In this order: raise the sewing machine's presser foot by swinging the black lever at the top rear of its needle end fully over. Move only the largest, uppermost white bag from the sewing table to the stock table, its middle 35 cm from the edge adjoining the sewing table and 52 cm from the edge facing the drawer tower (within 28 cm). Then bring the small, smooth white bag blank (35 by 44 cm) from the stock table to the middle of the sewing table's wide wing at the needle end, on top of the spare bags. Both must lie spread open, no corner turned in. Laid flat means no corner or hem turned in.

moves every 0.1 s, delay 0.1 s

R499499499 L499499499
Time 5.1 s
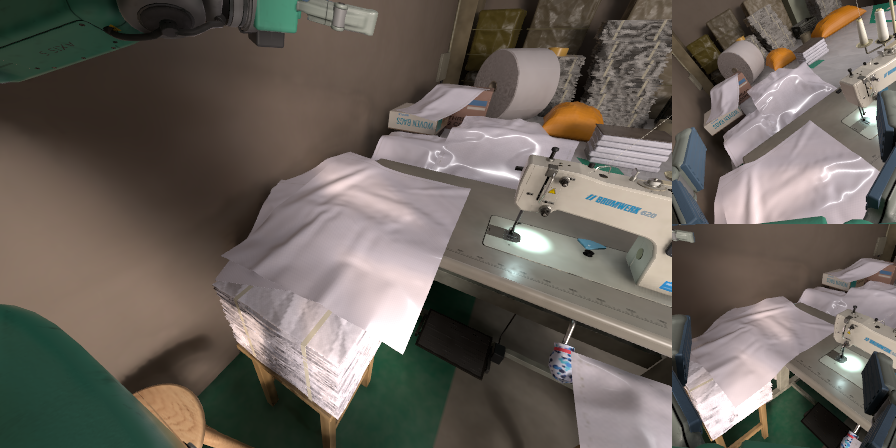C536 R596506261475507597595521523116e636539137 L504494363583507555552526419116e378514326 E533536

B500495501
B500481502
B501465504
B501456506
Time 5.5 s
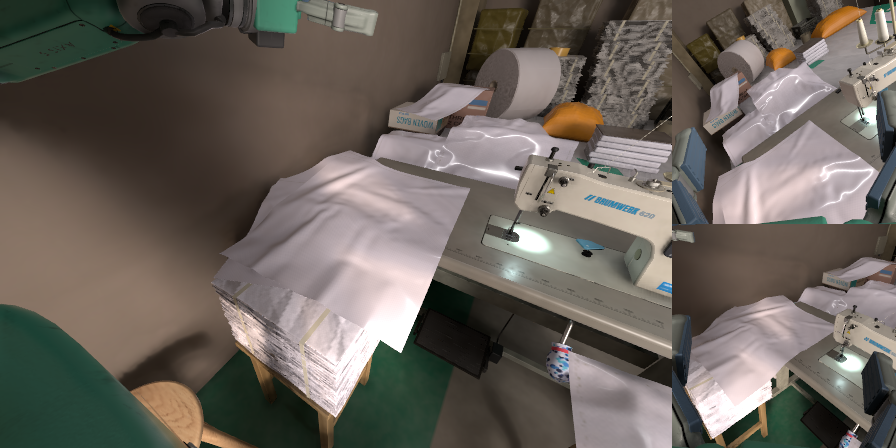C536 R596505260475508597595520523116e637539136 L504494363583507555552524418116e379514326 E533536

B501456506
B500467504
B501486502
B507499501
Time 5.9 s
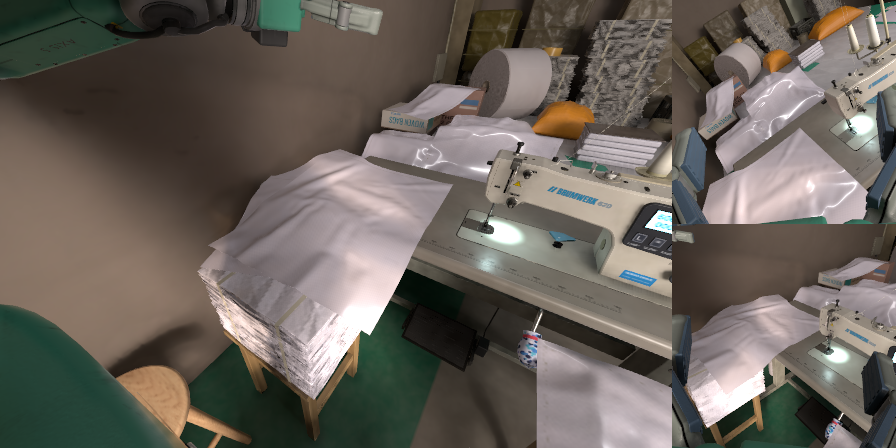C536 R597507260475506597595522523116e632540138 L504493362583508555552527419116e375513329 E533536

B520502500
B534498499
B547494499
B555490500
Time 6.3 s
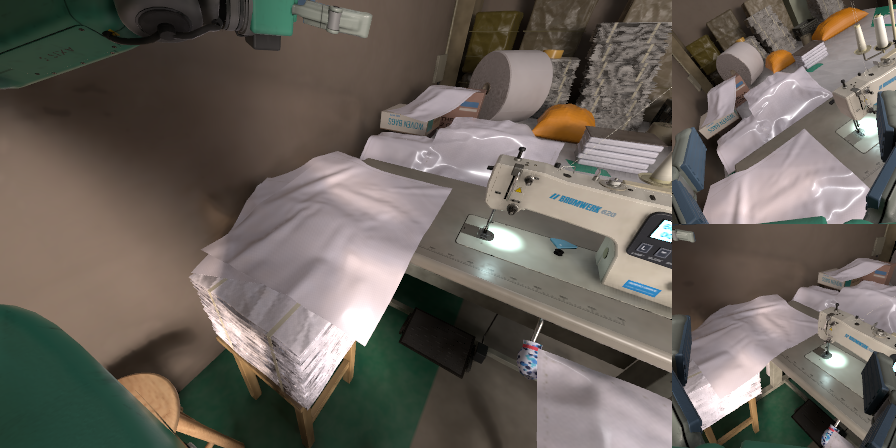C536 R595505261475508597595520523116e636537136 L502494364583506555552525419116e377515324 E533536

B561488500
B562488500
B559491500
B554493500
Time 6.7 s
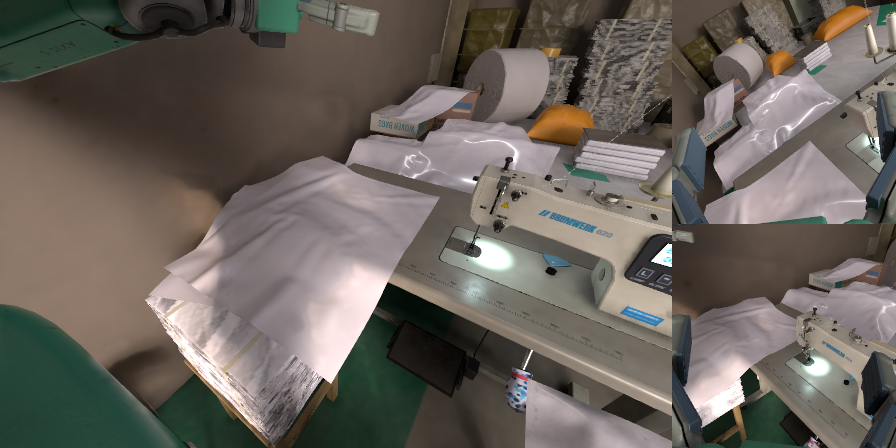C536 R597506260475507597595521523116e633539134 L504494363583507555552526419116e375513324 E533536

B544496499
B532497499
B517498500
L495497497
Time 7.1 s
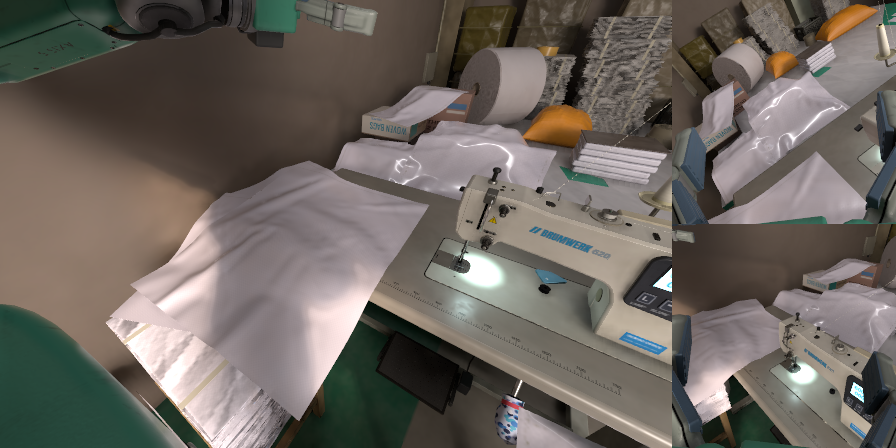C536 R596506260475507597595521523116e634539135 L503494363583507555552526419116e376514325 E533536

hold
hold
hold
hold
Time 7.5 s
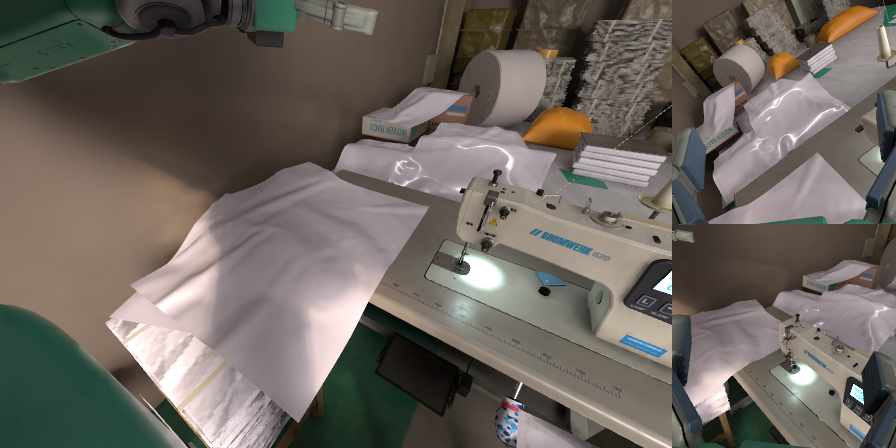C536 R596506260475507597595521523116e636539137 L503493363583507555552526419116e378514327 E533536

hold
hold
hold
hold
L500498500
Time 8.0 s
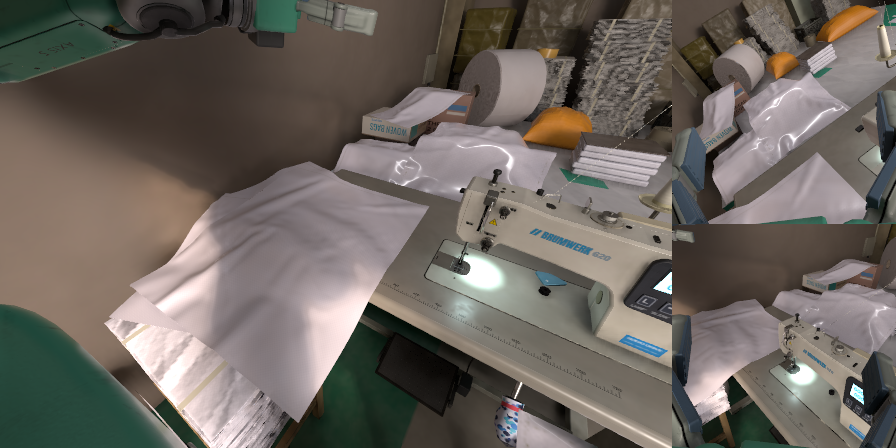C536 R596506260475507597595521523116e636539137 L503494363583507555552526419116e378514326 E533536

L504497503500501499500
L511495510500502497500
L519494517500503495500
L527494523500504494500e521485511
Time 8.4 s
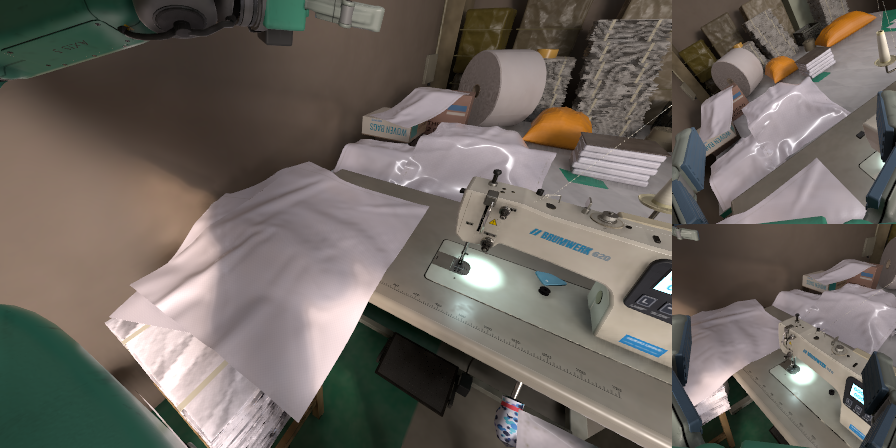C536 R596506261475507597595521523116e636539137 L507493366584505554551524418116e379513328 E533536

L534497527500507495500e528482513
L542503529501510496500e534482516
L548514529500512498500e541485519
L553527526500515501500e549489522
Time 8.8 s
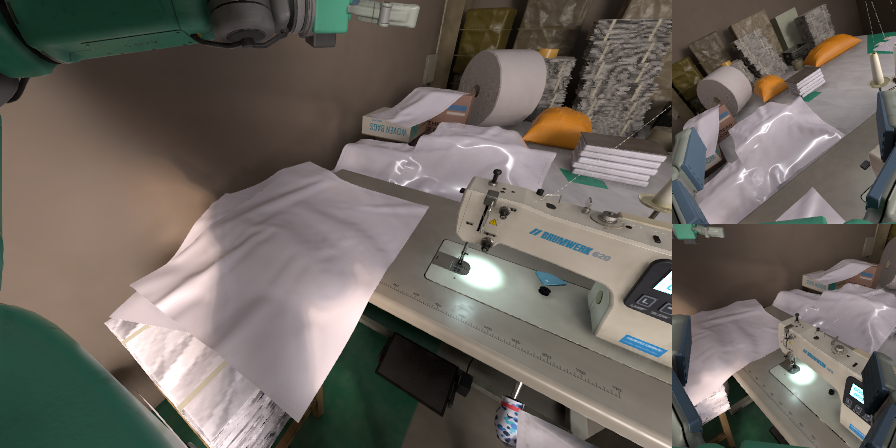C536 R596506261475507597595521523116e636539137 L523493378590499544543521412116e391506333 E533536

L554541521499517506500
L553556515497519511500e556499522
L549569509495520515500e558505521
L541580503494519520500e559509518
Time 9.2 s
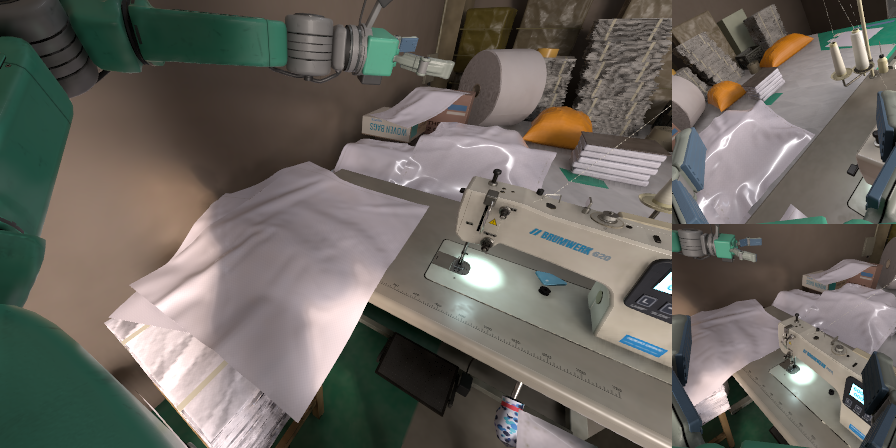C536 R596506260475507597595521523116e636539137 L546513386598511519517521404116e412502341 E533536

L531584499493517523500e556512514
L521583496492515524500e553515511
L511576495493512524500e547516508
L504565495494509522500e540516505
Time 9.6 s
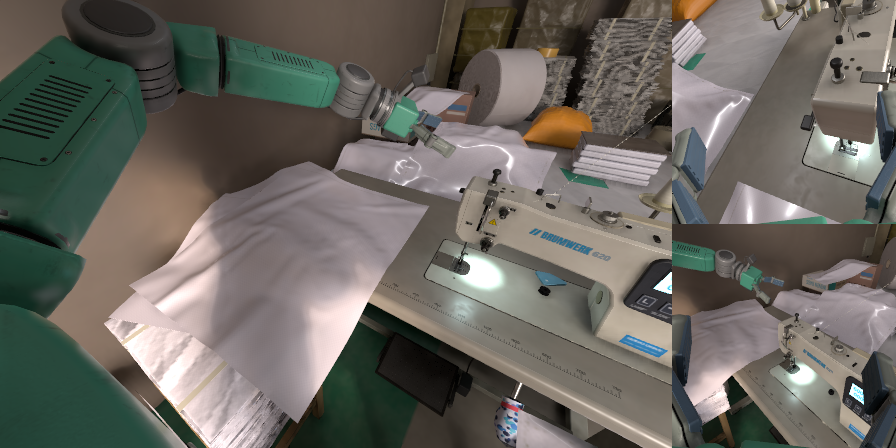C536 R596506260475507597595521523116e635539136 L558548386590543493487511401116e435507347 E533536

L499551495496506519500e533513503
L497536496497504514500e525509501
L497520498498502509500e516507500
L498508498
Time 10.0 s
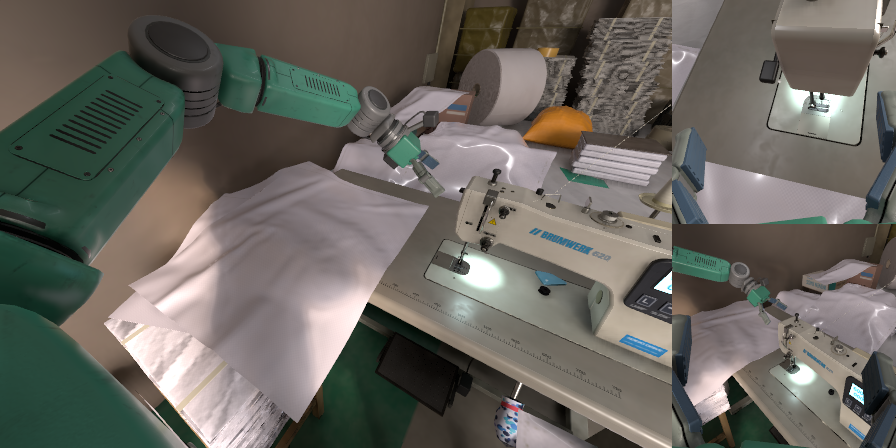C536 R596506260475507597595521523116e635539136 L558569384576563482477500403116e448512349 E533536

L498500499500500501500
hold
hold
hold
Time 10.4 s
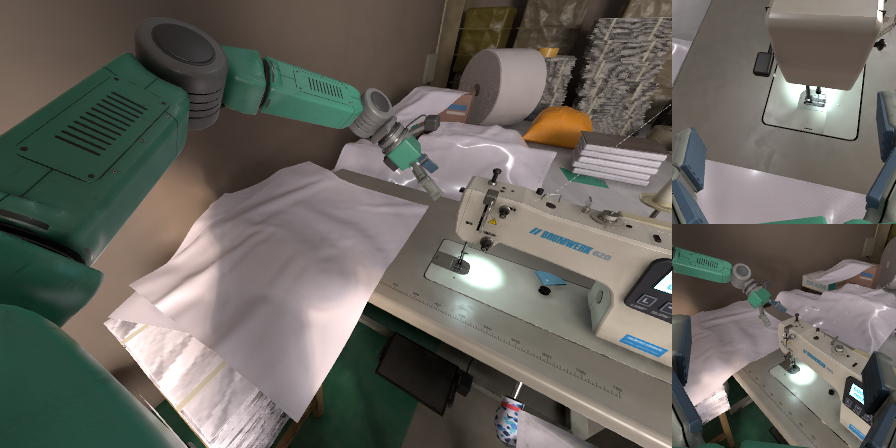C536 R596506260475507597595521523116e635539136 L558570384574564482477500403116e449512349 E533536

L499498500
L499499500500500500493
L500501501500501500500
L502504503500502500463
L505507505500504499500
L508510506500505499460
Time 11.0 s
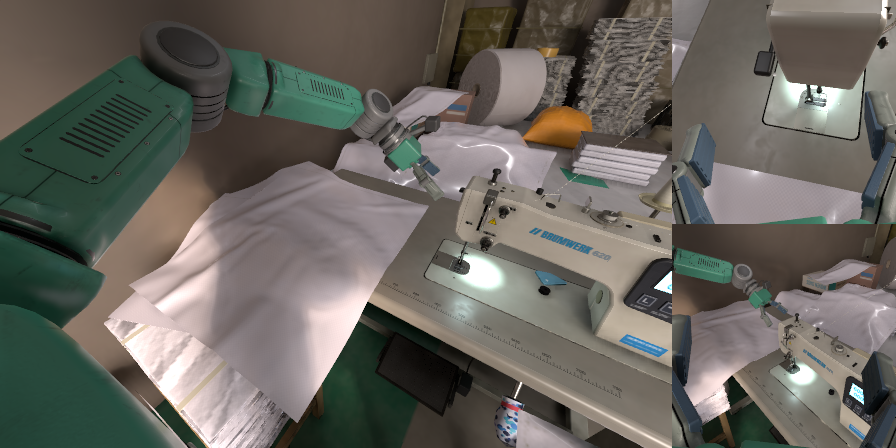C536 R596506260475507597595521523116e635539137 L559570385574565481475500403094e451514349 E533536

L508512508501505500470
L509512508501505500460
L509512508500505500470
L509511506500505500464
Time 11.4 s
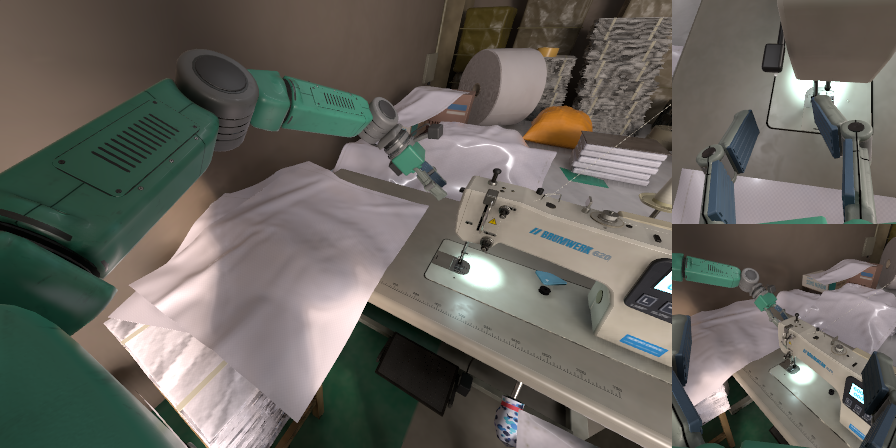C536 R596506260475507597595521523116e635539136 L563576388572564476468500405035e459521349 E533536

L510509503500504499500
L512505498500503499500
L514502493
L515498490
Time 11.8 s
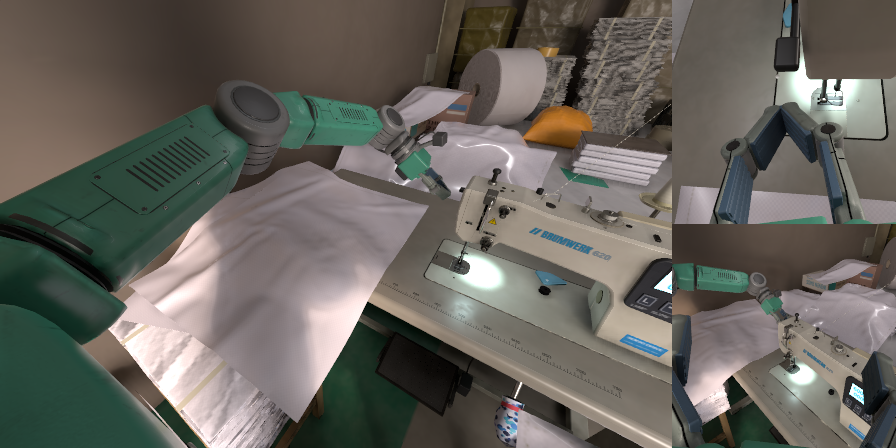C536 R596506260475507597595521523116e635539136 L568580390571564471462500408000e468529348 E533536

L512495490
L508490493
L504486495
L503481496
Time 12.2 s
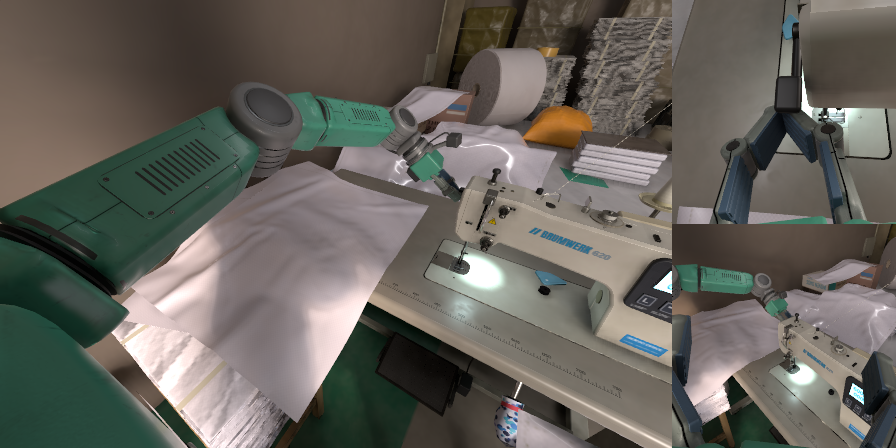C536 R596506260475507597595521523116e635539136 L573579387571564471462500408000e472529346 E533536

L503474495
L504472495
L505474494
L504475495
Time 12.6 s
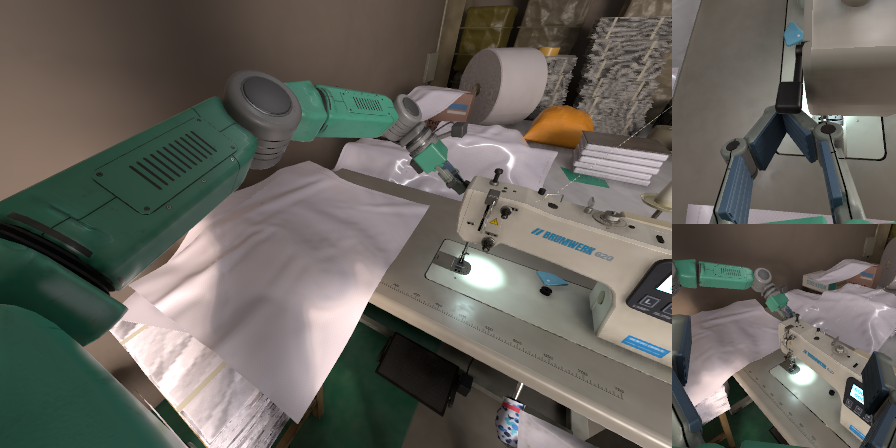C536 R596506260475507597595521523116e635539136 L574573386571564471462500408000e473525345 E533536

L500476498
L491480504
L482484510
L478486513
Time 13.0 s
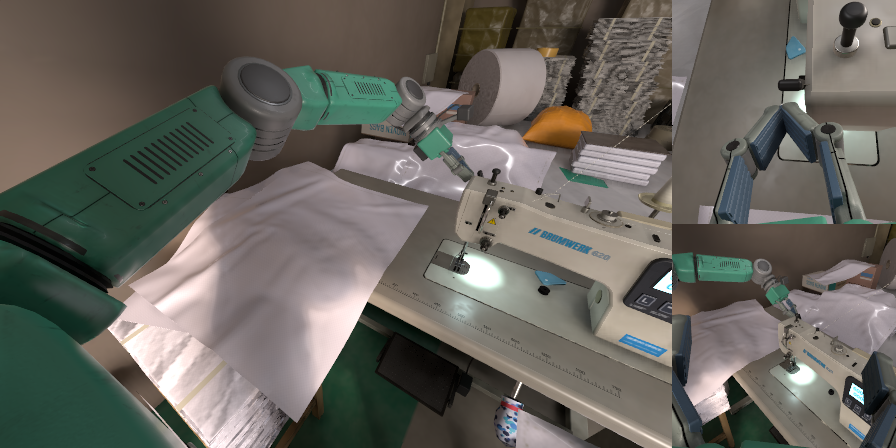C536 R596506260475507597595521523116e635539136 L574565386571564471462500408000e473522345 E533536

L481490510500500500500
L489494505
hold
hold
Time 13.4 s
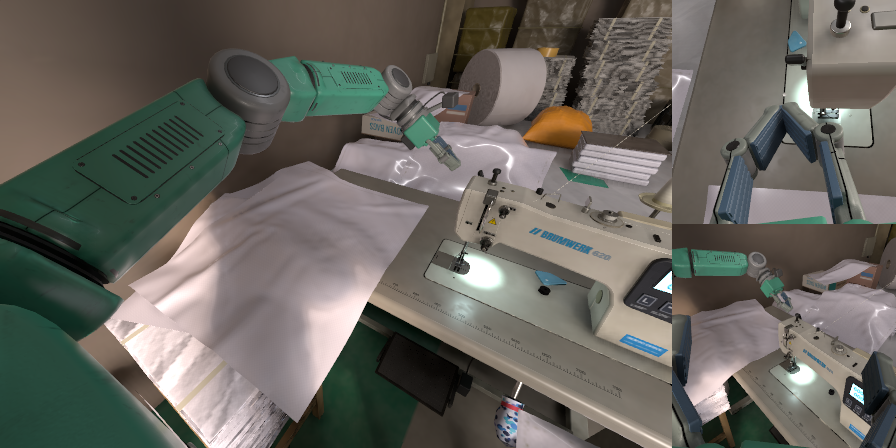C536 R596506260475507597595521523116e635539137 L568561390571564471462500408000e469520346 E533536

hold
hold
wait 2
L497498498
L496497498
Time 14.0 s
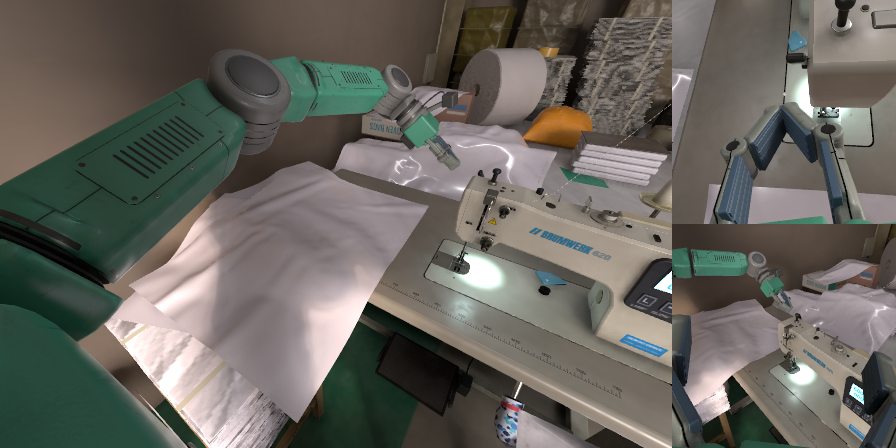C536 R596506260475507597595521523116e635539136 L568561390571564471462500408000e469520346 E533536

hold
hold
hold
L495498498500499500500
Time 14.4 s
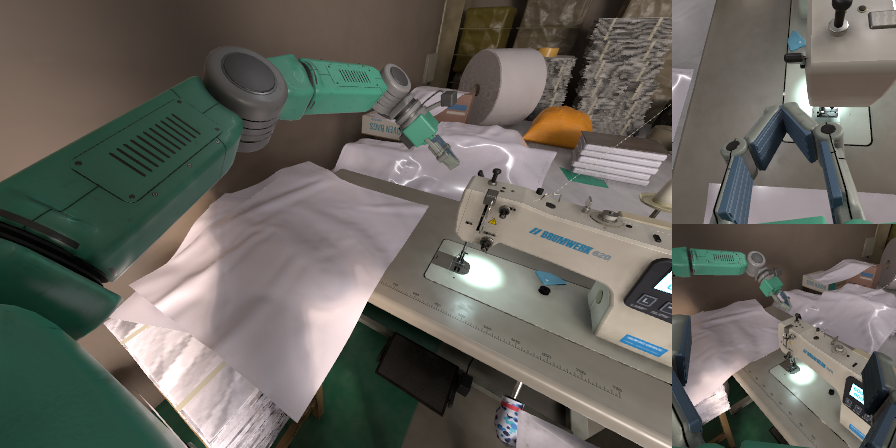C536 R596506260475507597595521523116e635539136 L567560390571564471462500408000e468519346 E533536

L489497496500498501524
L478493494501495503500e471481504
L468491491502493505540
L459489487502491506540
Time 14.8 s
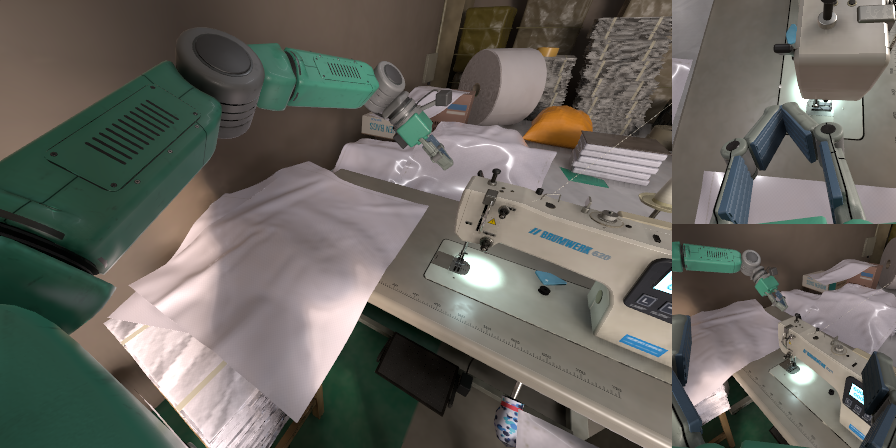C536 R596506260475507597595521523116e635539136 L561559389570567475467500406000e461515347 E533536

L454489485501490507540
L453488485501489507540
L454489486501490507540
L458490487501491507540
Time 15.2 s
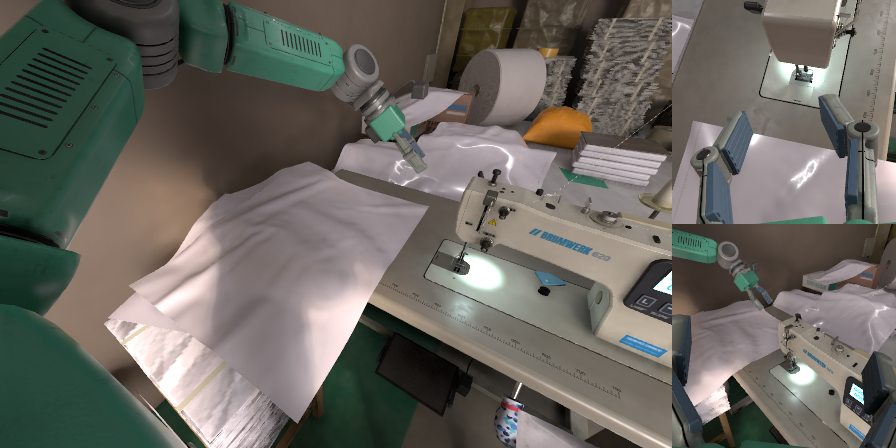C536 R596506260475507597595521523116e635539136 L543555383567573487482500402067e441498343 E533536

L464491489501492506522
L475494492501494505500
L485496495500497503500e492494494
L493498498
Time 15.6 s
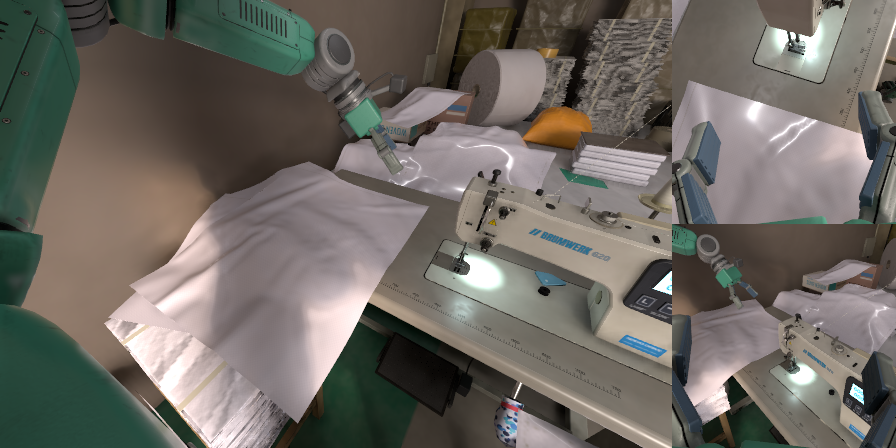C536 R596506260475507597595521523116e636539137 L530553379562578495492500400100e429487336 E533536

hold
hold
hold
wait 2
L499499500
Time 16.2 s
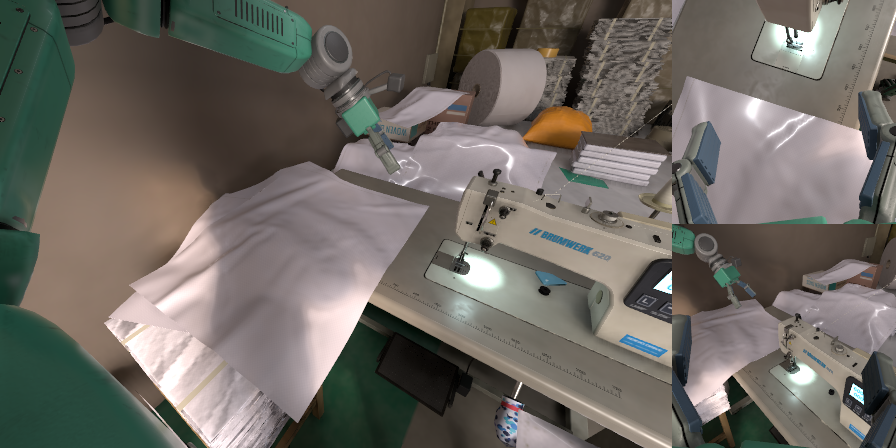C536 R596506260475507597595521523116e635539137 L529552379561579495492500400100e428487335 E533536

hold
hold
L499498500
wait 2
B496500500
B486499499
L498498498 B471498499
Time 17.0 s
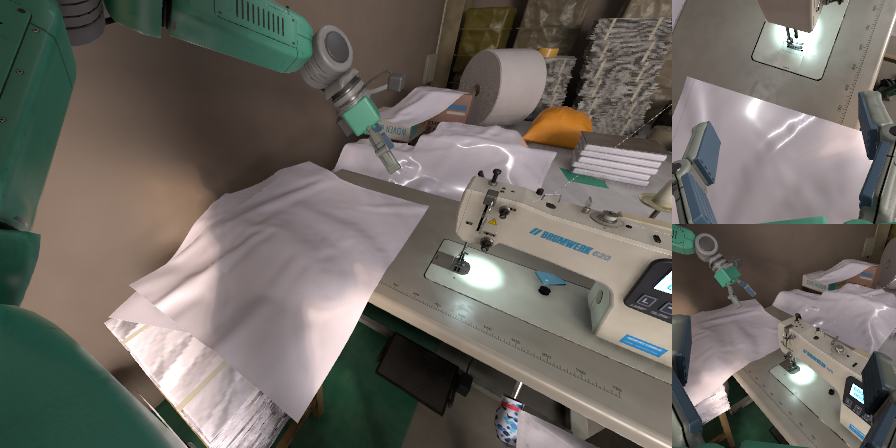C536 R596506260475507597595521523116e635539136 L529552379561579495492500400100e428487335 E533536

B456497498
B446496498
B442496498
B442496498
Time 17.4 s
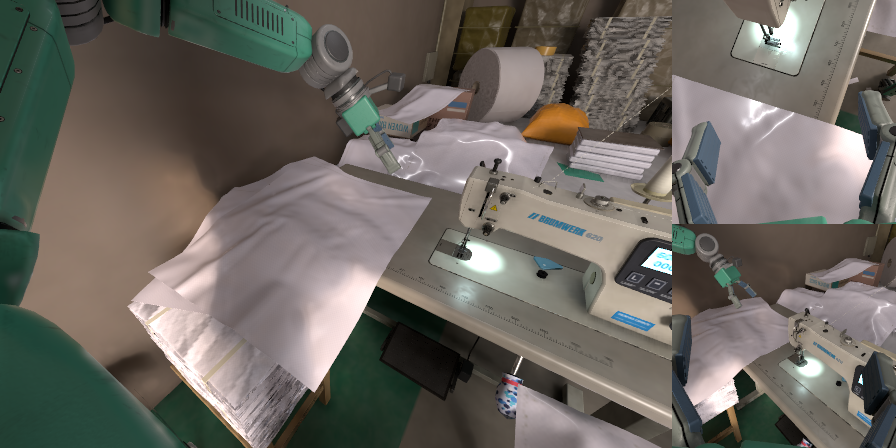C536 R596506260475507597595521523116e636539136 L529552379561579495492500400100e428487335 E533536

B448496497
B458497498
B472498499
B486499499
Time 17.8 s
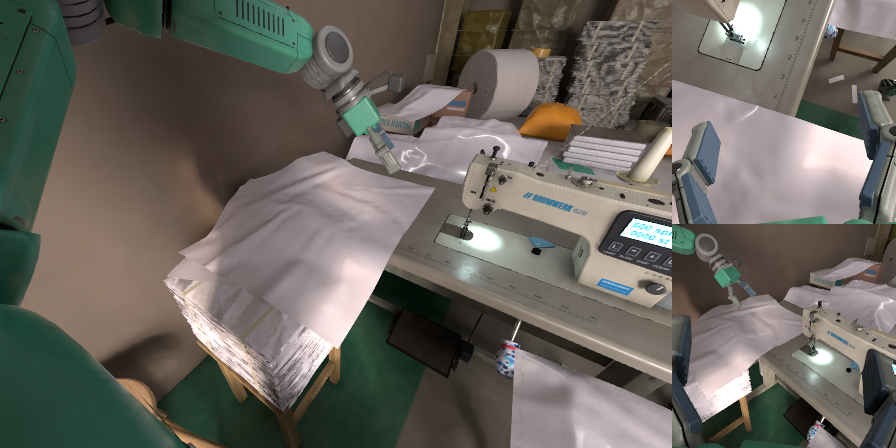C536 R596506260475507597595521523116e636539137 L530552379562579495492500400100e429487336 E533536

B493493500
B490480500
B482467501
B479460501
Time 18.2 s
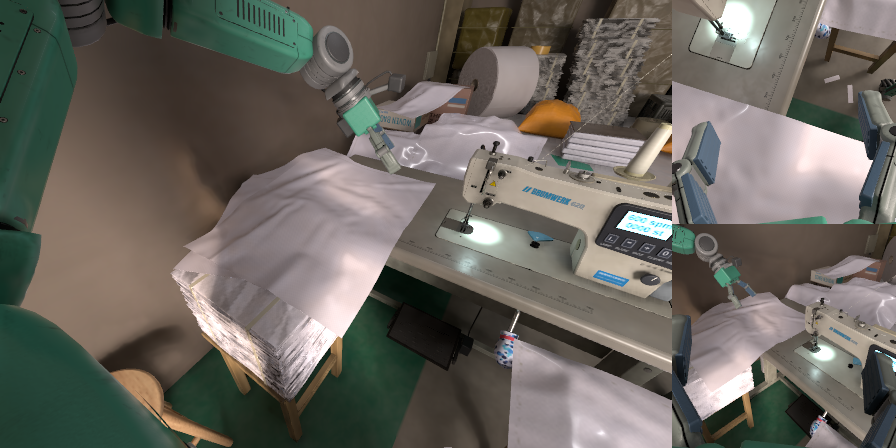C536 R596506261475508597595521523116e637538134 L530553379562578495492499400100e430487333 E533536

B480464500
B487476500
hold
hold
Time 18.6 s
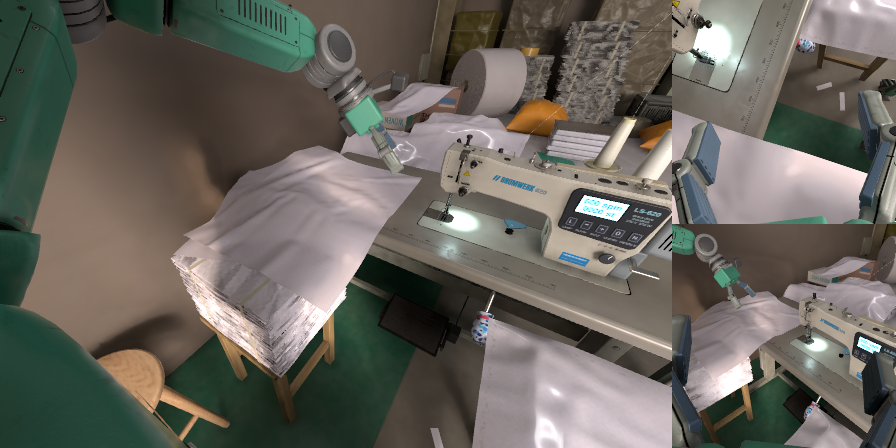C536 R597506260475506597595521523116e634540138 L530551379561579496492501400100e427487337 E533536

hold
hold
hold
hold
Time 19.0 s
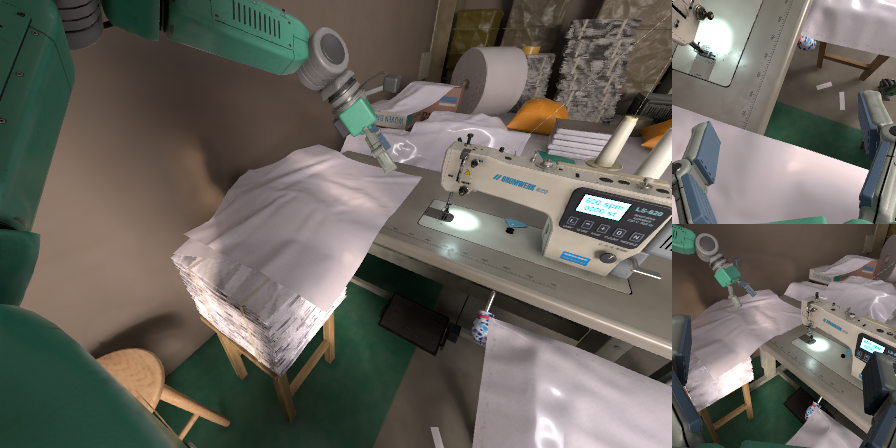C536 R595506261475508597595520523116e636537137 L528553380562578495492499400100e427488336 E533536

hold
hold
hold
hold
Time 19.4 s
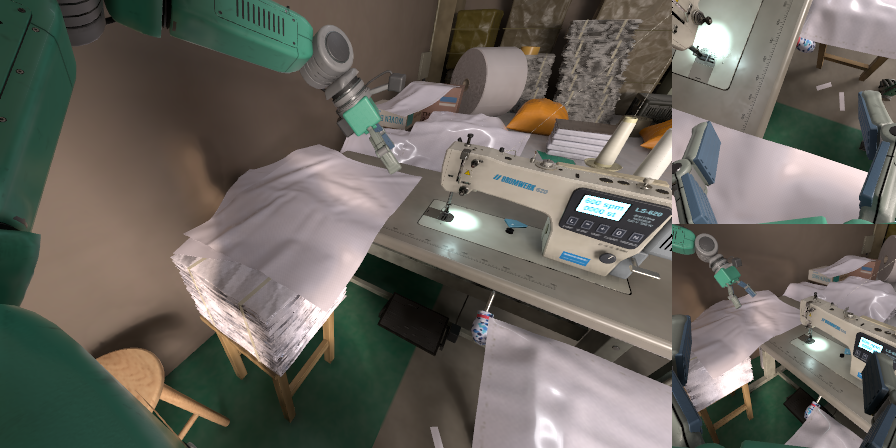C536 R596506260475507597595521523116e635539137 L530552379561579495492500400100e428487335 E533536

L498499500 B500500500
L499499500
L504499498500500498500
L510499497500500496500e505503503
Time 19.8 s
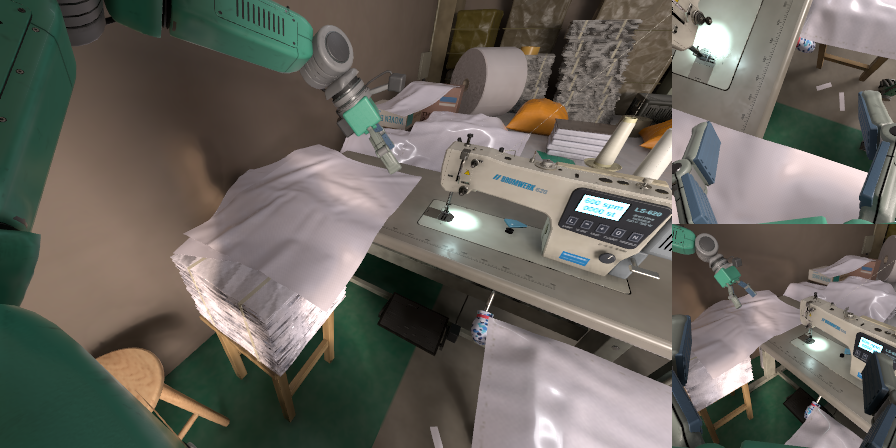C536 R596506260475507597595521523116e636539136 L530552379561579495492500400100e429487335 E533536

L515500497500500493500e508504504
L521500496500500491500e510505504
L526501496500499489500e512507506
L530501497500497488500e514508507
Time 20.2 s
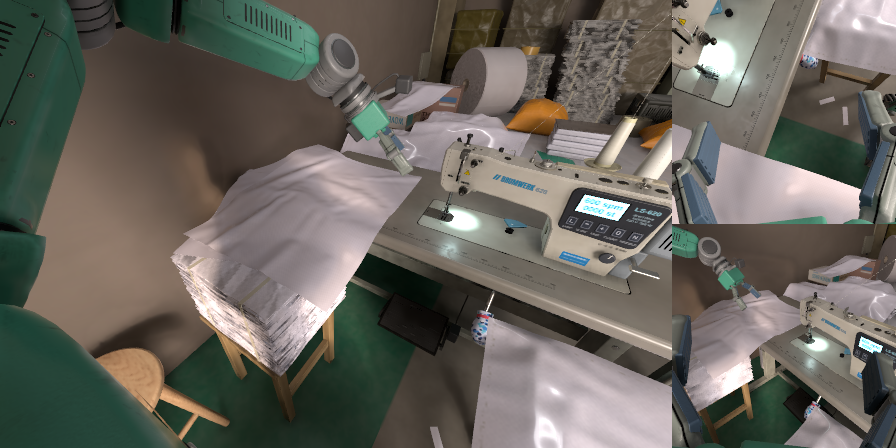C536 R596506260475507597595521523116e635539137 L536553378568573495492500400100e431488336 E533536

L532502499501495487500e516509507
L532505501501493487500e517511508
L531509503501491488500e518513509
L529514506502488490500e520514509
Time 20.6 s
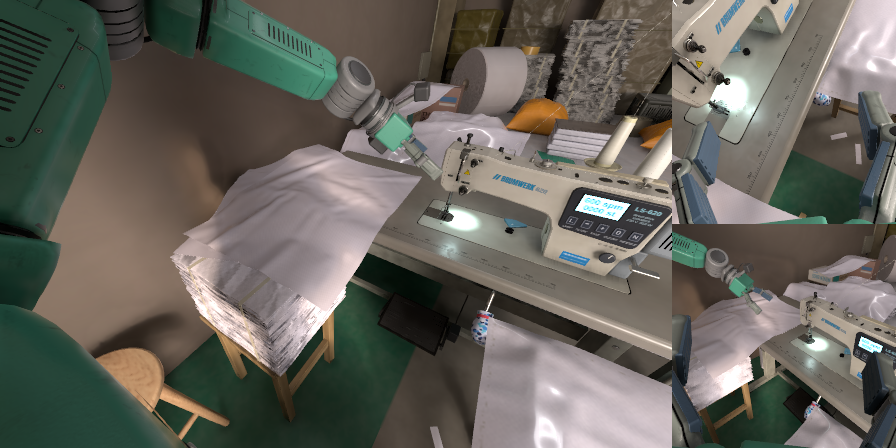C536 R596506260475507597595521523116e635539137 L550554377580560500499502400100e437491339 E533536

L524522509502485493500e521516509
L519529510501483497500e522519509
L512538510501482501500e523520508
L504547507501480507500e524520507
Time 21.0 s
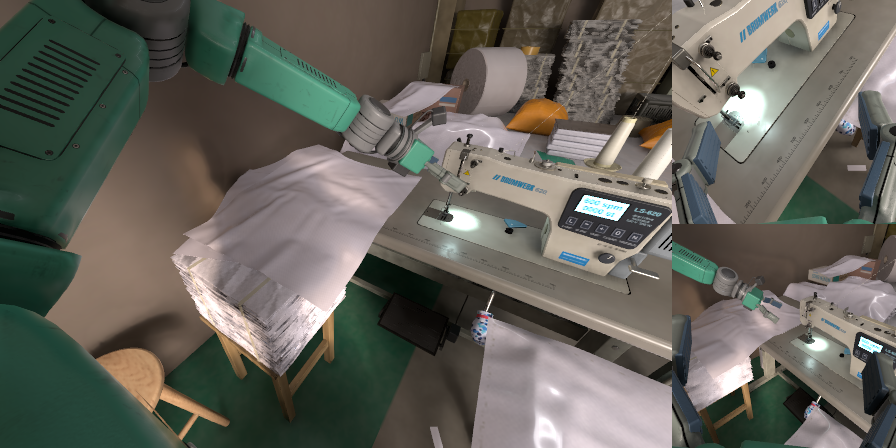C536 R596506260475507597595521523116e635539136 L561564381583552518519503402100e446497342 E533536

L495552504501479513500e524520506
L488546503502479517500e523517504
L484532503504481517500e521512501
L481523500505482518500e522508498
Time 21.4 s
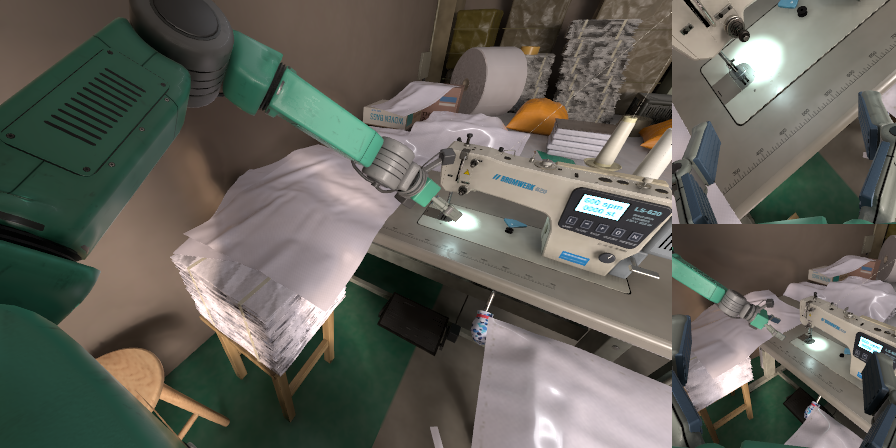C536 R596506260475507597595521523116e635539137 L561584383566563541546510412100e455505345 E533536

L477519496505483520500e522507497
L474516492505484522500e522508497
L471515487503485522500e521508497
L470513483502487522500e520509497
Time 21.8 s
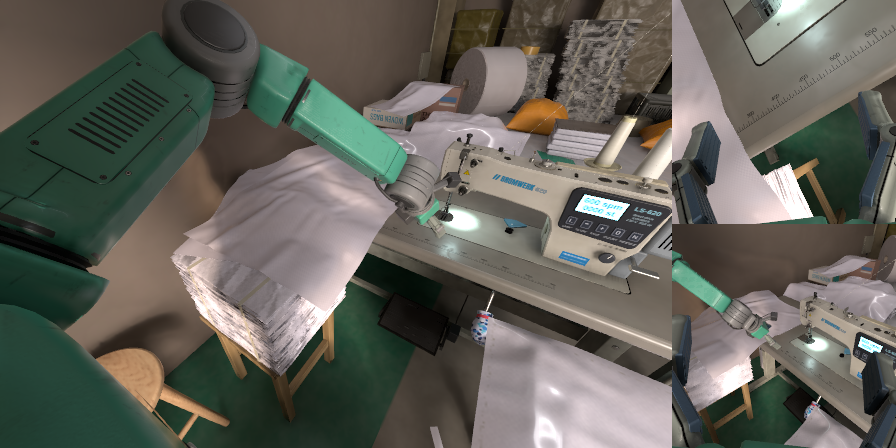C536 R596506260475507597595521523116e635539137 L552593382533574559560532426100e462508344 E533536

L470509481501488523500e519508496
L471506479501490523500e518509496
L472502479500491521500e516508497
L474499479499493520500e514507497
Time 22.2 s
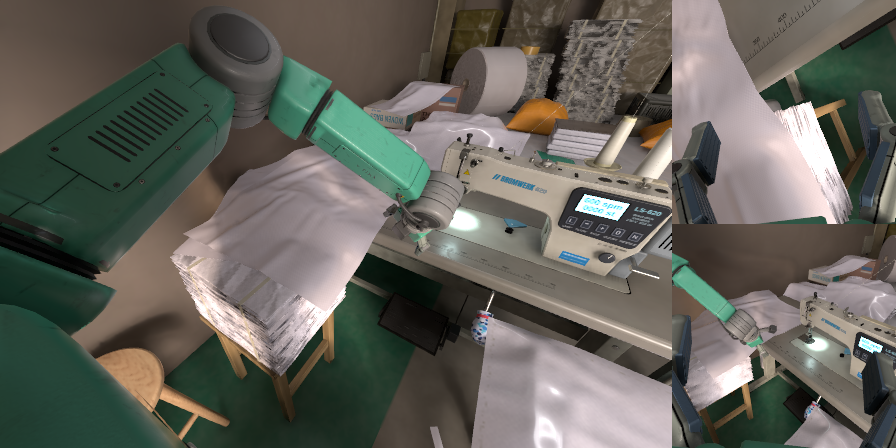C536 R596506260475507597595521523116e635539137 L540598374498578563558552437100e469510343 E533536

L476497480499494518500e513507497
L480496481499495516500e512507497
L484495484499496514500e511506497
L487495487499497511500e508505498
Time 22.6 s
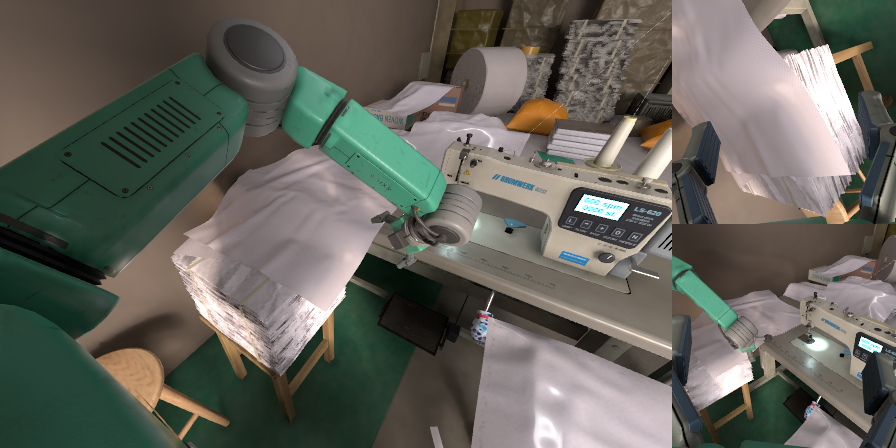C536 R596506260475507597595521523116e635539137 L530598366472575560547566441100e473513342 E533536

L490496491499498508500
L493497494500499505500
hold
hold
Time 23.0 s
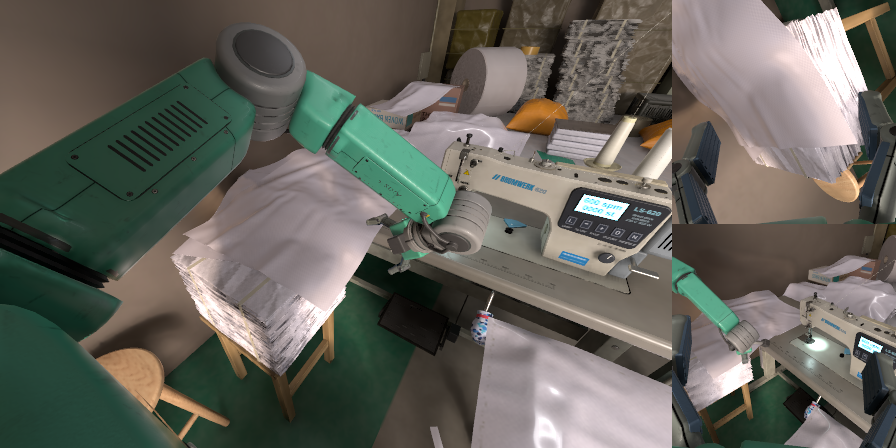C536 R596506260475507597595521523116e635539137 L526597362461571559540571441100e476514341 E533536

hold
hold
L497504503500499501500
L496512506501498502500
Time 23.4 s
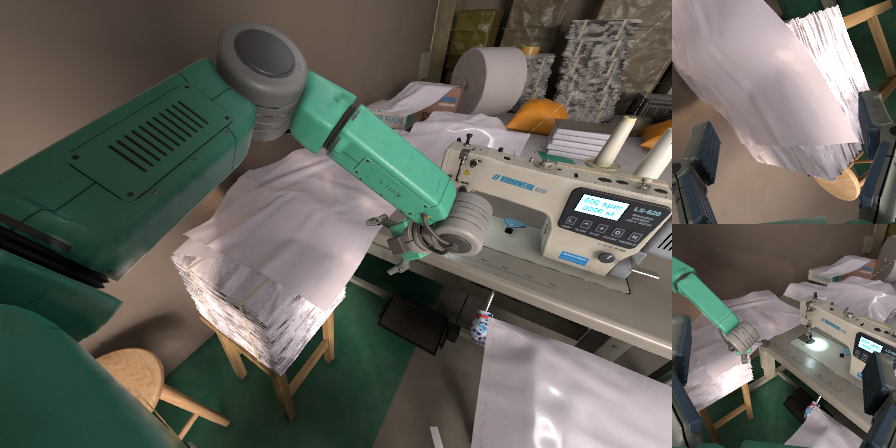C536 R596506260475507597595521523116e635539137 L526597362460570559540571442100e476514341 E533536

L494524512503497502500
L492535517505496503500
L491541520506495504500
L491542521506495505500
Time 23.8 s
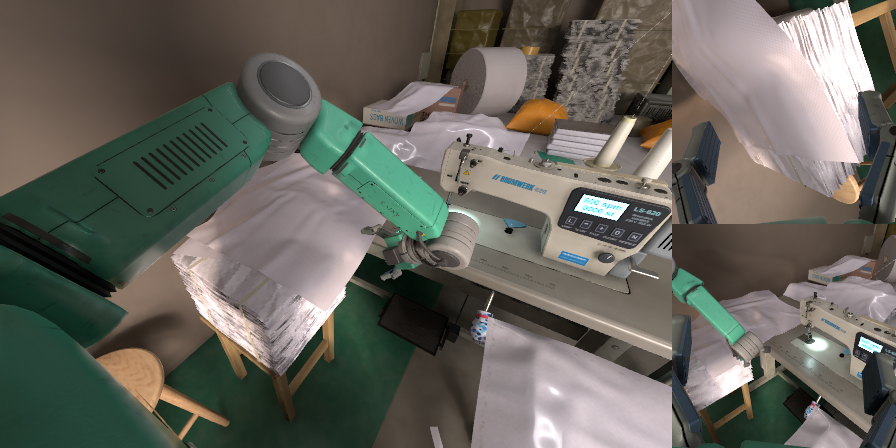C536 R596506260475507597595521523116e635539137 L524609367454566560539575447100e479521341 E533536

L489538521506495504500
L486531520505496503500
L482519521
L478509521501500501500
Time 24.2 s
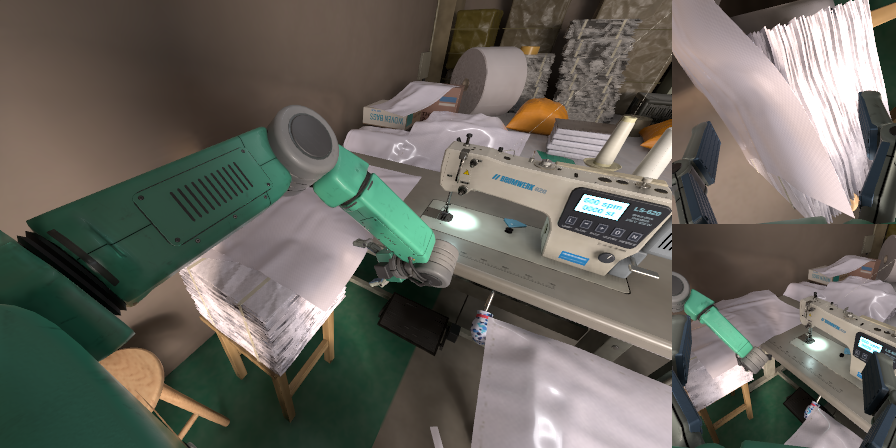C536 R596506260475507597595521523116e635539137 L519624376446558561538581456100e484535341 E533536

L475503522
L475501521
L477499520
L479497518500500499475
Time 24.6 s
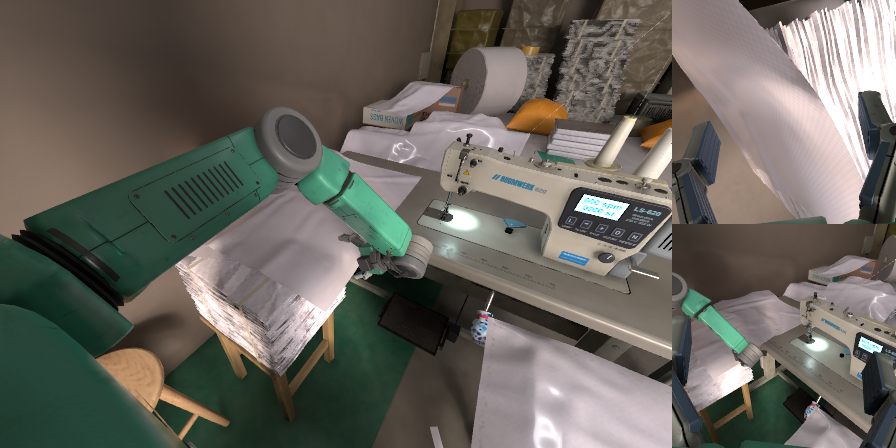C536 R596506260475507597595521523116e635539137 L509626386446558561537582456100e479536344 E533536

L486493512
L493488506500500500460
L501483501501500500460
L504479499501500500460
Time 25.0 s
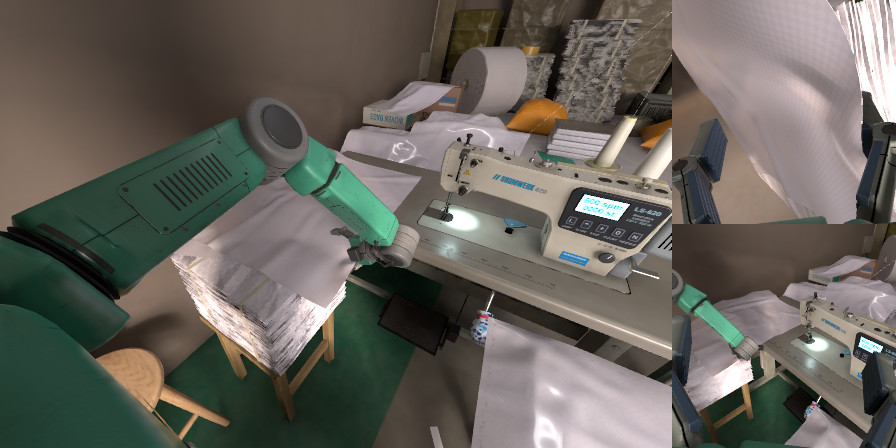C536 R596506260475507597595521523116e635539137 L505623390446558561538582456080e474534346 E533536

L505476500500500500461
L505475503500500500460
L505479504500500500470
L505485502500500500486
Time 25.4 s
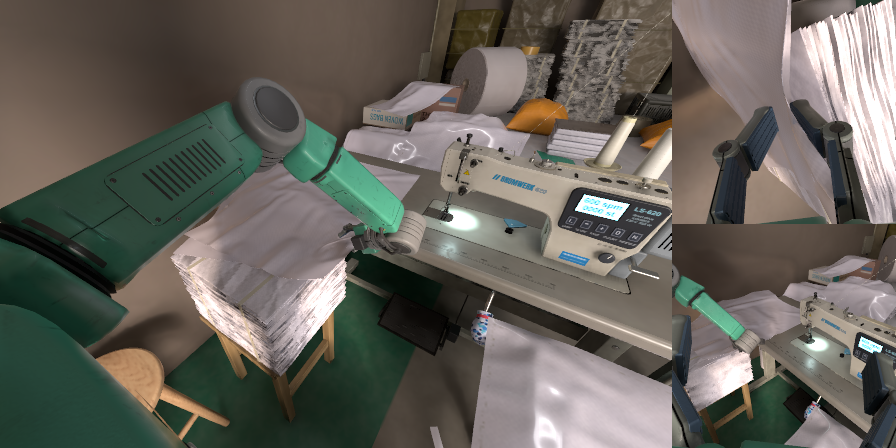C536 R596506260475507597595521523116e635539137 L508614391446558562538582457007e473528346 E533536

L503492499
L502496498
hold
hold
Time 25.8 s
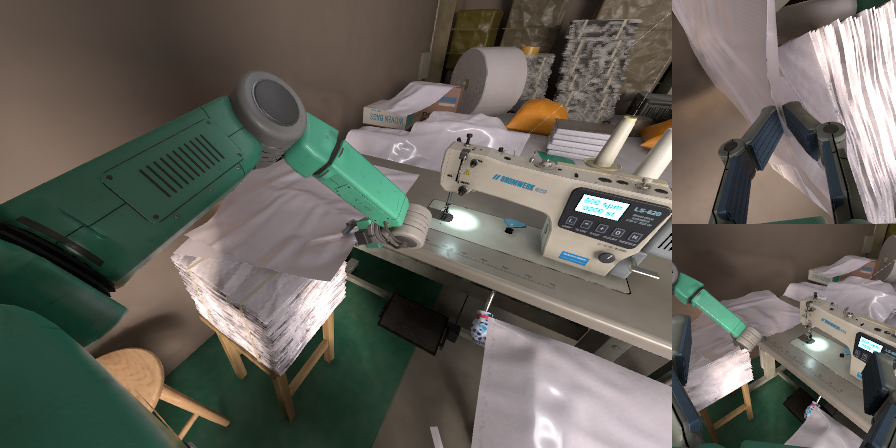C536 R596506260475507597595521523116e635539137 L509611391446558561538582456003e474526345 E533536

hold
L499496501
L499492503
L498482506499500499500
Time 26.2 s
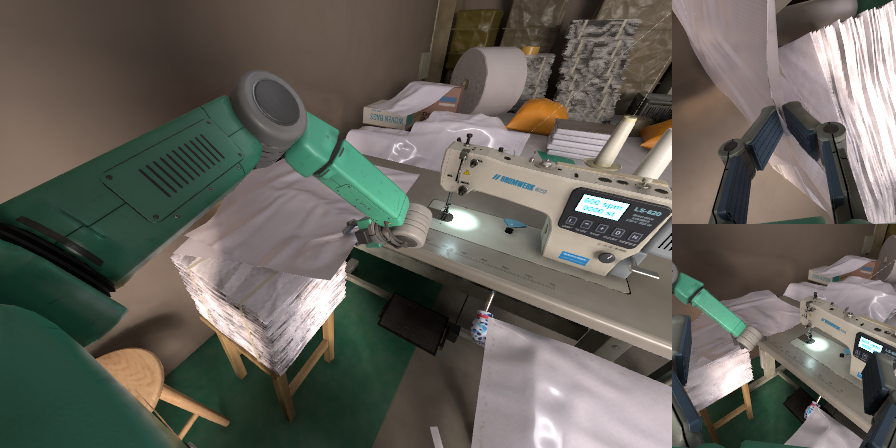C536 R596506260475507597595521523116e635539137 L509611391446557562538582457003e474526345 E533536

L498473510498501498500
L498462515497501498500
L497455518497502498500
L497451520497502497500
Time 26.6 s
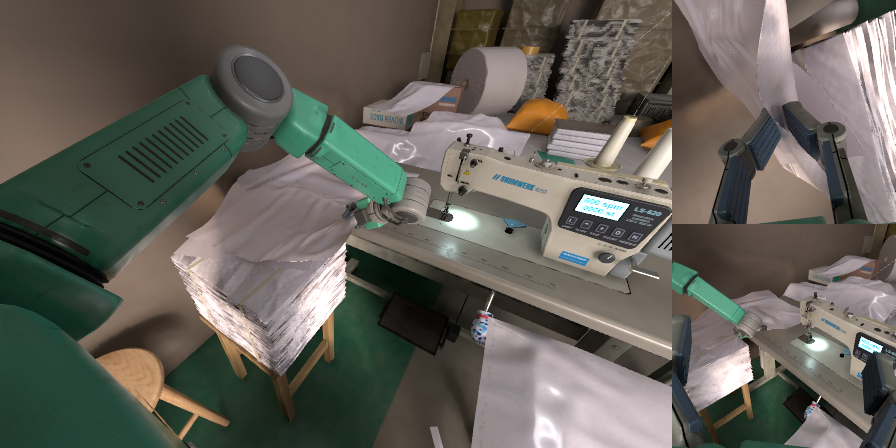C536 R596506260475507597595521523116e635539137 L509598396448561560539580453003e469519345 E533536

L497450520497502497500e483480499
L498449520497502497500e485482498
L497449520497502497500e488483497
L497449520498502498500e491485496
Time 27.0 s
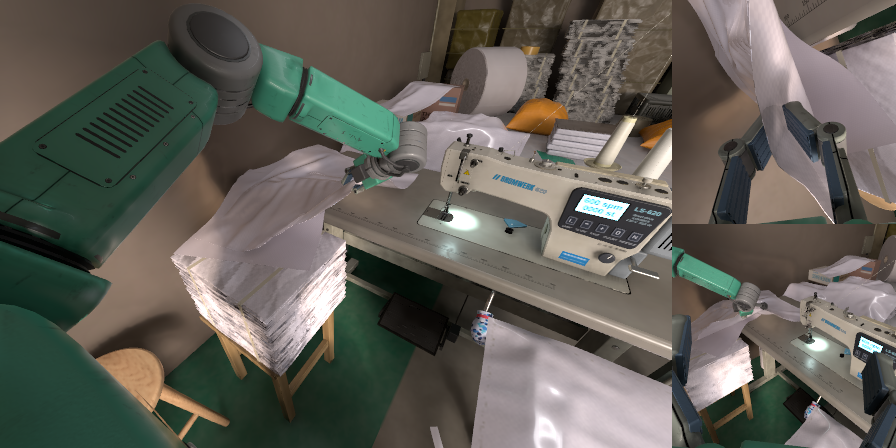C536 R596506260475507597595521523116e635539137 L509577405453566559541575448003e462509345 E533536

L497450519498502498500
L496450516498502498500
L494450511498503498500
L489450503500504499500
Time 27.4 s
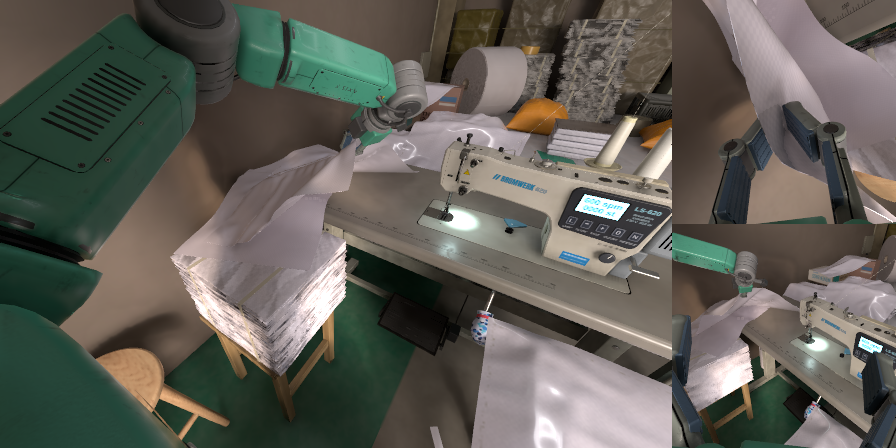C536 R596506260475507597595521523116e635539136 L508557412456569557541572444003e457503343 E533536

L486450496501504500500
L483450489502504501500
L482451485502504501500
L481451483502505502500
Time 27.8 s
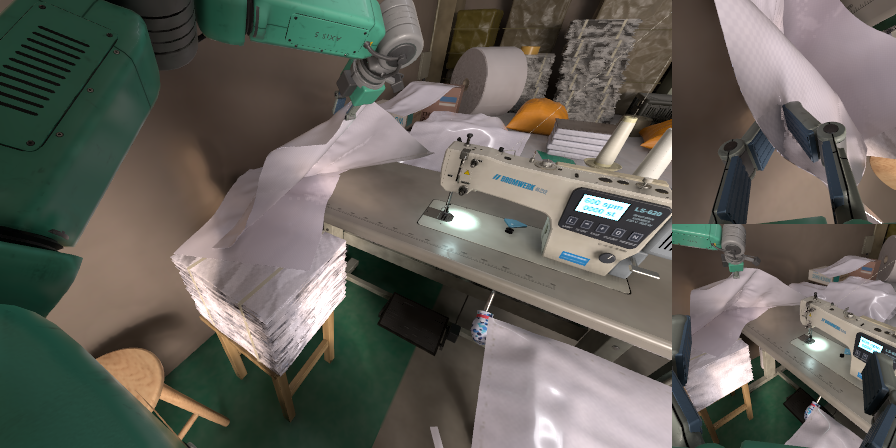C536 R596506260475507597595521523116e635539136 L502536410460568561538573443003e449493339 E533536

L480451483502505502500
L481451483503504502500
L483452482504504502500
L485451481504504502500
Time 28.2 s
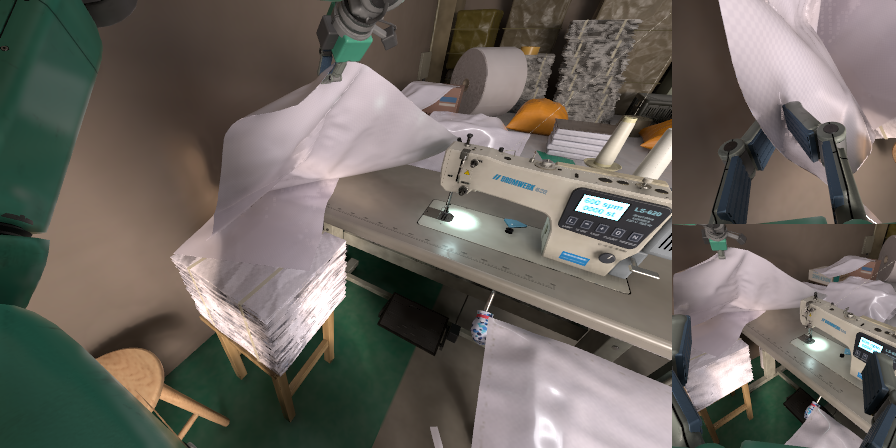C536 R596506260475507597595521523116e635539136 L495516403463565567532576444003e438483333 E533536

L485451480504504502500
L486451478505504502500
L487451478506504503500
L488452478506504503500
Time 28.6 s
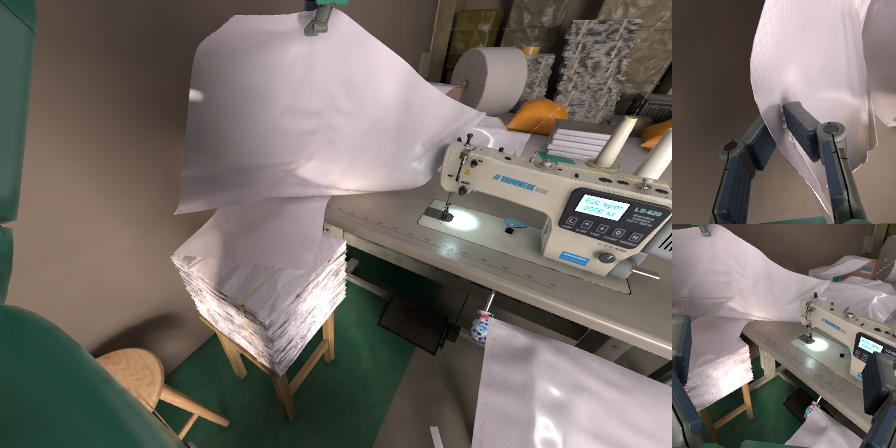C536 R596506260475507597595521523116e635539137 L489495394466559573526581447003e430475325 E533536

L488454479505504503500
L489461482504503502500
L491469486504503502500
L494479491
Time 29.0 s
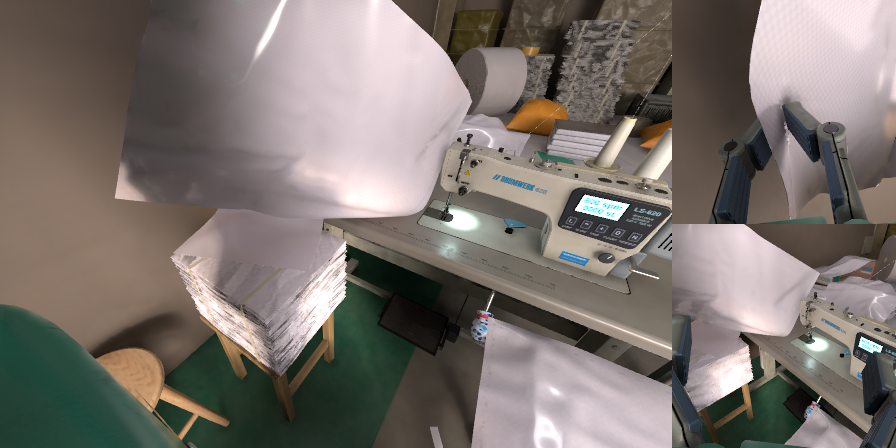C536 R596506260475507597595521523116e636539137 L485478386468552579520585452003e425469317 E533536

L496488495
L498495498501500500500
hold
hold
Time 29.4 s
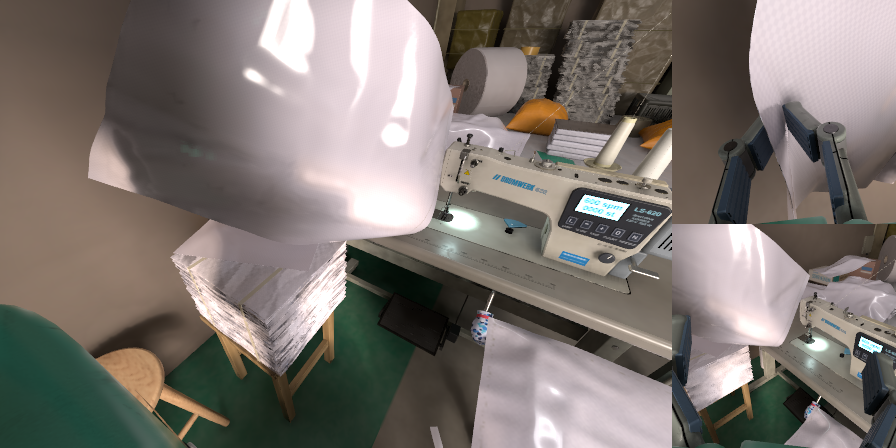C536 R596506260475507597595521523116e635539137 L484474384468550581518587453003e424468314 E533536

hold
hold
hold
L497499500
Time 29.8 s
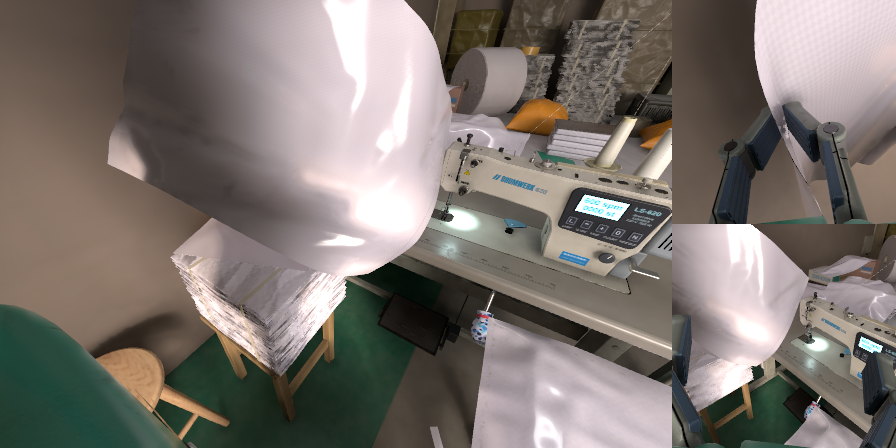C536 R596506260475507597595521523116e635539137 L484474384468550581518587454003e424468314 E533536

hold
hold
hold
hold
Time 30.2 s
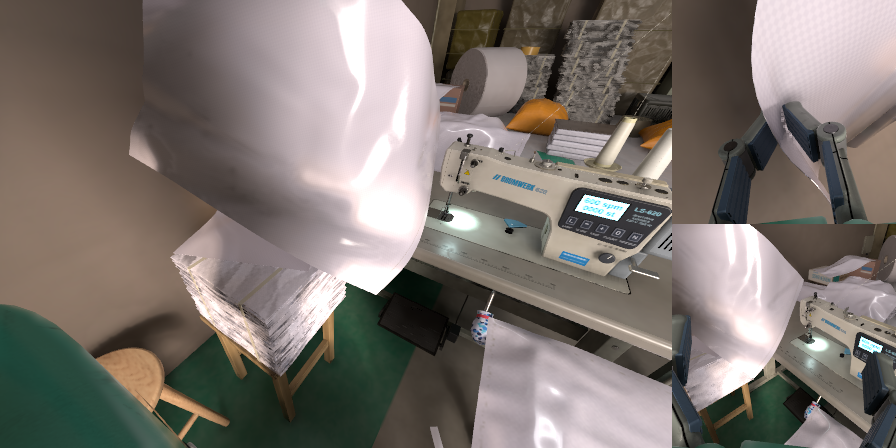C536 R596506260475507597595521523116e635539137 L484474384468550581518587454003e423468314 E533536

R499496499 L498496499
R499490499e500492500 L498491499e501494503
R498484500e500484500 L498484499e501486503
R498478500e500478501 L498479500e501480502
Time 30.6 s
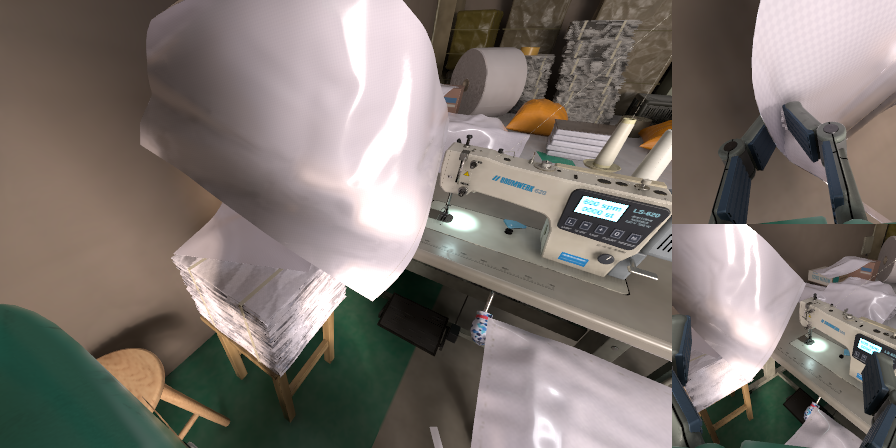C536 R596505260475507597595521523116e635540137 L484473384468550581518587454003e423469315 E533536

R498474500e501476501 L498475500e502478500
R498472499e501476502 L498473499e503478500
R498476499e501478501 L498475499e502479500
R498478499e500479500 L498478500e502480501
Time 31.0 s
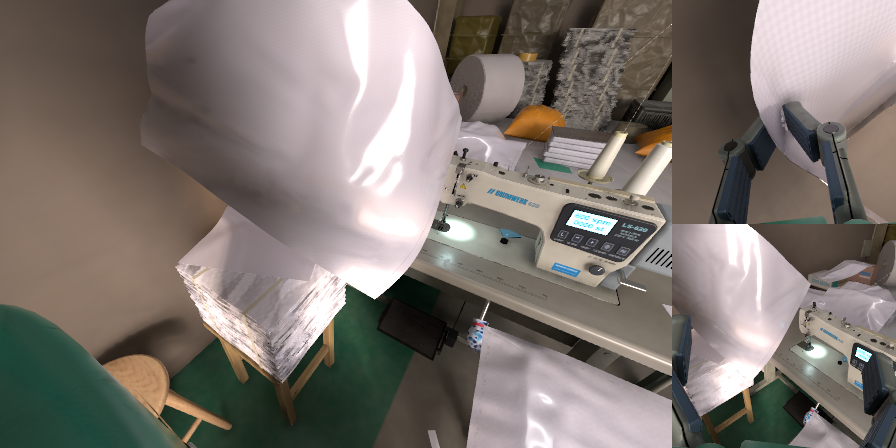C536 R596504260475507597595521523116e636539137 L484472384468550581518587453003e424469315 E533536

R498478500e500479500 L498478500e502479501
R498478500e500478501 L498478500e502479501
R498477500e500478501 L498477499e502479500
R498478499e500479500 L498479499e501480501
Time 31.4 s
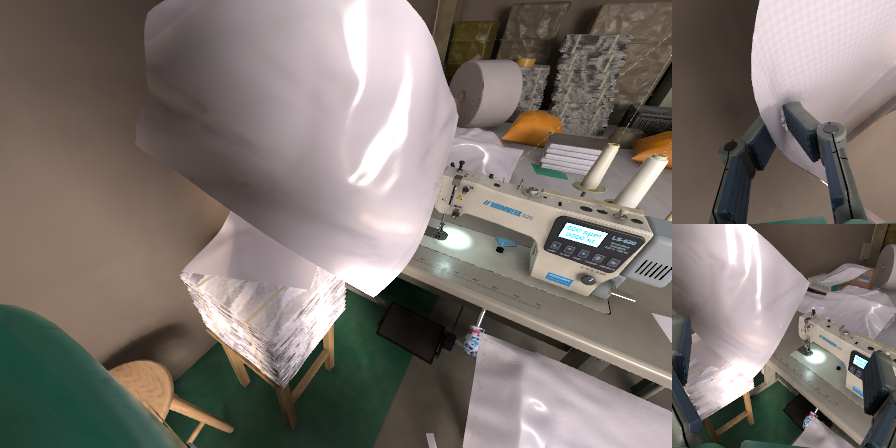C536 R596504260475507597595521523116e636539137 L484472384468550581518587453003e424469315 E533536

R498478499e500479500 L498479499e501480501
R498478500e500479500 L498479500e501480501
R498478500e500479501 L498477500e502479501
R498478500e500479500 L498478499e502479501
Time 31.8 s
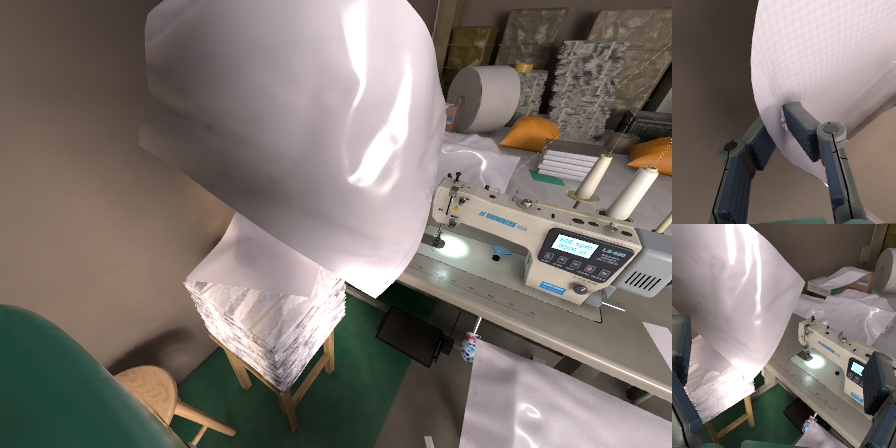C536 R596504260475507597595521523116e636539137 L484472384468550581518587454003e424469315 E533536

R498477499e500479500 L498478499e501479501
R498478499e500479500 L498478499e501479501
R498480499e500480500 L498480500e501479501
R498484500e500482499 L498485500e500481502
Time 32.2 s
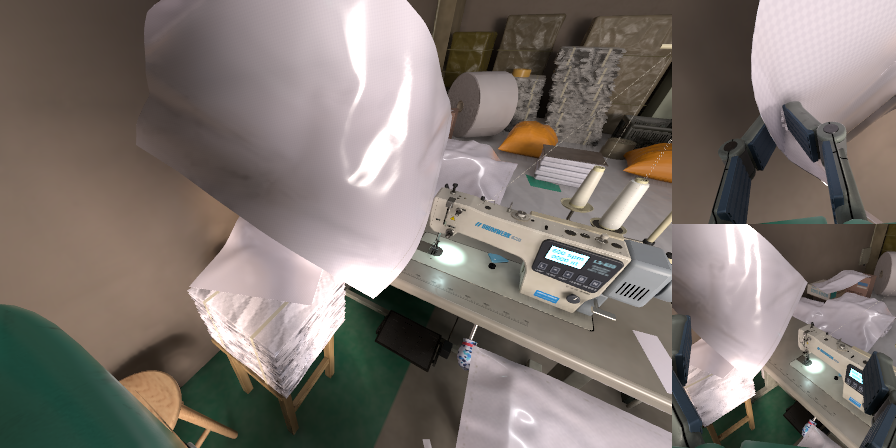C536 R596504260475507597595521523116e636539137 L484472384468550581518587454003e424469315 E533536

R498490500e500489499 L498491500e500488502
hold
hold
hold
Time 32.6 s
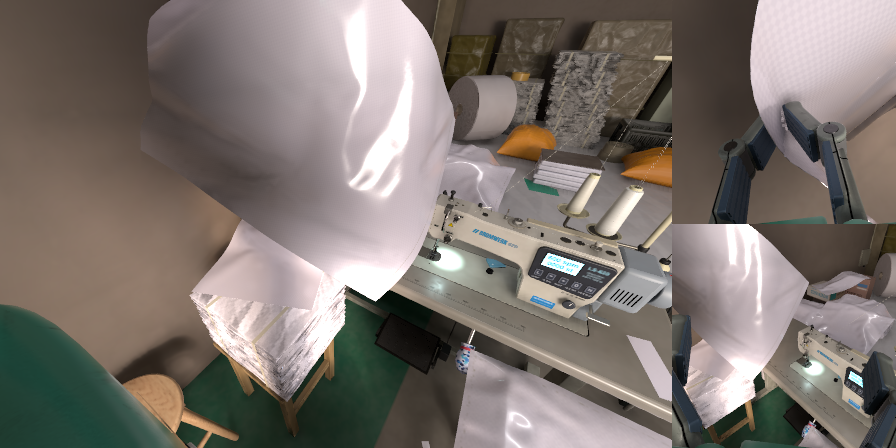C536 R596506260475507597595521523116e635539137 L484474385468550581518587453003e423468315 E533536

hold
hold
E497500
E482502
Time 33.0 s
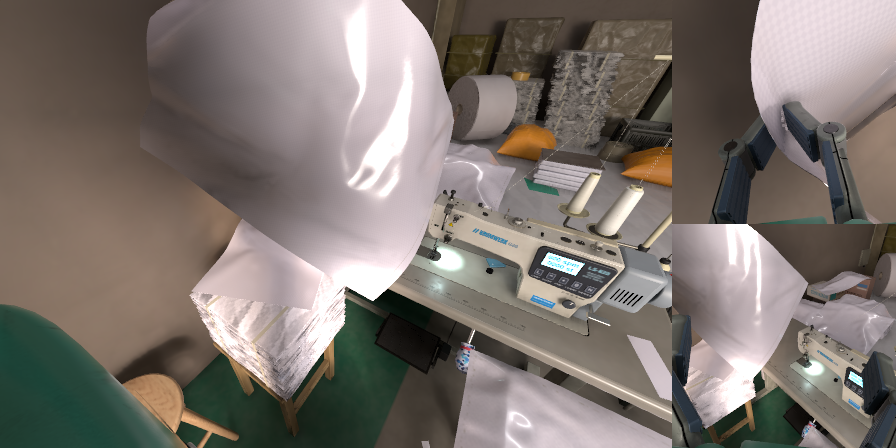C536 R596506260475507597595521523116e635539137 L484474384468550581518587454003e423468315 E533536

E454506
E420510
E388514
E365517
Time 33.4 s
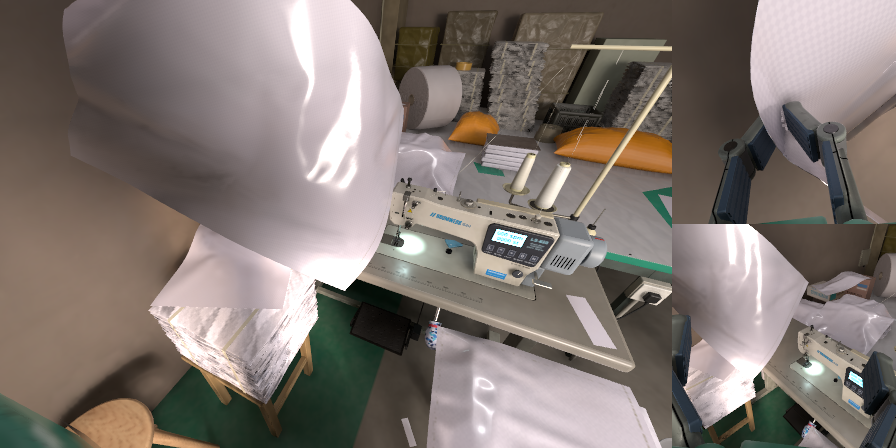C537 R587506280456507589588521542116e651538167 L452473378452550572527587458003e407467297 E522537

R499498499 E354519
L498498498 E357519
E372517
E398513
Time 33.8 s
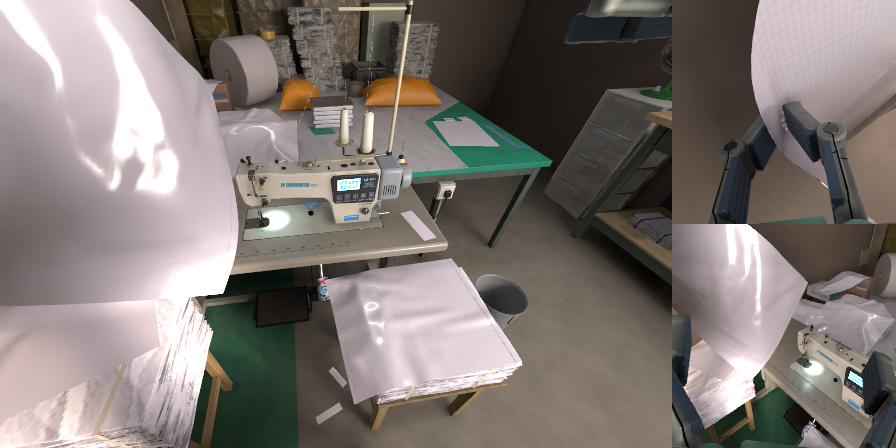C542 R543504321413507549549521585116e659537263 L376471325420550533546587481003e384466233 E487542

E434508
L499499498
hold
hold
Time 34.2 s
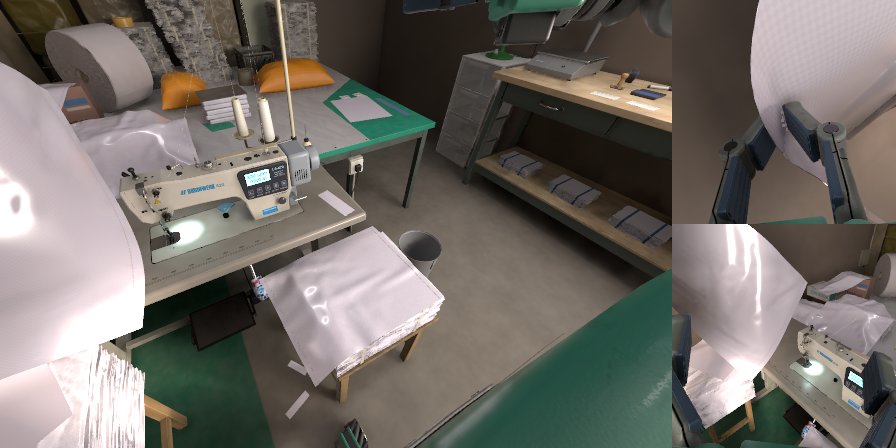C544 R515503329403507522523521595116e643536308 L353471286414550508550587495003e387465200 E471544

hold
hold
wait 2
B500499500
B500496500
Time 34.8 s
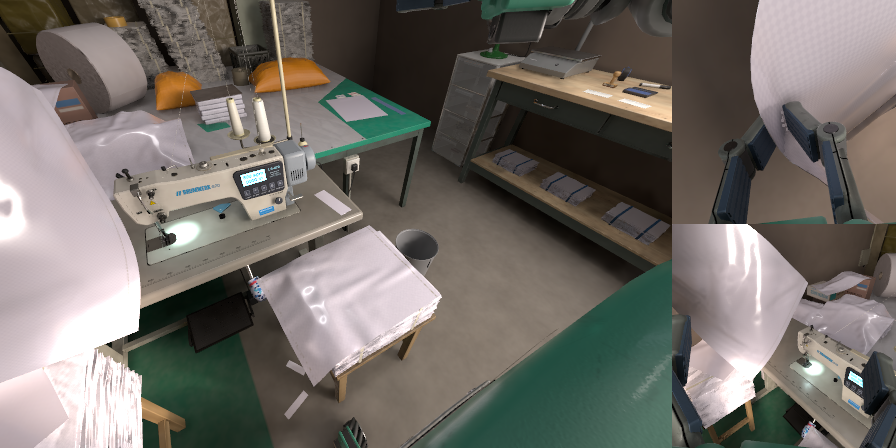C544 R514503329403507521522521595116e642536309 L353471285414550508550587495003e388465199 E470544

B500491500
B500485500
B499479500
B499474500
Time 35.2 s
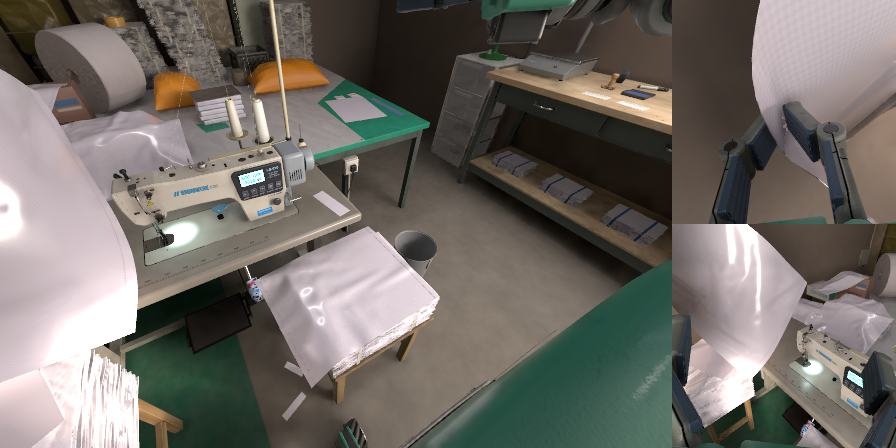C544 R514503329403507521522521595116e644536310 L353471285414550508550586496003e389465200 E470544

B499470500
B499465500
B499460500
B499456500
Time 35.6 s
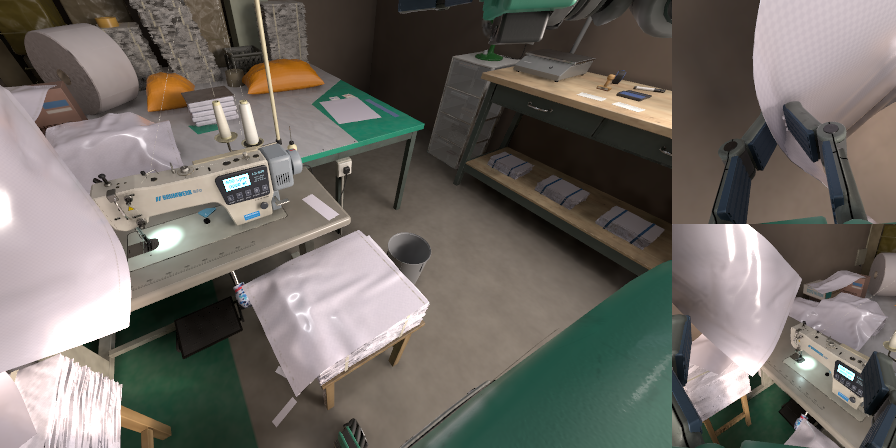C544 R515503330403507521522521595116e644537309 L354471285414550508550587495003e389465200 E470544

B499453500
B499448500
B499444500
B499440500
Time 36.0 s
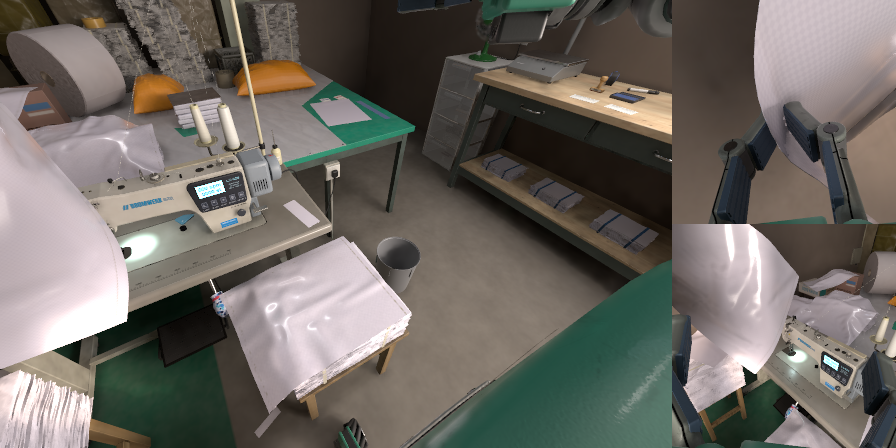C544 R514503330403507521522521595116e643536309 L353471285414550508550587496003e389465200 E470544

B498437500
B498434500
B498431500
B499429500
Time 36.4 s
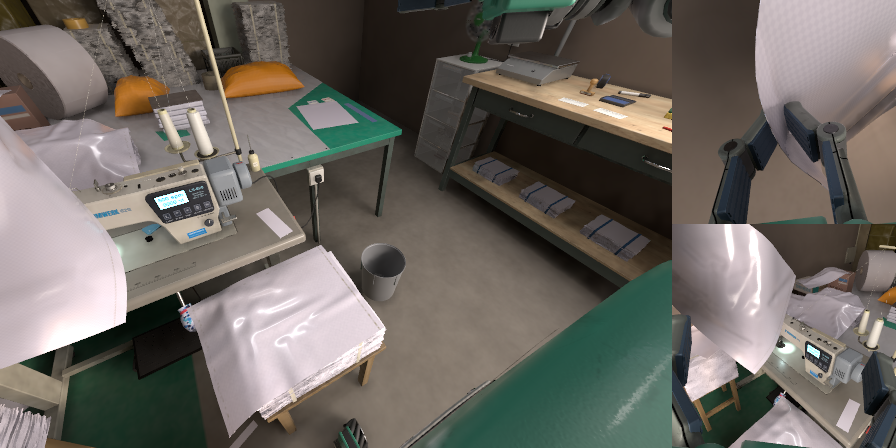C544 R514503330403507521522521595116e643536309 L353471285414550508550587495003e389465200 E470544

B499427500
B498426500
B498425500
B498424500
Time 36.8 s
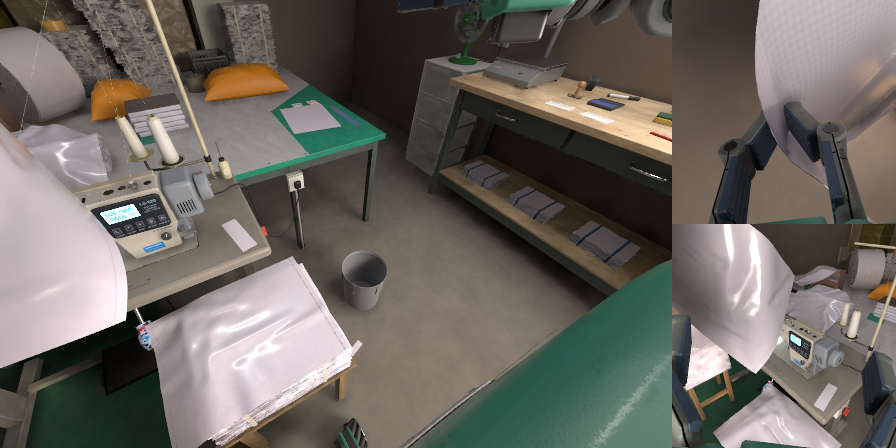C544 R514503330403507521522521595116e643536309 L353471285414550508550587495003e388465199 E470544

B498423499
B498423499
B498423500
B498424500
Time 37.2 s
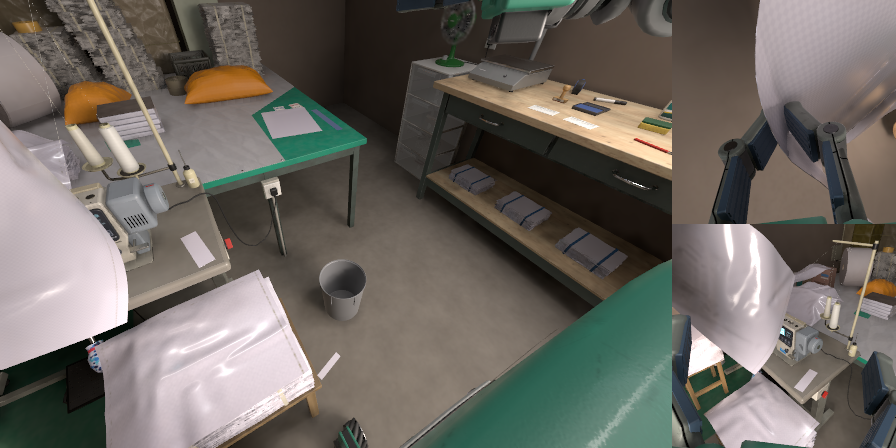C544 R514503329403507521522521595116e643536309 L353471285414550508550587495003e388465199 E470544

B498425500
B499426500
B499428500
B499430500
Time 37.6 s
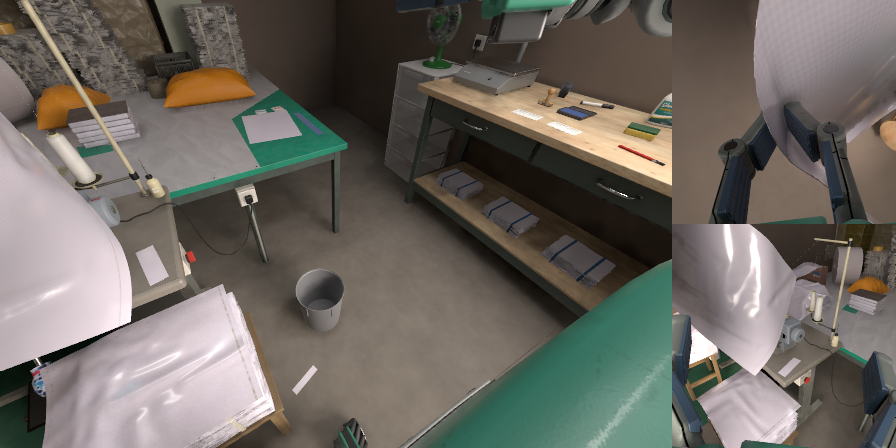C544 R514503329402507521522521595116e642536309 L353471285414550508550587495003e388465199 E470544

B498433500
B498435500
B498438500
B499441500
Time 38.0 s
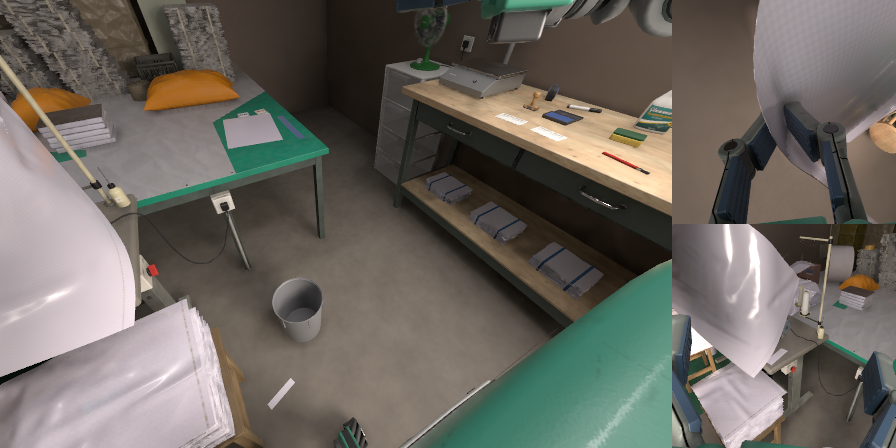C544 R514503329402507521522521595116e642536309 L353471285414550507550587495003e387465199 E470544

B499445500
B499449500
B499453500
B499457500
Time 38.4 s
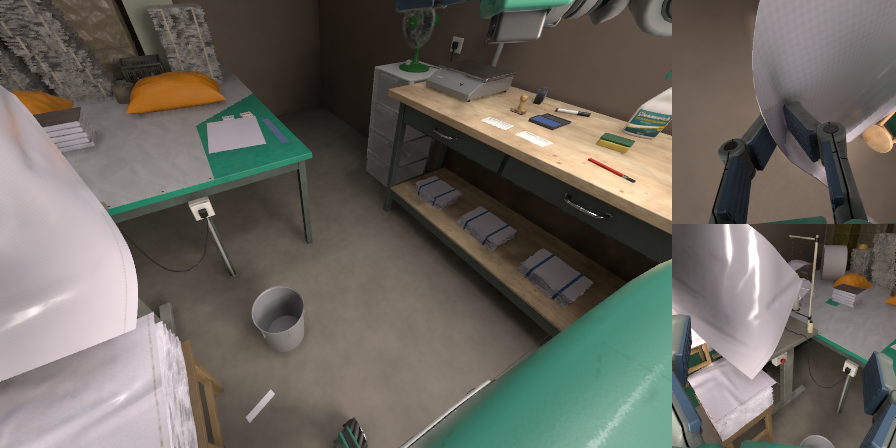C544 R514503329402507521522521595116e641535309 L352470285414550507550587495003e387465198 E470544

B499462500
B499467500
B499472500
B499477500
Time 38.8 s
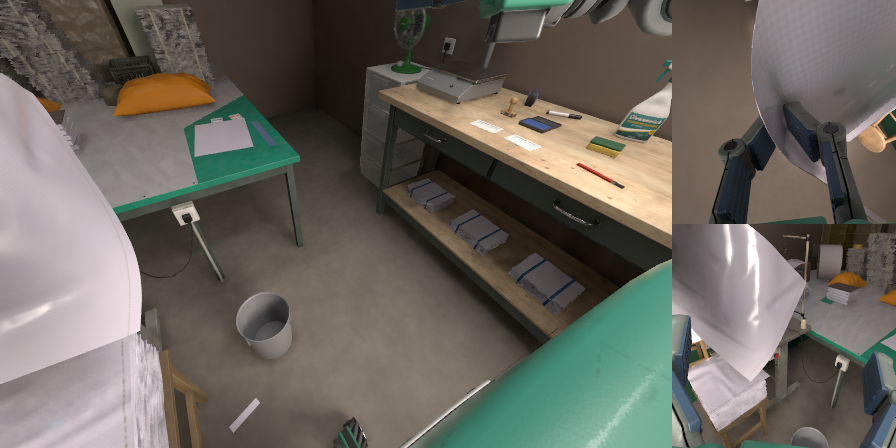C544 R513503329402507521522521595116e641535309 L352470284414550507550587495003e386465198 E470544

B500482500
B500487500
B500492500
hold
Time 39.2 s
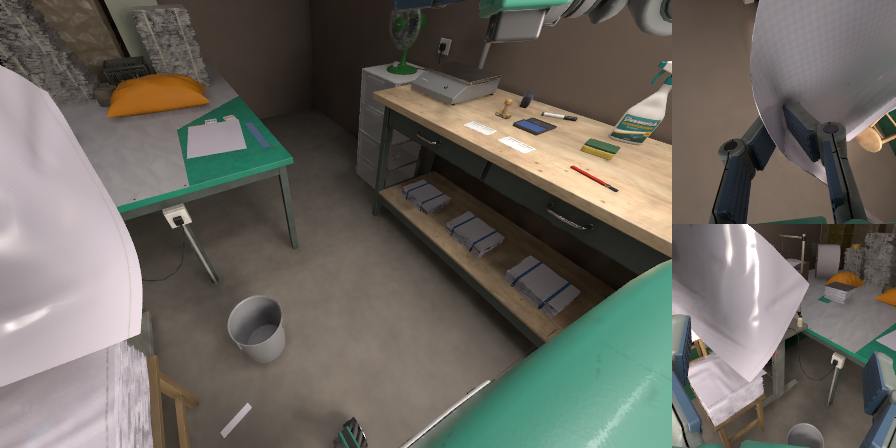C544 R513503329402507521522521595116e641535309 L352470284414550508550587495003e386465198 E470544

B503496500
B508491500
B513485500
B518479500
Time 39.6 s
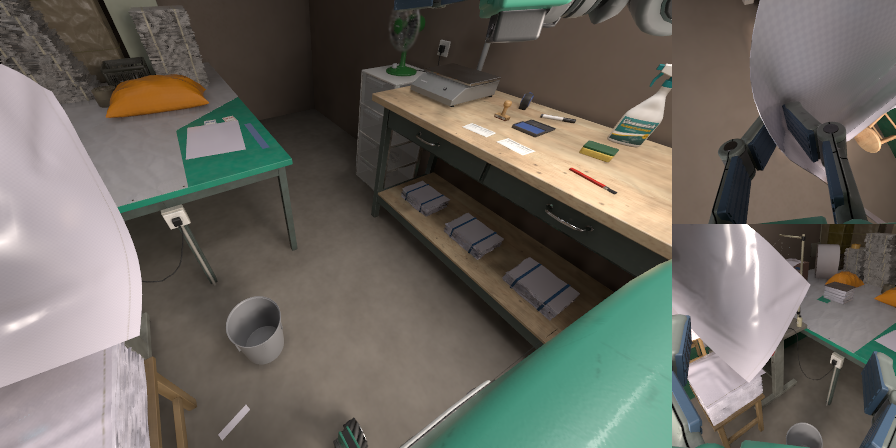C544 R513502329403507521522520595116e642535311 L352471284414550508550587496003e388465200 E470544

B522473500
B527467500
B531463500
B534459500
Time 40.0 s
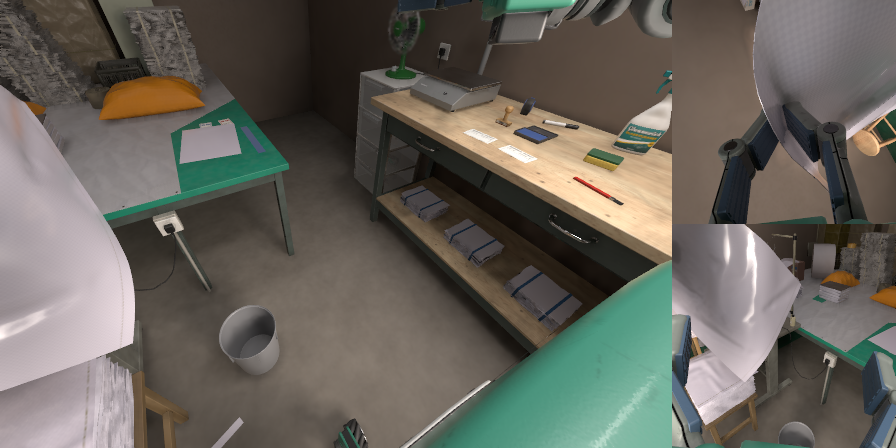C544 R515503330403507521522521595116e644537310 L353471285414550508550587496003e390465201 E470544

B537456500
B541453500
B544450500
B545448500
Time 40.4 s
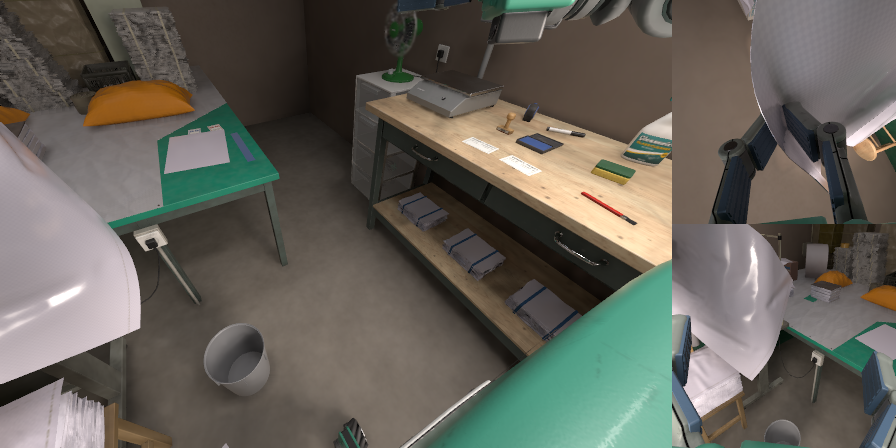C544 R514503330403507521522521595116e643536310 L353471285414550508550587496003e388465200 E470544

B546446499
B547444499
B548443500
B548443500
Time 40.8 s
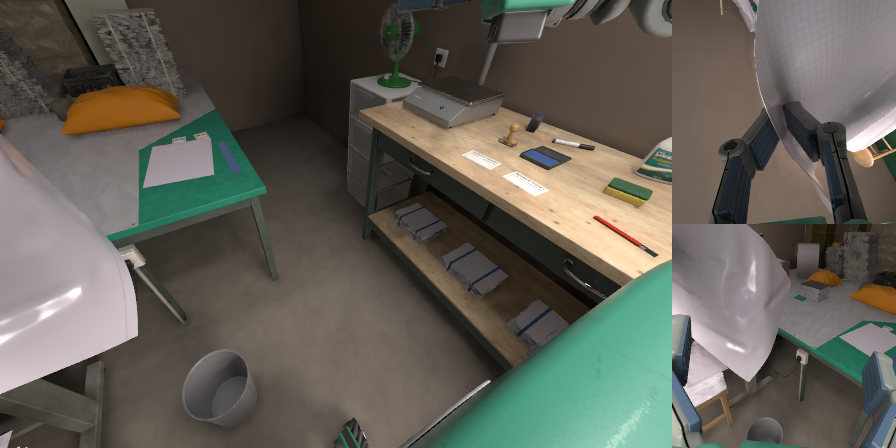C544 R514503329403507521522521595116e643536309 L353471285414550508550587496003e388465200 E470544

B547444500
B545446500
B544449500
B542451500
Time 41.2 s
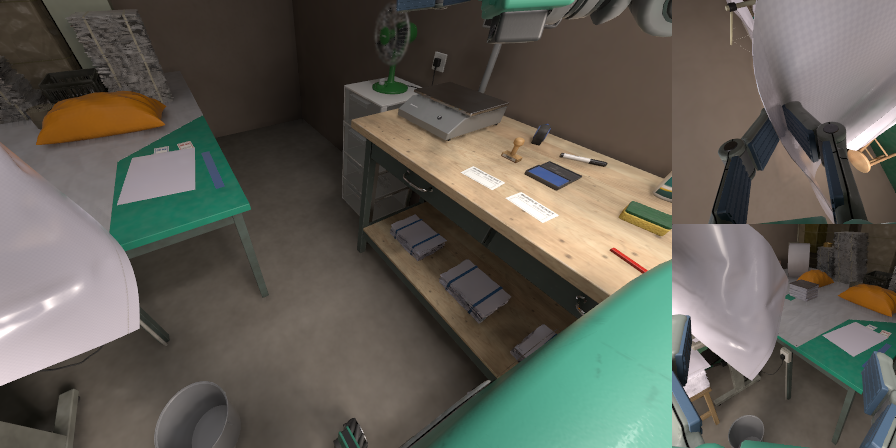C544 R514503329402507521522521595116e642536308 L353471285414550507550587495003e388465199 E470544

B539454500
B536458500
B532462500
B528466500
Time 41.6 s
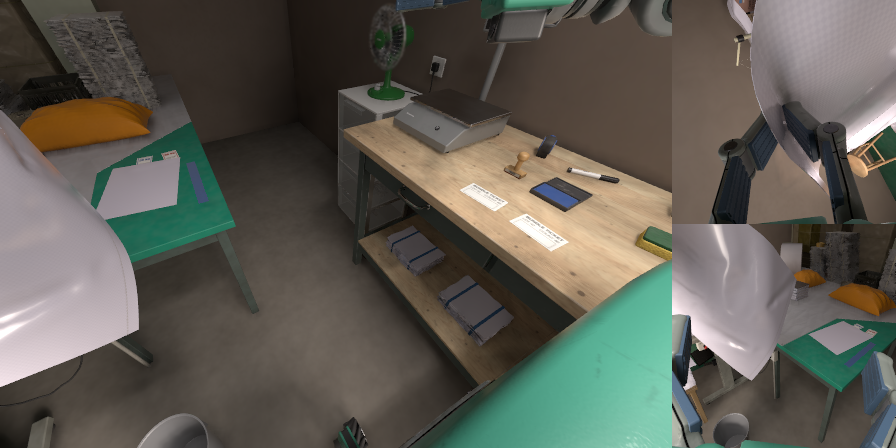C544 R514503329402507521522521595116e641536308 L353471285414550507550587495003e387465198 E470544

B524471500
B520477500
B515483500
B510488500
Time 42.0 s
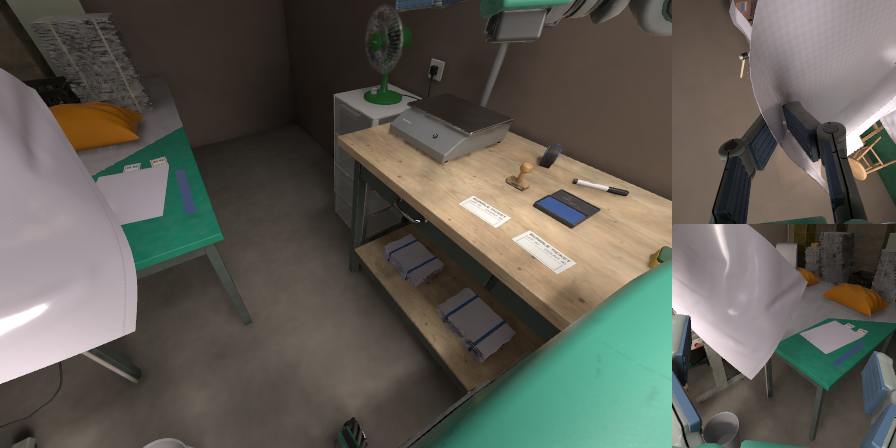C544 R513503329402507521522521595116e641535308 L352470284414550507550587495003e386465197 E470544

B506494500
hold
hold
hold
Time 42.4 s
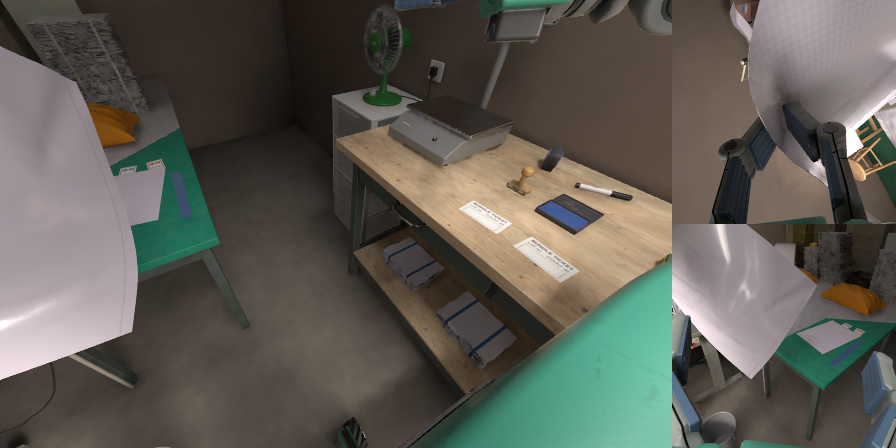C544 R513503329402507521522521595116e641535309 L352470284414550507550587495003e386465197 E470544

hold
hold
hold
hold
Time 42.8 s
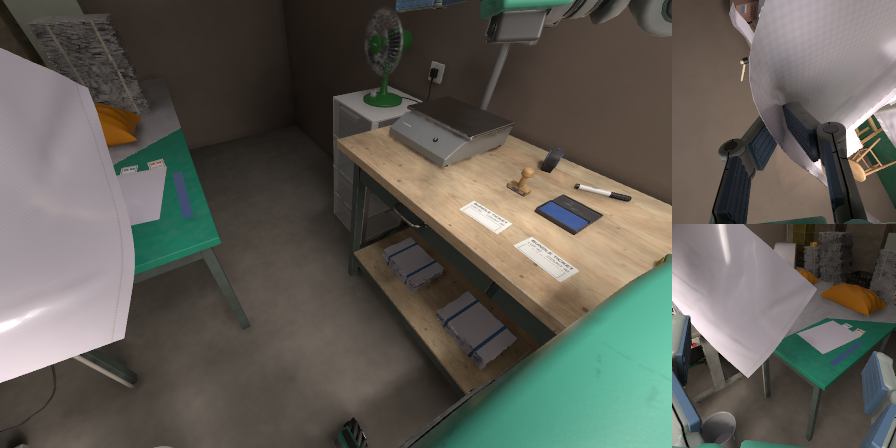C544 R514503329403507521522521595116e642536309 L353471285414550508550587495003e388465199 E470544

hold
hold
hold
E502500
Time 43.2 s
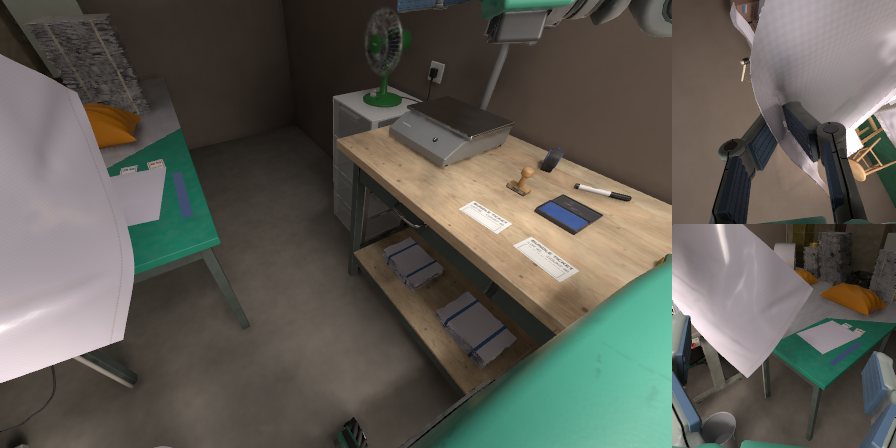C544 R514503329403507521522521595116e642536309 L353471285414550508550587495003e388465199 E470544

E517501
E546502
E581503
E611504
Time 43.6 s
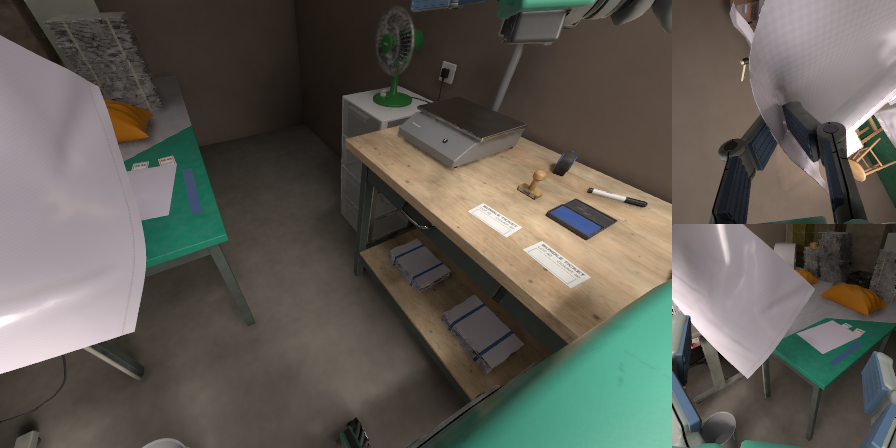C544 R520503328404507527528521594116e647536300 L357471294414550513549587492003e386465206 E474544

E629505
E632505
E618505
E589504
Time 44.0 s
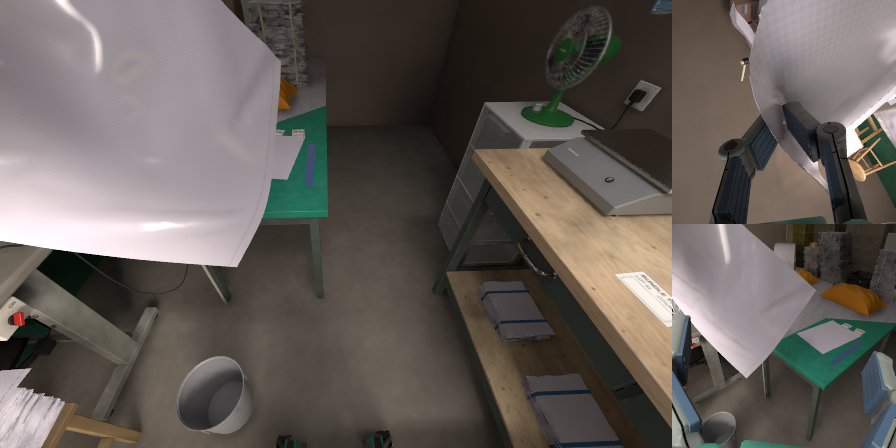C545 R565502307428507569569521569116e663535222 L405470355431550552540587470003e389465263 E502545

E552502
hold
hold
hold
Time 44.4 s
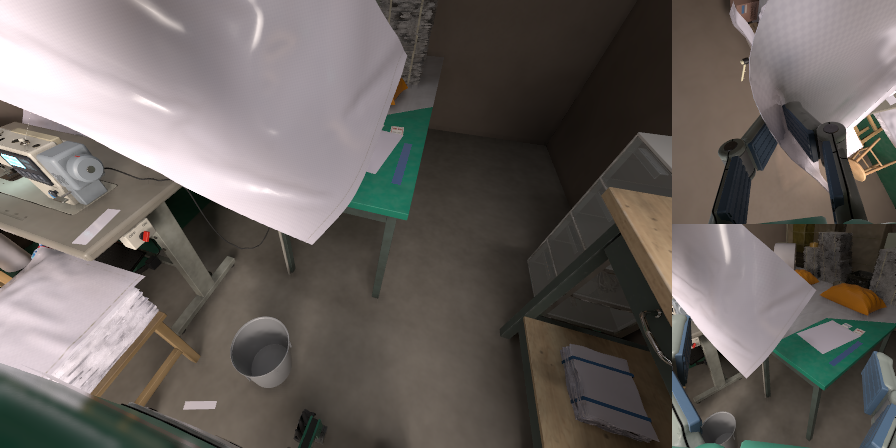C546 R585502284452507588587521545116e653535174 L446470378449550570529587459003e404464295 E519546

hold
hold
hold
hold
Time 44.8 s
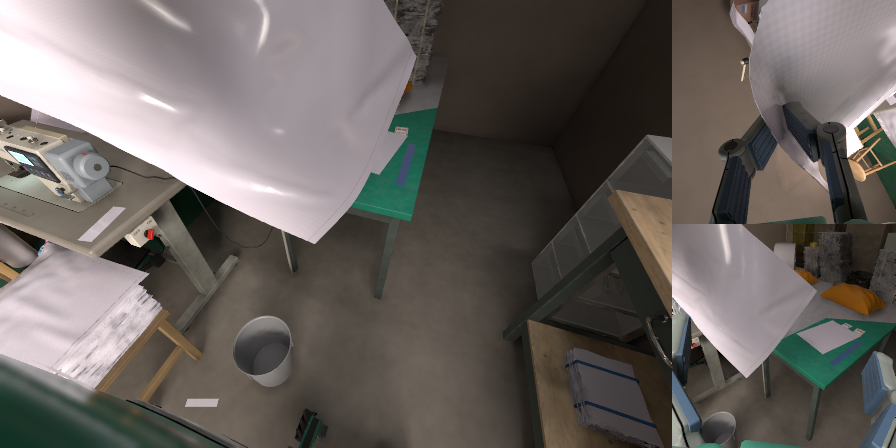C546 R586502284453507588587521545116e653535173 L448470378450550571529587459003e405464296 E520546

B505500500
B512500500
B521501500
B530502500
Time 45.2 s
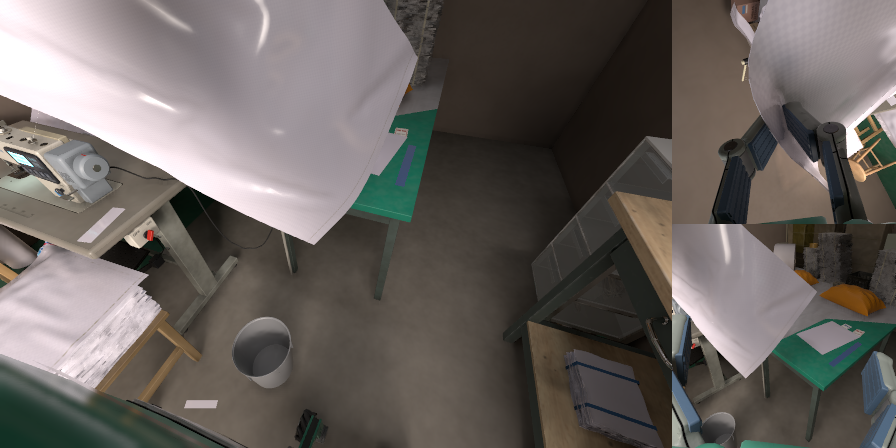C546 R586502284453507588587521545116e653535174 L448470378450550571529587459003e405464297 E520546

B538502500
L498500502 B545503500
B551503500
B557503500
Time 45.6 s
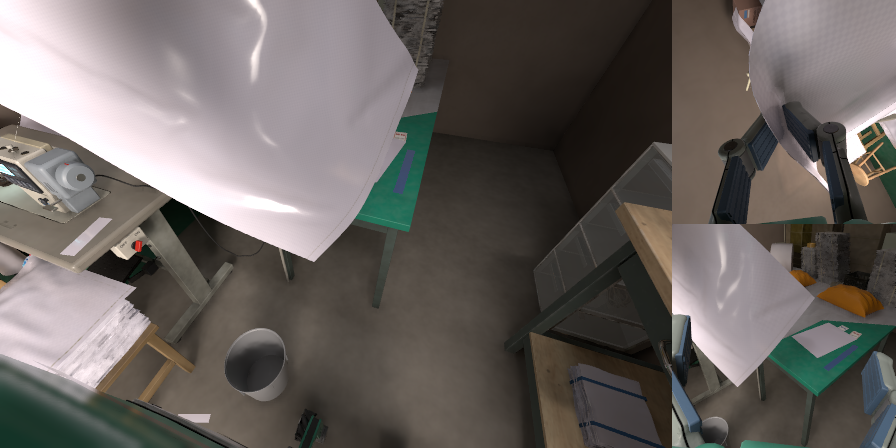C546 R586502284453507588587521545116e653535173 L448470378450550571529587459003e405464297 E520546

B562503500
B566504500
B570504500
B572504500
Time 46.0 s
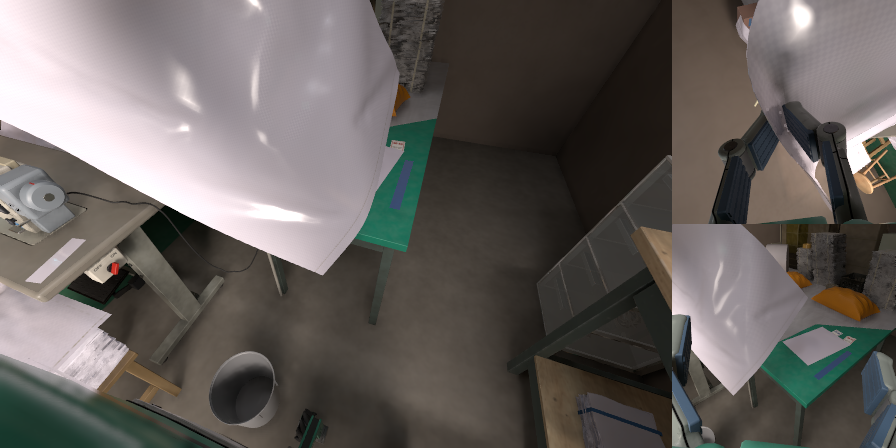C546 R586502284453507588587521545116e653535173 L448470378450550571529587459003e405464297 E520546

B573505500
B572505500
B571504500
B569504500
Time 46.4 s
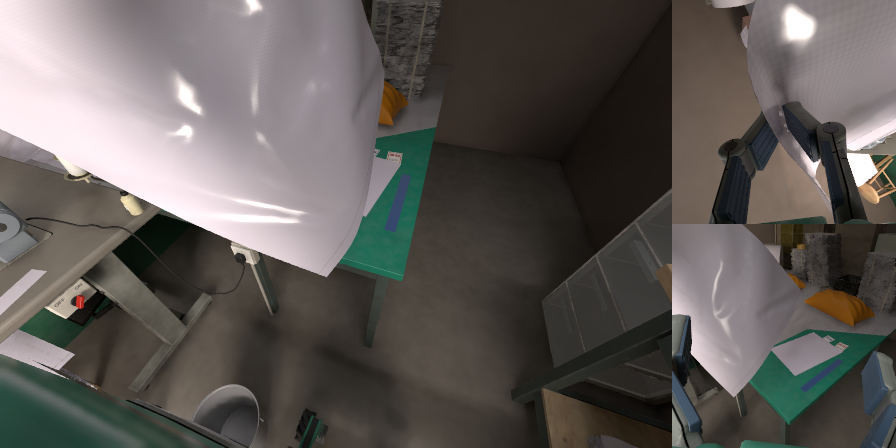C546 R586502284453507588587521545116e653535173 L448470378450550571529587459003e404464296 E520546

B567504500
B563504500
B558503500
B552503500
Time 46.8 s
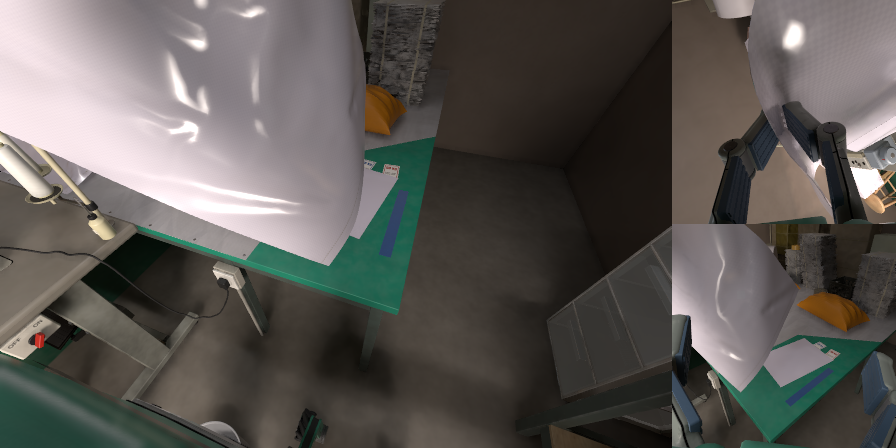C546 R586502284453507588587521545116e653535172 L448470378450550571529587459003e405464296 E520546

B545502500
B538502500
B531502500
B523502500
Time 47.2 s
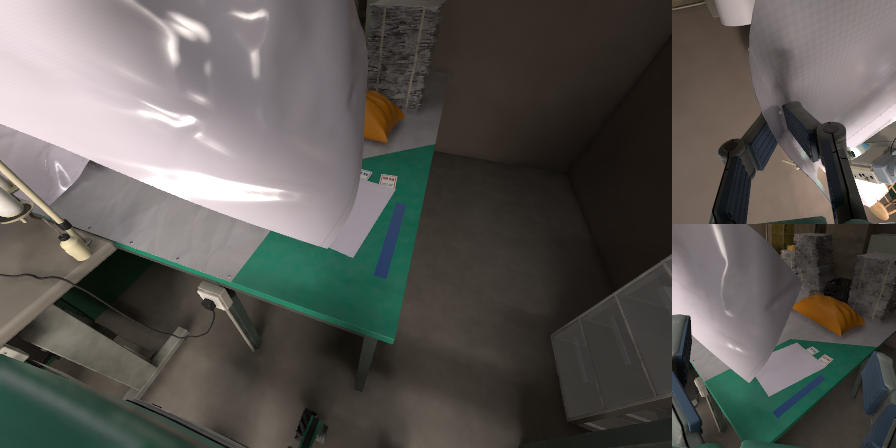C546 R586502283453507588587521545116e653535172 L448470378450550571529587459003e405464295 E520546

B514501500
hold
hold
hold
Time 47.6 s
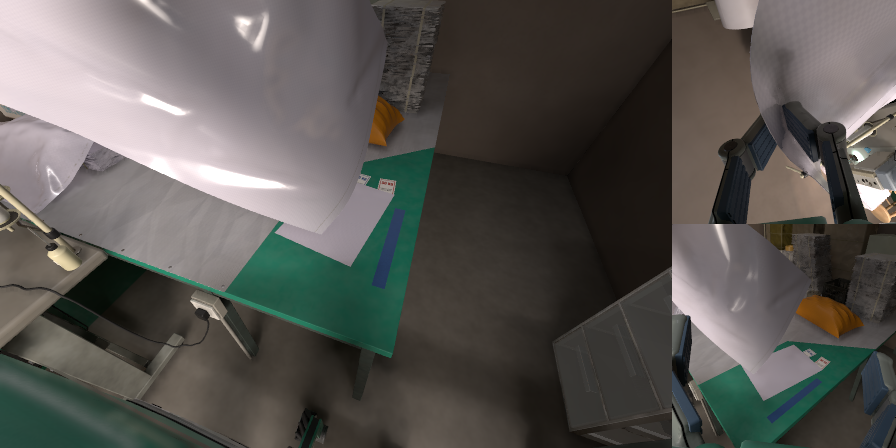C546 R586502283453507588587521545116e653535172 L448470378450550571529587459003e405464295 E520546

B500500500
hold
hold
hold
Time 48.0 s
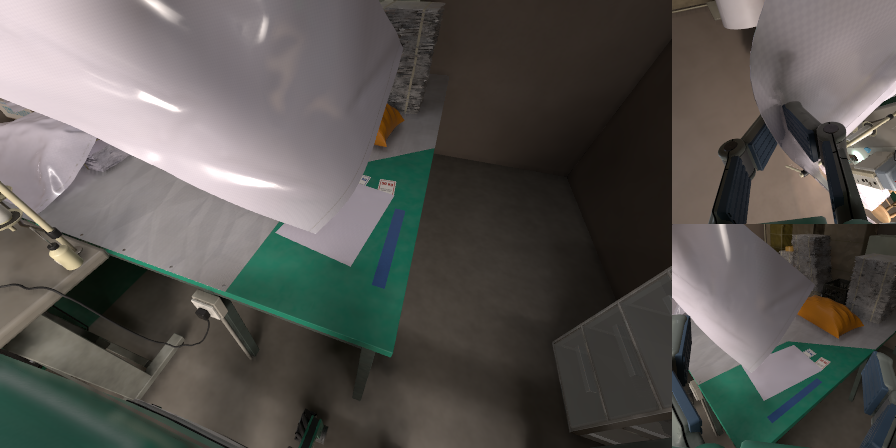C546 R586502284453507588587521545116e653535173 L448470378450550571529587459003e405464296 E520546

hold
hold
hold
hold
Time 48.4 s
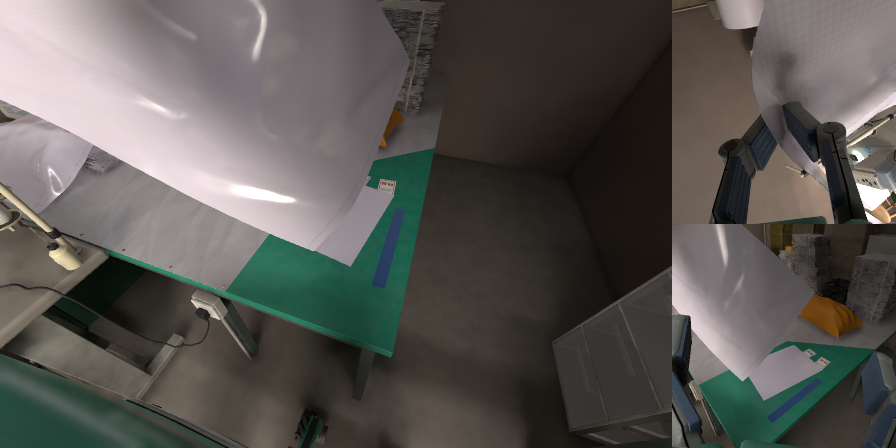C546 R586502284453507588587521545116e653535173 L448470378450550571529587459003e405464296 E520546

hold
hold
hold
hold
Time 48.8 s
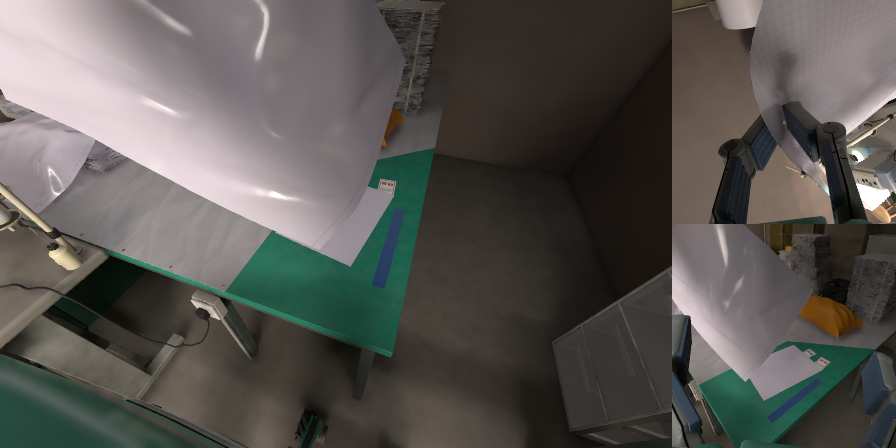C546 R586502284453507588587521545116e653535173 L448470378450550571529587459003e405464296 E520546

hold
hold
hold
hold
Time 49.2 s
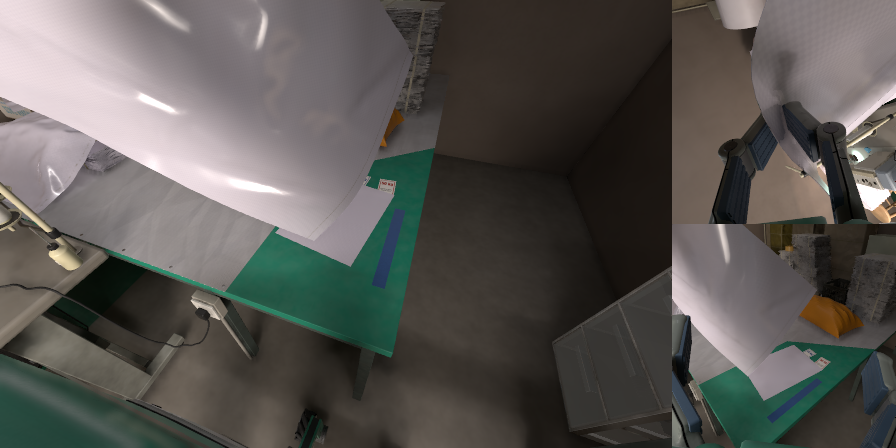C546 R586502284453507588587521545116e653535173 L448470378450550571529587459003e405464296 E520546

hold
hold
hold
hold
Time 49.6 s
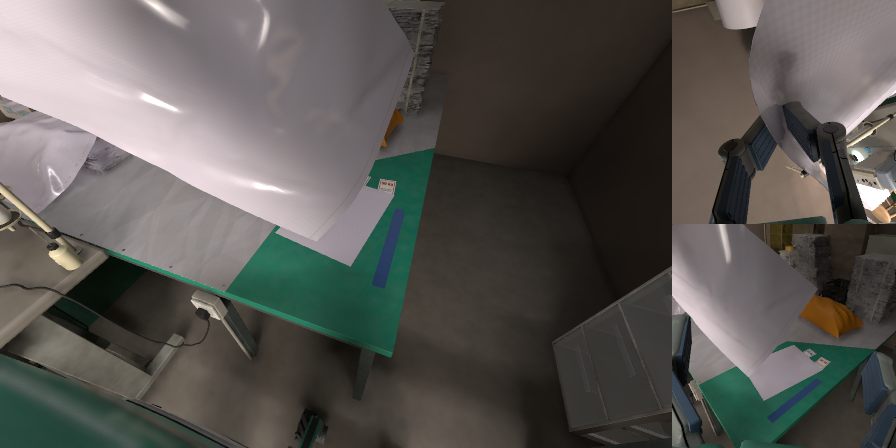C546 R586502284453507588587521545116e653535173 L448470378450550571529587459003e405464296 E520546

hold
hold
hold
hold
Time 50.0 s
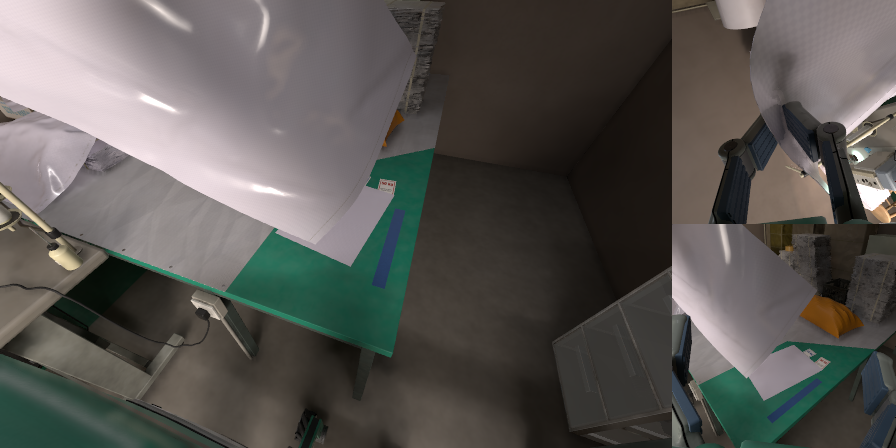C546 R586502284453507588587521545116e653535173 L448470378450550571529587459003e405464296 E520546

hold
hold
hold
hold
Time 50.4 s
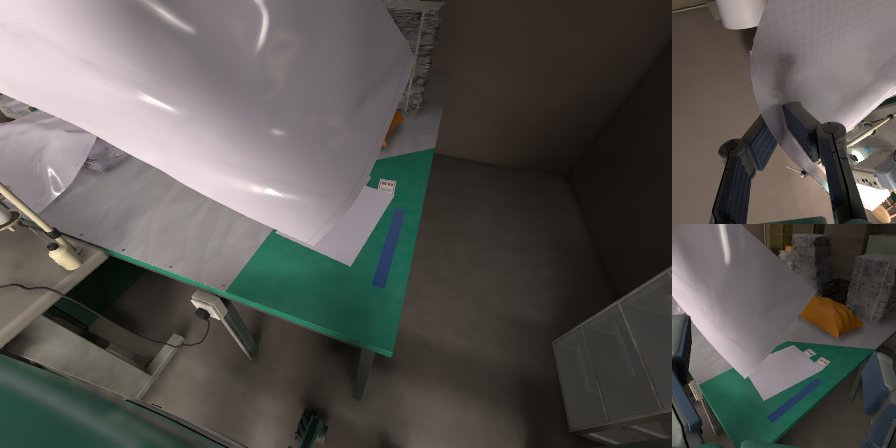C546 R586502284453507588587521545116e653535173 L448470378450550571529587459003e405464296 E520546

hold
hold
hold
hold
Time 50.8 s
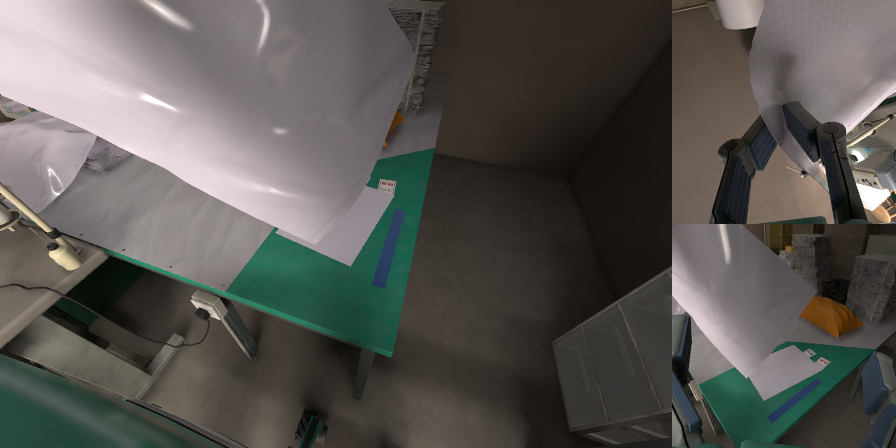C546 R586502284453507588587521545116e653535173 L448470378450550571529587459003e405464296 E520546

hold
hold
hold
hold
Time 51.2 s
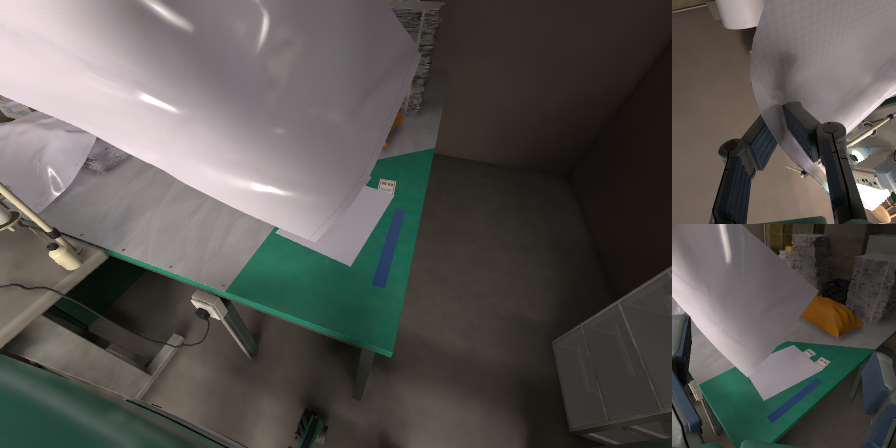C546 R586502284453507588587521545116e653535173 L448470378450550571529587459003e405464296 E520546

L494500503
L489502509
L479505520501499501500
L471507531503499502500
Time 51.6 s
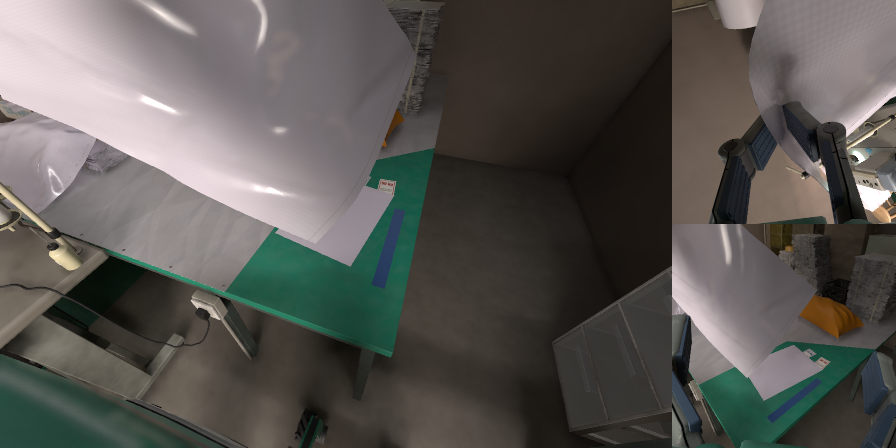C546 R586502284453507588587521545116e653535173 L445471381450550571529587459003e404465297 E520546

L465509538503500502500
L463510540503500502500
L462509540503499502500
L462509540503499502500
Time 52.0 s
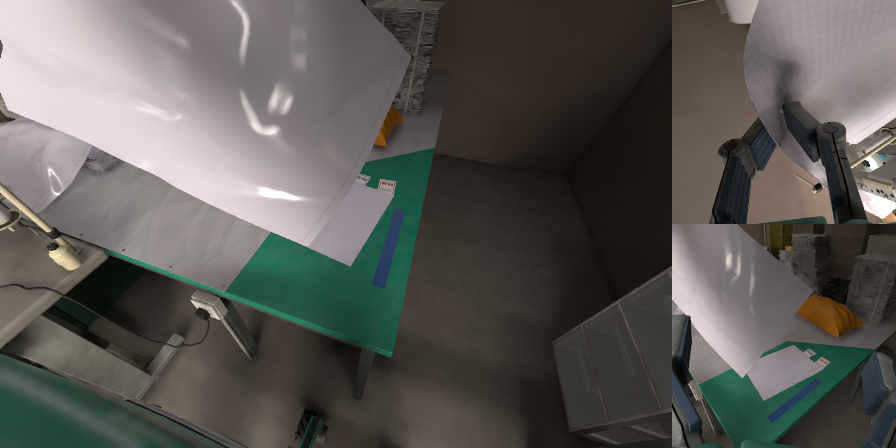C546 R586502284453507588587521545116e653535173 L431475397447546572527589463003e400470301 E520546

L462509540503500502500
L462510541504500502500
L462510541504499502500
L462510541504499502500
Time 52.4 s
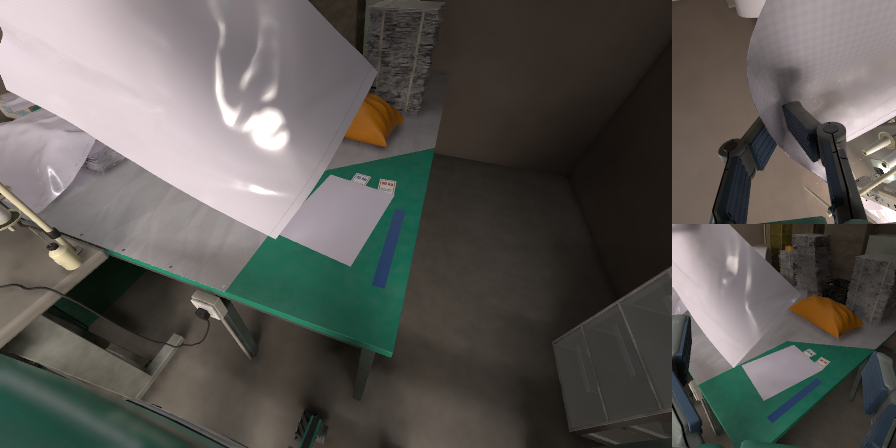C546 R586502284453507588587521545116e653535172 L416480415445542573525591467003e397476307 E520546

L463509540503500502500
L464509539503500502500
L467510536503499502500
L474513529503499502500
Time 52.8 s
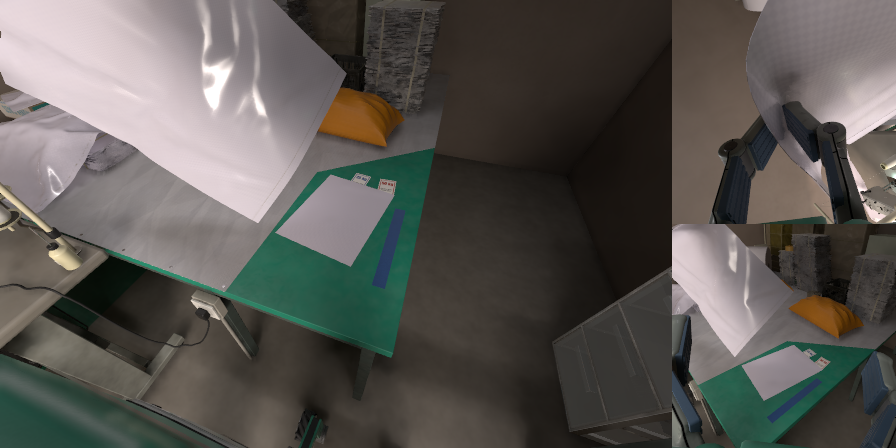C546 R586502284453507588587521545116e653535172 L400485432443538573523593470003e399483315 E520546

L491519512501499500500
L507526492499499499500
L522531475498498498500
L529534466497497496500
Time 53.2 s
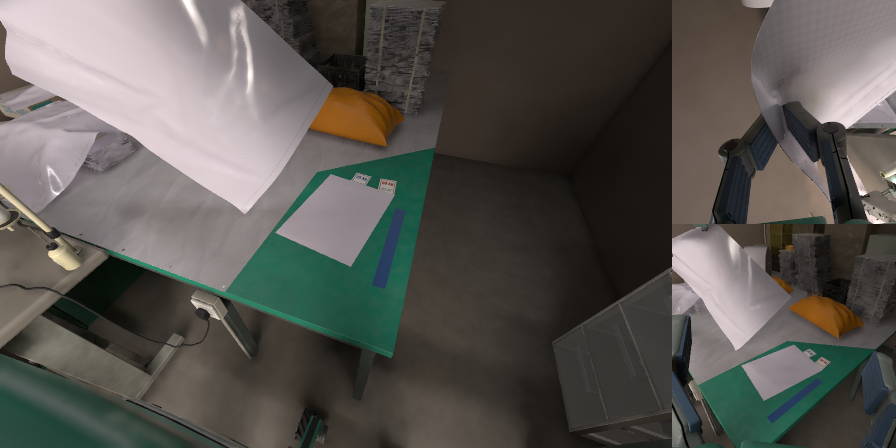C546 R586502283453507588587521545116e653535172 L399495435442537572523593471003e400488318 E520546

L532537465495497496500
L531539467495497496500
L524541473495497496500
L515543480496497496500
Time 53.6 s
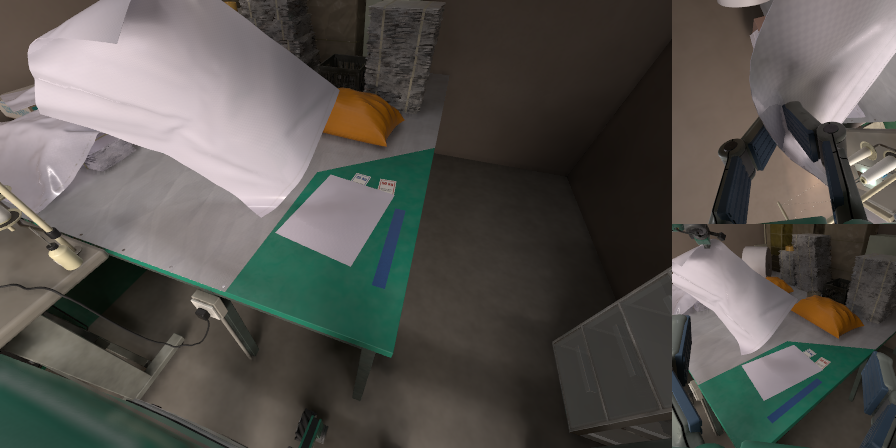C546 R586502283453507588587521545116e653535172 L411511422441544568529590467003e394487315 E520546

L505547490497497497500e498515510
L496549497498498498500e496519512
L492550501498498498500
L491550502498498498500
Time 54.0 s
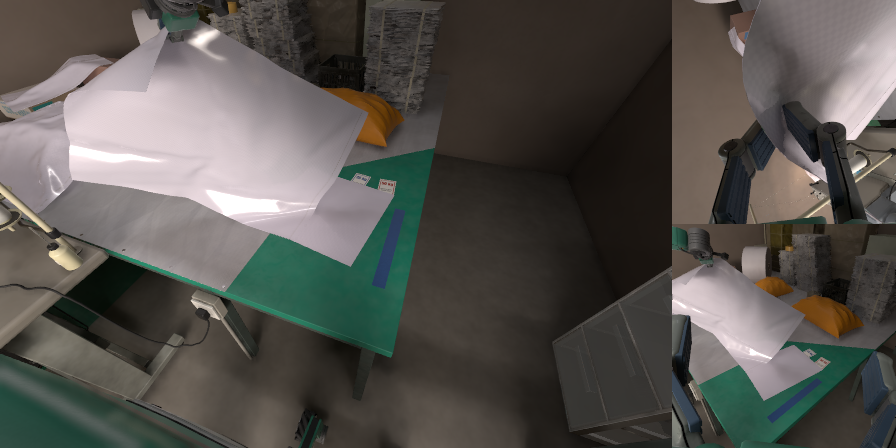C546 R586502284453507588587521545116e653535172 L413532419440549564534587465003e392492318 E520546

L491550502
L491549501499499499500
L492549501498499498500
L492549501498498498500
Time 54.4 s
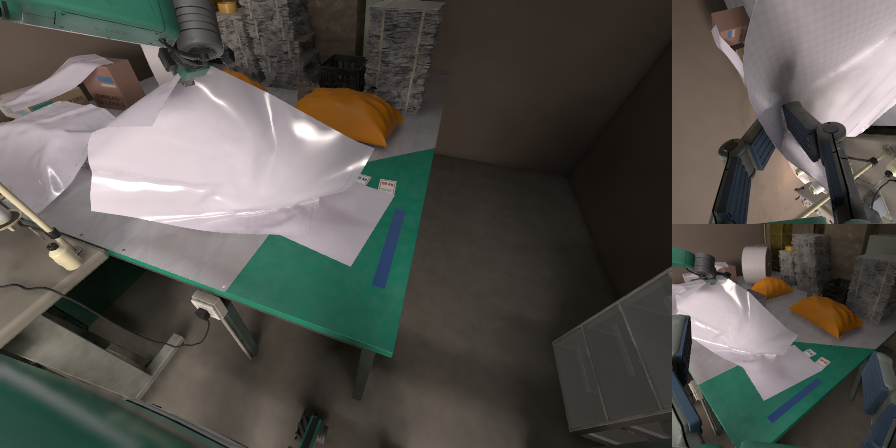C546 R586502283453507588587521545116e653535172 L409553420440551561536586464003e391500322 E520546

L494549500499498498500
L497549498499499498500
L504547494
L510546489499499499500
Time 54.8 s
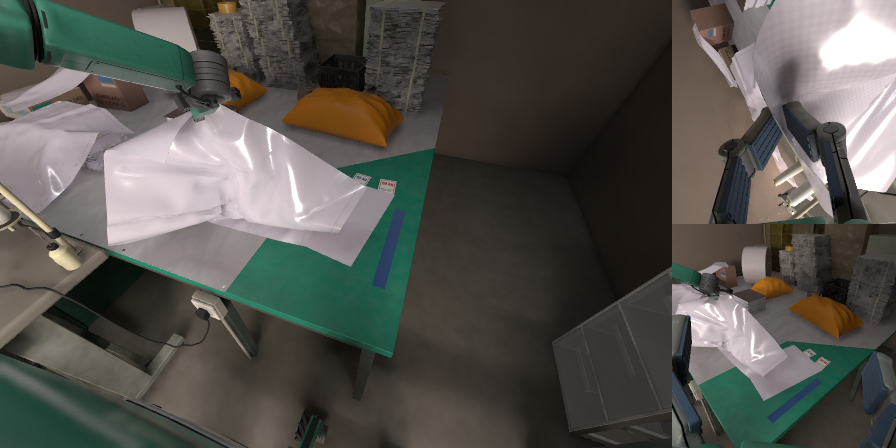C546 R586502283453507588587521545116e653535172 L407575420440554559539584463003e393508326 E520546

L516544485499499499500
L519543483
L519543483499500499500e514521511
L519544483499500499500e516525512
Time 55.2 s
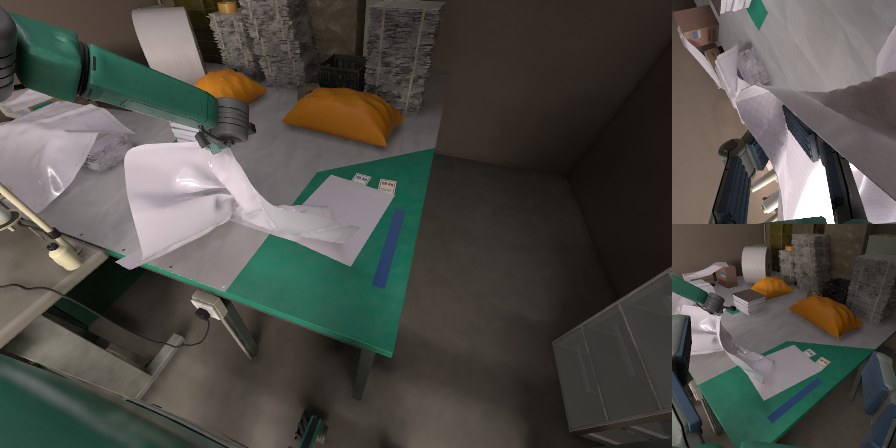C546 R586502283453507588587521545116e653535172 L414594414440555558540583462003e398515331 E520546

L519544483
L520543483499500499500
L520542484499499499500
L520541486
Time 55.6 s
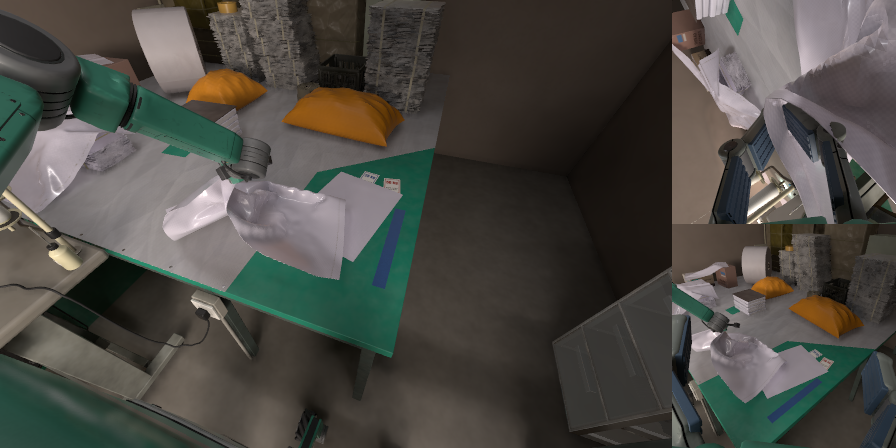C546 R586502283453507588587521545116e653535172 L423613407440556557541583461003e405525335 E520546

L520539488500500499500
L521537491
L521535493
L521535494
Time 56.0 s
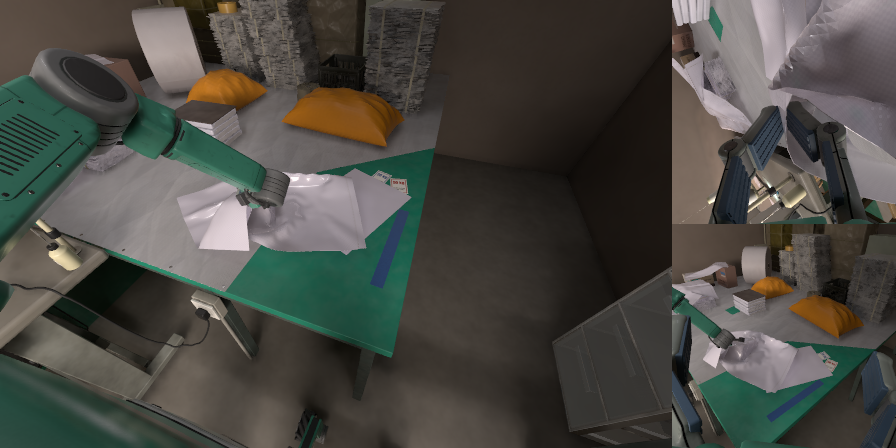C546 R586502283453507588587521545116e653535172 L432630403440557556542582461003e415536339 E520546

L521534494
L521534494
L520534495
L519533495
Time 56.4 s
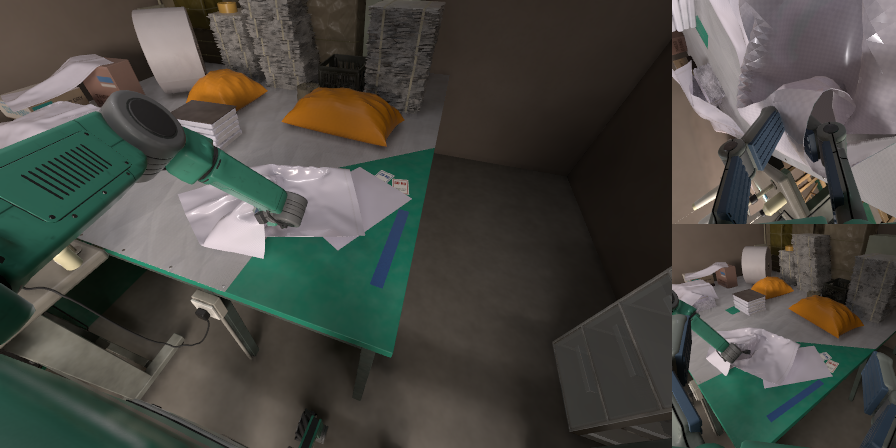C546 R586502283453507588587521545116e653535172 L441646401440557556542582461003e426548340 E520546

L516530495
L513527495
L509523496
L506519497
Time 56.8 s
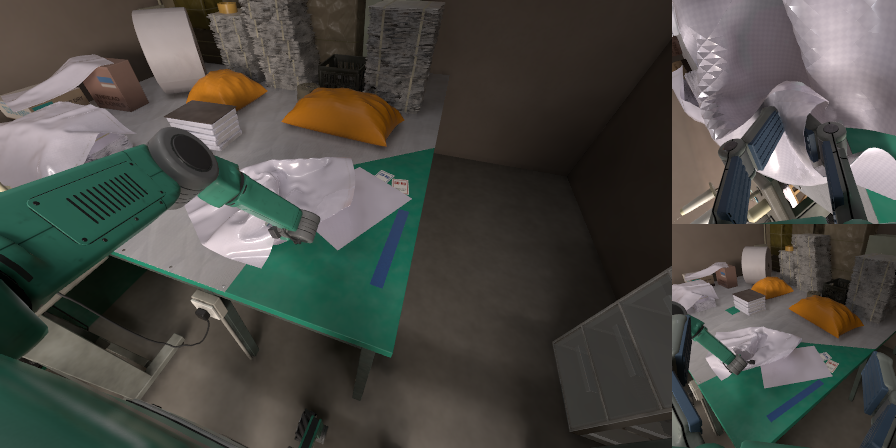C546 R586502283453507588587521545116e653535172 L447658399439557556541582462003e436560338 E520546

L503513498
L502507498
L500502499
hold
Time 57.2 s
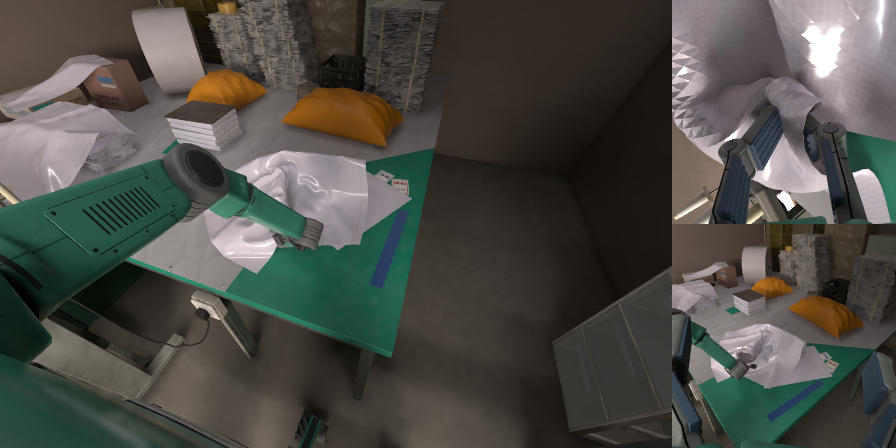C546 R586502283453507588587521545116e653535172 L449663399440557556542582462003e439566336 E520546

hold
hold
hold
hold
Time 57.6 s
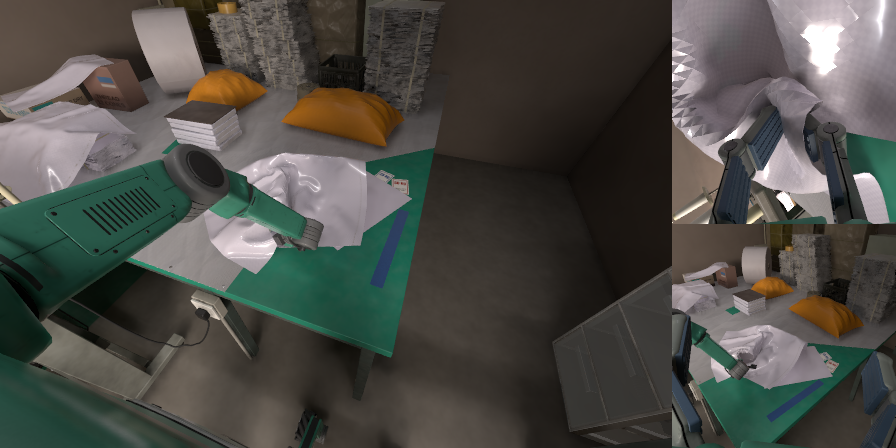C546 R586502283453507588587521545116e653535172 L449663399440557556542582461003e439566336 E520546

hold
hold
hold
hold
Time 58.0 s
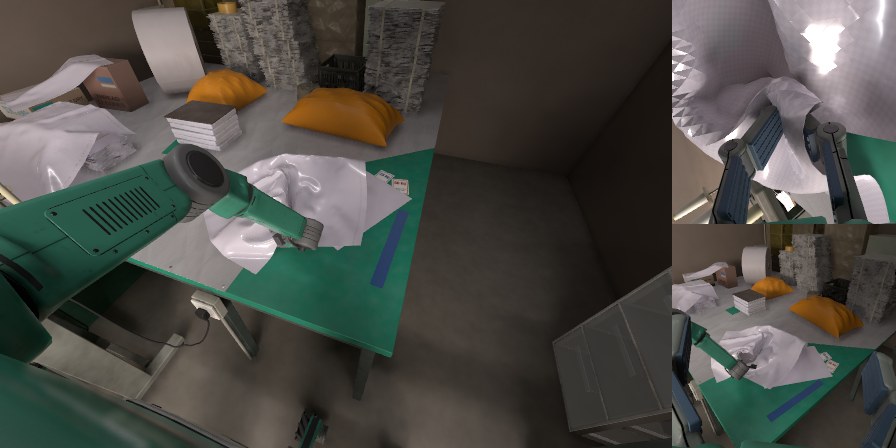C546 R586502283453507588587521545116e653535172 L449663399440557556542582461003e439566336 E520546

hold
hold
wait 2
L498496500
L496491501
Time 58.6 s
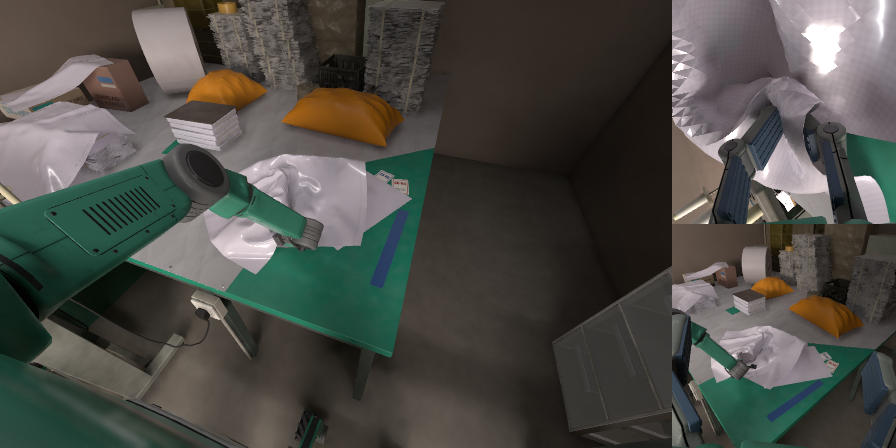C546 R586502283453507588587521545116e653535172 L449663399440557556542582461003e439566336 E520546

L494481503
L491471505
L490464506499501499500
L488462507
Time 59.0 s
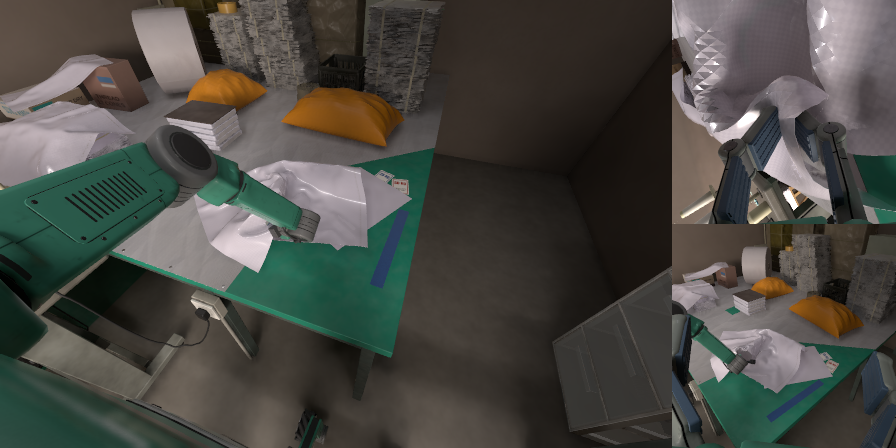C546 R586502283453507588587521545116e653535172 L447654400441557557542582461003e435560338 E520546

L488461507500501500500
L489461507
L489460507500501501500
L488459507
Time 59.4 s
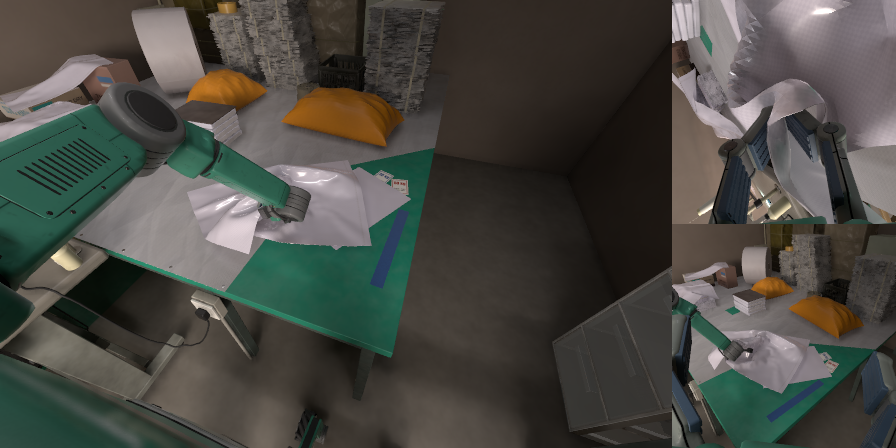C546 R586502283453507588587521545116e653535172 L442638403442558557541582460003e427546340 E520546

L487458508500501500500
L487456509500501500500e479474497
L486455510
L485454511501501501500
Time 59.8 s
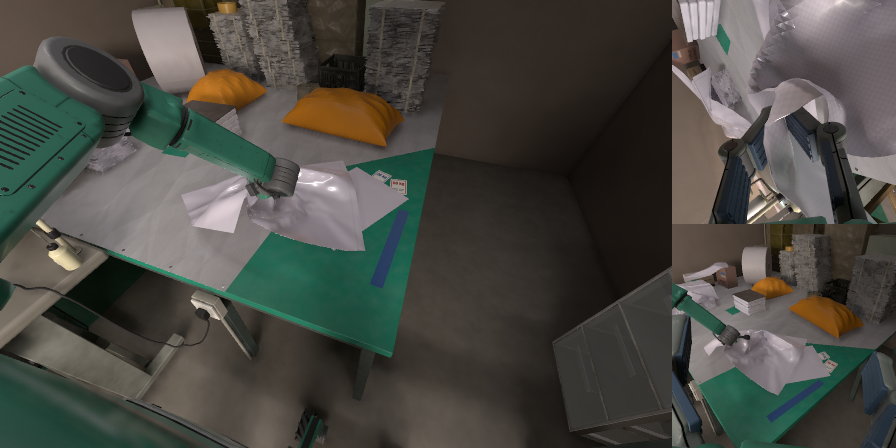C546 R586502283453507588587521545116e653535172 L438621407443558558541582459003e418533339 E520546

L485453512
L485453511501502501500
L485453511
L485454511501501501500
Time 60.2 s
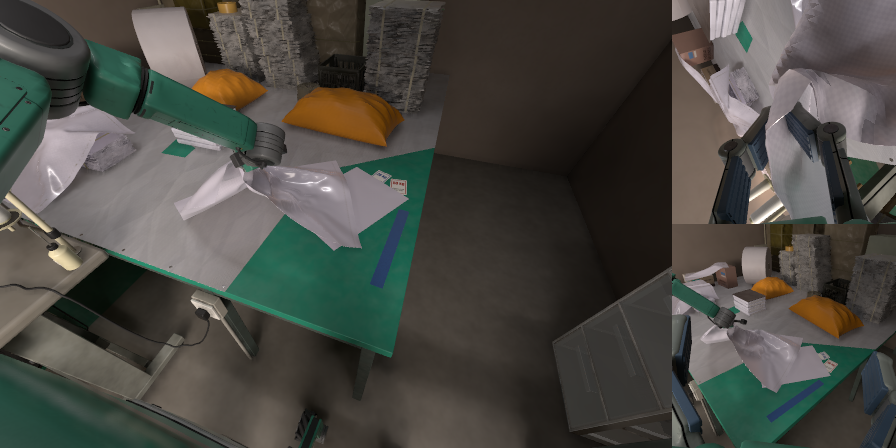C546 R586502283453507588587521545116e653535172 L432601412444556560539583459003e410522336 E520546

L485453511501501501500
L485453511501502501500
L485453511
L485453511501501501500
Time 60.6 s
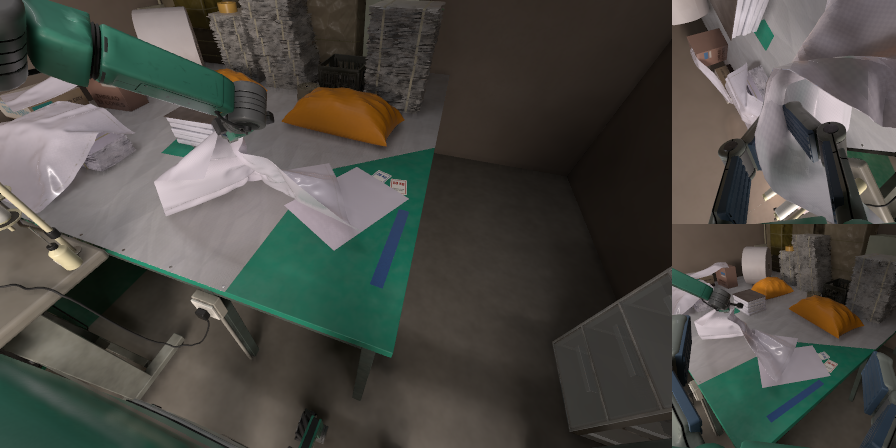C546 R586502283453507588587521545116e653535172 L426582417445555562537583459003e403512332 E520546

L485452511501501501500
L485453511501501501500
L486456510501502500500
L488461509
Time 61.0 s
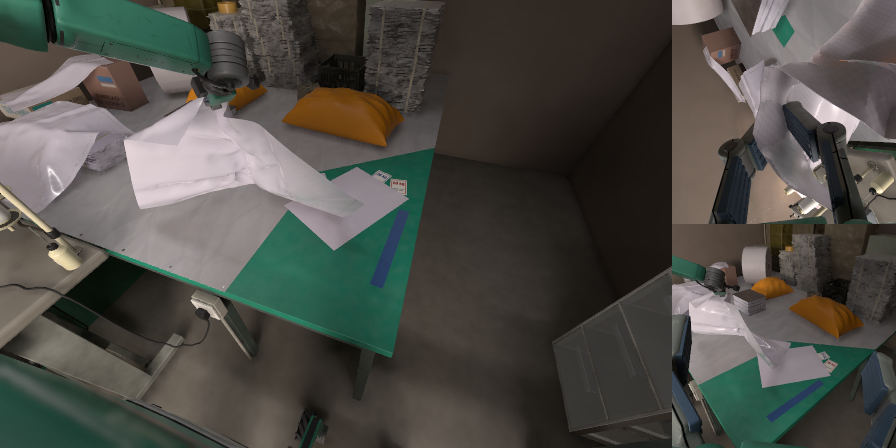C546 R586502283453507588587521545116e653535172 L420563422445554563535584459003e398504327 E520546

L491472506
L495483503
hold
L499497499501500501500
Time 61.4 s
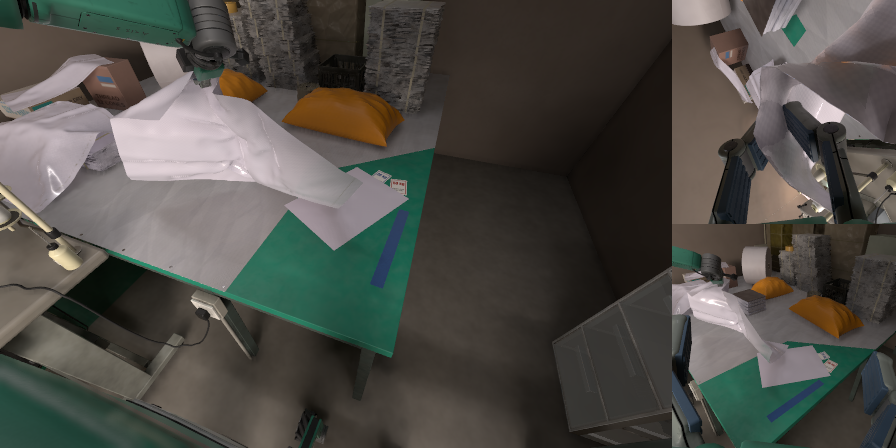C546 R586502283453507588587521545116e653535172 L417553425446554564535584459003e396501325 E520546

hold
hold
L499498499
hold
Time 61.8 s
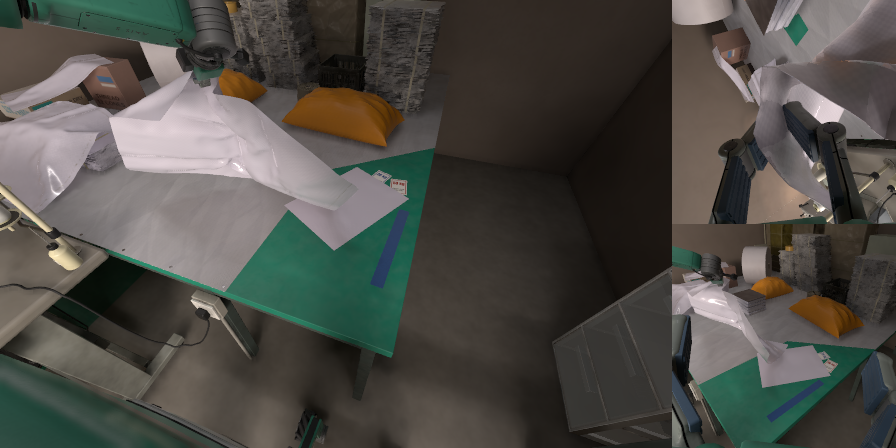C546 R586502283453507588587521545116e653535172 L417553425445553565534585459003e397501325 E520546

L500498499
hold
L500497499
hold
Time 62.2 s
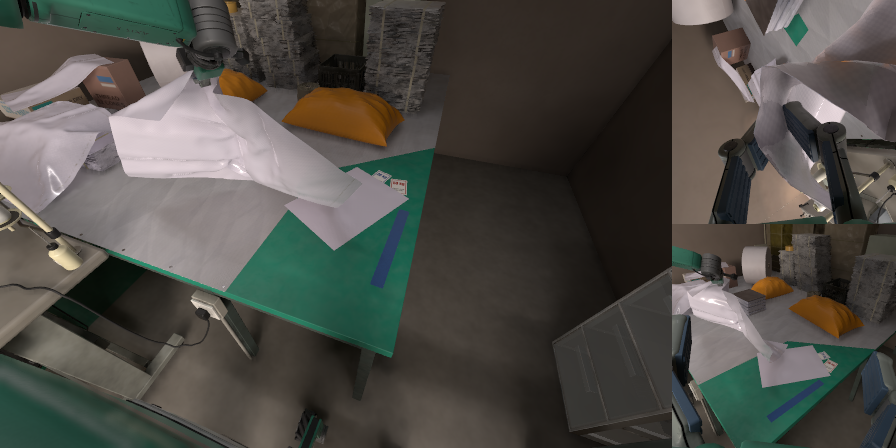C546 R586502283453507588587521545116e653535172 L417553425445553565534585459003e397501325 E520546

L500498499
hold
hold
hold
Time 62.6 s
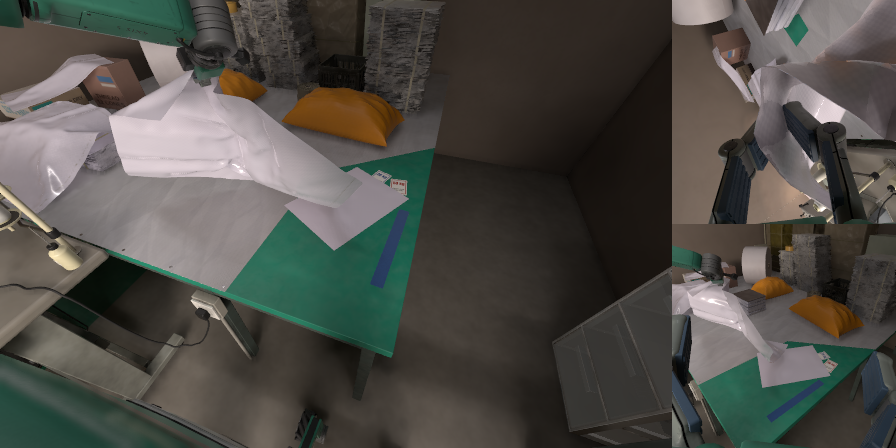C546 R586502283453507588587521545116e653535172 L417553425445553565534585459003e397501325 E520546

hold
hold
hold
hold
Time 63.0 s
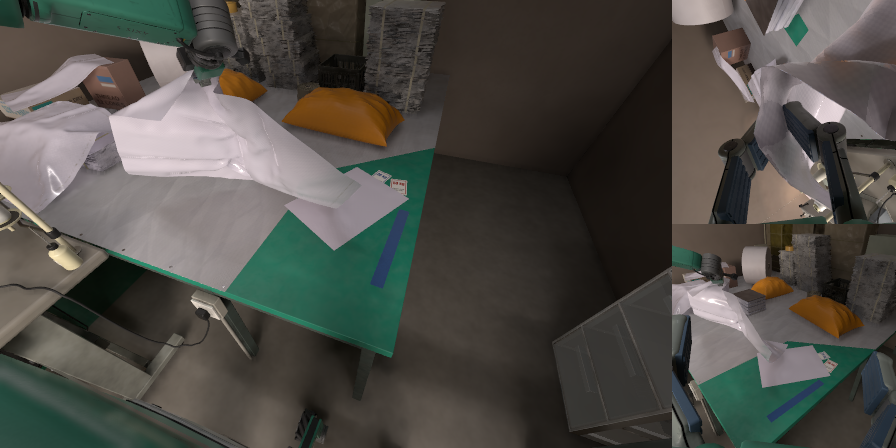C546 R586502283453507588587521545116e653535172 L418553425445553565534585459003e397501325 E520546

L498494499
L497489499
L495478500500501500500e496497497
L492467501501501501500
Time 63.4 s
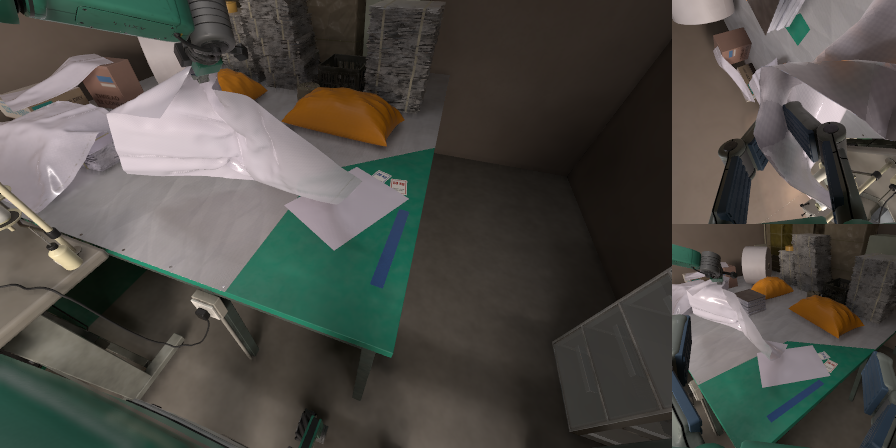C546 R586502283453507588587521545116e653535172 L417550425446553565534585459003e397500324 E520546

L490458501502501501500
L490453501502501501500
L489451502502501501500
L489450502502501502500
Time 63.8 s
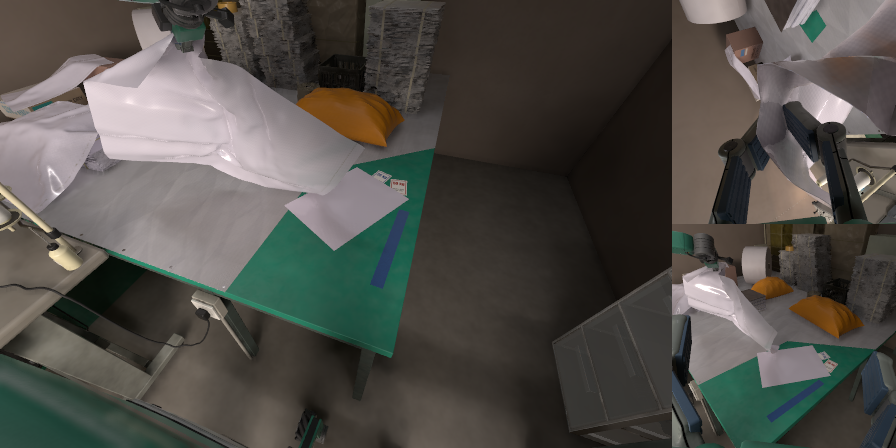C546 R586502283453507588587521545116e653536172 L413533426446551567533586460003e394496321 E520546

L489450502
L489450502502501502500
L489450502
L489451501502501501500
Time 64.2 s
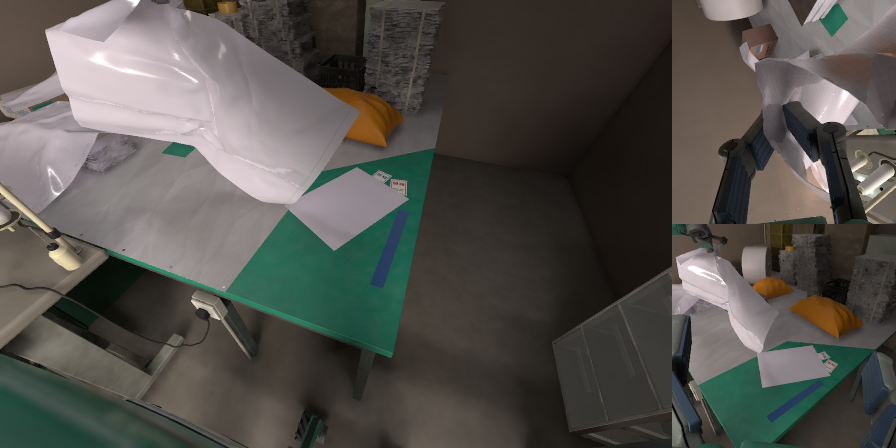C546 R586502283453507588587521545116e653536172 L408512428446549569530587462003e394490318 E520546

L490450501502501502500
L490451500502501502500
L490450499503501502500
L490450499503502502500
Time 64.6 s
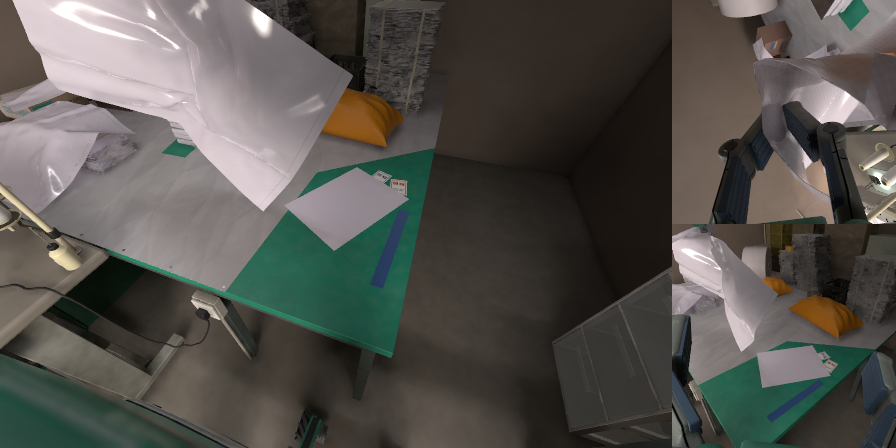C546 R586502283453507588587521545116e653536172 L404492429446546570528589463003e397485315 E520546

L490450499
L490451499502501501500
L492456499503501502500
L493462499
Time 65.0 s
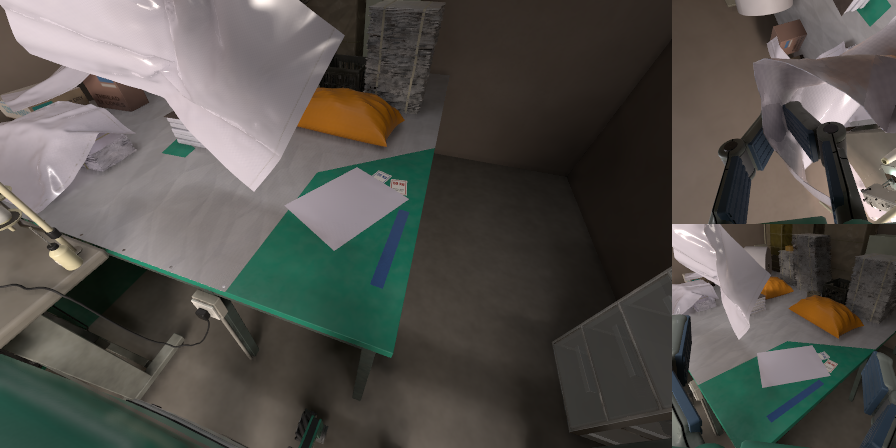C546 R586502283453507588587521545116e653536172 L400472429447543573526590465003e403481315 E520546

L495473499
L497484498501500501500
L498493498
hold
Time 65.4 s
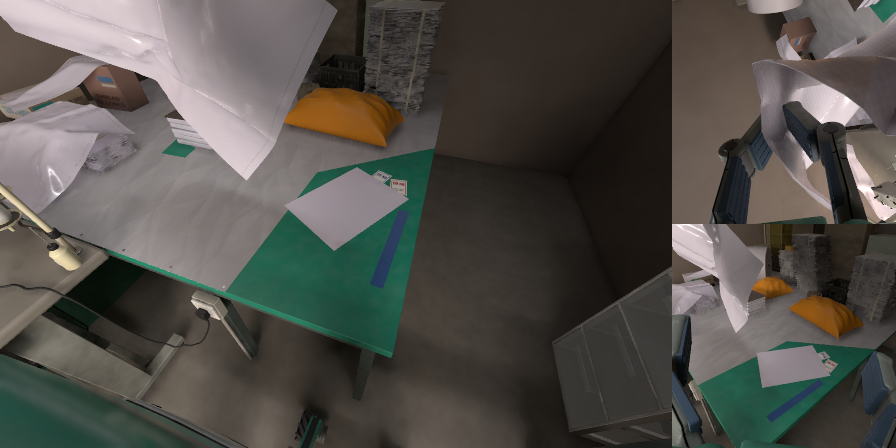C546 R586502284453507588587521545116e653536172 L398463429446541574524591466003e410480316 E520546

hold
hold
hold
hold
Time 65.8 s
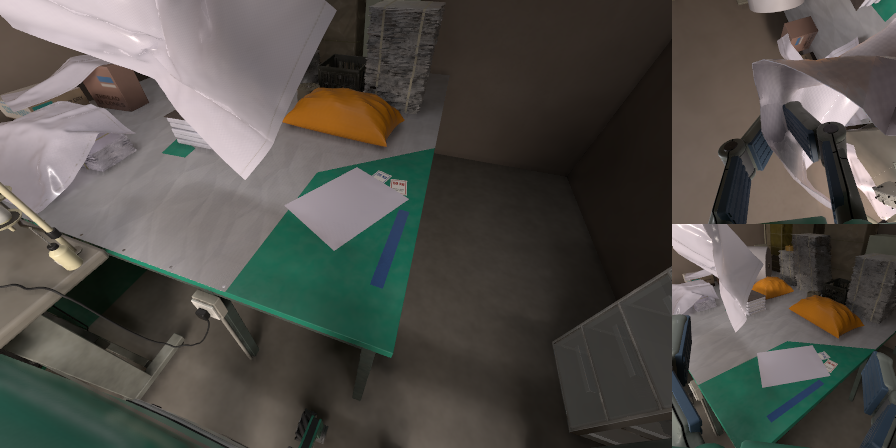C546 R586502283453507588587521545116e653536172 L398462429446541574524591467003e410480316 E520546

hold
hold
hold
hold
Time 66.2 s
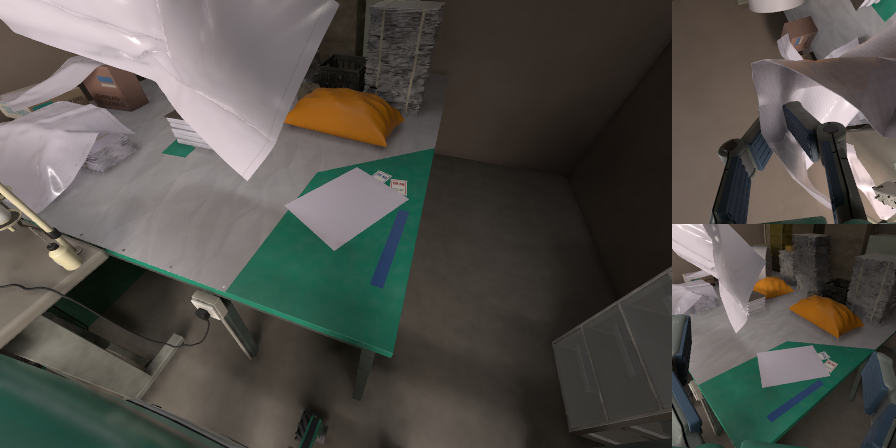C546 R586502283453507588587521545116e653536172 L398462429446541574524591467003e410480316 E520546

E509490
E528465
E551434
E568411
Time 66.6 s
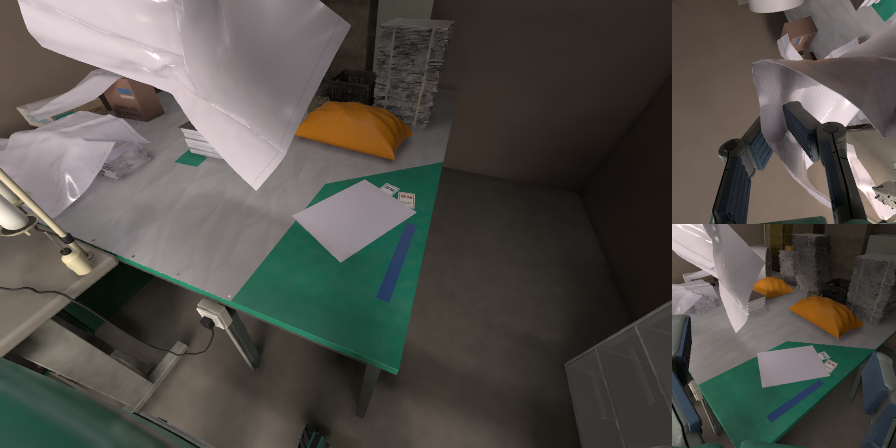C542 R589504278458507591590521539116e650537162 L410464434451541577522591465003e415481320 E523542

L499499498 E569410
E553431
hold
hold
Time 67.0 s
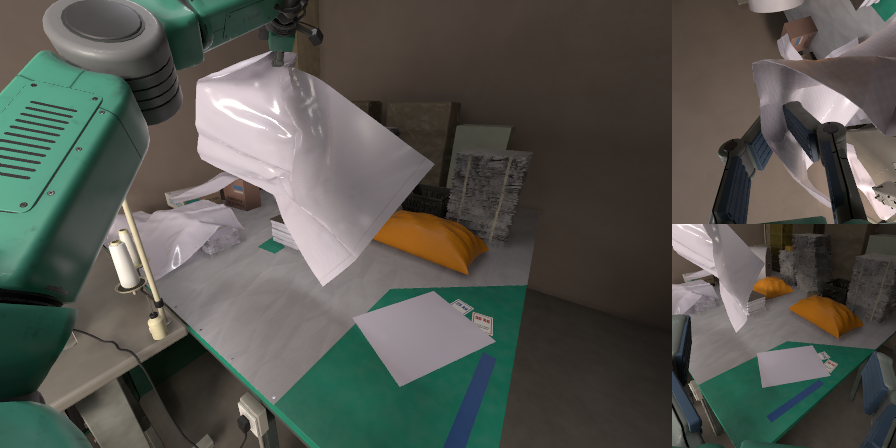C522 R599512250484507598597521514116e627545123 L467472448473541587512591461003e442489337 E538522

hold
hold
hold
hold
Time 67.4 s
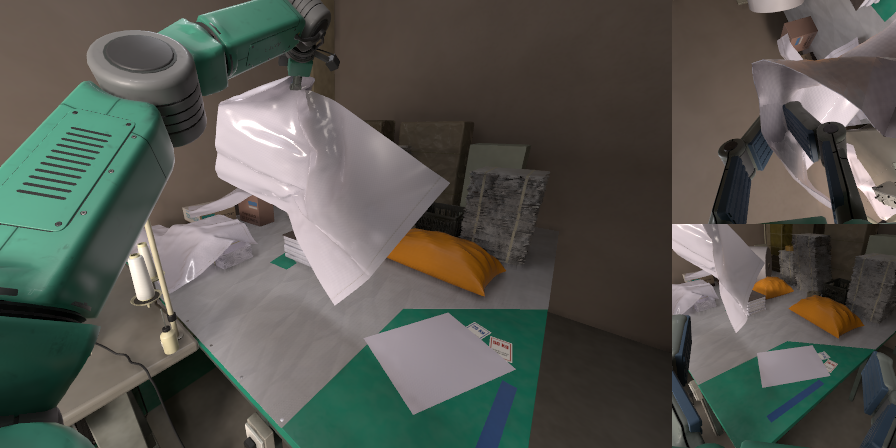C520 R599513247487507599597521512116e624546120 L473473449475541588511591460003e445490339 E540520

hold
hold
hold
B502500500
B510500500
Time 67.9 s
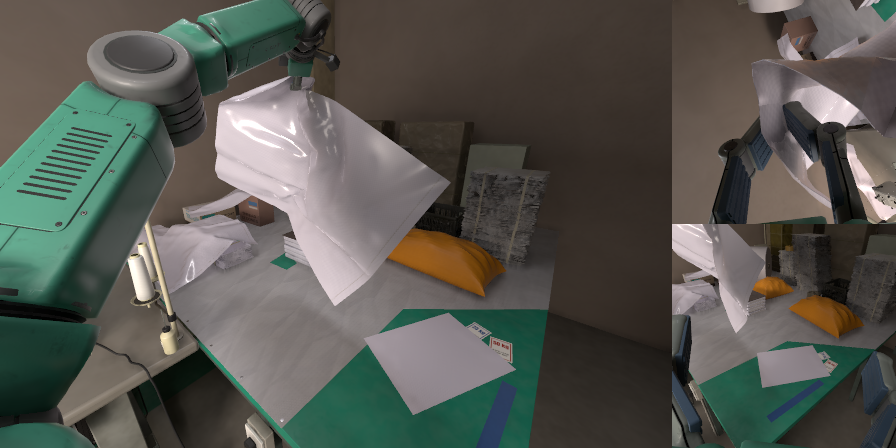C520 R599513247487507599597521512116e624546120 L474473449475541588511591460003e445490339 E540520

B525500500
B538500501
B541500501
L503502503500500500500 B532500501
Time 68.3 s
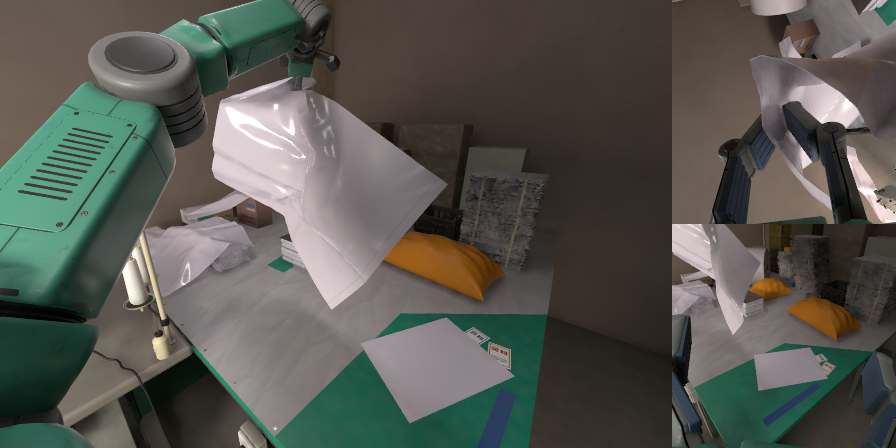C520 R600512248487507599597520512116e625546121 L474472449475541588511591461003e447490340 E540520

B517500500
hold
hold
hold
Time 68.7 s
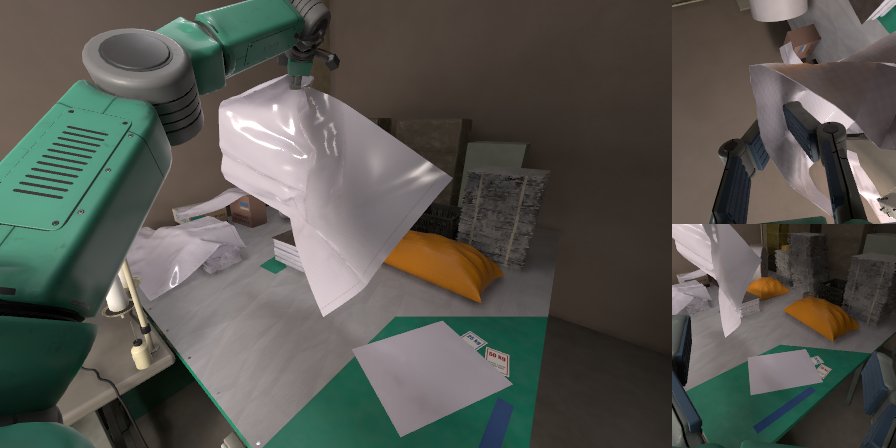C520 R599513247486507599597521512116e623546119 L473473449475541588511591460003e443489337 E540520

hold
hold
hold
hold
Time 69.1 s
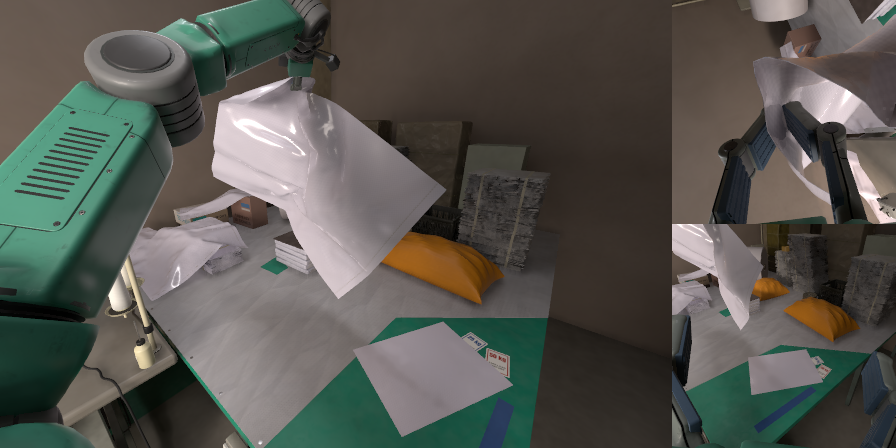C520 R599513247487507599597521512116e624546119 L474473449475541588511591460003e445490338 E540520

L498498497
L499500499
L499501500500499500500
L497502499500497500500
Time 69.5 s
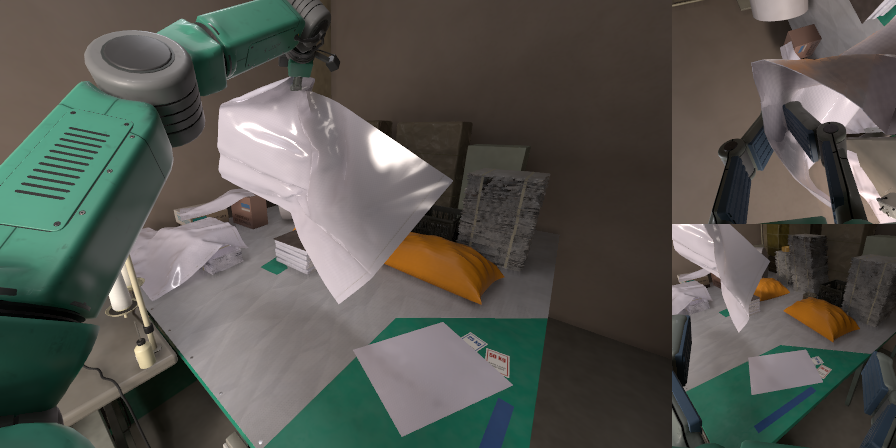C520 R599513247487507599597521512116e624546120 L474473449475541588511591461003e445490339 E540520

L495503498501496500500
L494505498501494500500
L493506499501493501500
L493509500501491501500
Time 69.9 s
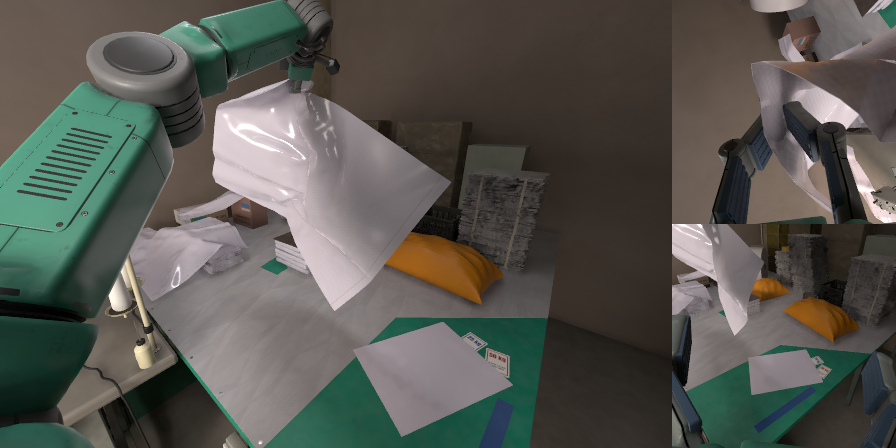C520 R599513247487507599597521512116e624546120 L472475449470540587513591462003e445490339 E540520

L492510500501490500500
L491510499501490500500
L491510498501490500500
L491510498501490501500
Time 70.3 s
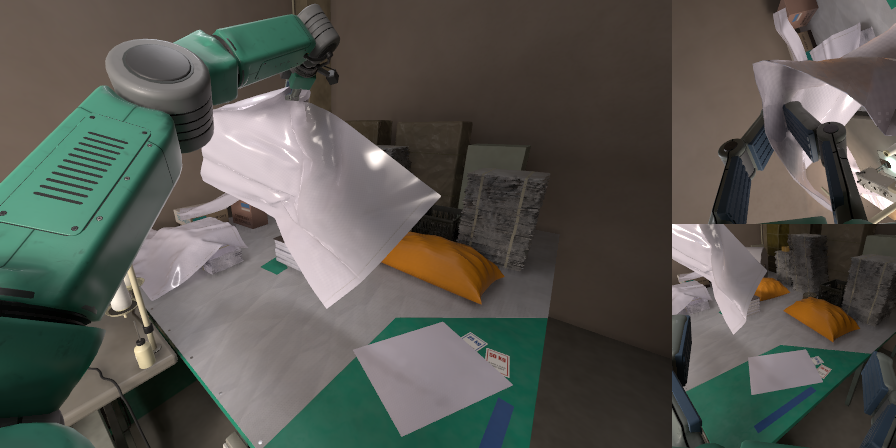C520 R599513247487507599597521512116e624546120 L469480450459539582518592465003e448492340 E540520

L492510499501490501500
L492510500501490500500
L493509499501492500500
L494507498500494500500
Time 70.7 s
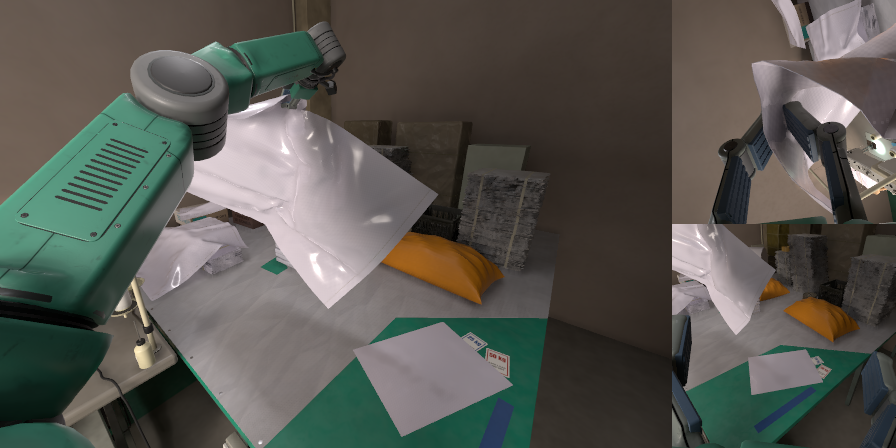C520 R599513247487507599597521512116e624546120 L466484450447538576522593469003e453495342 E540520

L494504498500495500500
L496502498
L498501498501498500500
L498499498
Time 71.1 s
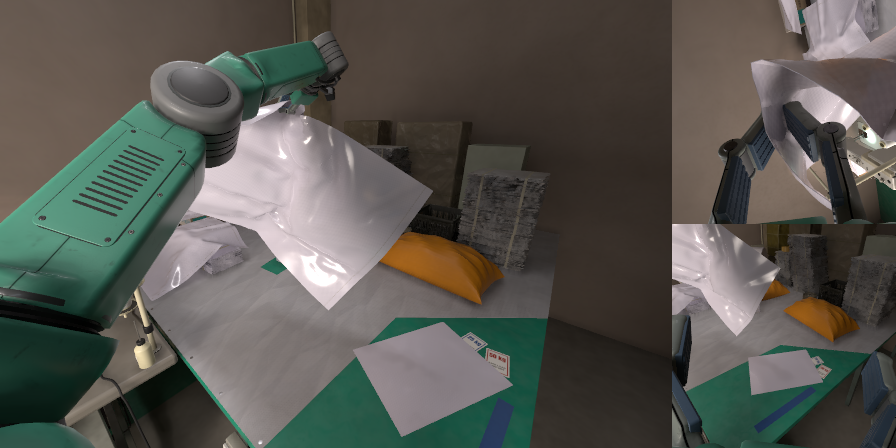C520 R599513247487507599597521512116e624546120 L465487450442538572524593471003e455497343 E540520

hold
hold
hold
hold
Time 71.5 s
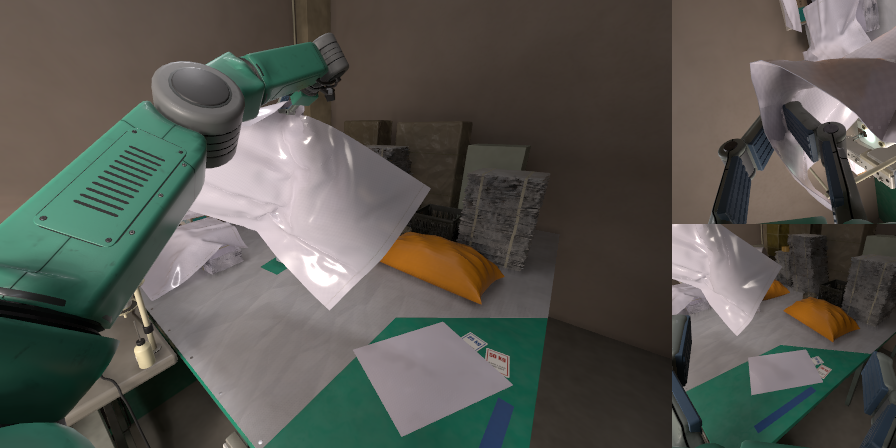C520 R599513247487507599597521512116e624546120 L465487450441537571524593472003e456497343 E540520

hold
hold
L498499497
hold
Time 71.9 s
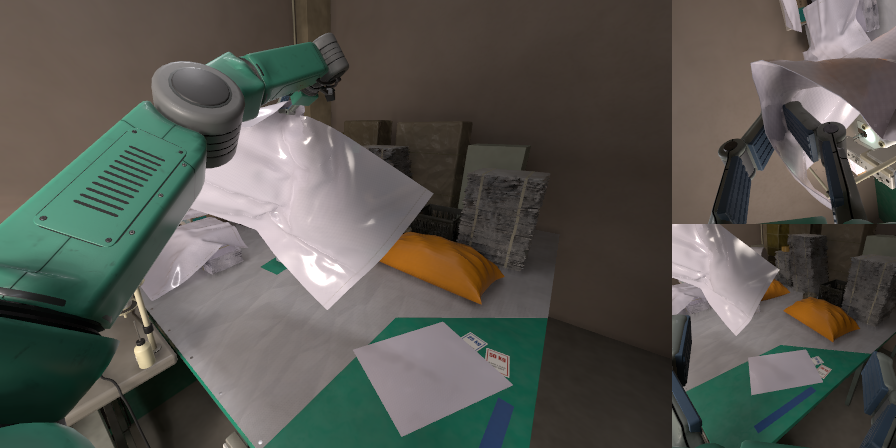C520 R599513247487507599597521512116e624546120 L465487450441537571524593472003e456497343 E540520

hold
L498498499
hold
hold
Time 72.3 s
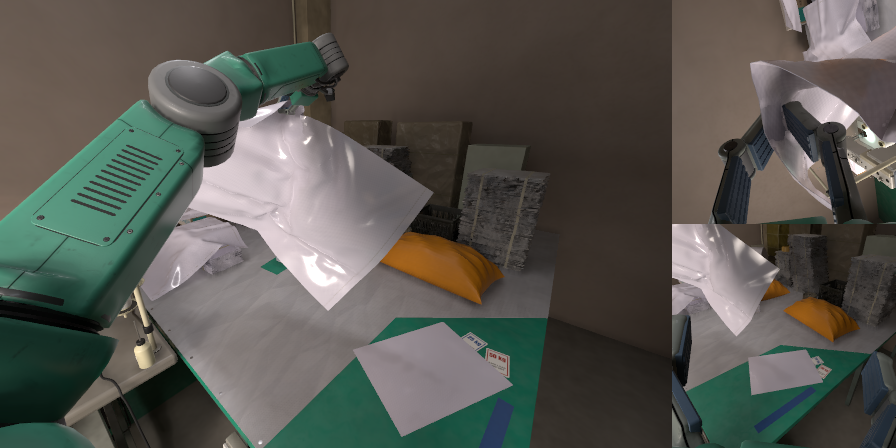C520 R599513247487507599597521512116e624546120 L464487450441537571524593472003e455497343 E540520

hold
hold
hold
hold
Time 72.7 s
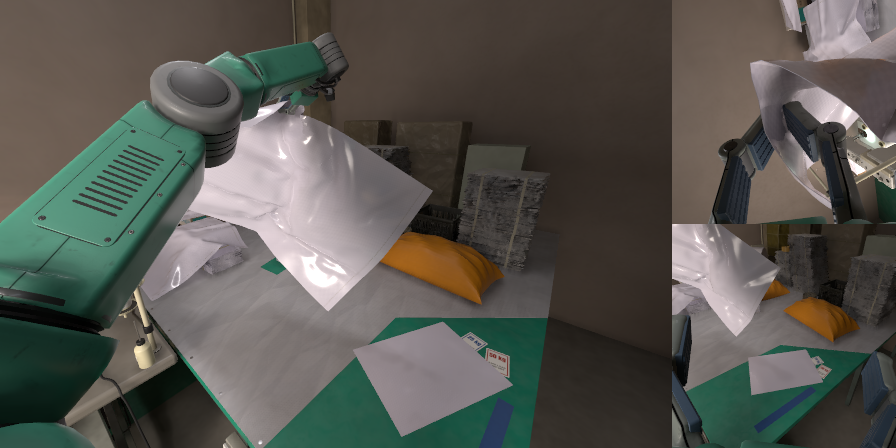C520 R599513247487507599597521512116e624546120 L465487450441537571524593472003e455497343 E540520

hold
hold
hold
hold
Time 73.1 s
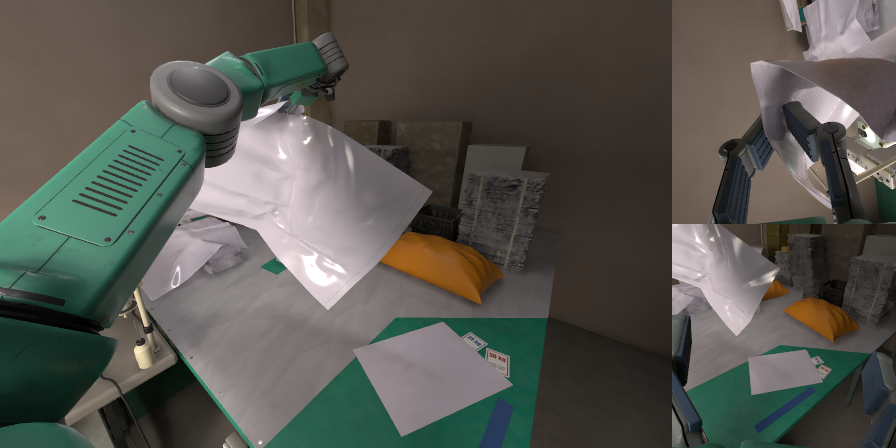C520 R599513247487507599597521512116e624546120 L465487450441537572524593472003e455497343 E540520

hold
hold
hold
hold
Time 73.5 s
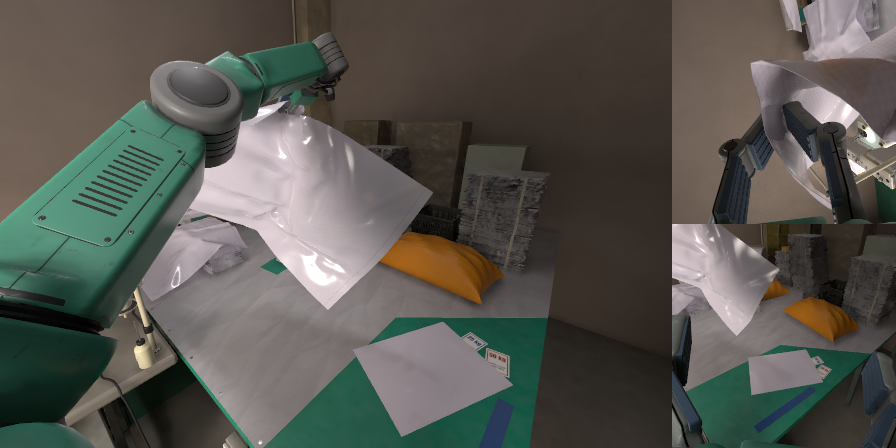C520 R599513247487507599597521512116e624546120 L465487450441537571524593472003e455497343 E540520

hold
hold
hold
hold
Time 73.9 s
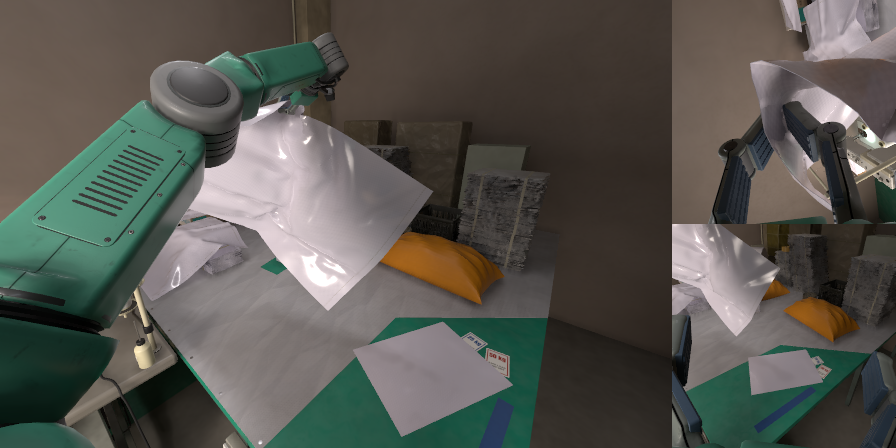C520 R599513247487507599597521512116e624546120 L465487450441537571524593472003e455497343 E540520

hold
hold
L494502484499500500500
L490505470498500499500
L485507463497500498500
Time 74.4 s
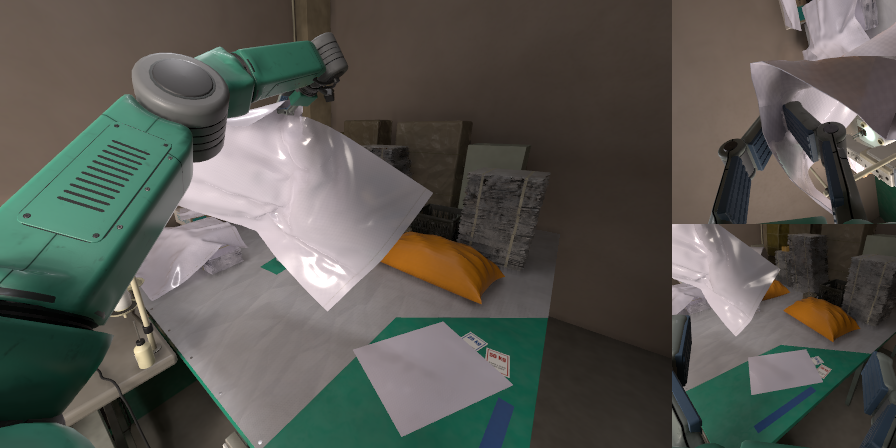C520 R599513247487507599597521512116e623546119 L463488446441537571524593471003e451495342 E540520

R497498498 L484517460497500497500
L486529458
L489534468
L494532485501499501500
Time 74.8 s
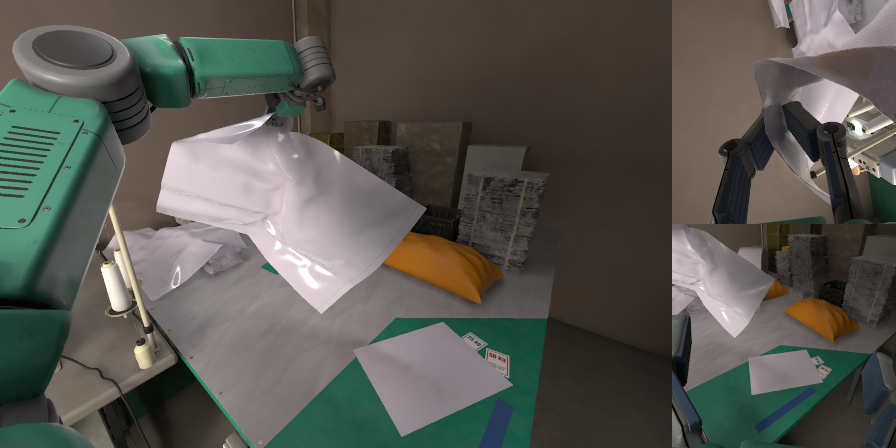C520 R599513248486507599597521512116e624546120 L459497430443540571526591469003e428489337 E540520

L502527510505499505500
L511520535510499509500
L517508553514500512500
L519495561516501513500
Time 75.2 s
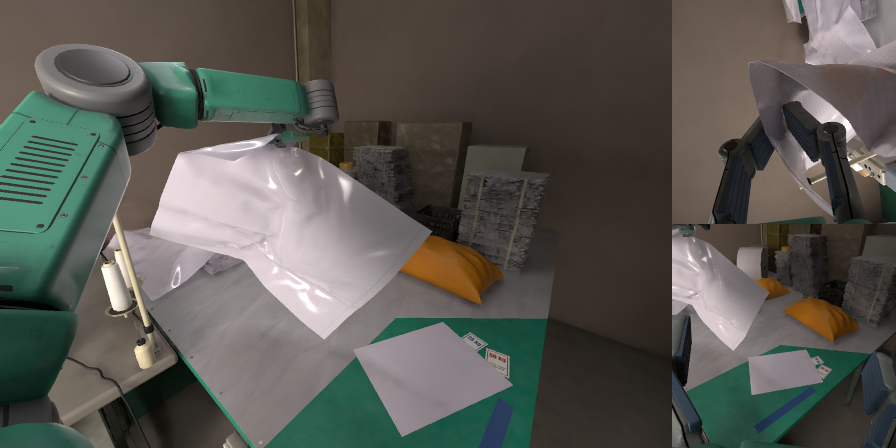C520 R599513248487507599597521512116e624546120 L461507438438529573518596478003e429493340 E540520

L511487535513501510500
L497487489
L484502452500501499500
L476526435494500495500
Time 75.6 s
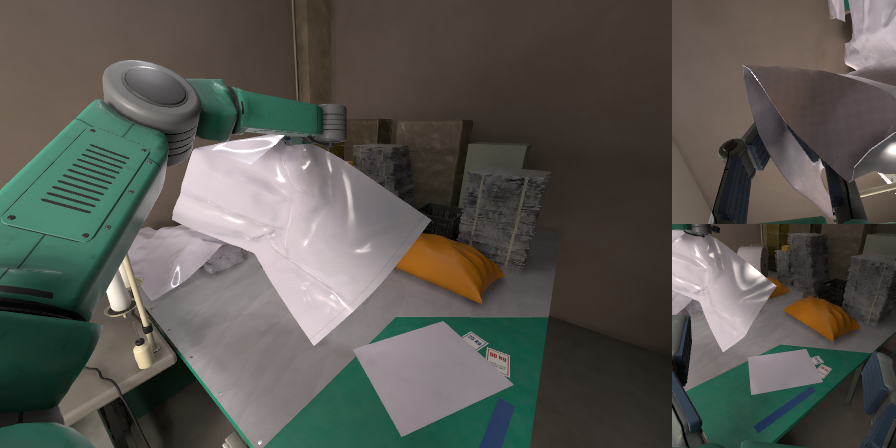C520 R599513247487507599597521512116e623546119 L463505445437511577507599492003e439497343 E540520

L476546433491499493500
L477567432489499491500
L476592427487499489500
L474612423486498489500e451544507
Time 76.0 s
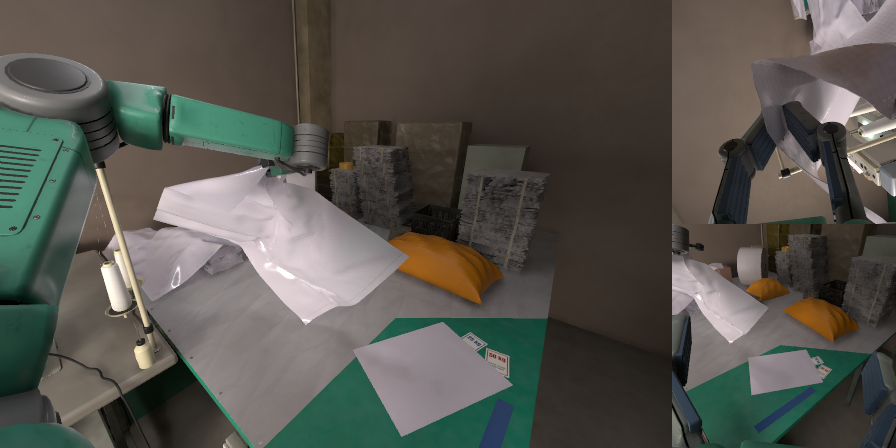C520 R599513248486507599597521512116e624546120 L454528417440527575517596479003e415496339 E540520

L475620425486498490500e462553512
L481622440489499492500e488538514
L489622463492499495500e536503520
L494598481495499497500e562486521
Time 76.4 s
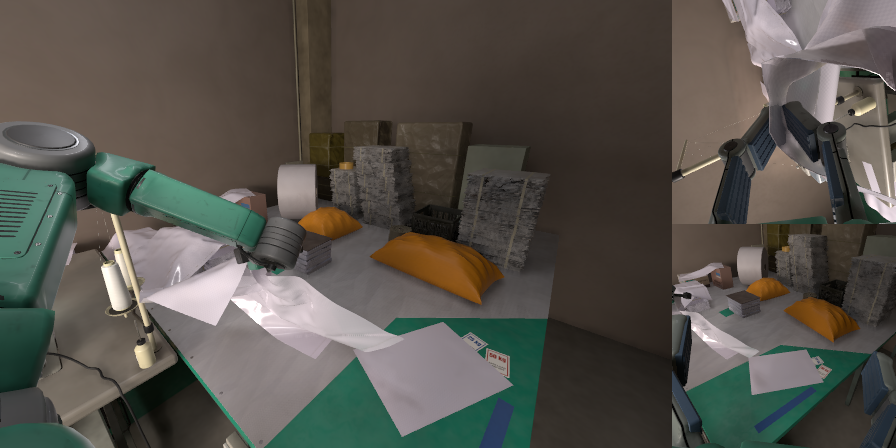C520 R599512248487507599597521512116e625546120 L446578390444545569529589465003e401513342 E540520

L498549491e541491512
L500512495
hold
L498497498
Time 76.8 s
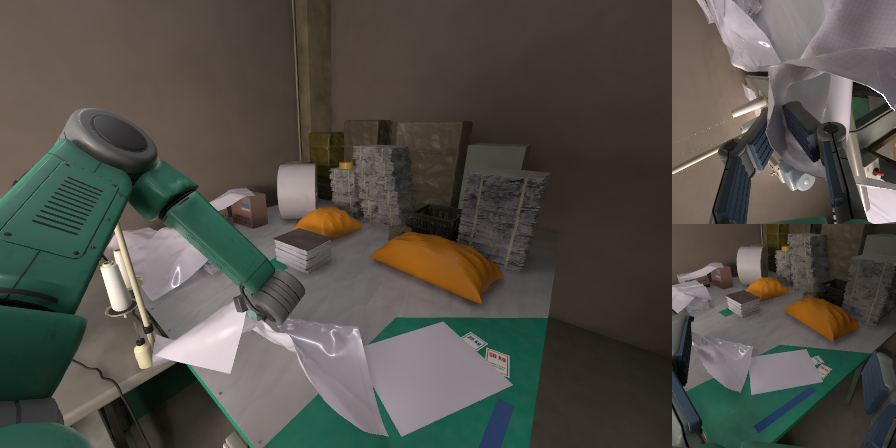C520 R599513248487507599597521512116e624546120 L445598387444548568530588462003e417510348 E540520

hold
hold
L500498501
L500498501
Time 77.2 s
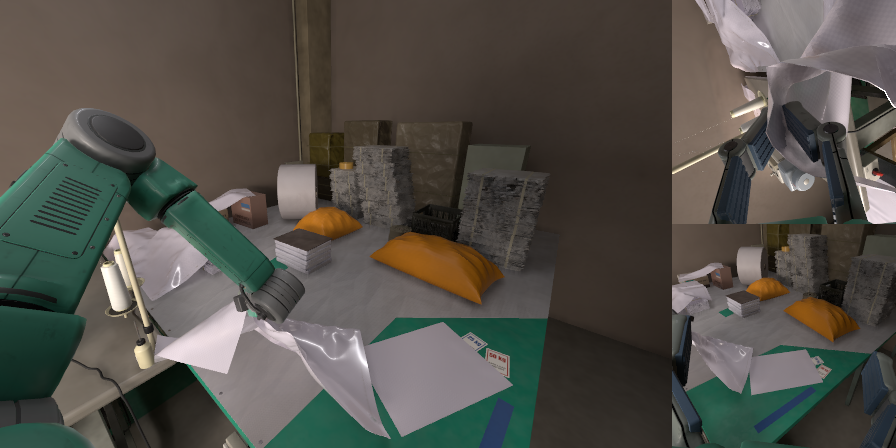C520 R599513248487507599597521512116e624546120 L445598387444549568531587462003e416510348 E540520

hold
hold
hold
hold
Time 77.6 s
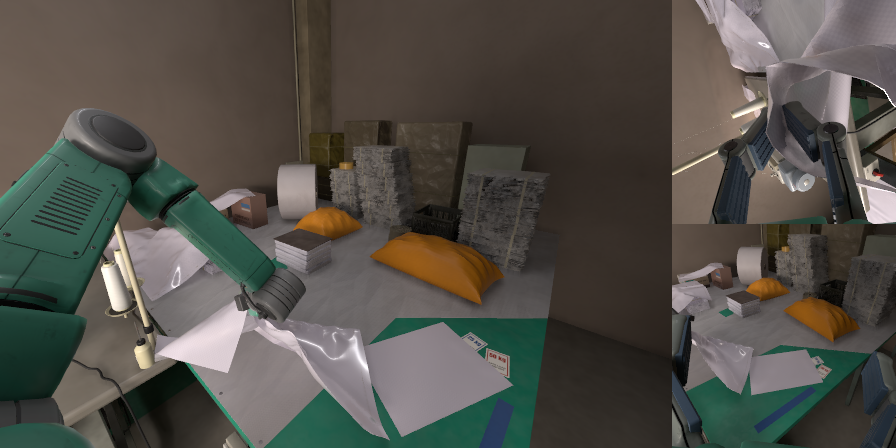C520 R599513248487507599597521512116e624546120 L445598388444549568531587462003e417510348 E540520

hold
E499511
E497535
E495566
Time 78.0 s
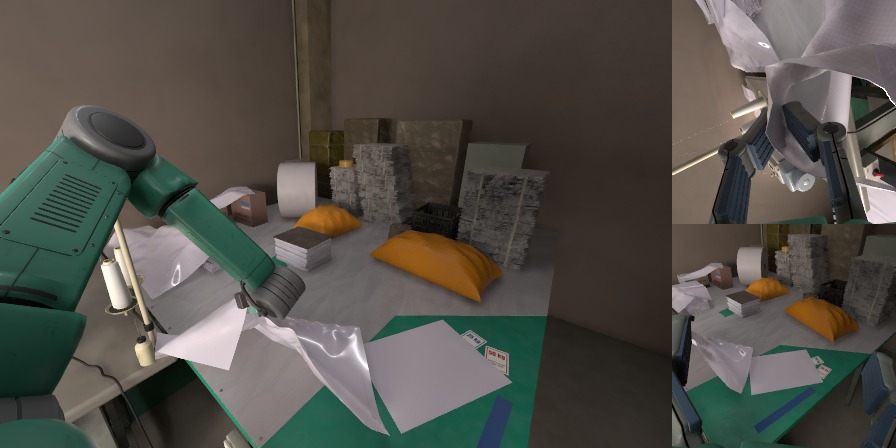C521 R599512248486507599597521512116e624545120 L445597388444549567531587462003e417509348 E540521

E494590
E493595
E495579
hold
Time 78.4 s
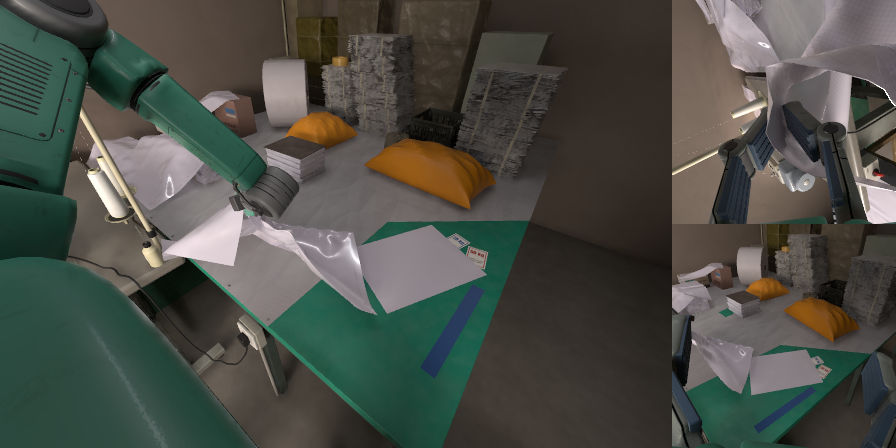C541 R599504253484507598597521515116e627537126 L441589388443549566532587463003e413501347 E538541

hold
hold
hold
hold
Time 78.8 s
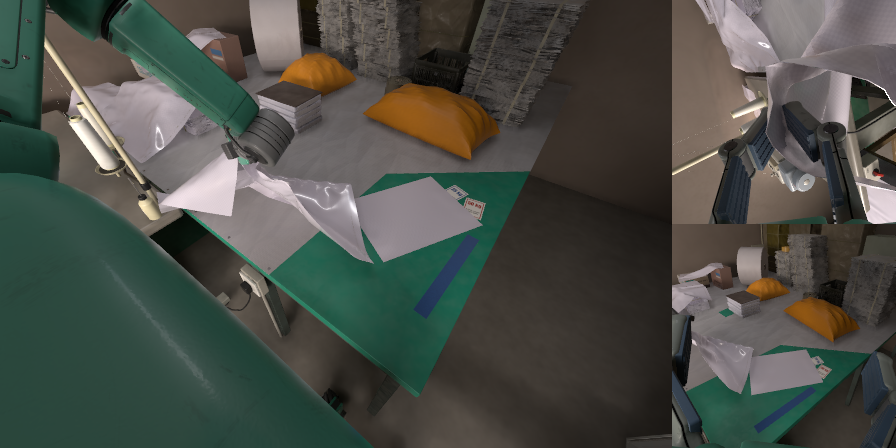C548 R599502255483507598597521515116e628535128 L440587389442549565532587463003e413499348 E538548

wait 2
L500496500
L501492501
L503483504500502500500
L504475506500503500500
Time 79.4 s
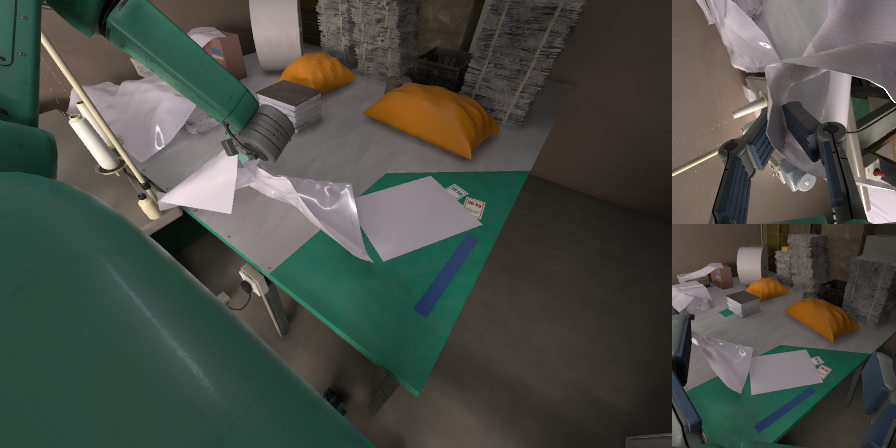C548 R599502255483507598597521515116e628535128 L440585390442549566532587463003e412498348 E538548

L505469507500504499500
L506466507500505499500
L507464508500505500500
L507463509500505500500
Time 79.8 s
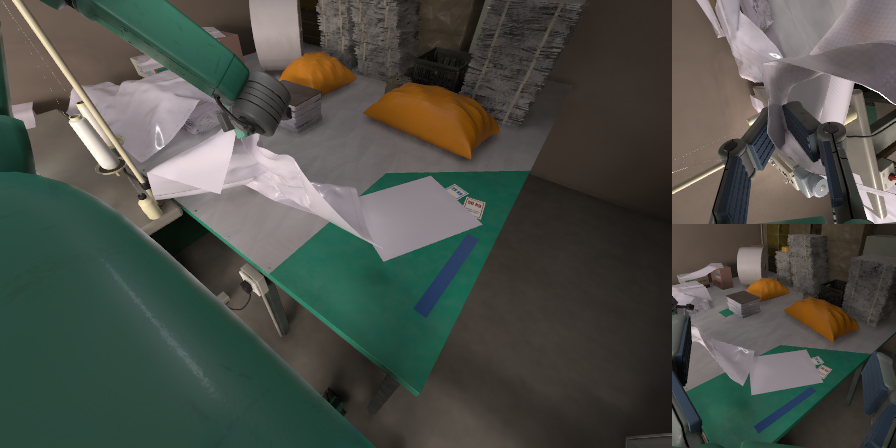C548 R599502255483507598597521515116e628535128 L443572393447549569530587461003e408492342 E538548

L508462511500505500500
L509462513500505499500
L511460516500505500500
L513458518500505500500
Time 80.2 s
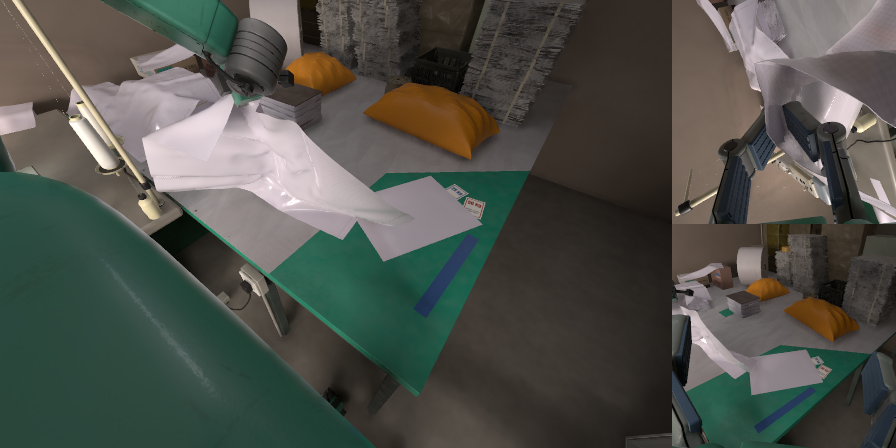C548 R599502255483507598597521515116e628535128 L446557399453550572528587458003e404486336 E538548

L515456520500505500500
L515456520500505500500e503491493
L515456521500506500500
L514456521501506500500
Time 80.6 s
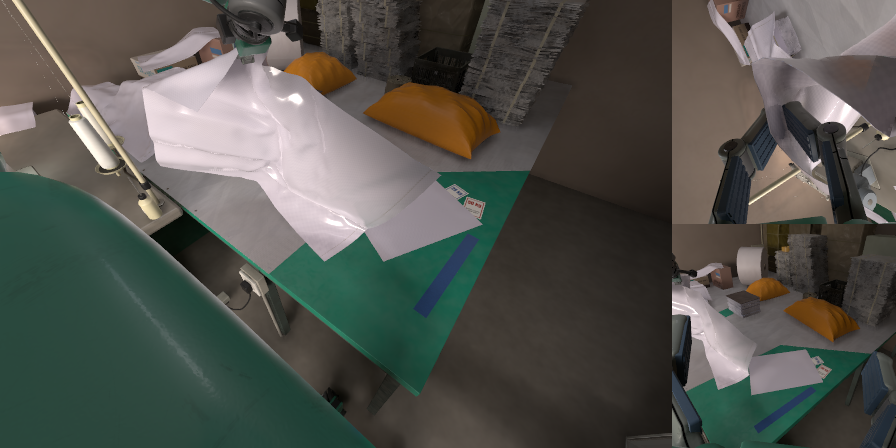C548 R599502255483507598597521515116e628535128 L453539408458550575524586456003e405480332 E538548

L515456521501506500500
L515456520501506500500
L514456520500505500500
L514456521500505499500
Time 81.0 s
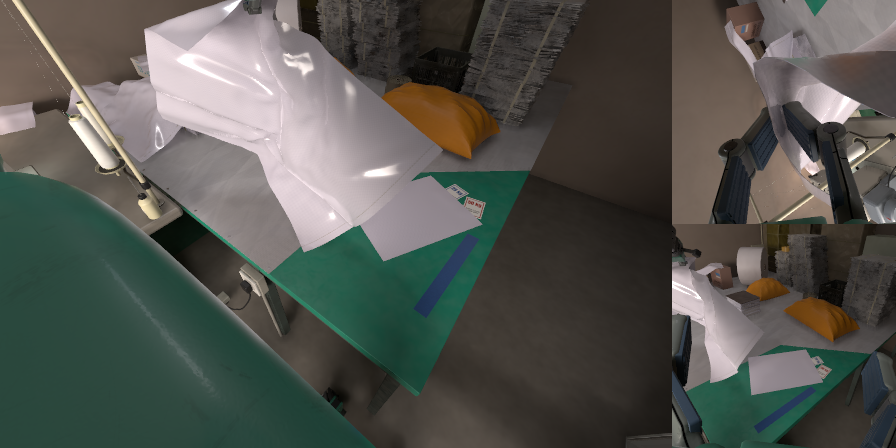C548 R599502255483507598597521515116e628535128 L459521417464550579520587454003e408476330 E538548

L514456521501506499500
L513457520501506500500
L512460518501505500500
L510465515501504500500
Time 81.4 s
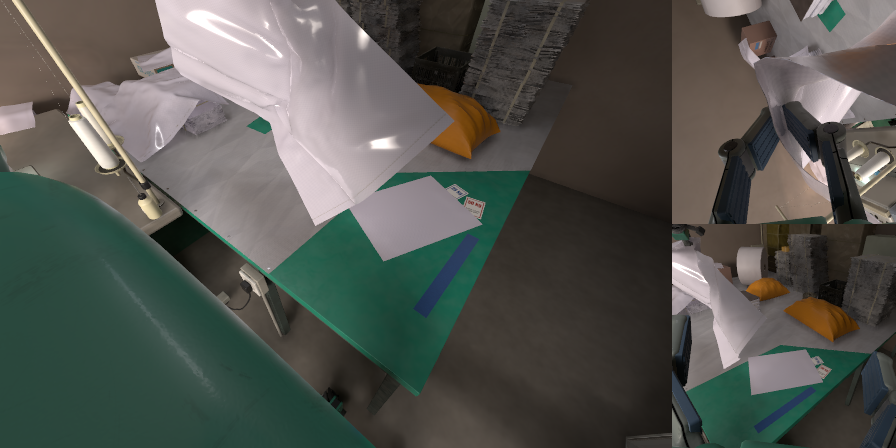C548 R599502255483507598597521515116e628535128 L465503426470550581517586453003e414473329 E538548

L507475510500503500500
L503485505
L500493501501501500500
hold
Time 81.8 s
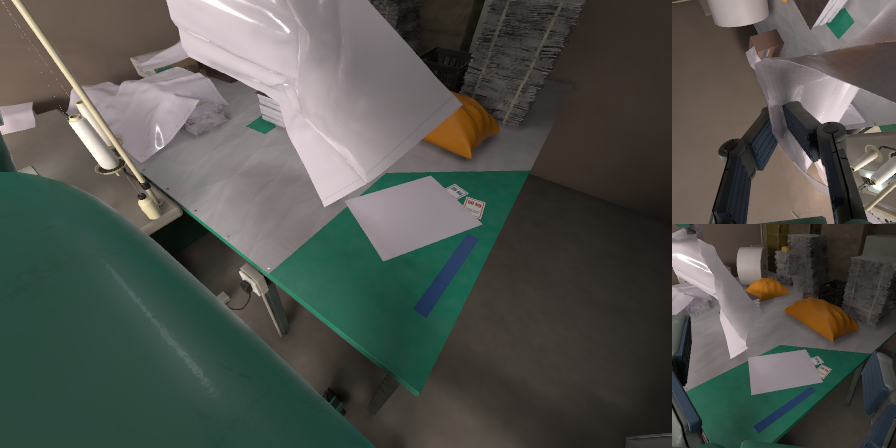C548 R599502255483507598597521515116e628535128 L468494430473550582516586452003e419472330 E538548

L499499499
L499499499
hold
hold
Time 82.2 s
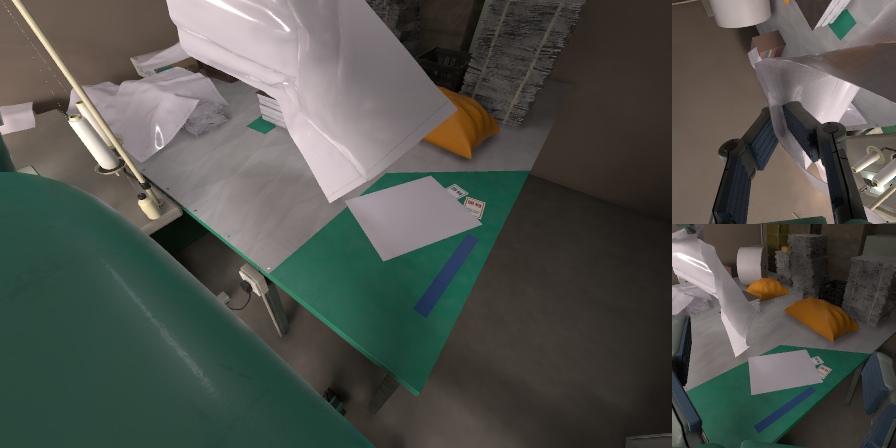C548 R599502255483507598597521515116e628535128 L468494430474550583515587453003e418472330 E538548

L498498498
L498498497
hold
hold
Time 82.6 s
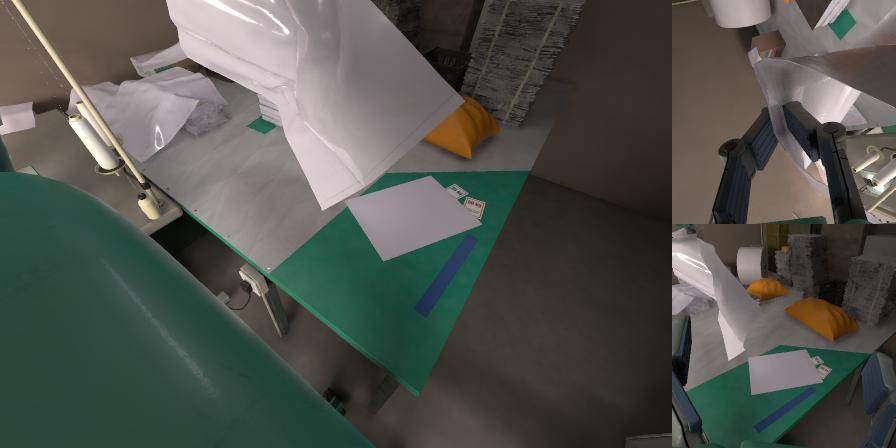C548 R599502255483507598597521515116e628535128 L468494430474550583515587453003e418472330 E538548

hold
R499498499 L499498499
R499493499e500493501 L499493499e502496502
R499485499e500486501 L499485498e502488502
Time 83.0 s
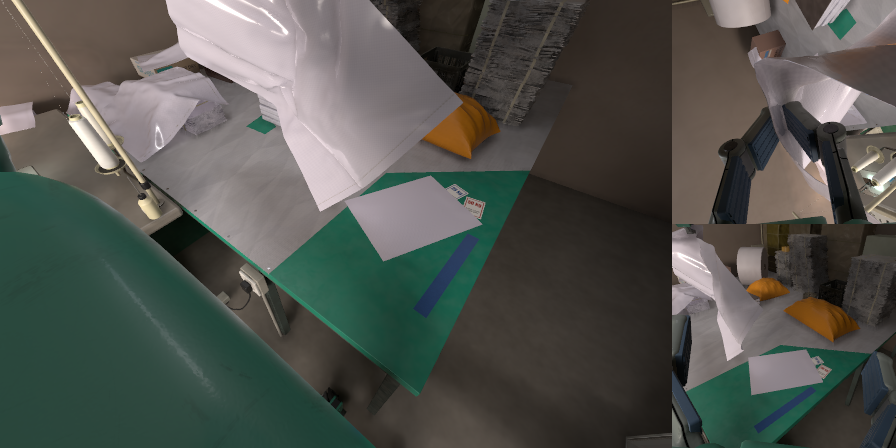C548 R599501255483507598597521515116e628535128 L468494430473550583515587453003e418472329 E538548

R499478499e501479501 L499477498e502481501
R499473498e501475502 L498473498e503478501
R499474498e501476501 L498474499e503478501
R499477499e501477501 L499477499e503479501
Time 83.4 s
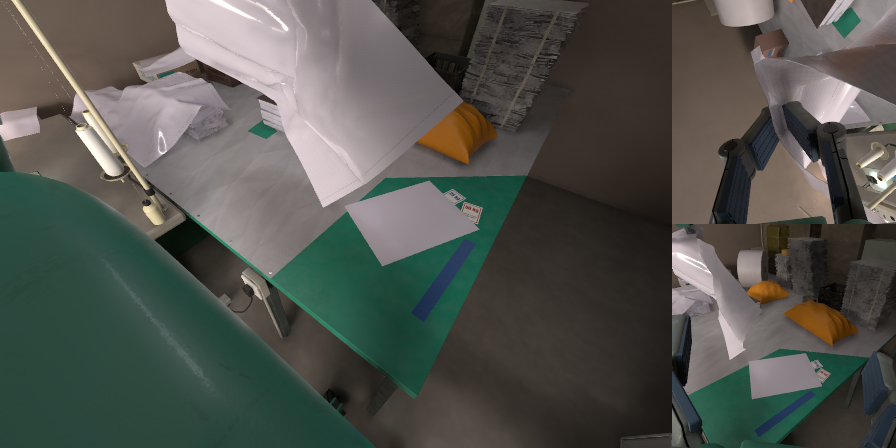C548 R599500255483507598597521515116e628535128 L468492430473550583516587453003e418473329 E538548

R499479499e501479501 L499479499e503480502
R499479499e501479501 L499478499e503480502
R499481499e500480500 L499481499e502481502
R499489499e499486499 L499489498e501485503
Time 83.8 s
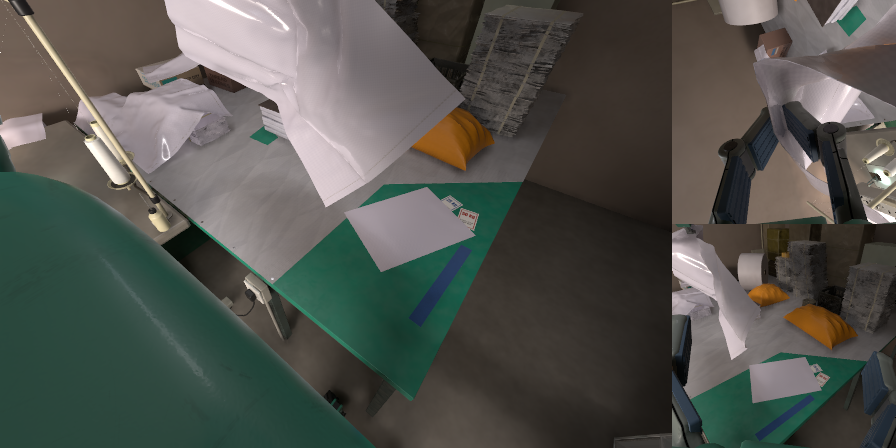C548 R599500255483507598597521515116e628535128 L468492430473550583516587453003e418473329 E538548

hold
hold
R499499499
hold
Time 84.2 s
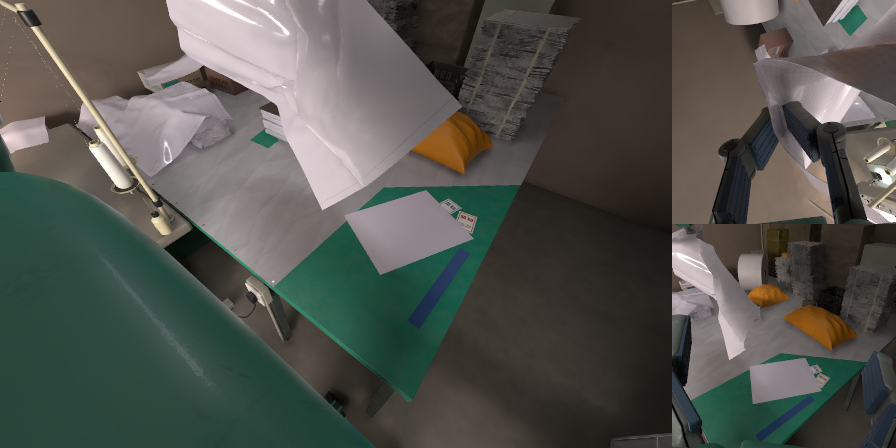C548 R599502255483507598597521515116e628535128 L468495430473550583515587453003e418472330 E538548

hold
E500490
E500467
E500442
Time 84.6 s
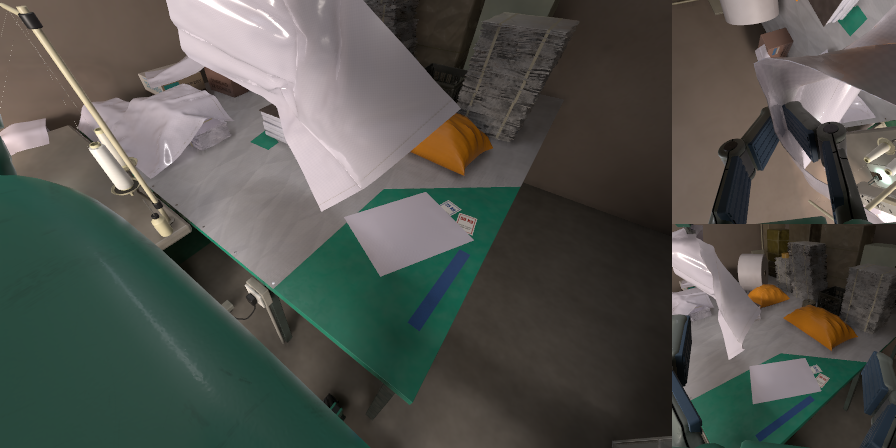C547 R599502254483507598597521515116e628535128 L468495429474550583515587453003e418472329 E538547

E500429
E500440
hold
hold
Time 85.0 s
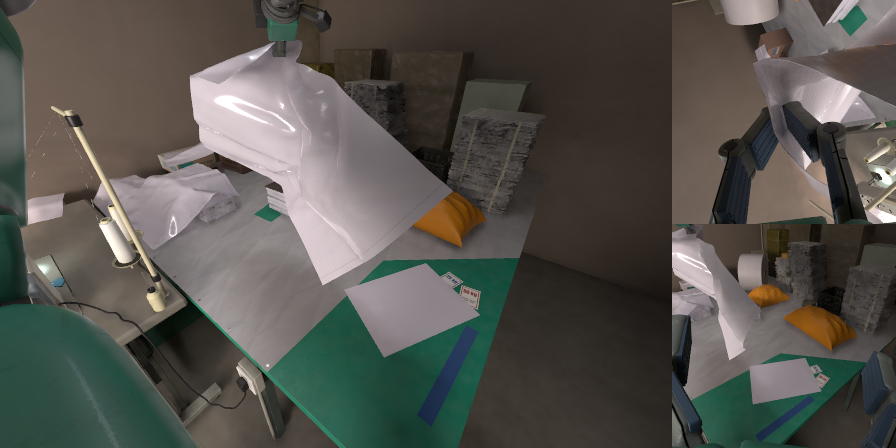C532 R599508252483507598597521515116e628541125 L468500427474550583515587453003e418478327 E538532

hold
hold
hold
hold
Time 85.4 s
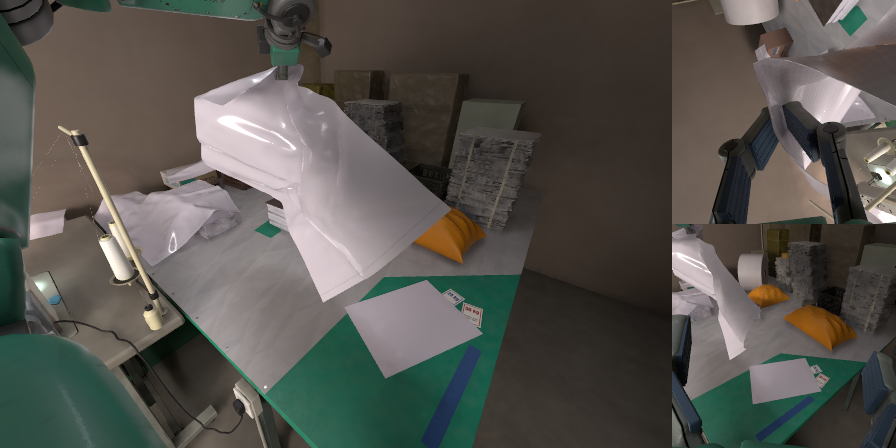C530 R599509252483507598597521515116e628542125 L468501427474550583515587453003e418479327 E538530

hold
hold
hold
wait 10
L500498499499500501500
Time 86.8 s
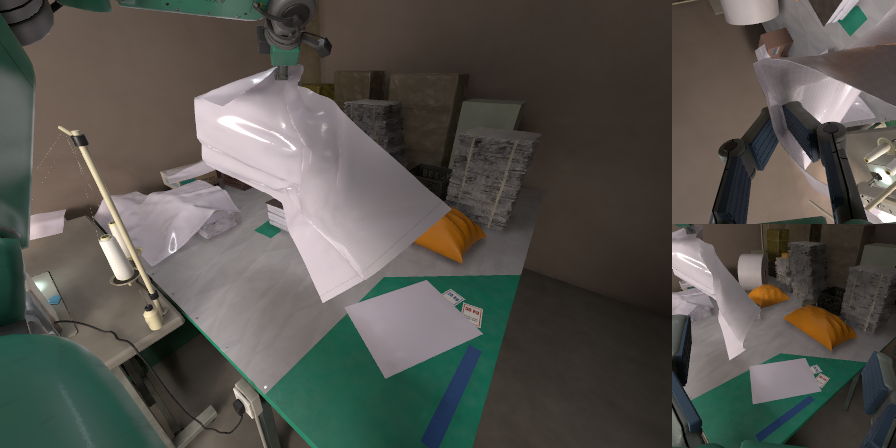C530 R599509252483507598597521515116e628542125 L468501427474550583515587453003e418479327 E538530

L501498500499501503500
L504498501499503506500
L506498503498505509500
L509497504497507513500
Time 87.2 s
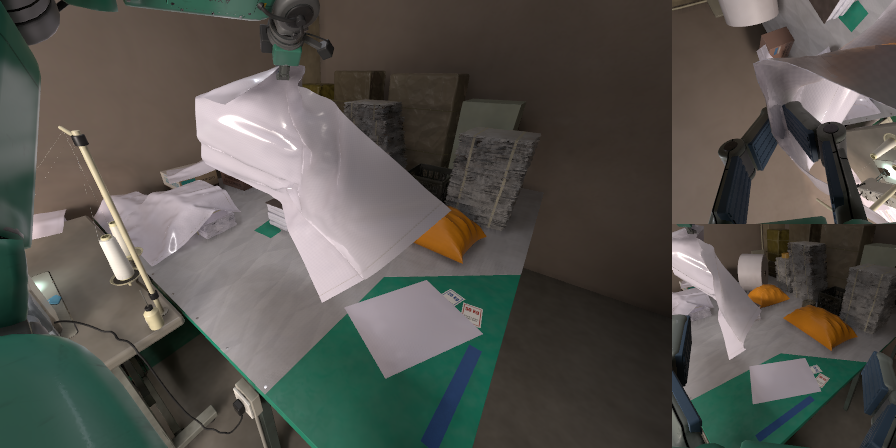C530 R599509252483507598597521515116e628542125 L470501428473549583509587451003e419479327 E538530

L511496504496508515500
L513497505496508516500
L513497505496508517500
L512498505496509517500
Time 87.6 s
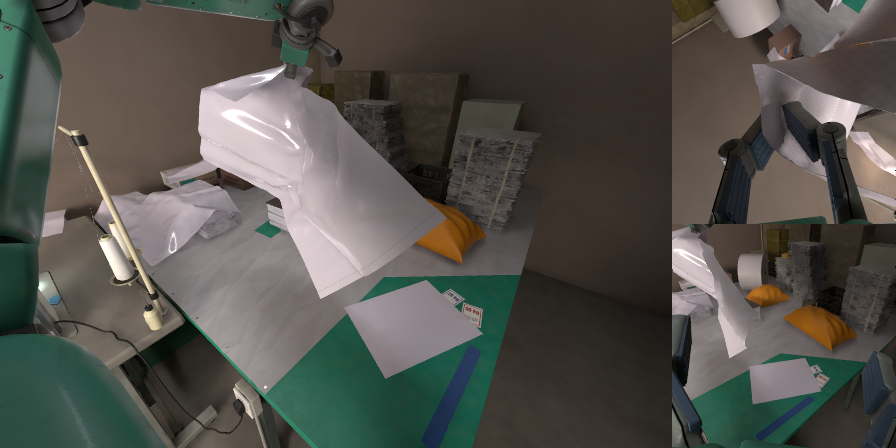C530 R599509252483507598597521515116e628542125 L475500430471548583484583446003e426478328 E538530

L512497505496509517500
L512497505496509517500
L511496505496509517500
L509497504496508517500
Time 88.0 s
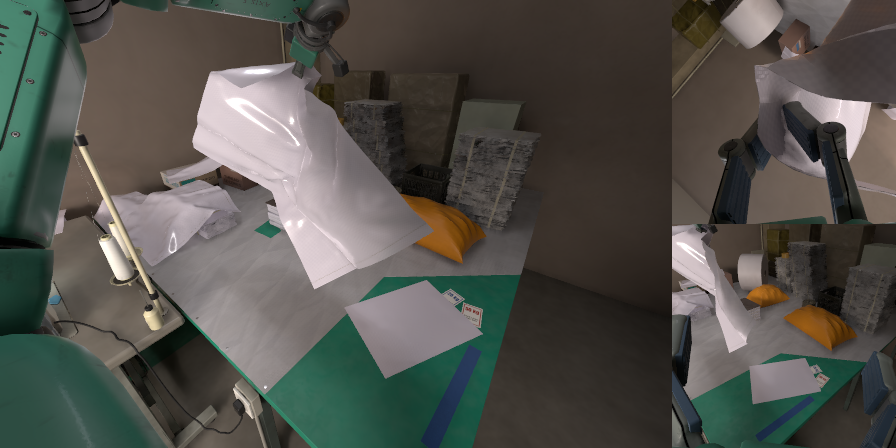C530 R599509252483507598597521515116e627542125 L481500433470546584457572445003e433478329 E538530

L507497503496508517500
L504498502496508517500
L501498500496508517500
L499498499496507518500
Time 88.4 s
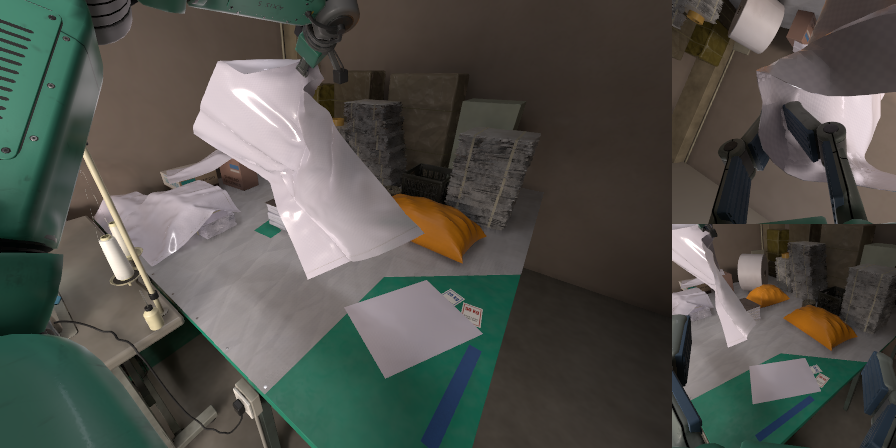C530 R599509252483507598597521515116e627542125 L484500434469543585435555448003e438478330 E538530

L498498499495507518500
L498499499495507517500
L498498499495507517500
L498498499495507517500
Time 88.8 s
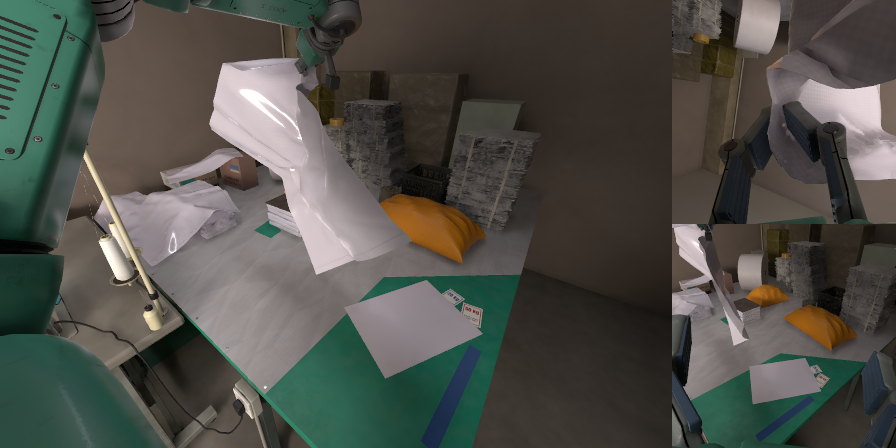C530 R599509252483507598597521515116e627542125 L484499434467541585418532453003e439478330 E538530

L499498499495507517500
L499499499495508518500
L498499499495507518500
L497498499495507517500
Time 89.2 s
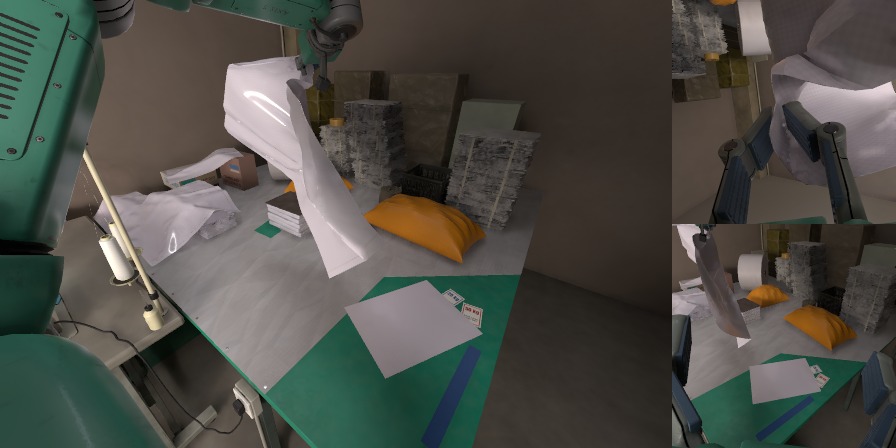C530 R599509252483507598597521515116e627542125 L484499434466538586408506461003e440477329 E538530

L498498499495507517500
L498498499494507517500
L498499500494507517500
L499499500494507517500
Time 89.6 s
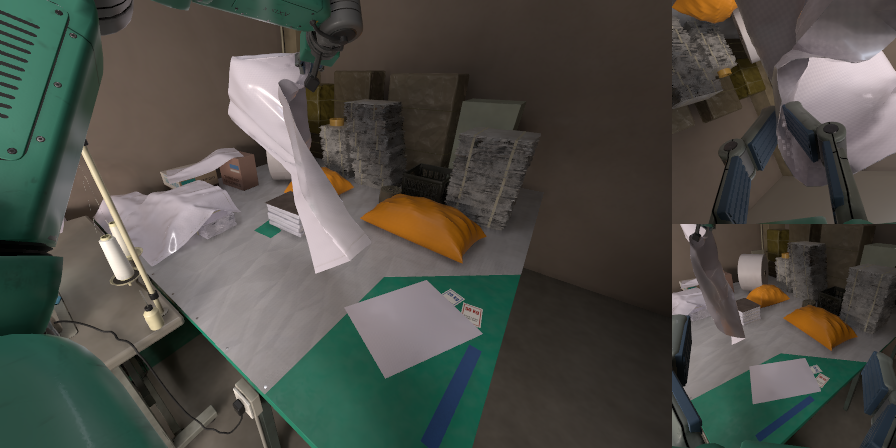C530 R599509252483507598597521515116e627542125 L484499434465537586406480471003e441476328 E538530

L499499499494507517500
L498498499494507517500
L498498499494507517500
L498498499494507517500
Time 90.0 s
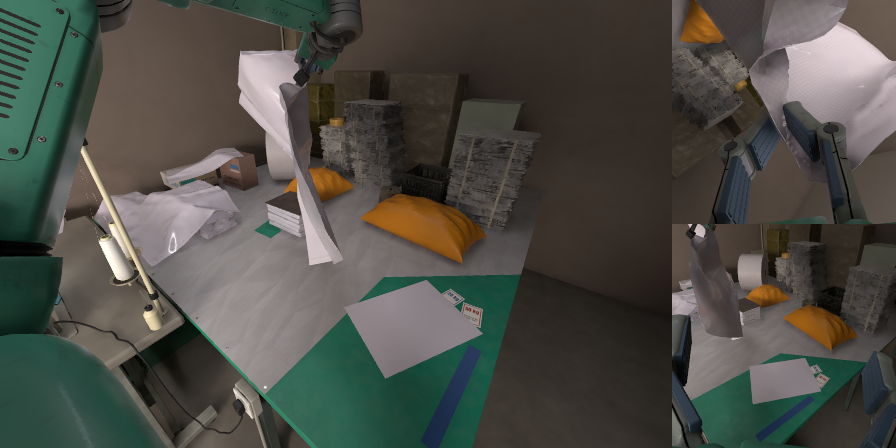C530 R599509252483507598597521515116e627542125 L484499434465536587412455483003e442476328 E538530

L499499499494507517500
L499499499494507517500
L498499499494507517500
L498498499494507517500
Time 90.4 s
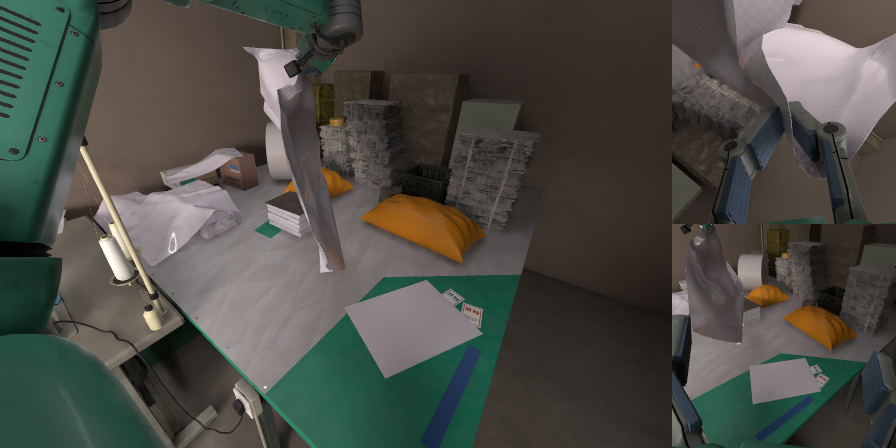C530 R599509252483507598597521515116e627542125 L484499434465535587426433497003e442475327 E538530

L498498499493507517500
L498498499493507517500
L498498499494506517500
L498499499494506516500
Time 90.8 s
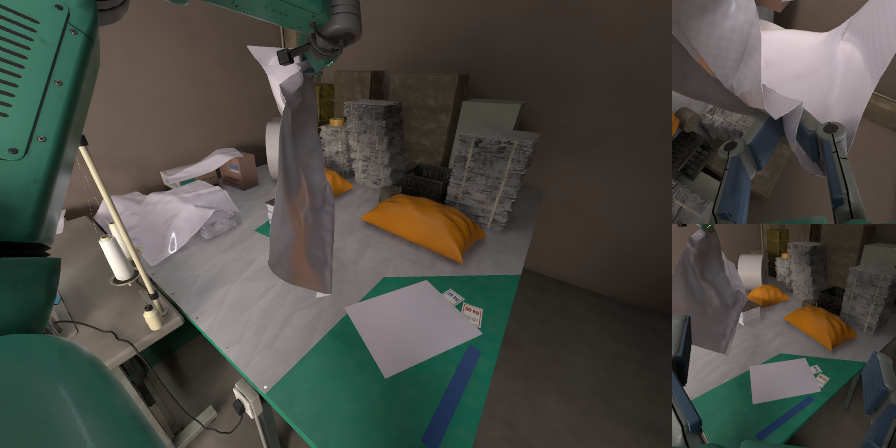C530 R599509252483507598597521515116e627542125 L484499434465535587445417511003e442475326 E538530

L499499499493506516500
L498499500494506514500
L498498500496505511500
L498498499497503507500
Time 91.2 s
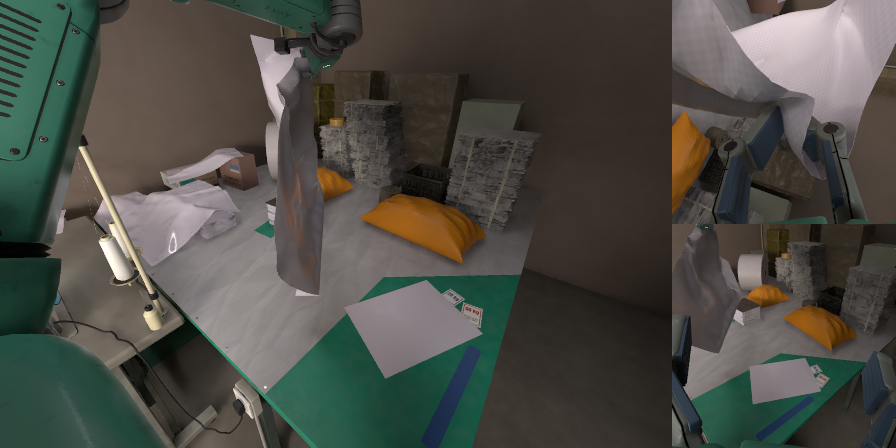C530 R599509252483507598597521515116e627542125 L484499435465534587466409523003e443475326 E538530

L498498499498501504500
L498499499
hold
hold
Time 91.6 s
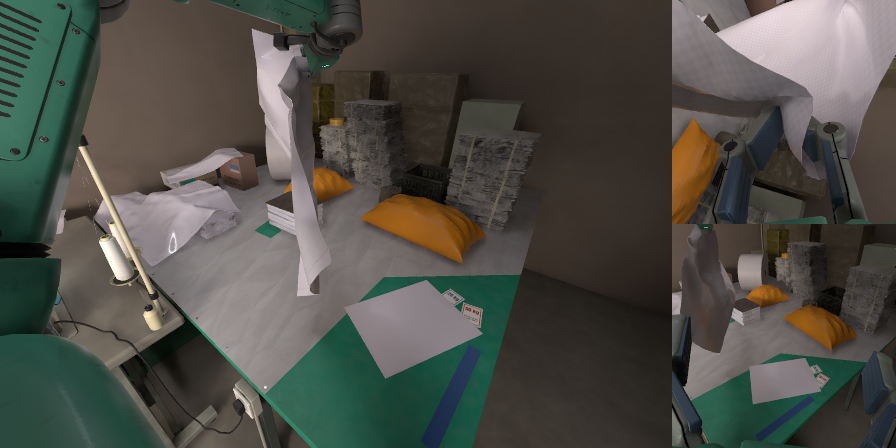C530 R599509252483507598597521515116e627542125 L484499434465535587471408525003e443474326 E538530

hold
hold
hold
hold
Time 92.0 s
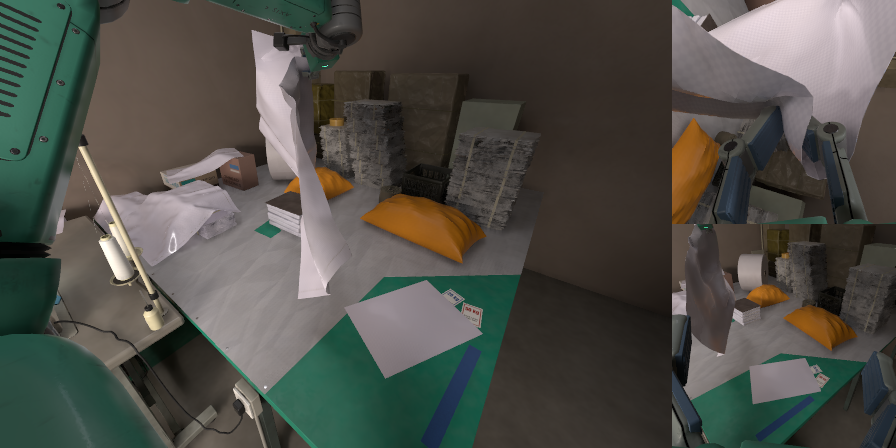C530 R599509252483507598597521515116e627542125 L484499434465535587471408525003e443474326 E538530

hold
hold
hold
hold
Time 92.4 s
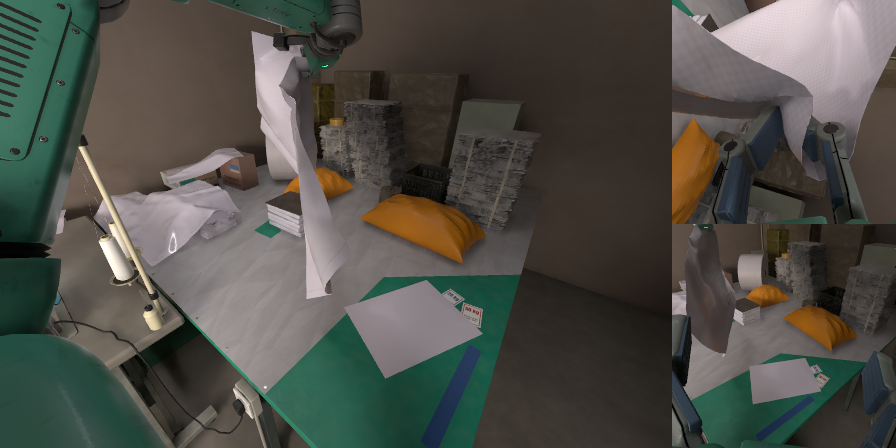C530 R599509252483507598597521515116e627542125 L484499434465535587471408525003e443474326 E538530

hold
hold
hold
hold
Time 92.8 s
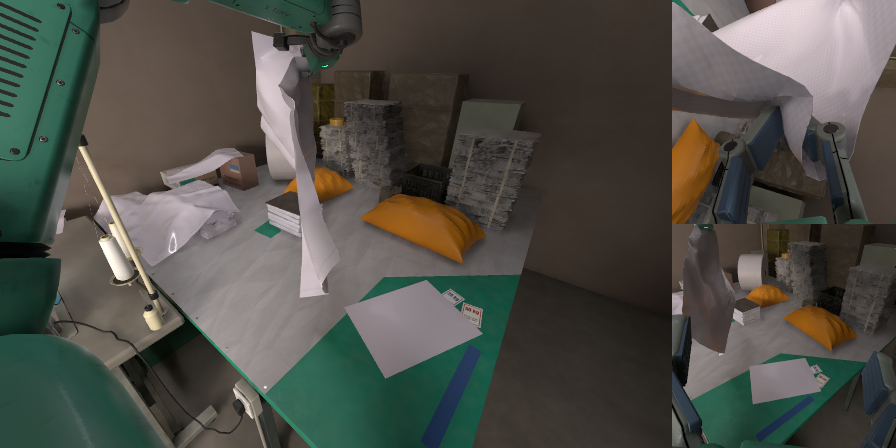C530 R599509252483507598597521515116e627542125 L484499434465535587471408525003e443474326 E538530

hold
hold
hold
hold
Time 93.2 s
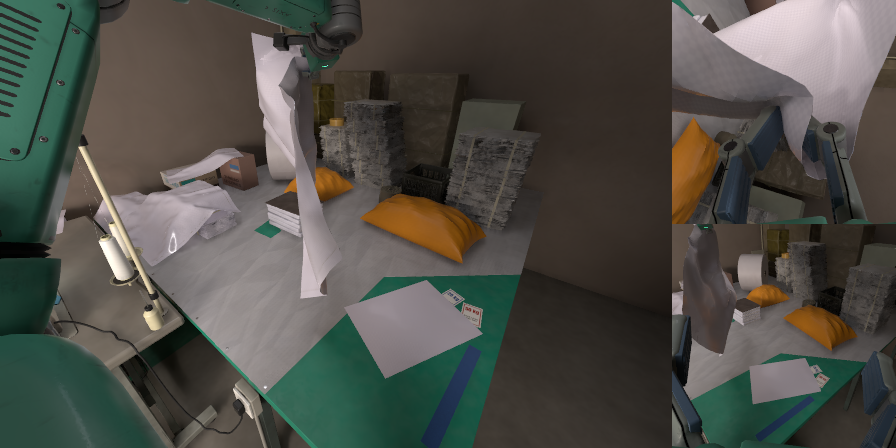C530 R599509252483507598597521515116e627542125 L484499434465535587471408525003e443474326 E538530

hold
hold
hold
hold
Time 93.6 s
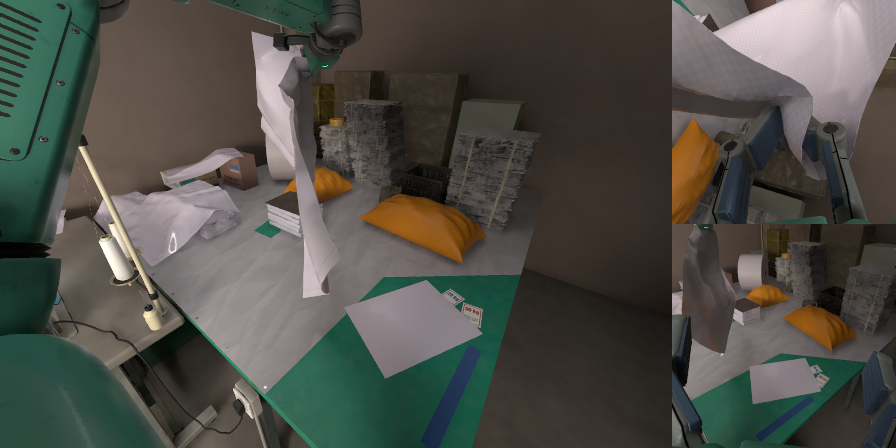C530 R599509252483507598597521515116e627542125 L484499434465535587471408525003e443474326 E538530

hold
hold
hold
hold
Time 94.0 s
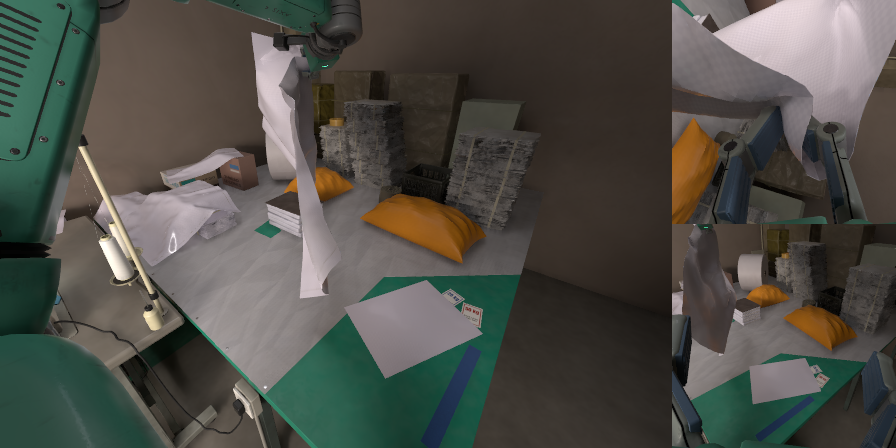C530 R599509252483507598597521515116e627542125 L484499434465535587471408525003e443474326 E538530

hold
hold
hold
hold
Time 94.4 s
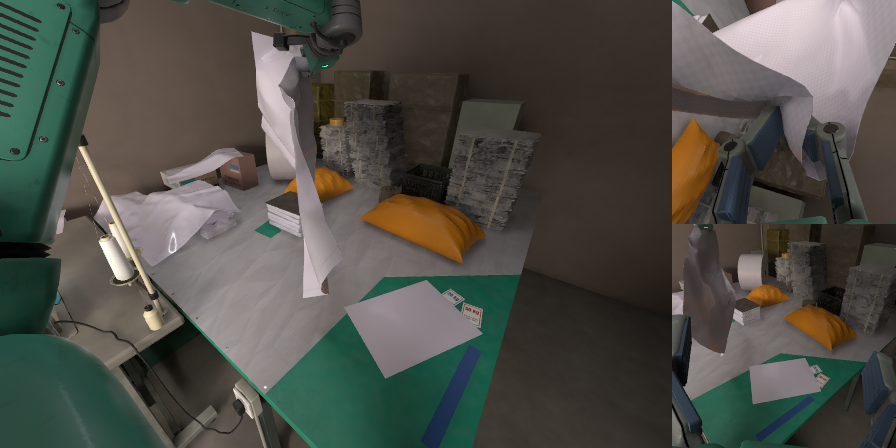C530 R599509252483507598597521515116e627542125 L484499434465535587471408525003e443474326 E538530

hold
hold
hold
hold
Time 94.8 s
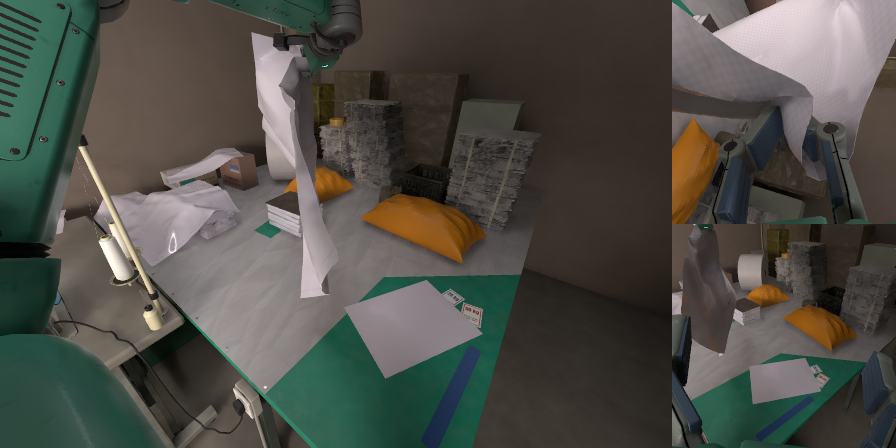C530 R599509252483507598597521515116e627542125 L484499434465535587471408525003e443474326 E538530

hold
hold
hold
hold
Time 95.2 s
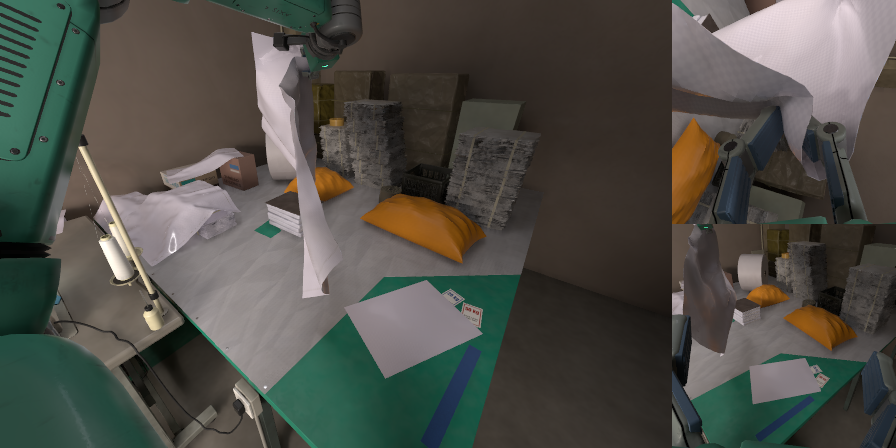C530 R599509252483507598597521515116e627542125 L484499434465535587471408525003e443474326 E538530

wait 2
L498499500501501501500
L498498500502501501500
L499498501504502501500
L500498502506503501500
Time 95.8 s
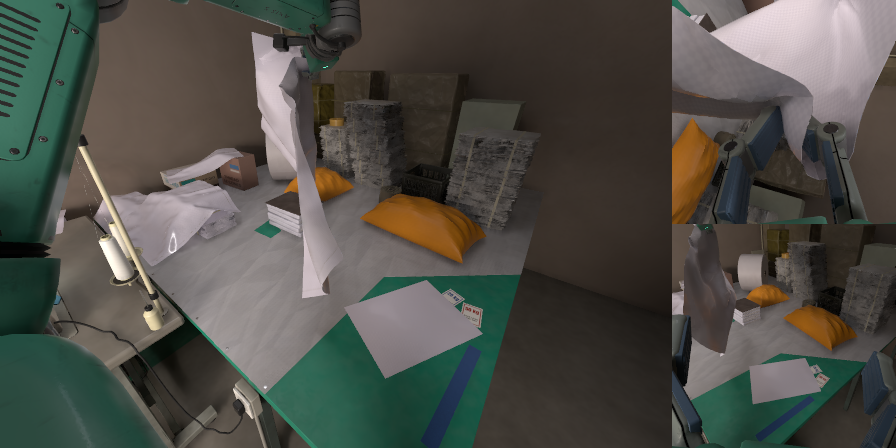C530 R599509252483507598597521515116e627542125 L484499435466533588472407524003e443474326 E538530

L501498503509505501500
L502498504511506502500
L502498504513507503500
L503498504514508503500
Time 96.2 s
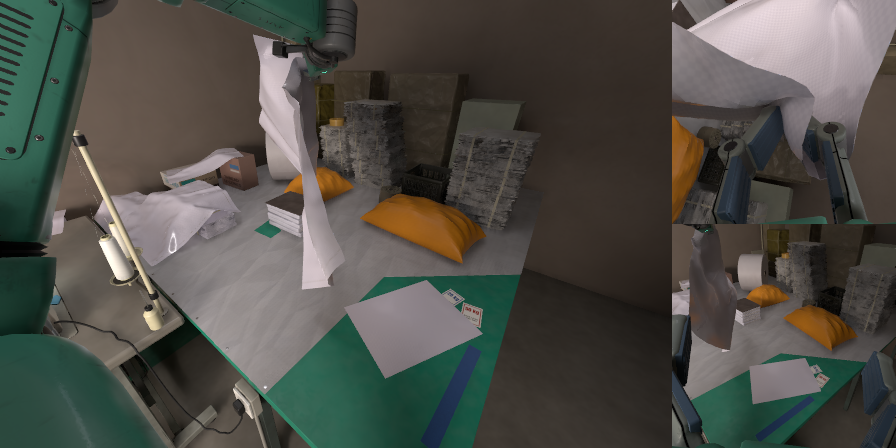C530 R599509252483507598597521515116e627542125 L485499436471522593475404515003e442474325 E538530

L503498504514509502500
L502498504513510501500
L502498504512511501500
L502498504511512501500
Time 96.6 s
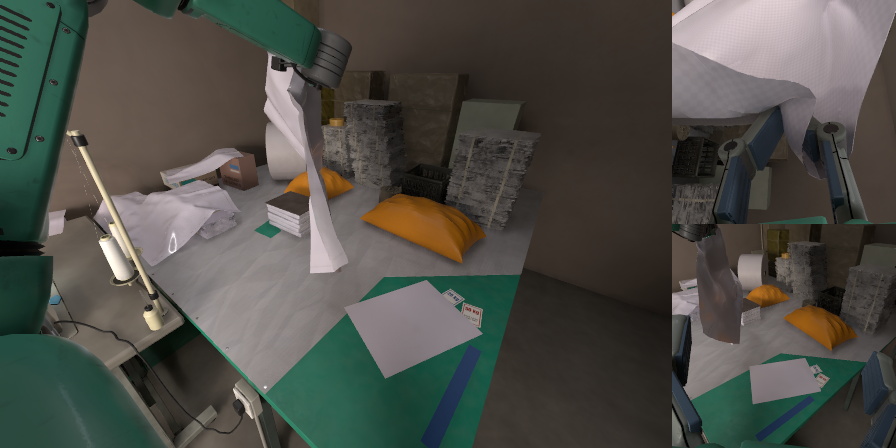C530 R599509252483507598597521515116e627542125 L487499438482502598479402498003e439474325 E538530

L502498504509513500500
L503498504508514499500
L503498503508515499500
L502498503508515500500e475516512
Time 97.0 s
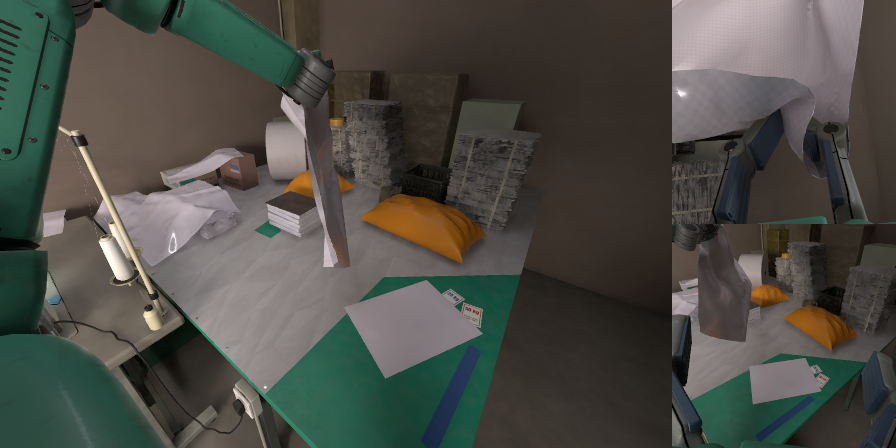C530 R599509252483507598597521515116e627542125 L488498440501489599478403489003e433476328 E538530

L502498503507515500500
L502498503507516499500
L503497502506516500500
L502498501504516500500
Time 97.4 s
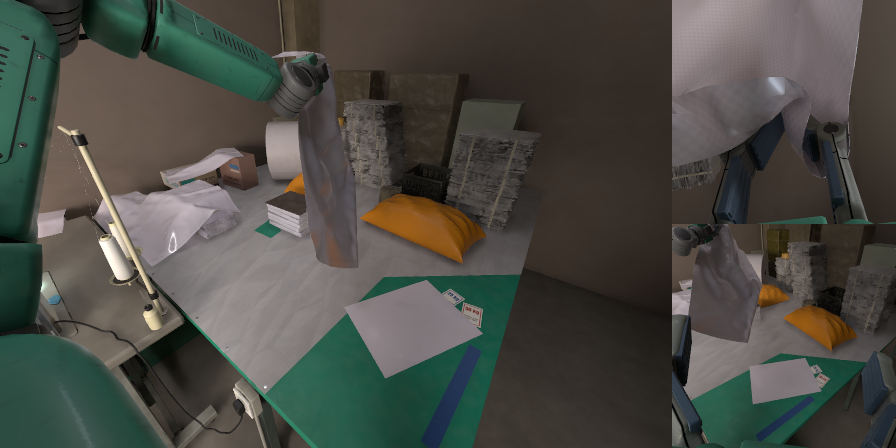C530 R599508252483507598597521515116e627542125 L490498442522479595474405485003e422482332 E538530

L502498499503516501500
L502498498501516502500
L501498498499516503500
L502498497498516503500
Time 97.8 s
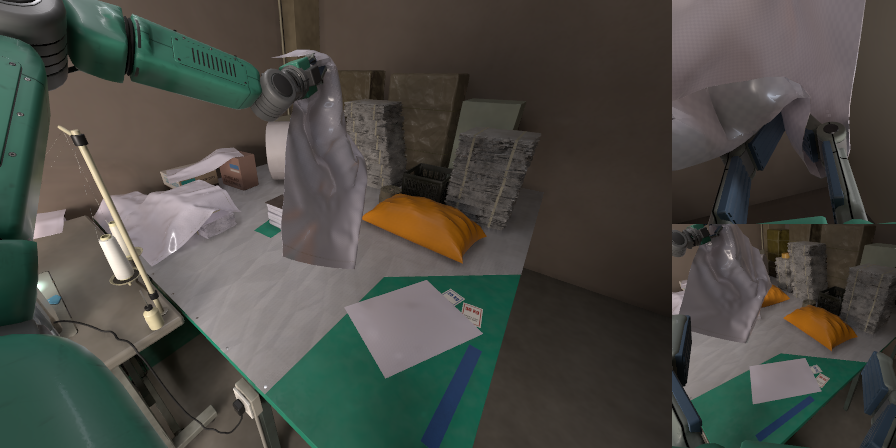C530 R599508252483507598597521515116e628542125 L492498442543476587472405487003e411490335 E538530

L502498497498516503500
L502499497498516503500
L501499497498513503500
L501499497498510503500
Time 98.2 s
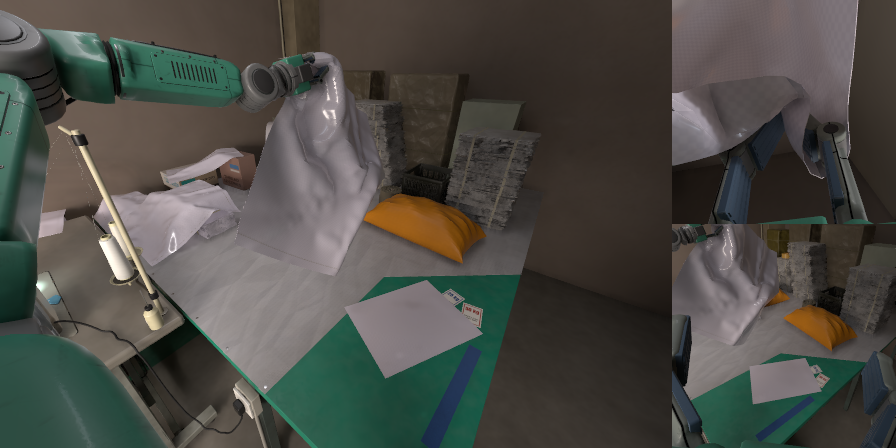C530 R599508252483507598597521515116e628542125 L493498442563481575475403497003e402502338 E538530

L503498495498510503500
L501498496498508503500
L498498498499506503500
L497497497499506503500
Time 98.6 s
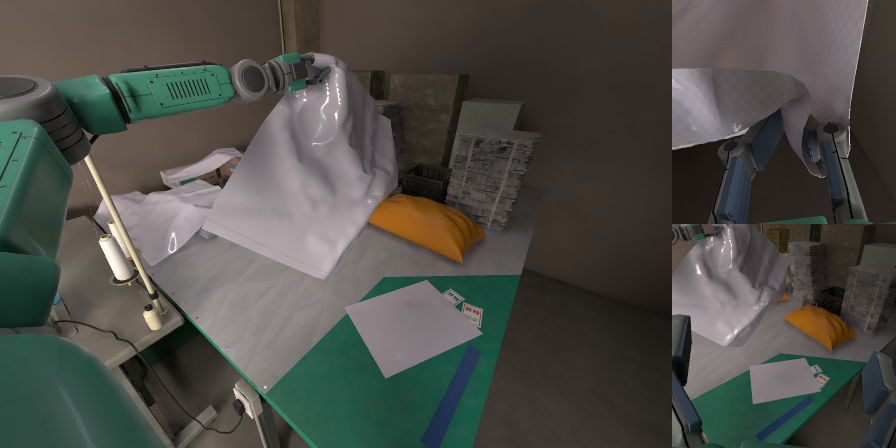C530 R599508252483507598597521515116e628541125 L494499441574487567480402504003e397518343 E538530

L497496496498506503500
L500495493498508504500
L502495493497509507500
L502497493495511510500
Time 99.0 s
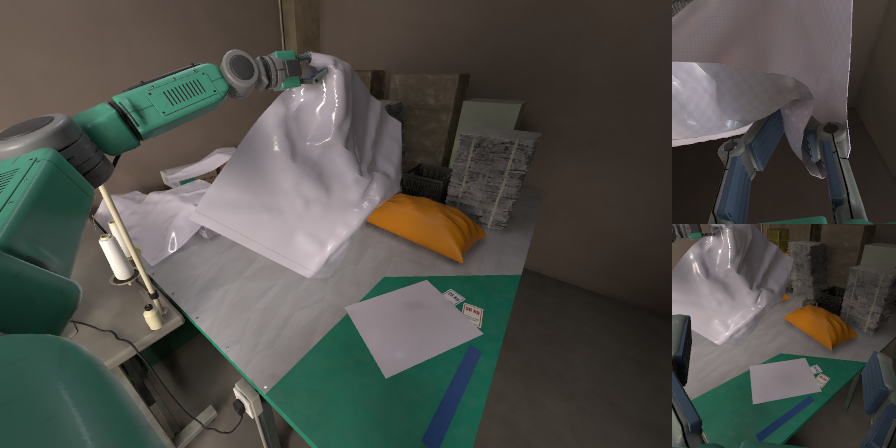C530 R599508252483507598597521515116e628541124 L493499441580494560486401509003e398528346 E538530

L502497493495511511500
L501498493495510511500
L500498494495509511500
L500497494496508510500
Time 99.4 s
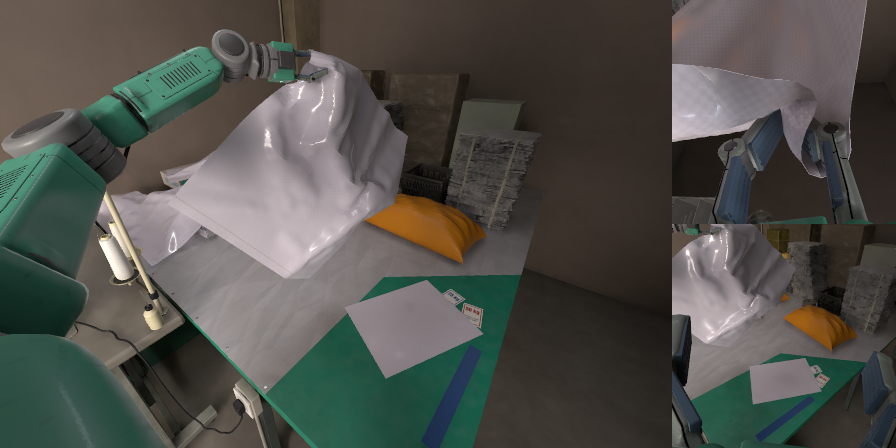C530 R599508252483507598597521515116e628541124 L493499439588510547503401517003e402526348 E538530

L500498495497507508500
L500498496497505505500
L501498497498503503500
hold
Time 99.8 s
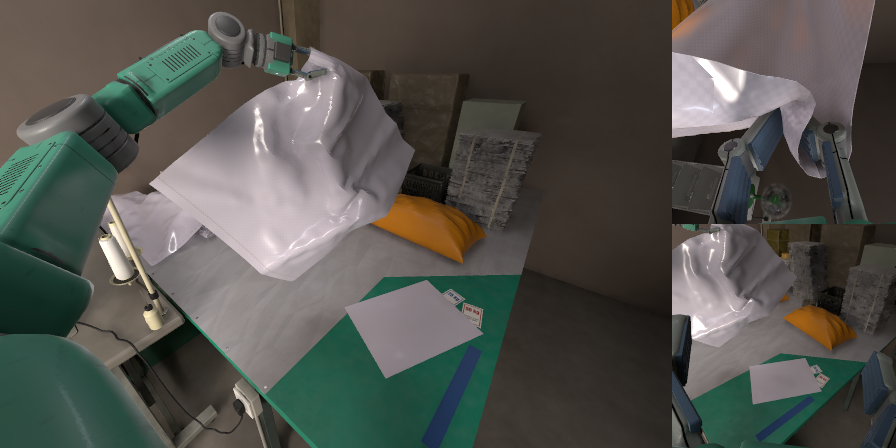C530 R599508252483507598597521515116e628541124 L493499438590523536516404521003e408522350 E538530

hold
hold
hold
hold
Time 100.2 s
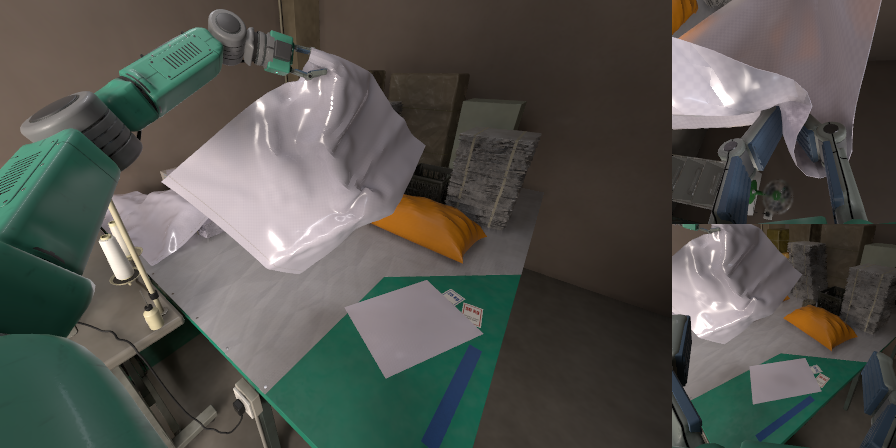C530 R599508252483507598597521515116e628541124 L493499438590524536517404522003e409521350 E538530

L501498497
L502497496
hold
hold
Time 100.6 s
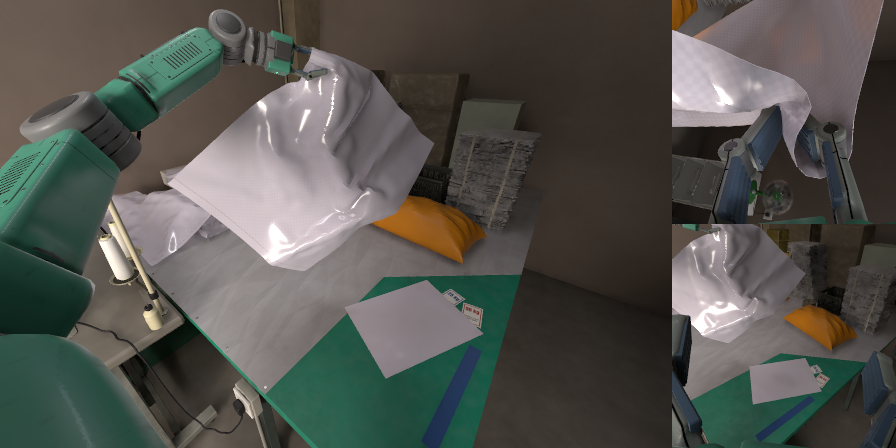C530 R599508252483507598597521515116e628541124 L493499438590524536517404522003e409521350 E538530

L500498498
hold
hold
hold
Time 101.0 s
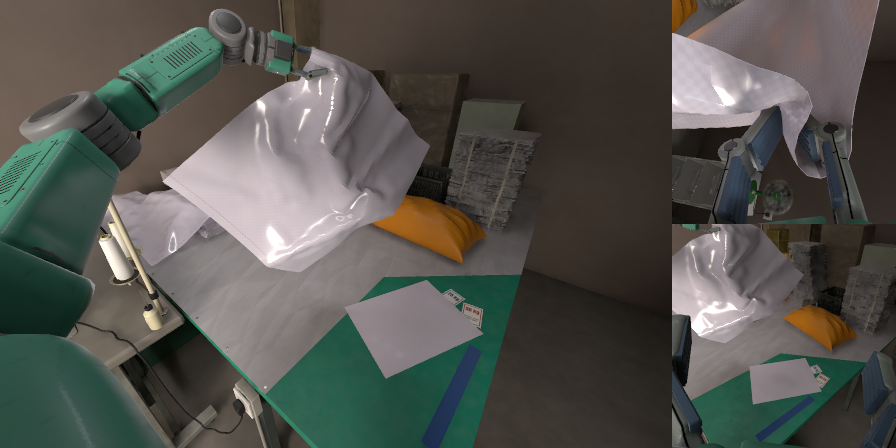C530 R599508252483507598597521515116e628541124 L493499437590524536517404522003e409521350 E538530

hold
hold
hold
hold
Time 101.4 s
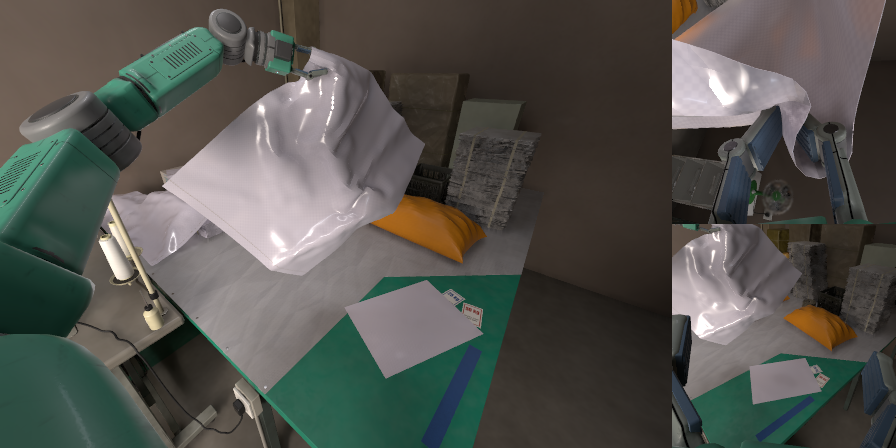C530 R599508252483507598597521515116e628541124 L493499437590524536517404522003e409521350 E538530

hold
hold
hold
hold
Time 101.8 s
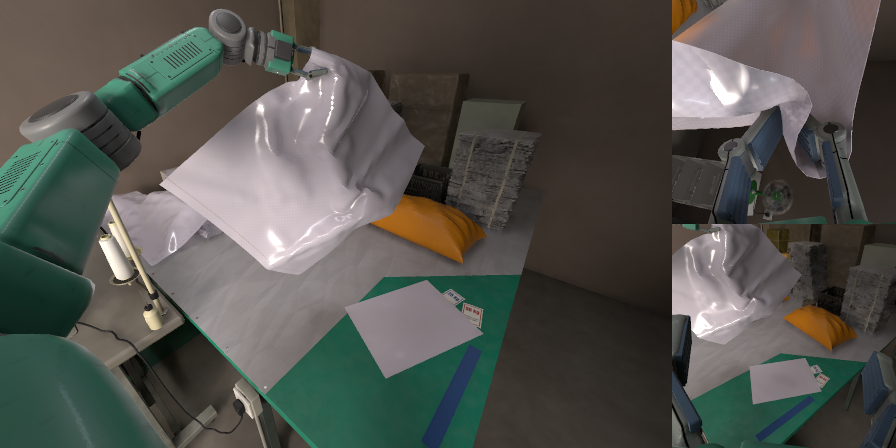C530 R599508252483507598597521515116e628541124 L493499437590524536517404522003e409521350 E538530

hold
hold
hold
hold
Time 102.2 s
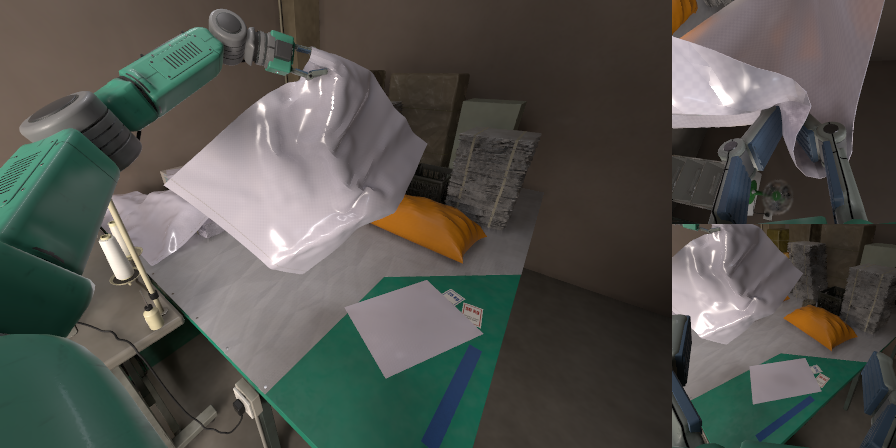C530 R599508252483507598597521515116e628541124 L493499437590524536517404522003e409521350 E538530

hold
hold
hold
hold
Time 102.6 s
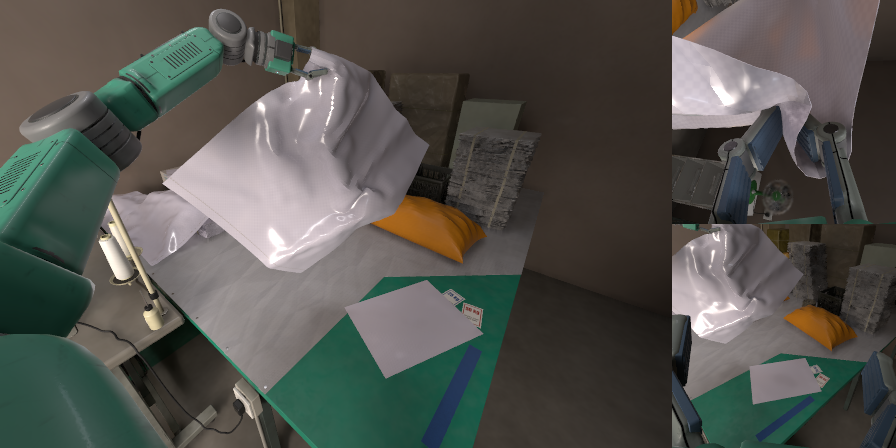C530 R599508252483507598597521515116e628541124 L493499437590524536517404522003e409521350 E538530

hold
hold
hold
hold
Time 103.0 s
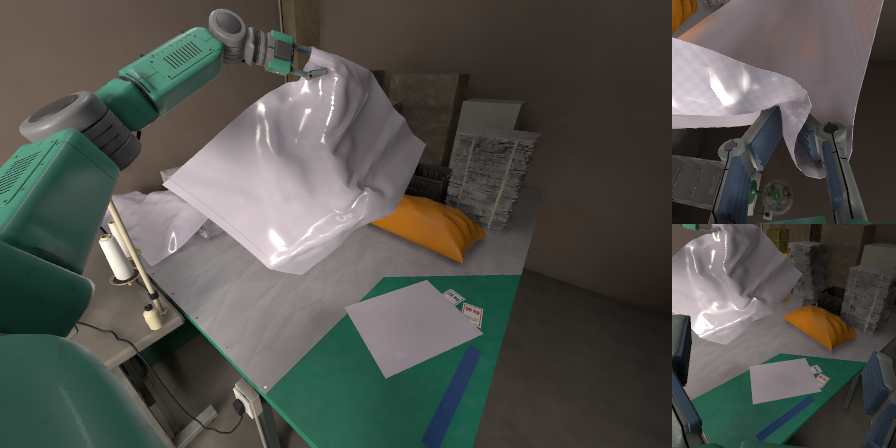C530 R599508252483507598597521515116e628541124 L493499437590524536517404522003e409521350 E538530

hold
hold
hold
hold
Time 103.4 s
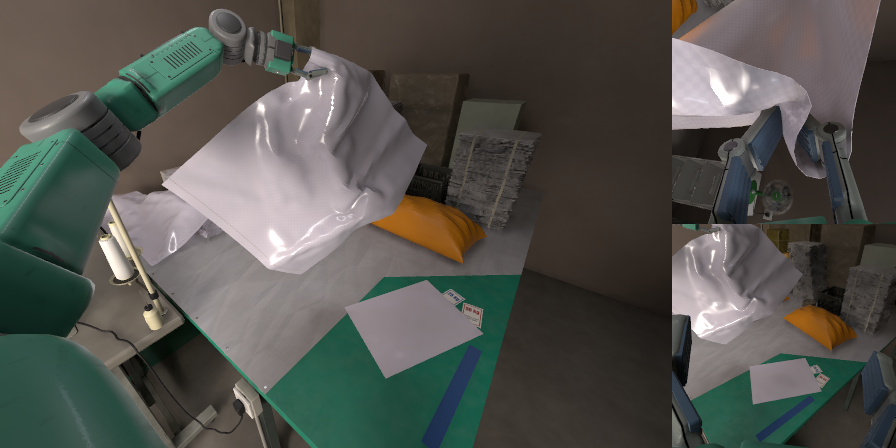C530 R599508252483507598597521515116e628541124 L493499437590524536517404522003e409521350 E538530

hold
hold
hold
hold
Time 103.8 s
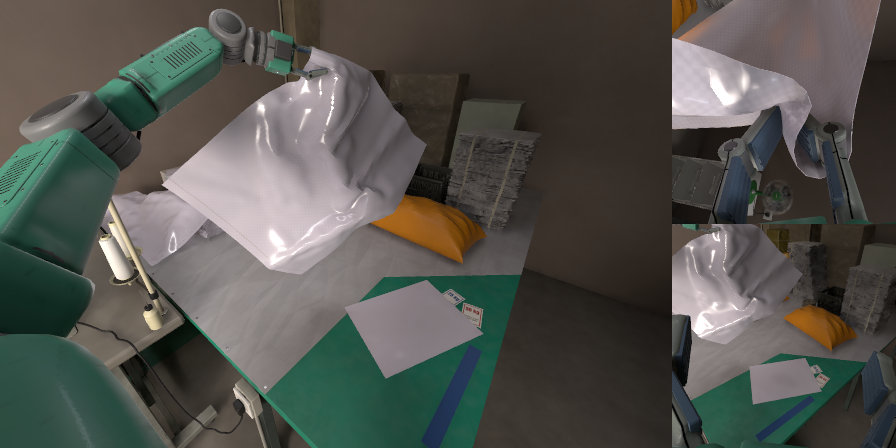C530 R599508252483507598597521515116e628541124 L493499437590524536517404522003e409521350 E538530

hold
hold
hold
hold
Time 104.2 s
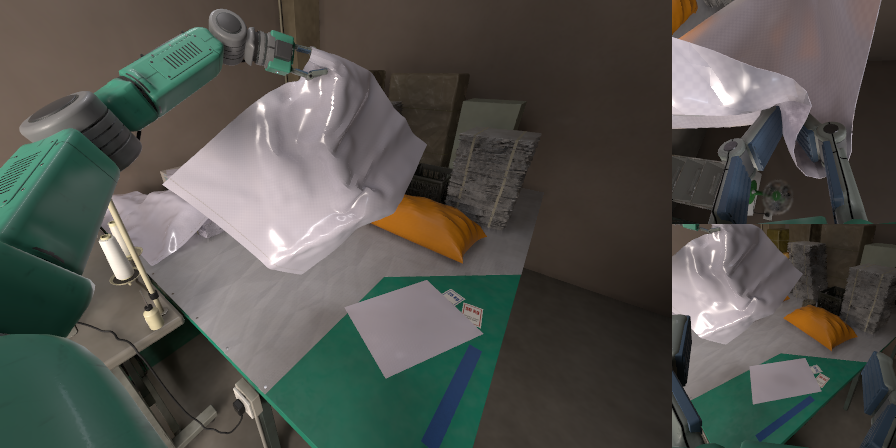C530 R599508252483507598597521515116e628541124 L493499437590524536517404522003e409521350 E538530

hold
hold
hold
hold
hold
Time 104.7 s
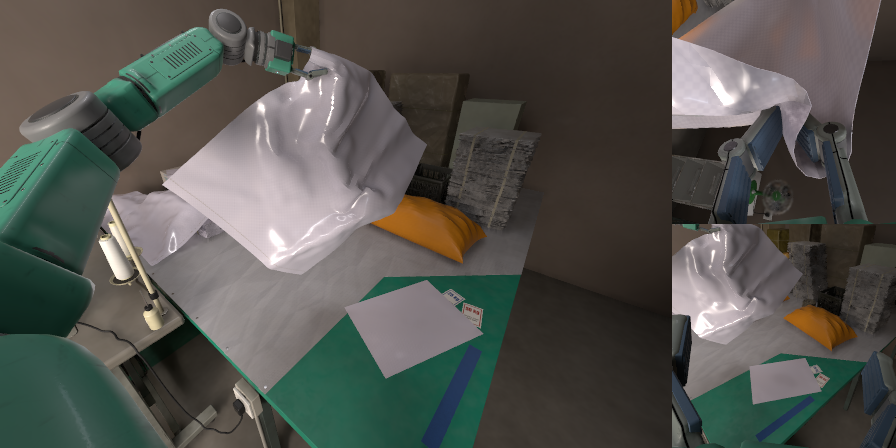C530 R599508252483507598597521515116e628541124 L493499437590524536517404522003e409521350 E538530

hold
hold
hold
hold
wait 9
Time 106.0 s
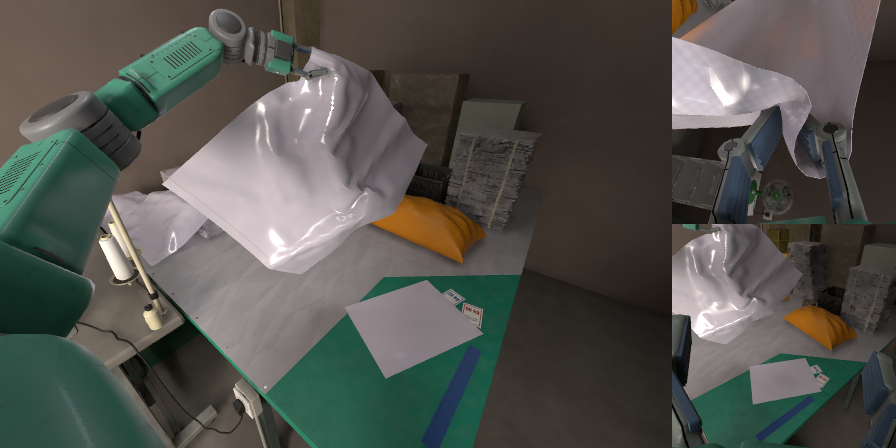C530 R599508252483507598597521515116e628541124 L493499437590524536517404522003e409521350 E538530

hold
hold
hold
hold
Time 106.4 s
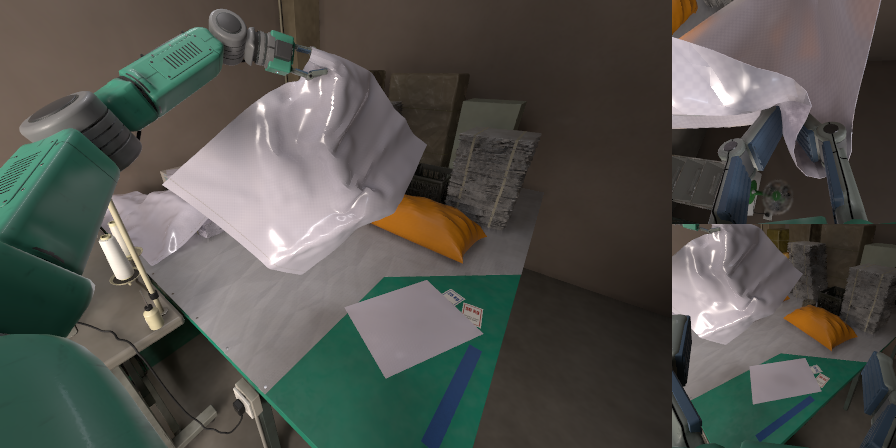C530 R599508252483507598597521515116e628541124 L493499437590524536517404522003e409521350 E538530

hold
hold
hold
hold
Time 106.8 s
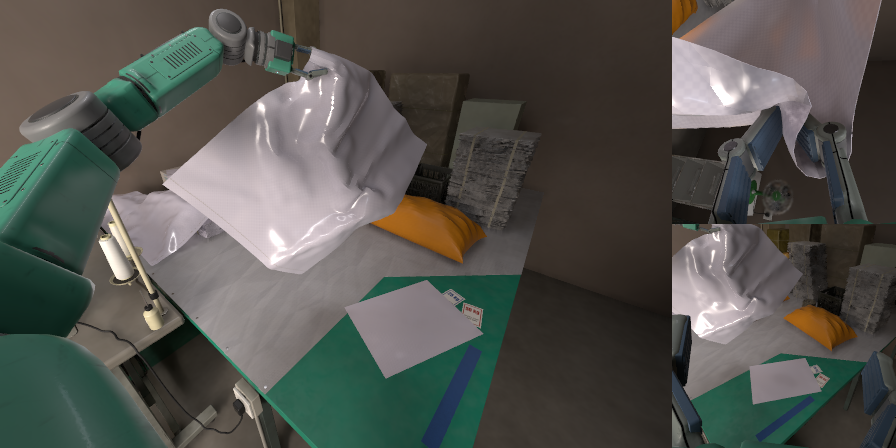C530 R599508252483507598597521515116e628541124 L493499437590524536517404522003e409521350 E538530

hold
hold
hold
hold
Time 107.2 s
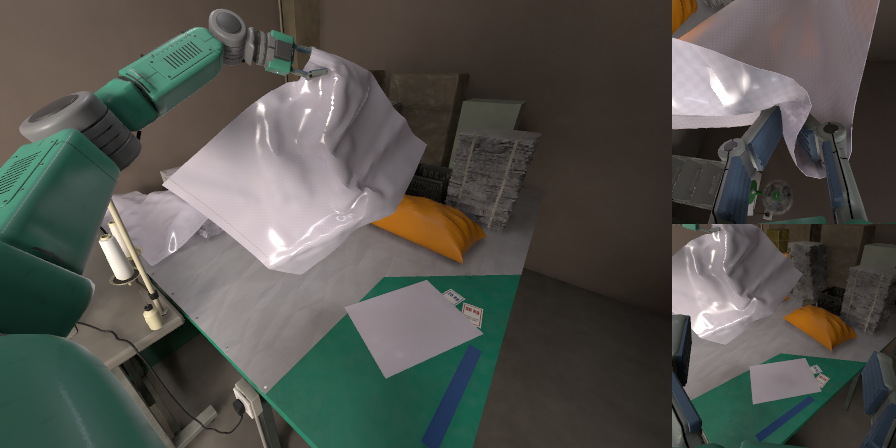C530 R599508252483507598597521515116e628541124 L493499437590524536517404522003e409521350 E538530

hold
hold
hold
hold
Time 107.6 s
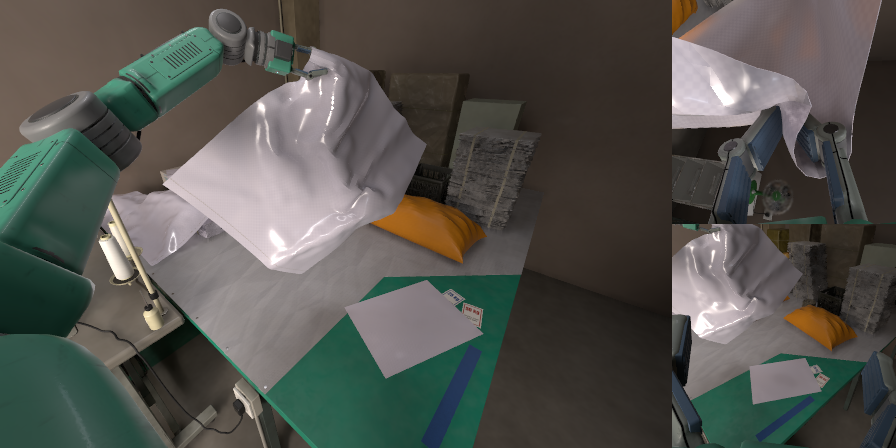C530 R599508252483507598597521515116e628541124 L493499437590524536517404522003e409521350 E538530

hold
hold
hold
L500499497500501501500
L500500496
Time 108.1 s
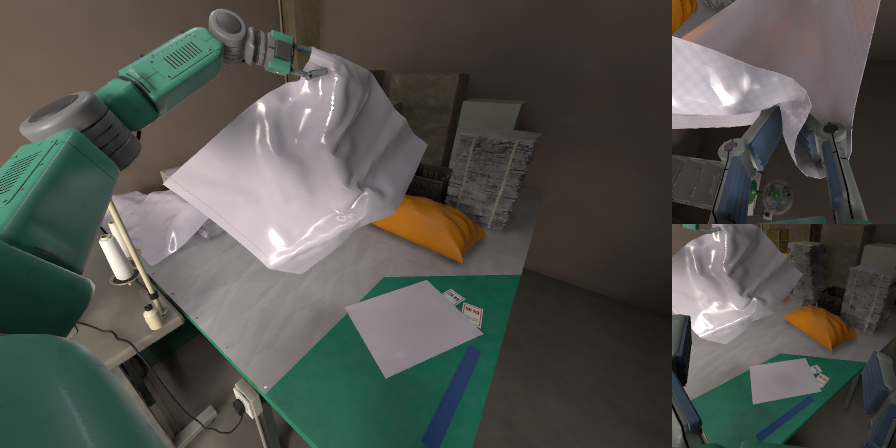C530 R599508252483507598597521515116e628541124 L493499437590524536517404522003e409521350 E538530

L499503495500503501500
L498507493500505501500
L498510491500507501500
L498512489500508501500
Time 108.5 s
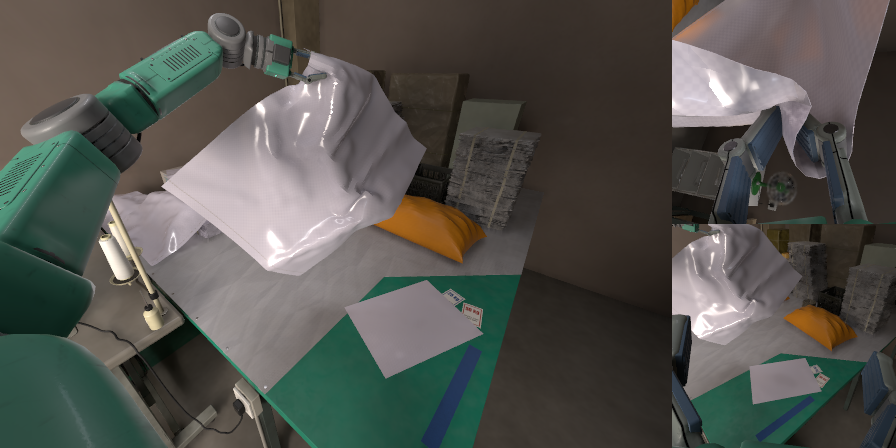C530 R599508252483507598597521515116e628541124 L493502436592525531520404521003e408522350 E538530

L497513489499508502500
L497514489499509502500
L497514488500509502500
L497516488500508502500
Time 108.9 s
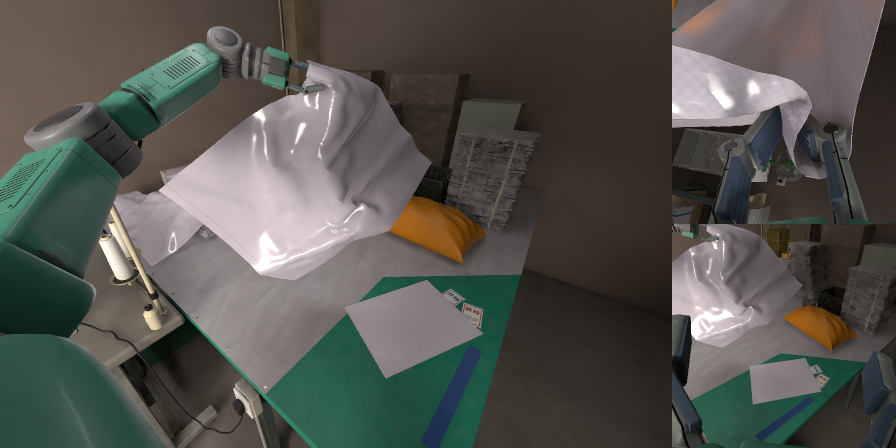C530 R599508252483507598597521515116e628541124 L492508432594528519524405519003e408525350 E538530

L497518489499507502500
L498519489499507502500
L498521490500506502500
L498522490500505502500
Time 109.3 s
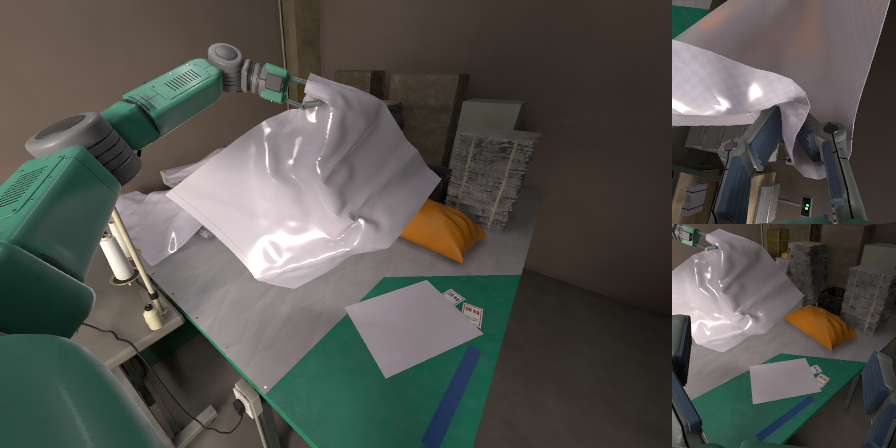C530 R599508252483507598597521515116e628541124 L491517428595530509529406517003e406528350 E538530

L497524490500505502500
L497524490500504502500
L497525490500504502500
L498525490500504502500
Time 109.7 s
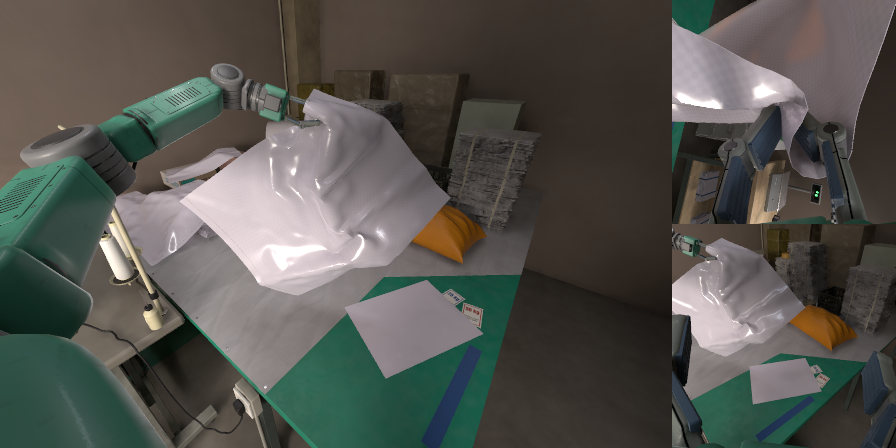C530 R599508252483507598597521515116e628541124 L489528425594533503532407515003e403532349 E538530

L497528489500503502500
L496532489501501502500
L495536488501500503500
L495539488501500503500
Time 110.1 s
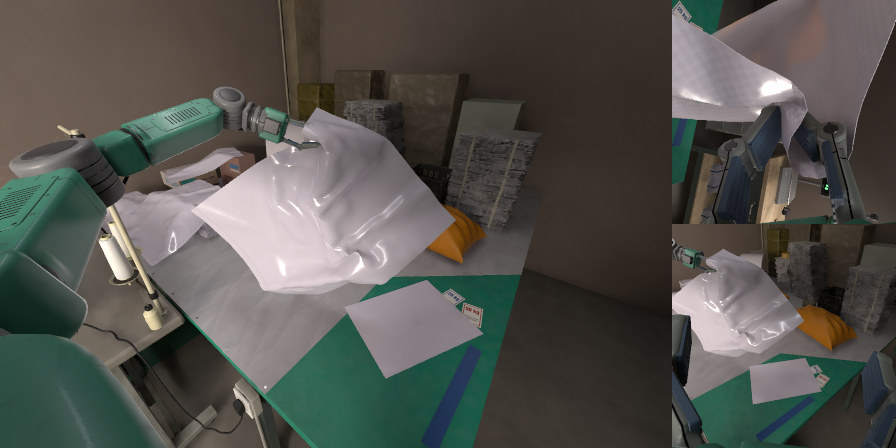C530 R599508252483507598597521515116e628541124 L488541421593536501535407514003e398536348 E538530

L495540488501499503500
L495541488501498503500
L495541487501498504500
L494540487501499504500
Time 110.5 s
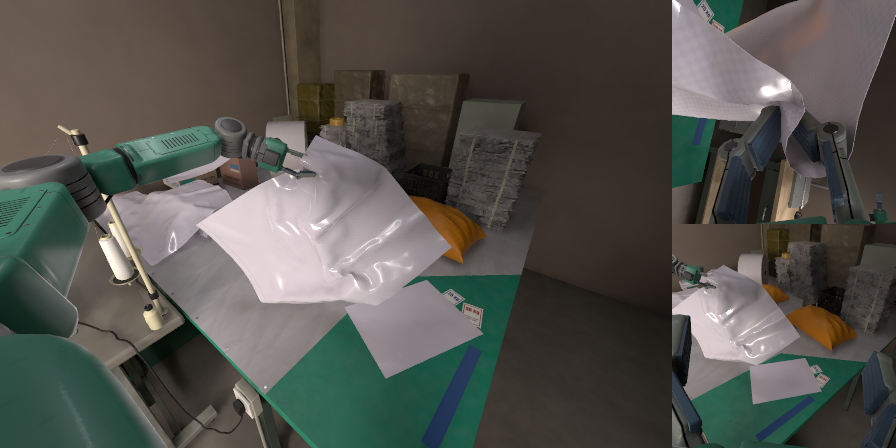C530 R599508252483507598597521515116e628541124 L486560417592540503539409513003e391541344 E538530

L494540488501498503500
L494540488501498503500
L493540488501497503500
L493538488501497503500
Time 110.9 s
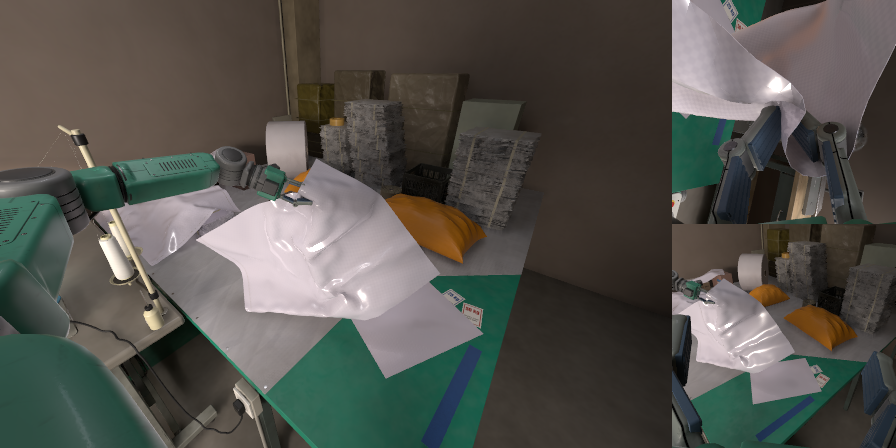C530 R599508252483507598597521515116e628541125 L483578412590544506543411513003e386544341 E538530

L493537488501496503500
L493536489501496502500
L492536489500495502500
L492536489500495502500
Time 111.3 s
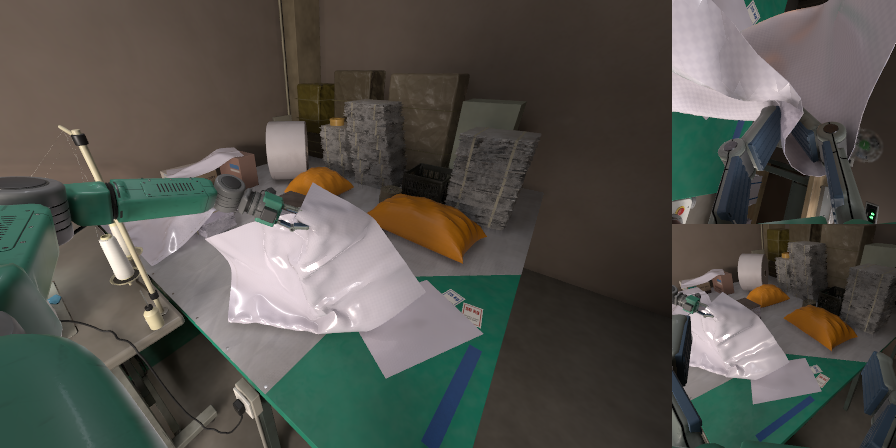C530 R599508252483507598597521515116e628541125 L480594409588547512545412515003e382547338 E538530

L492535488501496503500
L492534489501496503500
L493529491501496502500
Re500498501 L495523493501497501500e498508498
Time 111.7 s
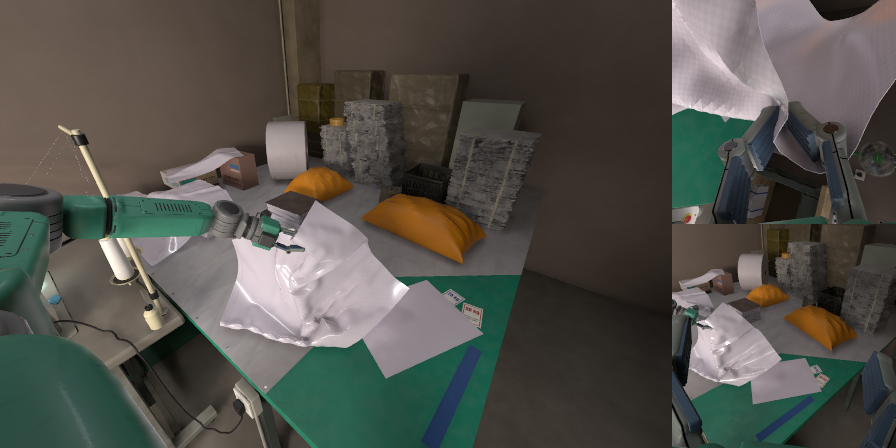C530 R599508252483507598597521515116e628541125 L477610404585550518547413517003e380549336 E538530

L497514494500498501500e499508498
L498507496e500505499
L499500498e500503499
hold
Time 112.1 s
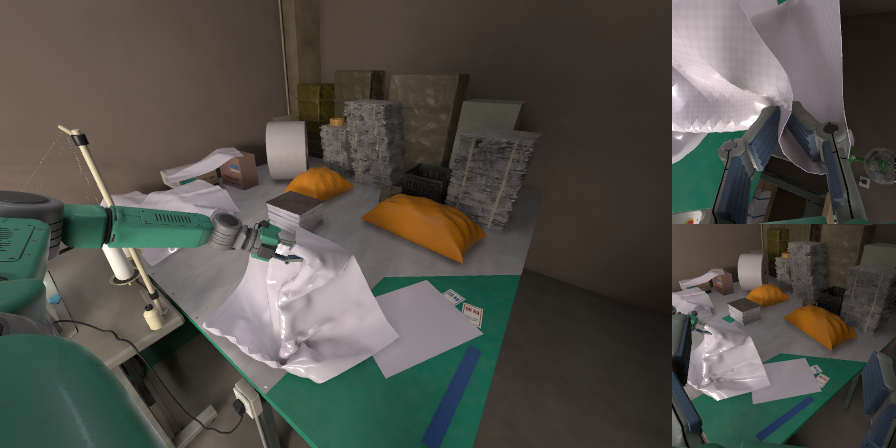C530 R599508252483507598597521515116e628541125 L476616403584550520547414519003e380551335 E538530

hold
L501497499
hold
hold
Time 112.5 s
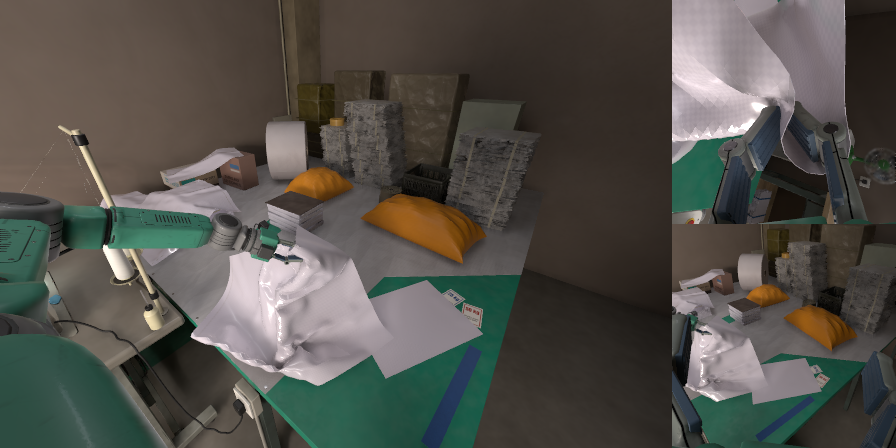C530 R599509252483507598597521515116e628541125 L476616403584550520547414519003e379552335 E538530

hold
hold
hold
hold
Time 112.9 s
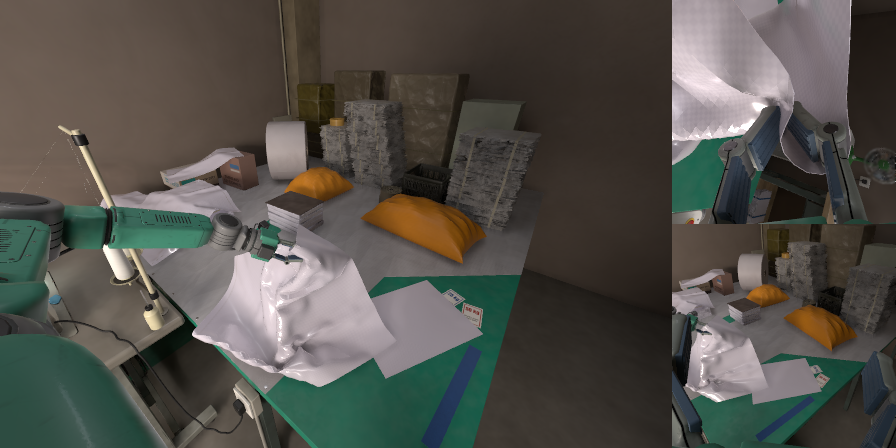C530 R599509252483507598597521515116e628541125 L476616403584550520547414519003e379552335 E538530

hold
hold
hold
hold
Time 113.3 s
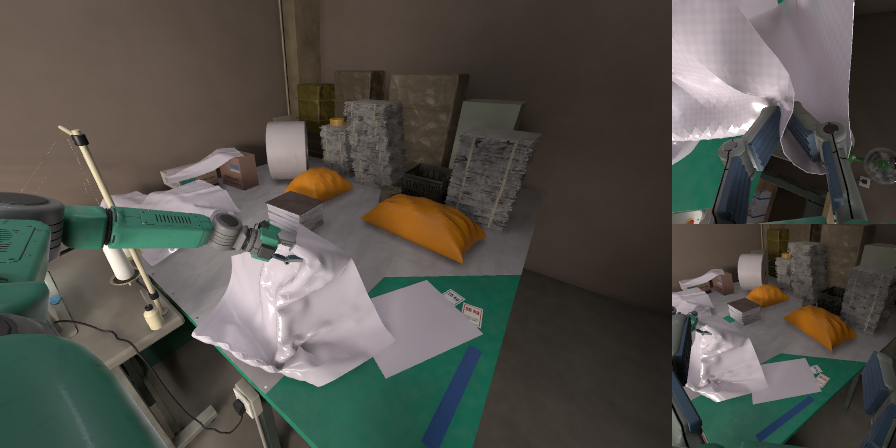C530 R599509252483507598597521515116e628541125 L476616403584550520547414519003e380552335 E538530

hold
hold
hold
hold
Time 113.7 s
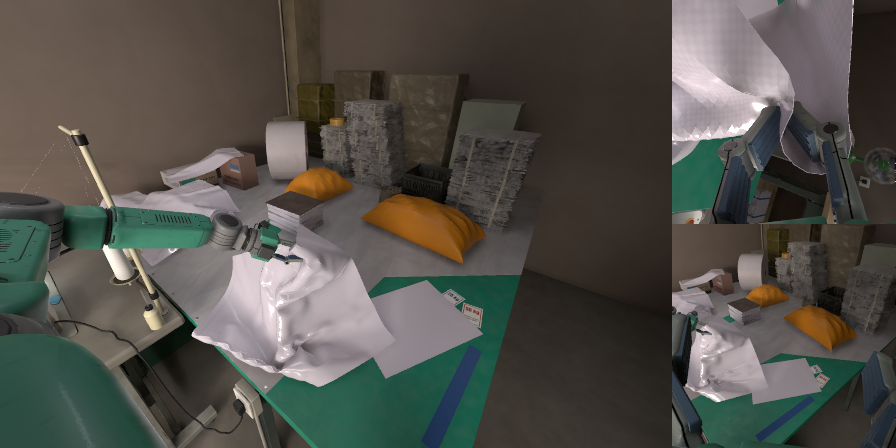C530 R599509252483507598597521515116e628541125 L476616403584550520547414519003e379552335 E538530

hold
hold
hold
hold
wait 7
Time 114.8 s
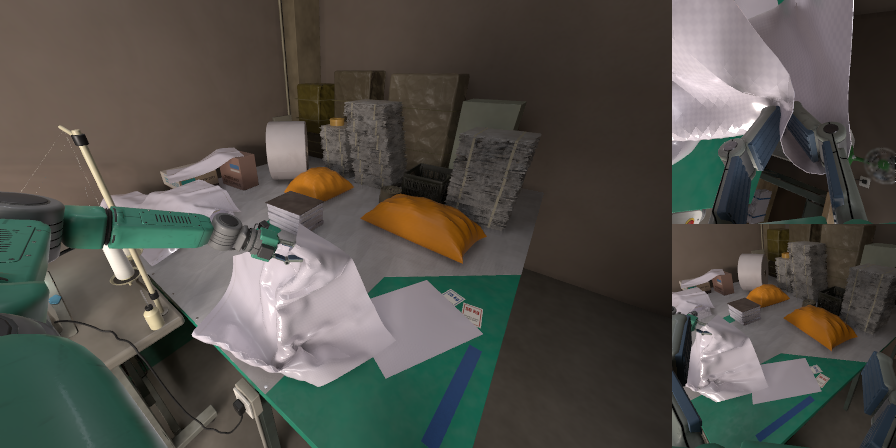C530 R599509252483507598597521515116e628541125 L476616403584550520547414519003e379552335 E538530

hold
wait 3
L500494497
L501489496
L501479493499501499500
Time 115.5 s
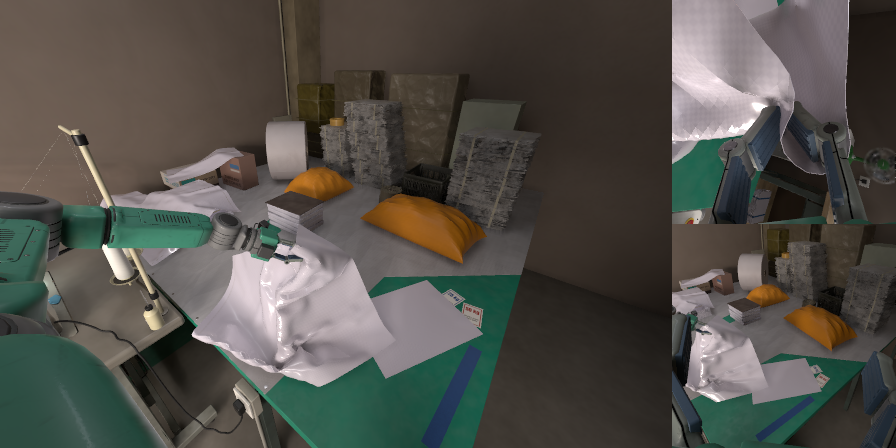C530 R599509252483507598597521515116e628541124 L476615403584550520547414519003e379551334 E538530

L502469489498502499500
L502460487498502499500
L503456485498502498500
L503454485497503498500
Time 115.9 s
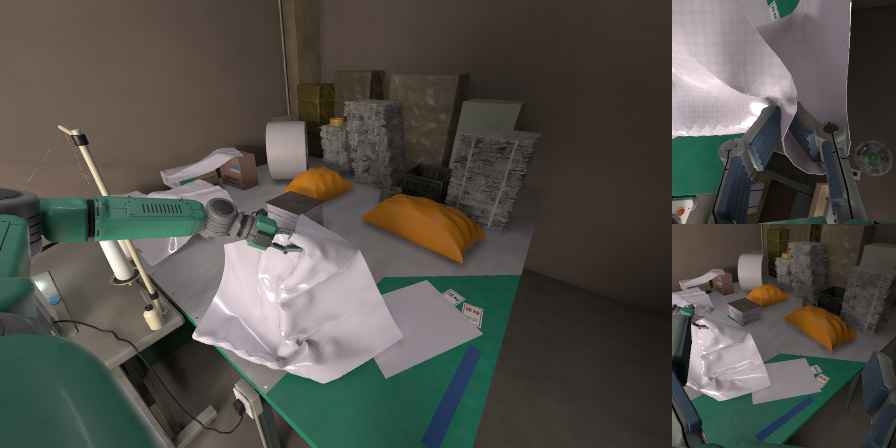C530 R599508252483507598597521515116e628541125 L476602399585550517546414520003e376548332 E538530

L503453485497503498500
L503454485497503498500
L503455485497503498500
L504455484498503498500
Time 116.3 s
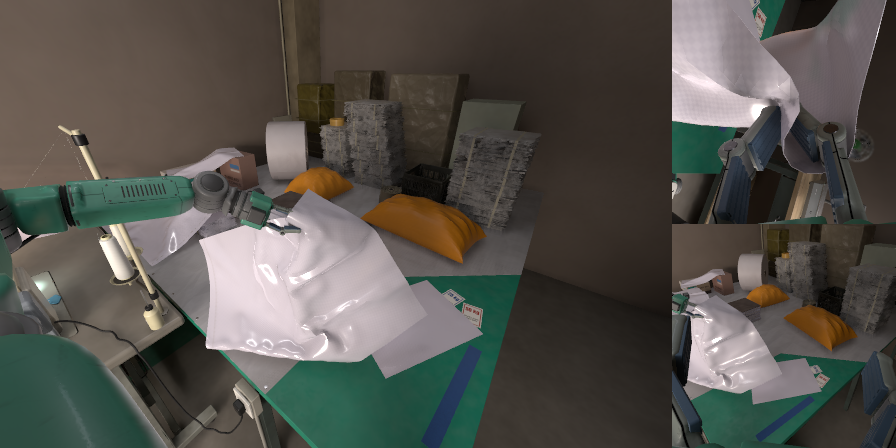C530 R599509252483507598597521515116e628541125 L478583393587548511545413522003e372545327 E538530

L504454484498503498500
L504454484498504499500
L504455484499504499500
L504455484499504499500
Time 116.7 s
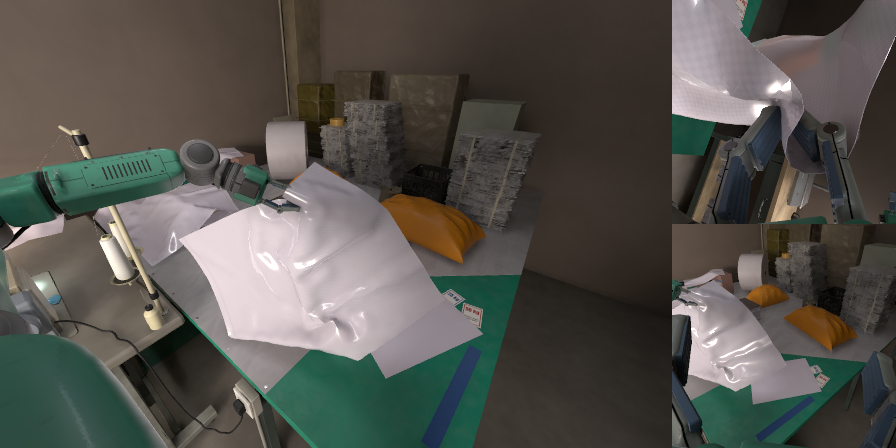C530 R599509252483507598597521515116e628541125 L479565387588546506544413522003e370543325 E538530

L504455484498504499500
L504454484498504499500
L504456484498503499500
L503459485499503499500
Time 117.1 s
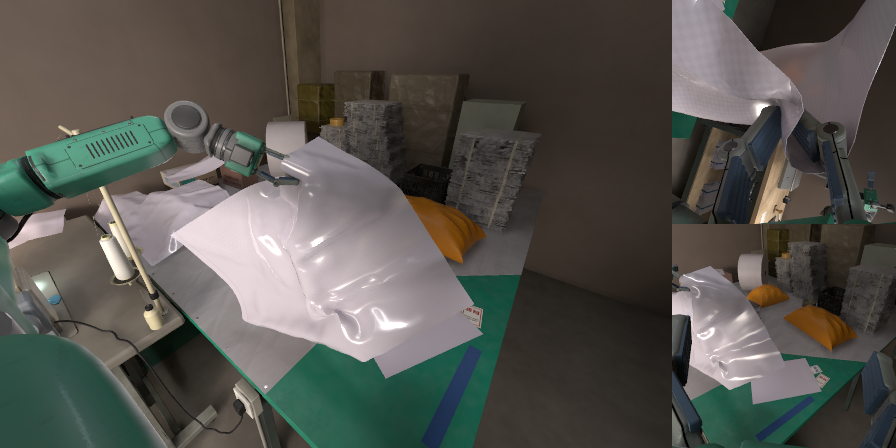C530 R599509252483507598597521515116e628541125 L480546381589545500544413522003e370543326 E538530

L503464487499503499500
L502475491
L502485494500501499500
hold
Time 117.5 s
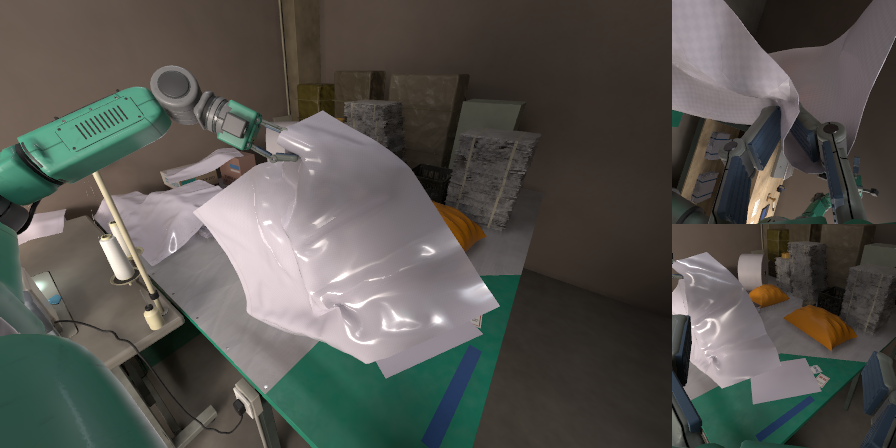C530 R599509252483507598597521515116e628541125 L481534377589545497544413522003e372542328 E538530

L500496498
hold
hold
hold
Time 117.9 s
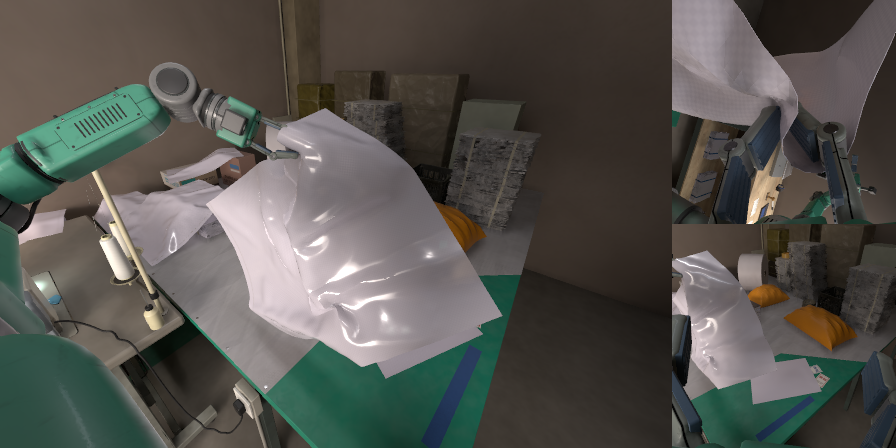C530 R599509252483507598597521515116e628541125 L481533376590544497544413522003e373542328 E538530

hold
hold
hold
hold
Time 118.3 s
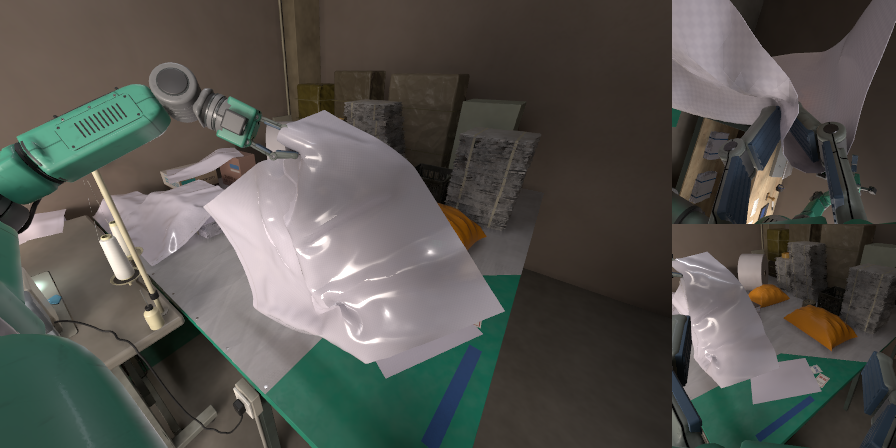C530 R599509252483507598597521515116e628541125 L481533376590544497544413522003e373542328 E538530

hold
hold
hold
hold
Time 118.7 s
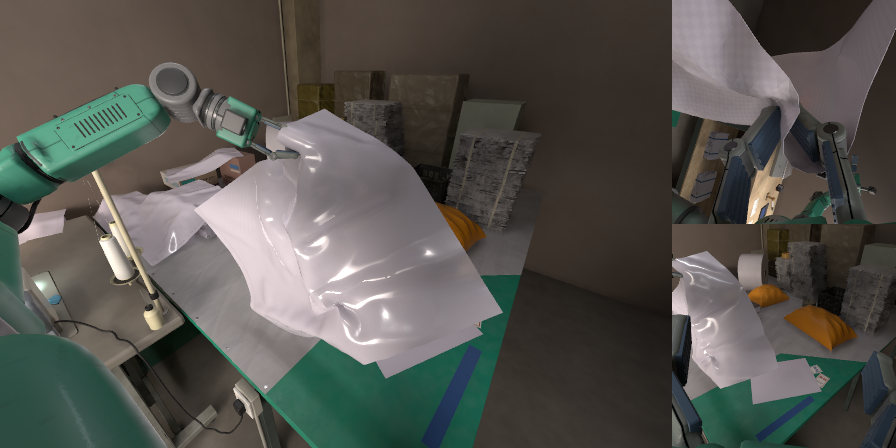C530 R599509252483507598597521515116e628541125 L481533376590544497544413522003e373542328 E538530

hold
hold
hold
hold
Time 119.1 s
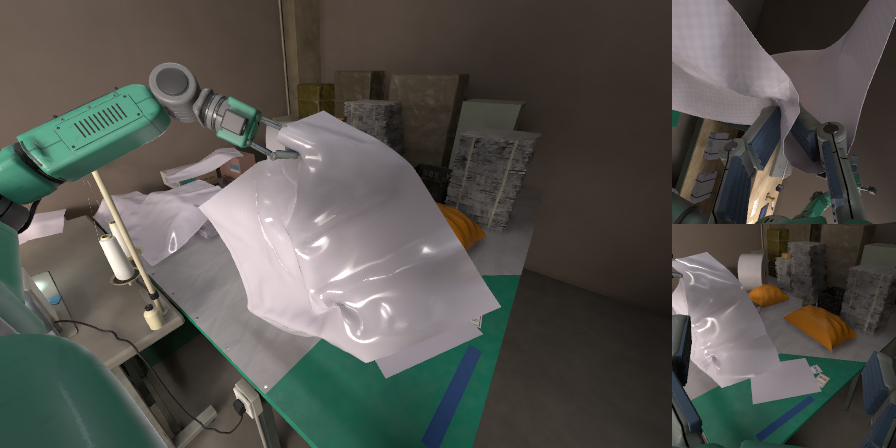C530 R599509252483507598597521515116e628541125 L481533376590544497544413522003e373542328 E538530

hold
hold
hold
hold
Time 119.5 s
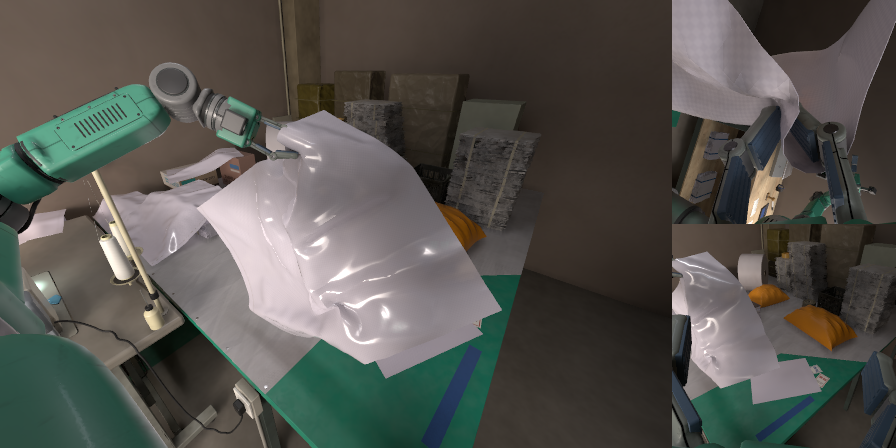C530 R599509252483507598597521515116e628541125 L481533376590544497544413522003e373542328 E538530

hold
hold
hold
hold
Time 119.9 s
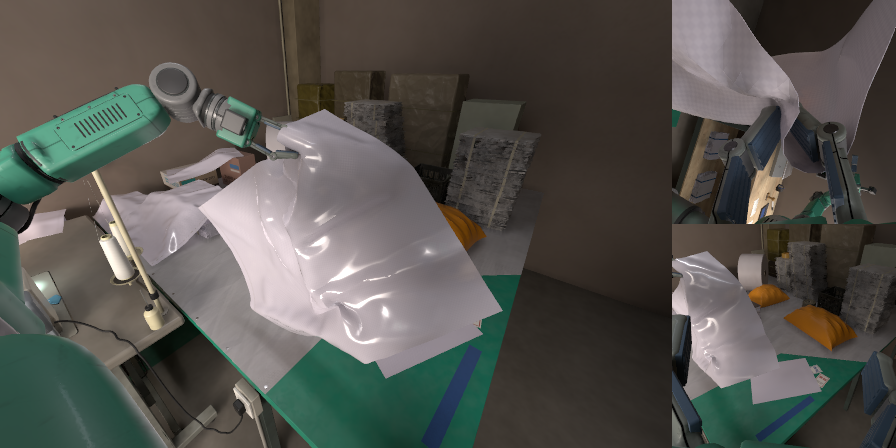C530 R599509252483507598597521515116e628541125 L481533376590544497544413522003e373542328 E538530

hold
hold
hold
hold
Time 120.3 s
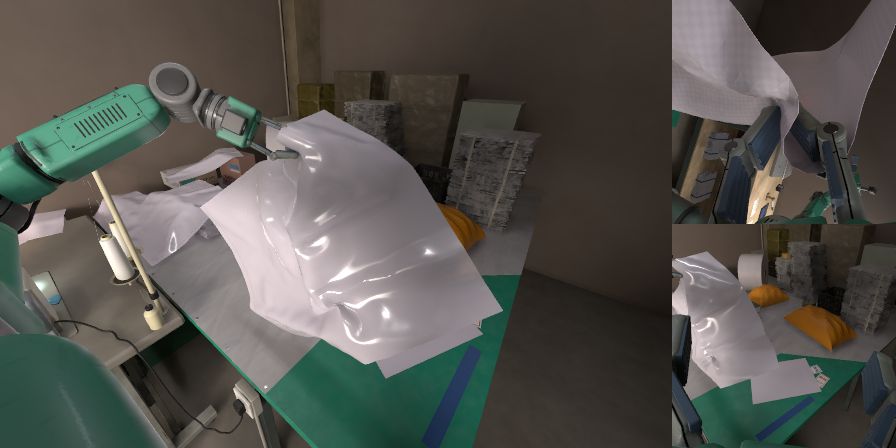C530 R599509252483507598597521515116e628541125 L481533376590544497544413522003e373542328 E538530

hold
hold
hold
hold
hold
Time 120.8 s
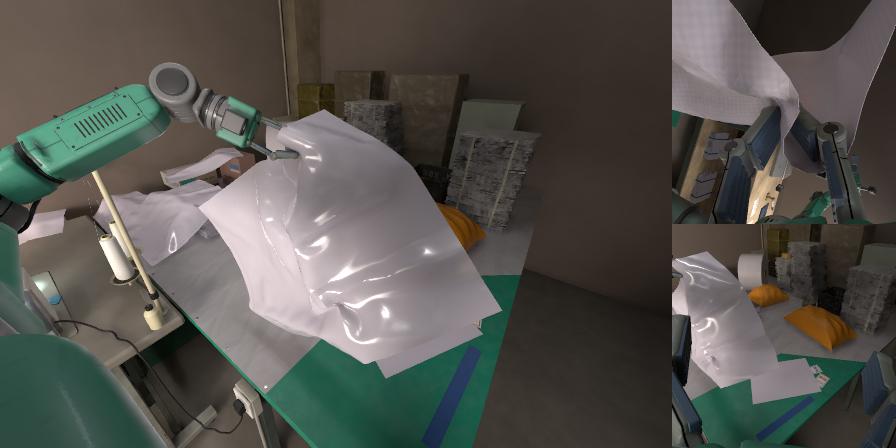C530 R599509252483507598597521515116e628541125 L481533376590544497544413522003e373542328 E538530

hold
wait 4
B496500500
B486499500
B474498500
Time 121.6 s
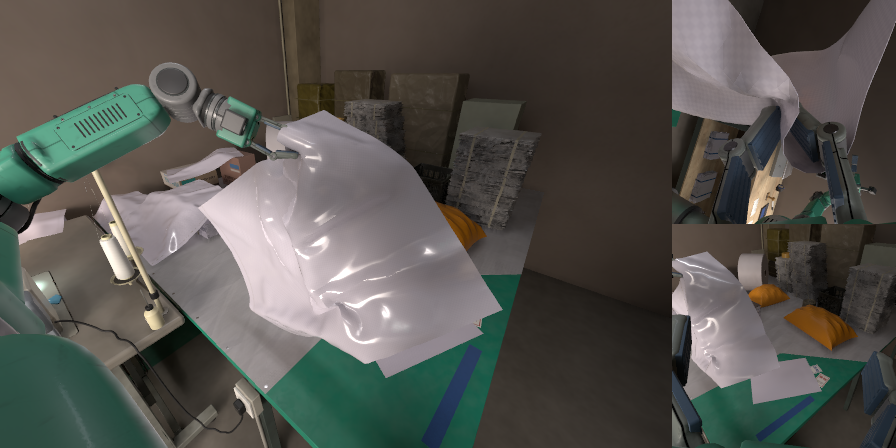C530 R599509252483507598597521515116e628541125 L481533376590544497544413522003e372541328 E538530

B462497500
B452497500
B443496500
L500498497500500500500 B438495500
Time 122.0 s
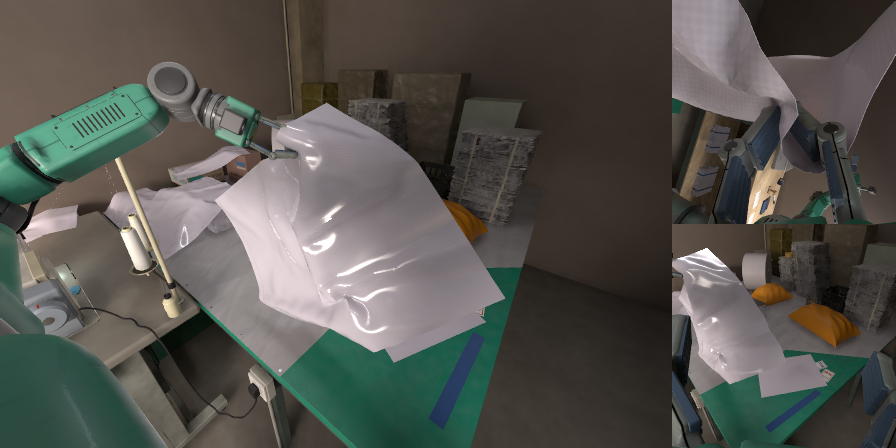C530 R599508251483507598597521515116e629542126 L481533376590544497544413522003e374541330 E538530

B434495499
B434496499
B436496500
B440496500
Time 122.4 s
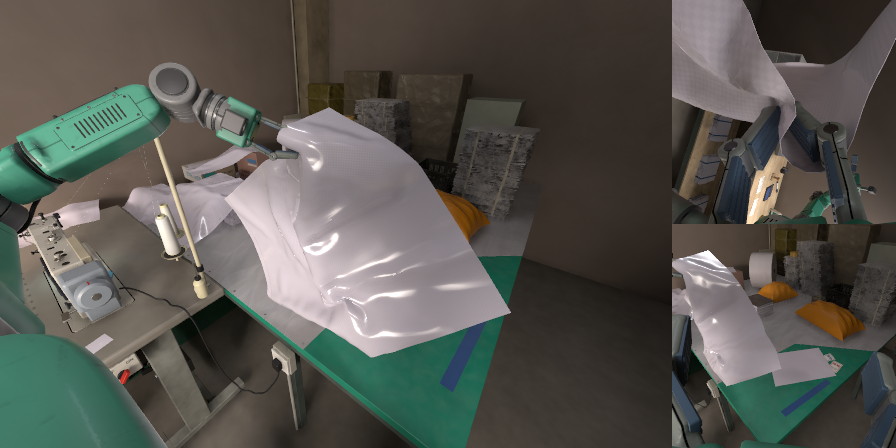C530 R599508252483507598597521515116e630542128 L481533376590544497544413522003e374542331 E538530

B447496500
B456497500
B467498500
B479499500
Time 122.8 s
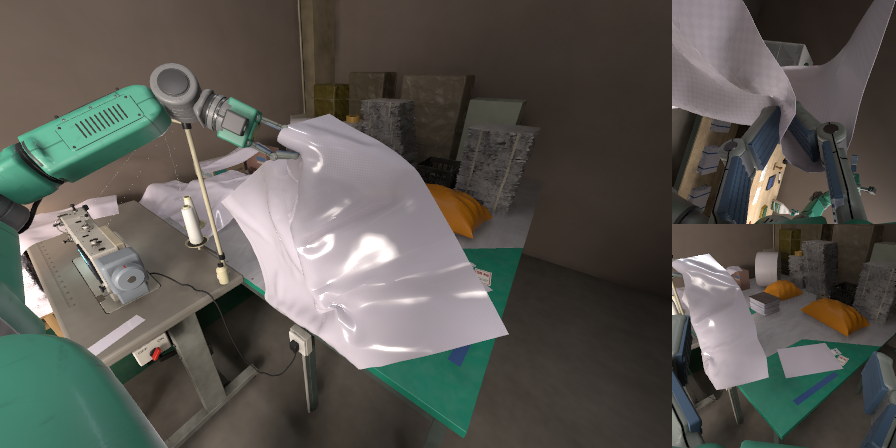C530 R599508252483507598597521515116e630541127 L482533377590544497543413522003e374542331 E538530

hold
hold
hold
R500500500 L500500500 B499500500
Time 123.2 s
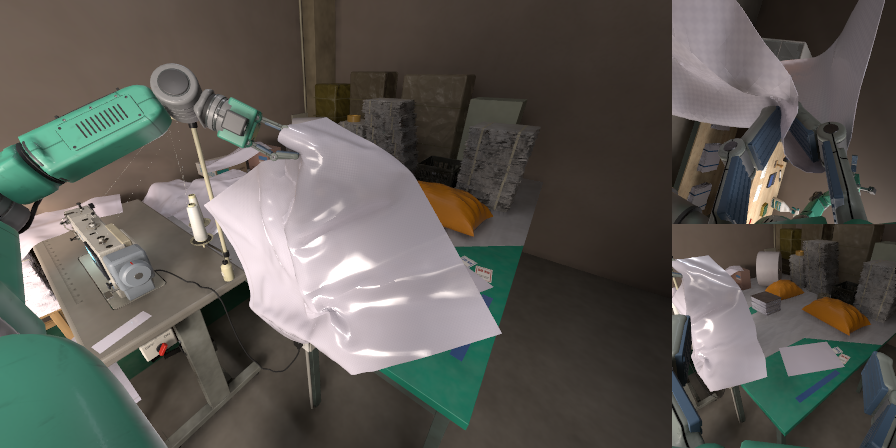C530 R599509252483507598597521515116e628541125 L482533377590544497544413522003e373542329 E538530

R498502496e500504500 L498501497e500504500
R498506495e500508500 L497504495e500508500
R500511497e500512501 L499510497e501513501
R501515500e501516501 L502515500e501517501
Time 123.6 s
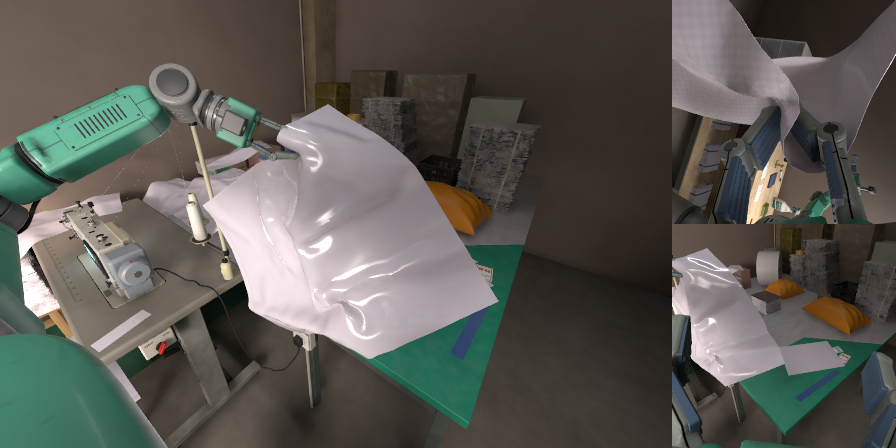C530 R599509252483507598597521515116e628541125 L481533376590544497543413522003e373541329 E538530

R501519499e500520501 L502519499e501520501
R500522498e500522500 L500522498e500522500
R499527497e499524499 L499525497e499523499
R499524498e500523500 L499523498e500522500
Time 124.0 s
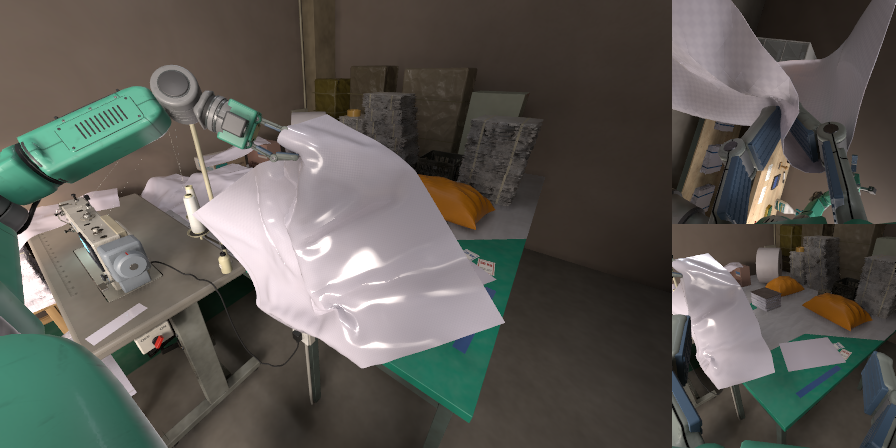C530 R599510252483507598597521515116e628541125 L482534376590544497544413522003e372540328 E538530

R500522498e500522500 L500521498e500521500
R500518498e500519501 L500519499e501520501
R500519498e500519500 L500518498e501521501
R500520498e500520501 L500519498e501521501
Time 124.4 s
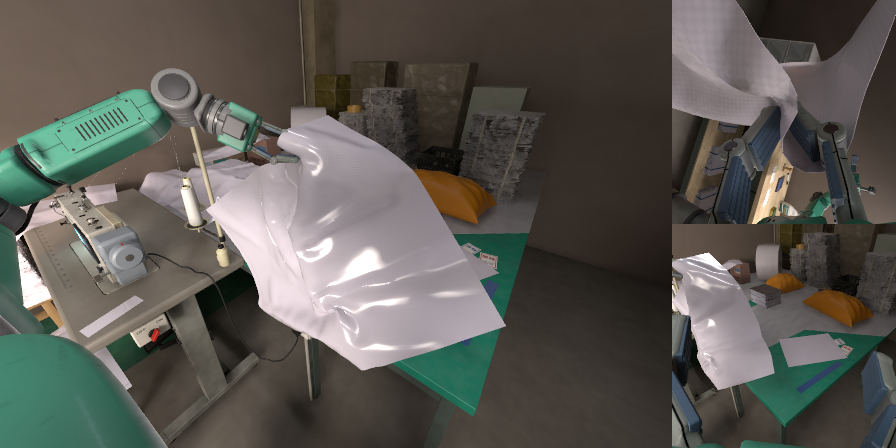C530 R599510252483507598597521515116e628541124 L481535377590544497544413522003e372541328 E538530

R500520498e501521501 L500519498e501521501
R500520498e501521501 L500519498e501521501
R500520499e501520501 L500519498e501521501
R500520499e500520500 L500520498e501521501
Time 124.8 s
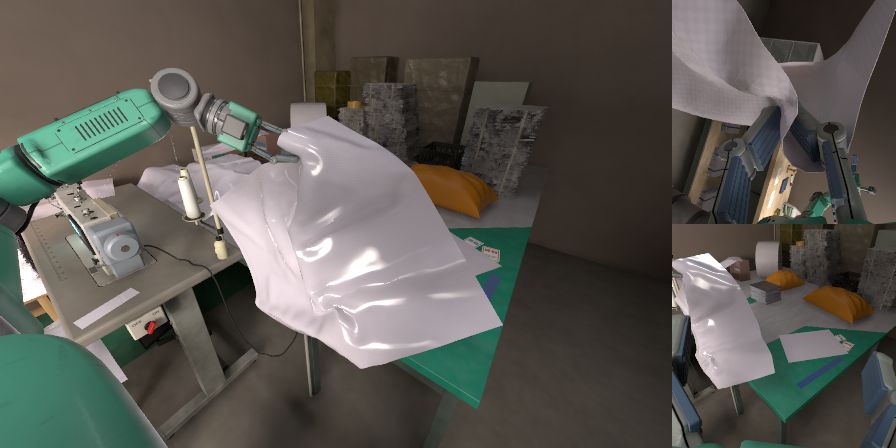C530 R599510252483507598597521515116e628541124 L481535376590544497544413522003e372541328 E538530

R500519498e500520500 L500519499e501521501
R500519498e500520501 L500518499e501521501
R500520498e500521501 L500519498e501521501
R500520498e501521501 L500519498e501521501
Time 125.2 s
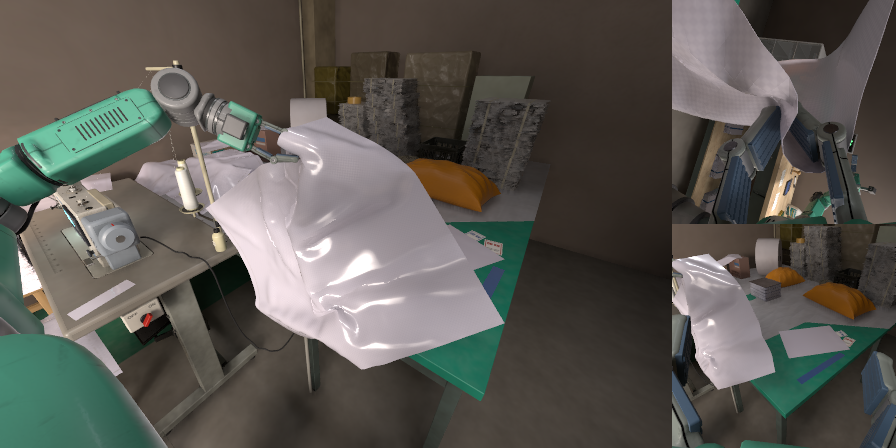C530 R599510252483507598597521515116e628541124 L481535376590544497544413522003e372541328 E538530

R500520498e500521501 L500519499e501521501
R500520498e500520500 L500519499e501521501
R500519499e500519501 L500519498e501521501
R500518499e501519501 L500518498e501521501
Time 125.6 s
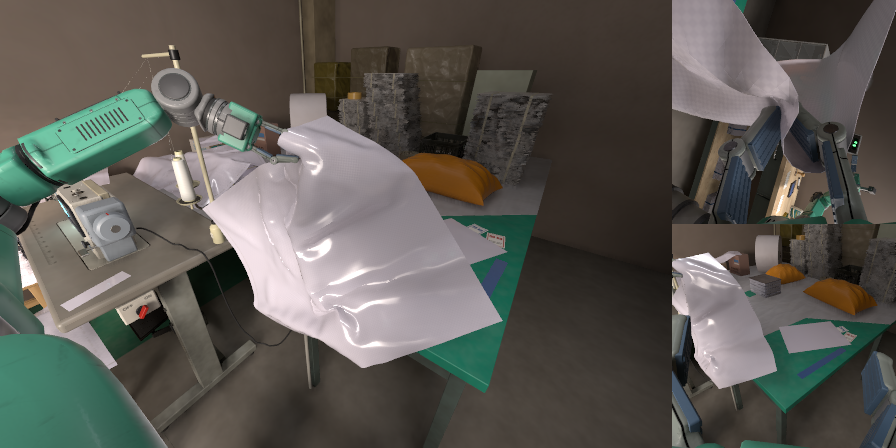C530 R599511252483507598597521515116e628541124 L482535377590544497544413522003e372541328 E538530

R499520498e501521501 L500520499e500521501
R500520498e500521501 L500519499e501521501
R500520498e500521500 L500520498e500521500
R500520499e500520501 L500518498e500521500
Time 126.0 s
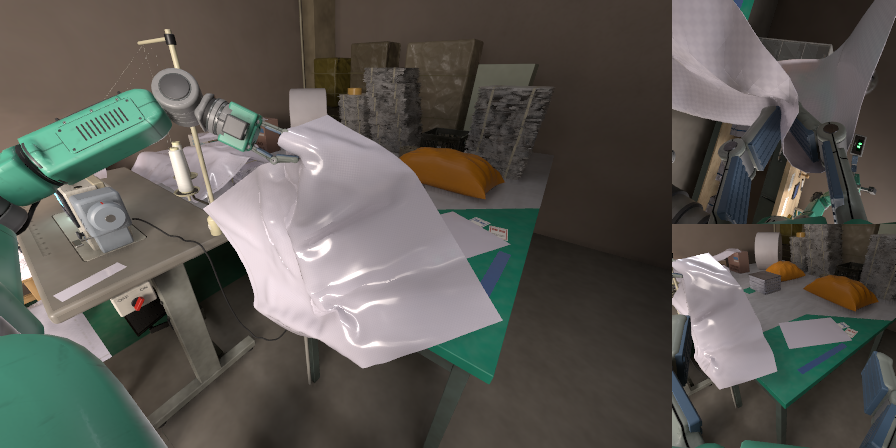C530 R599510252483507598597521515116e628541124 L482535377590544497544413522003e372541328 E538530

R500520499e500520501 L500519499e501521501
R500519499e500520501 L500518499e501521501
R500518498e501520501 L500517498e501521501
R500514498e501518502 L500513498e502521502
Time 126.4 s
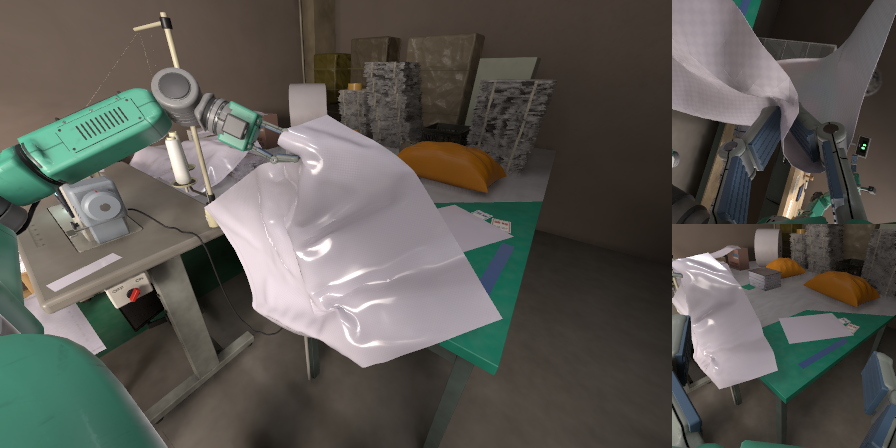C530 R599510252483507598597521515116e628541124 L482535376590544497544413522003e372541328 E538530

R500509498e501512502 L500509499e502516502
R500504499e501506501 L500504499e501508501
hold
hold
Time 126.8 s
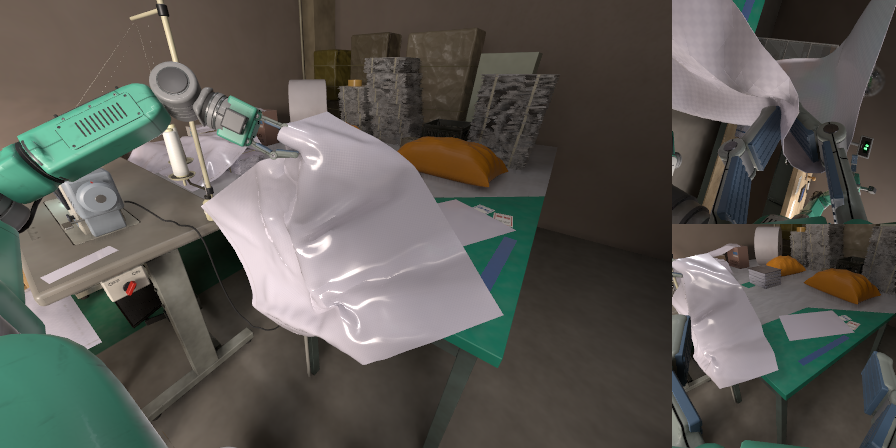C530 R599508252483507598597521515116e628541125 L482533376590544497544413522003e373541329 E538530

R500500498 L499498499
hold
hold
E497503
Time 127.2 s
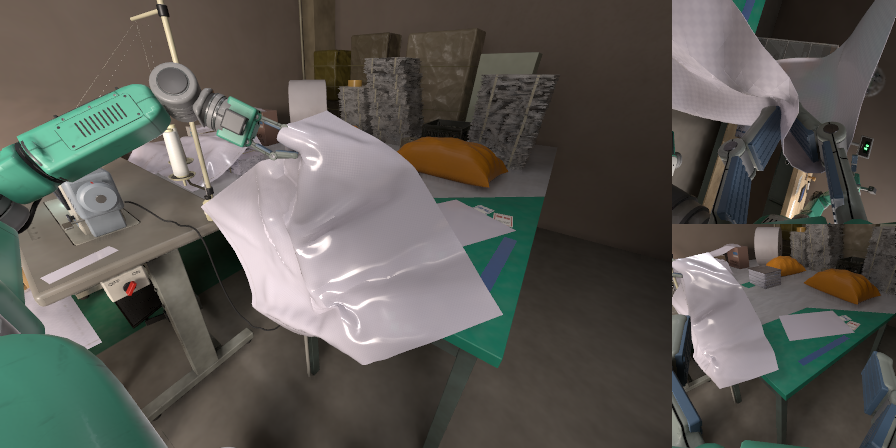C530 R599508252483507598597521515116e628541125 L481533376590544497544413522003e373541328 E538530

E489517
E479535
E474543
E480534
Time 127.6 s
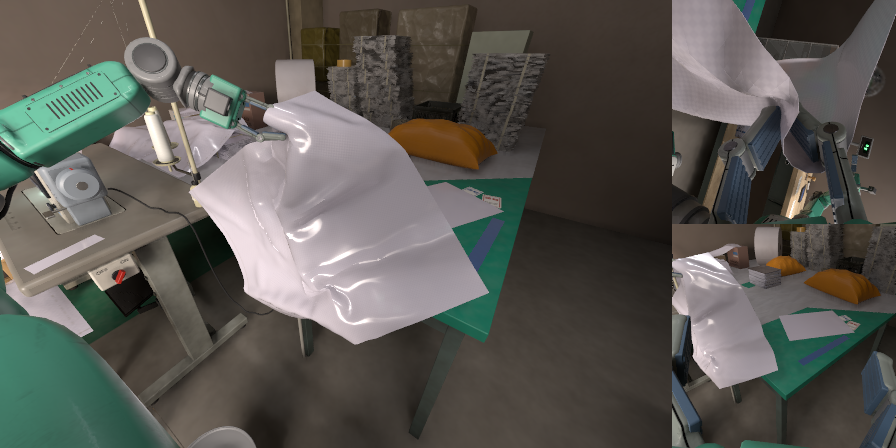C535 R598507257478507597596521520116e633539132 L474531376590544501542413524003e368540322 E535535

hold
hold
hold
hold
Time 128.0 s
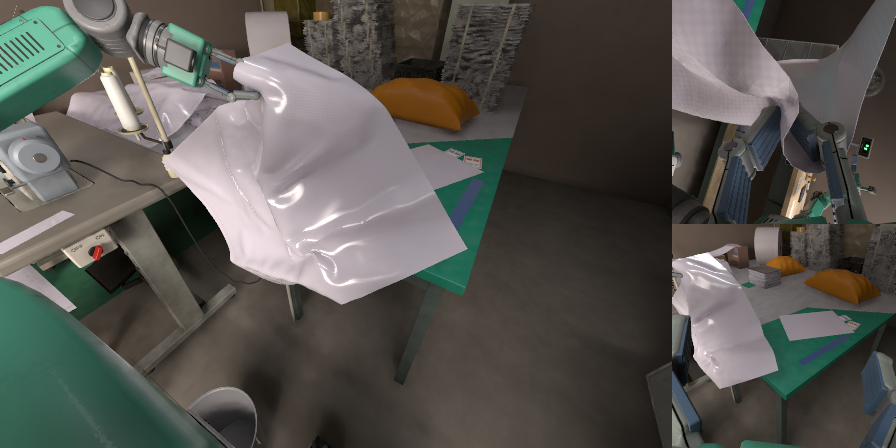C540 R596504263473507596595521525116e638537140 L466529375590544506541413527003e363538316 E532540

hold
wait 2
B502500500
B510500500
B521501500
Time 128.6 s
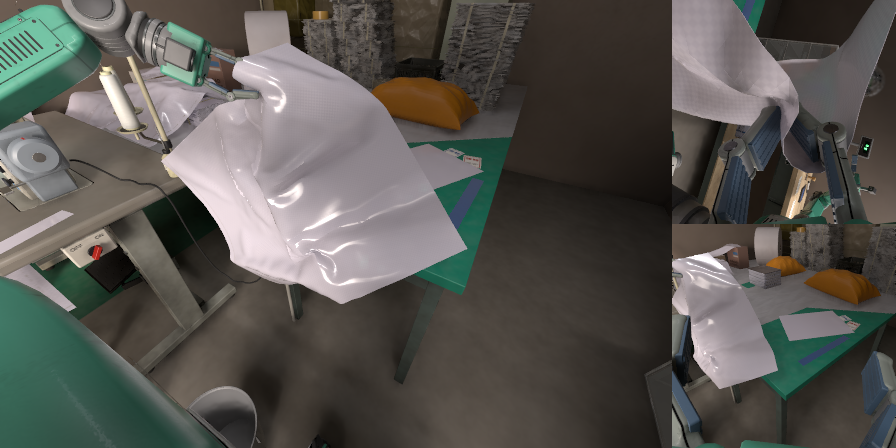C540 R596504264473507596595521525116e638537140 L466529375590544506541413527003e363538316 E532540

B533502500
B544503501
B553504501
B560504501
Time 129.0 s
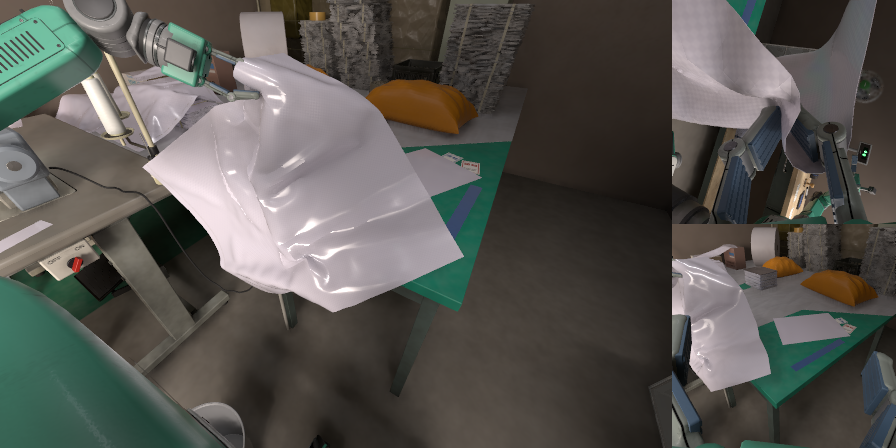C540 R596505264473507596595521525116e637537138 L466529375590544506541413527003e362538314 E532540

B565504500
B567504500
B567504501
B566504501
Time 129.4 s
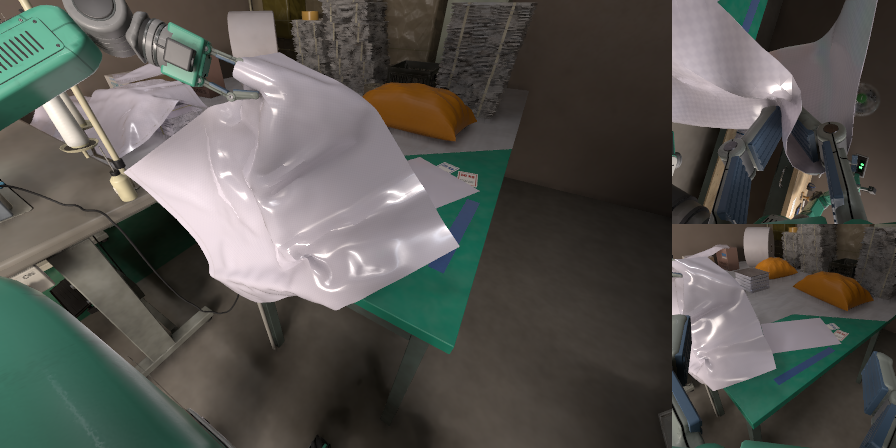C540 R596505264473507596595521525116e636537137 L466529375590544506541413527003e361538312 E532540

B562504501
B555503500
B546503500
B537502500
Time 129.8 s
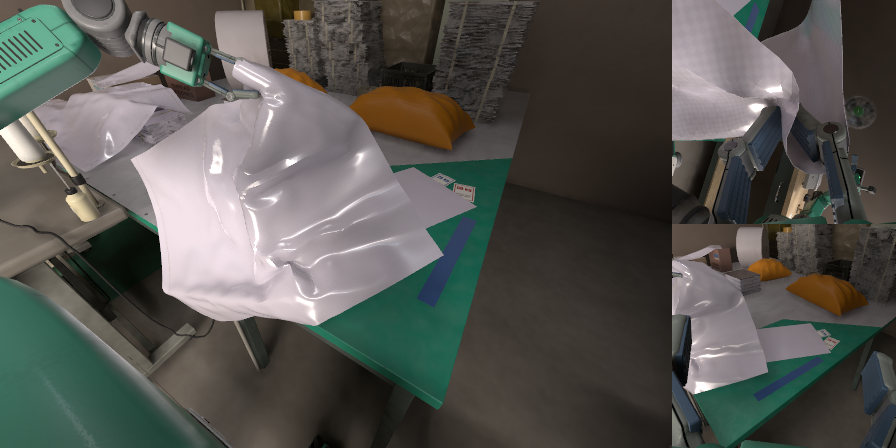C540 R596505263473507596594521525116e637537138 L466529375590544506541413527003e361538313 E532540

B526502501
B514501500
hold
hold
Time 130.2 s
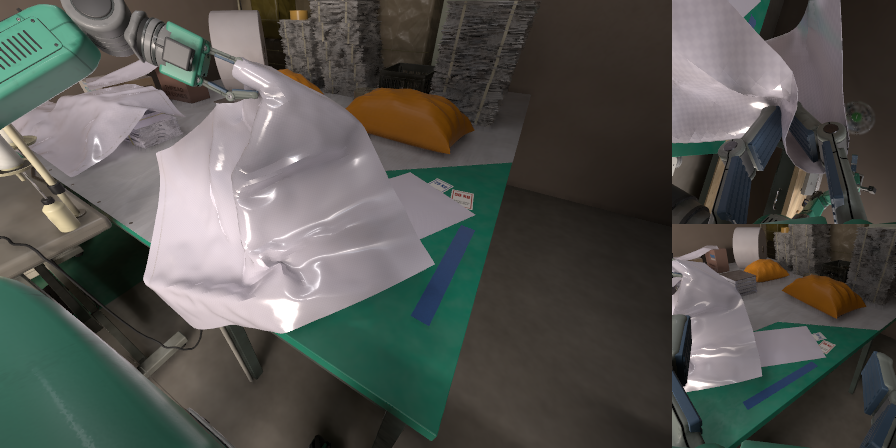C540 R596505263473507596594521525116e638537140 L465529375590544506541413527003e362537314 E532540

hold
hold
hold
hold
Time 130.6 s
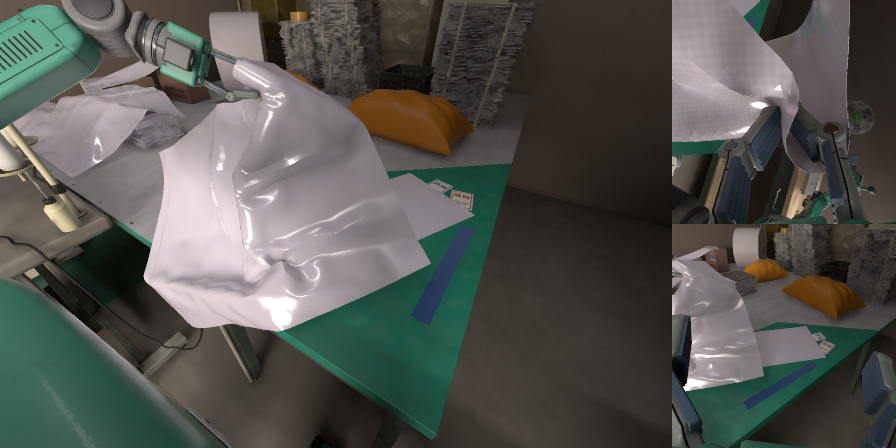C540 R596505263473507596595521525116e638537140 L466529375590544506541413527003e362538315 E532540

hold
hold
hold
hold
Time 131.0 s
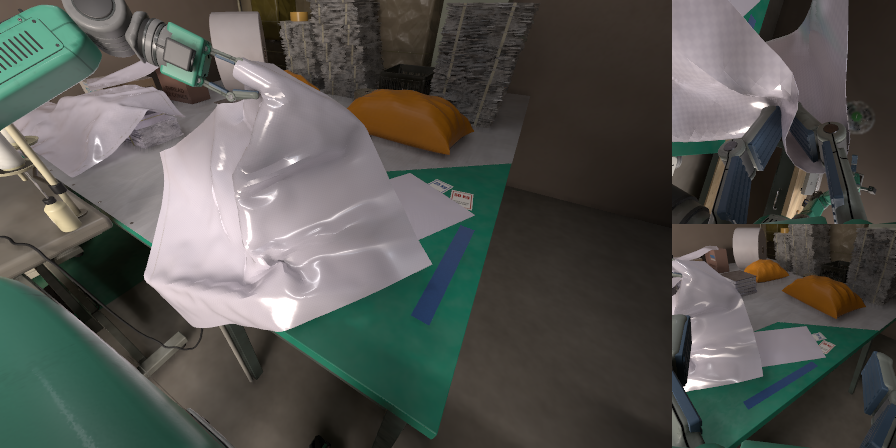C540 R596505264473507596595521525116e638537140 L466529375590544506541413527003e363538316 E532540

hold
hold
hold
hold
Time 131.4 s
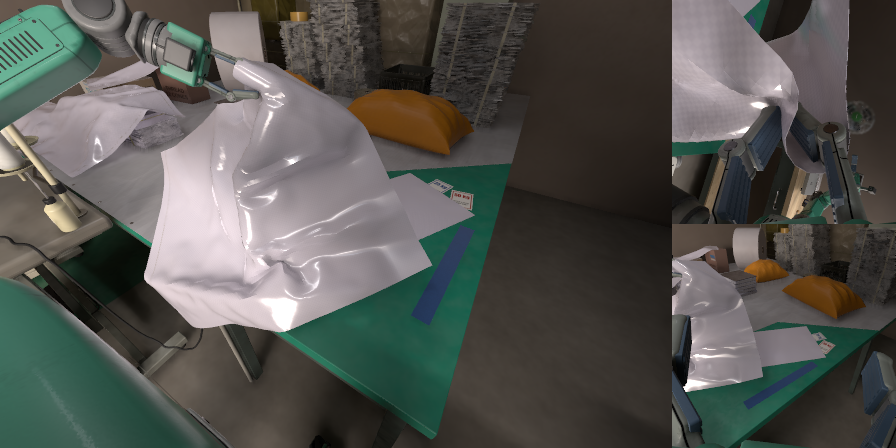C540 R596505264473507596595521525116e638537140 L466529375590544506541413527003e363538316 E532540

hold
hold
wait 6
L501499501500499501500
L503500505500498502500
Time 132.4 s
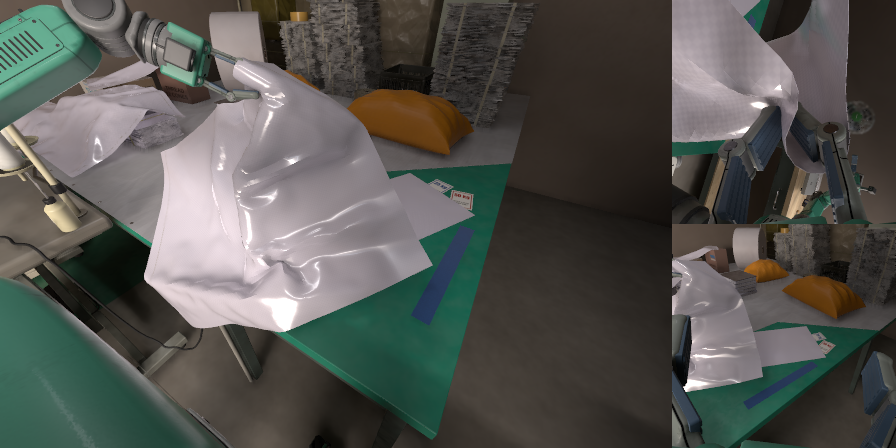C540 R596505264473507596595521525116e638537140 L466529375590544506541413527003e363538316 E532540

L505503512499496504500
L508506519499493505500
L511509525499490507500
L513510529498489509500
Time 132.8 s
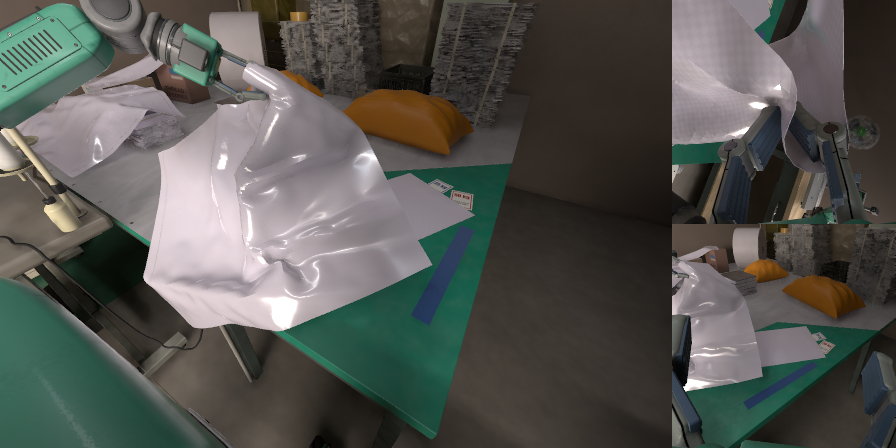C540 R596505264473507596595521525116e638537140 L468532382586550512544416531003e365537319 E532540

L513511532498488510500
L513511533498488510500
L512512532498488509500
L512513530498487509500
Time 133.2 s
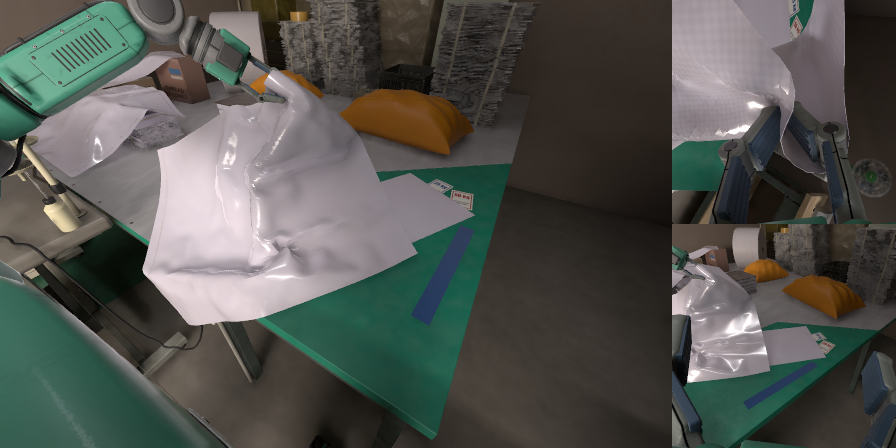C540 R596505263473507596595521525116e638537140 L474537396575562523549424542003e374536329 E532540

L510513529499486508500
L509514527499486506500e522500517
L508516526498486505500
L508517526498485505500
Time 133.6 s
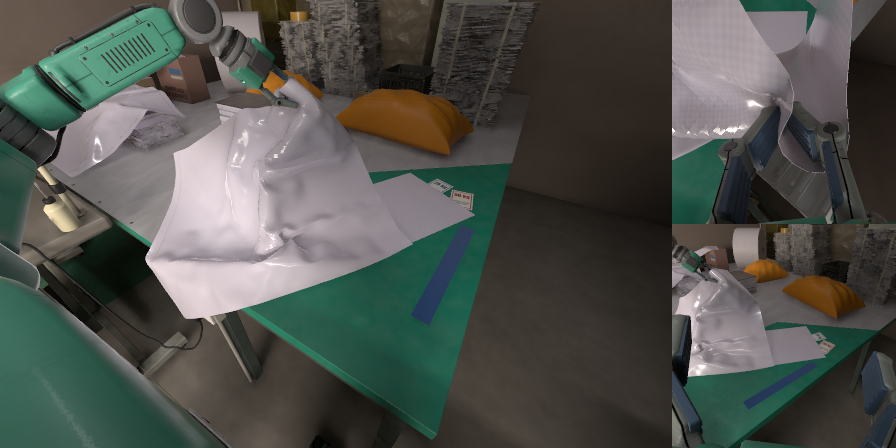C540 R596504263473507596595521525116e638537140 L478543408563570534547430554003e383534336 E532540

L508515526499485504500
L508516525499485504500
L508516525499485505500
L508516525499485505500
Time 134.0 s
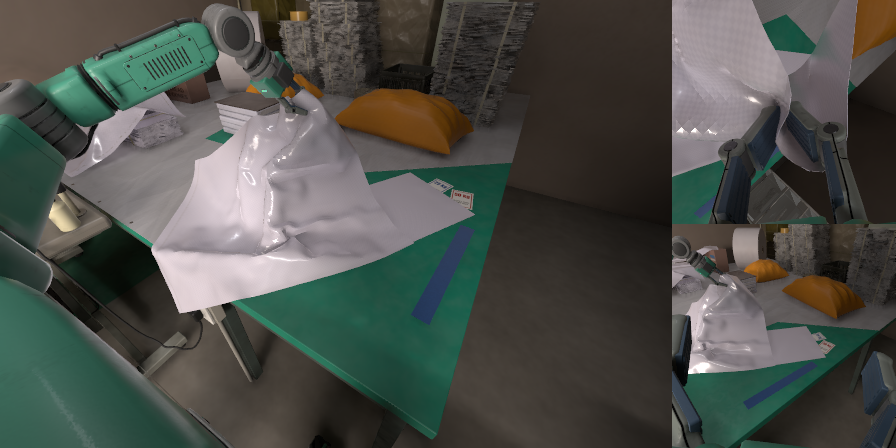C540 R596504263473507596595521525116e638537140 L482551420550574544539435565003e392534341 E532540

L508517525499485504500e528502514
L507517524499486504500e530504514
L507519523500486504500
L507520522501485504500
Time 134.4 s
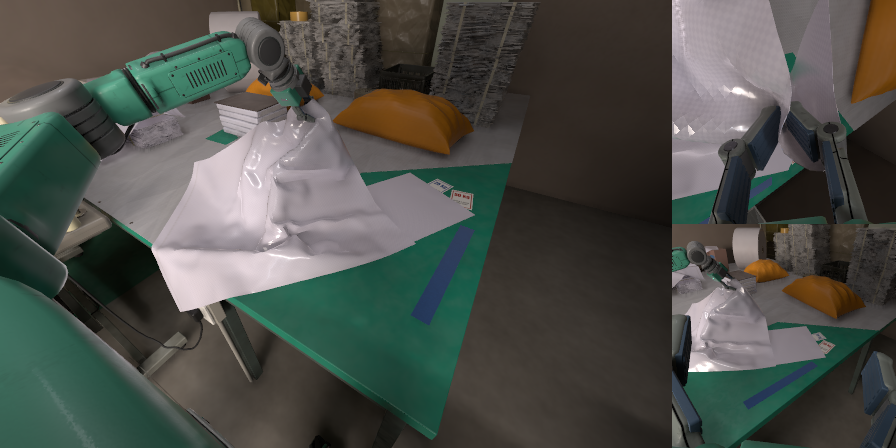C540 R596504263473507596595521525116e638537140 L485559431535578552528439574003e403534347 E532540

L507521521501485503500
L506522520501485503500
L506523520502485503500
L507523520503485503500
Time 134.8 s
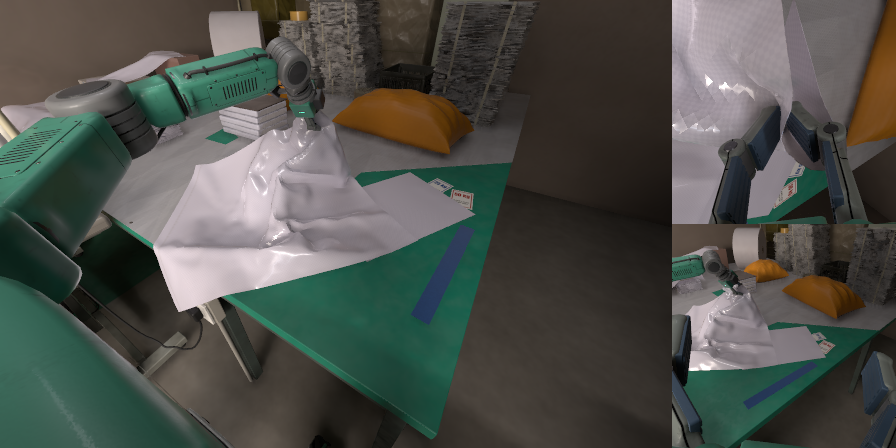C540 R596504263473507596595521525116e638537140 L488569440519579558514439578003e414535350 E532540

L506522519502486503500e536510507
L505522516502487502500
L504522513502488502500
L503521511502490502500
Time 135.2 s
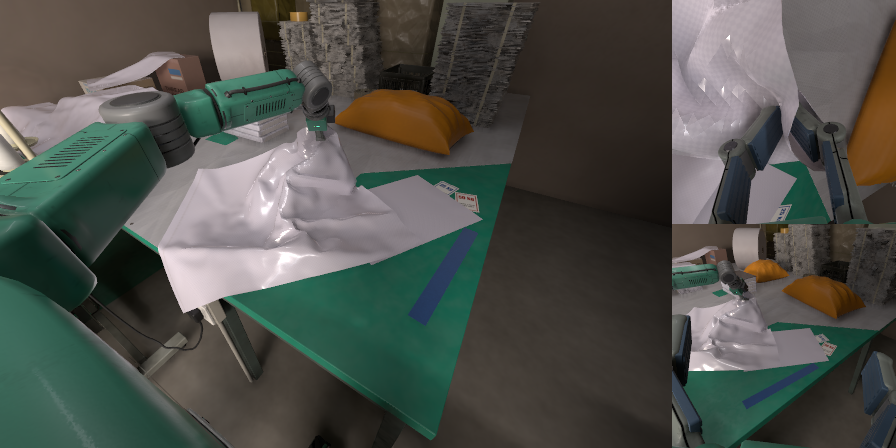C540 R596505263473507596595521525116e638538140 L490580448504578563501437578003e427539353 E532540

L503519509501492501500
L502519507501493501500
L501516506501494501500
L500513504501495501500
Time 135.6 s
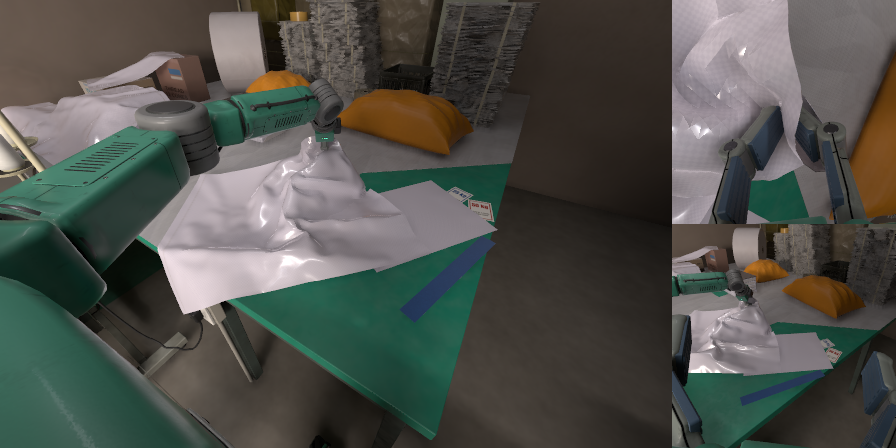C540 R595505263473507596595521525116e638538140 L492589452495577564493436577003e438542353 E532540

L500508502500497501500
L500504501500498500500
L499500500500499500500
hold
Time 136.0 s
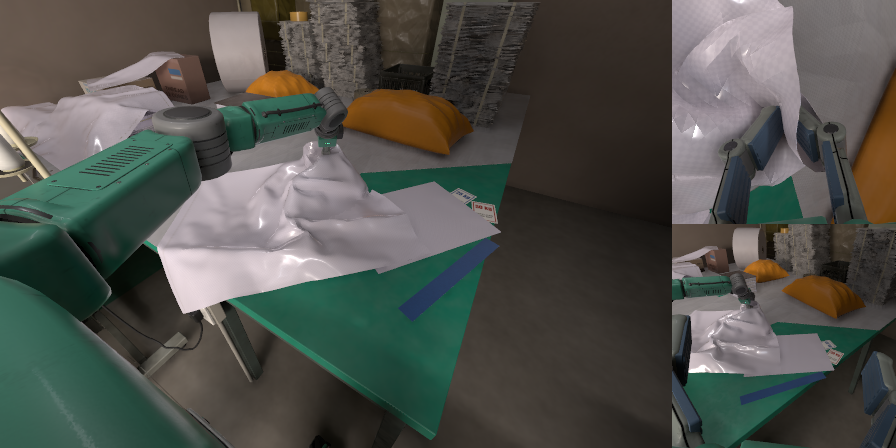C540 R595505263473507596595521525116e637538140 L492593454492577564490436576003e443544353 E532540

L499498499
hold
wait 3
L498499500
hold
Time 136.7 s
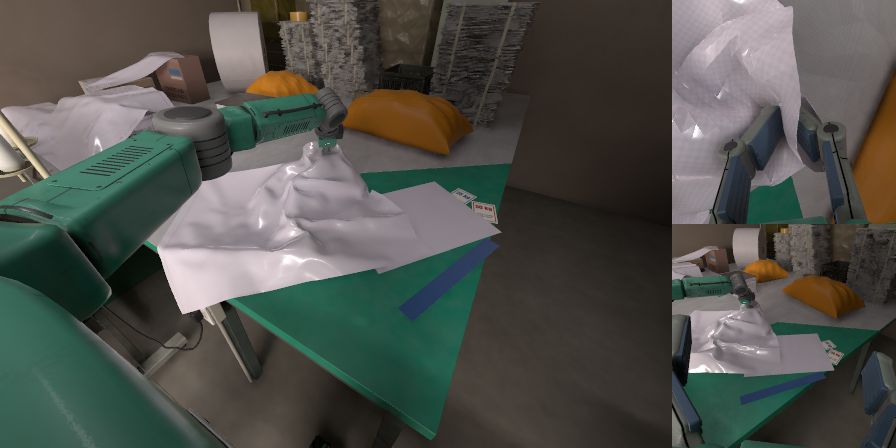C540 R595505263473507596595521525116e637538140 L492593454492577564490436576003e443544353 E532540

hold
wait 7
L498496499
L496494499501500500500
L492489499502499500500e493500500
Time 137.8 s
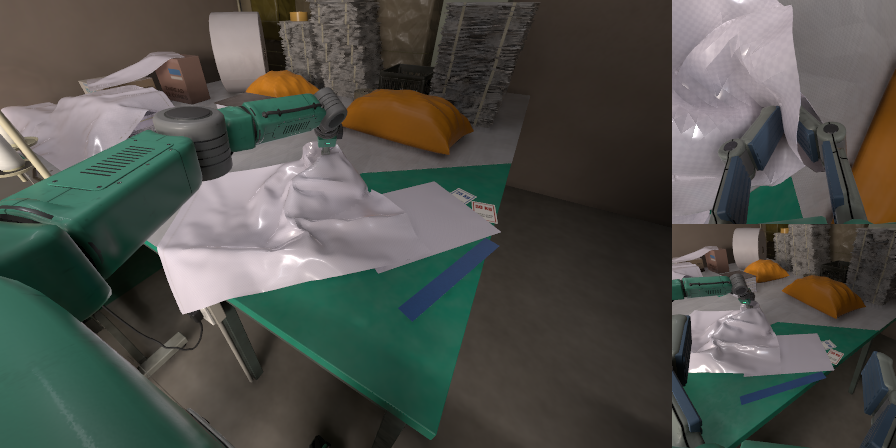C540 R595505263473507596594521525116e637538140 L492592454492577564490436576003e443544353 E532540

L488485499502498501500e491499500
L485481499503498501500
L484477498503498501500
L483474498504498500500
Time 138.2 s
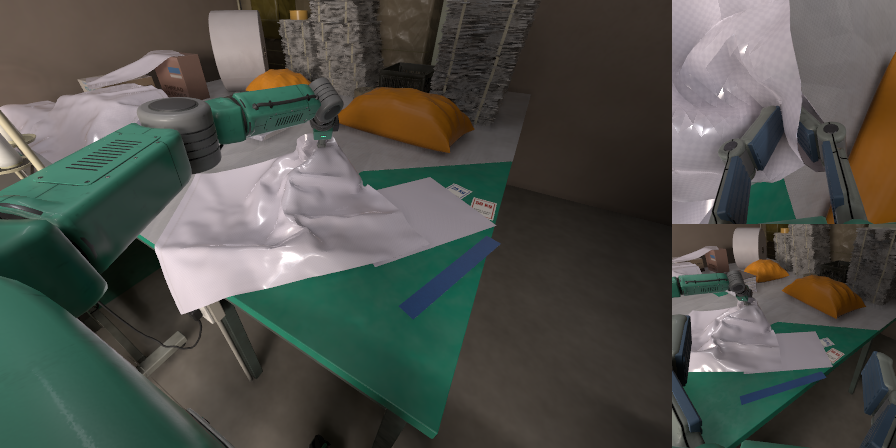C540 R595503263473507596594521525116e638536140 L487585454490574566489433574003e438540353 E532540

L482475498504498500500
L482476499503498501500
L483475499503498501500
L482476499504498501500e487494499
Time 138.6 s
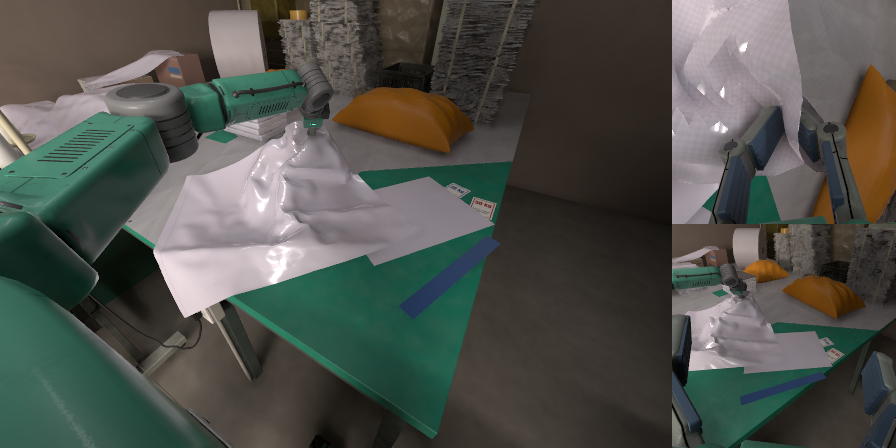C540 R595503263473507596594521525116e638536140 L481575454488571570488429570003e430536353 E532540

L481475498504498501500e486497499
L479477498504498500500
L478478498504498501500
L477478498504497501500
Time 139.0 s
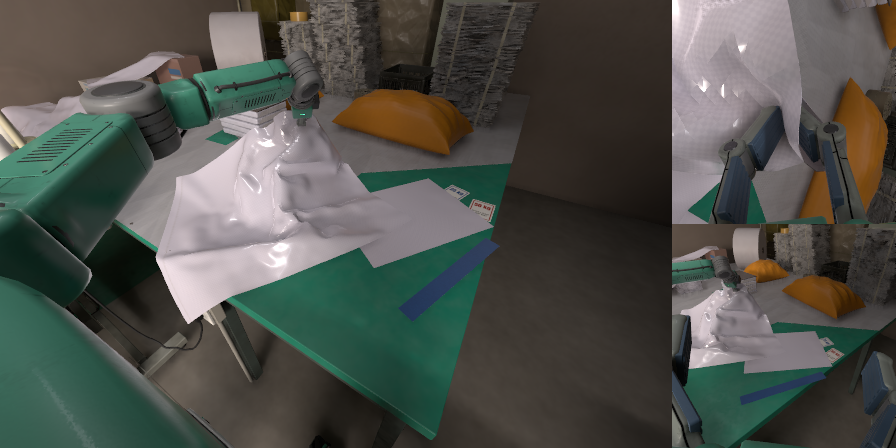C540 R595505263473507596595521525116e638538140 L473567453485567573487426565003e422535352 E532540

L477478497504497501500
L475479497504497501500
L475479497504497501500
L475479497505497501500
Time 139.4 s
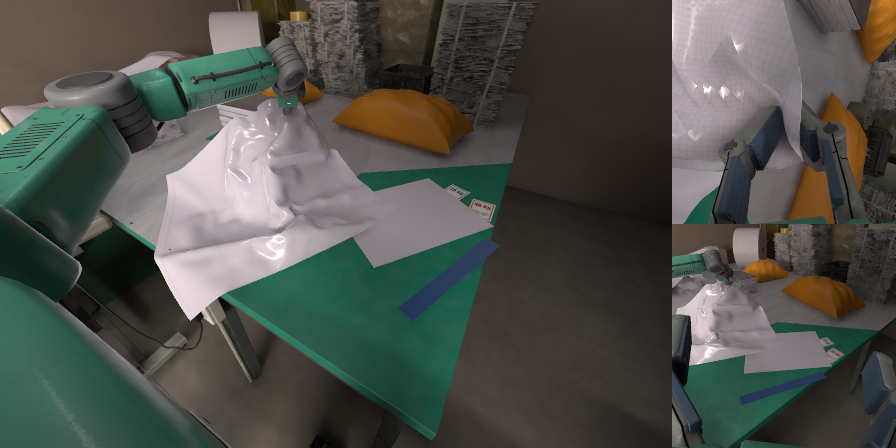C540 R595505263473507596594521525116e638538140 L463559453481562576485422560003e414532350 E532540

L476479497505498502500
L476479496504498502500
L476480496504497501500e486501495
L479482497504497501500
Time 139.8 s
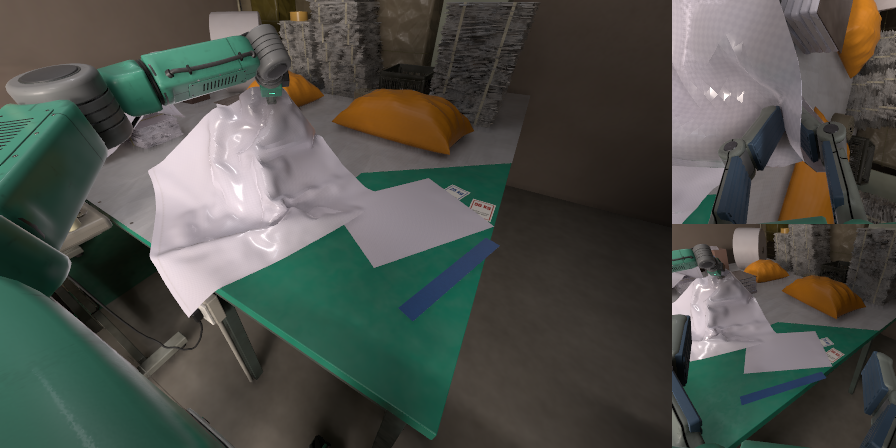C540 R596505263473507596595521525116e638537140 L453551452477557579485418555003e407529348 E532540

L483485498503498501500
L489489498
L493492498501499500500
hold
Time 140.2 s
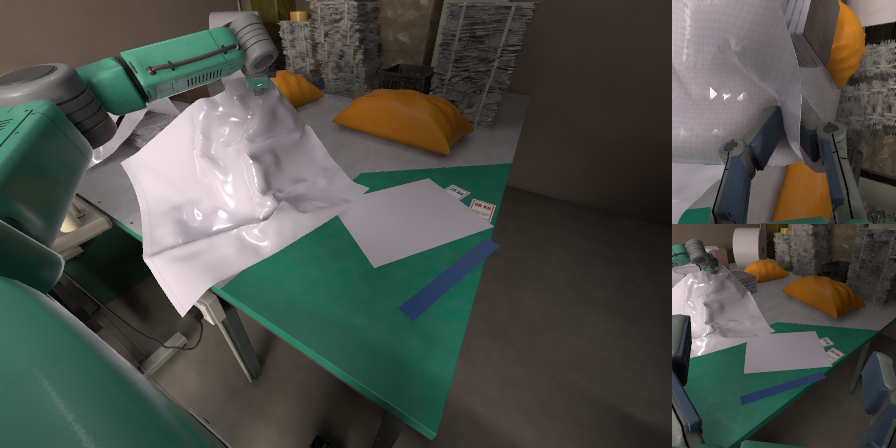C540 R596505263473507596595521525116e638538140 L446545451475553581484415551003e402529346 E532540

hold
hold
hold
hold
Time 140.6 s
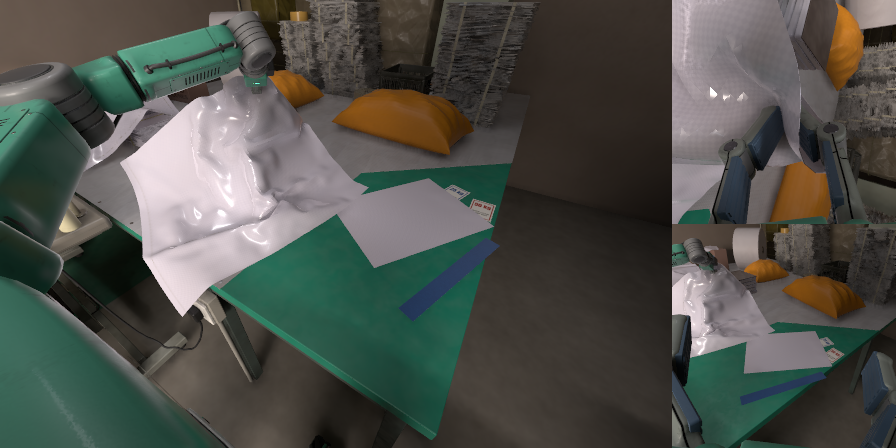C540 R596505263473507596595521525116e638537140 L445544451474553581484415551003e402529346 E532540

hold
hold
hold
hold
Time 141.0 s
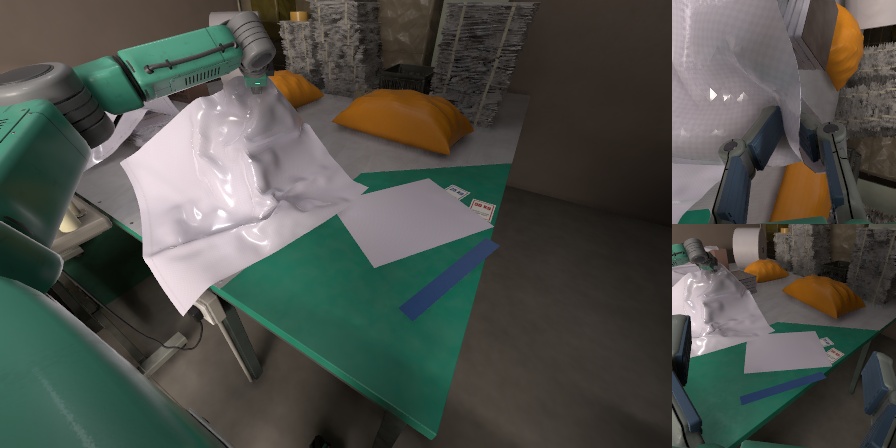C540 R596505263473507596595521525116e638537140 L445544451474553581484415551003e402529346 E532540

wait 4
R499502502499500499500
R497506507497500498490
R493514517493501496500 L500498499
R490521526489502493482
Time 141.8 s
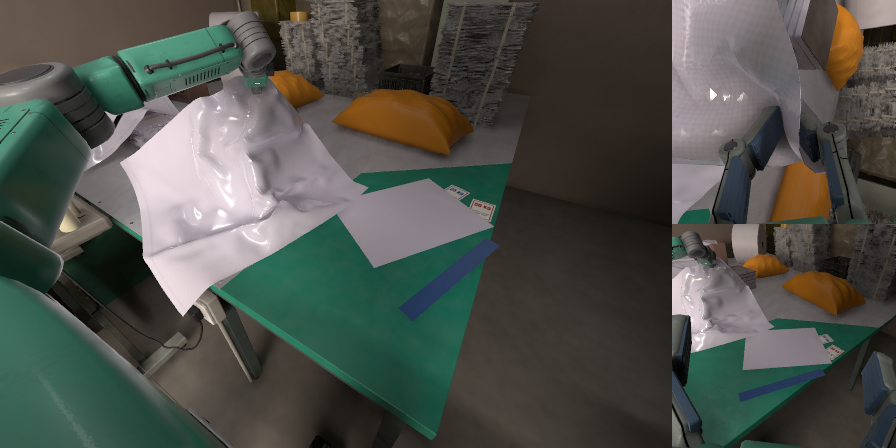C540 R595507266473511596595520525116e638536141 L445544451474553581484415551003e402529346 E532540

R487527533487502491500
R485531537485502490480
R484533539484503490500
R484533539484503490491
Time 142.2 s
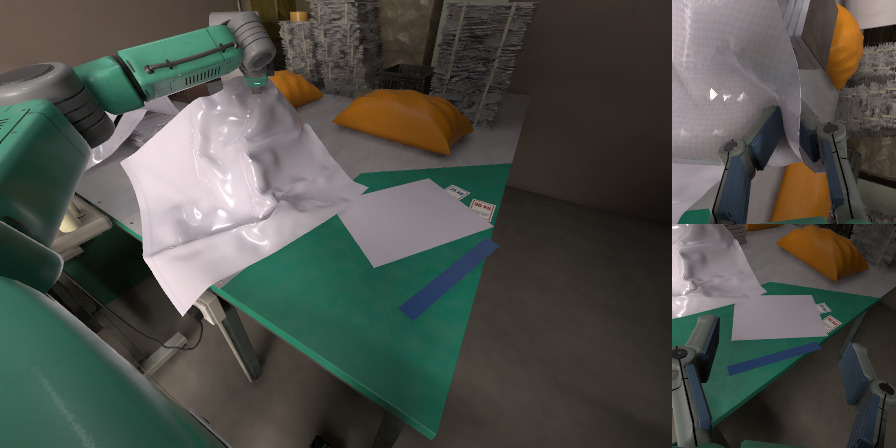C540 R589519281478533592598511519090e642520156 L445544451474553581484415551003e402529346 E532540

R484533539485503491500
R484533538486503491495e492466565
R483532537489504493500e490475565
R482532537492504496495
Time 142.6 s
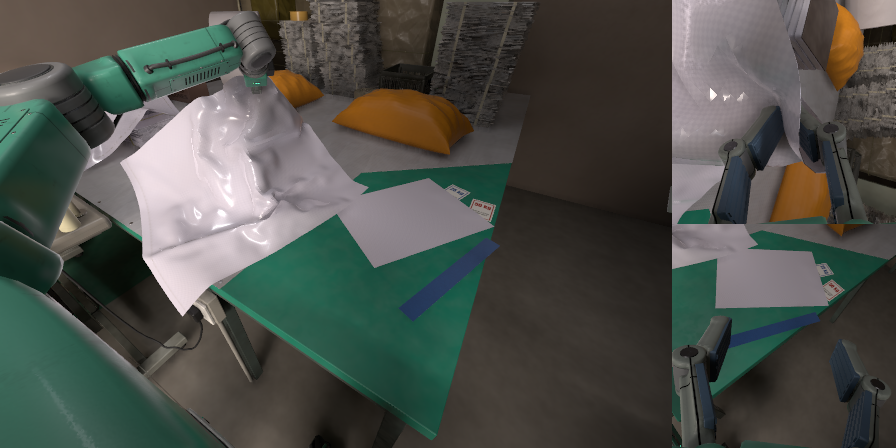C540 R583534297488554583599502513077e641502181 L445544451474553581484415551003e402529346 E532540

R480531537496505499500 L501497498
R479531536497506500496
R479531536498506500500e483505561
R479531536498505500495e482511559
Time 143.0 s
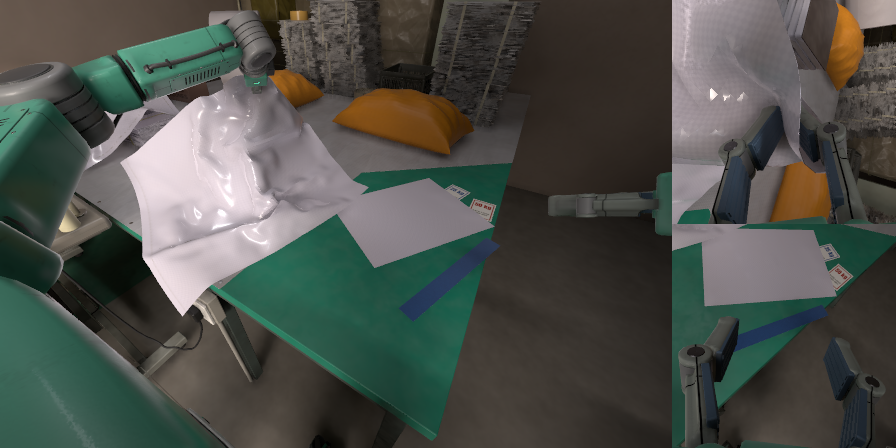C540 R574547314495561579600500506068e635497207 L445544451474553581484415551003e402529345 E532540

R479531536498505500500e479514557
R480531536498506500496
R480531536499506501500
R479531536499506501495
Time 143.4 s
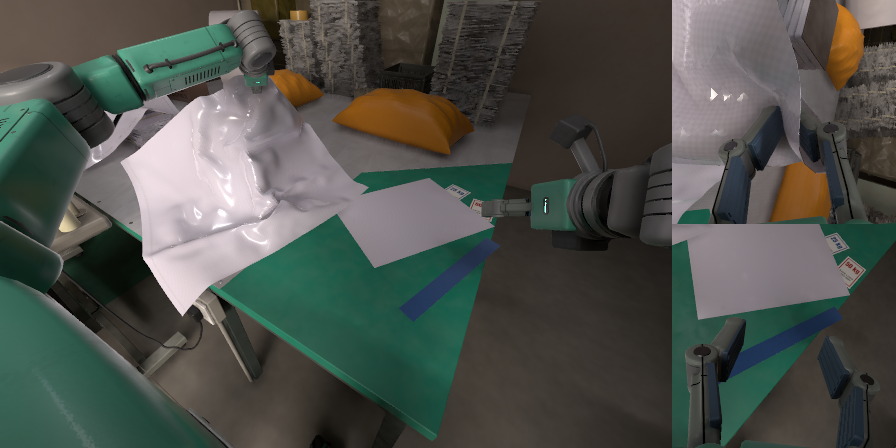C540 R565561330502563577600500498059e627501231 L446544450474553581484415551003e402529345 E532540

R479531536498505500500e470523546
R480531536498505500495e468525543
R480531537498506500500e466526540
R480530536498506500496e463527537
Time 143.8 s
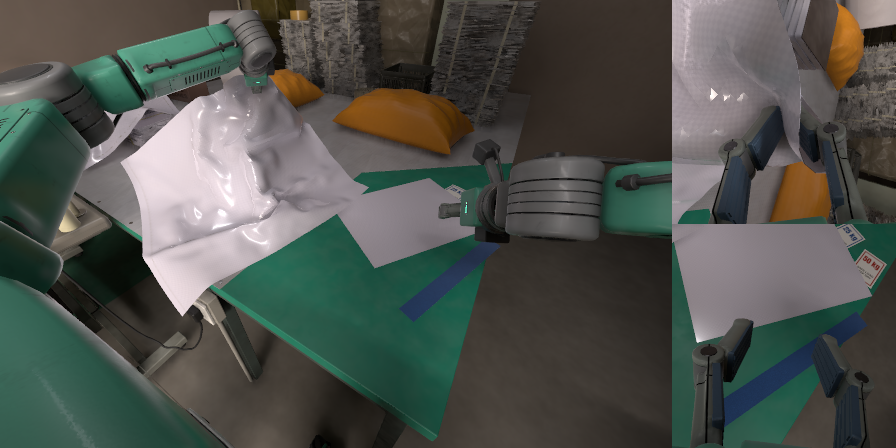C540 R557576346507566575599500490050e614509250 L446544450474553581484415551003e402529345 E532540

R481530535498505500500e463529533
R483530533499505501500
R488528528499504501500
R492527524499503500500
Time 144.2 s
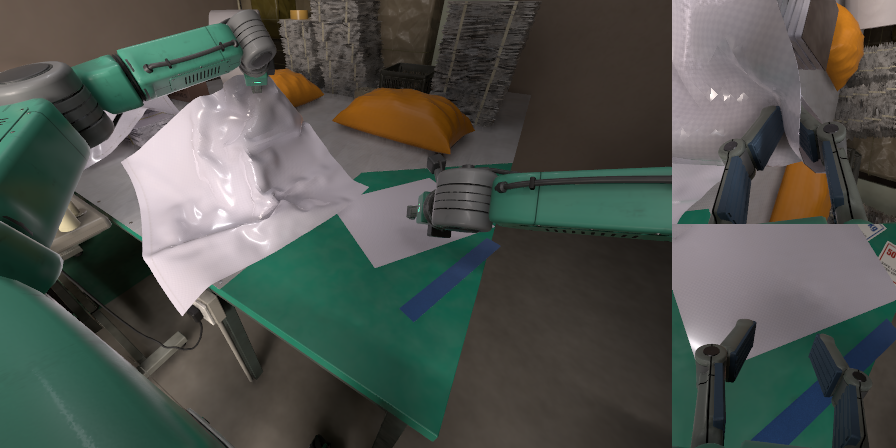C540 R548589361513568572598500482046e599520263 L446544450474553581484415551003e402529345 E532540

R496527521500503500500e478529513
R497527518500502501500e479532513
R498526517499502501500
R498526517
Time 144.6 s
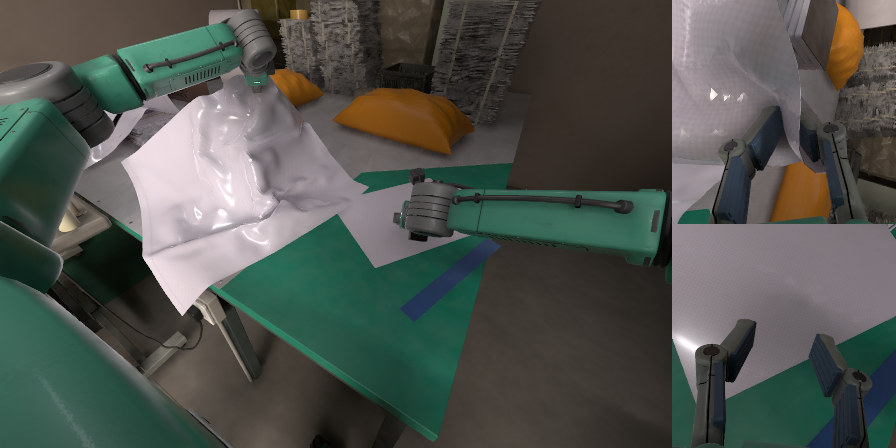C540 R546601370515569570598500479046e589531269 L446544450474553581484415551003e402529345 E532540

R498526517500502500500
R499526517500502500500
R499523515500502500500e474532505
R499520512500502501500
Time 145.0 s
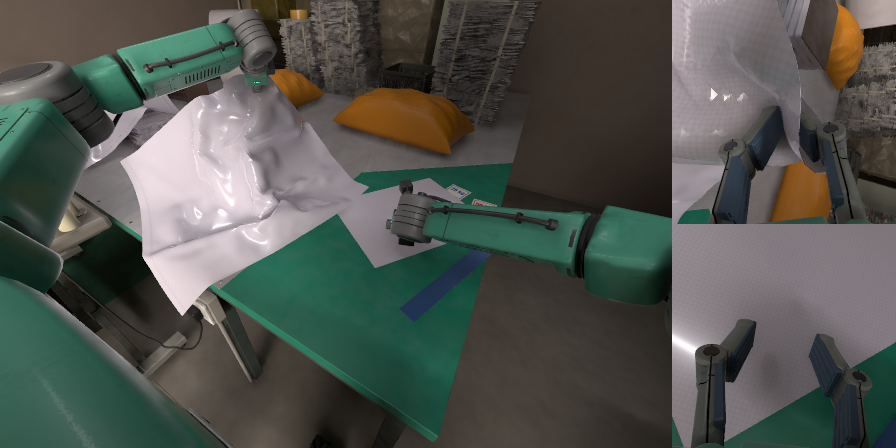C540 R545613378517570569597499477046e579541273 L446544450474553581484415551003e403529345 E532540

R500513508
R501507504
R501501501500500500500
hold
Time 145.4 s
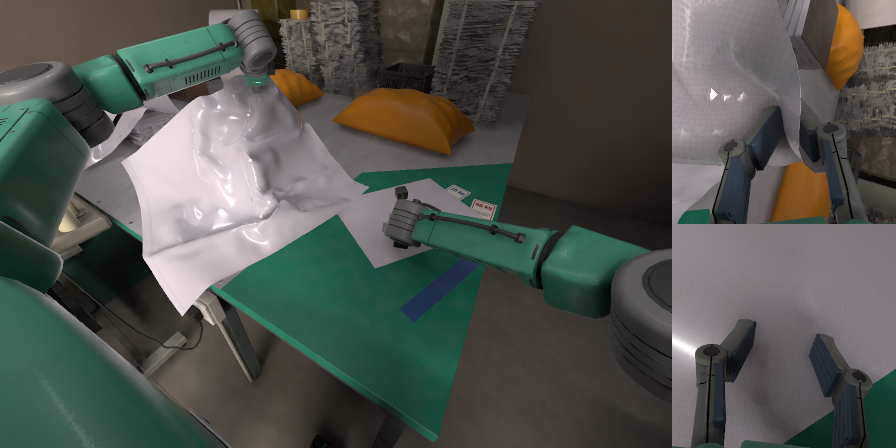C540 R544619381517571569597500475046e573549274 L446545450474553581484415551003e403529345 E532540

hold
hold
hold
hold
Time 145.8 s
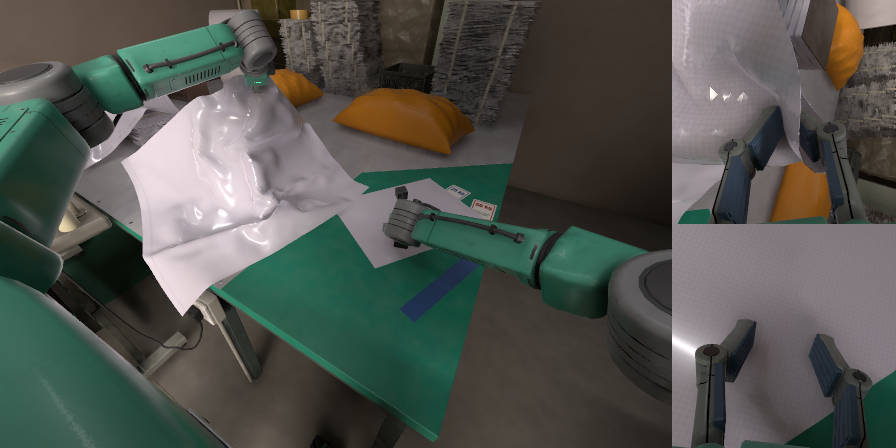C540 R544619382518571568597500475046e573550274 L446545450474553581484415551003e403529345 E532540

R501497496
R501496496
hold
hold
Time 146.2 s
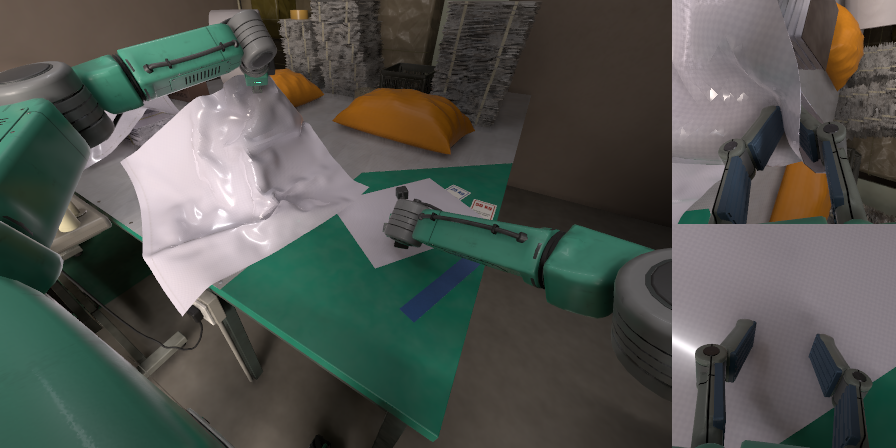C540 R545619381518571569597500475046e573549274 L446545450474553581484415551003e403529345 E532540

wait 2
R500500497
R500503497
R500504498
R501504499
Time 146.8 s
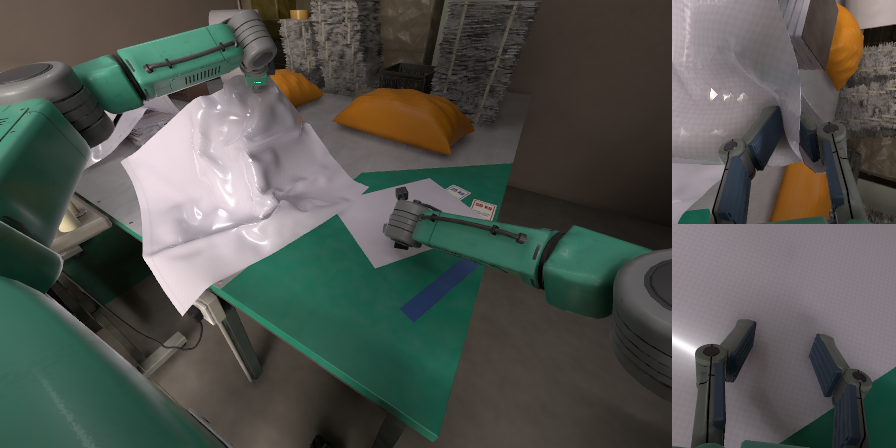C540 R544620381517571568597500475046e573549274 L446545450474553581484415551003e403529345 E532540

R501504498
R500504497
R500503498
R500504498
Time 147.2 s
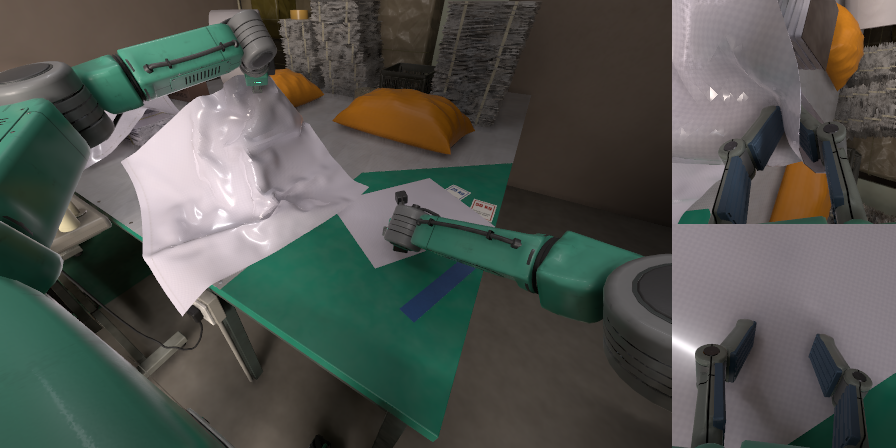C540 R545622381517571568597500475046e572551274 L446545450474553581484415551003e403529345 E532540

R500504498
R500506498
R500498498
hold
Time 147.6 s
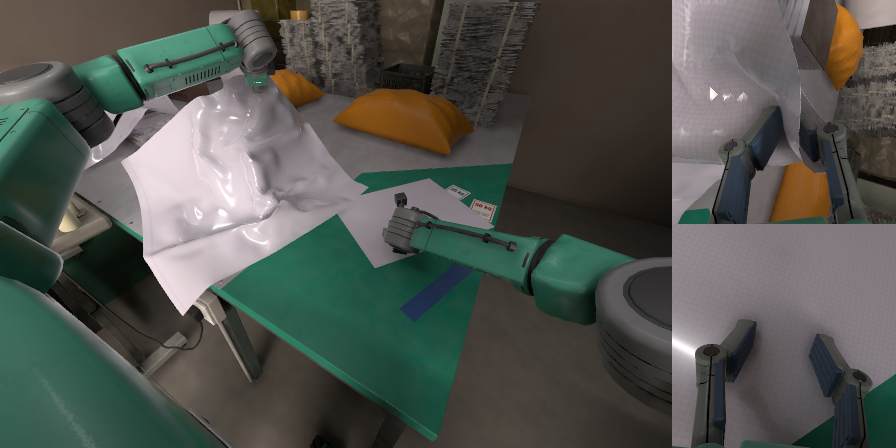C540 R545623382518570569597500475046e571552274 L446544450474553581484415550003e403529345 E532540

hold
hold
hold
hold
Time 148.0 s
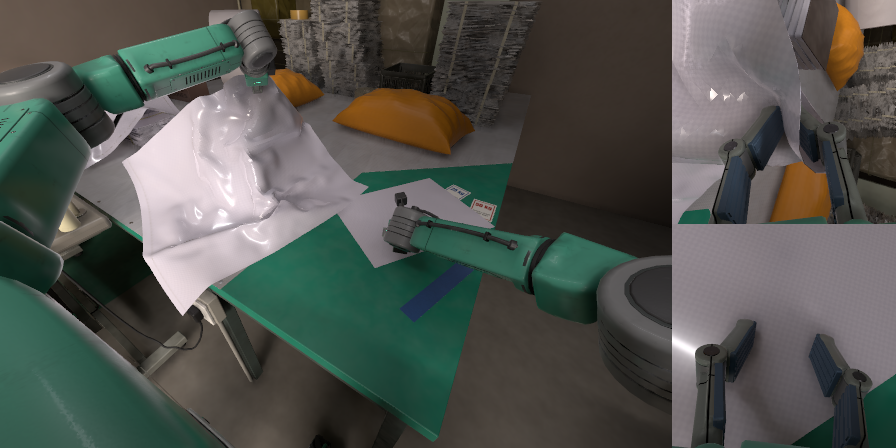C540 R545623381518571569597500475046e572552274 L446545450474553581484415551003e403529345 E532540

R485499481499495500500
R470500465499490500500e516487499
R463501456499489500500e516487498
R464501456498490500500e511491498
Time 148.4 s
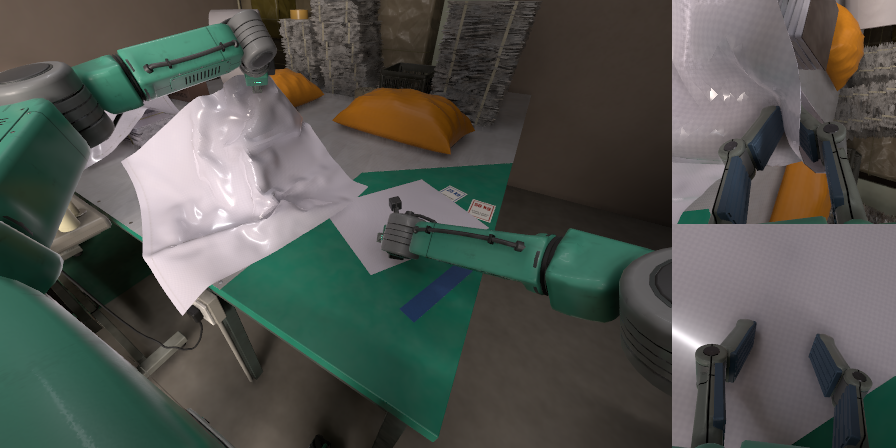C540 R538623375513571569598500482046e576548273 L446545450474553581484415551003e403529345 E532540

R464501455497490500500e506490499
R465501454496490500500e502491500
R466501453496491500500e501495500
R466501452497491500500e500497500
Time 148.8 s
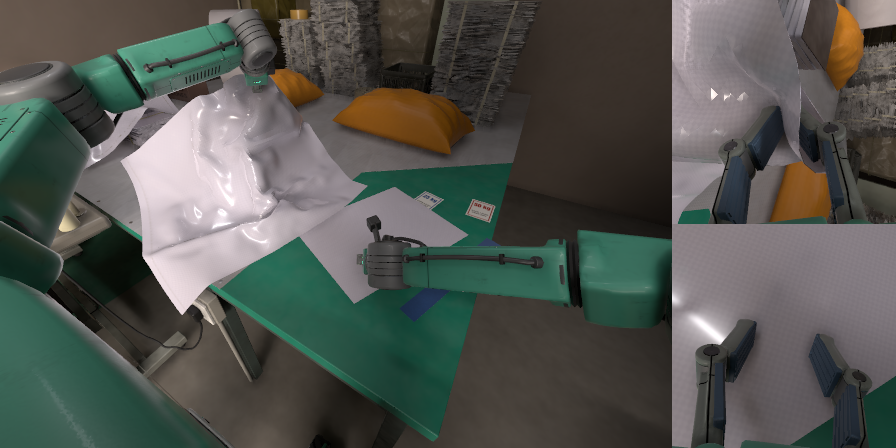C540 R524623357503572569600500496046e580542273 L446545450474553581484415551003e403529345 E532540

R468501451497491500500e497496501
R469501451497491500500e495496502
R470501451497492499500e493498502
R471501451496493499500e491501503
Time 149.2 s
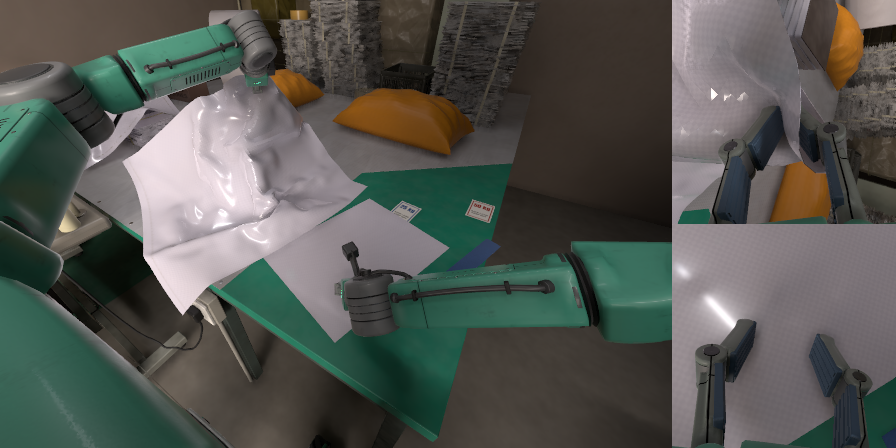C540 R510623337494574567600500508046e581540273 L446545450474553581484415551003e403529345 E532540

R472501451496492499500e489499502
R475499454497493500500e490499502
R485484470498496500500e493490501
R494470489e500479499
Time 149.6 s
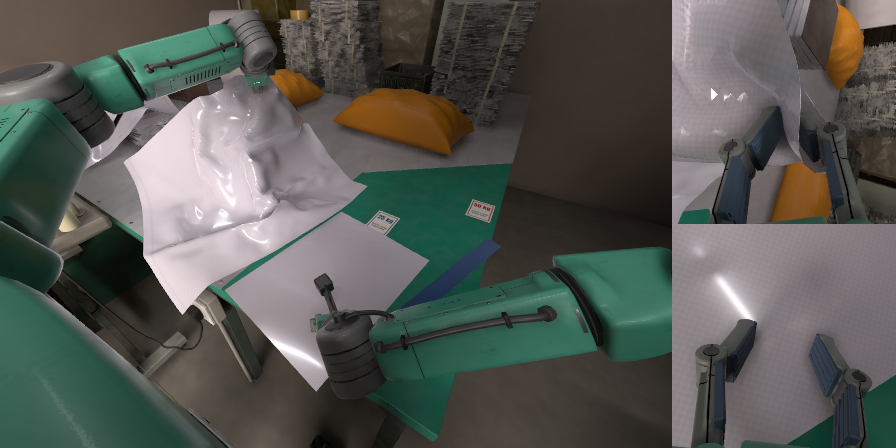C540 R498623318488576564598500518046e578540273 L446545450474553581484415551003e403529345 E532540

R500475499e501483499
hold
hold
R500499499
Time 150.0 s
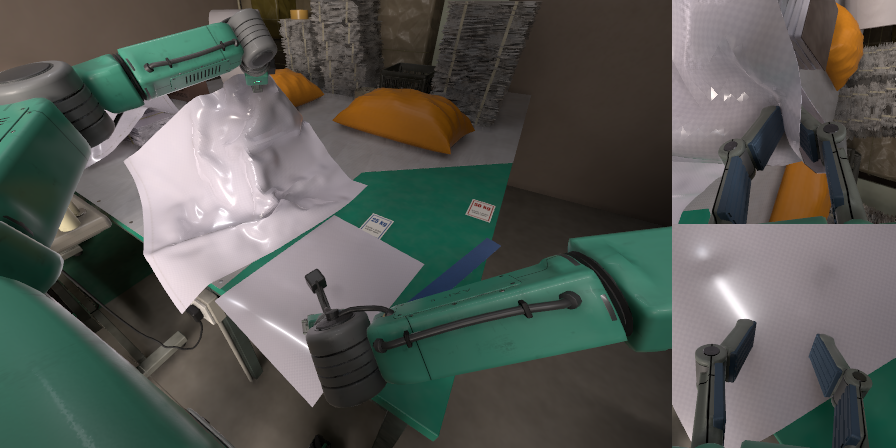C540 R497615315487577563598500519046e578534273 L446544450474553581484415551003e403529345 E532540

hold
hold
hold
hold
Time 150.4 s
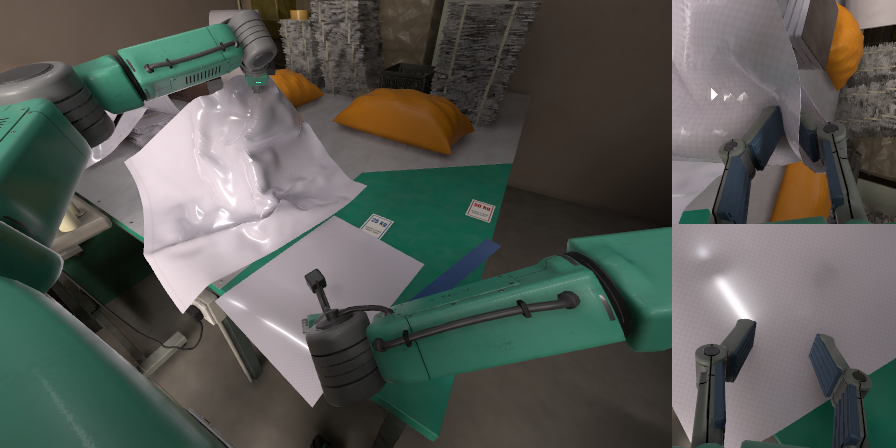C540 R497615315488577563598500519046e578534273 L446544450474553581484415551003e403529345 E532540

hold
hold
hold
hold
hold
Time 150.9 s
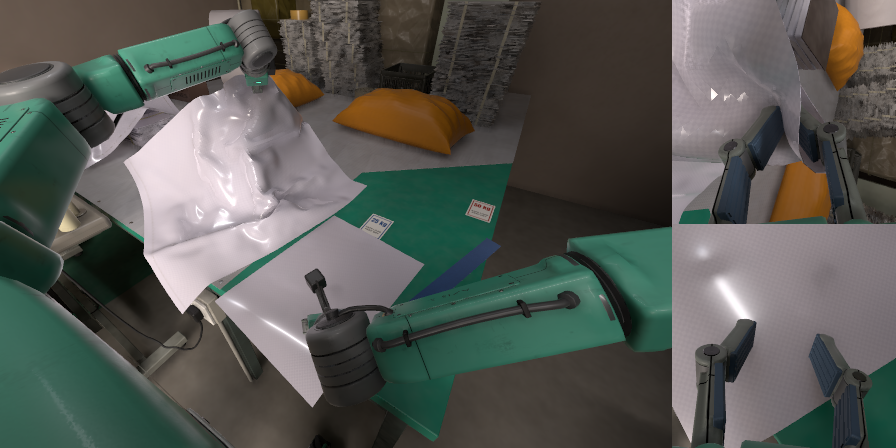C540 R497615315488577563598500519046e578534273 L446544450474553581484415551003e403529345 E532540

hold
hold
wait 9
R502495501500501501500
R504491503499504503500
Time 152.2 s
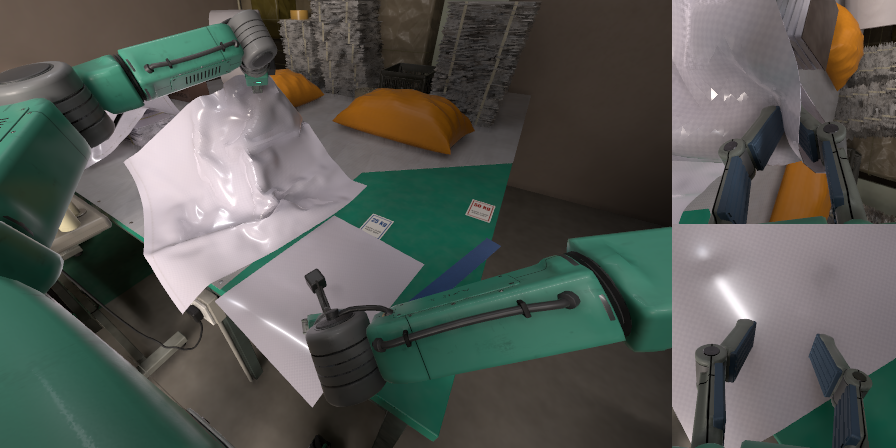C540 R497615315488577563598500519046e578534273 L446544450474553581484415551003e403529345 E532540

R506482509498510506500
R509473514497515509500e511496497
R511466518497518511500e512497497
R513463520496521513500e513494496
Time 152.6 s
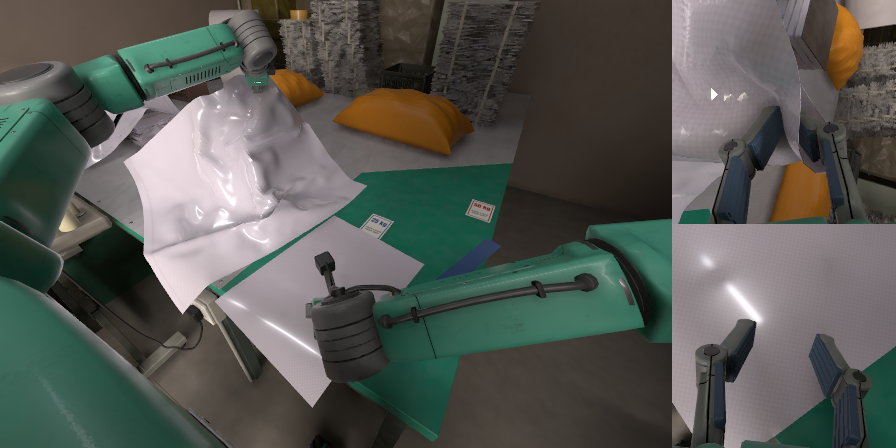C540 R499608319489577562599508507046e581532272 L446544450474553581484415551003e403529345 E532540

R514461520496522514500e512495496
R515462518495521514500e511496496
R516461516495520514500e513494495
R518461515494520515500e512494495
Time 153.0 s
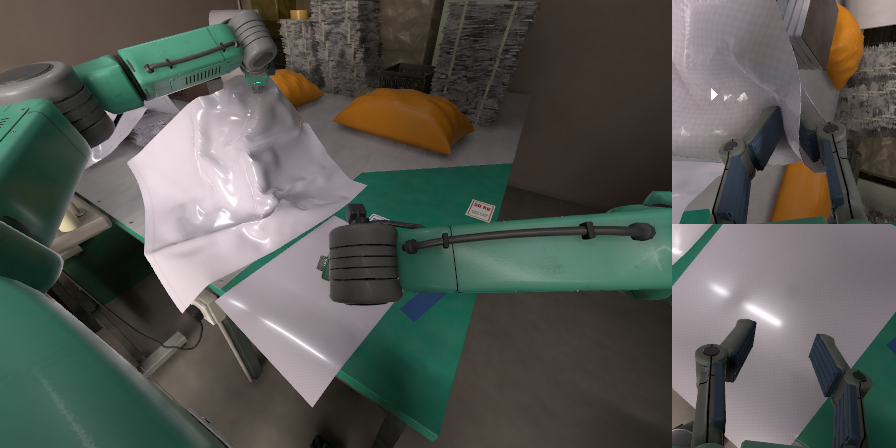C540 R505593328493580560593527475046e587529270 L446545450474553581484415551003e403529345 E532540

R519462513493520515500e512495495
R520462512493520515500e512497495
R521461510493519516500e513496494
R522461508492518516500e512495494
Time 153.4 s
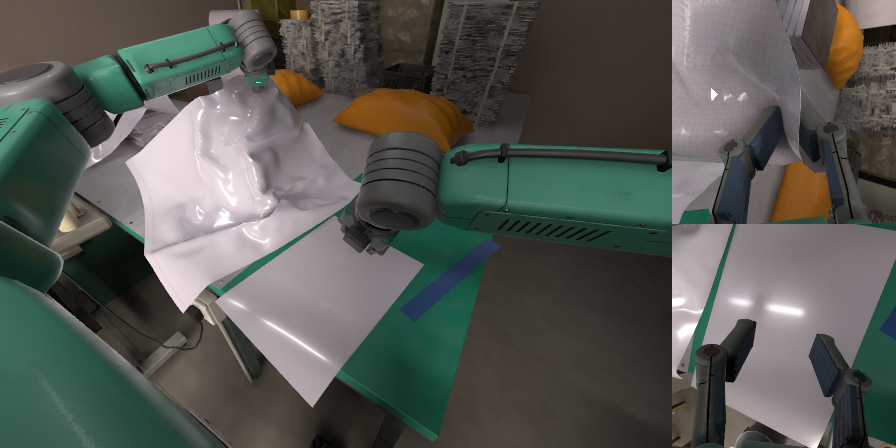C540 R513577334492584554574542447046e594527267 L446545450474553581484415551003e403529345 E532540

R524460505491517516500e513494493
R525460503491517517500e515497492
R526459501491516518500e515497492
R527458500490516518500e515497491
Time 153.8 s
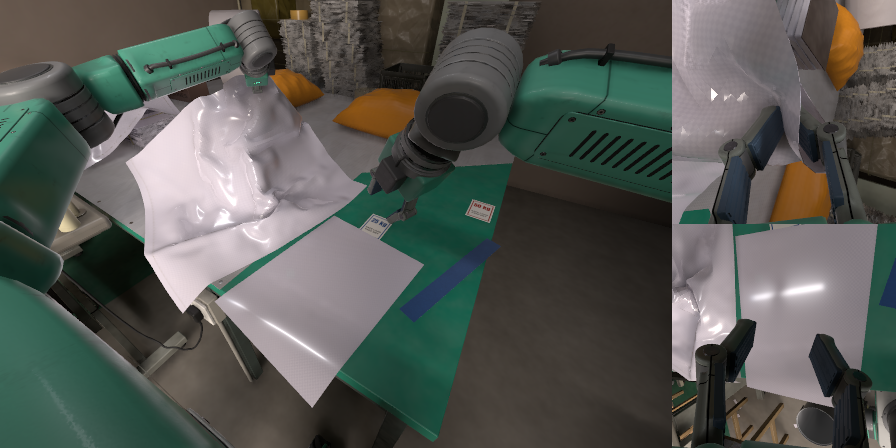C540 R522561337484587546546548425046e601524264 L446545450474553581484415551003e403529345 E532540

R529457498490515518500e514496491
R530457495490514519500e516497489
R531455492490512520500e517498488
R532455490490511520500e516499489
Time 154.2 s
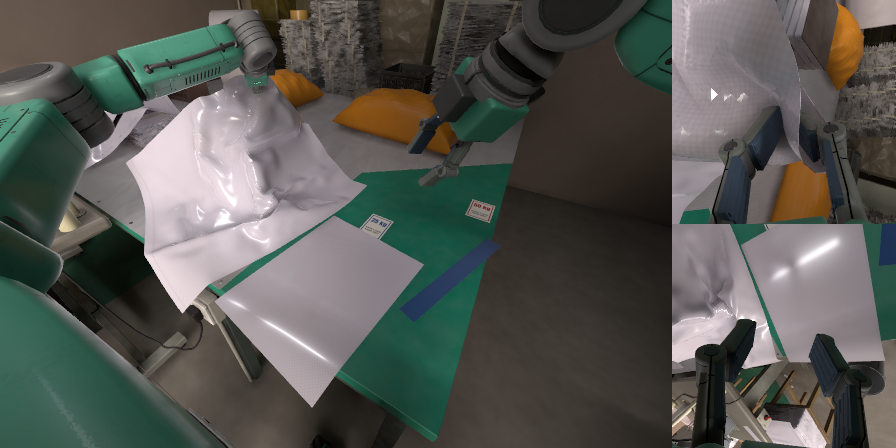C540 R534543337469587539514544411046e609522258 L446545450474553581484415551003e403529345 E532540

R533456489490510520500e515499489
R534457487490509519500e514499489
R535458484491507519500e516499486
R534459482491506518500e514499487
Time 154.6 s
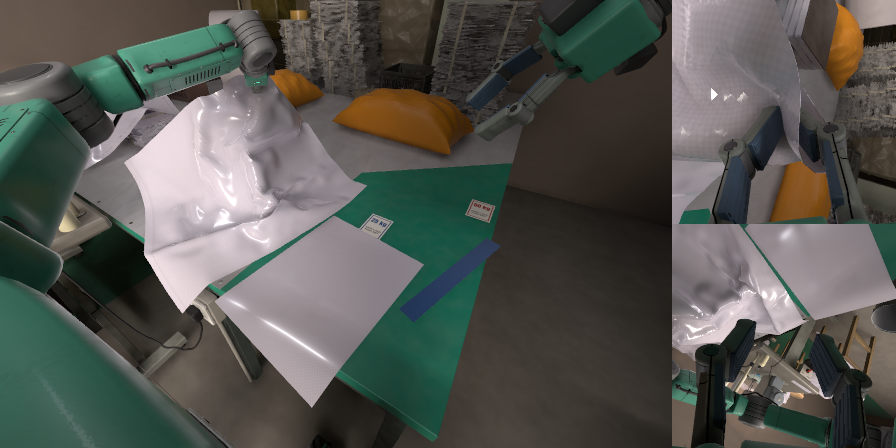C540 R548525333450580532489531406046e617522252 L446545450474553581484415551003e402529345 E532540

R532462482492505517500e511500490
R527467485493504515500
R519477489495503511500
R511486493498502506500
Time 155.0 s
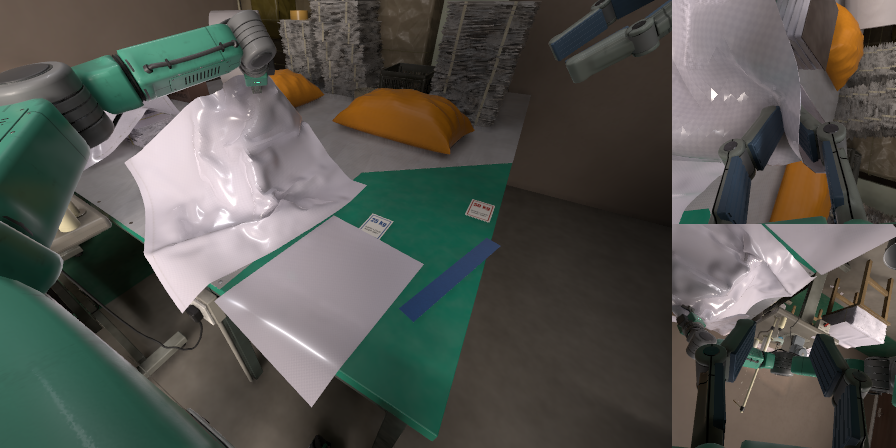C540 R561509326433569528475515404046e623521246 L446544450474553581484415551003e402529345 E532540

R504493496
hold
hold
hold
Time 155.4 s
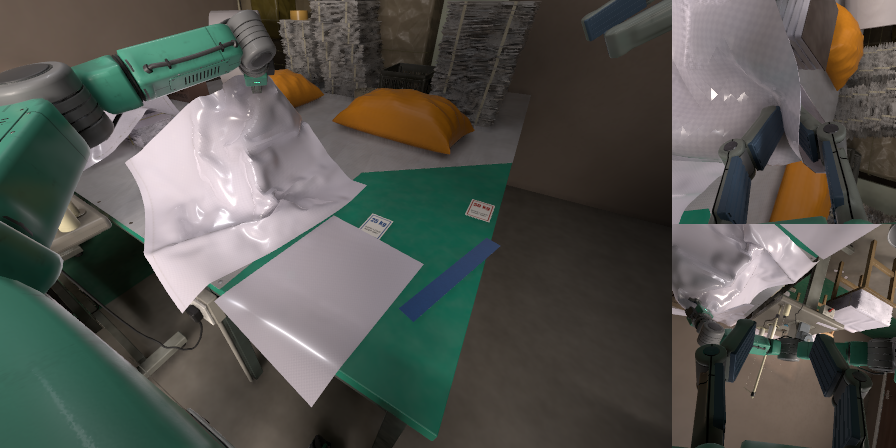C540 R564505325430566528473512404046e624521245 L446544450474553581484415551003e402529345 E532540

hold
hold
hold
R499499498
hold
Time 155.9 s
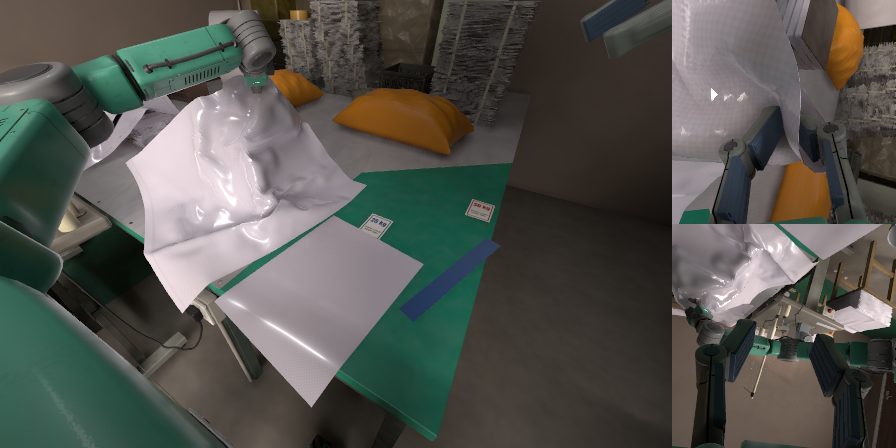C540 R564506325430566528473512404046e624521245 L445544450474553581484415551003e402529345 E532540

R500499498
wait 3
L499497498
L497497499 B499499498
L493498501500499500500 B497497496
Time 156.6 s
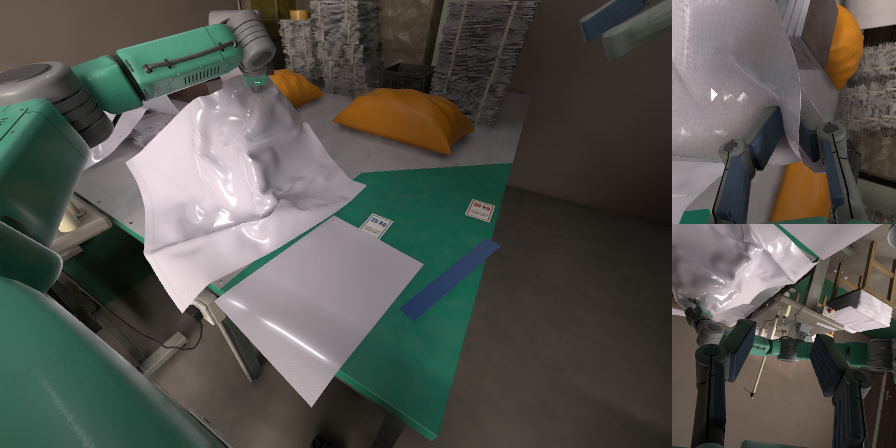C540 R564506325430566528473512404046e624521245 L445544450474553581484415551003e402529345 E532540

L489497502 B495495494
L485496503501498500500 B494494492
L482496504501498500500 B493492490
L479498505500497501500 B491491489
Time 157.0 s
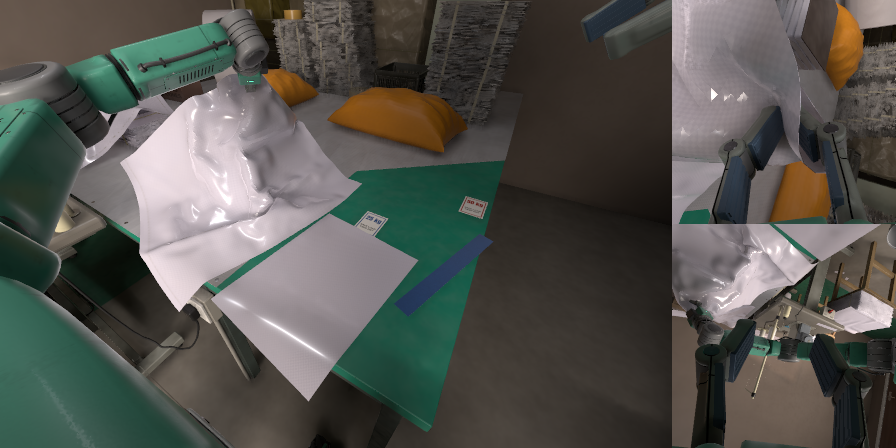C540 R564506325430566528473512404046e624521246 L440544452473553580482415550003e400529344 E532540

L476498506500497500500 B490490488
L474496506501497500500 B489490486
L472497506500497500500 B489489485
R500499499 L473498506500497500500 B489489485
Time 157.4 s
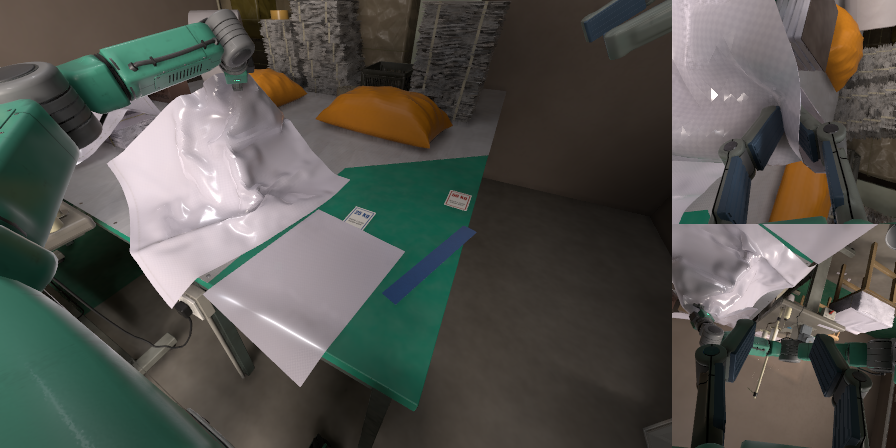C540 R564506325430566528473512404046e624521246 L430544456469553579481415549003e398529344 E532540

L472498506500497500500e499505500 B489489485
L472498506501497501500 B489489485
L473498505501497500500 B489490486
L476497504500498500500 B490491487
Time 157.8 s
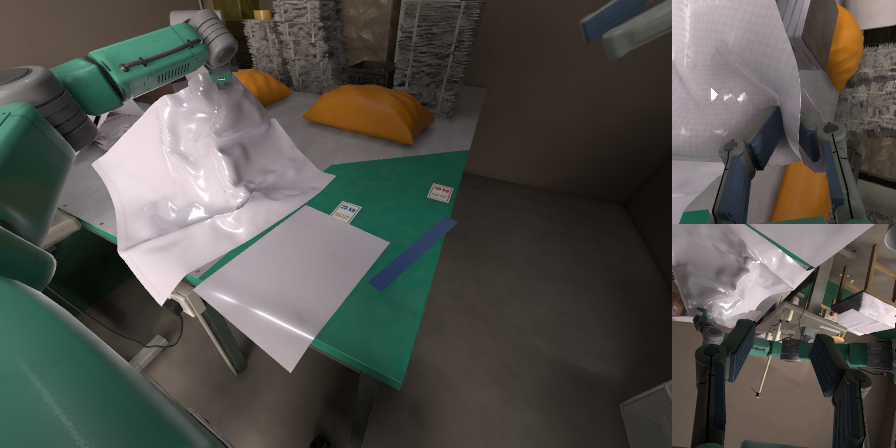C540 R564506325430566528473512404046e624521246 L418545459466553578479415548003e396530343 E532540

L478497503500498500500 B491491488
L481498503 B493492490
L486498502501498500500 B494494492
L490497501 B495496494
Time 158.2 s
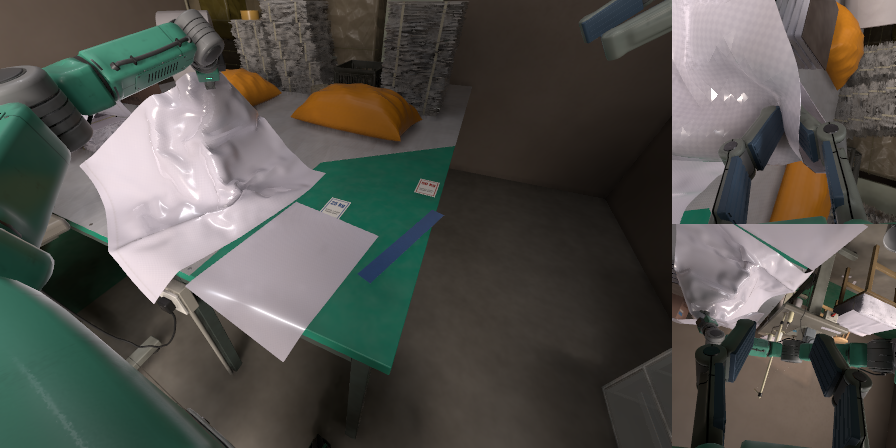C540 R564506325430566528473512404046e624521246 L409544461464553577477415548003e395530342 E532540

L493498500500499500500 B497497496
L495498499
L495498498 B500499498
L490498497500499501500 B500497496
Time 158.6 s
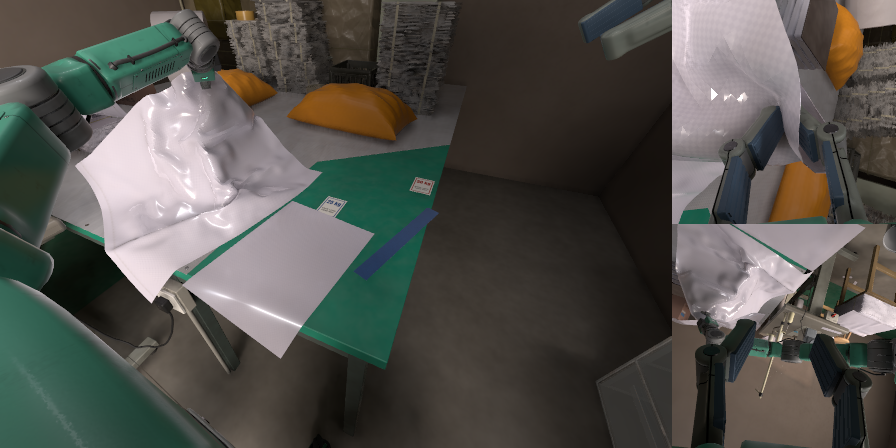C540 R564506325430566528473512404046e624521245 L406544462463553576476415548003e395529342 E532540

L483497494500498501500 B501495493
L477496492500498500500 B501493490
L472496491500497500500 B501491486
L465497490500496500500 B501490483
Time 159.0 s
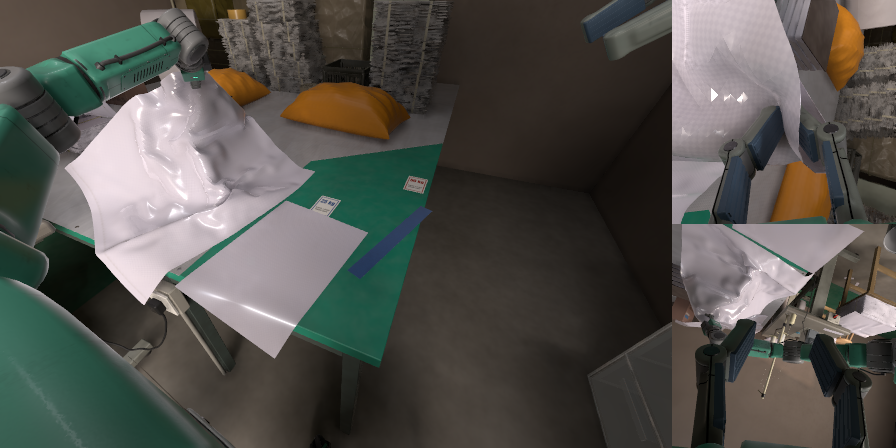C540 R564506325430566528473512404046e624521245 L398545460461553575475415547003e392529339 E532540

L460496489501496500500e487507493 B501489482
L455497488501496500500 B501488480
L452498486500496501500 B501487478
L451497485500495501500 B502486477
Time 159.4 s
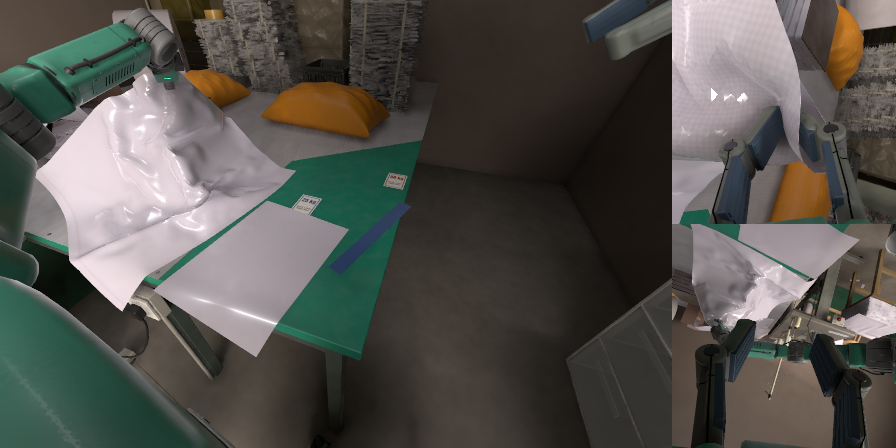C540 R564506325430566528473512404046e624521246 L380544456457553573472415545003e384531335 E532540

L451497484500495500500 B502486477
L452498484500495500500 B501486478
L453497483500496500500 B501486478
L455497483501496501500 B501487479
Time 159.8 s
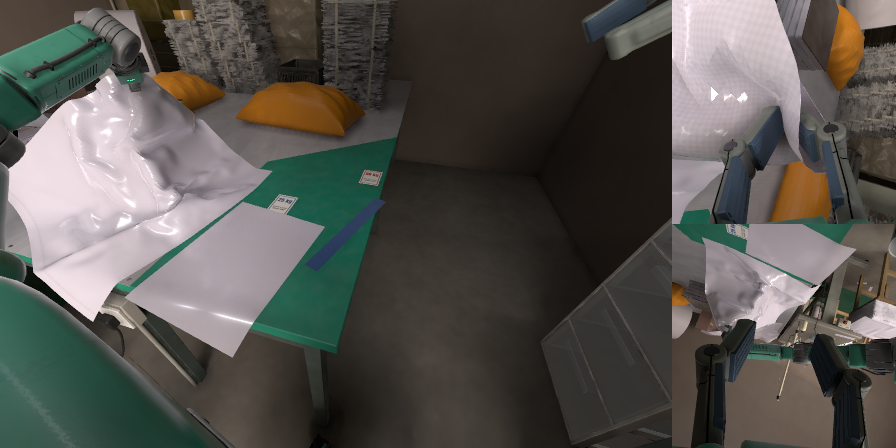C540 R564506325430566528473512404046e624521246 L359544451452553569470415544003e376532330 E532540

L459498484501496501500 B502488480
L464498485500496500500 B501490482
L469498486500497500500 B501491485
L475498489500498500500 B501493488
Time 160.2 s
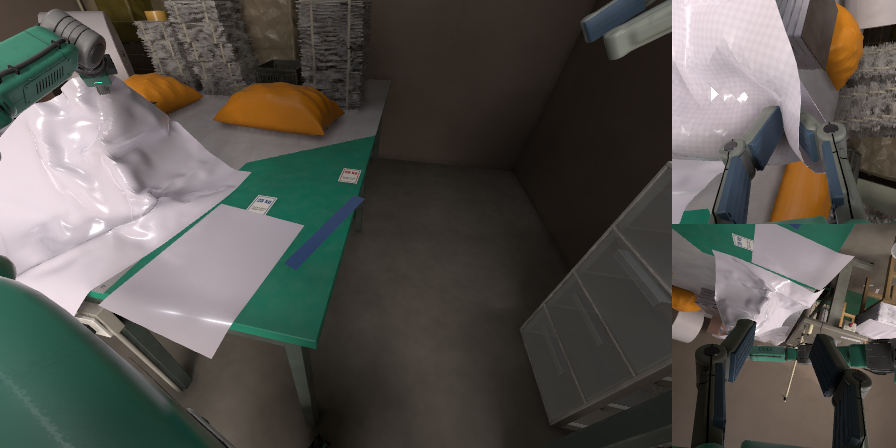C540 R564506325430566528473512404046e624521246 L342544445448553567468415542003e371534325 E532540

L481498491500498500500 B501494491
L490498494 B500496494
L495498495
L496498495 B501500500
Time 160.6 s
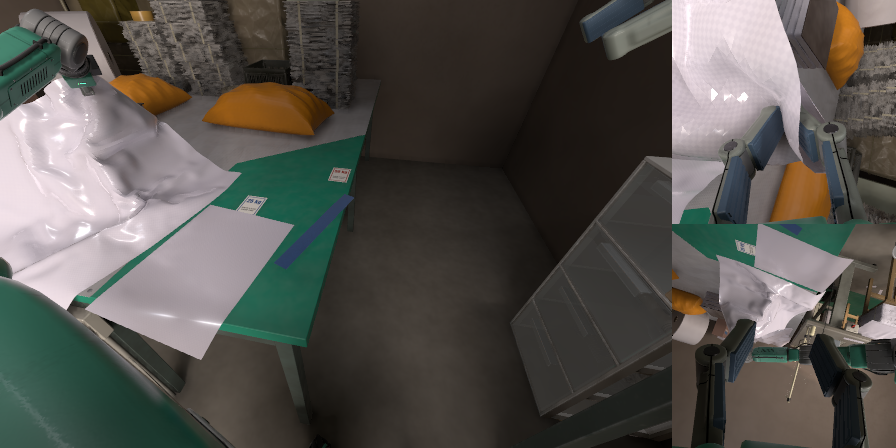C540 R564506325430566528473512404046e624521245 L335544442447553566467415541003e370534324 E532540

L497498496
L498498496 B503500500
L498497495 B505499500
L497497493 B507498500
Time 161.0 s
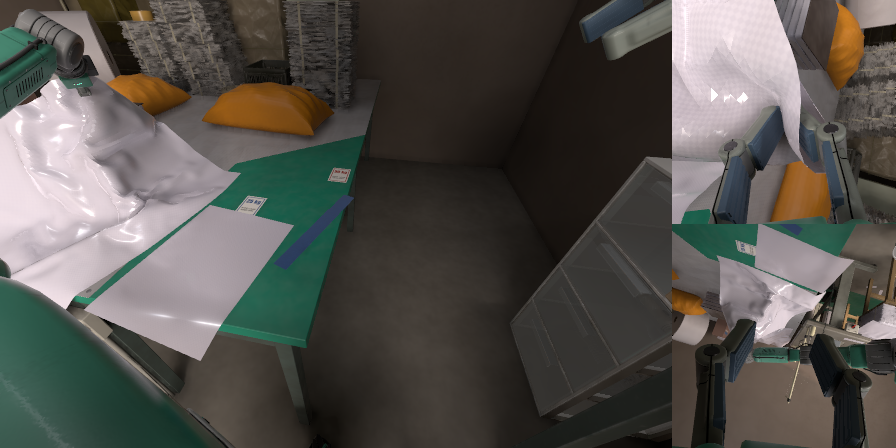C540 R564506325430566528473512404046e624521245 L334545441447553566466415541003e370535322 E532540

L497497492 B508498500
L496496491 B510498500
L493497490 B511499500
L493498490 B512499500
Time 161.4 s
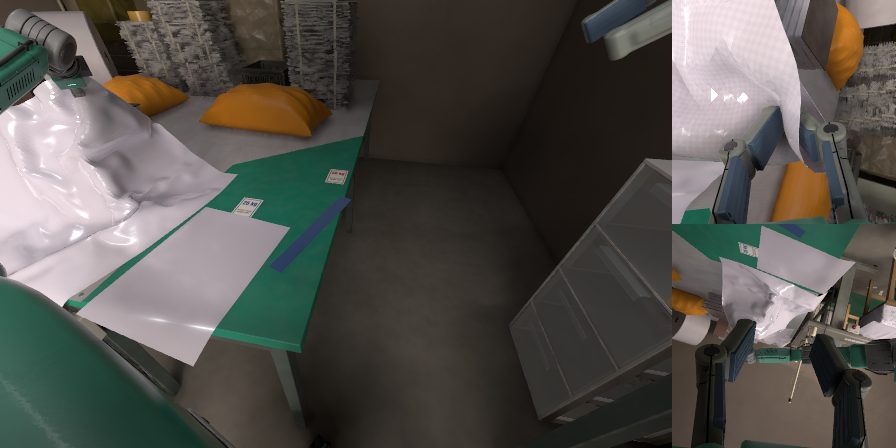C540 R565506325430566528473512404046e624521244 L332544438447553566467415541003e367536320 E532540

L492498489 B512498500
L490498488 B514497500
L491497487 B515497500
L492497486 B515498499
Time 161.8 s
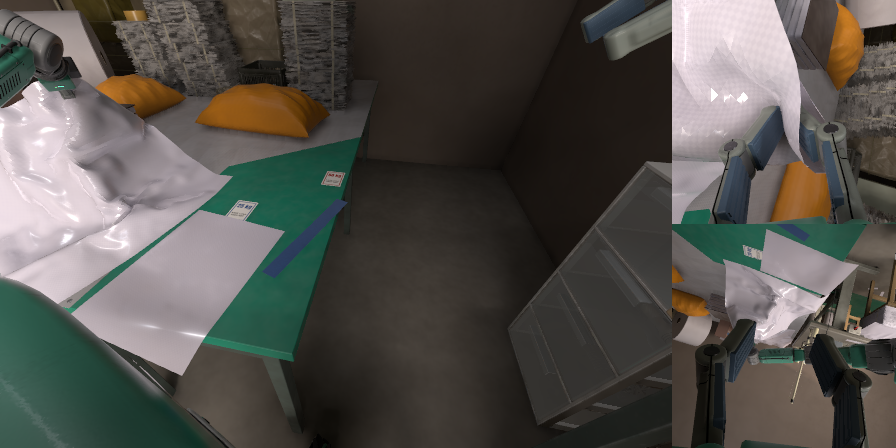C540 R564506325430566528473512404046e624521244 L328544434447553566467415541003e365537316 E532540

L491497486 B515498499
L489498486 B516497500
L489499486 B517497501
L490498486 B517497500
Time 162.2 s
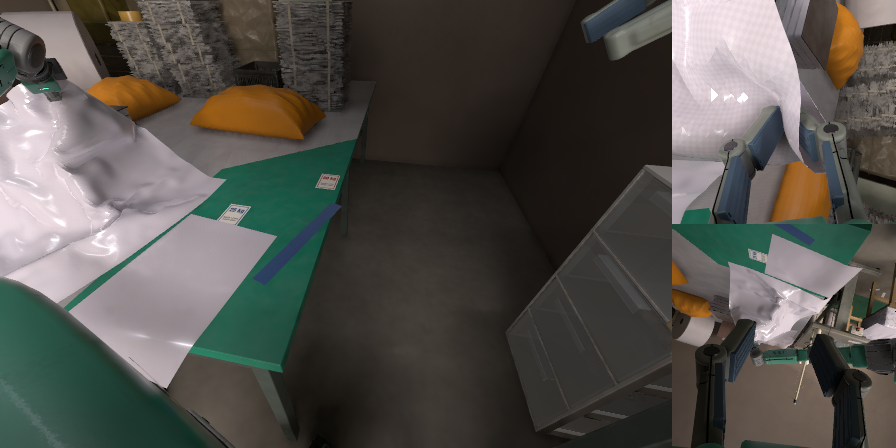C540 R565506325430566528473512404046e624521244 L324545429447553566467415541003e361540312 E532540

L490497486 B517497499
L489497486e494501492 B517497500
L490497486e494500492 B517498500
L490498486 B516498500
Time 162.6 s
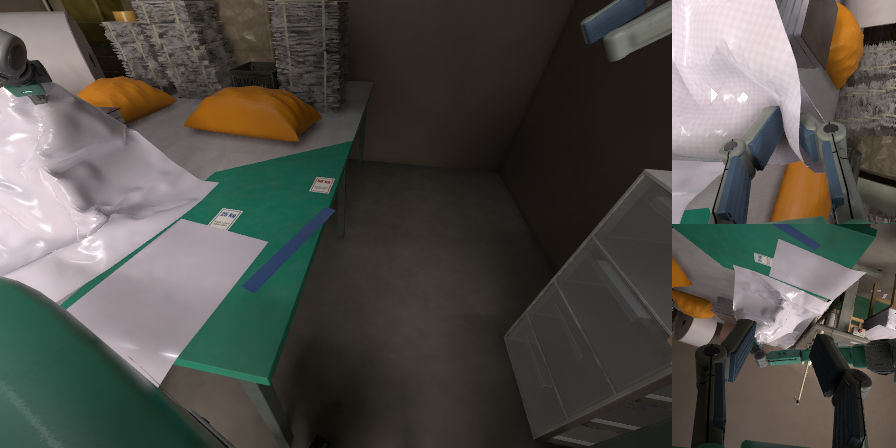C540 R565506325430566528473512404046e624521244 L319545424447553566467415541003e358542308 E532540

L490498487 B515497500
L490497487 B515497500
L491497487 B515498500
L492497489 B513498500
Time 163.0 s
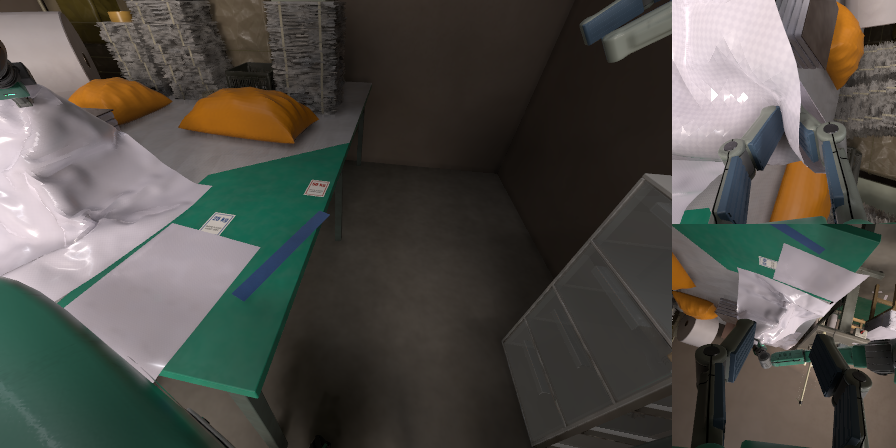C540 R565506325430566528473512404046e624521244 L314545419447553566467415541003e356543304 E532540

L492498490 B512498500
L493498489 B511498500
L494497490 B510498500
L494498492 B509498500
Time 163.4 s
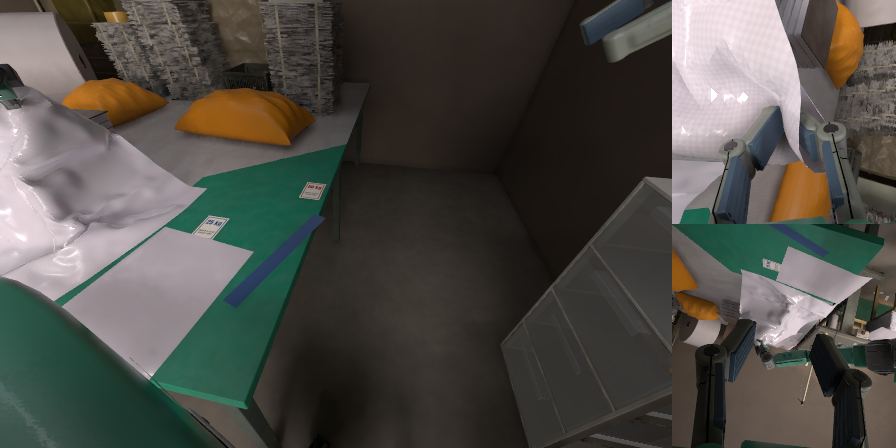C540 R565506325430566528473512404046e625521245 L311545415447553566467415541003e355545301 E532540

L496497493 B508499500
L497497494 B506499500
L498498495 B504499500
L498498496 B503500500
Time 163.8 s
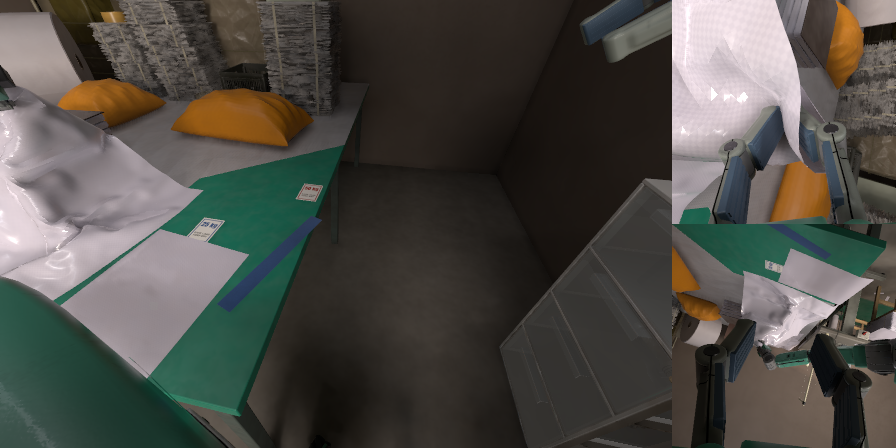C540 R565506325430566528473512404046e625521245 L309545413447553566467415542003e354545299 E532540

L499497497
L499498497
B501500501
B502500502
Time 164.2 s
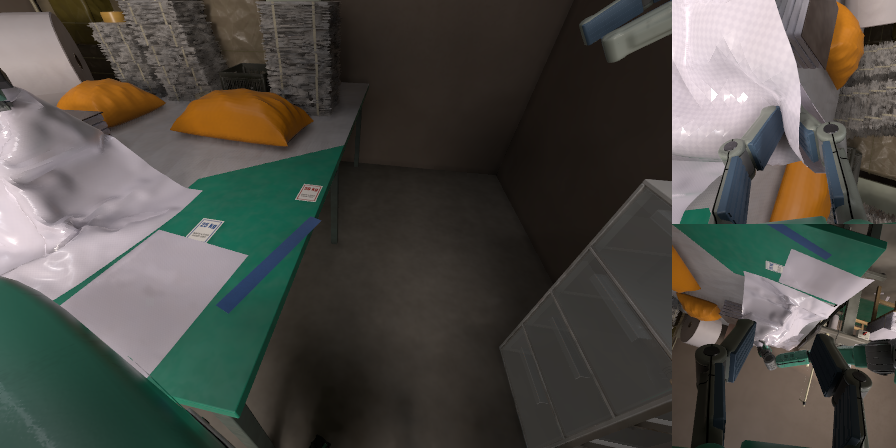C540 R565506325430566528473512404046e625521245 L308545412447553566467415542003e354546299 E532540

L502497499 B504499503
L504497499 B505499503
L504497499500501500500 B506500504
L504497500 B506500505
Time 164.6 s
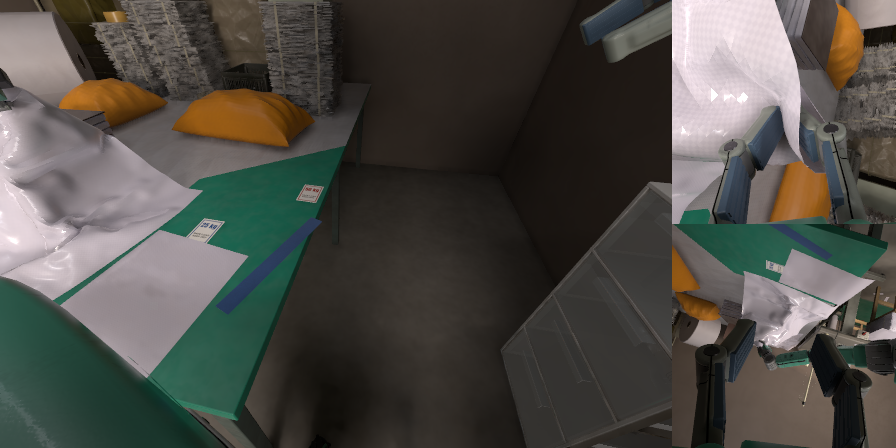C540 R565506325430566528473512404046e625521245 L309545412447553566467415541003e354546299 E532540

L504499500500501500500 B507500506
L505499501500502500500 B509500507
L506498500 B510500508
L506497501500502500500 B511500509
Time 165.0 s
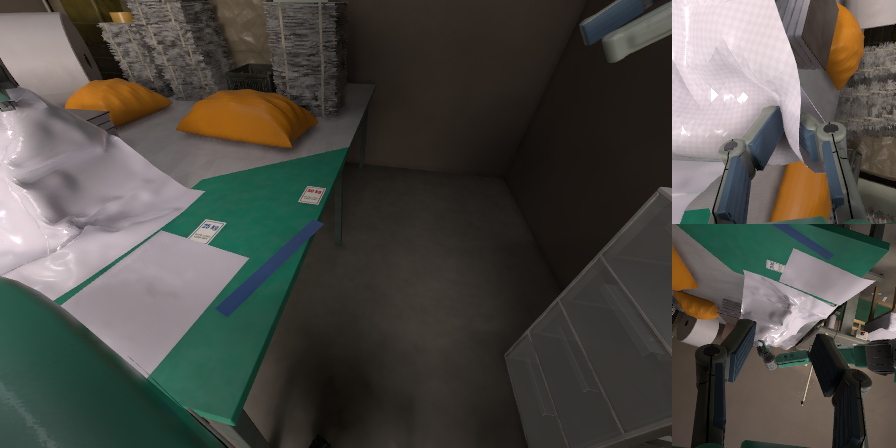C540 R565506325430566528473512404046e625521244 L311545413448553567468415542003e354546299 E532540

L507497501 B511500509
L507497501501502500500 B512499510
L507498501501502500500 B513499510
L507498500500502500500 B514500511
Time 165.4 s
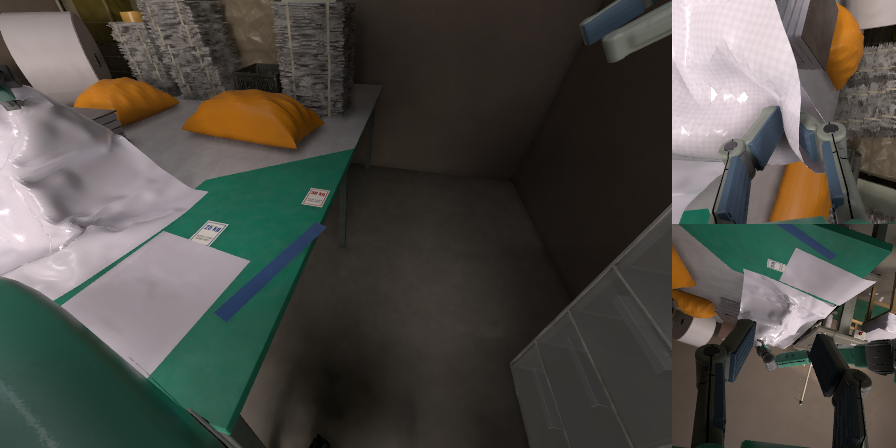C540 R565506325430566528473512404046e625521244 L314545414450553568468415543003e354546299 E532540

L509497501500503500500 B514500511
L508498502500503500500 B515500512
L508498501500502500500 B516500513
L510498501500502500500 B516500513
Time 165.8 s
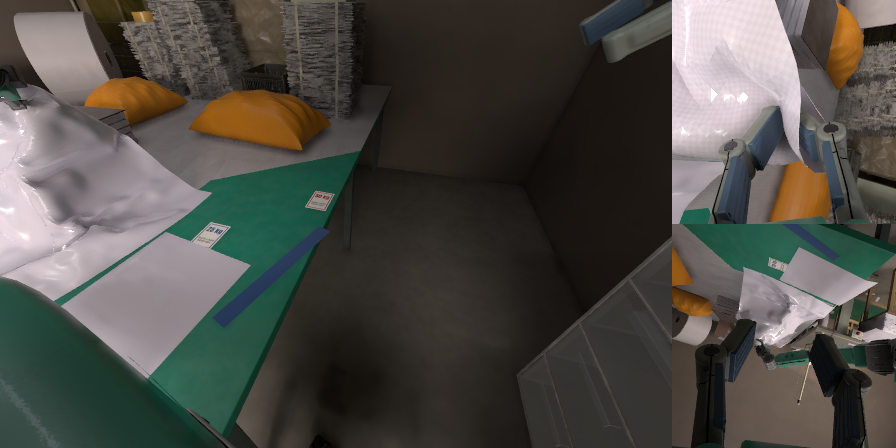C540 R565506325430566528473512404046e625521244 L317545415453553570470415544003e354546299 E532540

L510498501500503500500 B516499513
L509497500500503500500 B517499513
L509497500500503500500 B517499514
L511497502500503500500 B517500514
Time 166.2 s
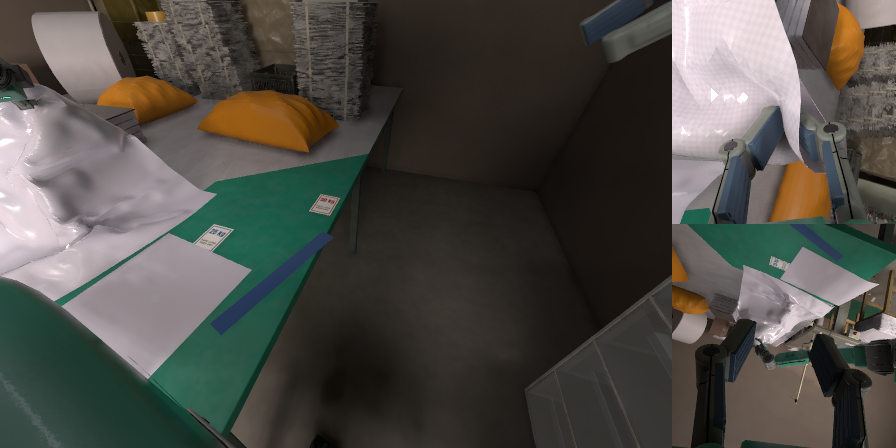C540 R565506325430566528473512404046e625521244 L320545416455553572472415545003e354546298 E532540

L510498502501503500500 B517500514
L509498501501503500500 B518500514
L509498500500503500500 B518500514
L510497501 B518500514
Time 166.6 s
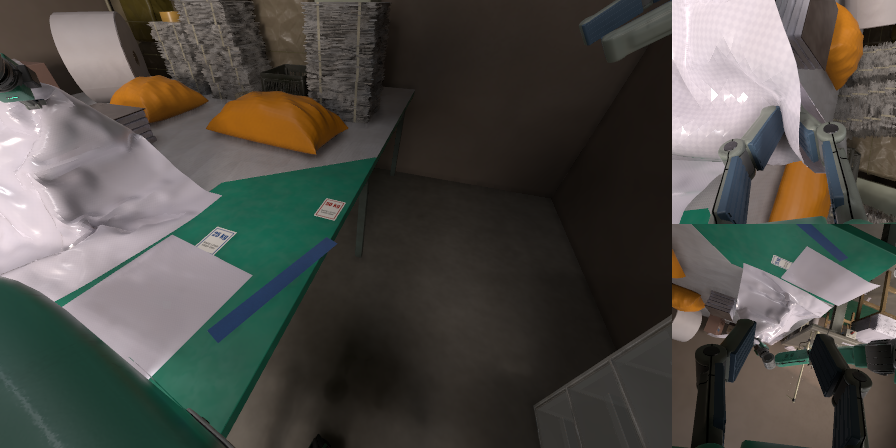C540 R564506325430566528473512404046e624521244 L324545418459553574474415546003e354546298 E532540

L511497501500502500500 B517499514
L510498500500503500500 B517499514
L510497499500503500500 B517499514
L509497500500503500500 B517500513
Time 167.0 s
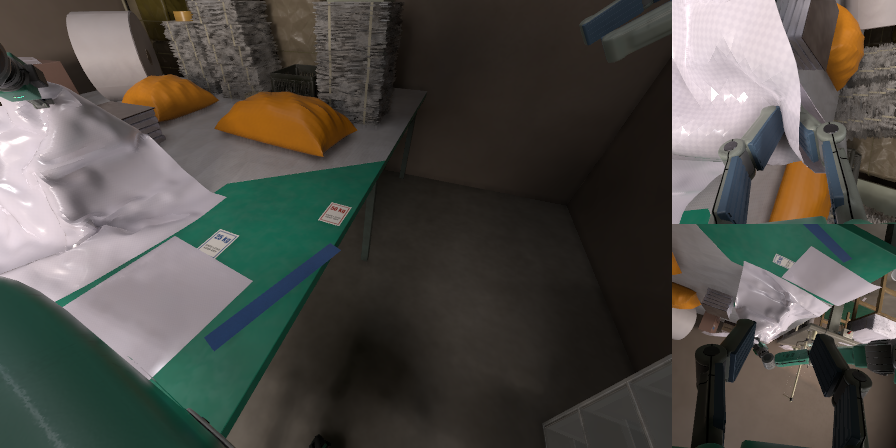C540 R565506325430566528473512404046e624521244 L328545418461553575475415547003e354546298 E532540

L510498501500503501500 B517500513
L509498500500503501500 B516500513
L508498500500502500500 B515500513
L508498499501502499500 B515500512
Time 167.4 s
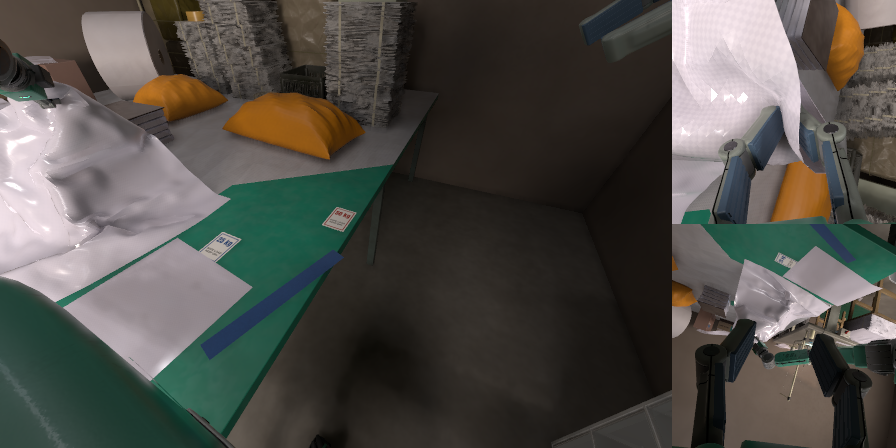C540 R564506325430566528473512404046e624521244 L332545419464553577478415549003e354546298 E532540

L509497499501502500500 B514499511
L508498500500502500500 B514499511
L508497499500502500500 B513500510
L507497499500502500500 B512500510
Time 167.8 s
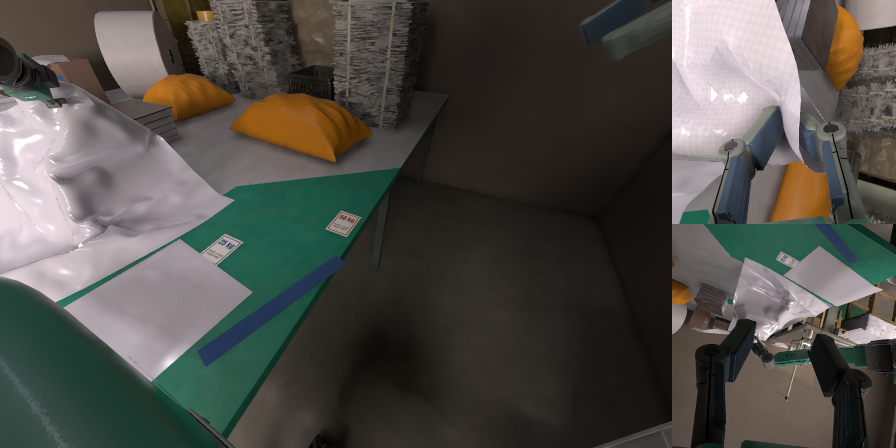C540 R565506325430566528473512404046e624521244 L336545420467553578479415549003e354547298 E532540

L506498499500502500500 B511500509
L506498499500502500500 B510500508
L506497499 B509500507
L505497499500501500500 B508499507
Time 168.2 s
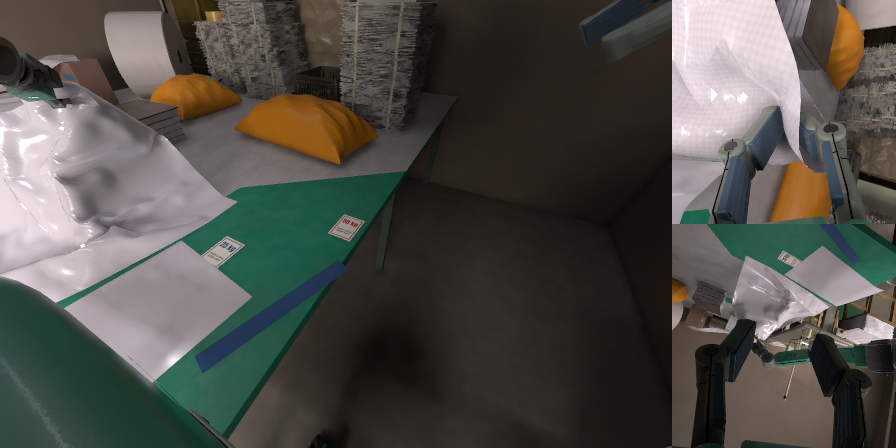C540 R565506325430566528473512404046e625521244 L338545420469553579480415550003e354547298 E532540

L504497498500502500500 B508499506
L504497498 B507500505
L504497499 B505500504
L503498499 B504500503
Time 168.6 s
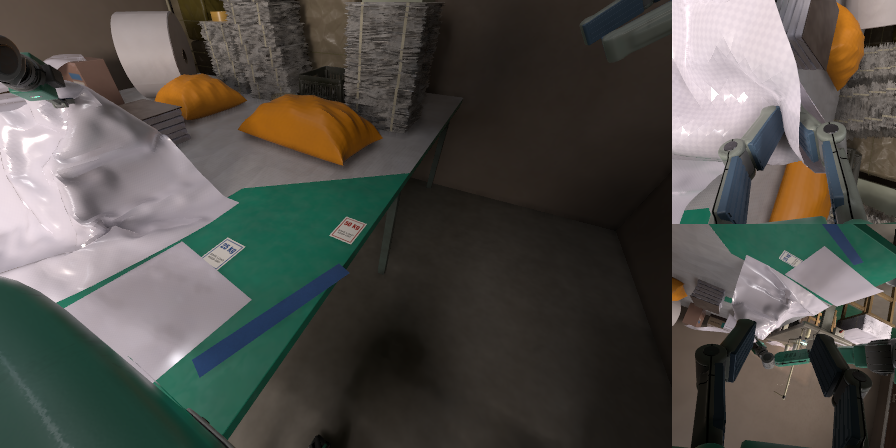C540 R565506325430566528473512404046e625521245 L340545420470553579481415550003e354547298 E532540

B503500503
hold
L501498498501501500500
B501500500
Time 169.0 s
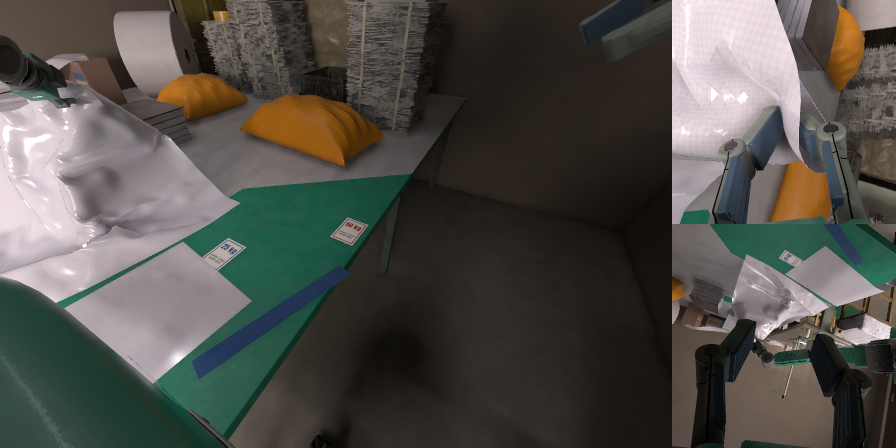C540 R565506325430566528473512404046e625521245 L340545420470553579481416550003e354547298 E532540

L502497498
B502500501
B503500502
L501498497 B505500503
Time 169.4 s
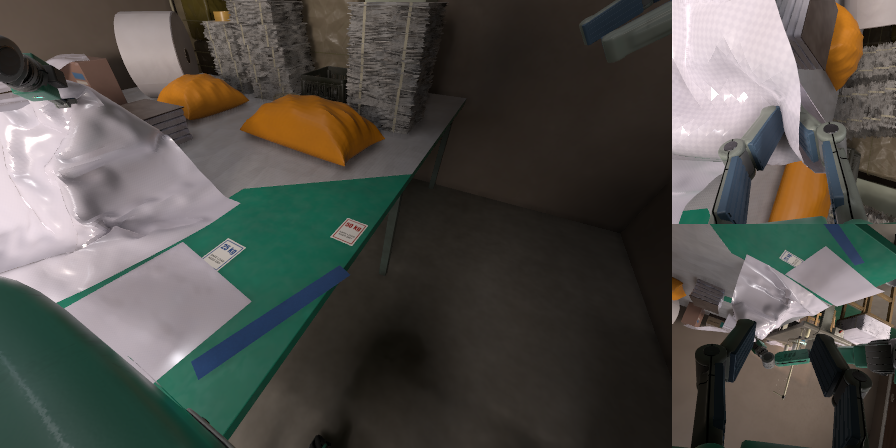C540 R565506325430566528473512404046e625521245 L341545420471553580482415550003e354547298 E532540

L501498497500501500500 B506500503
L501498497 B506499503
L502497496 B507499504
L502497495500501501500 B508499504
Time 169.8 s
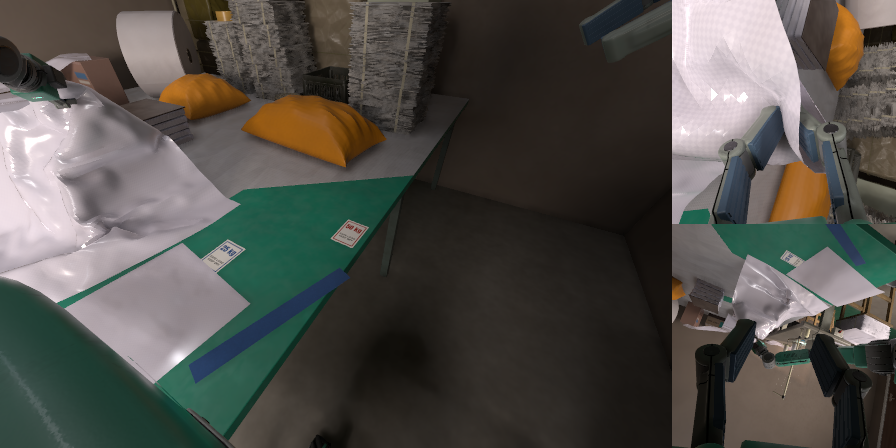C540 R565506325430566528473512404046e625521244 L341545419472553580482415550003e353547297 E532540

L502497496 B509500505
L502498497500501500500 B510500505
L502498496 B511500506
L502498496500501500500 B511499506
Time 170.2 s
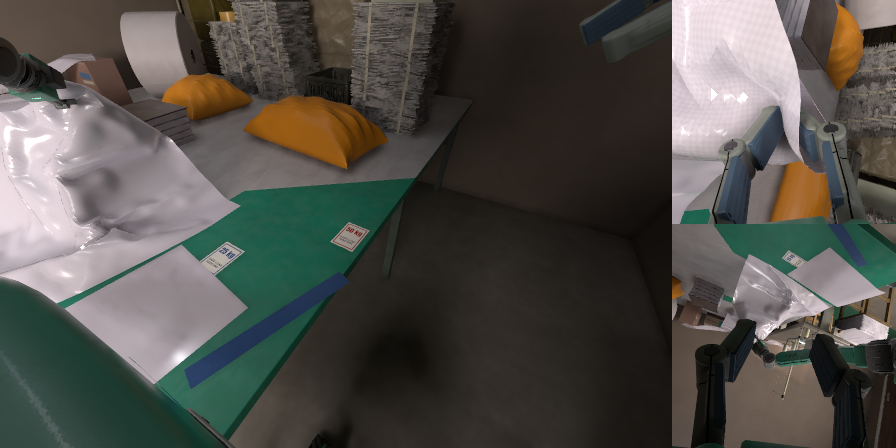C540 R565506325430566528473512404046e624521244 L342545418473553580483415550003e353547296 E532540

L503498496500502500500 B512499507
L503497495 B513499507
L503497495500502500500 B514500507
L503498495 B514500507
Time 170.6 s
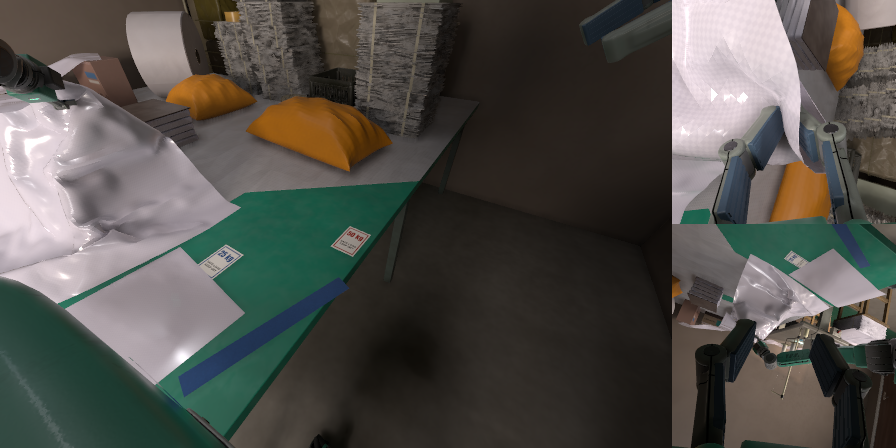C540 R565506325430566528473512404046e624521244 L343545417474553581484415551003e352548295 E532540

L502498495500502500500 B515500508
L502498495 B515499508
L503498495501502500500 B516499509
L504497494 B516499509
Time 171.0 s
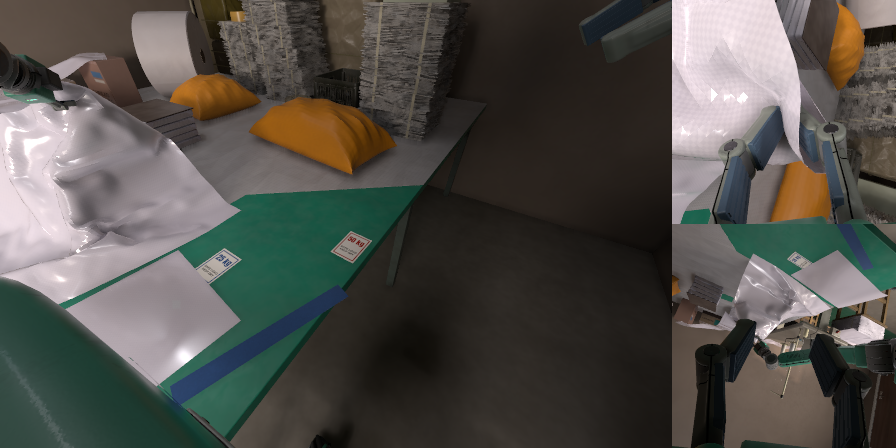C540 R564506325430566528473512404046e624521244 L344545416476553581485415551003e352549293 E532540

L503497494500502500500 B517499509
L503497494 B517499509
L503498494500502500500 B518500509
L503498494500502500500 B518500509
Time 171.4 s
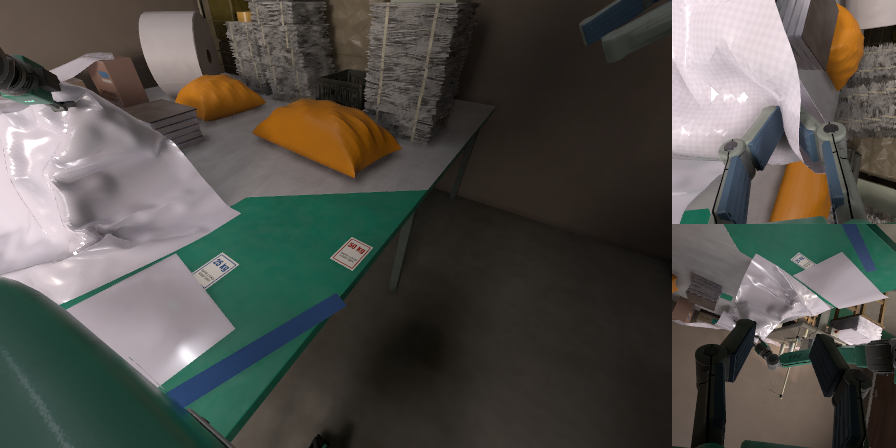C540 R565506325430566528473512404046e624521244 L345545414478553582486415551003e351550292 E532540

L502498494500502500500 B517499509
L503498494500502500500 B517499510
L504497493501502500500 B518499510
L503497494500502500500 B518499509
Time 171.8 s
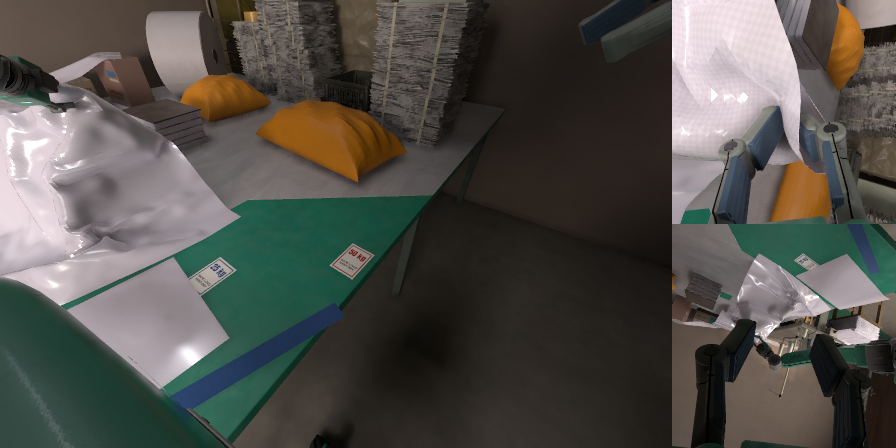C540 R564506325430566528473512404046e624521244 L346545412481553583488415552003e351550290 E532540

L503498495500502500500 B518499509
L503497494500502500500 B517500509
L502498494 B517500510
L502498494500502500500 B517499509
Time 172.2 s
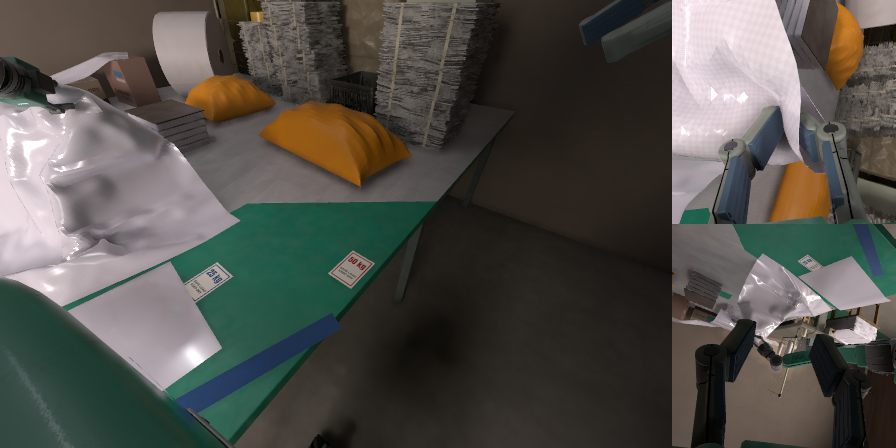C540 R564506325430566528473512404046e624521244 L347545410483553583489415552003e350551288 E532540

L502498494 B517499509
L504497494500502500500 B516499509
L503497494 B516499509
L502498494500502500500 B516499508
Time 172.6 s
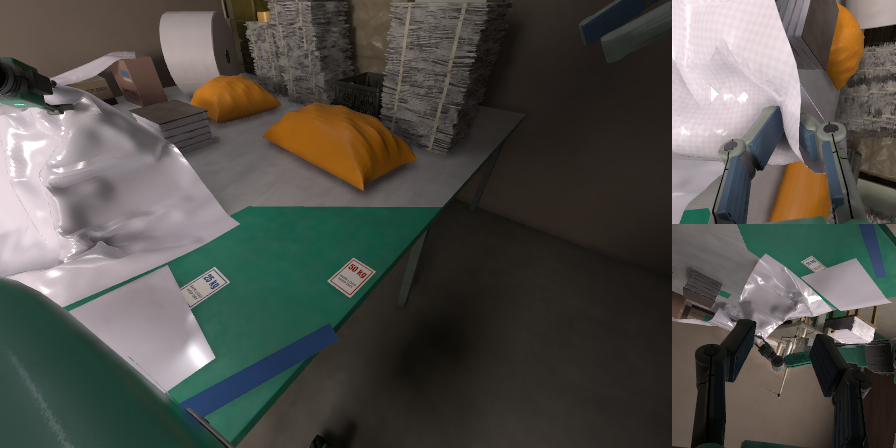C540 R565506325430566528473512404046e624521244 L348545408485553583491415553003e350552286 E532540

L502498495 B515500508
L502498495501502500500 B514500508
L502498495 B514500507
L502498495500501500500 B513499507
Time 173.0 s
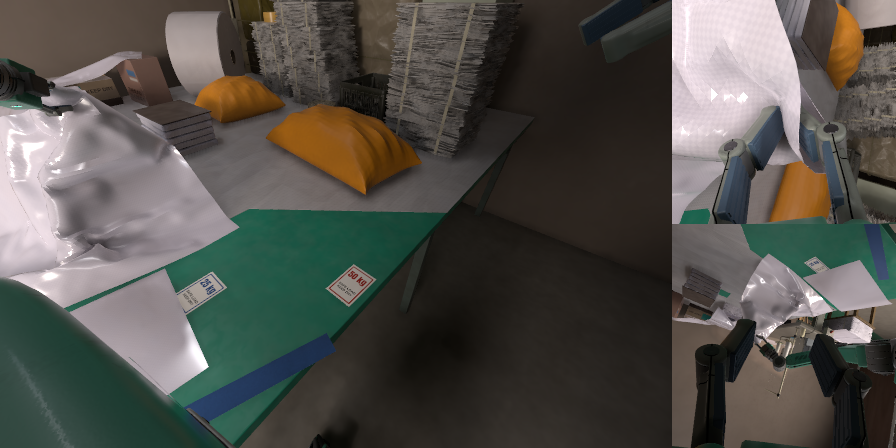C540 R564506325430566528473512404046e624521244 L349545406488553584492415552003e350553285 E532540

L502498495500501501500 B513499507
L502497495500501500500 B512499506
L502497495500501500500 B511500505
L502498496500502500500 B510500505
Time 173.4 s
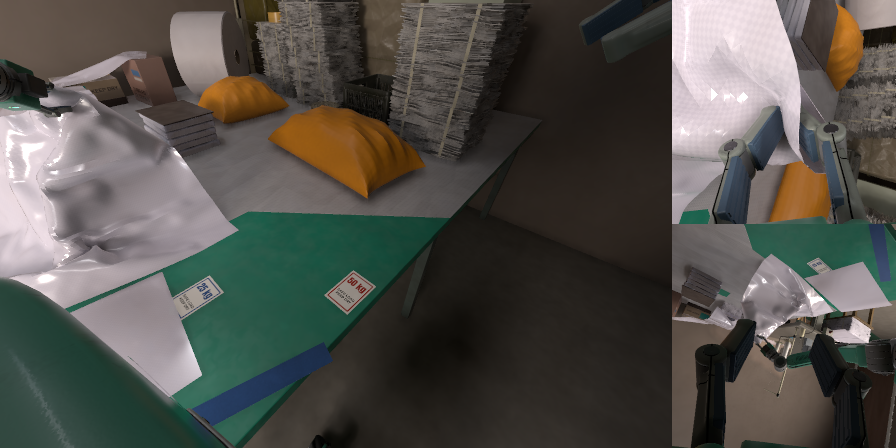C540 R565506325430566528473512404046e624521245 L349545405489553584493415553003e349553283 E532540

L500498496 B509500505
L501497496 B508499505
B507499504
L501497496 B507500504
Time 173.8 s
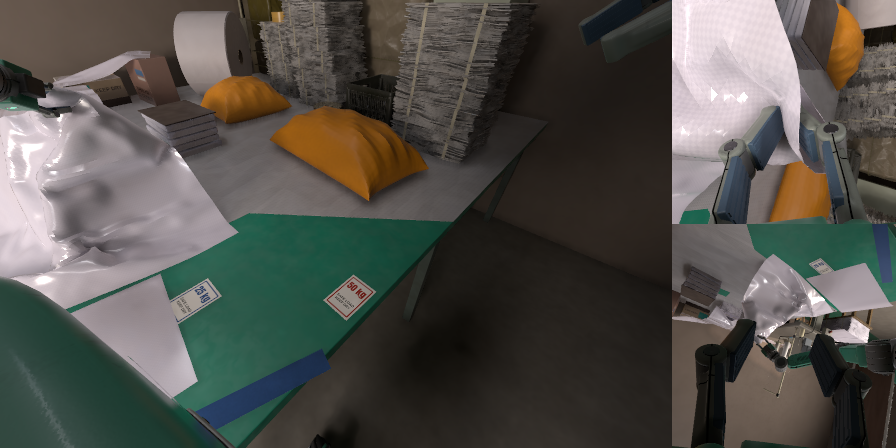C540 R564506325430566528473512404046e625521245 L350545404490553584493415553003e349554283 E532540

L501498497500501500500 B506500503
B504500502
L500498498 B503500502
L501497497 B502500501
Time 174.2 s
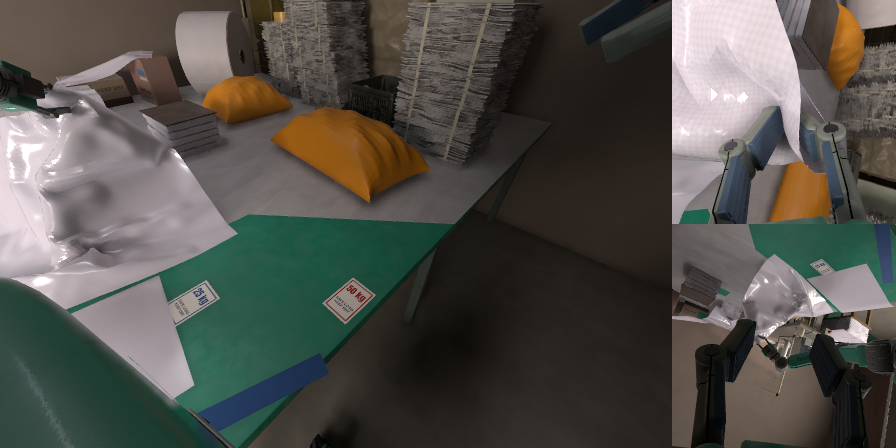C540 R564506325430566528473512404046e625521245 L350545404491553584494415553003e349554282 E532540

B502500501
L501498498
L500497497
B502500500
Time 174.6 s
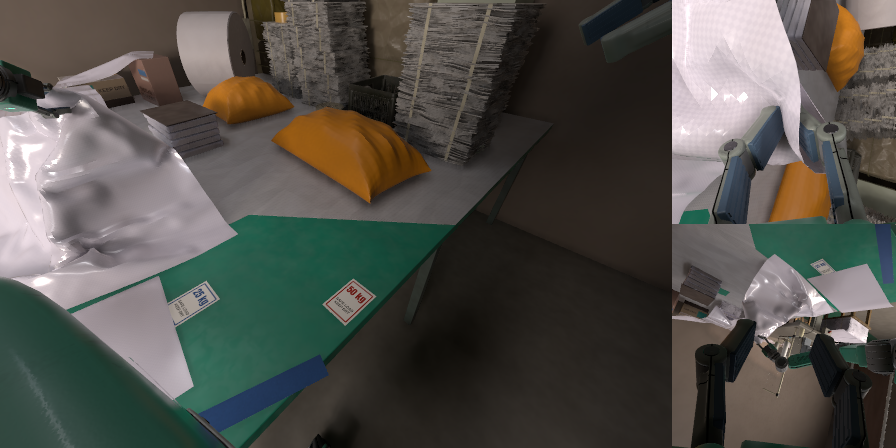C540 R565506325430566528473512404046e625521245 L350545403491553584494415553003e349554282 E532540

L500497496 B503499501
L500498497500501501500 B505499502
L500498496 B506500502
L500498495501501500500 B507500503
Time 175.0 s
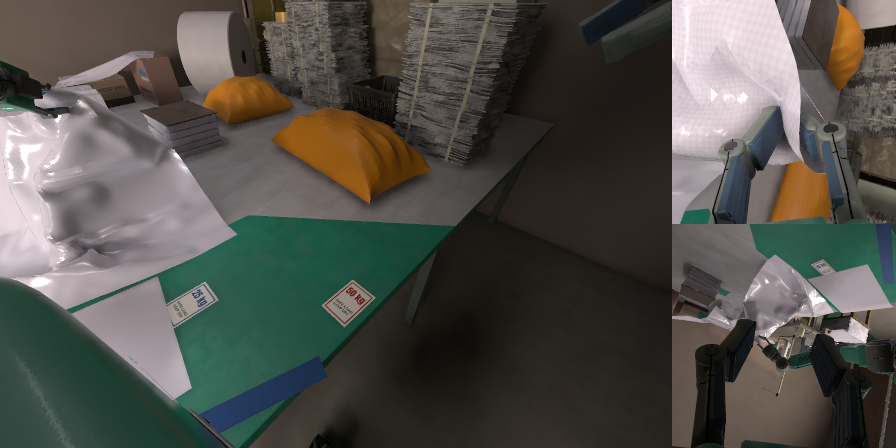C540 R565506325430566528473512404046e625521245 L350545402491553584495415553003e349554281 E532540

L500499496 B507500503
L499498495 B509499504
L500497494500501500500 B510499504
L500497494 B511499504
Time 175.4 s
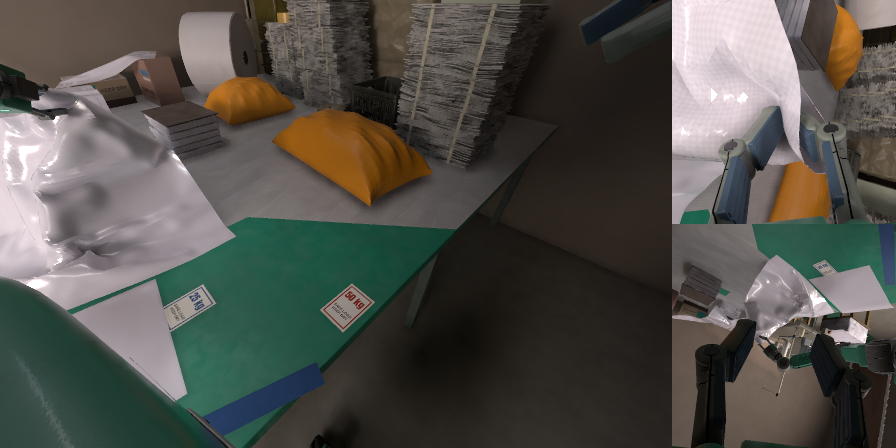C540 R565506325430566528473512404046e625521245 L349545401492553585495415553003e349555280 E532540

L500497493500501500500 B512500504
L499498493500501500500 B513500505
L498499494500501500500 B514499506
L498498493500501500500 B515499506
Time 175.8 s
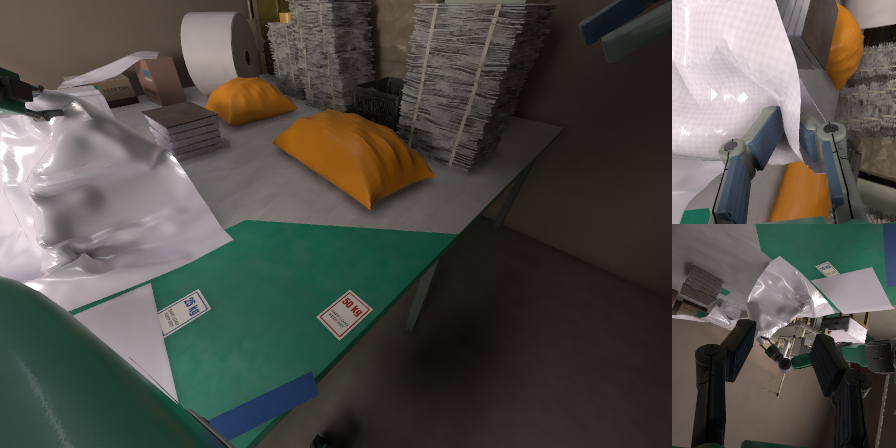C540 R565506325430566528473512404046e624521244 L349545399493553584496415553003e348556278 E532540

L499497492 B515499506
L500497492500501500500 B516499506
L499498492500502500500 B516499506
L499498491 B517499506
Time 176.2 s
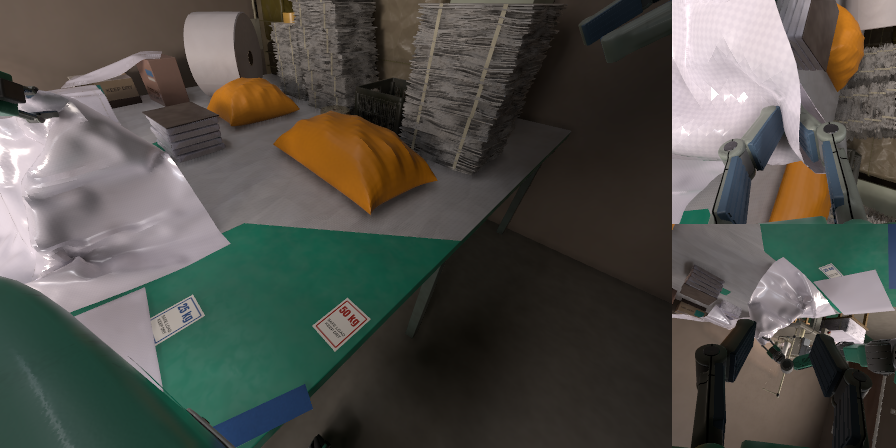C540 R565506325430566528473512404046e624521244 L348545396495553584496415553003e348556276 E532540

L499498492 B517499506
L499498492500501500500 B517499507
L499498492500502500500 B517500507
L497498491 B518499507
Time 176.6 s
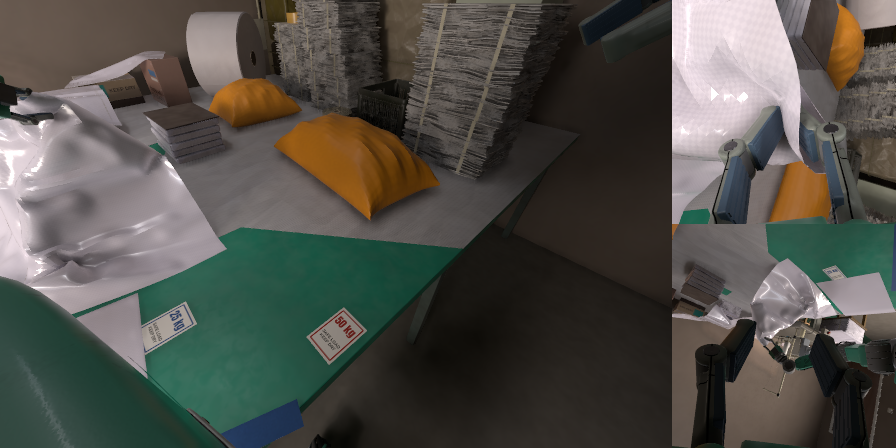C540 R565506325430566528473512404046e624521244 L348545393496553584498416553003e348557274 E532540

L497498491501501500500 B518499507
L499497492501502500500 B517499507
L499496491 B517499506
L498498491500501500500 B517499506
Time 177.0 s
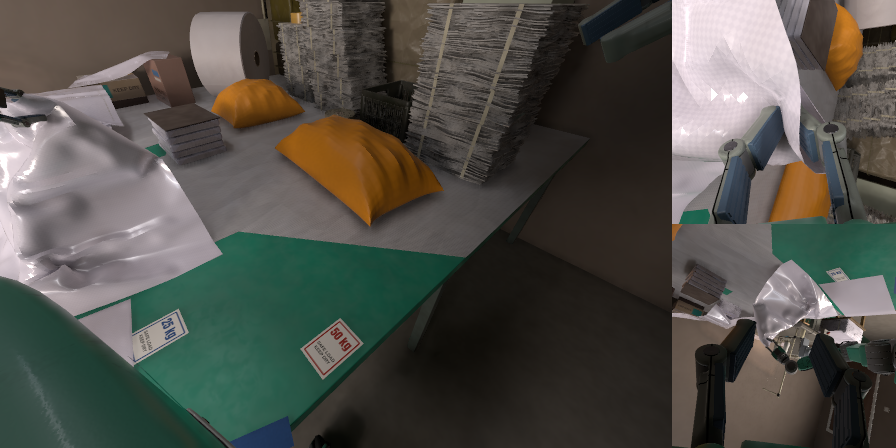C540 R564506325430566528473512404046e624521244 L347545390499553585499415553003e348559271 E532540

L499498492500501500500 B517499507
L499498493 B516499507
L498498493500501500500 B515499506
L498497492500502500500 B515500505
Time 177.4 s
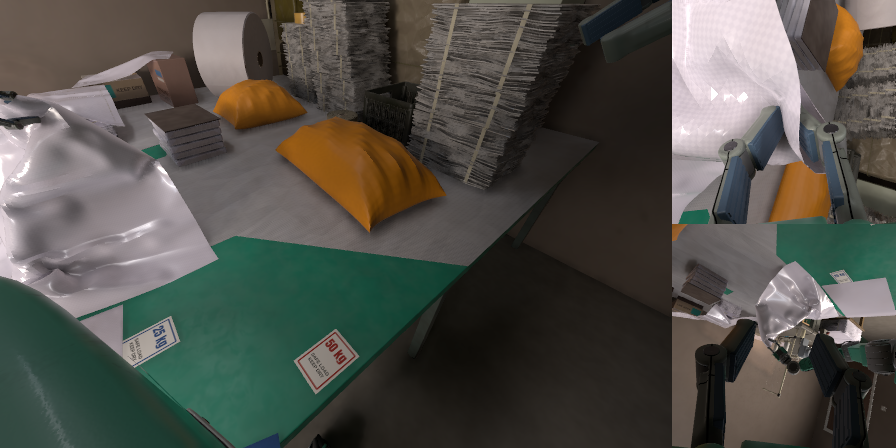C540 R565506325430566528473512404046e624521244 L346545387499553585499415553003e348559269 E532540

L498497492 B514500505
L498498493 B513499505
L499498494500501500500 B512499505
L500497493 B512499505
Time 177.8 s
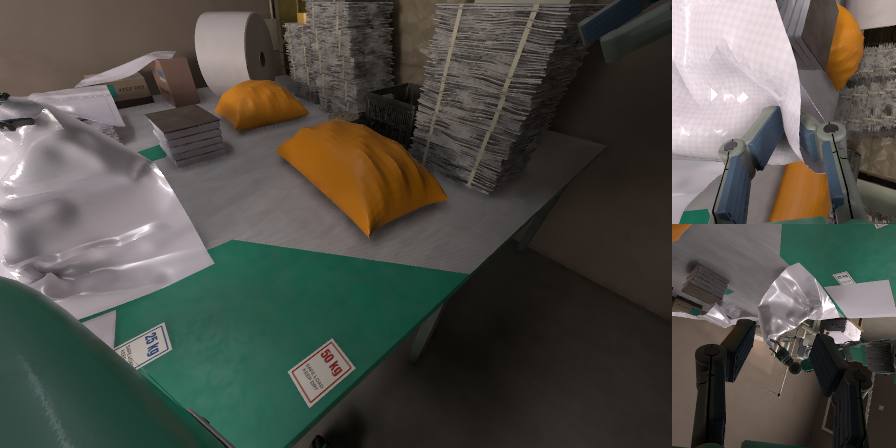C540 R564506325430566528473512404046e624521245 L345545385501553585500415553003e348560267 E532540

L500498494 B511500504
L499499495500501500500 B510500504
L499498496 B509500503
L498498496 B507499503
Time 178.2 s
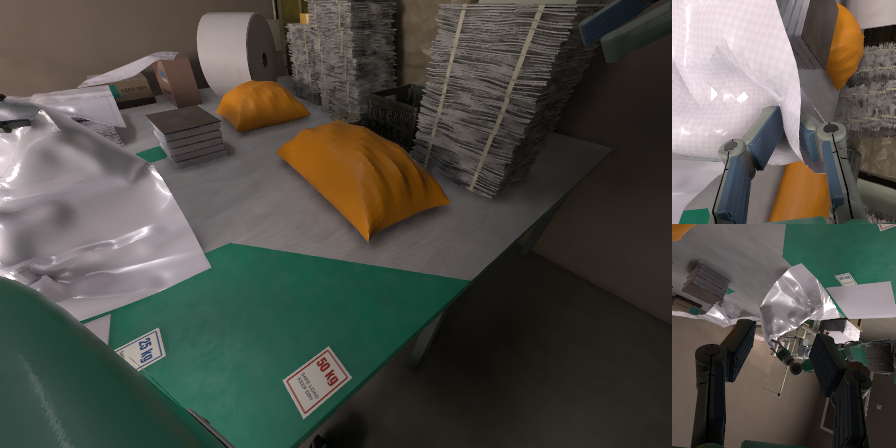C540 R565506325430566528473512404046e624521245 L345545383502553585501415553003e348561266 E532540

L499497496 B506499503
L500497495 B505499502
B504500501
L500498498 B503500501
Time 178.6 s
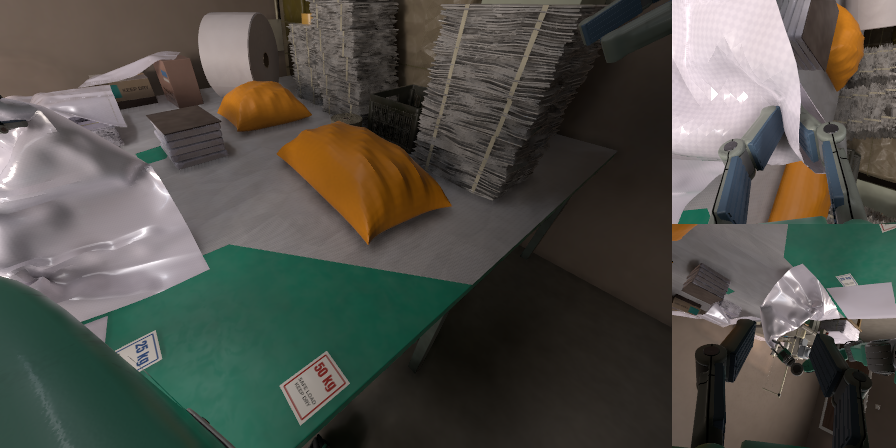C540 R565506325430566528473512404046e625521245 L344545382503553585501415553003e348561265 E532540

hold
hold
L501498498501501501500
hold
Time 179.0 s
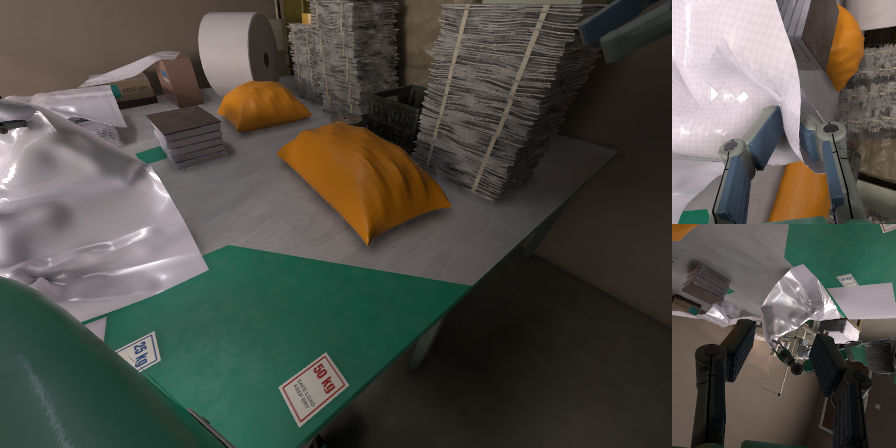C540 R565506325430566528473512404046e625521245 L344545382503553585501415553003e348561265 E532540

L500498499500500500500
hold
hold
hold
E505500
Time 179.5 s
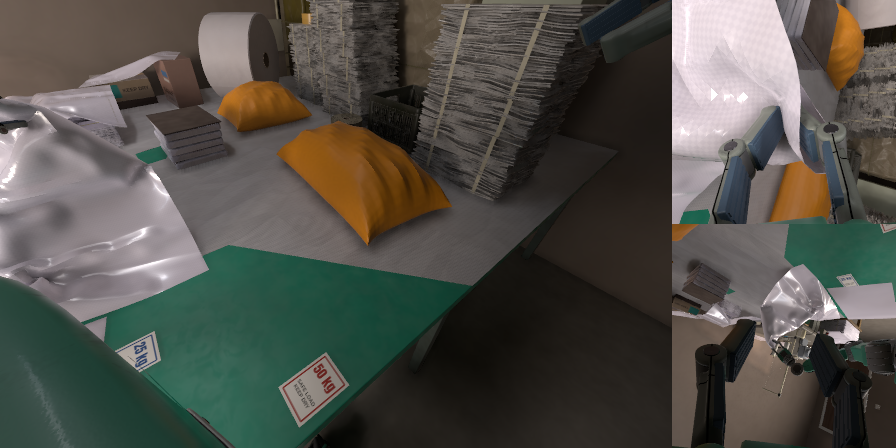C540 R565506325430566528473512404046e625521245 L344545382503553585502415553003e348561265 E532540

E525499
E558497
E592495
E617494
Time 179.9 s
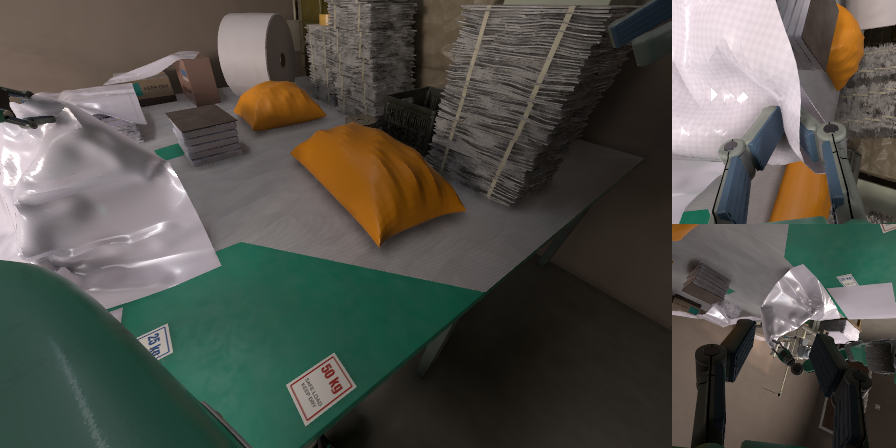C540 R573506320433566534465512407046e626521235 L358545395510553584506415553003e352561278 E537540

E625494
E615495
E589496
hold
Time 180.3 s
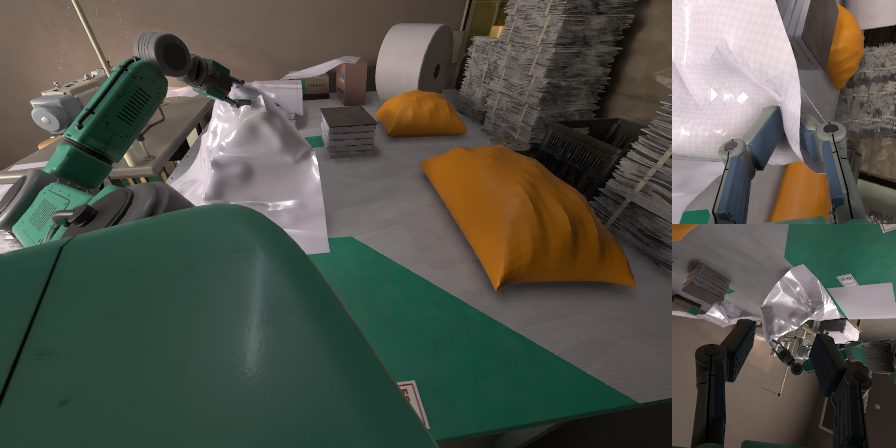C539 R607507274457566562425512435046e614522174 L455545443549553569531415544003e394562342 E565538

hold
hold
hold
hold
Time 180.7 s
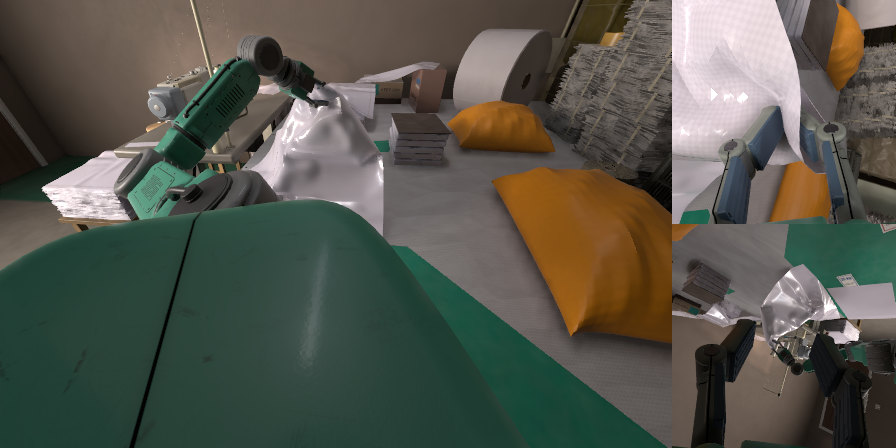C538 R614507254469566569414512450046e602522154 L494546447560553559538415537003e416562359 E576538

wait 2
L501498499500501500500
L503498501500502500500
L508498503501505500500
L513497505501508499500
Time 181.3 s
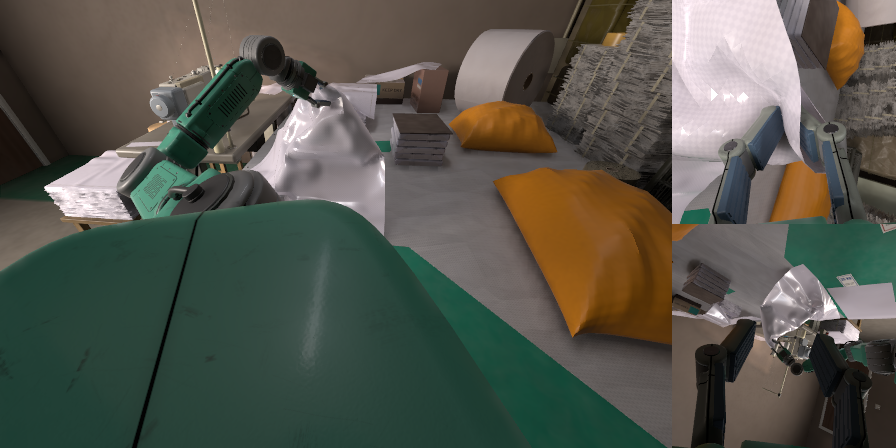C538 R614507253469566569414512450046e602522154 L495546448561553558539415537003e417562360 E576538

L518497507501510499500
L521497509501512499500
L523498510501513499500
L523498510501514499500
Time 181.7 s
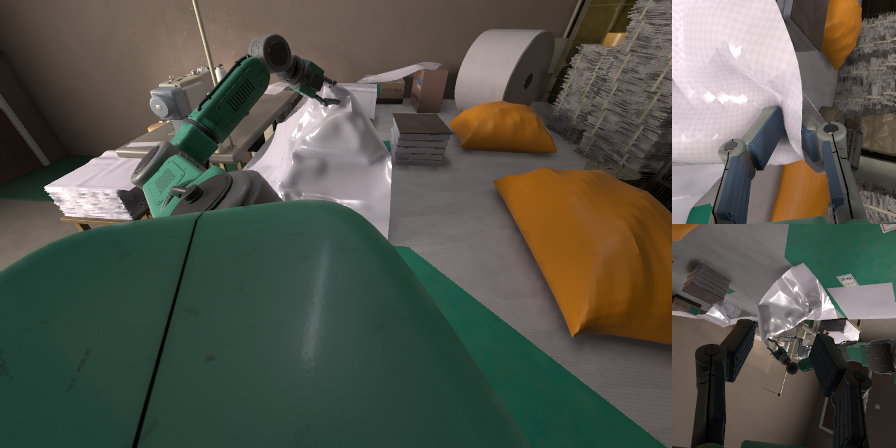C538 R614507253469566569414512450046e602522154 L503545451570552549543415530003e422560365 E576538

L523499509501514499500
L522499507501514499500
L522500507500514500500
L521500506500514500500
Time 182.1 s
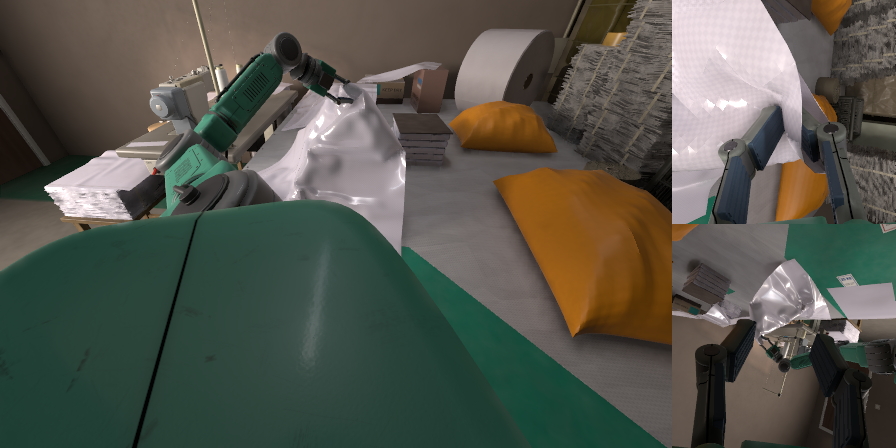C538 R614507253469566569414512450046e602522154 L513546455579551534547414520003e431557372 E576538

L521501506501513499500
L520501505501512499500
L517500504501511499500
L514499503501509500500
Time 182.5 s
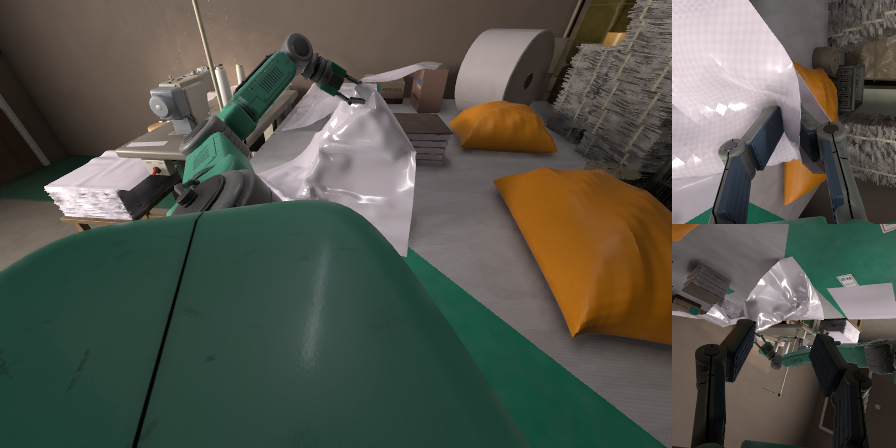C538 R614507253469566569414512450046e602522154 L522547458585550518549414511003e441552378 E576538

L509499501500506500500
L504498500500503500500
L501498499
L500497498501501500500
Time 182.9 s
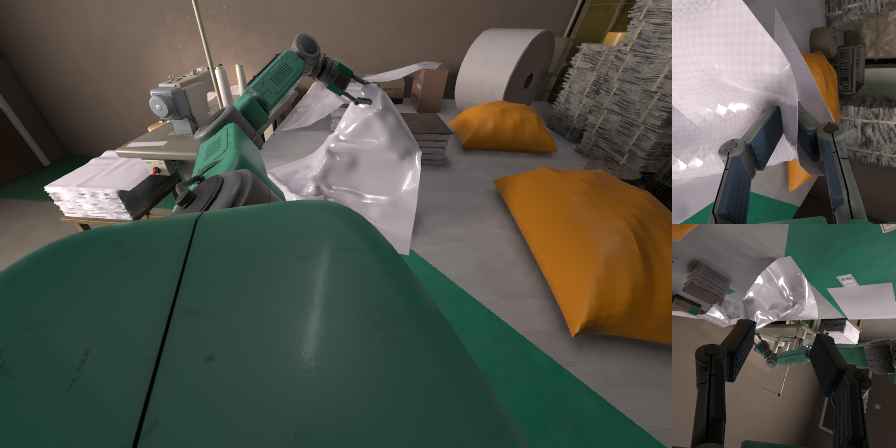C538 R614507253469566569414512450046e602522154 L526548460586550509550413506003e447548381 E576538

hold
hold
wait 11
L501499499
L503500499
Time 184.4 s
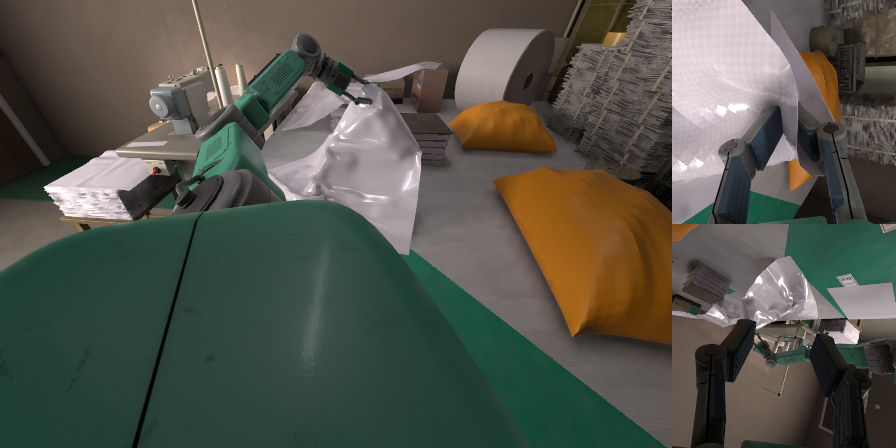C538 R614507253469566569414512450046e602522154 L526548460586550509550413505003e447548381 E576538

L509502499500499500500
L514505499
L518507499500499500500
L520508499500499499500
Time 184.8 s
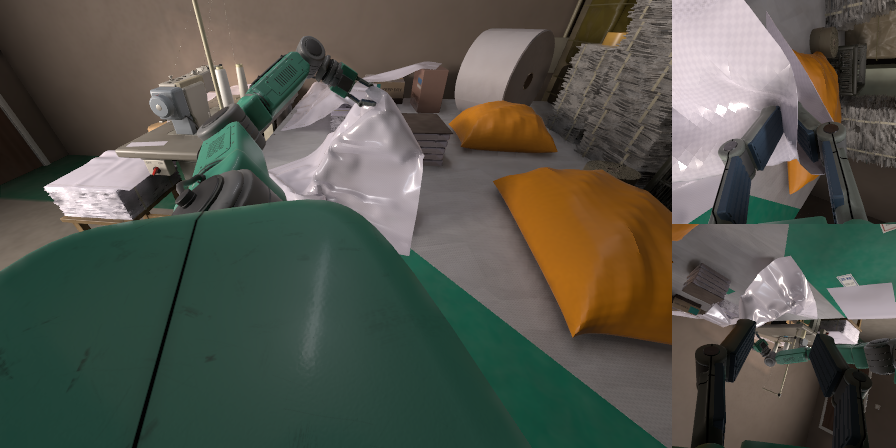C538 R614507253469566569414512450046e602522154 L530550460586550510550414506003e448548382 E576538

L520509499500498499500
L518511499
L513514499
L508517499500499500500
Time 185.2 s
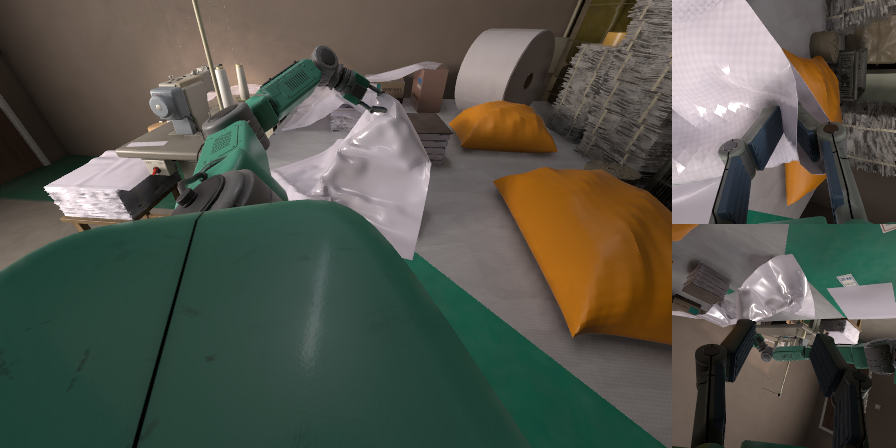C538 R614507253469566569414512450046e602522154 L539555461586550511549413507003e451547382 E576538

L502519498
L499521497
L497522497
L498523497
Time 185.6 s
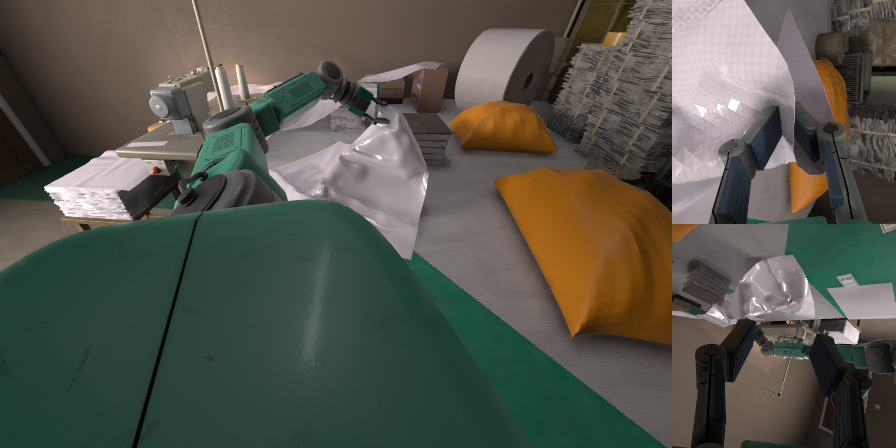C538 R614507253469566569414512450046e602522154 L541564461586550512549413508003e450548382 E576538

L498522497
L498522497
L497520497
L497517497
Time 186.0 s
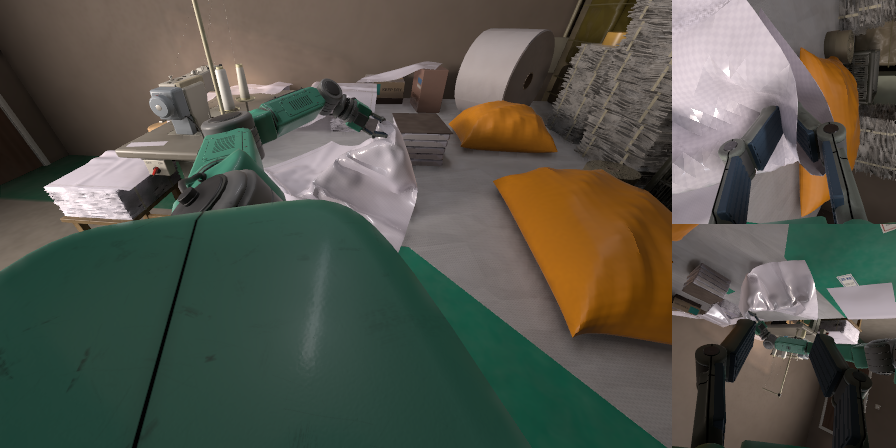C538 R614507253469566569414512450046e602522154 L541574460586550512549413507003e448550381 E576538

L498510497
L499504498
L499500498
hold
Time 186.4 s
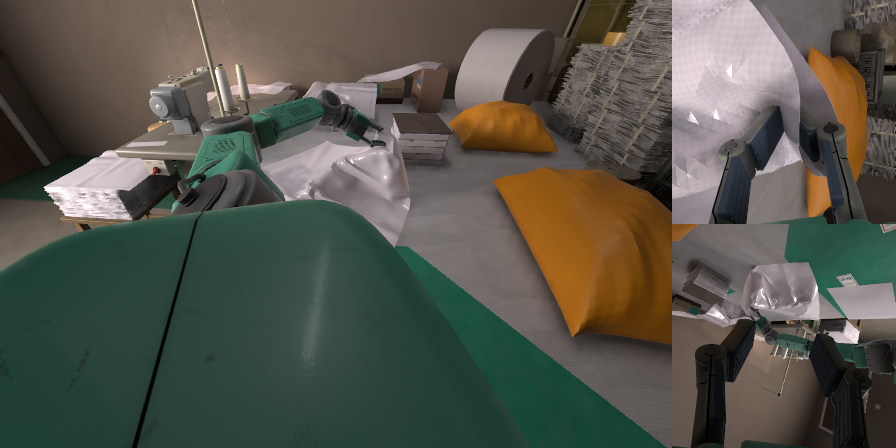C538 R614507253469566569414512450046e602522154 L540580460586550512549413508003e448551381 E576538

hold
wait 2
L500497497
hold
L499497497
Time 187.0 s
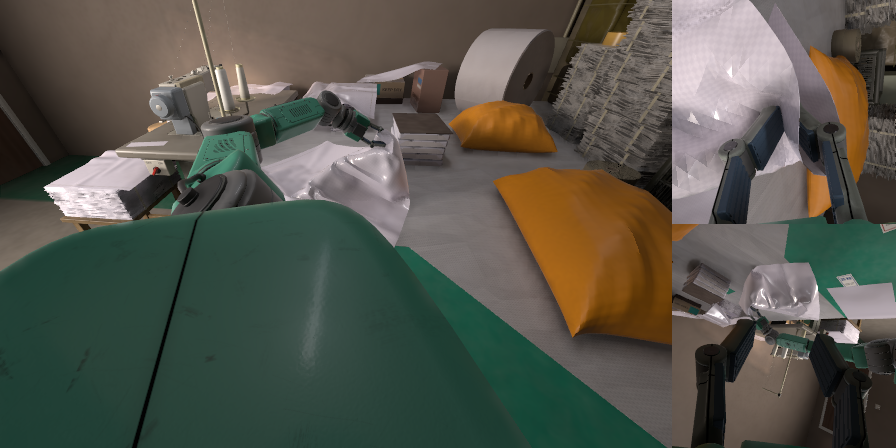C538 R614507253469566569414512450046e602522154 L540580460586550512549413508003e448551381 E576538

hold
hold
hold
hold
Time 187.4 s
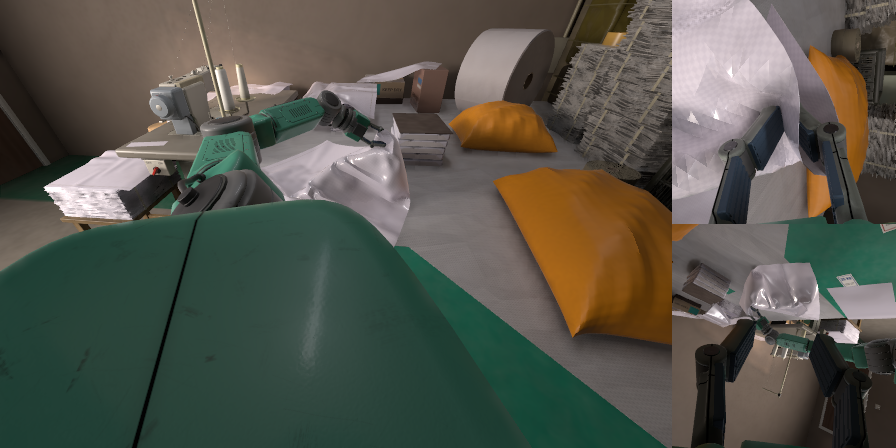C538 R614507253469566569414512450046e602522154 L540580460586550512549413508003e447551381 E576538

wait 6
L500499497
L500502496
L499508494
L499513492
L500516490
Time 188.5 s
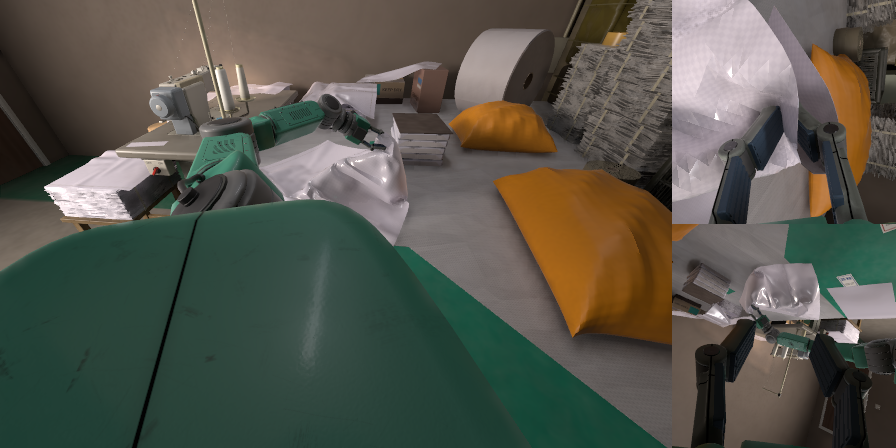C538 R614507253469566569414512450046e602522154 L540583458586550512549413507003e447552381 E576538

L500517490
L500517490
L500517490501500500500
L500517489
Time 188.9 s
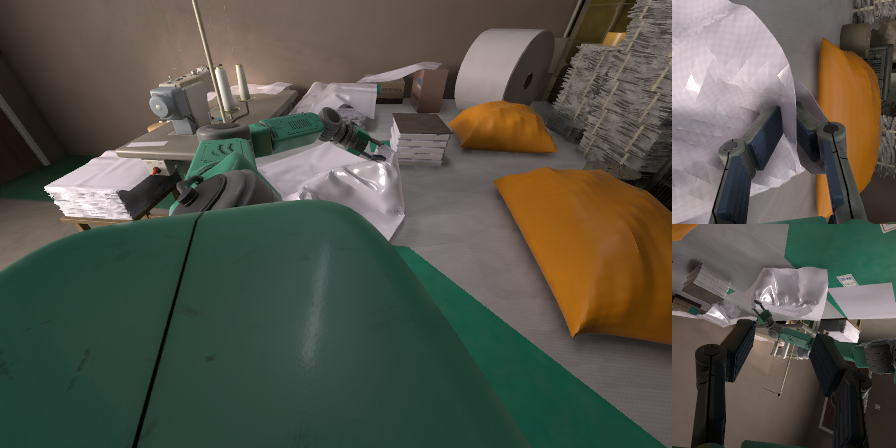C538 R614507253469566569414512450046e602522154 L541592455586550512549413508003e445554380 E576538

L500517490
L500517490
L500517490501501500500
L500517491
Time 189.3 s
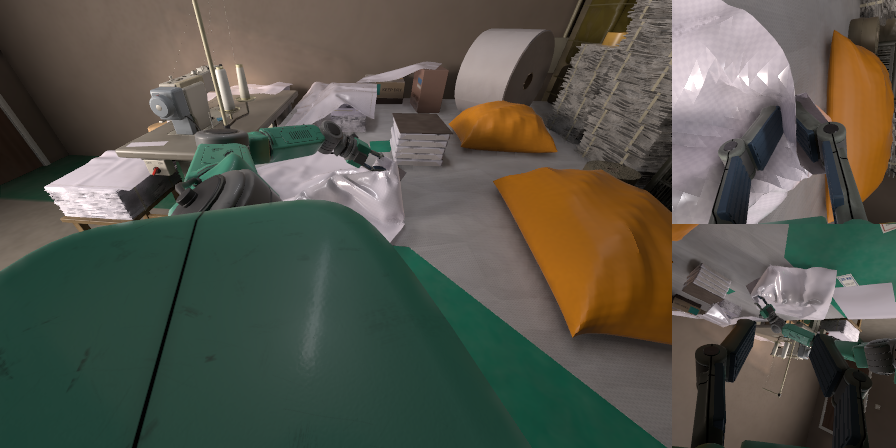C538 R614507253469566569414512450046e602522154 L541600451586550512549413507003e443556379 E576538

L500515491
L500510493
L499505495
hold
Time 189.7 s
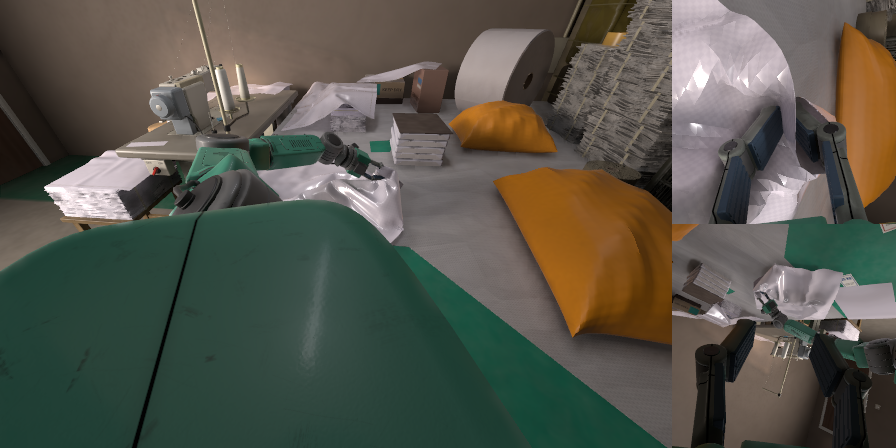C538 R614507253469566569414512450046e602522154 L542606449586550512549413506003e442558378 E576538

L499498498
hold
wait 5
L499496498500500500510
L498494498500500500523
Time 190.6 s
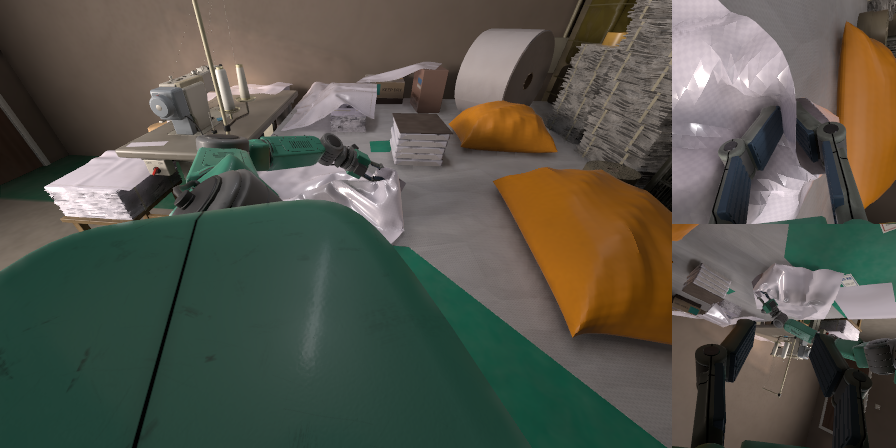C538 R614507253469566569414512450046e602522154 L541607448586550512549413506003e442559378 E576538

L494491498
L489487497500500500525
L482483495
L476481494500500500508
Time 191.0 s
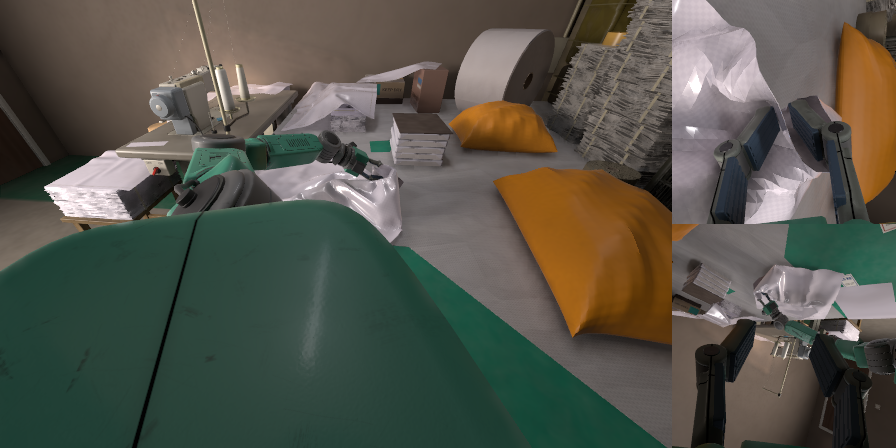C538 R614507253469566569414512450046e602522154 L539604448586550512549413507022e440558377 E576538

L473480494
L474479493500499501503
L475476488499496502500
L476472484499492503503
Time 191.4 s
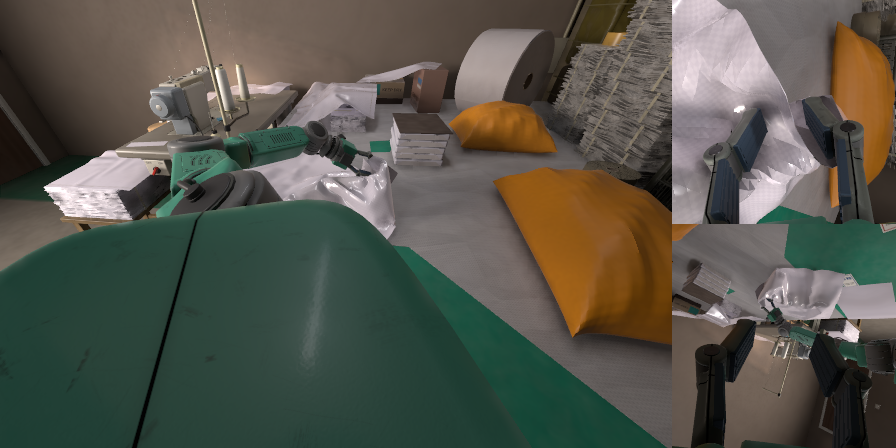C538 R614507253469566569414512450046e602522154 L529597446585551512550414507032e431558372 E576538

L476467480499489505500
L477465477499488506504
L478466476498488506500e474470480
L479469478498489505500
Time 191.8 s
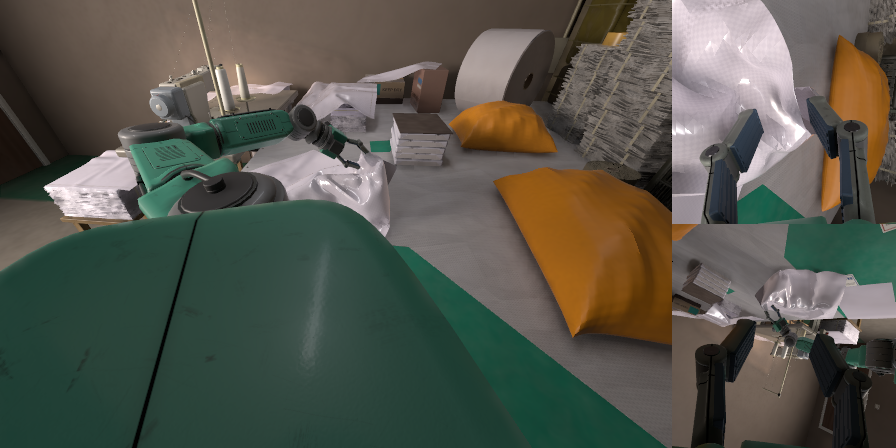C538 R614507253469566569414512450046e602522154 L519584439579557524554418516039e418547364 E576538

L485476484498492503500
L491484490499495502500
L496493495
hold
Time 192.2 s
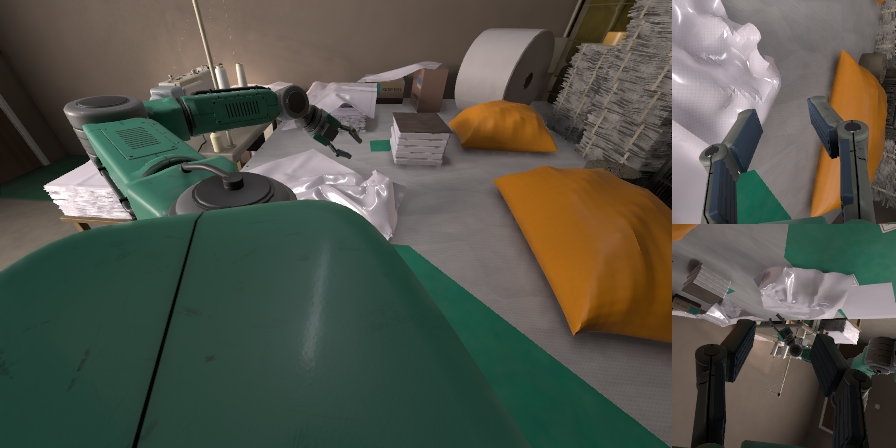C538 R614506253469566569414512450046e602521155 L512573432572562532557421525039e411536357 E576538

hold
hold
hold
hold
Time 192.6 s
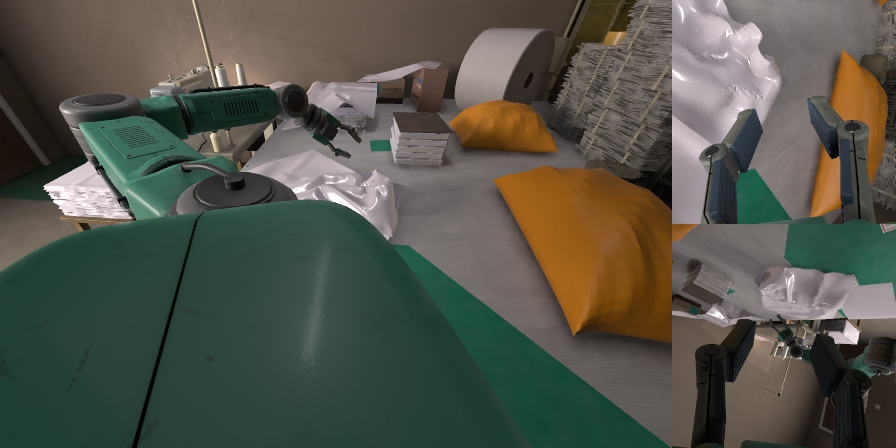C538 R614506254469566569414512450046e602521155 L512573432572562532557421525039e410536357 E576538

hold
L499499500
hold
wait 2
B503499500
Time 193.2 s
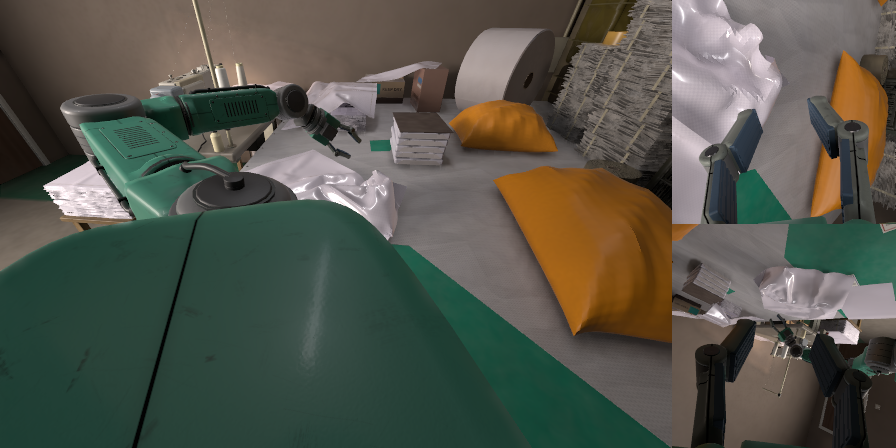C538 R614506253469566569414512450046e602521155 L512573432572562532557421525039e411536357 E576538

B512496500
B525491500
B538487501
B548483501
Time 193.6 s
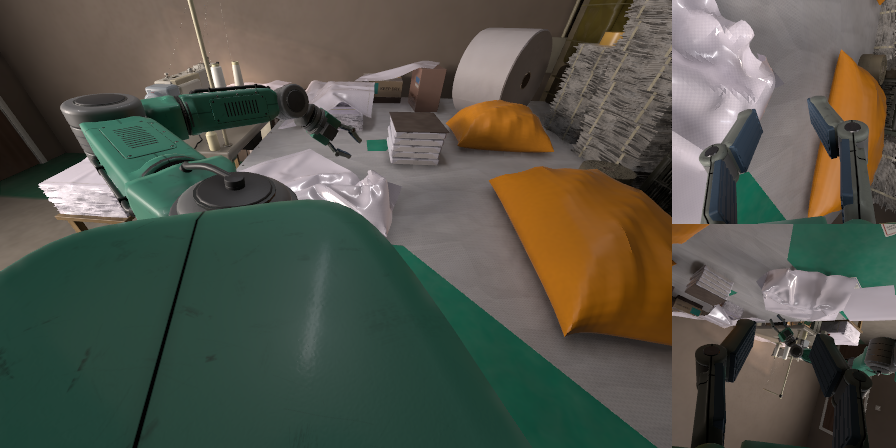C538 R614505253470566569414512450046e601521154 L513574432572562532556421525039e410536356 E576538

B555480501
B559479500
B560479500
B558481501
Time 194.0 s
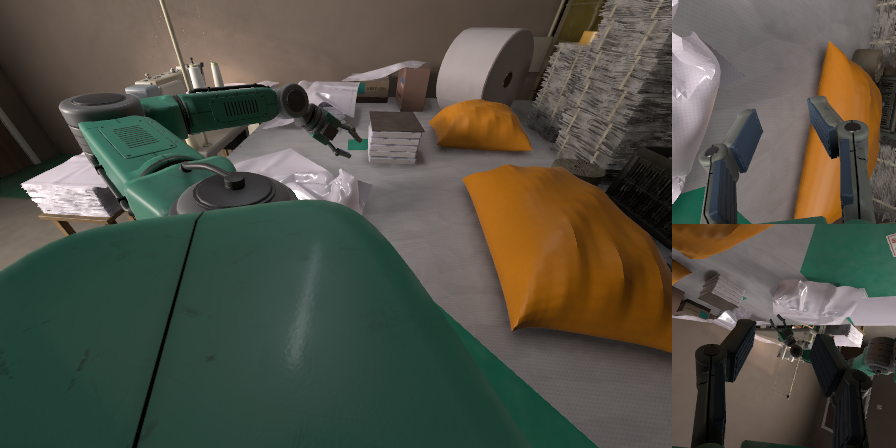C538 R614506253469566569414512450046e598521154 L512573432572562532557421525039e407536357 E576538

B551483501
B543486500
B531489500
B519494500
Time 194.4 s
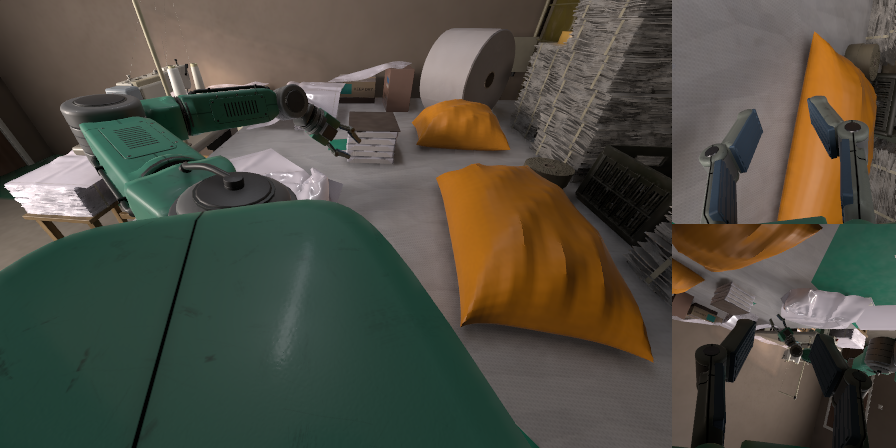C538 R614506254469566569414512450046e599521155 L512573432572562532557422525039e408536358 E576538

hold
hold
hold
hold
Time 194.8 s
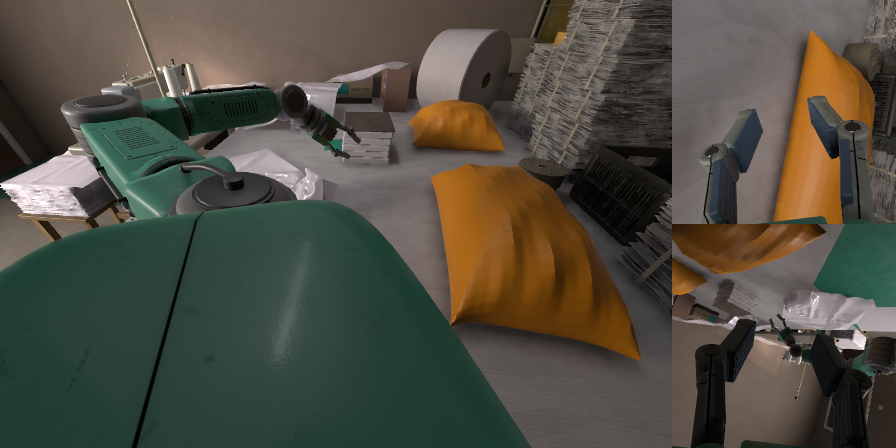C538 R613506254469566569414512450046e602521155 L512574433572562532557421525039e411537357 E576538

hold
hold
hold
hold
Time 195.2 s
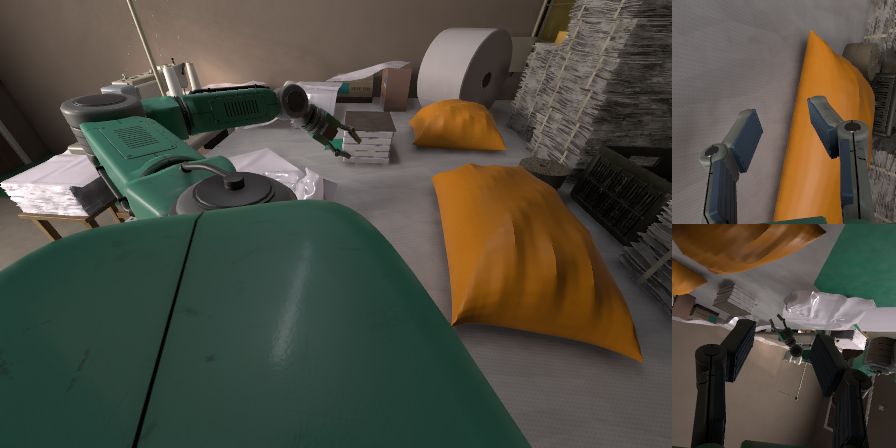C538 R614506253469566569414512450046e602521155 L512573432572562532557421525039e411536357 E576538

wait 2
L500497498500500499500
L502496498498499497500
L506494497495497495500
L510492496491495492500e504496504
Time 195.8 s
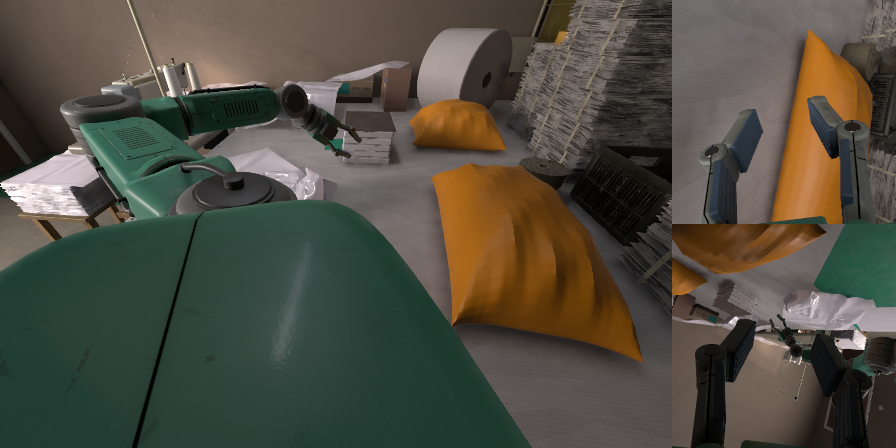C538 R614506253469566569414512450046e602521155 L512573432573561532555421526039e411537357 E576538

L513489495488493488500e504496504
L515486495485491485500e504498504
L517484495481490482500e505498505
L519482495478489480500e506498506
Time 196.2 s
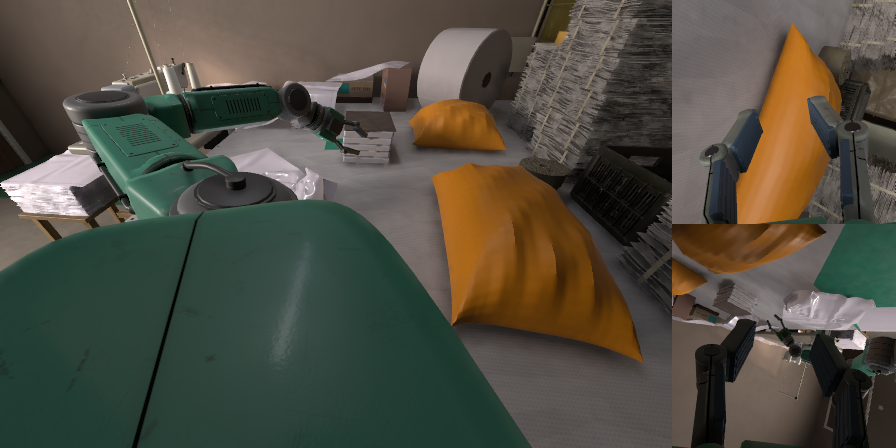C538 R614506253469566569414512450046e602521155 L518569431579554530539419544039e412535358 E576538

L520480497474487478500e507499507
L519478499470485476500e507498507
L517478502467483475500e507499507
L516478505464482474500e507499507
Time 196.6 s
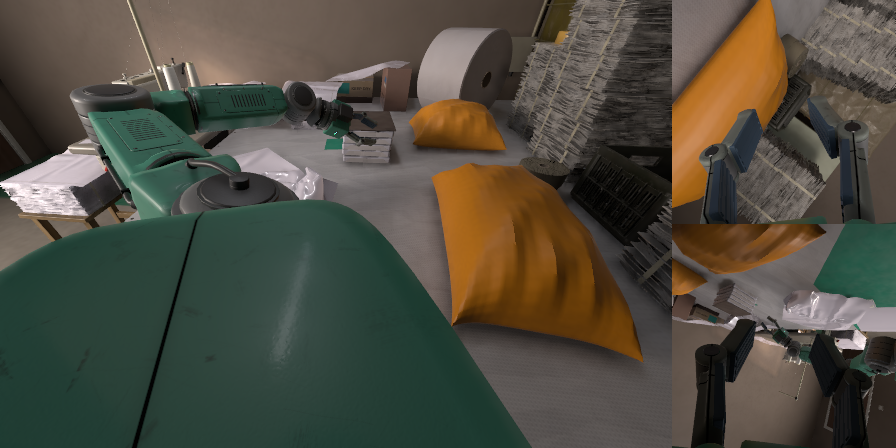C538 R614506253469566569414512450046e602521155 L526562430588538528504436577039e414533360 E576538

L514480508460481473500e509497508
L511483512457480472500e509498508
L507487515455478472500
L504492518453477472500
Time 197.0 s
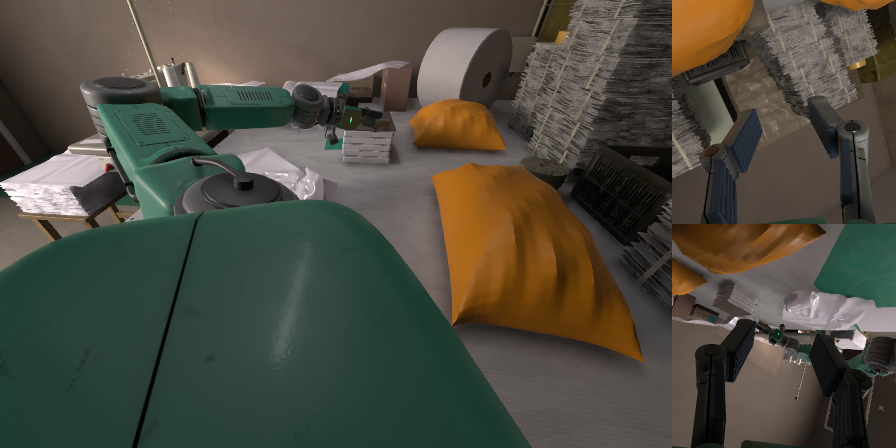C538 R614506253469566569414512450046e601521155 L532554434591522536465495593039e416531362 E576538

L501500519452477472500
L498507519451476472500
L495515517451475474500
L493521514451474475500
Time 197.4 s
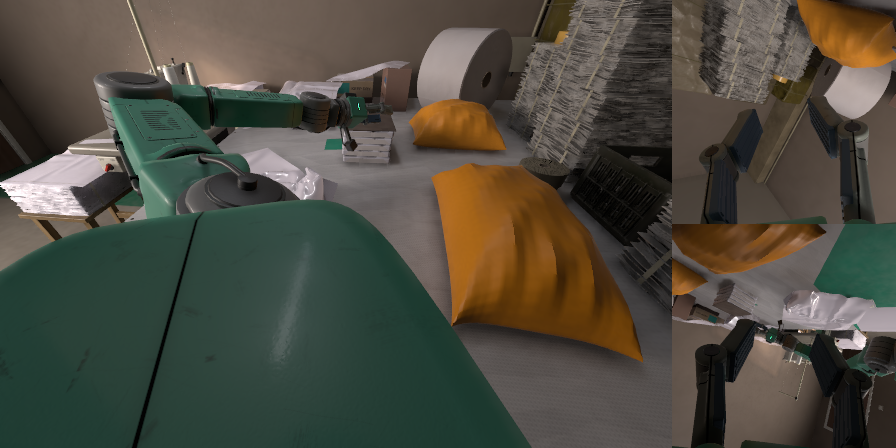C538 R614506253469566569414512450046e601521155 L533555442583518553451569554039e420530365 E576538

L491528510452472477500e510500508
L490533506454472479500
L487535502457472483500
L480533499462471489500
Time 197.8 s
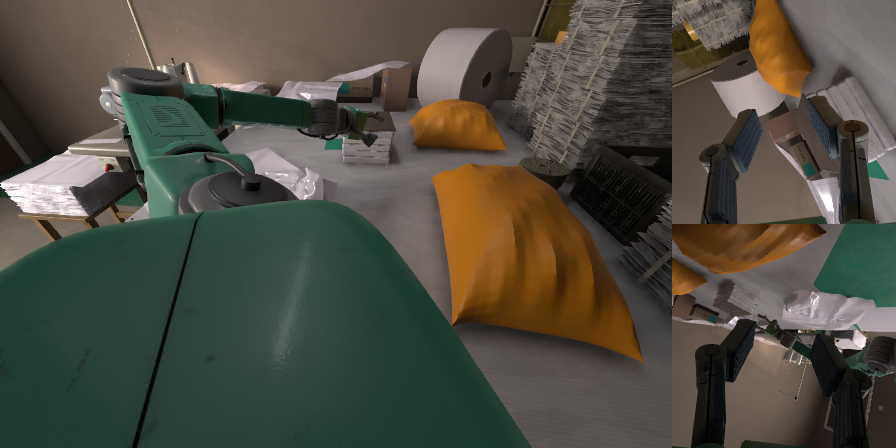C538 R614506253469566569414512450046e601521155 L530567447568534565475594477039e423529368 E576538

L473528496470473498500
L468520493478478507500
L466512491485483513500e502492500
L468507489489489515500e502494500
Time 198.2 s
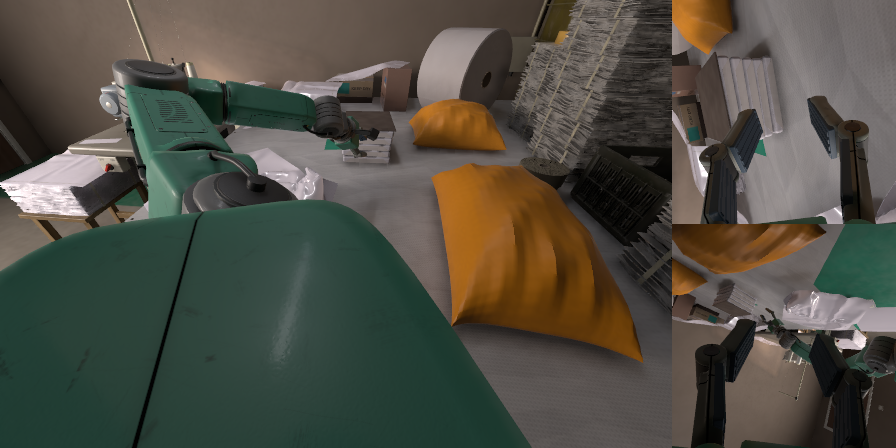C538 R614506253469566569414512450046e601521154 L520580447544561566498574432039e425526368 E576538

L471503489490492516500e502493500
L474500488491495515500e502494500
L478499487493497513500
L481499488494498510500
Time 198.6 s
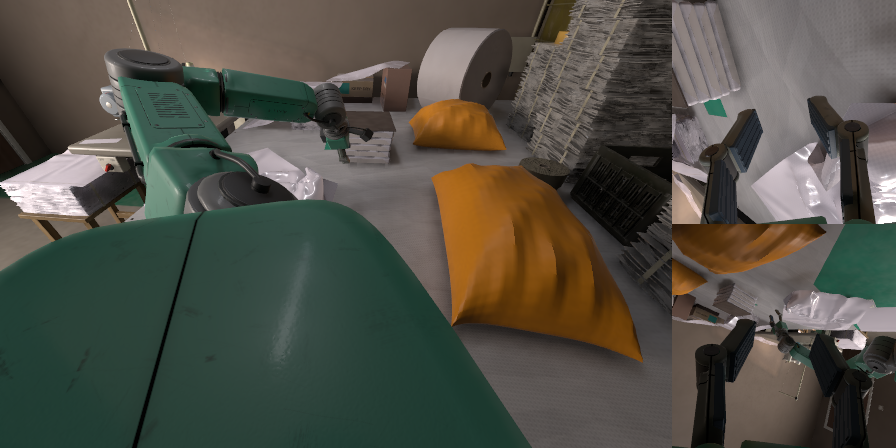C538 R614506253469566569414512450046e601521154 L508582442521578559493561421039e425523367 E576538

L485498490495498508500
L490497492496499506500
L494498495497499504500
hold
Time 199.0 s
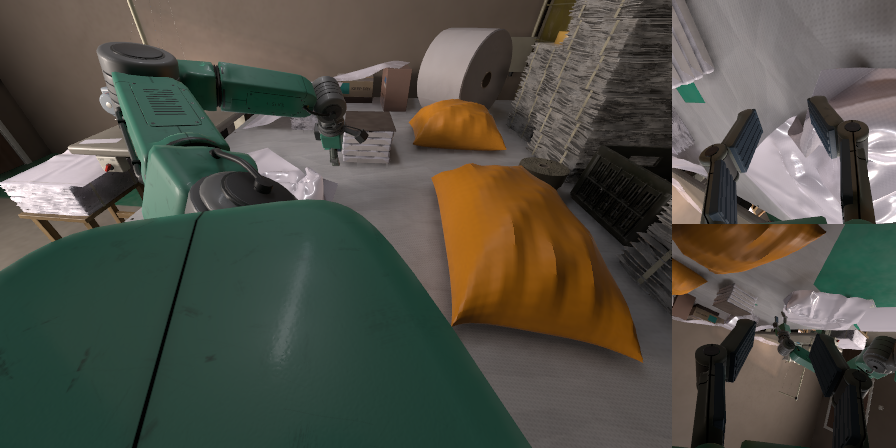C538 R614506253469566569414512450046e602521155 L501582438509584553488554417039e424521367 E576538

L499498499
hold
hold
L500501499500500500492
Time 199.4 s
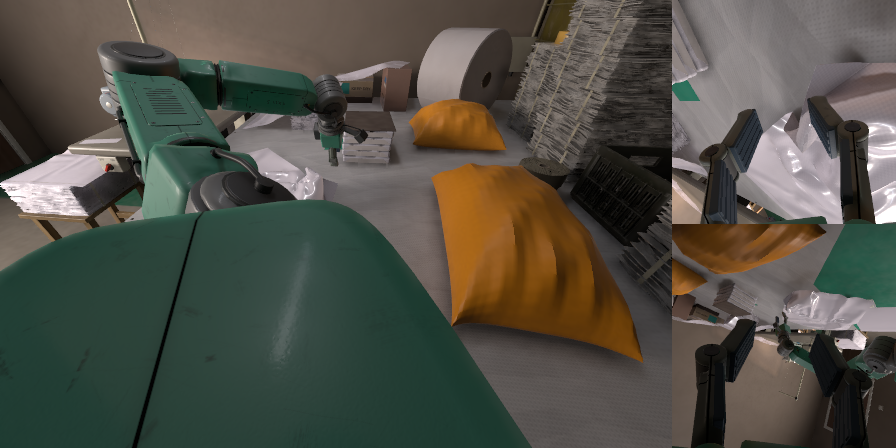C538 R614506253469566569414512450046e602521155 L501582438507585552488553416039e424521367 E576538

L500505499500500500470
L499511499
L499514498501500500464
L500512498
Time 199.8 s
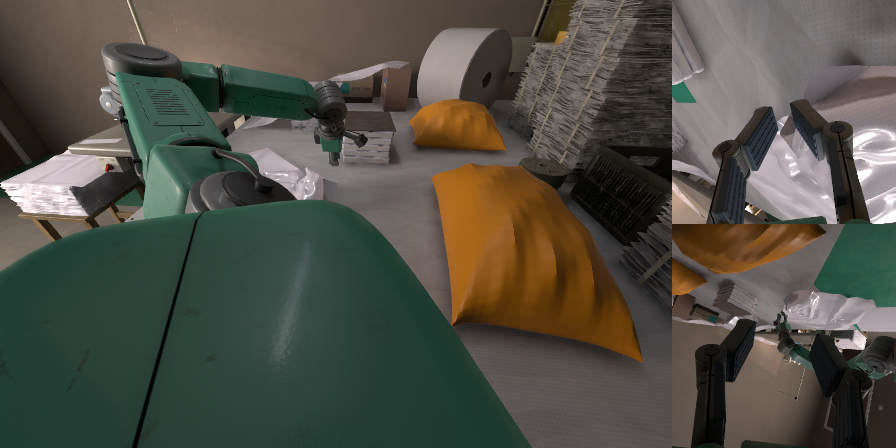C538 R614506253469566569414512450046e601521155 L501586438507585552488553416001e425521367 E576538

L500508499
L499503499
L499500499500500499500
hold
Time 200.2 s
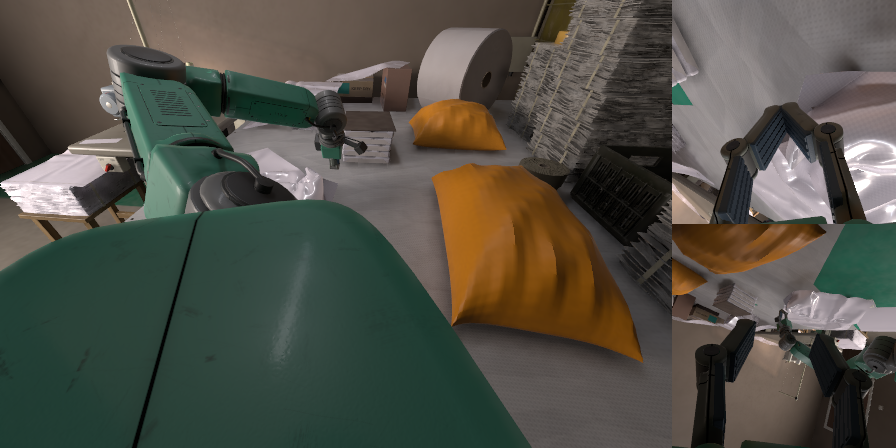C538 R614506253469566569414512450046e601521155 L501590438507585553488553416000e425522368 E576538

hold
L497501498
L495507498
L492515497
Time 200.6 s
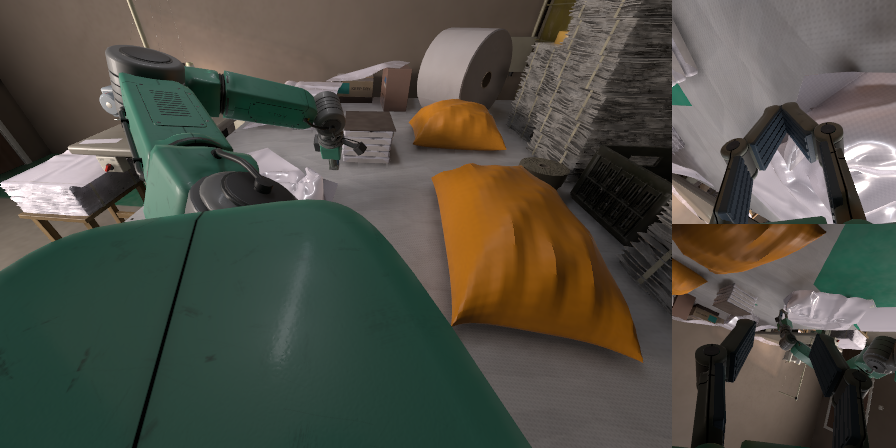C538 R614506253469566569414512450046e601521155 L500591437508585553488553416000e425522368 E576538

L490521496
L488524496
L488524496
L490523498
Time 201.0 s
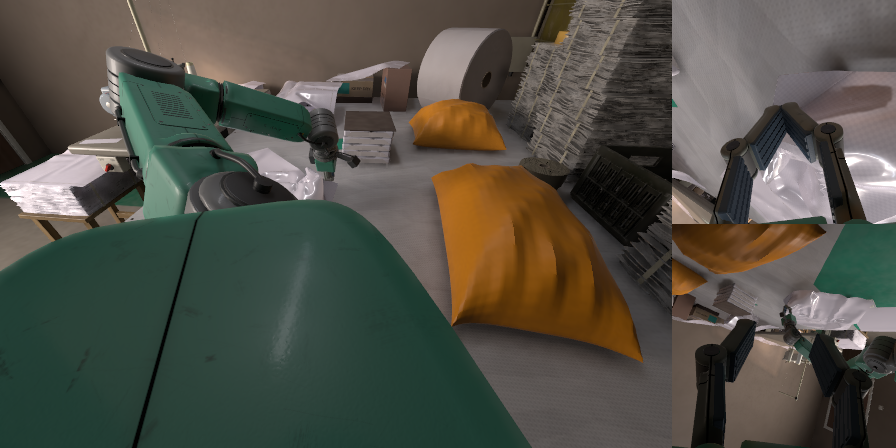C538 R614506253469566569414512450046e602521155 L496601437508585553488553416000e424523367 E576538

L493521501500501501500e507502506
L496520505
L497518507
L499517508
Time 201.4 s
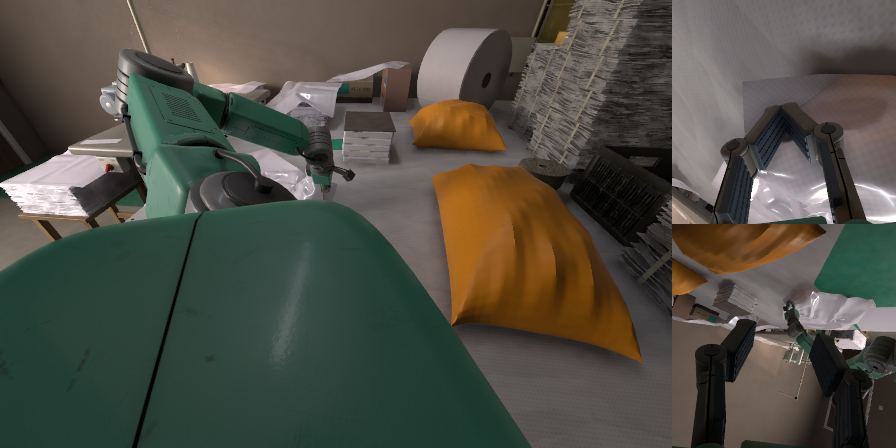C538 R614506253469566569414512450046e602521155 L494611438508585553487553416000e426524369 E576538

L499515507
L499511505
L499506503
L499502501
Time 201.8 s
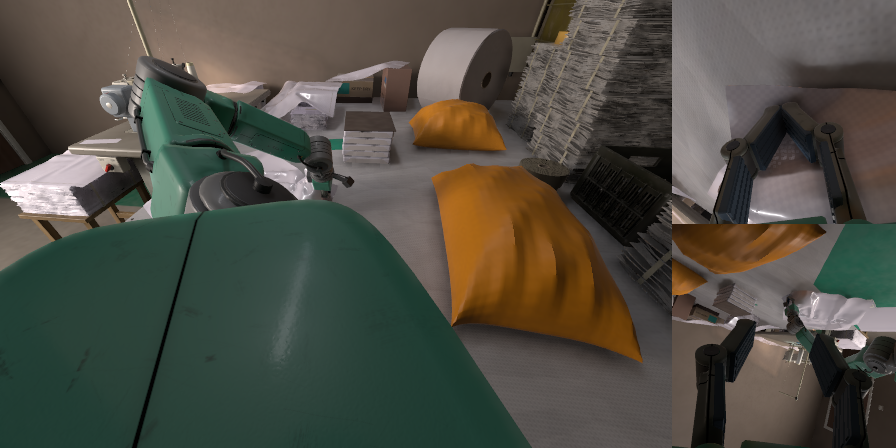C538 R614506253469566569414512450046e602521154 L494617441508585552487553416000e429527371 E576538

hold
hold
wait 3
L500500500
L500502501
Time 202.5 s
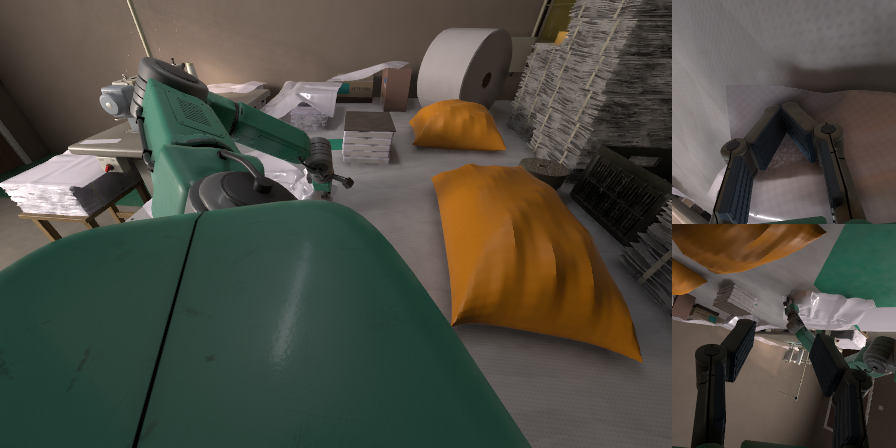C538 R614506253469566569414512450046e602521154 L494618441508585553487553416000e429528372 E576538

L500503501
L500503501500499499500
L500503502
L500503502
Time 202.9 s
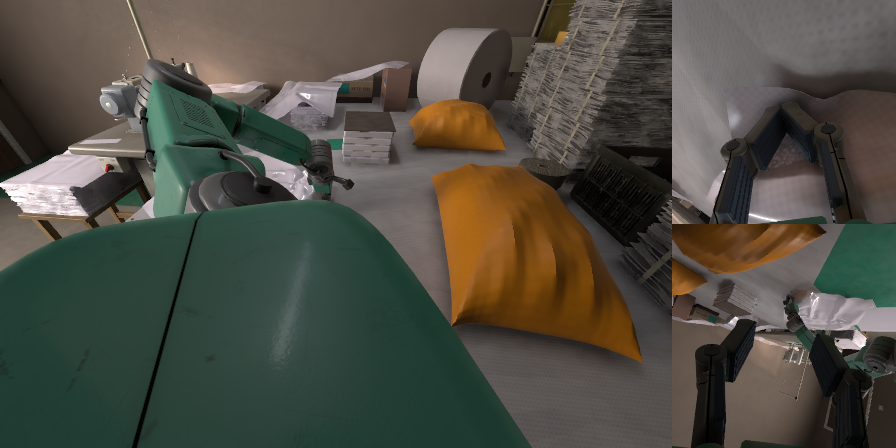C538 R614506253469566569414512450046e602521154 L494620442508585553488553416000e430529372 E576538

L499503502
L499503501
L500503501
L501504501
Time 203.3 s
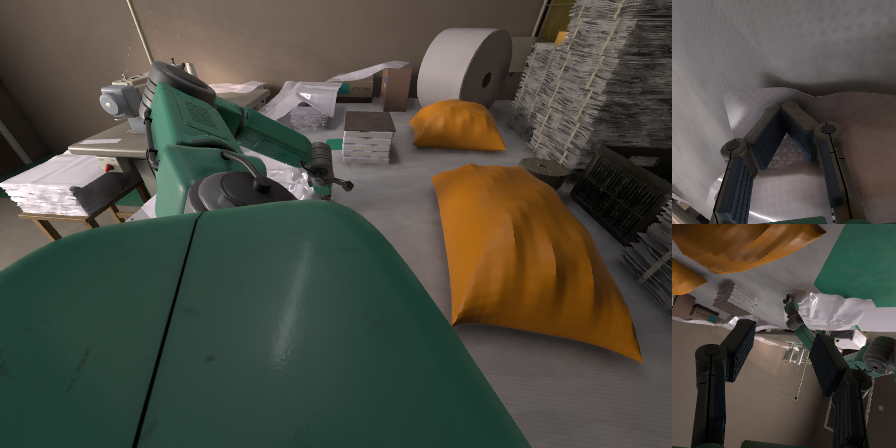C538 R614506253469566569414512450046e602521154 L494622444508585553488553416000e431529373 E576538

L500504502
L499503502
L499498498
hold
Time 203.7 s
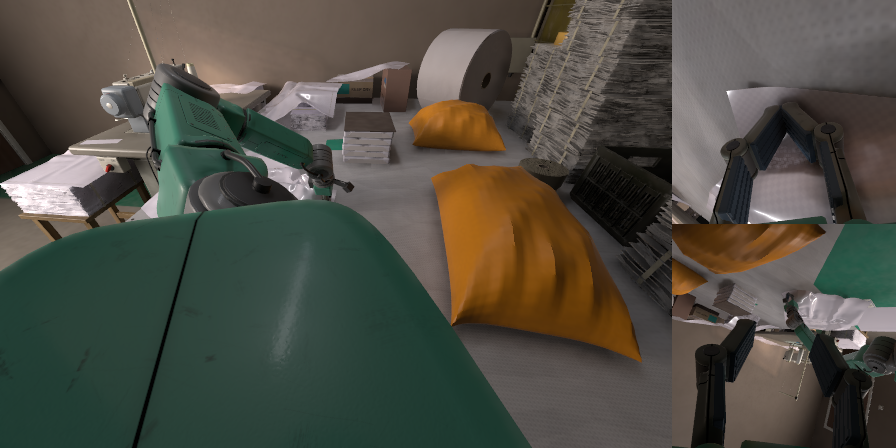C538 R614506253469566569414512450046e602521155 L494623445508585553488553416000e432530375 E576538

hold
hold
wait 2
L510499499
L522500500
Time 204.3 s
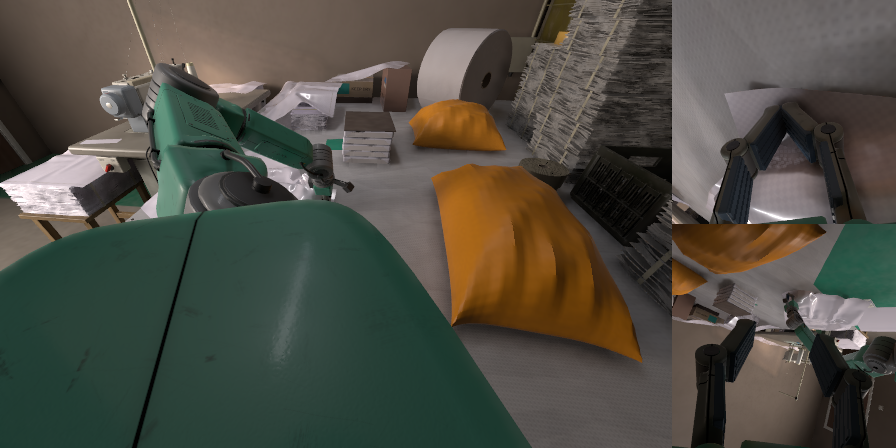C538 R614506253469566569414512450046e602521155 L494623444508585553488553416000e432530374 E576538

L535500502501501500500
L542500504
L547500507502501500500
L549500510
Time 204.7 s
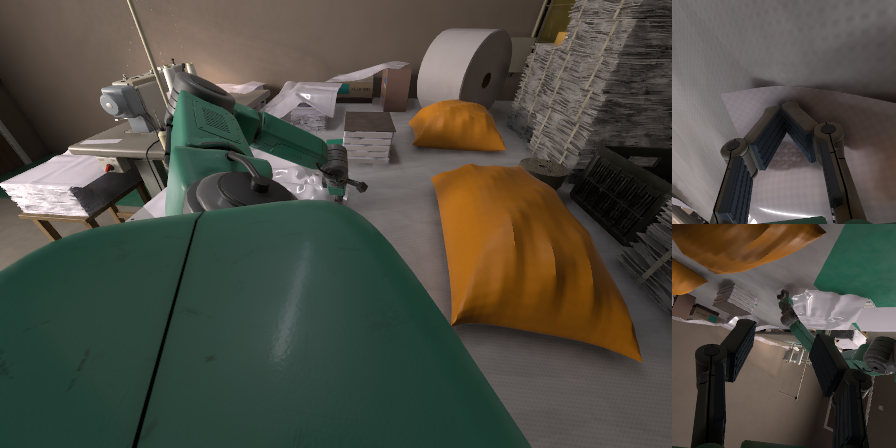C538 R614506253469566569414512450046e602521155 L507623445508584553488554417000e439535378 E576538

L549500515
L548500519501501499500
L545500522502501499500
L542500525
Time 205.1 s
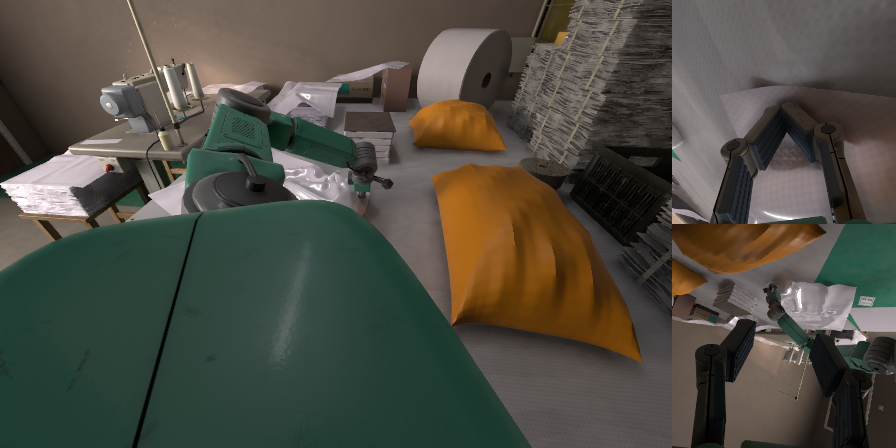C538 R614506254469566569414512450046e601521155 L527623451509583554487555418000e455542384 E576538

L539500527502501500500
L535500527
L529500525
L524500523502501500500
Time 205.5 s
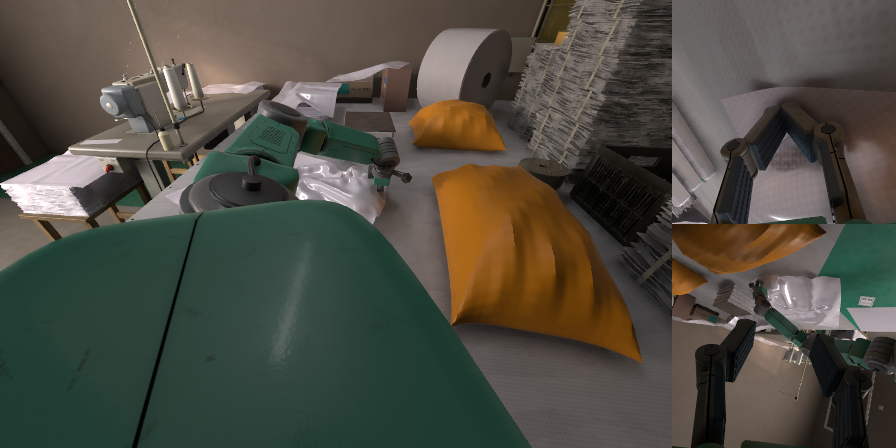C538 R614506254469566569414512450046e601521155 L544623462510582556486557419000e473547387 E576538

L517499517e529512497
L511499511502501499500e520510498
L504500505e512506499
L501500501501500500500e508504499
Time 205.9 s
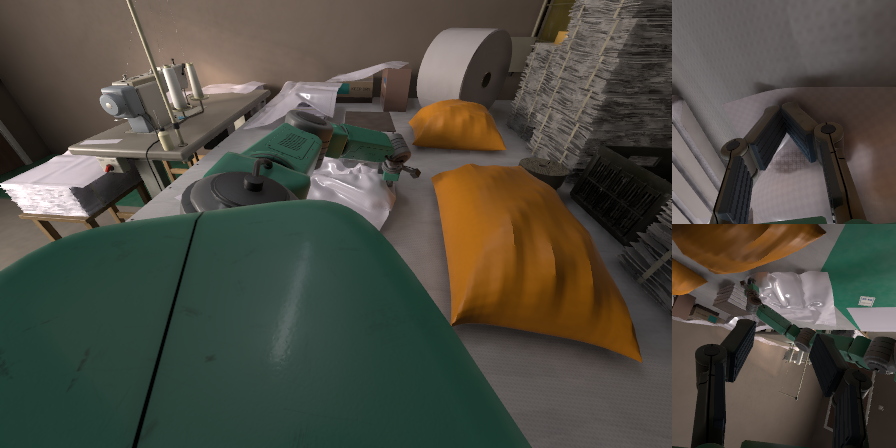C538 R614506253469566569414512450046e601521154 L551623470511582557486558420000e484551386 E576538

Le505505499
hold
hold
hold
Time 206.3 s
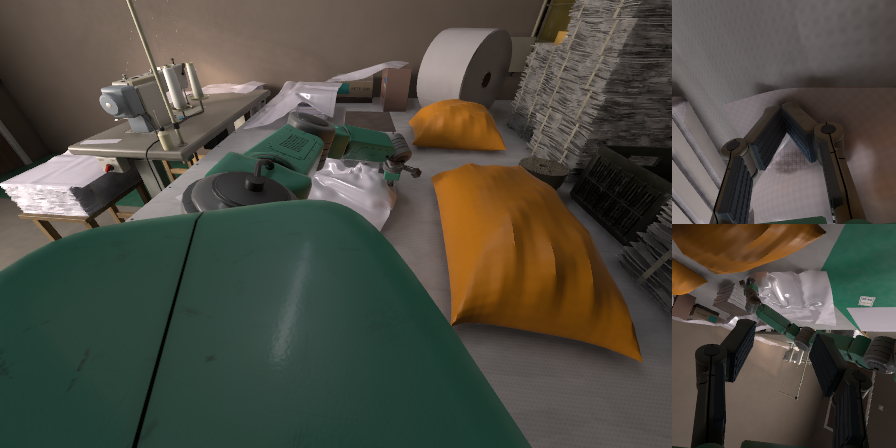C538 R614506253469566569414512450046e601521155 L552623471511581558486559420000e485552386 E576538

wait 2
L499497499
L498492499
L497484498
L497477496
L497473495
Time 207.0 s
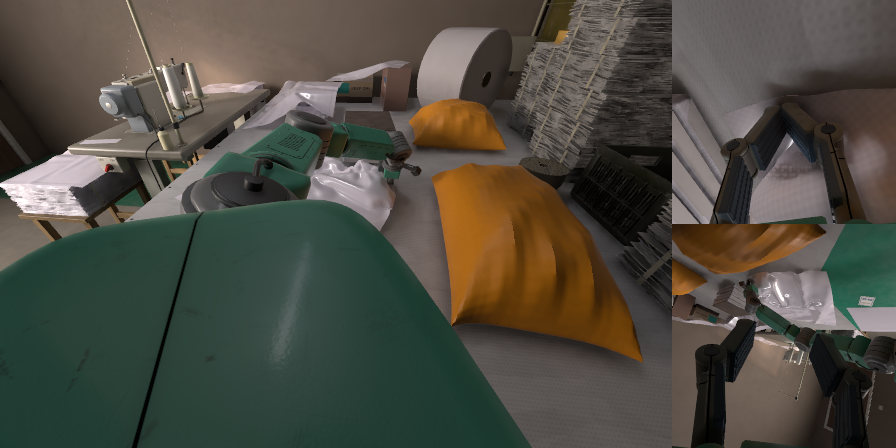C538 R613506253469566569414512450046e601521154 L552621470510581558486558420000e483551386 E576538

L496471495
L494470493
L491469490
L486467485499500501500
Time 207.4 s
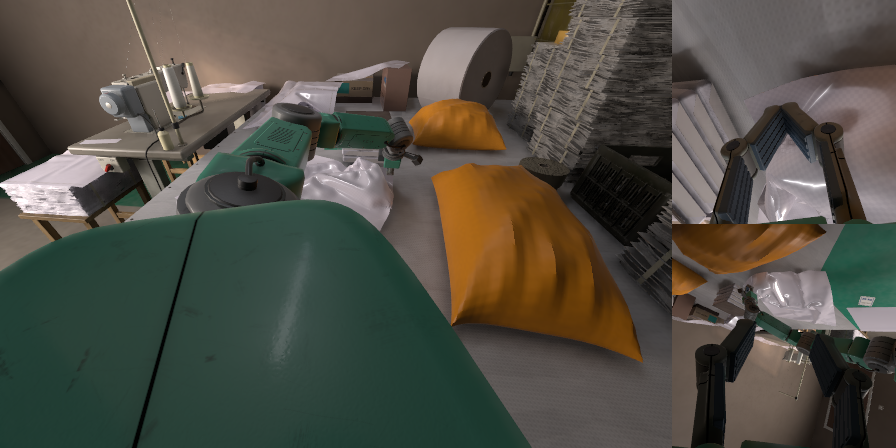C538 R613506253469566569414512450046e601521154 L550610468511581558486559420000e478547387 E576538

L483466481498499501500
L481465480
L480464479498499500500
L480464479497499500500
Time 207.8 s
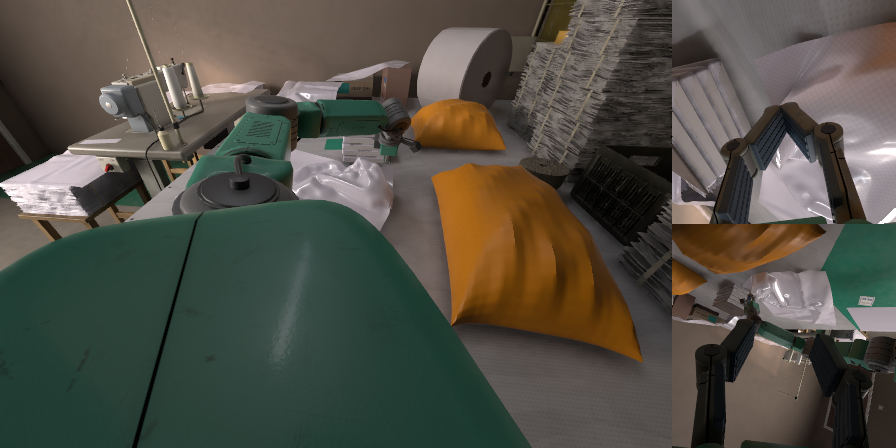C538 R613506253469566569414512450046e601521154 L544596462510582556486557419000e466542386 E576538

L480465479497498501500
L481466480
L483469481498499500500
L487476486498499500500
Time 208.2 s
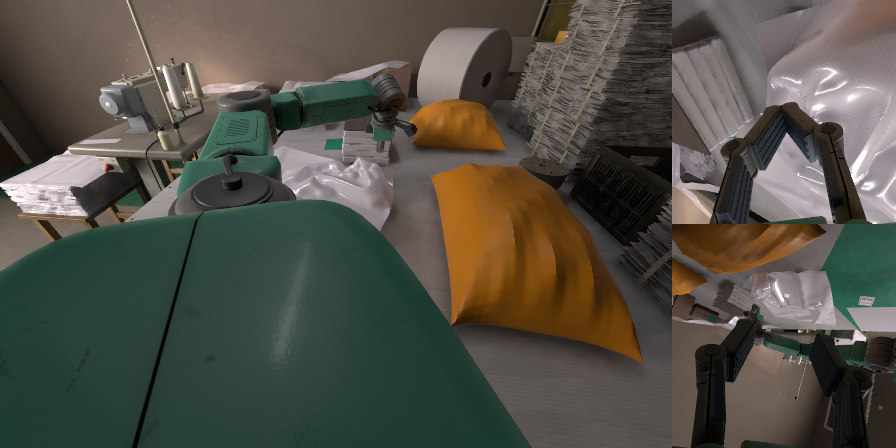C538 R614506253469566569414512450046e601521154 L536582453508584554487555417000e456540384 E576538

L492485491
L497493495
hold
hold
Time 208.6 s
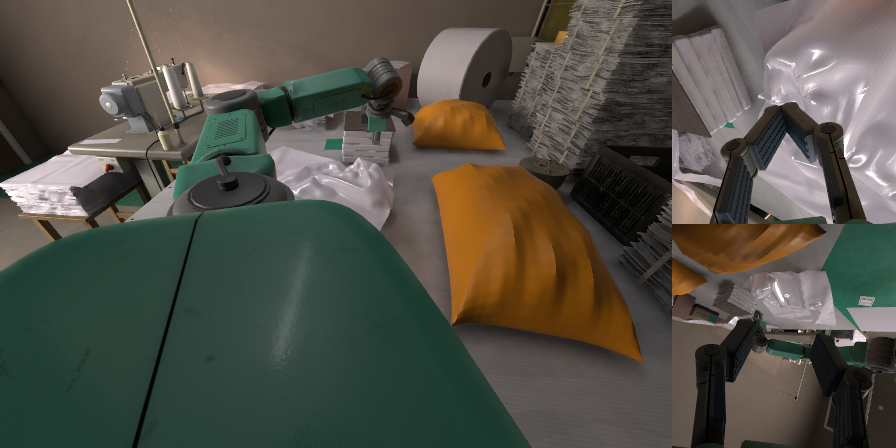C538 R614506253469566569414512450046e601521154 L532575449508585553488553416000e452540383 E576538

hold
R499501498498499498496
R499503498496497496488
R499507498492494494500
R499510498489492491481 L499498499
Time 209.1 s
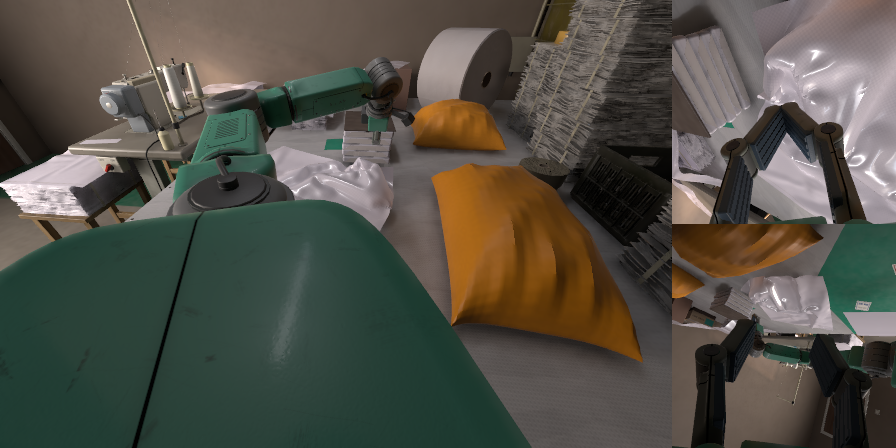C538 R614507253470569566416513448045e601520155 L532576449508585553488553416000e452540383 E576538

R499512498488491489500
R499512498487491489492
R499512497487491490500e492479515
R499511497488491490496e492479514
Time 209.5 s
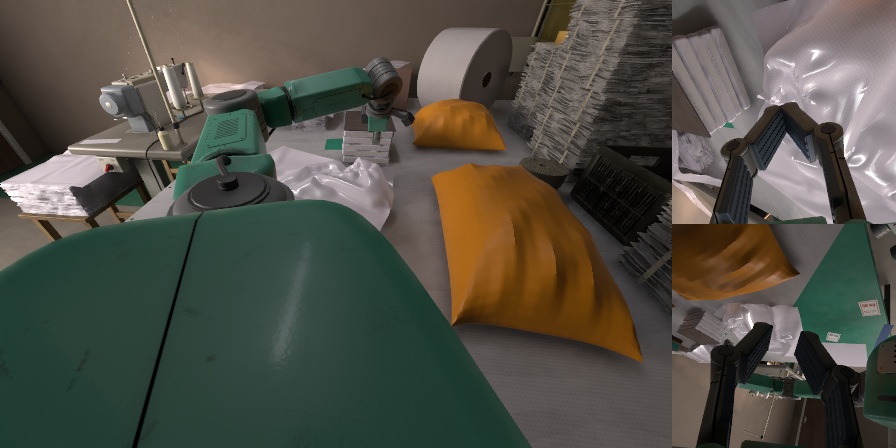C538 R614512253473583549425514436019e599514161 L532576449507585553488553416000e452540383 E576538

R500507497491493492500e493485512
R499505498494496495500
R499502498497498497500
hold
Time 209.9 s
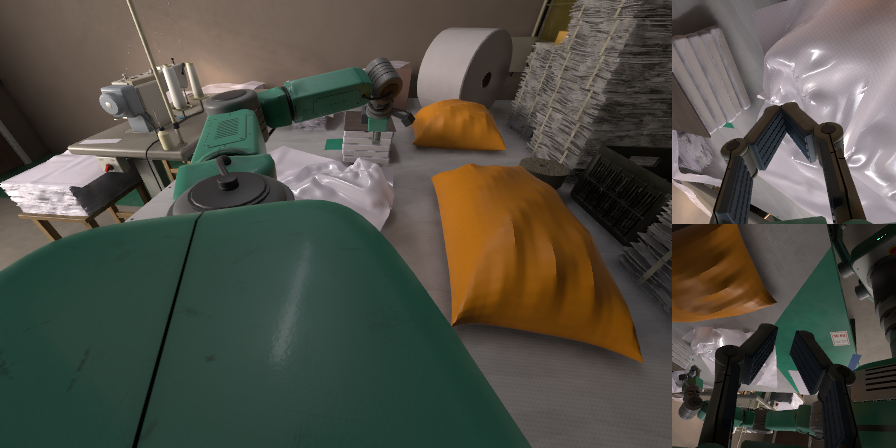C538 R614516252478591535433512426015e597508164 L532576449507585553488553416000e452540383 E576538

hold
hold
B499500501
B491504511
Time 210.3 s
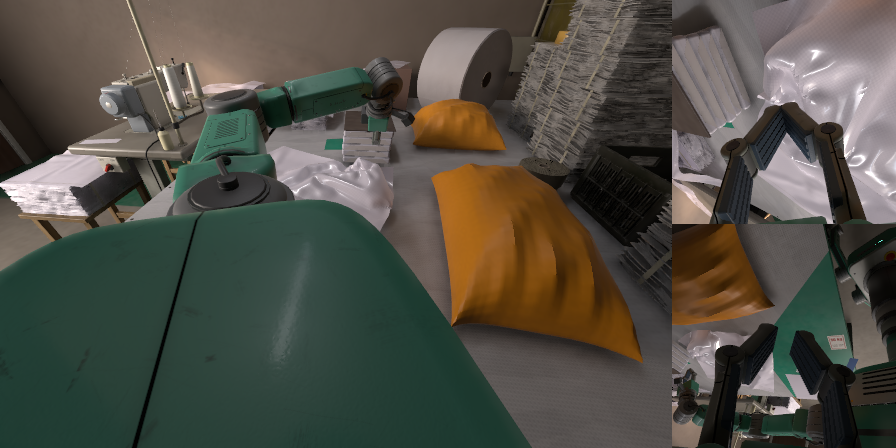C538 R614516252479592534434512426015e597508165 L532576449508585553488553416000e452540383 E576538

B477510527
B464516542
B457519549
B459518547
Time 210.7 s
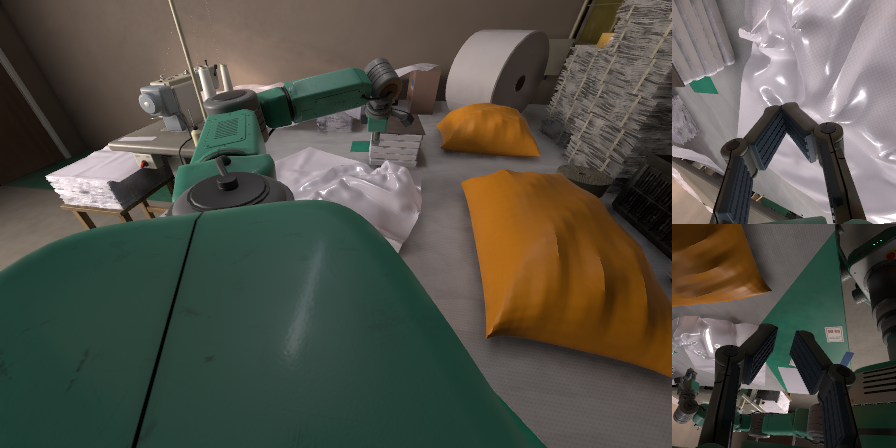C538 R613517253479592534434512426015e597508164 L531575450507584553488553416000e457540385 E576538

R501500500 B469513536
B485506519
B497500509
B502498510
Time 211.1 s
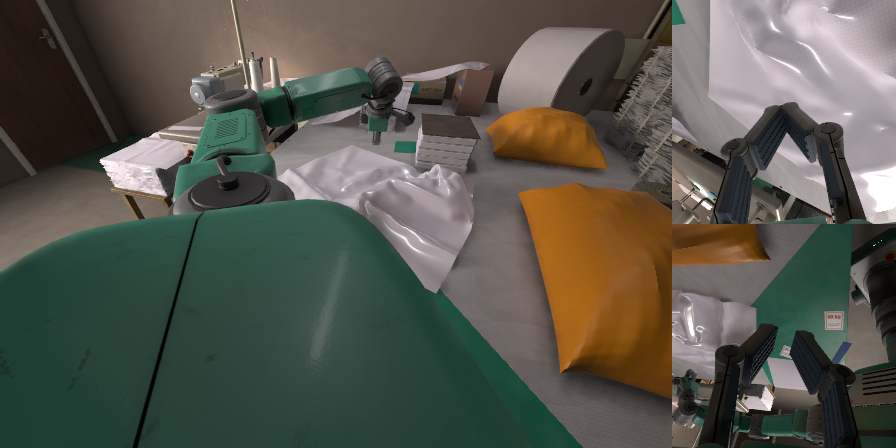C539 R614516252480592533434512426015e598508162 L533577448508585552488553416000e454540381 E576538

B502499519
B501502527
B500504535
B500505543
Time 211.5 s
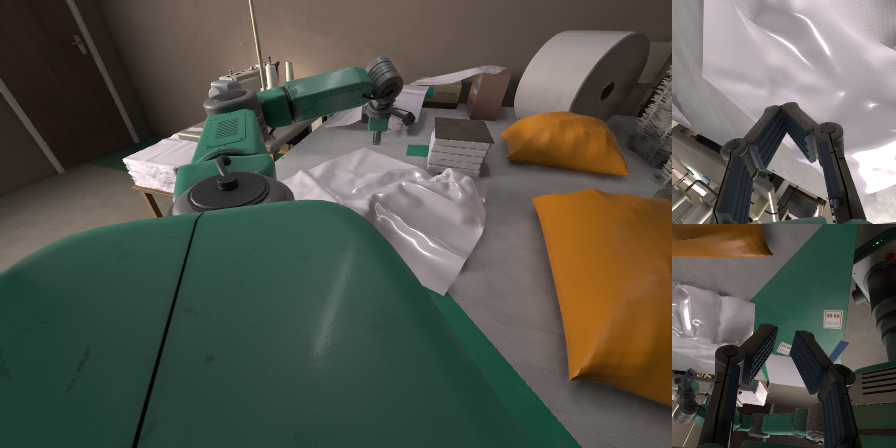C538 R614516252479591534434513426015e596508163 L532575449507584553488554417000e454540384 E576538

B501504551
B501503558
B501503564
B501503569
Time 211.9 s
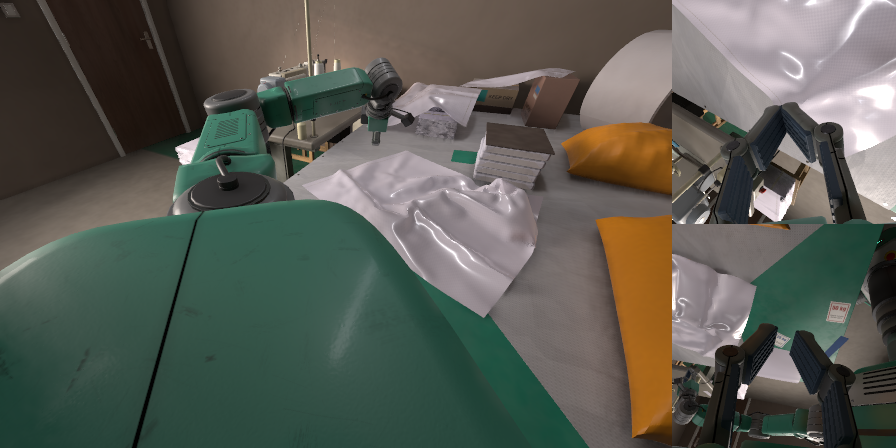C538 R614517253479592534434512426015e595508162 L532576449507585553488553416000e456540384 E576538

B501504574
B500504578
B501505581
B501505583
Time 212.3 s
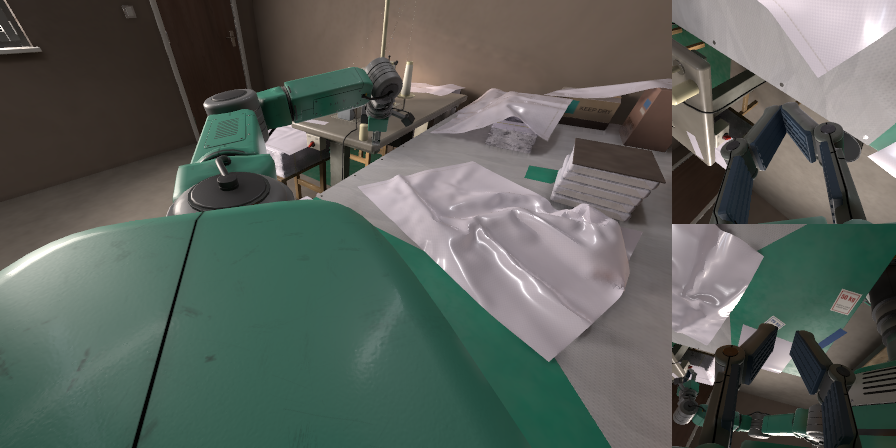C538 R614517252479592534434512426015e595508161 L532576449507585553488553416000e457540384 E576538

B501505585
B501505585
B501505584
B501505584
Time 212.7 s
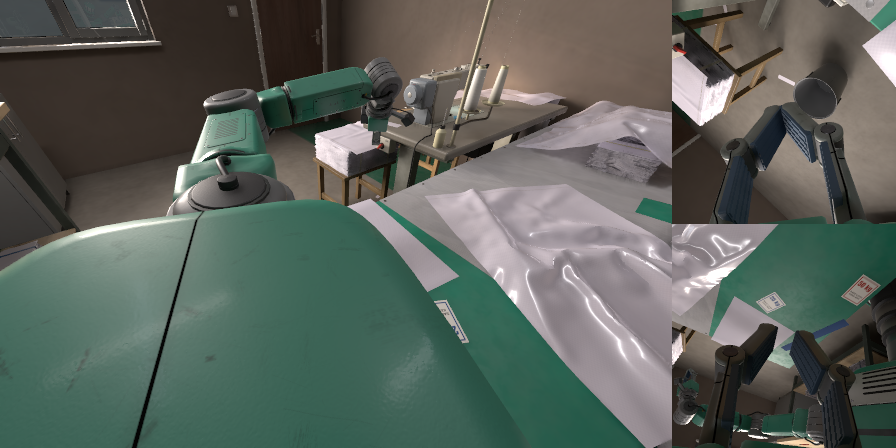C538 R614516252479592534434512426015e595508161 L532576449508585553488553416000e457540384 E576538

B501505581
B501504578
B500504575
B500504570
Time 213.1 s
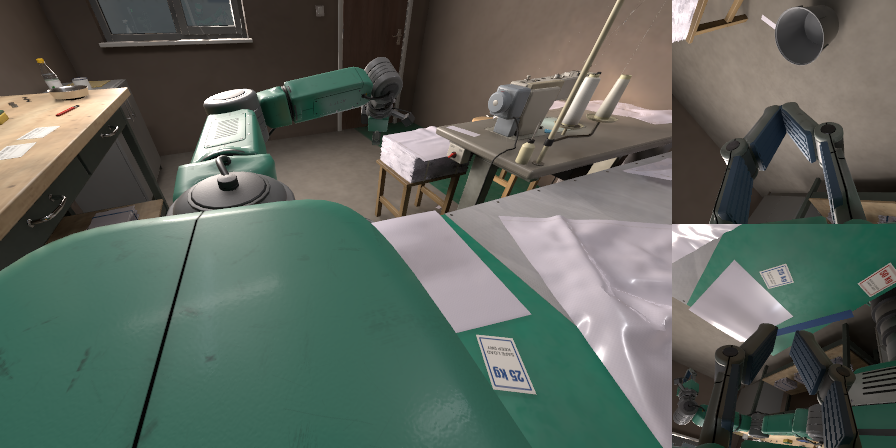C538 R614516252479592534434512426015e595508161 L532576449508585553488553416000e456540384 E576538

B501504564
B501503558
B501503551
B501503545
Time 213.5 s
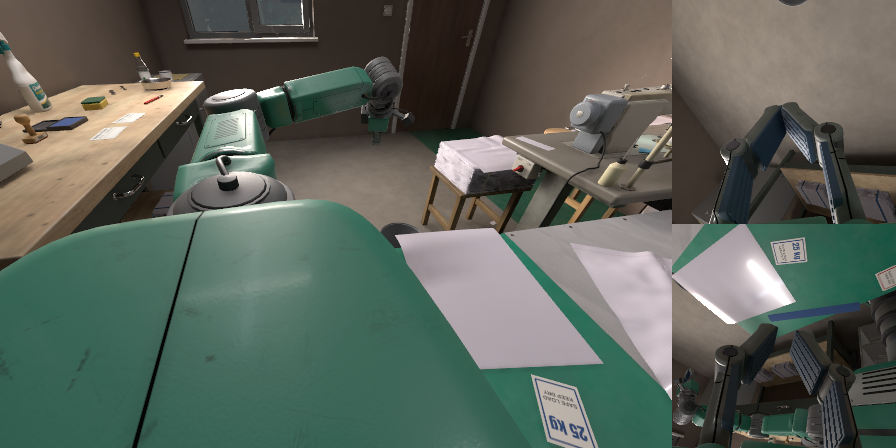C538 R614517252479592534434512426015e596508162 L532576449508585553488553416000e455540383 E576538

B501502537
B500502528
B500501520
B500501512
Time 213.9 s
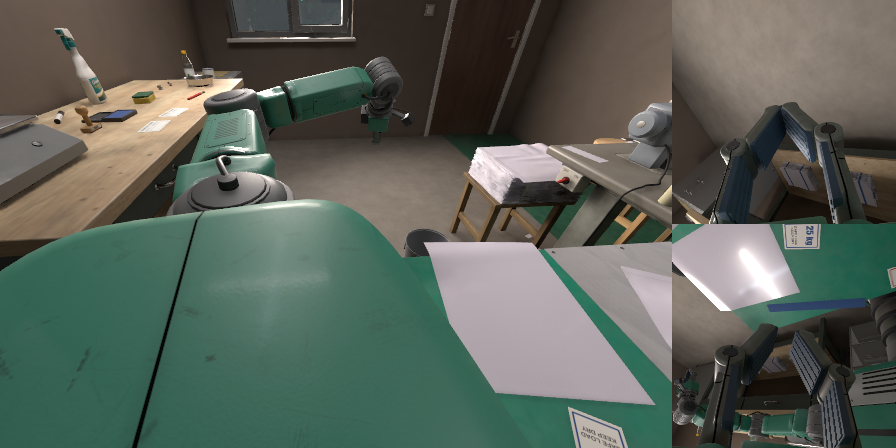C538 R614516252479592534434512426015e596508163 L532576449508585553488553416000e453540383 E576538

B503500505
B514500500
B528499499
B536499500
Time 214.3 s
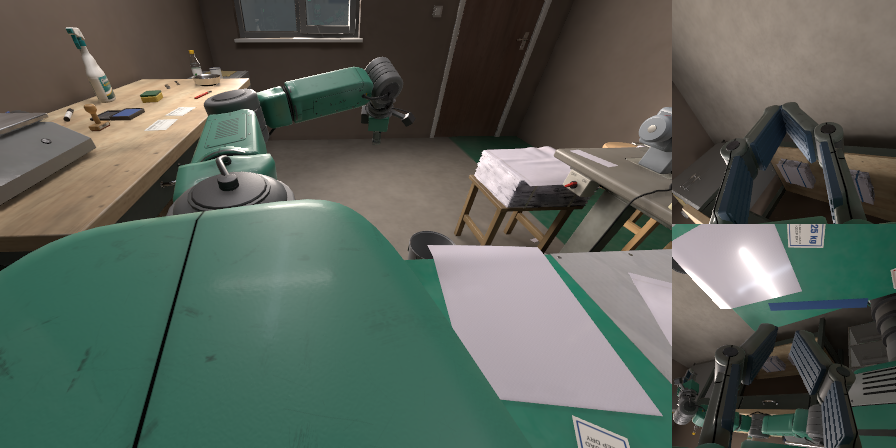C538 R614516252479592534434513426015e597508164 L533575449508585553488553416000e452540383 E576538

B532499500
B518500500
hold
hold
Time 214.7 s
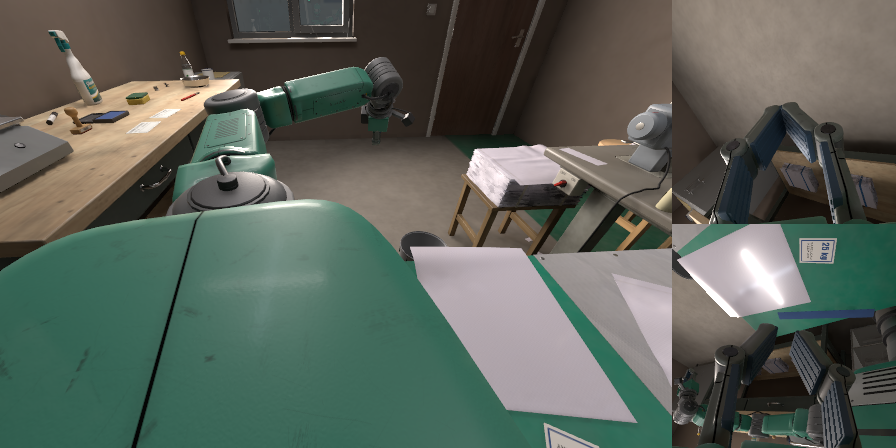C538 R614517252478592534434512426015e595508164 L531576449507585553488553416000e451540383 E576538

hold
hold
hold
hold
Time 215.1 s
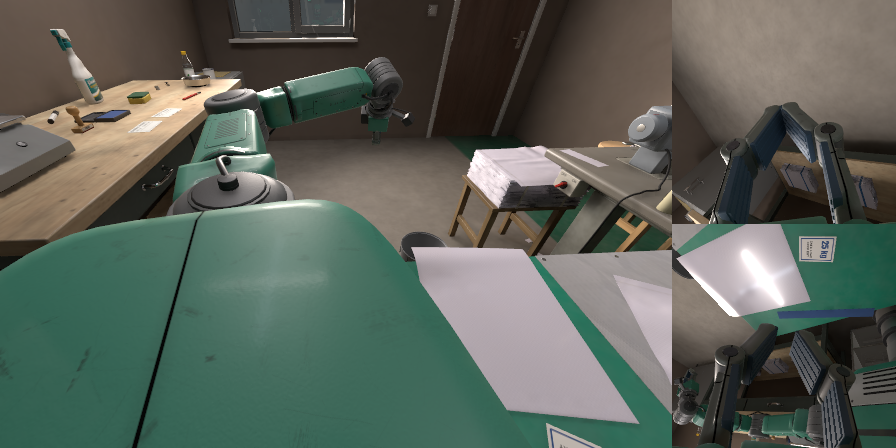C538 R614517252479592534434512426015e596508164 L532576449507585553488553416000e452540383 E576538

hold
R499503498e499504505 L500502499e503504501
R500510498e499511505 L500509499e503511501
R500518499e500519505 L499517499e503520501
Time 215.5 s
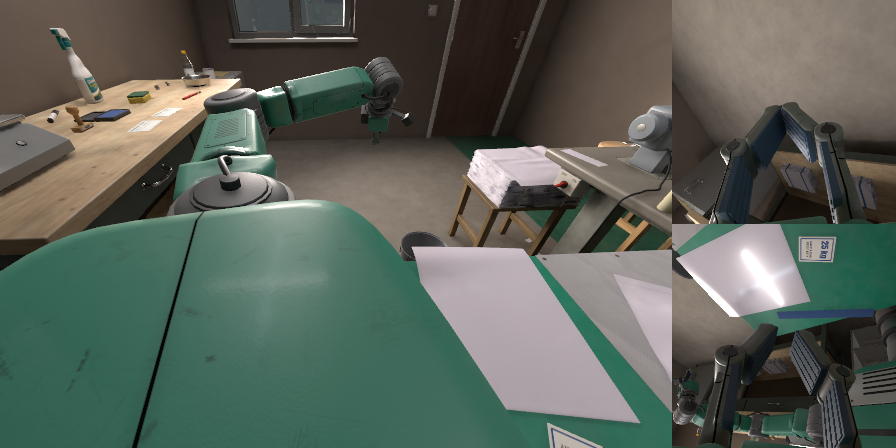C538 R614516252479592534434512426015e597507165 L532576449508585553488553416000e452539383 E576538

R499523499e501522503 L499522499e502522501
R498525499e501523502 L500524498e502521500
R499521498e500521503 L499521498e502520501
R499518498e499520505 L499517499e502519501
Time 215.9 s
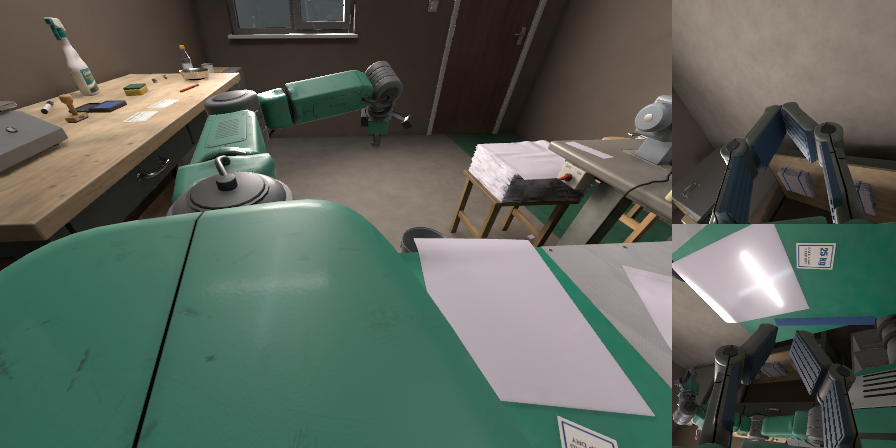C538 R614519252479592534434512426015e597508164 L532578449508585553488553416000e452539383 E576538

R499514499e498518507 L499513499e503521501
R498507499e498512508 L499507499e503516501
Re498504506
R499498498
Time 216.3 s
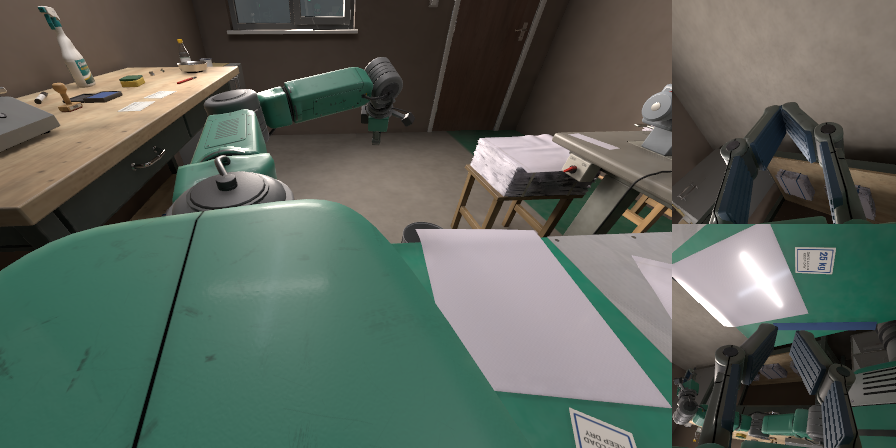C538 R614516252479592534434512426015e597508165 L532576449508585553488553416000e452540383 E576538

hold
hold
hold
E490500
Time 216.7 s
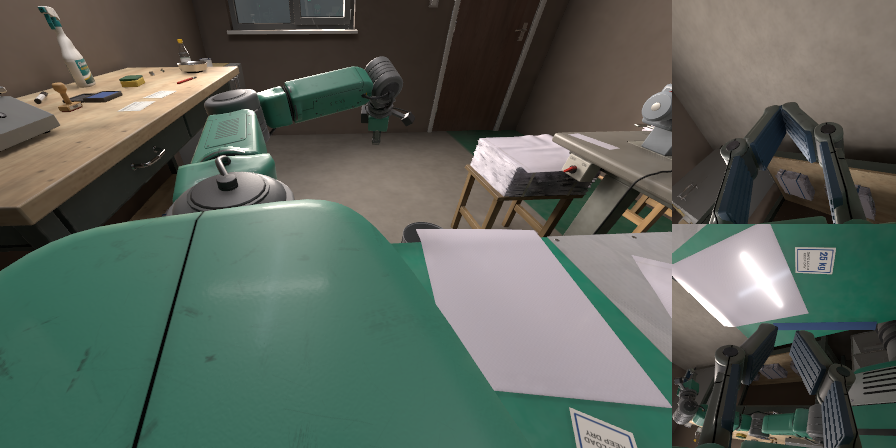C538 R614516252479592534434512426015e597508165 L532575449507585553488553416000e452540383 E576538

E467500
E436500
E403500
E375500
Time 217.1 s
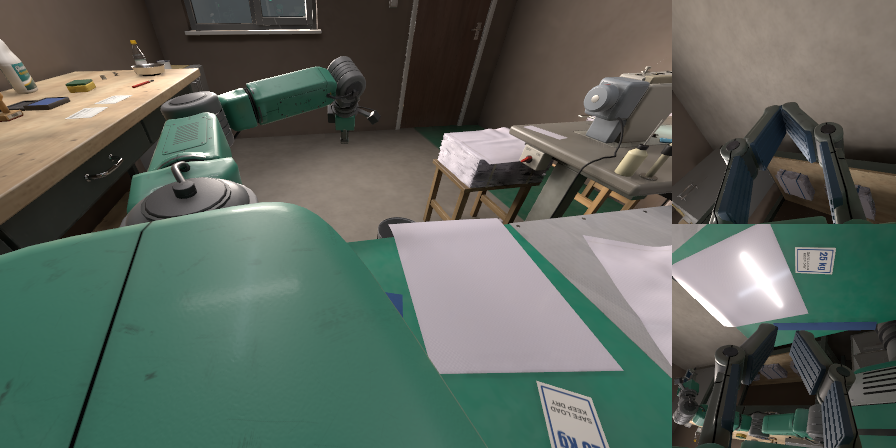C538 R609516270474592530446512416015e605508181 L497575451499585553501553415000e429540374 E567538

E354500
E342500
E340500
E348500
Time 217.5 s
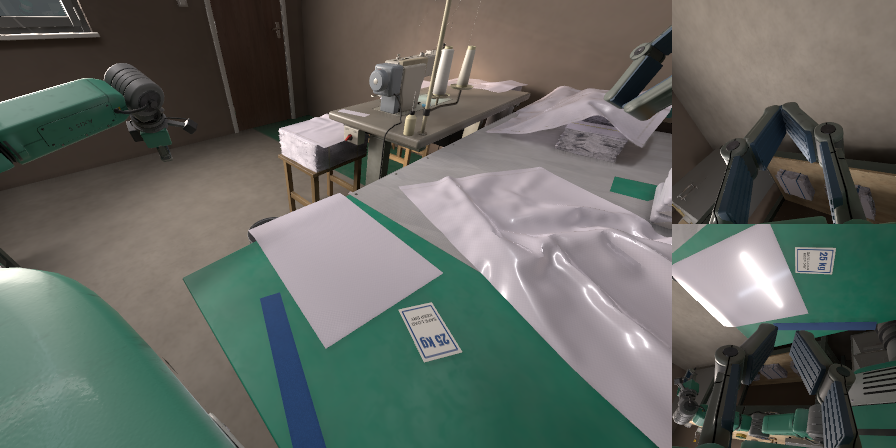C538 R565516324461592510504512401015e614508249 L370575409469585543549553431000e358540306 E532538

E365500
E391500
E424500
hold
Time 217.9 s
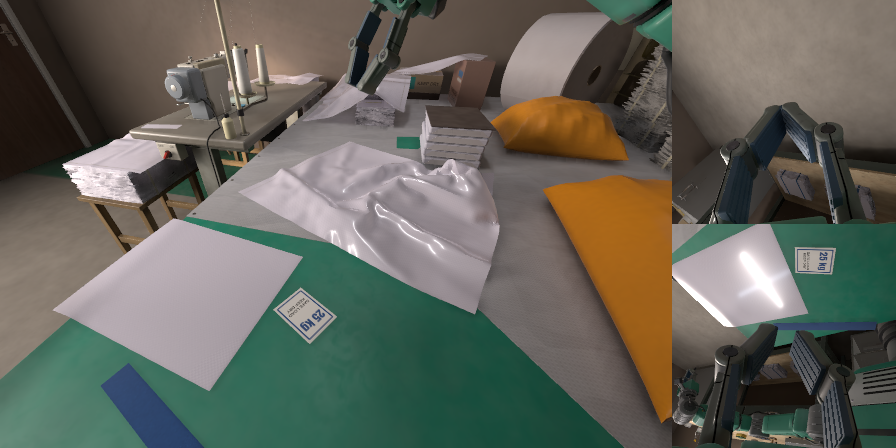C538 R504516344462592488556512418015e585508306 L293575312451585520578553468000e338540219 E500538

hold
hold
hold
hold
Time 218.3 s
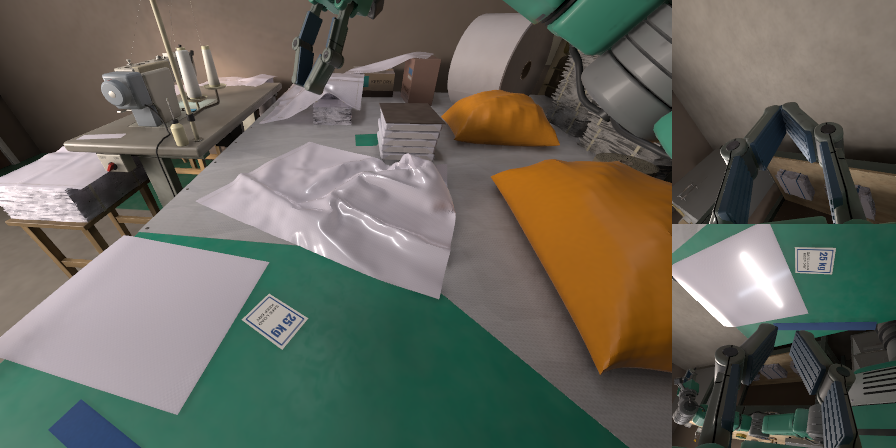C538 R492516344464592484564512424015e576508315 L286576291449585515581553476000e340540202 E494538

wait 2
R503500500501500500500 L506497501500501500500
R507501502502499499500e501496499 L513496504501503499510
R513504505504497498500 L526495509502506497507
R518506508506496497497 L538493513504509496509
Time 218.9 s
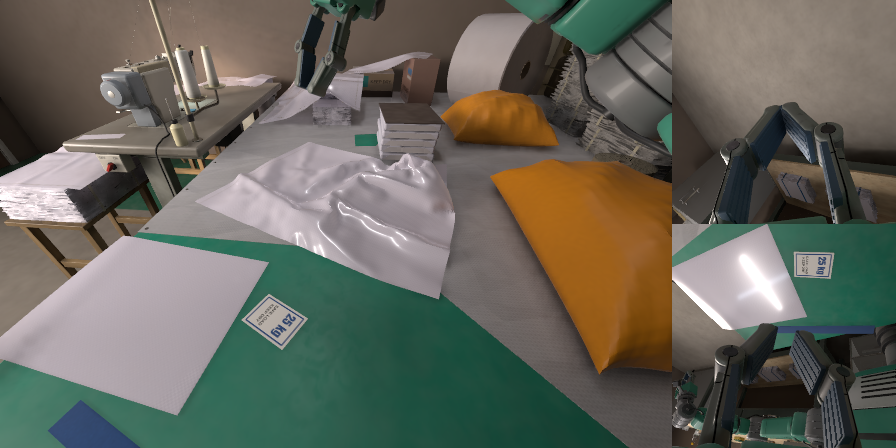C538 R494517345465592485565513425015e577507314 L289575292450585517581552474000e340540202 E494538

R522509510508495497500e513495497 L548492517504511495500
R525509512509494496495e516493495 L553491519505513495511
R527509512510494496500 L556491520505513494500
R526510513510494496500 L556491520505513494504
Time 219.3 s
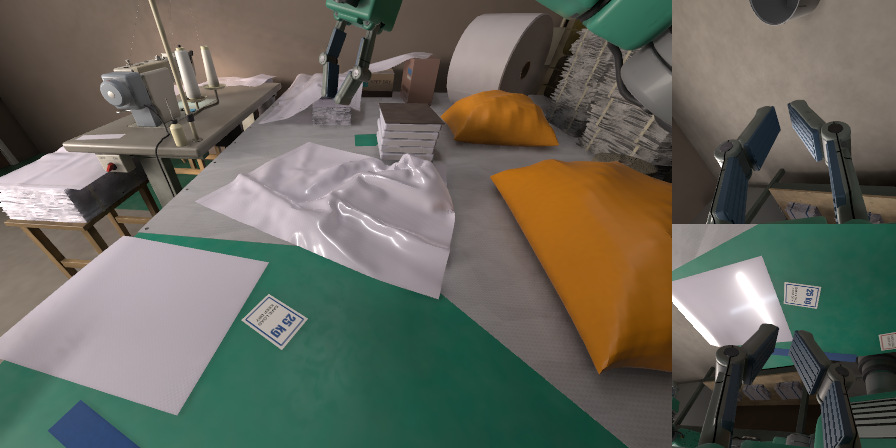C538 R503522350471595494572517432010e584506313 L309573299460587530579549464011e340540200 E494538

R526510513510494496500 L557492521505514494500
R525510513509494495500 L556491521505514493503
R525509512509494495500e513505499 L556491520504513493500
R525509513509494496500e515507499 L556491521505514494504
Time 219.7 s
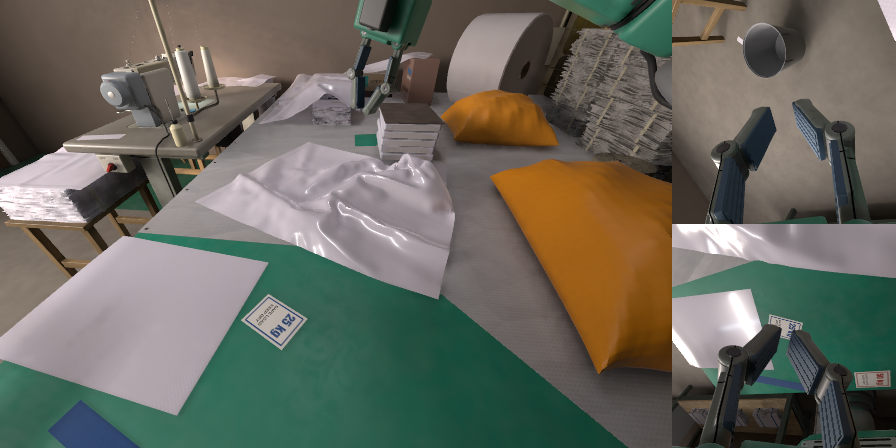C538 R513526356477597505578521442009e592506312 L332570308475587542575545452018e339541202 E494538

R526510513509494496503e517507498 L556491521505514494500
R526510512510494496491e518506497 L556491520505514494504
R525510512510495496500e517506497 L556491520505513494500
R525510513509495495500e516507497 L556491520505513494504
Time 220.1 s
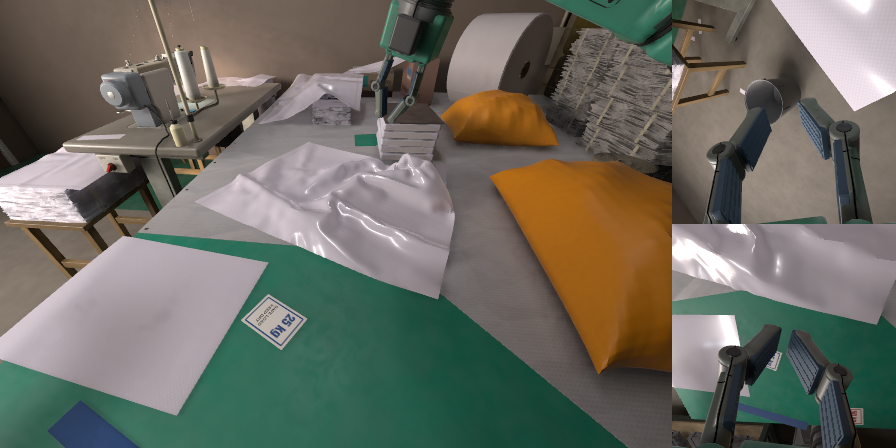C538 R523531361482597517584524452010e600509311 L356567317491585552568543441026e339540209 E494538

R525510513509494495500 L556492520505512493500
R525510513509494496500 L554493520504511493500
R525511514510494496500 L554497521503506493500
R525511515510494496500 L554501523502501494505e503501542
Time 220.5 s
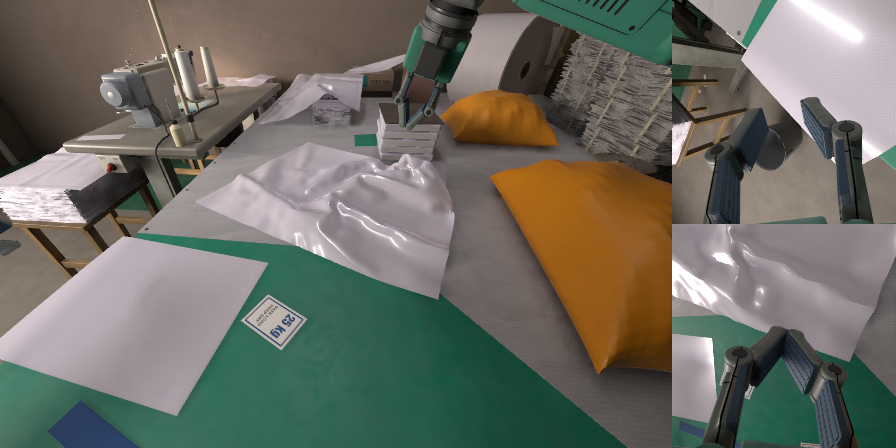C538 R534536367486595528590524463000e608512309 L379564326508582557562541433029e338539219 E494538

R525512516509494496500 L553506524501496494500
R525513516509494496500 L552508525500493493500
R524513516510494496500e515513496 L552507525500492493500
R523512516510494496500e515514496 L552507525500492493505
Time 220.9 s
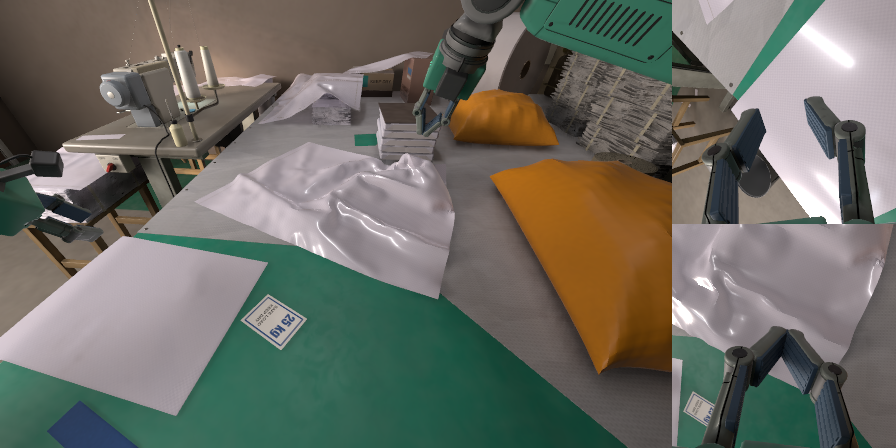C538 R544542374489591540594523474000e616515306 L401567336512581558570535437034e341538238 E494538

R524512517509495496500e514514496 L552508525500492493500
R524512516509495496500 L551508525500492493500
R524513516510494495500 L551509525500492493500
R524512516510494495500 L551508525500492492504e530508547
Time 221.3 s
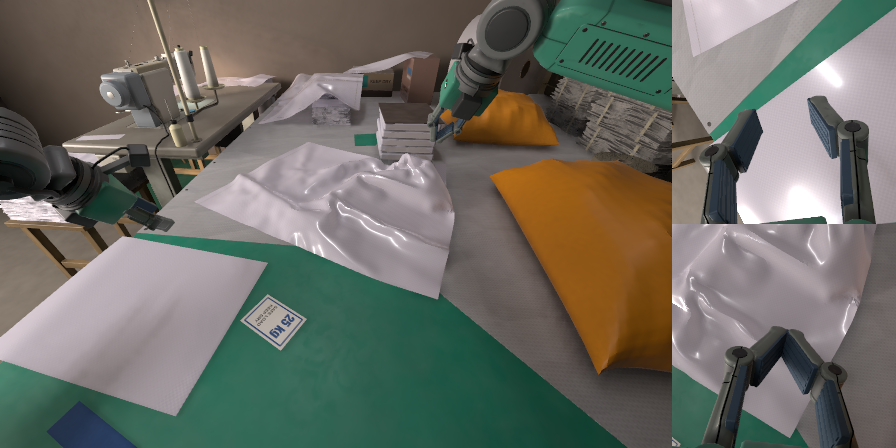C538 R553548381491586551597519485000e622520303 L422572347513580558580527446039e349539259 E494538

R524513516509494496500 L552508524500491492500
R523513516509494496500 L552508524500491493503
R523512516510494496500 L552508525500492493500
R523512516510494496500e512514493 L550509525500492493500e541510538
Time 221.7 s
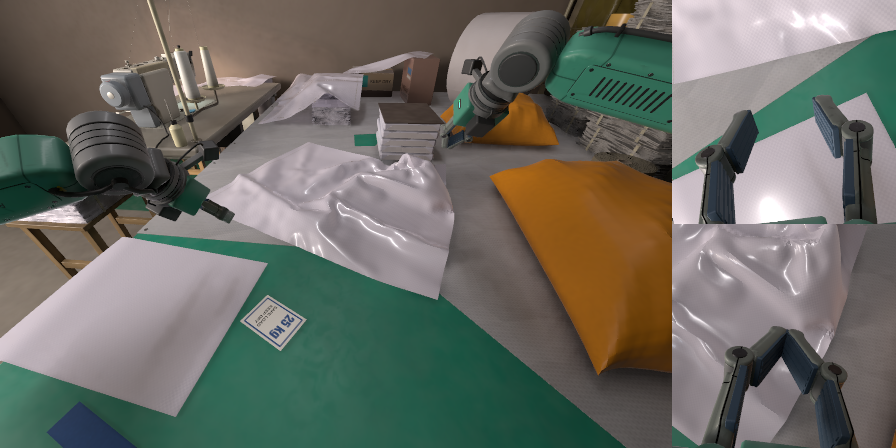C538 R563554389491579561599514496000e629525299 L444576358514579559588517456046e363541278 E494538

R523512516509494496500e512516493 L549509524500492493500e543512535
R521512515509495496500e510515494 L547509524500492494504e543511530
R518510514508496497500 L541511523501494494500
R513510513506496497500 L532516520501495495500
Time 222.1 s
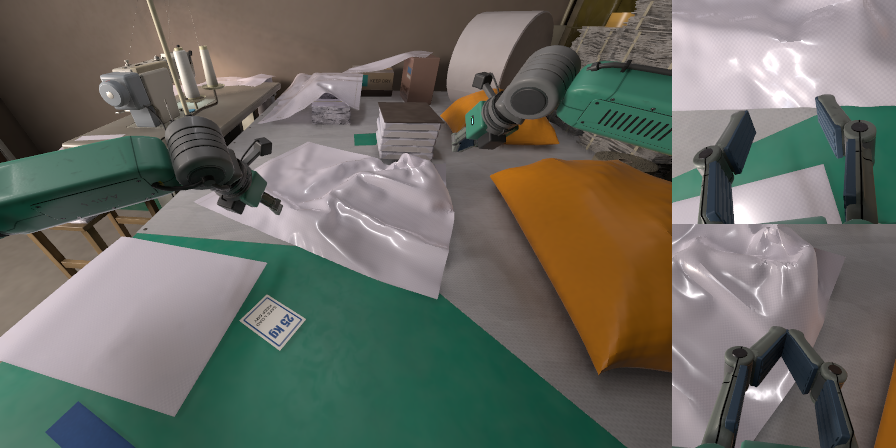C538 R572560396490571570600508506000e634530296 L465580369515578560594508467050e381545293 E494538

R508508513505496497500 L521519519501496496500
R504508512504497497500 L514521517501498497500
R503508512503498498500 L511523516501498498500
R503507512502498498500 L510523516501498498500
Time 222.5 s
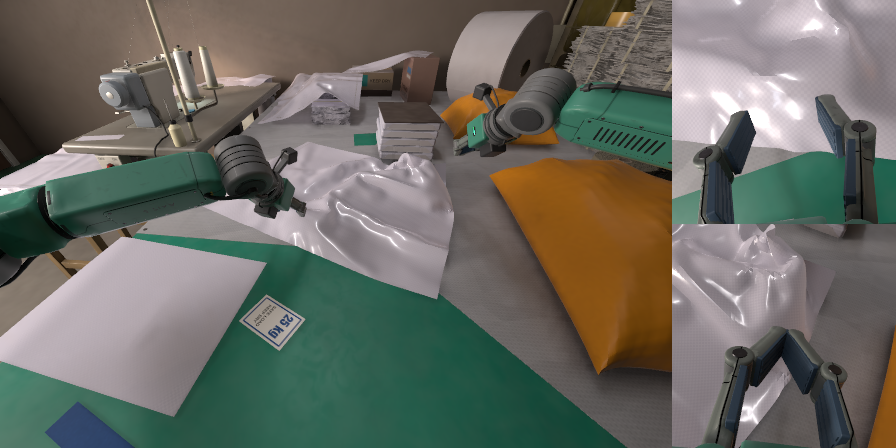C538 R575564402489566574599503511000e635533295 L474589377516577561596503471050e393549298 E494538

R503506511502498498500 L510521515500499498500
R503505508502499498500 L508518512500499498500
R502503505502499499500 L505511508501499498500
R501501503 L503506504
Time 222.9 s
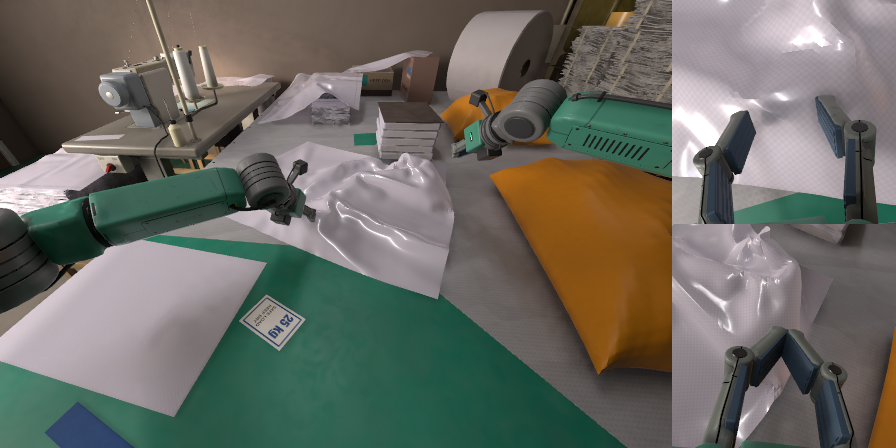C538 R577568406489565575599500513000e633534296 L479598383516577562596501474050e400554300 E494538

hold
hold
hold
hold
hold
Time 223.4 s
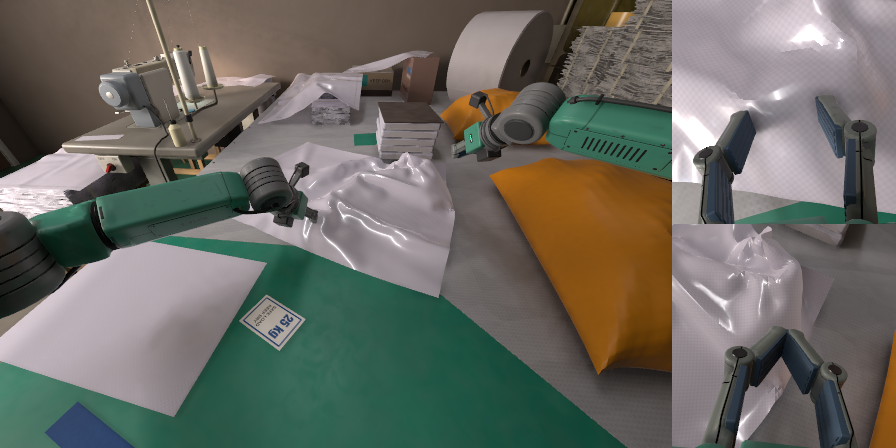C538 R577568407489564576599501514000e633534297 L479599384517577562597500474050e401555301 E494538

R498497499 L498498499
R497497499
L498498499
R498498498500500499500
hold
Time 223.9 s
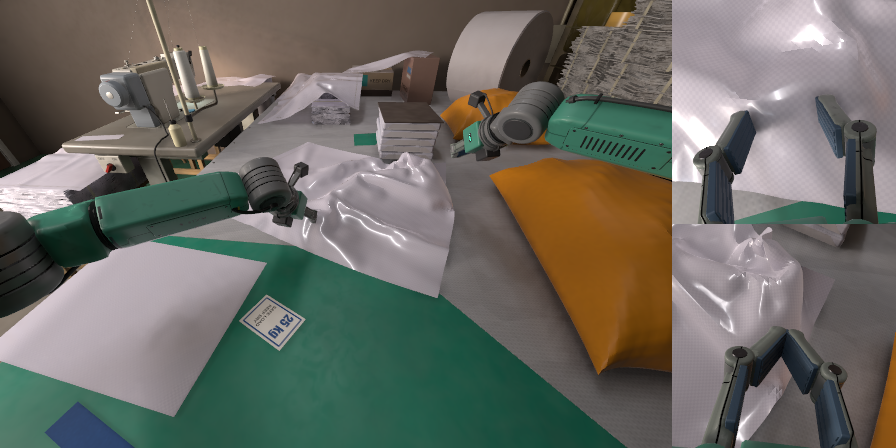C538 R577568407489564576599501514000e633534297 L479599384517577562597500474050e401555301 E494538

hold
L499499499
L499501499
L499504500
L499505500
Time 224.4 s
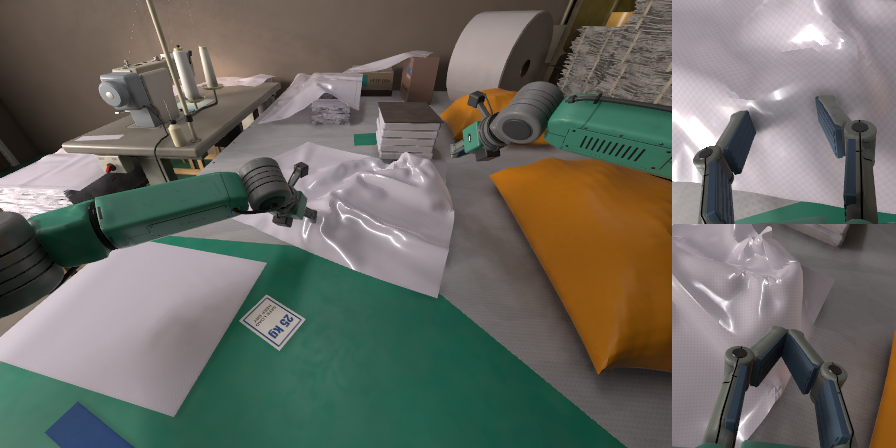C538 R577568407489564576599500514000e633534297 L479600384517577562597500474050e401556301 E494538

L500505500
L500504499
L499504499e504508500
L499504500
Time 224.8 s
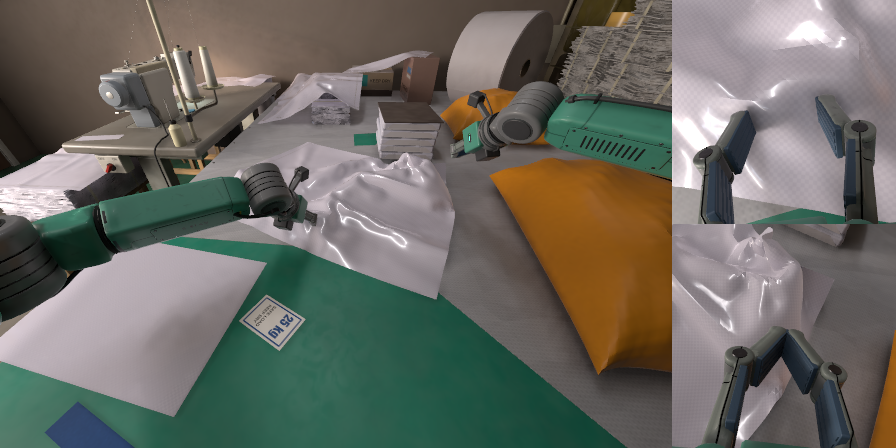C538 R577568407489564576599500514000e633534297 L479602384517577562597500474050e401557300 E494538

L499505500
L500504500
L500505499
L499505499
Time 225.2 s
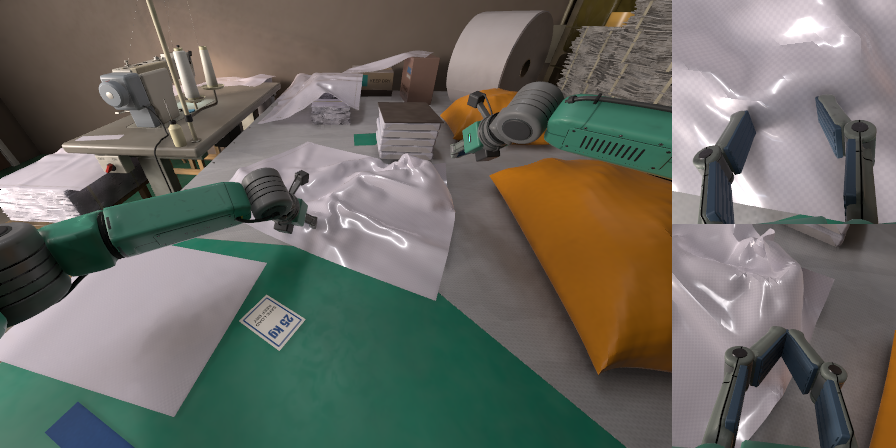C538 R577568407489564576599500514000e633534297 L479605385517577562597500474050e401559300 E494538

L499505500
L499498499
hold
hold
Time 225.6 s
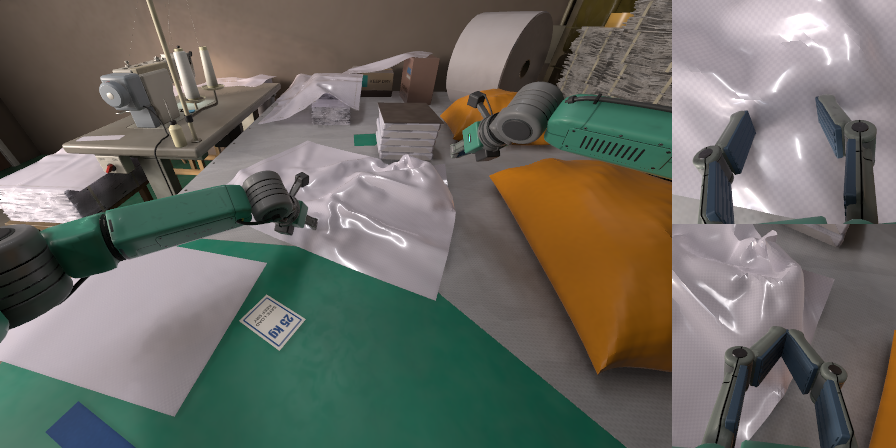C538 R577568407489564576599500514000e633534297 L479606385517576562597500474050e401560300 E494538

hold
hold
hold
L498500493
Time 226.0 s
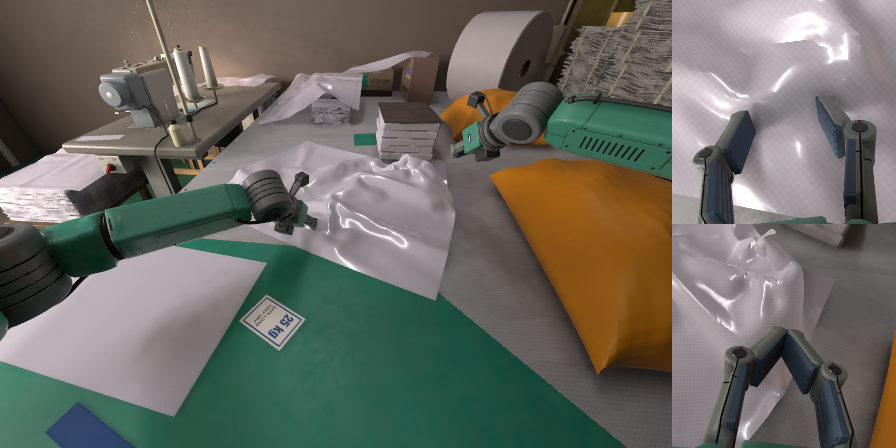C538 R577568407489564576599500514000e633534297 L479606385517577562597500474050e402559300 E494538

L496501486
L494501480
L493500477
L494500476
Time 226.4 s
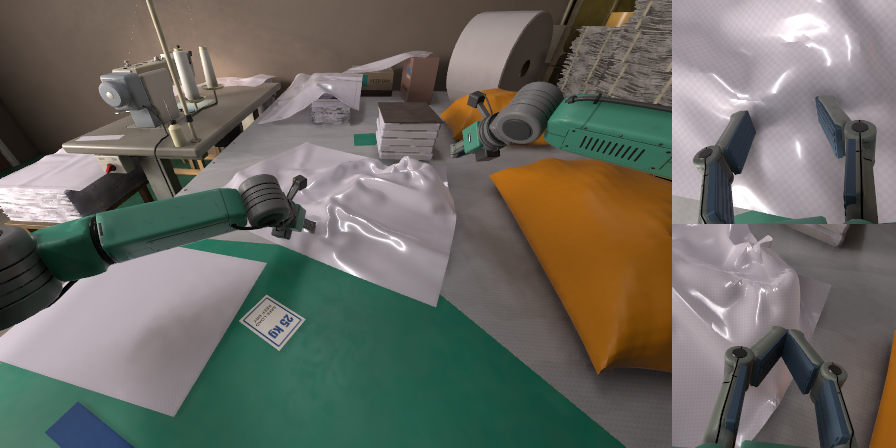C538 R577568407489564576599500514000e633534297 L478606380517576562597500474050e398560299 E494538

L494500478
L495500482
L495500487
hold
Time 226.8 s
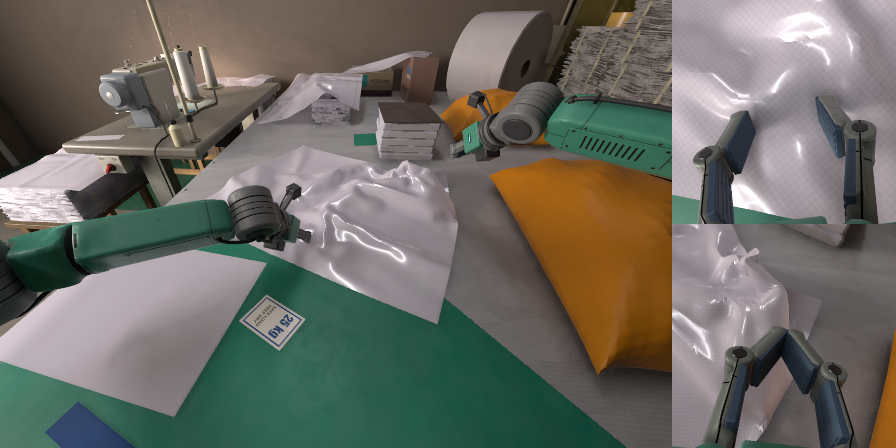C538 R577568407489564576599500514000e633534297 L476606371517576563597500474050e392560297 E494538

hold
hold
hold
hold
R500499500500502502500
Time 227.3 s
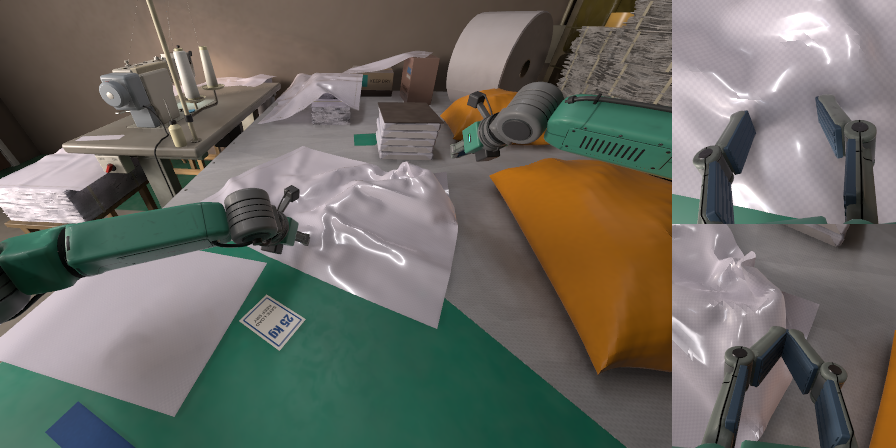C538 R577568407489564576599500514000e633534297 L475606370517576562597500474050e391560296 E494538

R500501502499505505500
R501505506498509509500
R502508509497514513500
R504509510497517516500
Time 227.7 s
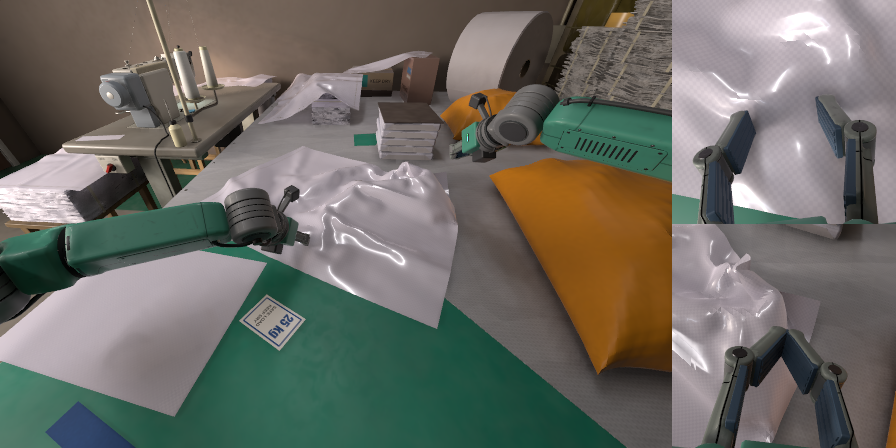C538 R577570409490565575599510504000e632535298 L475606370517576562597500474050e391560296 E494538

R504510510496517518500
R504511510496517518500e490513509
R504510511496518518500
R503510510497518517500
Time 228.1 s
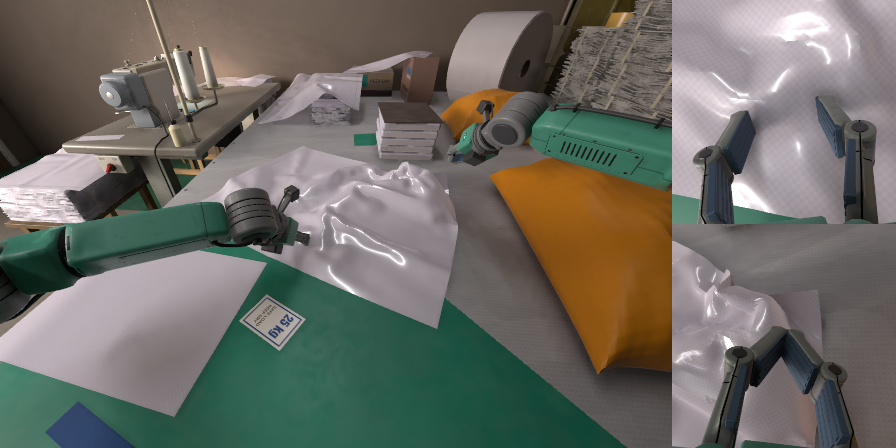C538 R579575414492567574591534478000e629538301 L475606370517576562597500474050e391560296 E494538

R503510511497518517500 L499500499
R503511511497517517500
R502511511497517517500
R501512511497518517500
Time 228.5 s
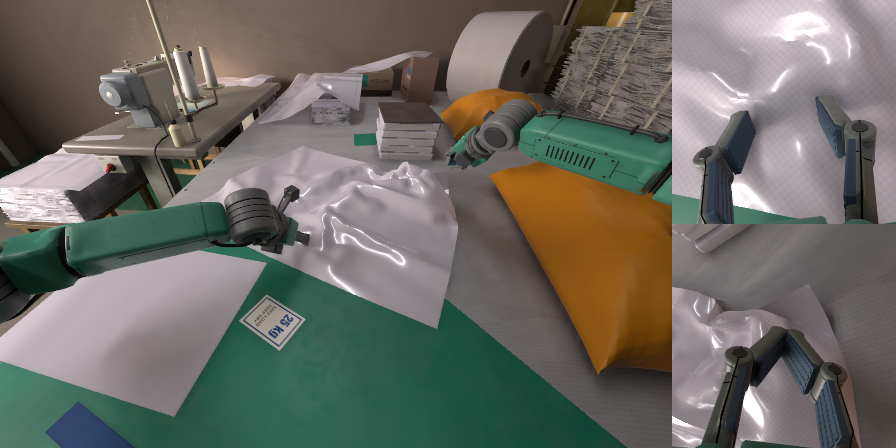C538 R581581419494569572571554455000e624542304 L475606370517576562597500474050e391560296 E494538

R500513512498518517500e483515511
R500515512498519517500
R500516512498519517500
R499514512498518517500
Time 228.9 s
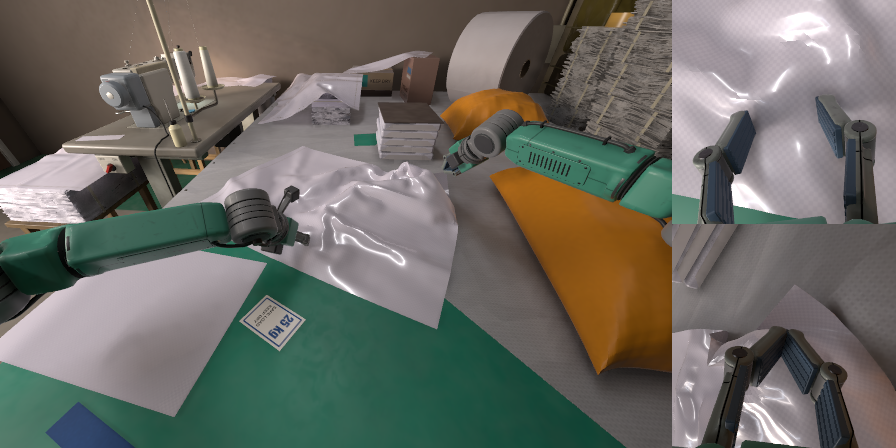C538 R582587424495571571540566437000e619547307 L475606370517576562597500474050e391560296 E494538

R499515512498517516500
R499515511498515513500
R499515510499512510500
R499515508500507506500
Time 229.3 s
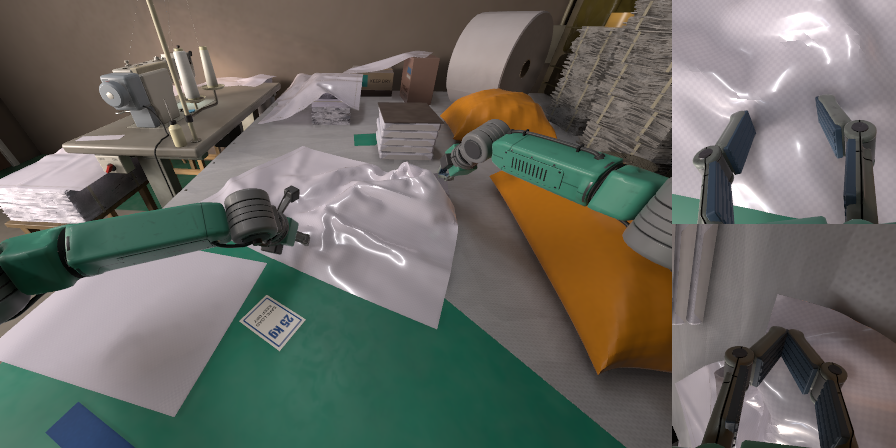C538 R582595430496572569509569429000e611550311 L475606370517576562597500474050e391560296 E494538

R499515507
R499510504
R499506502500500500500
hold
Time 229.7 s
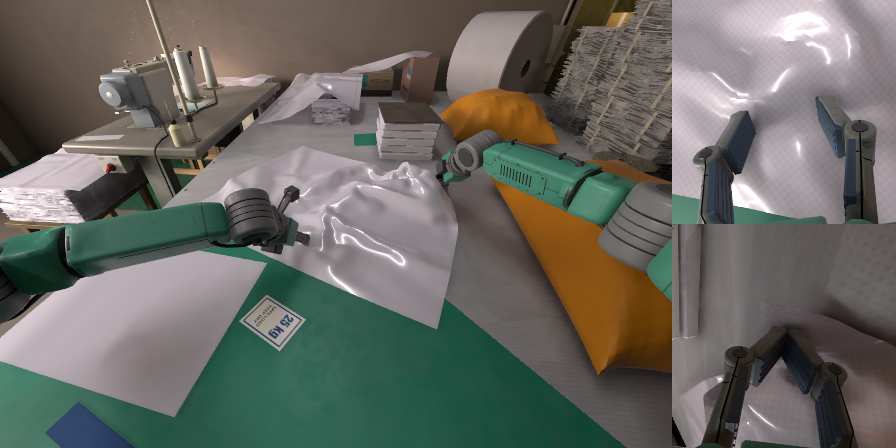C538 R582601433496572570504570428000e606553313 L475606370517576562597500474050e391560296 E494538

hold
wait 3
R499499498
R499501499e494507500
R499503499
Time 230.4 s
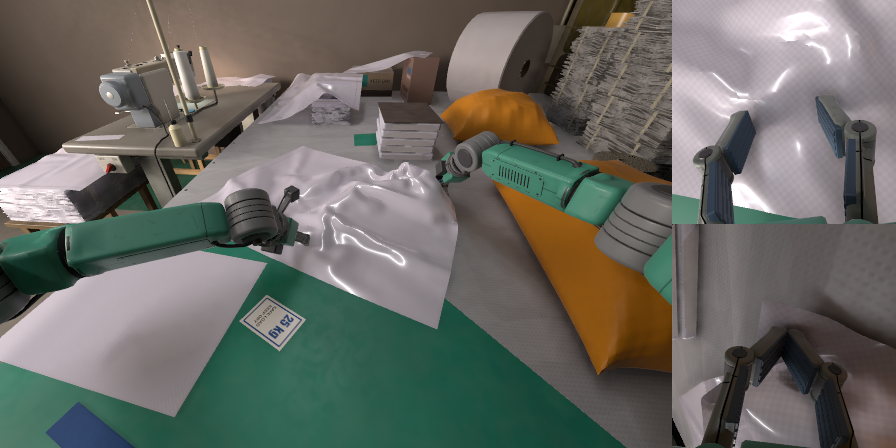C538 R581601433496572569504570428000e605553313 L475606370517576562597500474050e391560296 E494538

R499504499
R499504499
R499504499
R499504499
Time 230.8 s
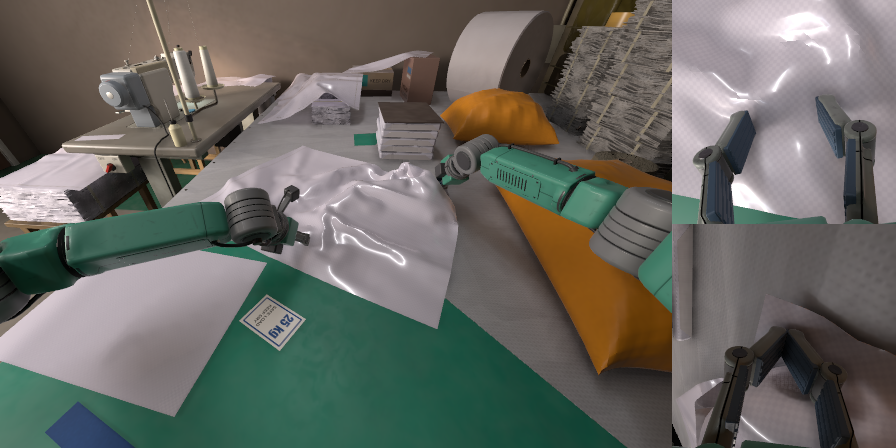C538 R581604434496572569504570428000e604555313 L475606370517576562597500474050e391560296 E494538

R499504499
R499504498
R499503499
R499503499
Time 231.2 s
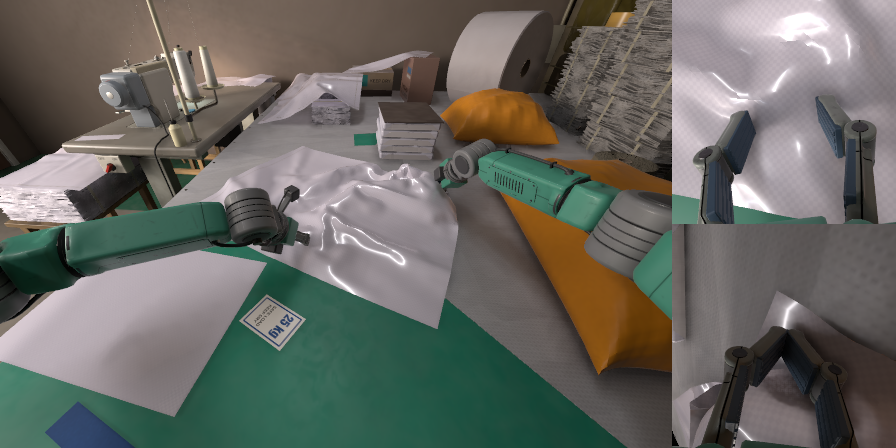C538 R581606434496572569504569428000e603556314 L475606370517576562597500474050e391560296 E494538

R499505499
R499498498 L499499500
hold
hold
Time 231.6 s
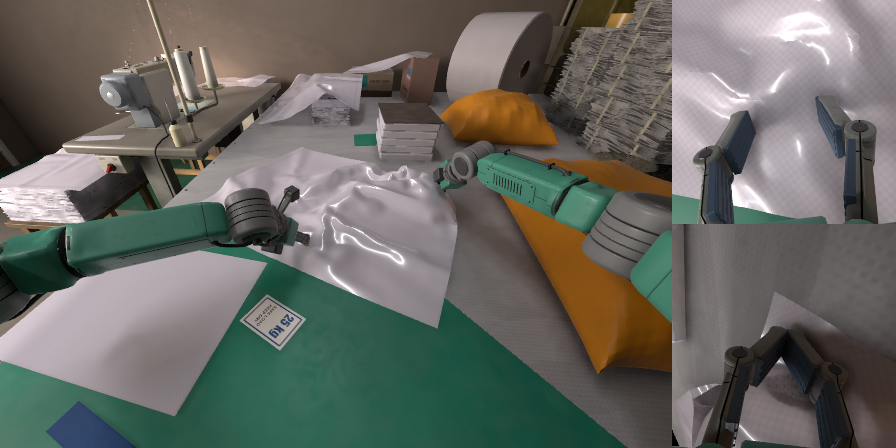C538 R581606434496572570504570428000e603557314 L475606370517576562597500474050e391560296 E494538

hold
L500499499
hold
R501498499
R506498500
R512498500
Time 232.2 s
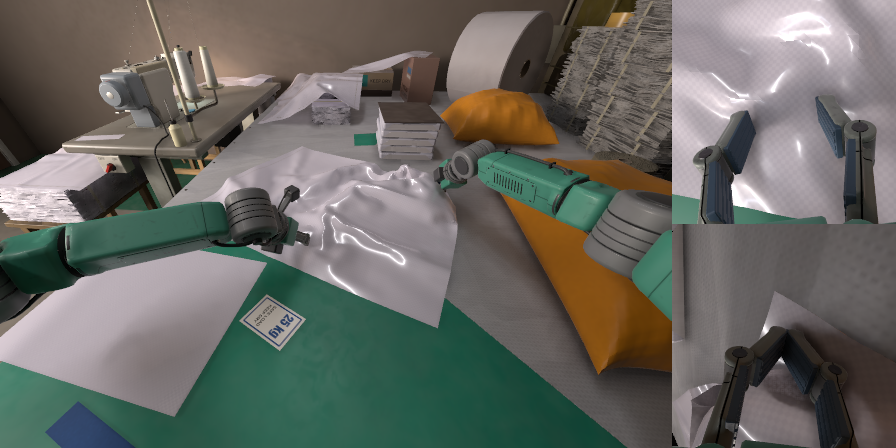C538 R582606434496572569504570428000e603556314 L475606370517576562597500474050e391560296 E494538

R516498501
R515498501
R510498500
R507498499
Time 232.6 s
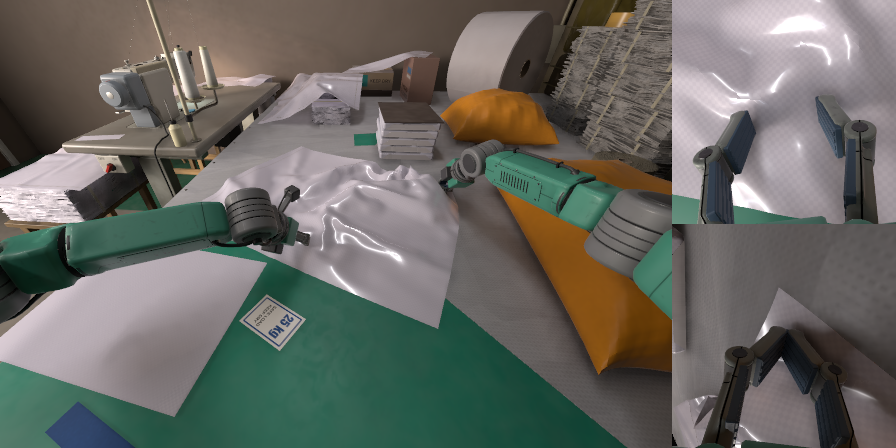C538 R587606435496572569504570428000e603556314 L475606370517577562597500474050e391560296 E494538

R504498499
hold
hold
hold
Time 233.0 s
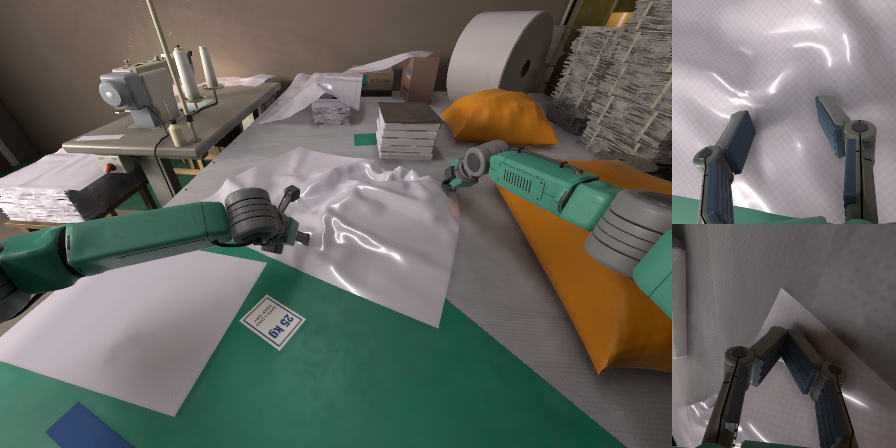C538 R590606435496572569504570428000e603556314 L475606370517576562597500474050e391560296 E494538

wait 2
L499495501501500500500
R499499498 L499489503
L499479507503499499500
L499471510504499499500
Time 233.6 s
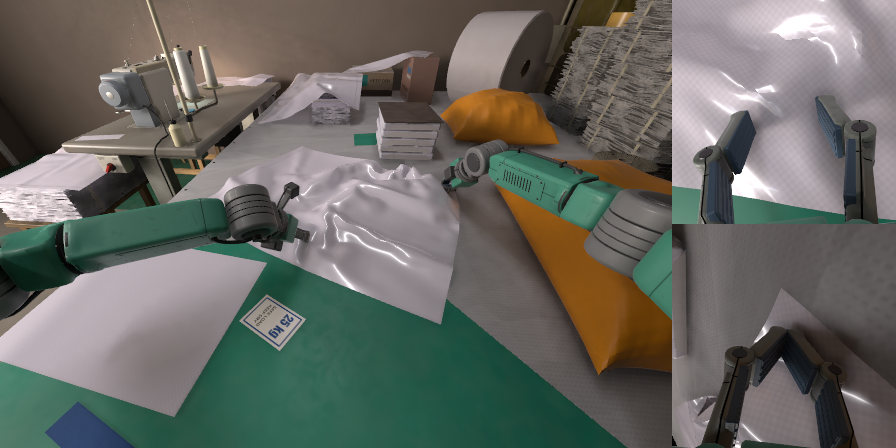C538 R590606435496572569504570428000e603556314 L475603371516576563597500474050e391559296 E494538

L499469515504499499500
R499500498 L499473521505499498500
L499482531506499498500
L498490541507499498500
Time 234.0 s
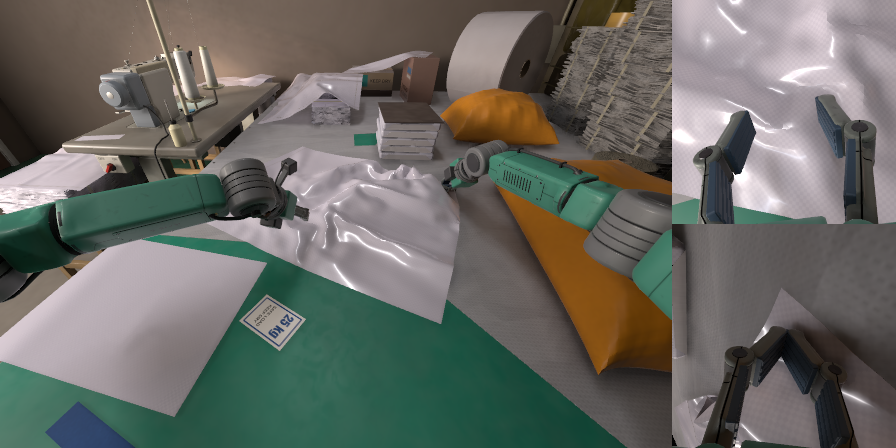C538 R589606436496572570504570428000e603556314 L475592379517571568597500476050e393554298 E494538

L497495548507499498500e522505508
L497497550507500498500e525507508
L497500550507500498500
L497502546508499499500
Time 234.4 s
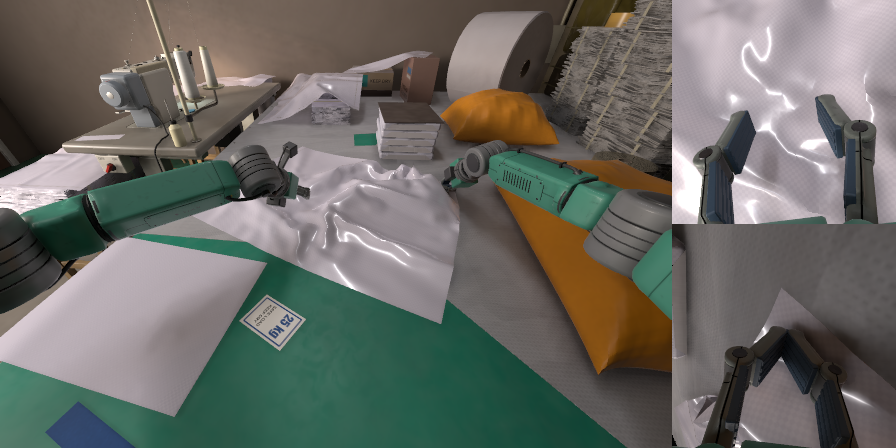C538 R590606436496572570504570428000e603556314 L474590399518564575597499477050e401554301 E494538

L497507538507499499500
L498513528505500499500
L498517521503500499500
R499501498 L498518516503500499500
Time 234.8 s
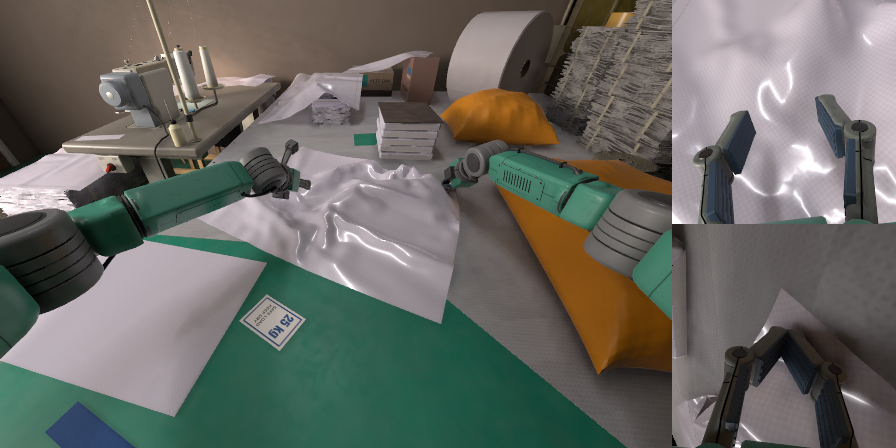C538 R589606435496572570504570428000e603556314 L474594415519558579597500477050e411556303 E494538

L499514510
L498509506
L499503502501500500500
L499501500
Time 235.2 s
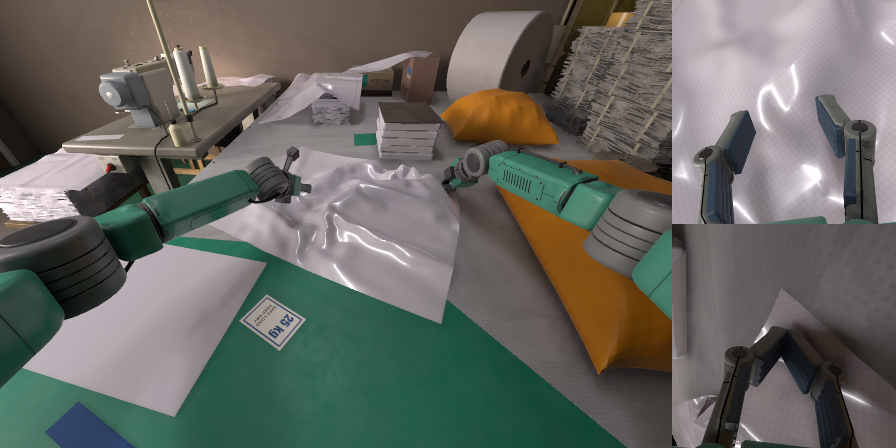C538 R589606436496572570504570428000e603556314 L473600419519556581597500477050e418559304 E494538

hold
hold
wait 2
L500499498
hold
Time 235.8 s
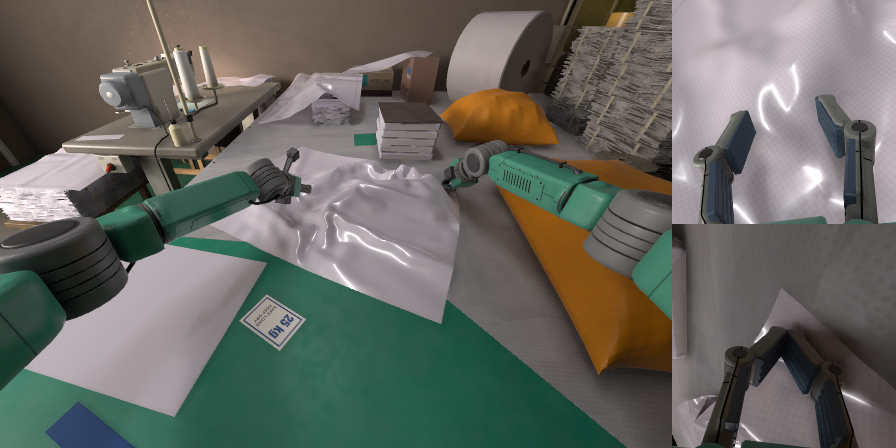C538 R589606436496572570504570428000e603556314 L473600419519556581597500477050e418560304 E494538

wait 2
L500500499
L500503499
L500505499
L499505499
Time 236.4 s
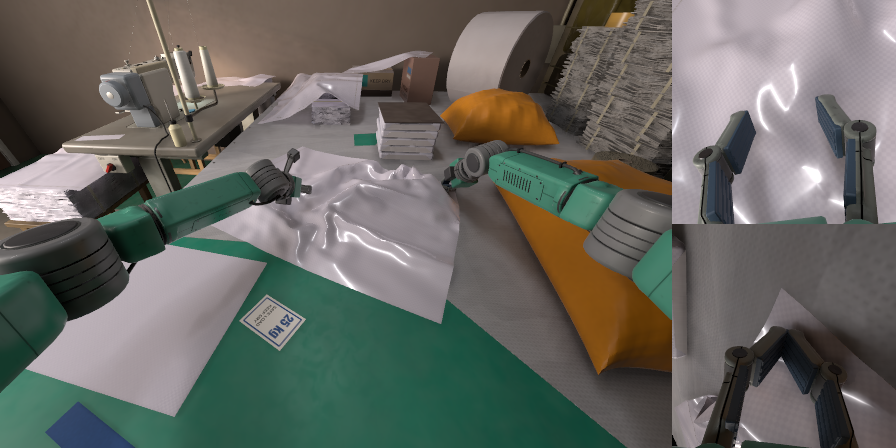C538 R589606436496572570504570428000e603556314 L473601419519556581597500477050e419560304 E494538

L499504499
L499504499
L500504500
L500505500
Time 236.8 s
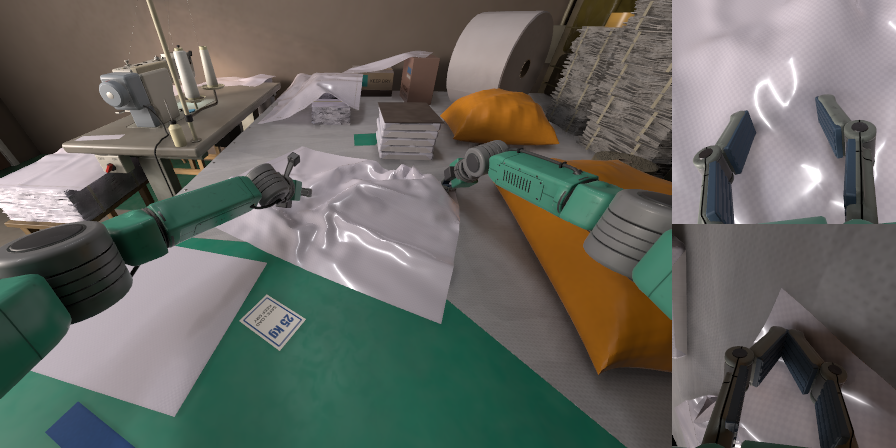C538 R589606436496572570504570428000e603556314 L473604420519556581597500477050e419561303 E494538

L500504499
L498504499
L499504499
L499506499
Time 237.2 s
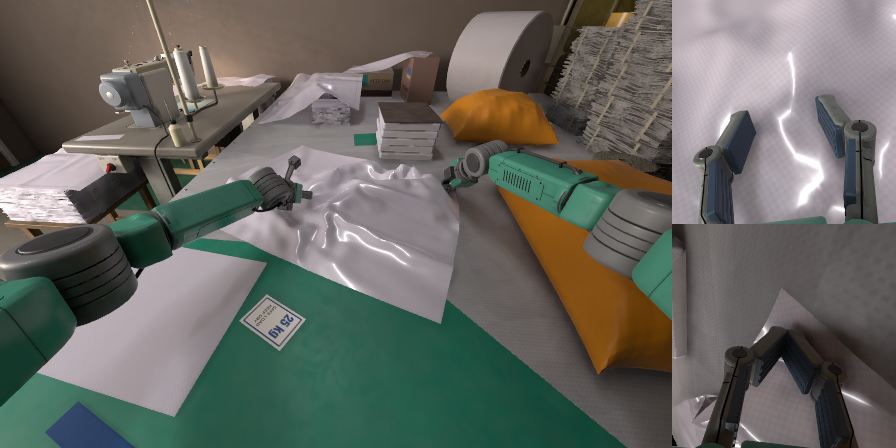C538 R589606436496572570504570428000e603556314 L473606420519556581597500477050e421562303 E494538

R499499498 L499499499500500500500
L499499498
hold
hold
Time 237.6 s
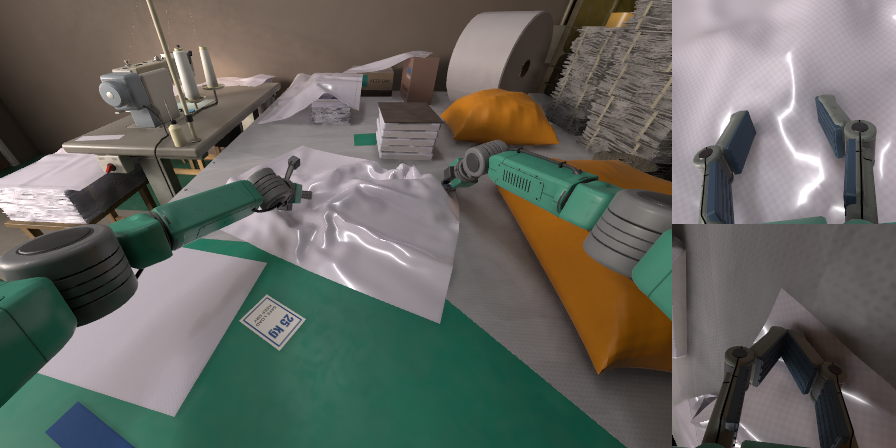C538 R589606436496572570504570428000e603556314 L473606420519555581597500477050e421562303 E494538

hold
hold
L494501497
L488502496
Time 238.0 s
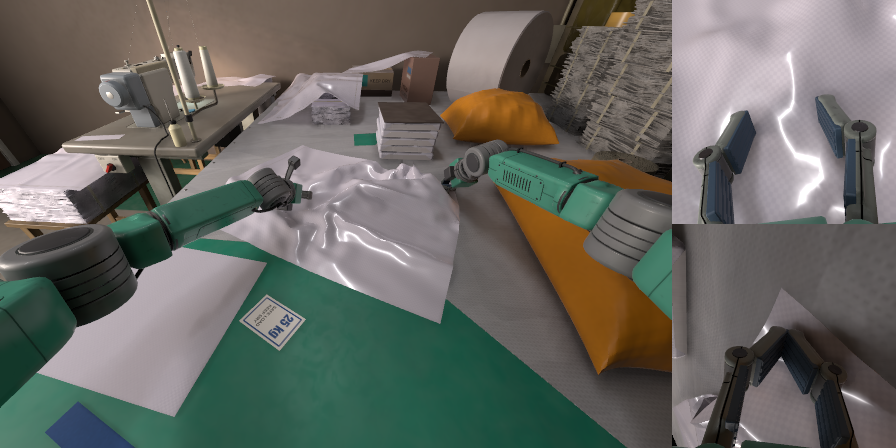C538 R589606436496572570504570428000e603556314 L473606420519555581597500477050e420562303 E494538

L481502496499499501500
L477502495
L471502494
L468502494
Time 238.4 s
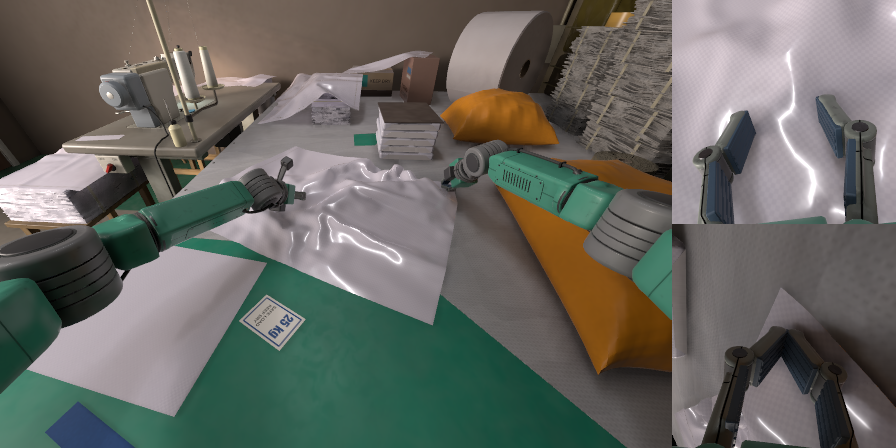C538 R589606436496572570504570428000e603556314 L467606419518556581598500478051e414562303 E494538

L466502494
L467502494
L469502495
L472502495
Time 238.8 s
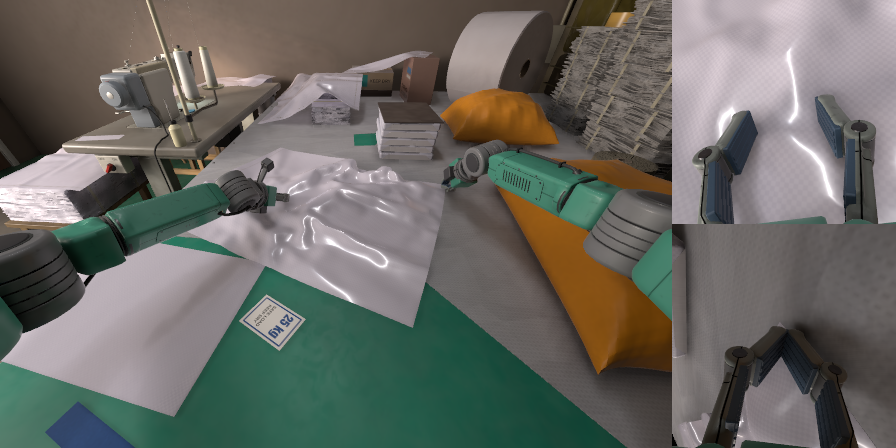C538 R589607436496572570504570428000e603556314 L455606417518556581598500478050e403562300 E494538

L478502496
L484502497
L491502498
hold
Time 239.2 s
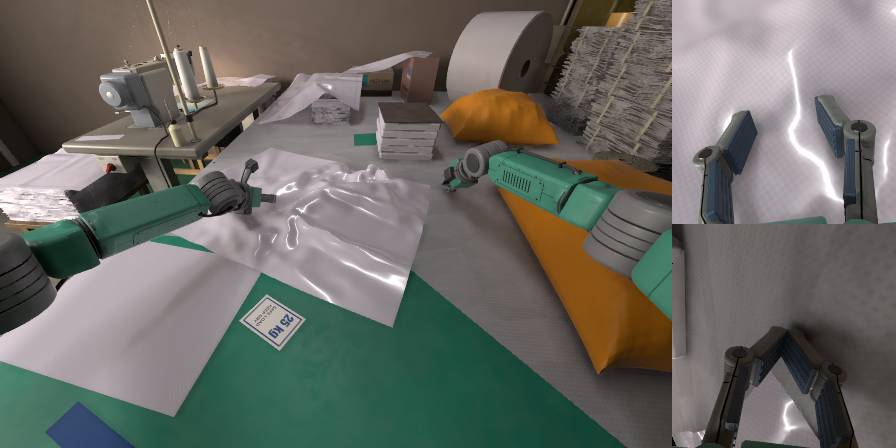C538 R589607435496572569504570428000e603556314 L446606416518556581598500478050e397561298 E494538

hold
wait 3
R499495498501498498500 L498498497
R499491496501497496510 L498494496499501500500
R499483494502494493507 L499484493498501500500
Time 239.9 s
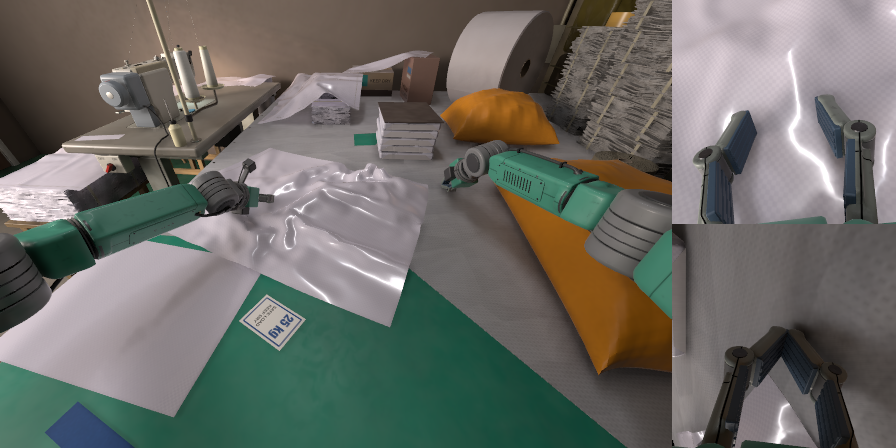C538 R589606435496571570506570429000e603556314 L445606416518556581598500478050e396561298 E494538

R499478492503490489510 L499475490497502500500e493488500
R499475491504488487500 L499470488496502501500e492486499
R498475491503487486503 L500471485496503501497
R496479491503487485500 L503474477496504501500
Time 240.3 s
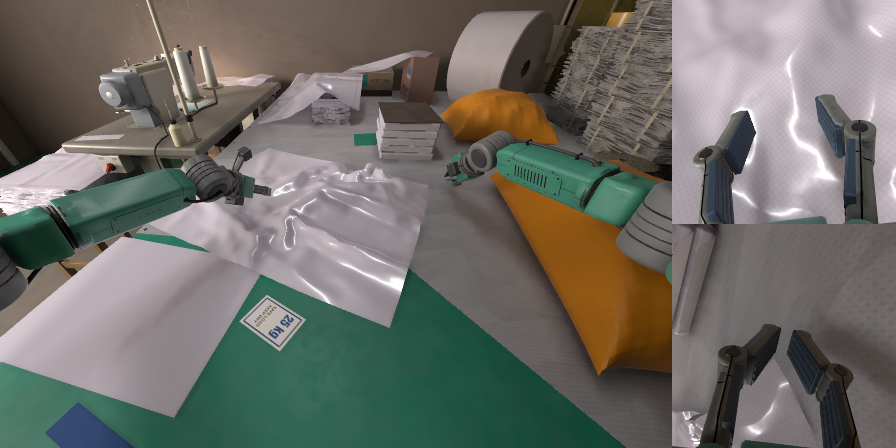C538 R589598433497569572527570434012e610552311 L445596412520560578597500475050e392556297 E494538

R495481491503487484504 L506477467496504501495
R494485491502487483500e504494499 L508480458495505501500
R493487492502487482503e502496499 L510482453495506502495
R492490492502487481500e500496501 L511484450495506502500
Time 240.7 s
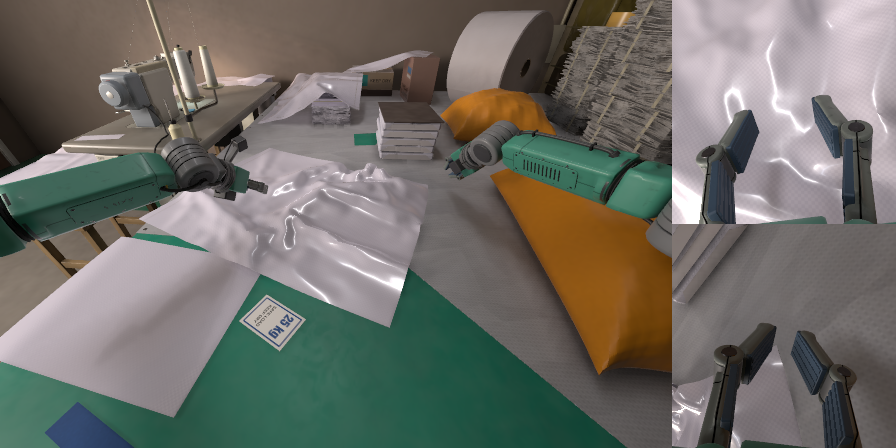C538 R587591430500567574555562444019e616547309 L448587397523565572595500469043e383550293 E494538

R492488492503487481504e502494499 L512483450495507502497
R492488492502487482500 L511484450495507502500
R492489492502487482504 L511483450495506501497
R492489492502487482500 L511483450495506501500e487490490
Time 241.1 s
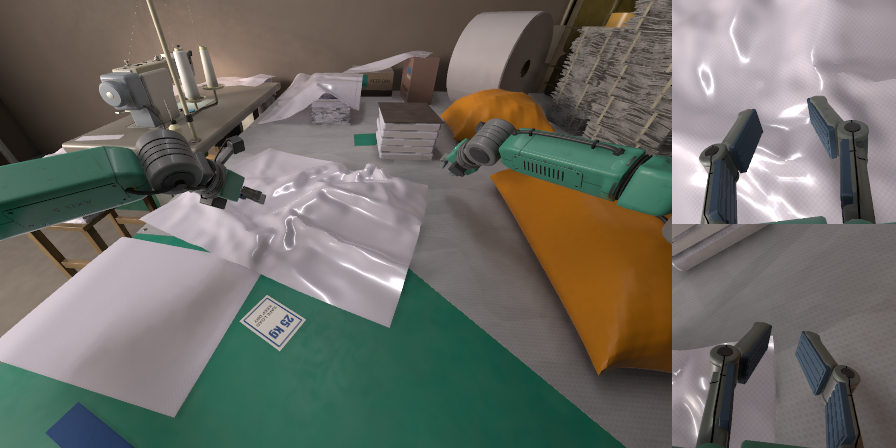C538 R584588427503564577580545459027e618545308 L453581377528570566592501460037e373545287 E494538

R493489492502487481503 L511483450495507502497e489492492
R493488493502487481500 L511484450495507502500
R492488493502487482504 L511483450495506502497
R492489492502488483500 L511483452495506502500
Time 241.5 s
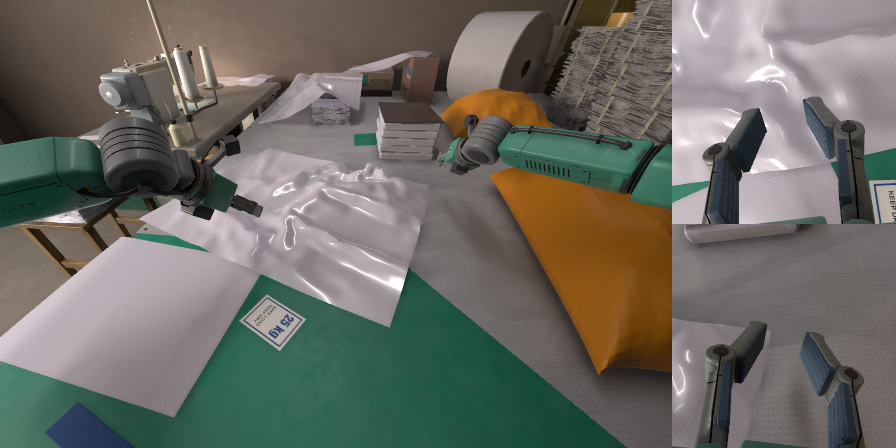C538 R581583424505560580595521477033e620540307 L457574356531575558588501452031e368540282 E494538

R493491493502489484500e500496500 L511484456495506501500
R495493495502492488500 L508489468496504501500
R497495496501495493500 L505493480
R498496498500497497500 L502497490499501500500
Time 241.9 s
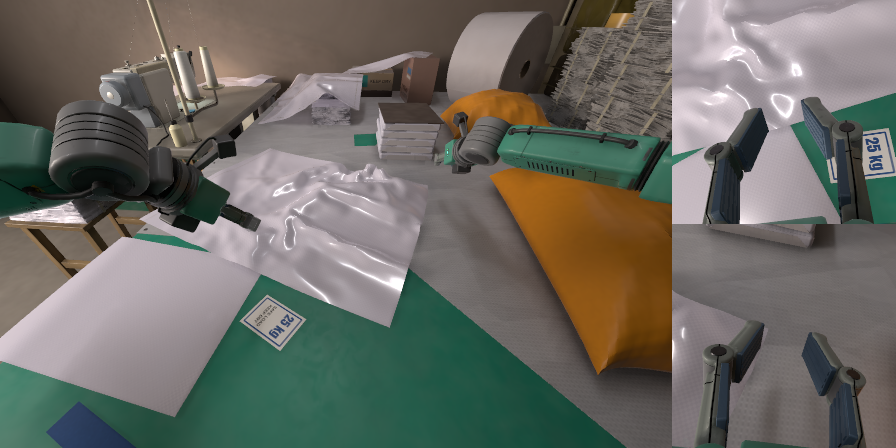C538 R579581422506557582600502491035e621538307 L461569340533579552584500446030e365535280 E494538

hold
R499498499
hold
hold
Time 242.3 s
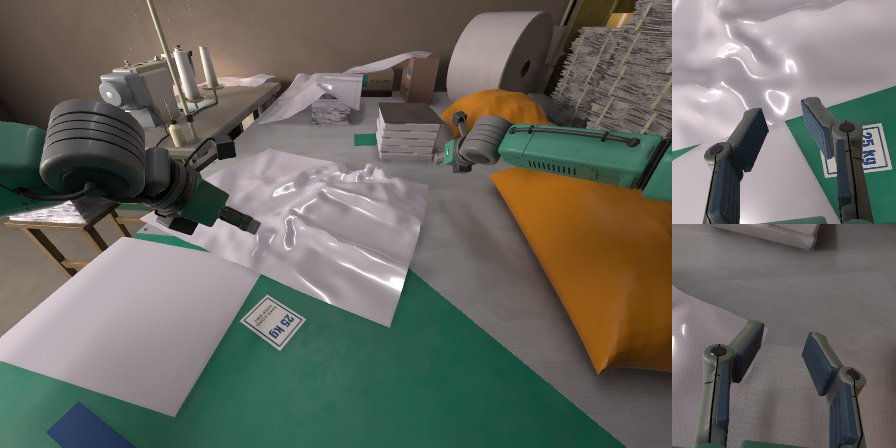C538 R579580422505557582600500493035e621537306 L461569339534579552584500446030e365534280 E494538

L500498499
hold
L500497500
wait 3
B500500505
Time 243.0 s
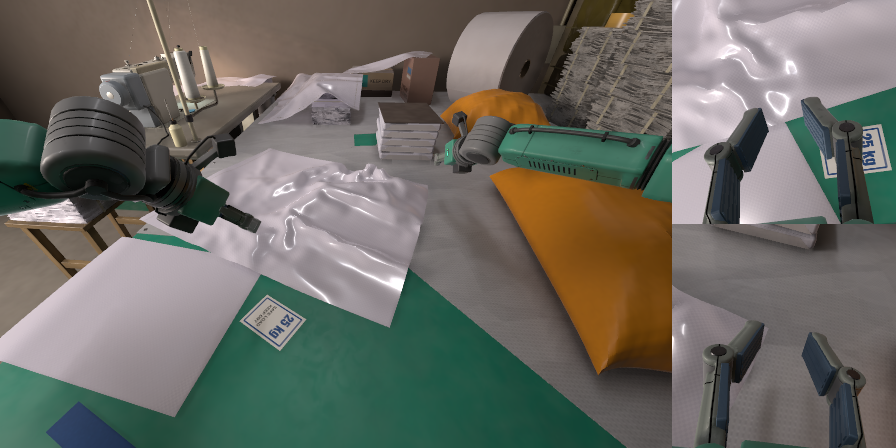C538 R579580422505557582600501493035e621537306 L462569339534579551584500446030e365534280 E494538

B500500518
B500500536
B500500552
B500500559
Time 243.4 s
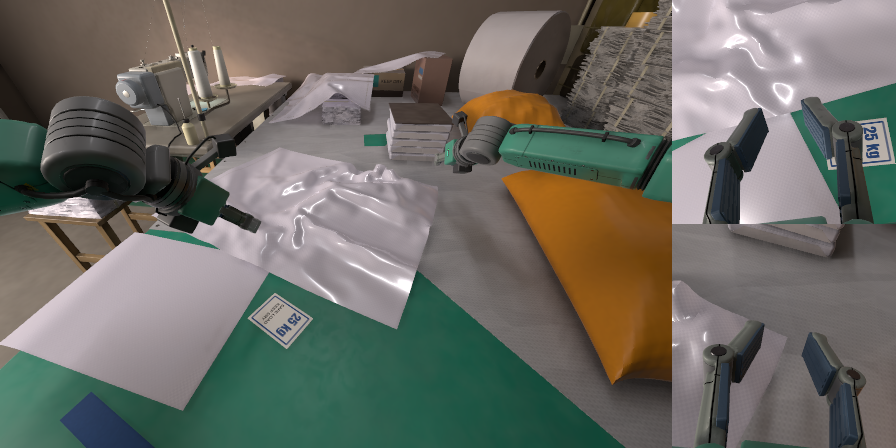C538 R579581422505557582600501493035e621537306 L461569339533579551584500446030e365534280 E494538

B500500558
B500500550
B500500536
B500500517
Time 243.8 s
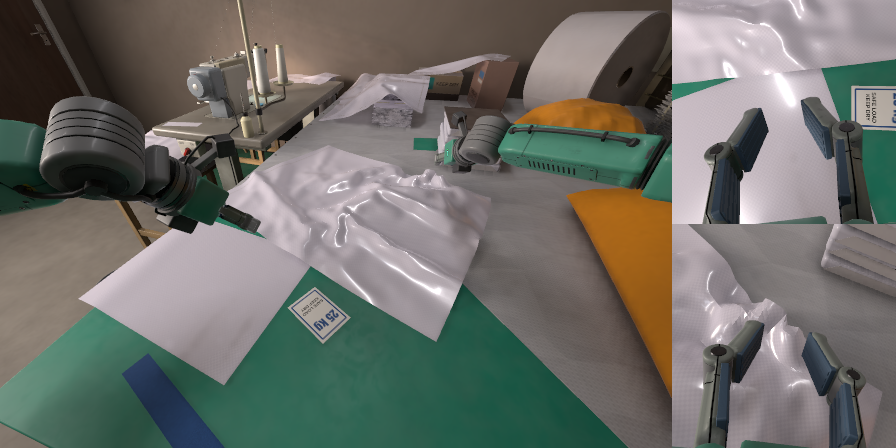C538 R579580422505557582600500493035e621537306 L462569339534579552584499446030e365534280 E494538

hold
hold
hold
hold
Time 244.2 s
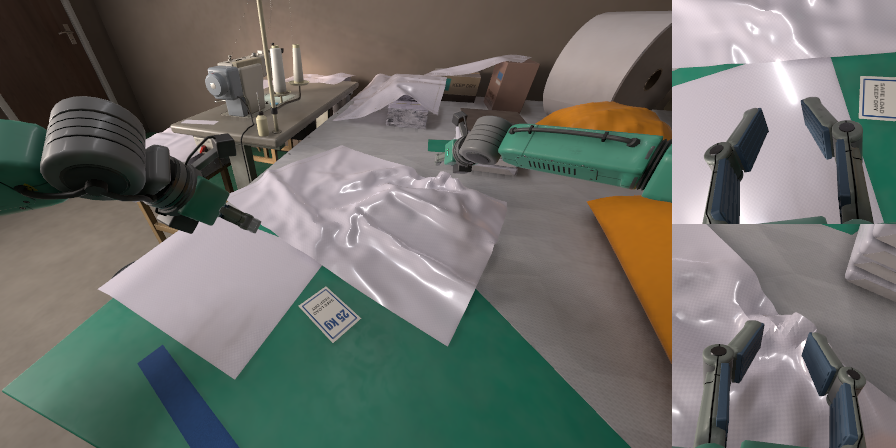C538 R579580422505557582600500493035e621537306 L462569339534579551584499446030e365534280 E494538

hold
R501502501500501500500
R502506503501502500500
R503513507501504500500
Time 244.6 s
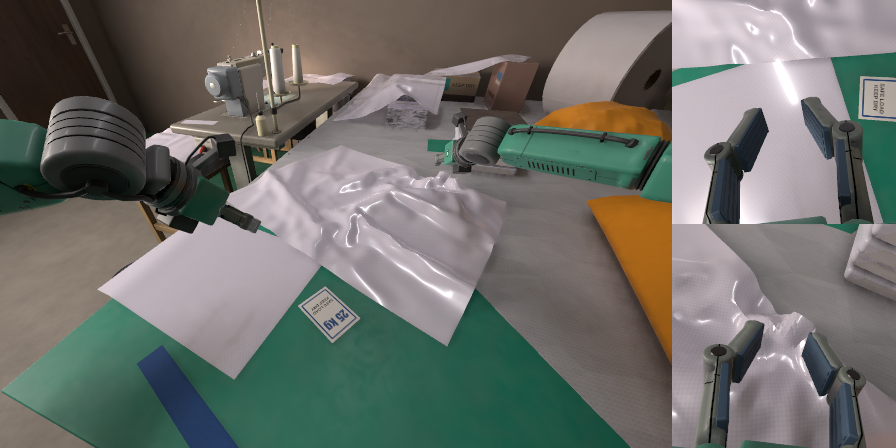C538 R579581423506557582600501492035e621537307 L462569339534579551584500446030e365534280 E494538

R505519510501505499497
R505523512501506499500
R506523512502506499496
R505522511502506500500e481520509
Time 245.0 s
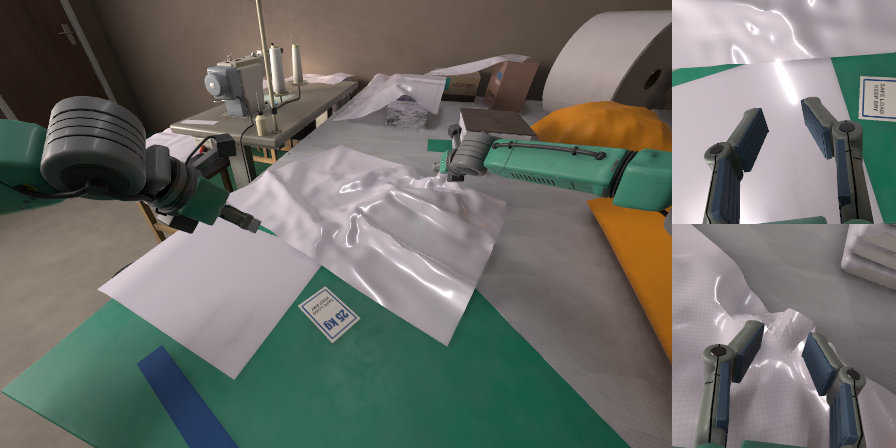C538 R581590427513556582599500485035e616541309 L462569339534579551584500446030e365534280 E494538

R505521510502506500500
R504516508501504500500
R502509505501502499500
hold
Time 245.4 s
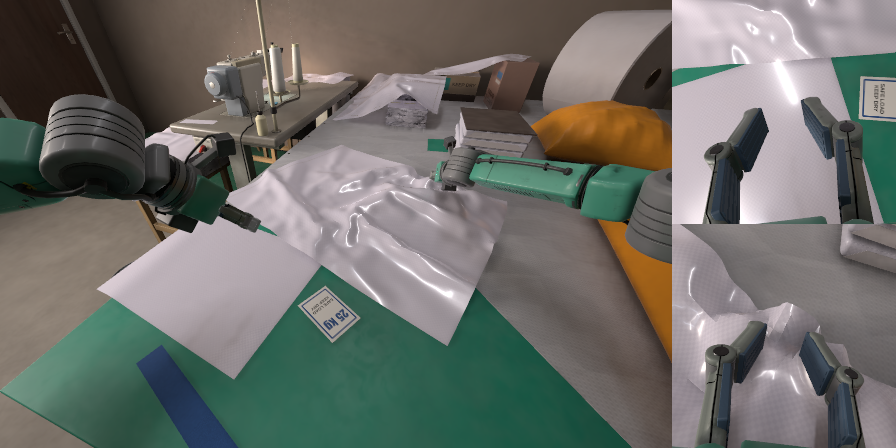C538 R584598432518555582598500478031e609547312 L462568339534579551584500446030e365534280 E494538

R500500499500501500500
hold
hold
hold
R500500500
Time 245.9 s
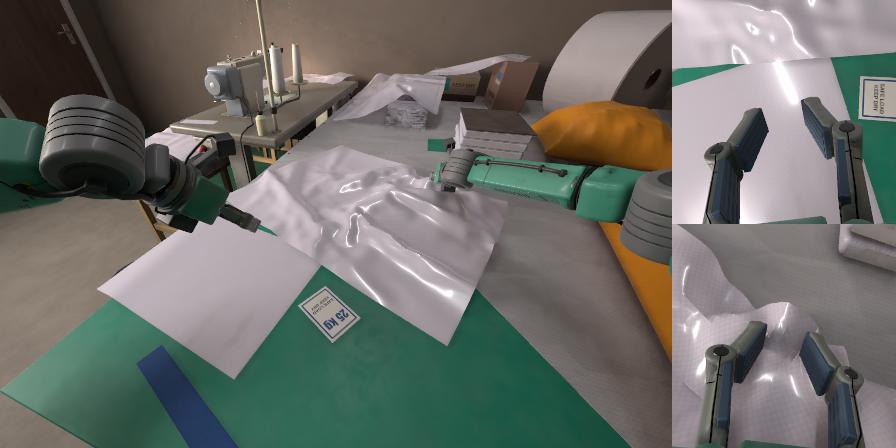C538 R584599432519555582597500477031e608548313 L462568339534579551584500446030e365534280 E494538

R500502501
R500503501
R500503501
R501503501
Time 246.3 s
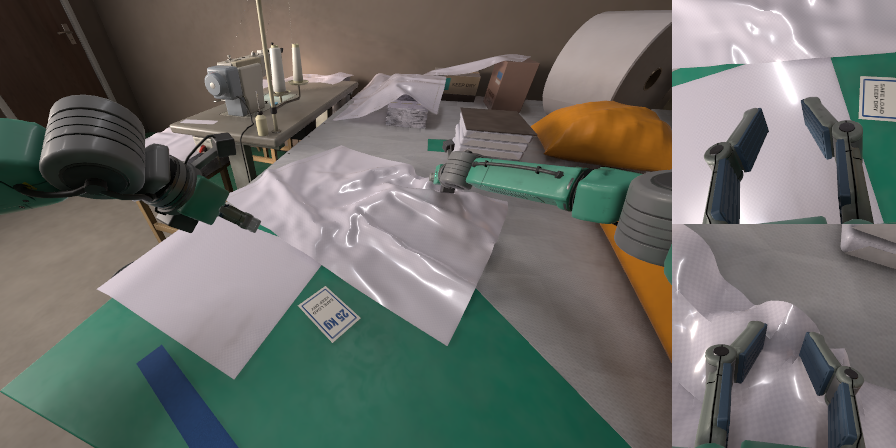C538 R584601433519555582597500477031e607549313 L462568339534579551584500446030e365534280 E494538

R500503501
R500503501
R500503501
R501503501
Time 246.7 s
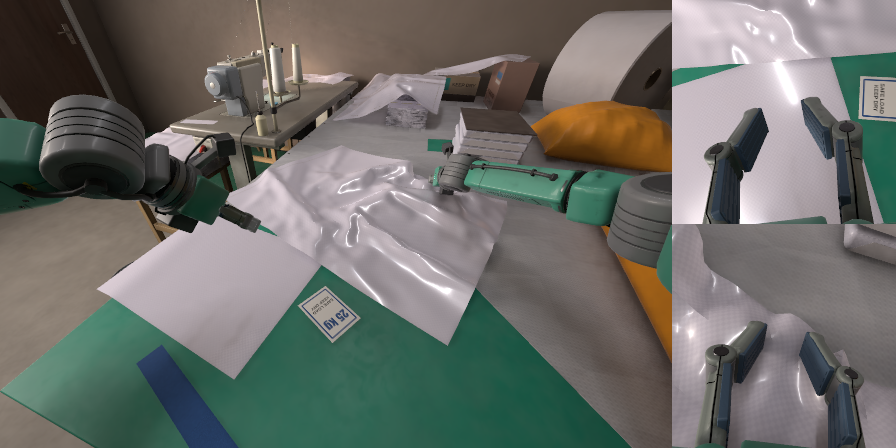C538 R584603434519555582597500477031e606550314 L462568339534579551584500446030e365534280 E494538

R501504501
R501504501
R500504502
R500503501
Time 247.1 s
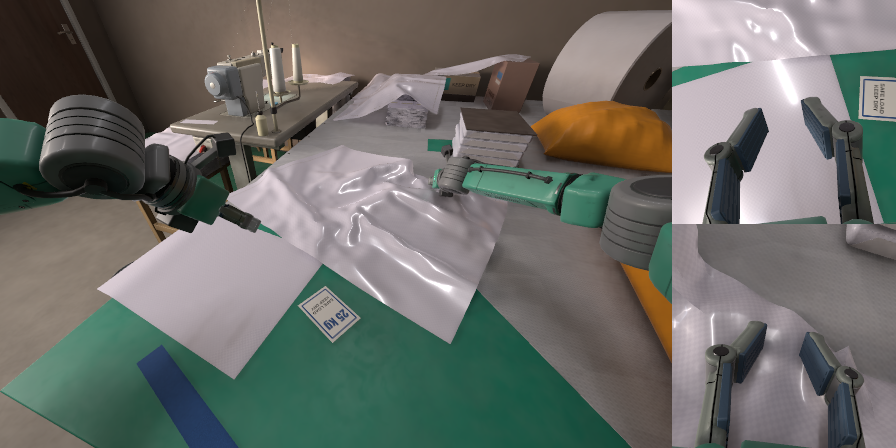C538 R585605435519555582597500477031e604551314 L462568339534579551584500446030e365534280 E494538

R501503501
R500498499
R499498498
hold
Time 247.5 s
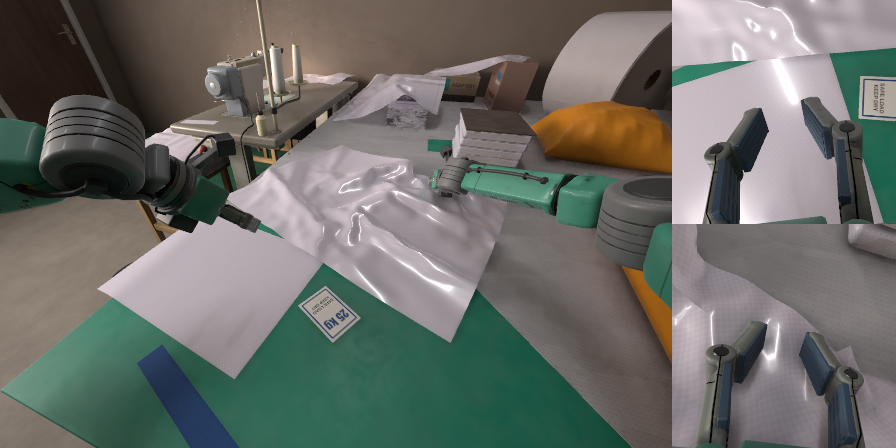C538 R585606436519554582597500477030e603552315 L462568339534579552584500446030e365534280 E494538

hold
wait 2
R501498498
R504500498500499500500
R509501499
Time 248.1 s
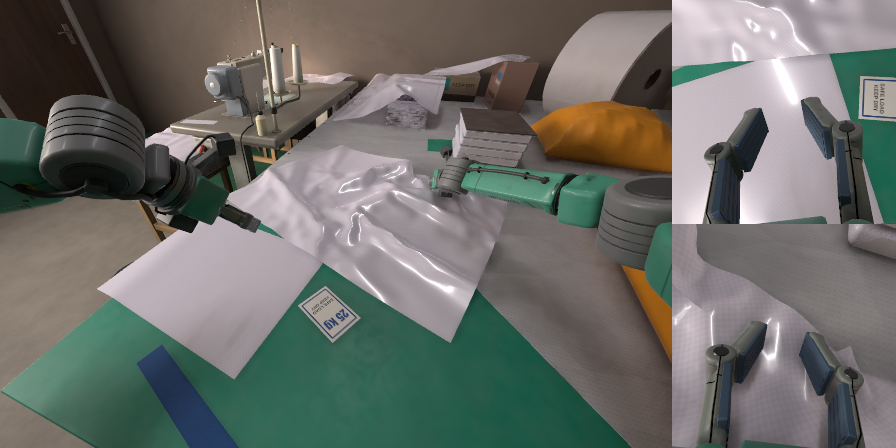C538 R585606436519555582597500477031e603551315 L462568339534579551584500446030e365534280 E494538

R515501499
R520501500
R524501500
R525501500
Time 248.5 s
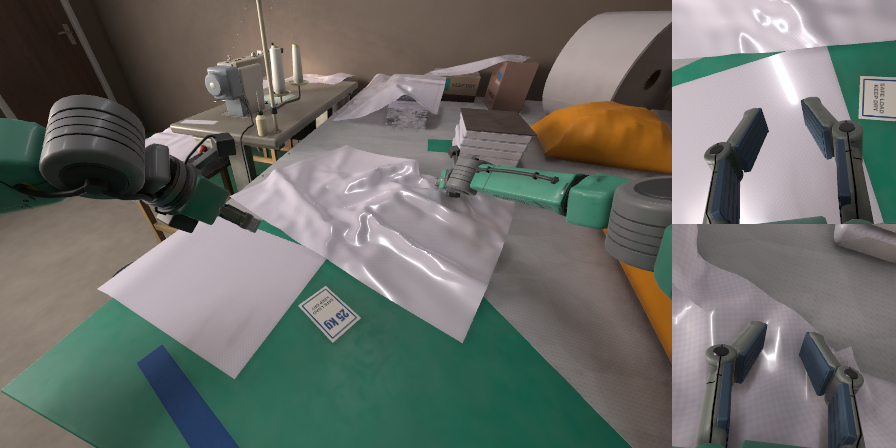C538 R591606436519554582598500478030e605551314 L462568339534579552584500446030e365534280 E494538

R523500499
R520500499e503505499
R515500499e502507498
R511499499e500505499
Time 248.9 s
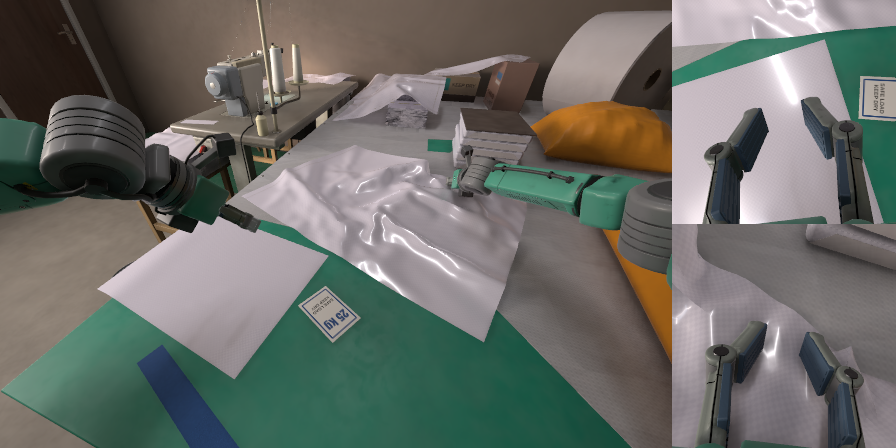C538 R600606436519554582598500478030e609551313 L462568339534579551584500446030e365534280 E494538

R505493498
R501485497
R497471492
R495461484
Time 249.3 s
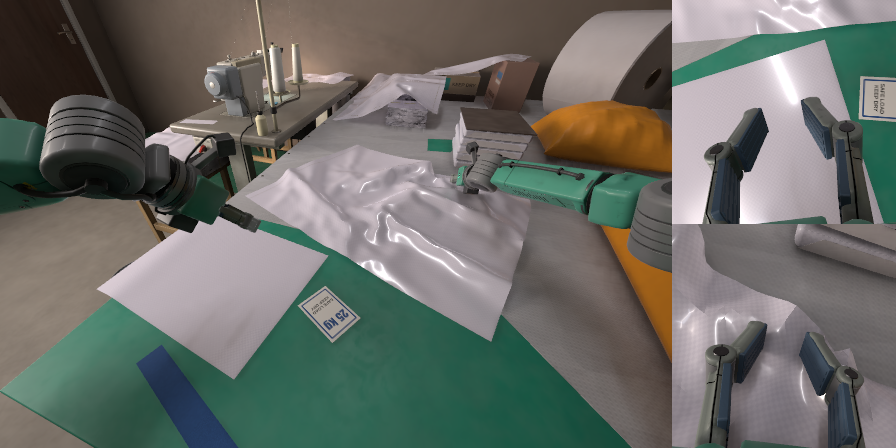C538 R602602436519555582598500478031e611550311 L462568339534579551584500446030e365534280 E494538

R492455475e526476488
R491459471e525480485
R493473480e515490491
R497490492e502497499
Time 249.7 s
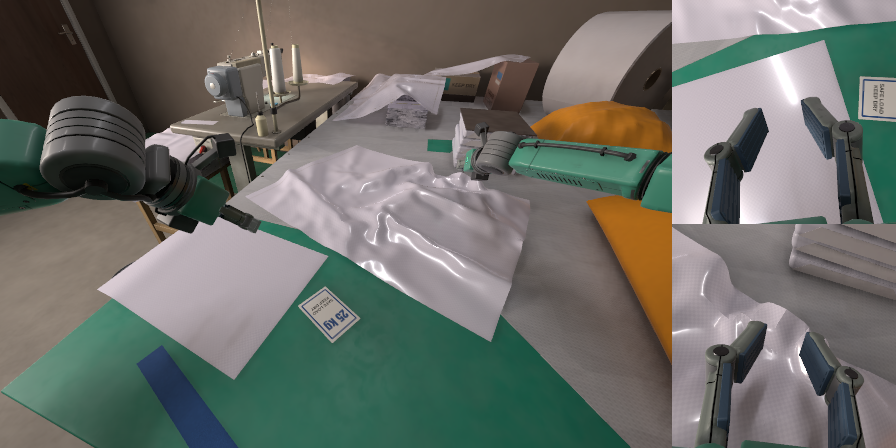C538 R599586426519554582598500478031e622540306 L462568339534579551584500446030e365534280 E494538

R499498499
hold
R499496498
R498495495
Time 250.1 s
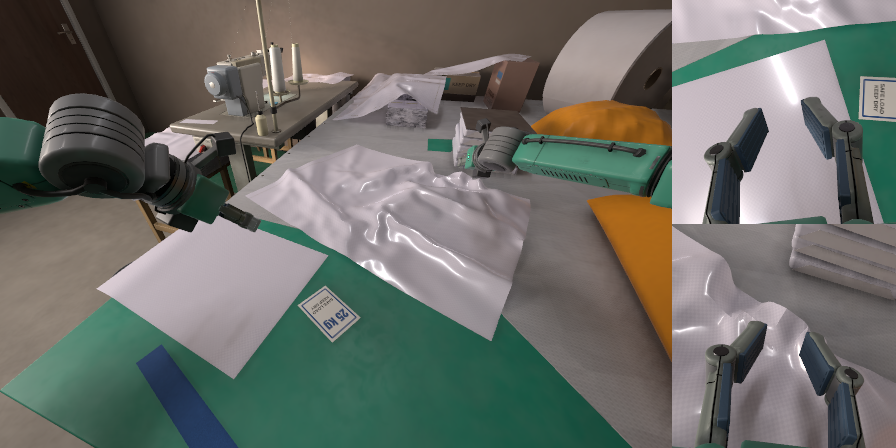C538 R598585425519555582598500478031e623539305 L462568339534579551584500446030e365534280 E494538

R497492491500499500500
R495485481499498501500
R492477471497497502500
R490470462496496503500e523488481
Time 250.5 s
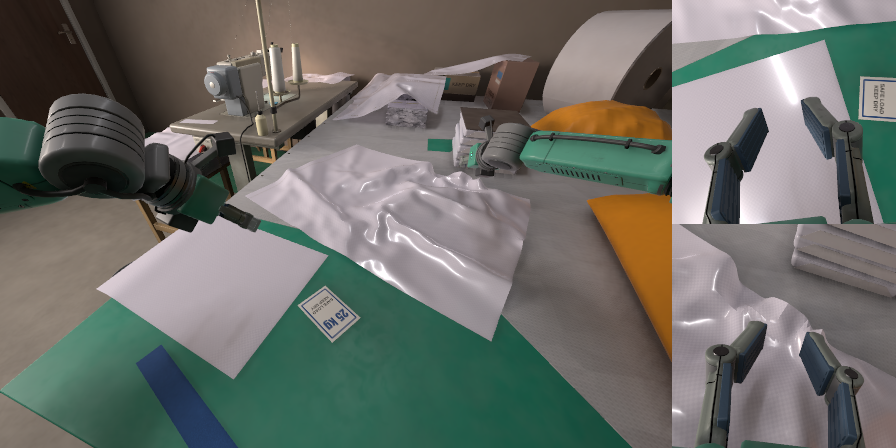C538 R597581420517556582598501480031e626537302 L462568339534579551584500446030e365534280 E494538

R489467458496495503500
R489466456496494503500
R488466456496494503500
R486467457496495503500
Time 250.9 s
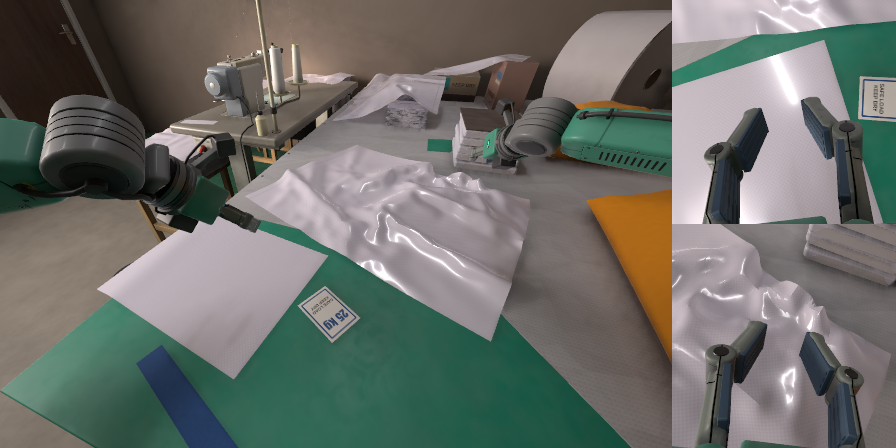C538 R592568403508560579599504487031e637531293 L462568339534579551584500446030e365534280 E494538

R483469459495496503500e512491484
R476471461494496503500e506492491
R469474464493496504503e500489497
R462476466493496505500e495488503
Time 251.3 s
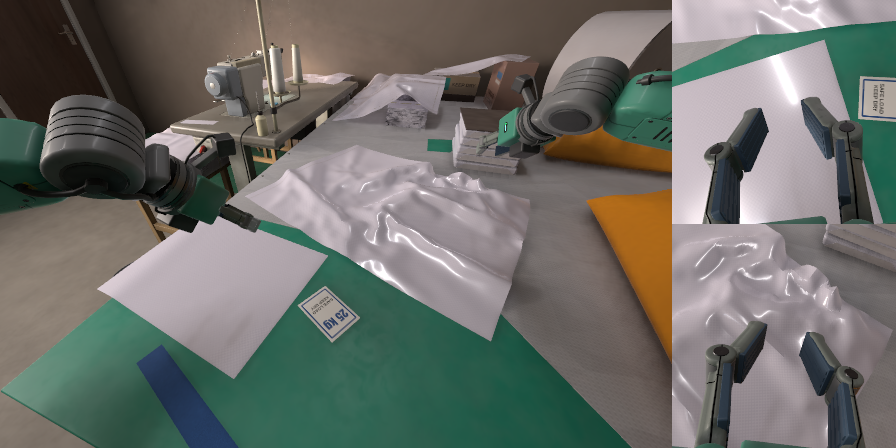C538 R584556386500566575599508493031e643527285 L462568339534579551584500446030e365534280 E494538

R458478468492496505505
R456478469492496506500
R456479469492496506500
R457478468492497505500e485485511
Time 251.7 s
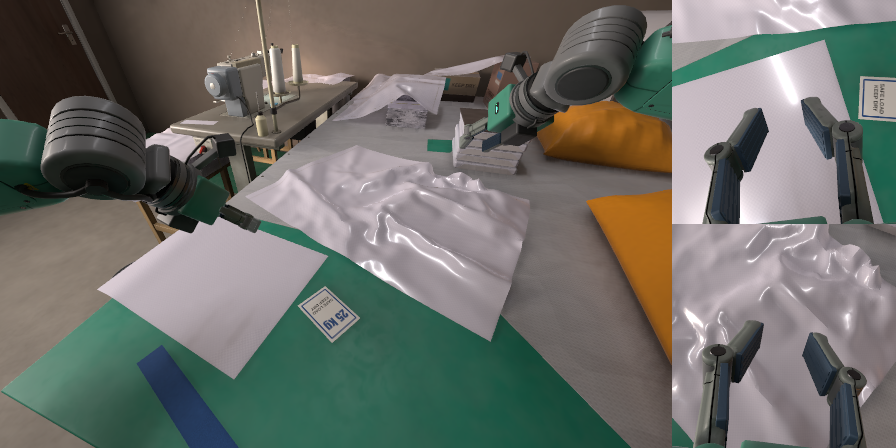C538 R567548373491573568599516497036e641521286 L462569339534579551584500446030e365534280 E494538

R457479468492497505503e484487512
R457479469492496505500e483486512
R459479470493496506500e482485511
R462480471493497505500e483486510
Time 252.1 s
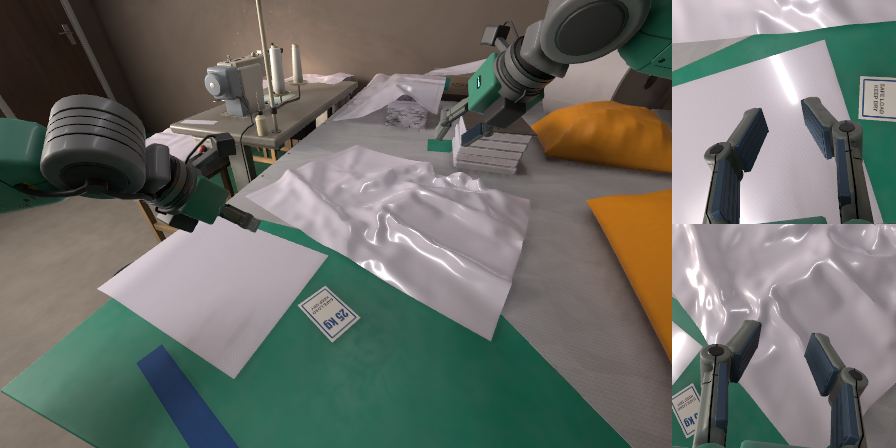C538 R550539361482579559597523500039e634514291 L462568339534579551584500446030e365534280 E494538

R467484475494498504500
R477488483496498503500
R487493490
R495496495499499501500
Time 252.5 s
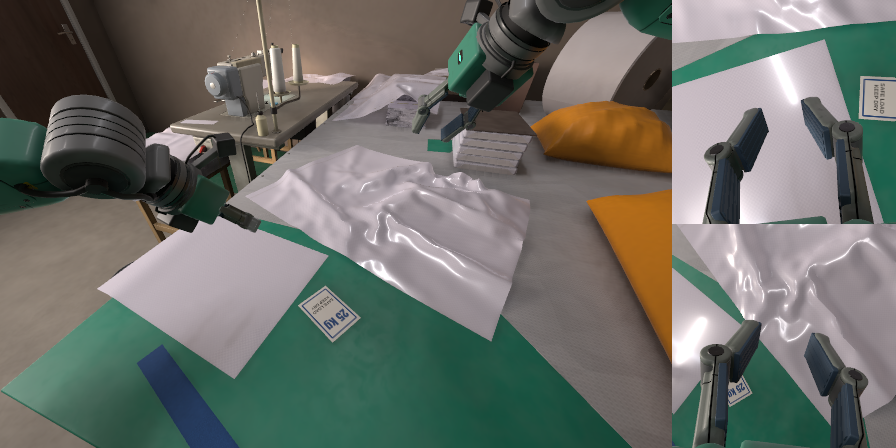C538 R538534352476582553596528501039e628508294 L462568339534579551584500446030e365534280 E494538

hold
hold
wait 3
R501499500
hold
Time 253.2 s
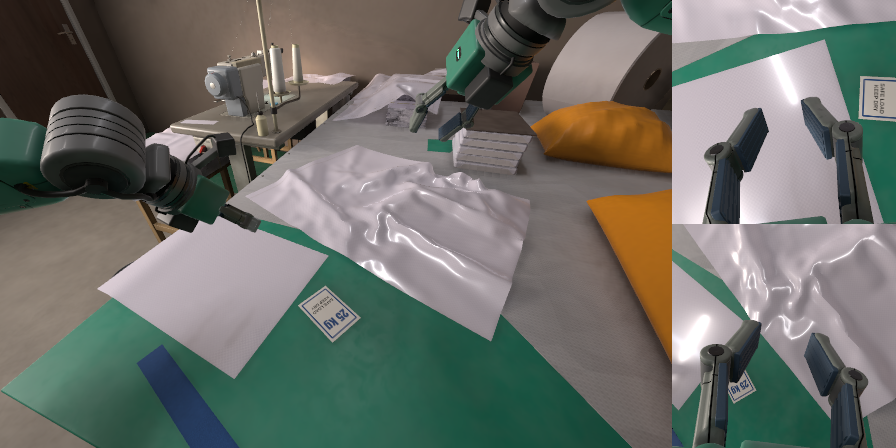C538 R537533351475582552596528501039e628508294 L462568339534579551584500446030e365534280 E494538

hold
R500499499500500500503
R500499499500500500503
R500499499500500500503
R500499499500500500503
hold
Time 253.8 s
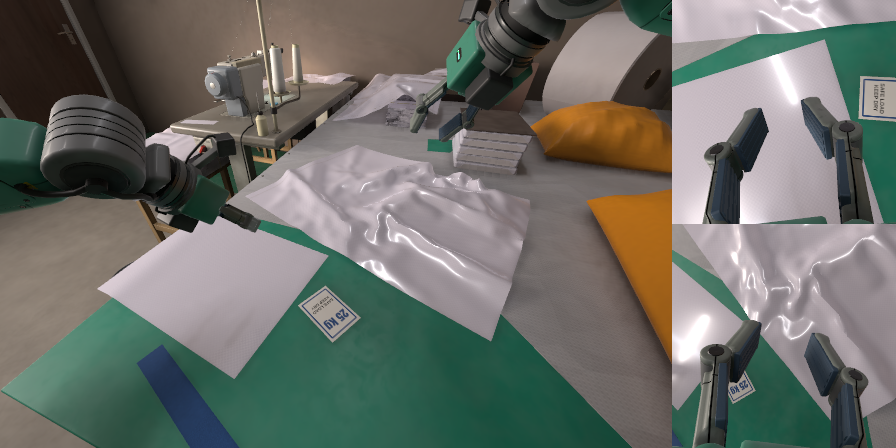C538 R537534352475582552596528501040e628508294 L462568339534579551584500446030e365534280 E494538

hold
hold
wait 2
B497501497
B489505490
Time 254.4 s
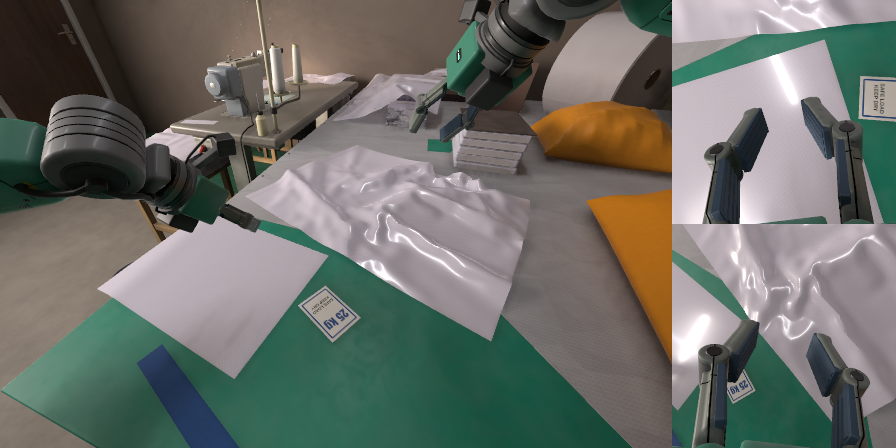C538 R537534352475582552596529501042e628508294 L462568339534579551584500446030e365534280 E494538

B477511479
B465517469
B455522460
B448526454
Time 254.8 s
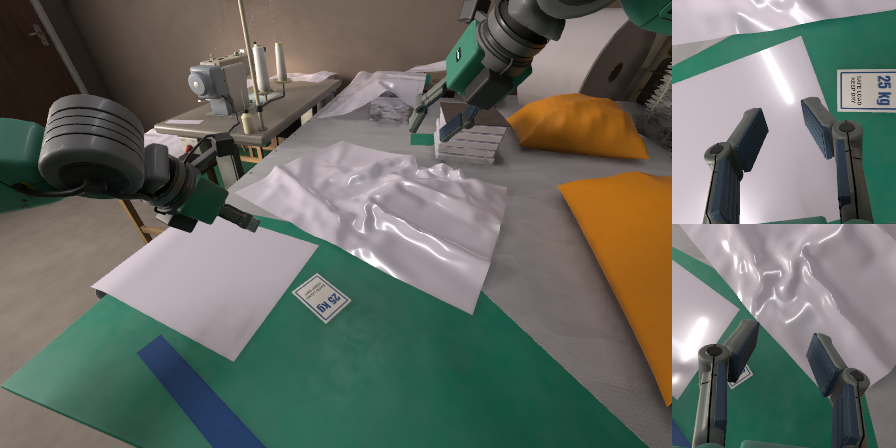C538 R537534351475582551596529501042e626508298 L461568339533579551584500446030e364534280 E494538

B444528450
B443528449
R499498499 B445527450
B450524455
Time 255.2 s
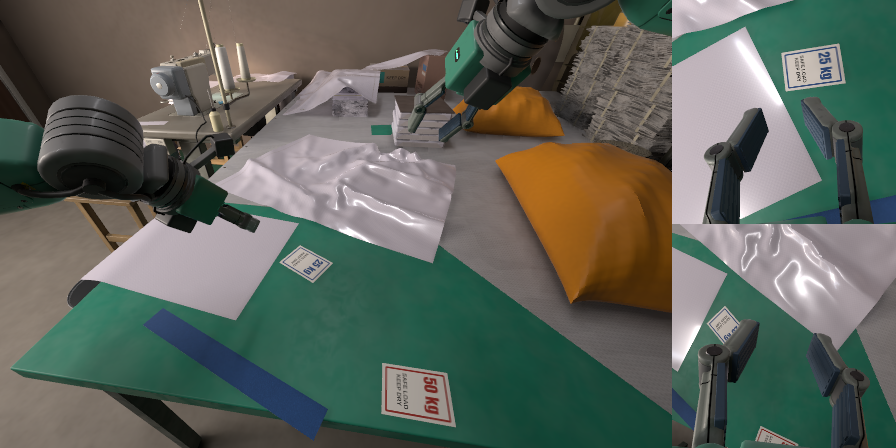C538 R537534352475582552596529501042e627508300 L461568339534579552584500446030e364534281 E494538

B457520461
B467515470
B479510481
hold
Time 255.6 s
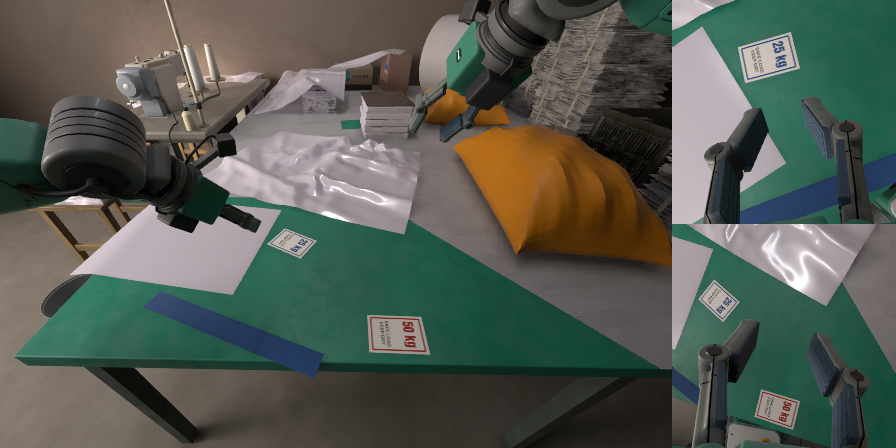C538 R537533352475582552596528501042e628508297 L462568340534579552584500446030e366534281 E494538

hold
hold
hold
hold
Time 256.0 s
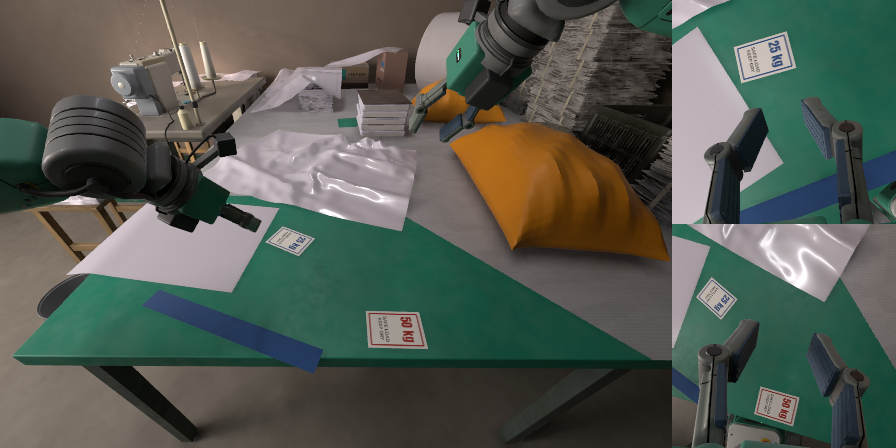C538 R538534352475582552596528501042e628508294 L462568339534579551584499446030e365534280 E494538

hold
hold
hold
hold
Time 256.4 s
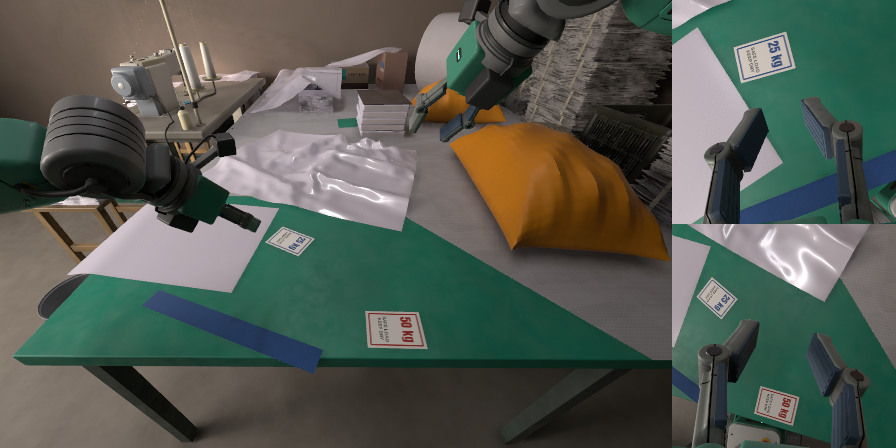C538 R537534352475582552596529501042e628508294 L462568339534579551584500446030e365534280 E494538

L501502503
L503506508
L506514517499500501500
L508520525499500501503
L510525530498500501500
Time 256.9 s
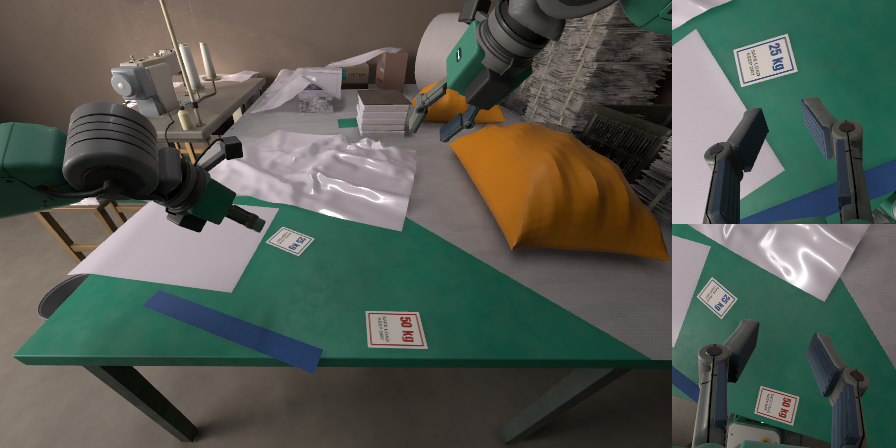C538 R537534352475582552596528501042e628508294 L463572343533579551584500446030e368535282 E494538

L511527531498499501500
L511526532499499501500
L511527532499500501504e524516517
L510525531499500501500e523517515
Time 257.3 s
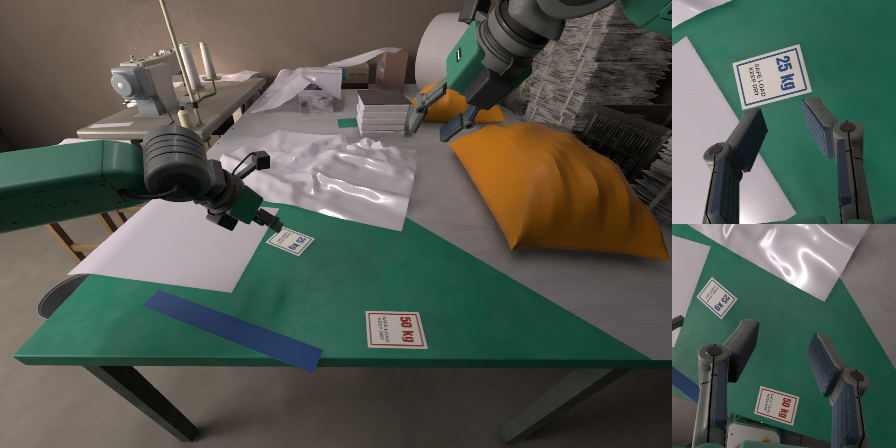C538 R537534352475582552596528501042e628508294 L468583356532582549584499446033e376540290 E494538

L509524528499499501500
L507516520
L504509512
L501502505
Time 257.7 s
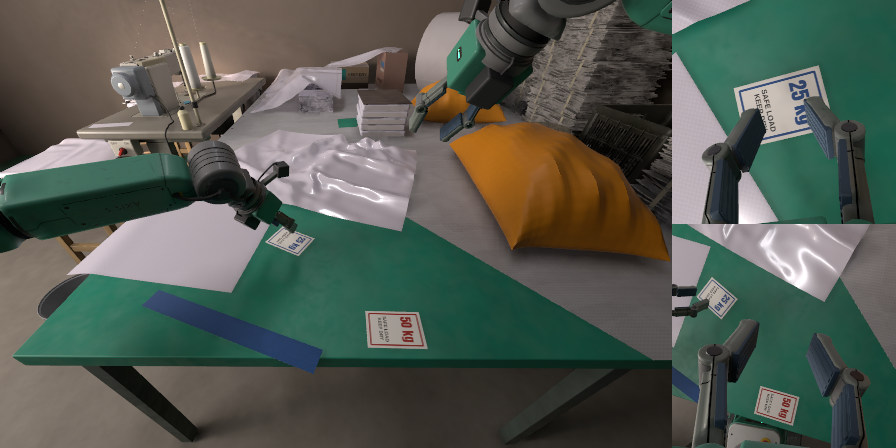C538 R537534351475582552596529501042e628508294 L472593368530583547585499447034e385545295 E494538

hold
hold
hold
R499502496
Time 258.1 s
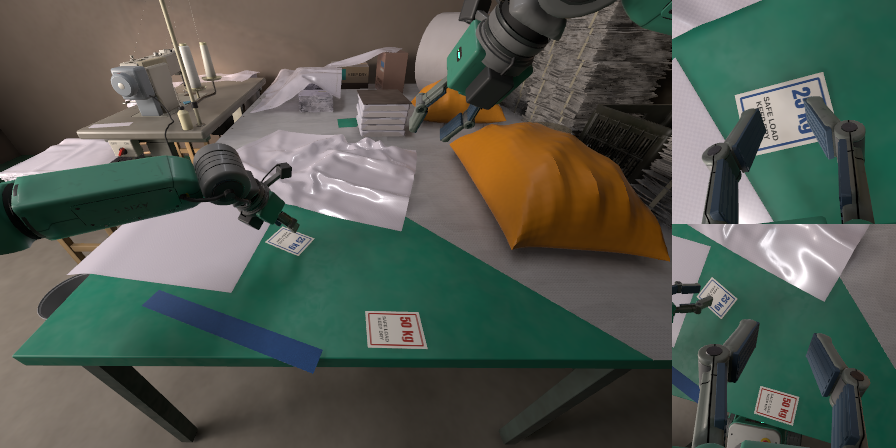C538 R537534351475582552596529501042e628508294 L472594370530583548585500447034e386546296 E494538

R498508492500500499497
R495519483501499497500
R493529476501499496500
R492536470501499495500e499508505
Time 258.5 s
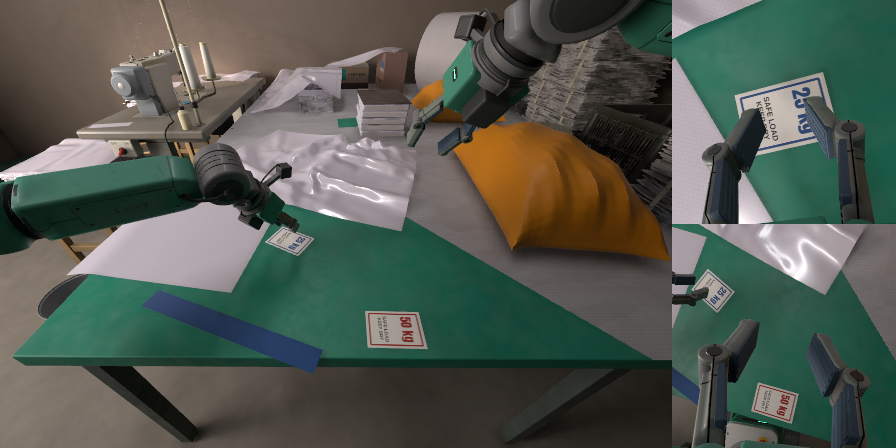C538 R536540347477582552597526502041e628508294 L472594370530583548585500447034e386546295 E494538

R492540468500499495496e496509508
R492542467500499494500e493508510
R492541467501499494500e489507512
R491541466501499495500e485508514
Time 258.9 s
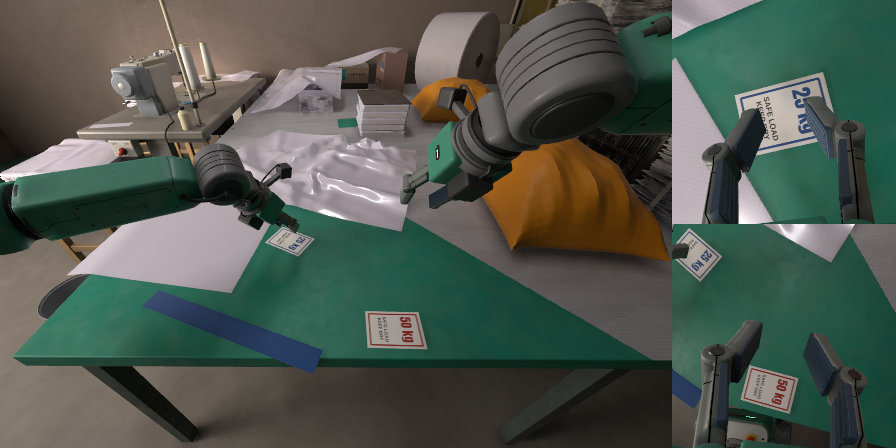C538 R533557334483583553598518503037e627511296 L472594370530583548585500447034e386546296 E494538

R491540467500499495500e482507516
R492540470500498494500e478509518
R492539474500498495500e476512519
R493537479500498495500e476515519
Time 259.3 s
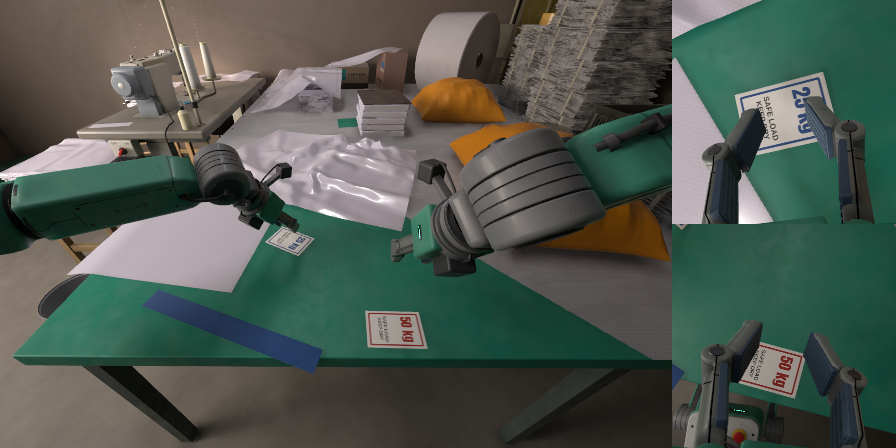C538 R530575321488584554599511506037e620514303 L472594370530583548585500447034e386546296 E494538

R494535484500499496500e477517517
R494534488500499496500e479518516
R494533490500498496500e479519514
R495530492500498496500e481519512
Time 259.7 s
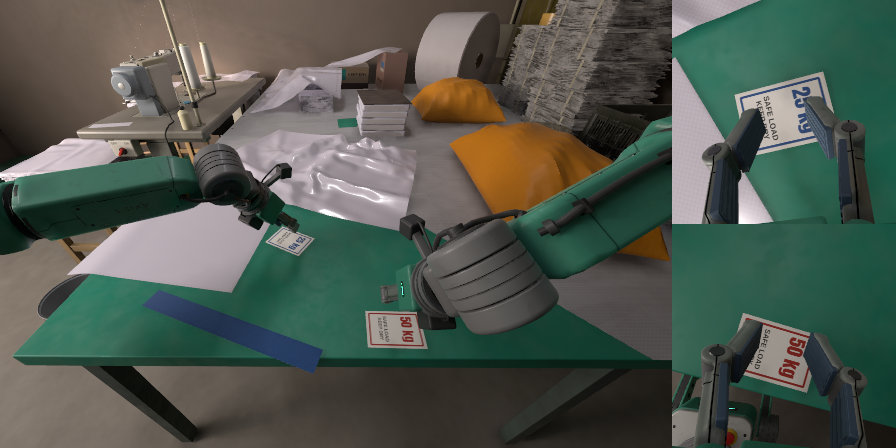C538 R527591315492584553600505508037e610521310 L472594370530583548585500447034e386546296 E494538

R496527492500498496500e482518510
R497519494
R498510496 L500499499
R499503498
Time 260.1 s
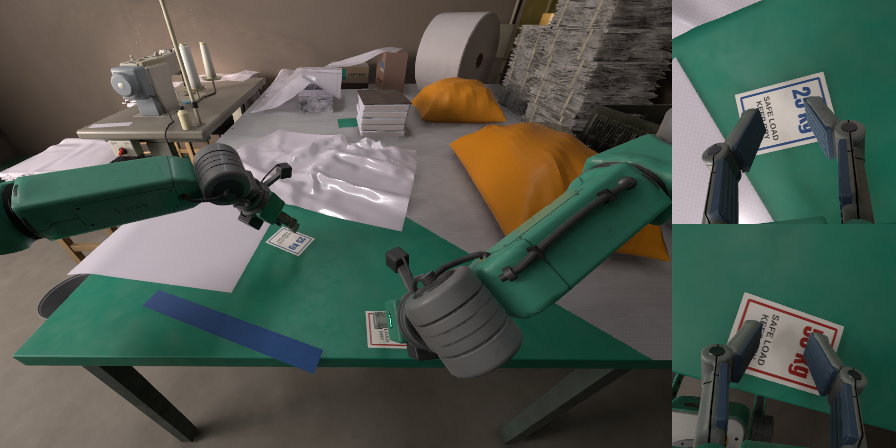C538 R526601312494584553600500510037e602528314 L472594370530583548585500447034e386546295 E494538

hold
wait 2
R500500500
R500502500499500499500
R500504499
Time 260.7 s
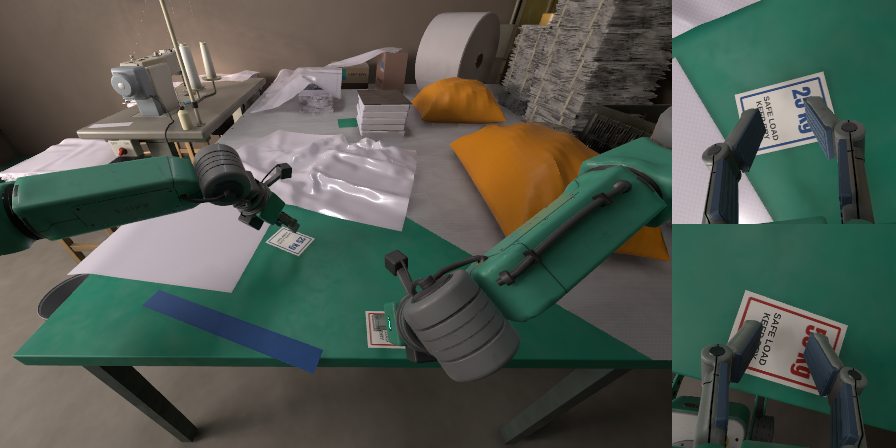C538 R526602312494584553600500510037e602528315 L472594370530583548585500447034e386546296 E494538

R500504499
R500505499
R500505499
R500504499
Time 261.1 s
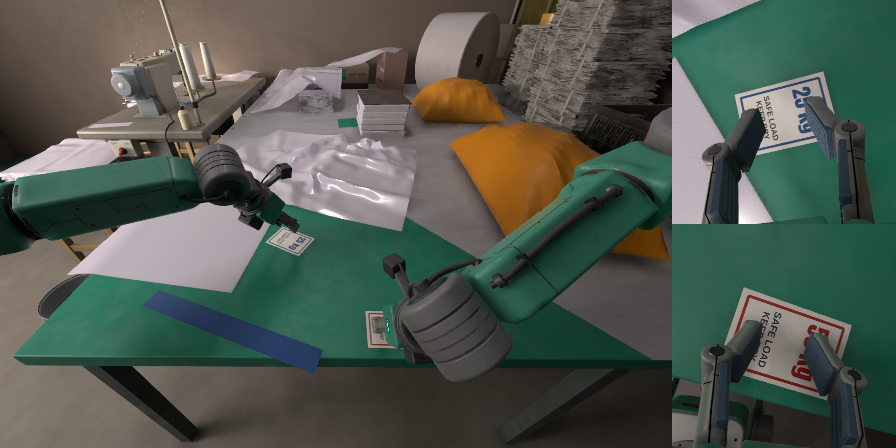C538 R526604312495585552600500510037e601530315 L472594370530583548585500447034e386546296 E494538

R500504500
R500504500
R500499499500500500497
hold
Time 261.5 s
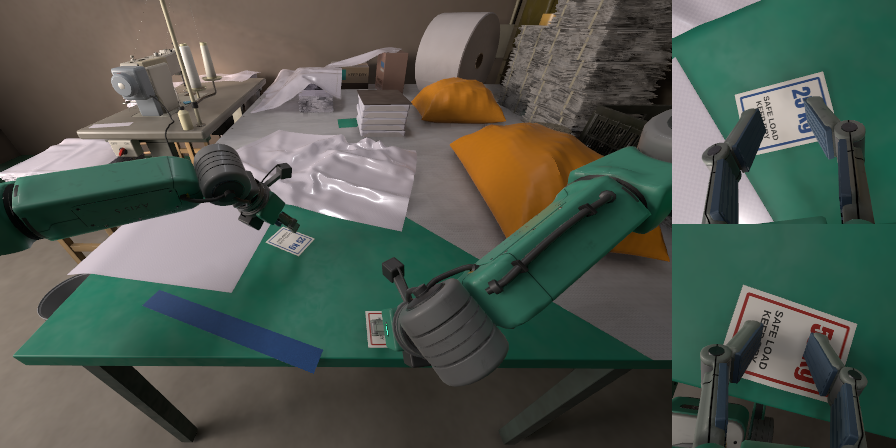C538 R525606313495585553599500510037e601531316 L472594370530583548585500447034e386546296 E494538

hold
R501499499500500500496
hold
hold
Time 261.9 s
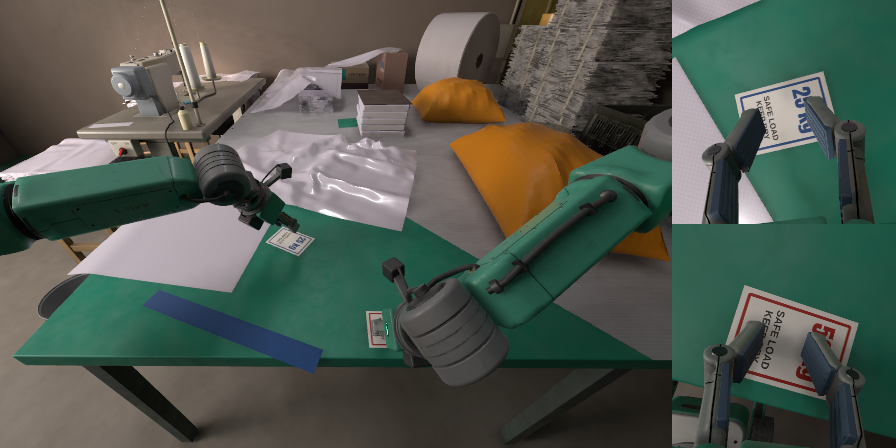C538 R526606312495585552599500510033e601530316 L472594370530583548585500447034e386546296 E494538

R501499506500499499500
R501500513
R502500523500498500503
R502500530500498500500e515500494
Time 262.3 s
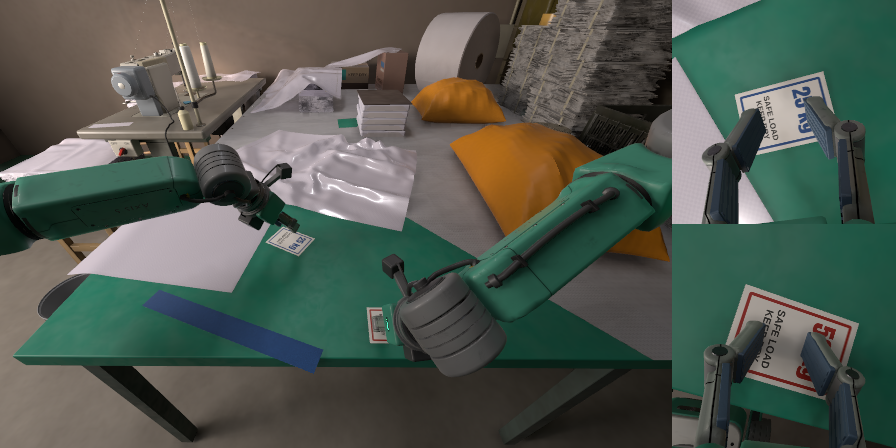C538 R526606315495585552599499511033e602530315 L472594370530583548585500447034e386546296 E494538

R503500536500498500500e516501494
R503500536500498500500e513499495
R503500534500498500500e509499496
R502500528500498500500e507501497
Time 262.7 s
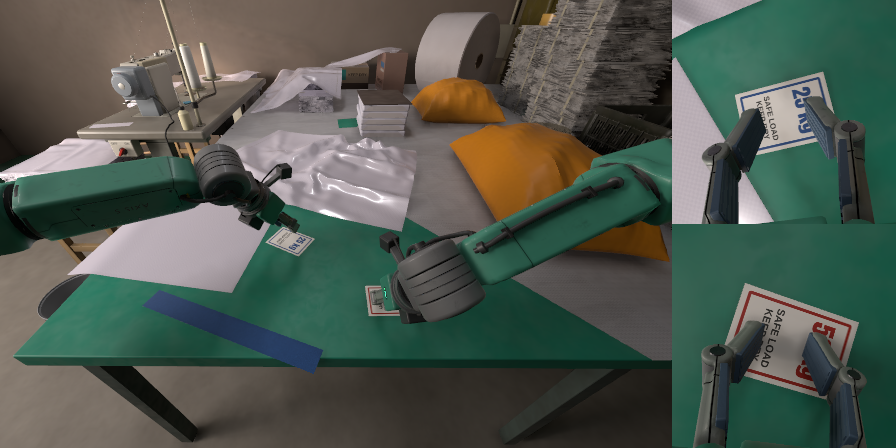C538 R527606329493585552599500514035e608529312 L472594370530583548585500447034e386546296 E494538

R501500520500498500500
R501499512501497500500
R500494505
R500486501500498500500
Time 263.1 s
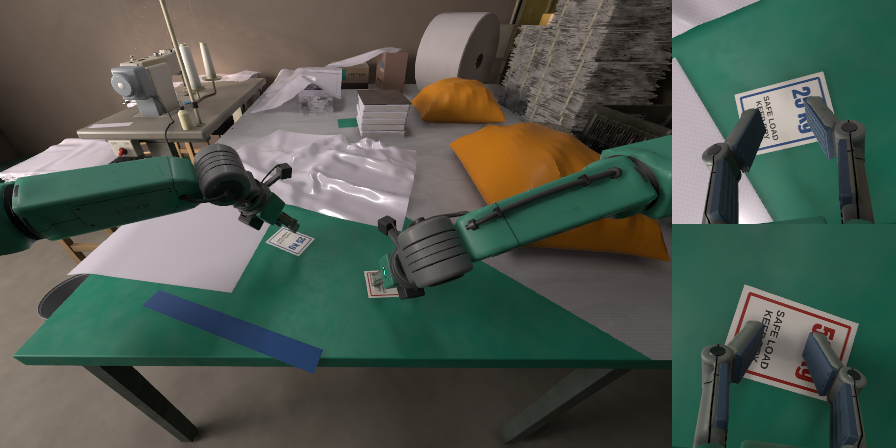C538 R528606338491585552599500517035e611528311 L472594370530583548585500447034e386546296 E494538

R504472497500498500500
R510460493500498500500e519478486
R520455487500498500500e528480479
R526459484500498500500e532484475
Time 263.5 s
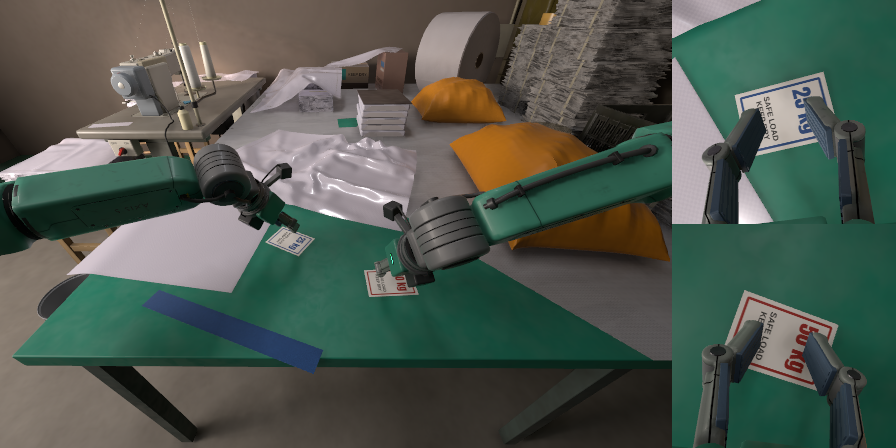C538 R530596338490585551598500520036e615521308 L472594370530583548585500447034e386546295 E494538

R519475489e522490482
R507490496
hold
hold
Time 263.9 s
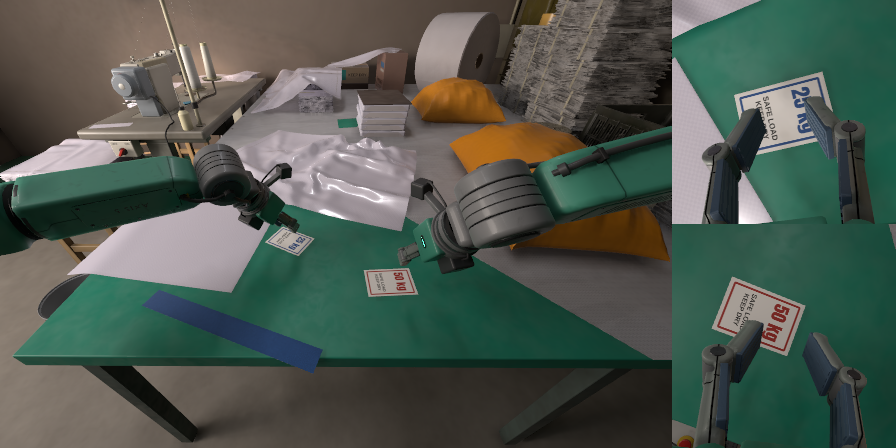C538 R537585334488585551598500522036e624516300 L472594370530583548585500447034e386546296 E494538

R499499498
hold
R501497500
R504492501500501501500
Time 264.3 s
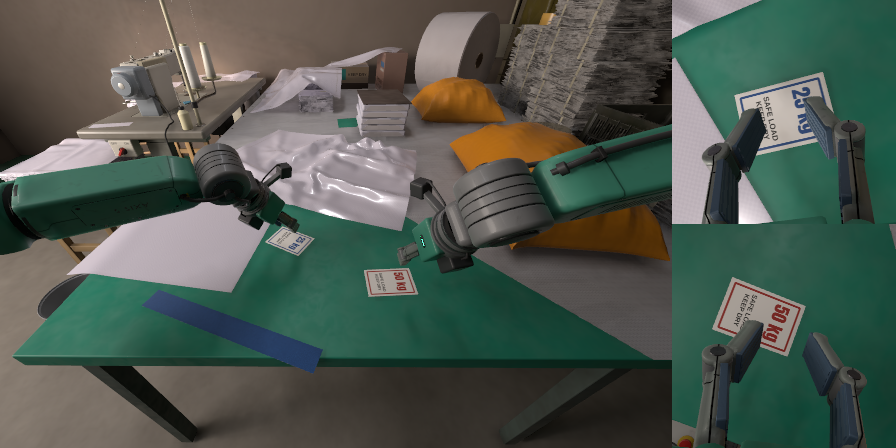C538 R537585334489585551598500522036e624516300 L472594370530583548585500447034e386546296 E494538

R509482503500503503500
R515469505500505505500
R521459507500506506500e526494475
R525454508499507507500e527497473
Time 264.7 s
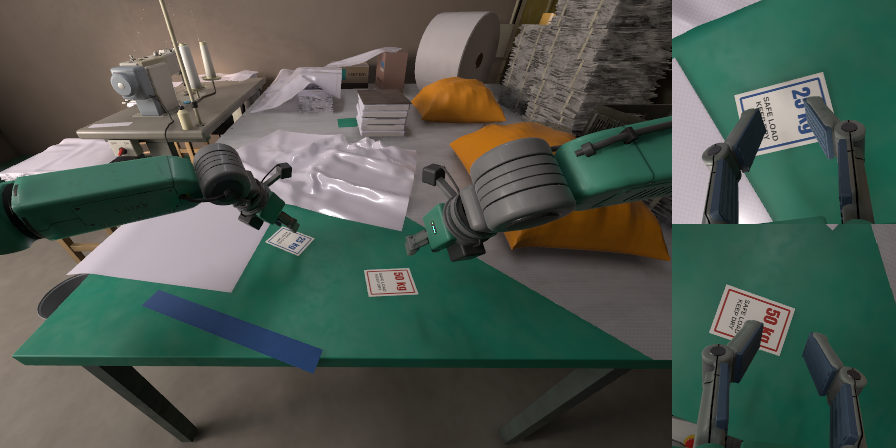C538 R541578335487585552598504518036e629514295 L472594370530583548585500447034e386546295 E494538

R526452510499508507503e525497473
R526451510499508507500e521497475
R526452509499508507500
R525452509500508508500
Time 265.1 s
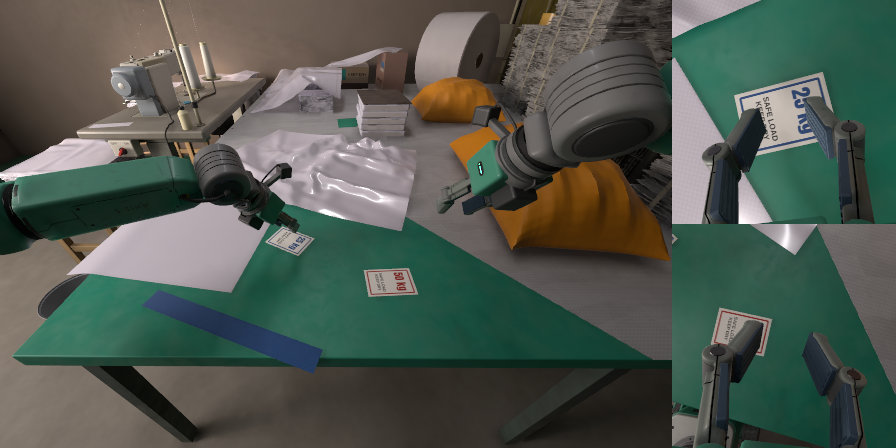C538 R552559339484584552599514507036e640513283 L472594370530583548585500447034e386546296 E494538

R525453509500508507500
R523456509499507506500
R518464507499506505500
R511477504500504503500
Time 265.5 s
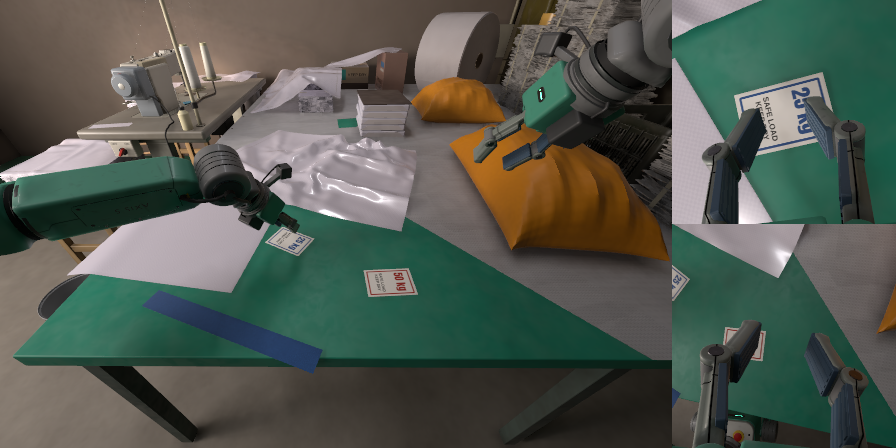C538 R562540344481583553597525496039e645511275 L472594370530583548585500447034e386546296 E494538

R505488501501502502500
R501495500
R499498499500500500500
hold
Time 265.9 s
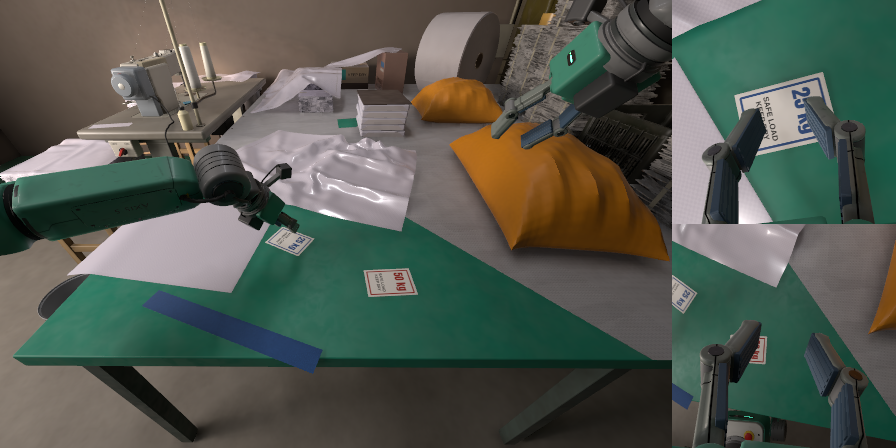C538 R566534345479582554595529493039e647511273 L472594370530583548585500447034e386546296 E494538

hold
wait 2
R498498499
hold
hold
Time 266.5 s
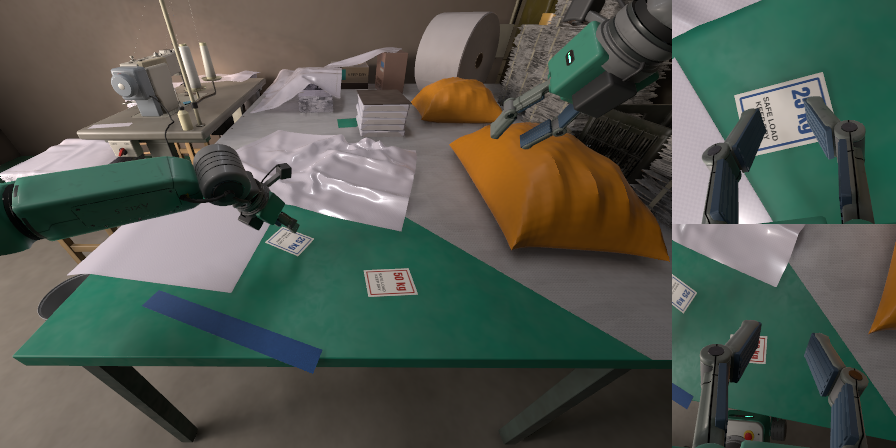C538 R565534345480582554596529493039e646511273 L472594370530583548585500447034e386546296 E494538

hold
L500502500
L501506501
L502512503500499500500
L502515505
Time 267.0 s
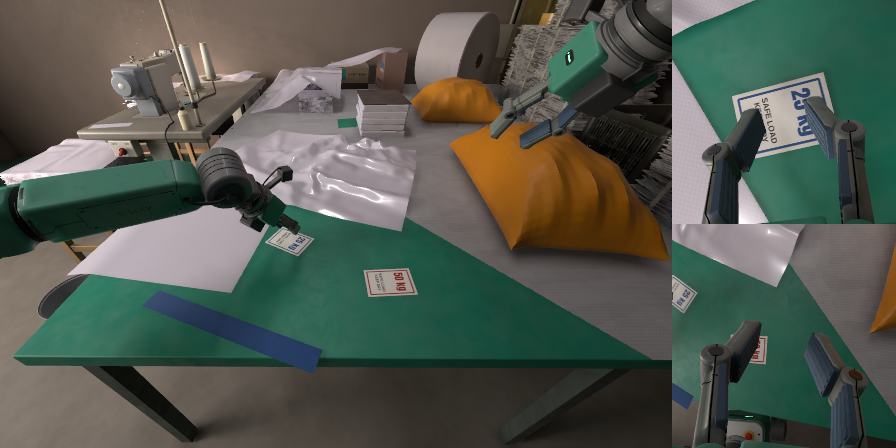C538 R565534345480582554596529493039e646511273 L473597370530583548585500447034e386547296 E494538

L501513504500499501500
L501508502
L500503501
hold
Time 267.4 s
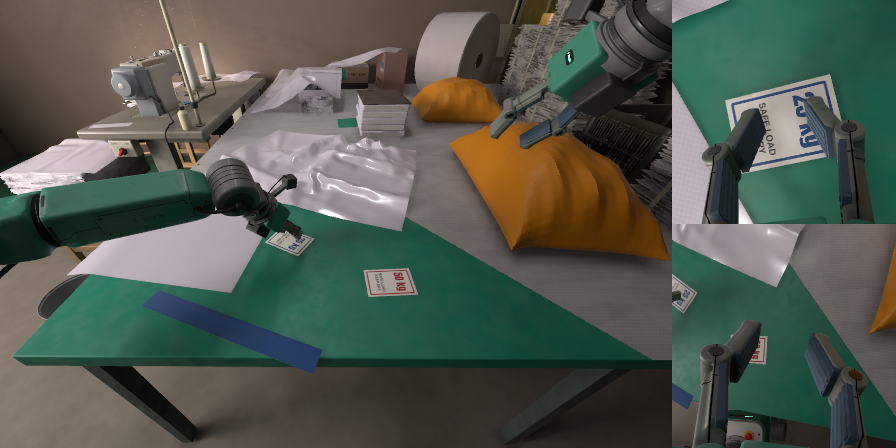C538 R565534345480582554596529493039e646511273 L473602372529583548585500448034e389549297 E494538

L499498499
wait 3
L500500499
L500502499
L500504499
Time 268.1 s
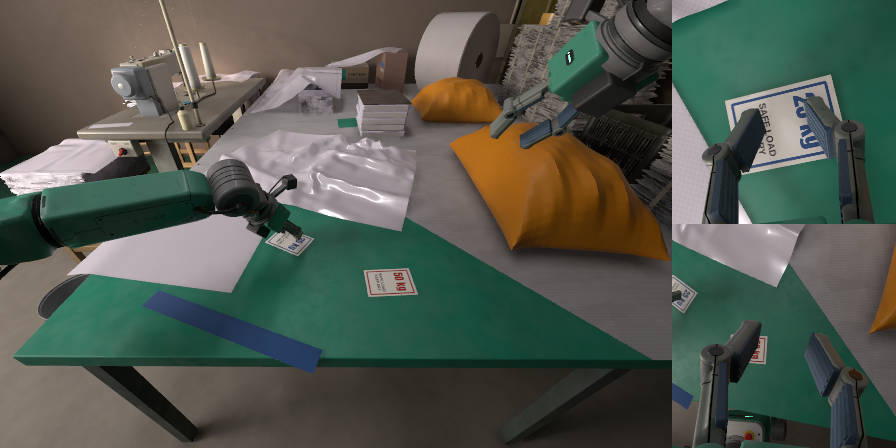C538 R565534345480582554596529493039e646511273 L473602372529583548585500448034e389549297 E494538

L499504499
L499504499500499499500
L499504500
L499504500
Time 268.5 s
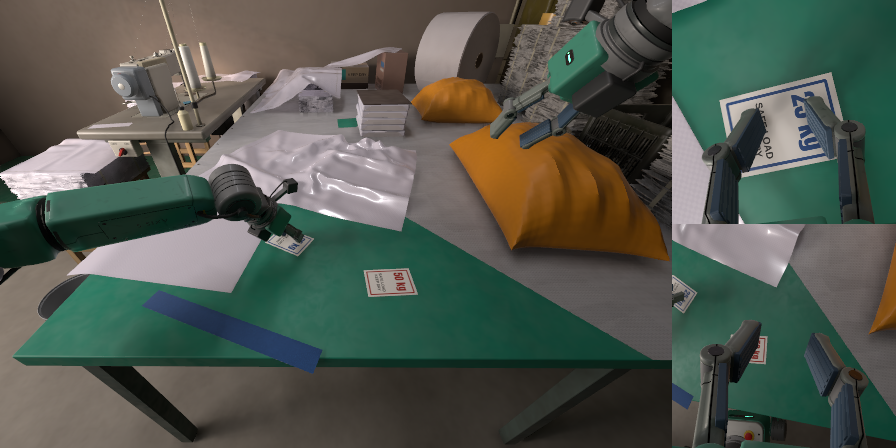C538 R565534345480582554596529493039e646511273 L473604372529583548586500448034e389550297 E494538

L499504499
L499505499
L499499499
hold
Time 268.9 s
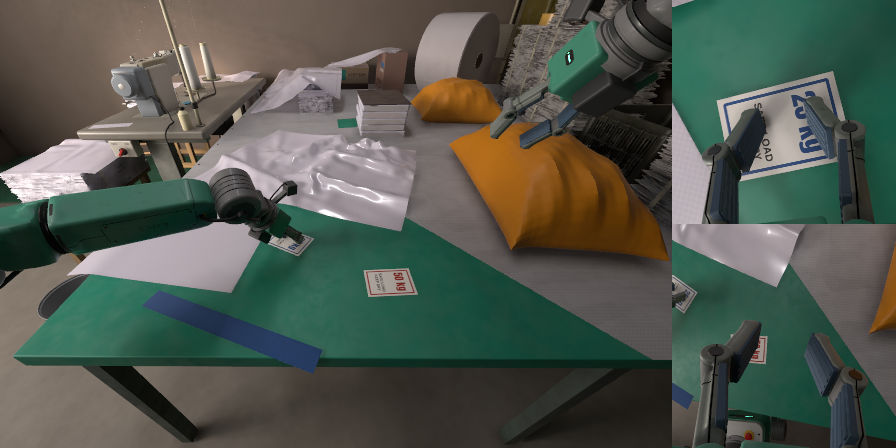C538 R565534345480582554596529493039e646511273 L473606373530582548586499449034e389551297 E494538

hold
hold
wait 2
L501499499
L509499498500497500500
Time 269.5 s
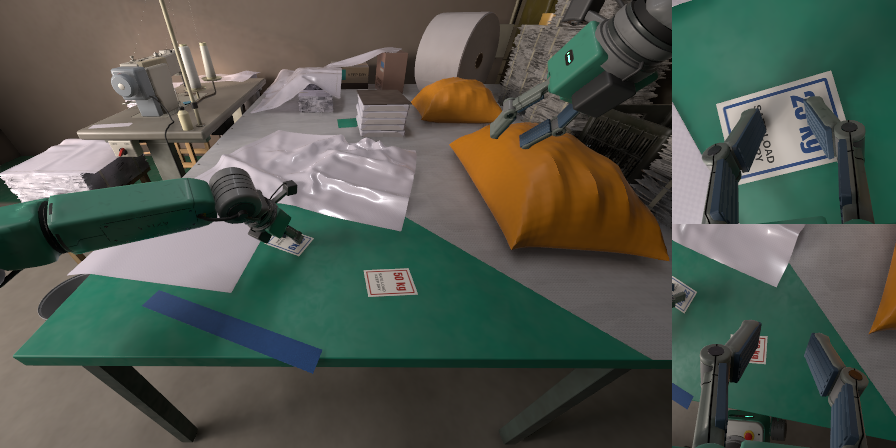C538 R565534345480582554596529493039e646511273 L473606373529583548586499449034e389551297 E494538

L520500498500493500500
L534500498500490500500
L545500498500490501500
L552500497501490501500
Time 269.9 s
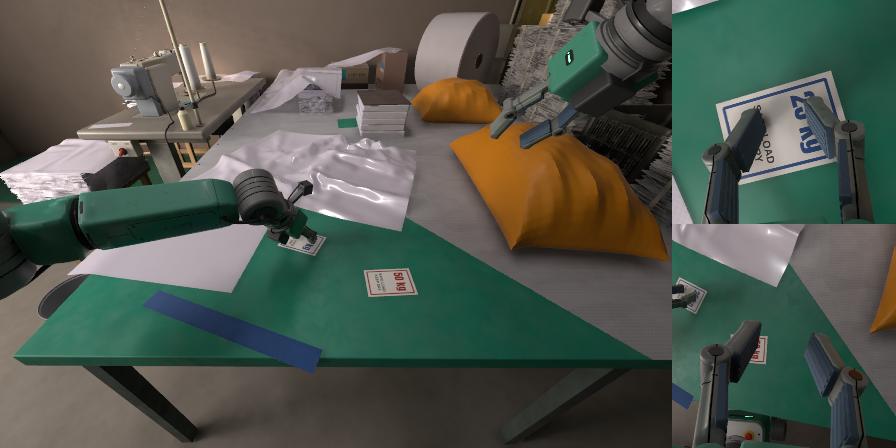C538 R565534345480582554596529493039e646511273 L484606372524583550591499458034e396551300 E494538

L554499497501490500500e556505513
L555499496500491500500e558507509
L555499496500491500500
L552499497501490500500
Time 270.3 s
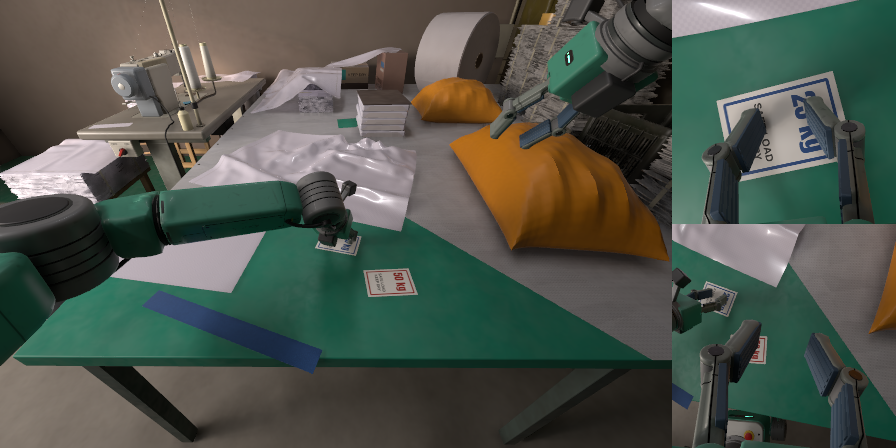C538 R565534345480582554596529493039e646511273 L507606371517583553596499470034e418552305 E494538

L547499498501490500500
L536499498500491500500
L523498498500491500500
L511493499501490500500
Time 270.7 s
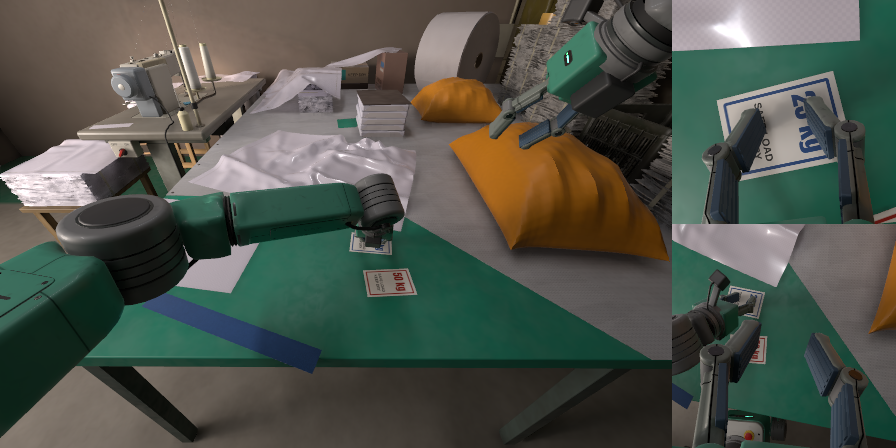C538 R565534345480582554596529493039e645510273 L524606370509583555599500484034e441552305 E494538

L501485499501490500500
L493471494501491500500
L490462489500492500500
L492472491500495500500
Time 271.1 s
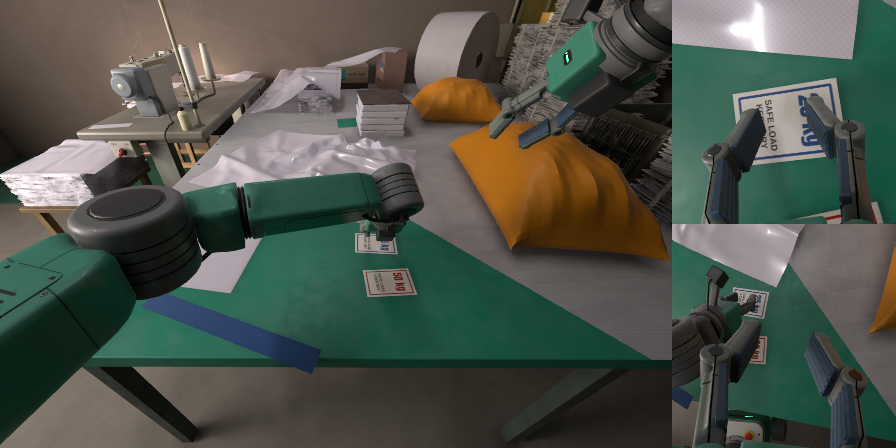C538 R565534345480582554596529493039e645510273 L525598369501583556600500498034e446549304 E494538

hold
L498498499500499500500
hold
hold
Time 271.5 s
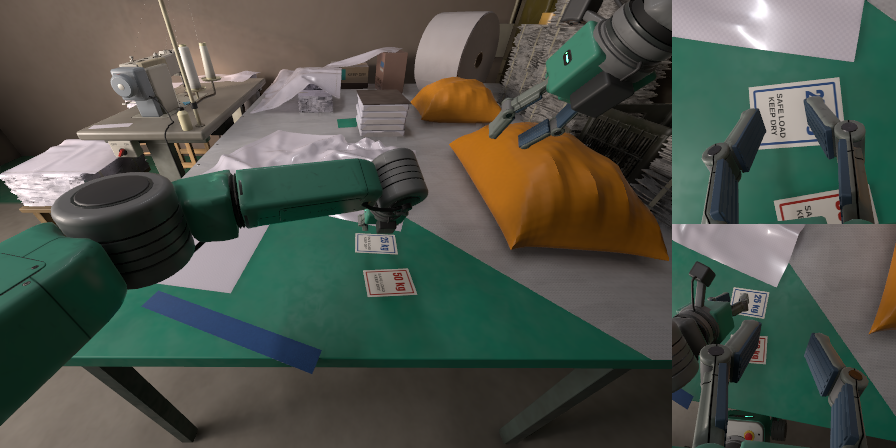C538 R565534345480582554596529493039e645510273 L523594367499583556600500502034e445545305 E494538

L496498495500501500500
L491499490500502500504
L481499481499503500500
L473500472499504500508
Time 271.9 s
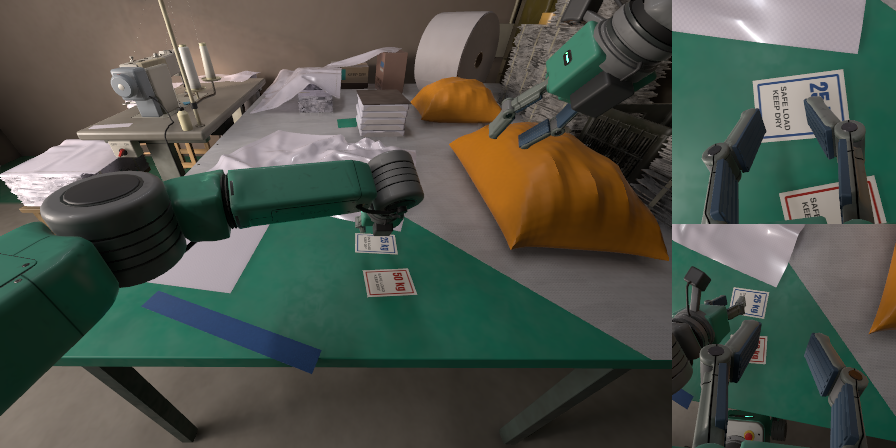C538 R565534345479582554596529493039e645510273 L521594365500583556600500500034e442545305 E494538

L466500465499506500500
L463501462498506500503
L462501461498506501500e454503497
L462501461498506501504e455505494
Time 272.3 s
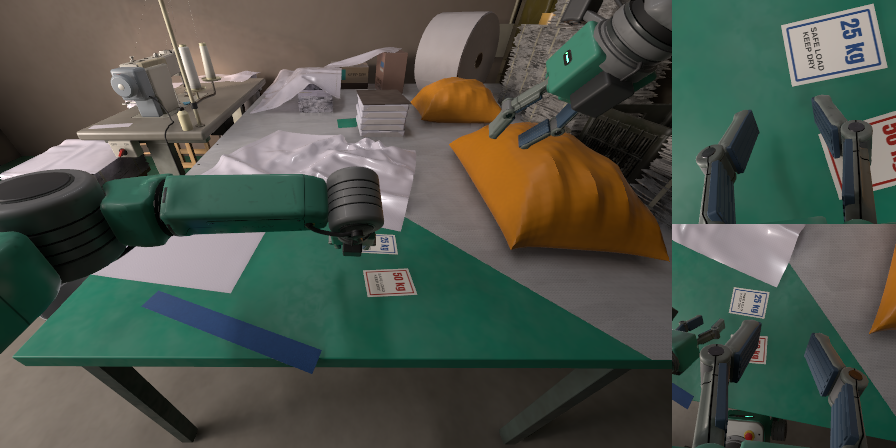C538 R565534345479582554596529493039e645510273 L507594351505584555600499492045e423545306 E494538

L463501460498507501500
L462500460498507500504
L462502460498506501500
L462501461498506501503
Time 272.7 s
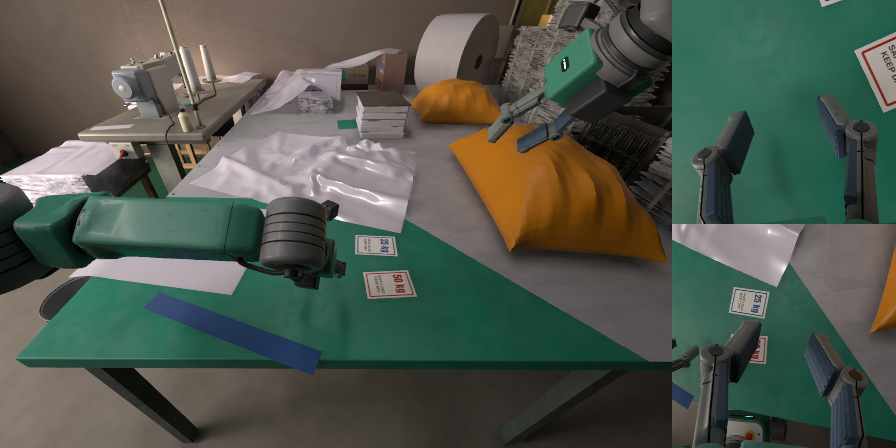C538 R565535345479582554596529493039e646511273 L492596334510584553598500482053e404547303 E494538

L462501461498506501500
L463501461498506500504
L465501463498506501500e461504480
L469501467498506501500
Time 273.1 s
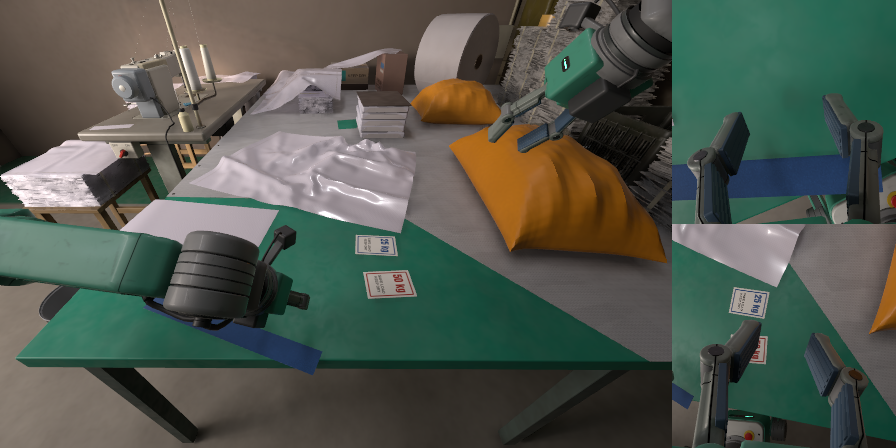C538 R565535345479582554596529493039e646511273 L476597319514585550596500473060e386547296 E494538

L478500476498504501500
L487498486
L494500493
hold
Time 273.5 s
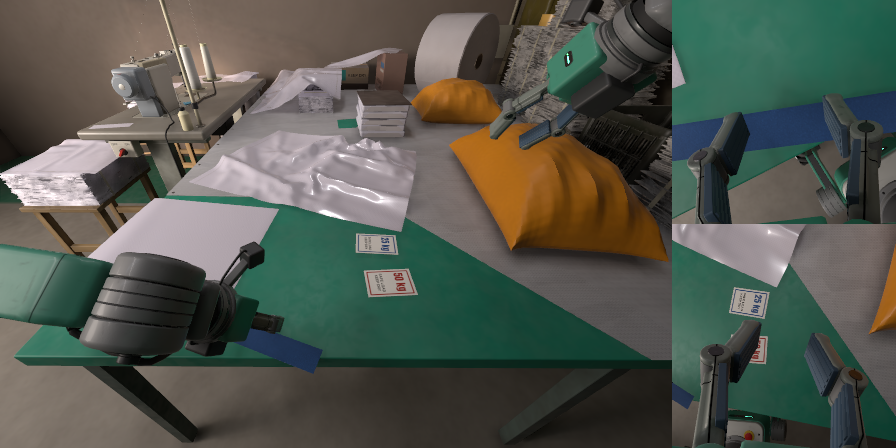C538 R565534345480582554596529493039e646511273 L468596310516586548595500469060e376546290 E494538

hold
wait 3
L499499500
hold
hold
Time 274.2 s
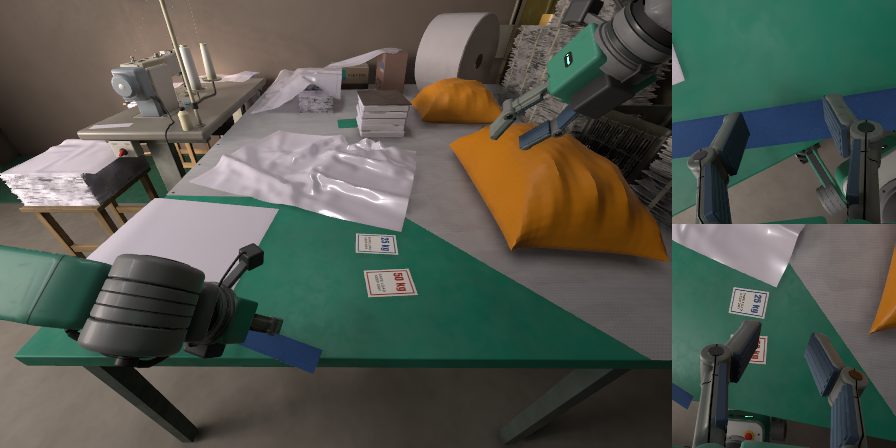C538 R565534345480582554596529493039e646511273 L468596310515587548595500469060e376546289 E494538

L499499499
hold
L499500499
L499504499500501500500
L499510499
L500513498500501499500
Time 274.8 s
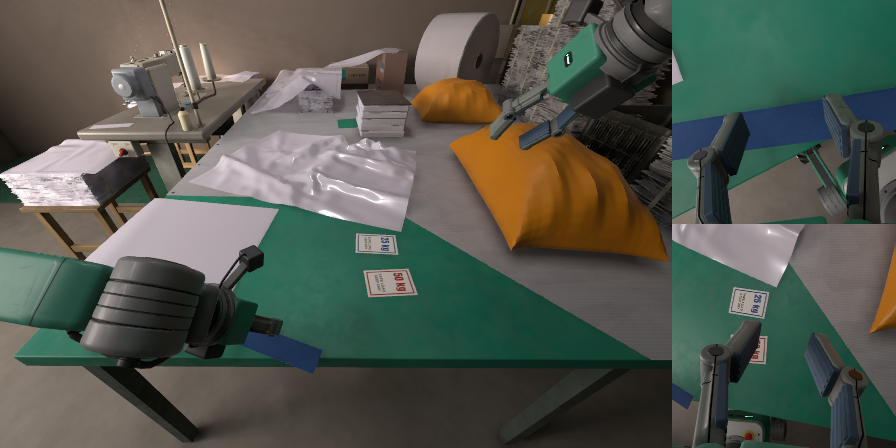C538 R565534345480582554596529493039e646511273 L468598310516587547595500468060e375547289 E494538

L500511498500502499500
L499506499
L499502499
hold
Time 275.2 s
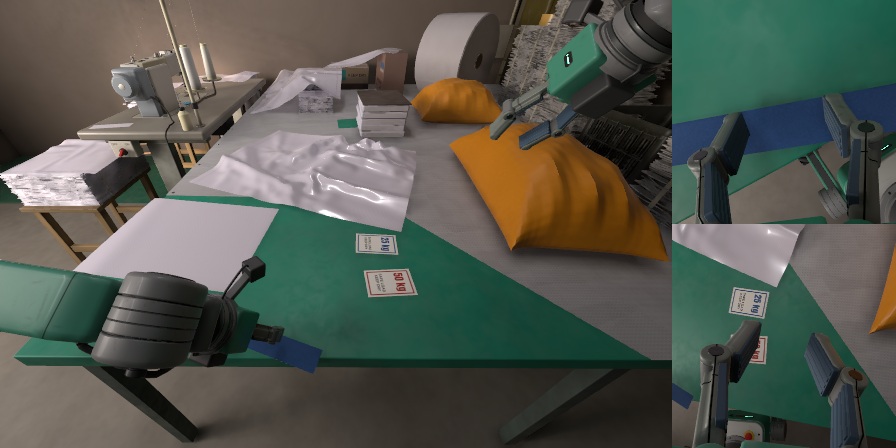C538 R565534345480582554596529493039e646511273 L468602310517587547594500466060e375550288 E494538

hold
hold
L500501500
L500503500
L500504499
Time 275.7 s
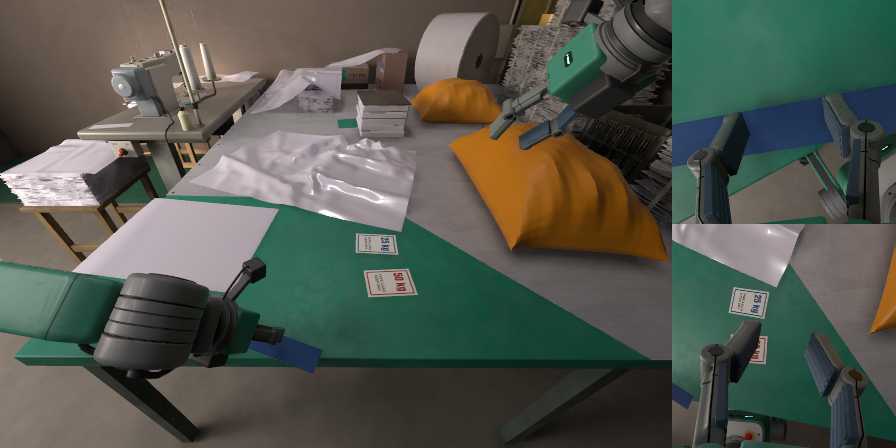C538 R565534345480582554596529493039e646511273 L468603310517587547594500466060e375550288 E494538

L499504499501499500500
L499505499
L499505499
L500505499
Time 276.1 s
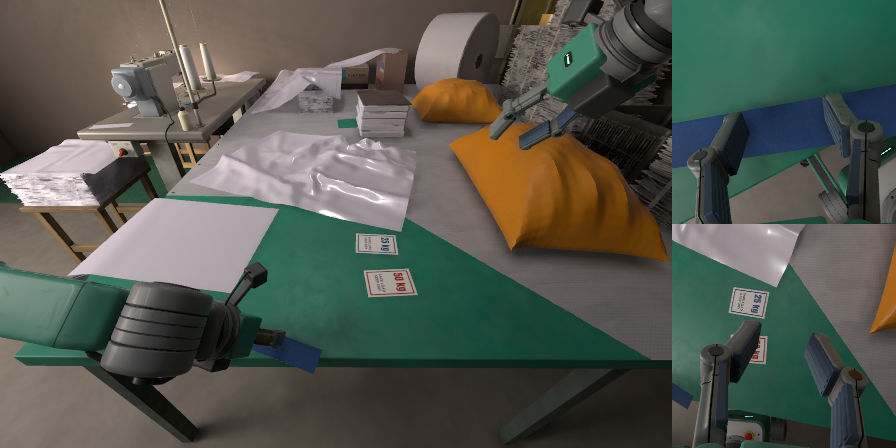C538 R565534345480582554596529493039e646511273 L468605310517586548594500467060e375551289 E494538

L500505499
L500505499
L499499499
hold
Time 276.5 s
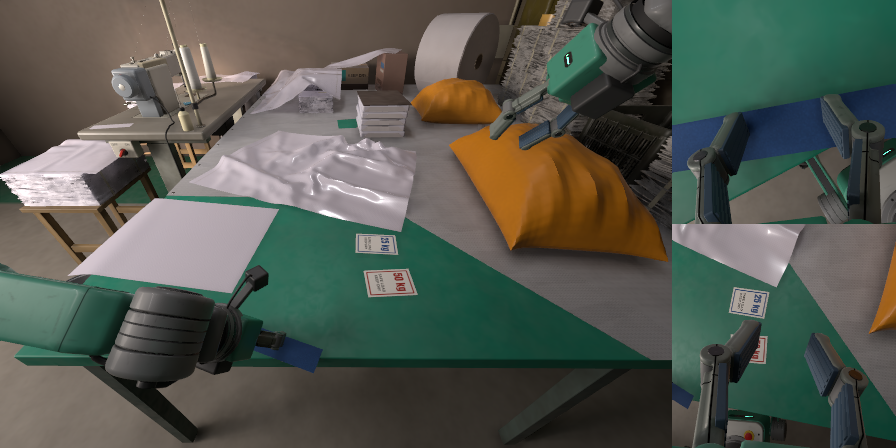C538 R565534345479582554596529493039e646511274 L469607310517586548594500467059e375553289 E494538

L499498500
hold
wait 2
L500499503500496500500
L502500506500493500500
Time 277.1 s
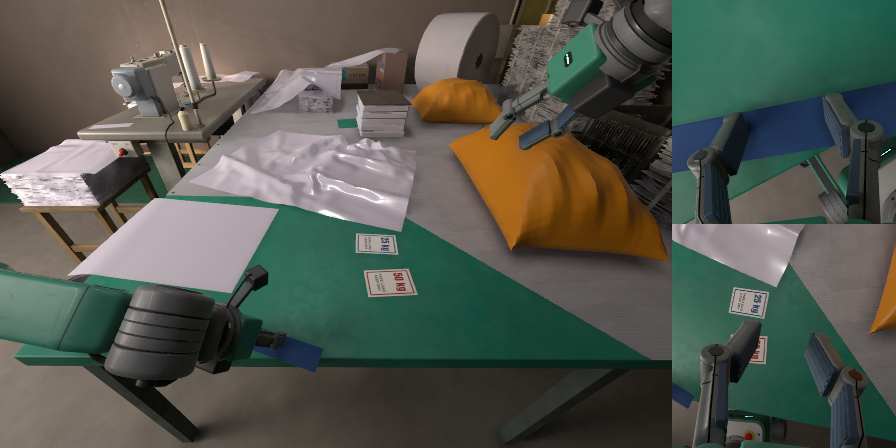C538 R565534345480582554596529493039e646511273 L468606310517586548594500467060e375552289 E494538

L503500509500491500500
L503499511500491500500
L503499513500491500500
L503499513500491500500
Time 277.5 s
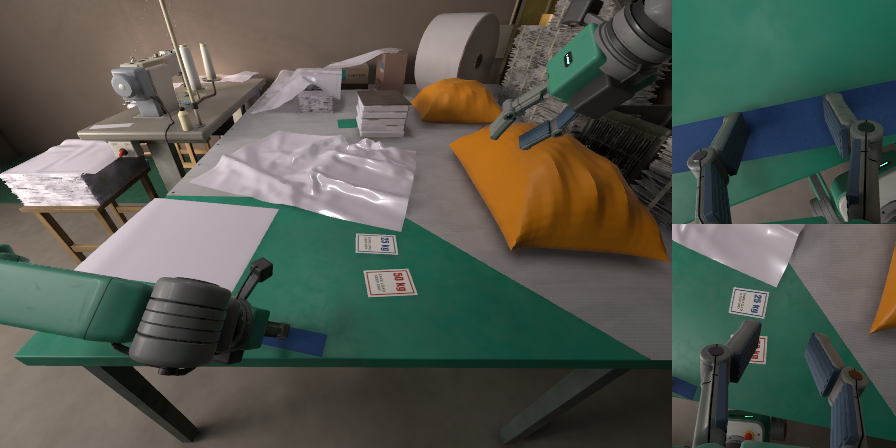C538 R565534345480582554596529493039e646511273 L470606314511586549598500478060e379553291 E494538

L503499512500491500500
L503499510501491500500
L502499507501491500500
L500498504500491500500
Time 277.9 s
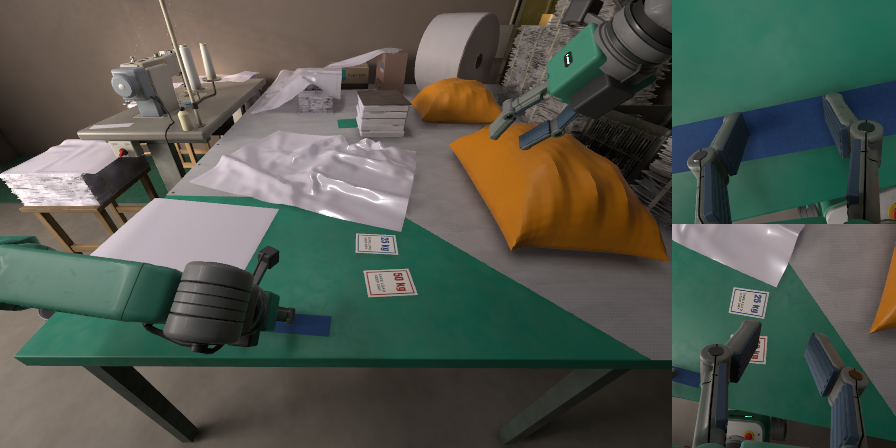C538 R565534345480582554596529493039e646511273 L471606319505587550600499491060e384553294 E494538

L499493502500491500500
L498485501500491501500
L495472500500492501500
L490461501500492500500e499482501
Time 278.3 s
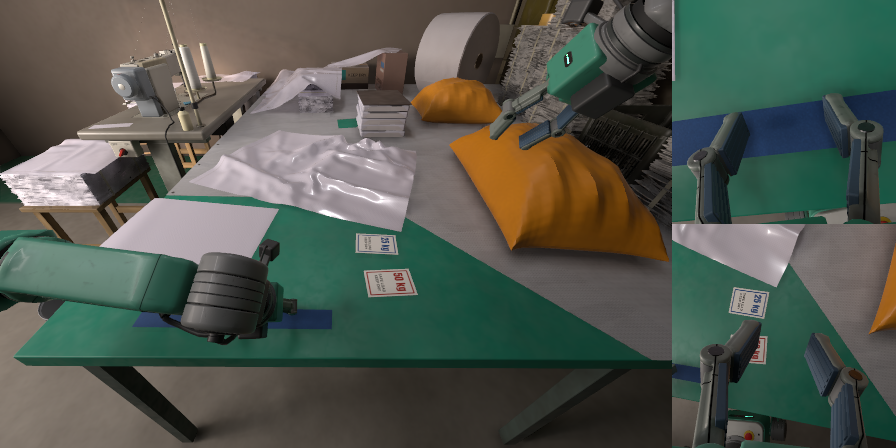C538 R565534345480582554596529493039e646511273 L471604321498587550600500505060e388552296 E494538

L482454505500491500500e490477497
Re500498500 L479456509500491500500e488464495
L485471507e493470496
L494489502e497488498
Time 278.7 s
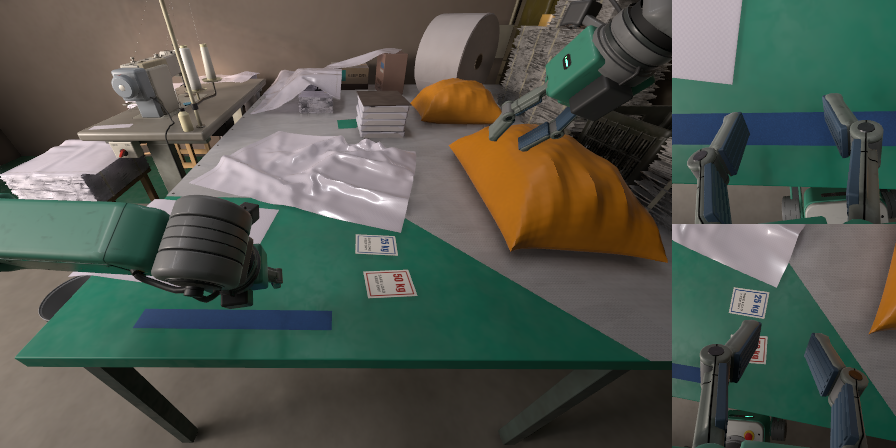C538 R565535345480582554596529493039e646511273 L465587323492587549599500517060e385542295 E494538

Le501499500
hold
hold
R499496499 L500496499
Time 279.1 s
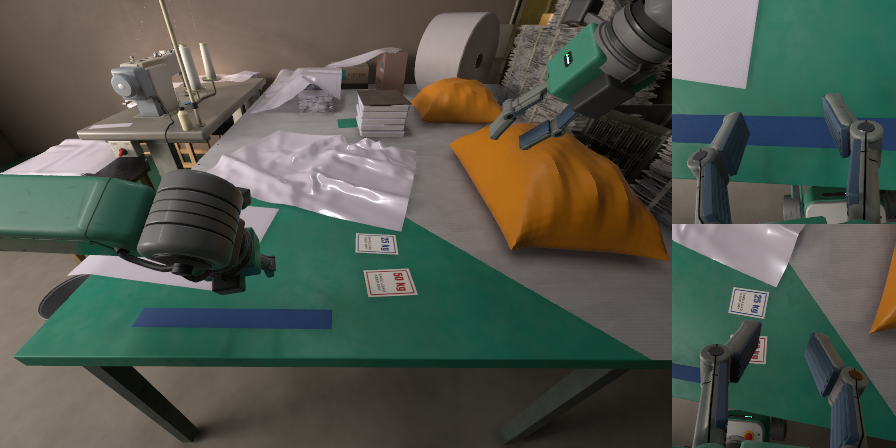C538 R565534345480582554596529493039e646510273 L464584324491587549598500518060e384538295 E494538

R499492499e500495502 L499493499e500493500
R499487499e500490502 L499488499e500488500
R499483498e500484501 L499483499e500484500
R499480498e500481501 L500480498e501481500
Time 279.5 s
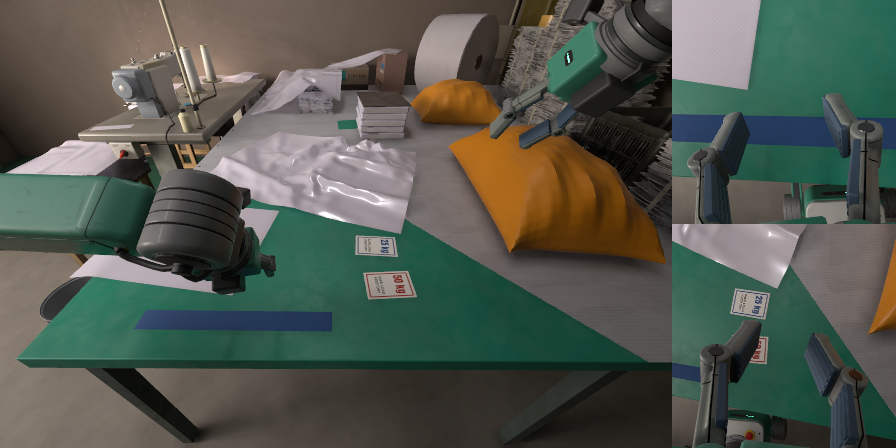C538 R565534345479582554596529493039e646511273 L464584324491587549598500518060e384538295 E494538

R499475499e499478501 L500475499e501478500
R499471499e498477501 L499472499e501476500
R499474499e498479501 L499475499e500478500
R499478499e499481501 L499479499e500481500
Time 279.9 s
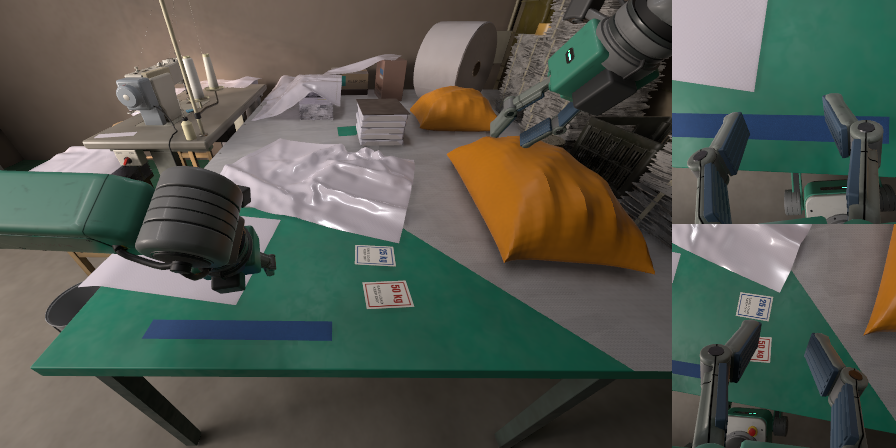C538 R565533345479582554596529493039e646510273 L464583324491587549598500518060e384537295 E494538

R499482499e500483501 L499482499e501484500
R499481499e500483501 L499482499e501484500
R499481499e500483501 L499481499e501483500
R499480499e500482501 L499480499e501482500
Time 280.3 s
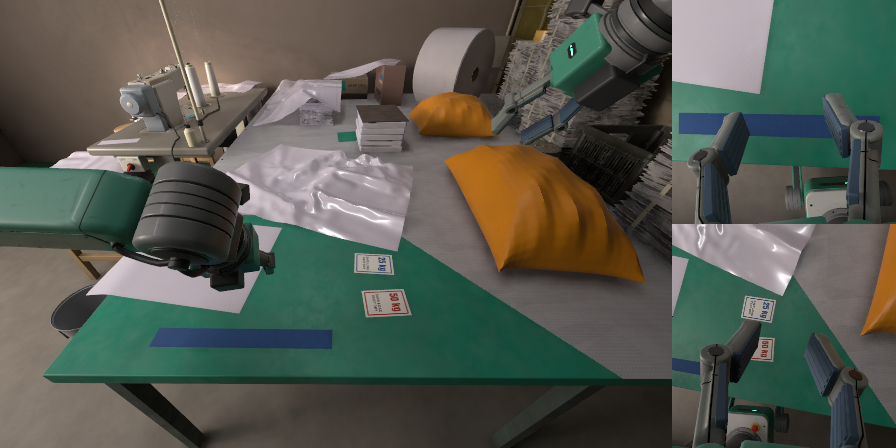C538 R565532345479582554596529493039e646510273 L464582324491587549598500518060e384536295 E494538

R499480499e500481501 L499480499e501482500
R499478498e500480501 L499479499e501481500
R499478498e500480501 L499478499e501480500
R499478499e500480501 L499478499e501480500
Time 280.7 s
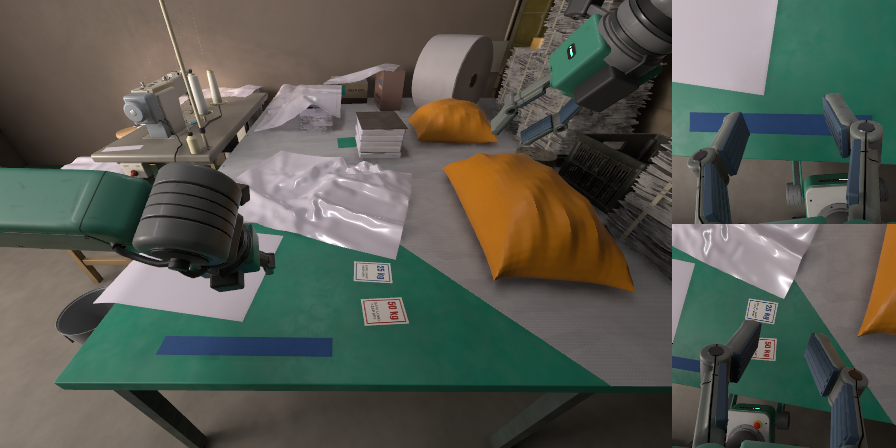C538 R565532345480582554596529493039e646510273 L464582324491587549598500518060e384537295 E494538

R499479499e500481501 L499479499e501481501
R499477499e499480501 L500478499e501480501
R499479498e500481501 L500480499e501481501
R499478498e500480501 L499479498e501480500
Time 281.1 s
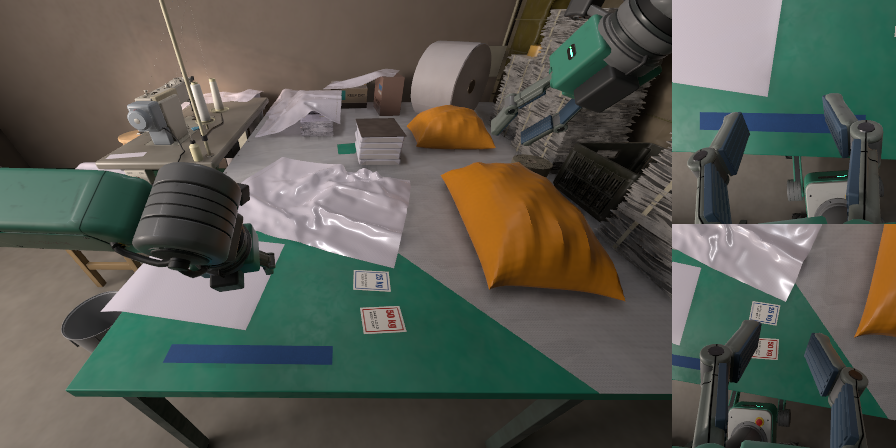C538 R565532345479582554596529493039e646510273 L464582324491587549598500518060e384536295 E494538

R499477499e499479501 L499478499e500480500
R499477499e499480501 L499478499e500480500
R499479499e500482502 L499480499e501482500
R499480499e500481502 L499480499e501481500
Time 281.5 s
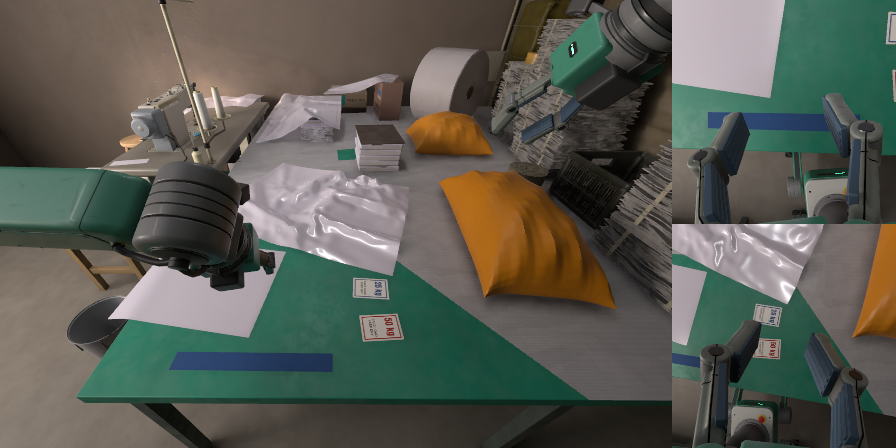C538 R565532345479582554596529493039e646510273 L464582324491587549598500518060e384536295 E494538

R499477499e500479501 L499477499e501479500
R499476498e499478501 L499477498e501479500
R499477498e499479501 L499477498e501480500
R499479498e499480501 L499479499e501481500
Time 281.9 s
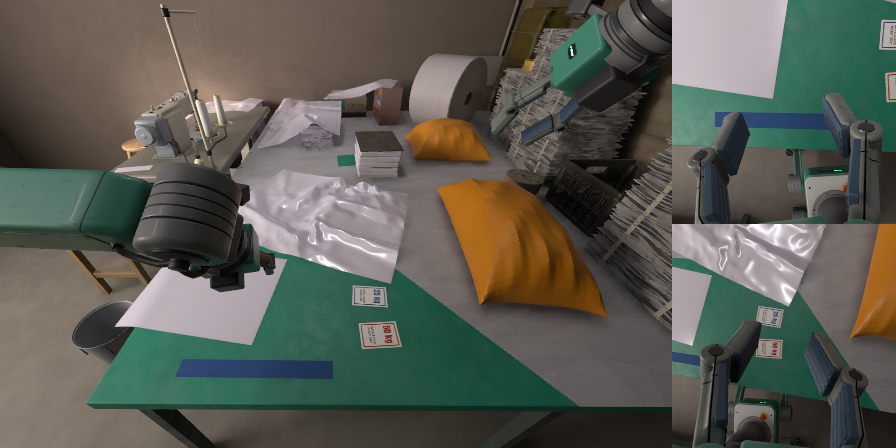C538 R565532345479582554596529493039e646510273 L464582324491587549598500518060e384537295 E494538

R499479499e499481501 L499479499e501481500
R499480499e499482502 L499481499e501482500
R499481499e500482502 L499482499e501483501
R499485498e501482502 L499485499e501484501
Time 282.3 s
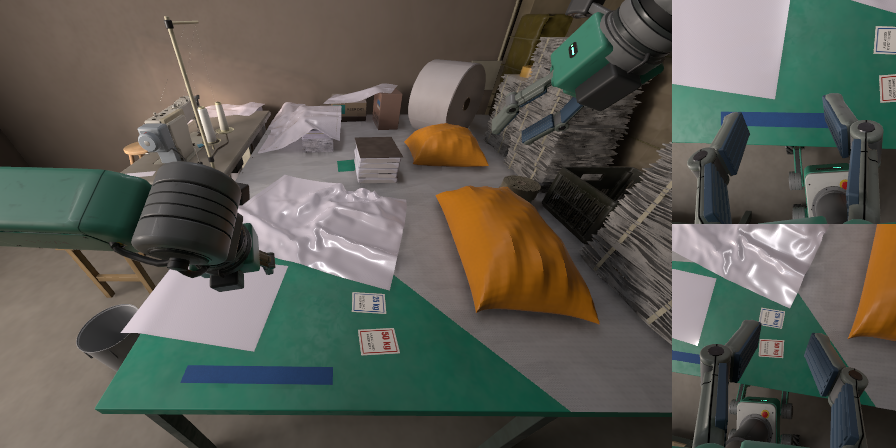C538 R565532345480582554596529493039e646510273 L464582324491587549598500518060e384536294 E494538

R499488498e500487501 L499489499e501489501
L499494498
R499497499
L499497499
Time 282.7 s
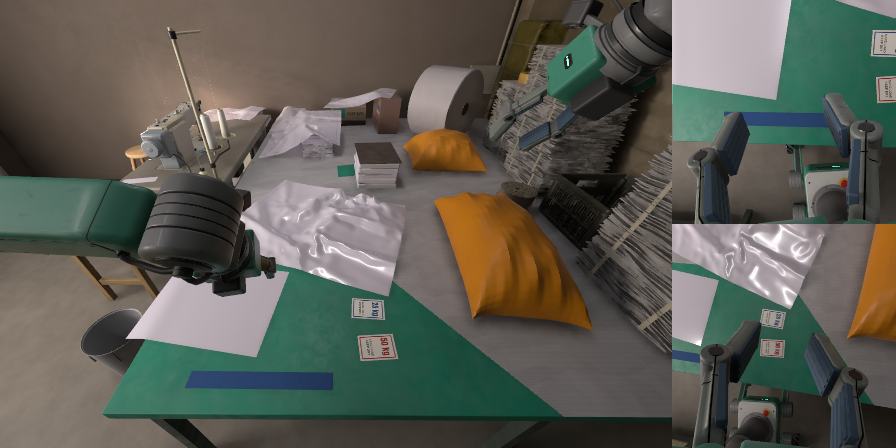C538 R565534345480582554596529493039e646511273 L464585324491587549598500518060e384538295 E494538

hold
hold
hold
B500505499
B500517497
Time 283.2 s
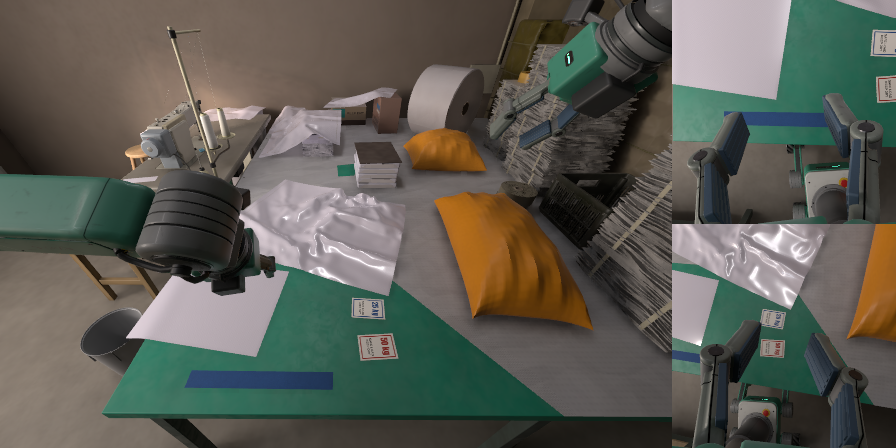C538 R565534345480582554596529493039e646511273 L464584324491587549598500518060e384538295 E494538

B501533494
B501547491
R486495497 B501556490
B501557490
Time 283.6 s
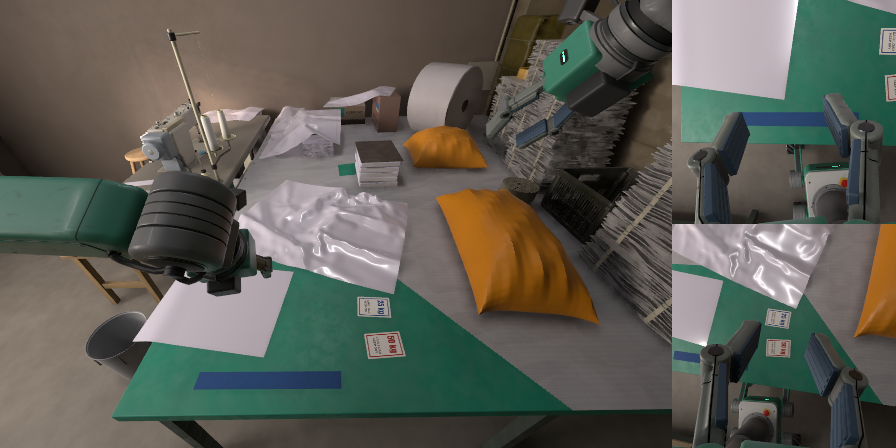C538 R563535345479582554595530493039e640509274 L461584323490587549598501518060e377538293 E494538

B501551491
B501539493
B501523495
B500507498
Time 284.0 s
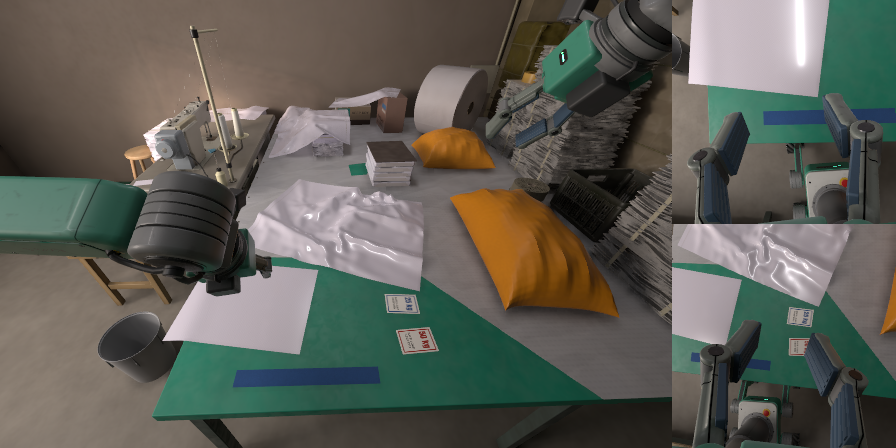C538 R565533345481582554596527493039e649510274 L464584324492587549598499518060e386538294 E494538

B500499500
B500499500
B500503499
B500506499
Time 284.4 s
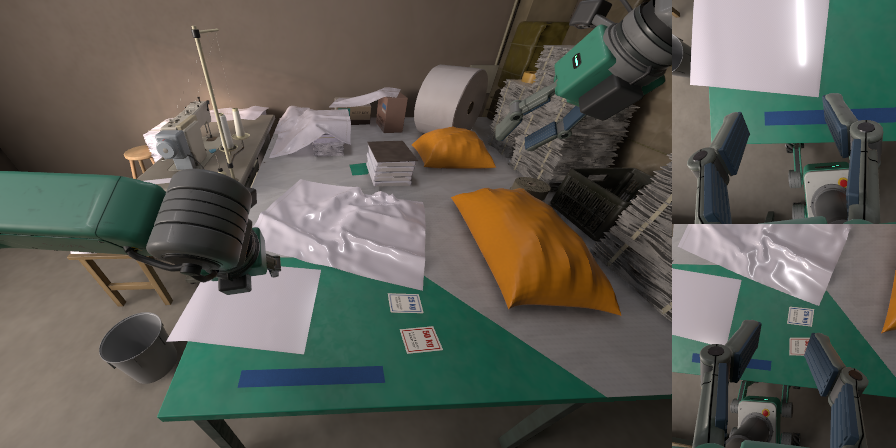C538 R568534345479582554595529492039e648512272 L466584324491587549598500518060e387537296 E494538

B500508500
B500508500
B500507499
B500506498
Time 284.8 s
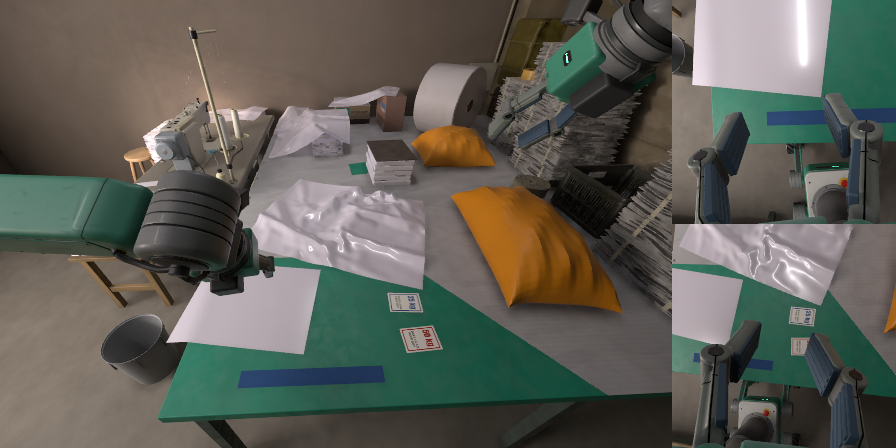C538 R565534345479582554596529493039e645510273 L463584323491587549598500518060e383538294 E494538

B500506498
B500507498
B500508498
B500509499
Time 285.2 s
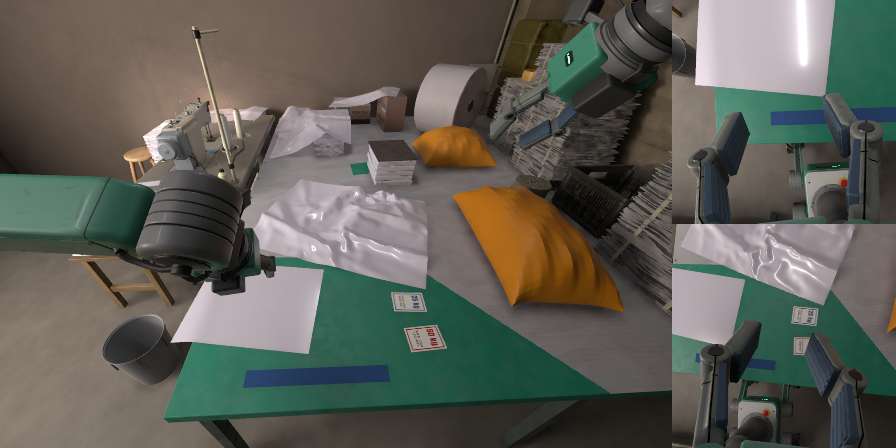C538 R565534345480582554596529493039e646511273 L464584324491587549598500518060e384538295 E494538

B500510499
B500511498
B500512498
B501511498
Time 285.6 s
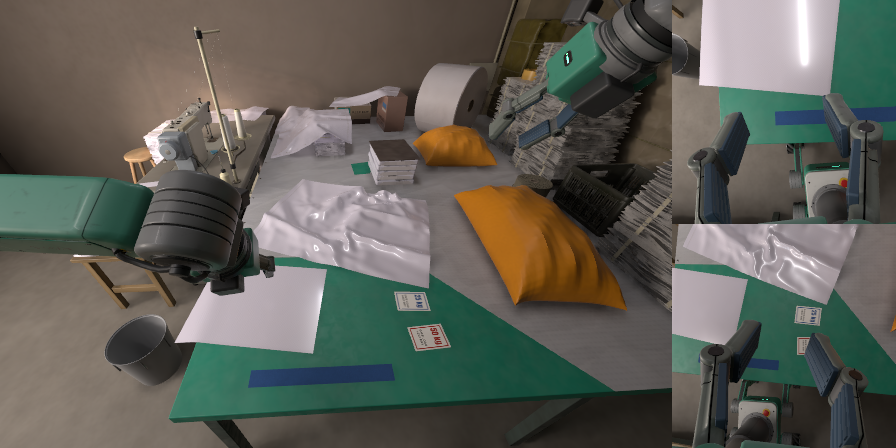C538 R565534345479582554596529493039e645510273 L463584323491587549598500518060e383538294 E494538

B501511498
B500511498
B500511498
B500511498
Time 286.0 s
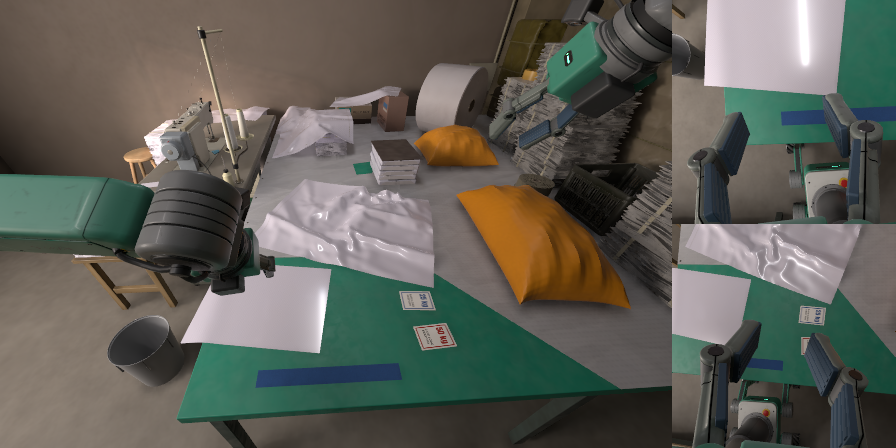C538 R565534345480582554596529493039e646510273 L463584323491587549598500518060e384538294 E494538

B500511498
B500510498
B500510498
B500510498
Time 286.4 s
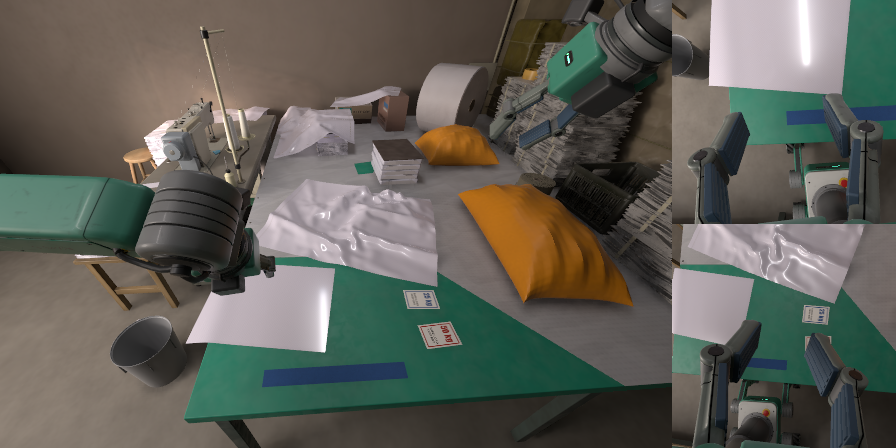C538 R565534345480582554596529493039e646511273 L464584323491587549598500518060e384538294 E494538

B500509498
B500508498
B500508499
B500508499
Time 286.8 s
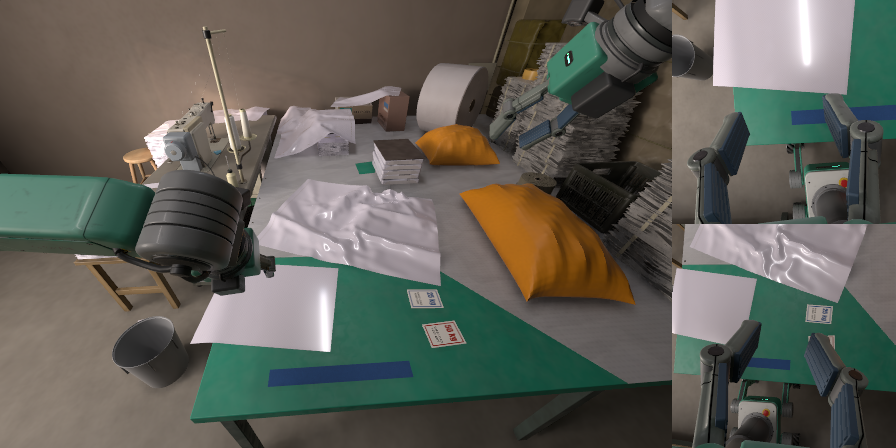C538 R565534345480582554596529493039e646511273 L464584324491587549598500518060e384538295 E494538

B501507499
B500505499
B500504499
B500504499
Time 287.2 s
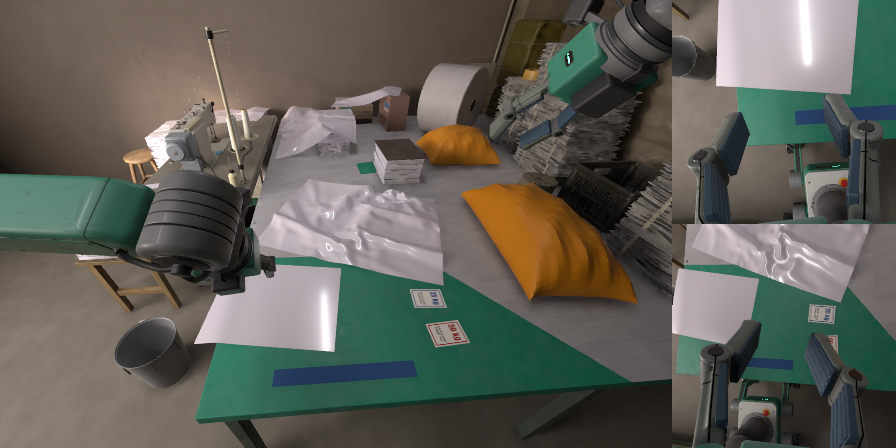C538 R565534345480582554596529493039e646511273 L464584324491587549598500518060e384538295 E494538

hold
B500502500
hold
hold
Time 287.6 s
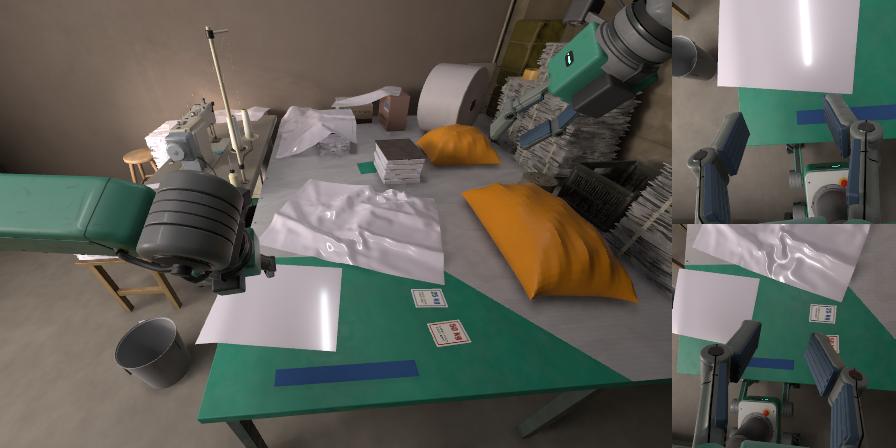C538 R565534345480582554596529493039e646511273 L464584324491587549598500518060e384538295 E494538

hold
hold
hold
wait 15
Re498491496
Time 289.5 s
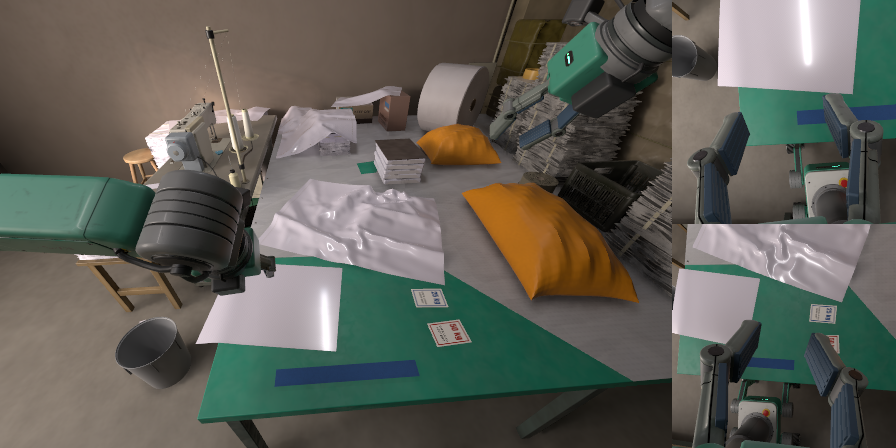C538 R565534345480582554596529493039e646511273 L464584324491587549598500518060e384538295 E494538

Re497482491
Re496478488
Re495477488
Re494477488
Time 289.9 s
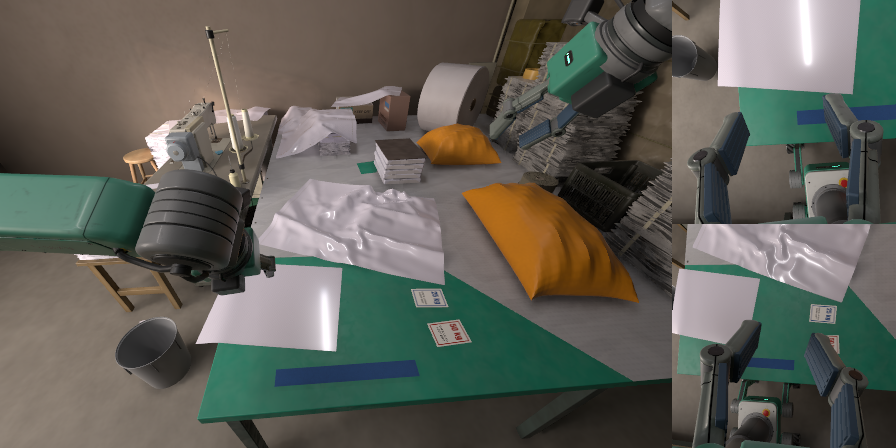C538 R565534345480582554596529493039e645505269 L464584324491587549598500518060e384538294 E494538

Re493476487
Re491475487
Re489473486
Re486472486
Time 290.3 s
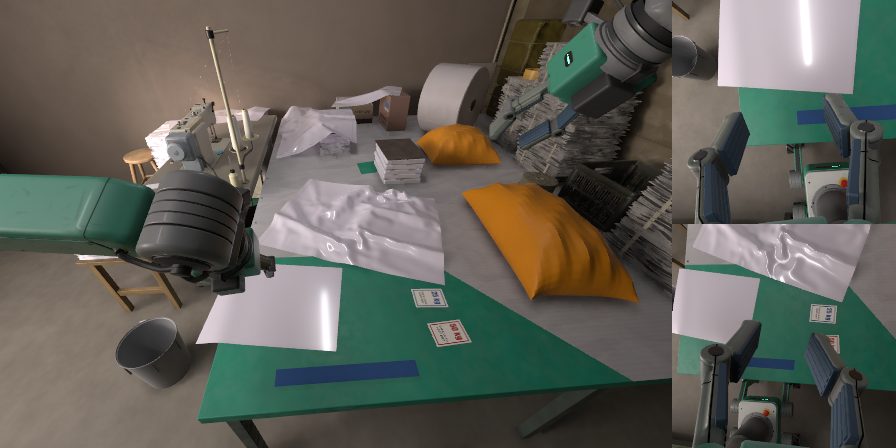C538 R565534345480582554596529493039e643495263 L464584324491587549598500518060e384538294 E494538

Re484472486
Re482472486
Re483476488
hold
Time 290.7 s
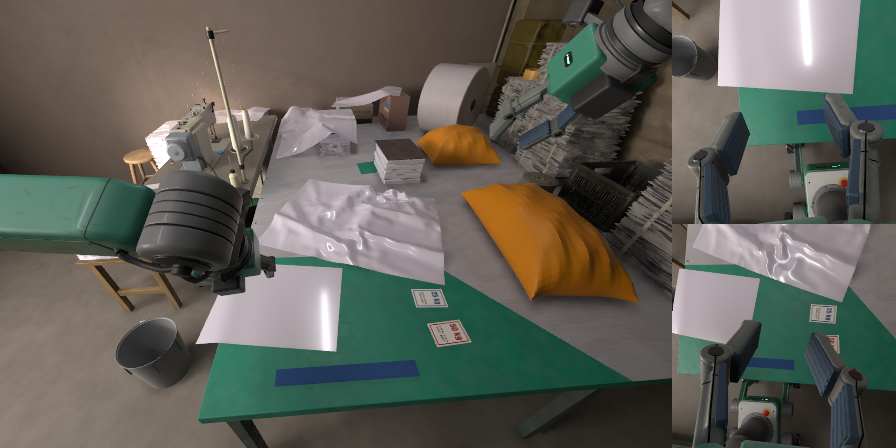C538 R565534345479582554596529493039e637483256 L464584324491587549598500518060e384538295 E494538

hold
hold
R496499501
R489499503e494499512
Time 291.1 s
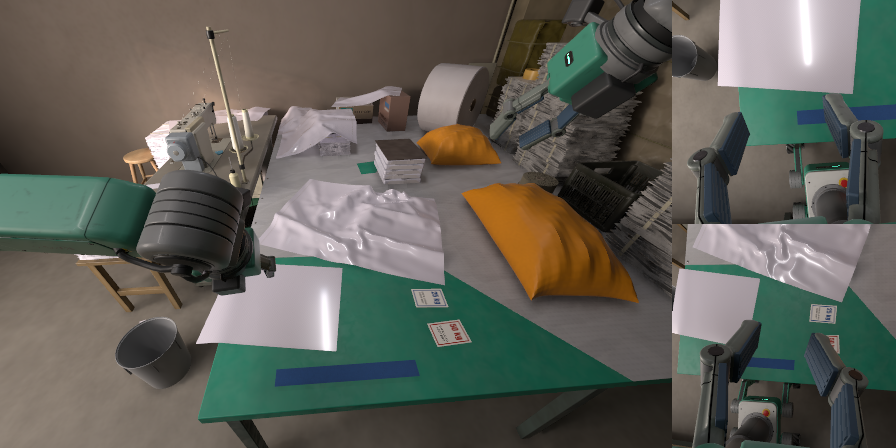C538 R565534345480582554596529493039e635480254 L464584324491587549598500518060e384538295 E494538

R478500509e489500524
R468501515e482500533
R460502519e472494535
R456502521e463489533
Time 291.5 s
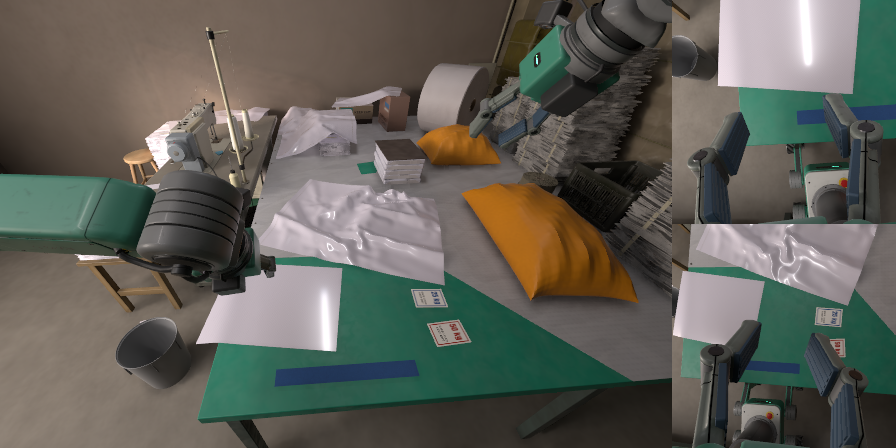C538 R557535349480582554596528493039e630479263 L464584324491587549598500518060e384538295 E494538

R454501521e458488532
R453501521e457492531
R454502521
R455502522
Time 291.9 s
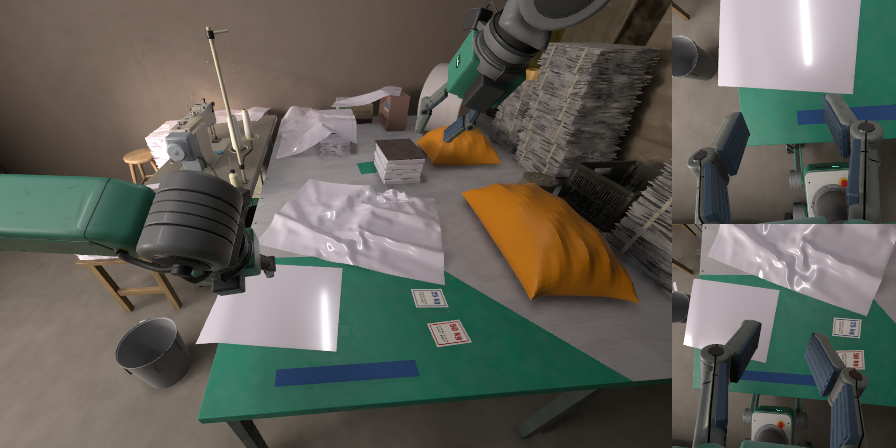C538 R539536359480582553596528492039e613474276 L464584324491587549598500518060e384538295 E494538

R455501522
R456501521e453501523
R459501519
R464500517
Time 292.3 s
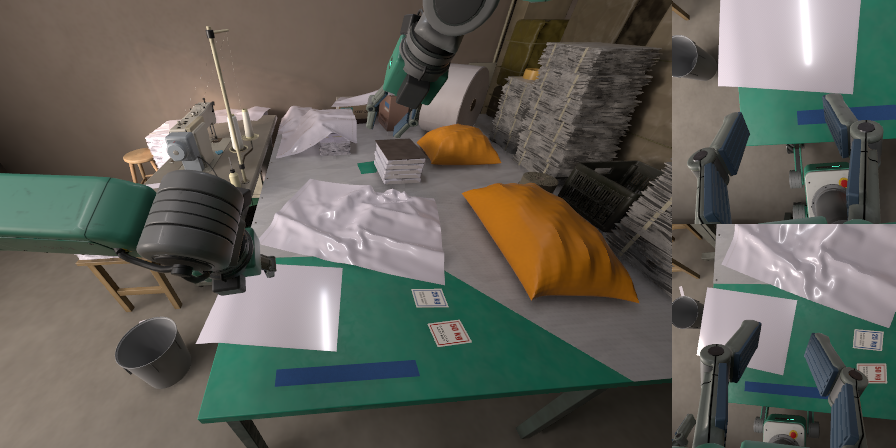C538 R520538369480582553596528493039e595473286 L464584323491587549598500518060e385537294 E494538

R475500511
R487499506
R496498502
hold
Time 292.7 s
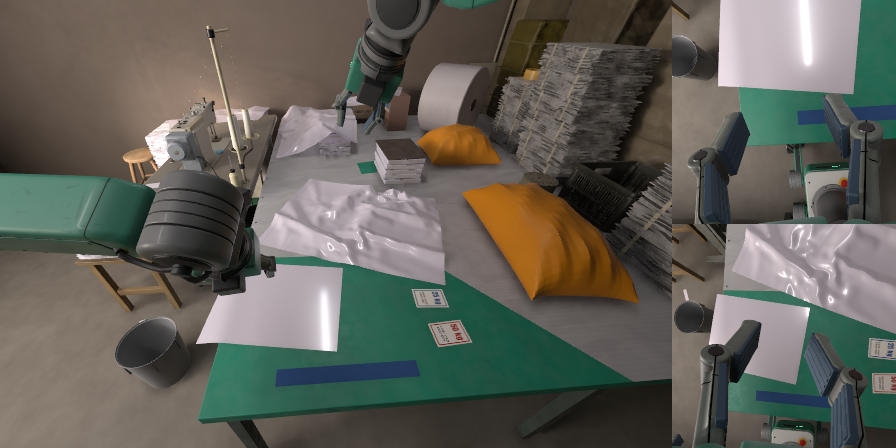C538 R509539374480582553596528492039e584475291 L464584323491587549598500518060e385537294 E494538

hold
hold
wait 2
R502498498
R503498498
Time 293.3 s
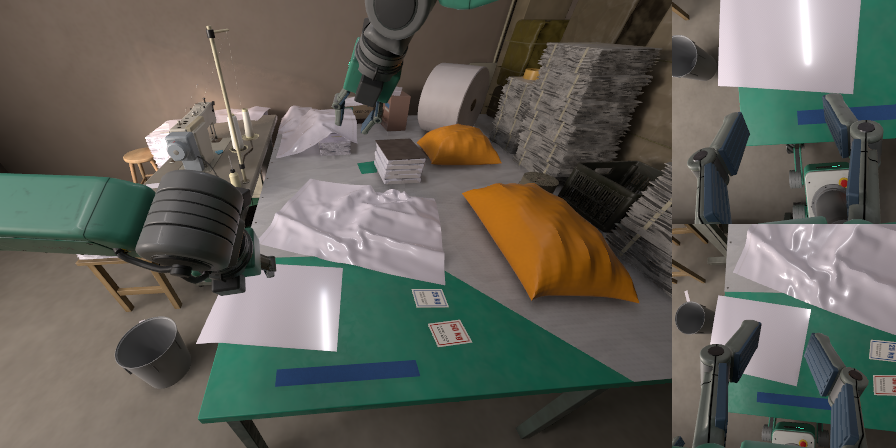C538 R509539375480582554596528493039e583475291 L464584323491587549598500518060e385537294 E494538

hold
hold
hold
B502497500
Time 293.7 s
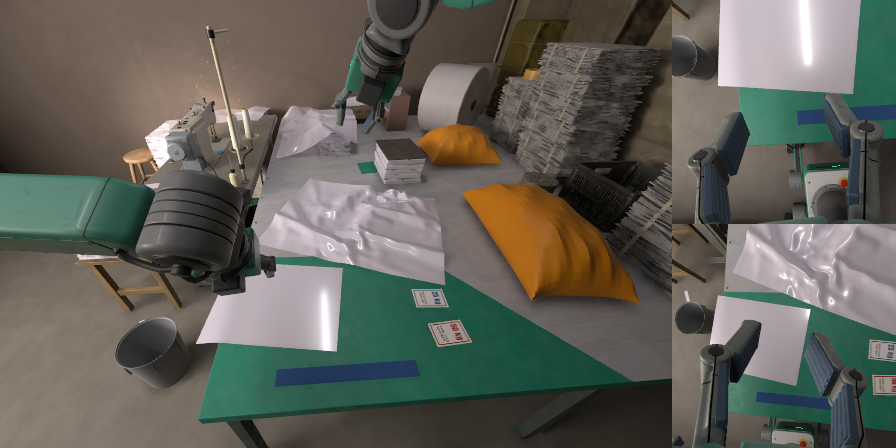C538 R510538374480582554596529493039e584475291 L464584323491587549598500518060e385537294 E494538

B510489500
B521477501
B530467501
B534461501
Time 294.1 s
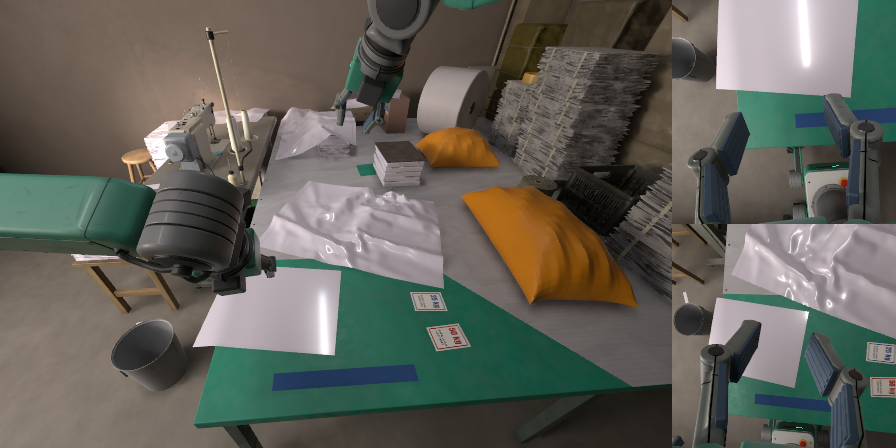C538 R510538375480582554596528493039e587475293 L465584324492586550598499518060e388538297 E494538

B533461501
B528468501
B518481500
hold
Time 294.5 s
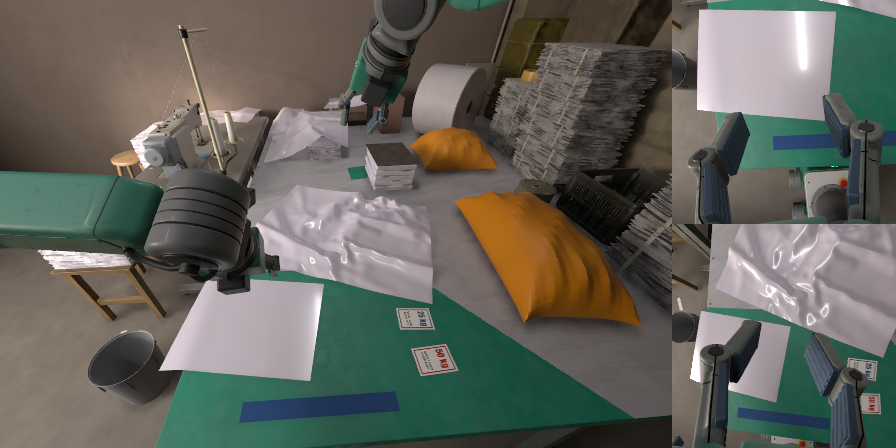C538 R511539375479582553595529493039e584475290 L465584323490587549598501518060e385537294 E494538

B501502495
B500503489
B500501482
B500499475
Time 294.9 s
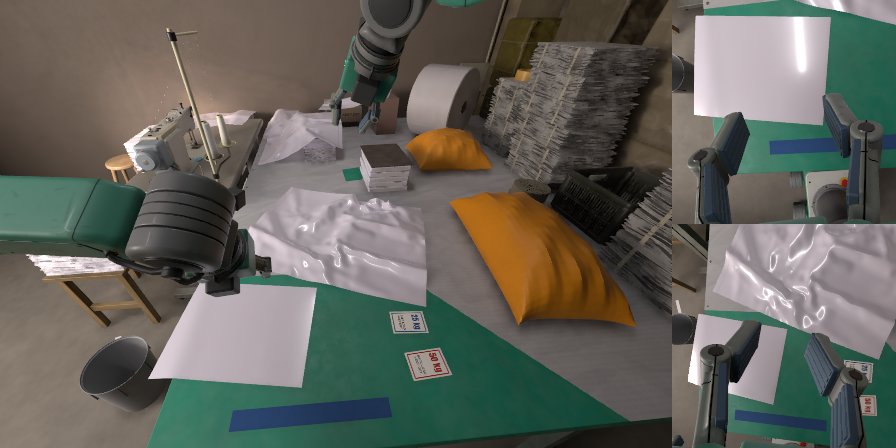C538 R507538374480582554596528493039e581475291 L462584323491587549598500518060e382538294 E494538

B501497468
B501497462
B501498456
B502499450
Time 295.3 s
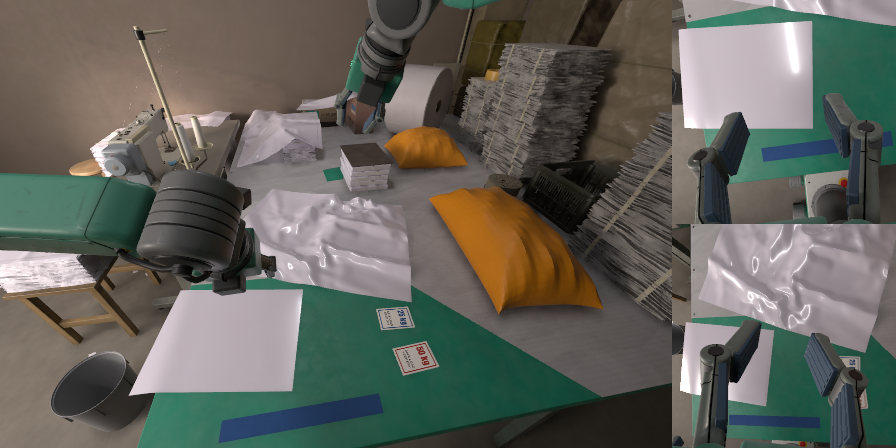C538 R510538374480582554596528493039e585475291 L464584323491587549598500518060e386537295 E494538

B502500444
B502501439
B501501434
B502500429
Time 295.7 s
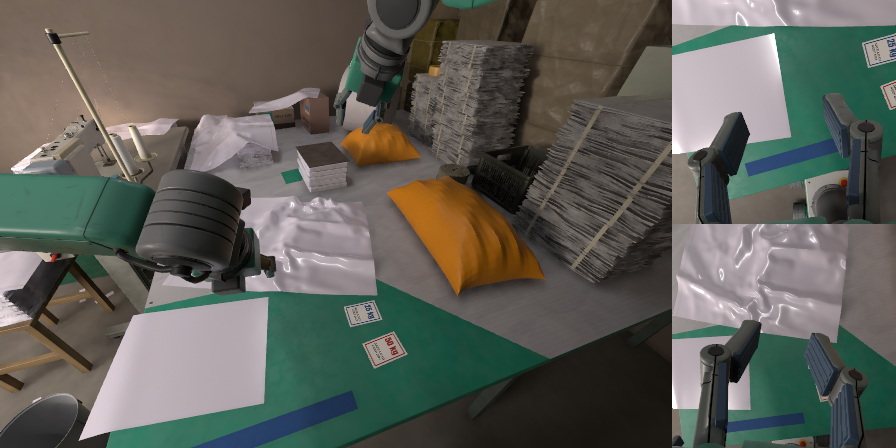C538 R510539374480582554596529493039e584475291 L464584323491587549598500518060e385537294 E494538

B502499425
B503499422
B502499420
B502499417
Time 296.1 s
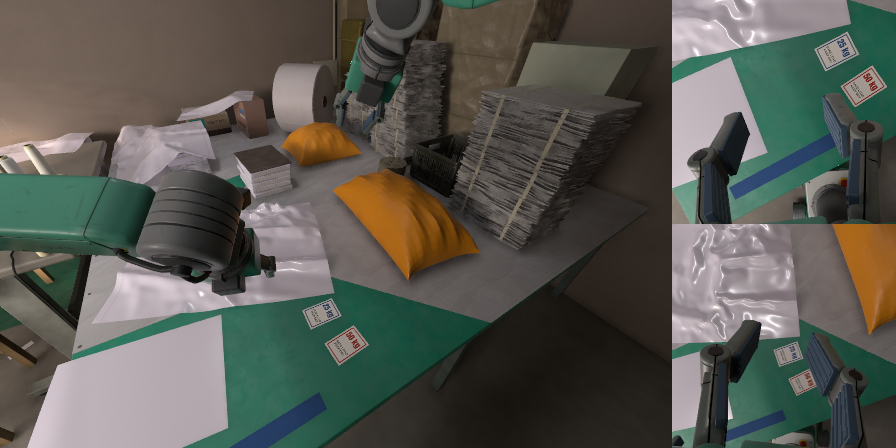C538 R510538374480582554596529493039e584475291 L464584323491587549598500518060e385537294 E494538

B502499415
B503500414
B503500413
B503499413
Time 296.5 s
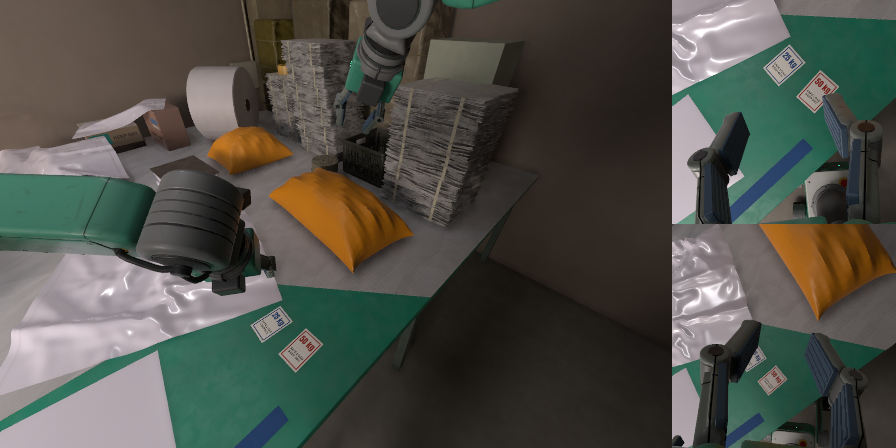C538 R510538374479582554596529493039e584475291 L464584323491587549598500518060e385537294 E494538

B502499413
B502499415
B502499416
B503499418
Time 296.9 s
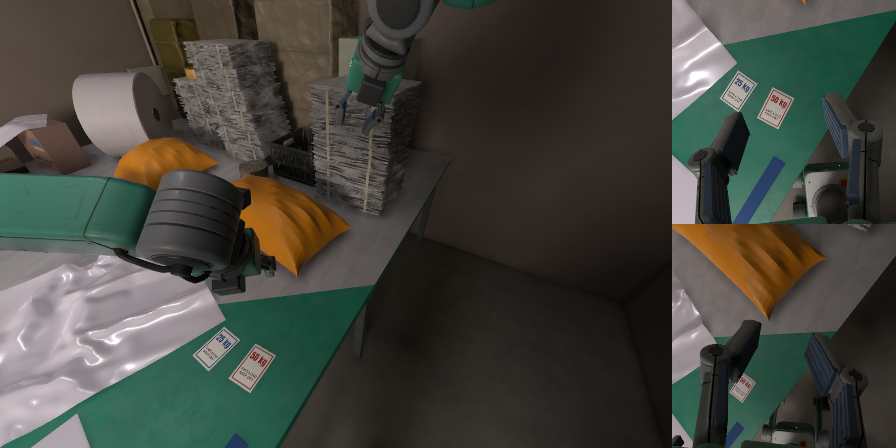C538 R510538374479582554596529493039e584475291 L464584323491587549598500518060e385537294 E494538

B502500421
B502500425
B502500428
B502499432
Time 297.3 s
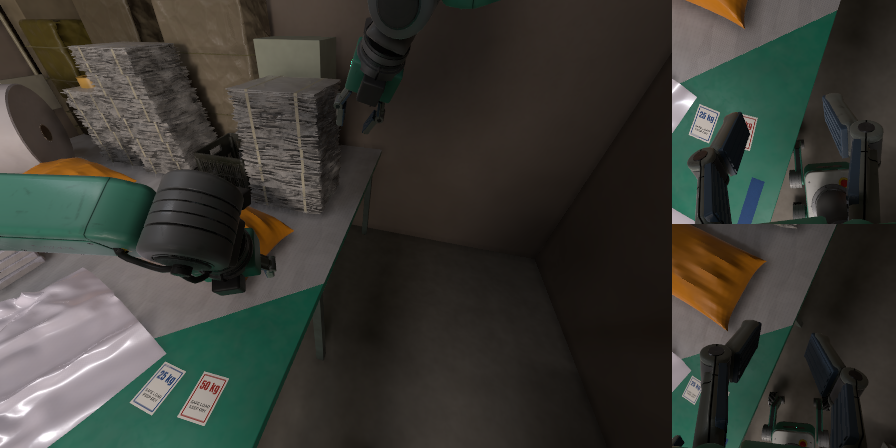C538 R510539374479582554596529493039e584475291 L464584323491587549598500518060e385537294 E494538

B502499437
B502499443
B502500447
B501500453
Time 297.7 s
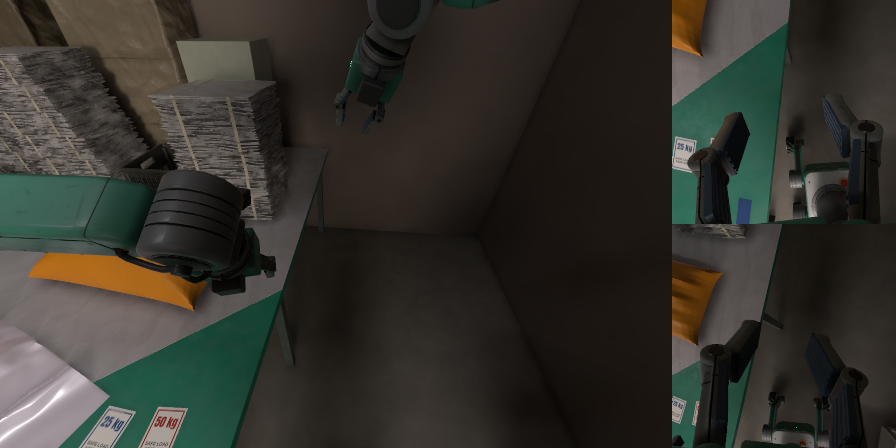C538 R510538374479582554596529493039e584475291 L464584323491587549598500518060e385537294 E494538

B501500460
B501500466
B501500472
B500500479
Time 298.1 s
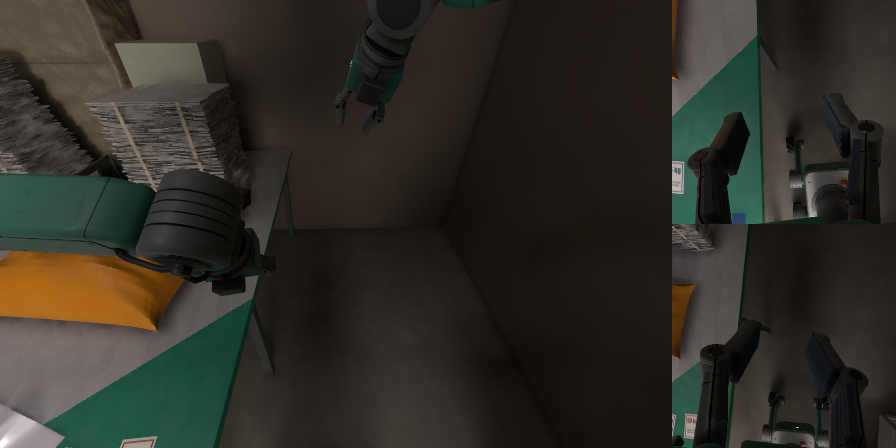C538 R510538374479582554596529493039e584475291 L464584323491587549598500518060e384537295 E494538

B500500486
hold
B498500498
B493500500
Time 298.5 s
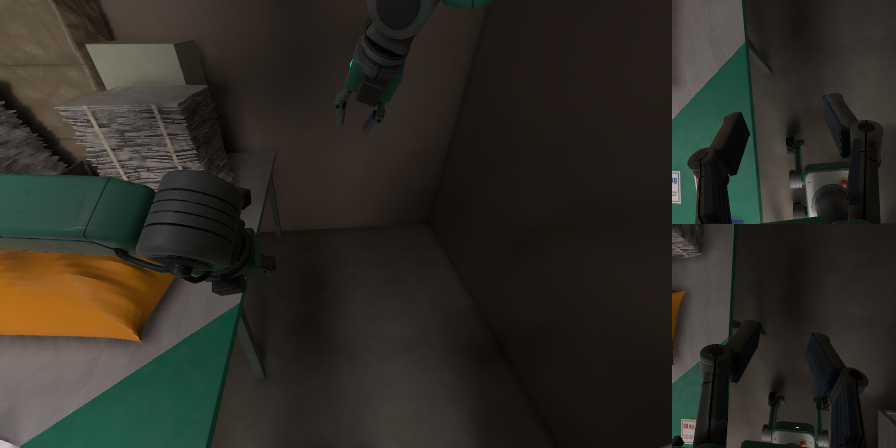C538 R510538374479582554596529493039e584475291 L464584323491587549598500518060e384537295 E494538

B486500500
B479501500
B473501499
B466501499
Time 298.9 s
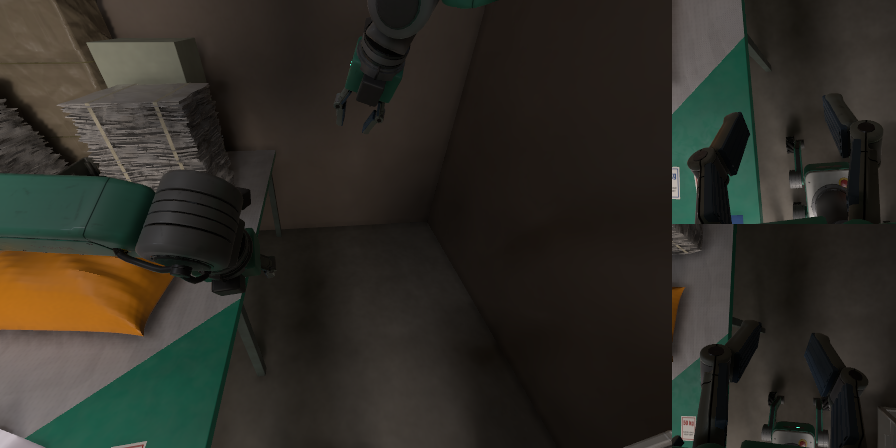C538 R510539374480582553596528493039e584475290 L464584323491587549598500518060e385537294 E494538

B460501499
B454502499
B449502498
B444502498
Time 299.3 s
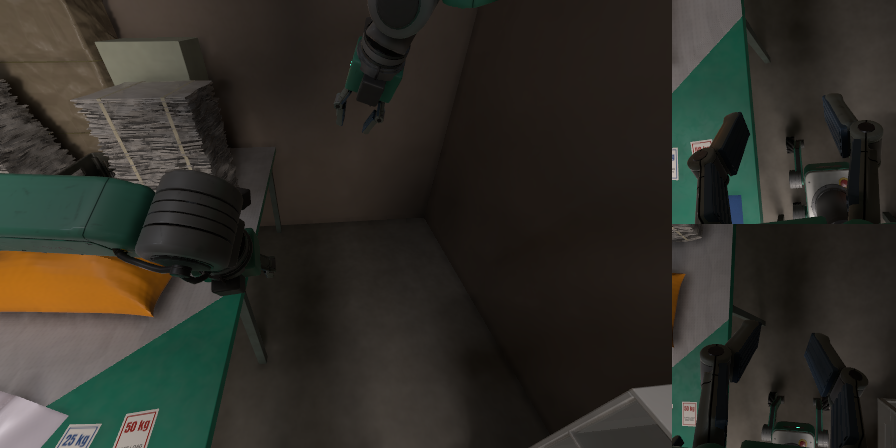C538 R510539374480582553596529493039e584475290 L464584323491587549598500518060e385537294 E494538

B440502498
B436502498
B433502498
B430502498
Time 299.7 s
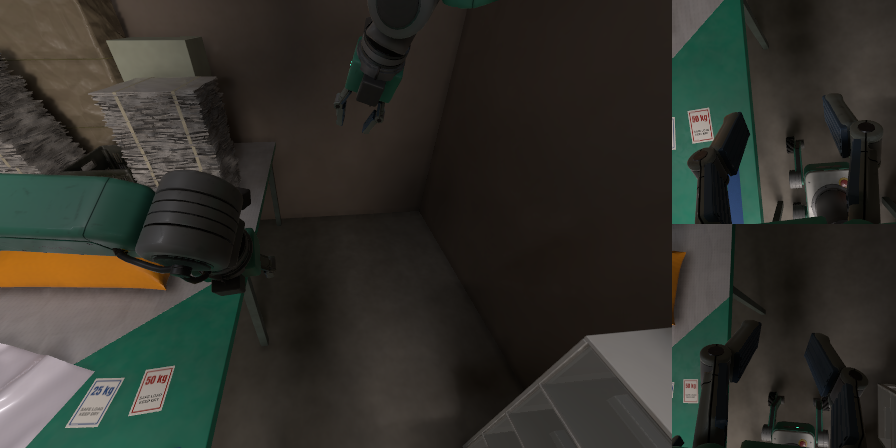C538 R510538374480582554596529493039e584475290 L464584323491587549598500518060e385537294 E494538

B427502498
B426503497
B425503497
B425503497
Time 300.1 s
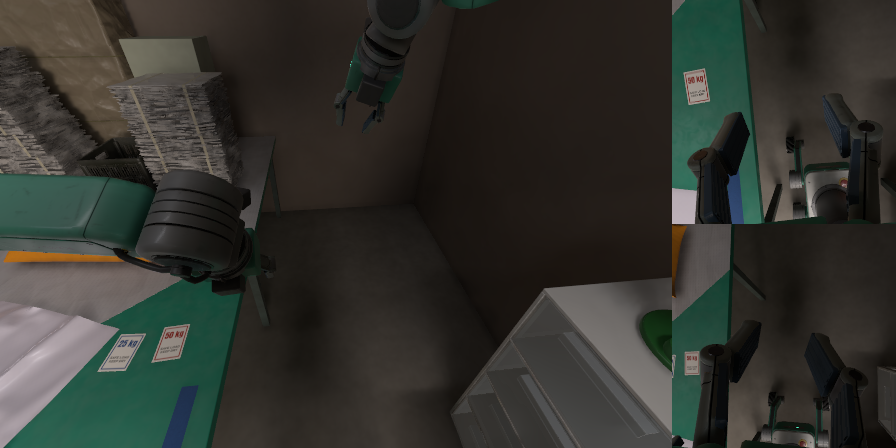C538 R510538374480582554596529493039e584475291 L464584323491587549598500518060e385537294 E494538

B426502498
B426502498
B428502498
B430503498
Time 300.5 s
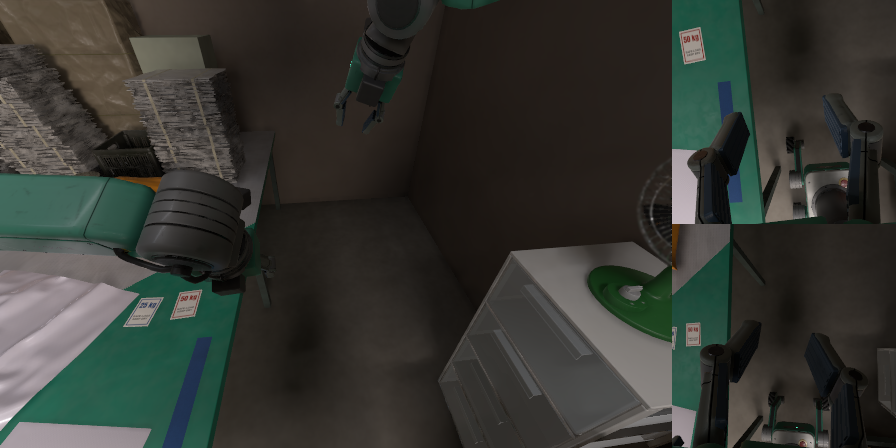C538 R510538374480582554596529493039e584475291 L464584323491587549598500518060e385537295 E494538

B433503498
B436502498
B440502498
B444502498
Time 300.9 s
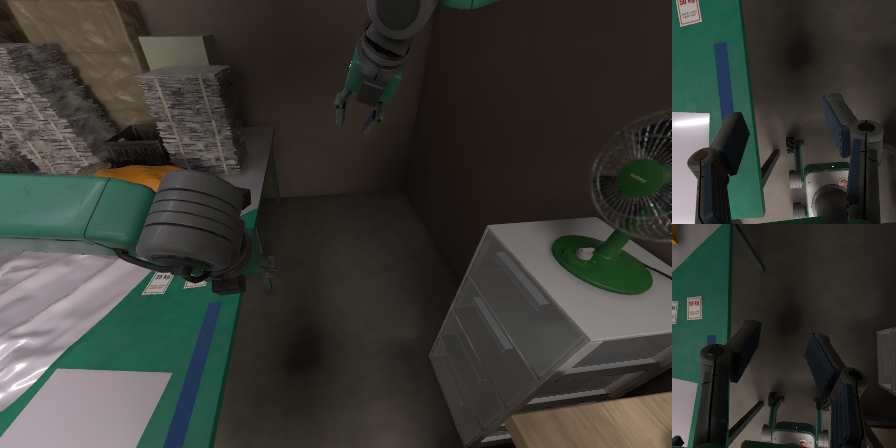C538 R510538375480582554596529493039e584475291 L464584324491587549598500518060e385538295 E494538

B450502498
B455501498
B460501499
B466501499
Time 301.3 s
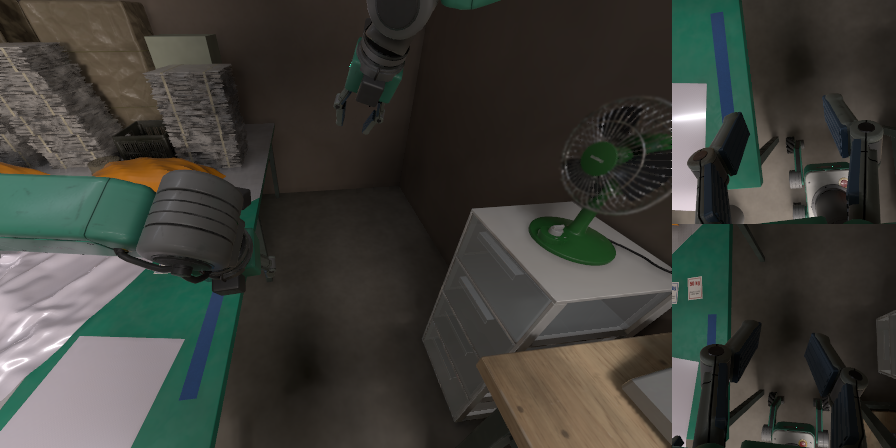C538 R510538375480582554596529493039e584475292 L464584324491587549598500518060e385538295 E494538

B473501499
B480501499
B486501500
B493500500
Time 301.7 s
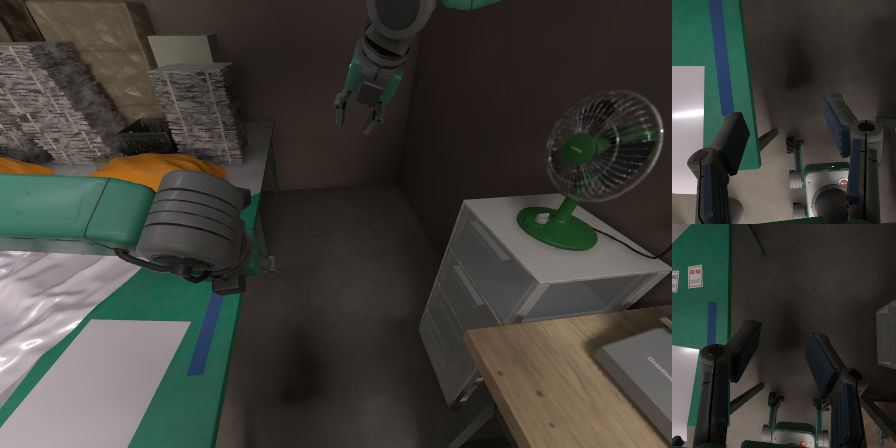C538 R510538375480582554596529493039e584475292 L464584324491587549598500518060e385538295 E494538

B497503500
B497512500
B494524500
B490536500
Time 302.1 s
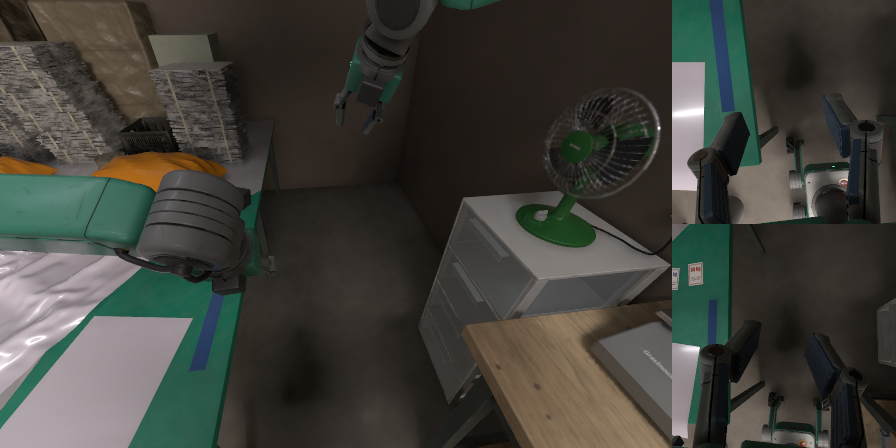C538 R509539375479582553595529493039e582475291 L463584323490587549598500518060e383537294 E494538

B487547500
B484555501
B482560501
B481562501
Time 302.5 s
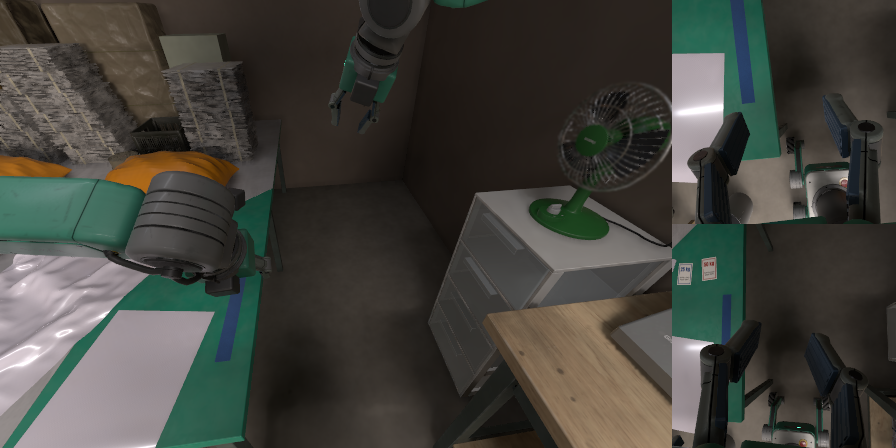C538 R507538374479582554595529493039e579475291 L461584323491587549598500518060e379538293 E494538

B482563500
B482561500
B483557501
B484551501
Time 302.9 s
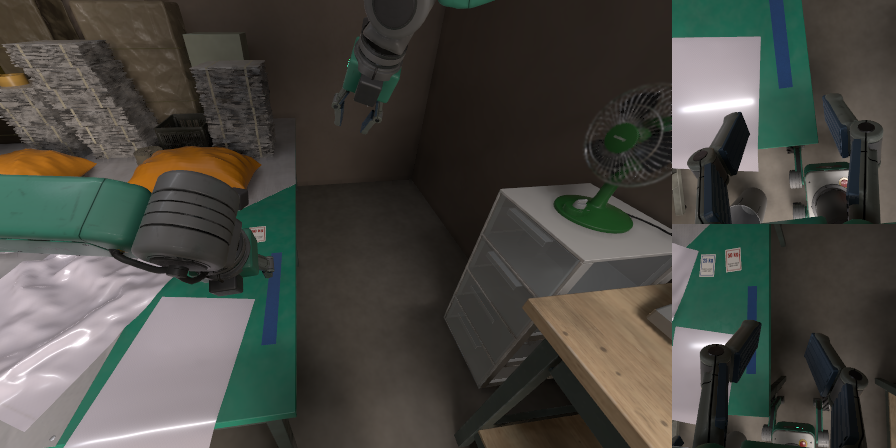C538 R509538374480582554596528493039e584475291 L464584323491587549598500518060e385538294 E494538

B487544501
B490535501
B494523500
B497511500
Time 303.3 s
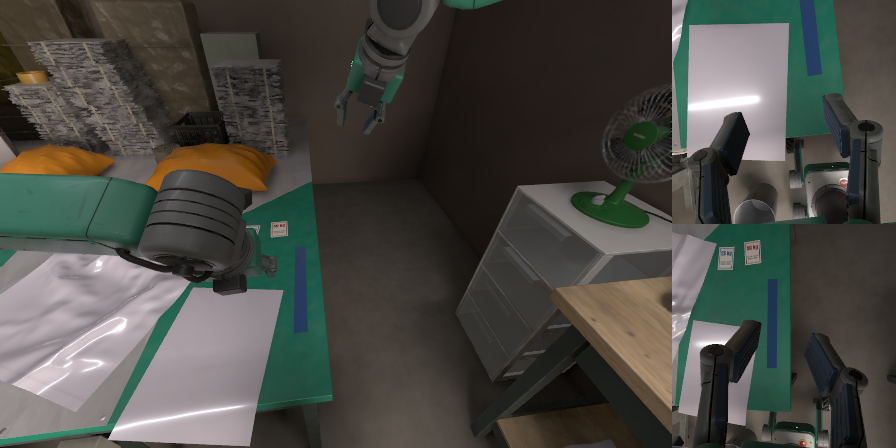C538 R510538375480582554596528493039e587475291 L465584324491587549598499518060e387537295 E494538

hold
hold
hold
hold
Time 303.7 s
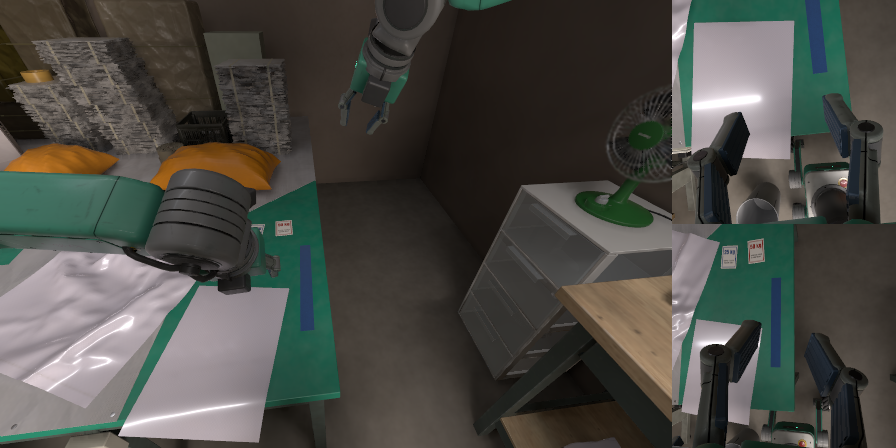C538 R512539375480582554596529493039e587475291 L466584324491587549598500518060e388537296 E494538

hold
hold
hold
hold
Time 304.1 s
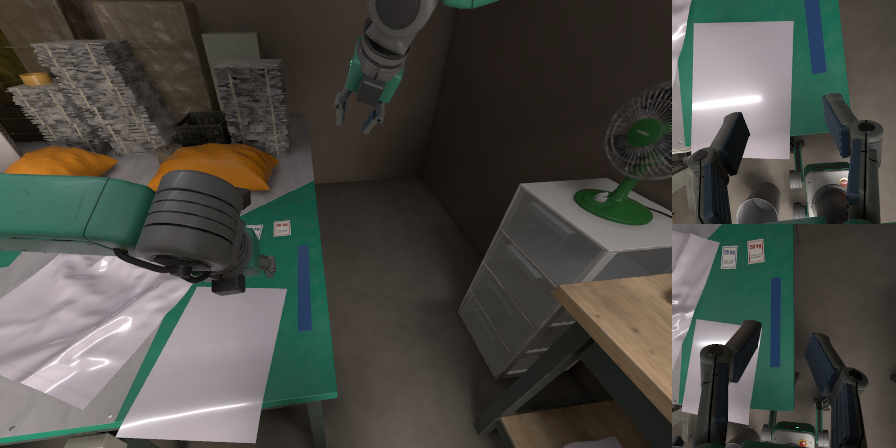C538 R509538374480582554596529493039e583475291 L464584323491587549598500518060e384537294 E494538

hold
hold
B500500500 E506502
E527508
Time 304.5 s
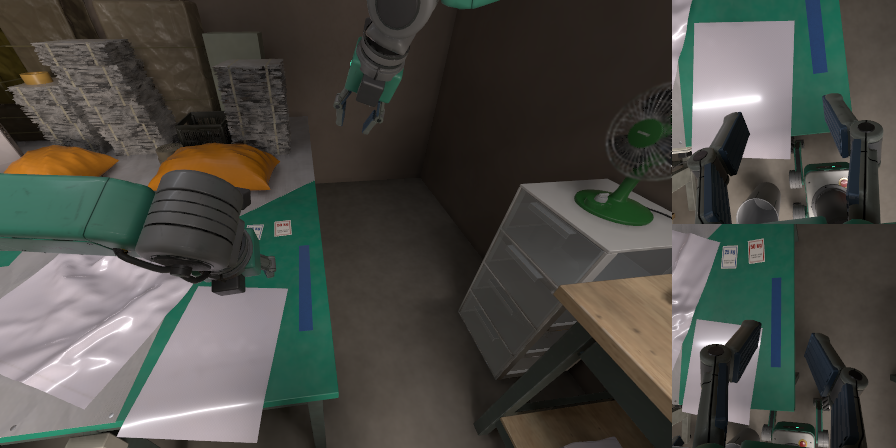C538 R510538374480582554596528493039e584475291 L464584323491587549598500518060e385537294 E494538

E557518
E583526
E592528
E577524
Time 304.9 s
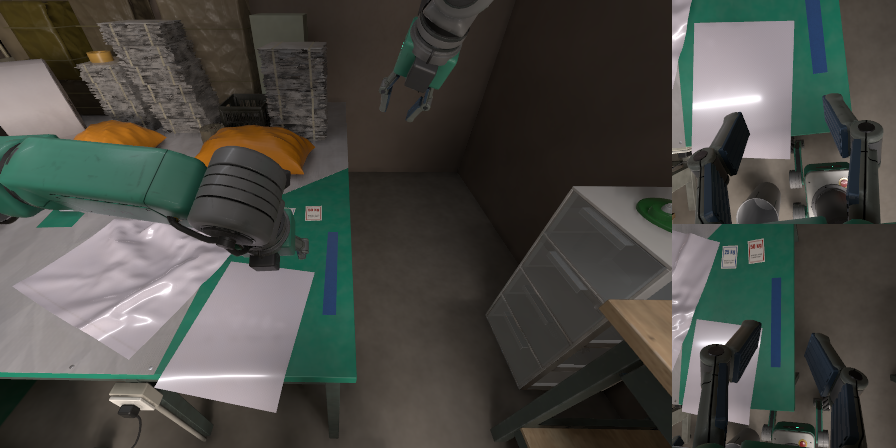C541 R536537371490582556593529476039e594474275 L482583329500587550600500500060e399536315 E504541

hold
hold
hold
hold
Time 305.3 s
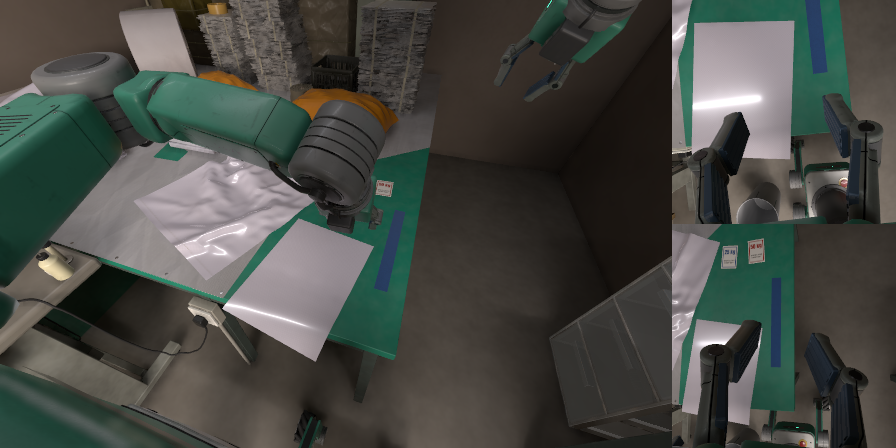C546 R572535358505582557583529452039e603472250 L508581331513587548597500474060e424535339 E519546

hold
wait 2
L497503499500501501500
L495509499501504502503
L490521499502508503500
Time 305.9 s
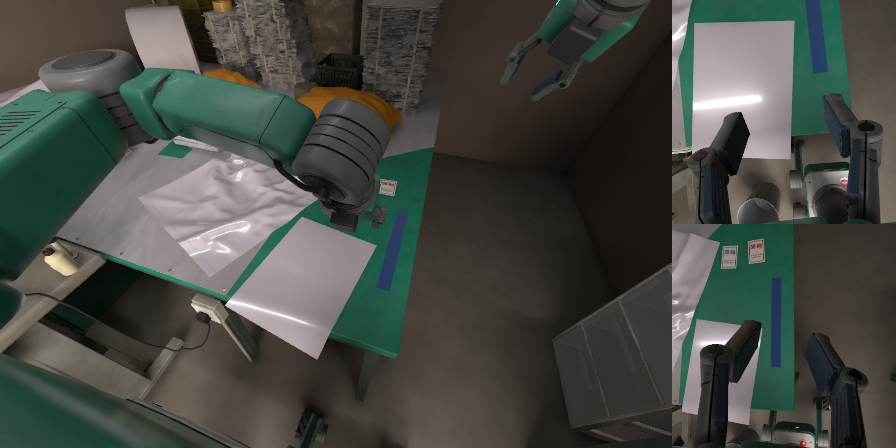C546 R573535357505582557583529452039e603472250 L509581331513587548596500473060e425535340 E520546

L484533500503512505500
L479542500503515507500
L477547500503517508500
L477550499504518508503e475523495
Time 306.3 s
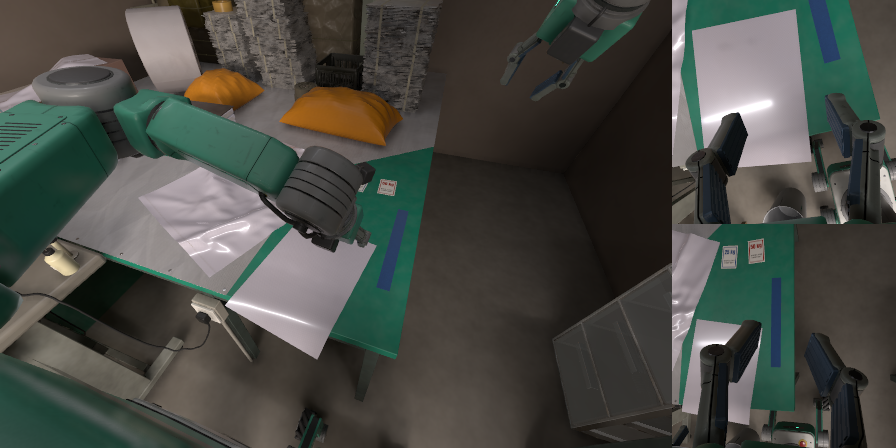C546 R573535357505582557583529452039e603472250 L503595332515586549590508458063e418540339 E520546

L477551500504518508504e476522494
L476550500504518508500e477522492
L476549500504518508500
L476549499504519509500
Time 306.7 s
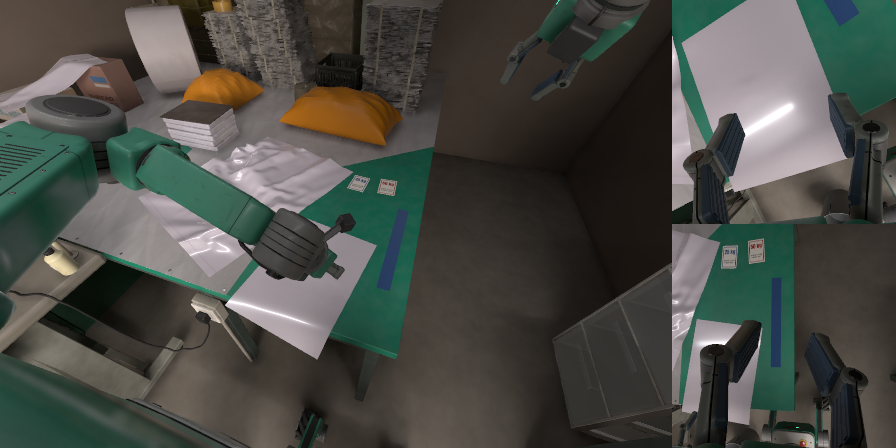C546 R573535357505582557583529452039e603472250 L493616332517585550575521437067e408549336 E520546

L477548498504519509505
L476545493505518509500
L474540488507518508503
L472535482509519508500
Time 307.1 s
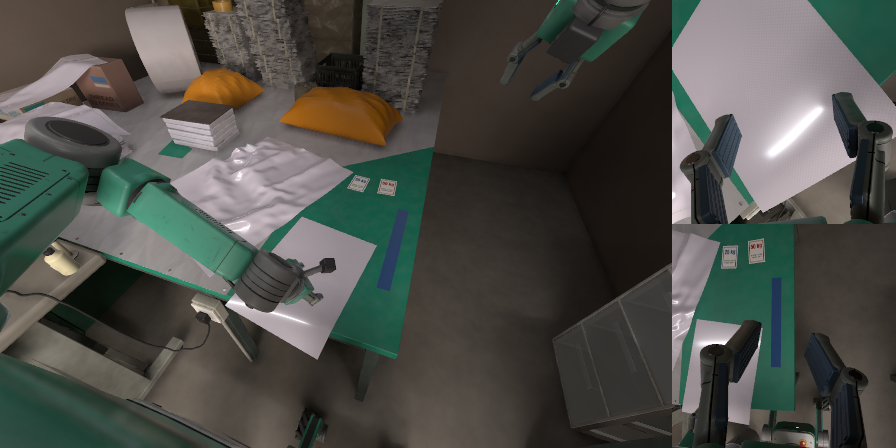C546 R573535357505582557583528452039e603472250 L483638331520584550551535421072e402556333 E520546

L471531478511519509503
L471529475511519509500
L471529475512519508503e491520490
L473529477513519508500e494522490
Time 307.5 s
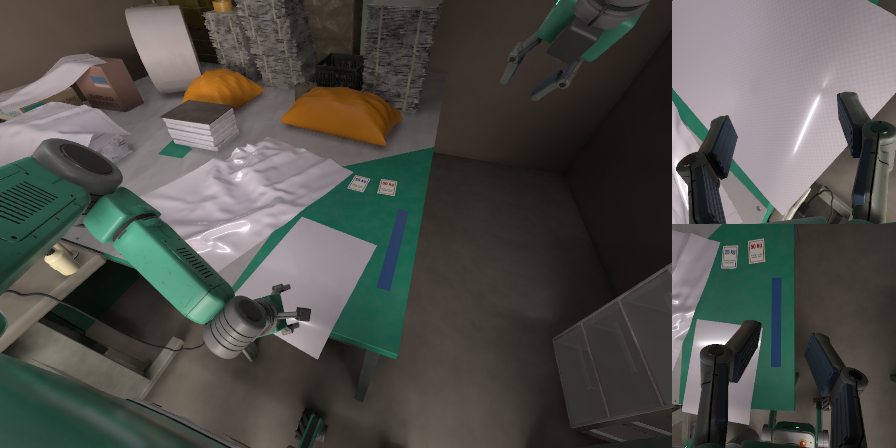C546 R573535357505582557583528452039e603472250 L471652323525579556523551417077e398563330 E520546

L476528479514518509500e501524491
L480528482516516509500
L484528485518515509504
L488525488517514508500
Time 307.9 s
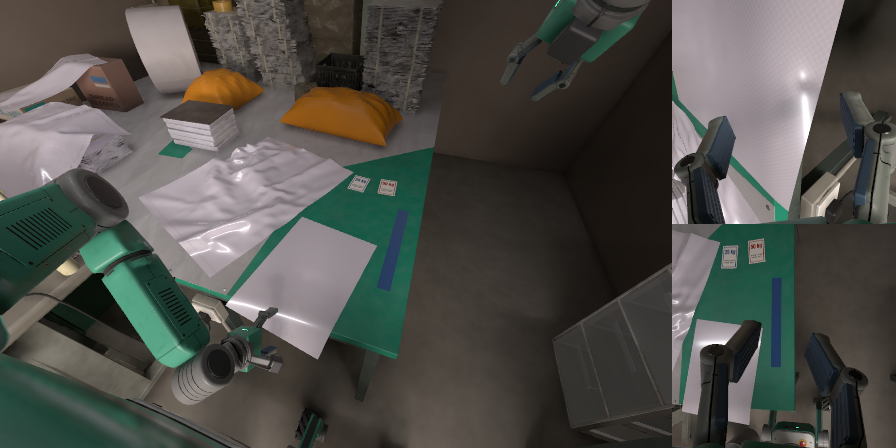C546 R573535357505582557583528452039e604472250 L460665315531570564494569427080e398574326 E520546

L492520491515511507500
L495514494511507505500
L497507495506504503500
L499502497502502501500
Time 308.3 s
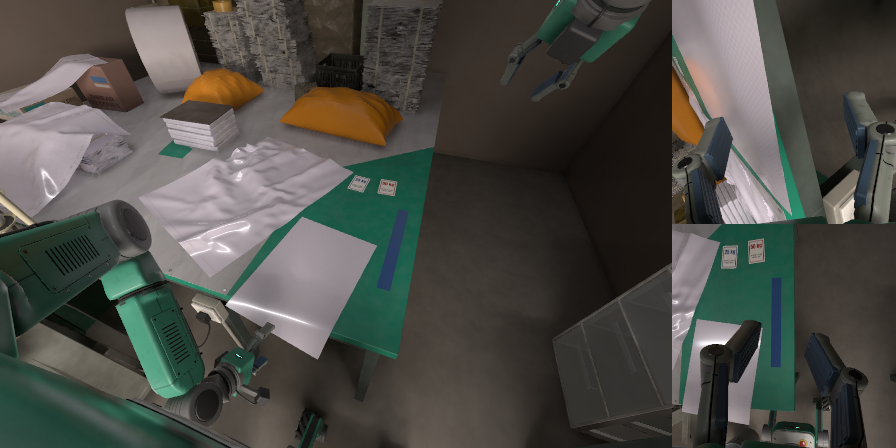C546 R573536357505582557583528452039e604472250 L456675311536559573476581447084e404585322 E520546

hold
L500498500500500500500
hold
hold
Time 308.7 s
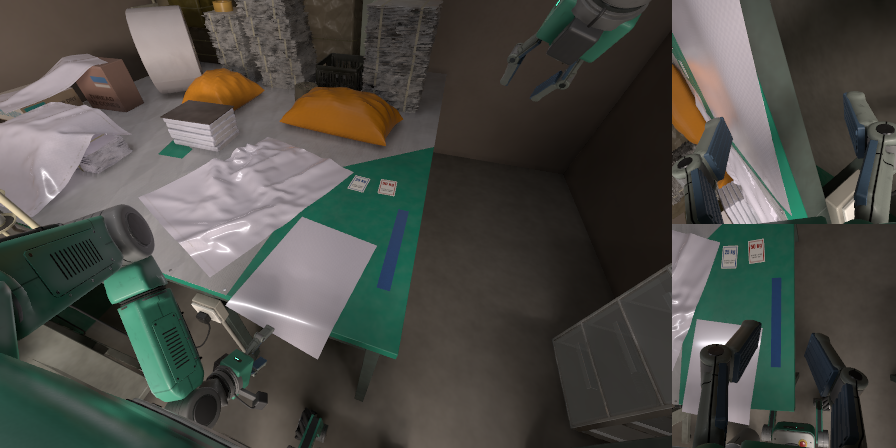C546 R573536357505582557583528452039e604472250 L456676311537557573474582449084e404586322 E520546

hold
L501499499
L502499498
hold
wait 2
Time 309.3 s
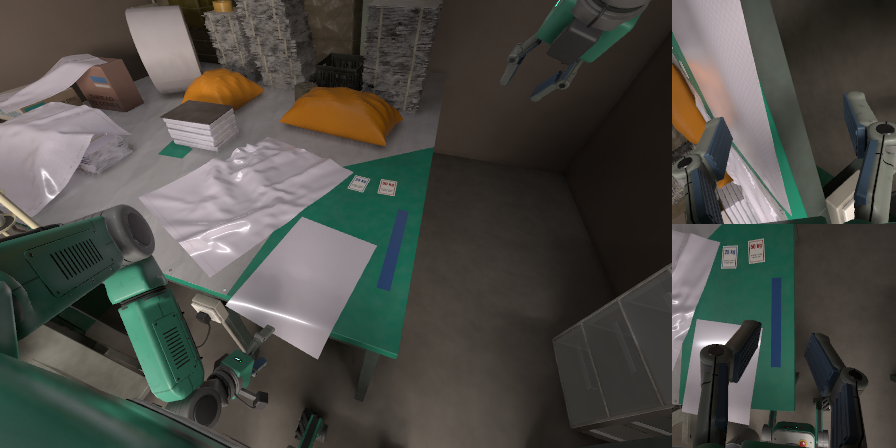C546 R573536357505582557583528452039e604472250 L456676310537557573475582449084e404586322 E520546

L502498503
L504498508
L507498517
L510498524500500500497
L512498528
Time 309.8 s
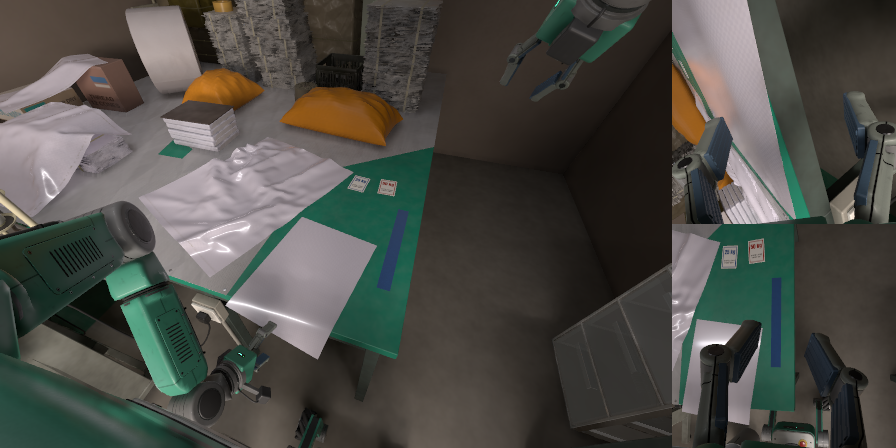C546 R573536357505582557583528452039e604472250 L457676314537557573474582449084e405584323 E520546

L512498528501500500485
L509496523
L506494516500500501467
L502492506
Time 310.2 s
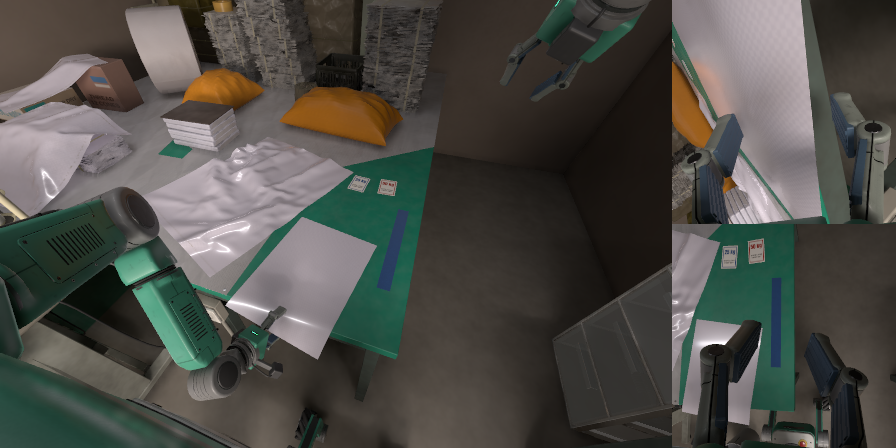C546 R573536357505582557583528452039e603472250 L462675326537557574475582449069e407580326 E520546

L499491496500500500460
L496493491500500500470
L496496490500500500476
L497499492
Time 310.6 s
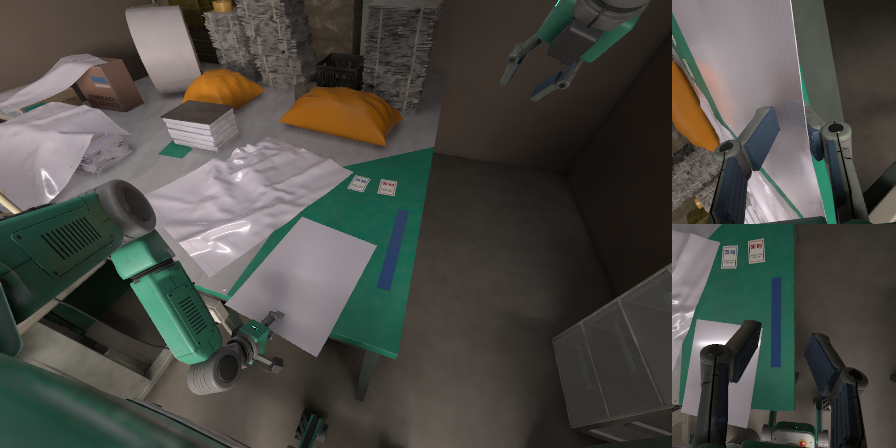C546 R573536357505582557583528452039e603472250 L462673326537557573474582449007e406577327 E520546

L498500494
L499500497
hold
hold
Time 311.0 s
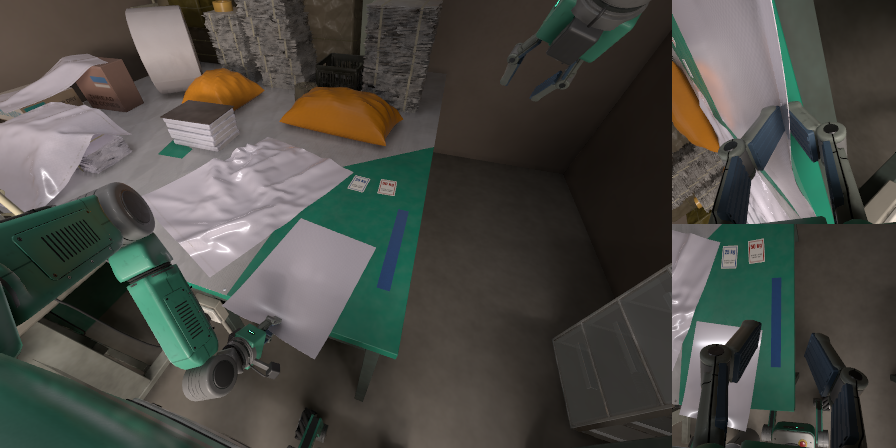C546 R573536357505582557583528452039e603472250 L460673324537558573474582449003e405578327 E520546

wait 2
L500496498
L500493498
L499486496500499500500
L499479495499499501500
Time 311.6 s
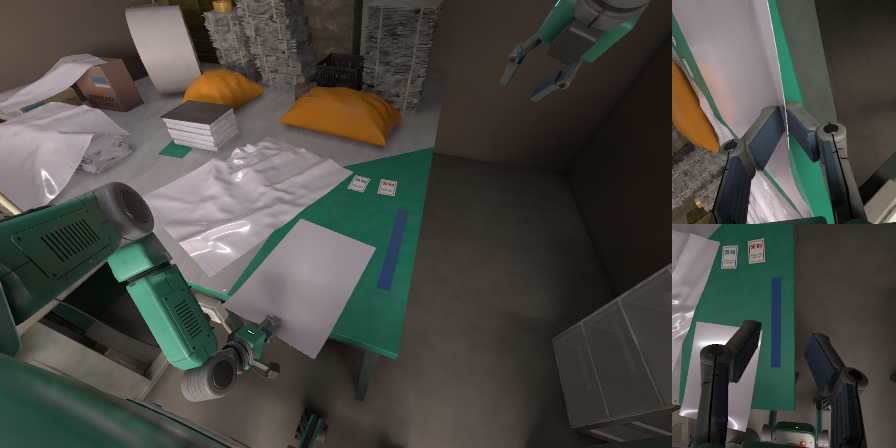C546 R573536357505582557583528452039e603472250 L460672324537558573474582449003e405578327 E520546

L499471495499499501500
L500466496499498501500
L503463502499498501500
L506462509498499501500
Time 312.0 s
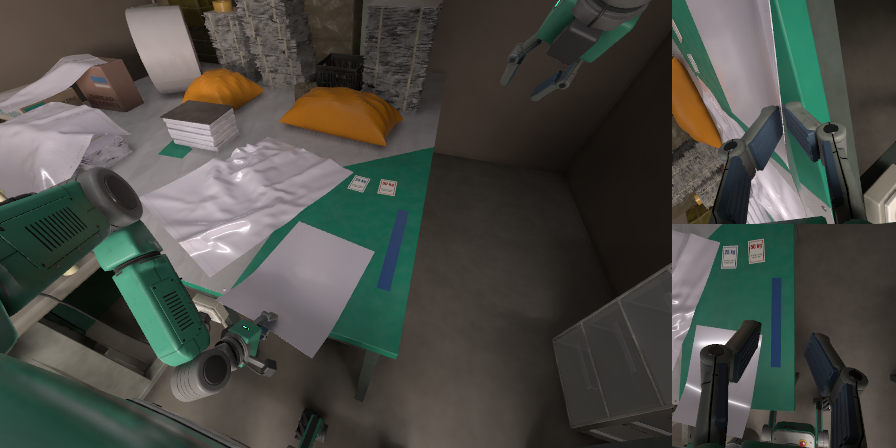C546 R573536357505582557583528452039e604472250 L460661322534559573474580446003e402571329 E520546

L510460517498499501500
L513459522498499501500
L515459526498499501500
L516458527
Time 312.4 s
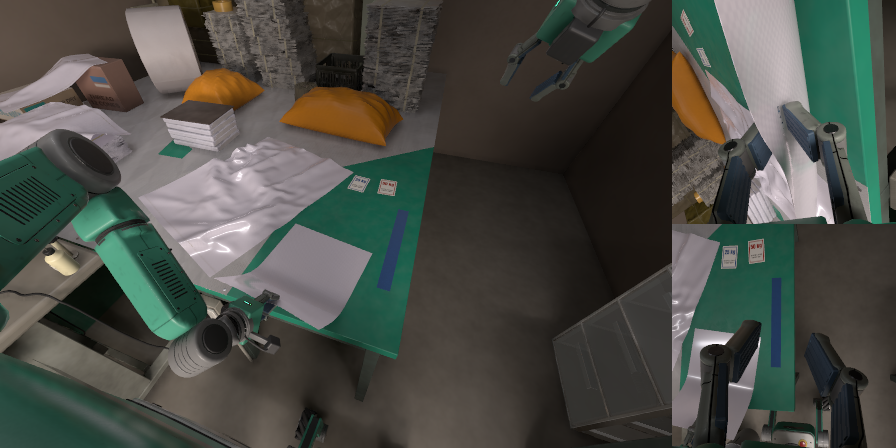C546 R573536357505582557583528452039e604472250 L463645328532562571474578443003e398556332 E520546

L515457527498499501500e495460501
Re500503503 L515456527498498501500e494459499
L515455527498498501500
L515454527498499501500
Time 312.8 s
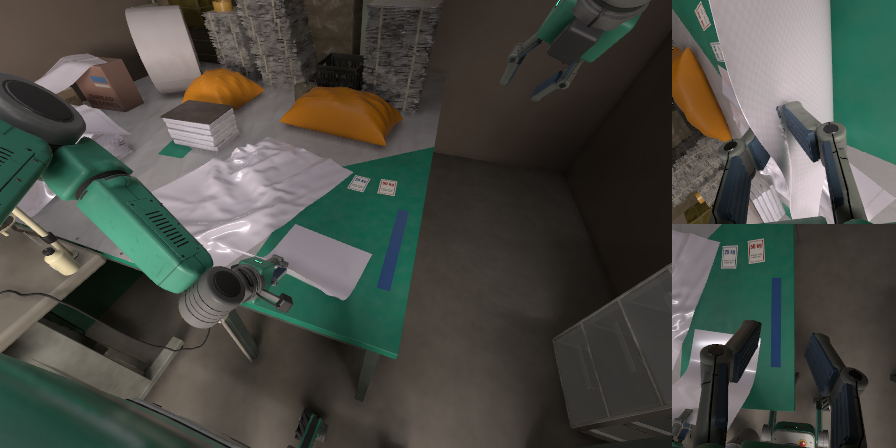C546 R573535357505582557583528452039e604472250 L470628340530565570474576441003e396539333 E520546

L515453527498499501500
L514452527498498501500
L512452525498498501500
L511451524497499501500
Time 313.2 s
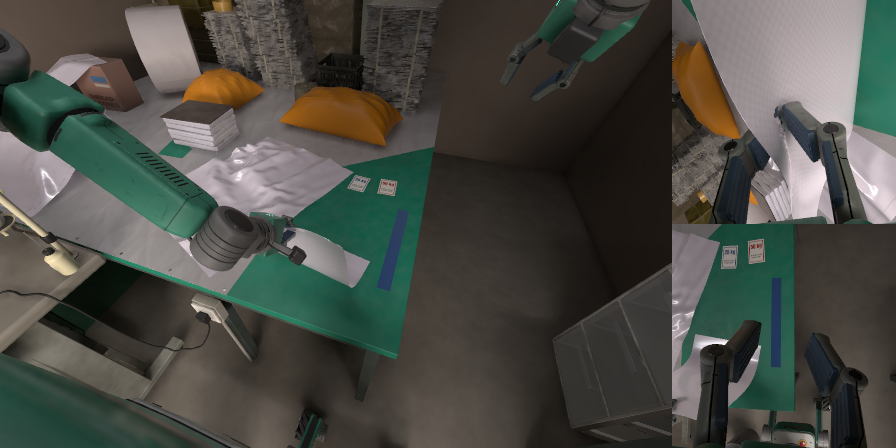C546 R573535357505582557583528452039e604472250 L476609352528568568474574438003e395520331 E520546

L508450522497499501500
L506448521497499502500e497464484
L501448519497498502500e494467482
L496449518
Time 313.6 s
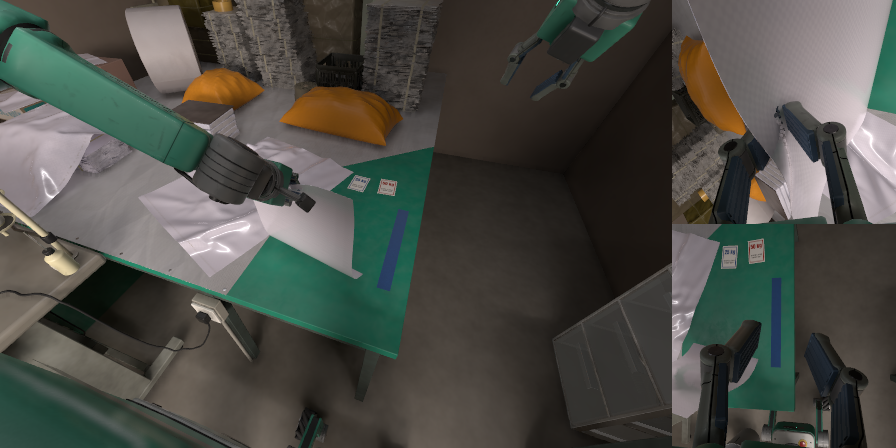C546 R573535357505582557583528452039e604472250 L479588362526571565474570434003e394503324 E520546

L488451516498498501500
L481453515497498501500
L475454515497498501500
L473457513498498501500
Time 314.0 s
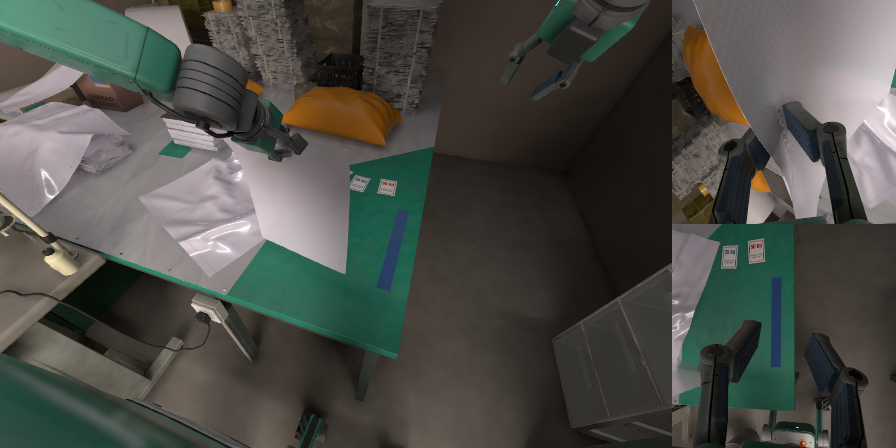C546 R573535357505582557583528452039e603472250 L474568370523574563474567431003e387492314 E520546

L476463511498498501500
L481471508
L488480505499499501500
L493488502
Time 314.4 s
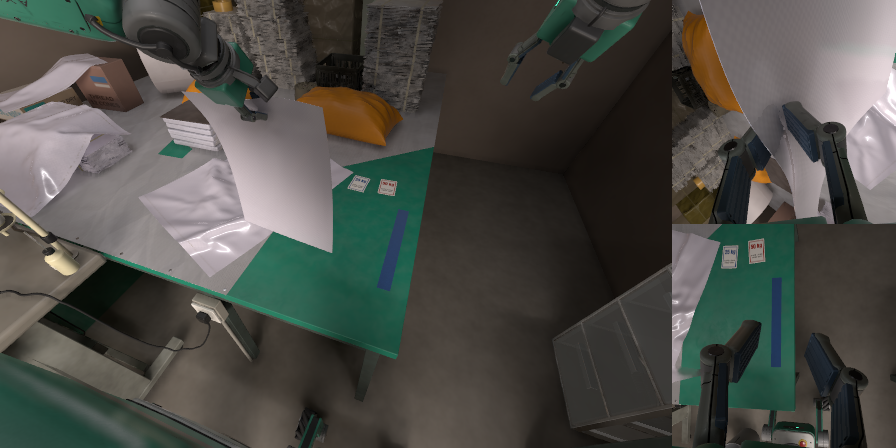C546 R573535357505582557583528452039e604472250 L465552375522576561475565428003e379489306 E520546

L498494500
hold
hold
hold
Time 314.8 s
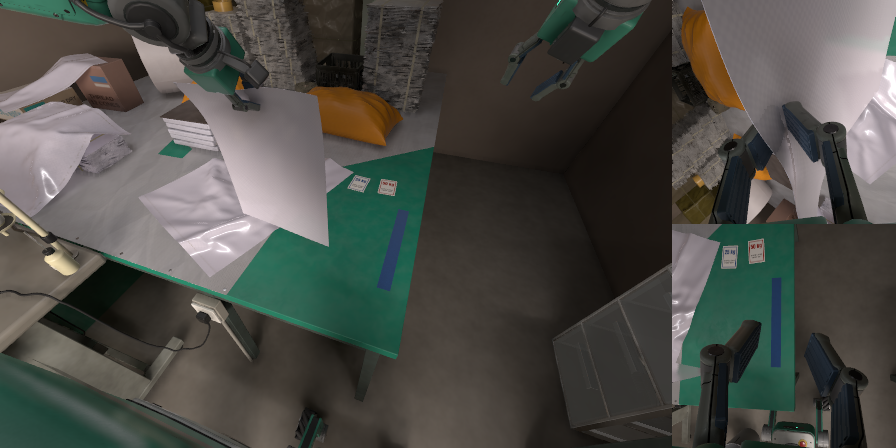C546 R573535357505582557583528452039e604472250 L463550376521576561475565428003e378489304 E520546

hold
hold
L501498497
hold
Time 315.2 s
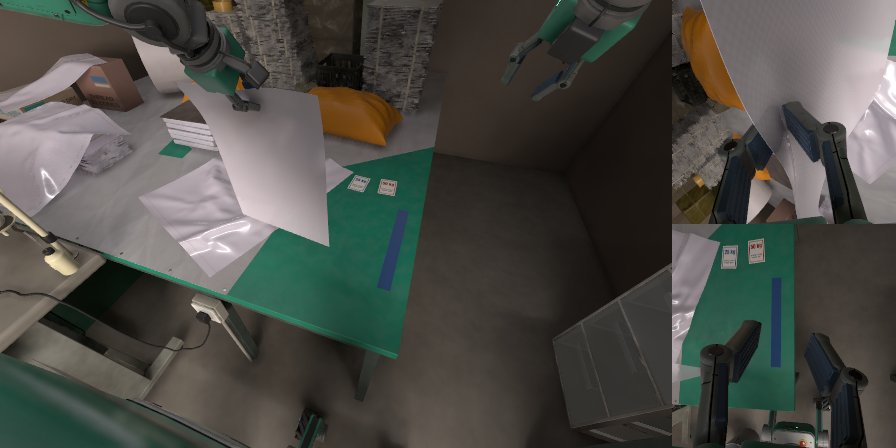C546 R573535357505582557583528452039e604472250 L463550376521576561475565428003e378489304 E520546

L501498498
hold
hold
B498500500
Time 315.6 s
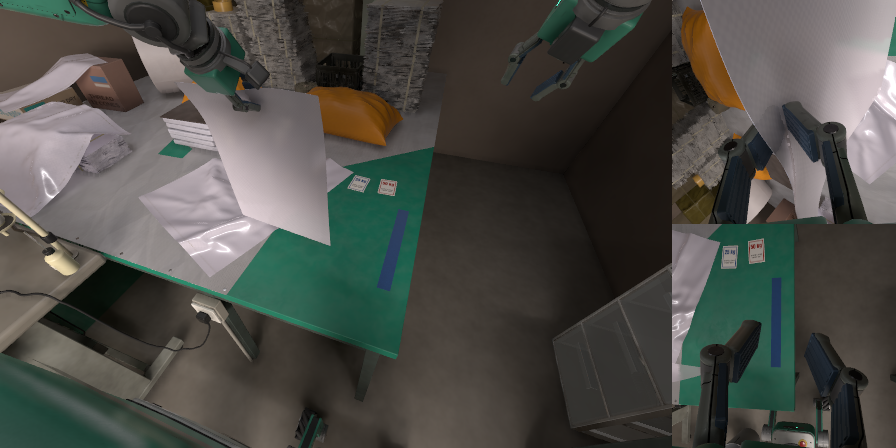C546 R573535357505582557583528452039e604472250 L463550376521576561475565428003e378489304 E520546

B492500500
B483499500
B474498501
B467498501
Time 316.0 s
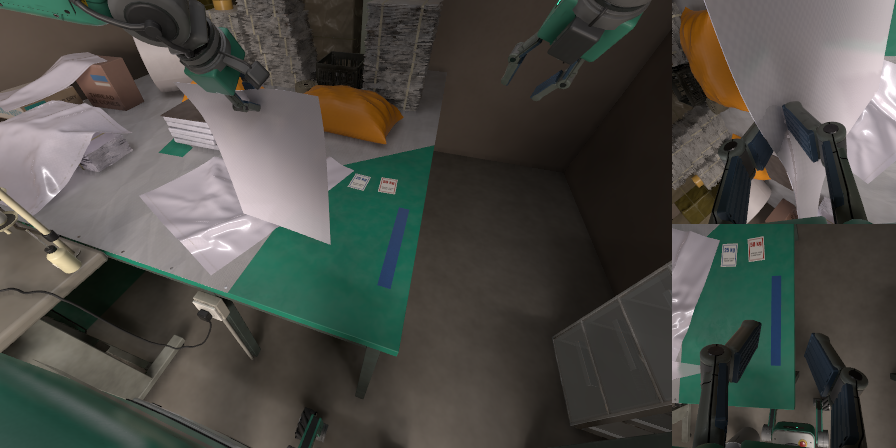C546 R573536357505582557583528452039e604472248 L463550376521577561475564428003e378489303 E520546

B459498501
B452497501
B446496502
B441496502
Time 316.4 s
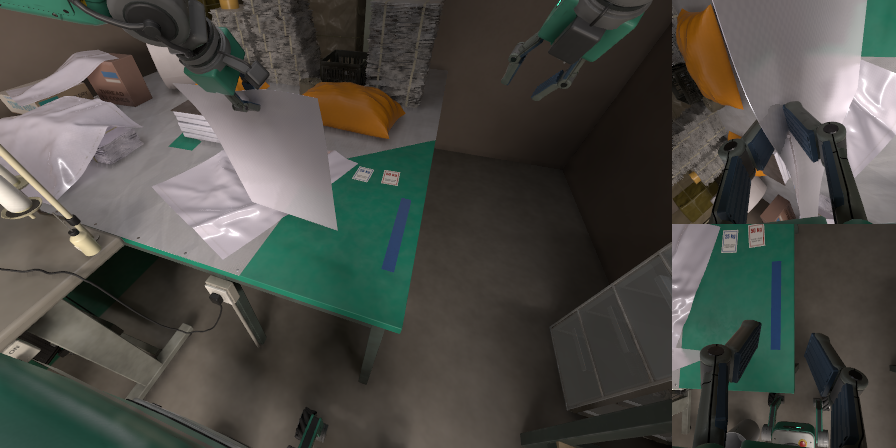C546 R573535357505582557583528452039e604472249 L463550376521576561475565428003e378489303 E520546

B436496502
B432496502
B429496502
B429496501
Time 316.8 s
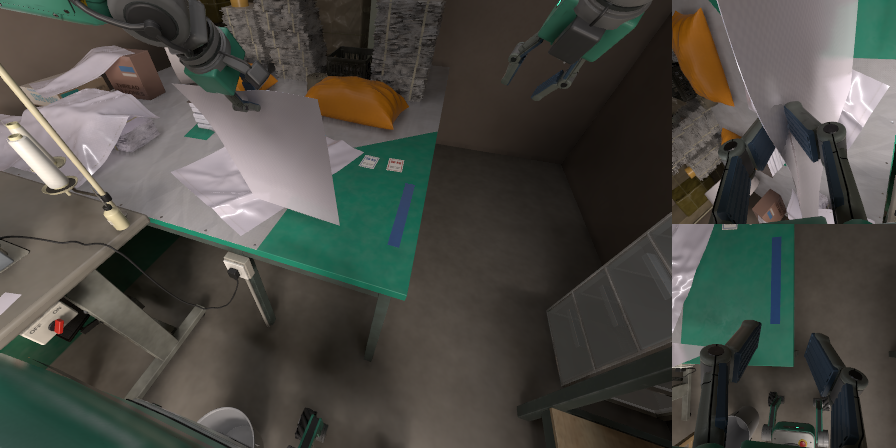C546 R573535357505582557583528452039e604472249 L463550376521576561475565428003e378489304 E520546

B428496501
B428496502
B429495502
B431495502
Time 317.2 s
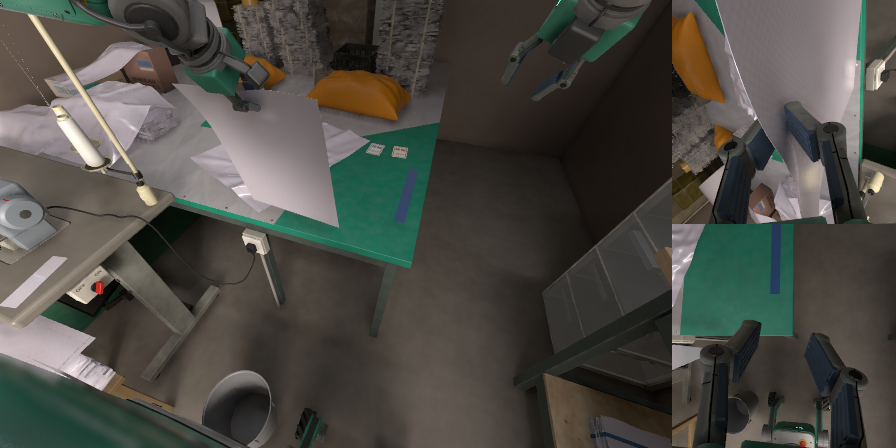C546 R573535357505582557583528452039e604472250 L463550376521576561475565428003e378489304 E520546

B435496502
B439497502
B445497501
B451497501
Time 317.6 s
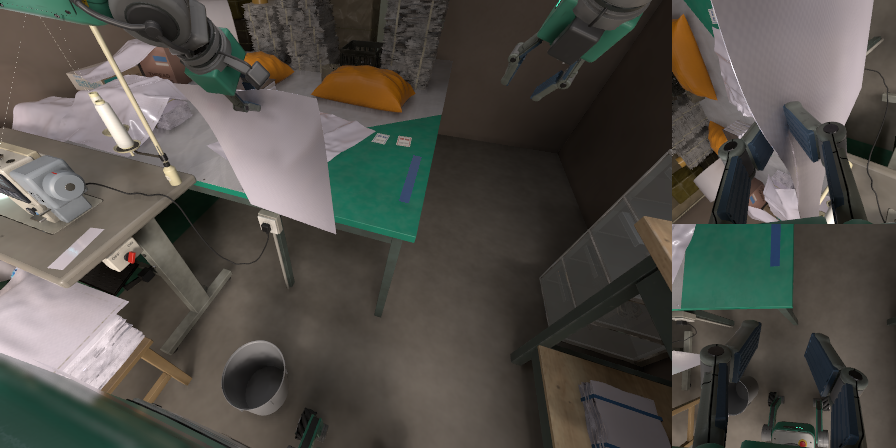C546 R573535357505582557583529452039e604472250 L463549376521576561475565428003e378489305 E520546

B458497501
B465498501
B473498501
B481499501
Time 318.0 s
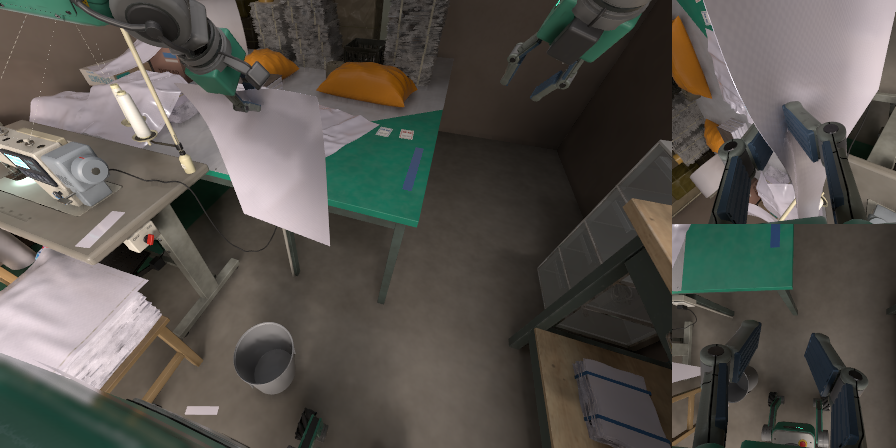C546 R573535358505582557583528452039e604472250 L463550376521576561475565428003e378489305 E520546

B489499501
B495501500
B496505500
B492510500
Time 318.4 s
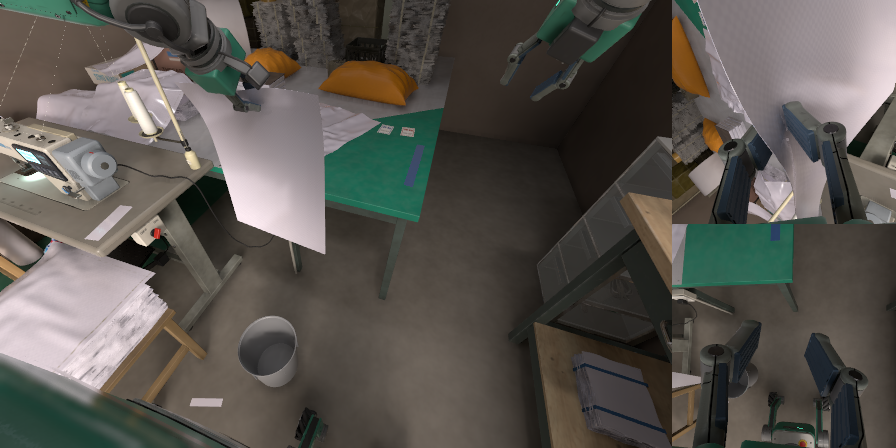C546 R573535358505582557583528452039e604472250 L463550376521576561475565428003e378489305 E520546

L498498498500500500500 B486516500
B481523500
B476529499
B472533499
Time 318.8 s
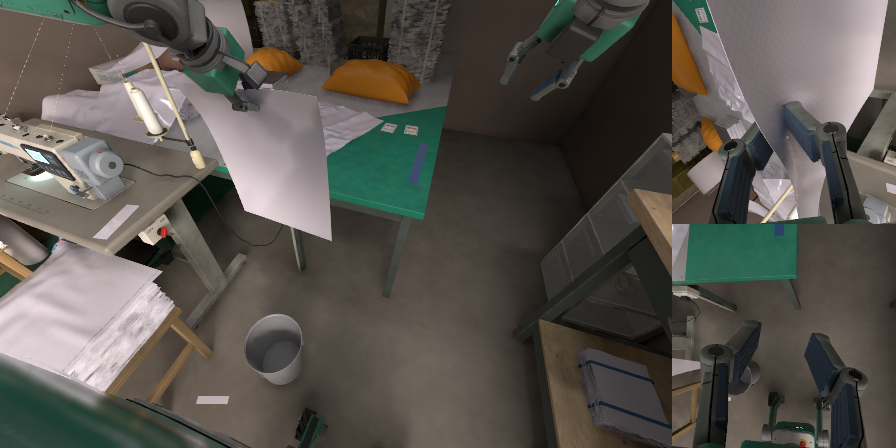C546 R572536357505582557583529452039e601472250 L462549376520576561475564428003e376489304 E520546

B468537500
B464541500
B460545500
B458548500
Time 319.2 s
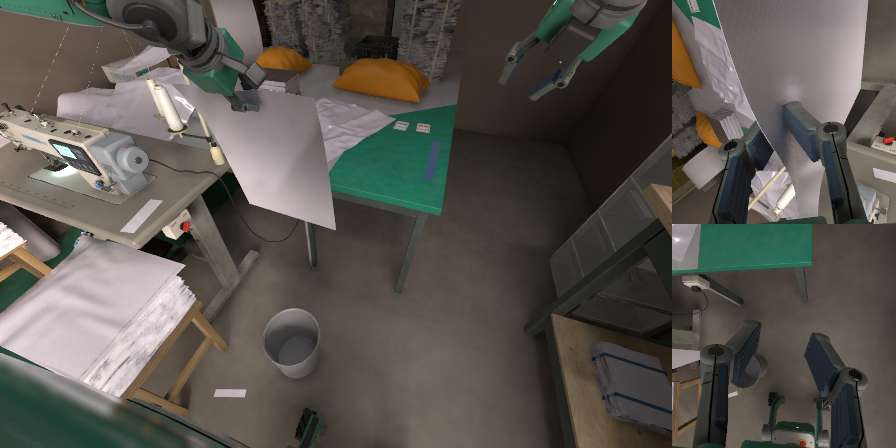C546 R572536357505582557583529452039e602472250 L462550376521576561475564428003e376489304 E520546

B456551500
B454553500
B452555500
B451556500
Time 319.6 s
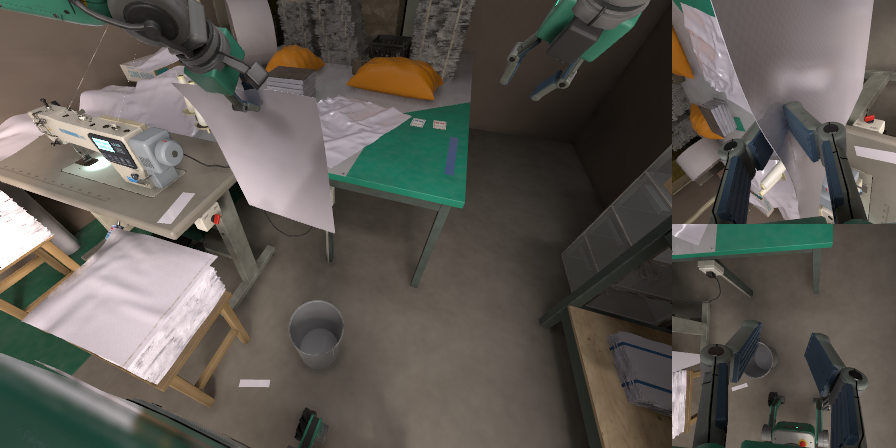C546 R572535357505582557583529452039e603472250 L462550376521576561475565428003e377489304 E520546

B452556500
B453555500
B453554499
B454553499
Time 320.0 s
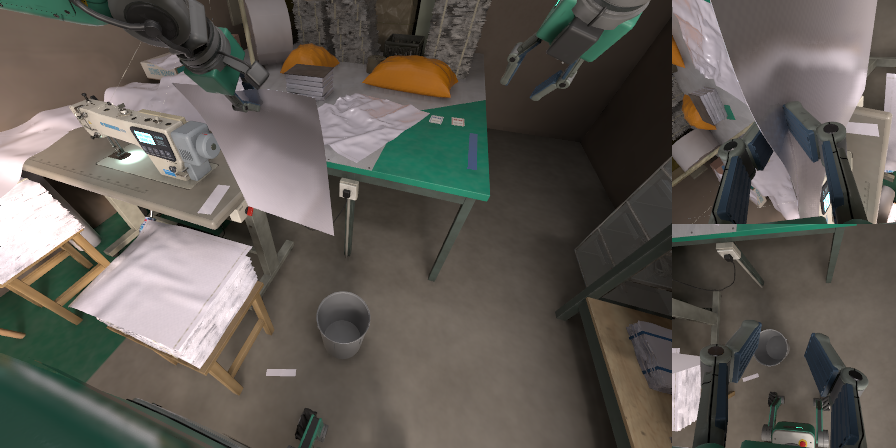C546 R573535357505582557583528452039e604472250 L463550376521576561475565428003e378489305 E520546

B457550500
B459547500
B462544500
B465540500
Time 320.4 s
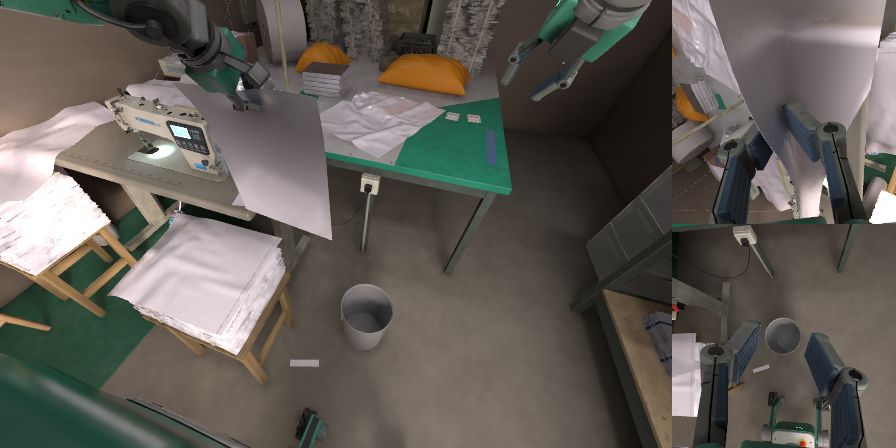C546 R573535357505582557583528452039e605472250 L463550376521576561475565428003e379489304 E520546

B470535500
B474530500
B478525500
B483519500
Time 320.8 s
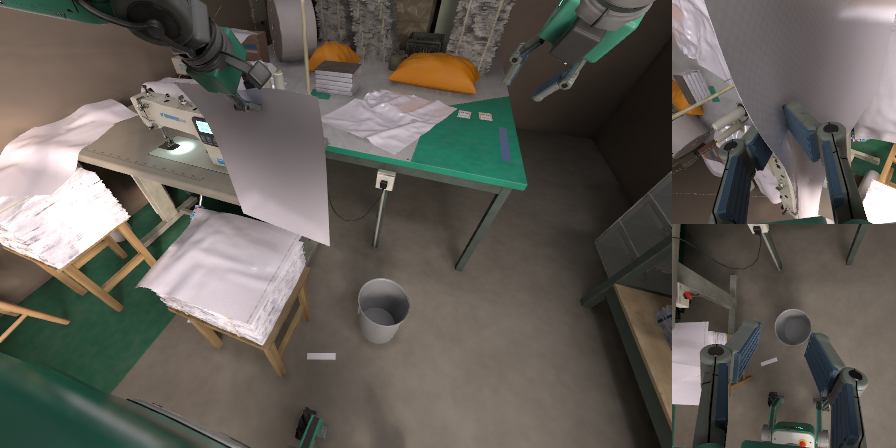C546 R574535357505582557583528452039e606472249 L464550376521576561475565428003e380489305 E520546

B488514500
B493508500
B497504500
B500503500
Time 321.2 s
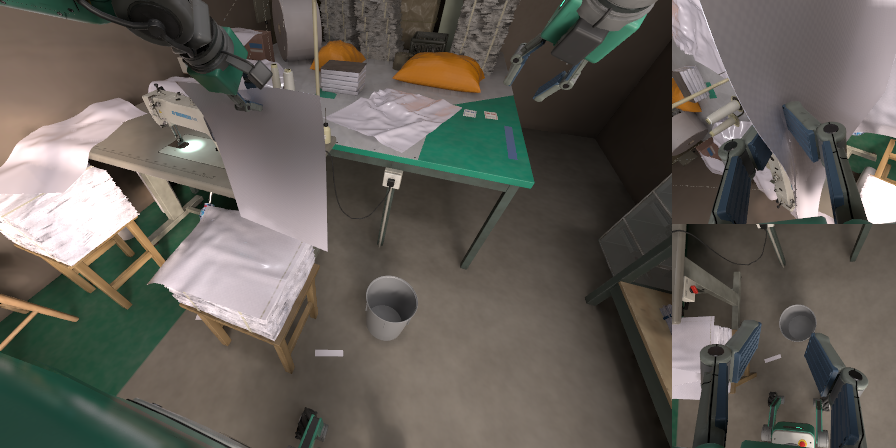C546 R574535357505582557583528452039e606472249 L464550376521576561475565428003e381488305 E520546

B501508500
B500514500
B500520500
B500524500
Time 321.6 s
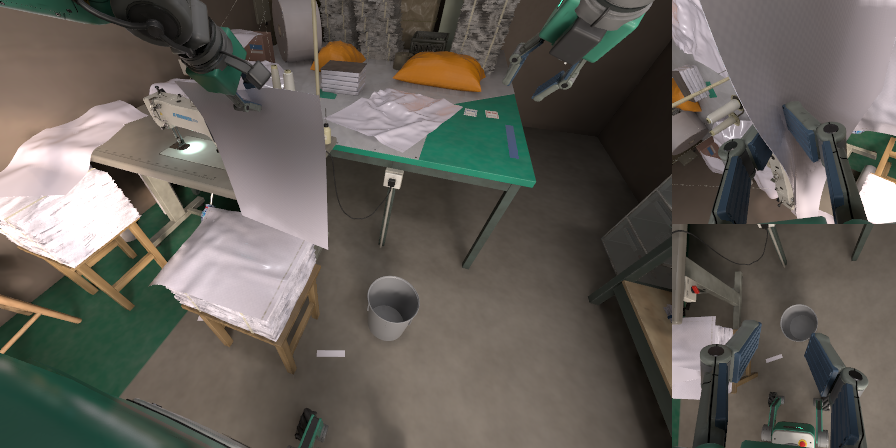C546 R573536357505582557583529452039e602472250 L463549376520576561475564428003e376489305 E520546

B500529500
B499533499
B499538499
B500542500
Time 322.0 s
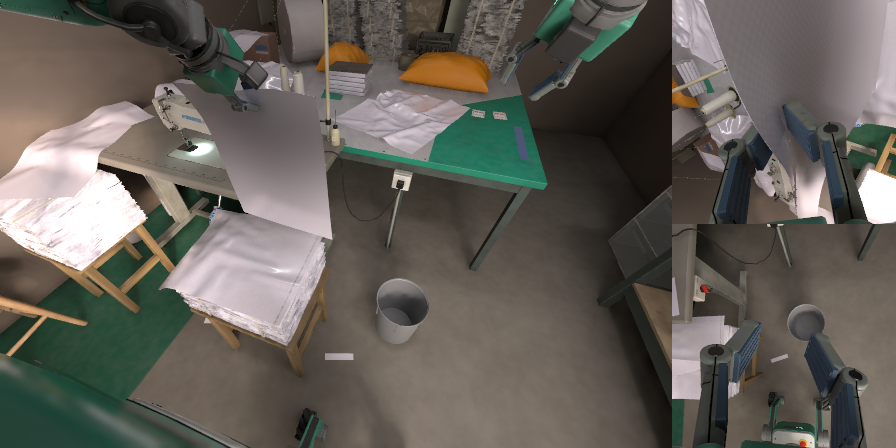C546 R572535357505582557583529452039e602472250 L462550376521576561475565428003e376489304 E520546

B500545500
B500550500
B499554499
B499557499
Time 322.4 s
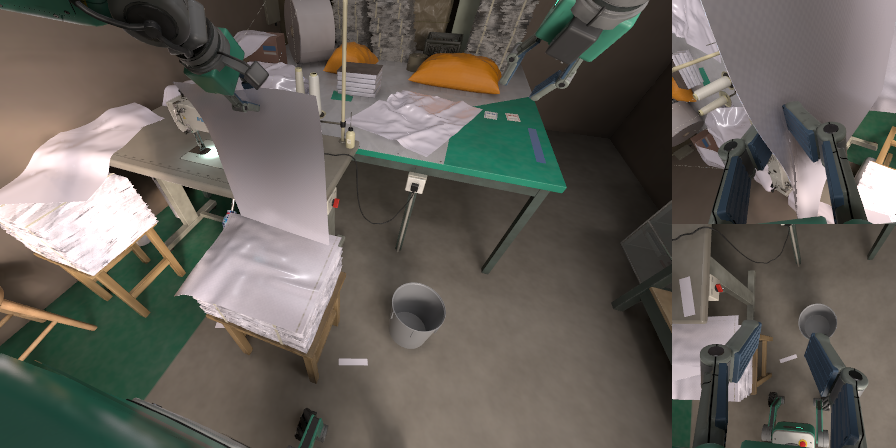C546 R572535357505582557583529452039e602472250 L462550376521576561475565428003e377489305 E520546

B499561500
B500564500
B500567499
B499569499
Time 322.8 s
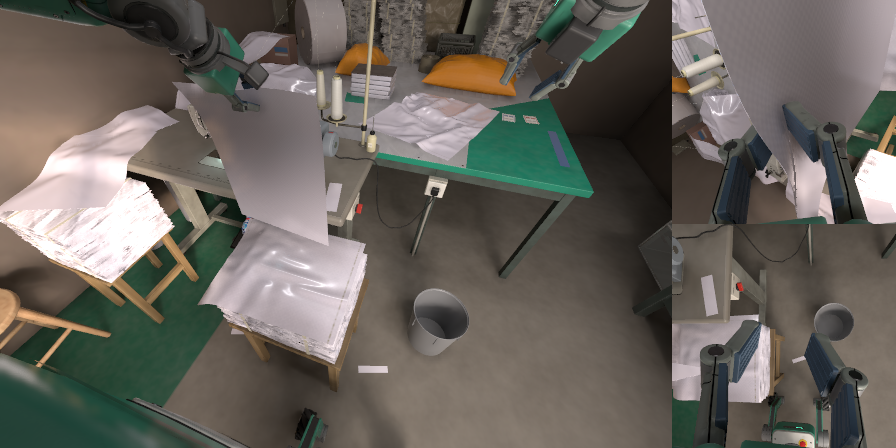C546 R572535357505582557583529452039e602472250 L462549376521576561475565428003e377489305 E520546

B499571500
B499572500
B500574500
B499576499
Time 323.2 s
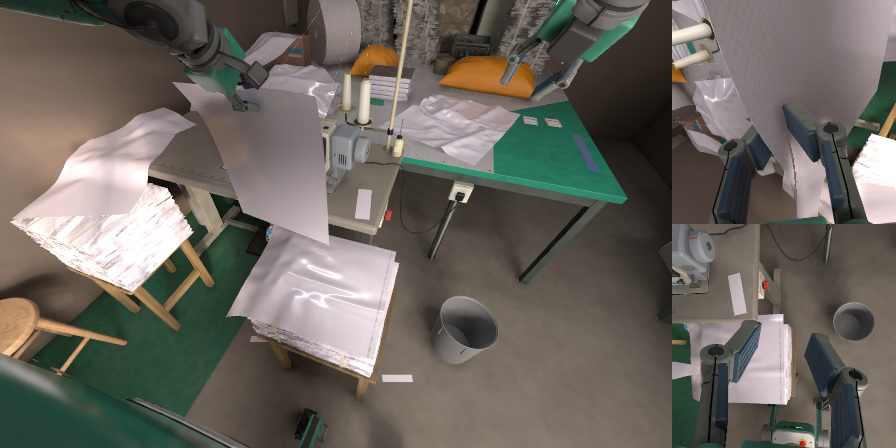C546 R573535357505582557583529452039e603472250 L462550376521576561475565428003e378489305 E520546

B499576499
B499577499
B500577500
B499577500
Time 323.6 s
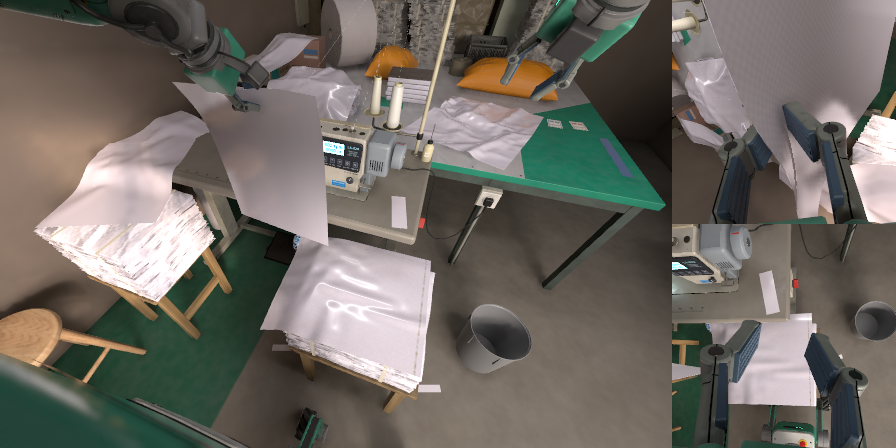C546 R573535357505582557583529452039e603472250 L462550376521576561475565428003e378489304 E520546

B499576500
B499575499
B500574499
B499572499
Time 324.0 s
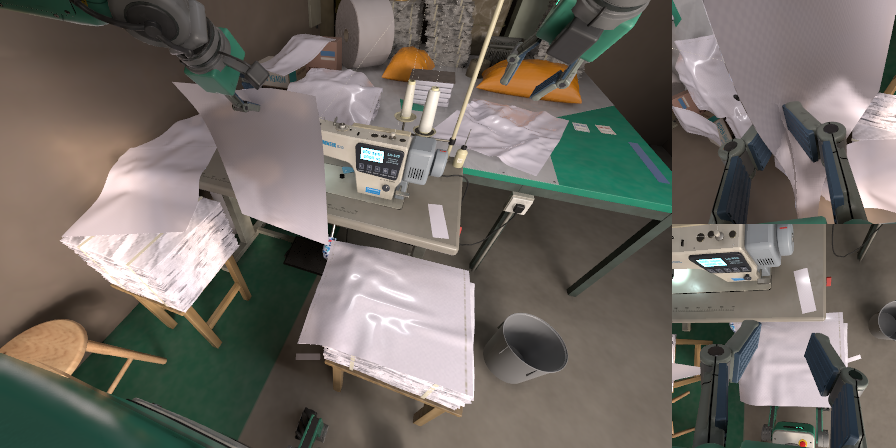C546 R573535357505582557583528452039e604472250 L463550376521576561475565428003e378489304 E520546

B499571500
B499568500
B500567500
B500564499
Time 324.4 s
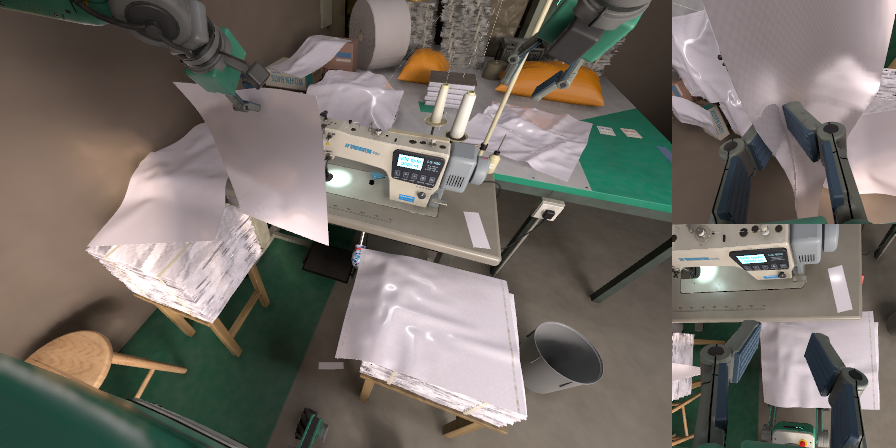C546 R573535357505582557583528452039e604472249 L463550376521576561475565428003e378489304 E520546

B500561499
B499556500
B499553500
B499549500
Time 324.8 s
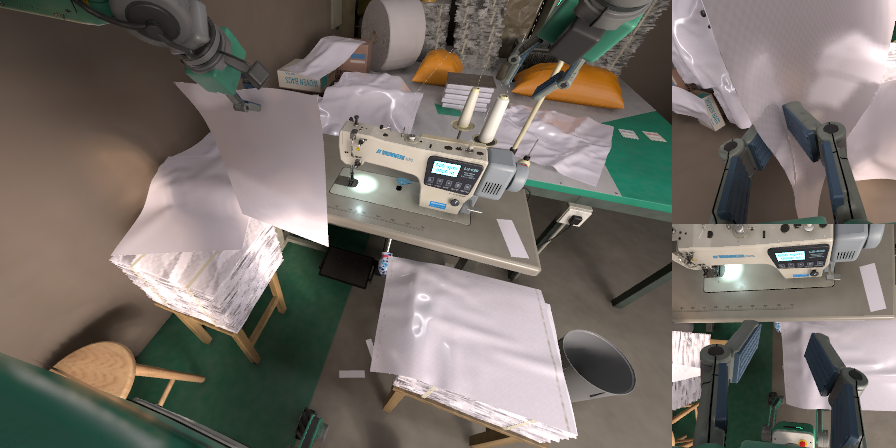C546 R573535357505582557583528452039e605472249 L463550376521576561475564428003e379489304 E520546

B500546500
B500541500
B500537499
B499533499
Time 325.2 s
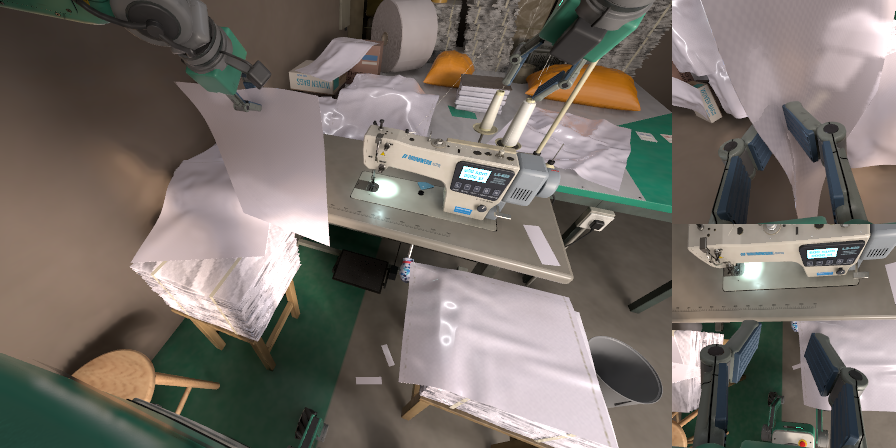C546 R573535357505582557583528452039e605472249 L463550376521576561475565428003e380489304 E520546

B500528500
B500523500
B500518500
B499513500
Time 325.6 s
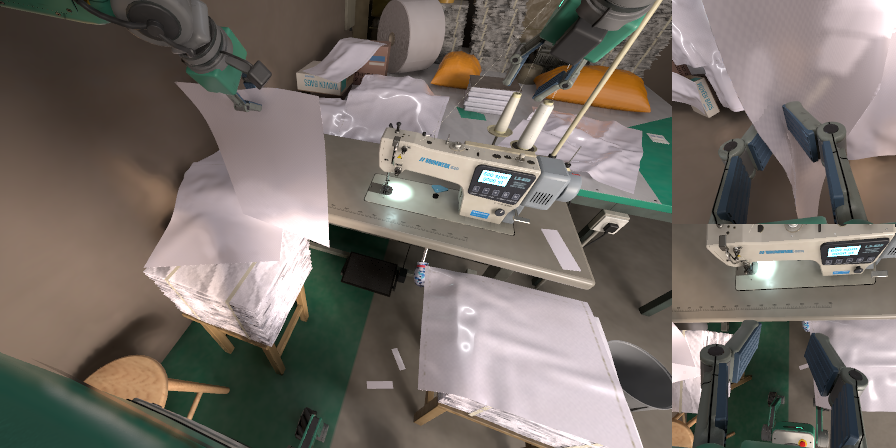C546 R574535357505582557583528452039e606472249 L464550376521576561475565428003e380489304 E520546

B500507500
hold
hold
hold
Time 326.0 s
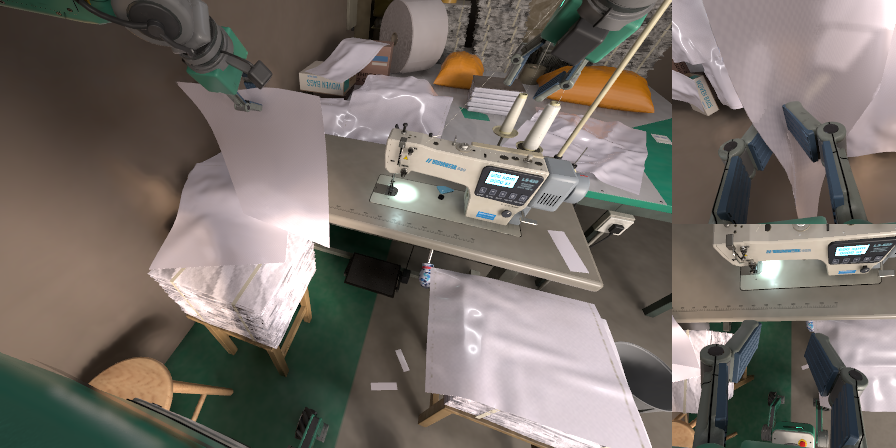C546 R574535357505582557583528452039e606472249 L464550376521576561475565428003e380488304 E520546

hold
hold
hold
hold
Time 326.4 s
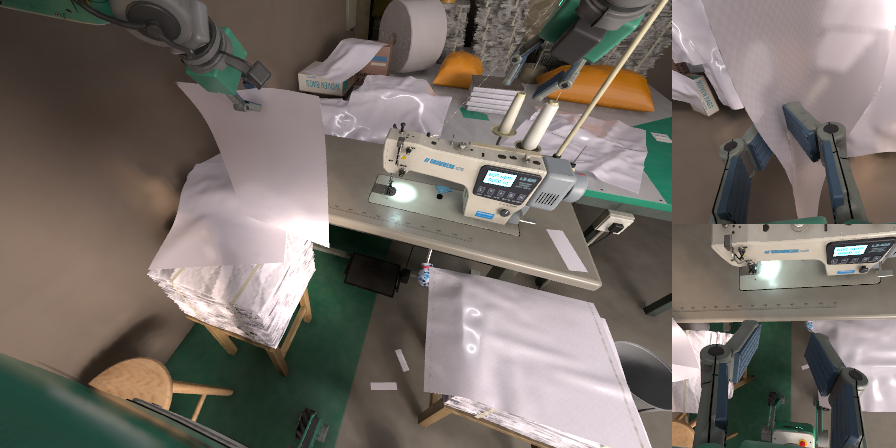C546 R573535357505582557583529452039e604472249 L463550376521576561475565428003e378489304 E520546

hold
hold
hold
L501498498
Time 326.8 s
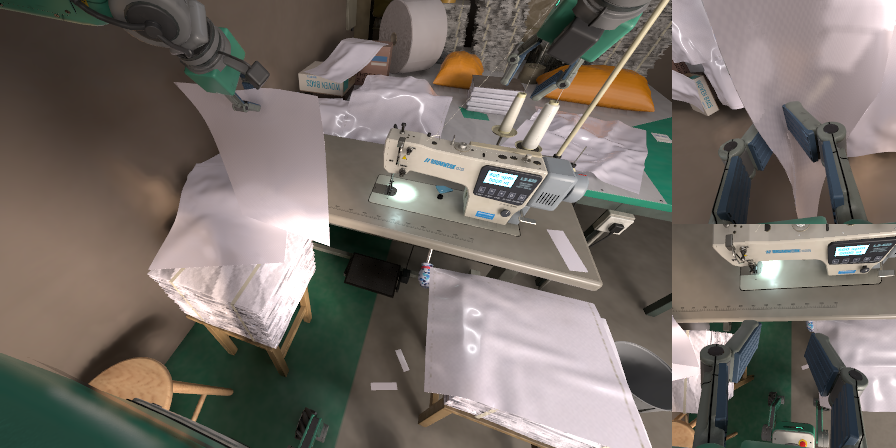C546 R573535357505582557583528452039e604472250 L463550376521576561475565428003e378489304 E520546

B507503500
B520509501
B534516502
B542520502
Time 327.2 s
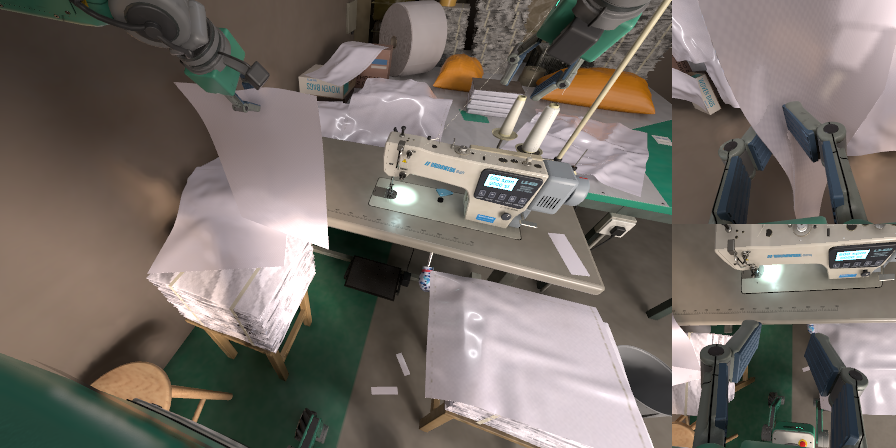C546 R573535358505581558583529452039e603472250 L462549377521576562475565428003e377489305 E520546

B544521502
B538517501
B525511501
B511503501
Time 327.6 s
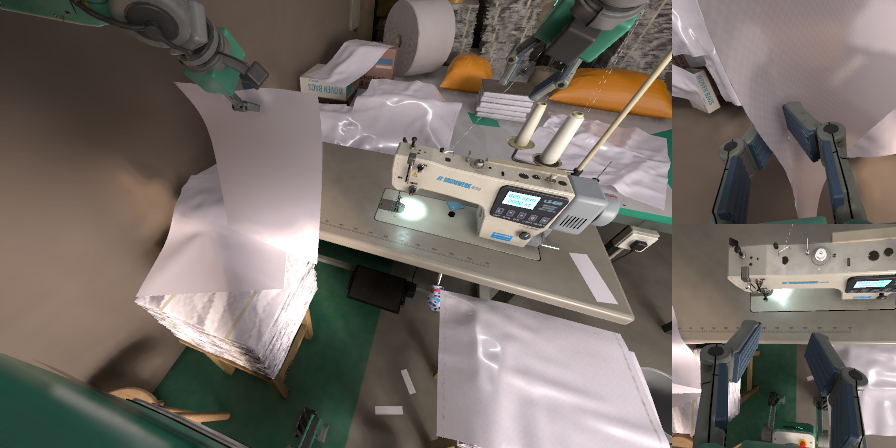C547 R573536357505582557583528452039e604472247 L462551376521577560475564427003e379489301 E520546

B512499500
B525498500
B541500500
B552501500
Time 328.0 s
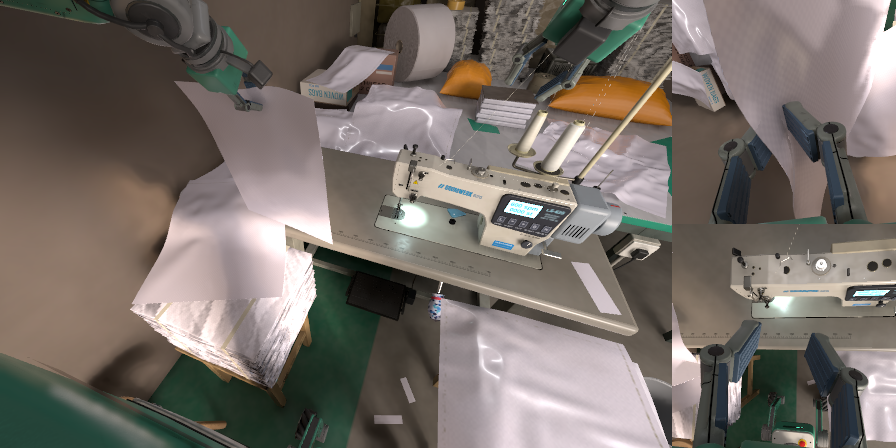C546 R574534357505581558583529452039e605472249 L464548376521576562475566429003e380489305 E520546

B558503500
B557503500
B551502500
B541501500
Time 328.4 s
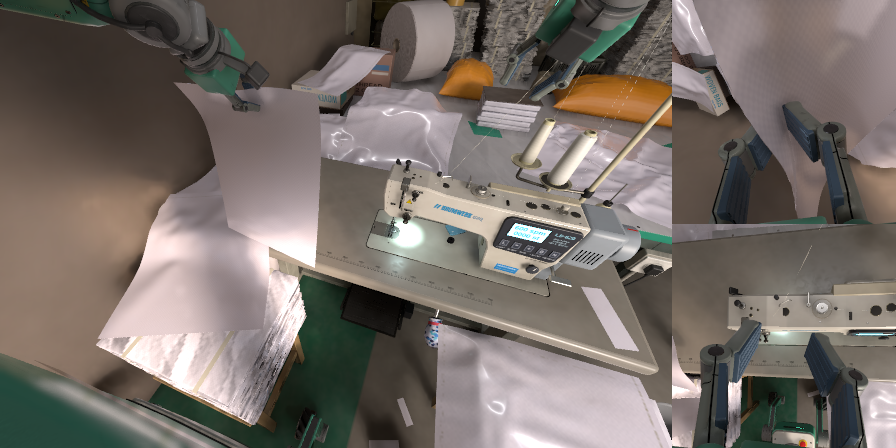C546 R572536357505582557583528452039e602472247 L462550376521577561475564427003e377489301 E520546

B527500500
hold
hold
hold
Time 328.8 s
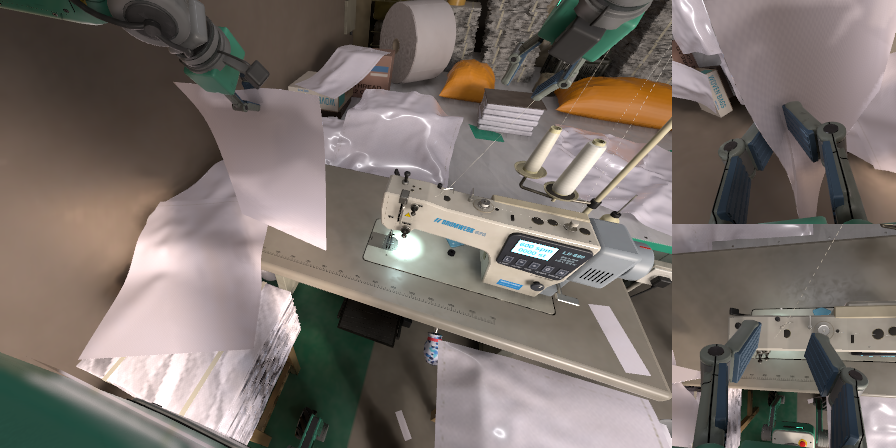C547 R573536357505582557583528452039e604472248 L463550375521577561475564427003e378489302 E520546

hold
hold
hold
hold
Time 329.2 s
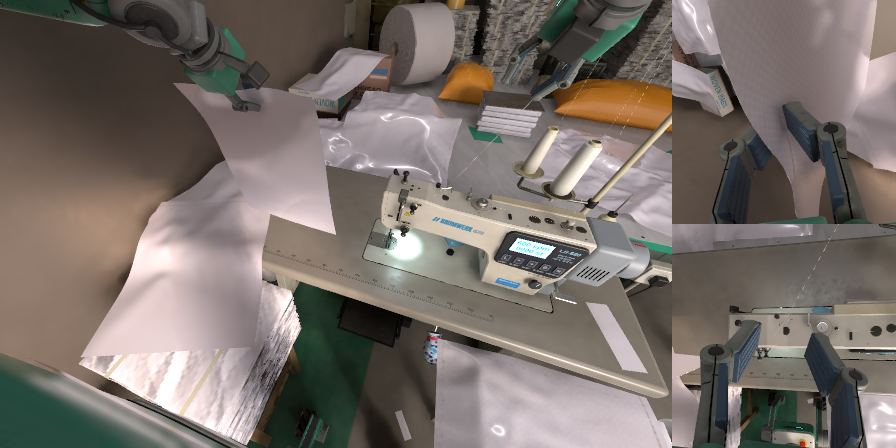C546 R573535357505582557583528452039e604472249 L463550376521576561475564428003e378489304 E520546

hold
hold
hold
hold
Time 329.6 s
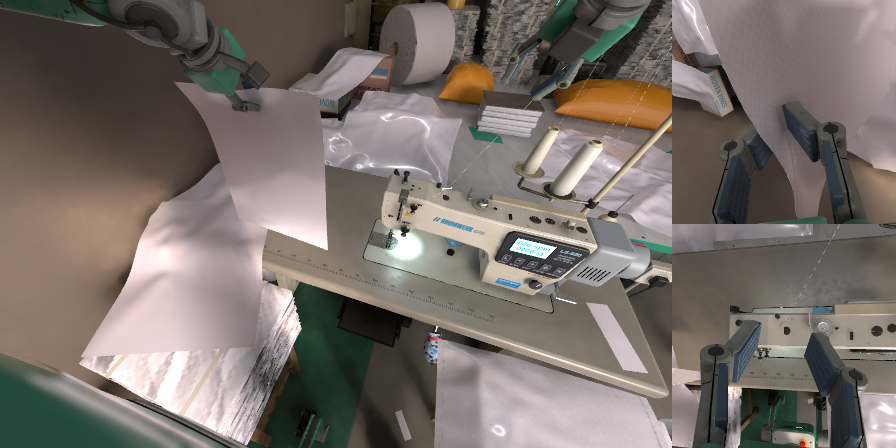C546 R573535357505582557583528452039e604472250 L463550376521576561475565428003e378489304 E520546

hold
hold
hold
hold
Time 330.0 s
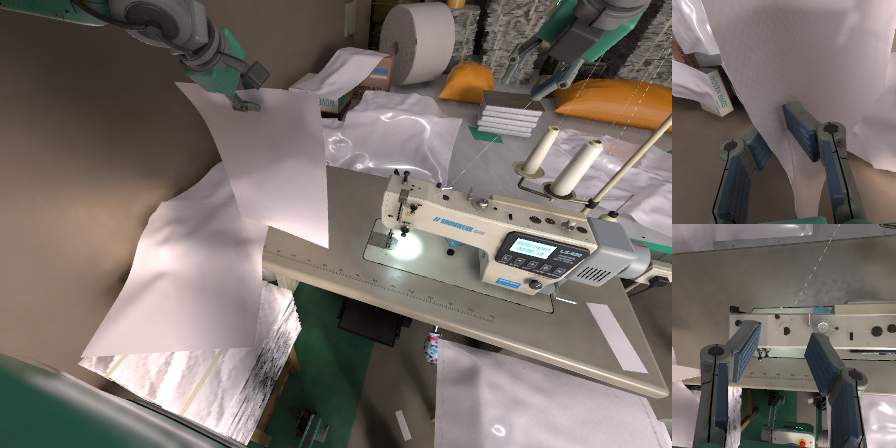C546 R573535357505582557583528452039e604472250 L463550376521576561475565428003e378489304 E520546

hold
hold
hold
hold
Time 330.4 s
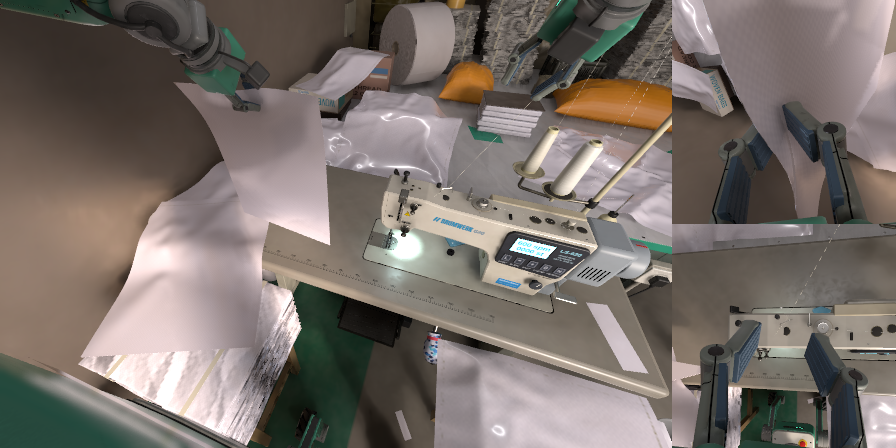C546 R573535357505582557583528452039e604472250 L463550376521576561475565428003e378489304 E520546

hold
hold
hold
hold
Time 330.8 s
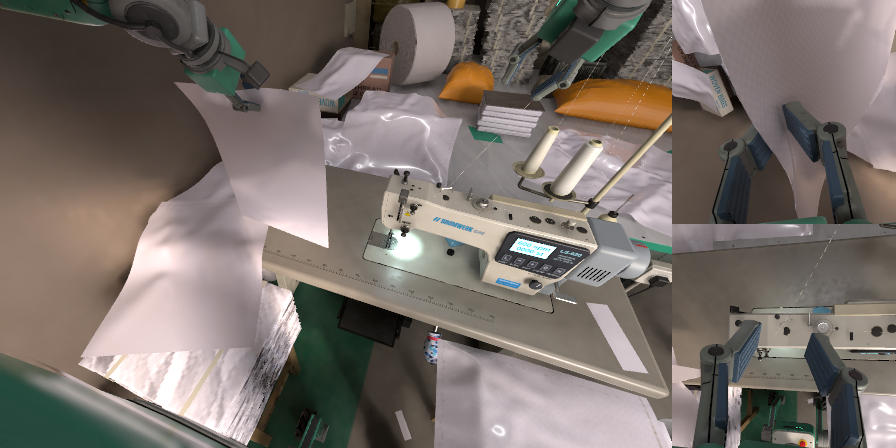C546 R573535357505582557583528452039e604472250 L463550376521576561475565428003e378489304 E520546

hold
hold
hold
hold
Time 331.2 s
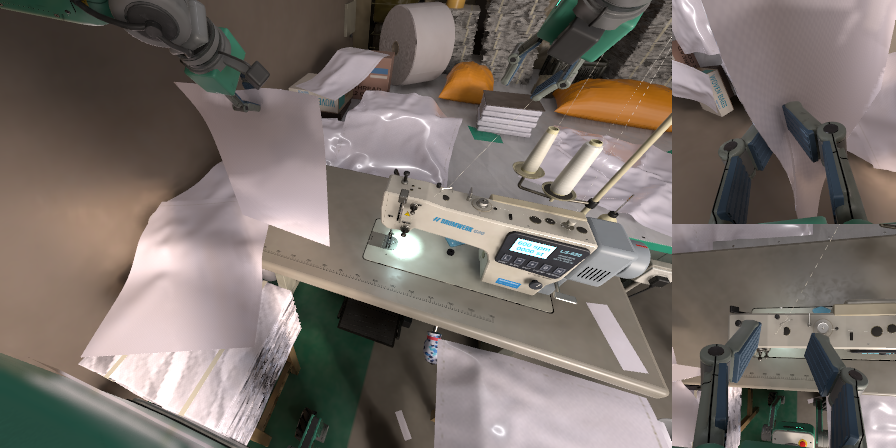C546 R573535357505582557583528452039e604472250 L463550376521576561475565428003e378489304 E520546

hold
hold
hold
L501498510501500500500
L502498523503500499500
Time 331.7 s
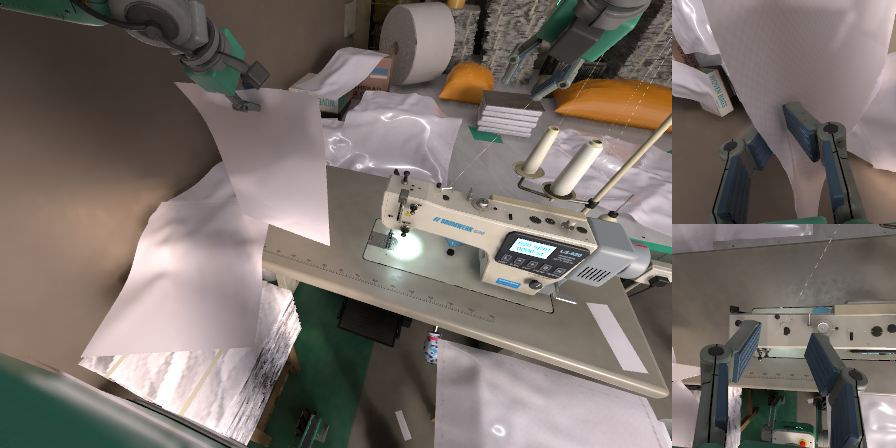C546 R573535357505582557583528452039e604472250 L463550376521576561475565428003e378489304 E520546

L504498538505500498500
L505498548507500498500
L505498552507501498500
L505498553507501497500
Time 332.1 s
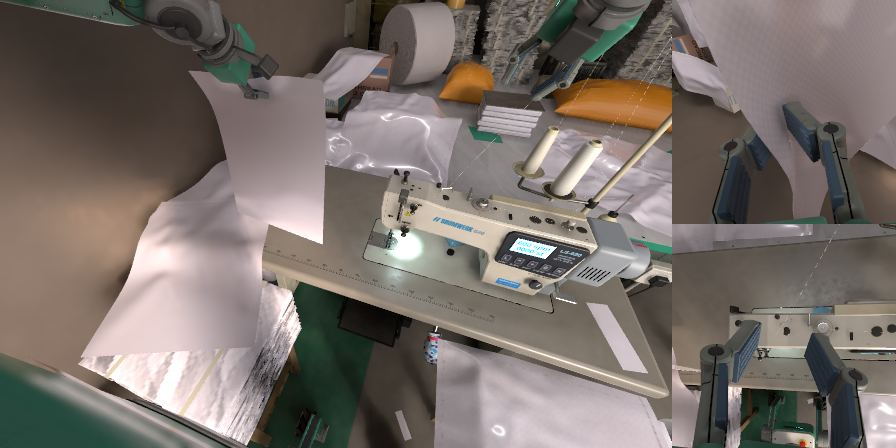C546 R573535357505582557583528452039e604472250 L464550394523572566477570432003e383490309 E520546

L505497554508500497500
L505497554508500497500
L505498553508500498500
L505500553508500498500
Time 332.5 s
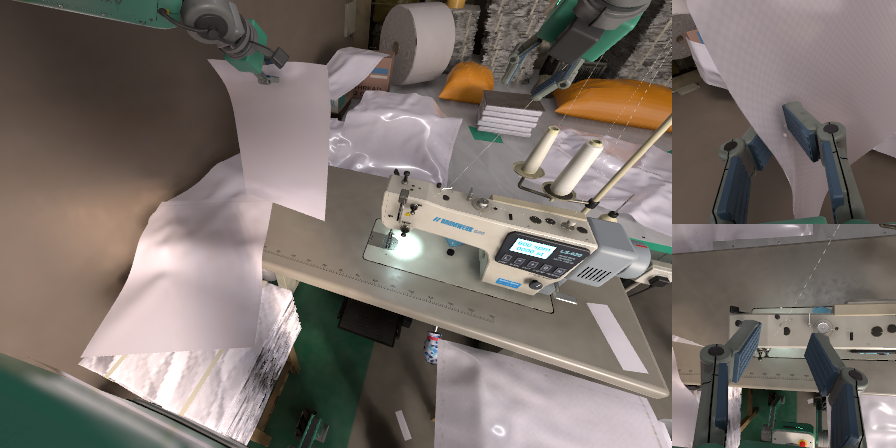C546 R573535357505582557583528452039e604472249 L466550417526564572479577439003e393494318 E520546

L506500553508501497500
L507501552508501497500
L511503551508500497500
L516505549508500497500
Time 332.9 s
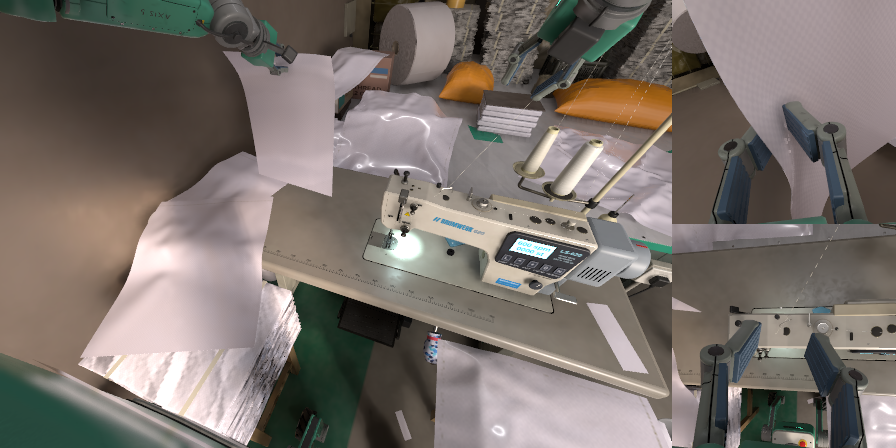C546 R573535357505582557583528452039e604472249 L468551440528556578481583447003e404501327 E520546

L519507547508500498500
L519508545508500498500
L516508537507500498500
L511508527505500498500
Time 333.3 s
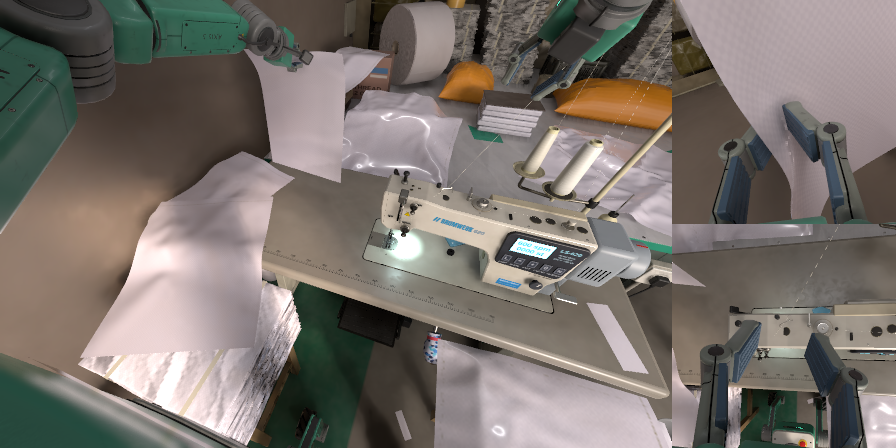C546 R573535357505582557583528452039e604472249 L476555460530547583484588455003e422517336 E520546

L503506507504500499500
L496506486
L491502474
L491504470
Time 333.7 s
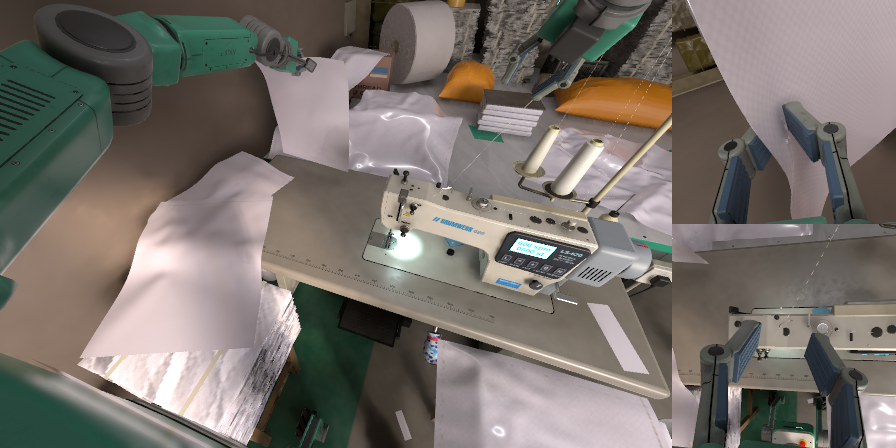C546 R572535357505582557583528452039e603472248 L476559463531543585484590460003e428526338 E520546

L492506472e480478493
L492509471499499500500
L490512467498499500500
L488513463
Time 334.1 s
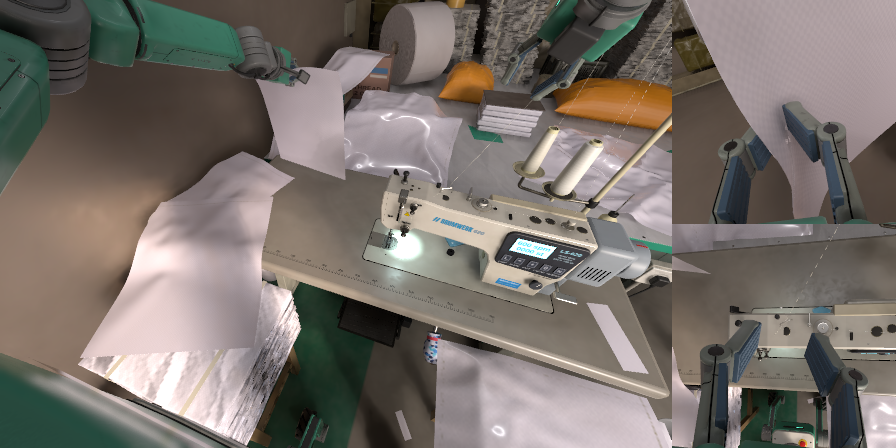C546 R573535357505582557583528452039e603472249 L472562452530544585485590459003e417514335 E520546

L487514462
L488513463
L488514464
L488514464
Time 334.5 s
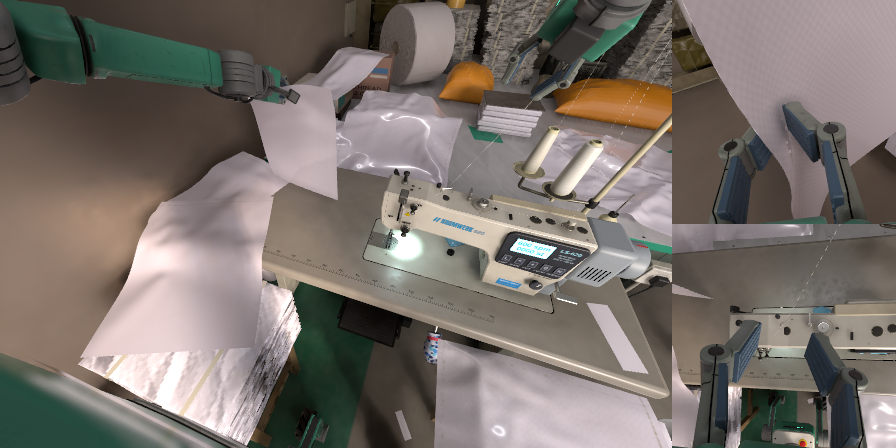C546 R573535357505582557583528452039e604472249 L467569437531544584485590458003e399516331 E520546

L485527454498500501500
L475557429496500502500e452535479
L468586410496500502500
L466603408496500501500
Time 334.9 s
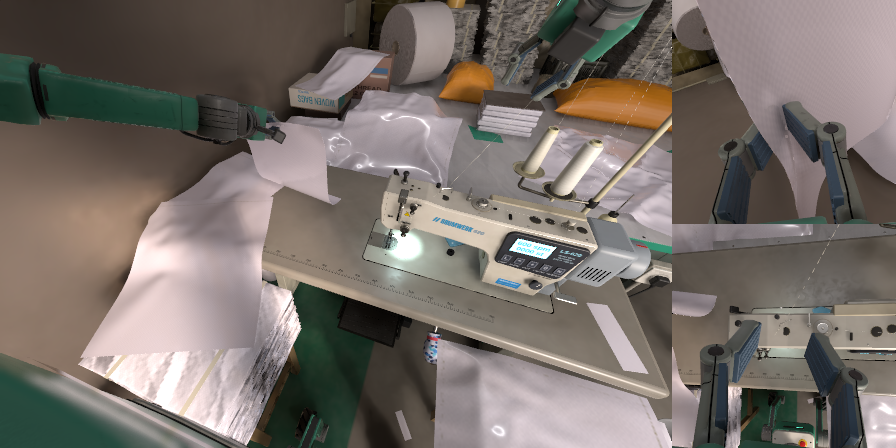C546 R573536357505582557583529452039e603472249 L458587413529548583483588455003e382524324 E520546

L470606416496501501500
L474600426497501501500
L479586439498500501500
L486567454
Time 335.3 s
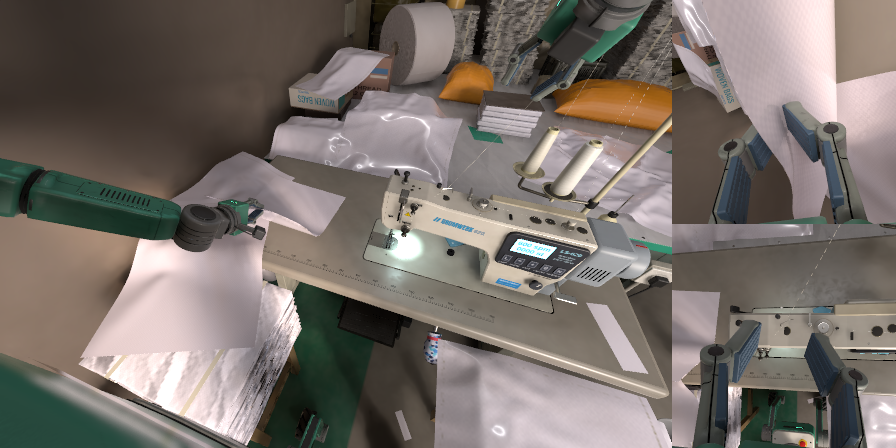C546 R573535357505582557583528452039e604472249 L446630380529552580482585451003e369546315 E520546

L492548472
L498530492e509518504
L504516508499500501500
L508506521498500501500
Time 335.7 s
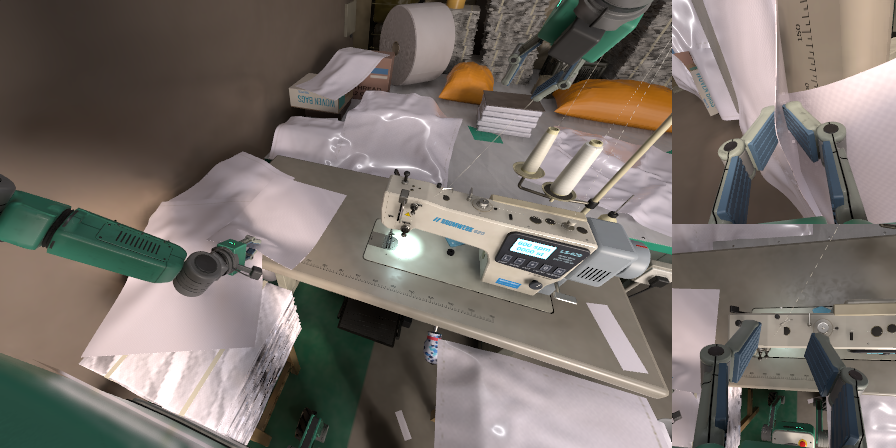C546 R573535357505582557583528452039e604472249 L443649371529552580482585451003e372557315 E520546

L512500529498500501500
L512498531498500501500
L511497528497500501500
L508497520
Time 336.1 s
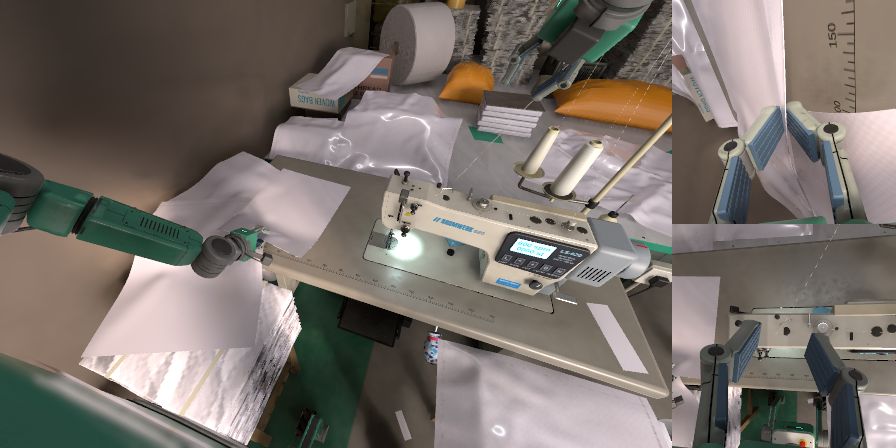C546 R573535357505582557583528452039e604472249 L448650383528555578481583448003e378557320 E520546

L505497512498500501500
hold
hold
hold
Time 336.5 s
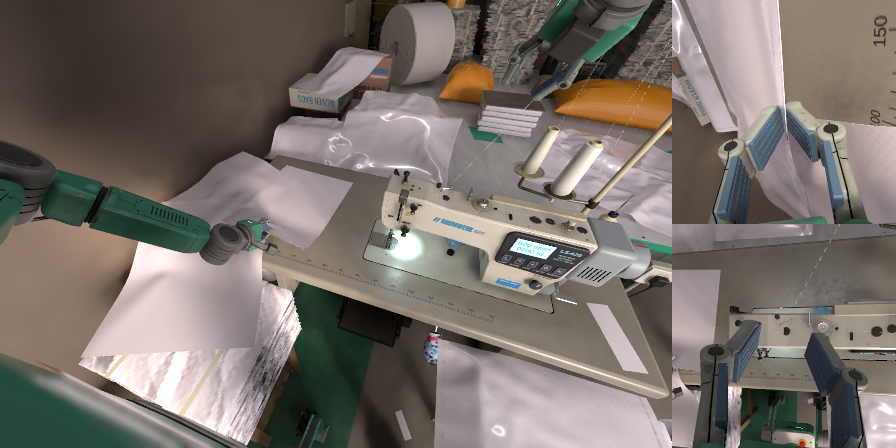C546 R573535357505582557583528452039e604472249 L449650388528558577480582446003e382556323 E520546

L500498499
hold
hold
L500497499
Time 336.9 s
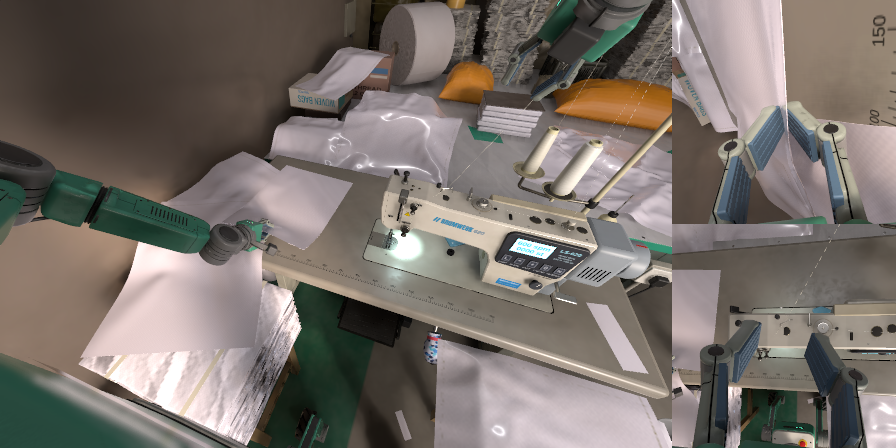C546 R573535357505582557583528452039e604472249 L449650388528558577480582446003e382556323 E520546

hold
hold
hold
hold
L500497499498500501510
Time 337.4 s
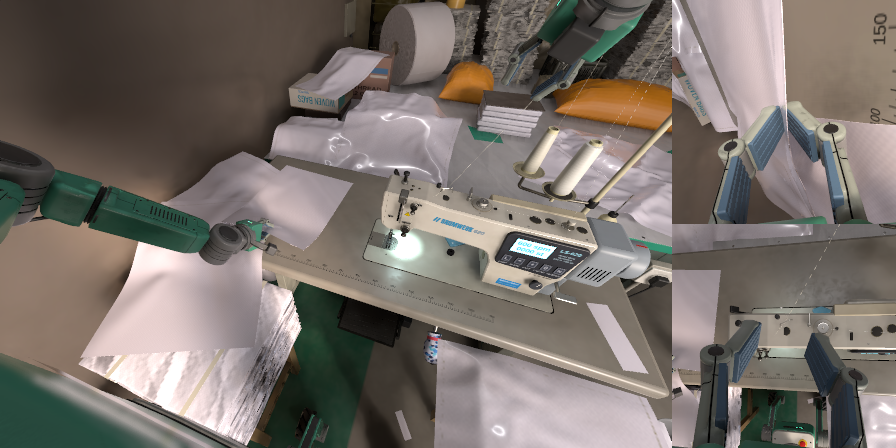C546 R573535357505582557583528452039e604472249 L449649388528558577480582446003e381556323 E520546

L500497498496500501533
L499495494492500502500
L496495486489500504539
L491492474490500504500
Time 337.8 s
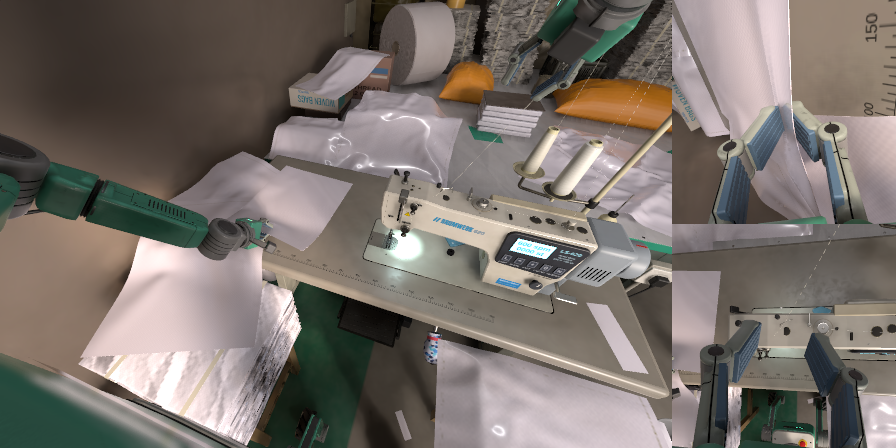C546 R573535357505582557583528452039e604472249 L449649387527564572478577439012e381553323 E520546

L487491462492500503524
L486484459493500503500e476485484
L487474463494500502506e475484481
L489463469495500502500
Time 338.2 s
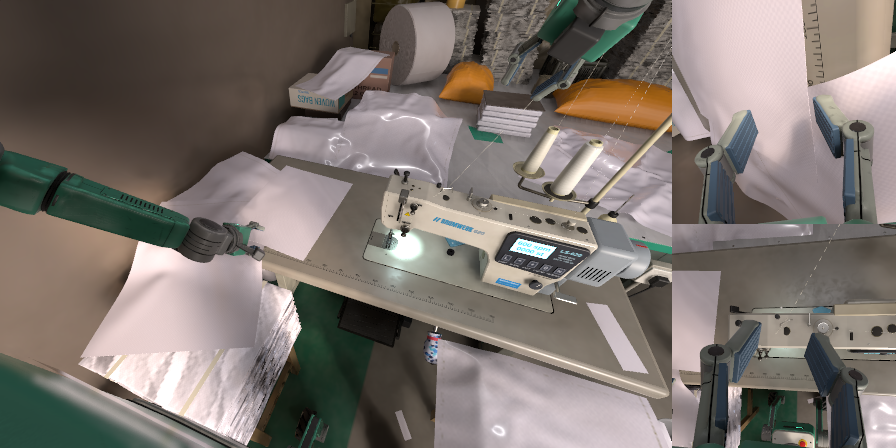C546 R573535357505582557583528452039e604472249 L443644372523574563475568431050e375545320 E520546

L491454475497500502506
L493450478497500502500
L494452479497500501500
L496464484498500501500
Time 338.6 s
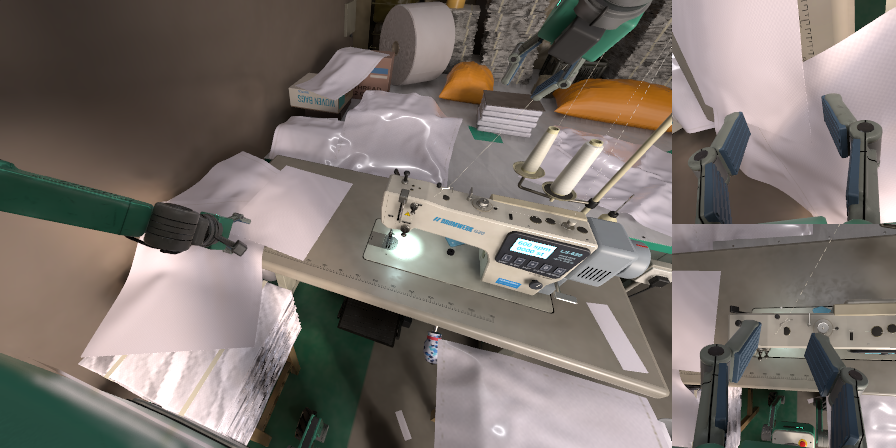C546 R573535357505582557583528452039e604472249 L439625362522577559473563427059e363536309 E520546

L497477490
L499488496499500501500
hold
hold
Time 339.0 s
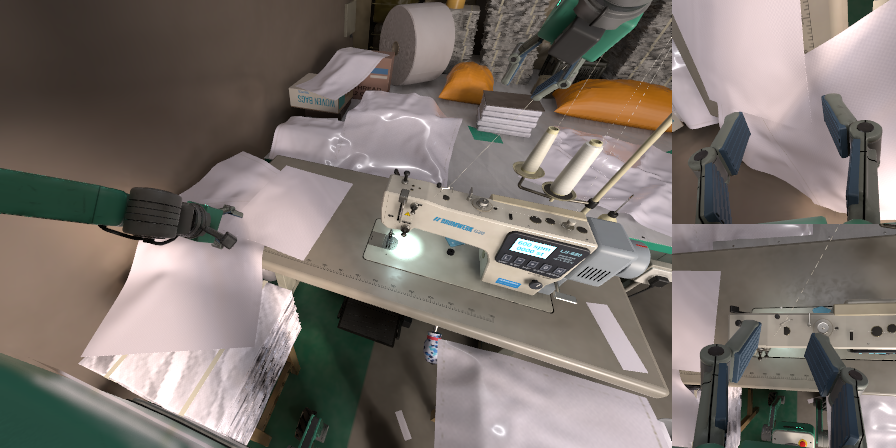C546 R573535357505582557583528452039e604472250 L438617358521579558473561426059e357534301 E520546

hold
hold
hold
hold
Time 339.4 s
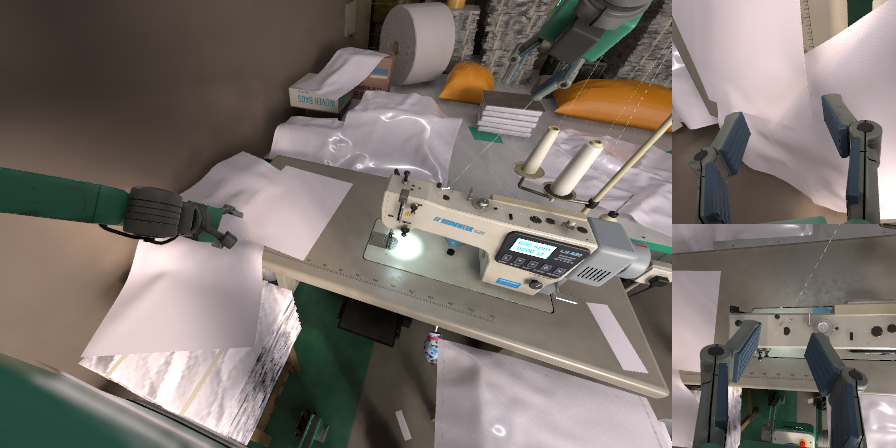C546 R573535357505582557583528452039e604472250 L438617359521579558473561426059e357534301 E520546

hold
hold
hold
hold
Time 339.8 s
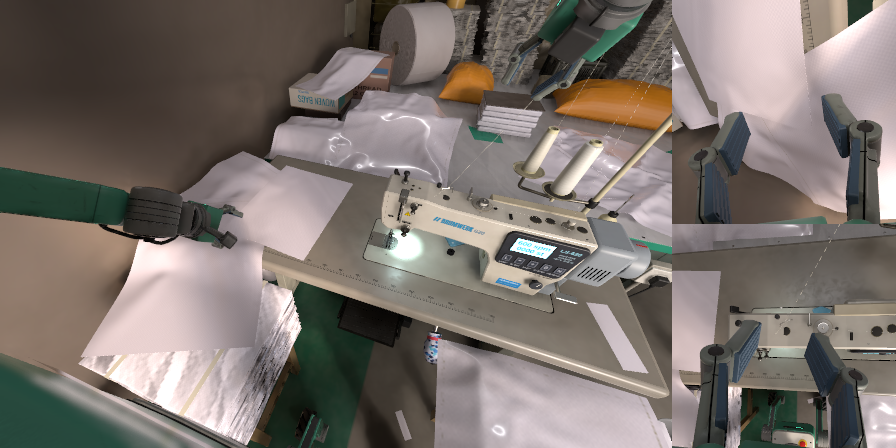C546 R573535357505582557583528452039e604472250 L438617359521579558473561426059e357534301 E520546

done
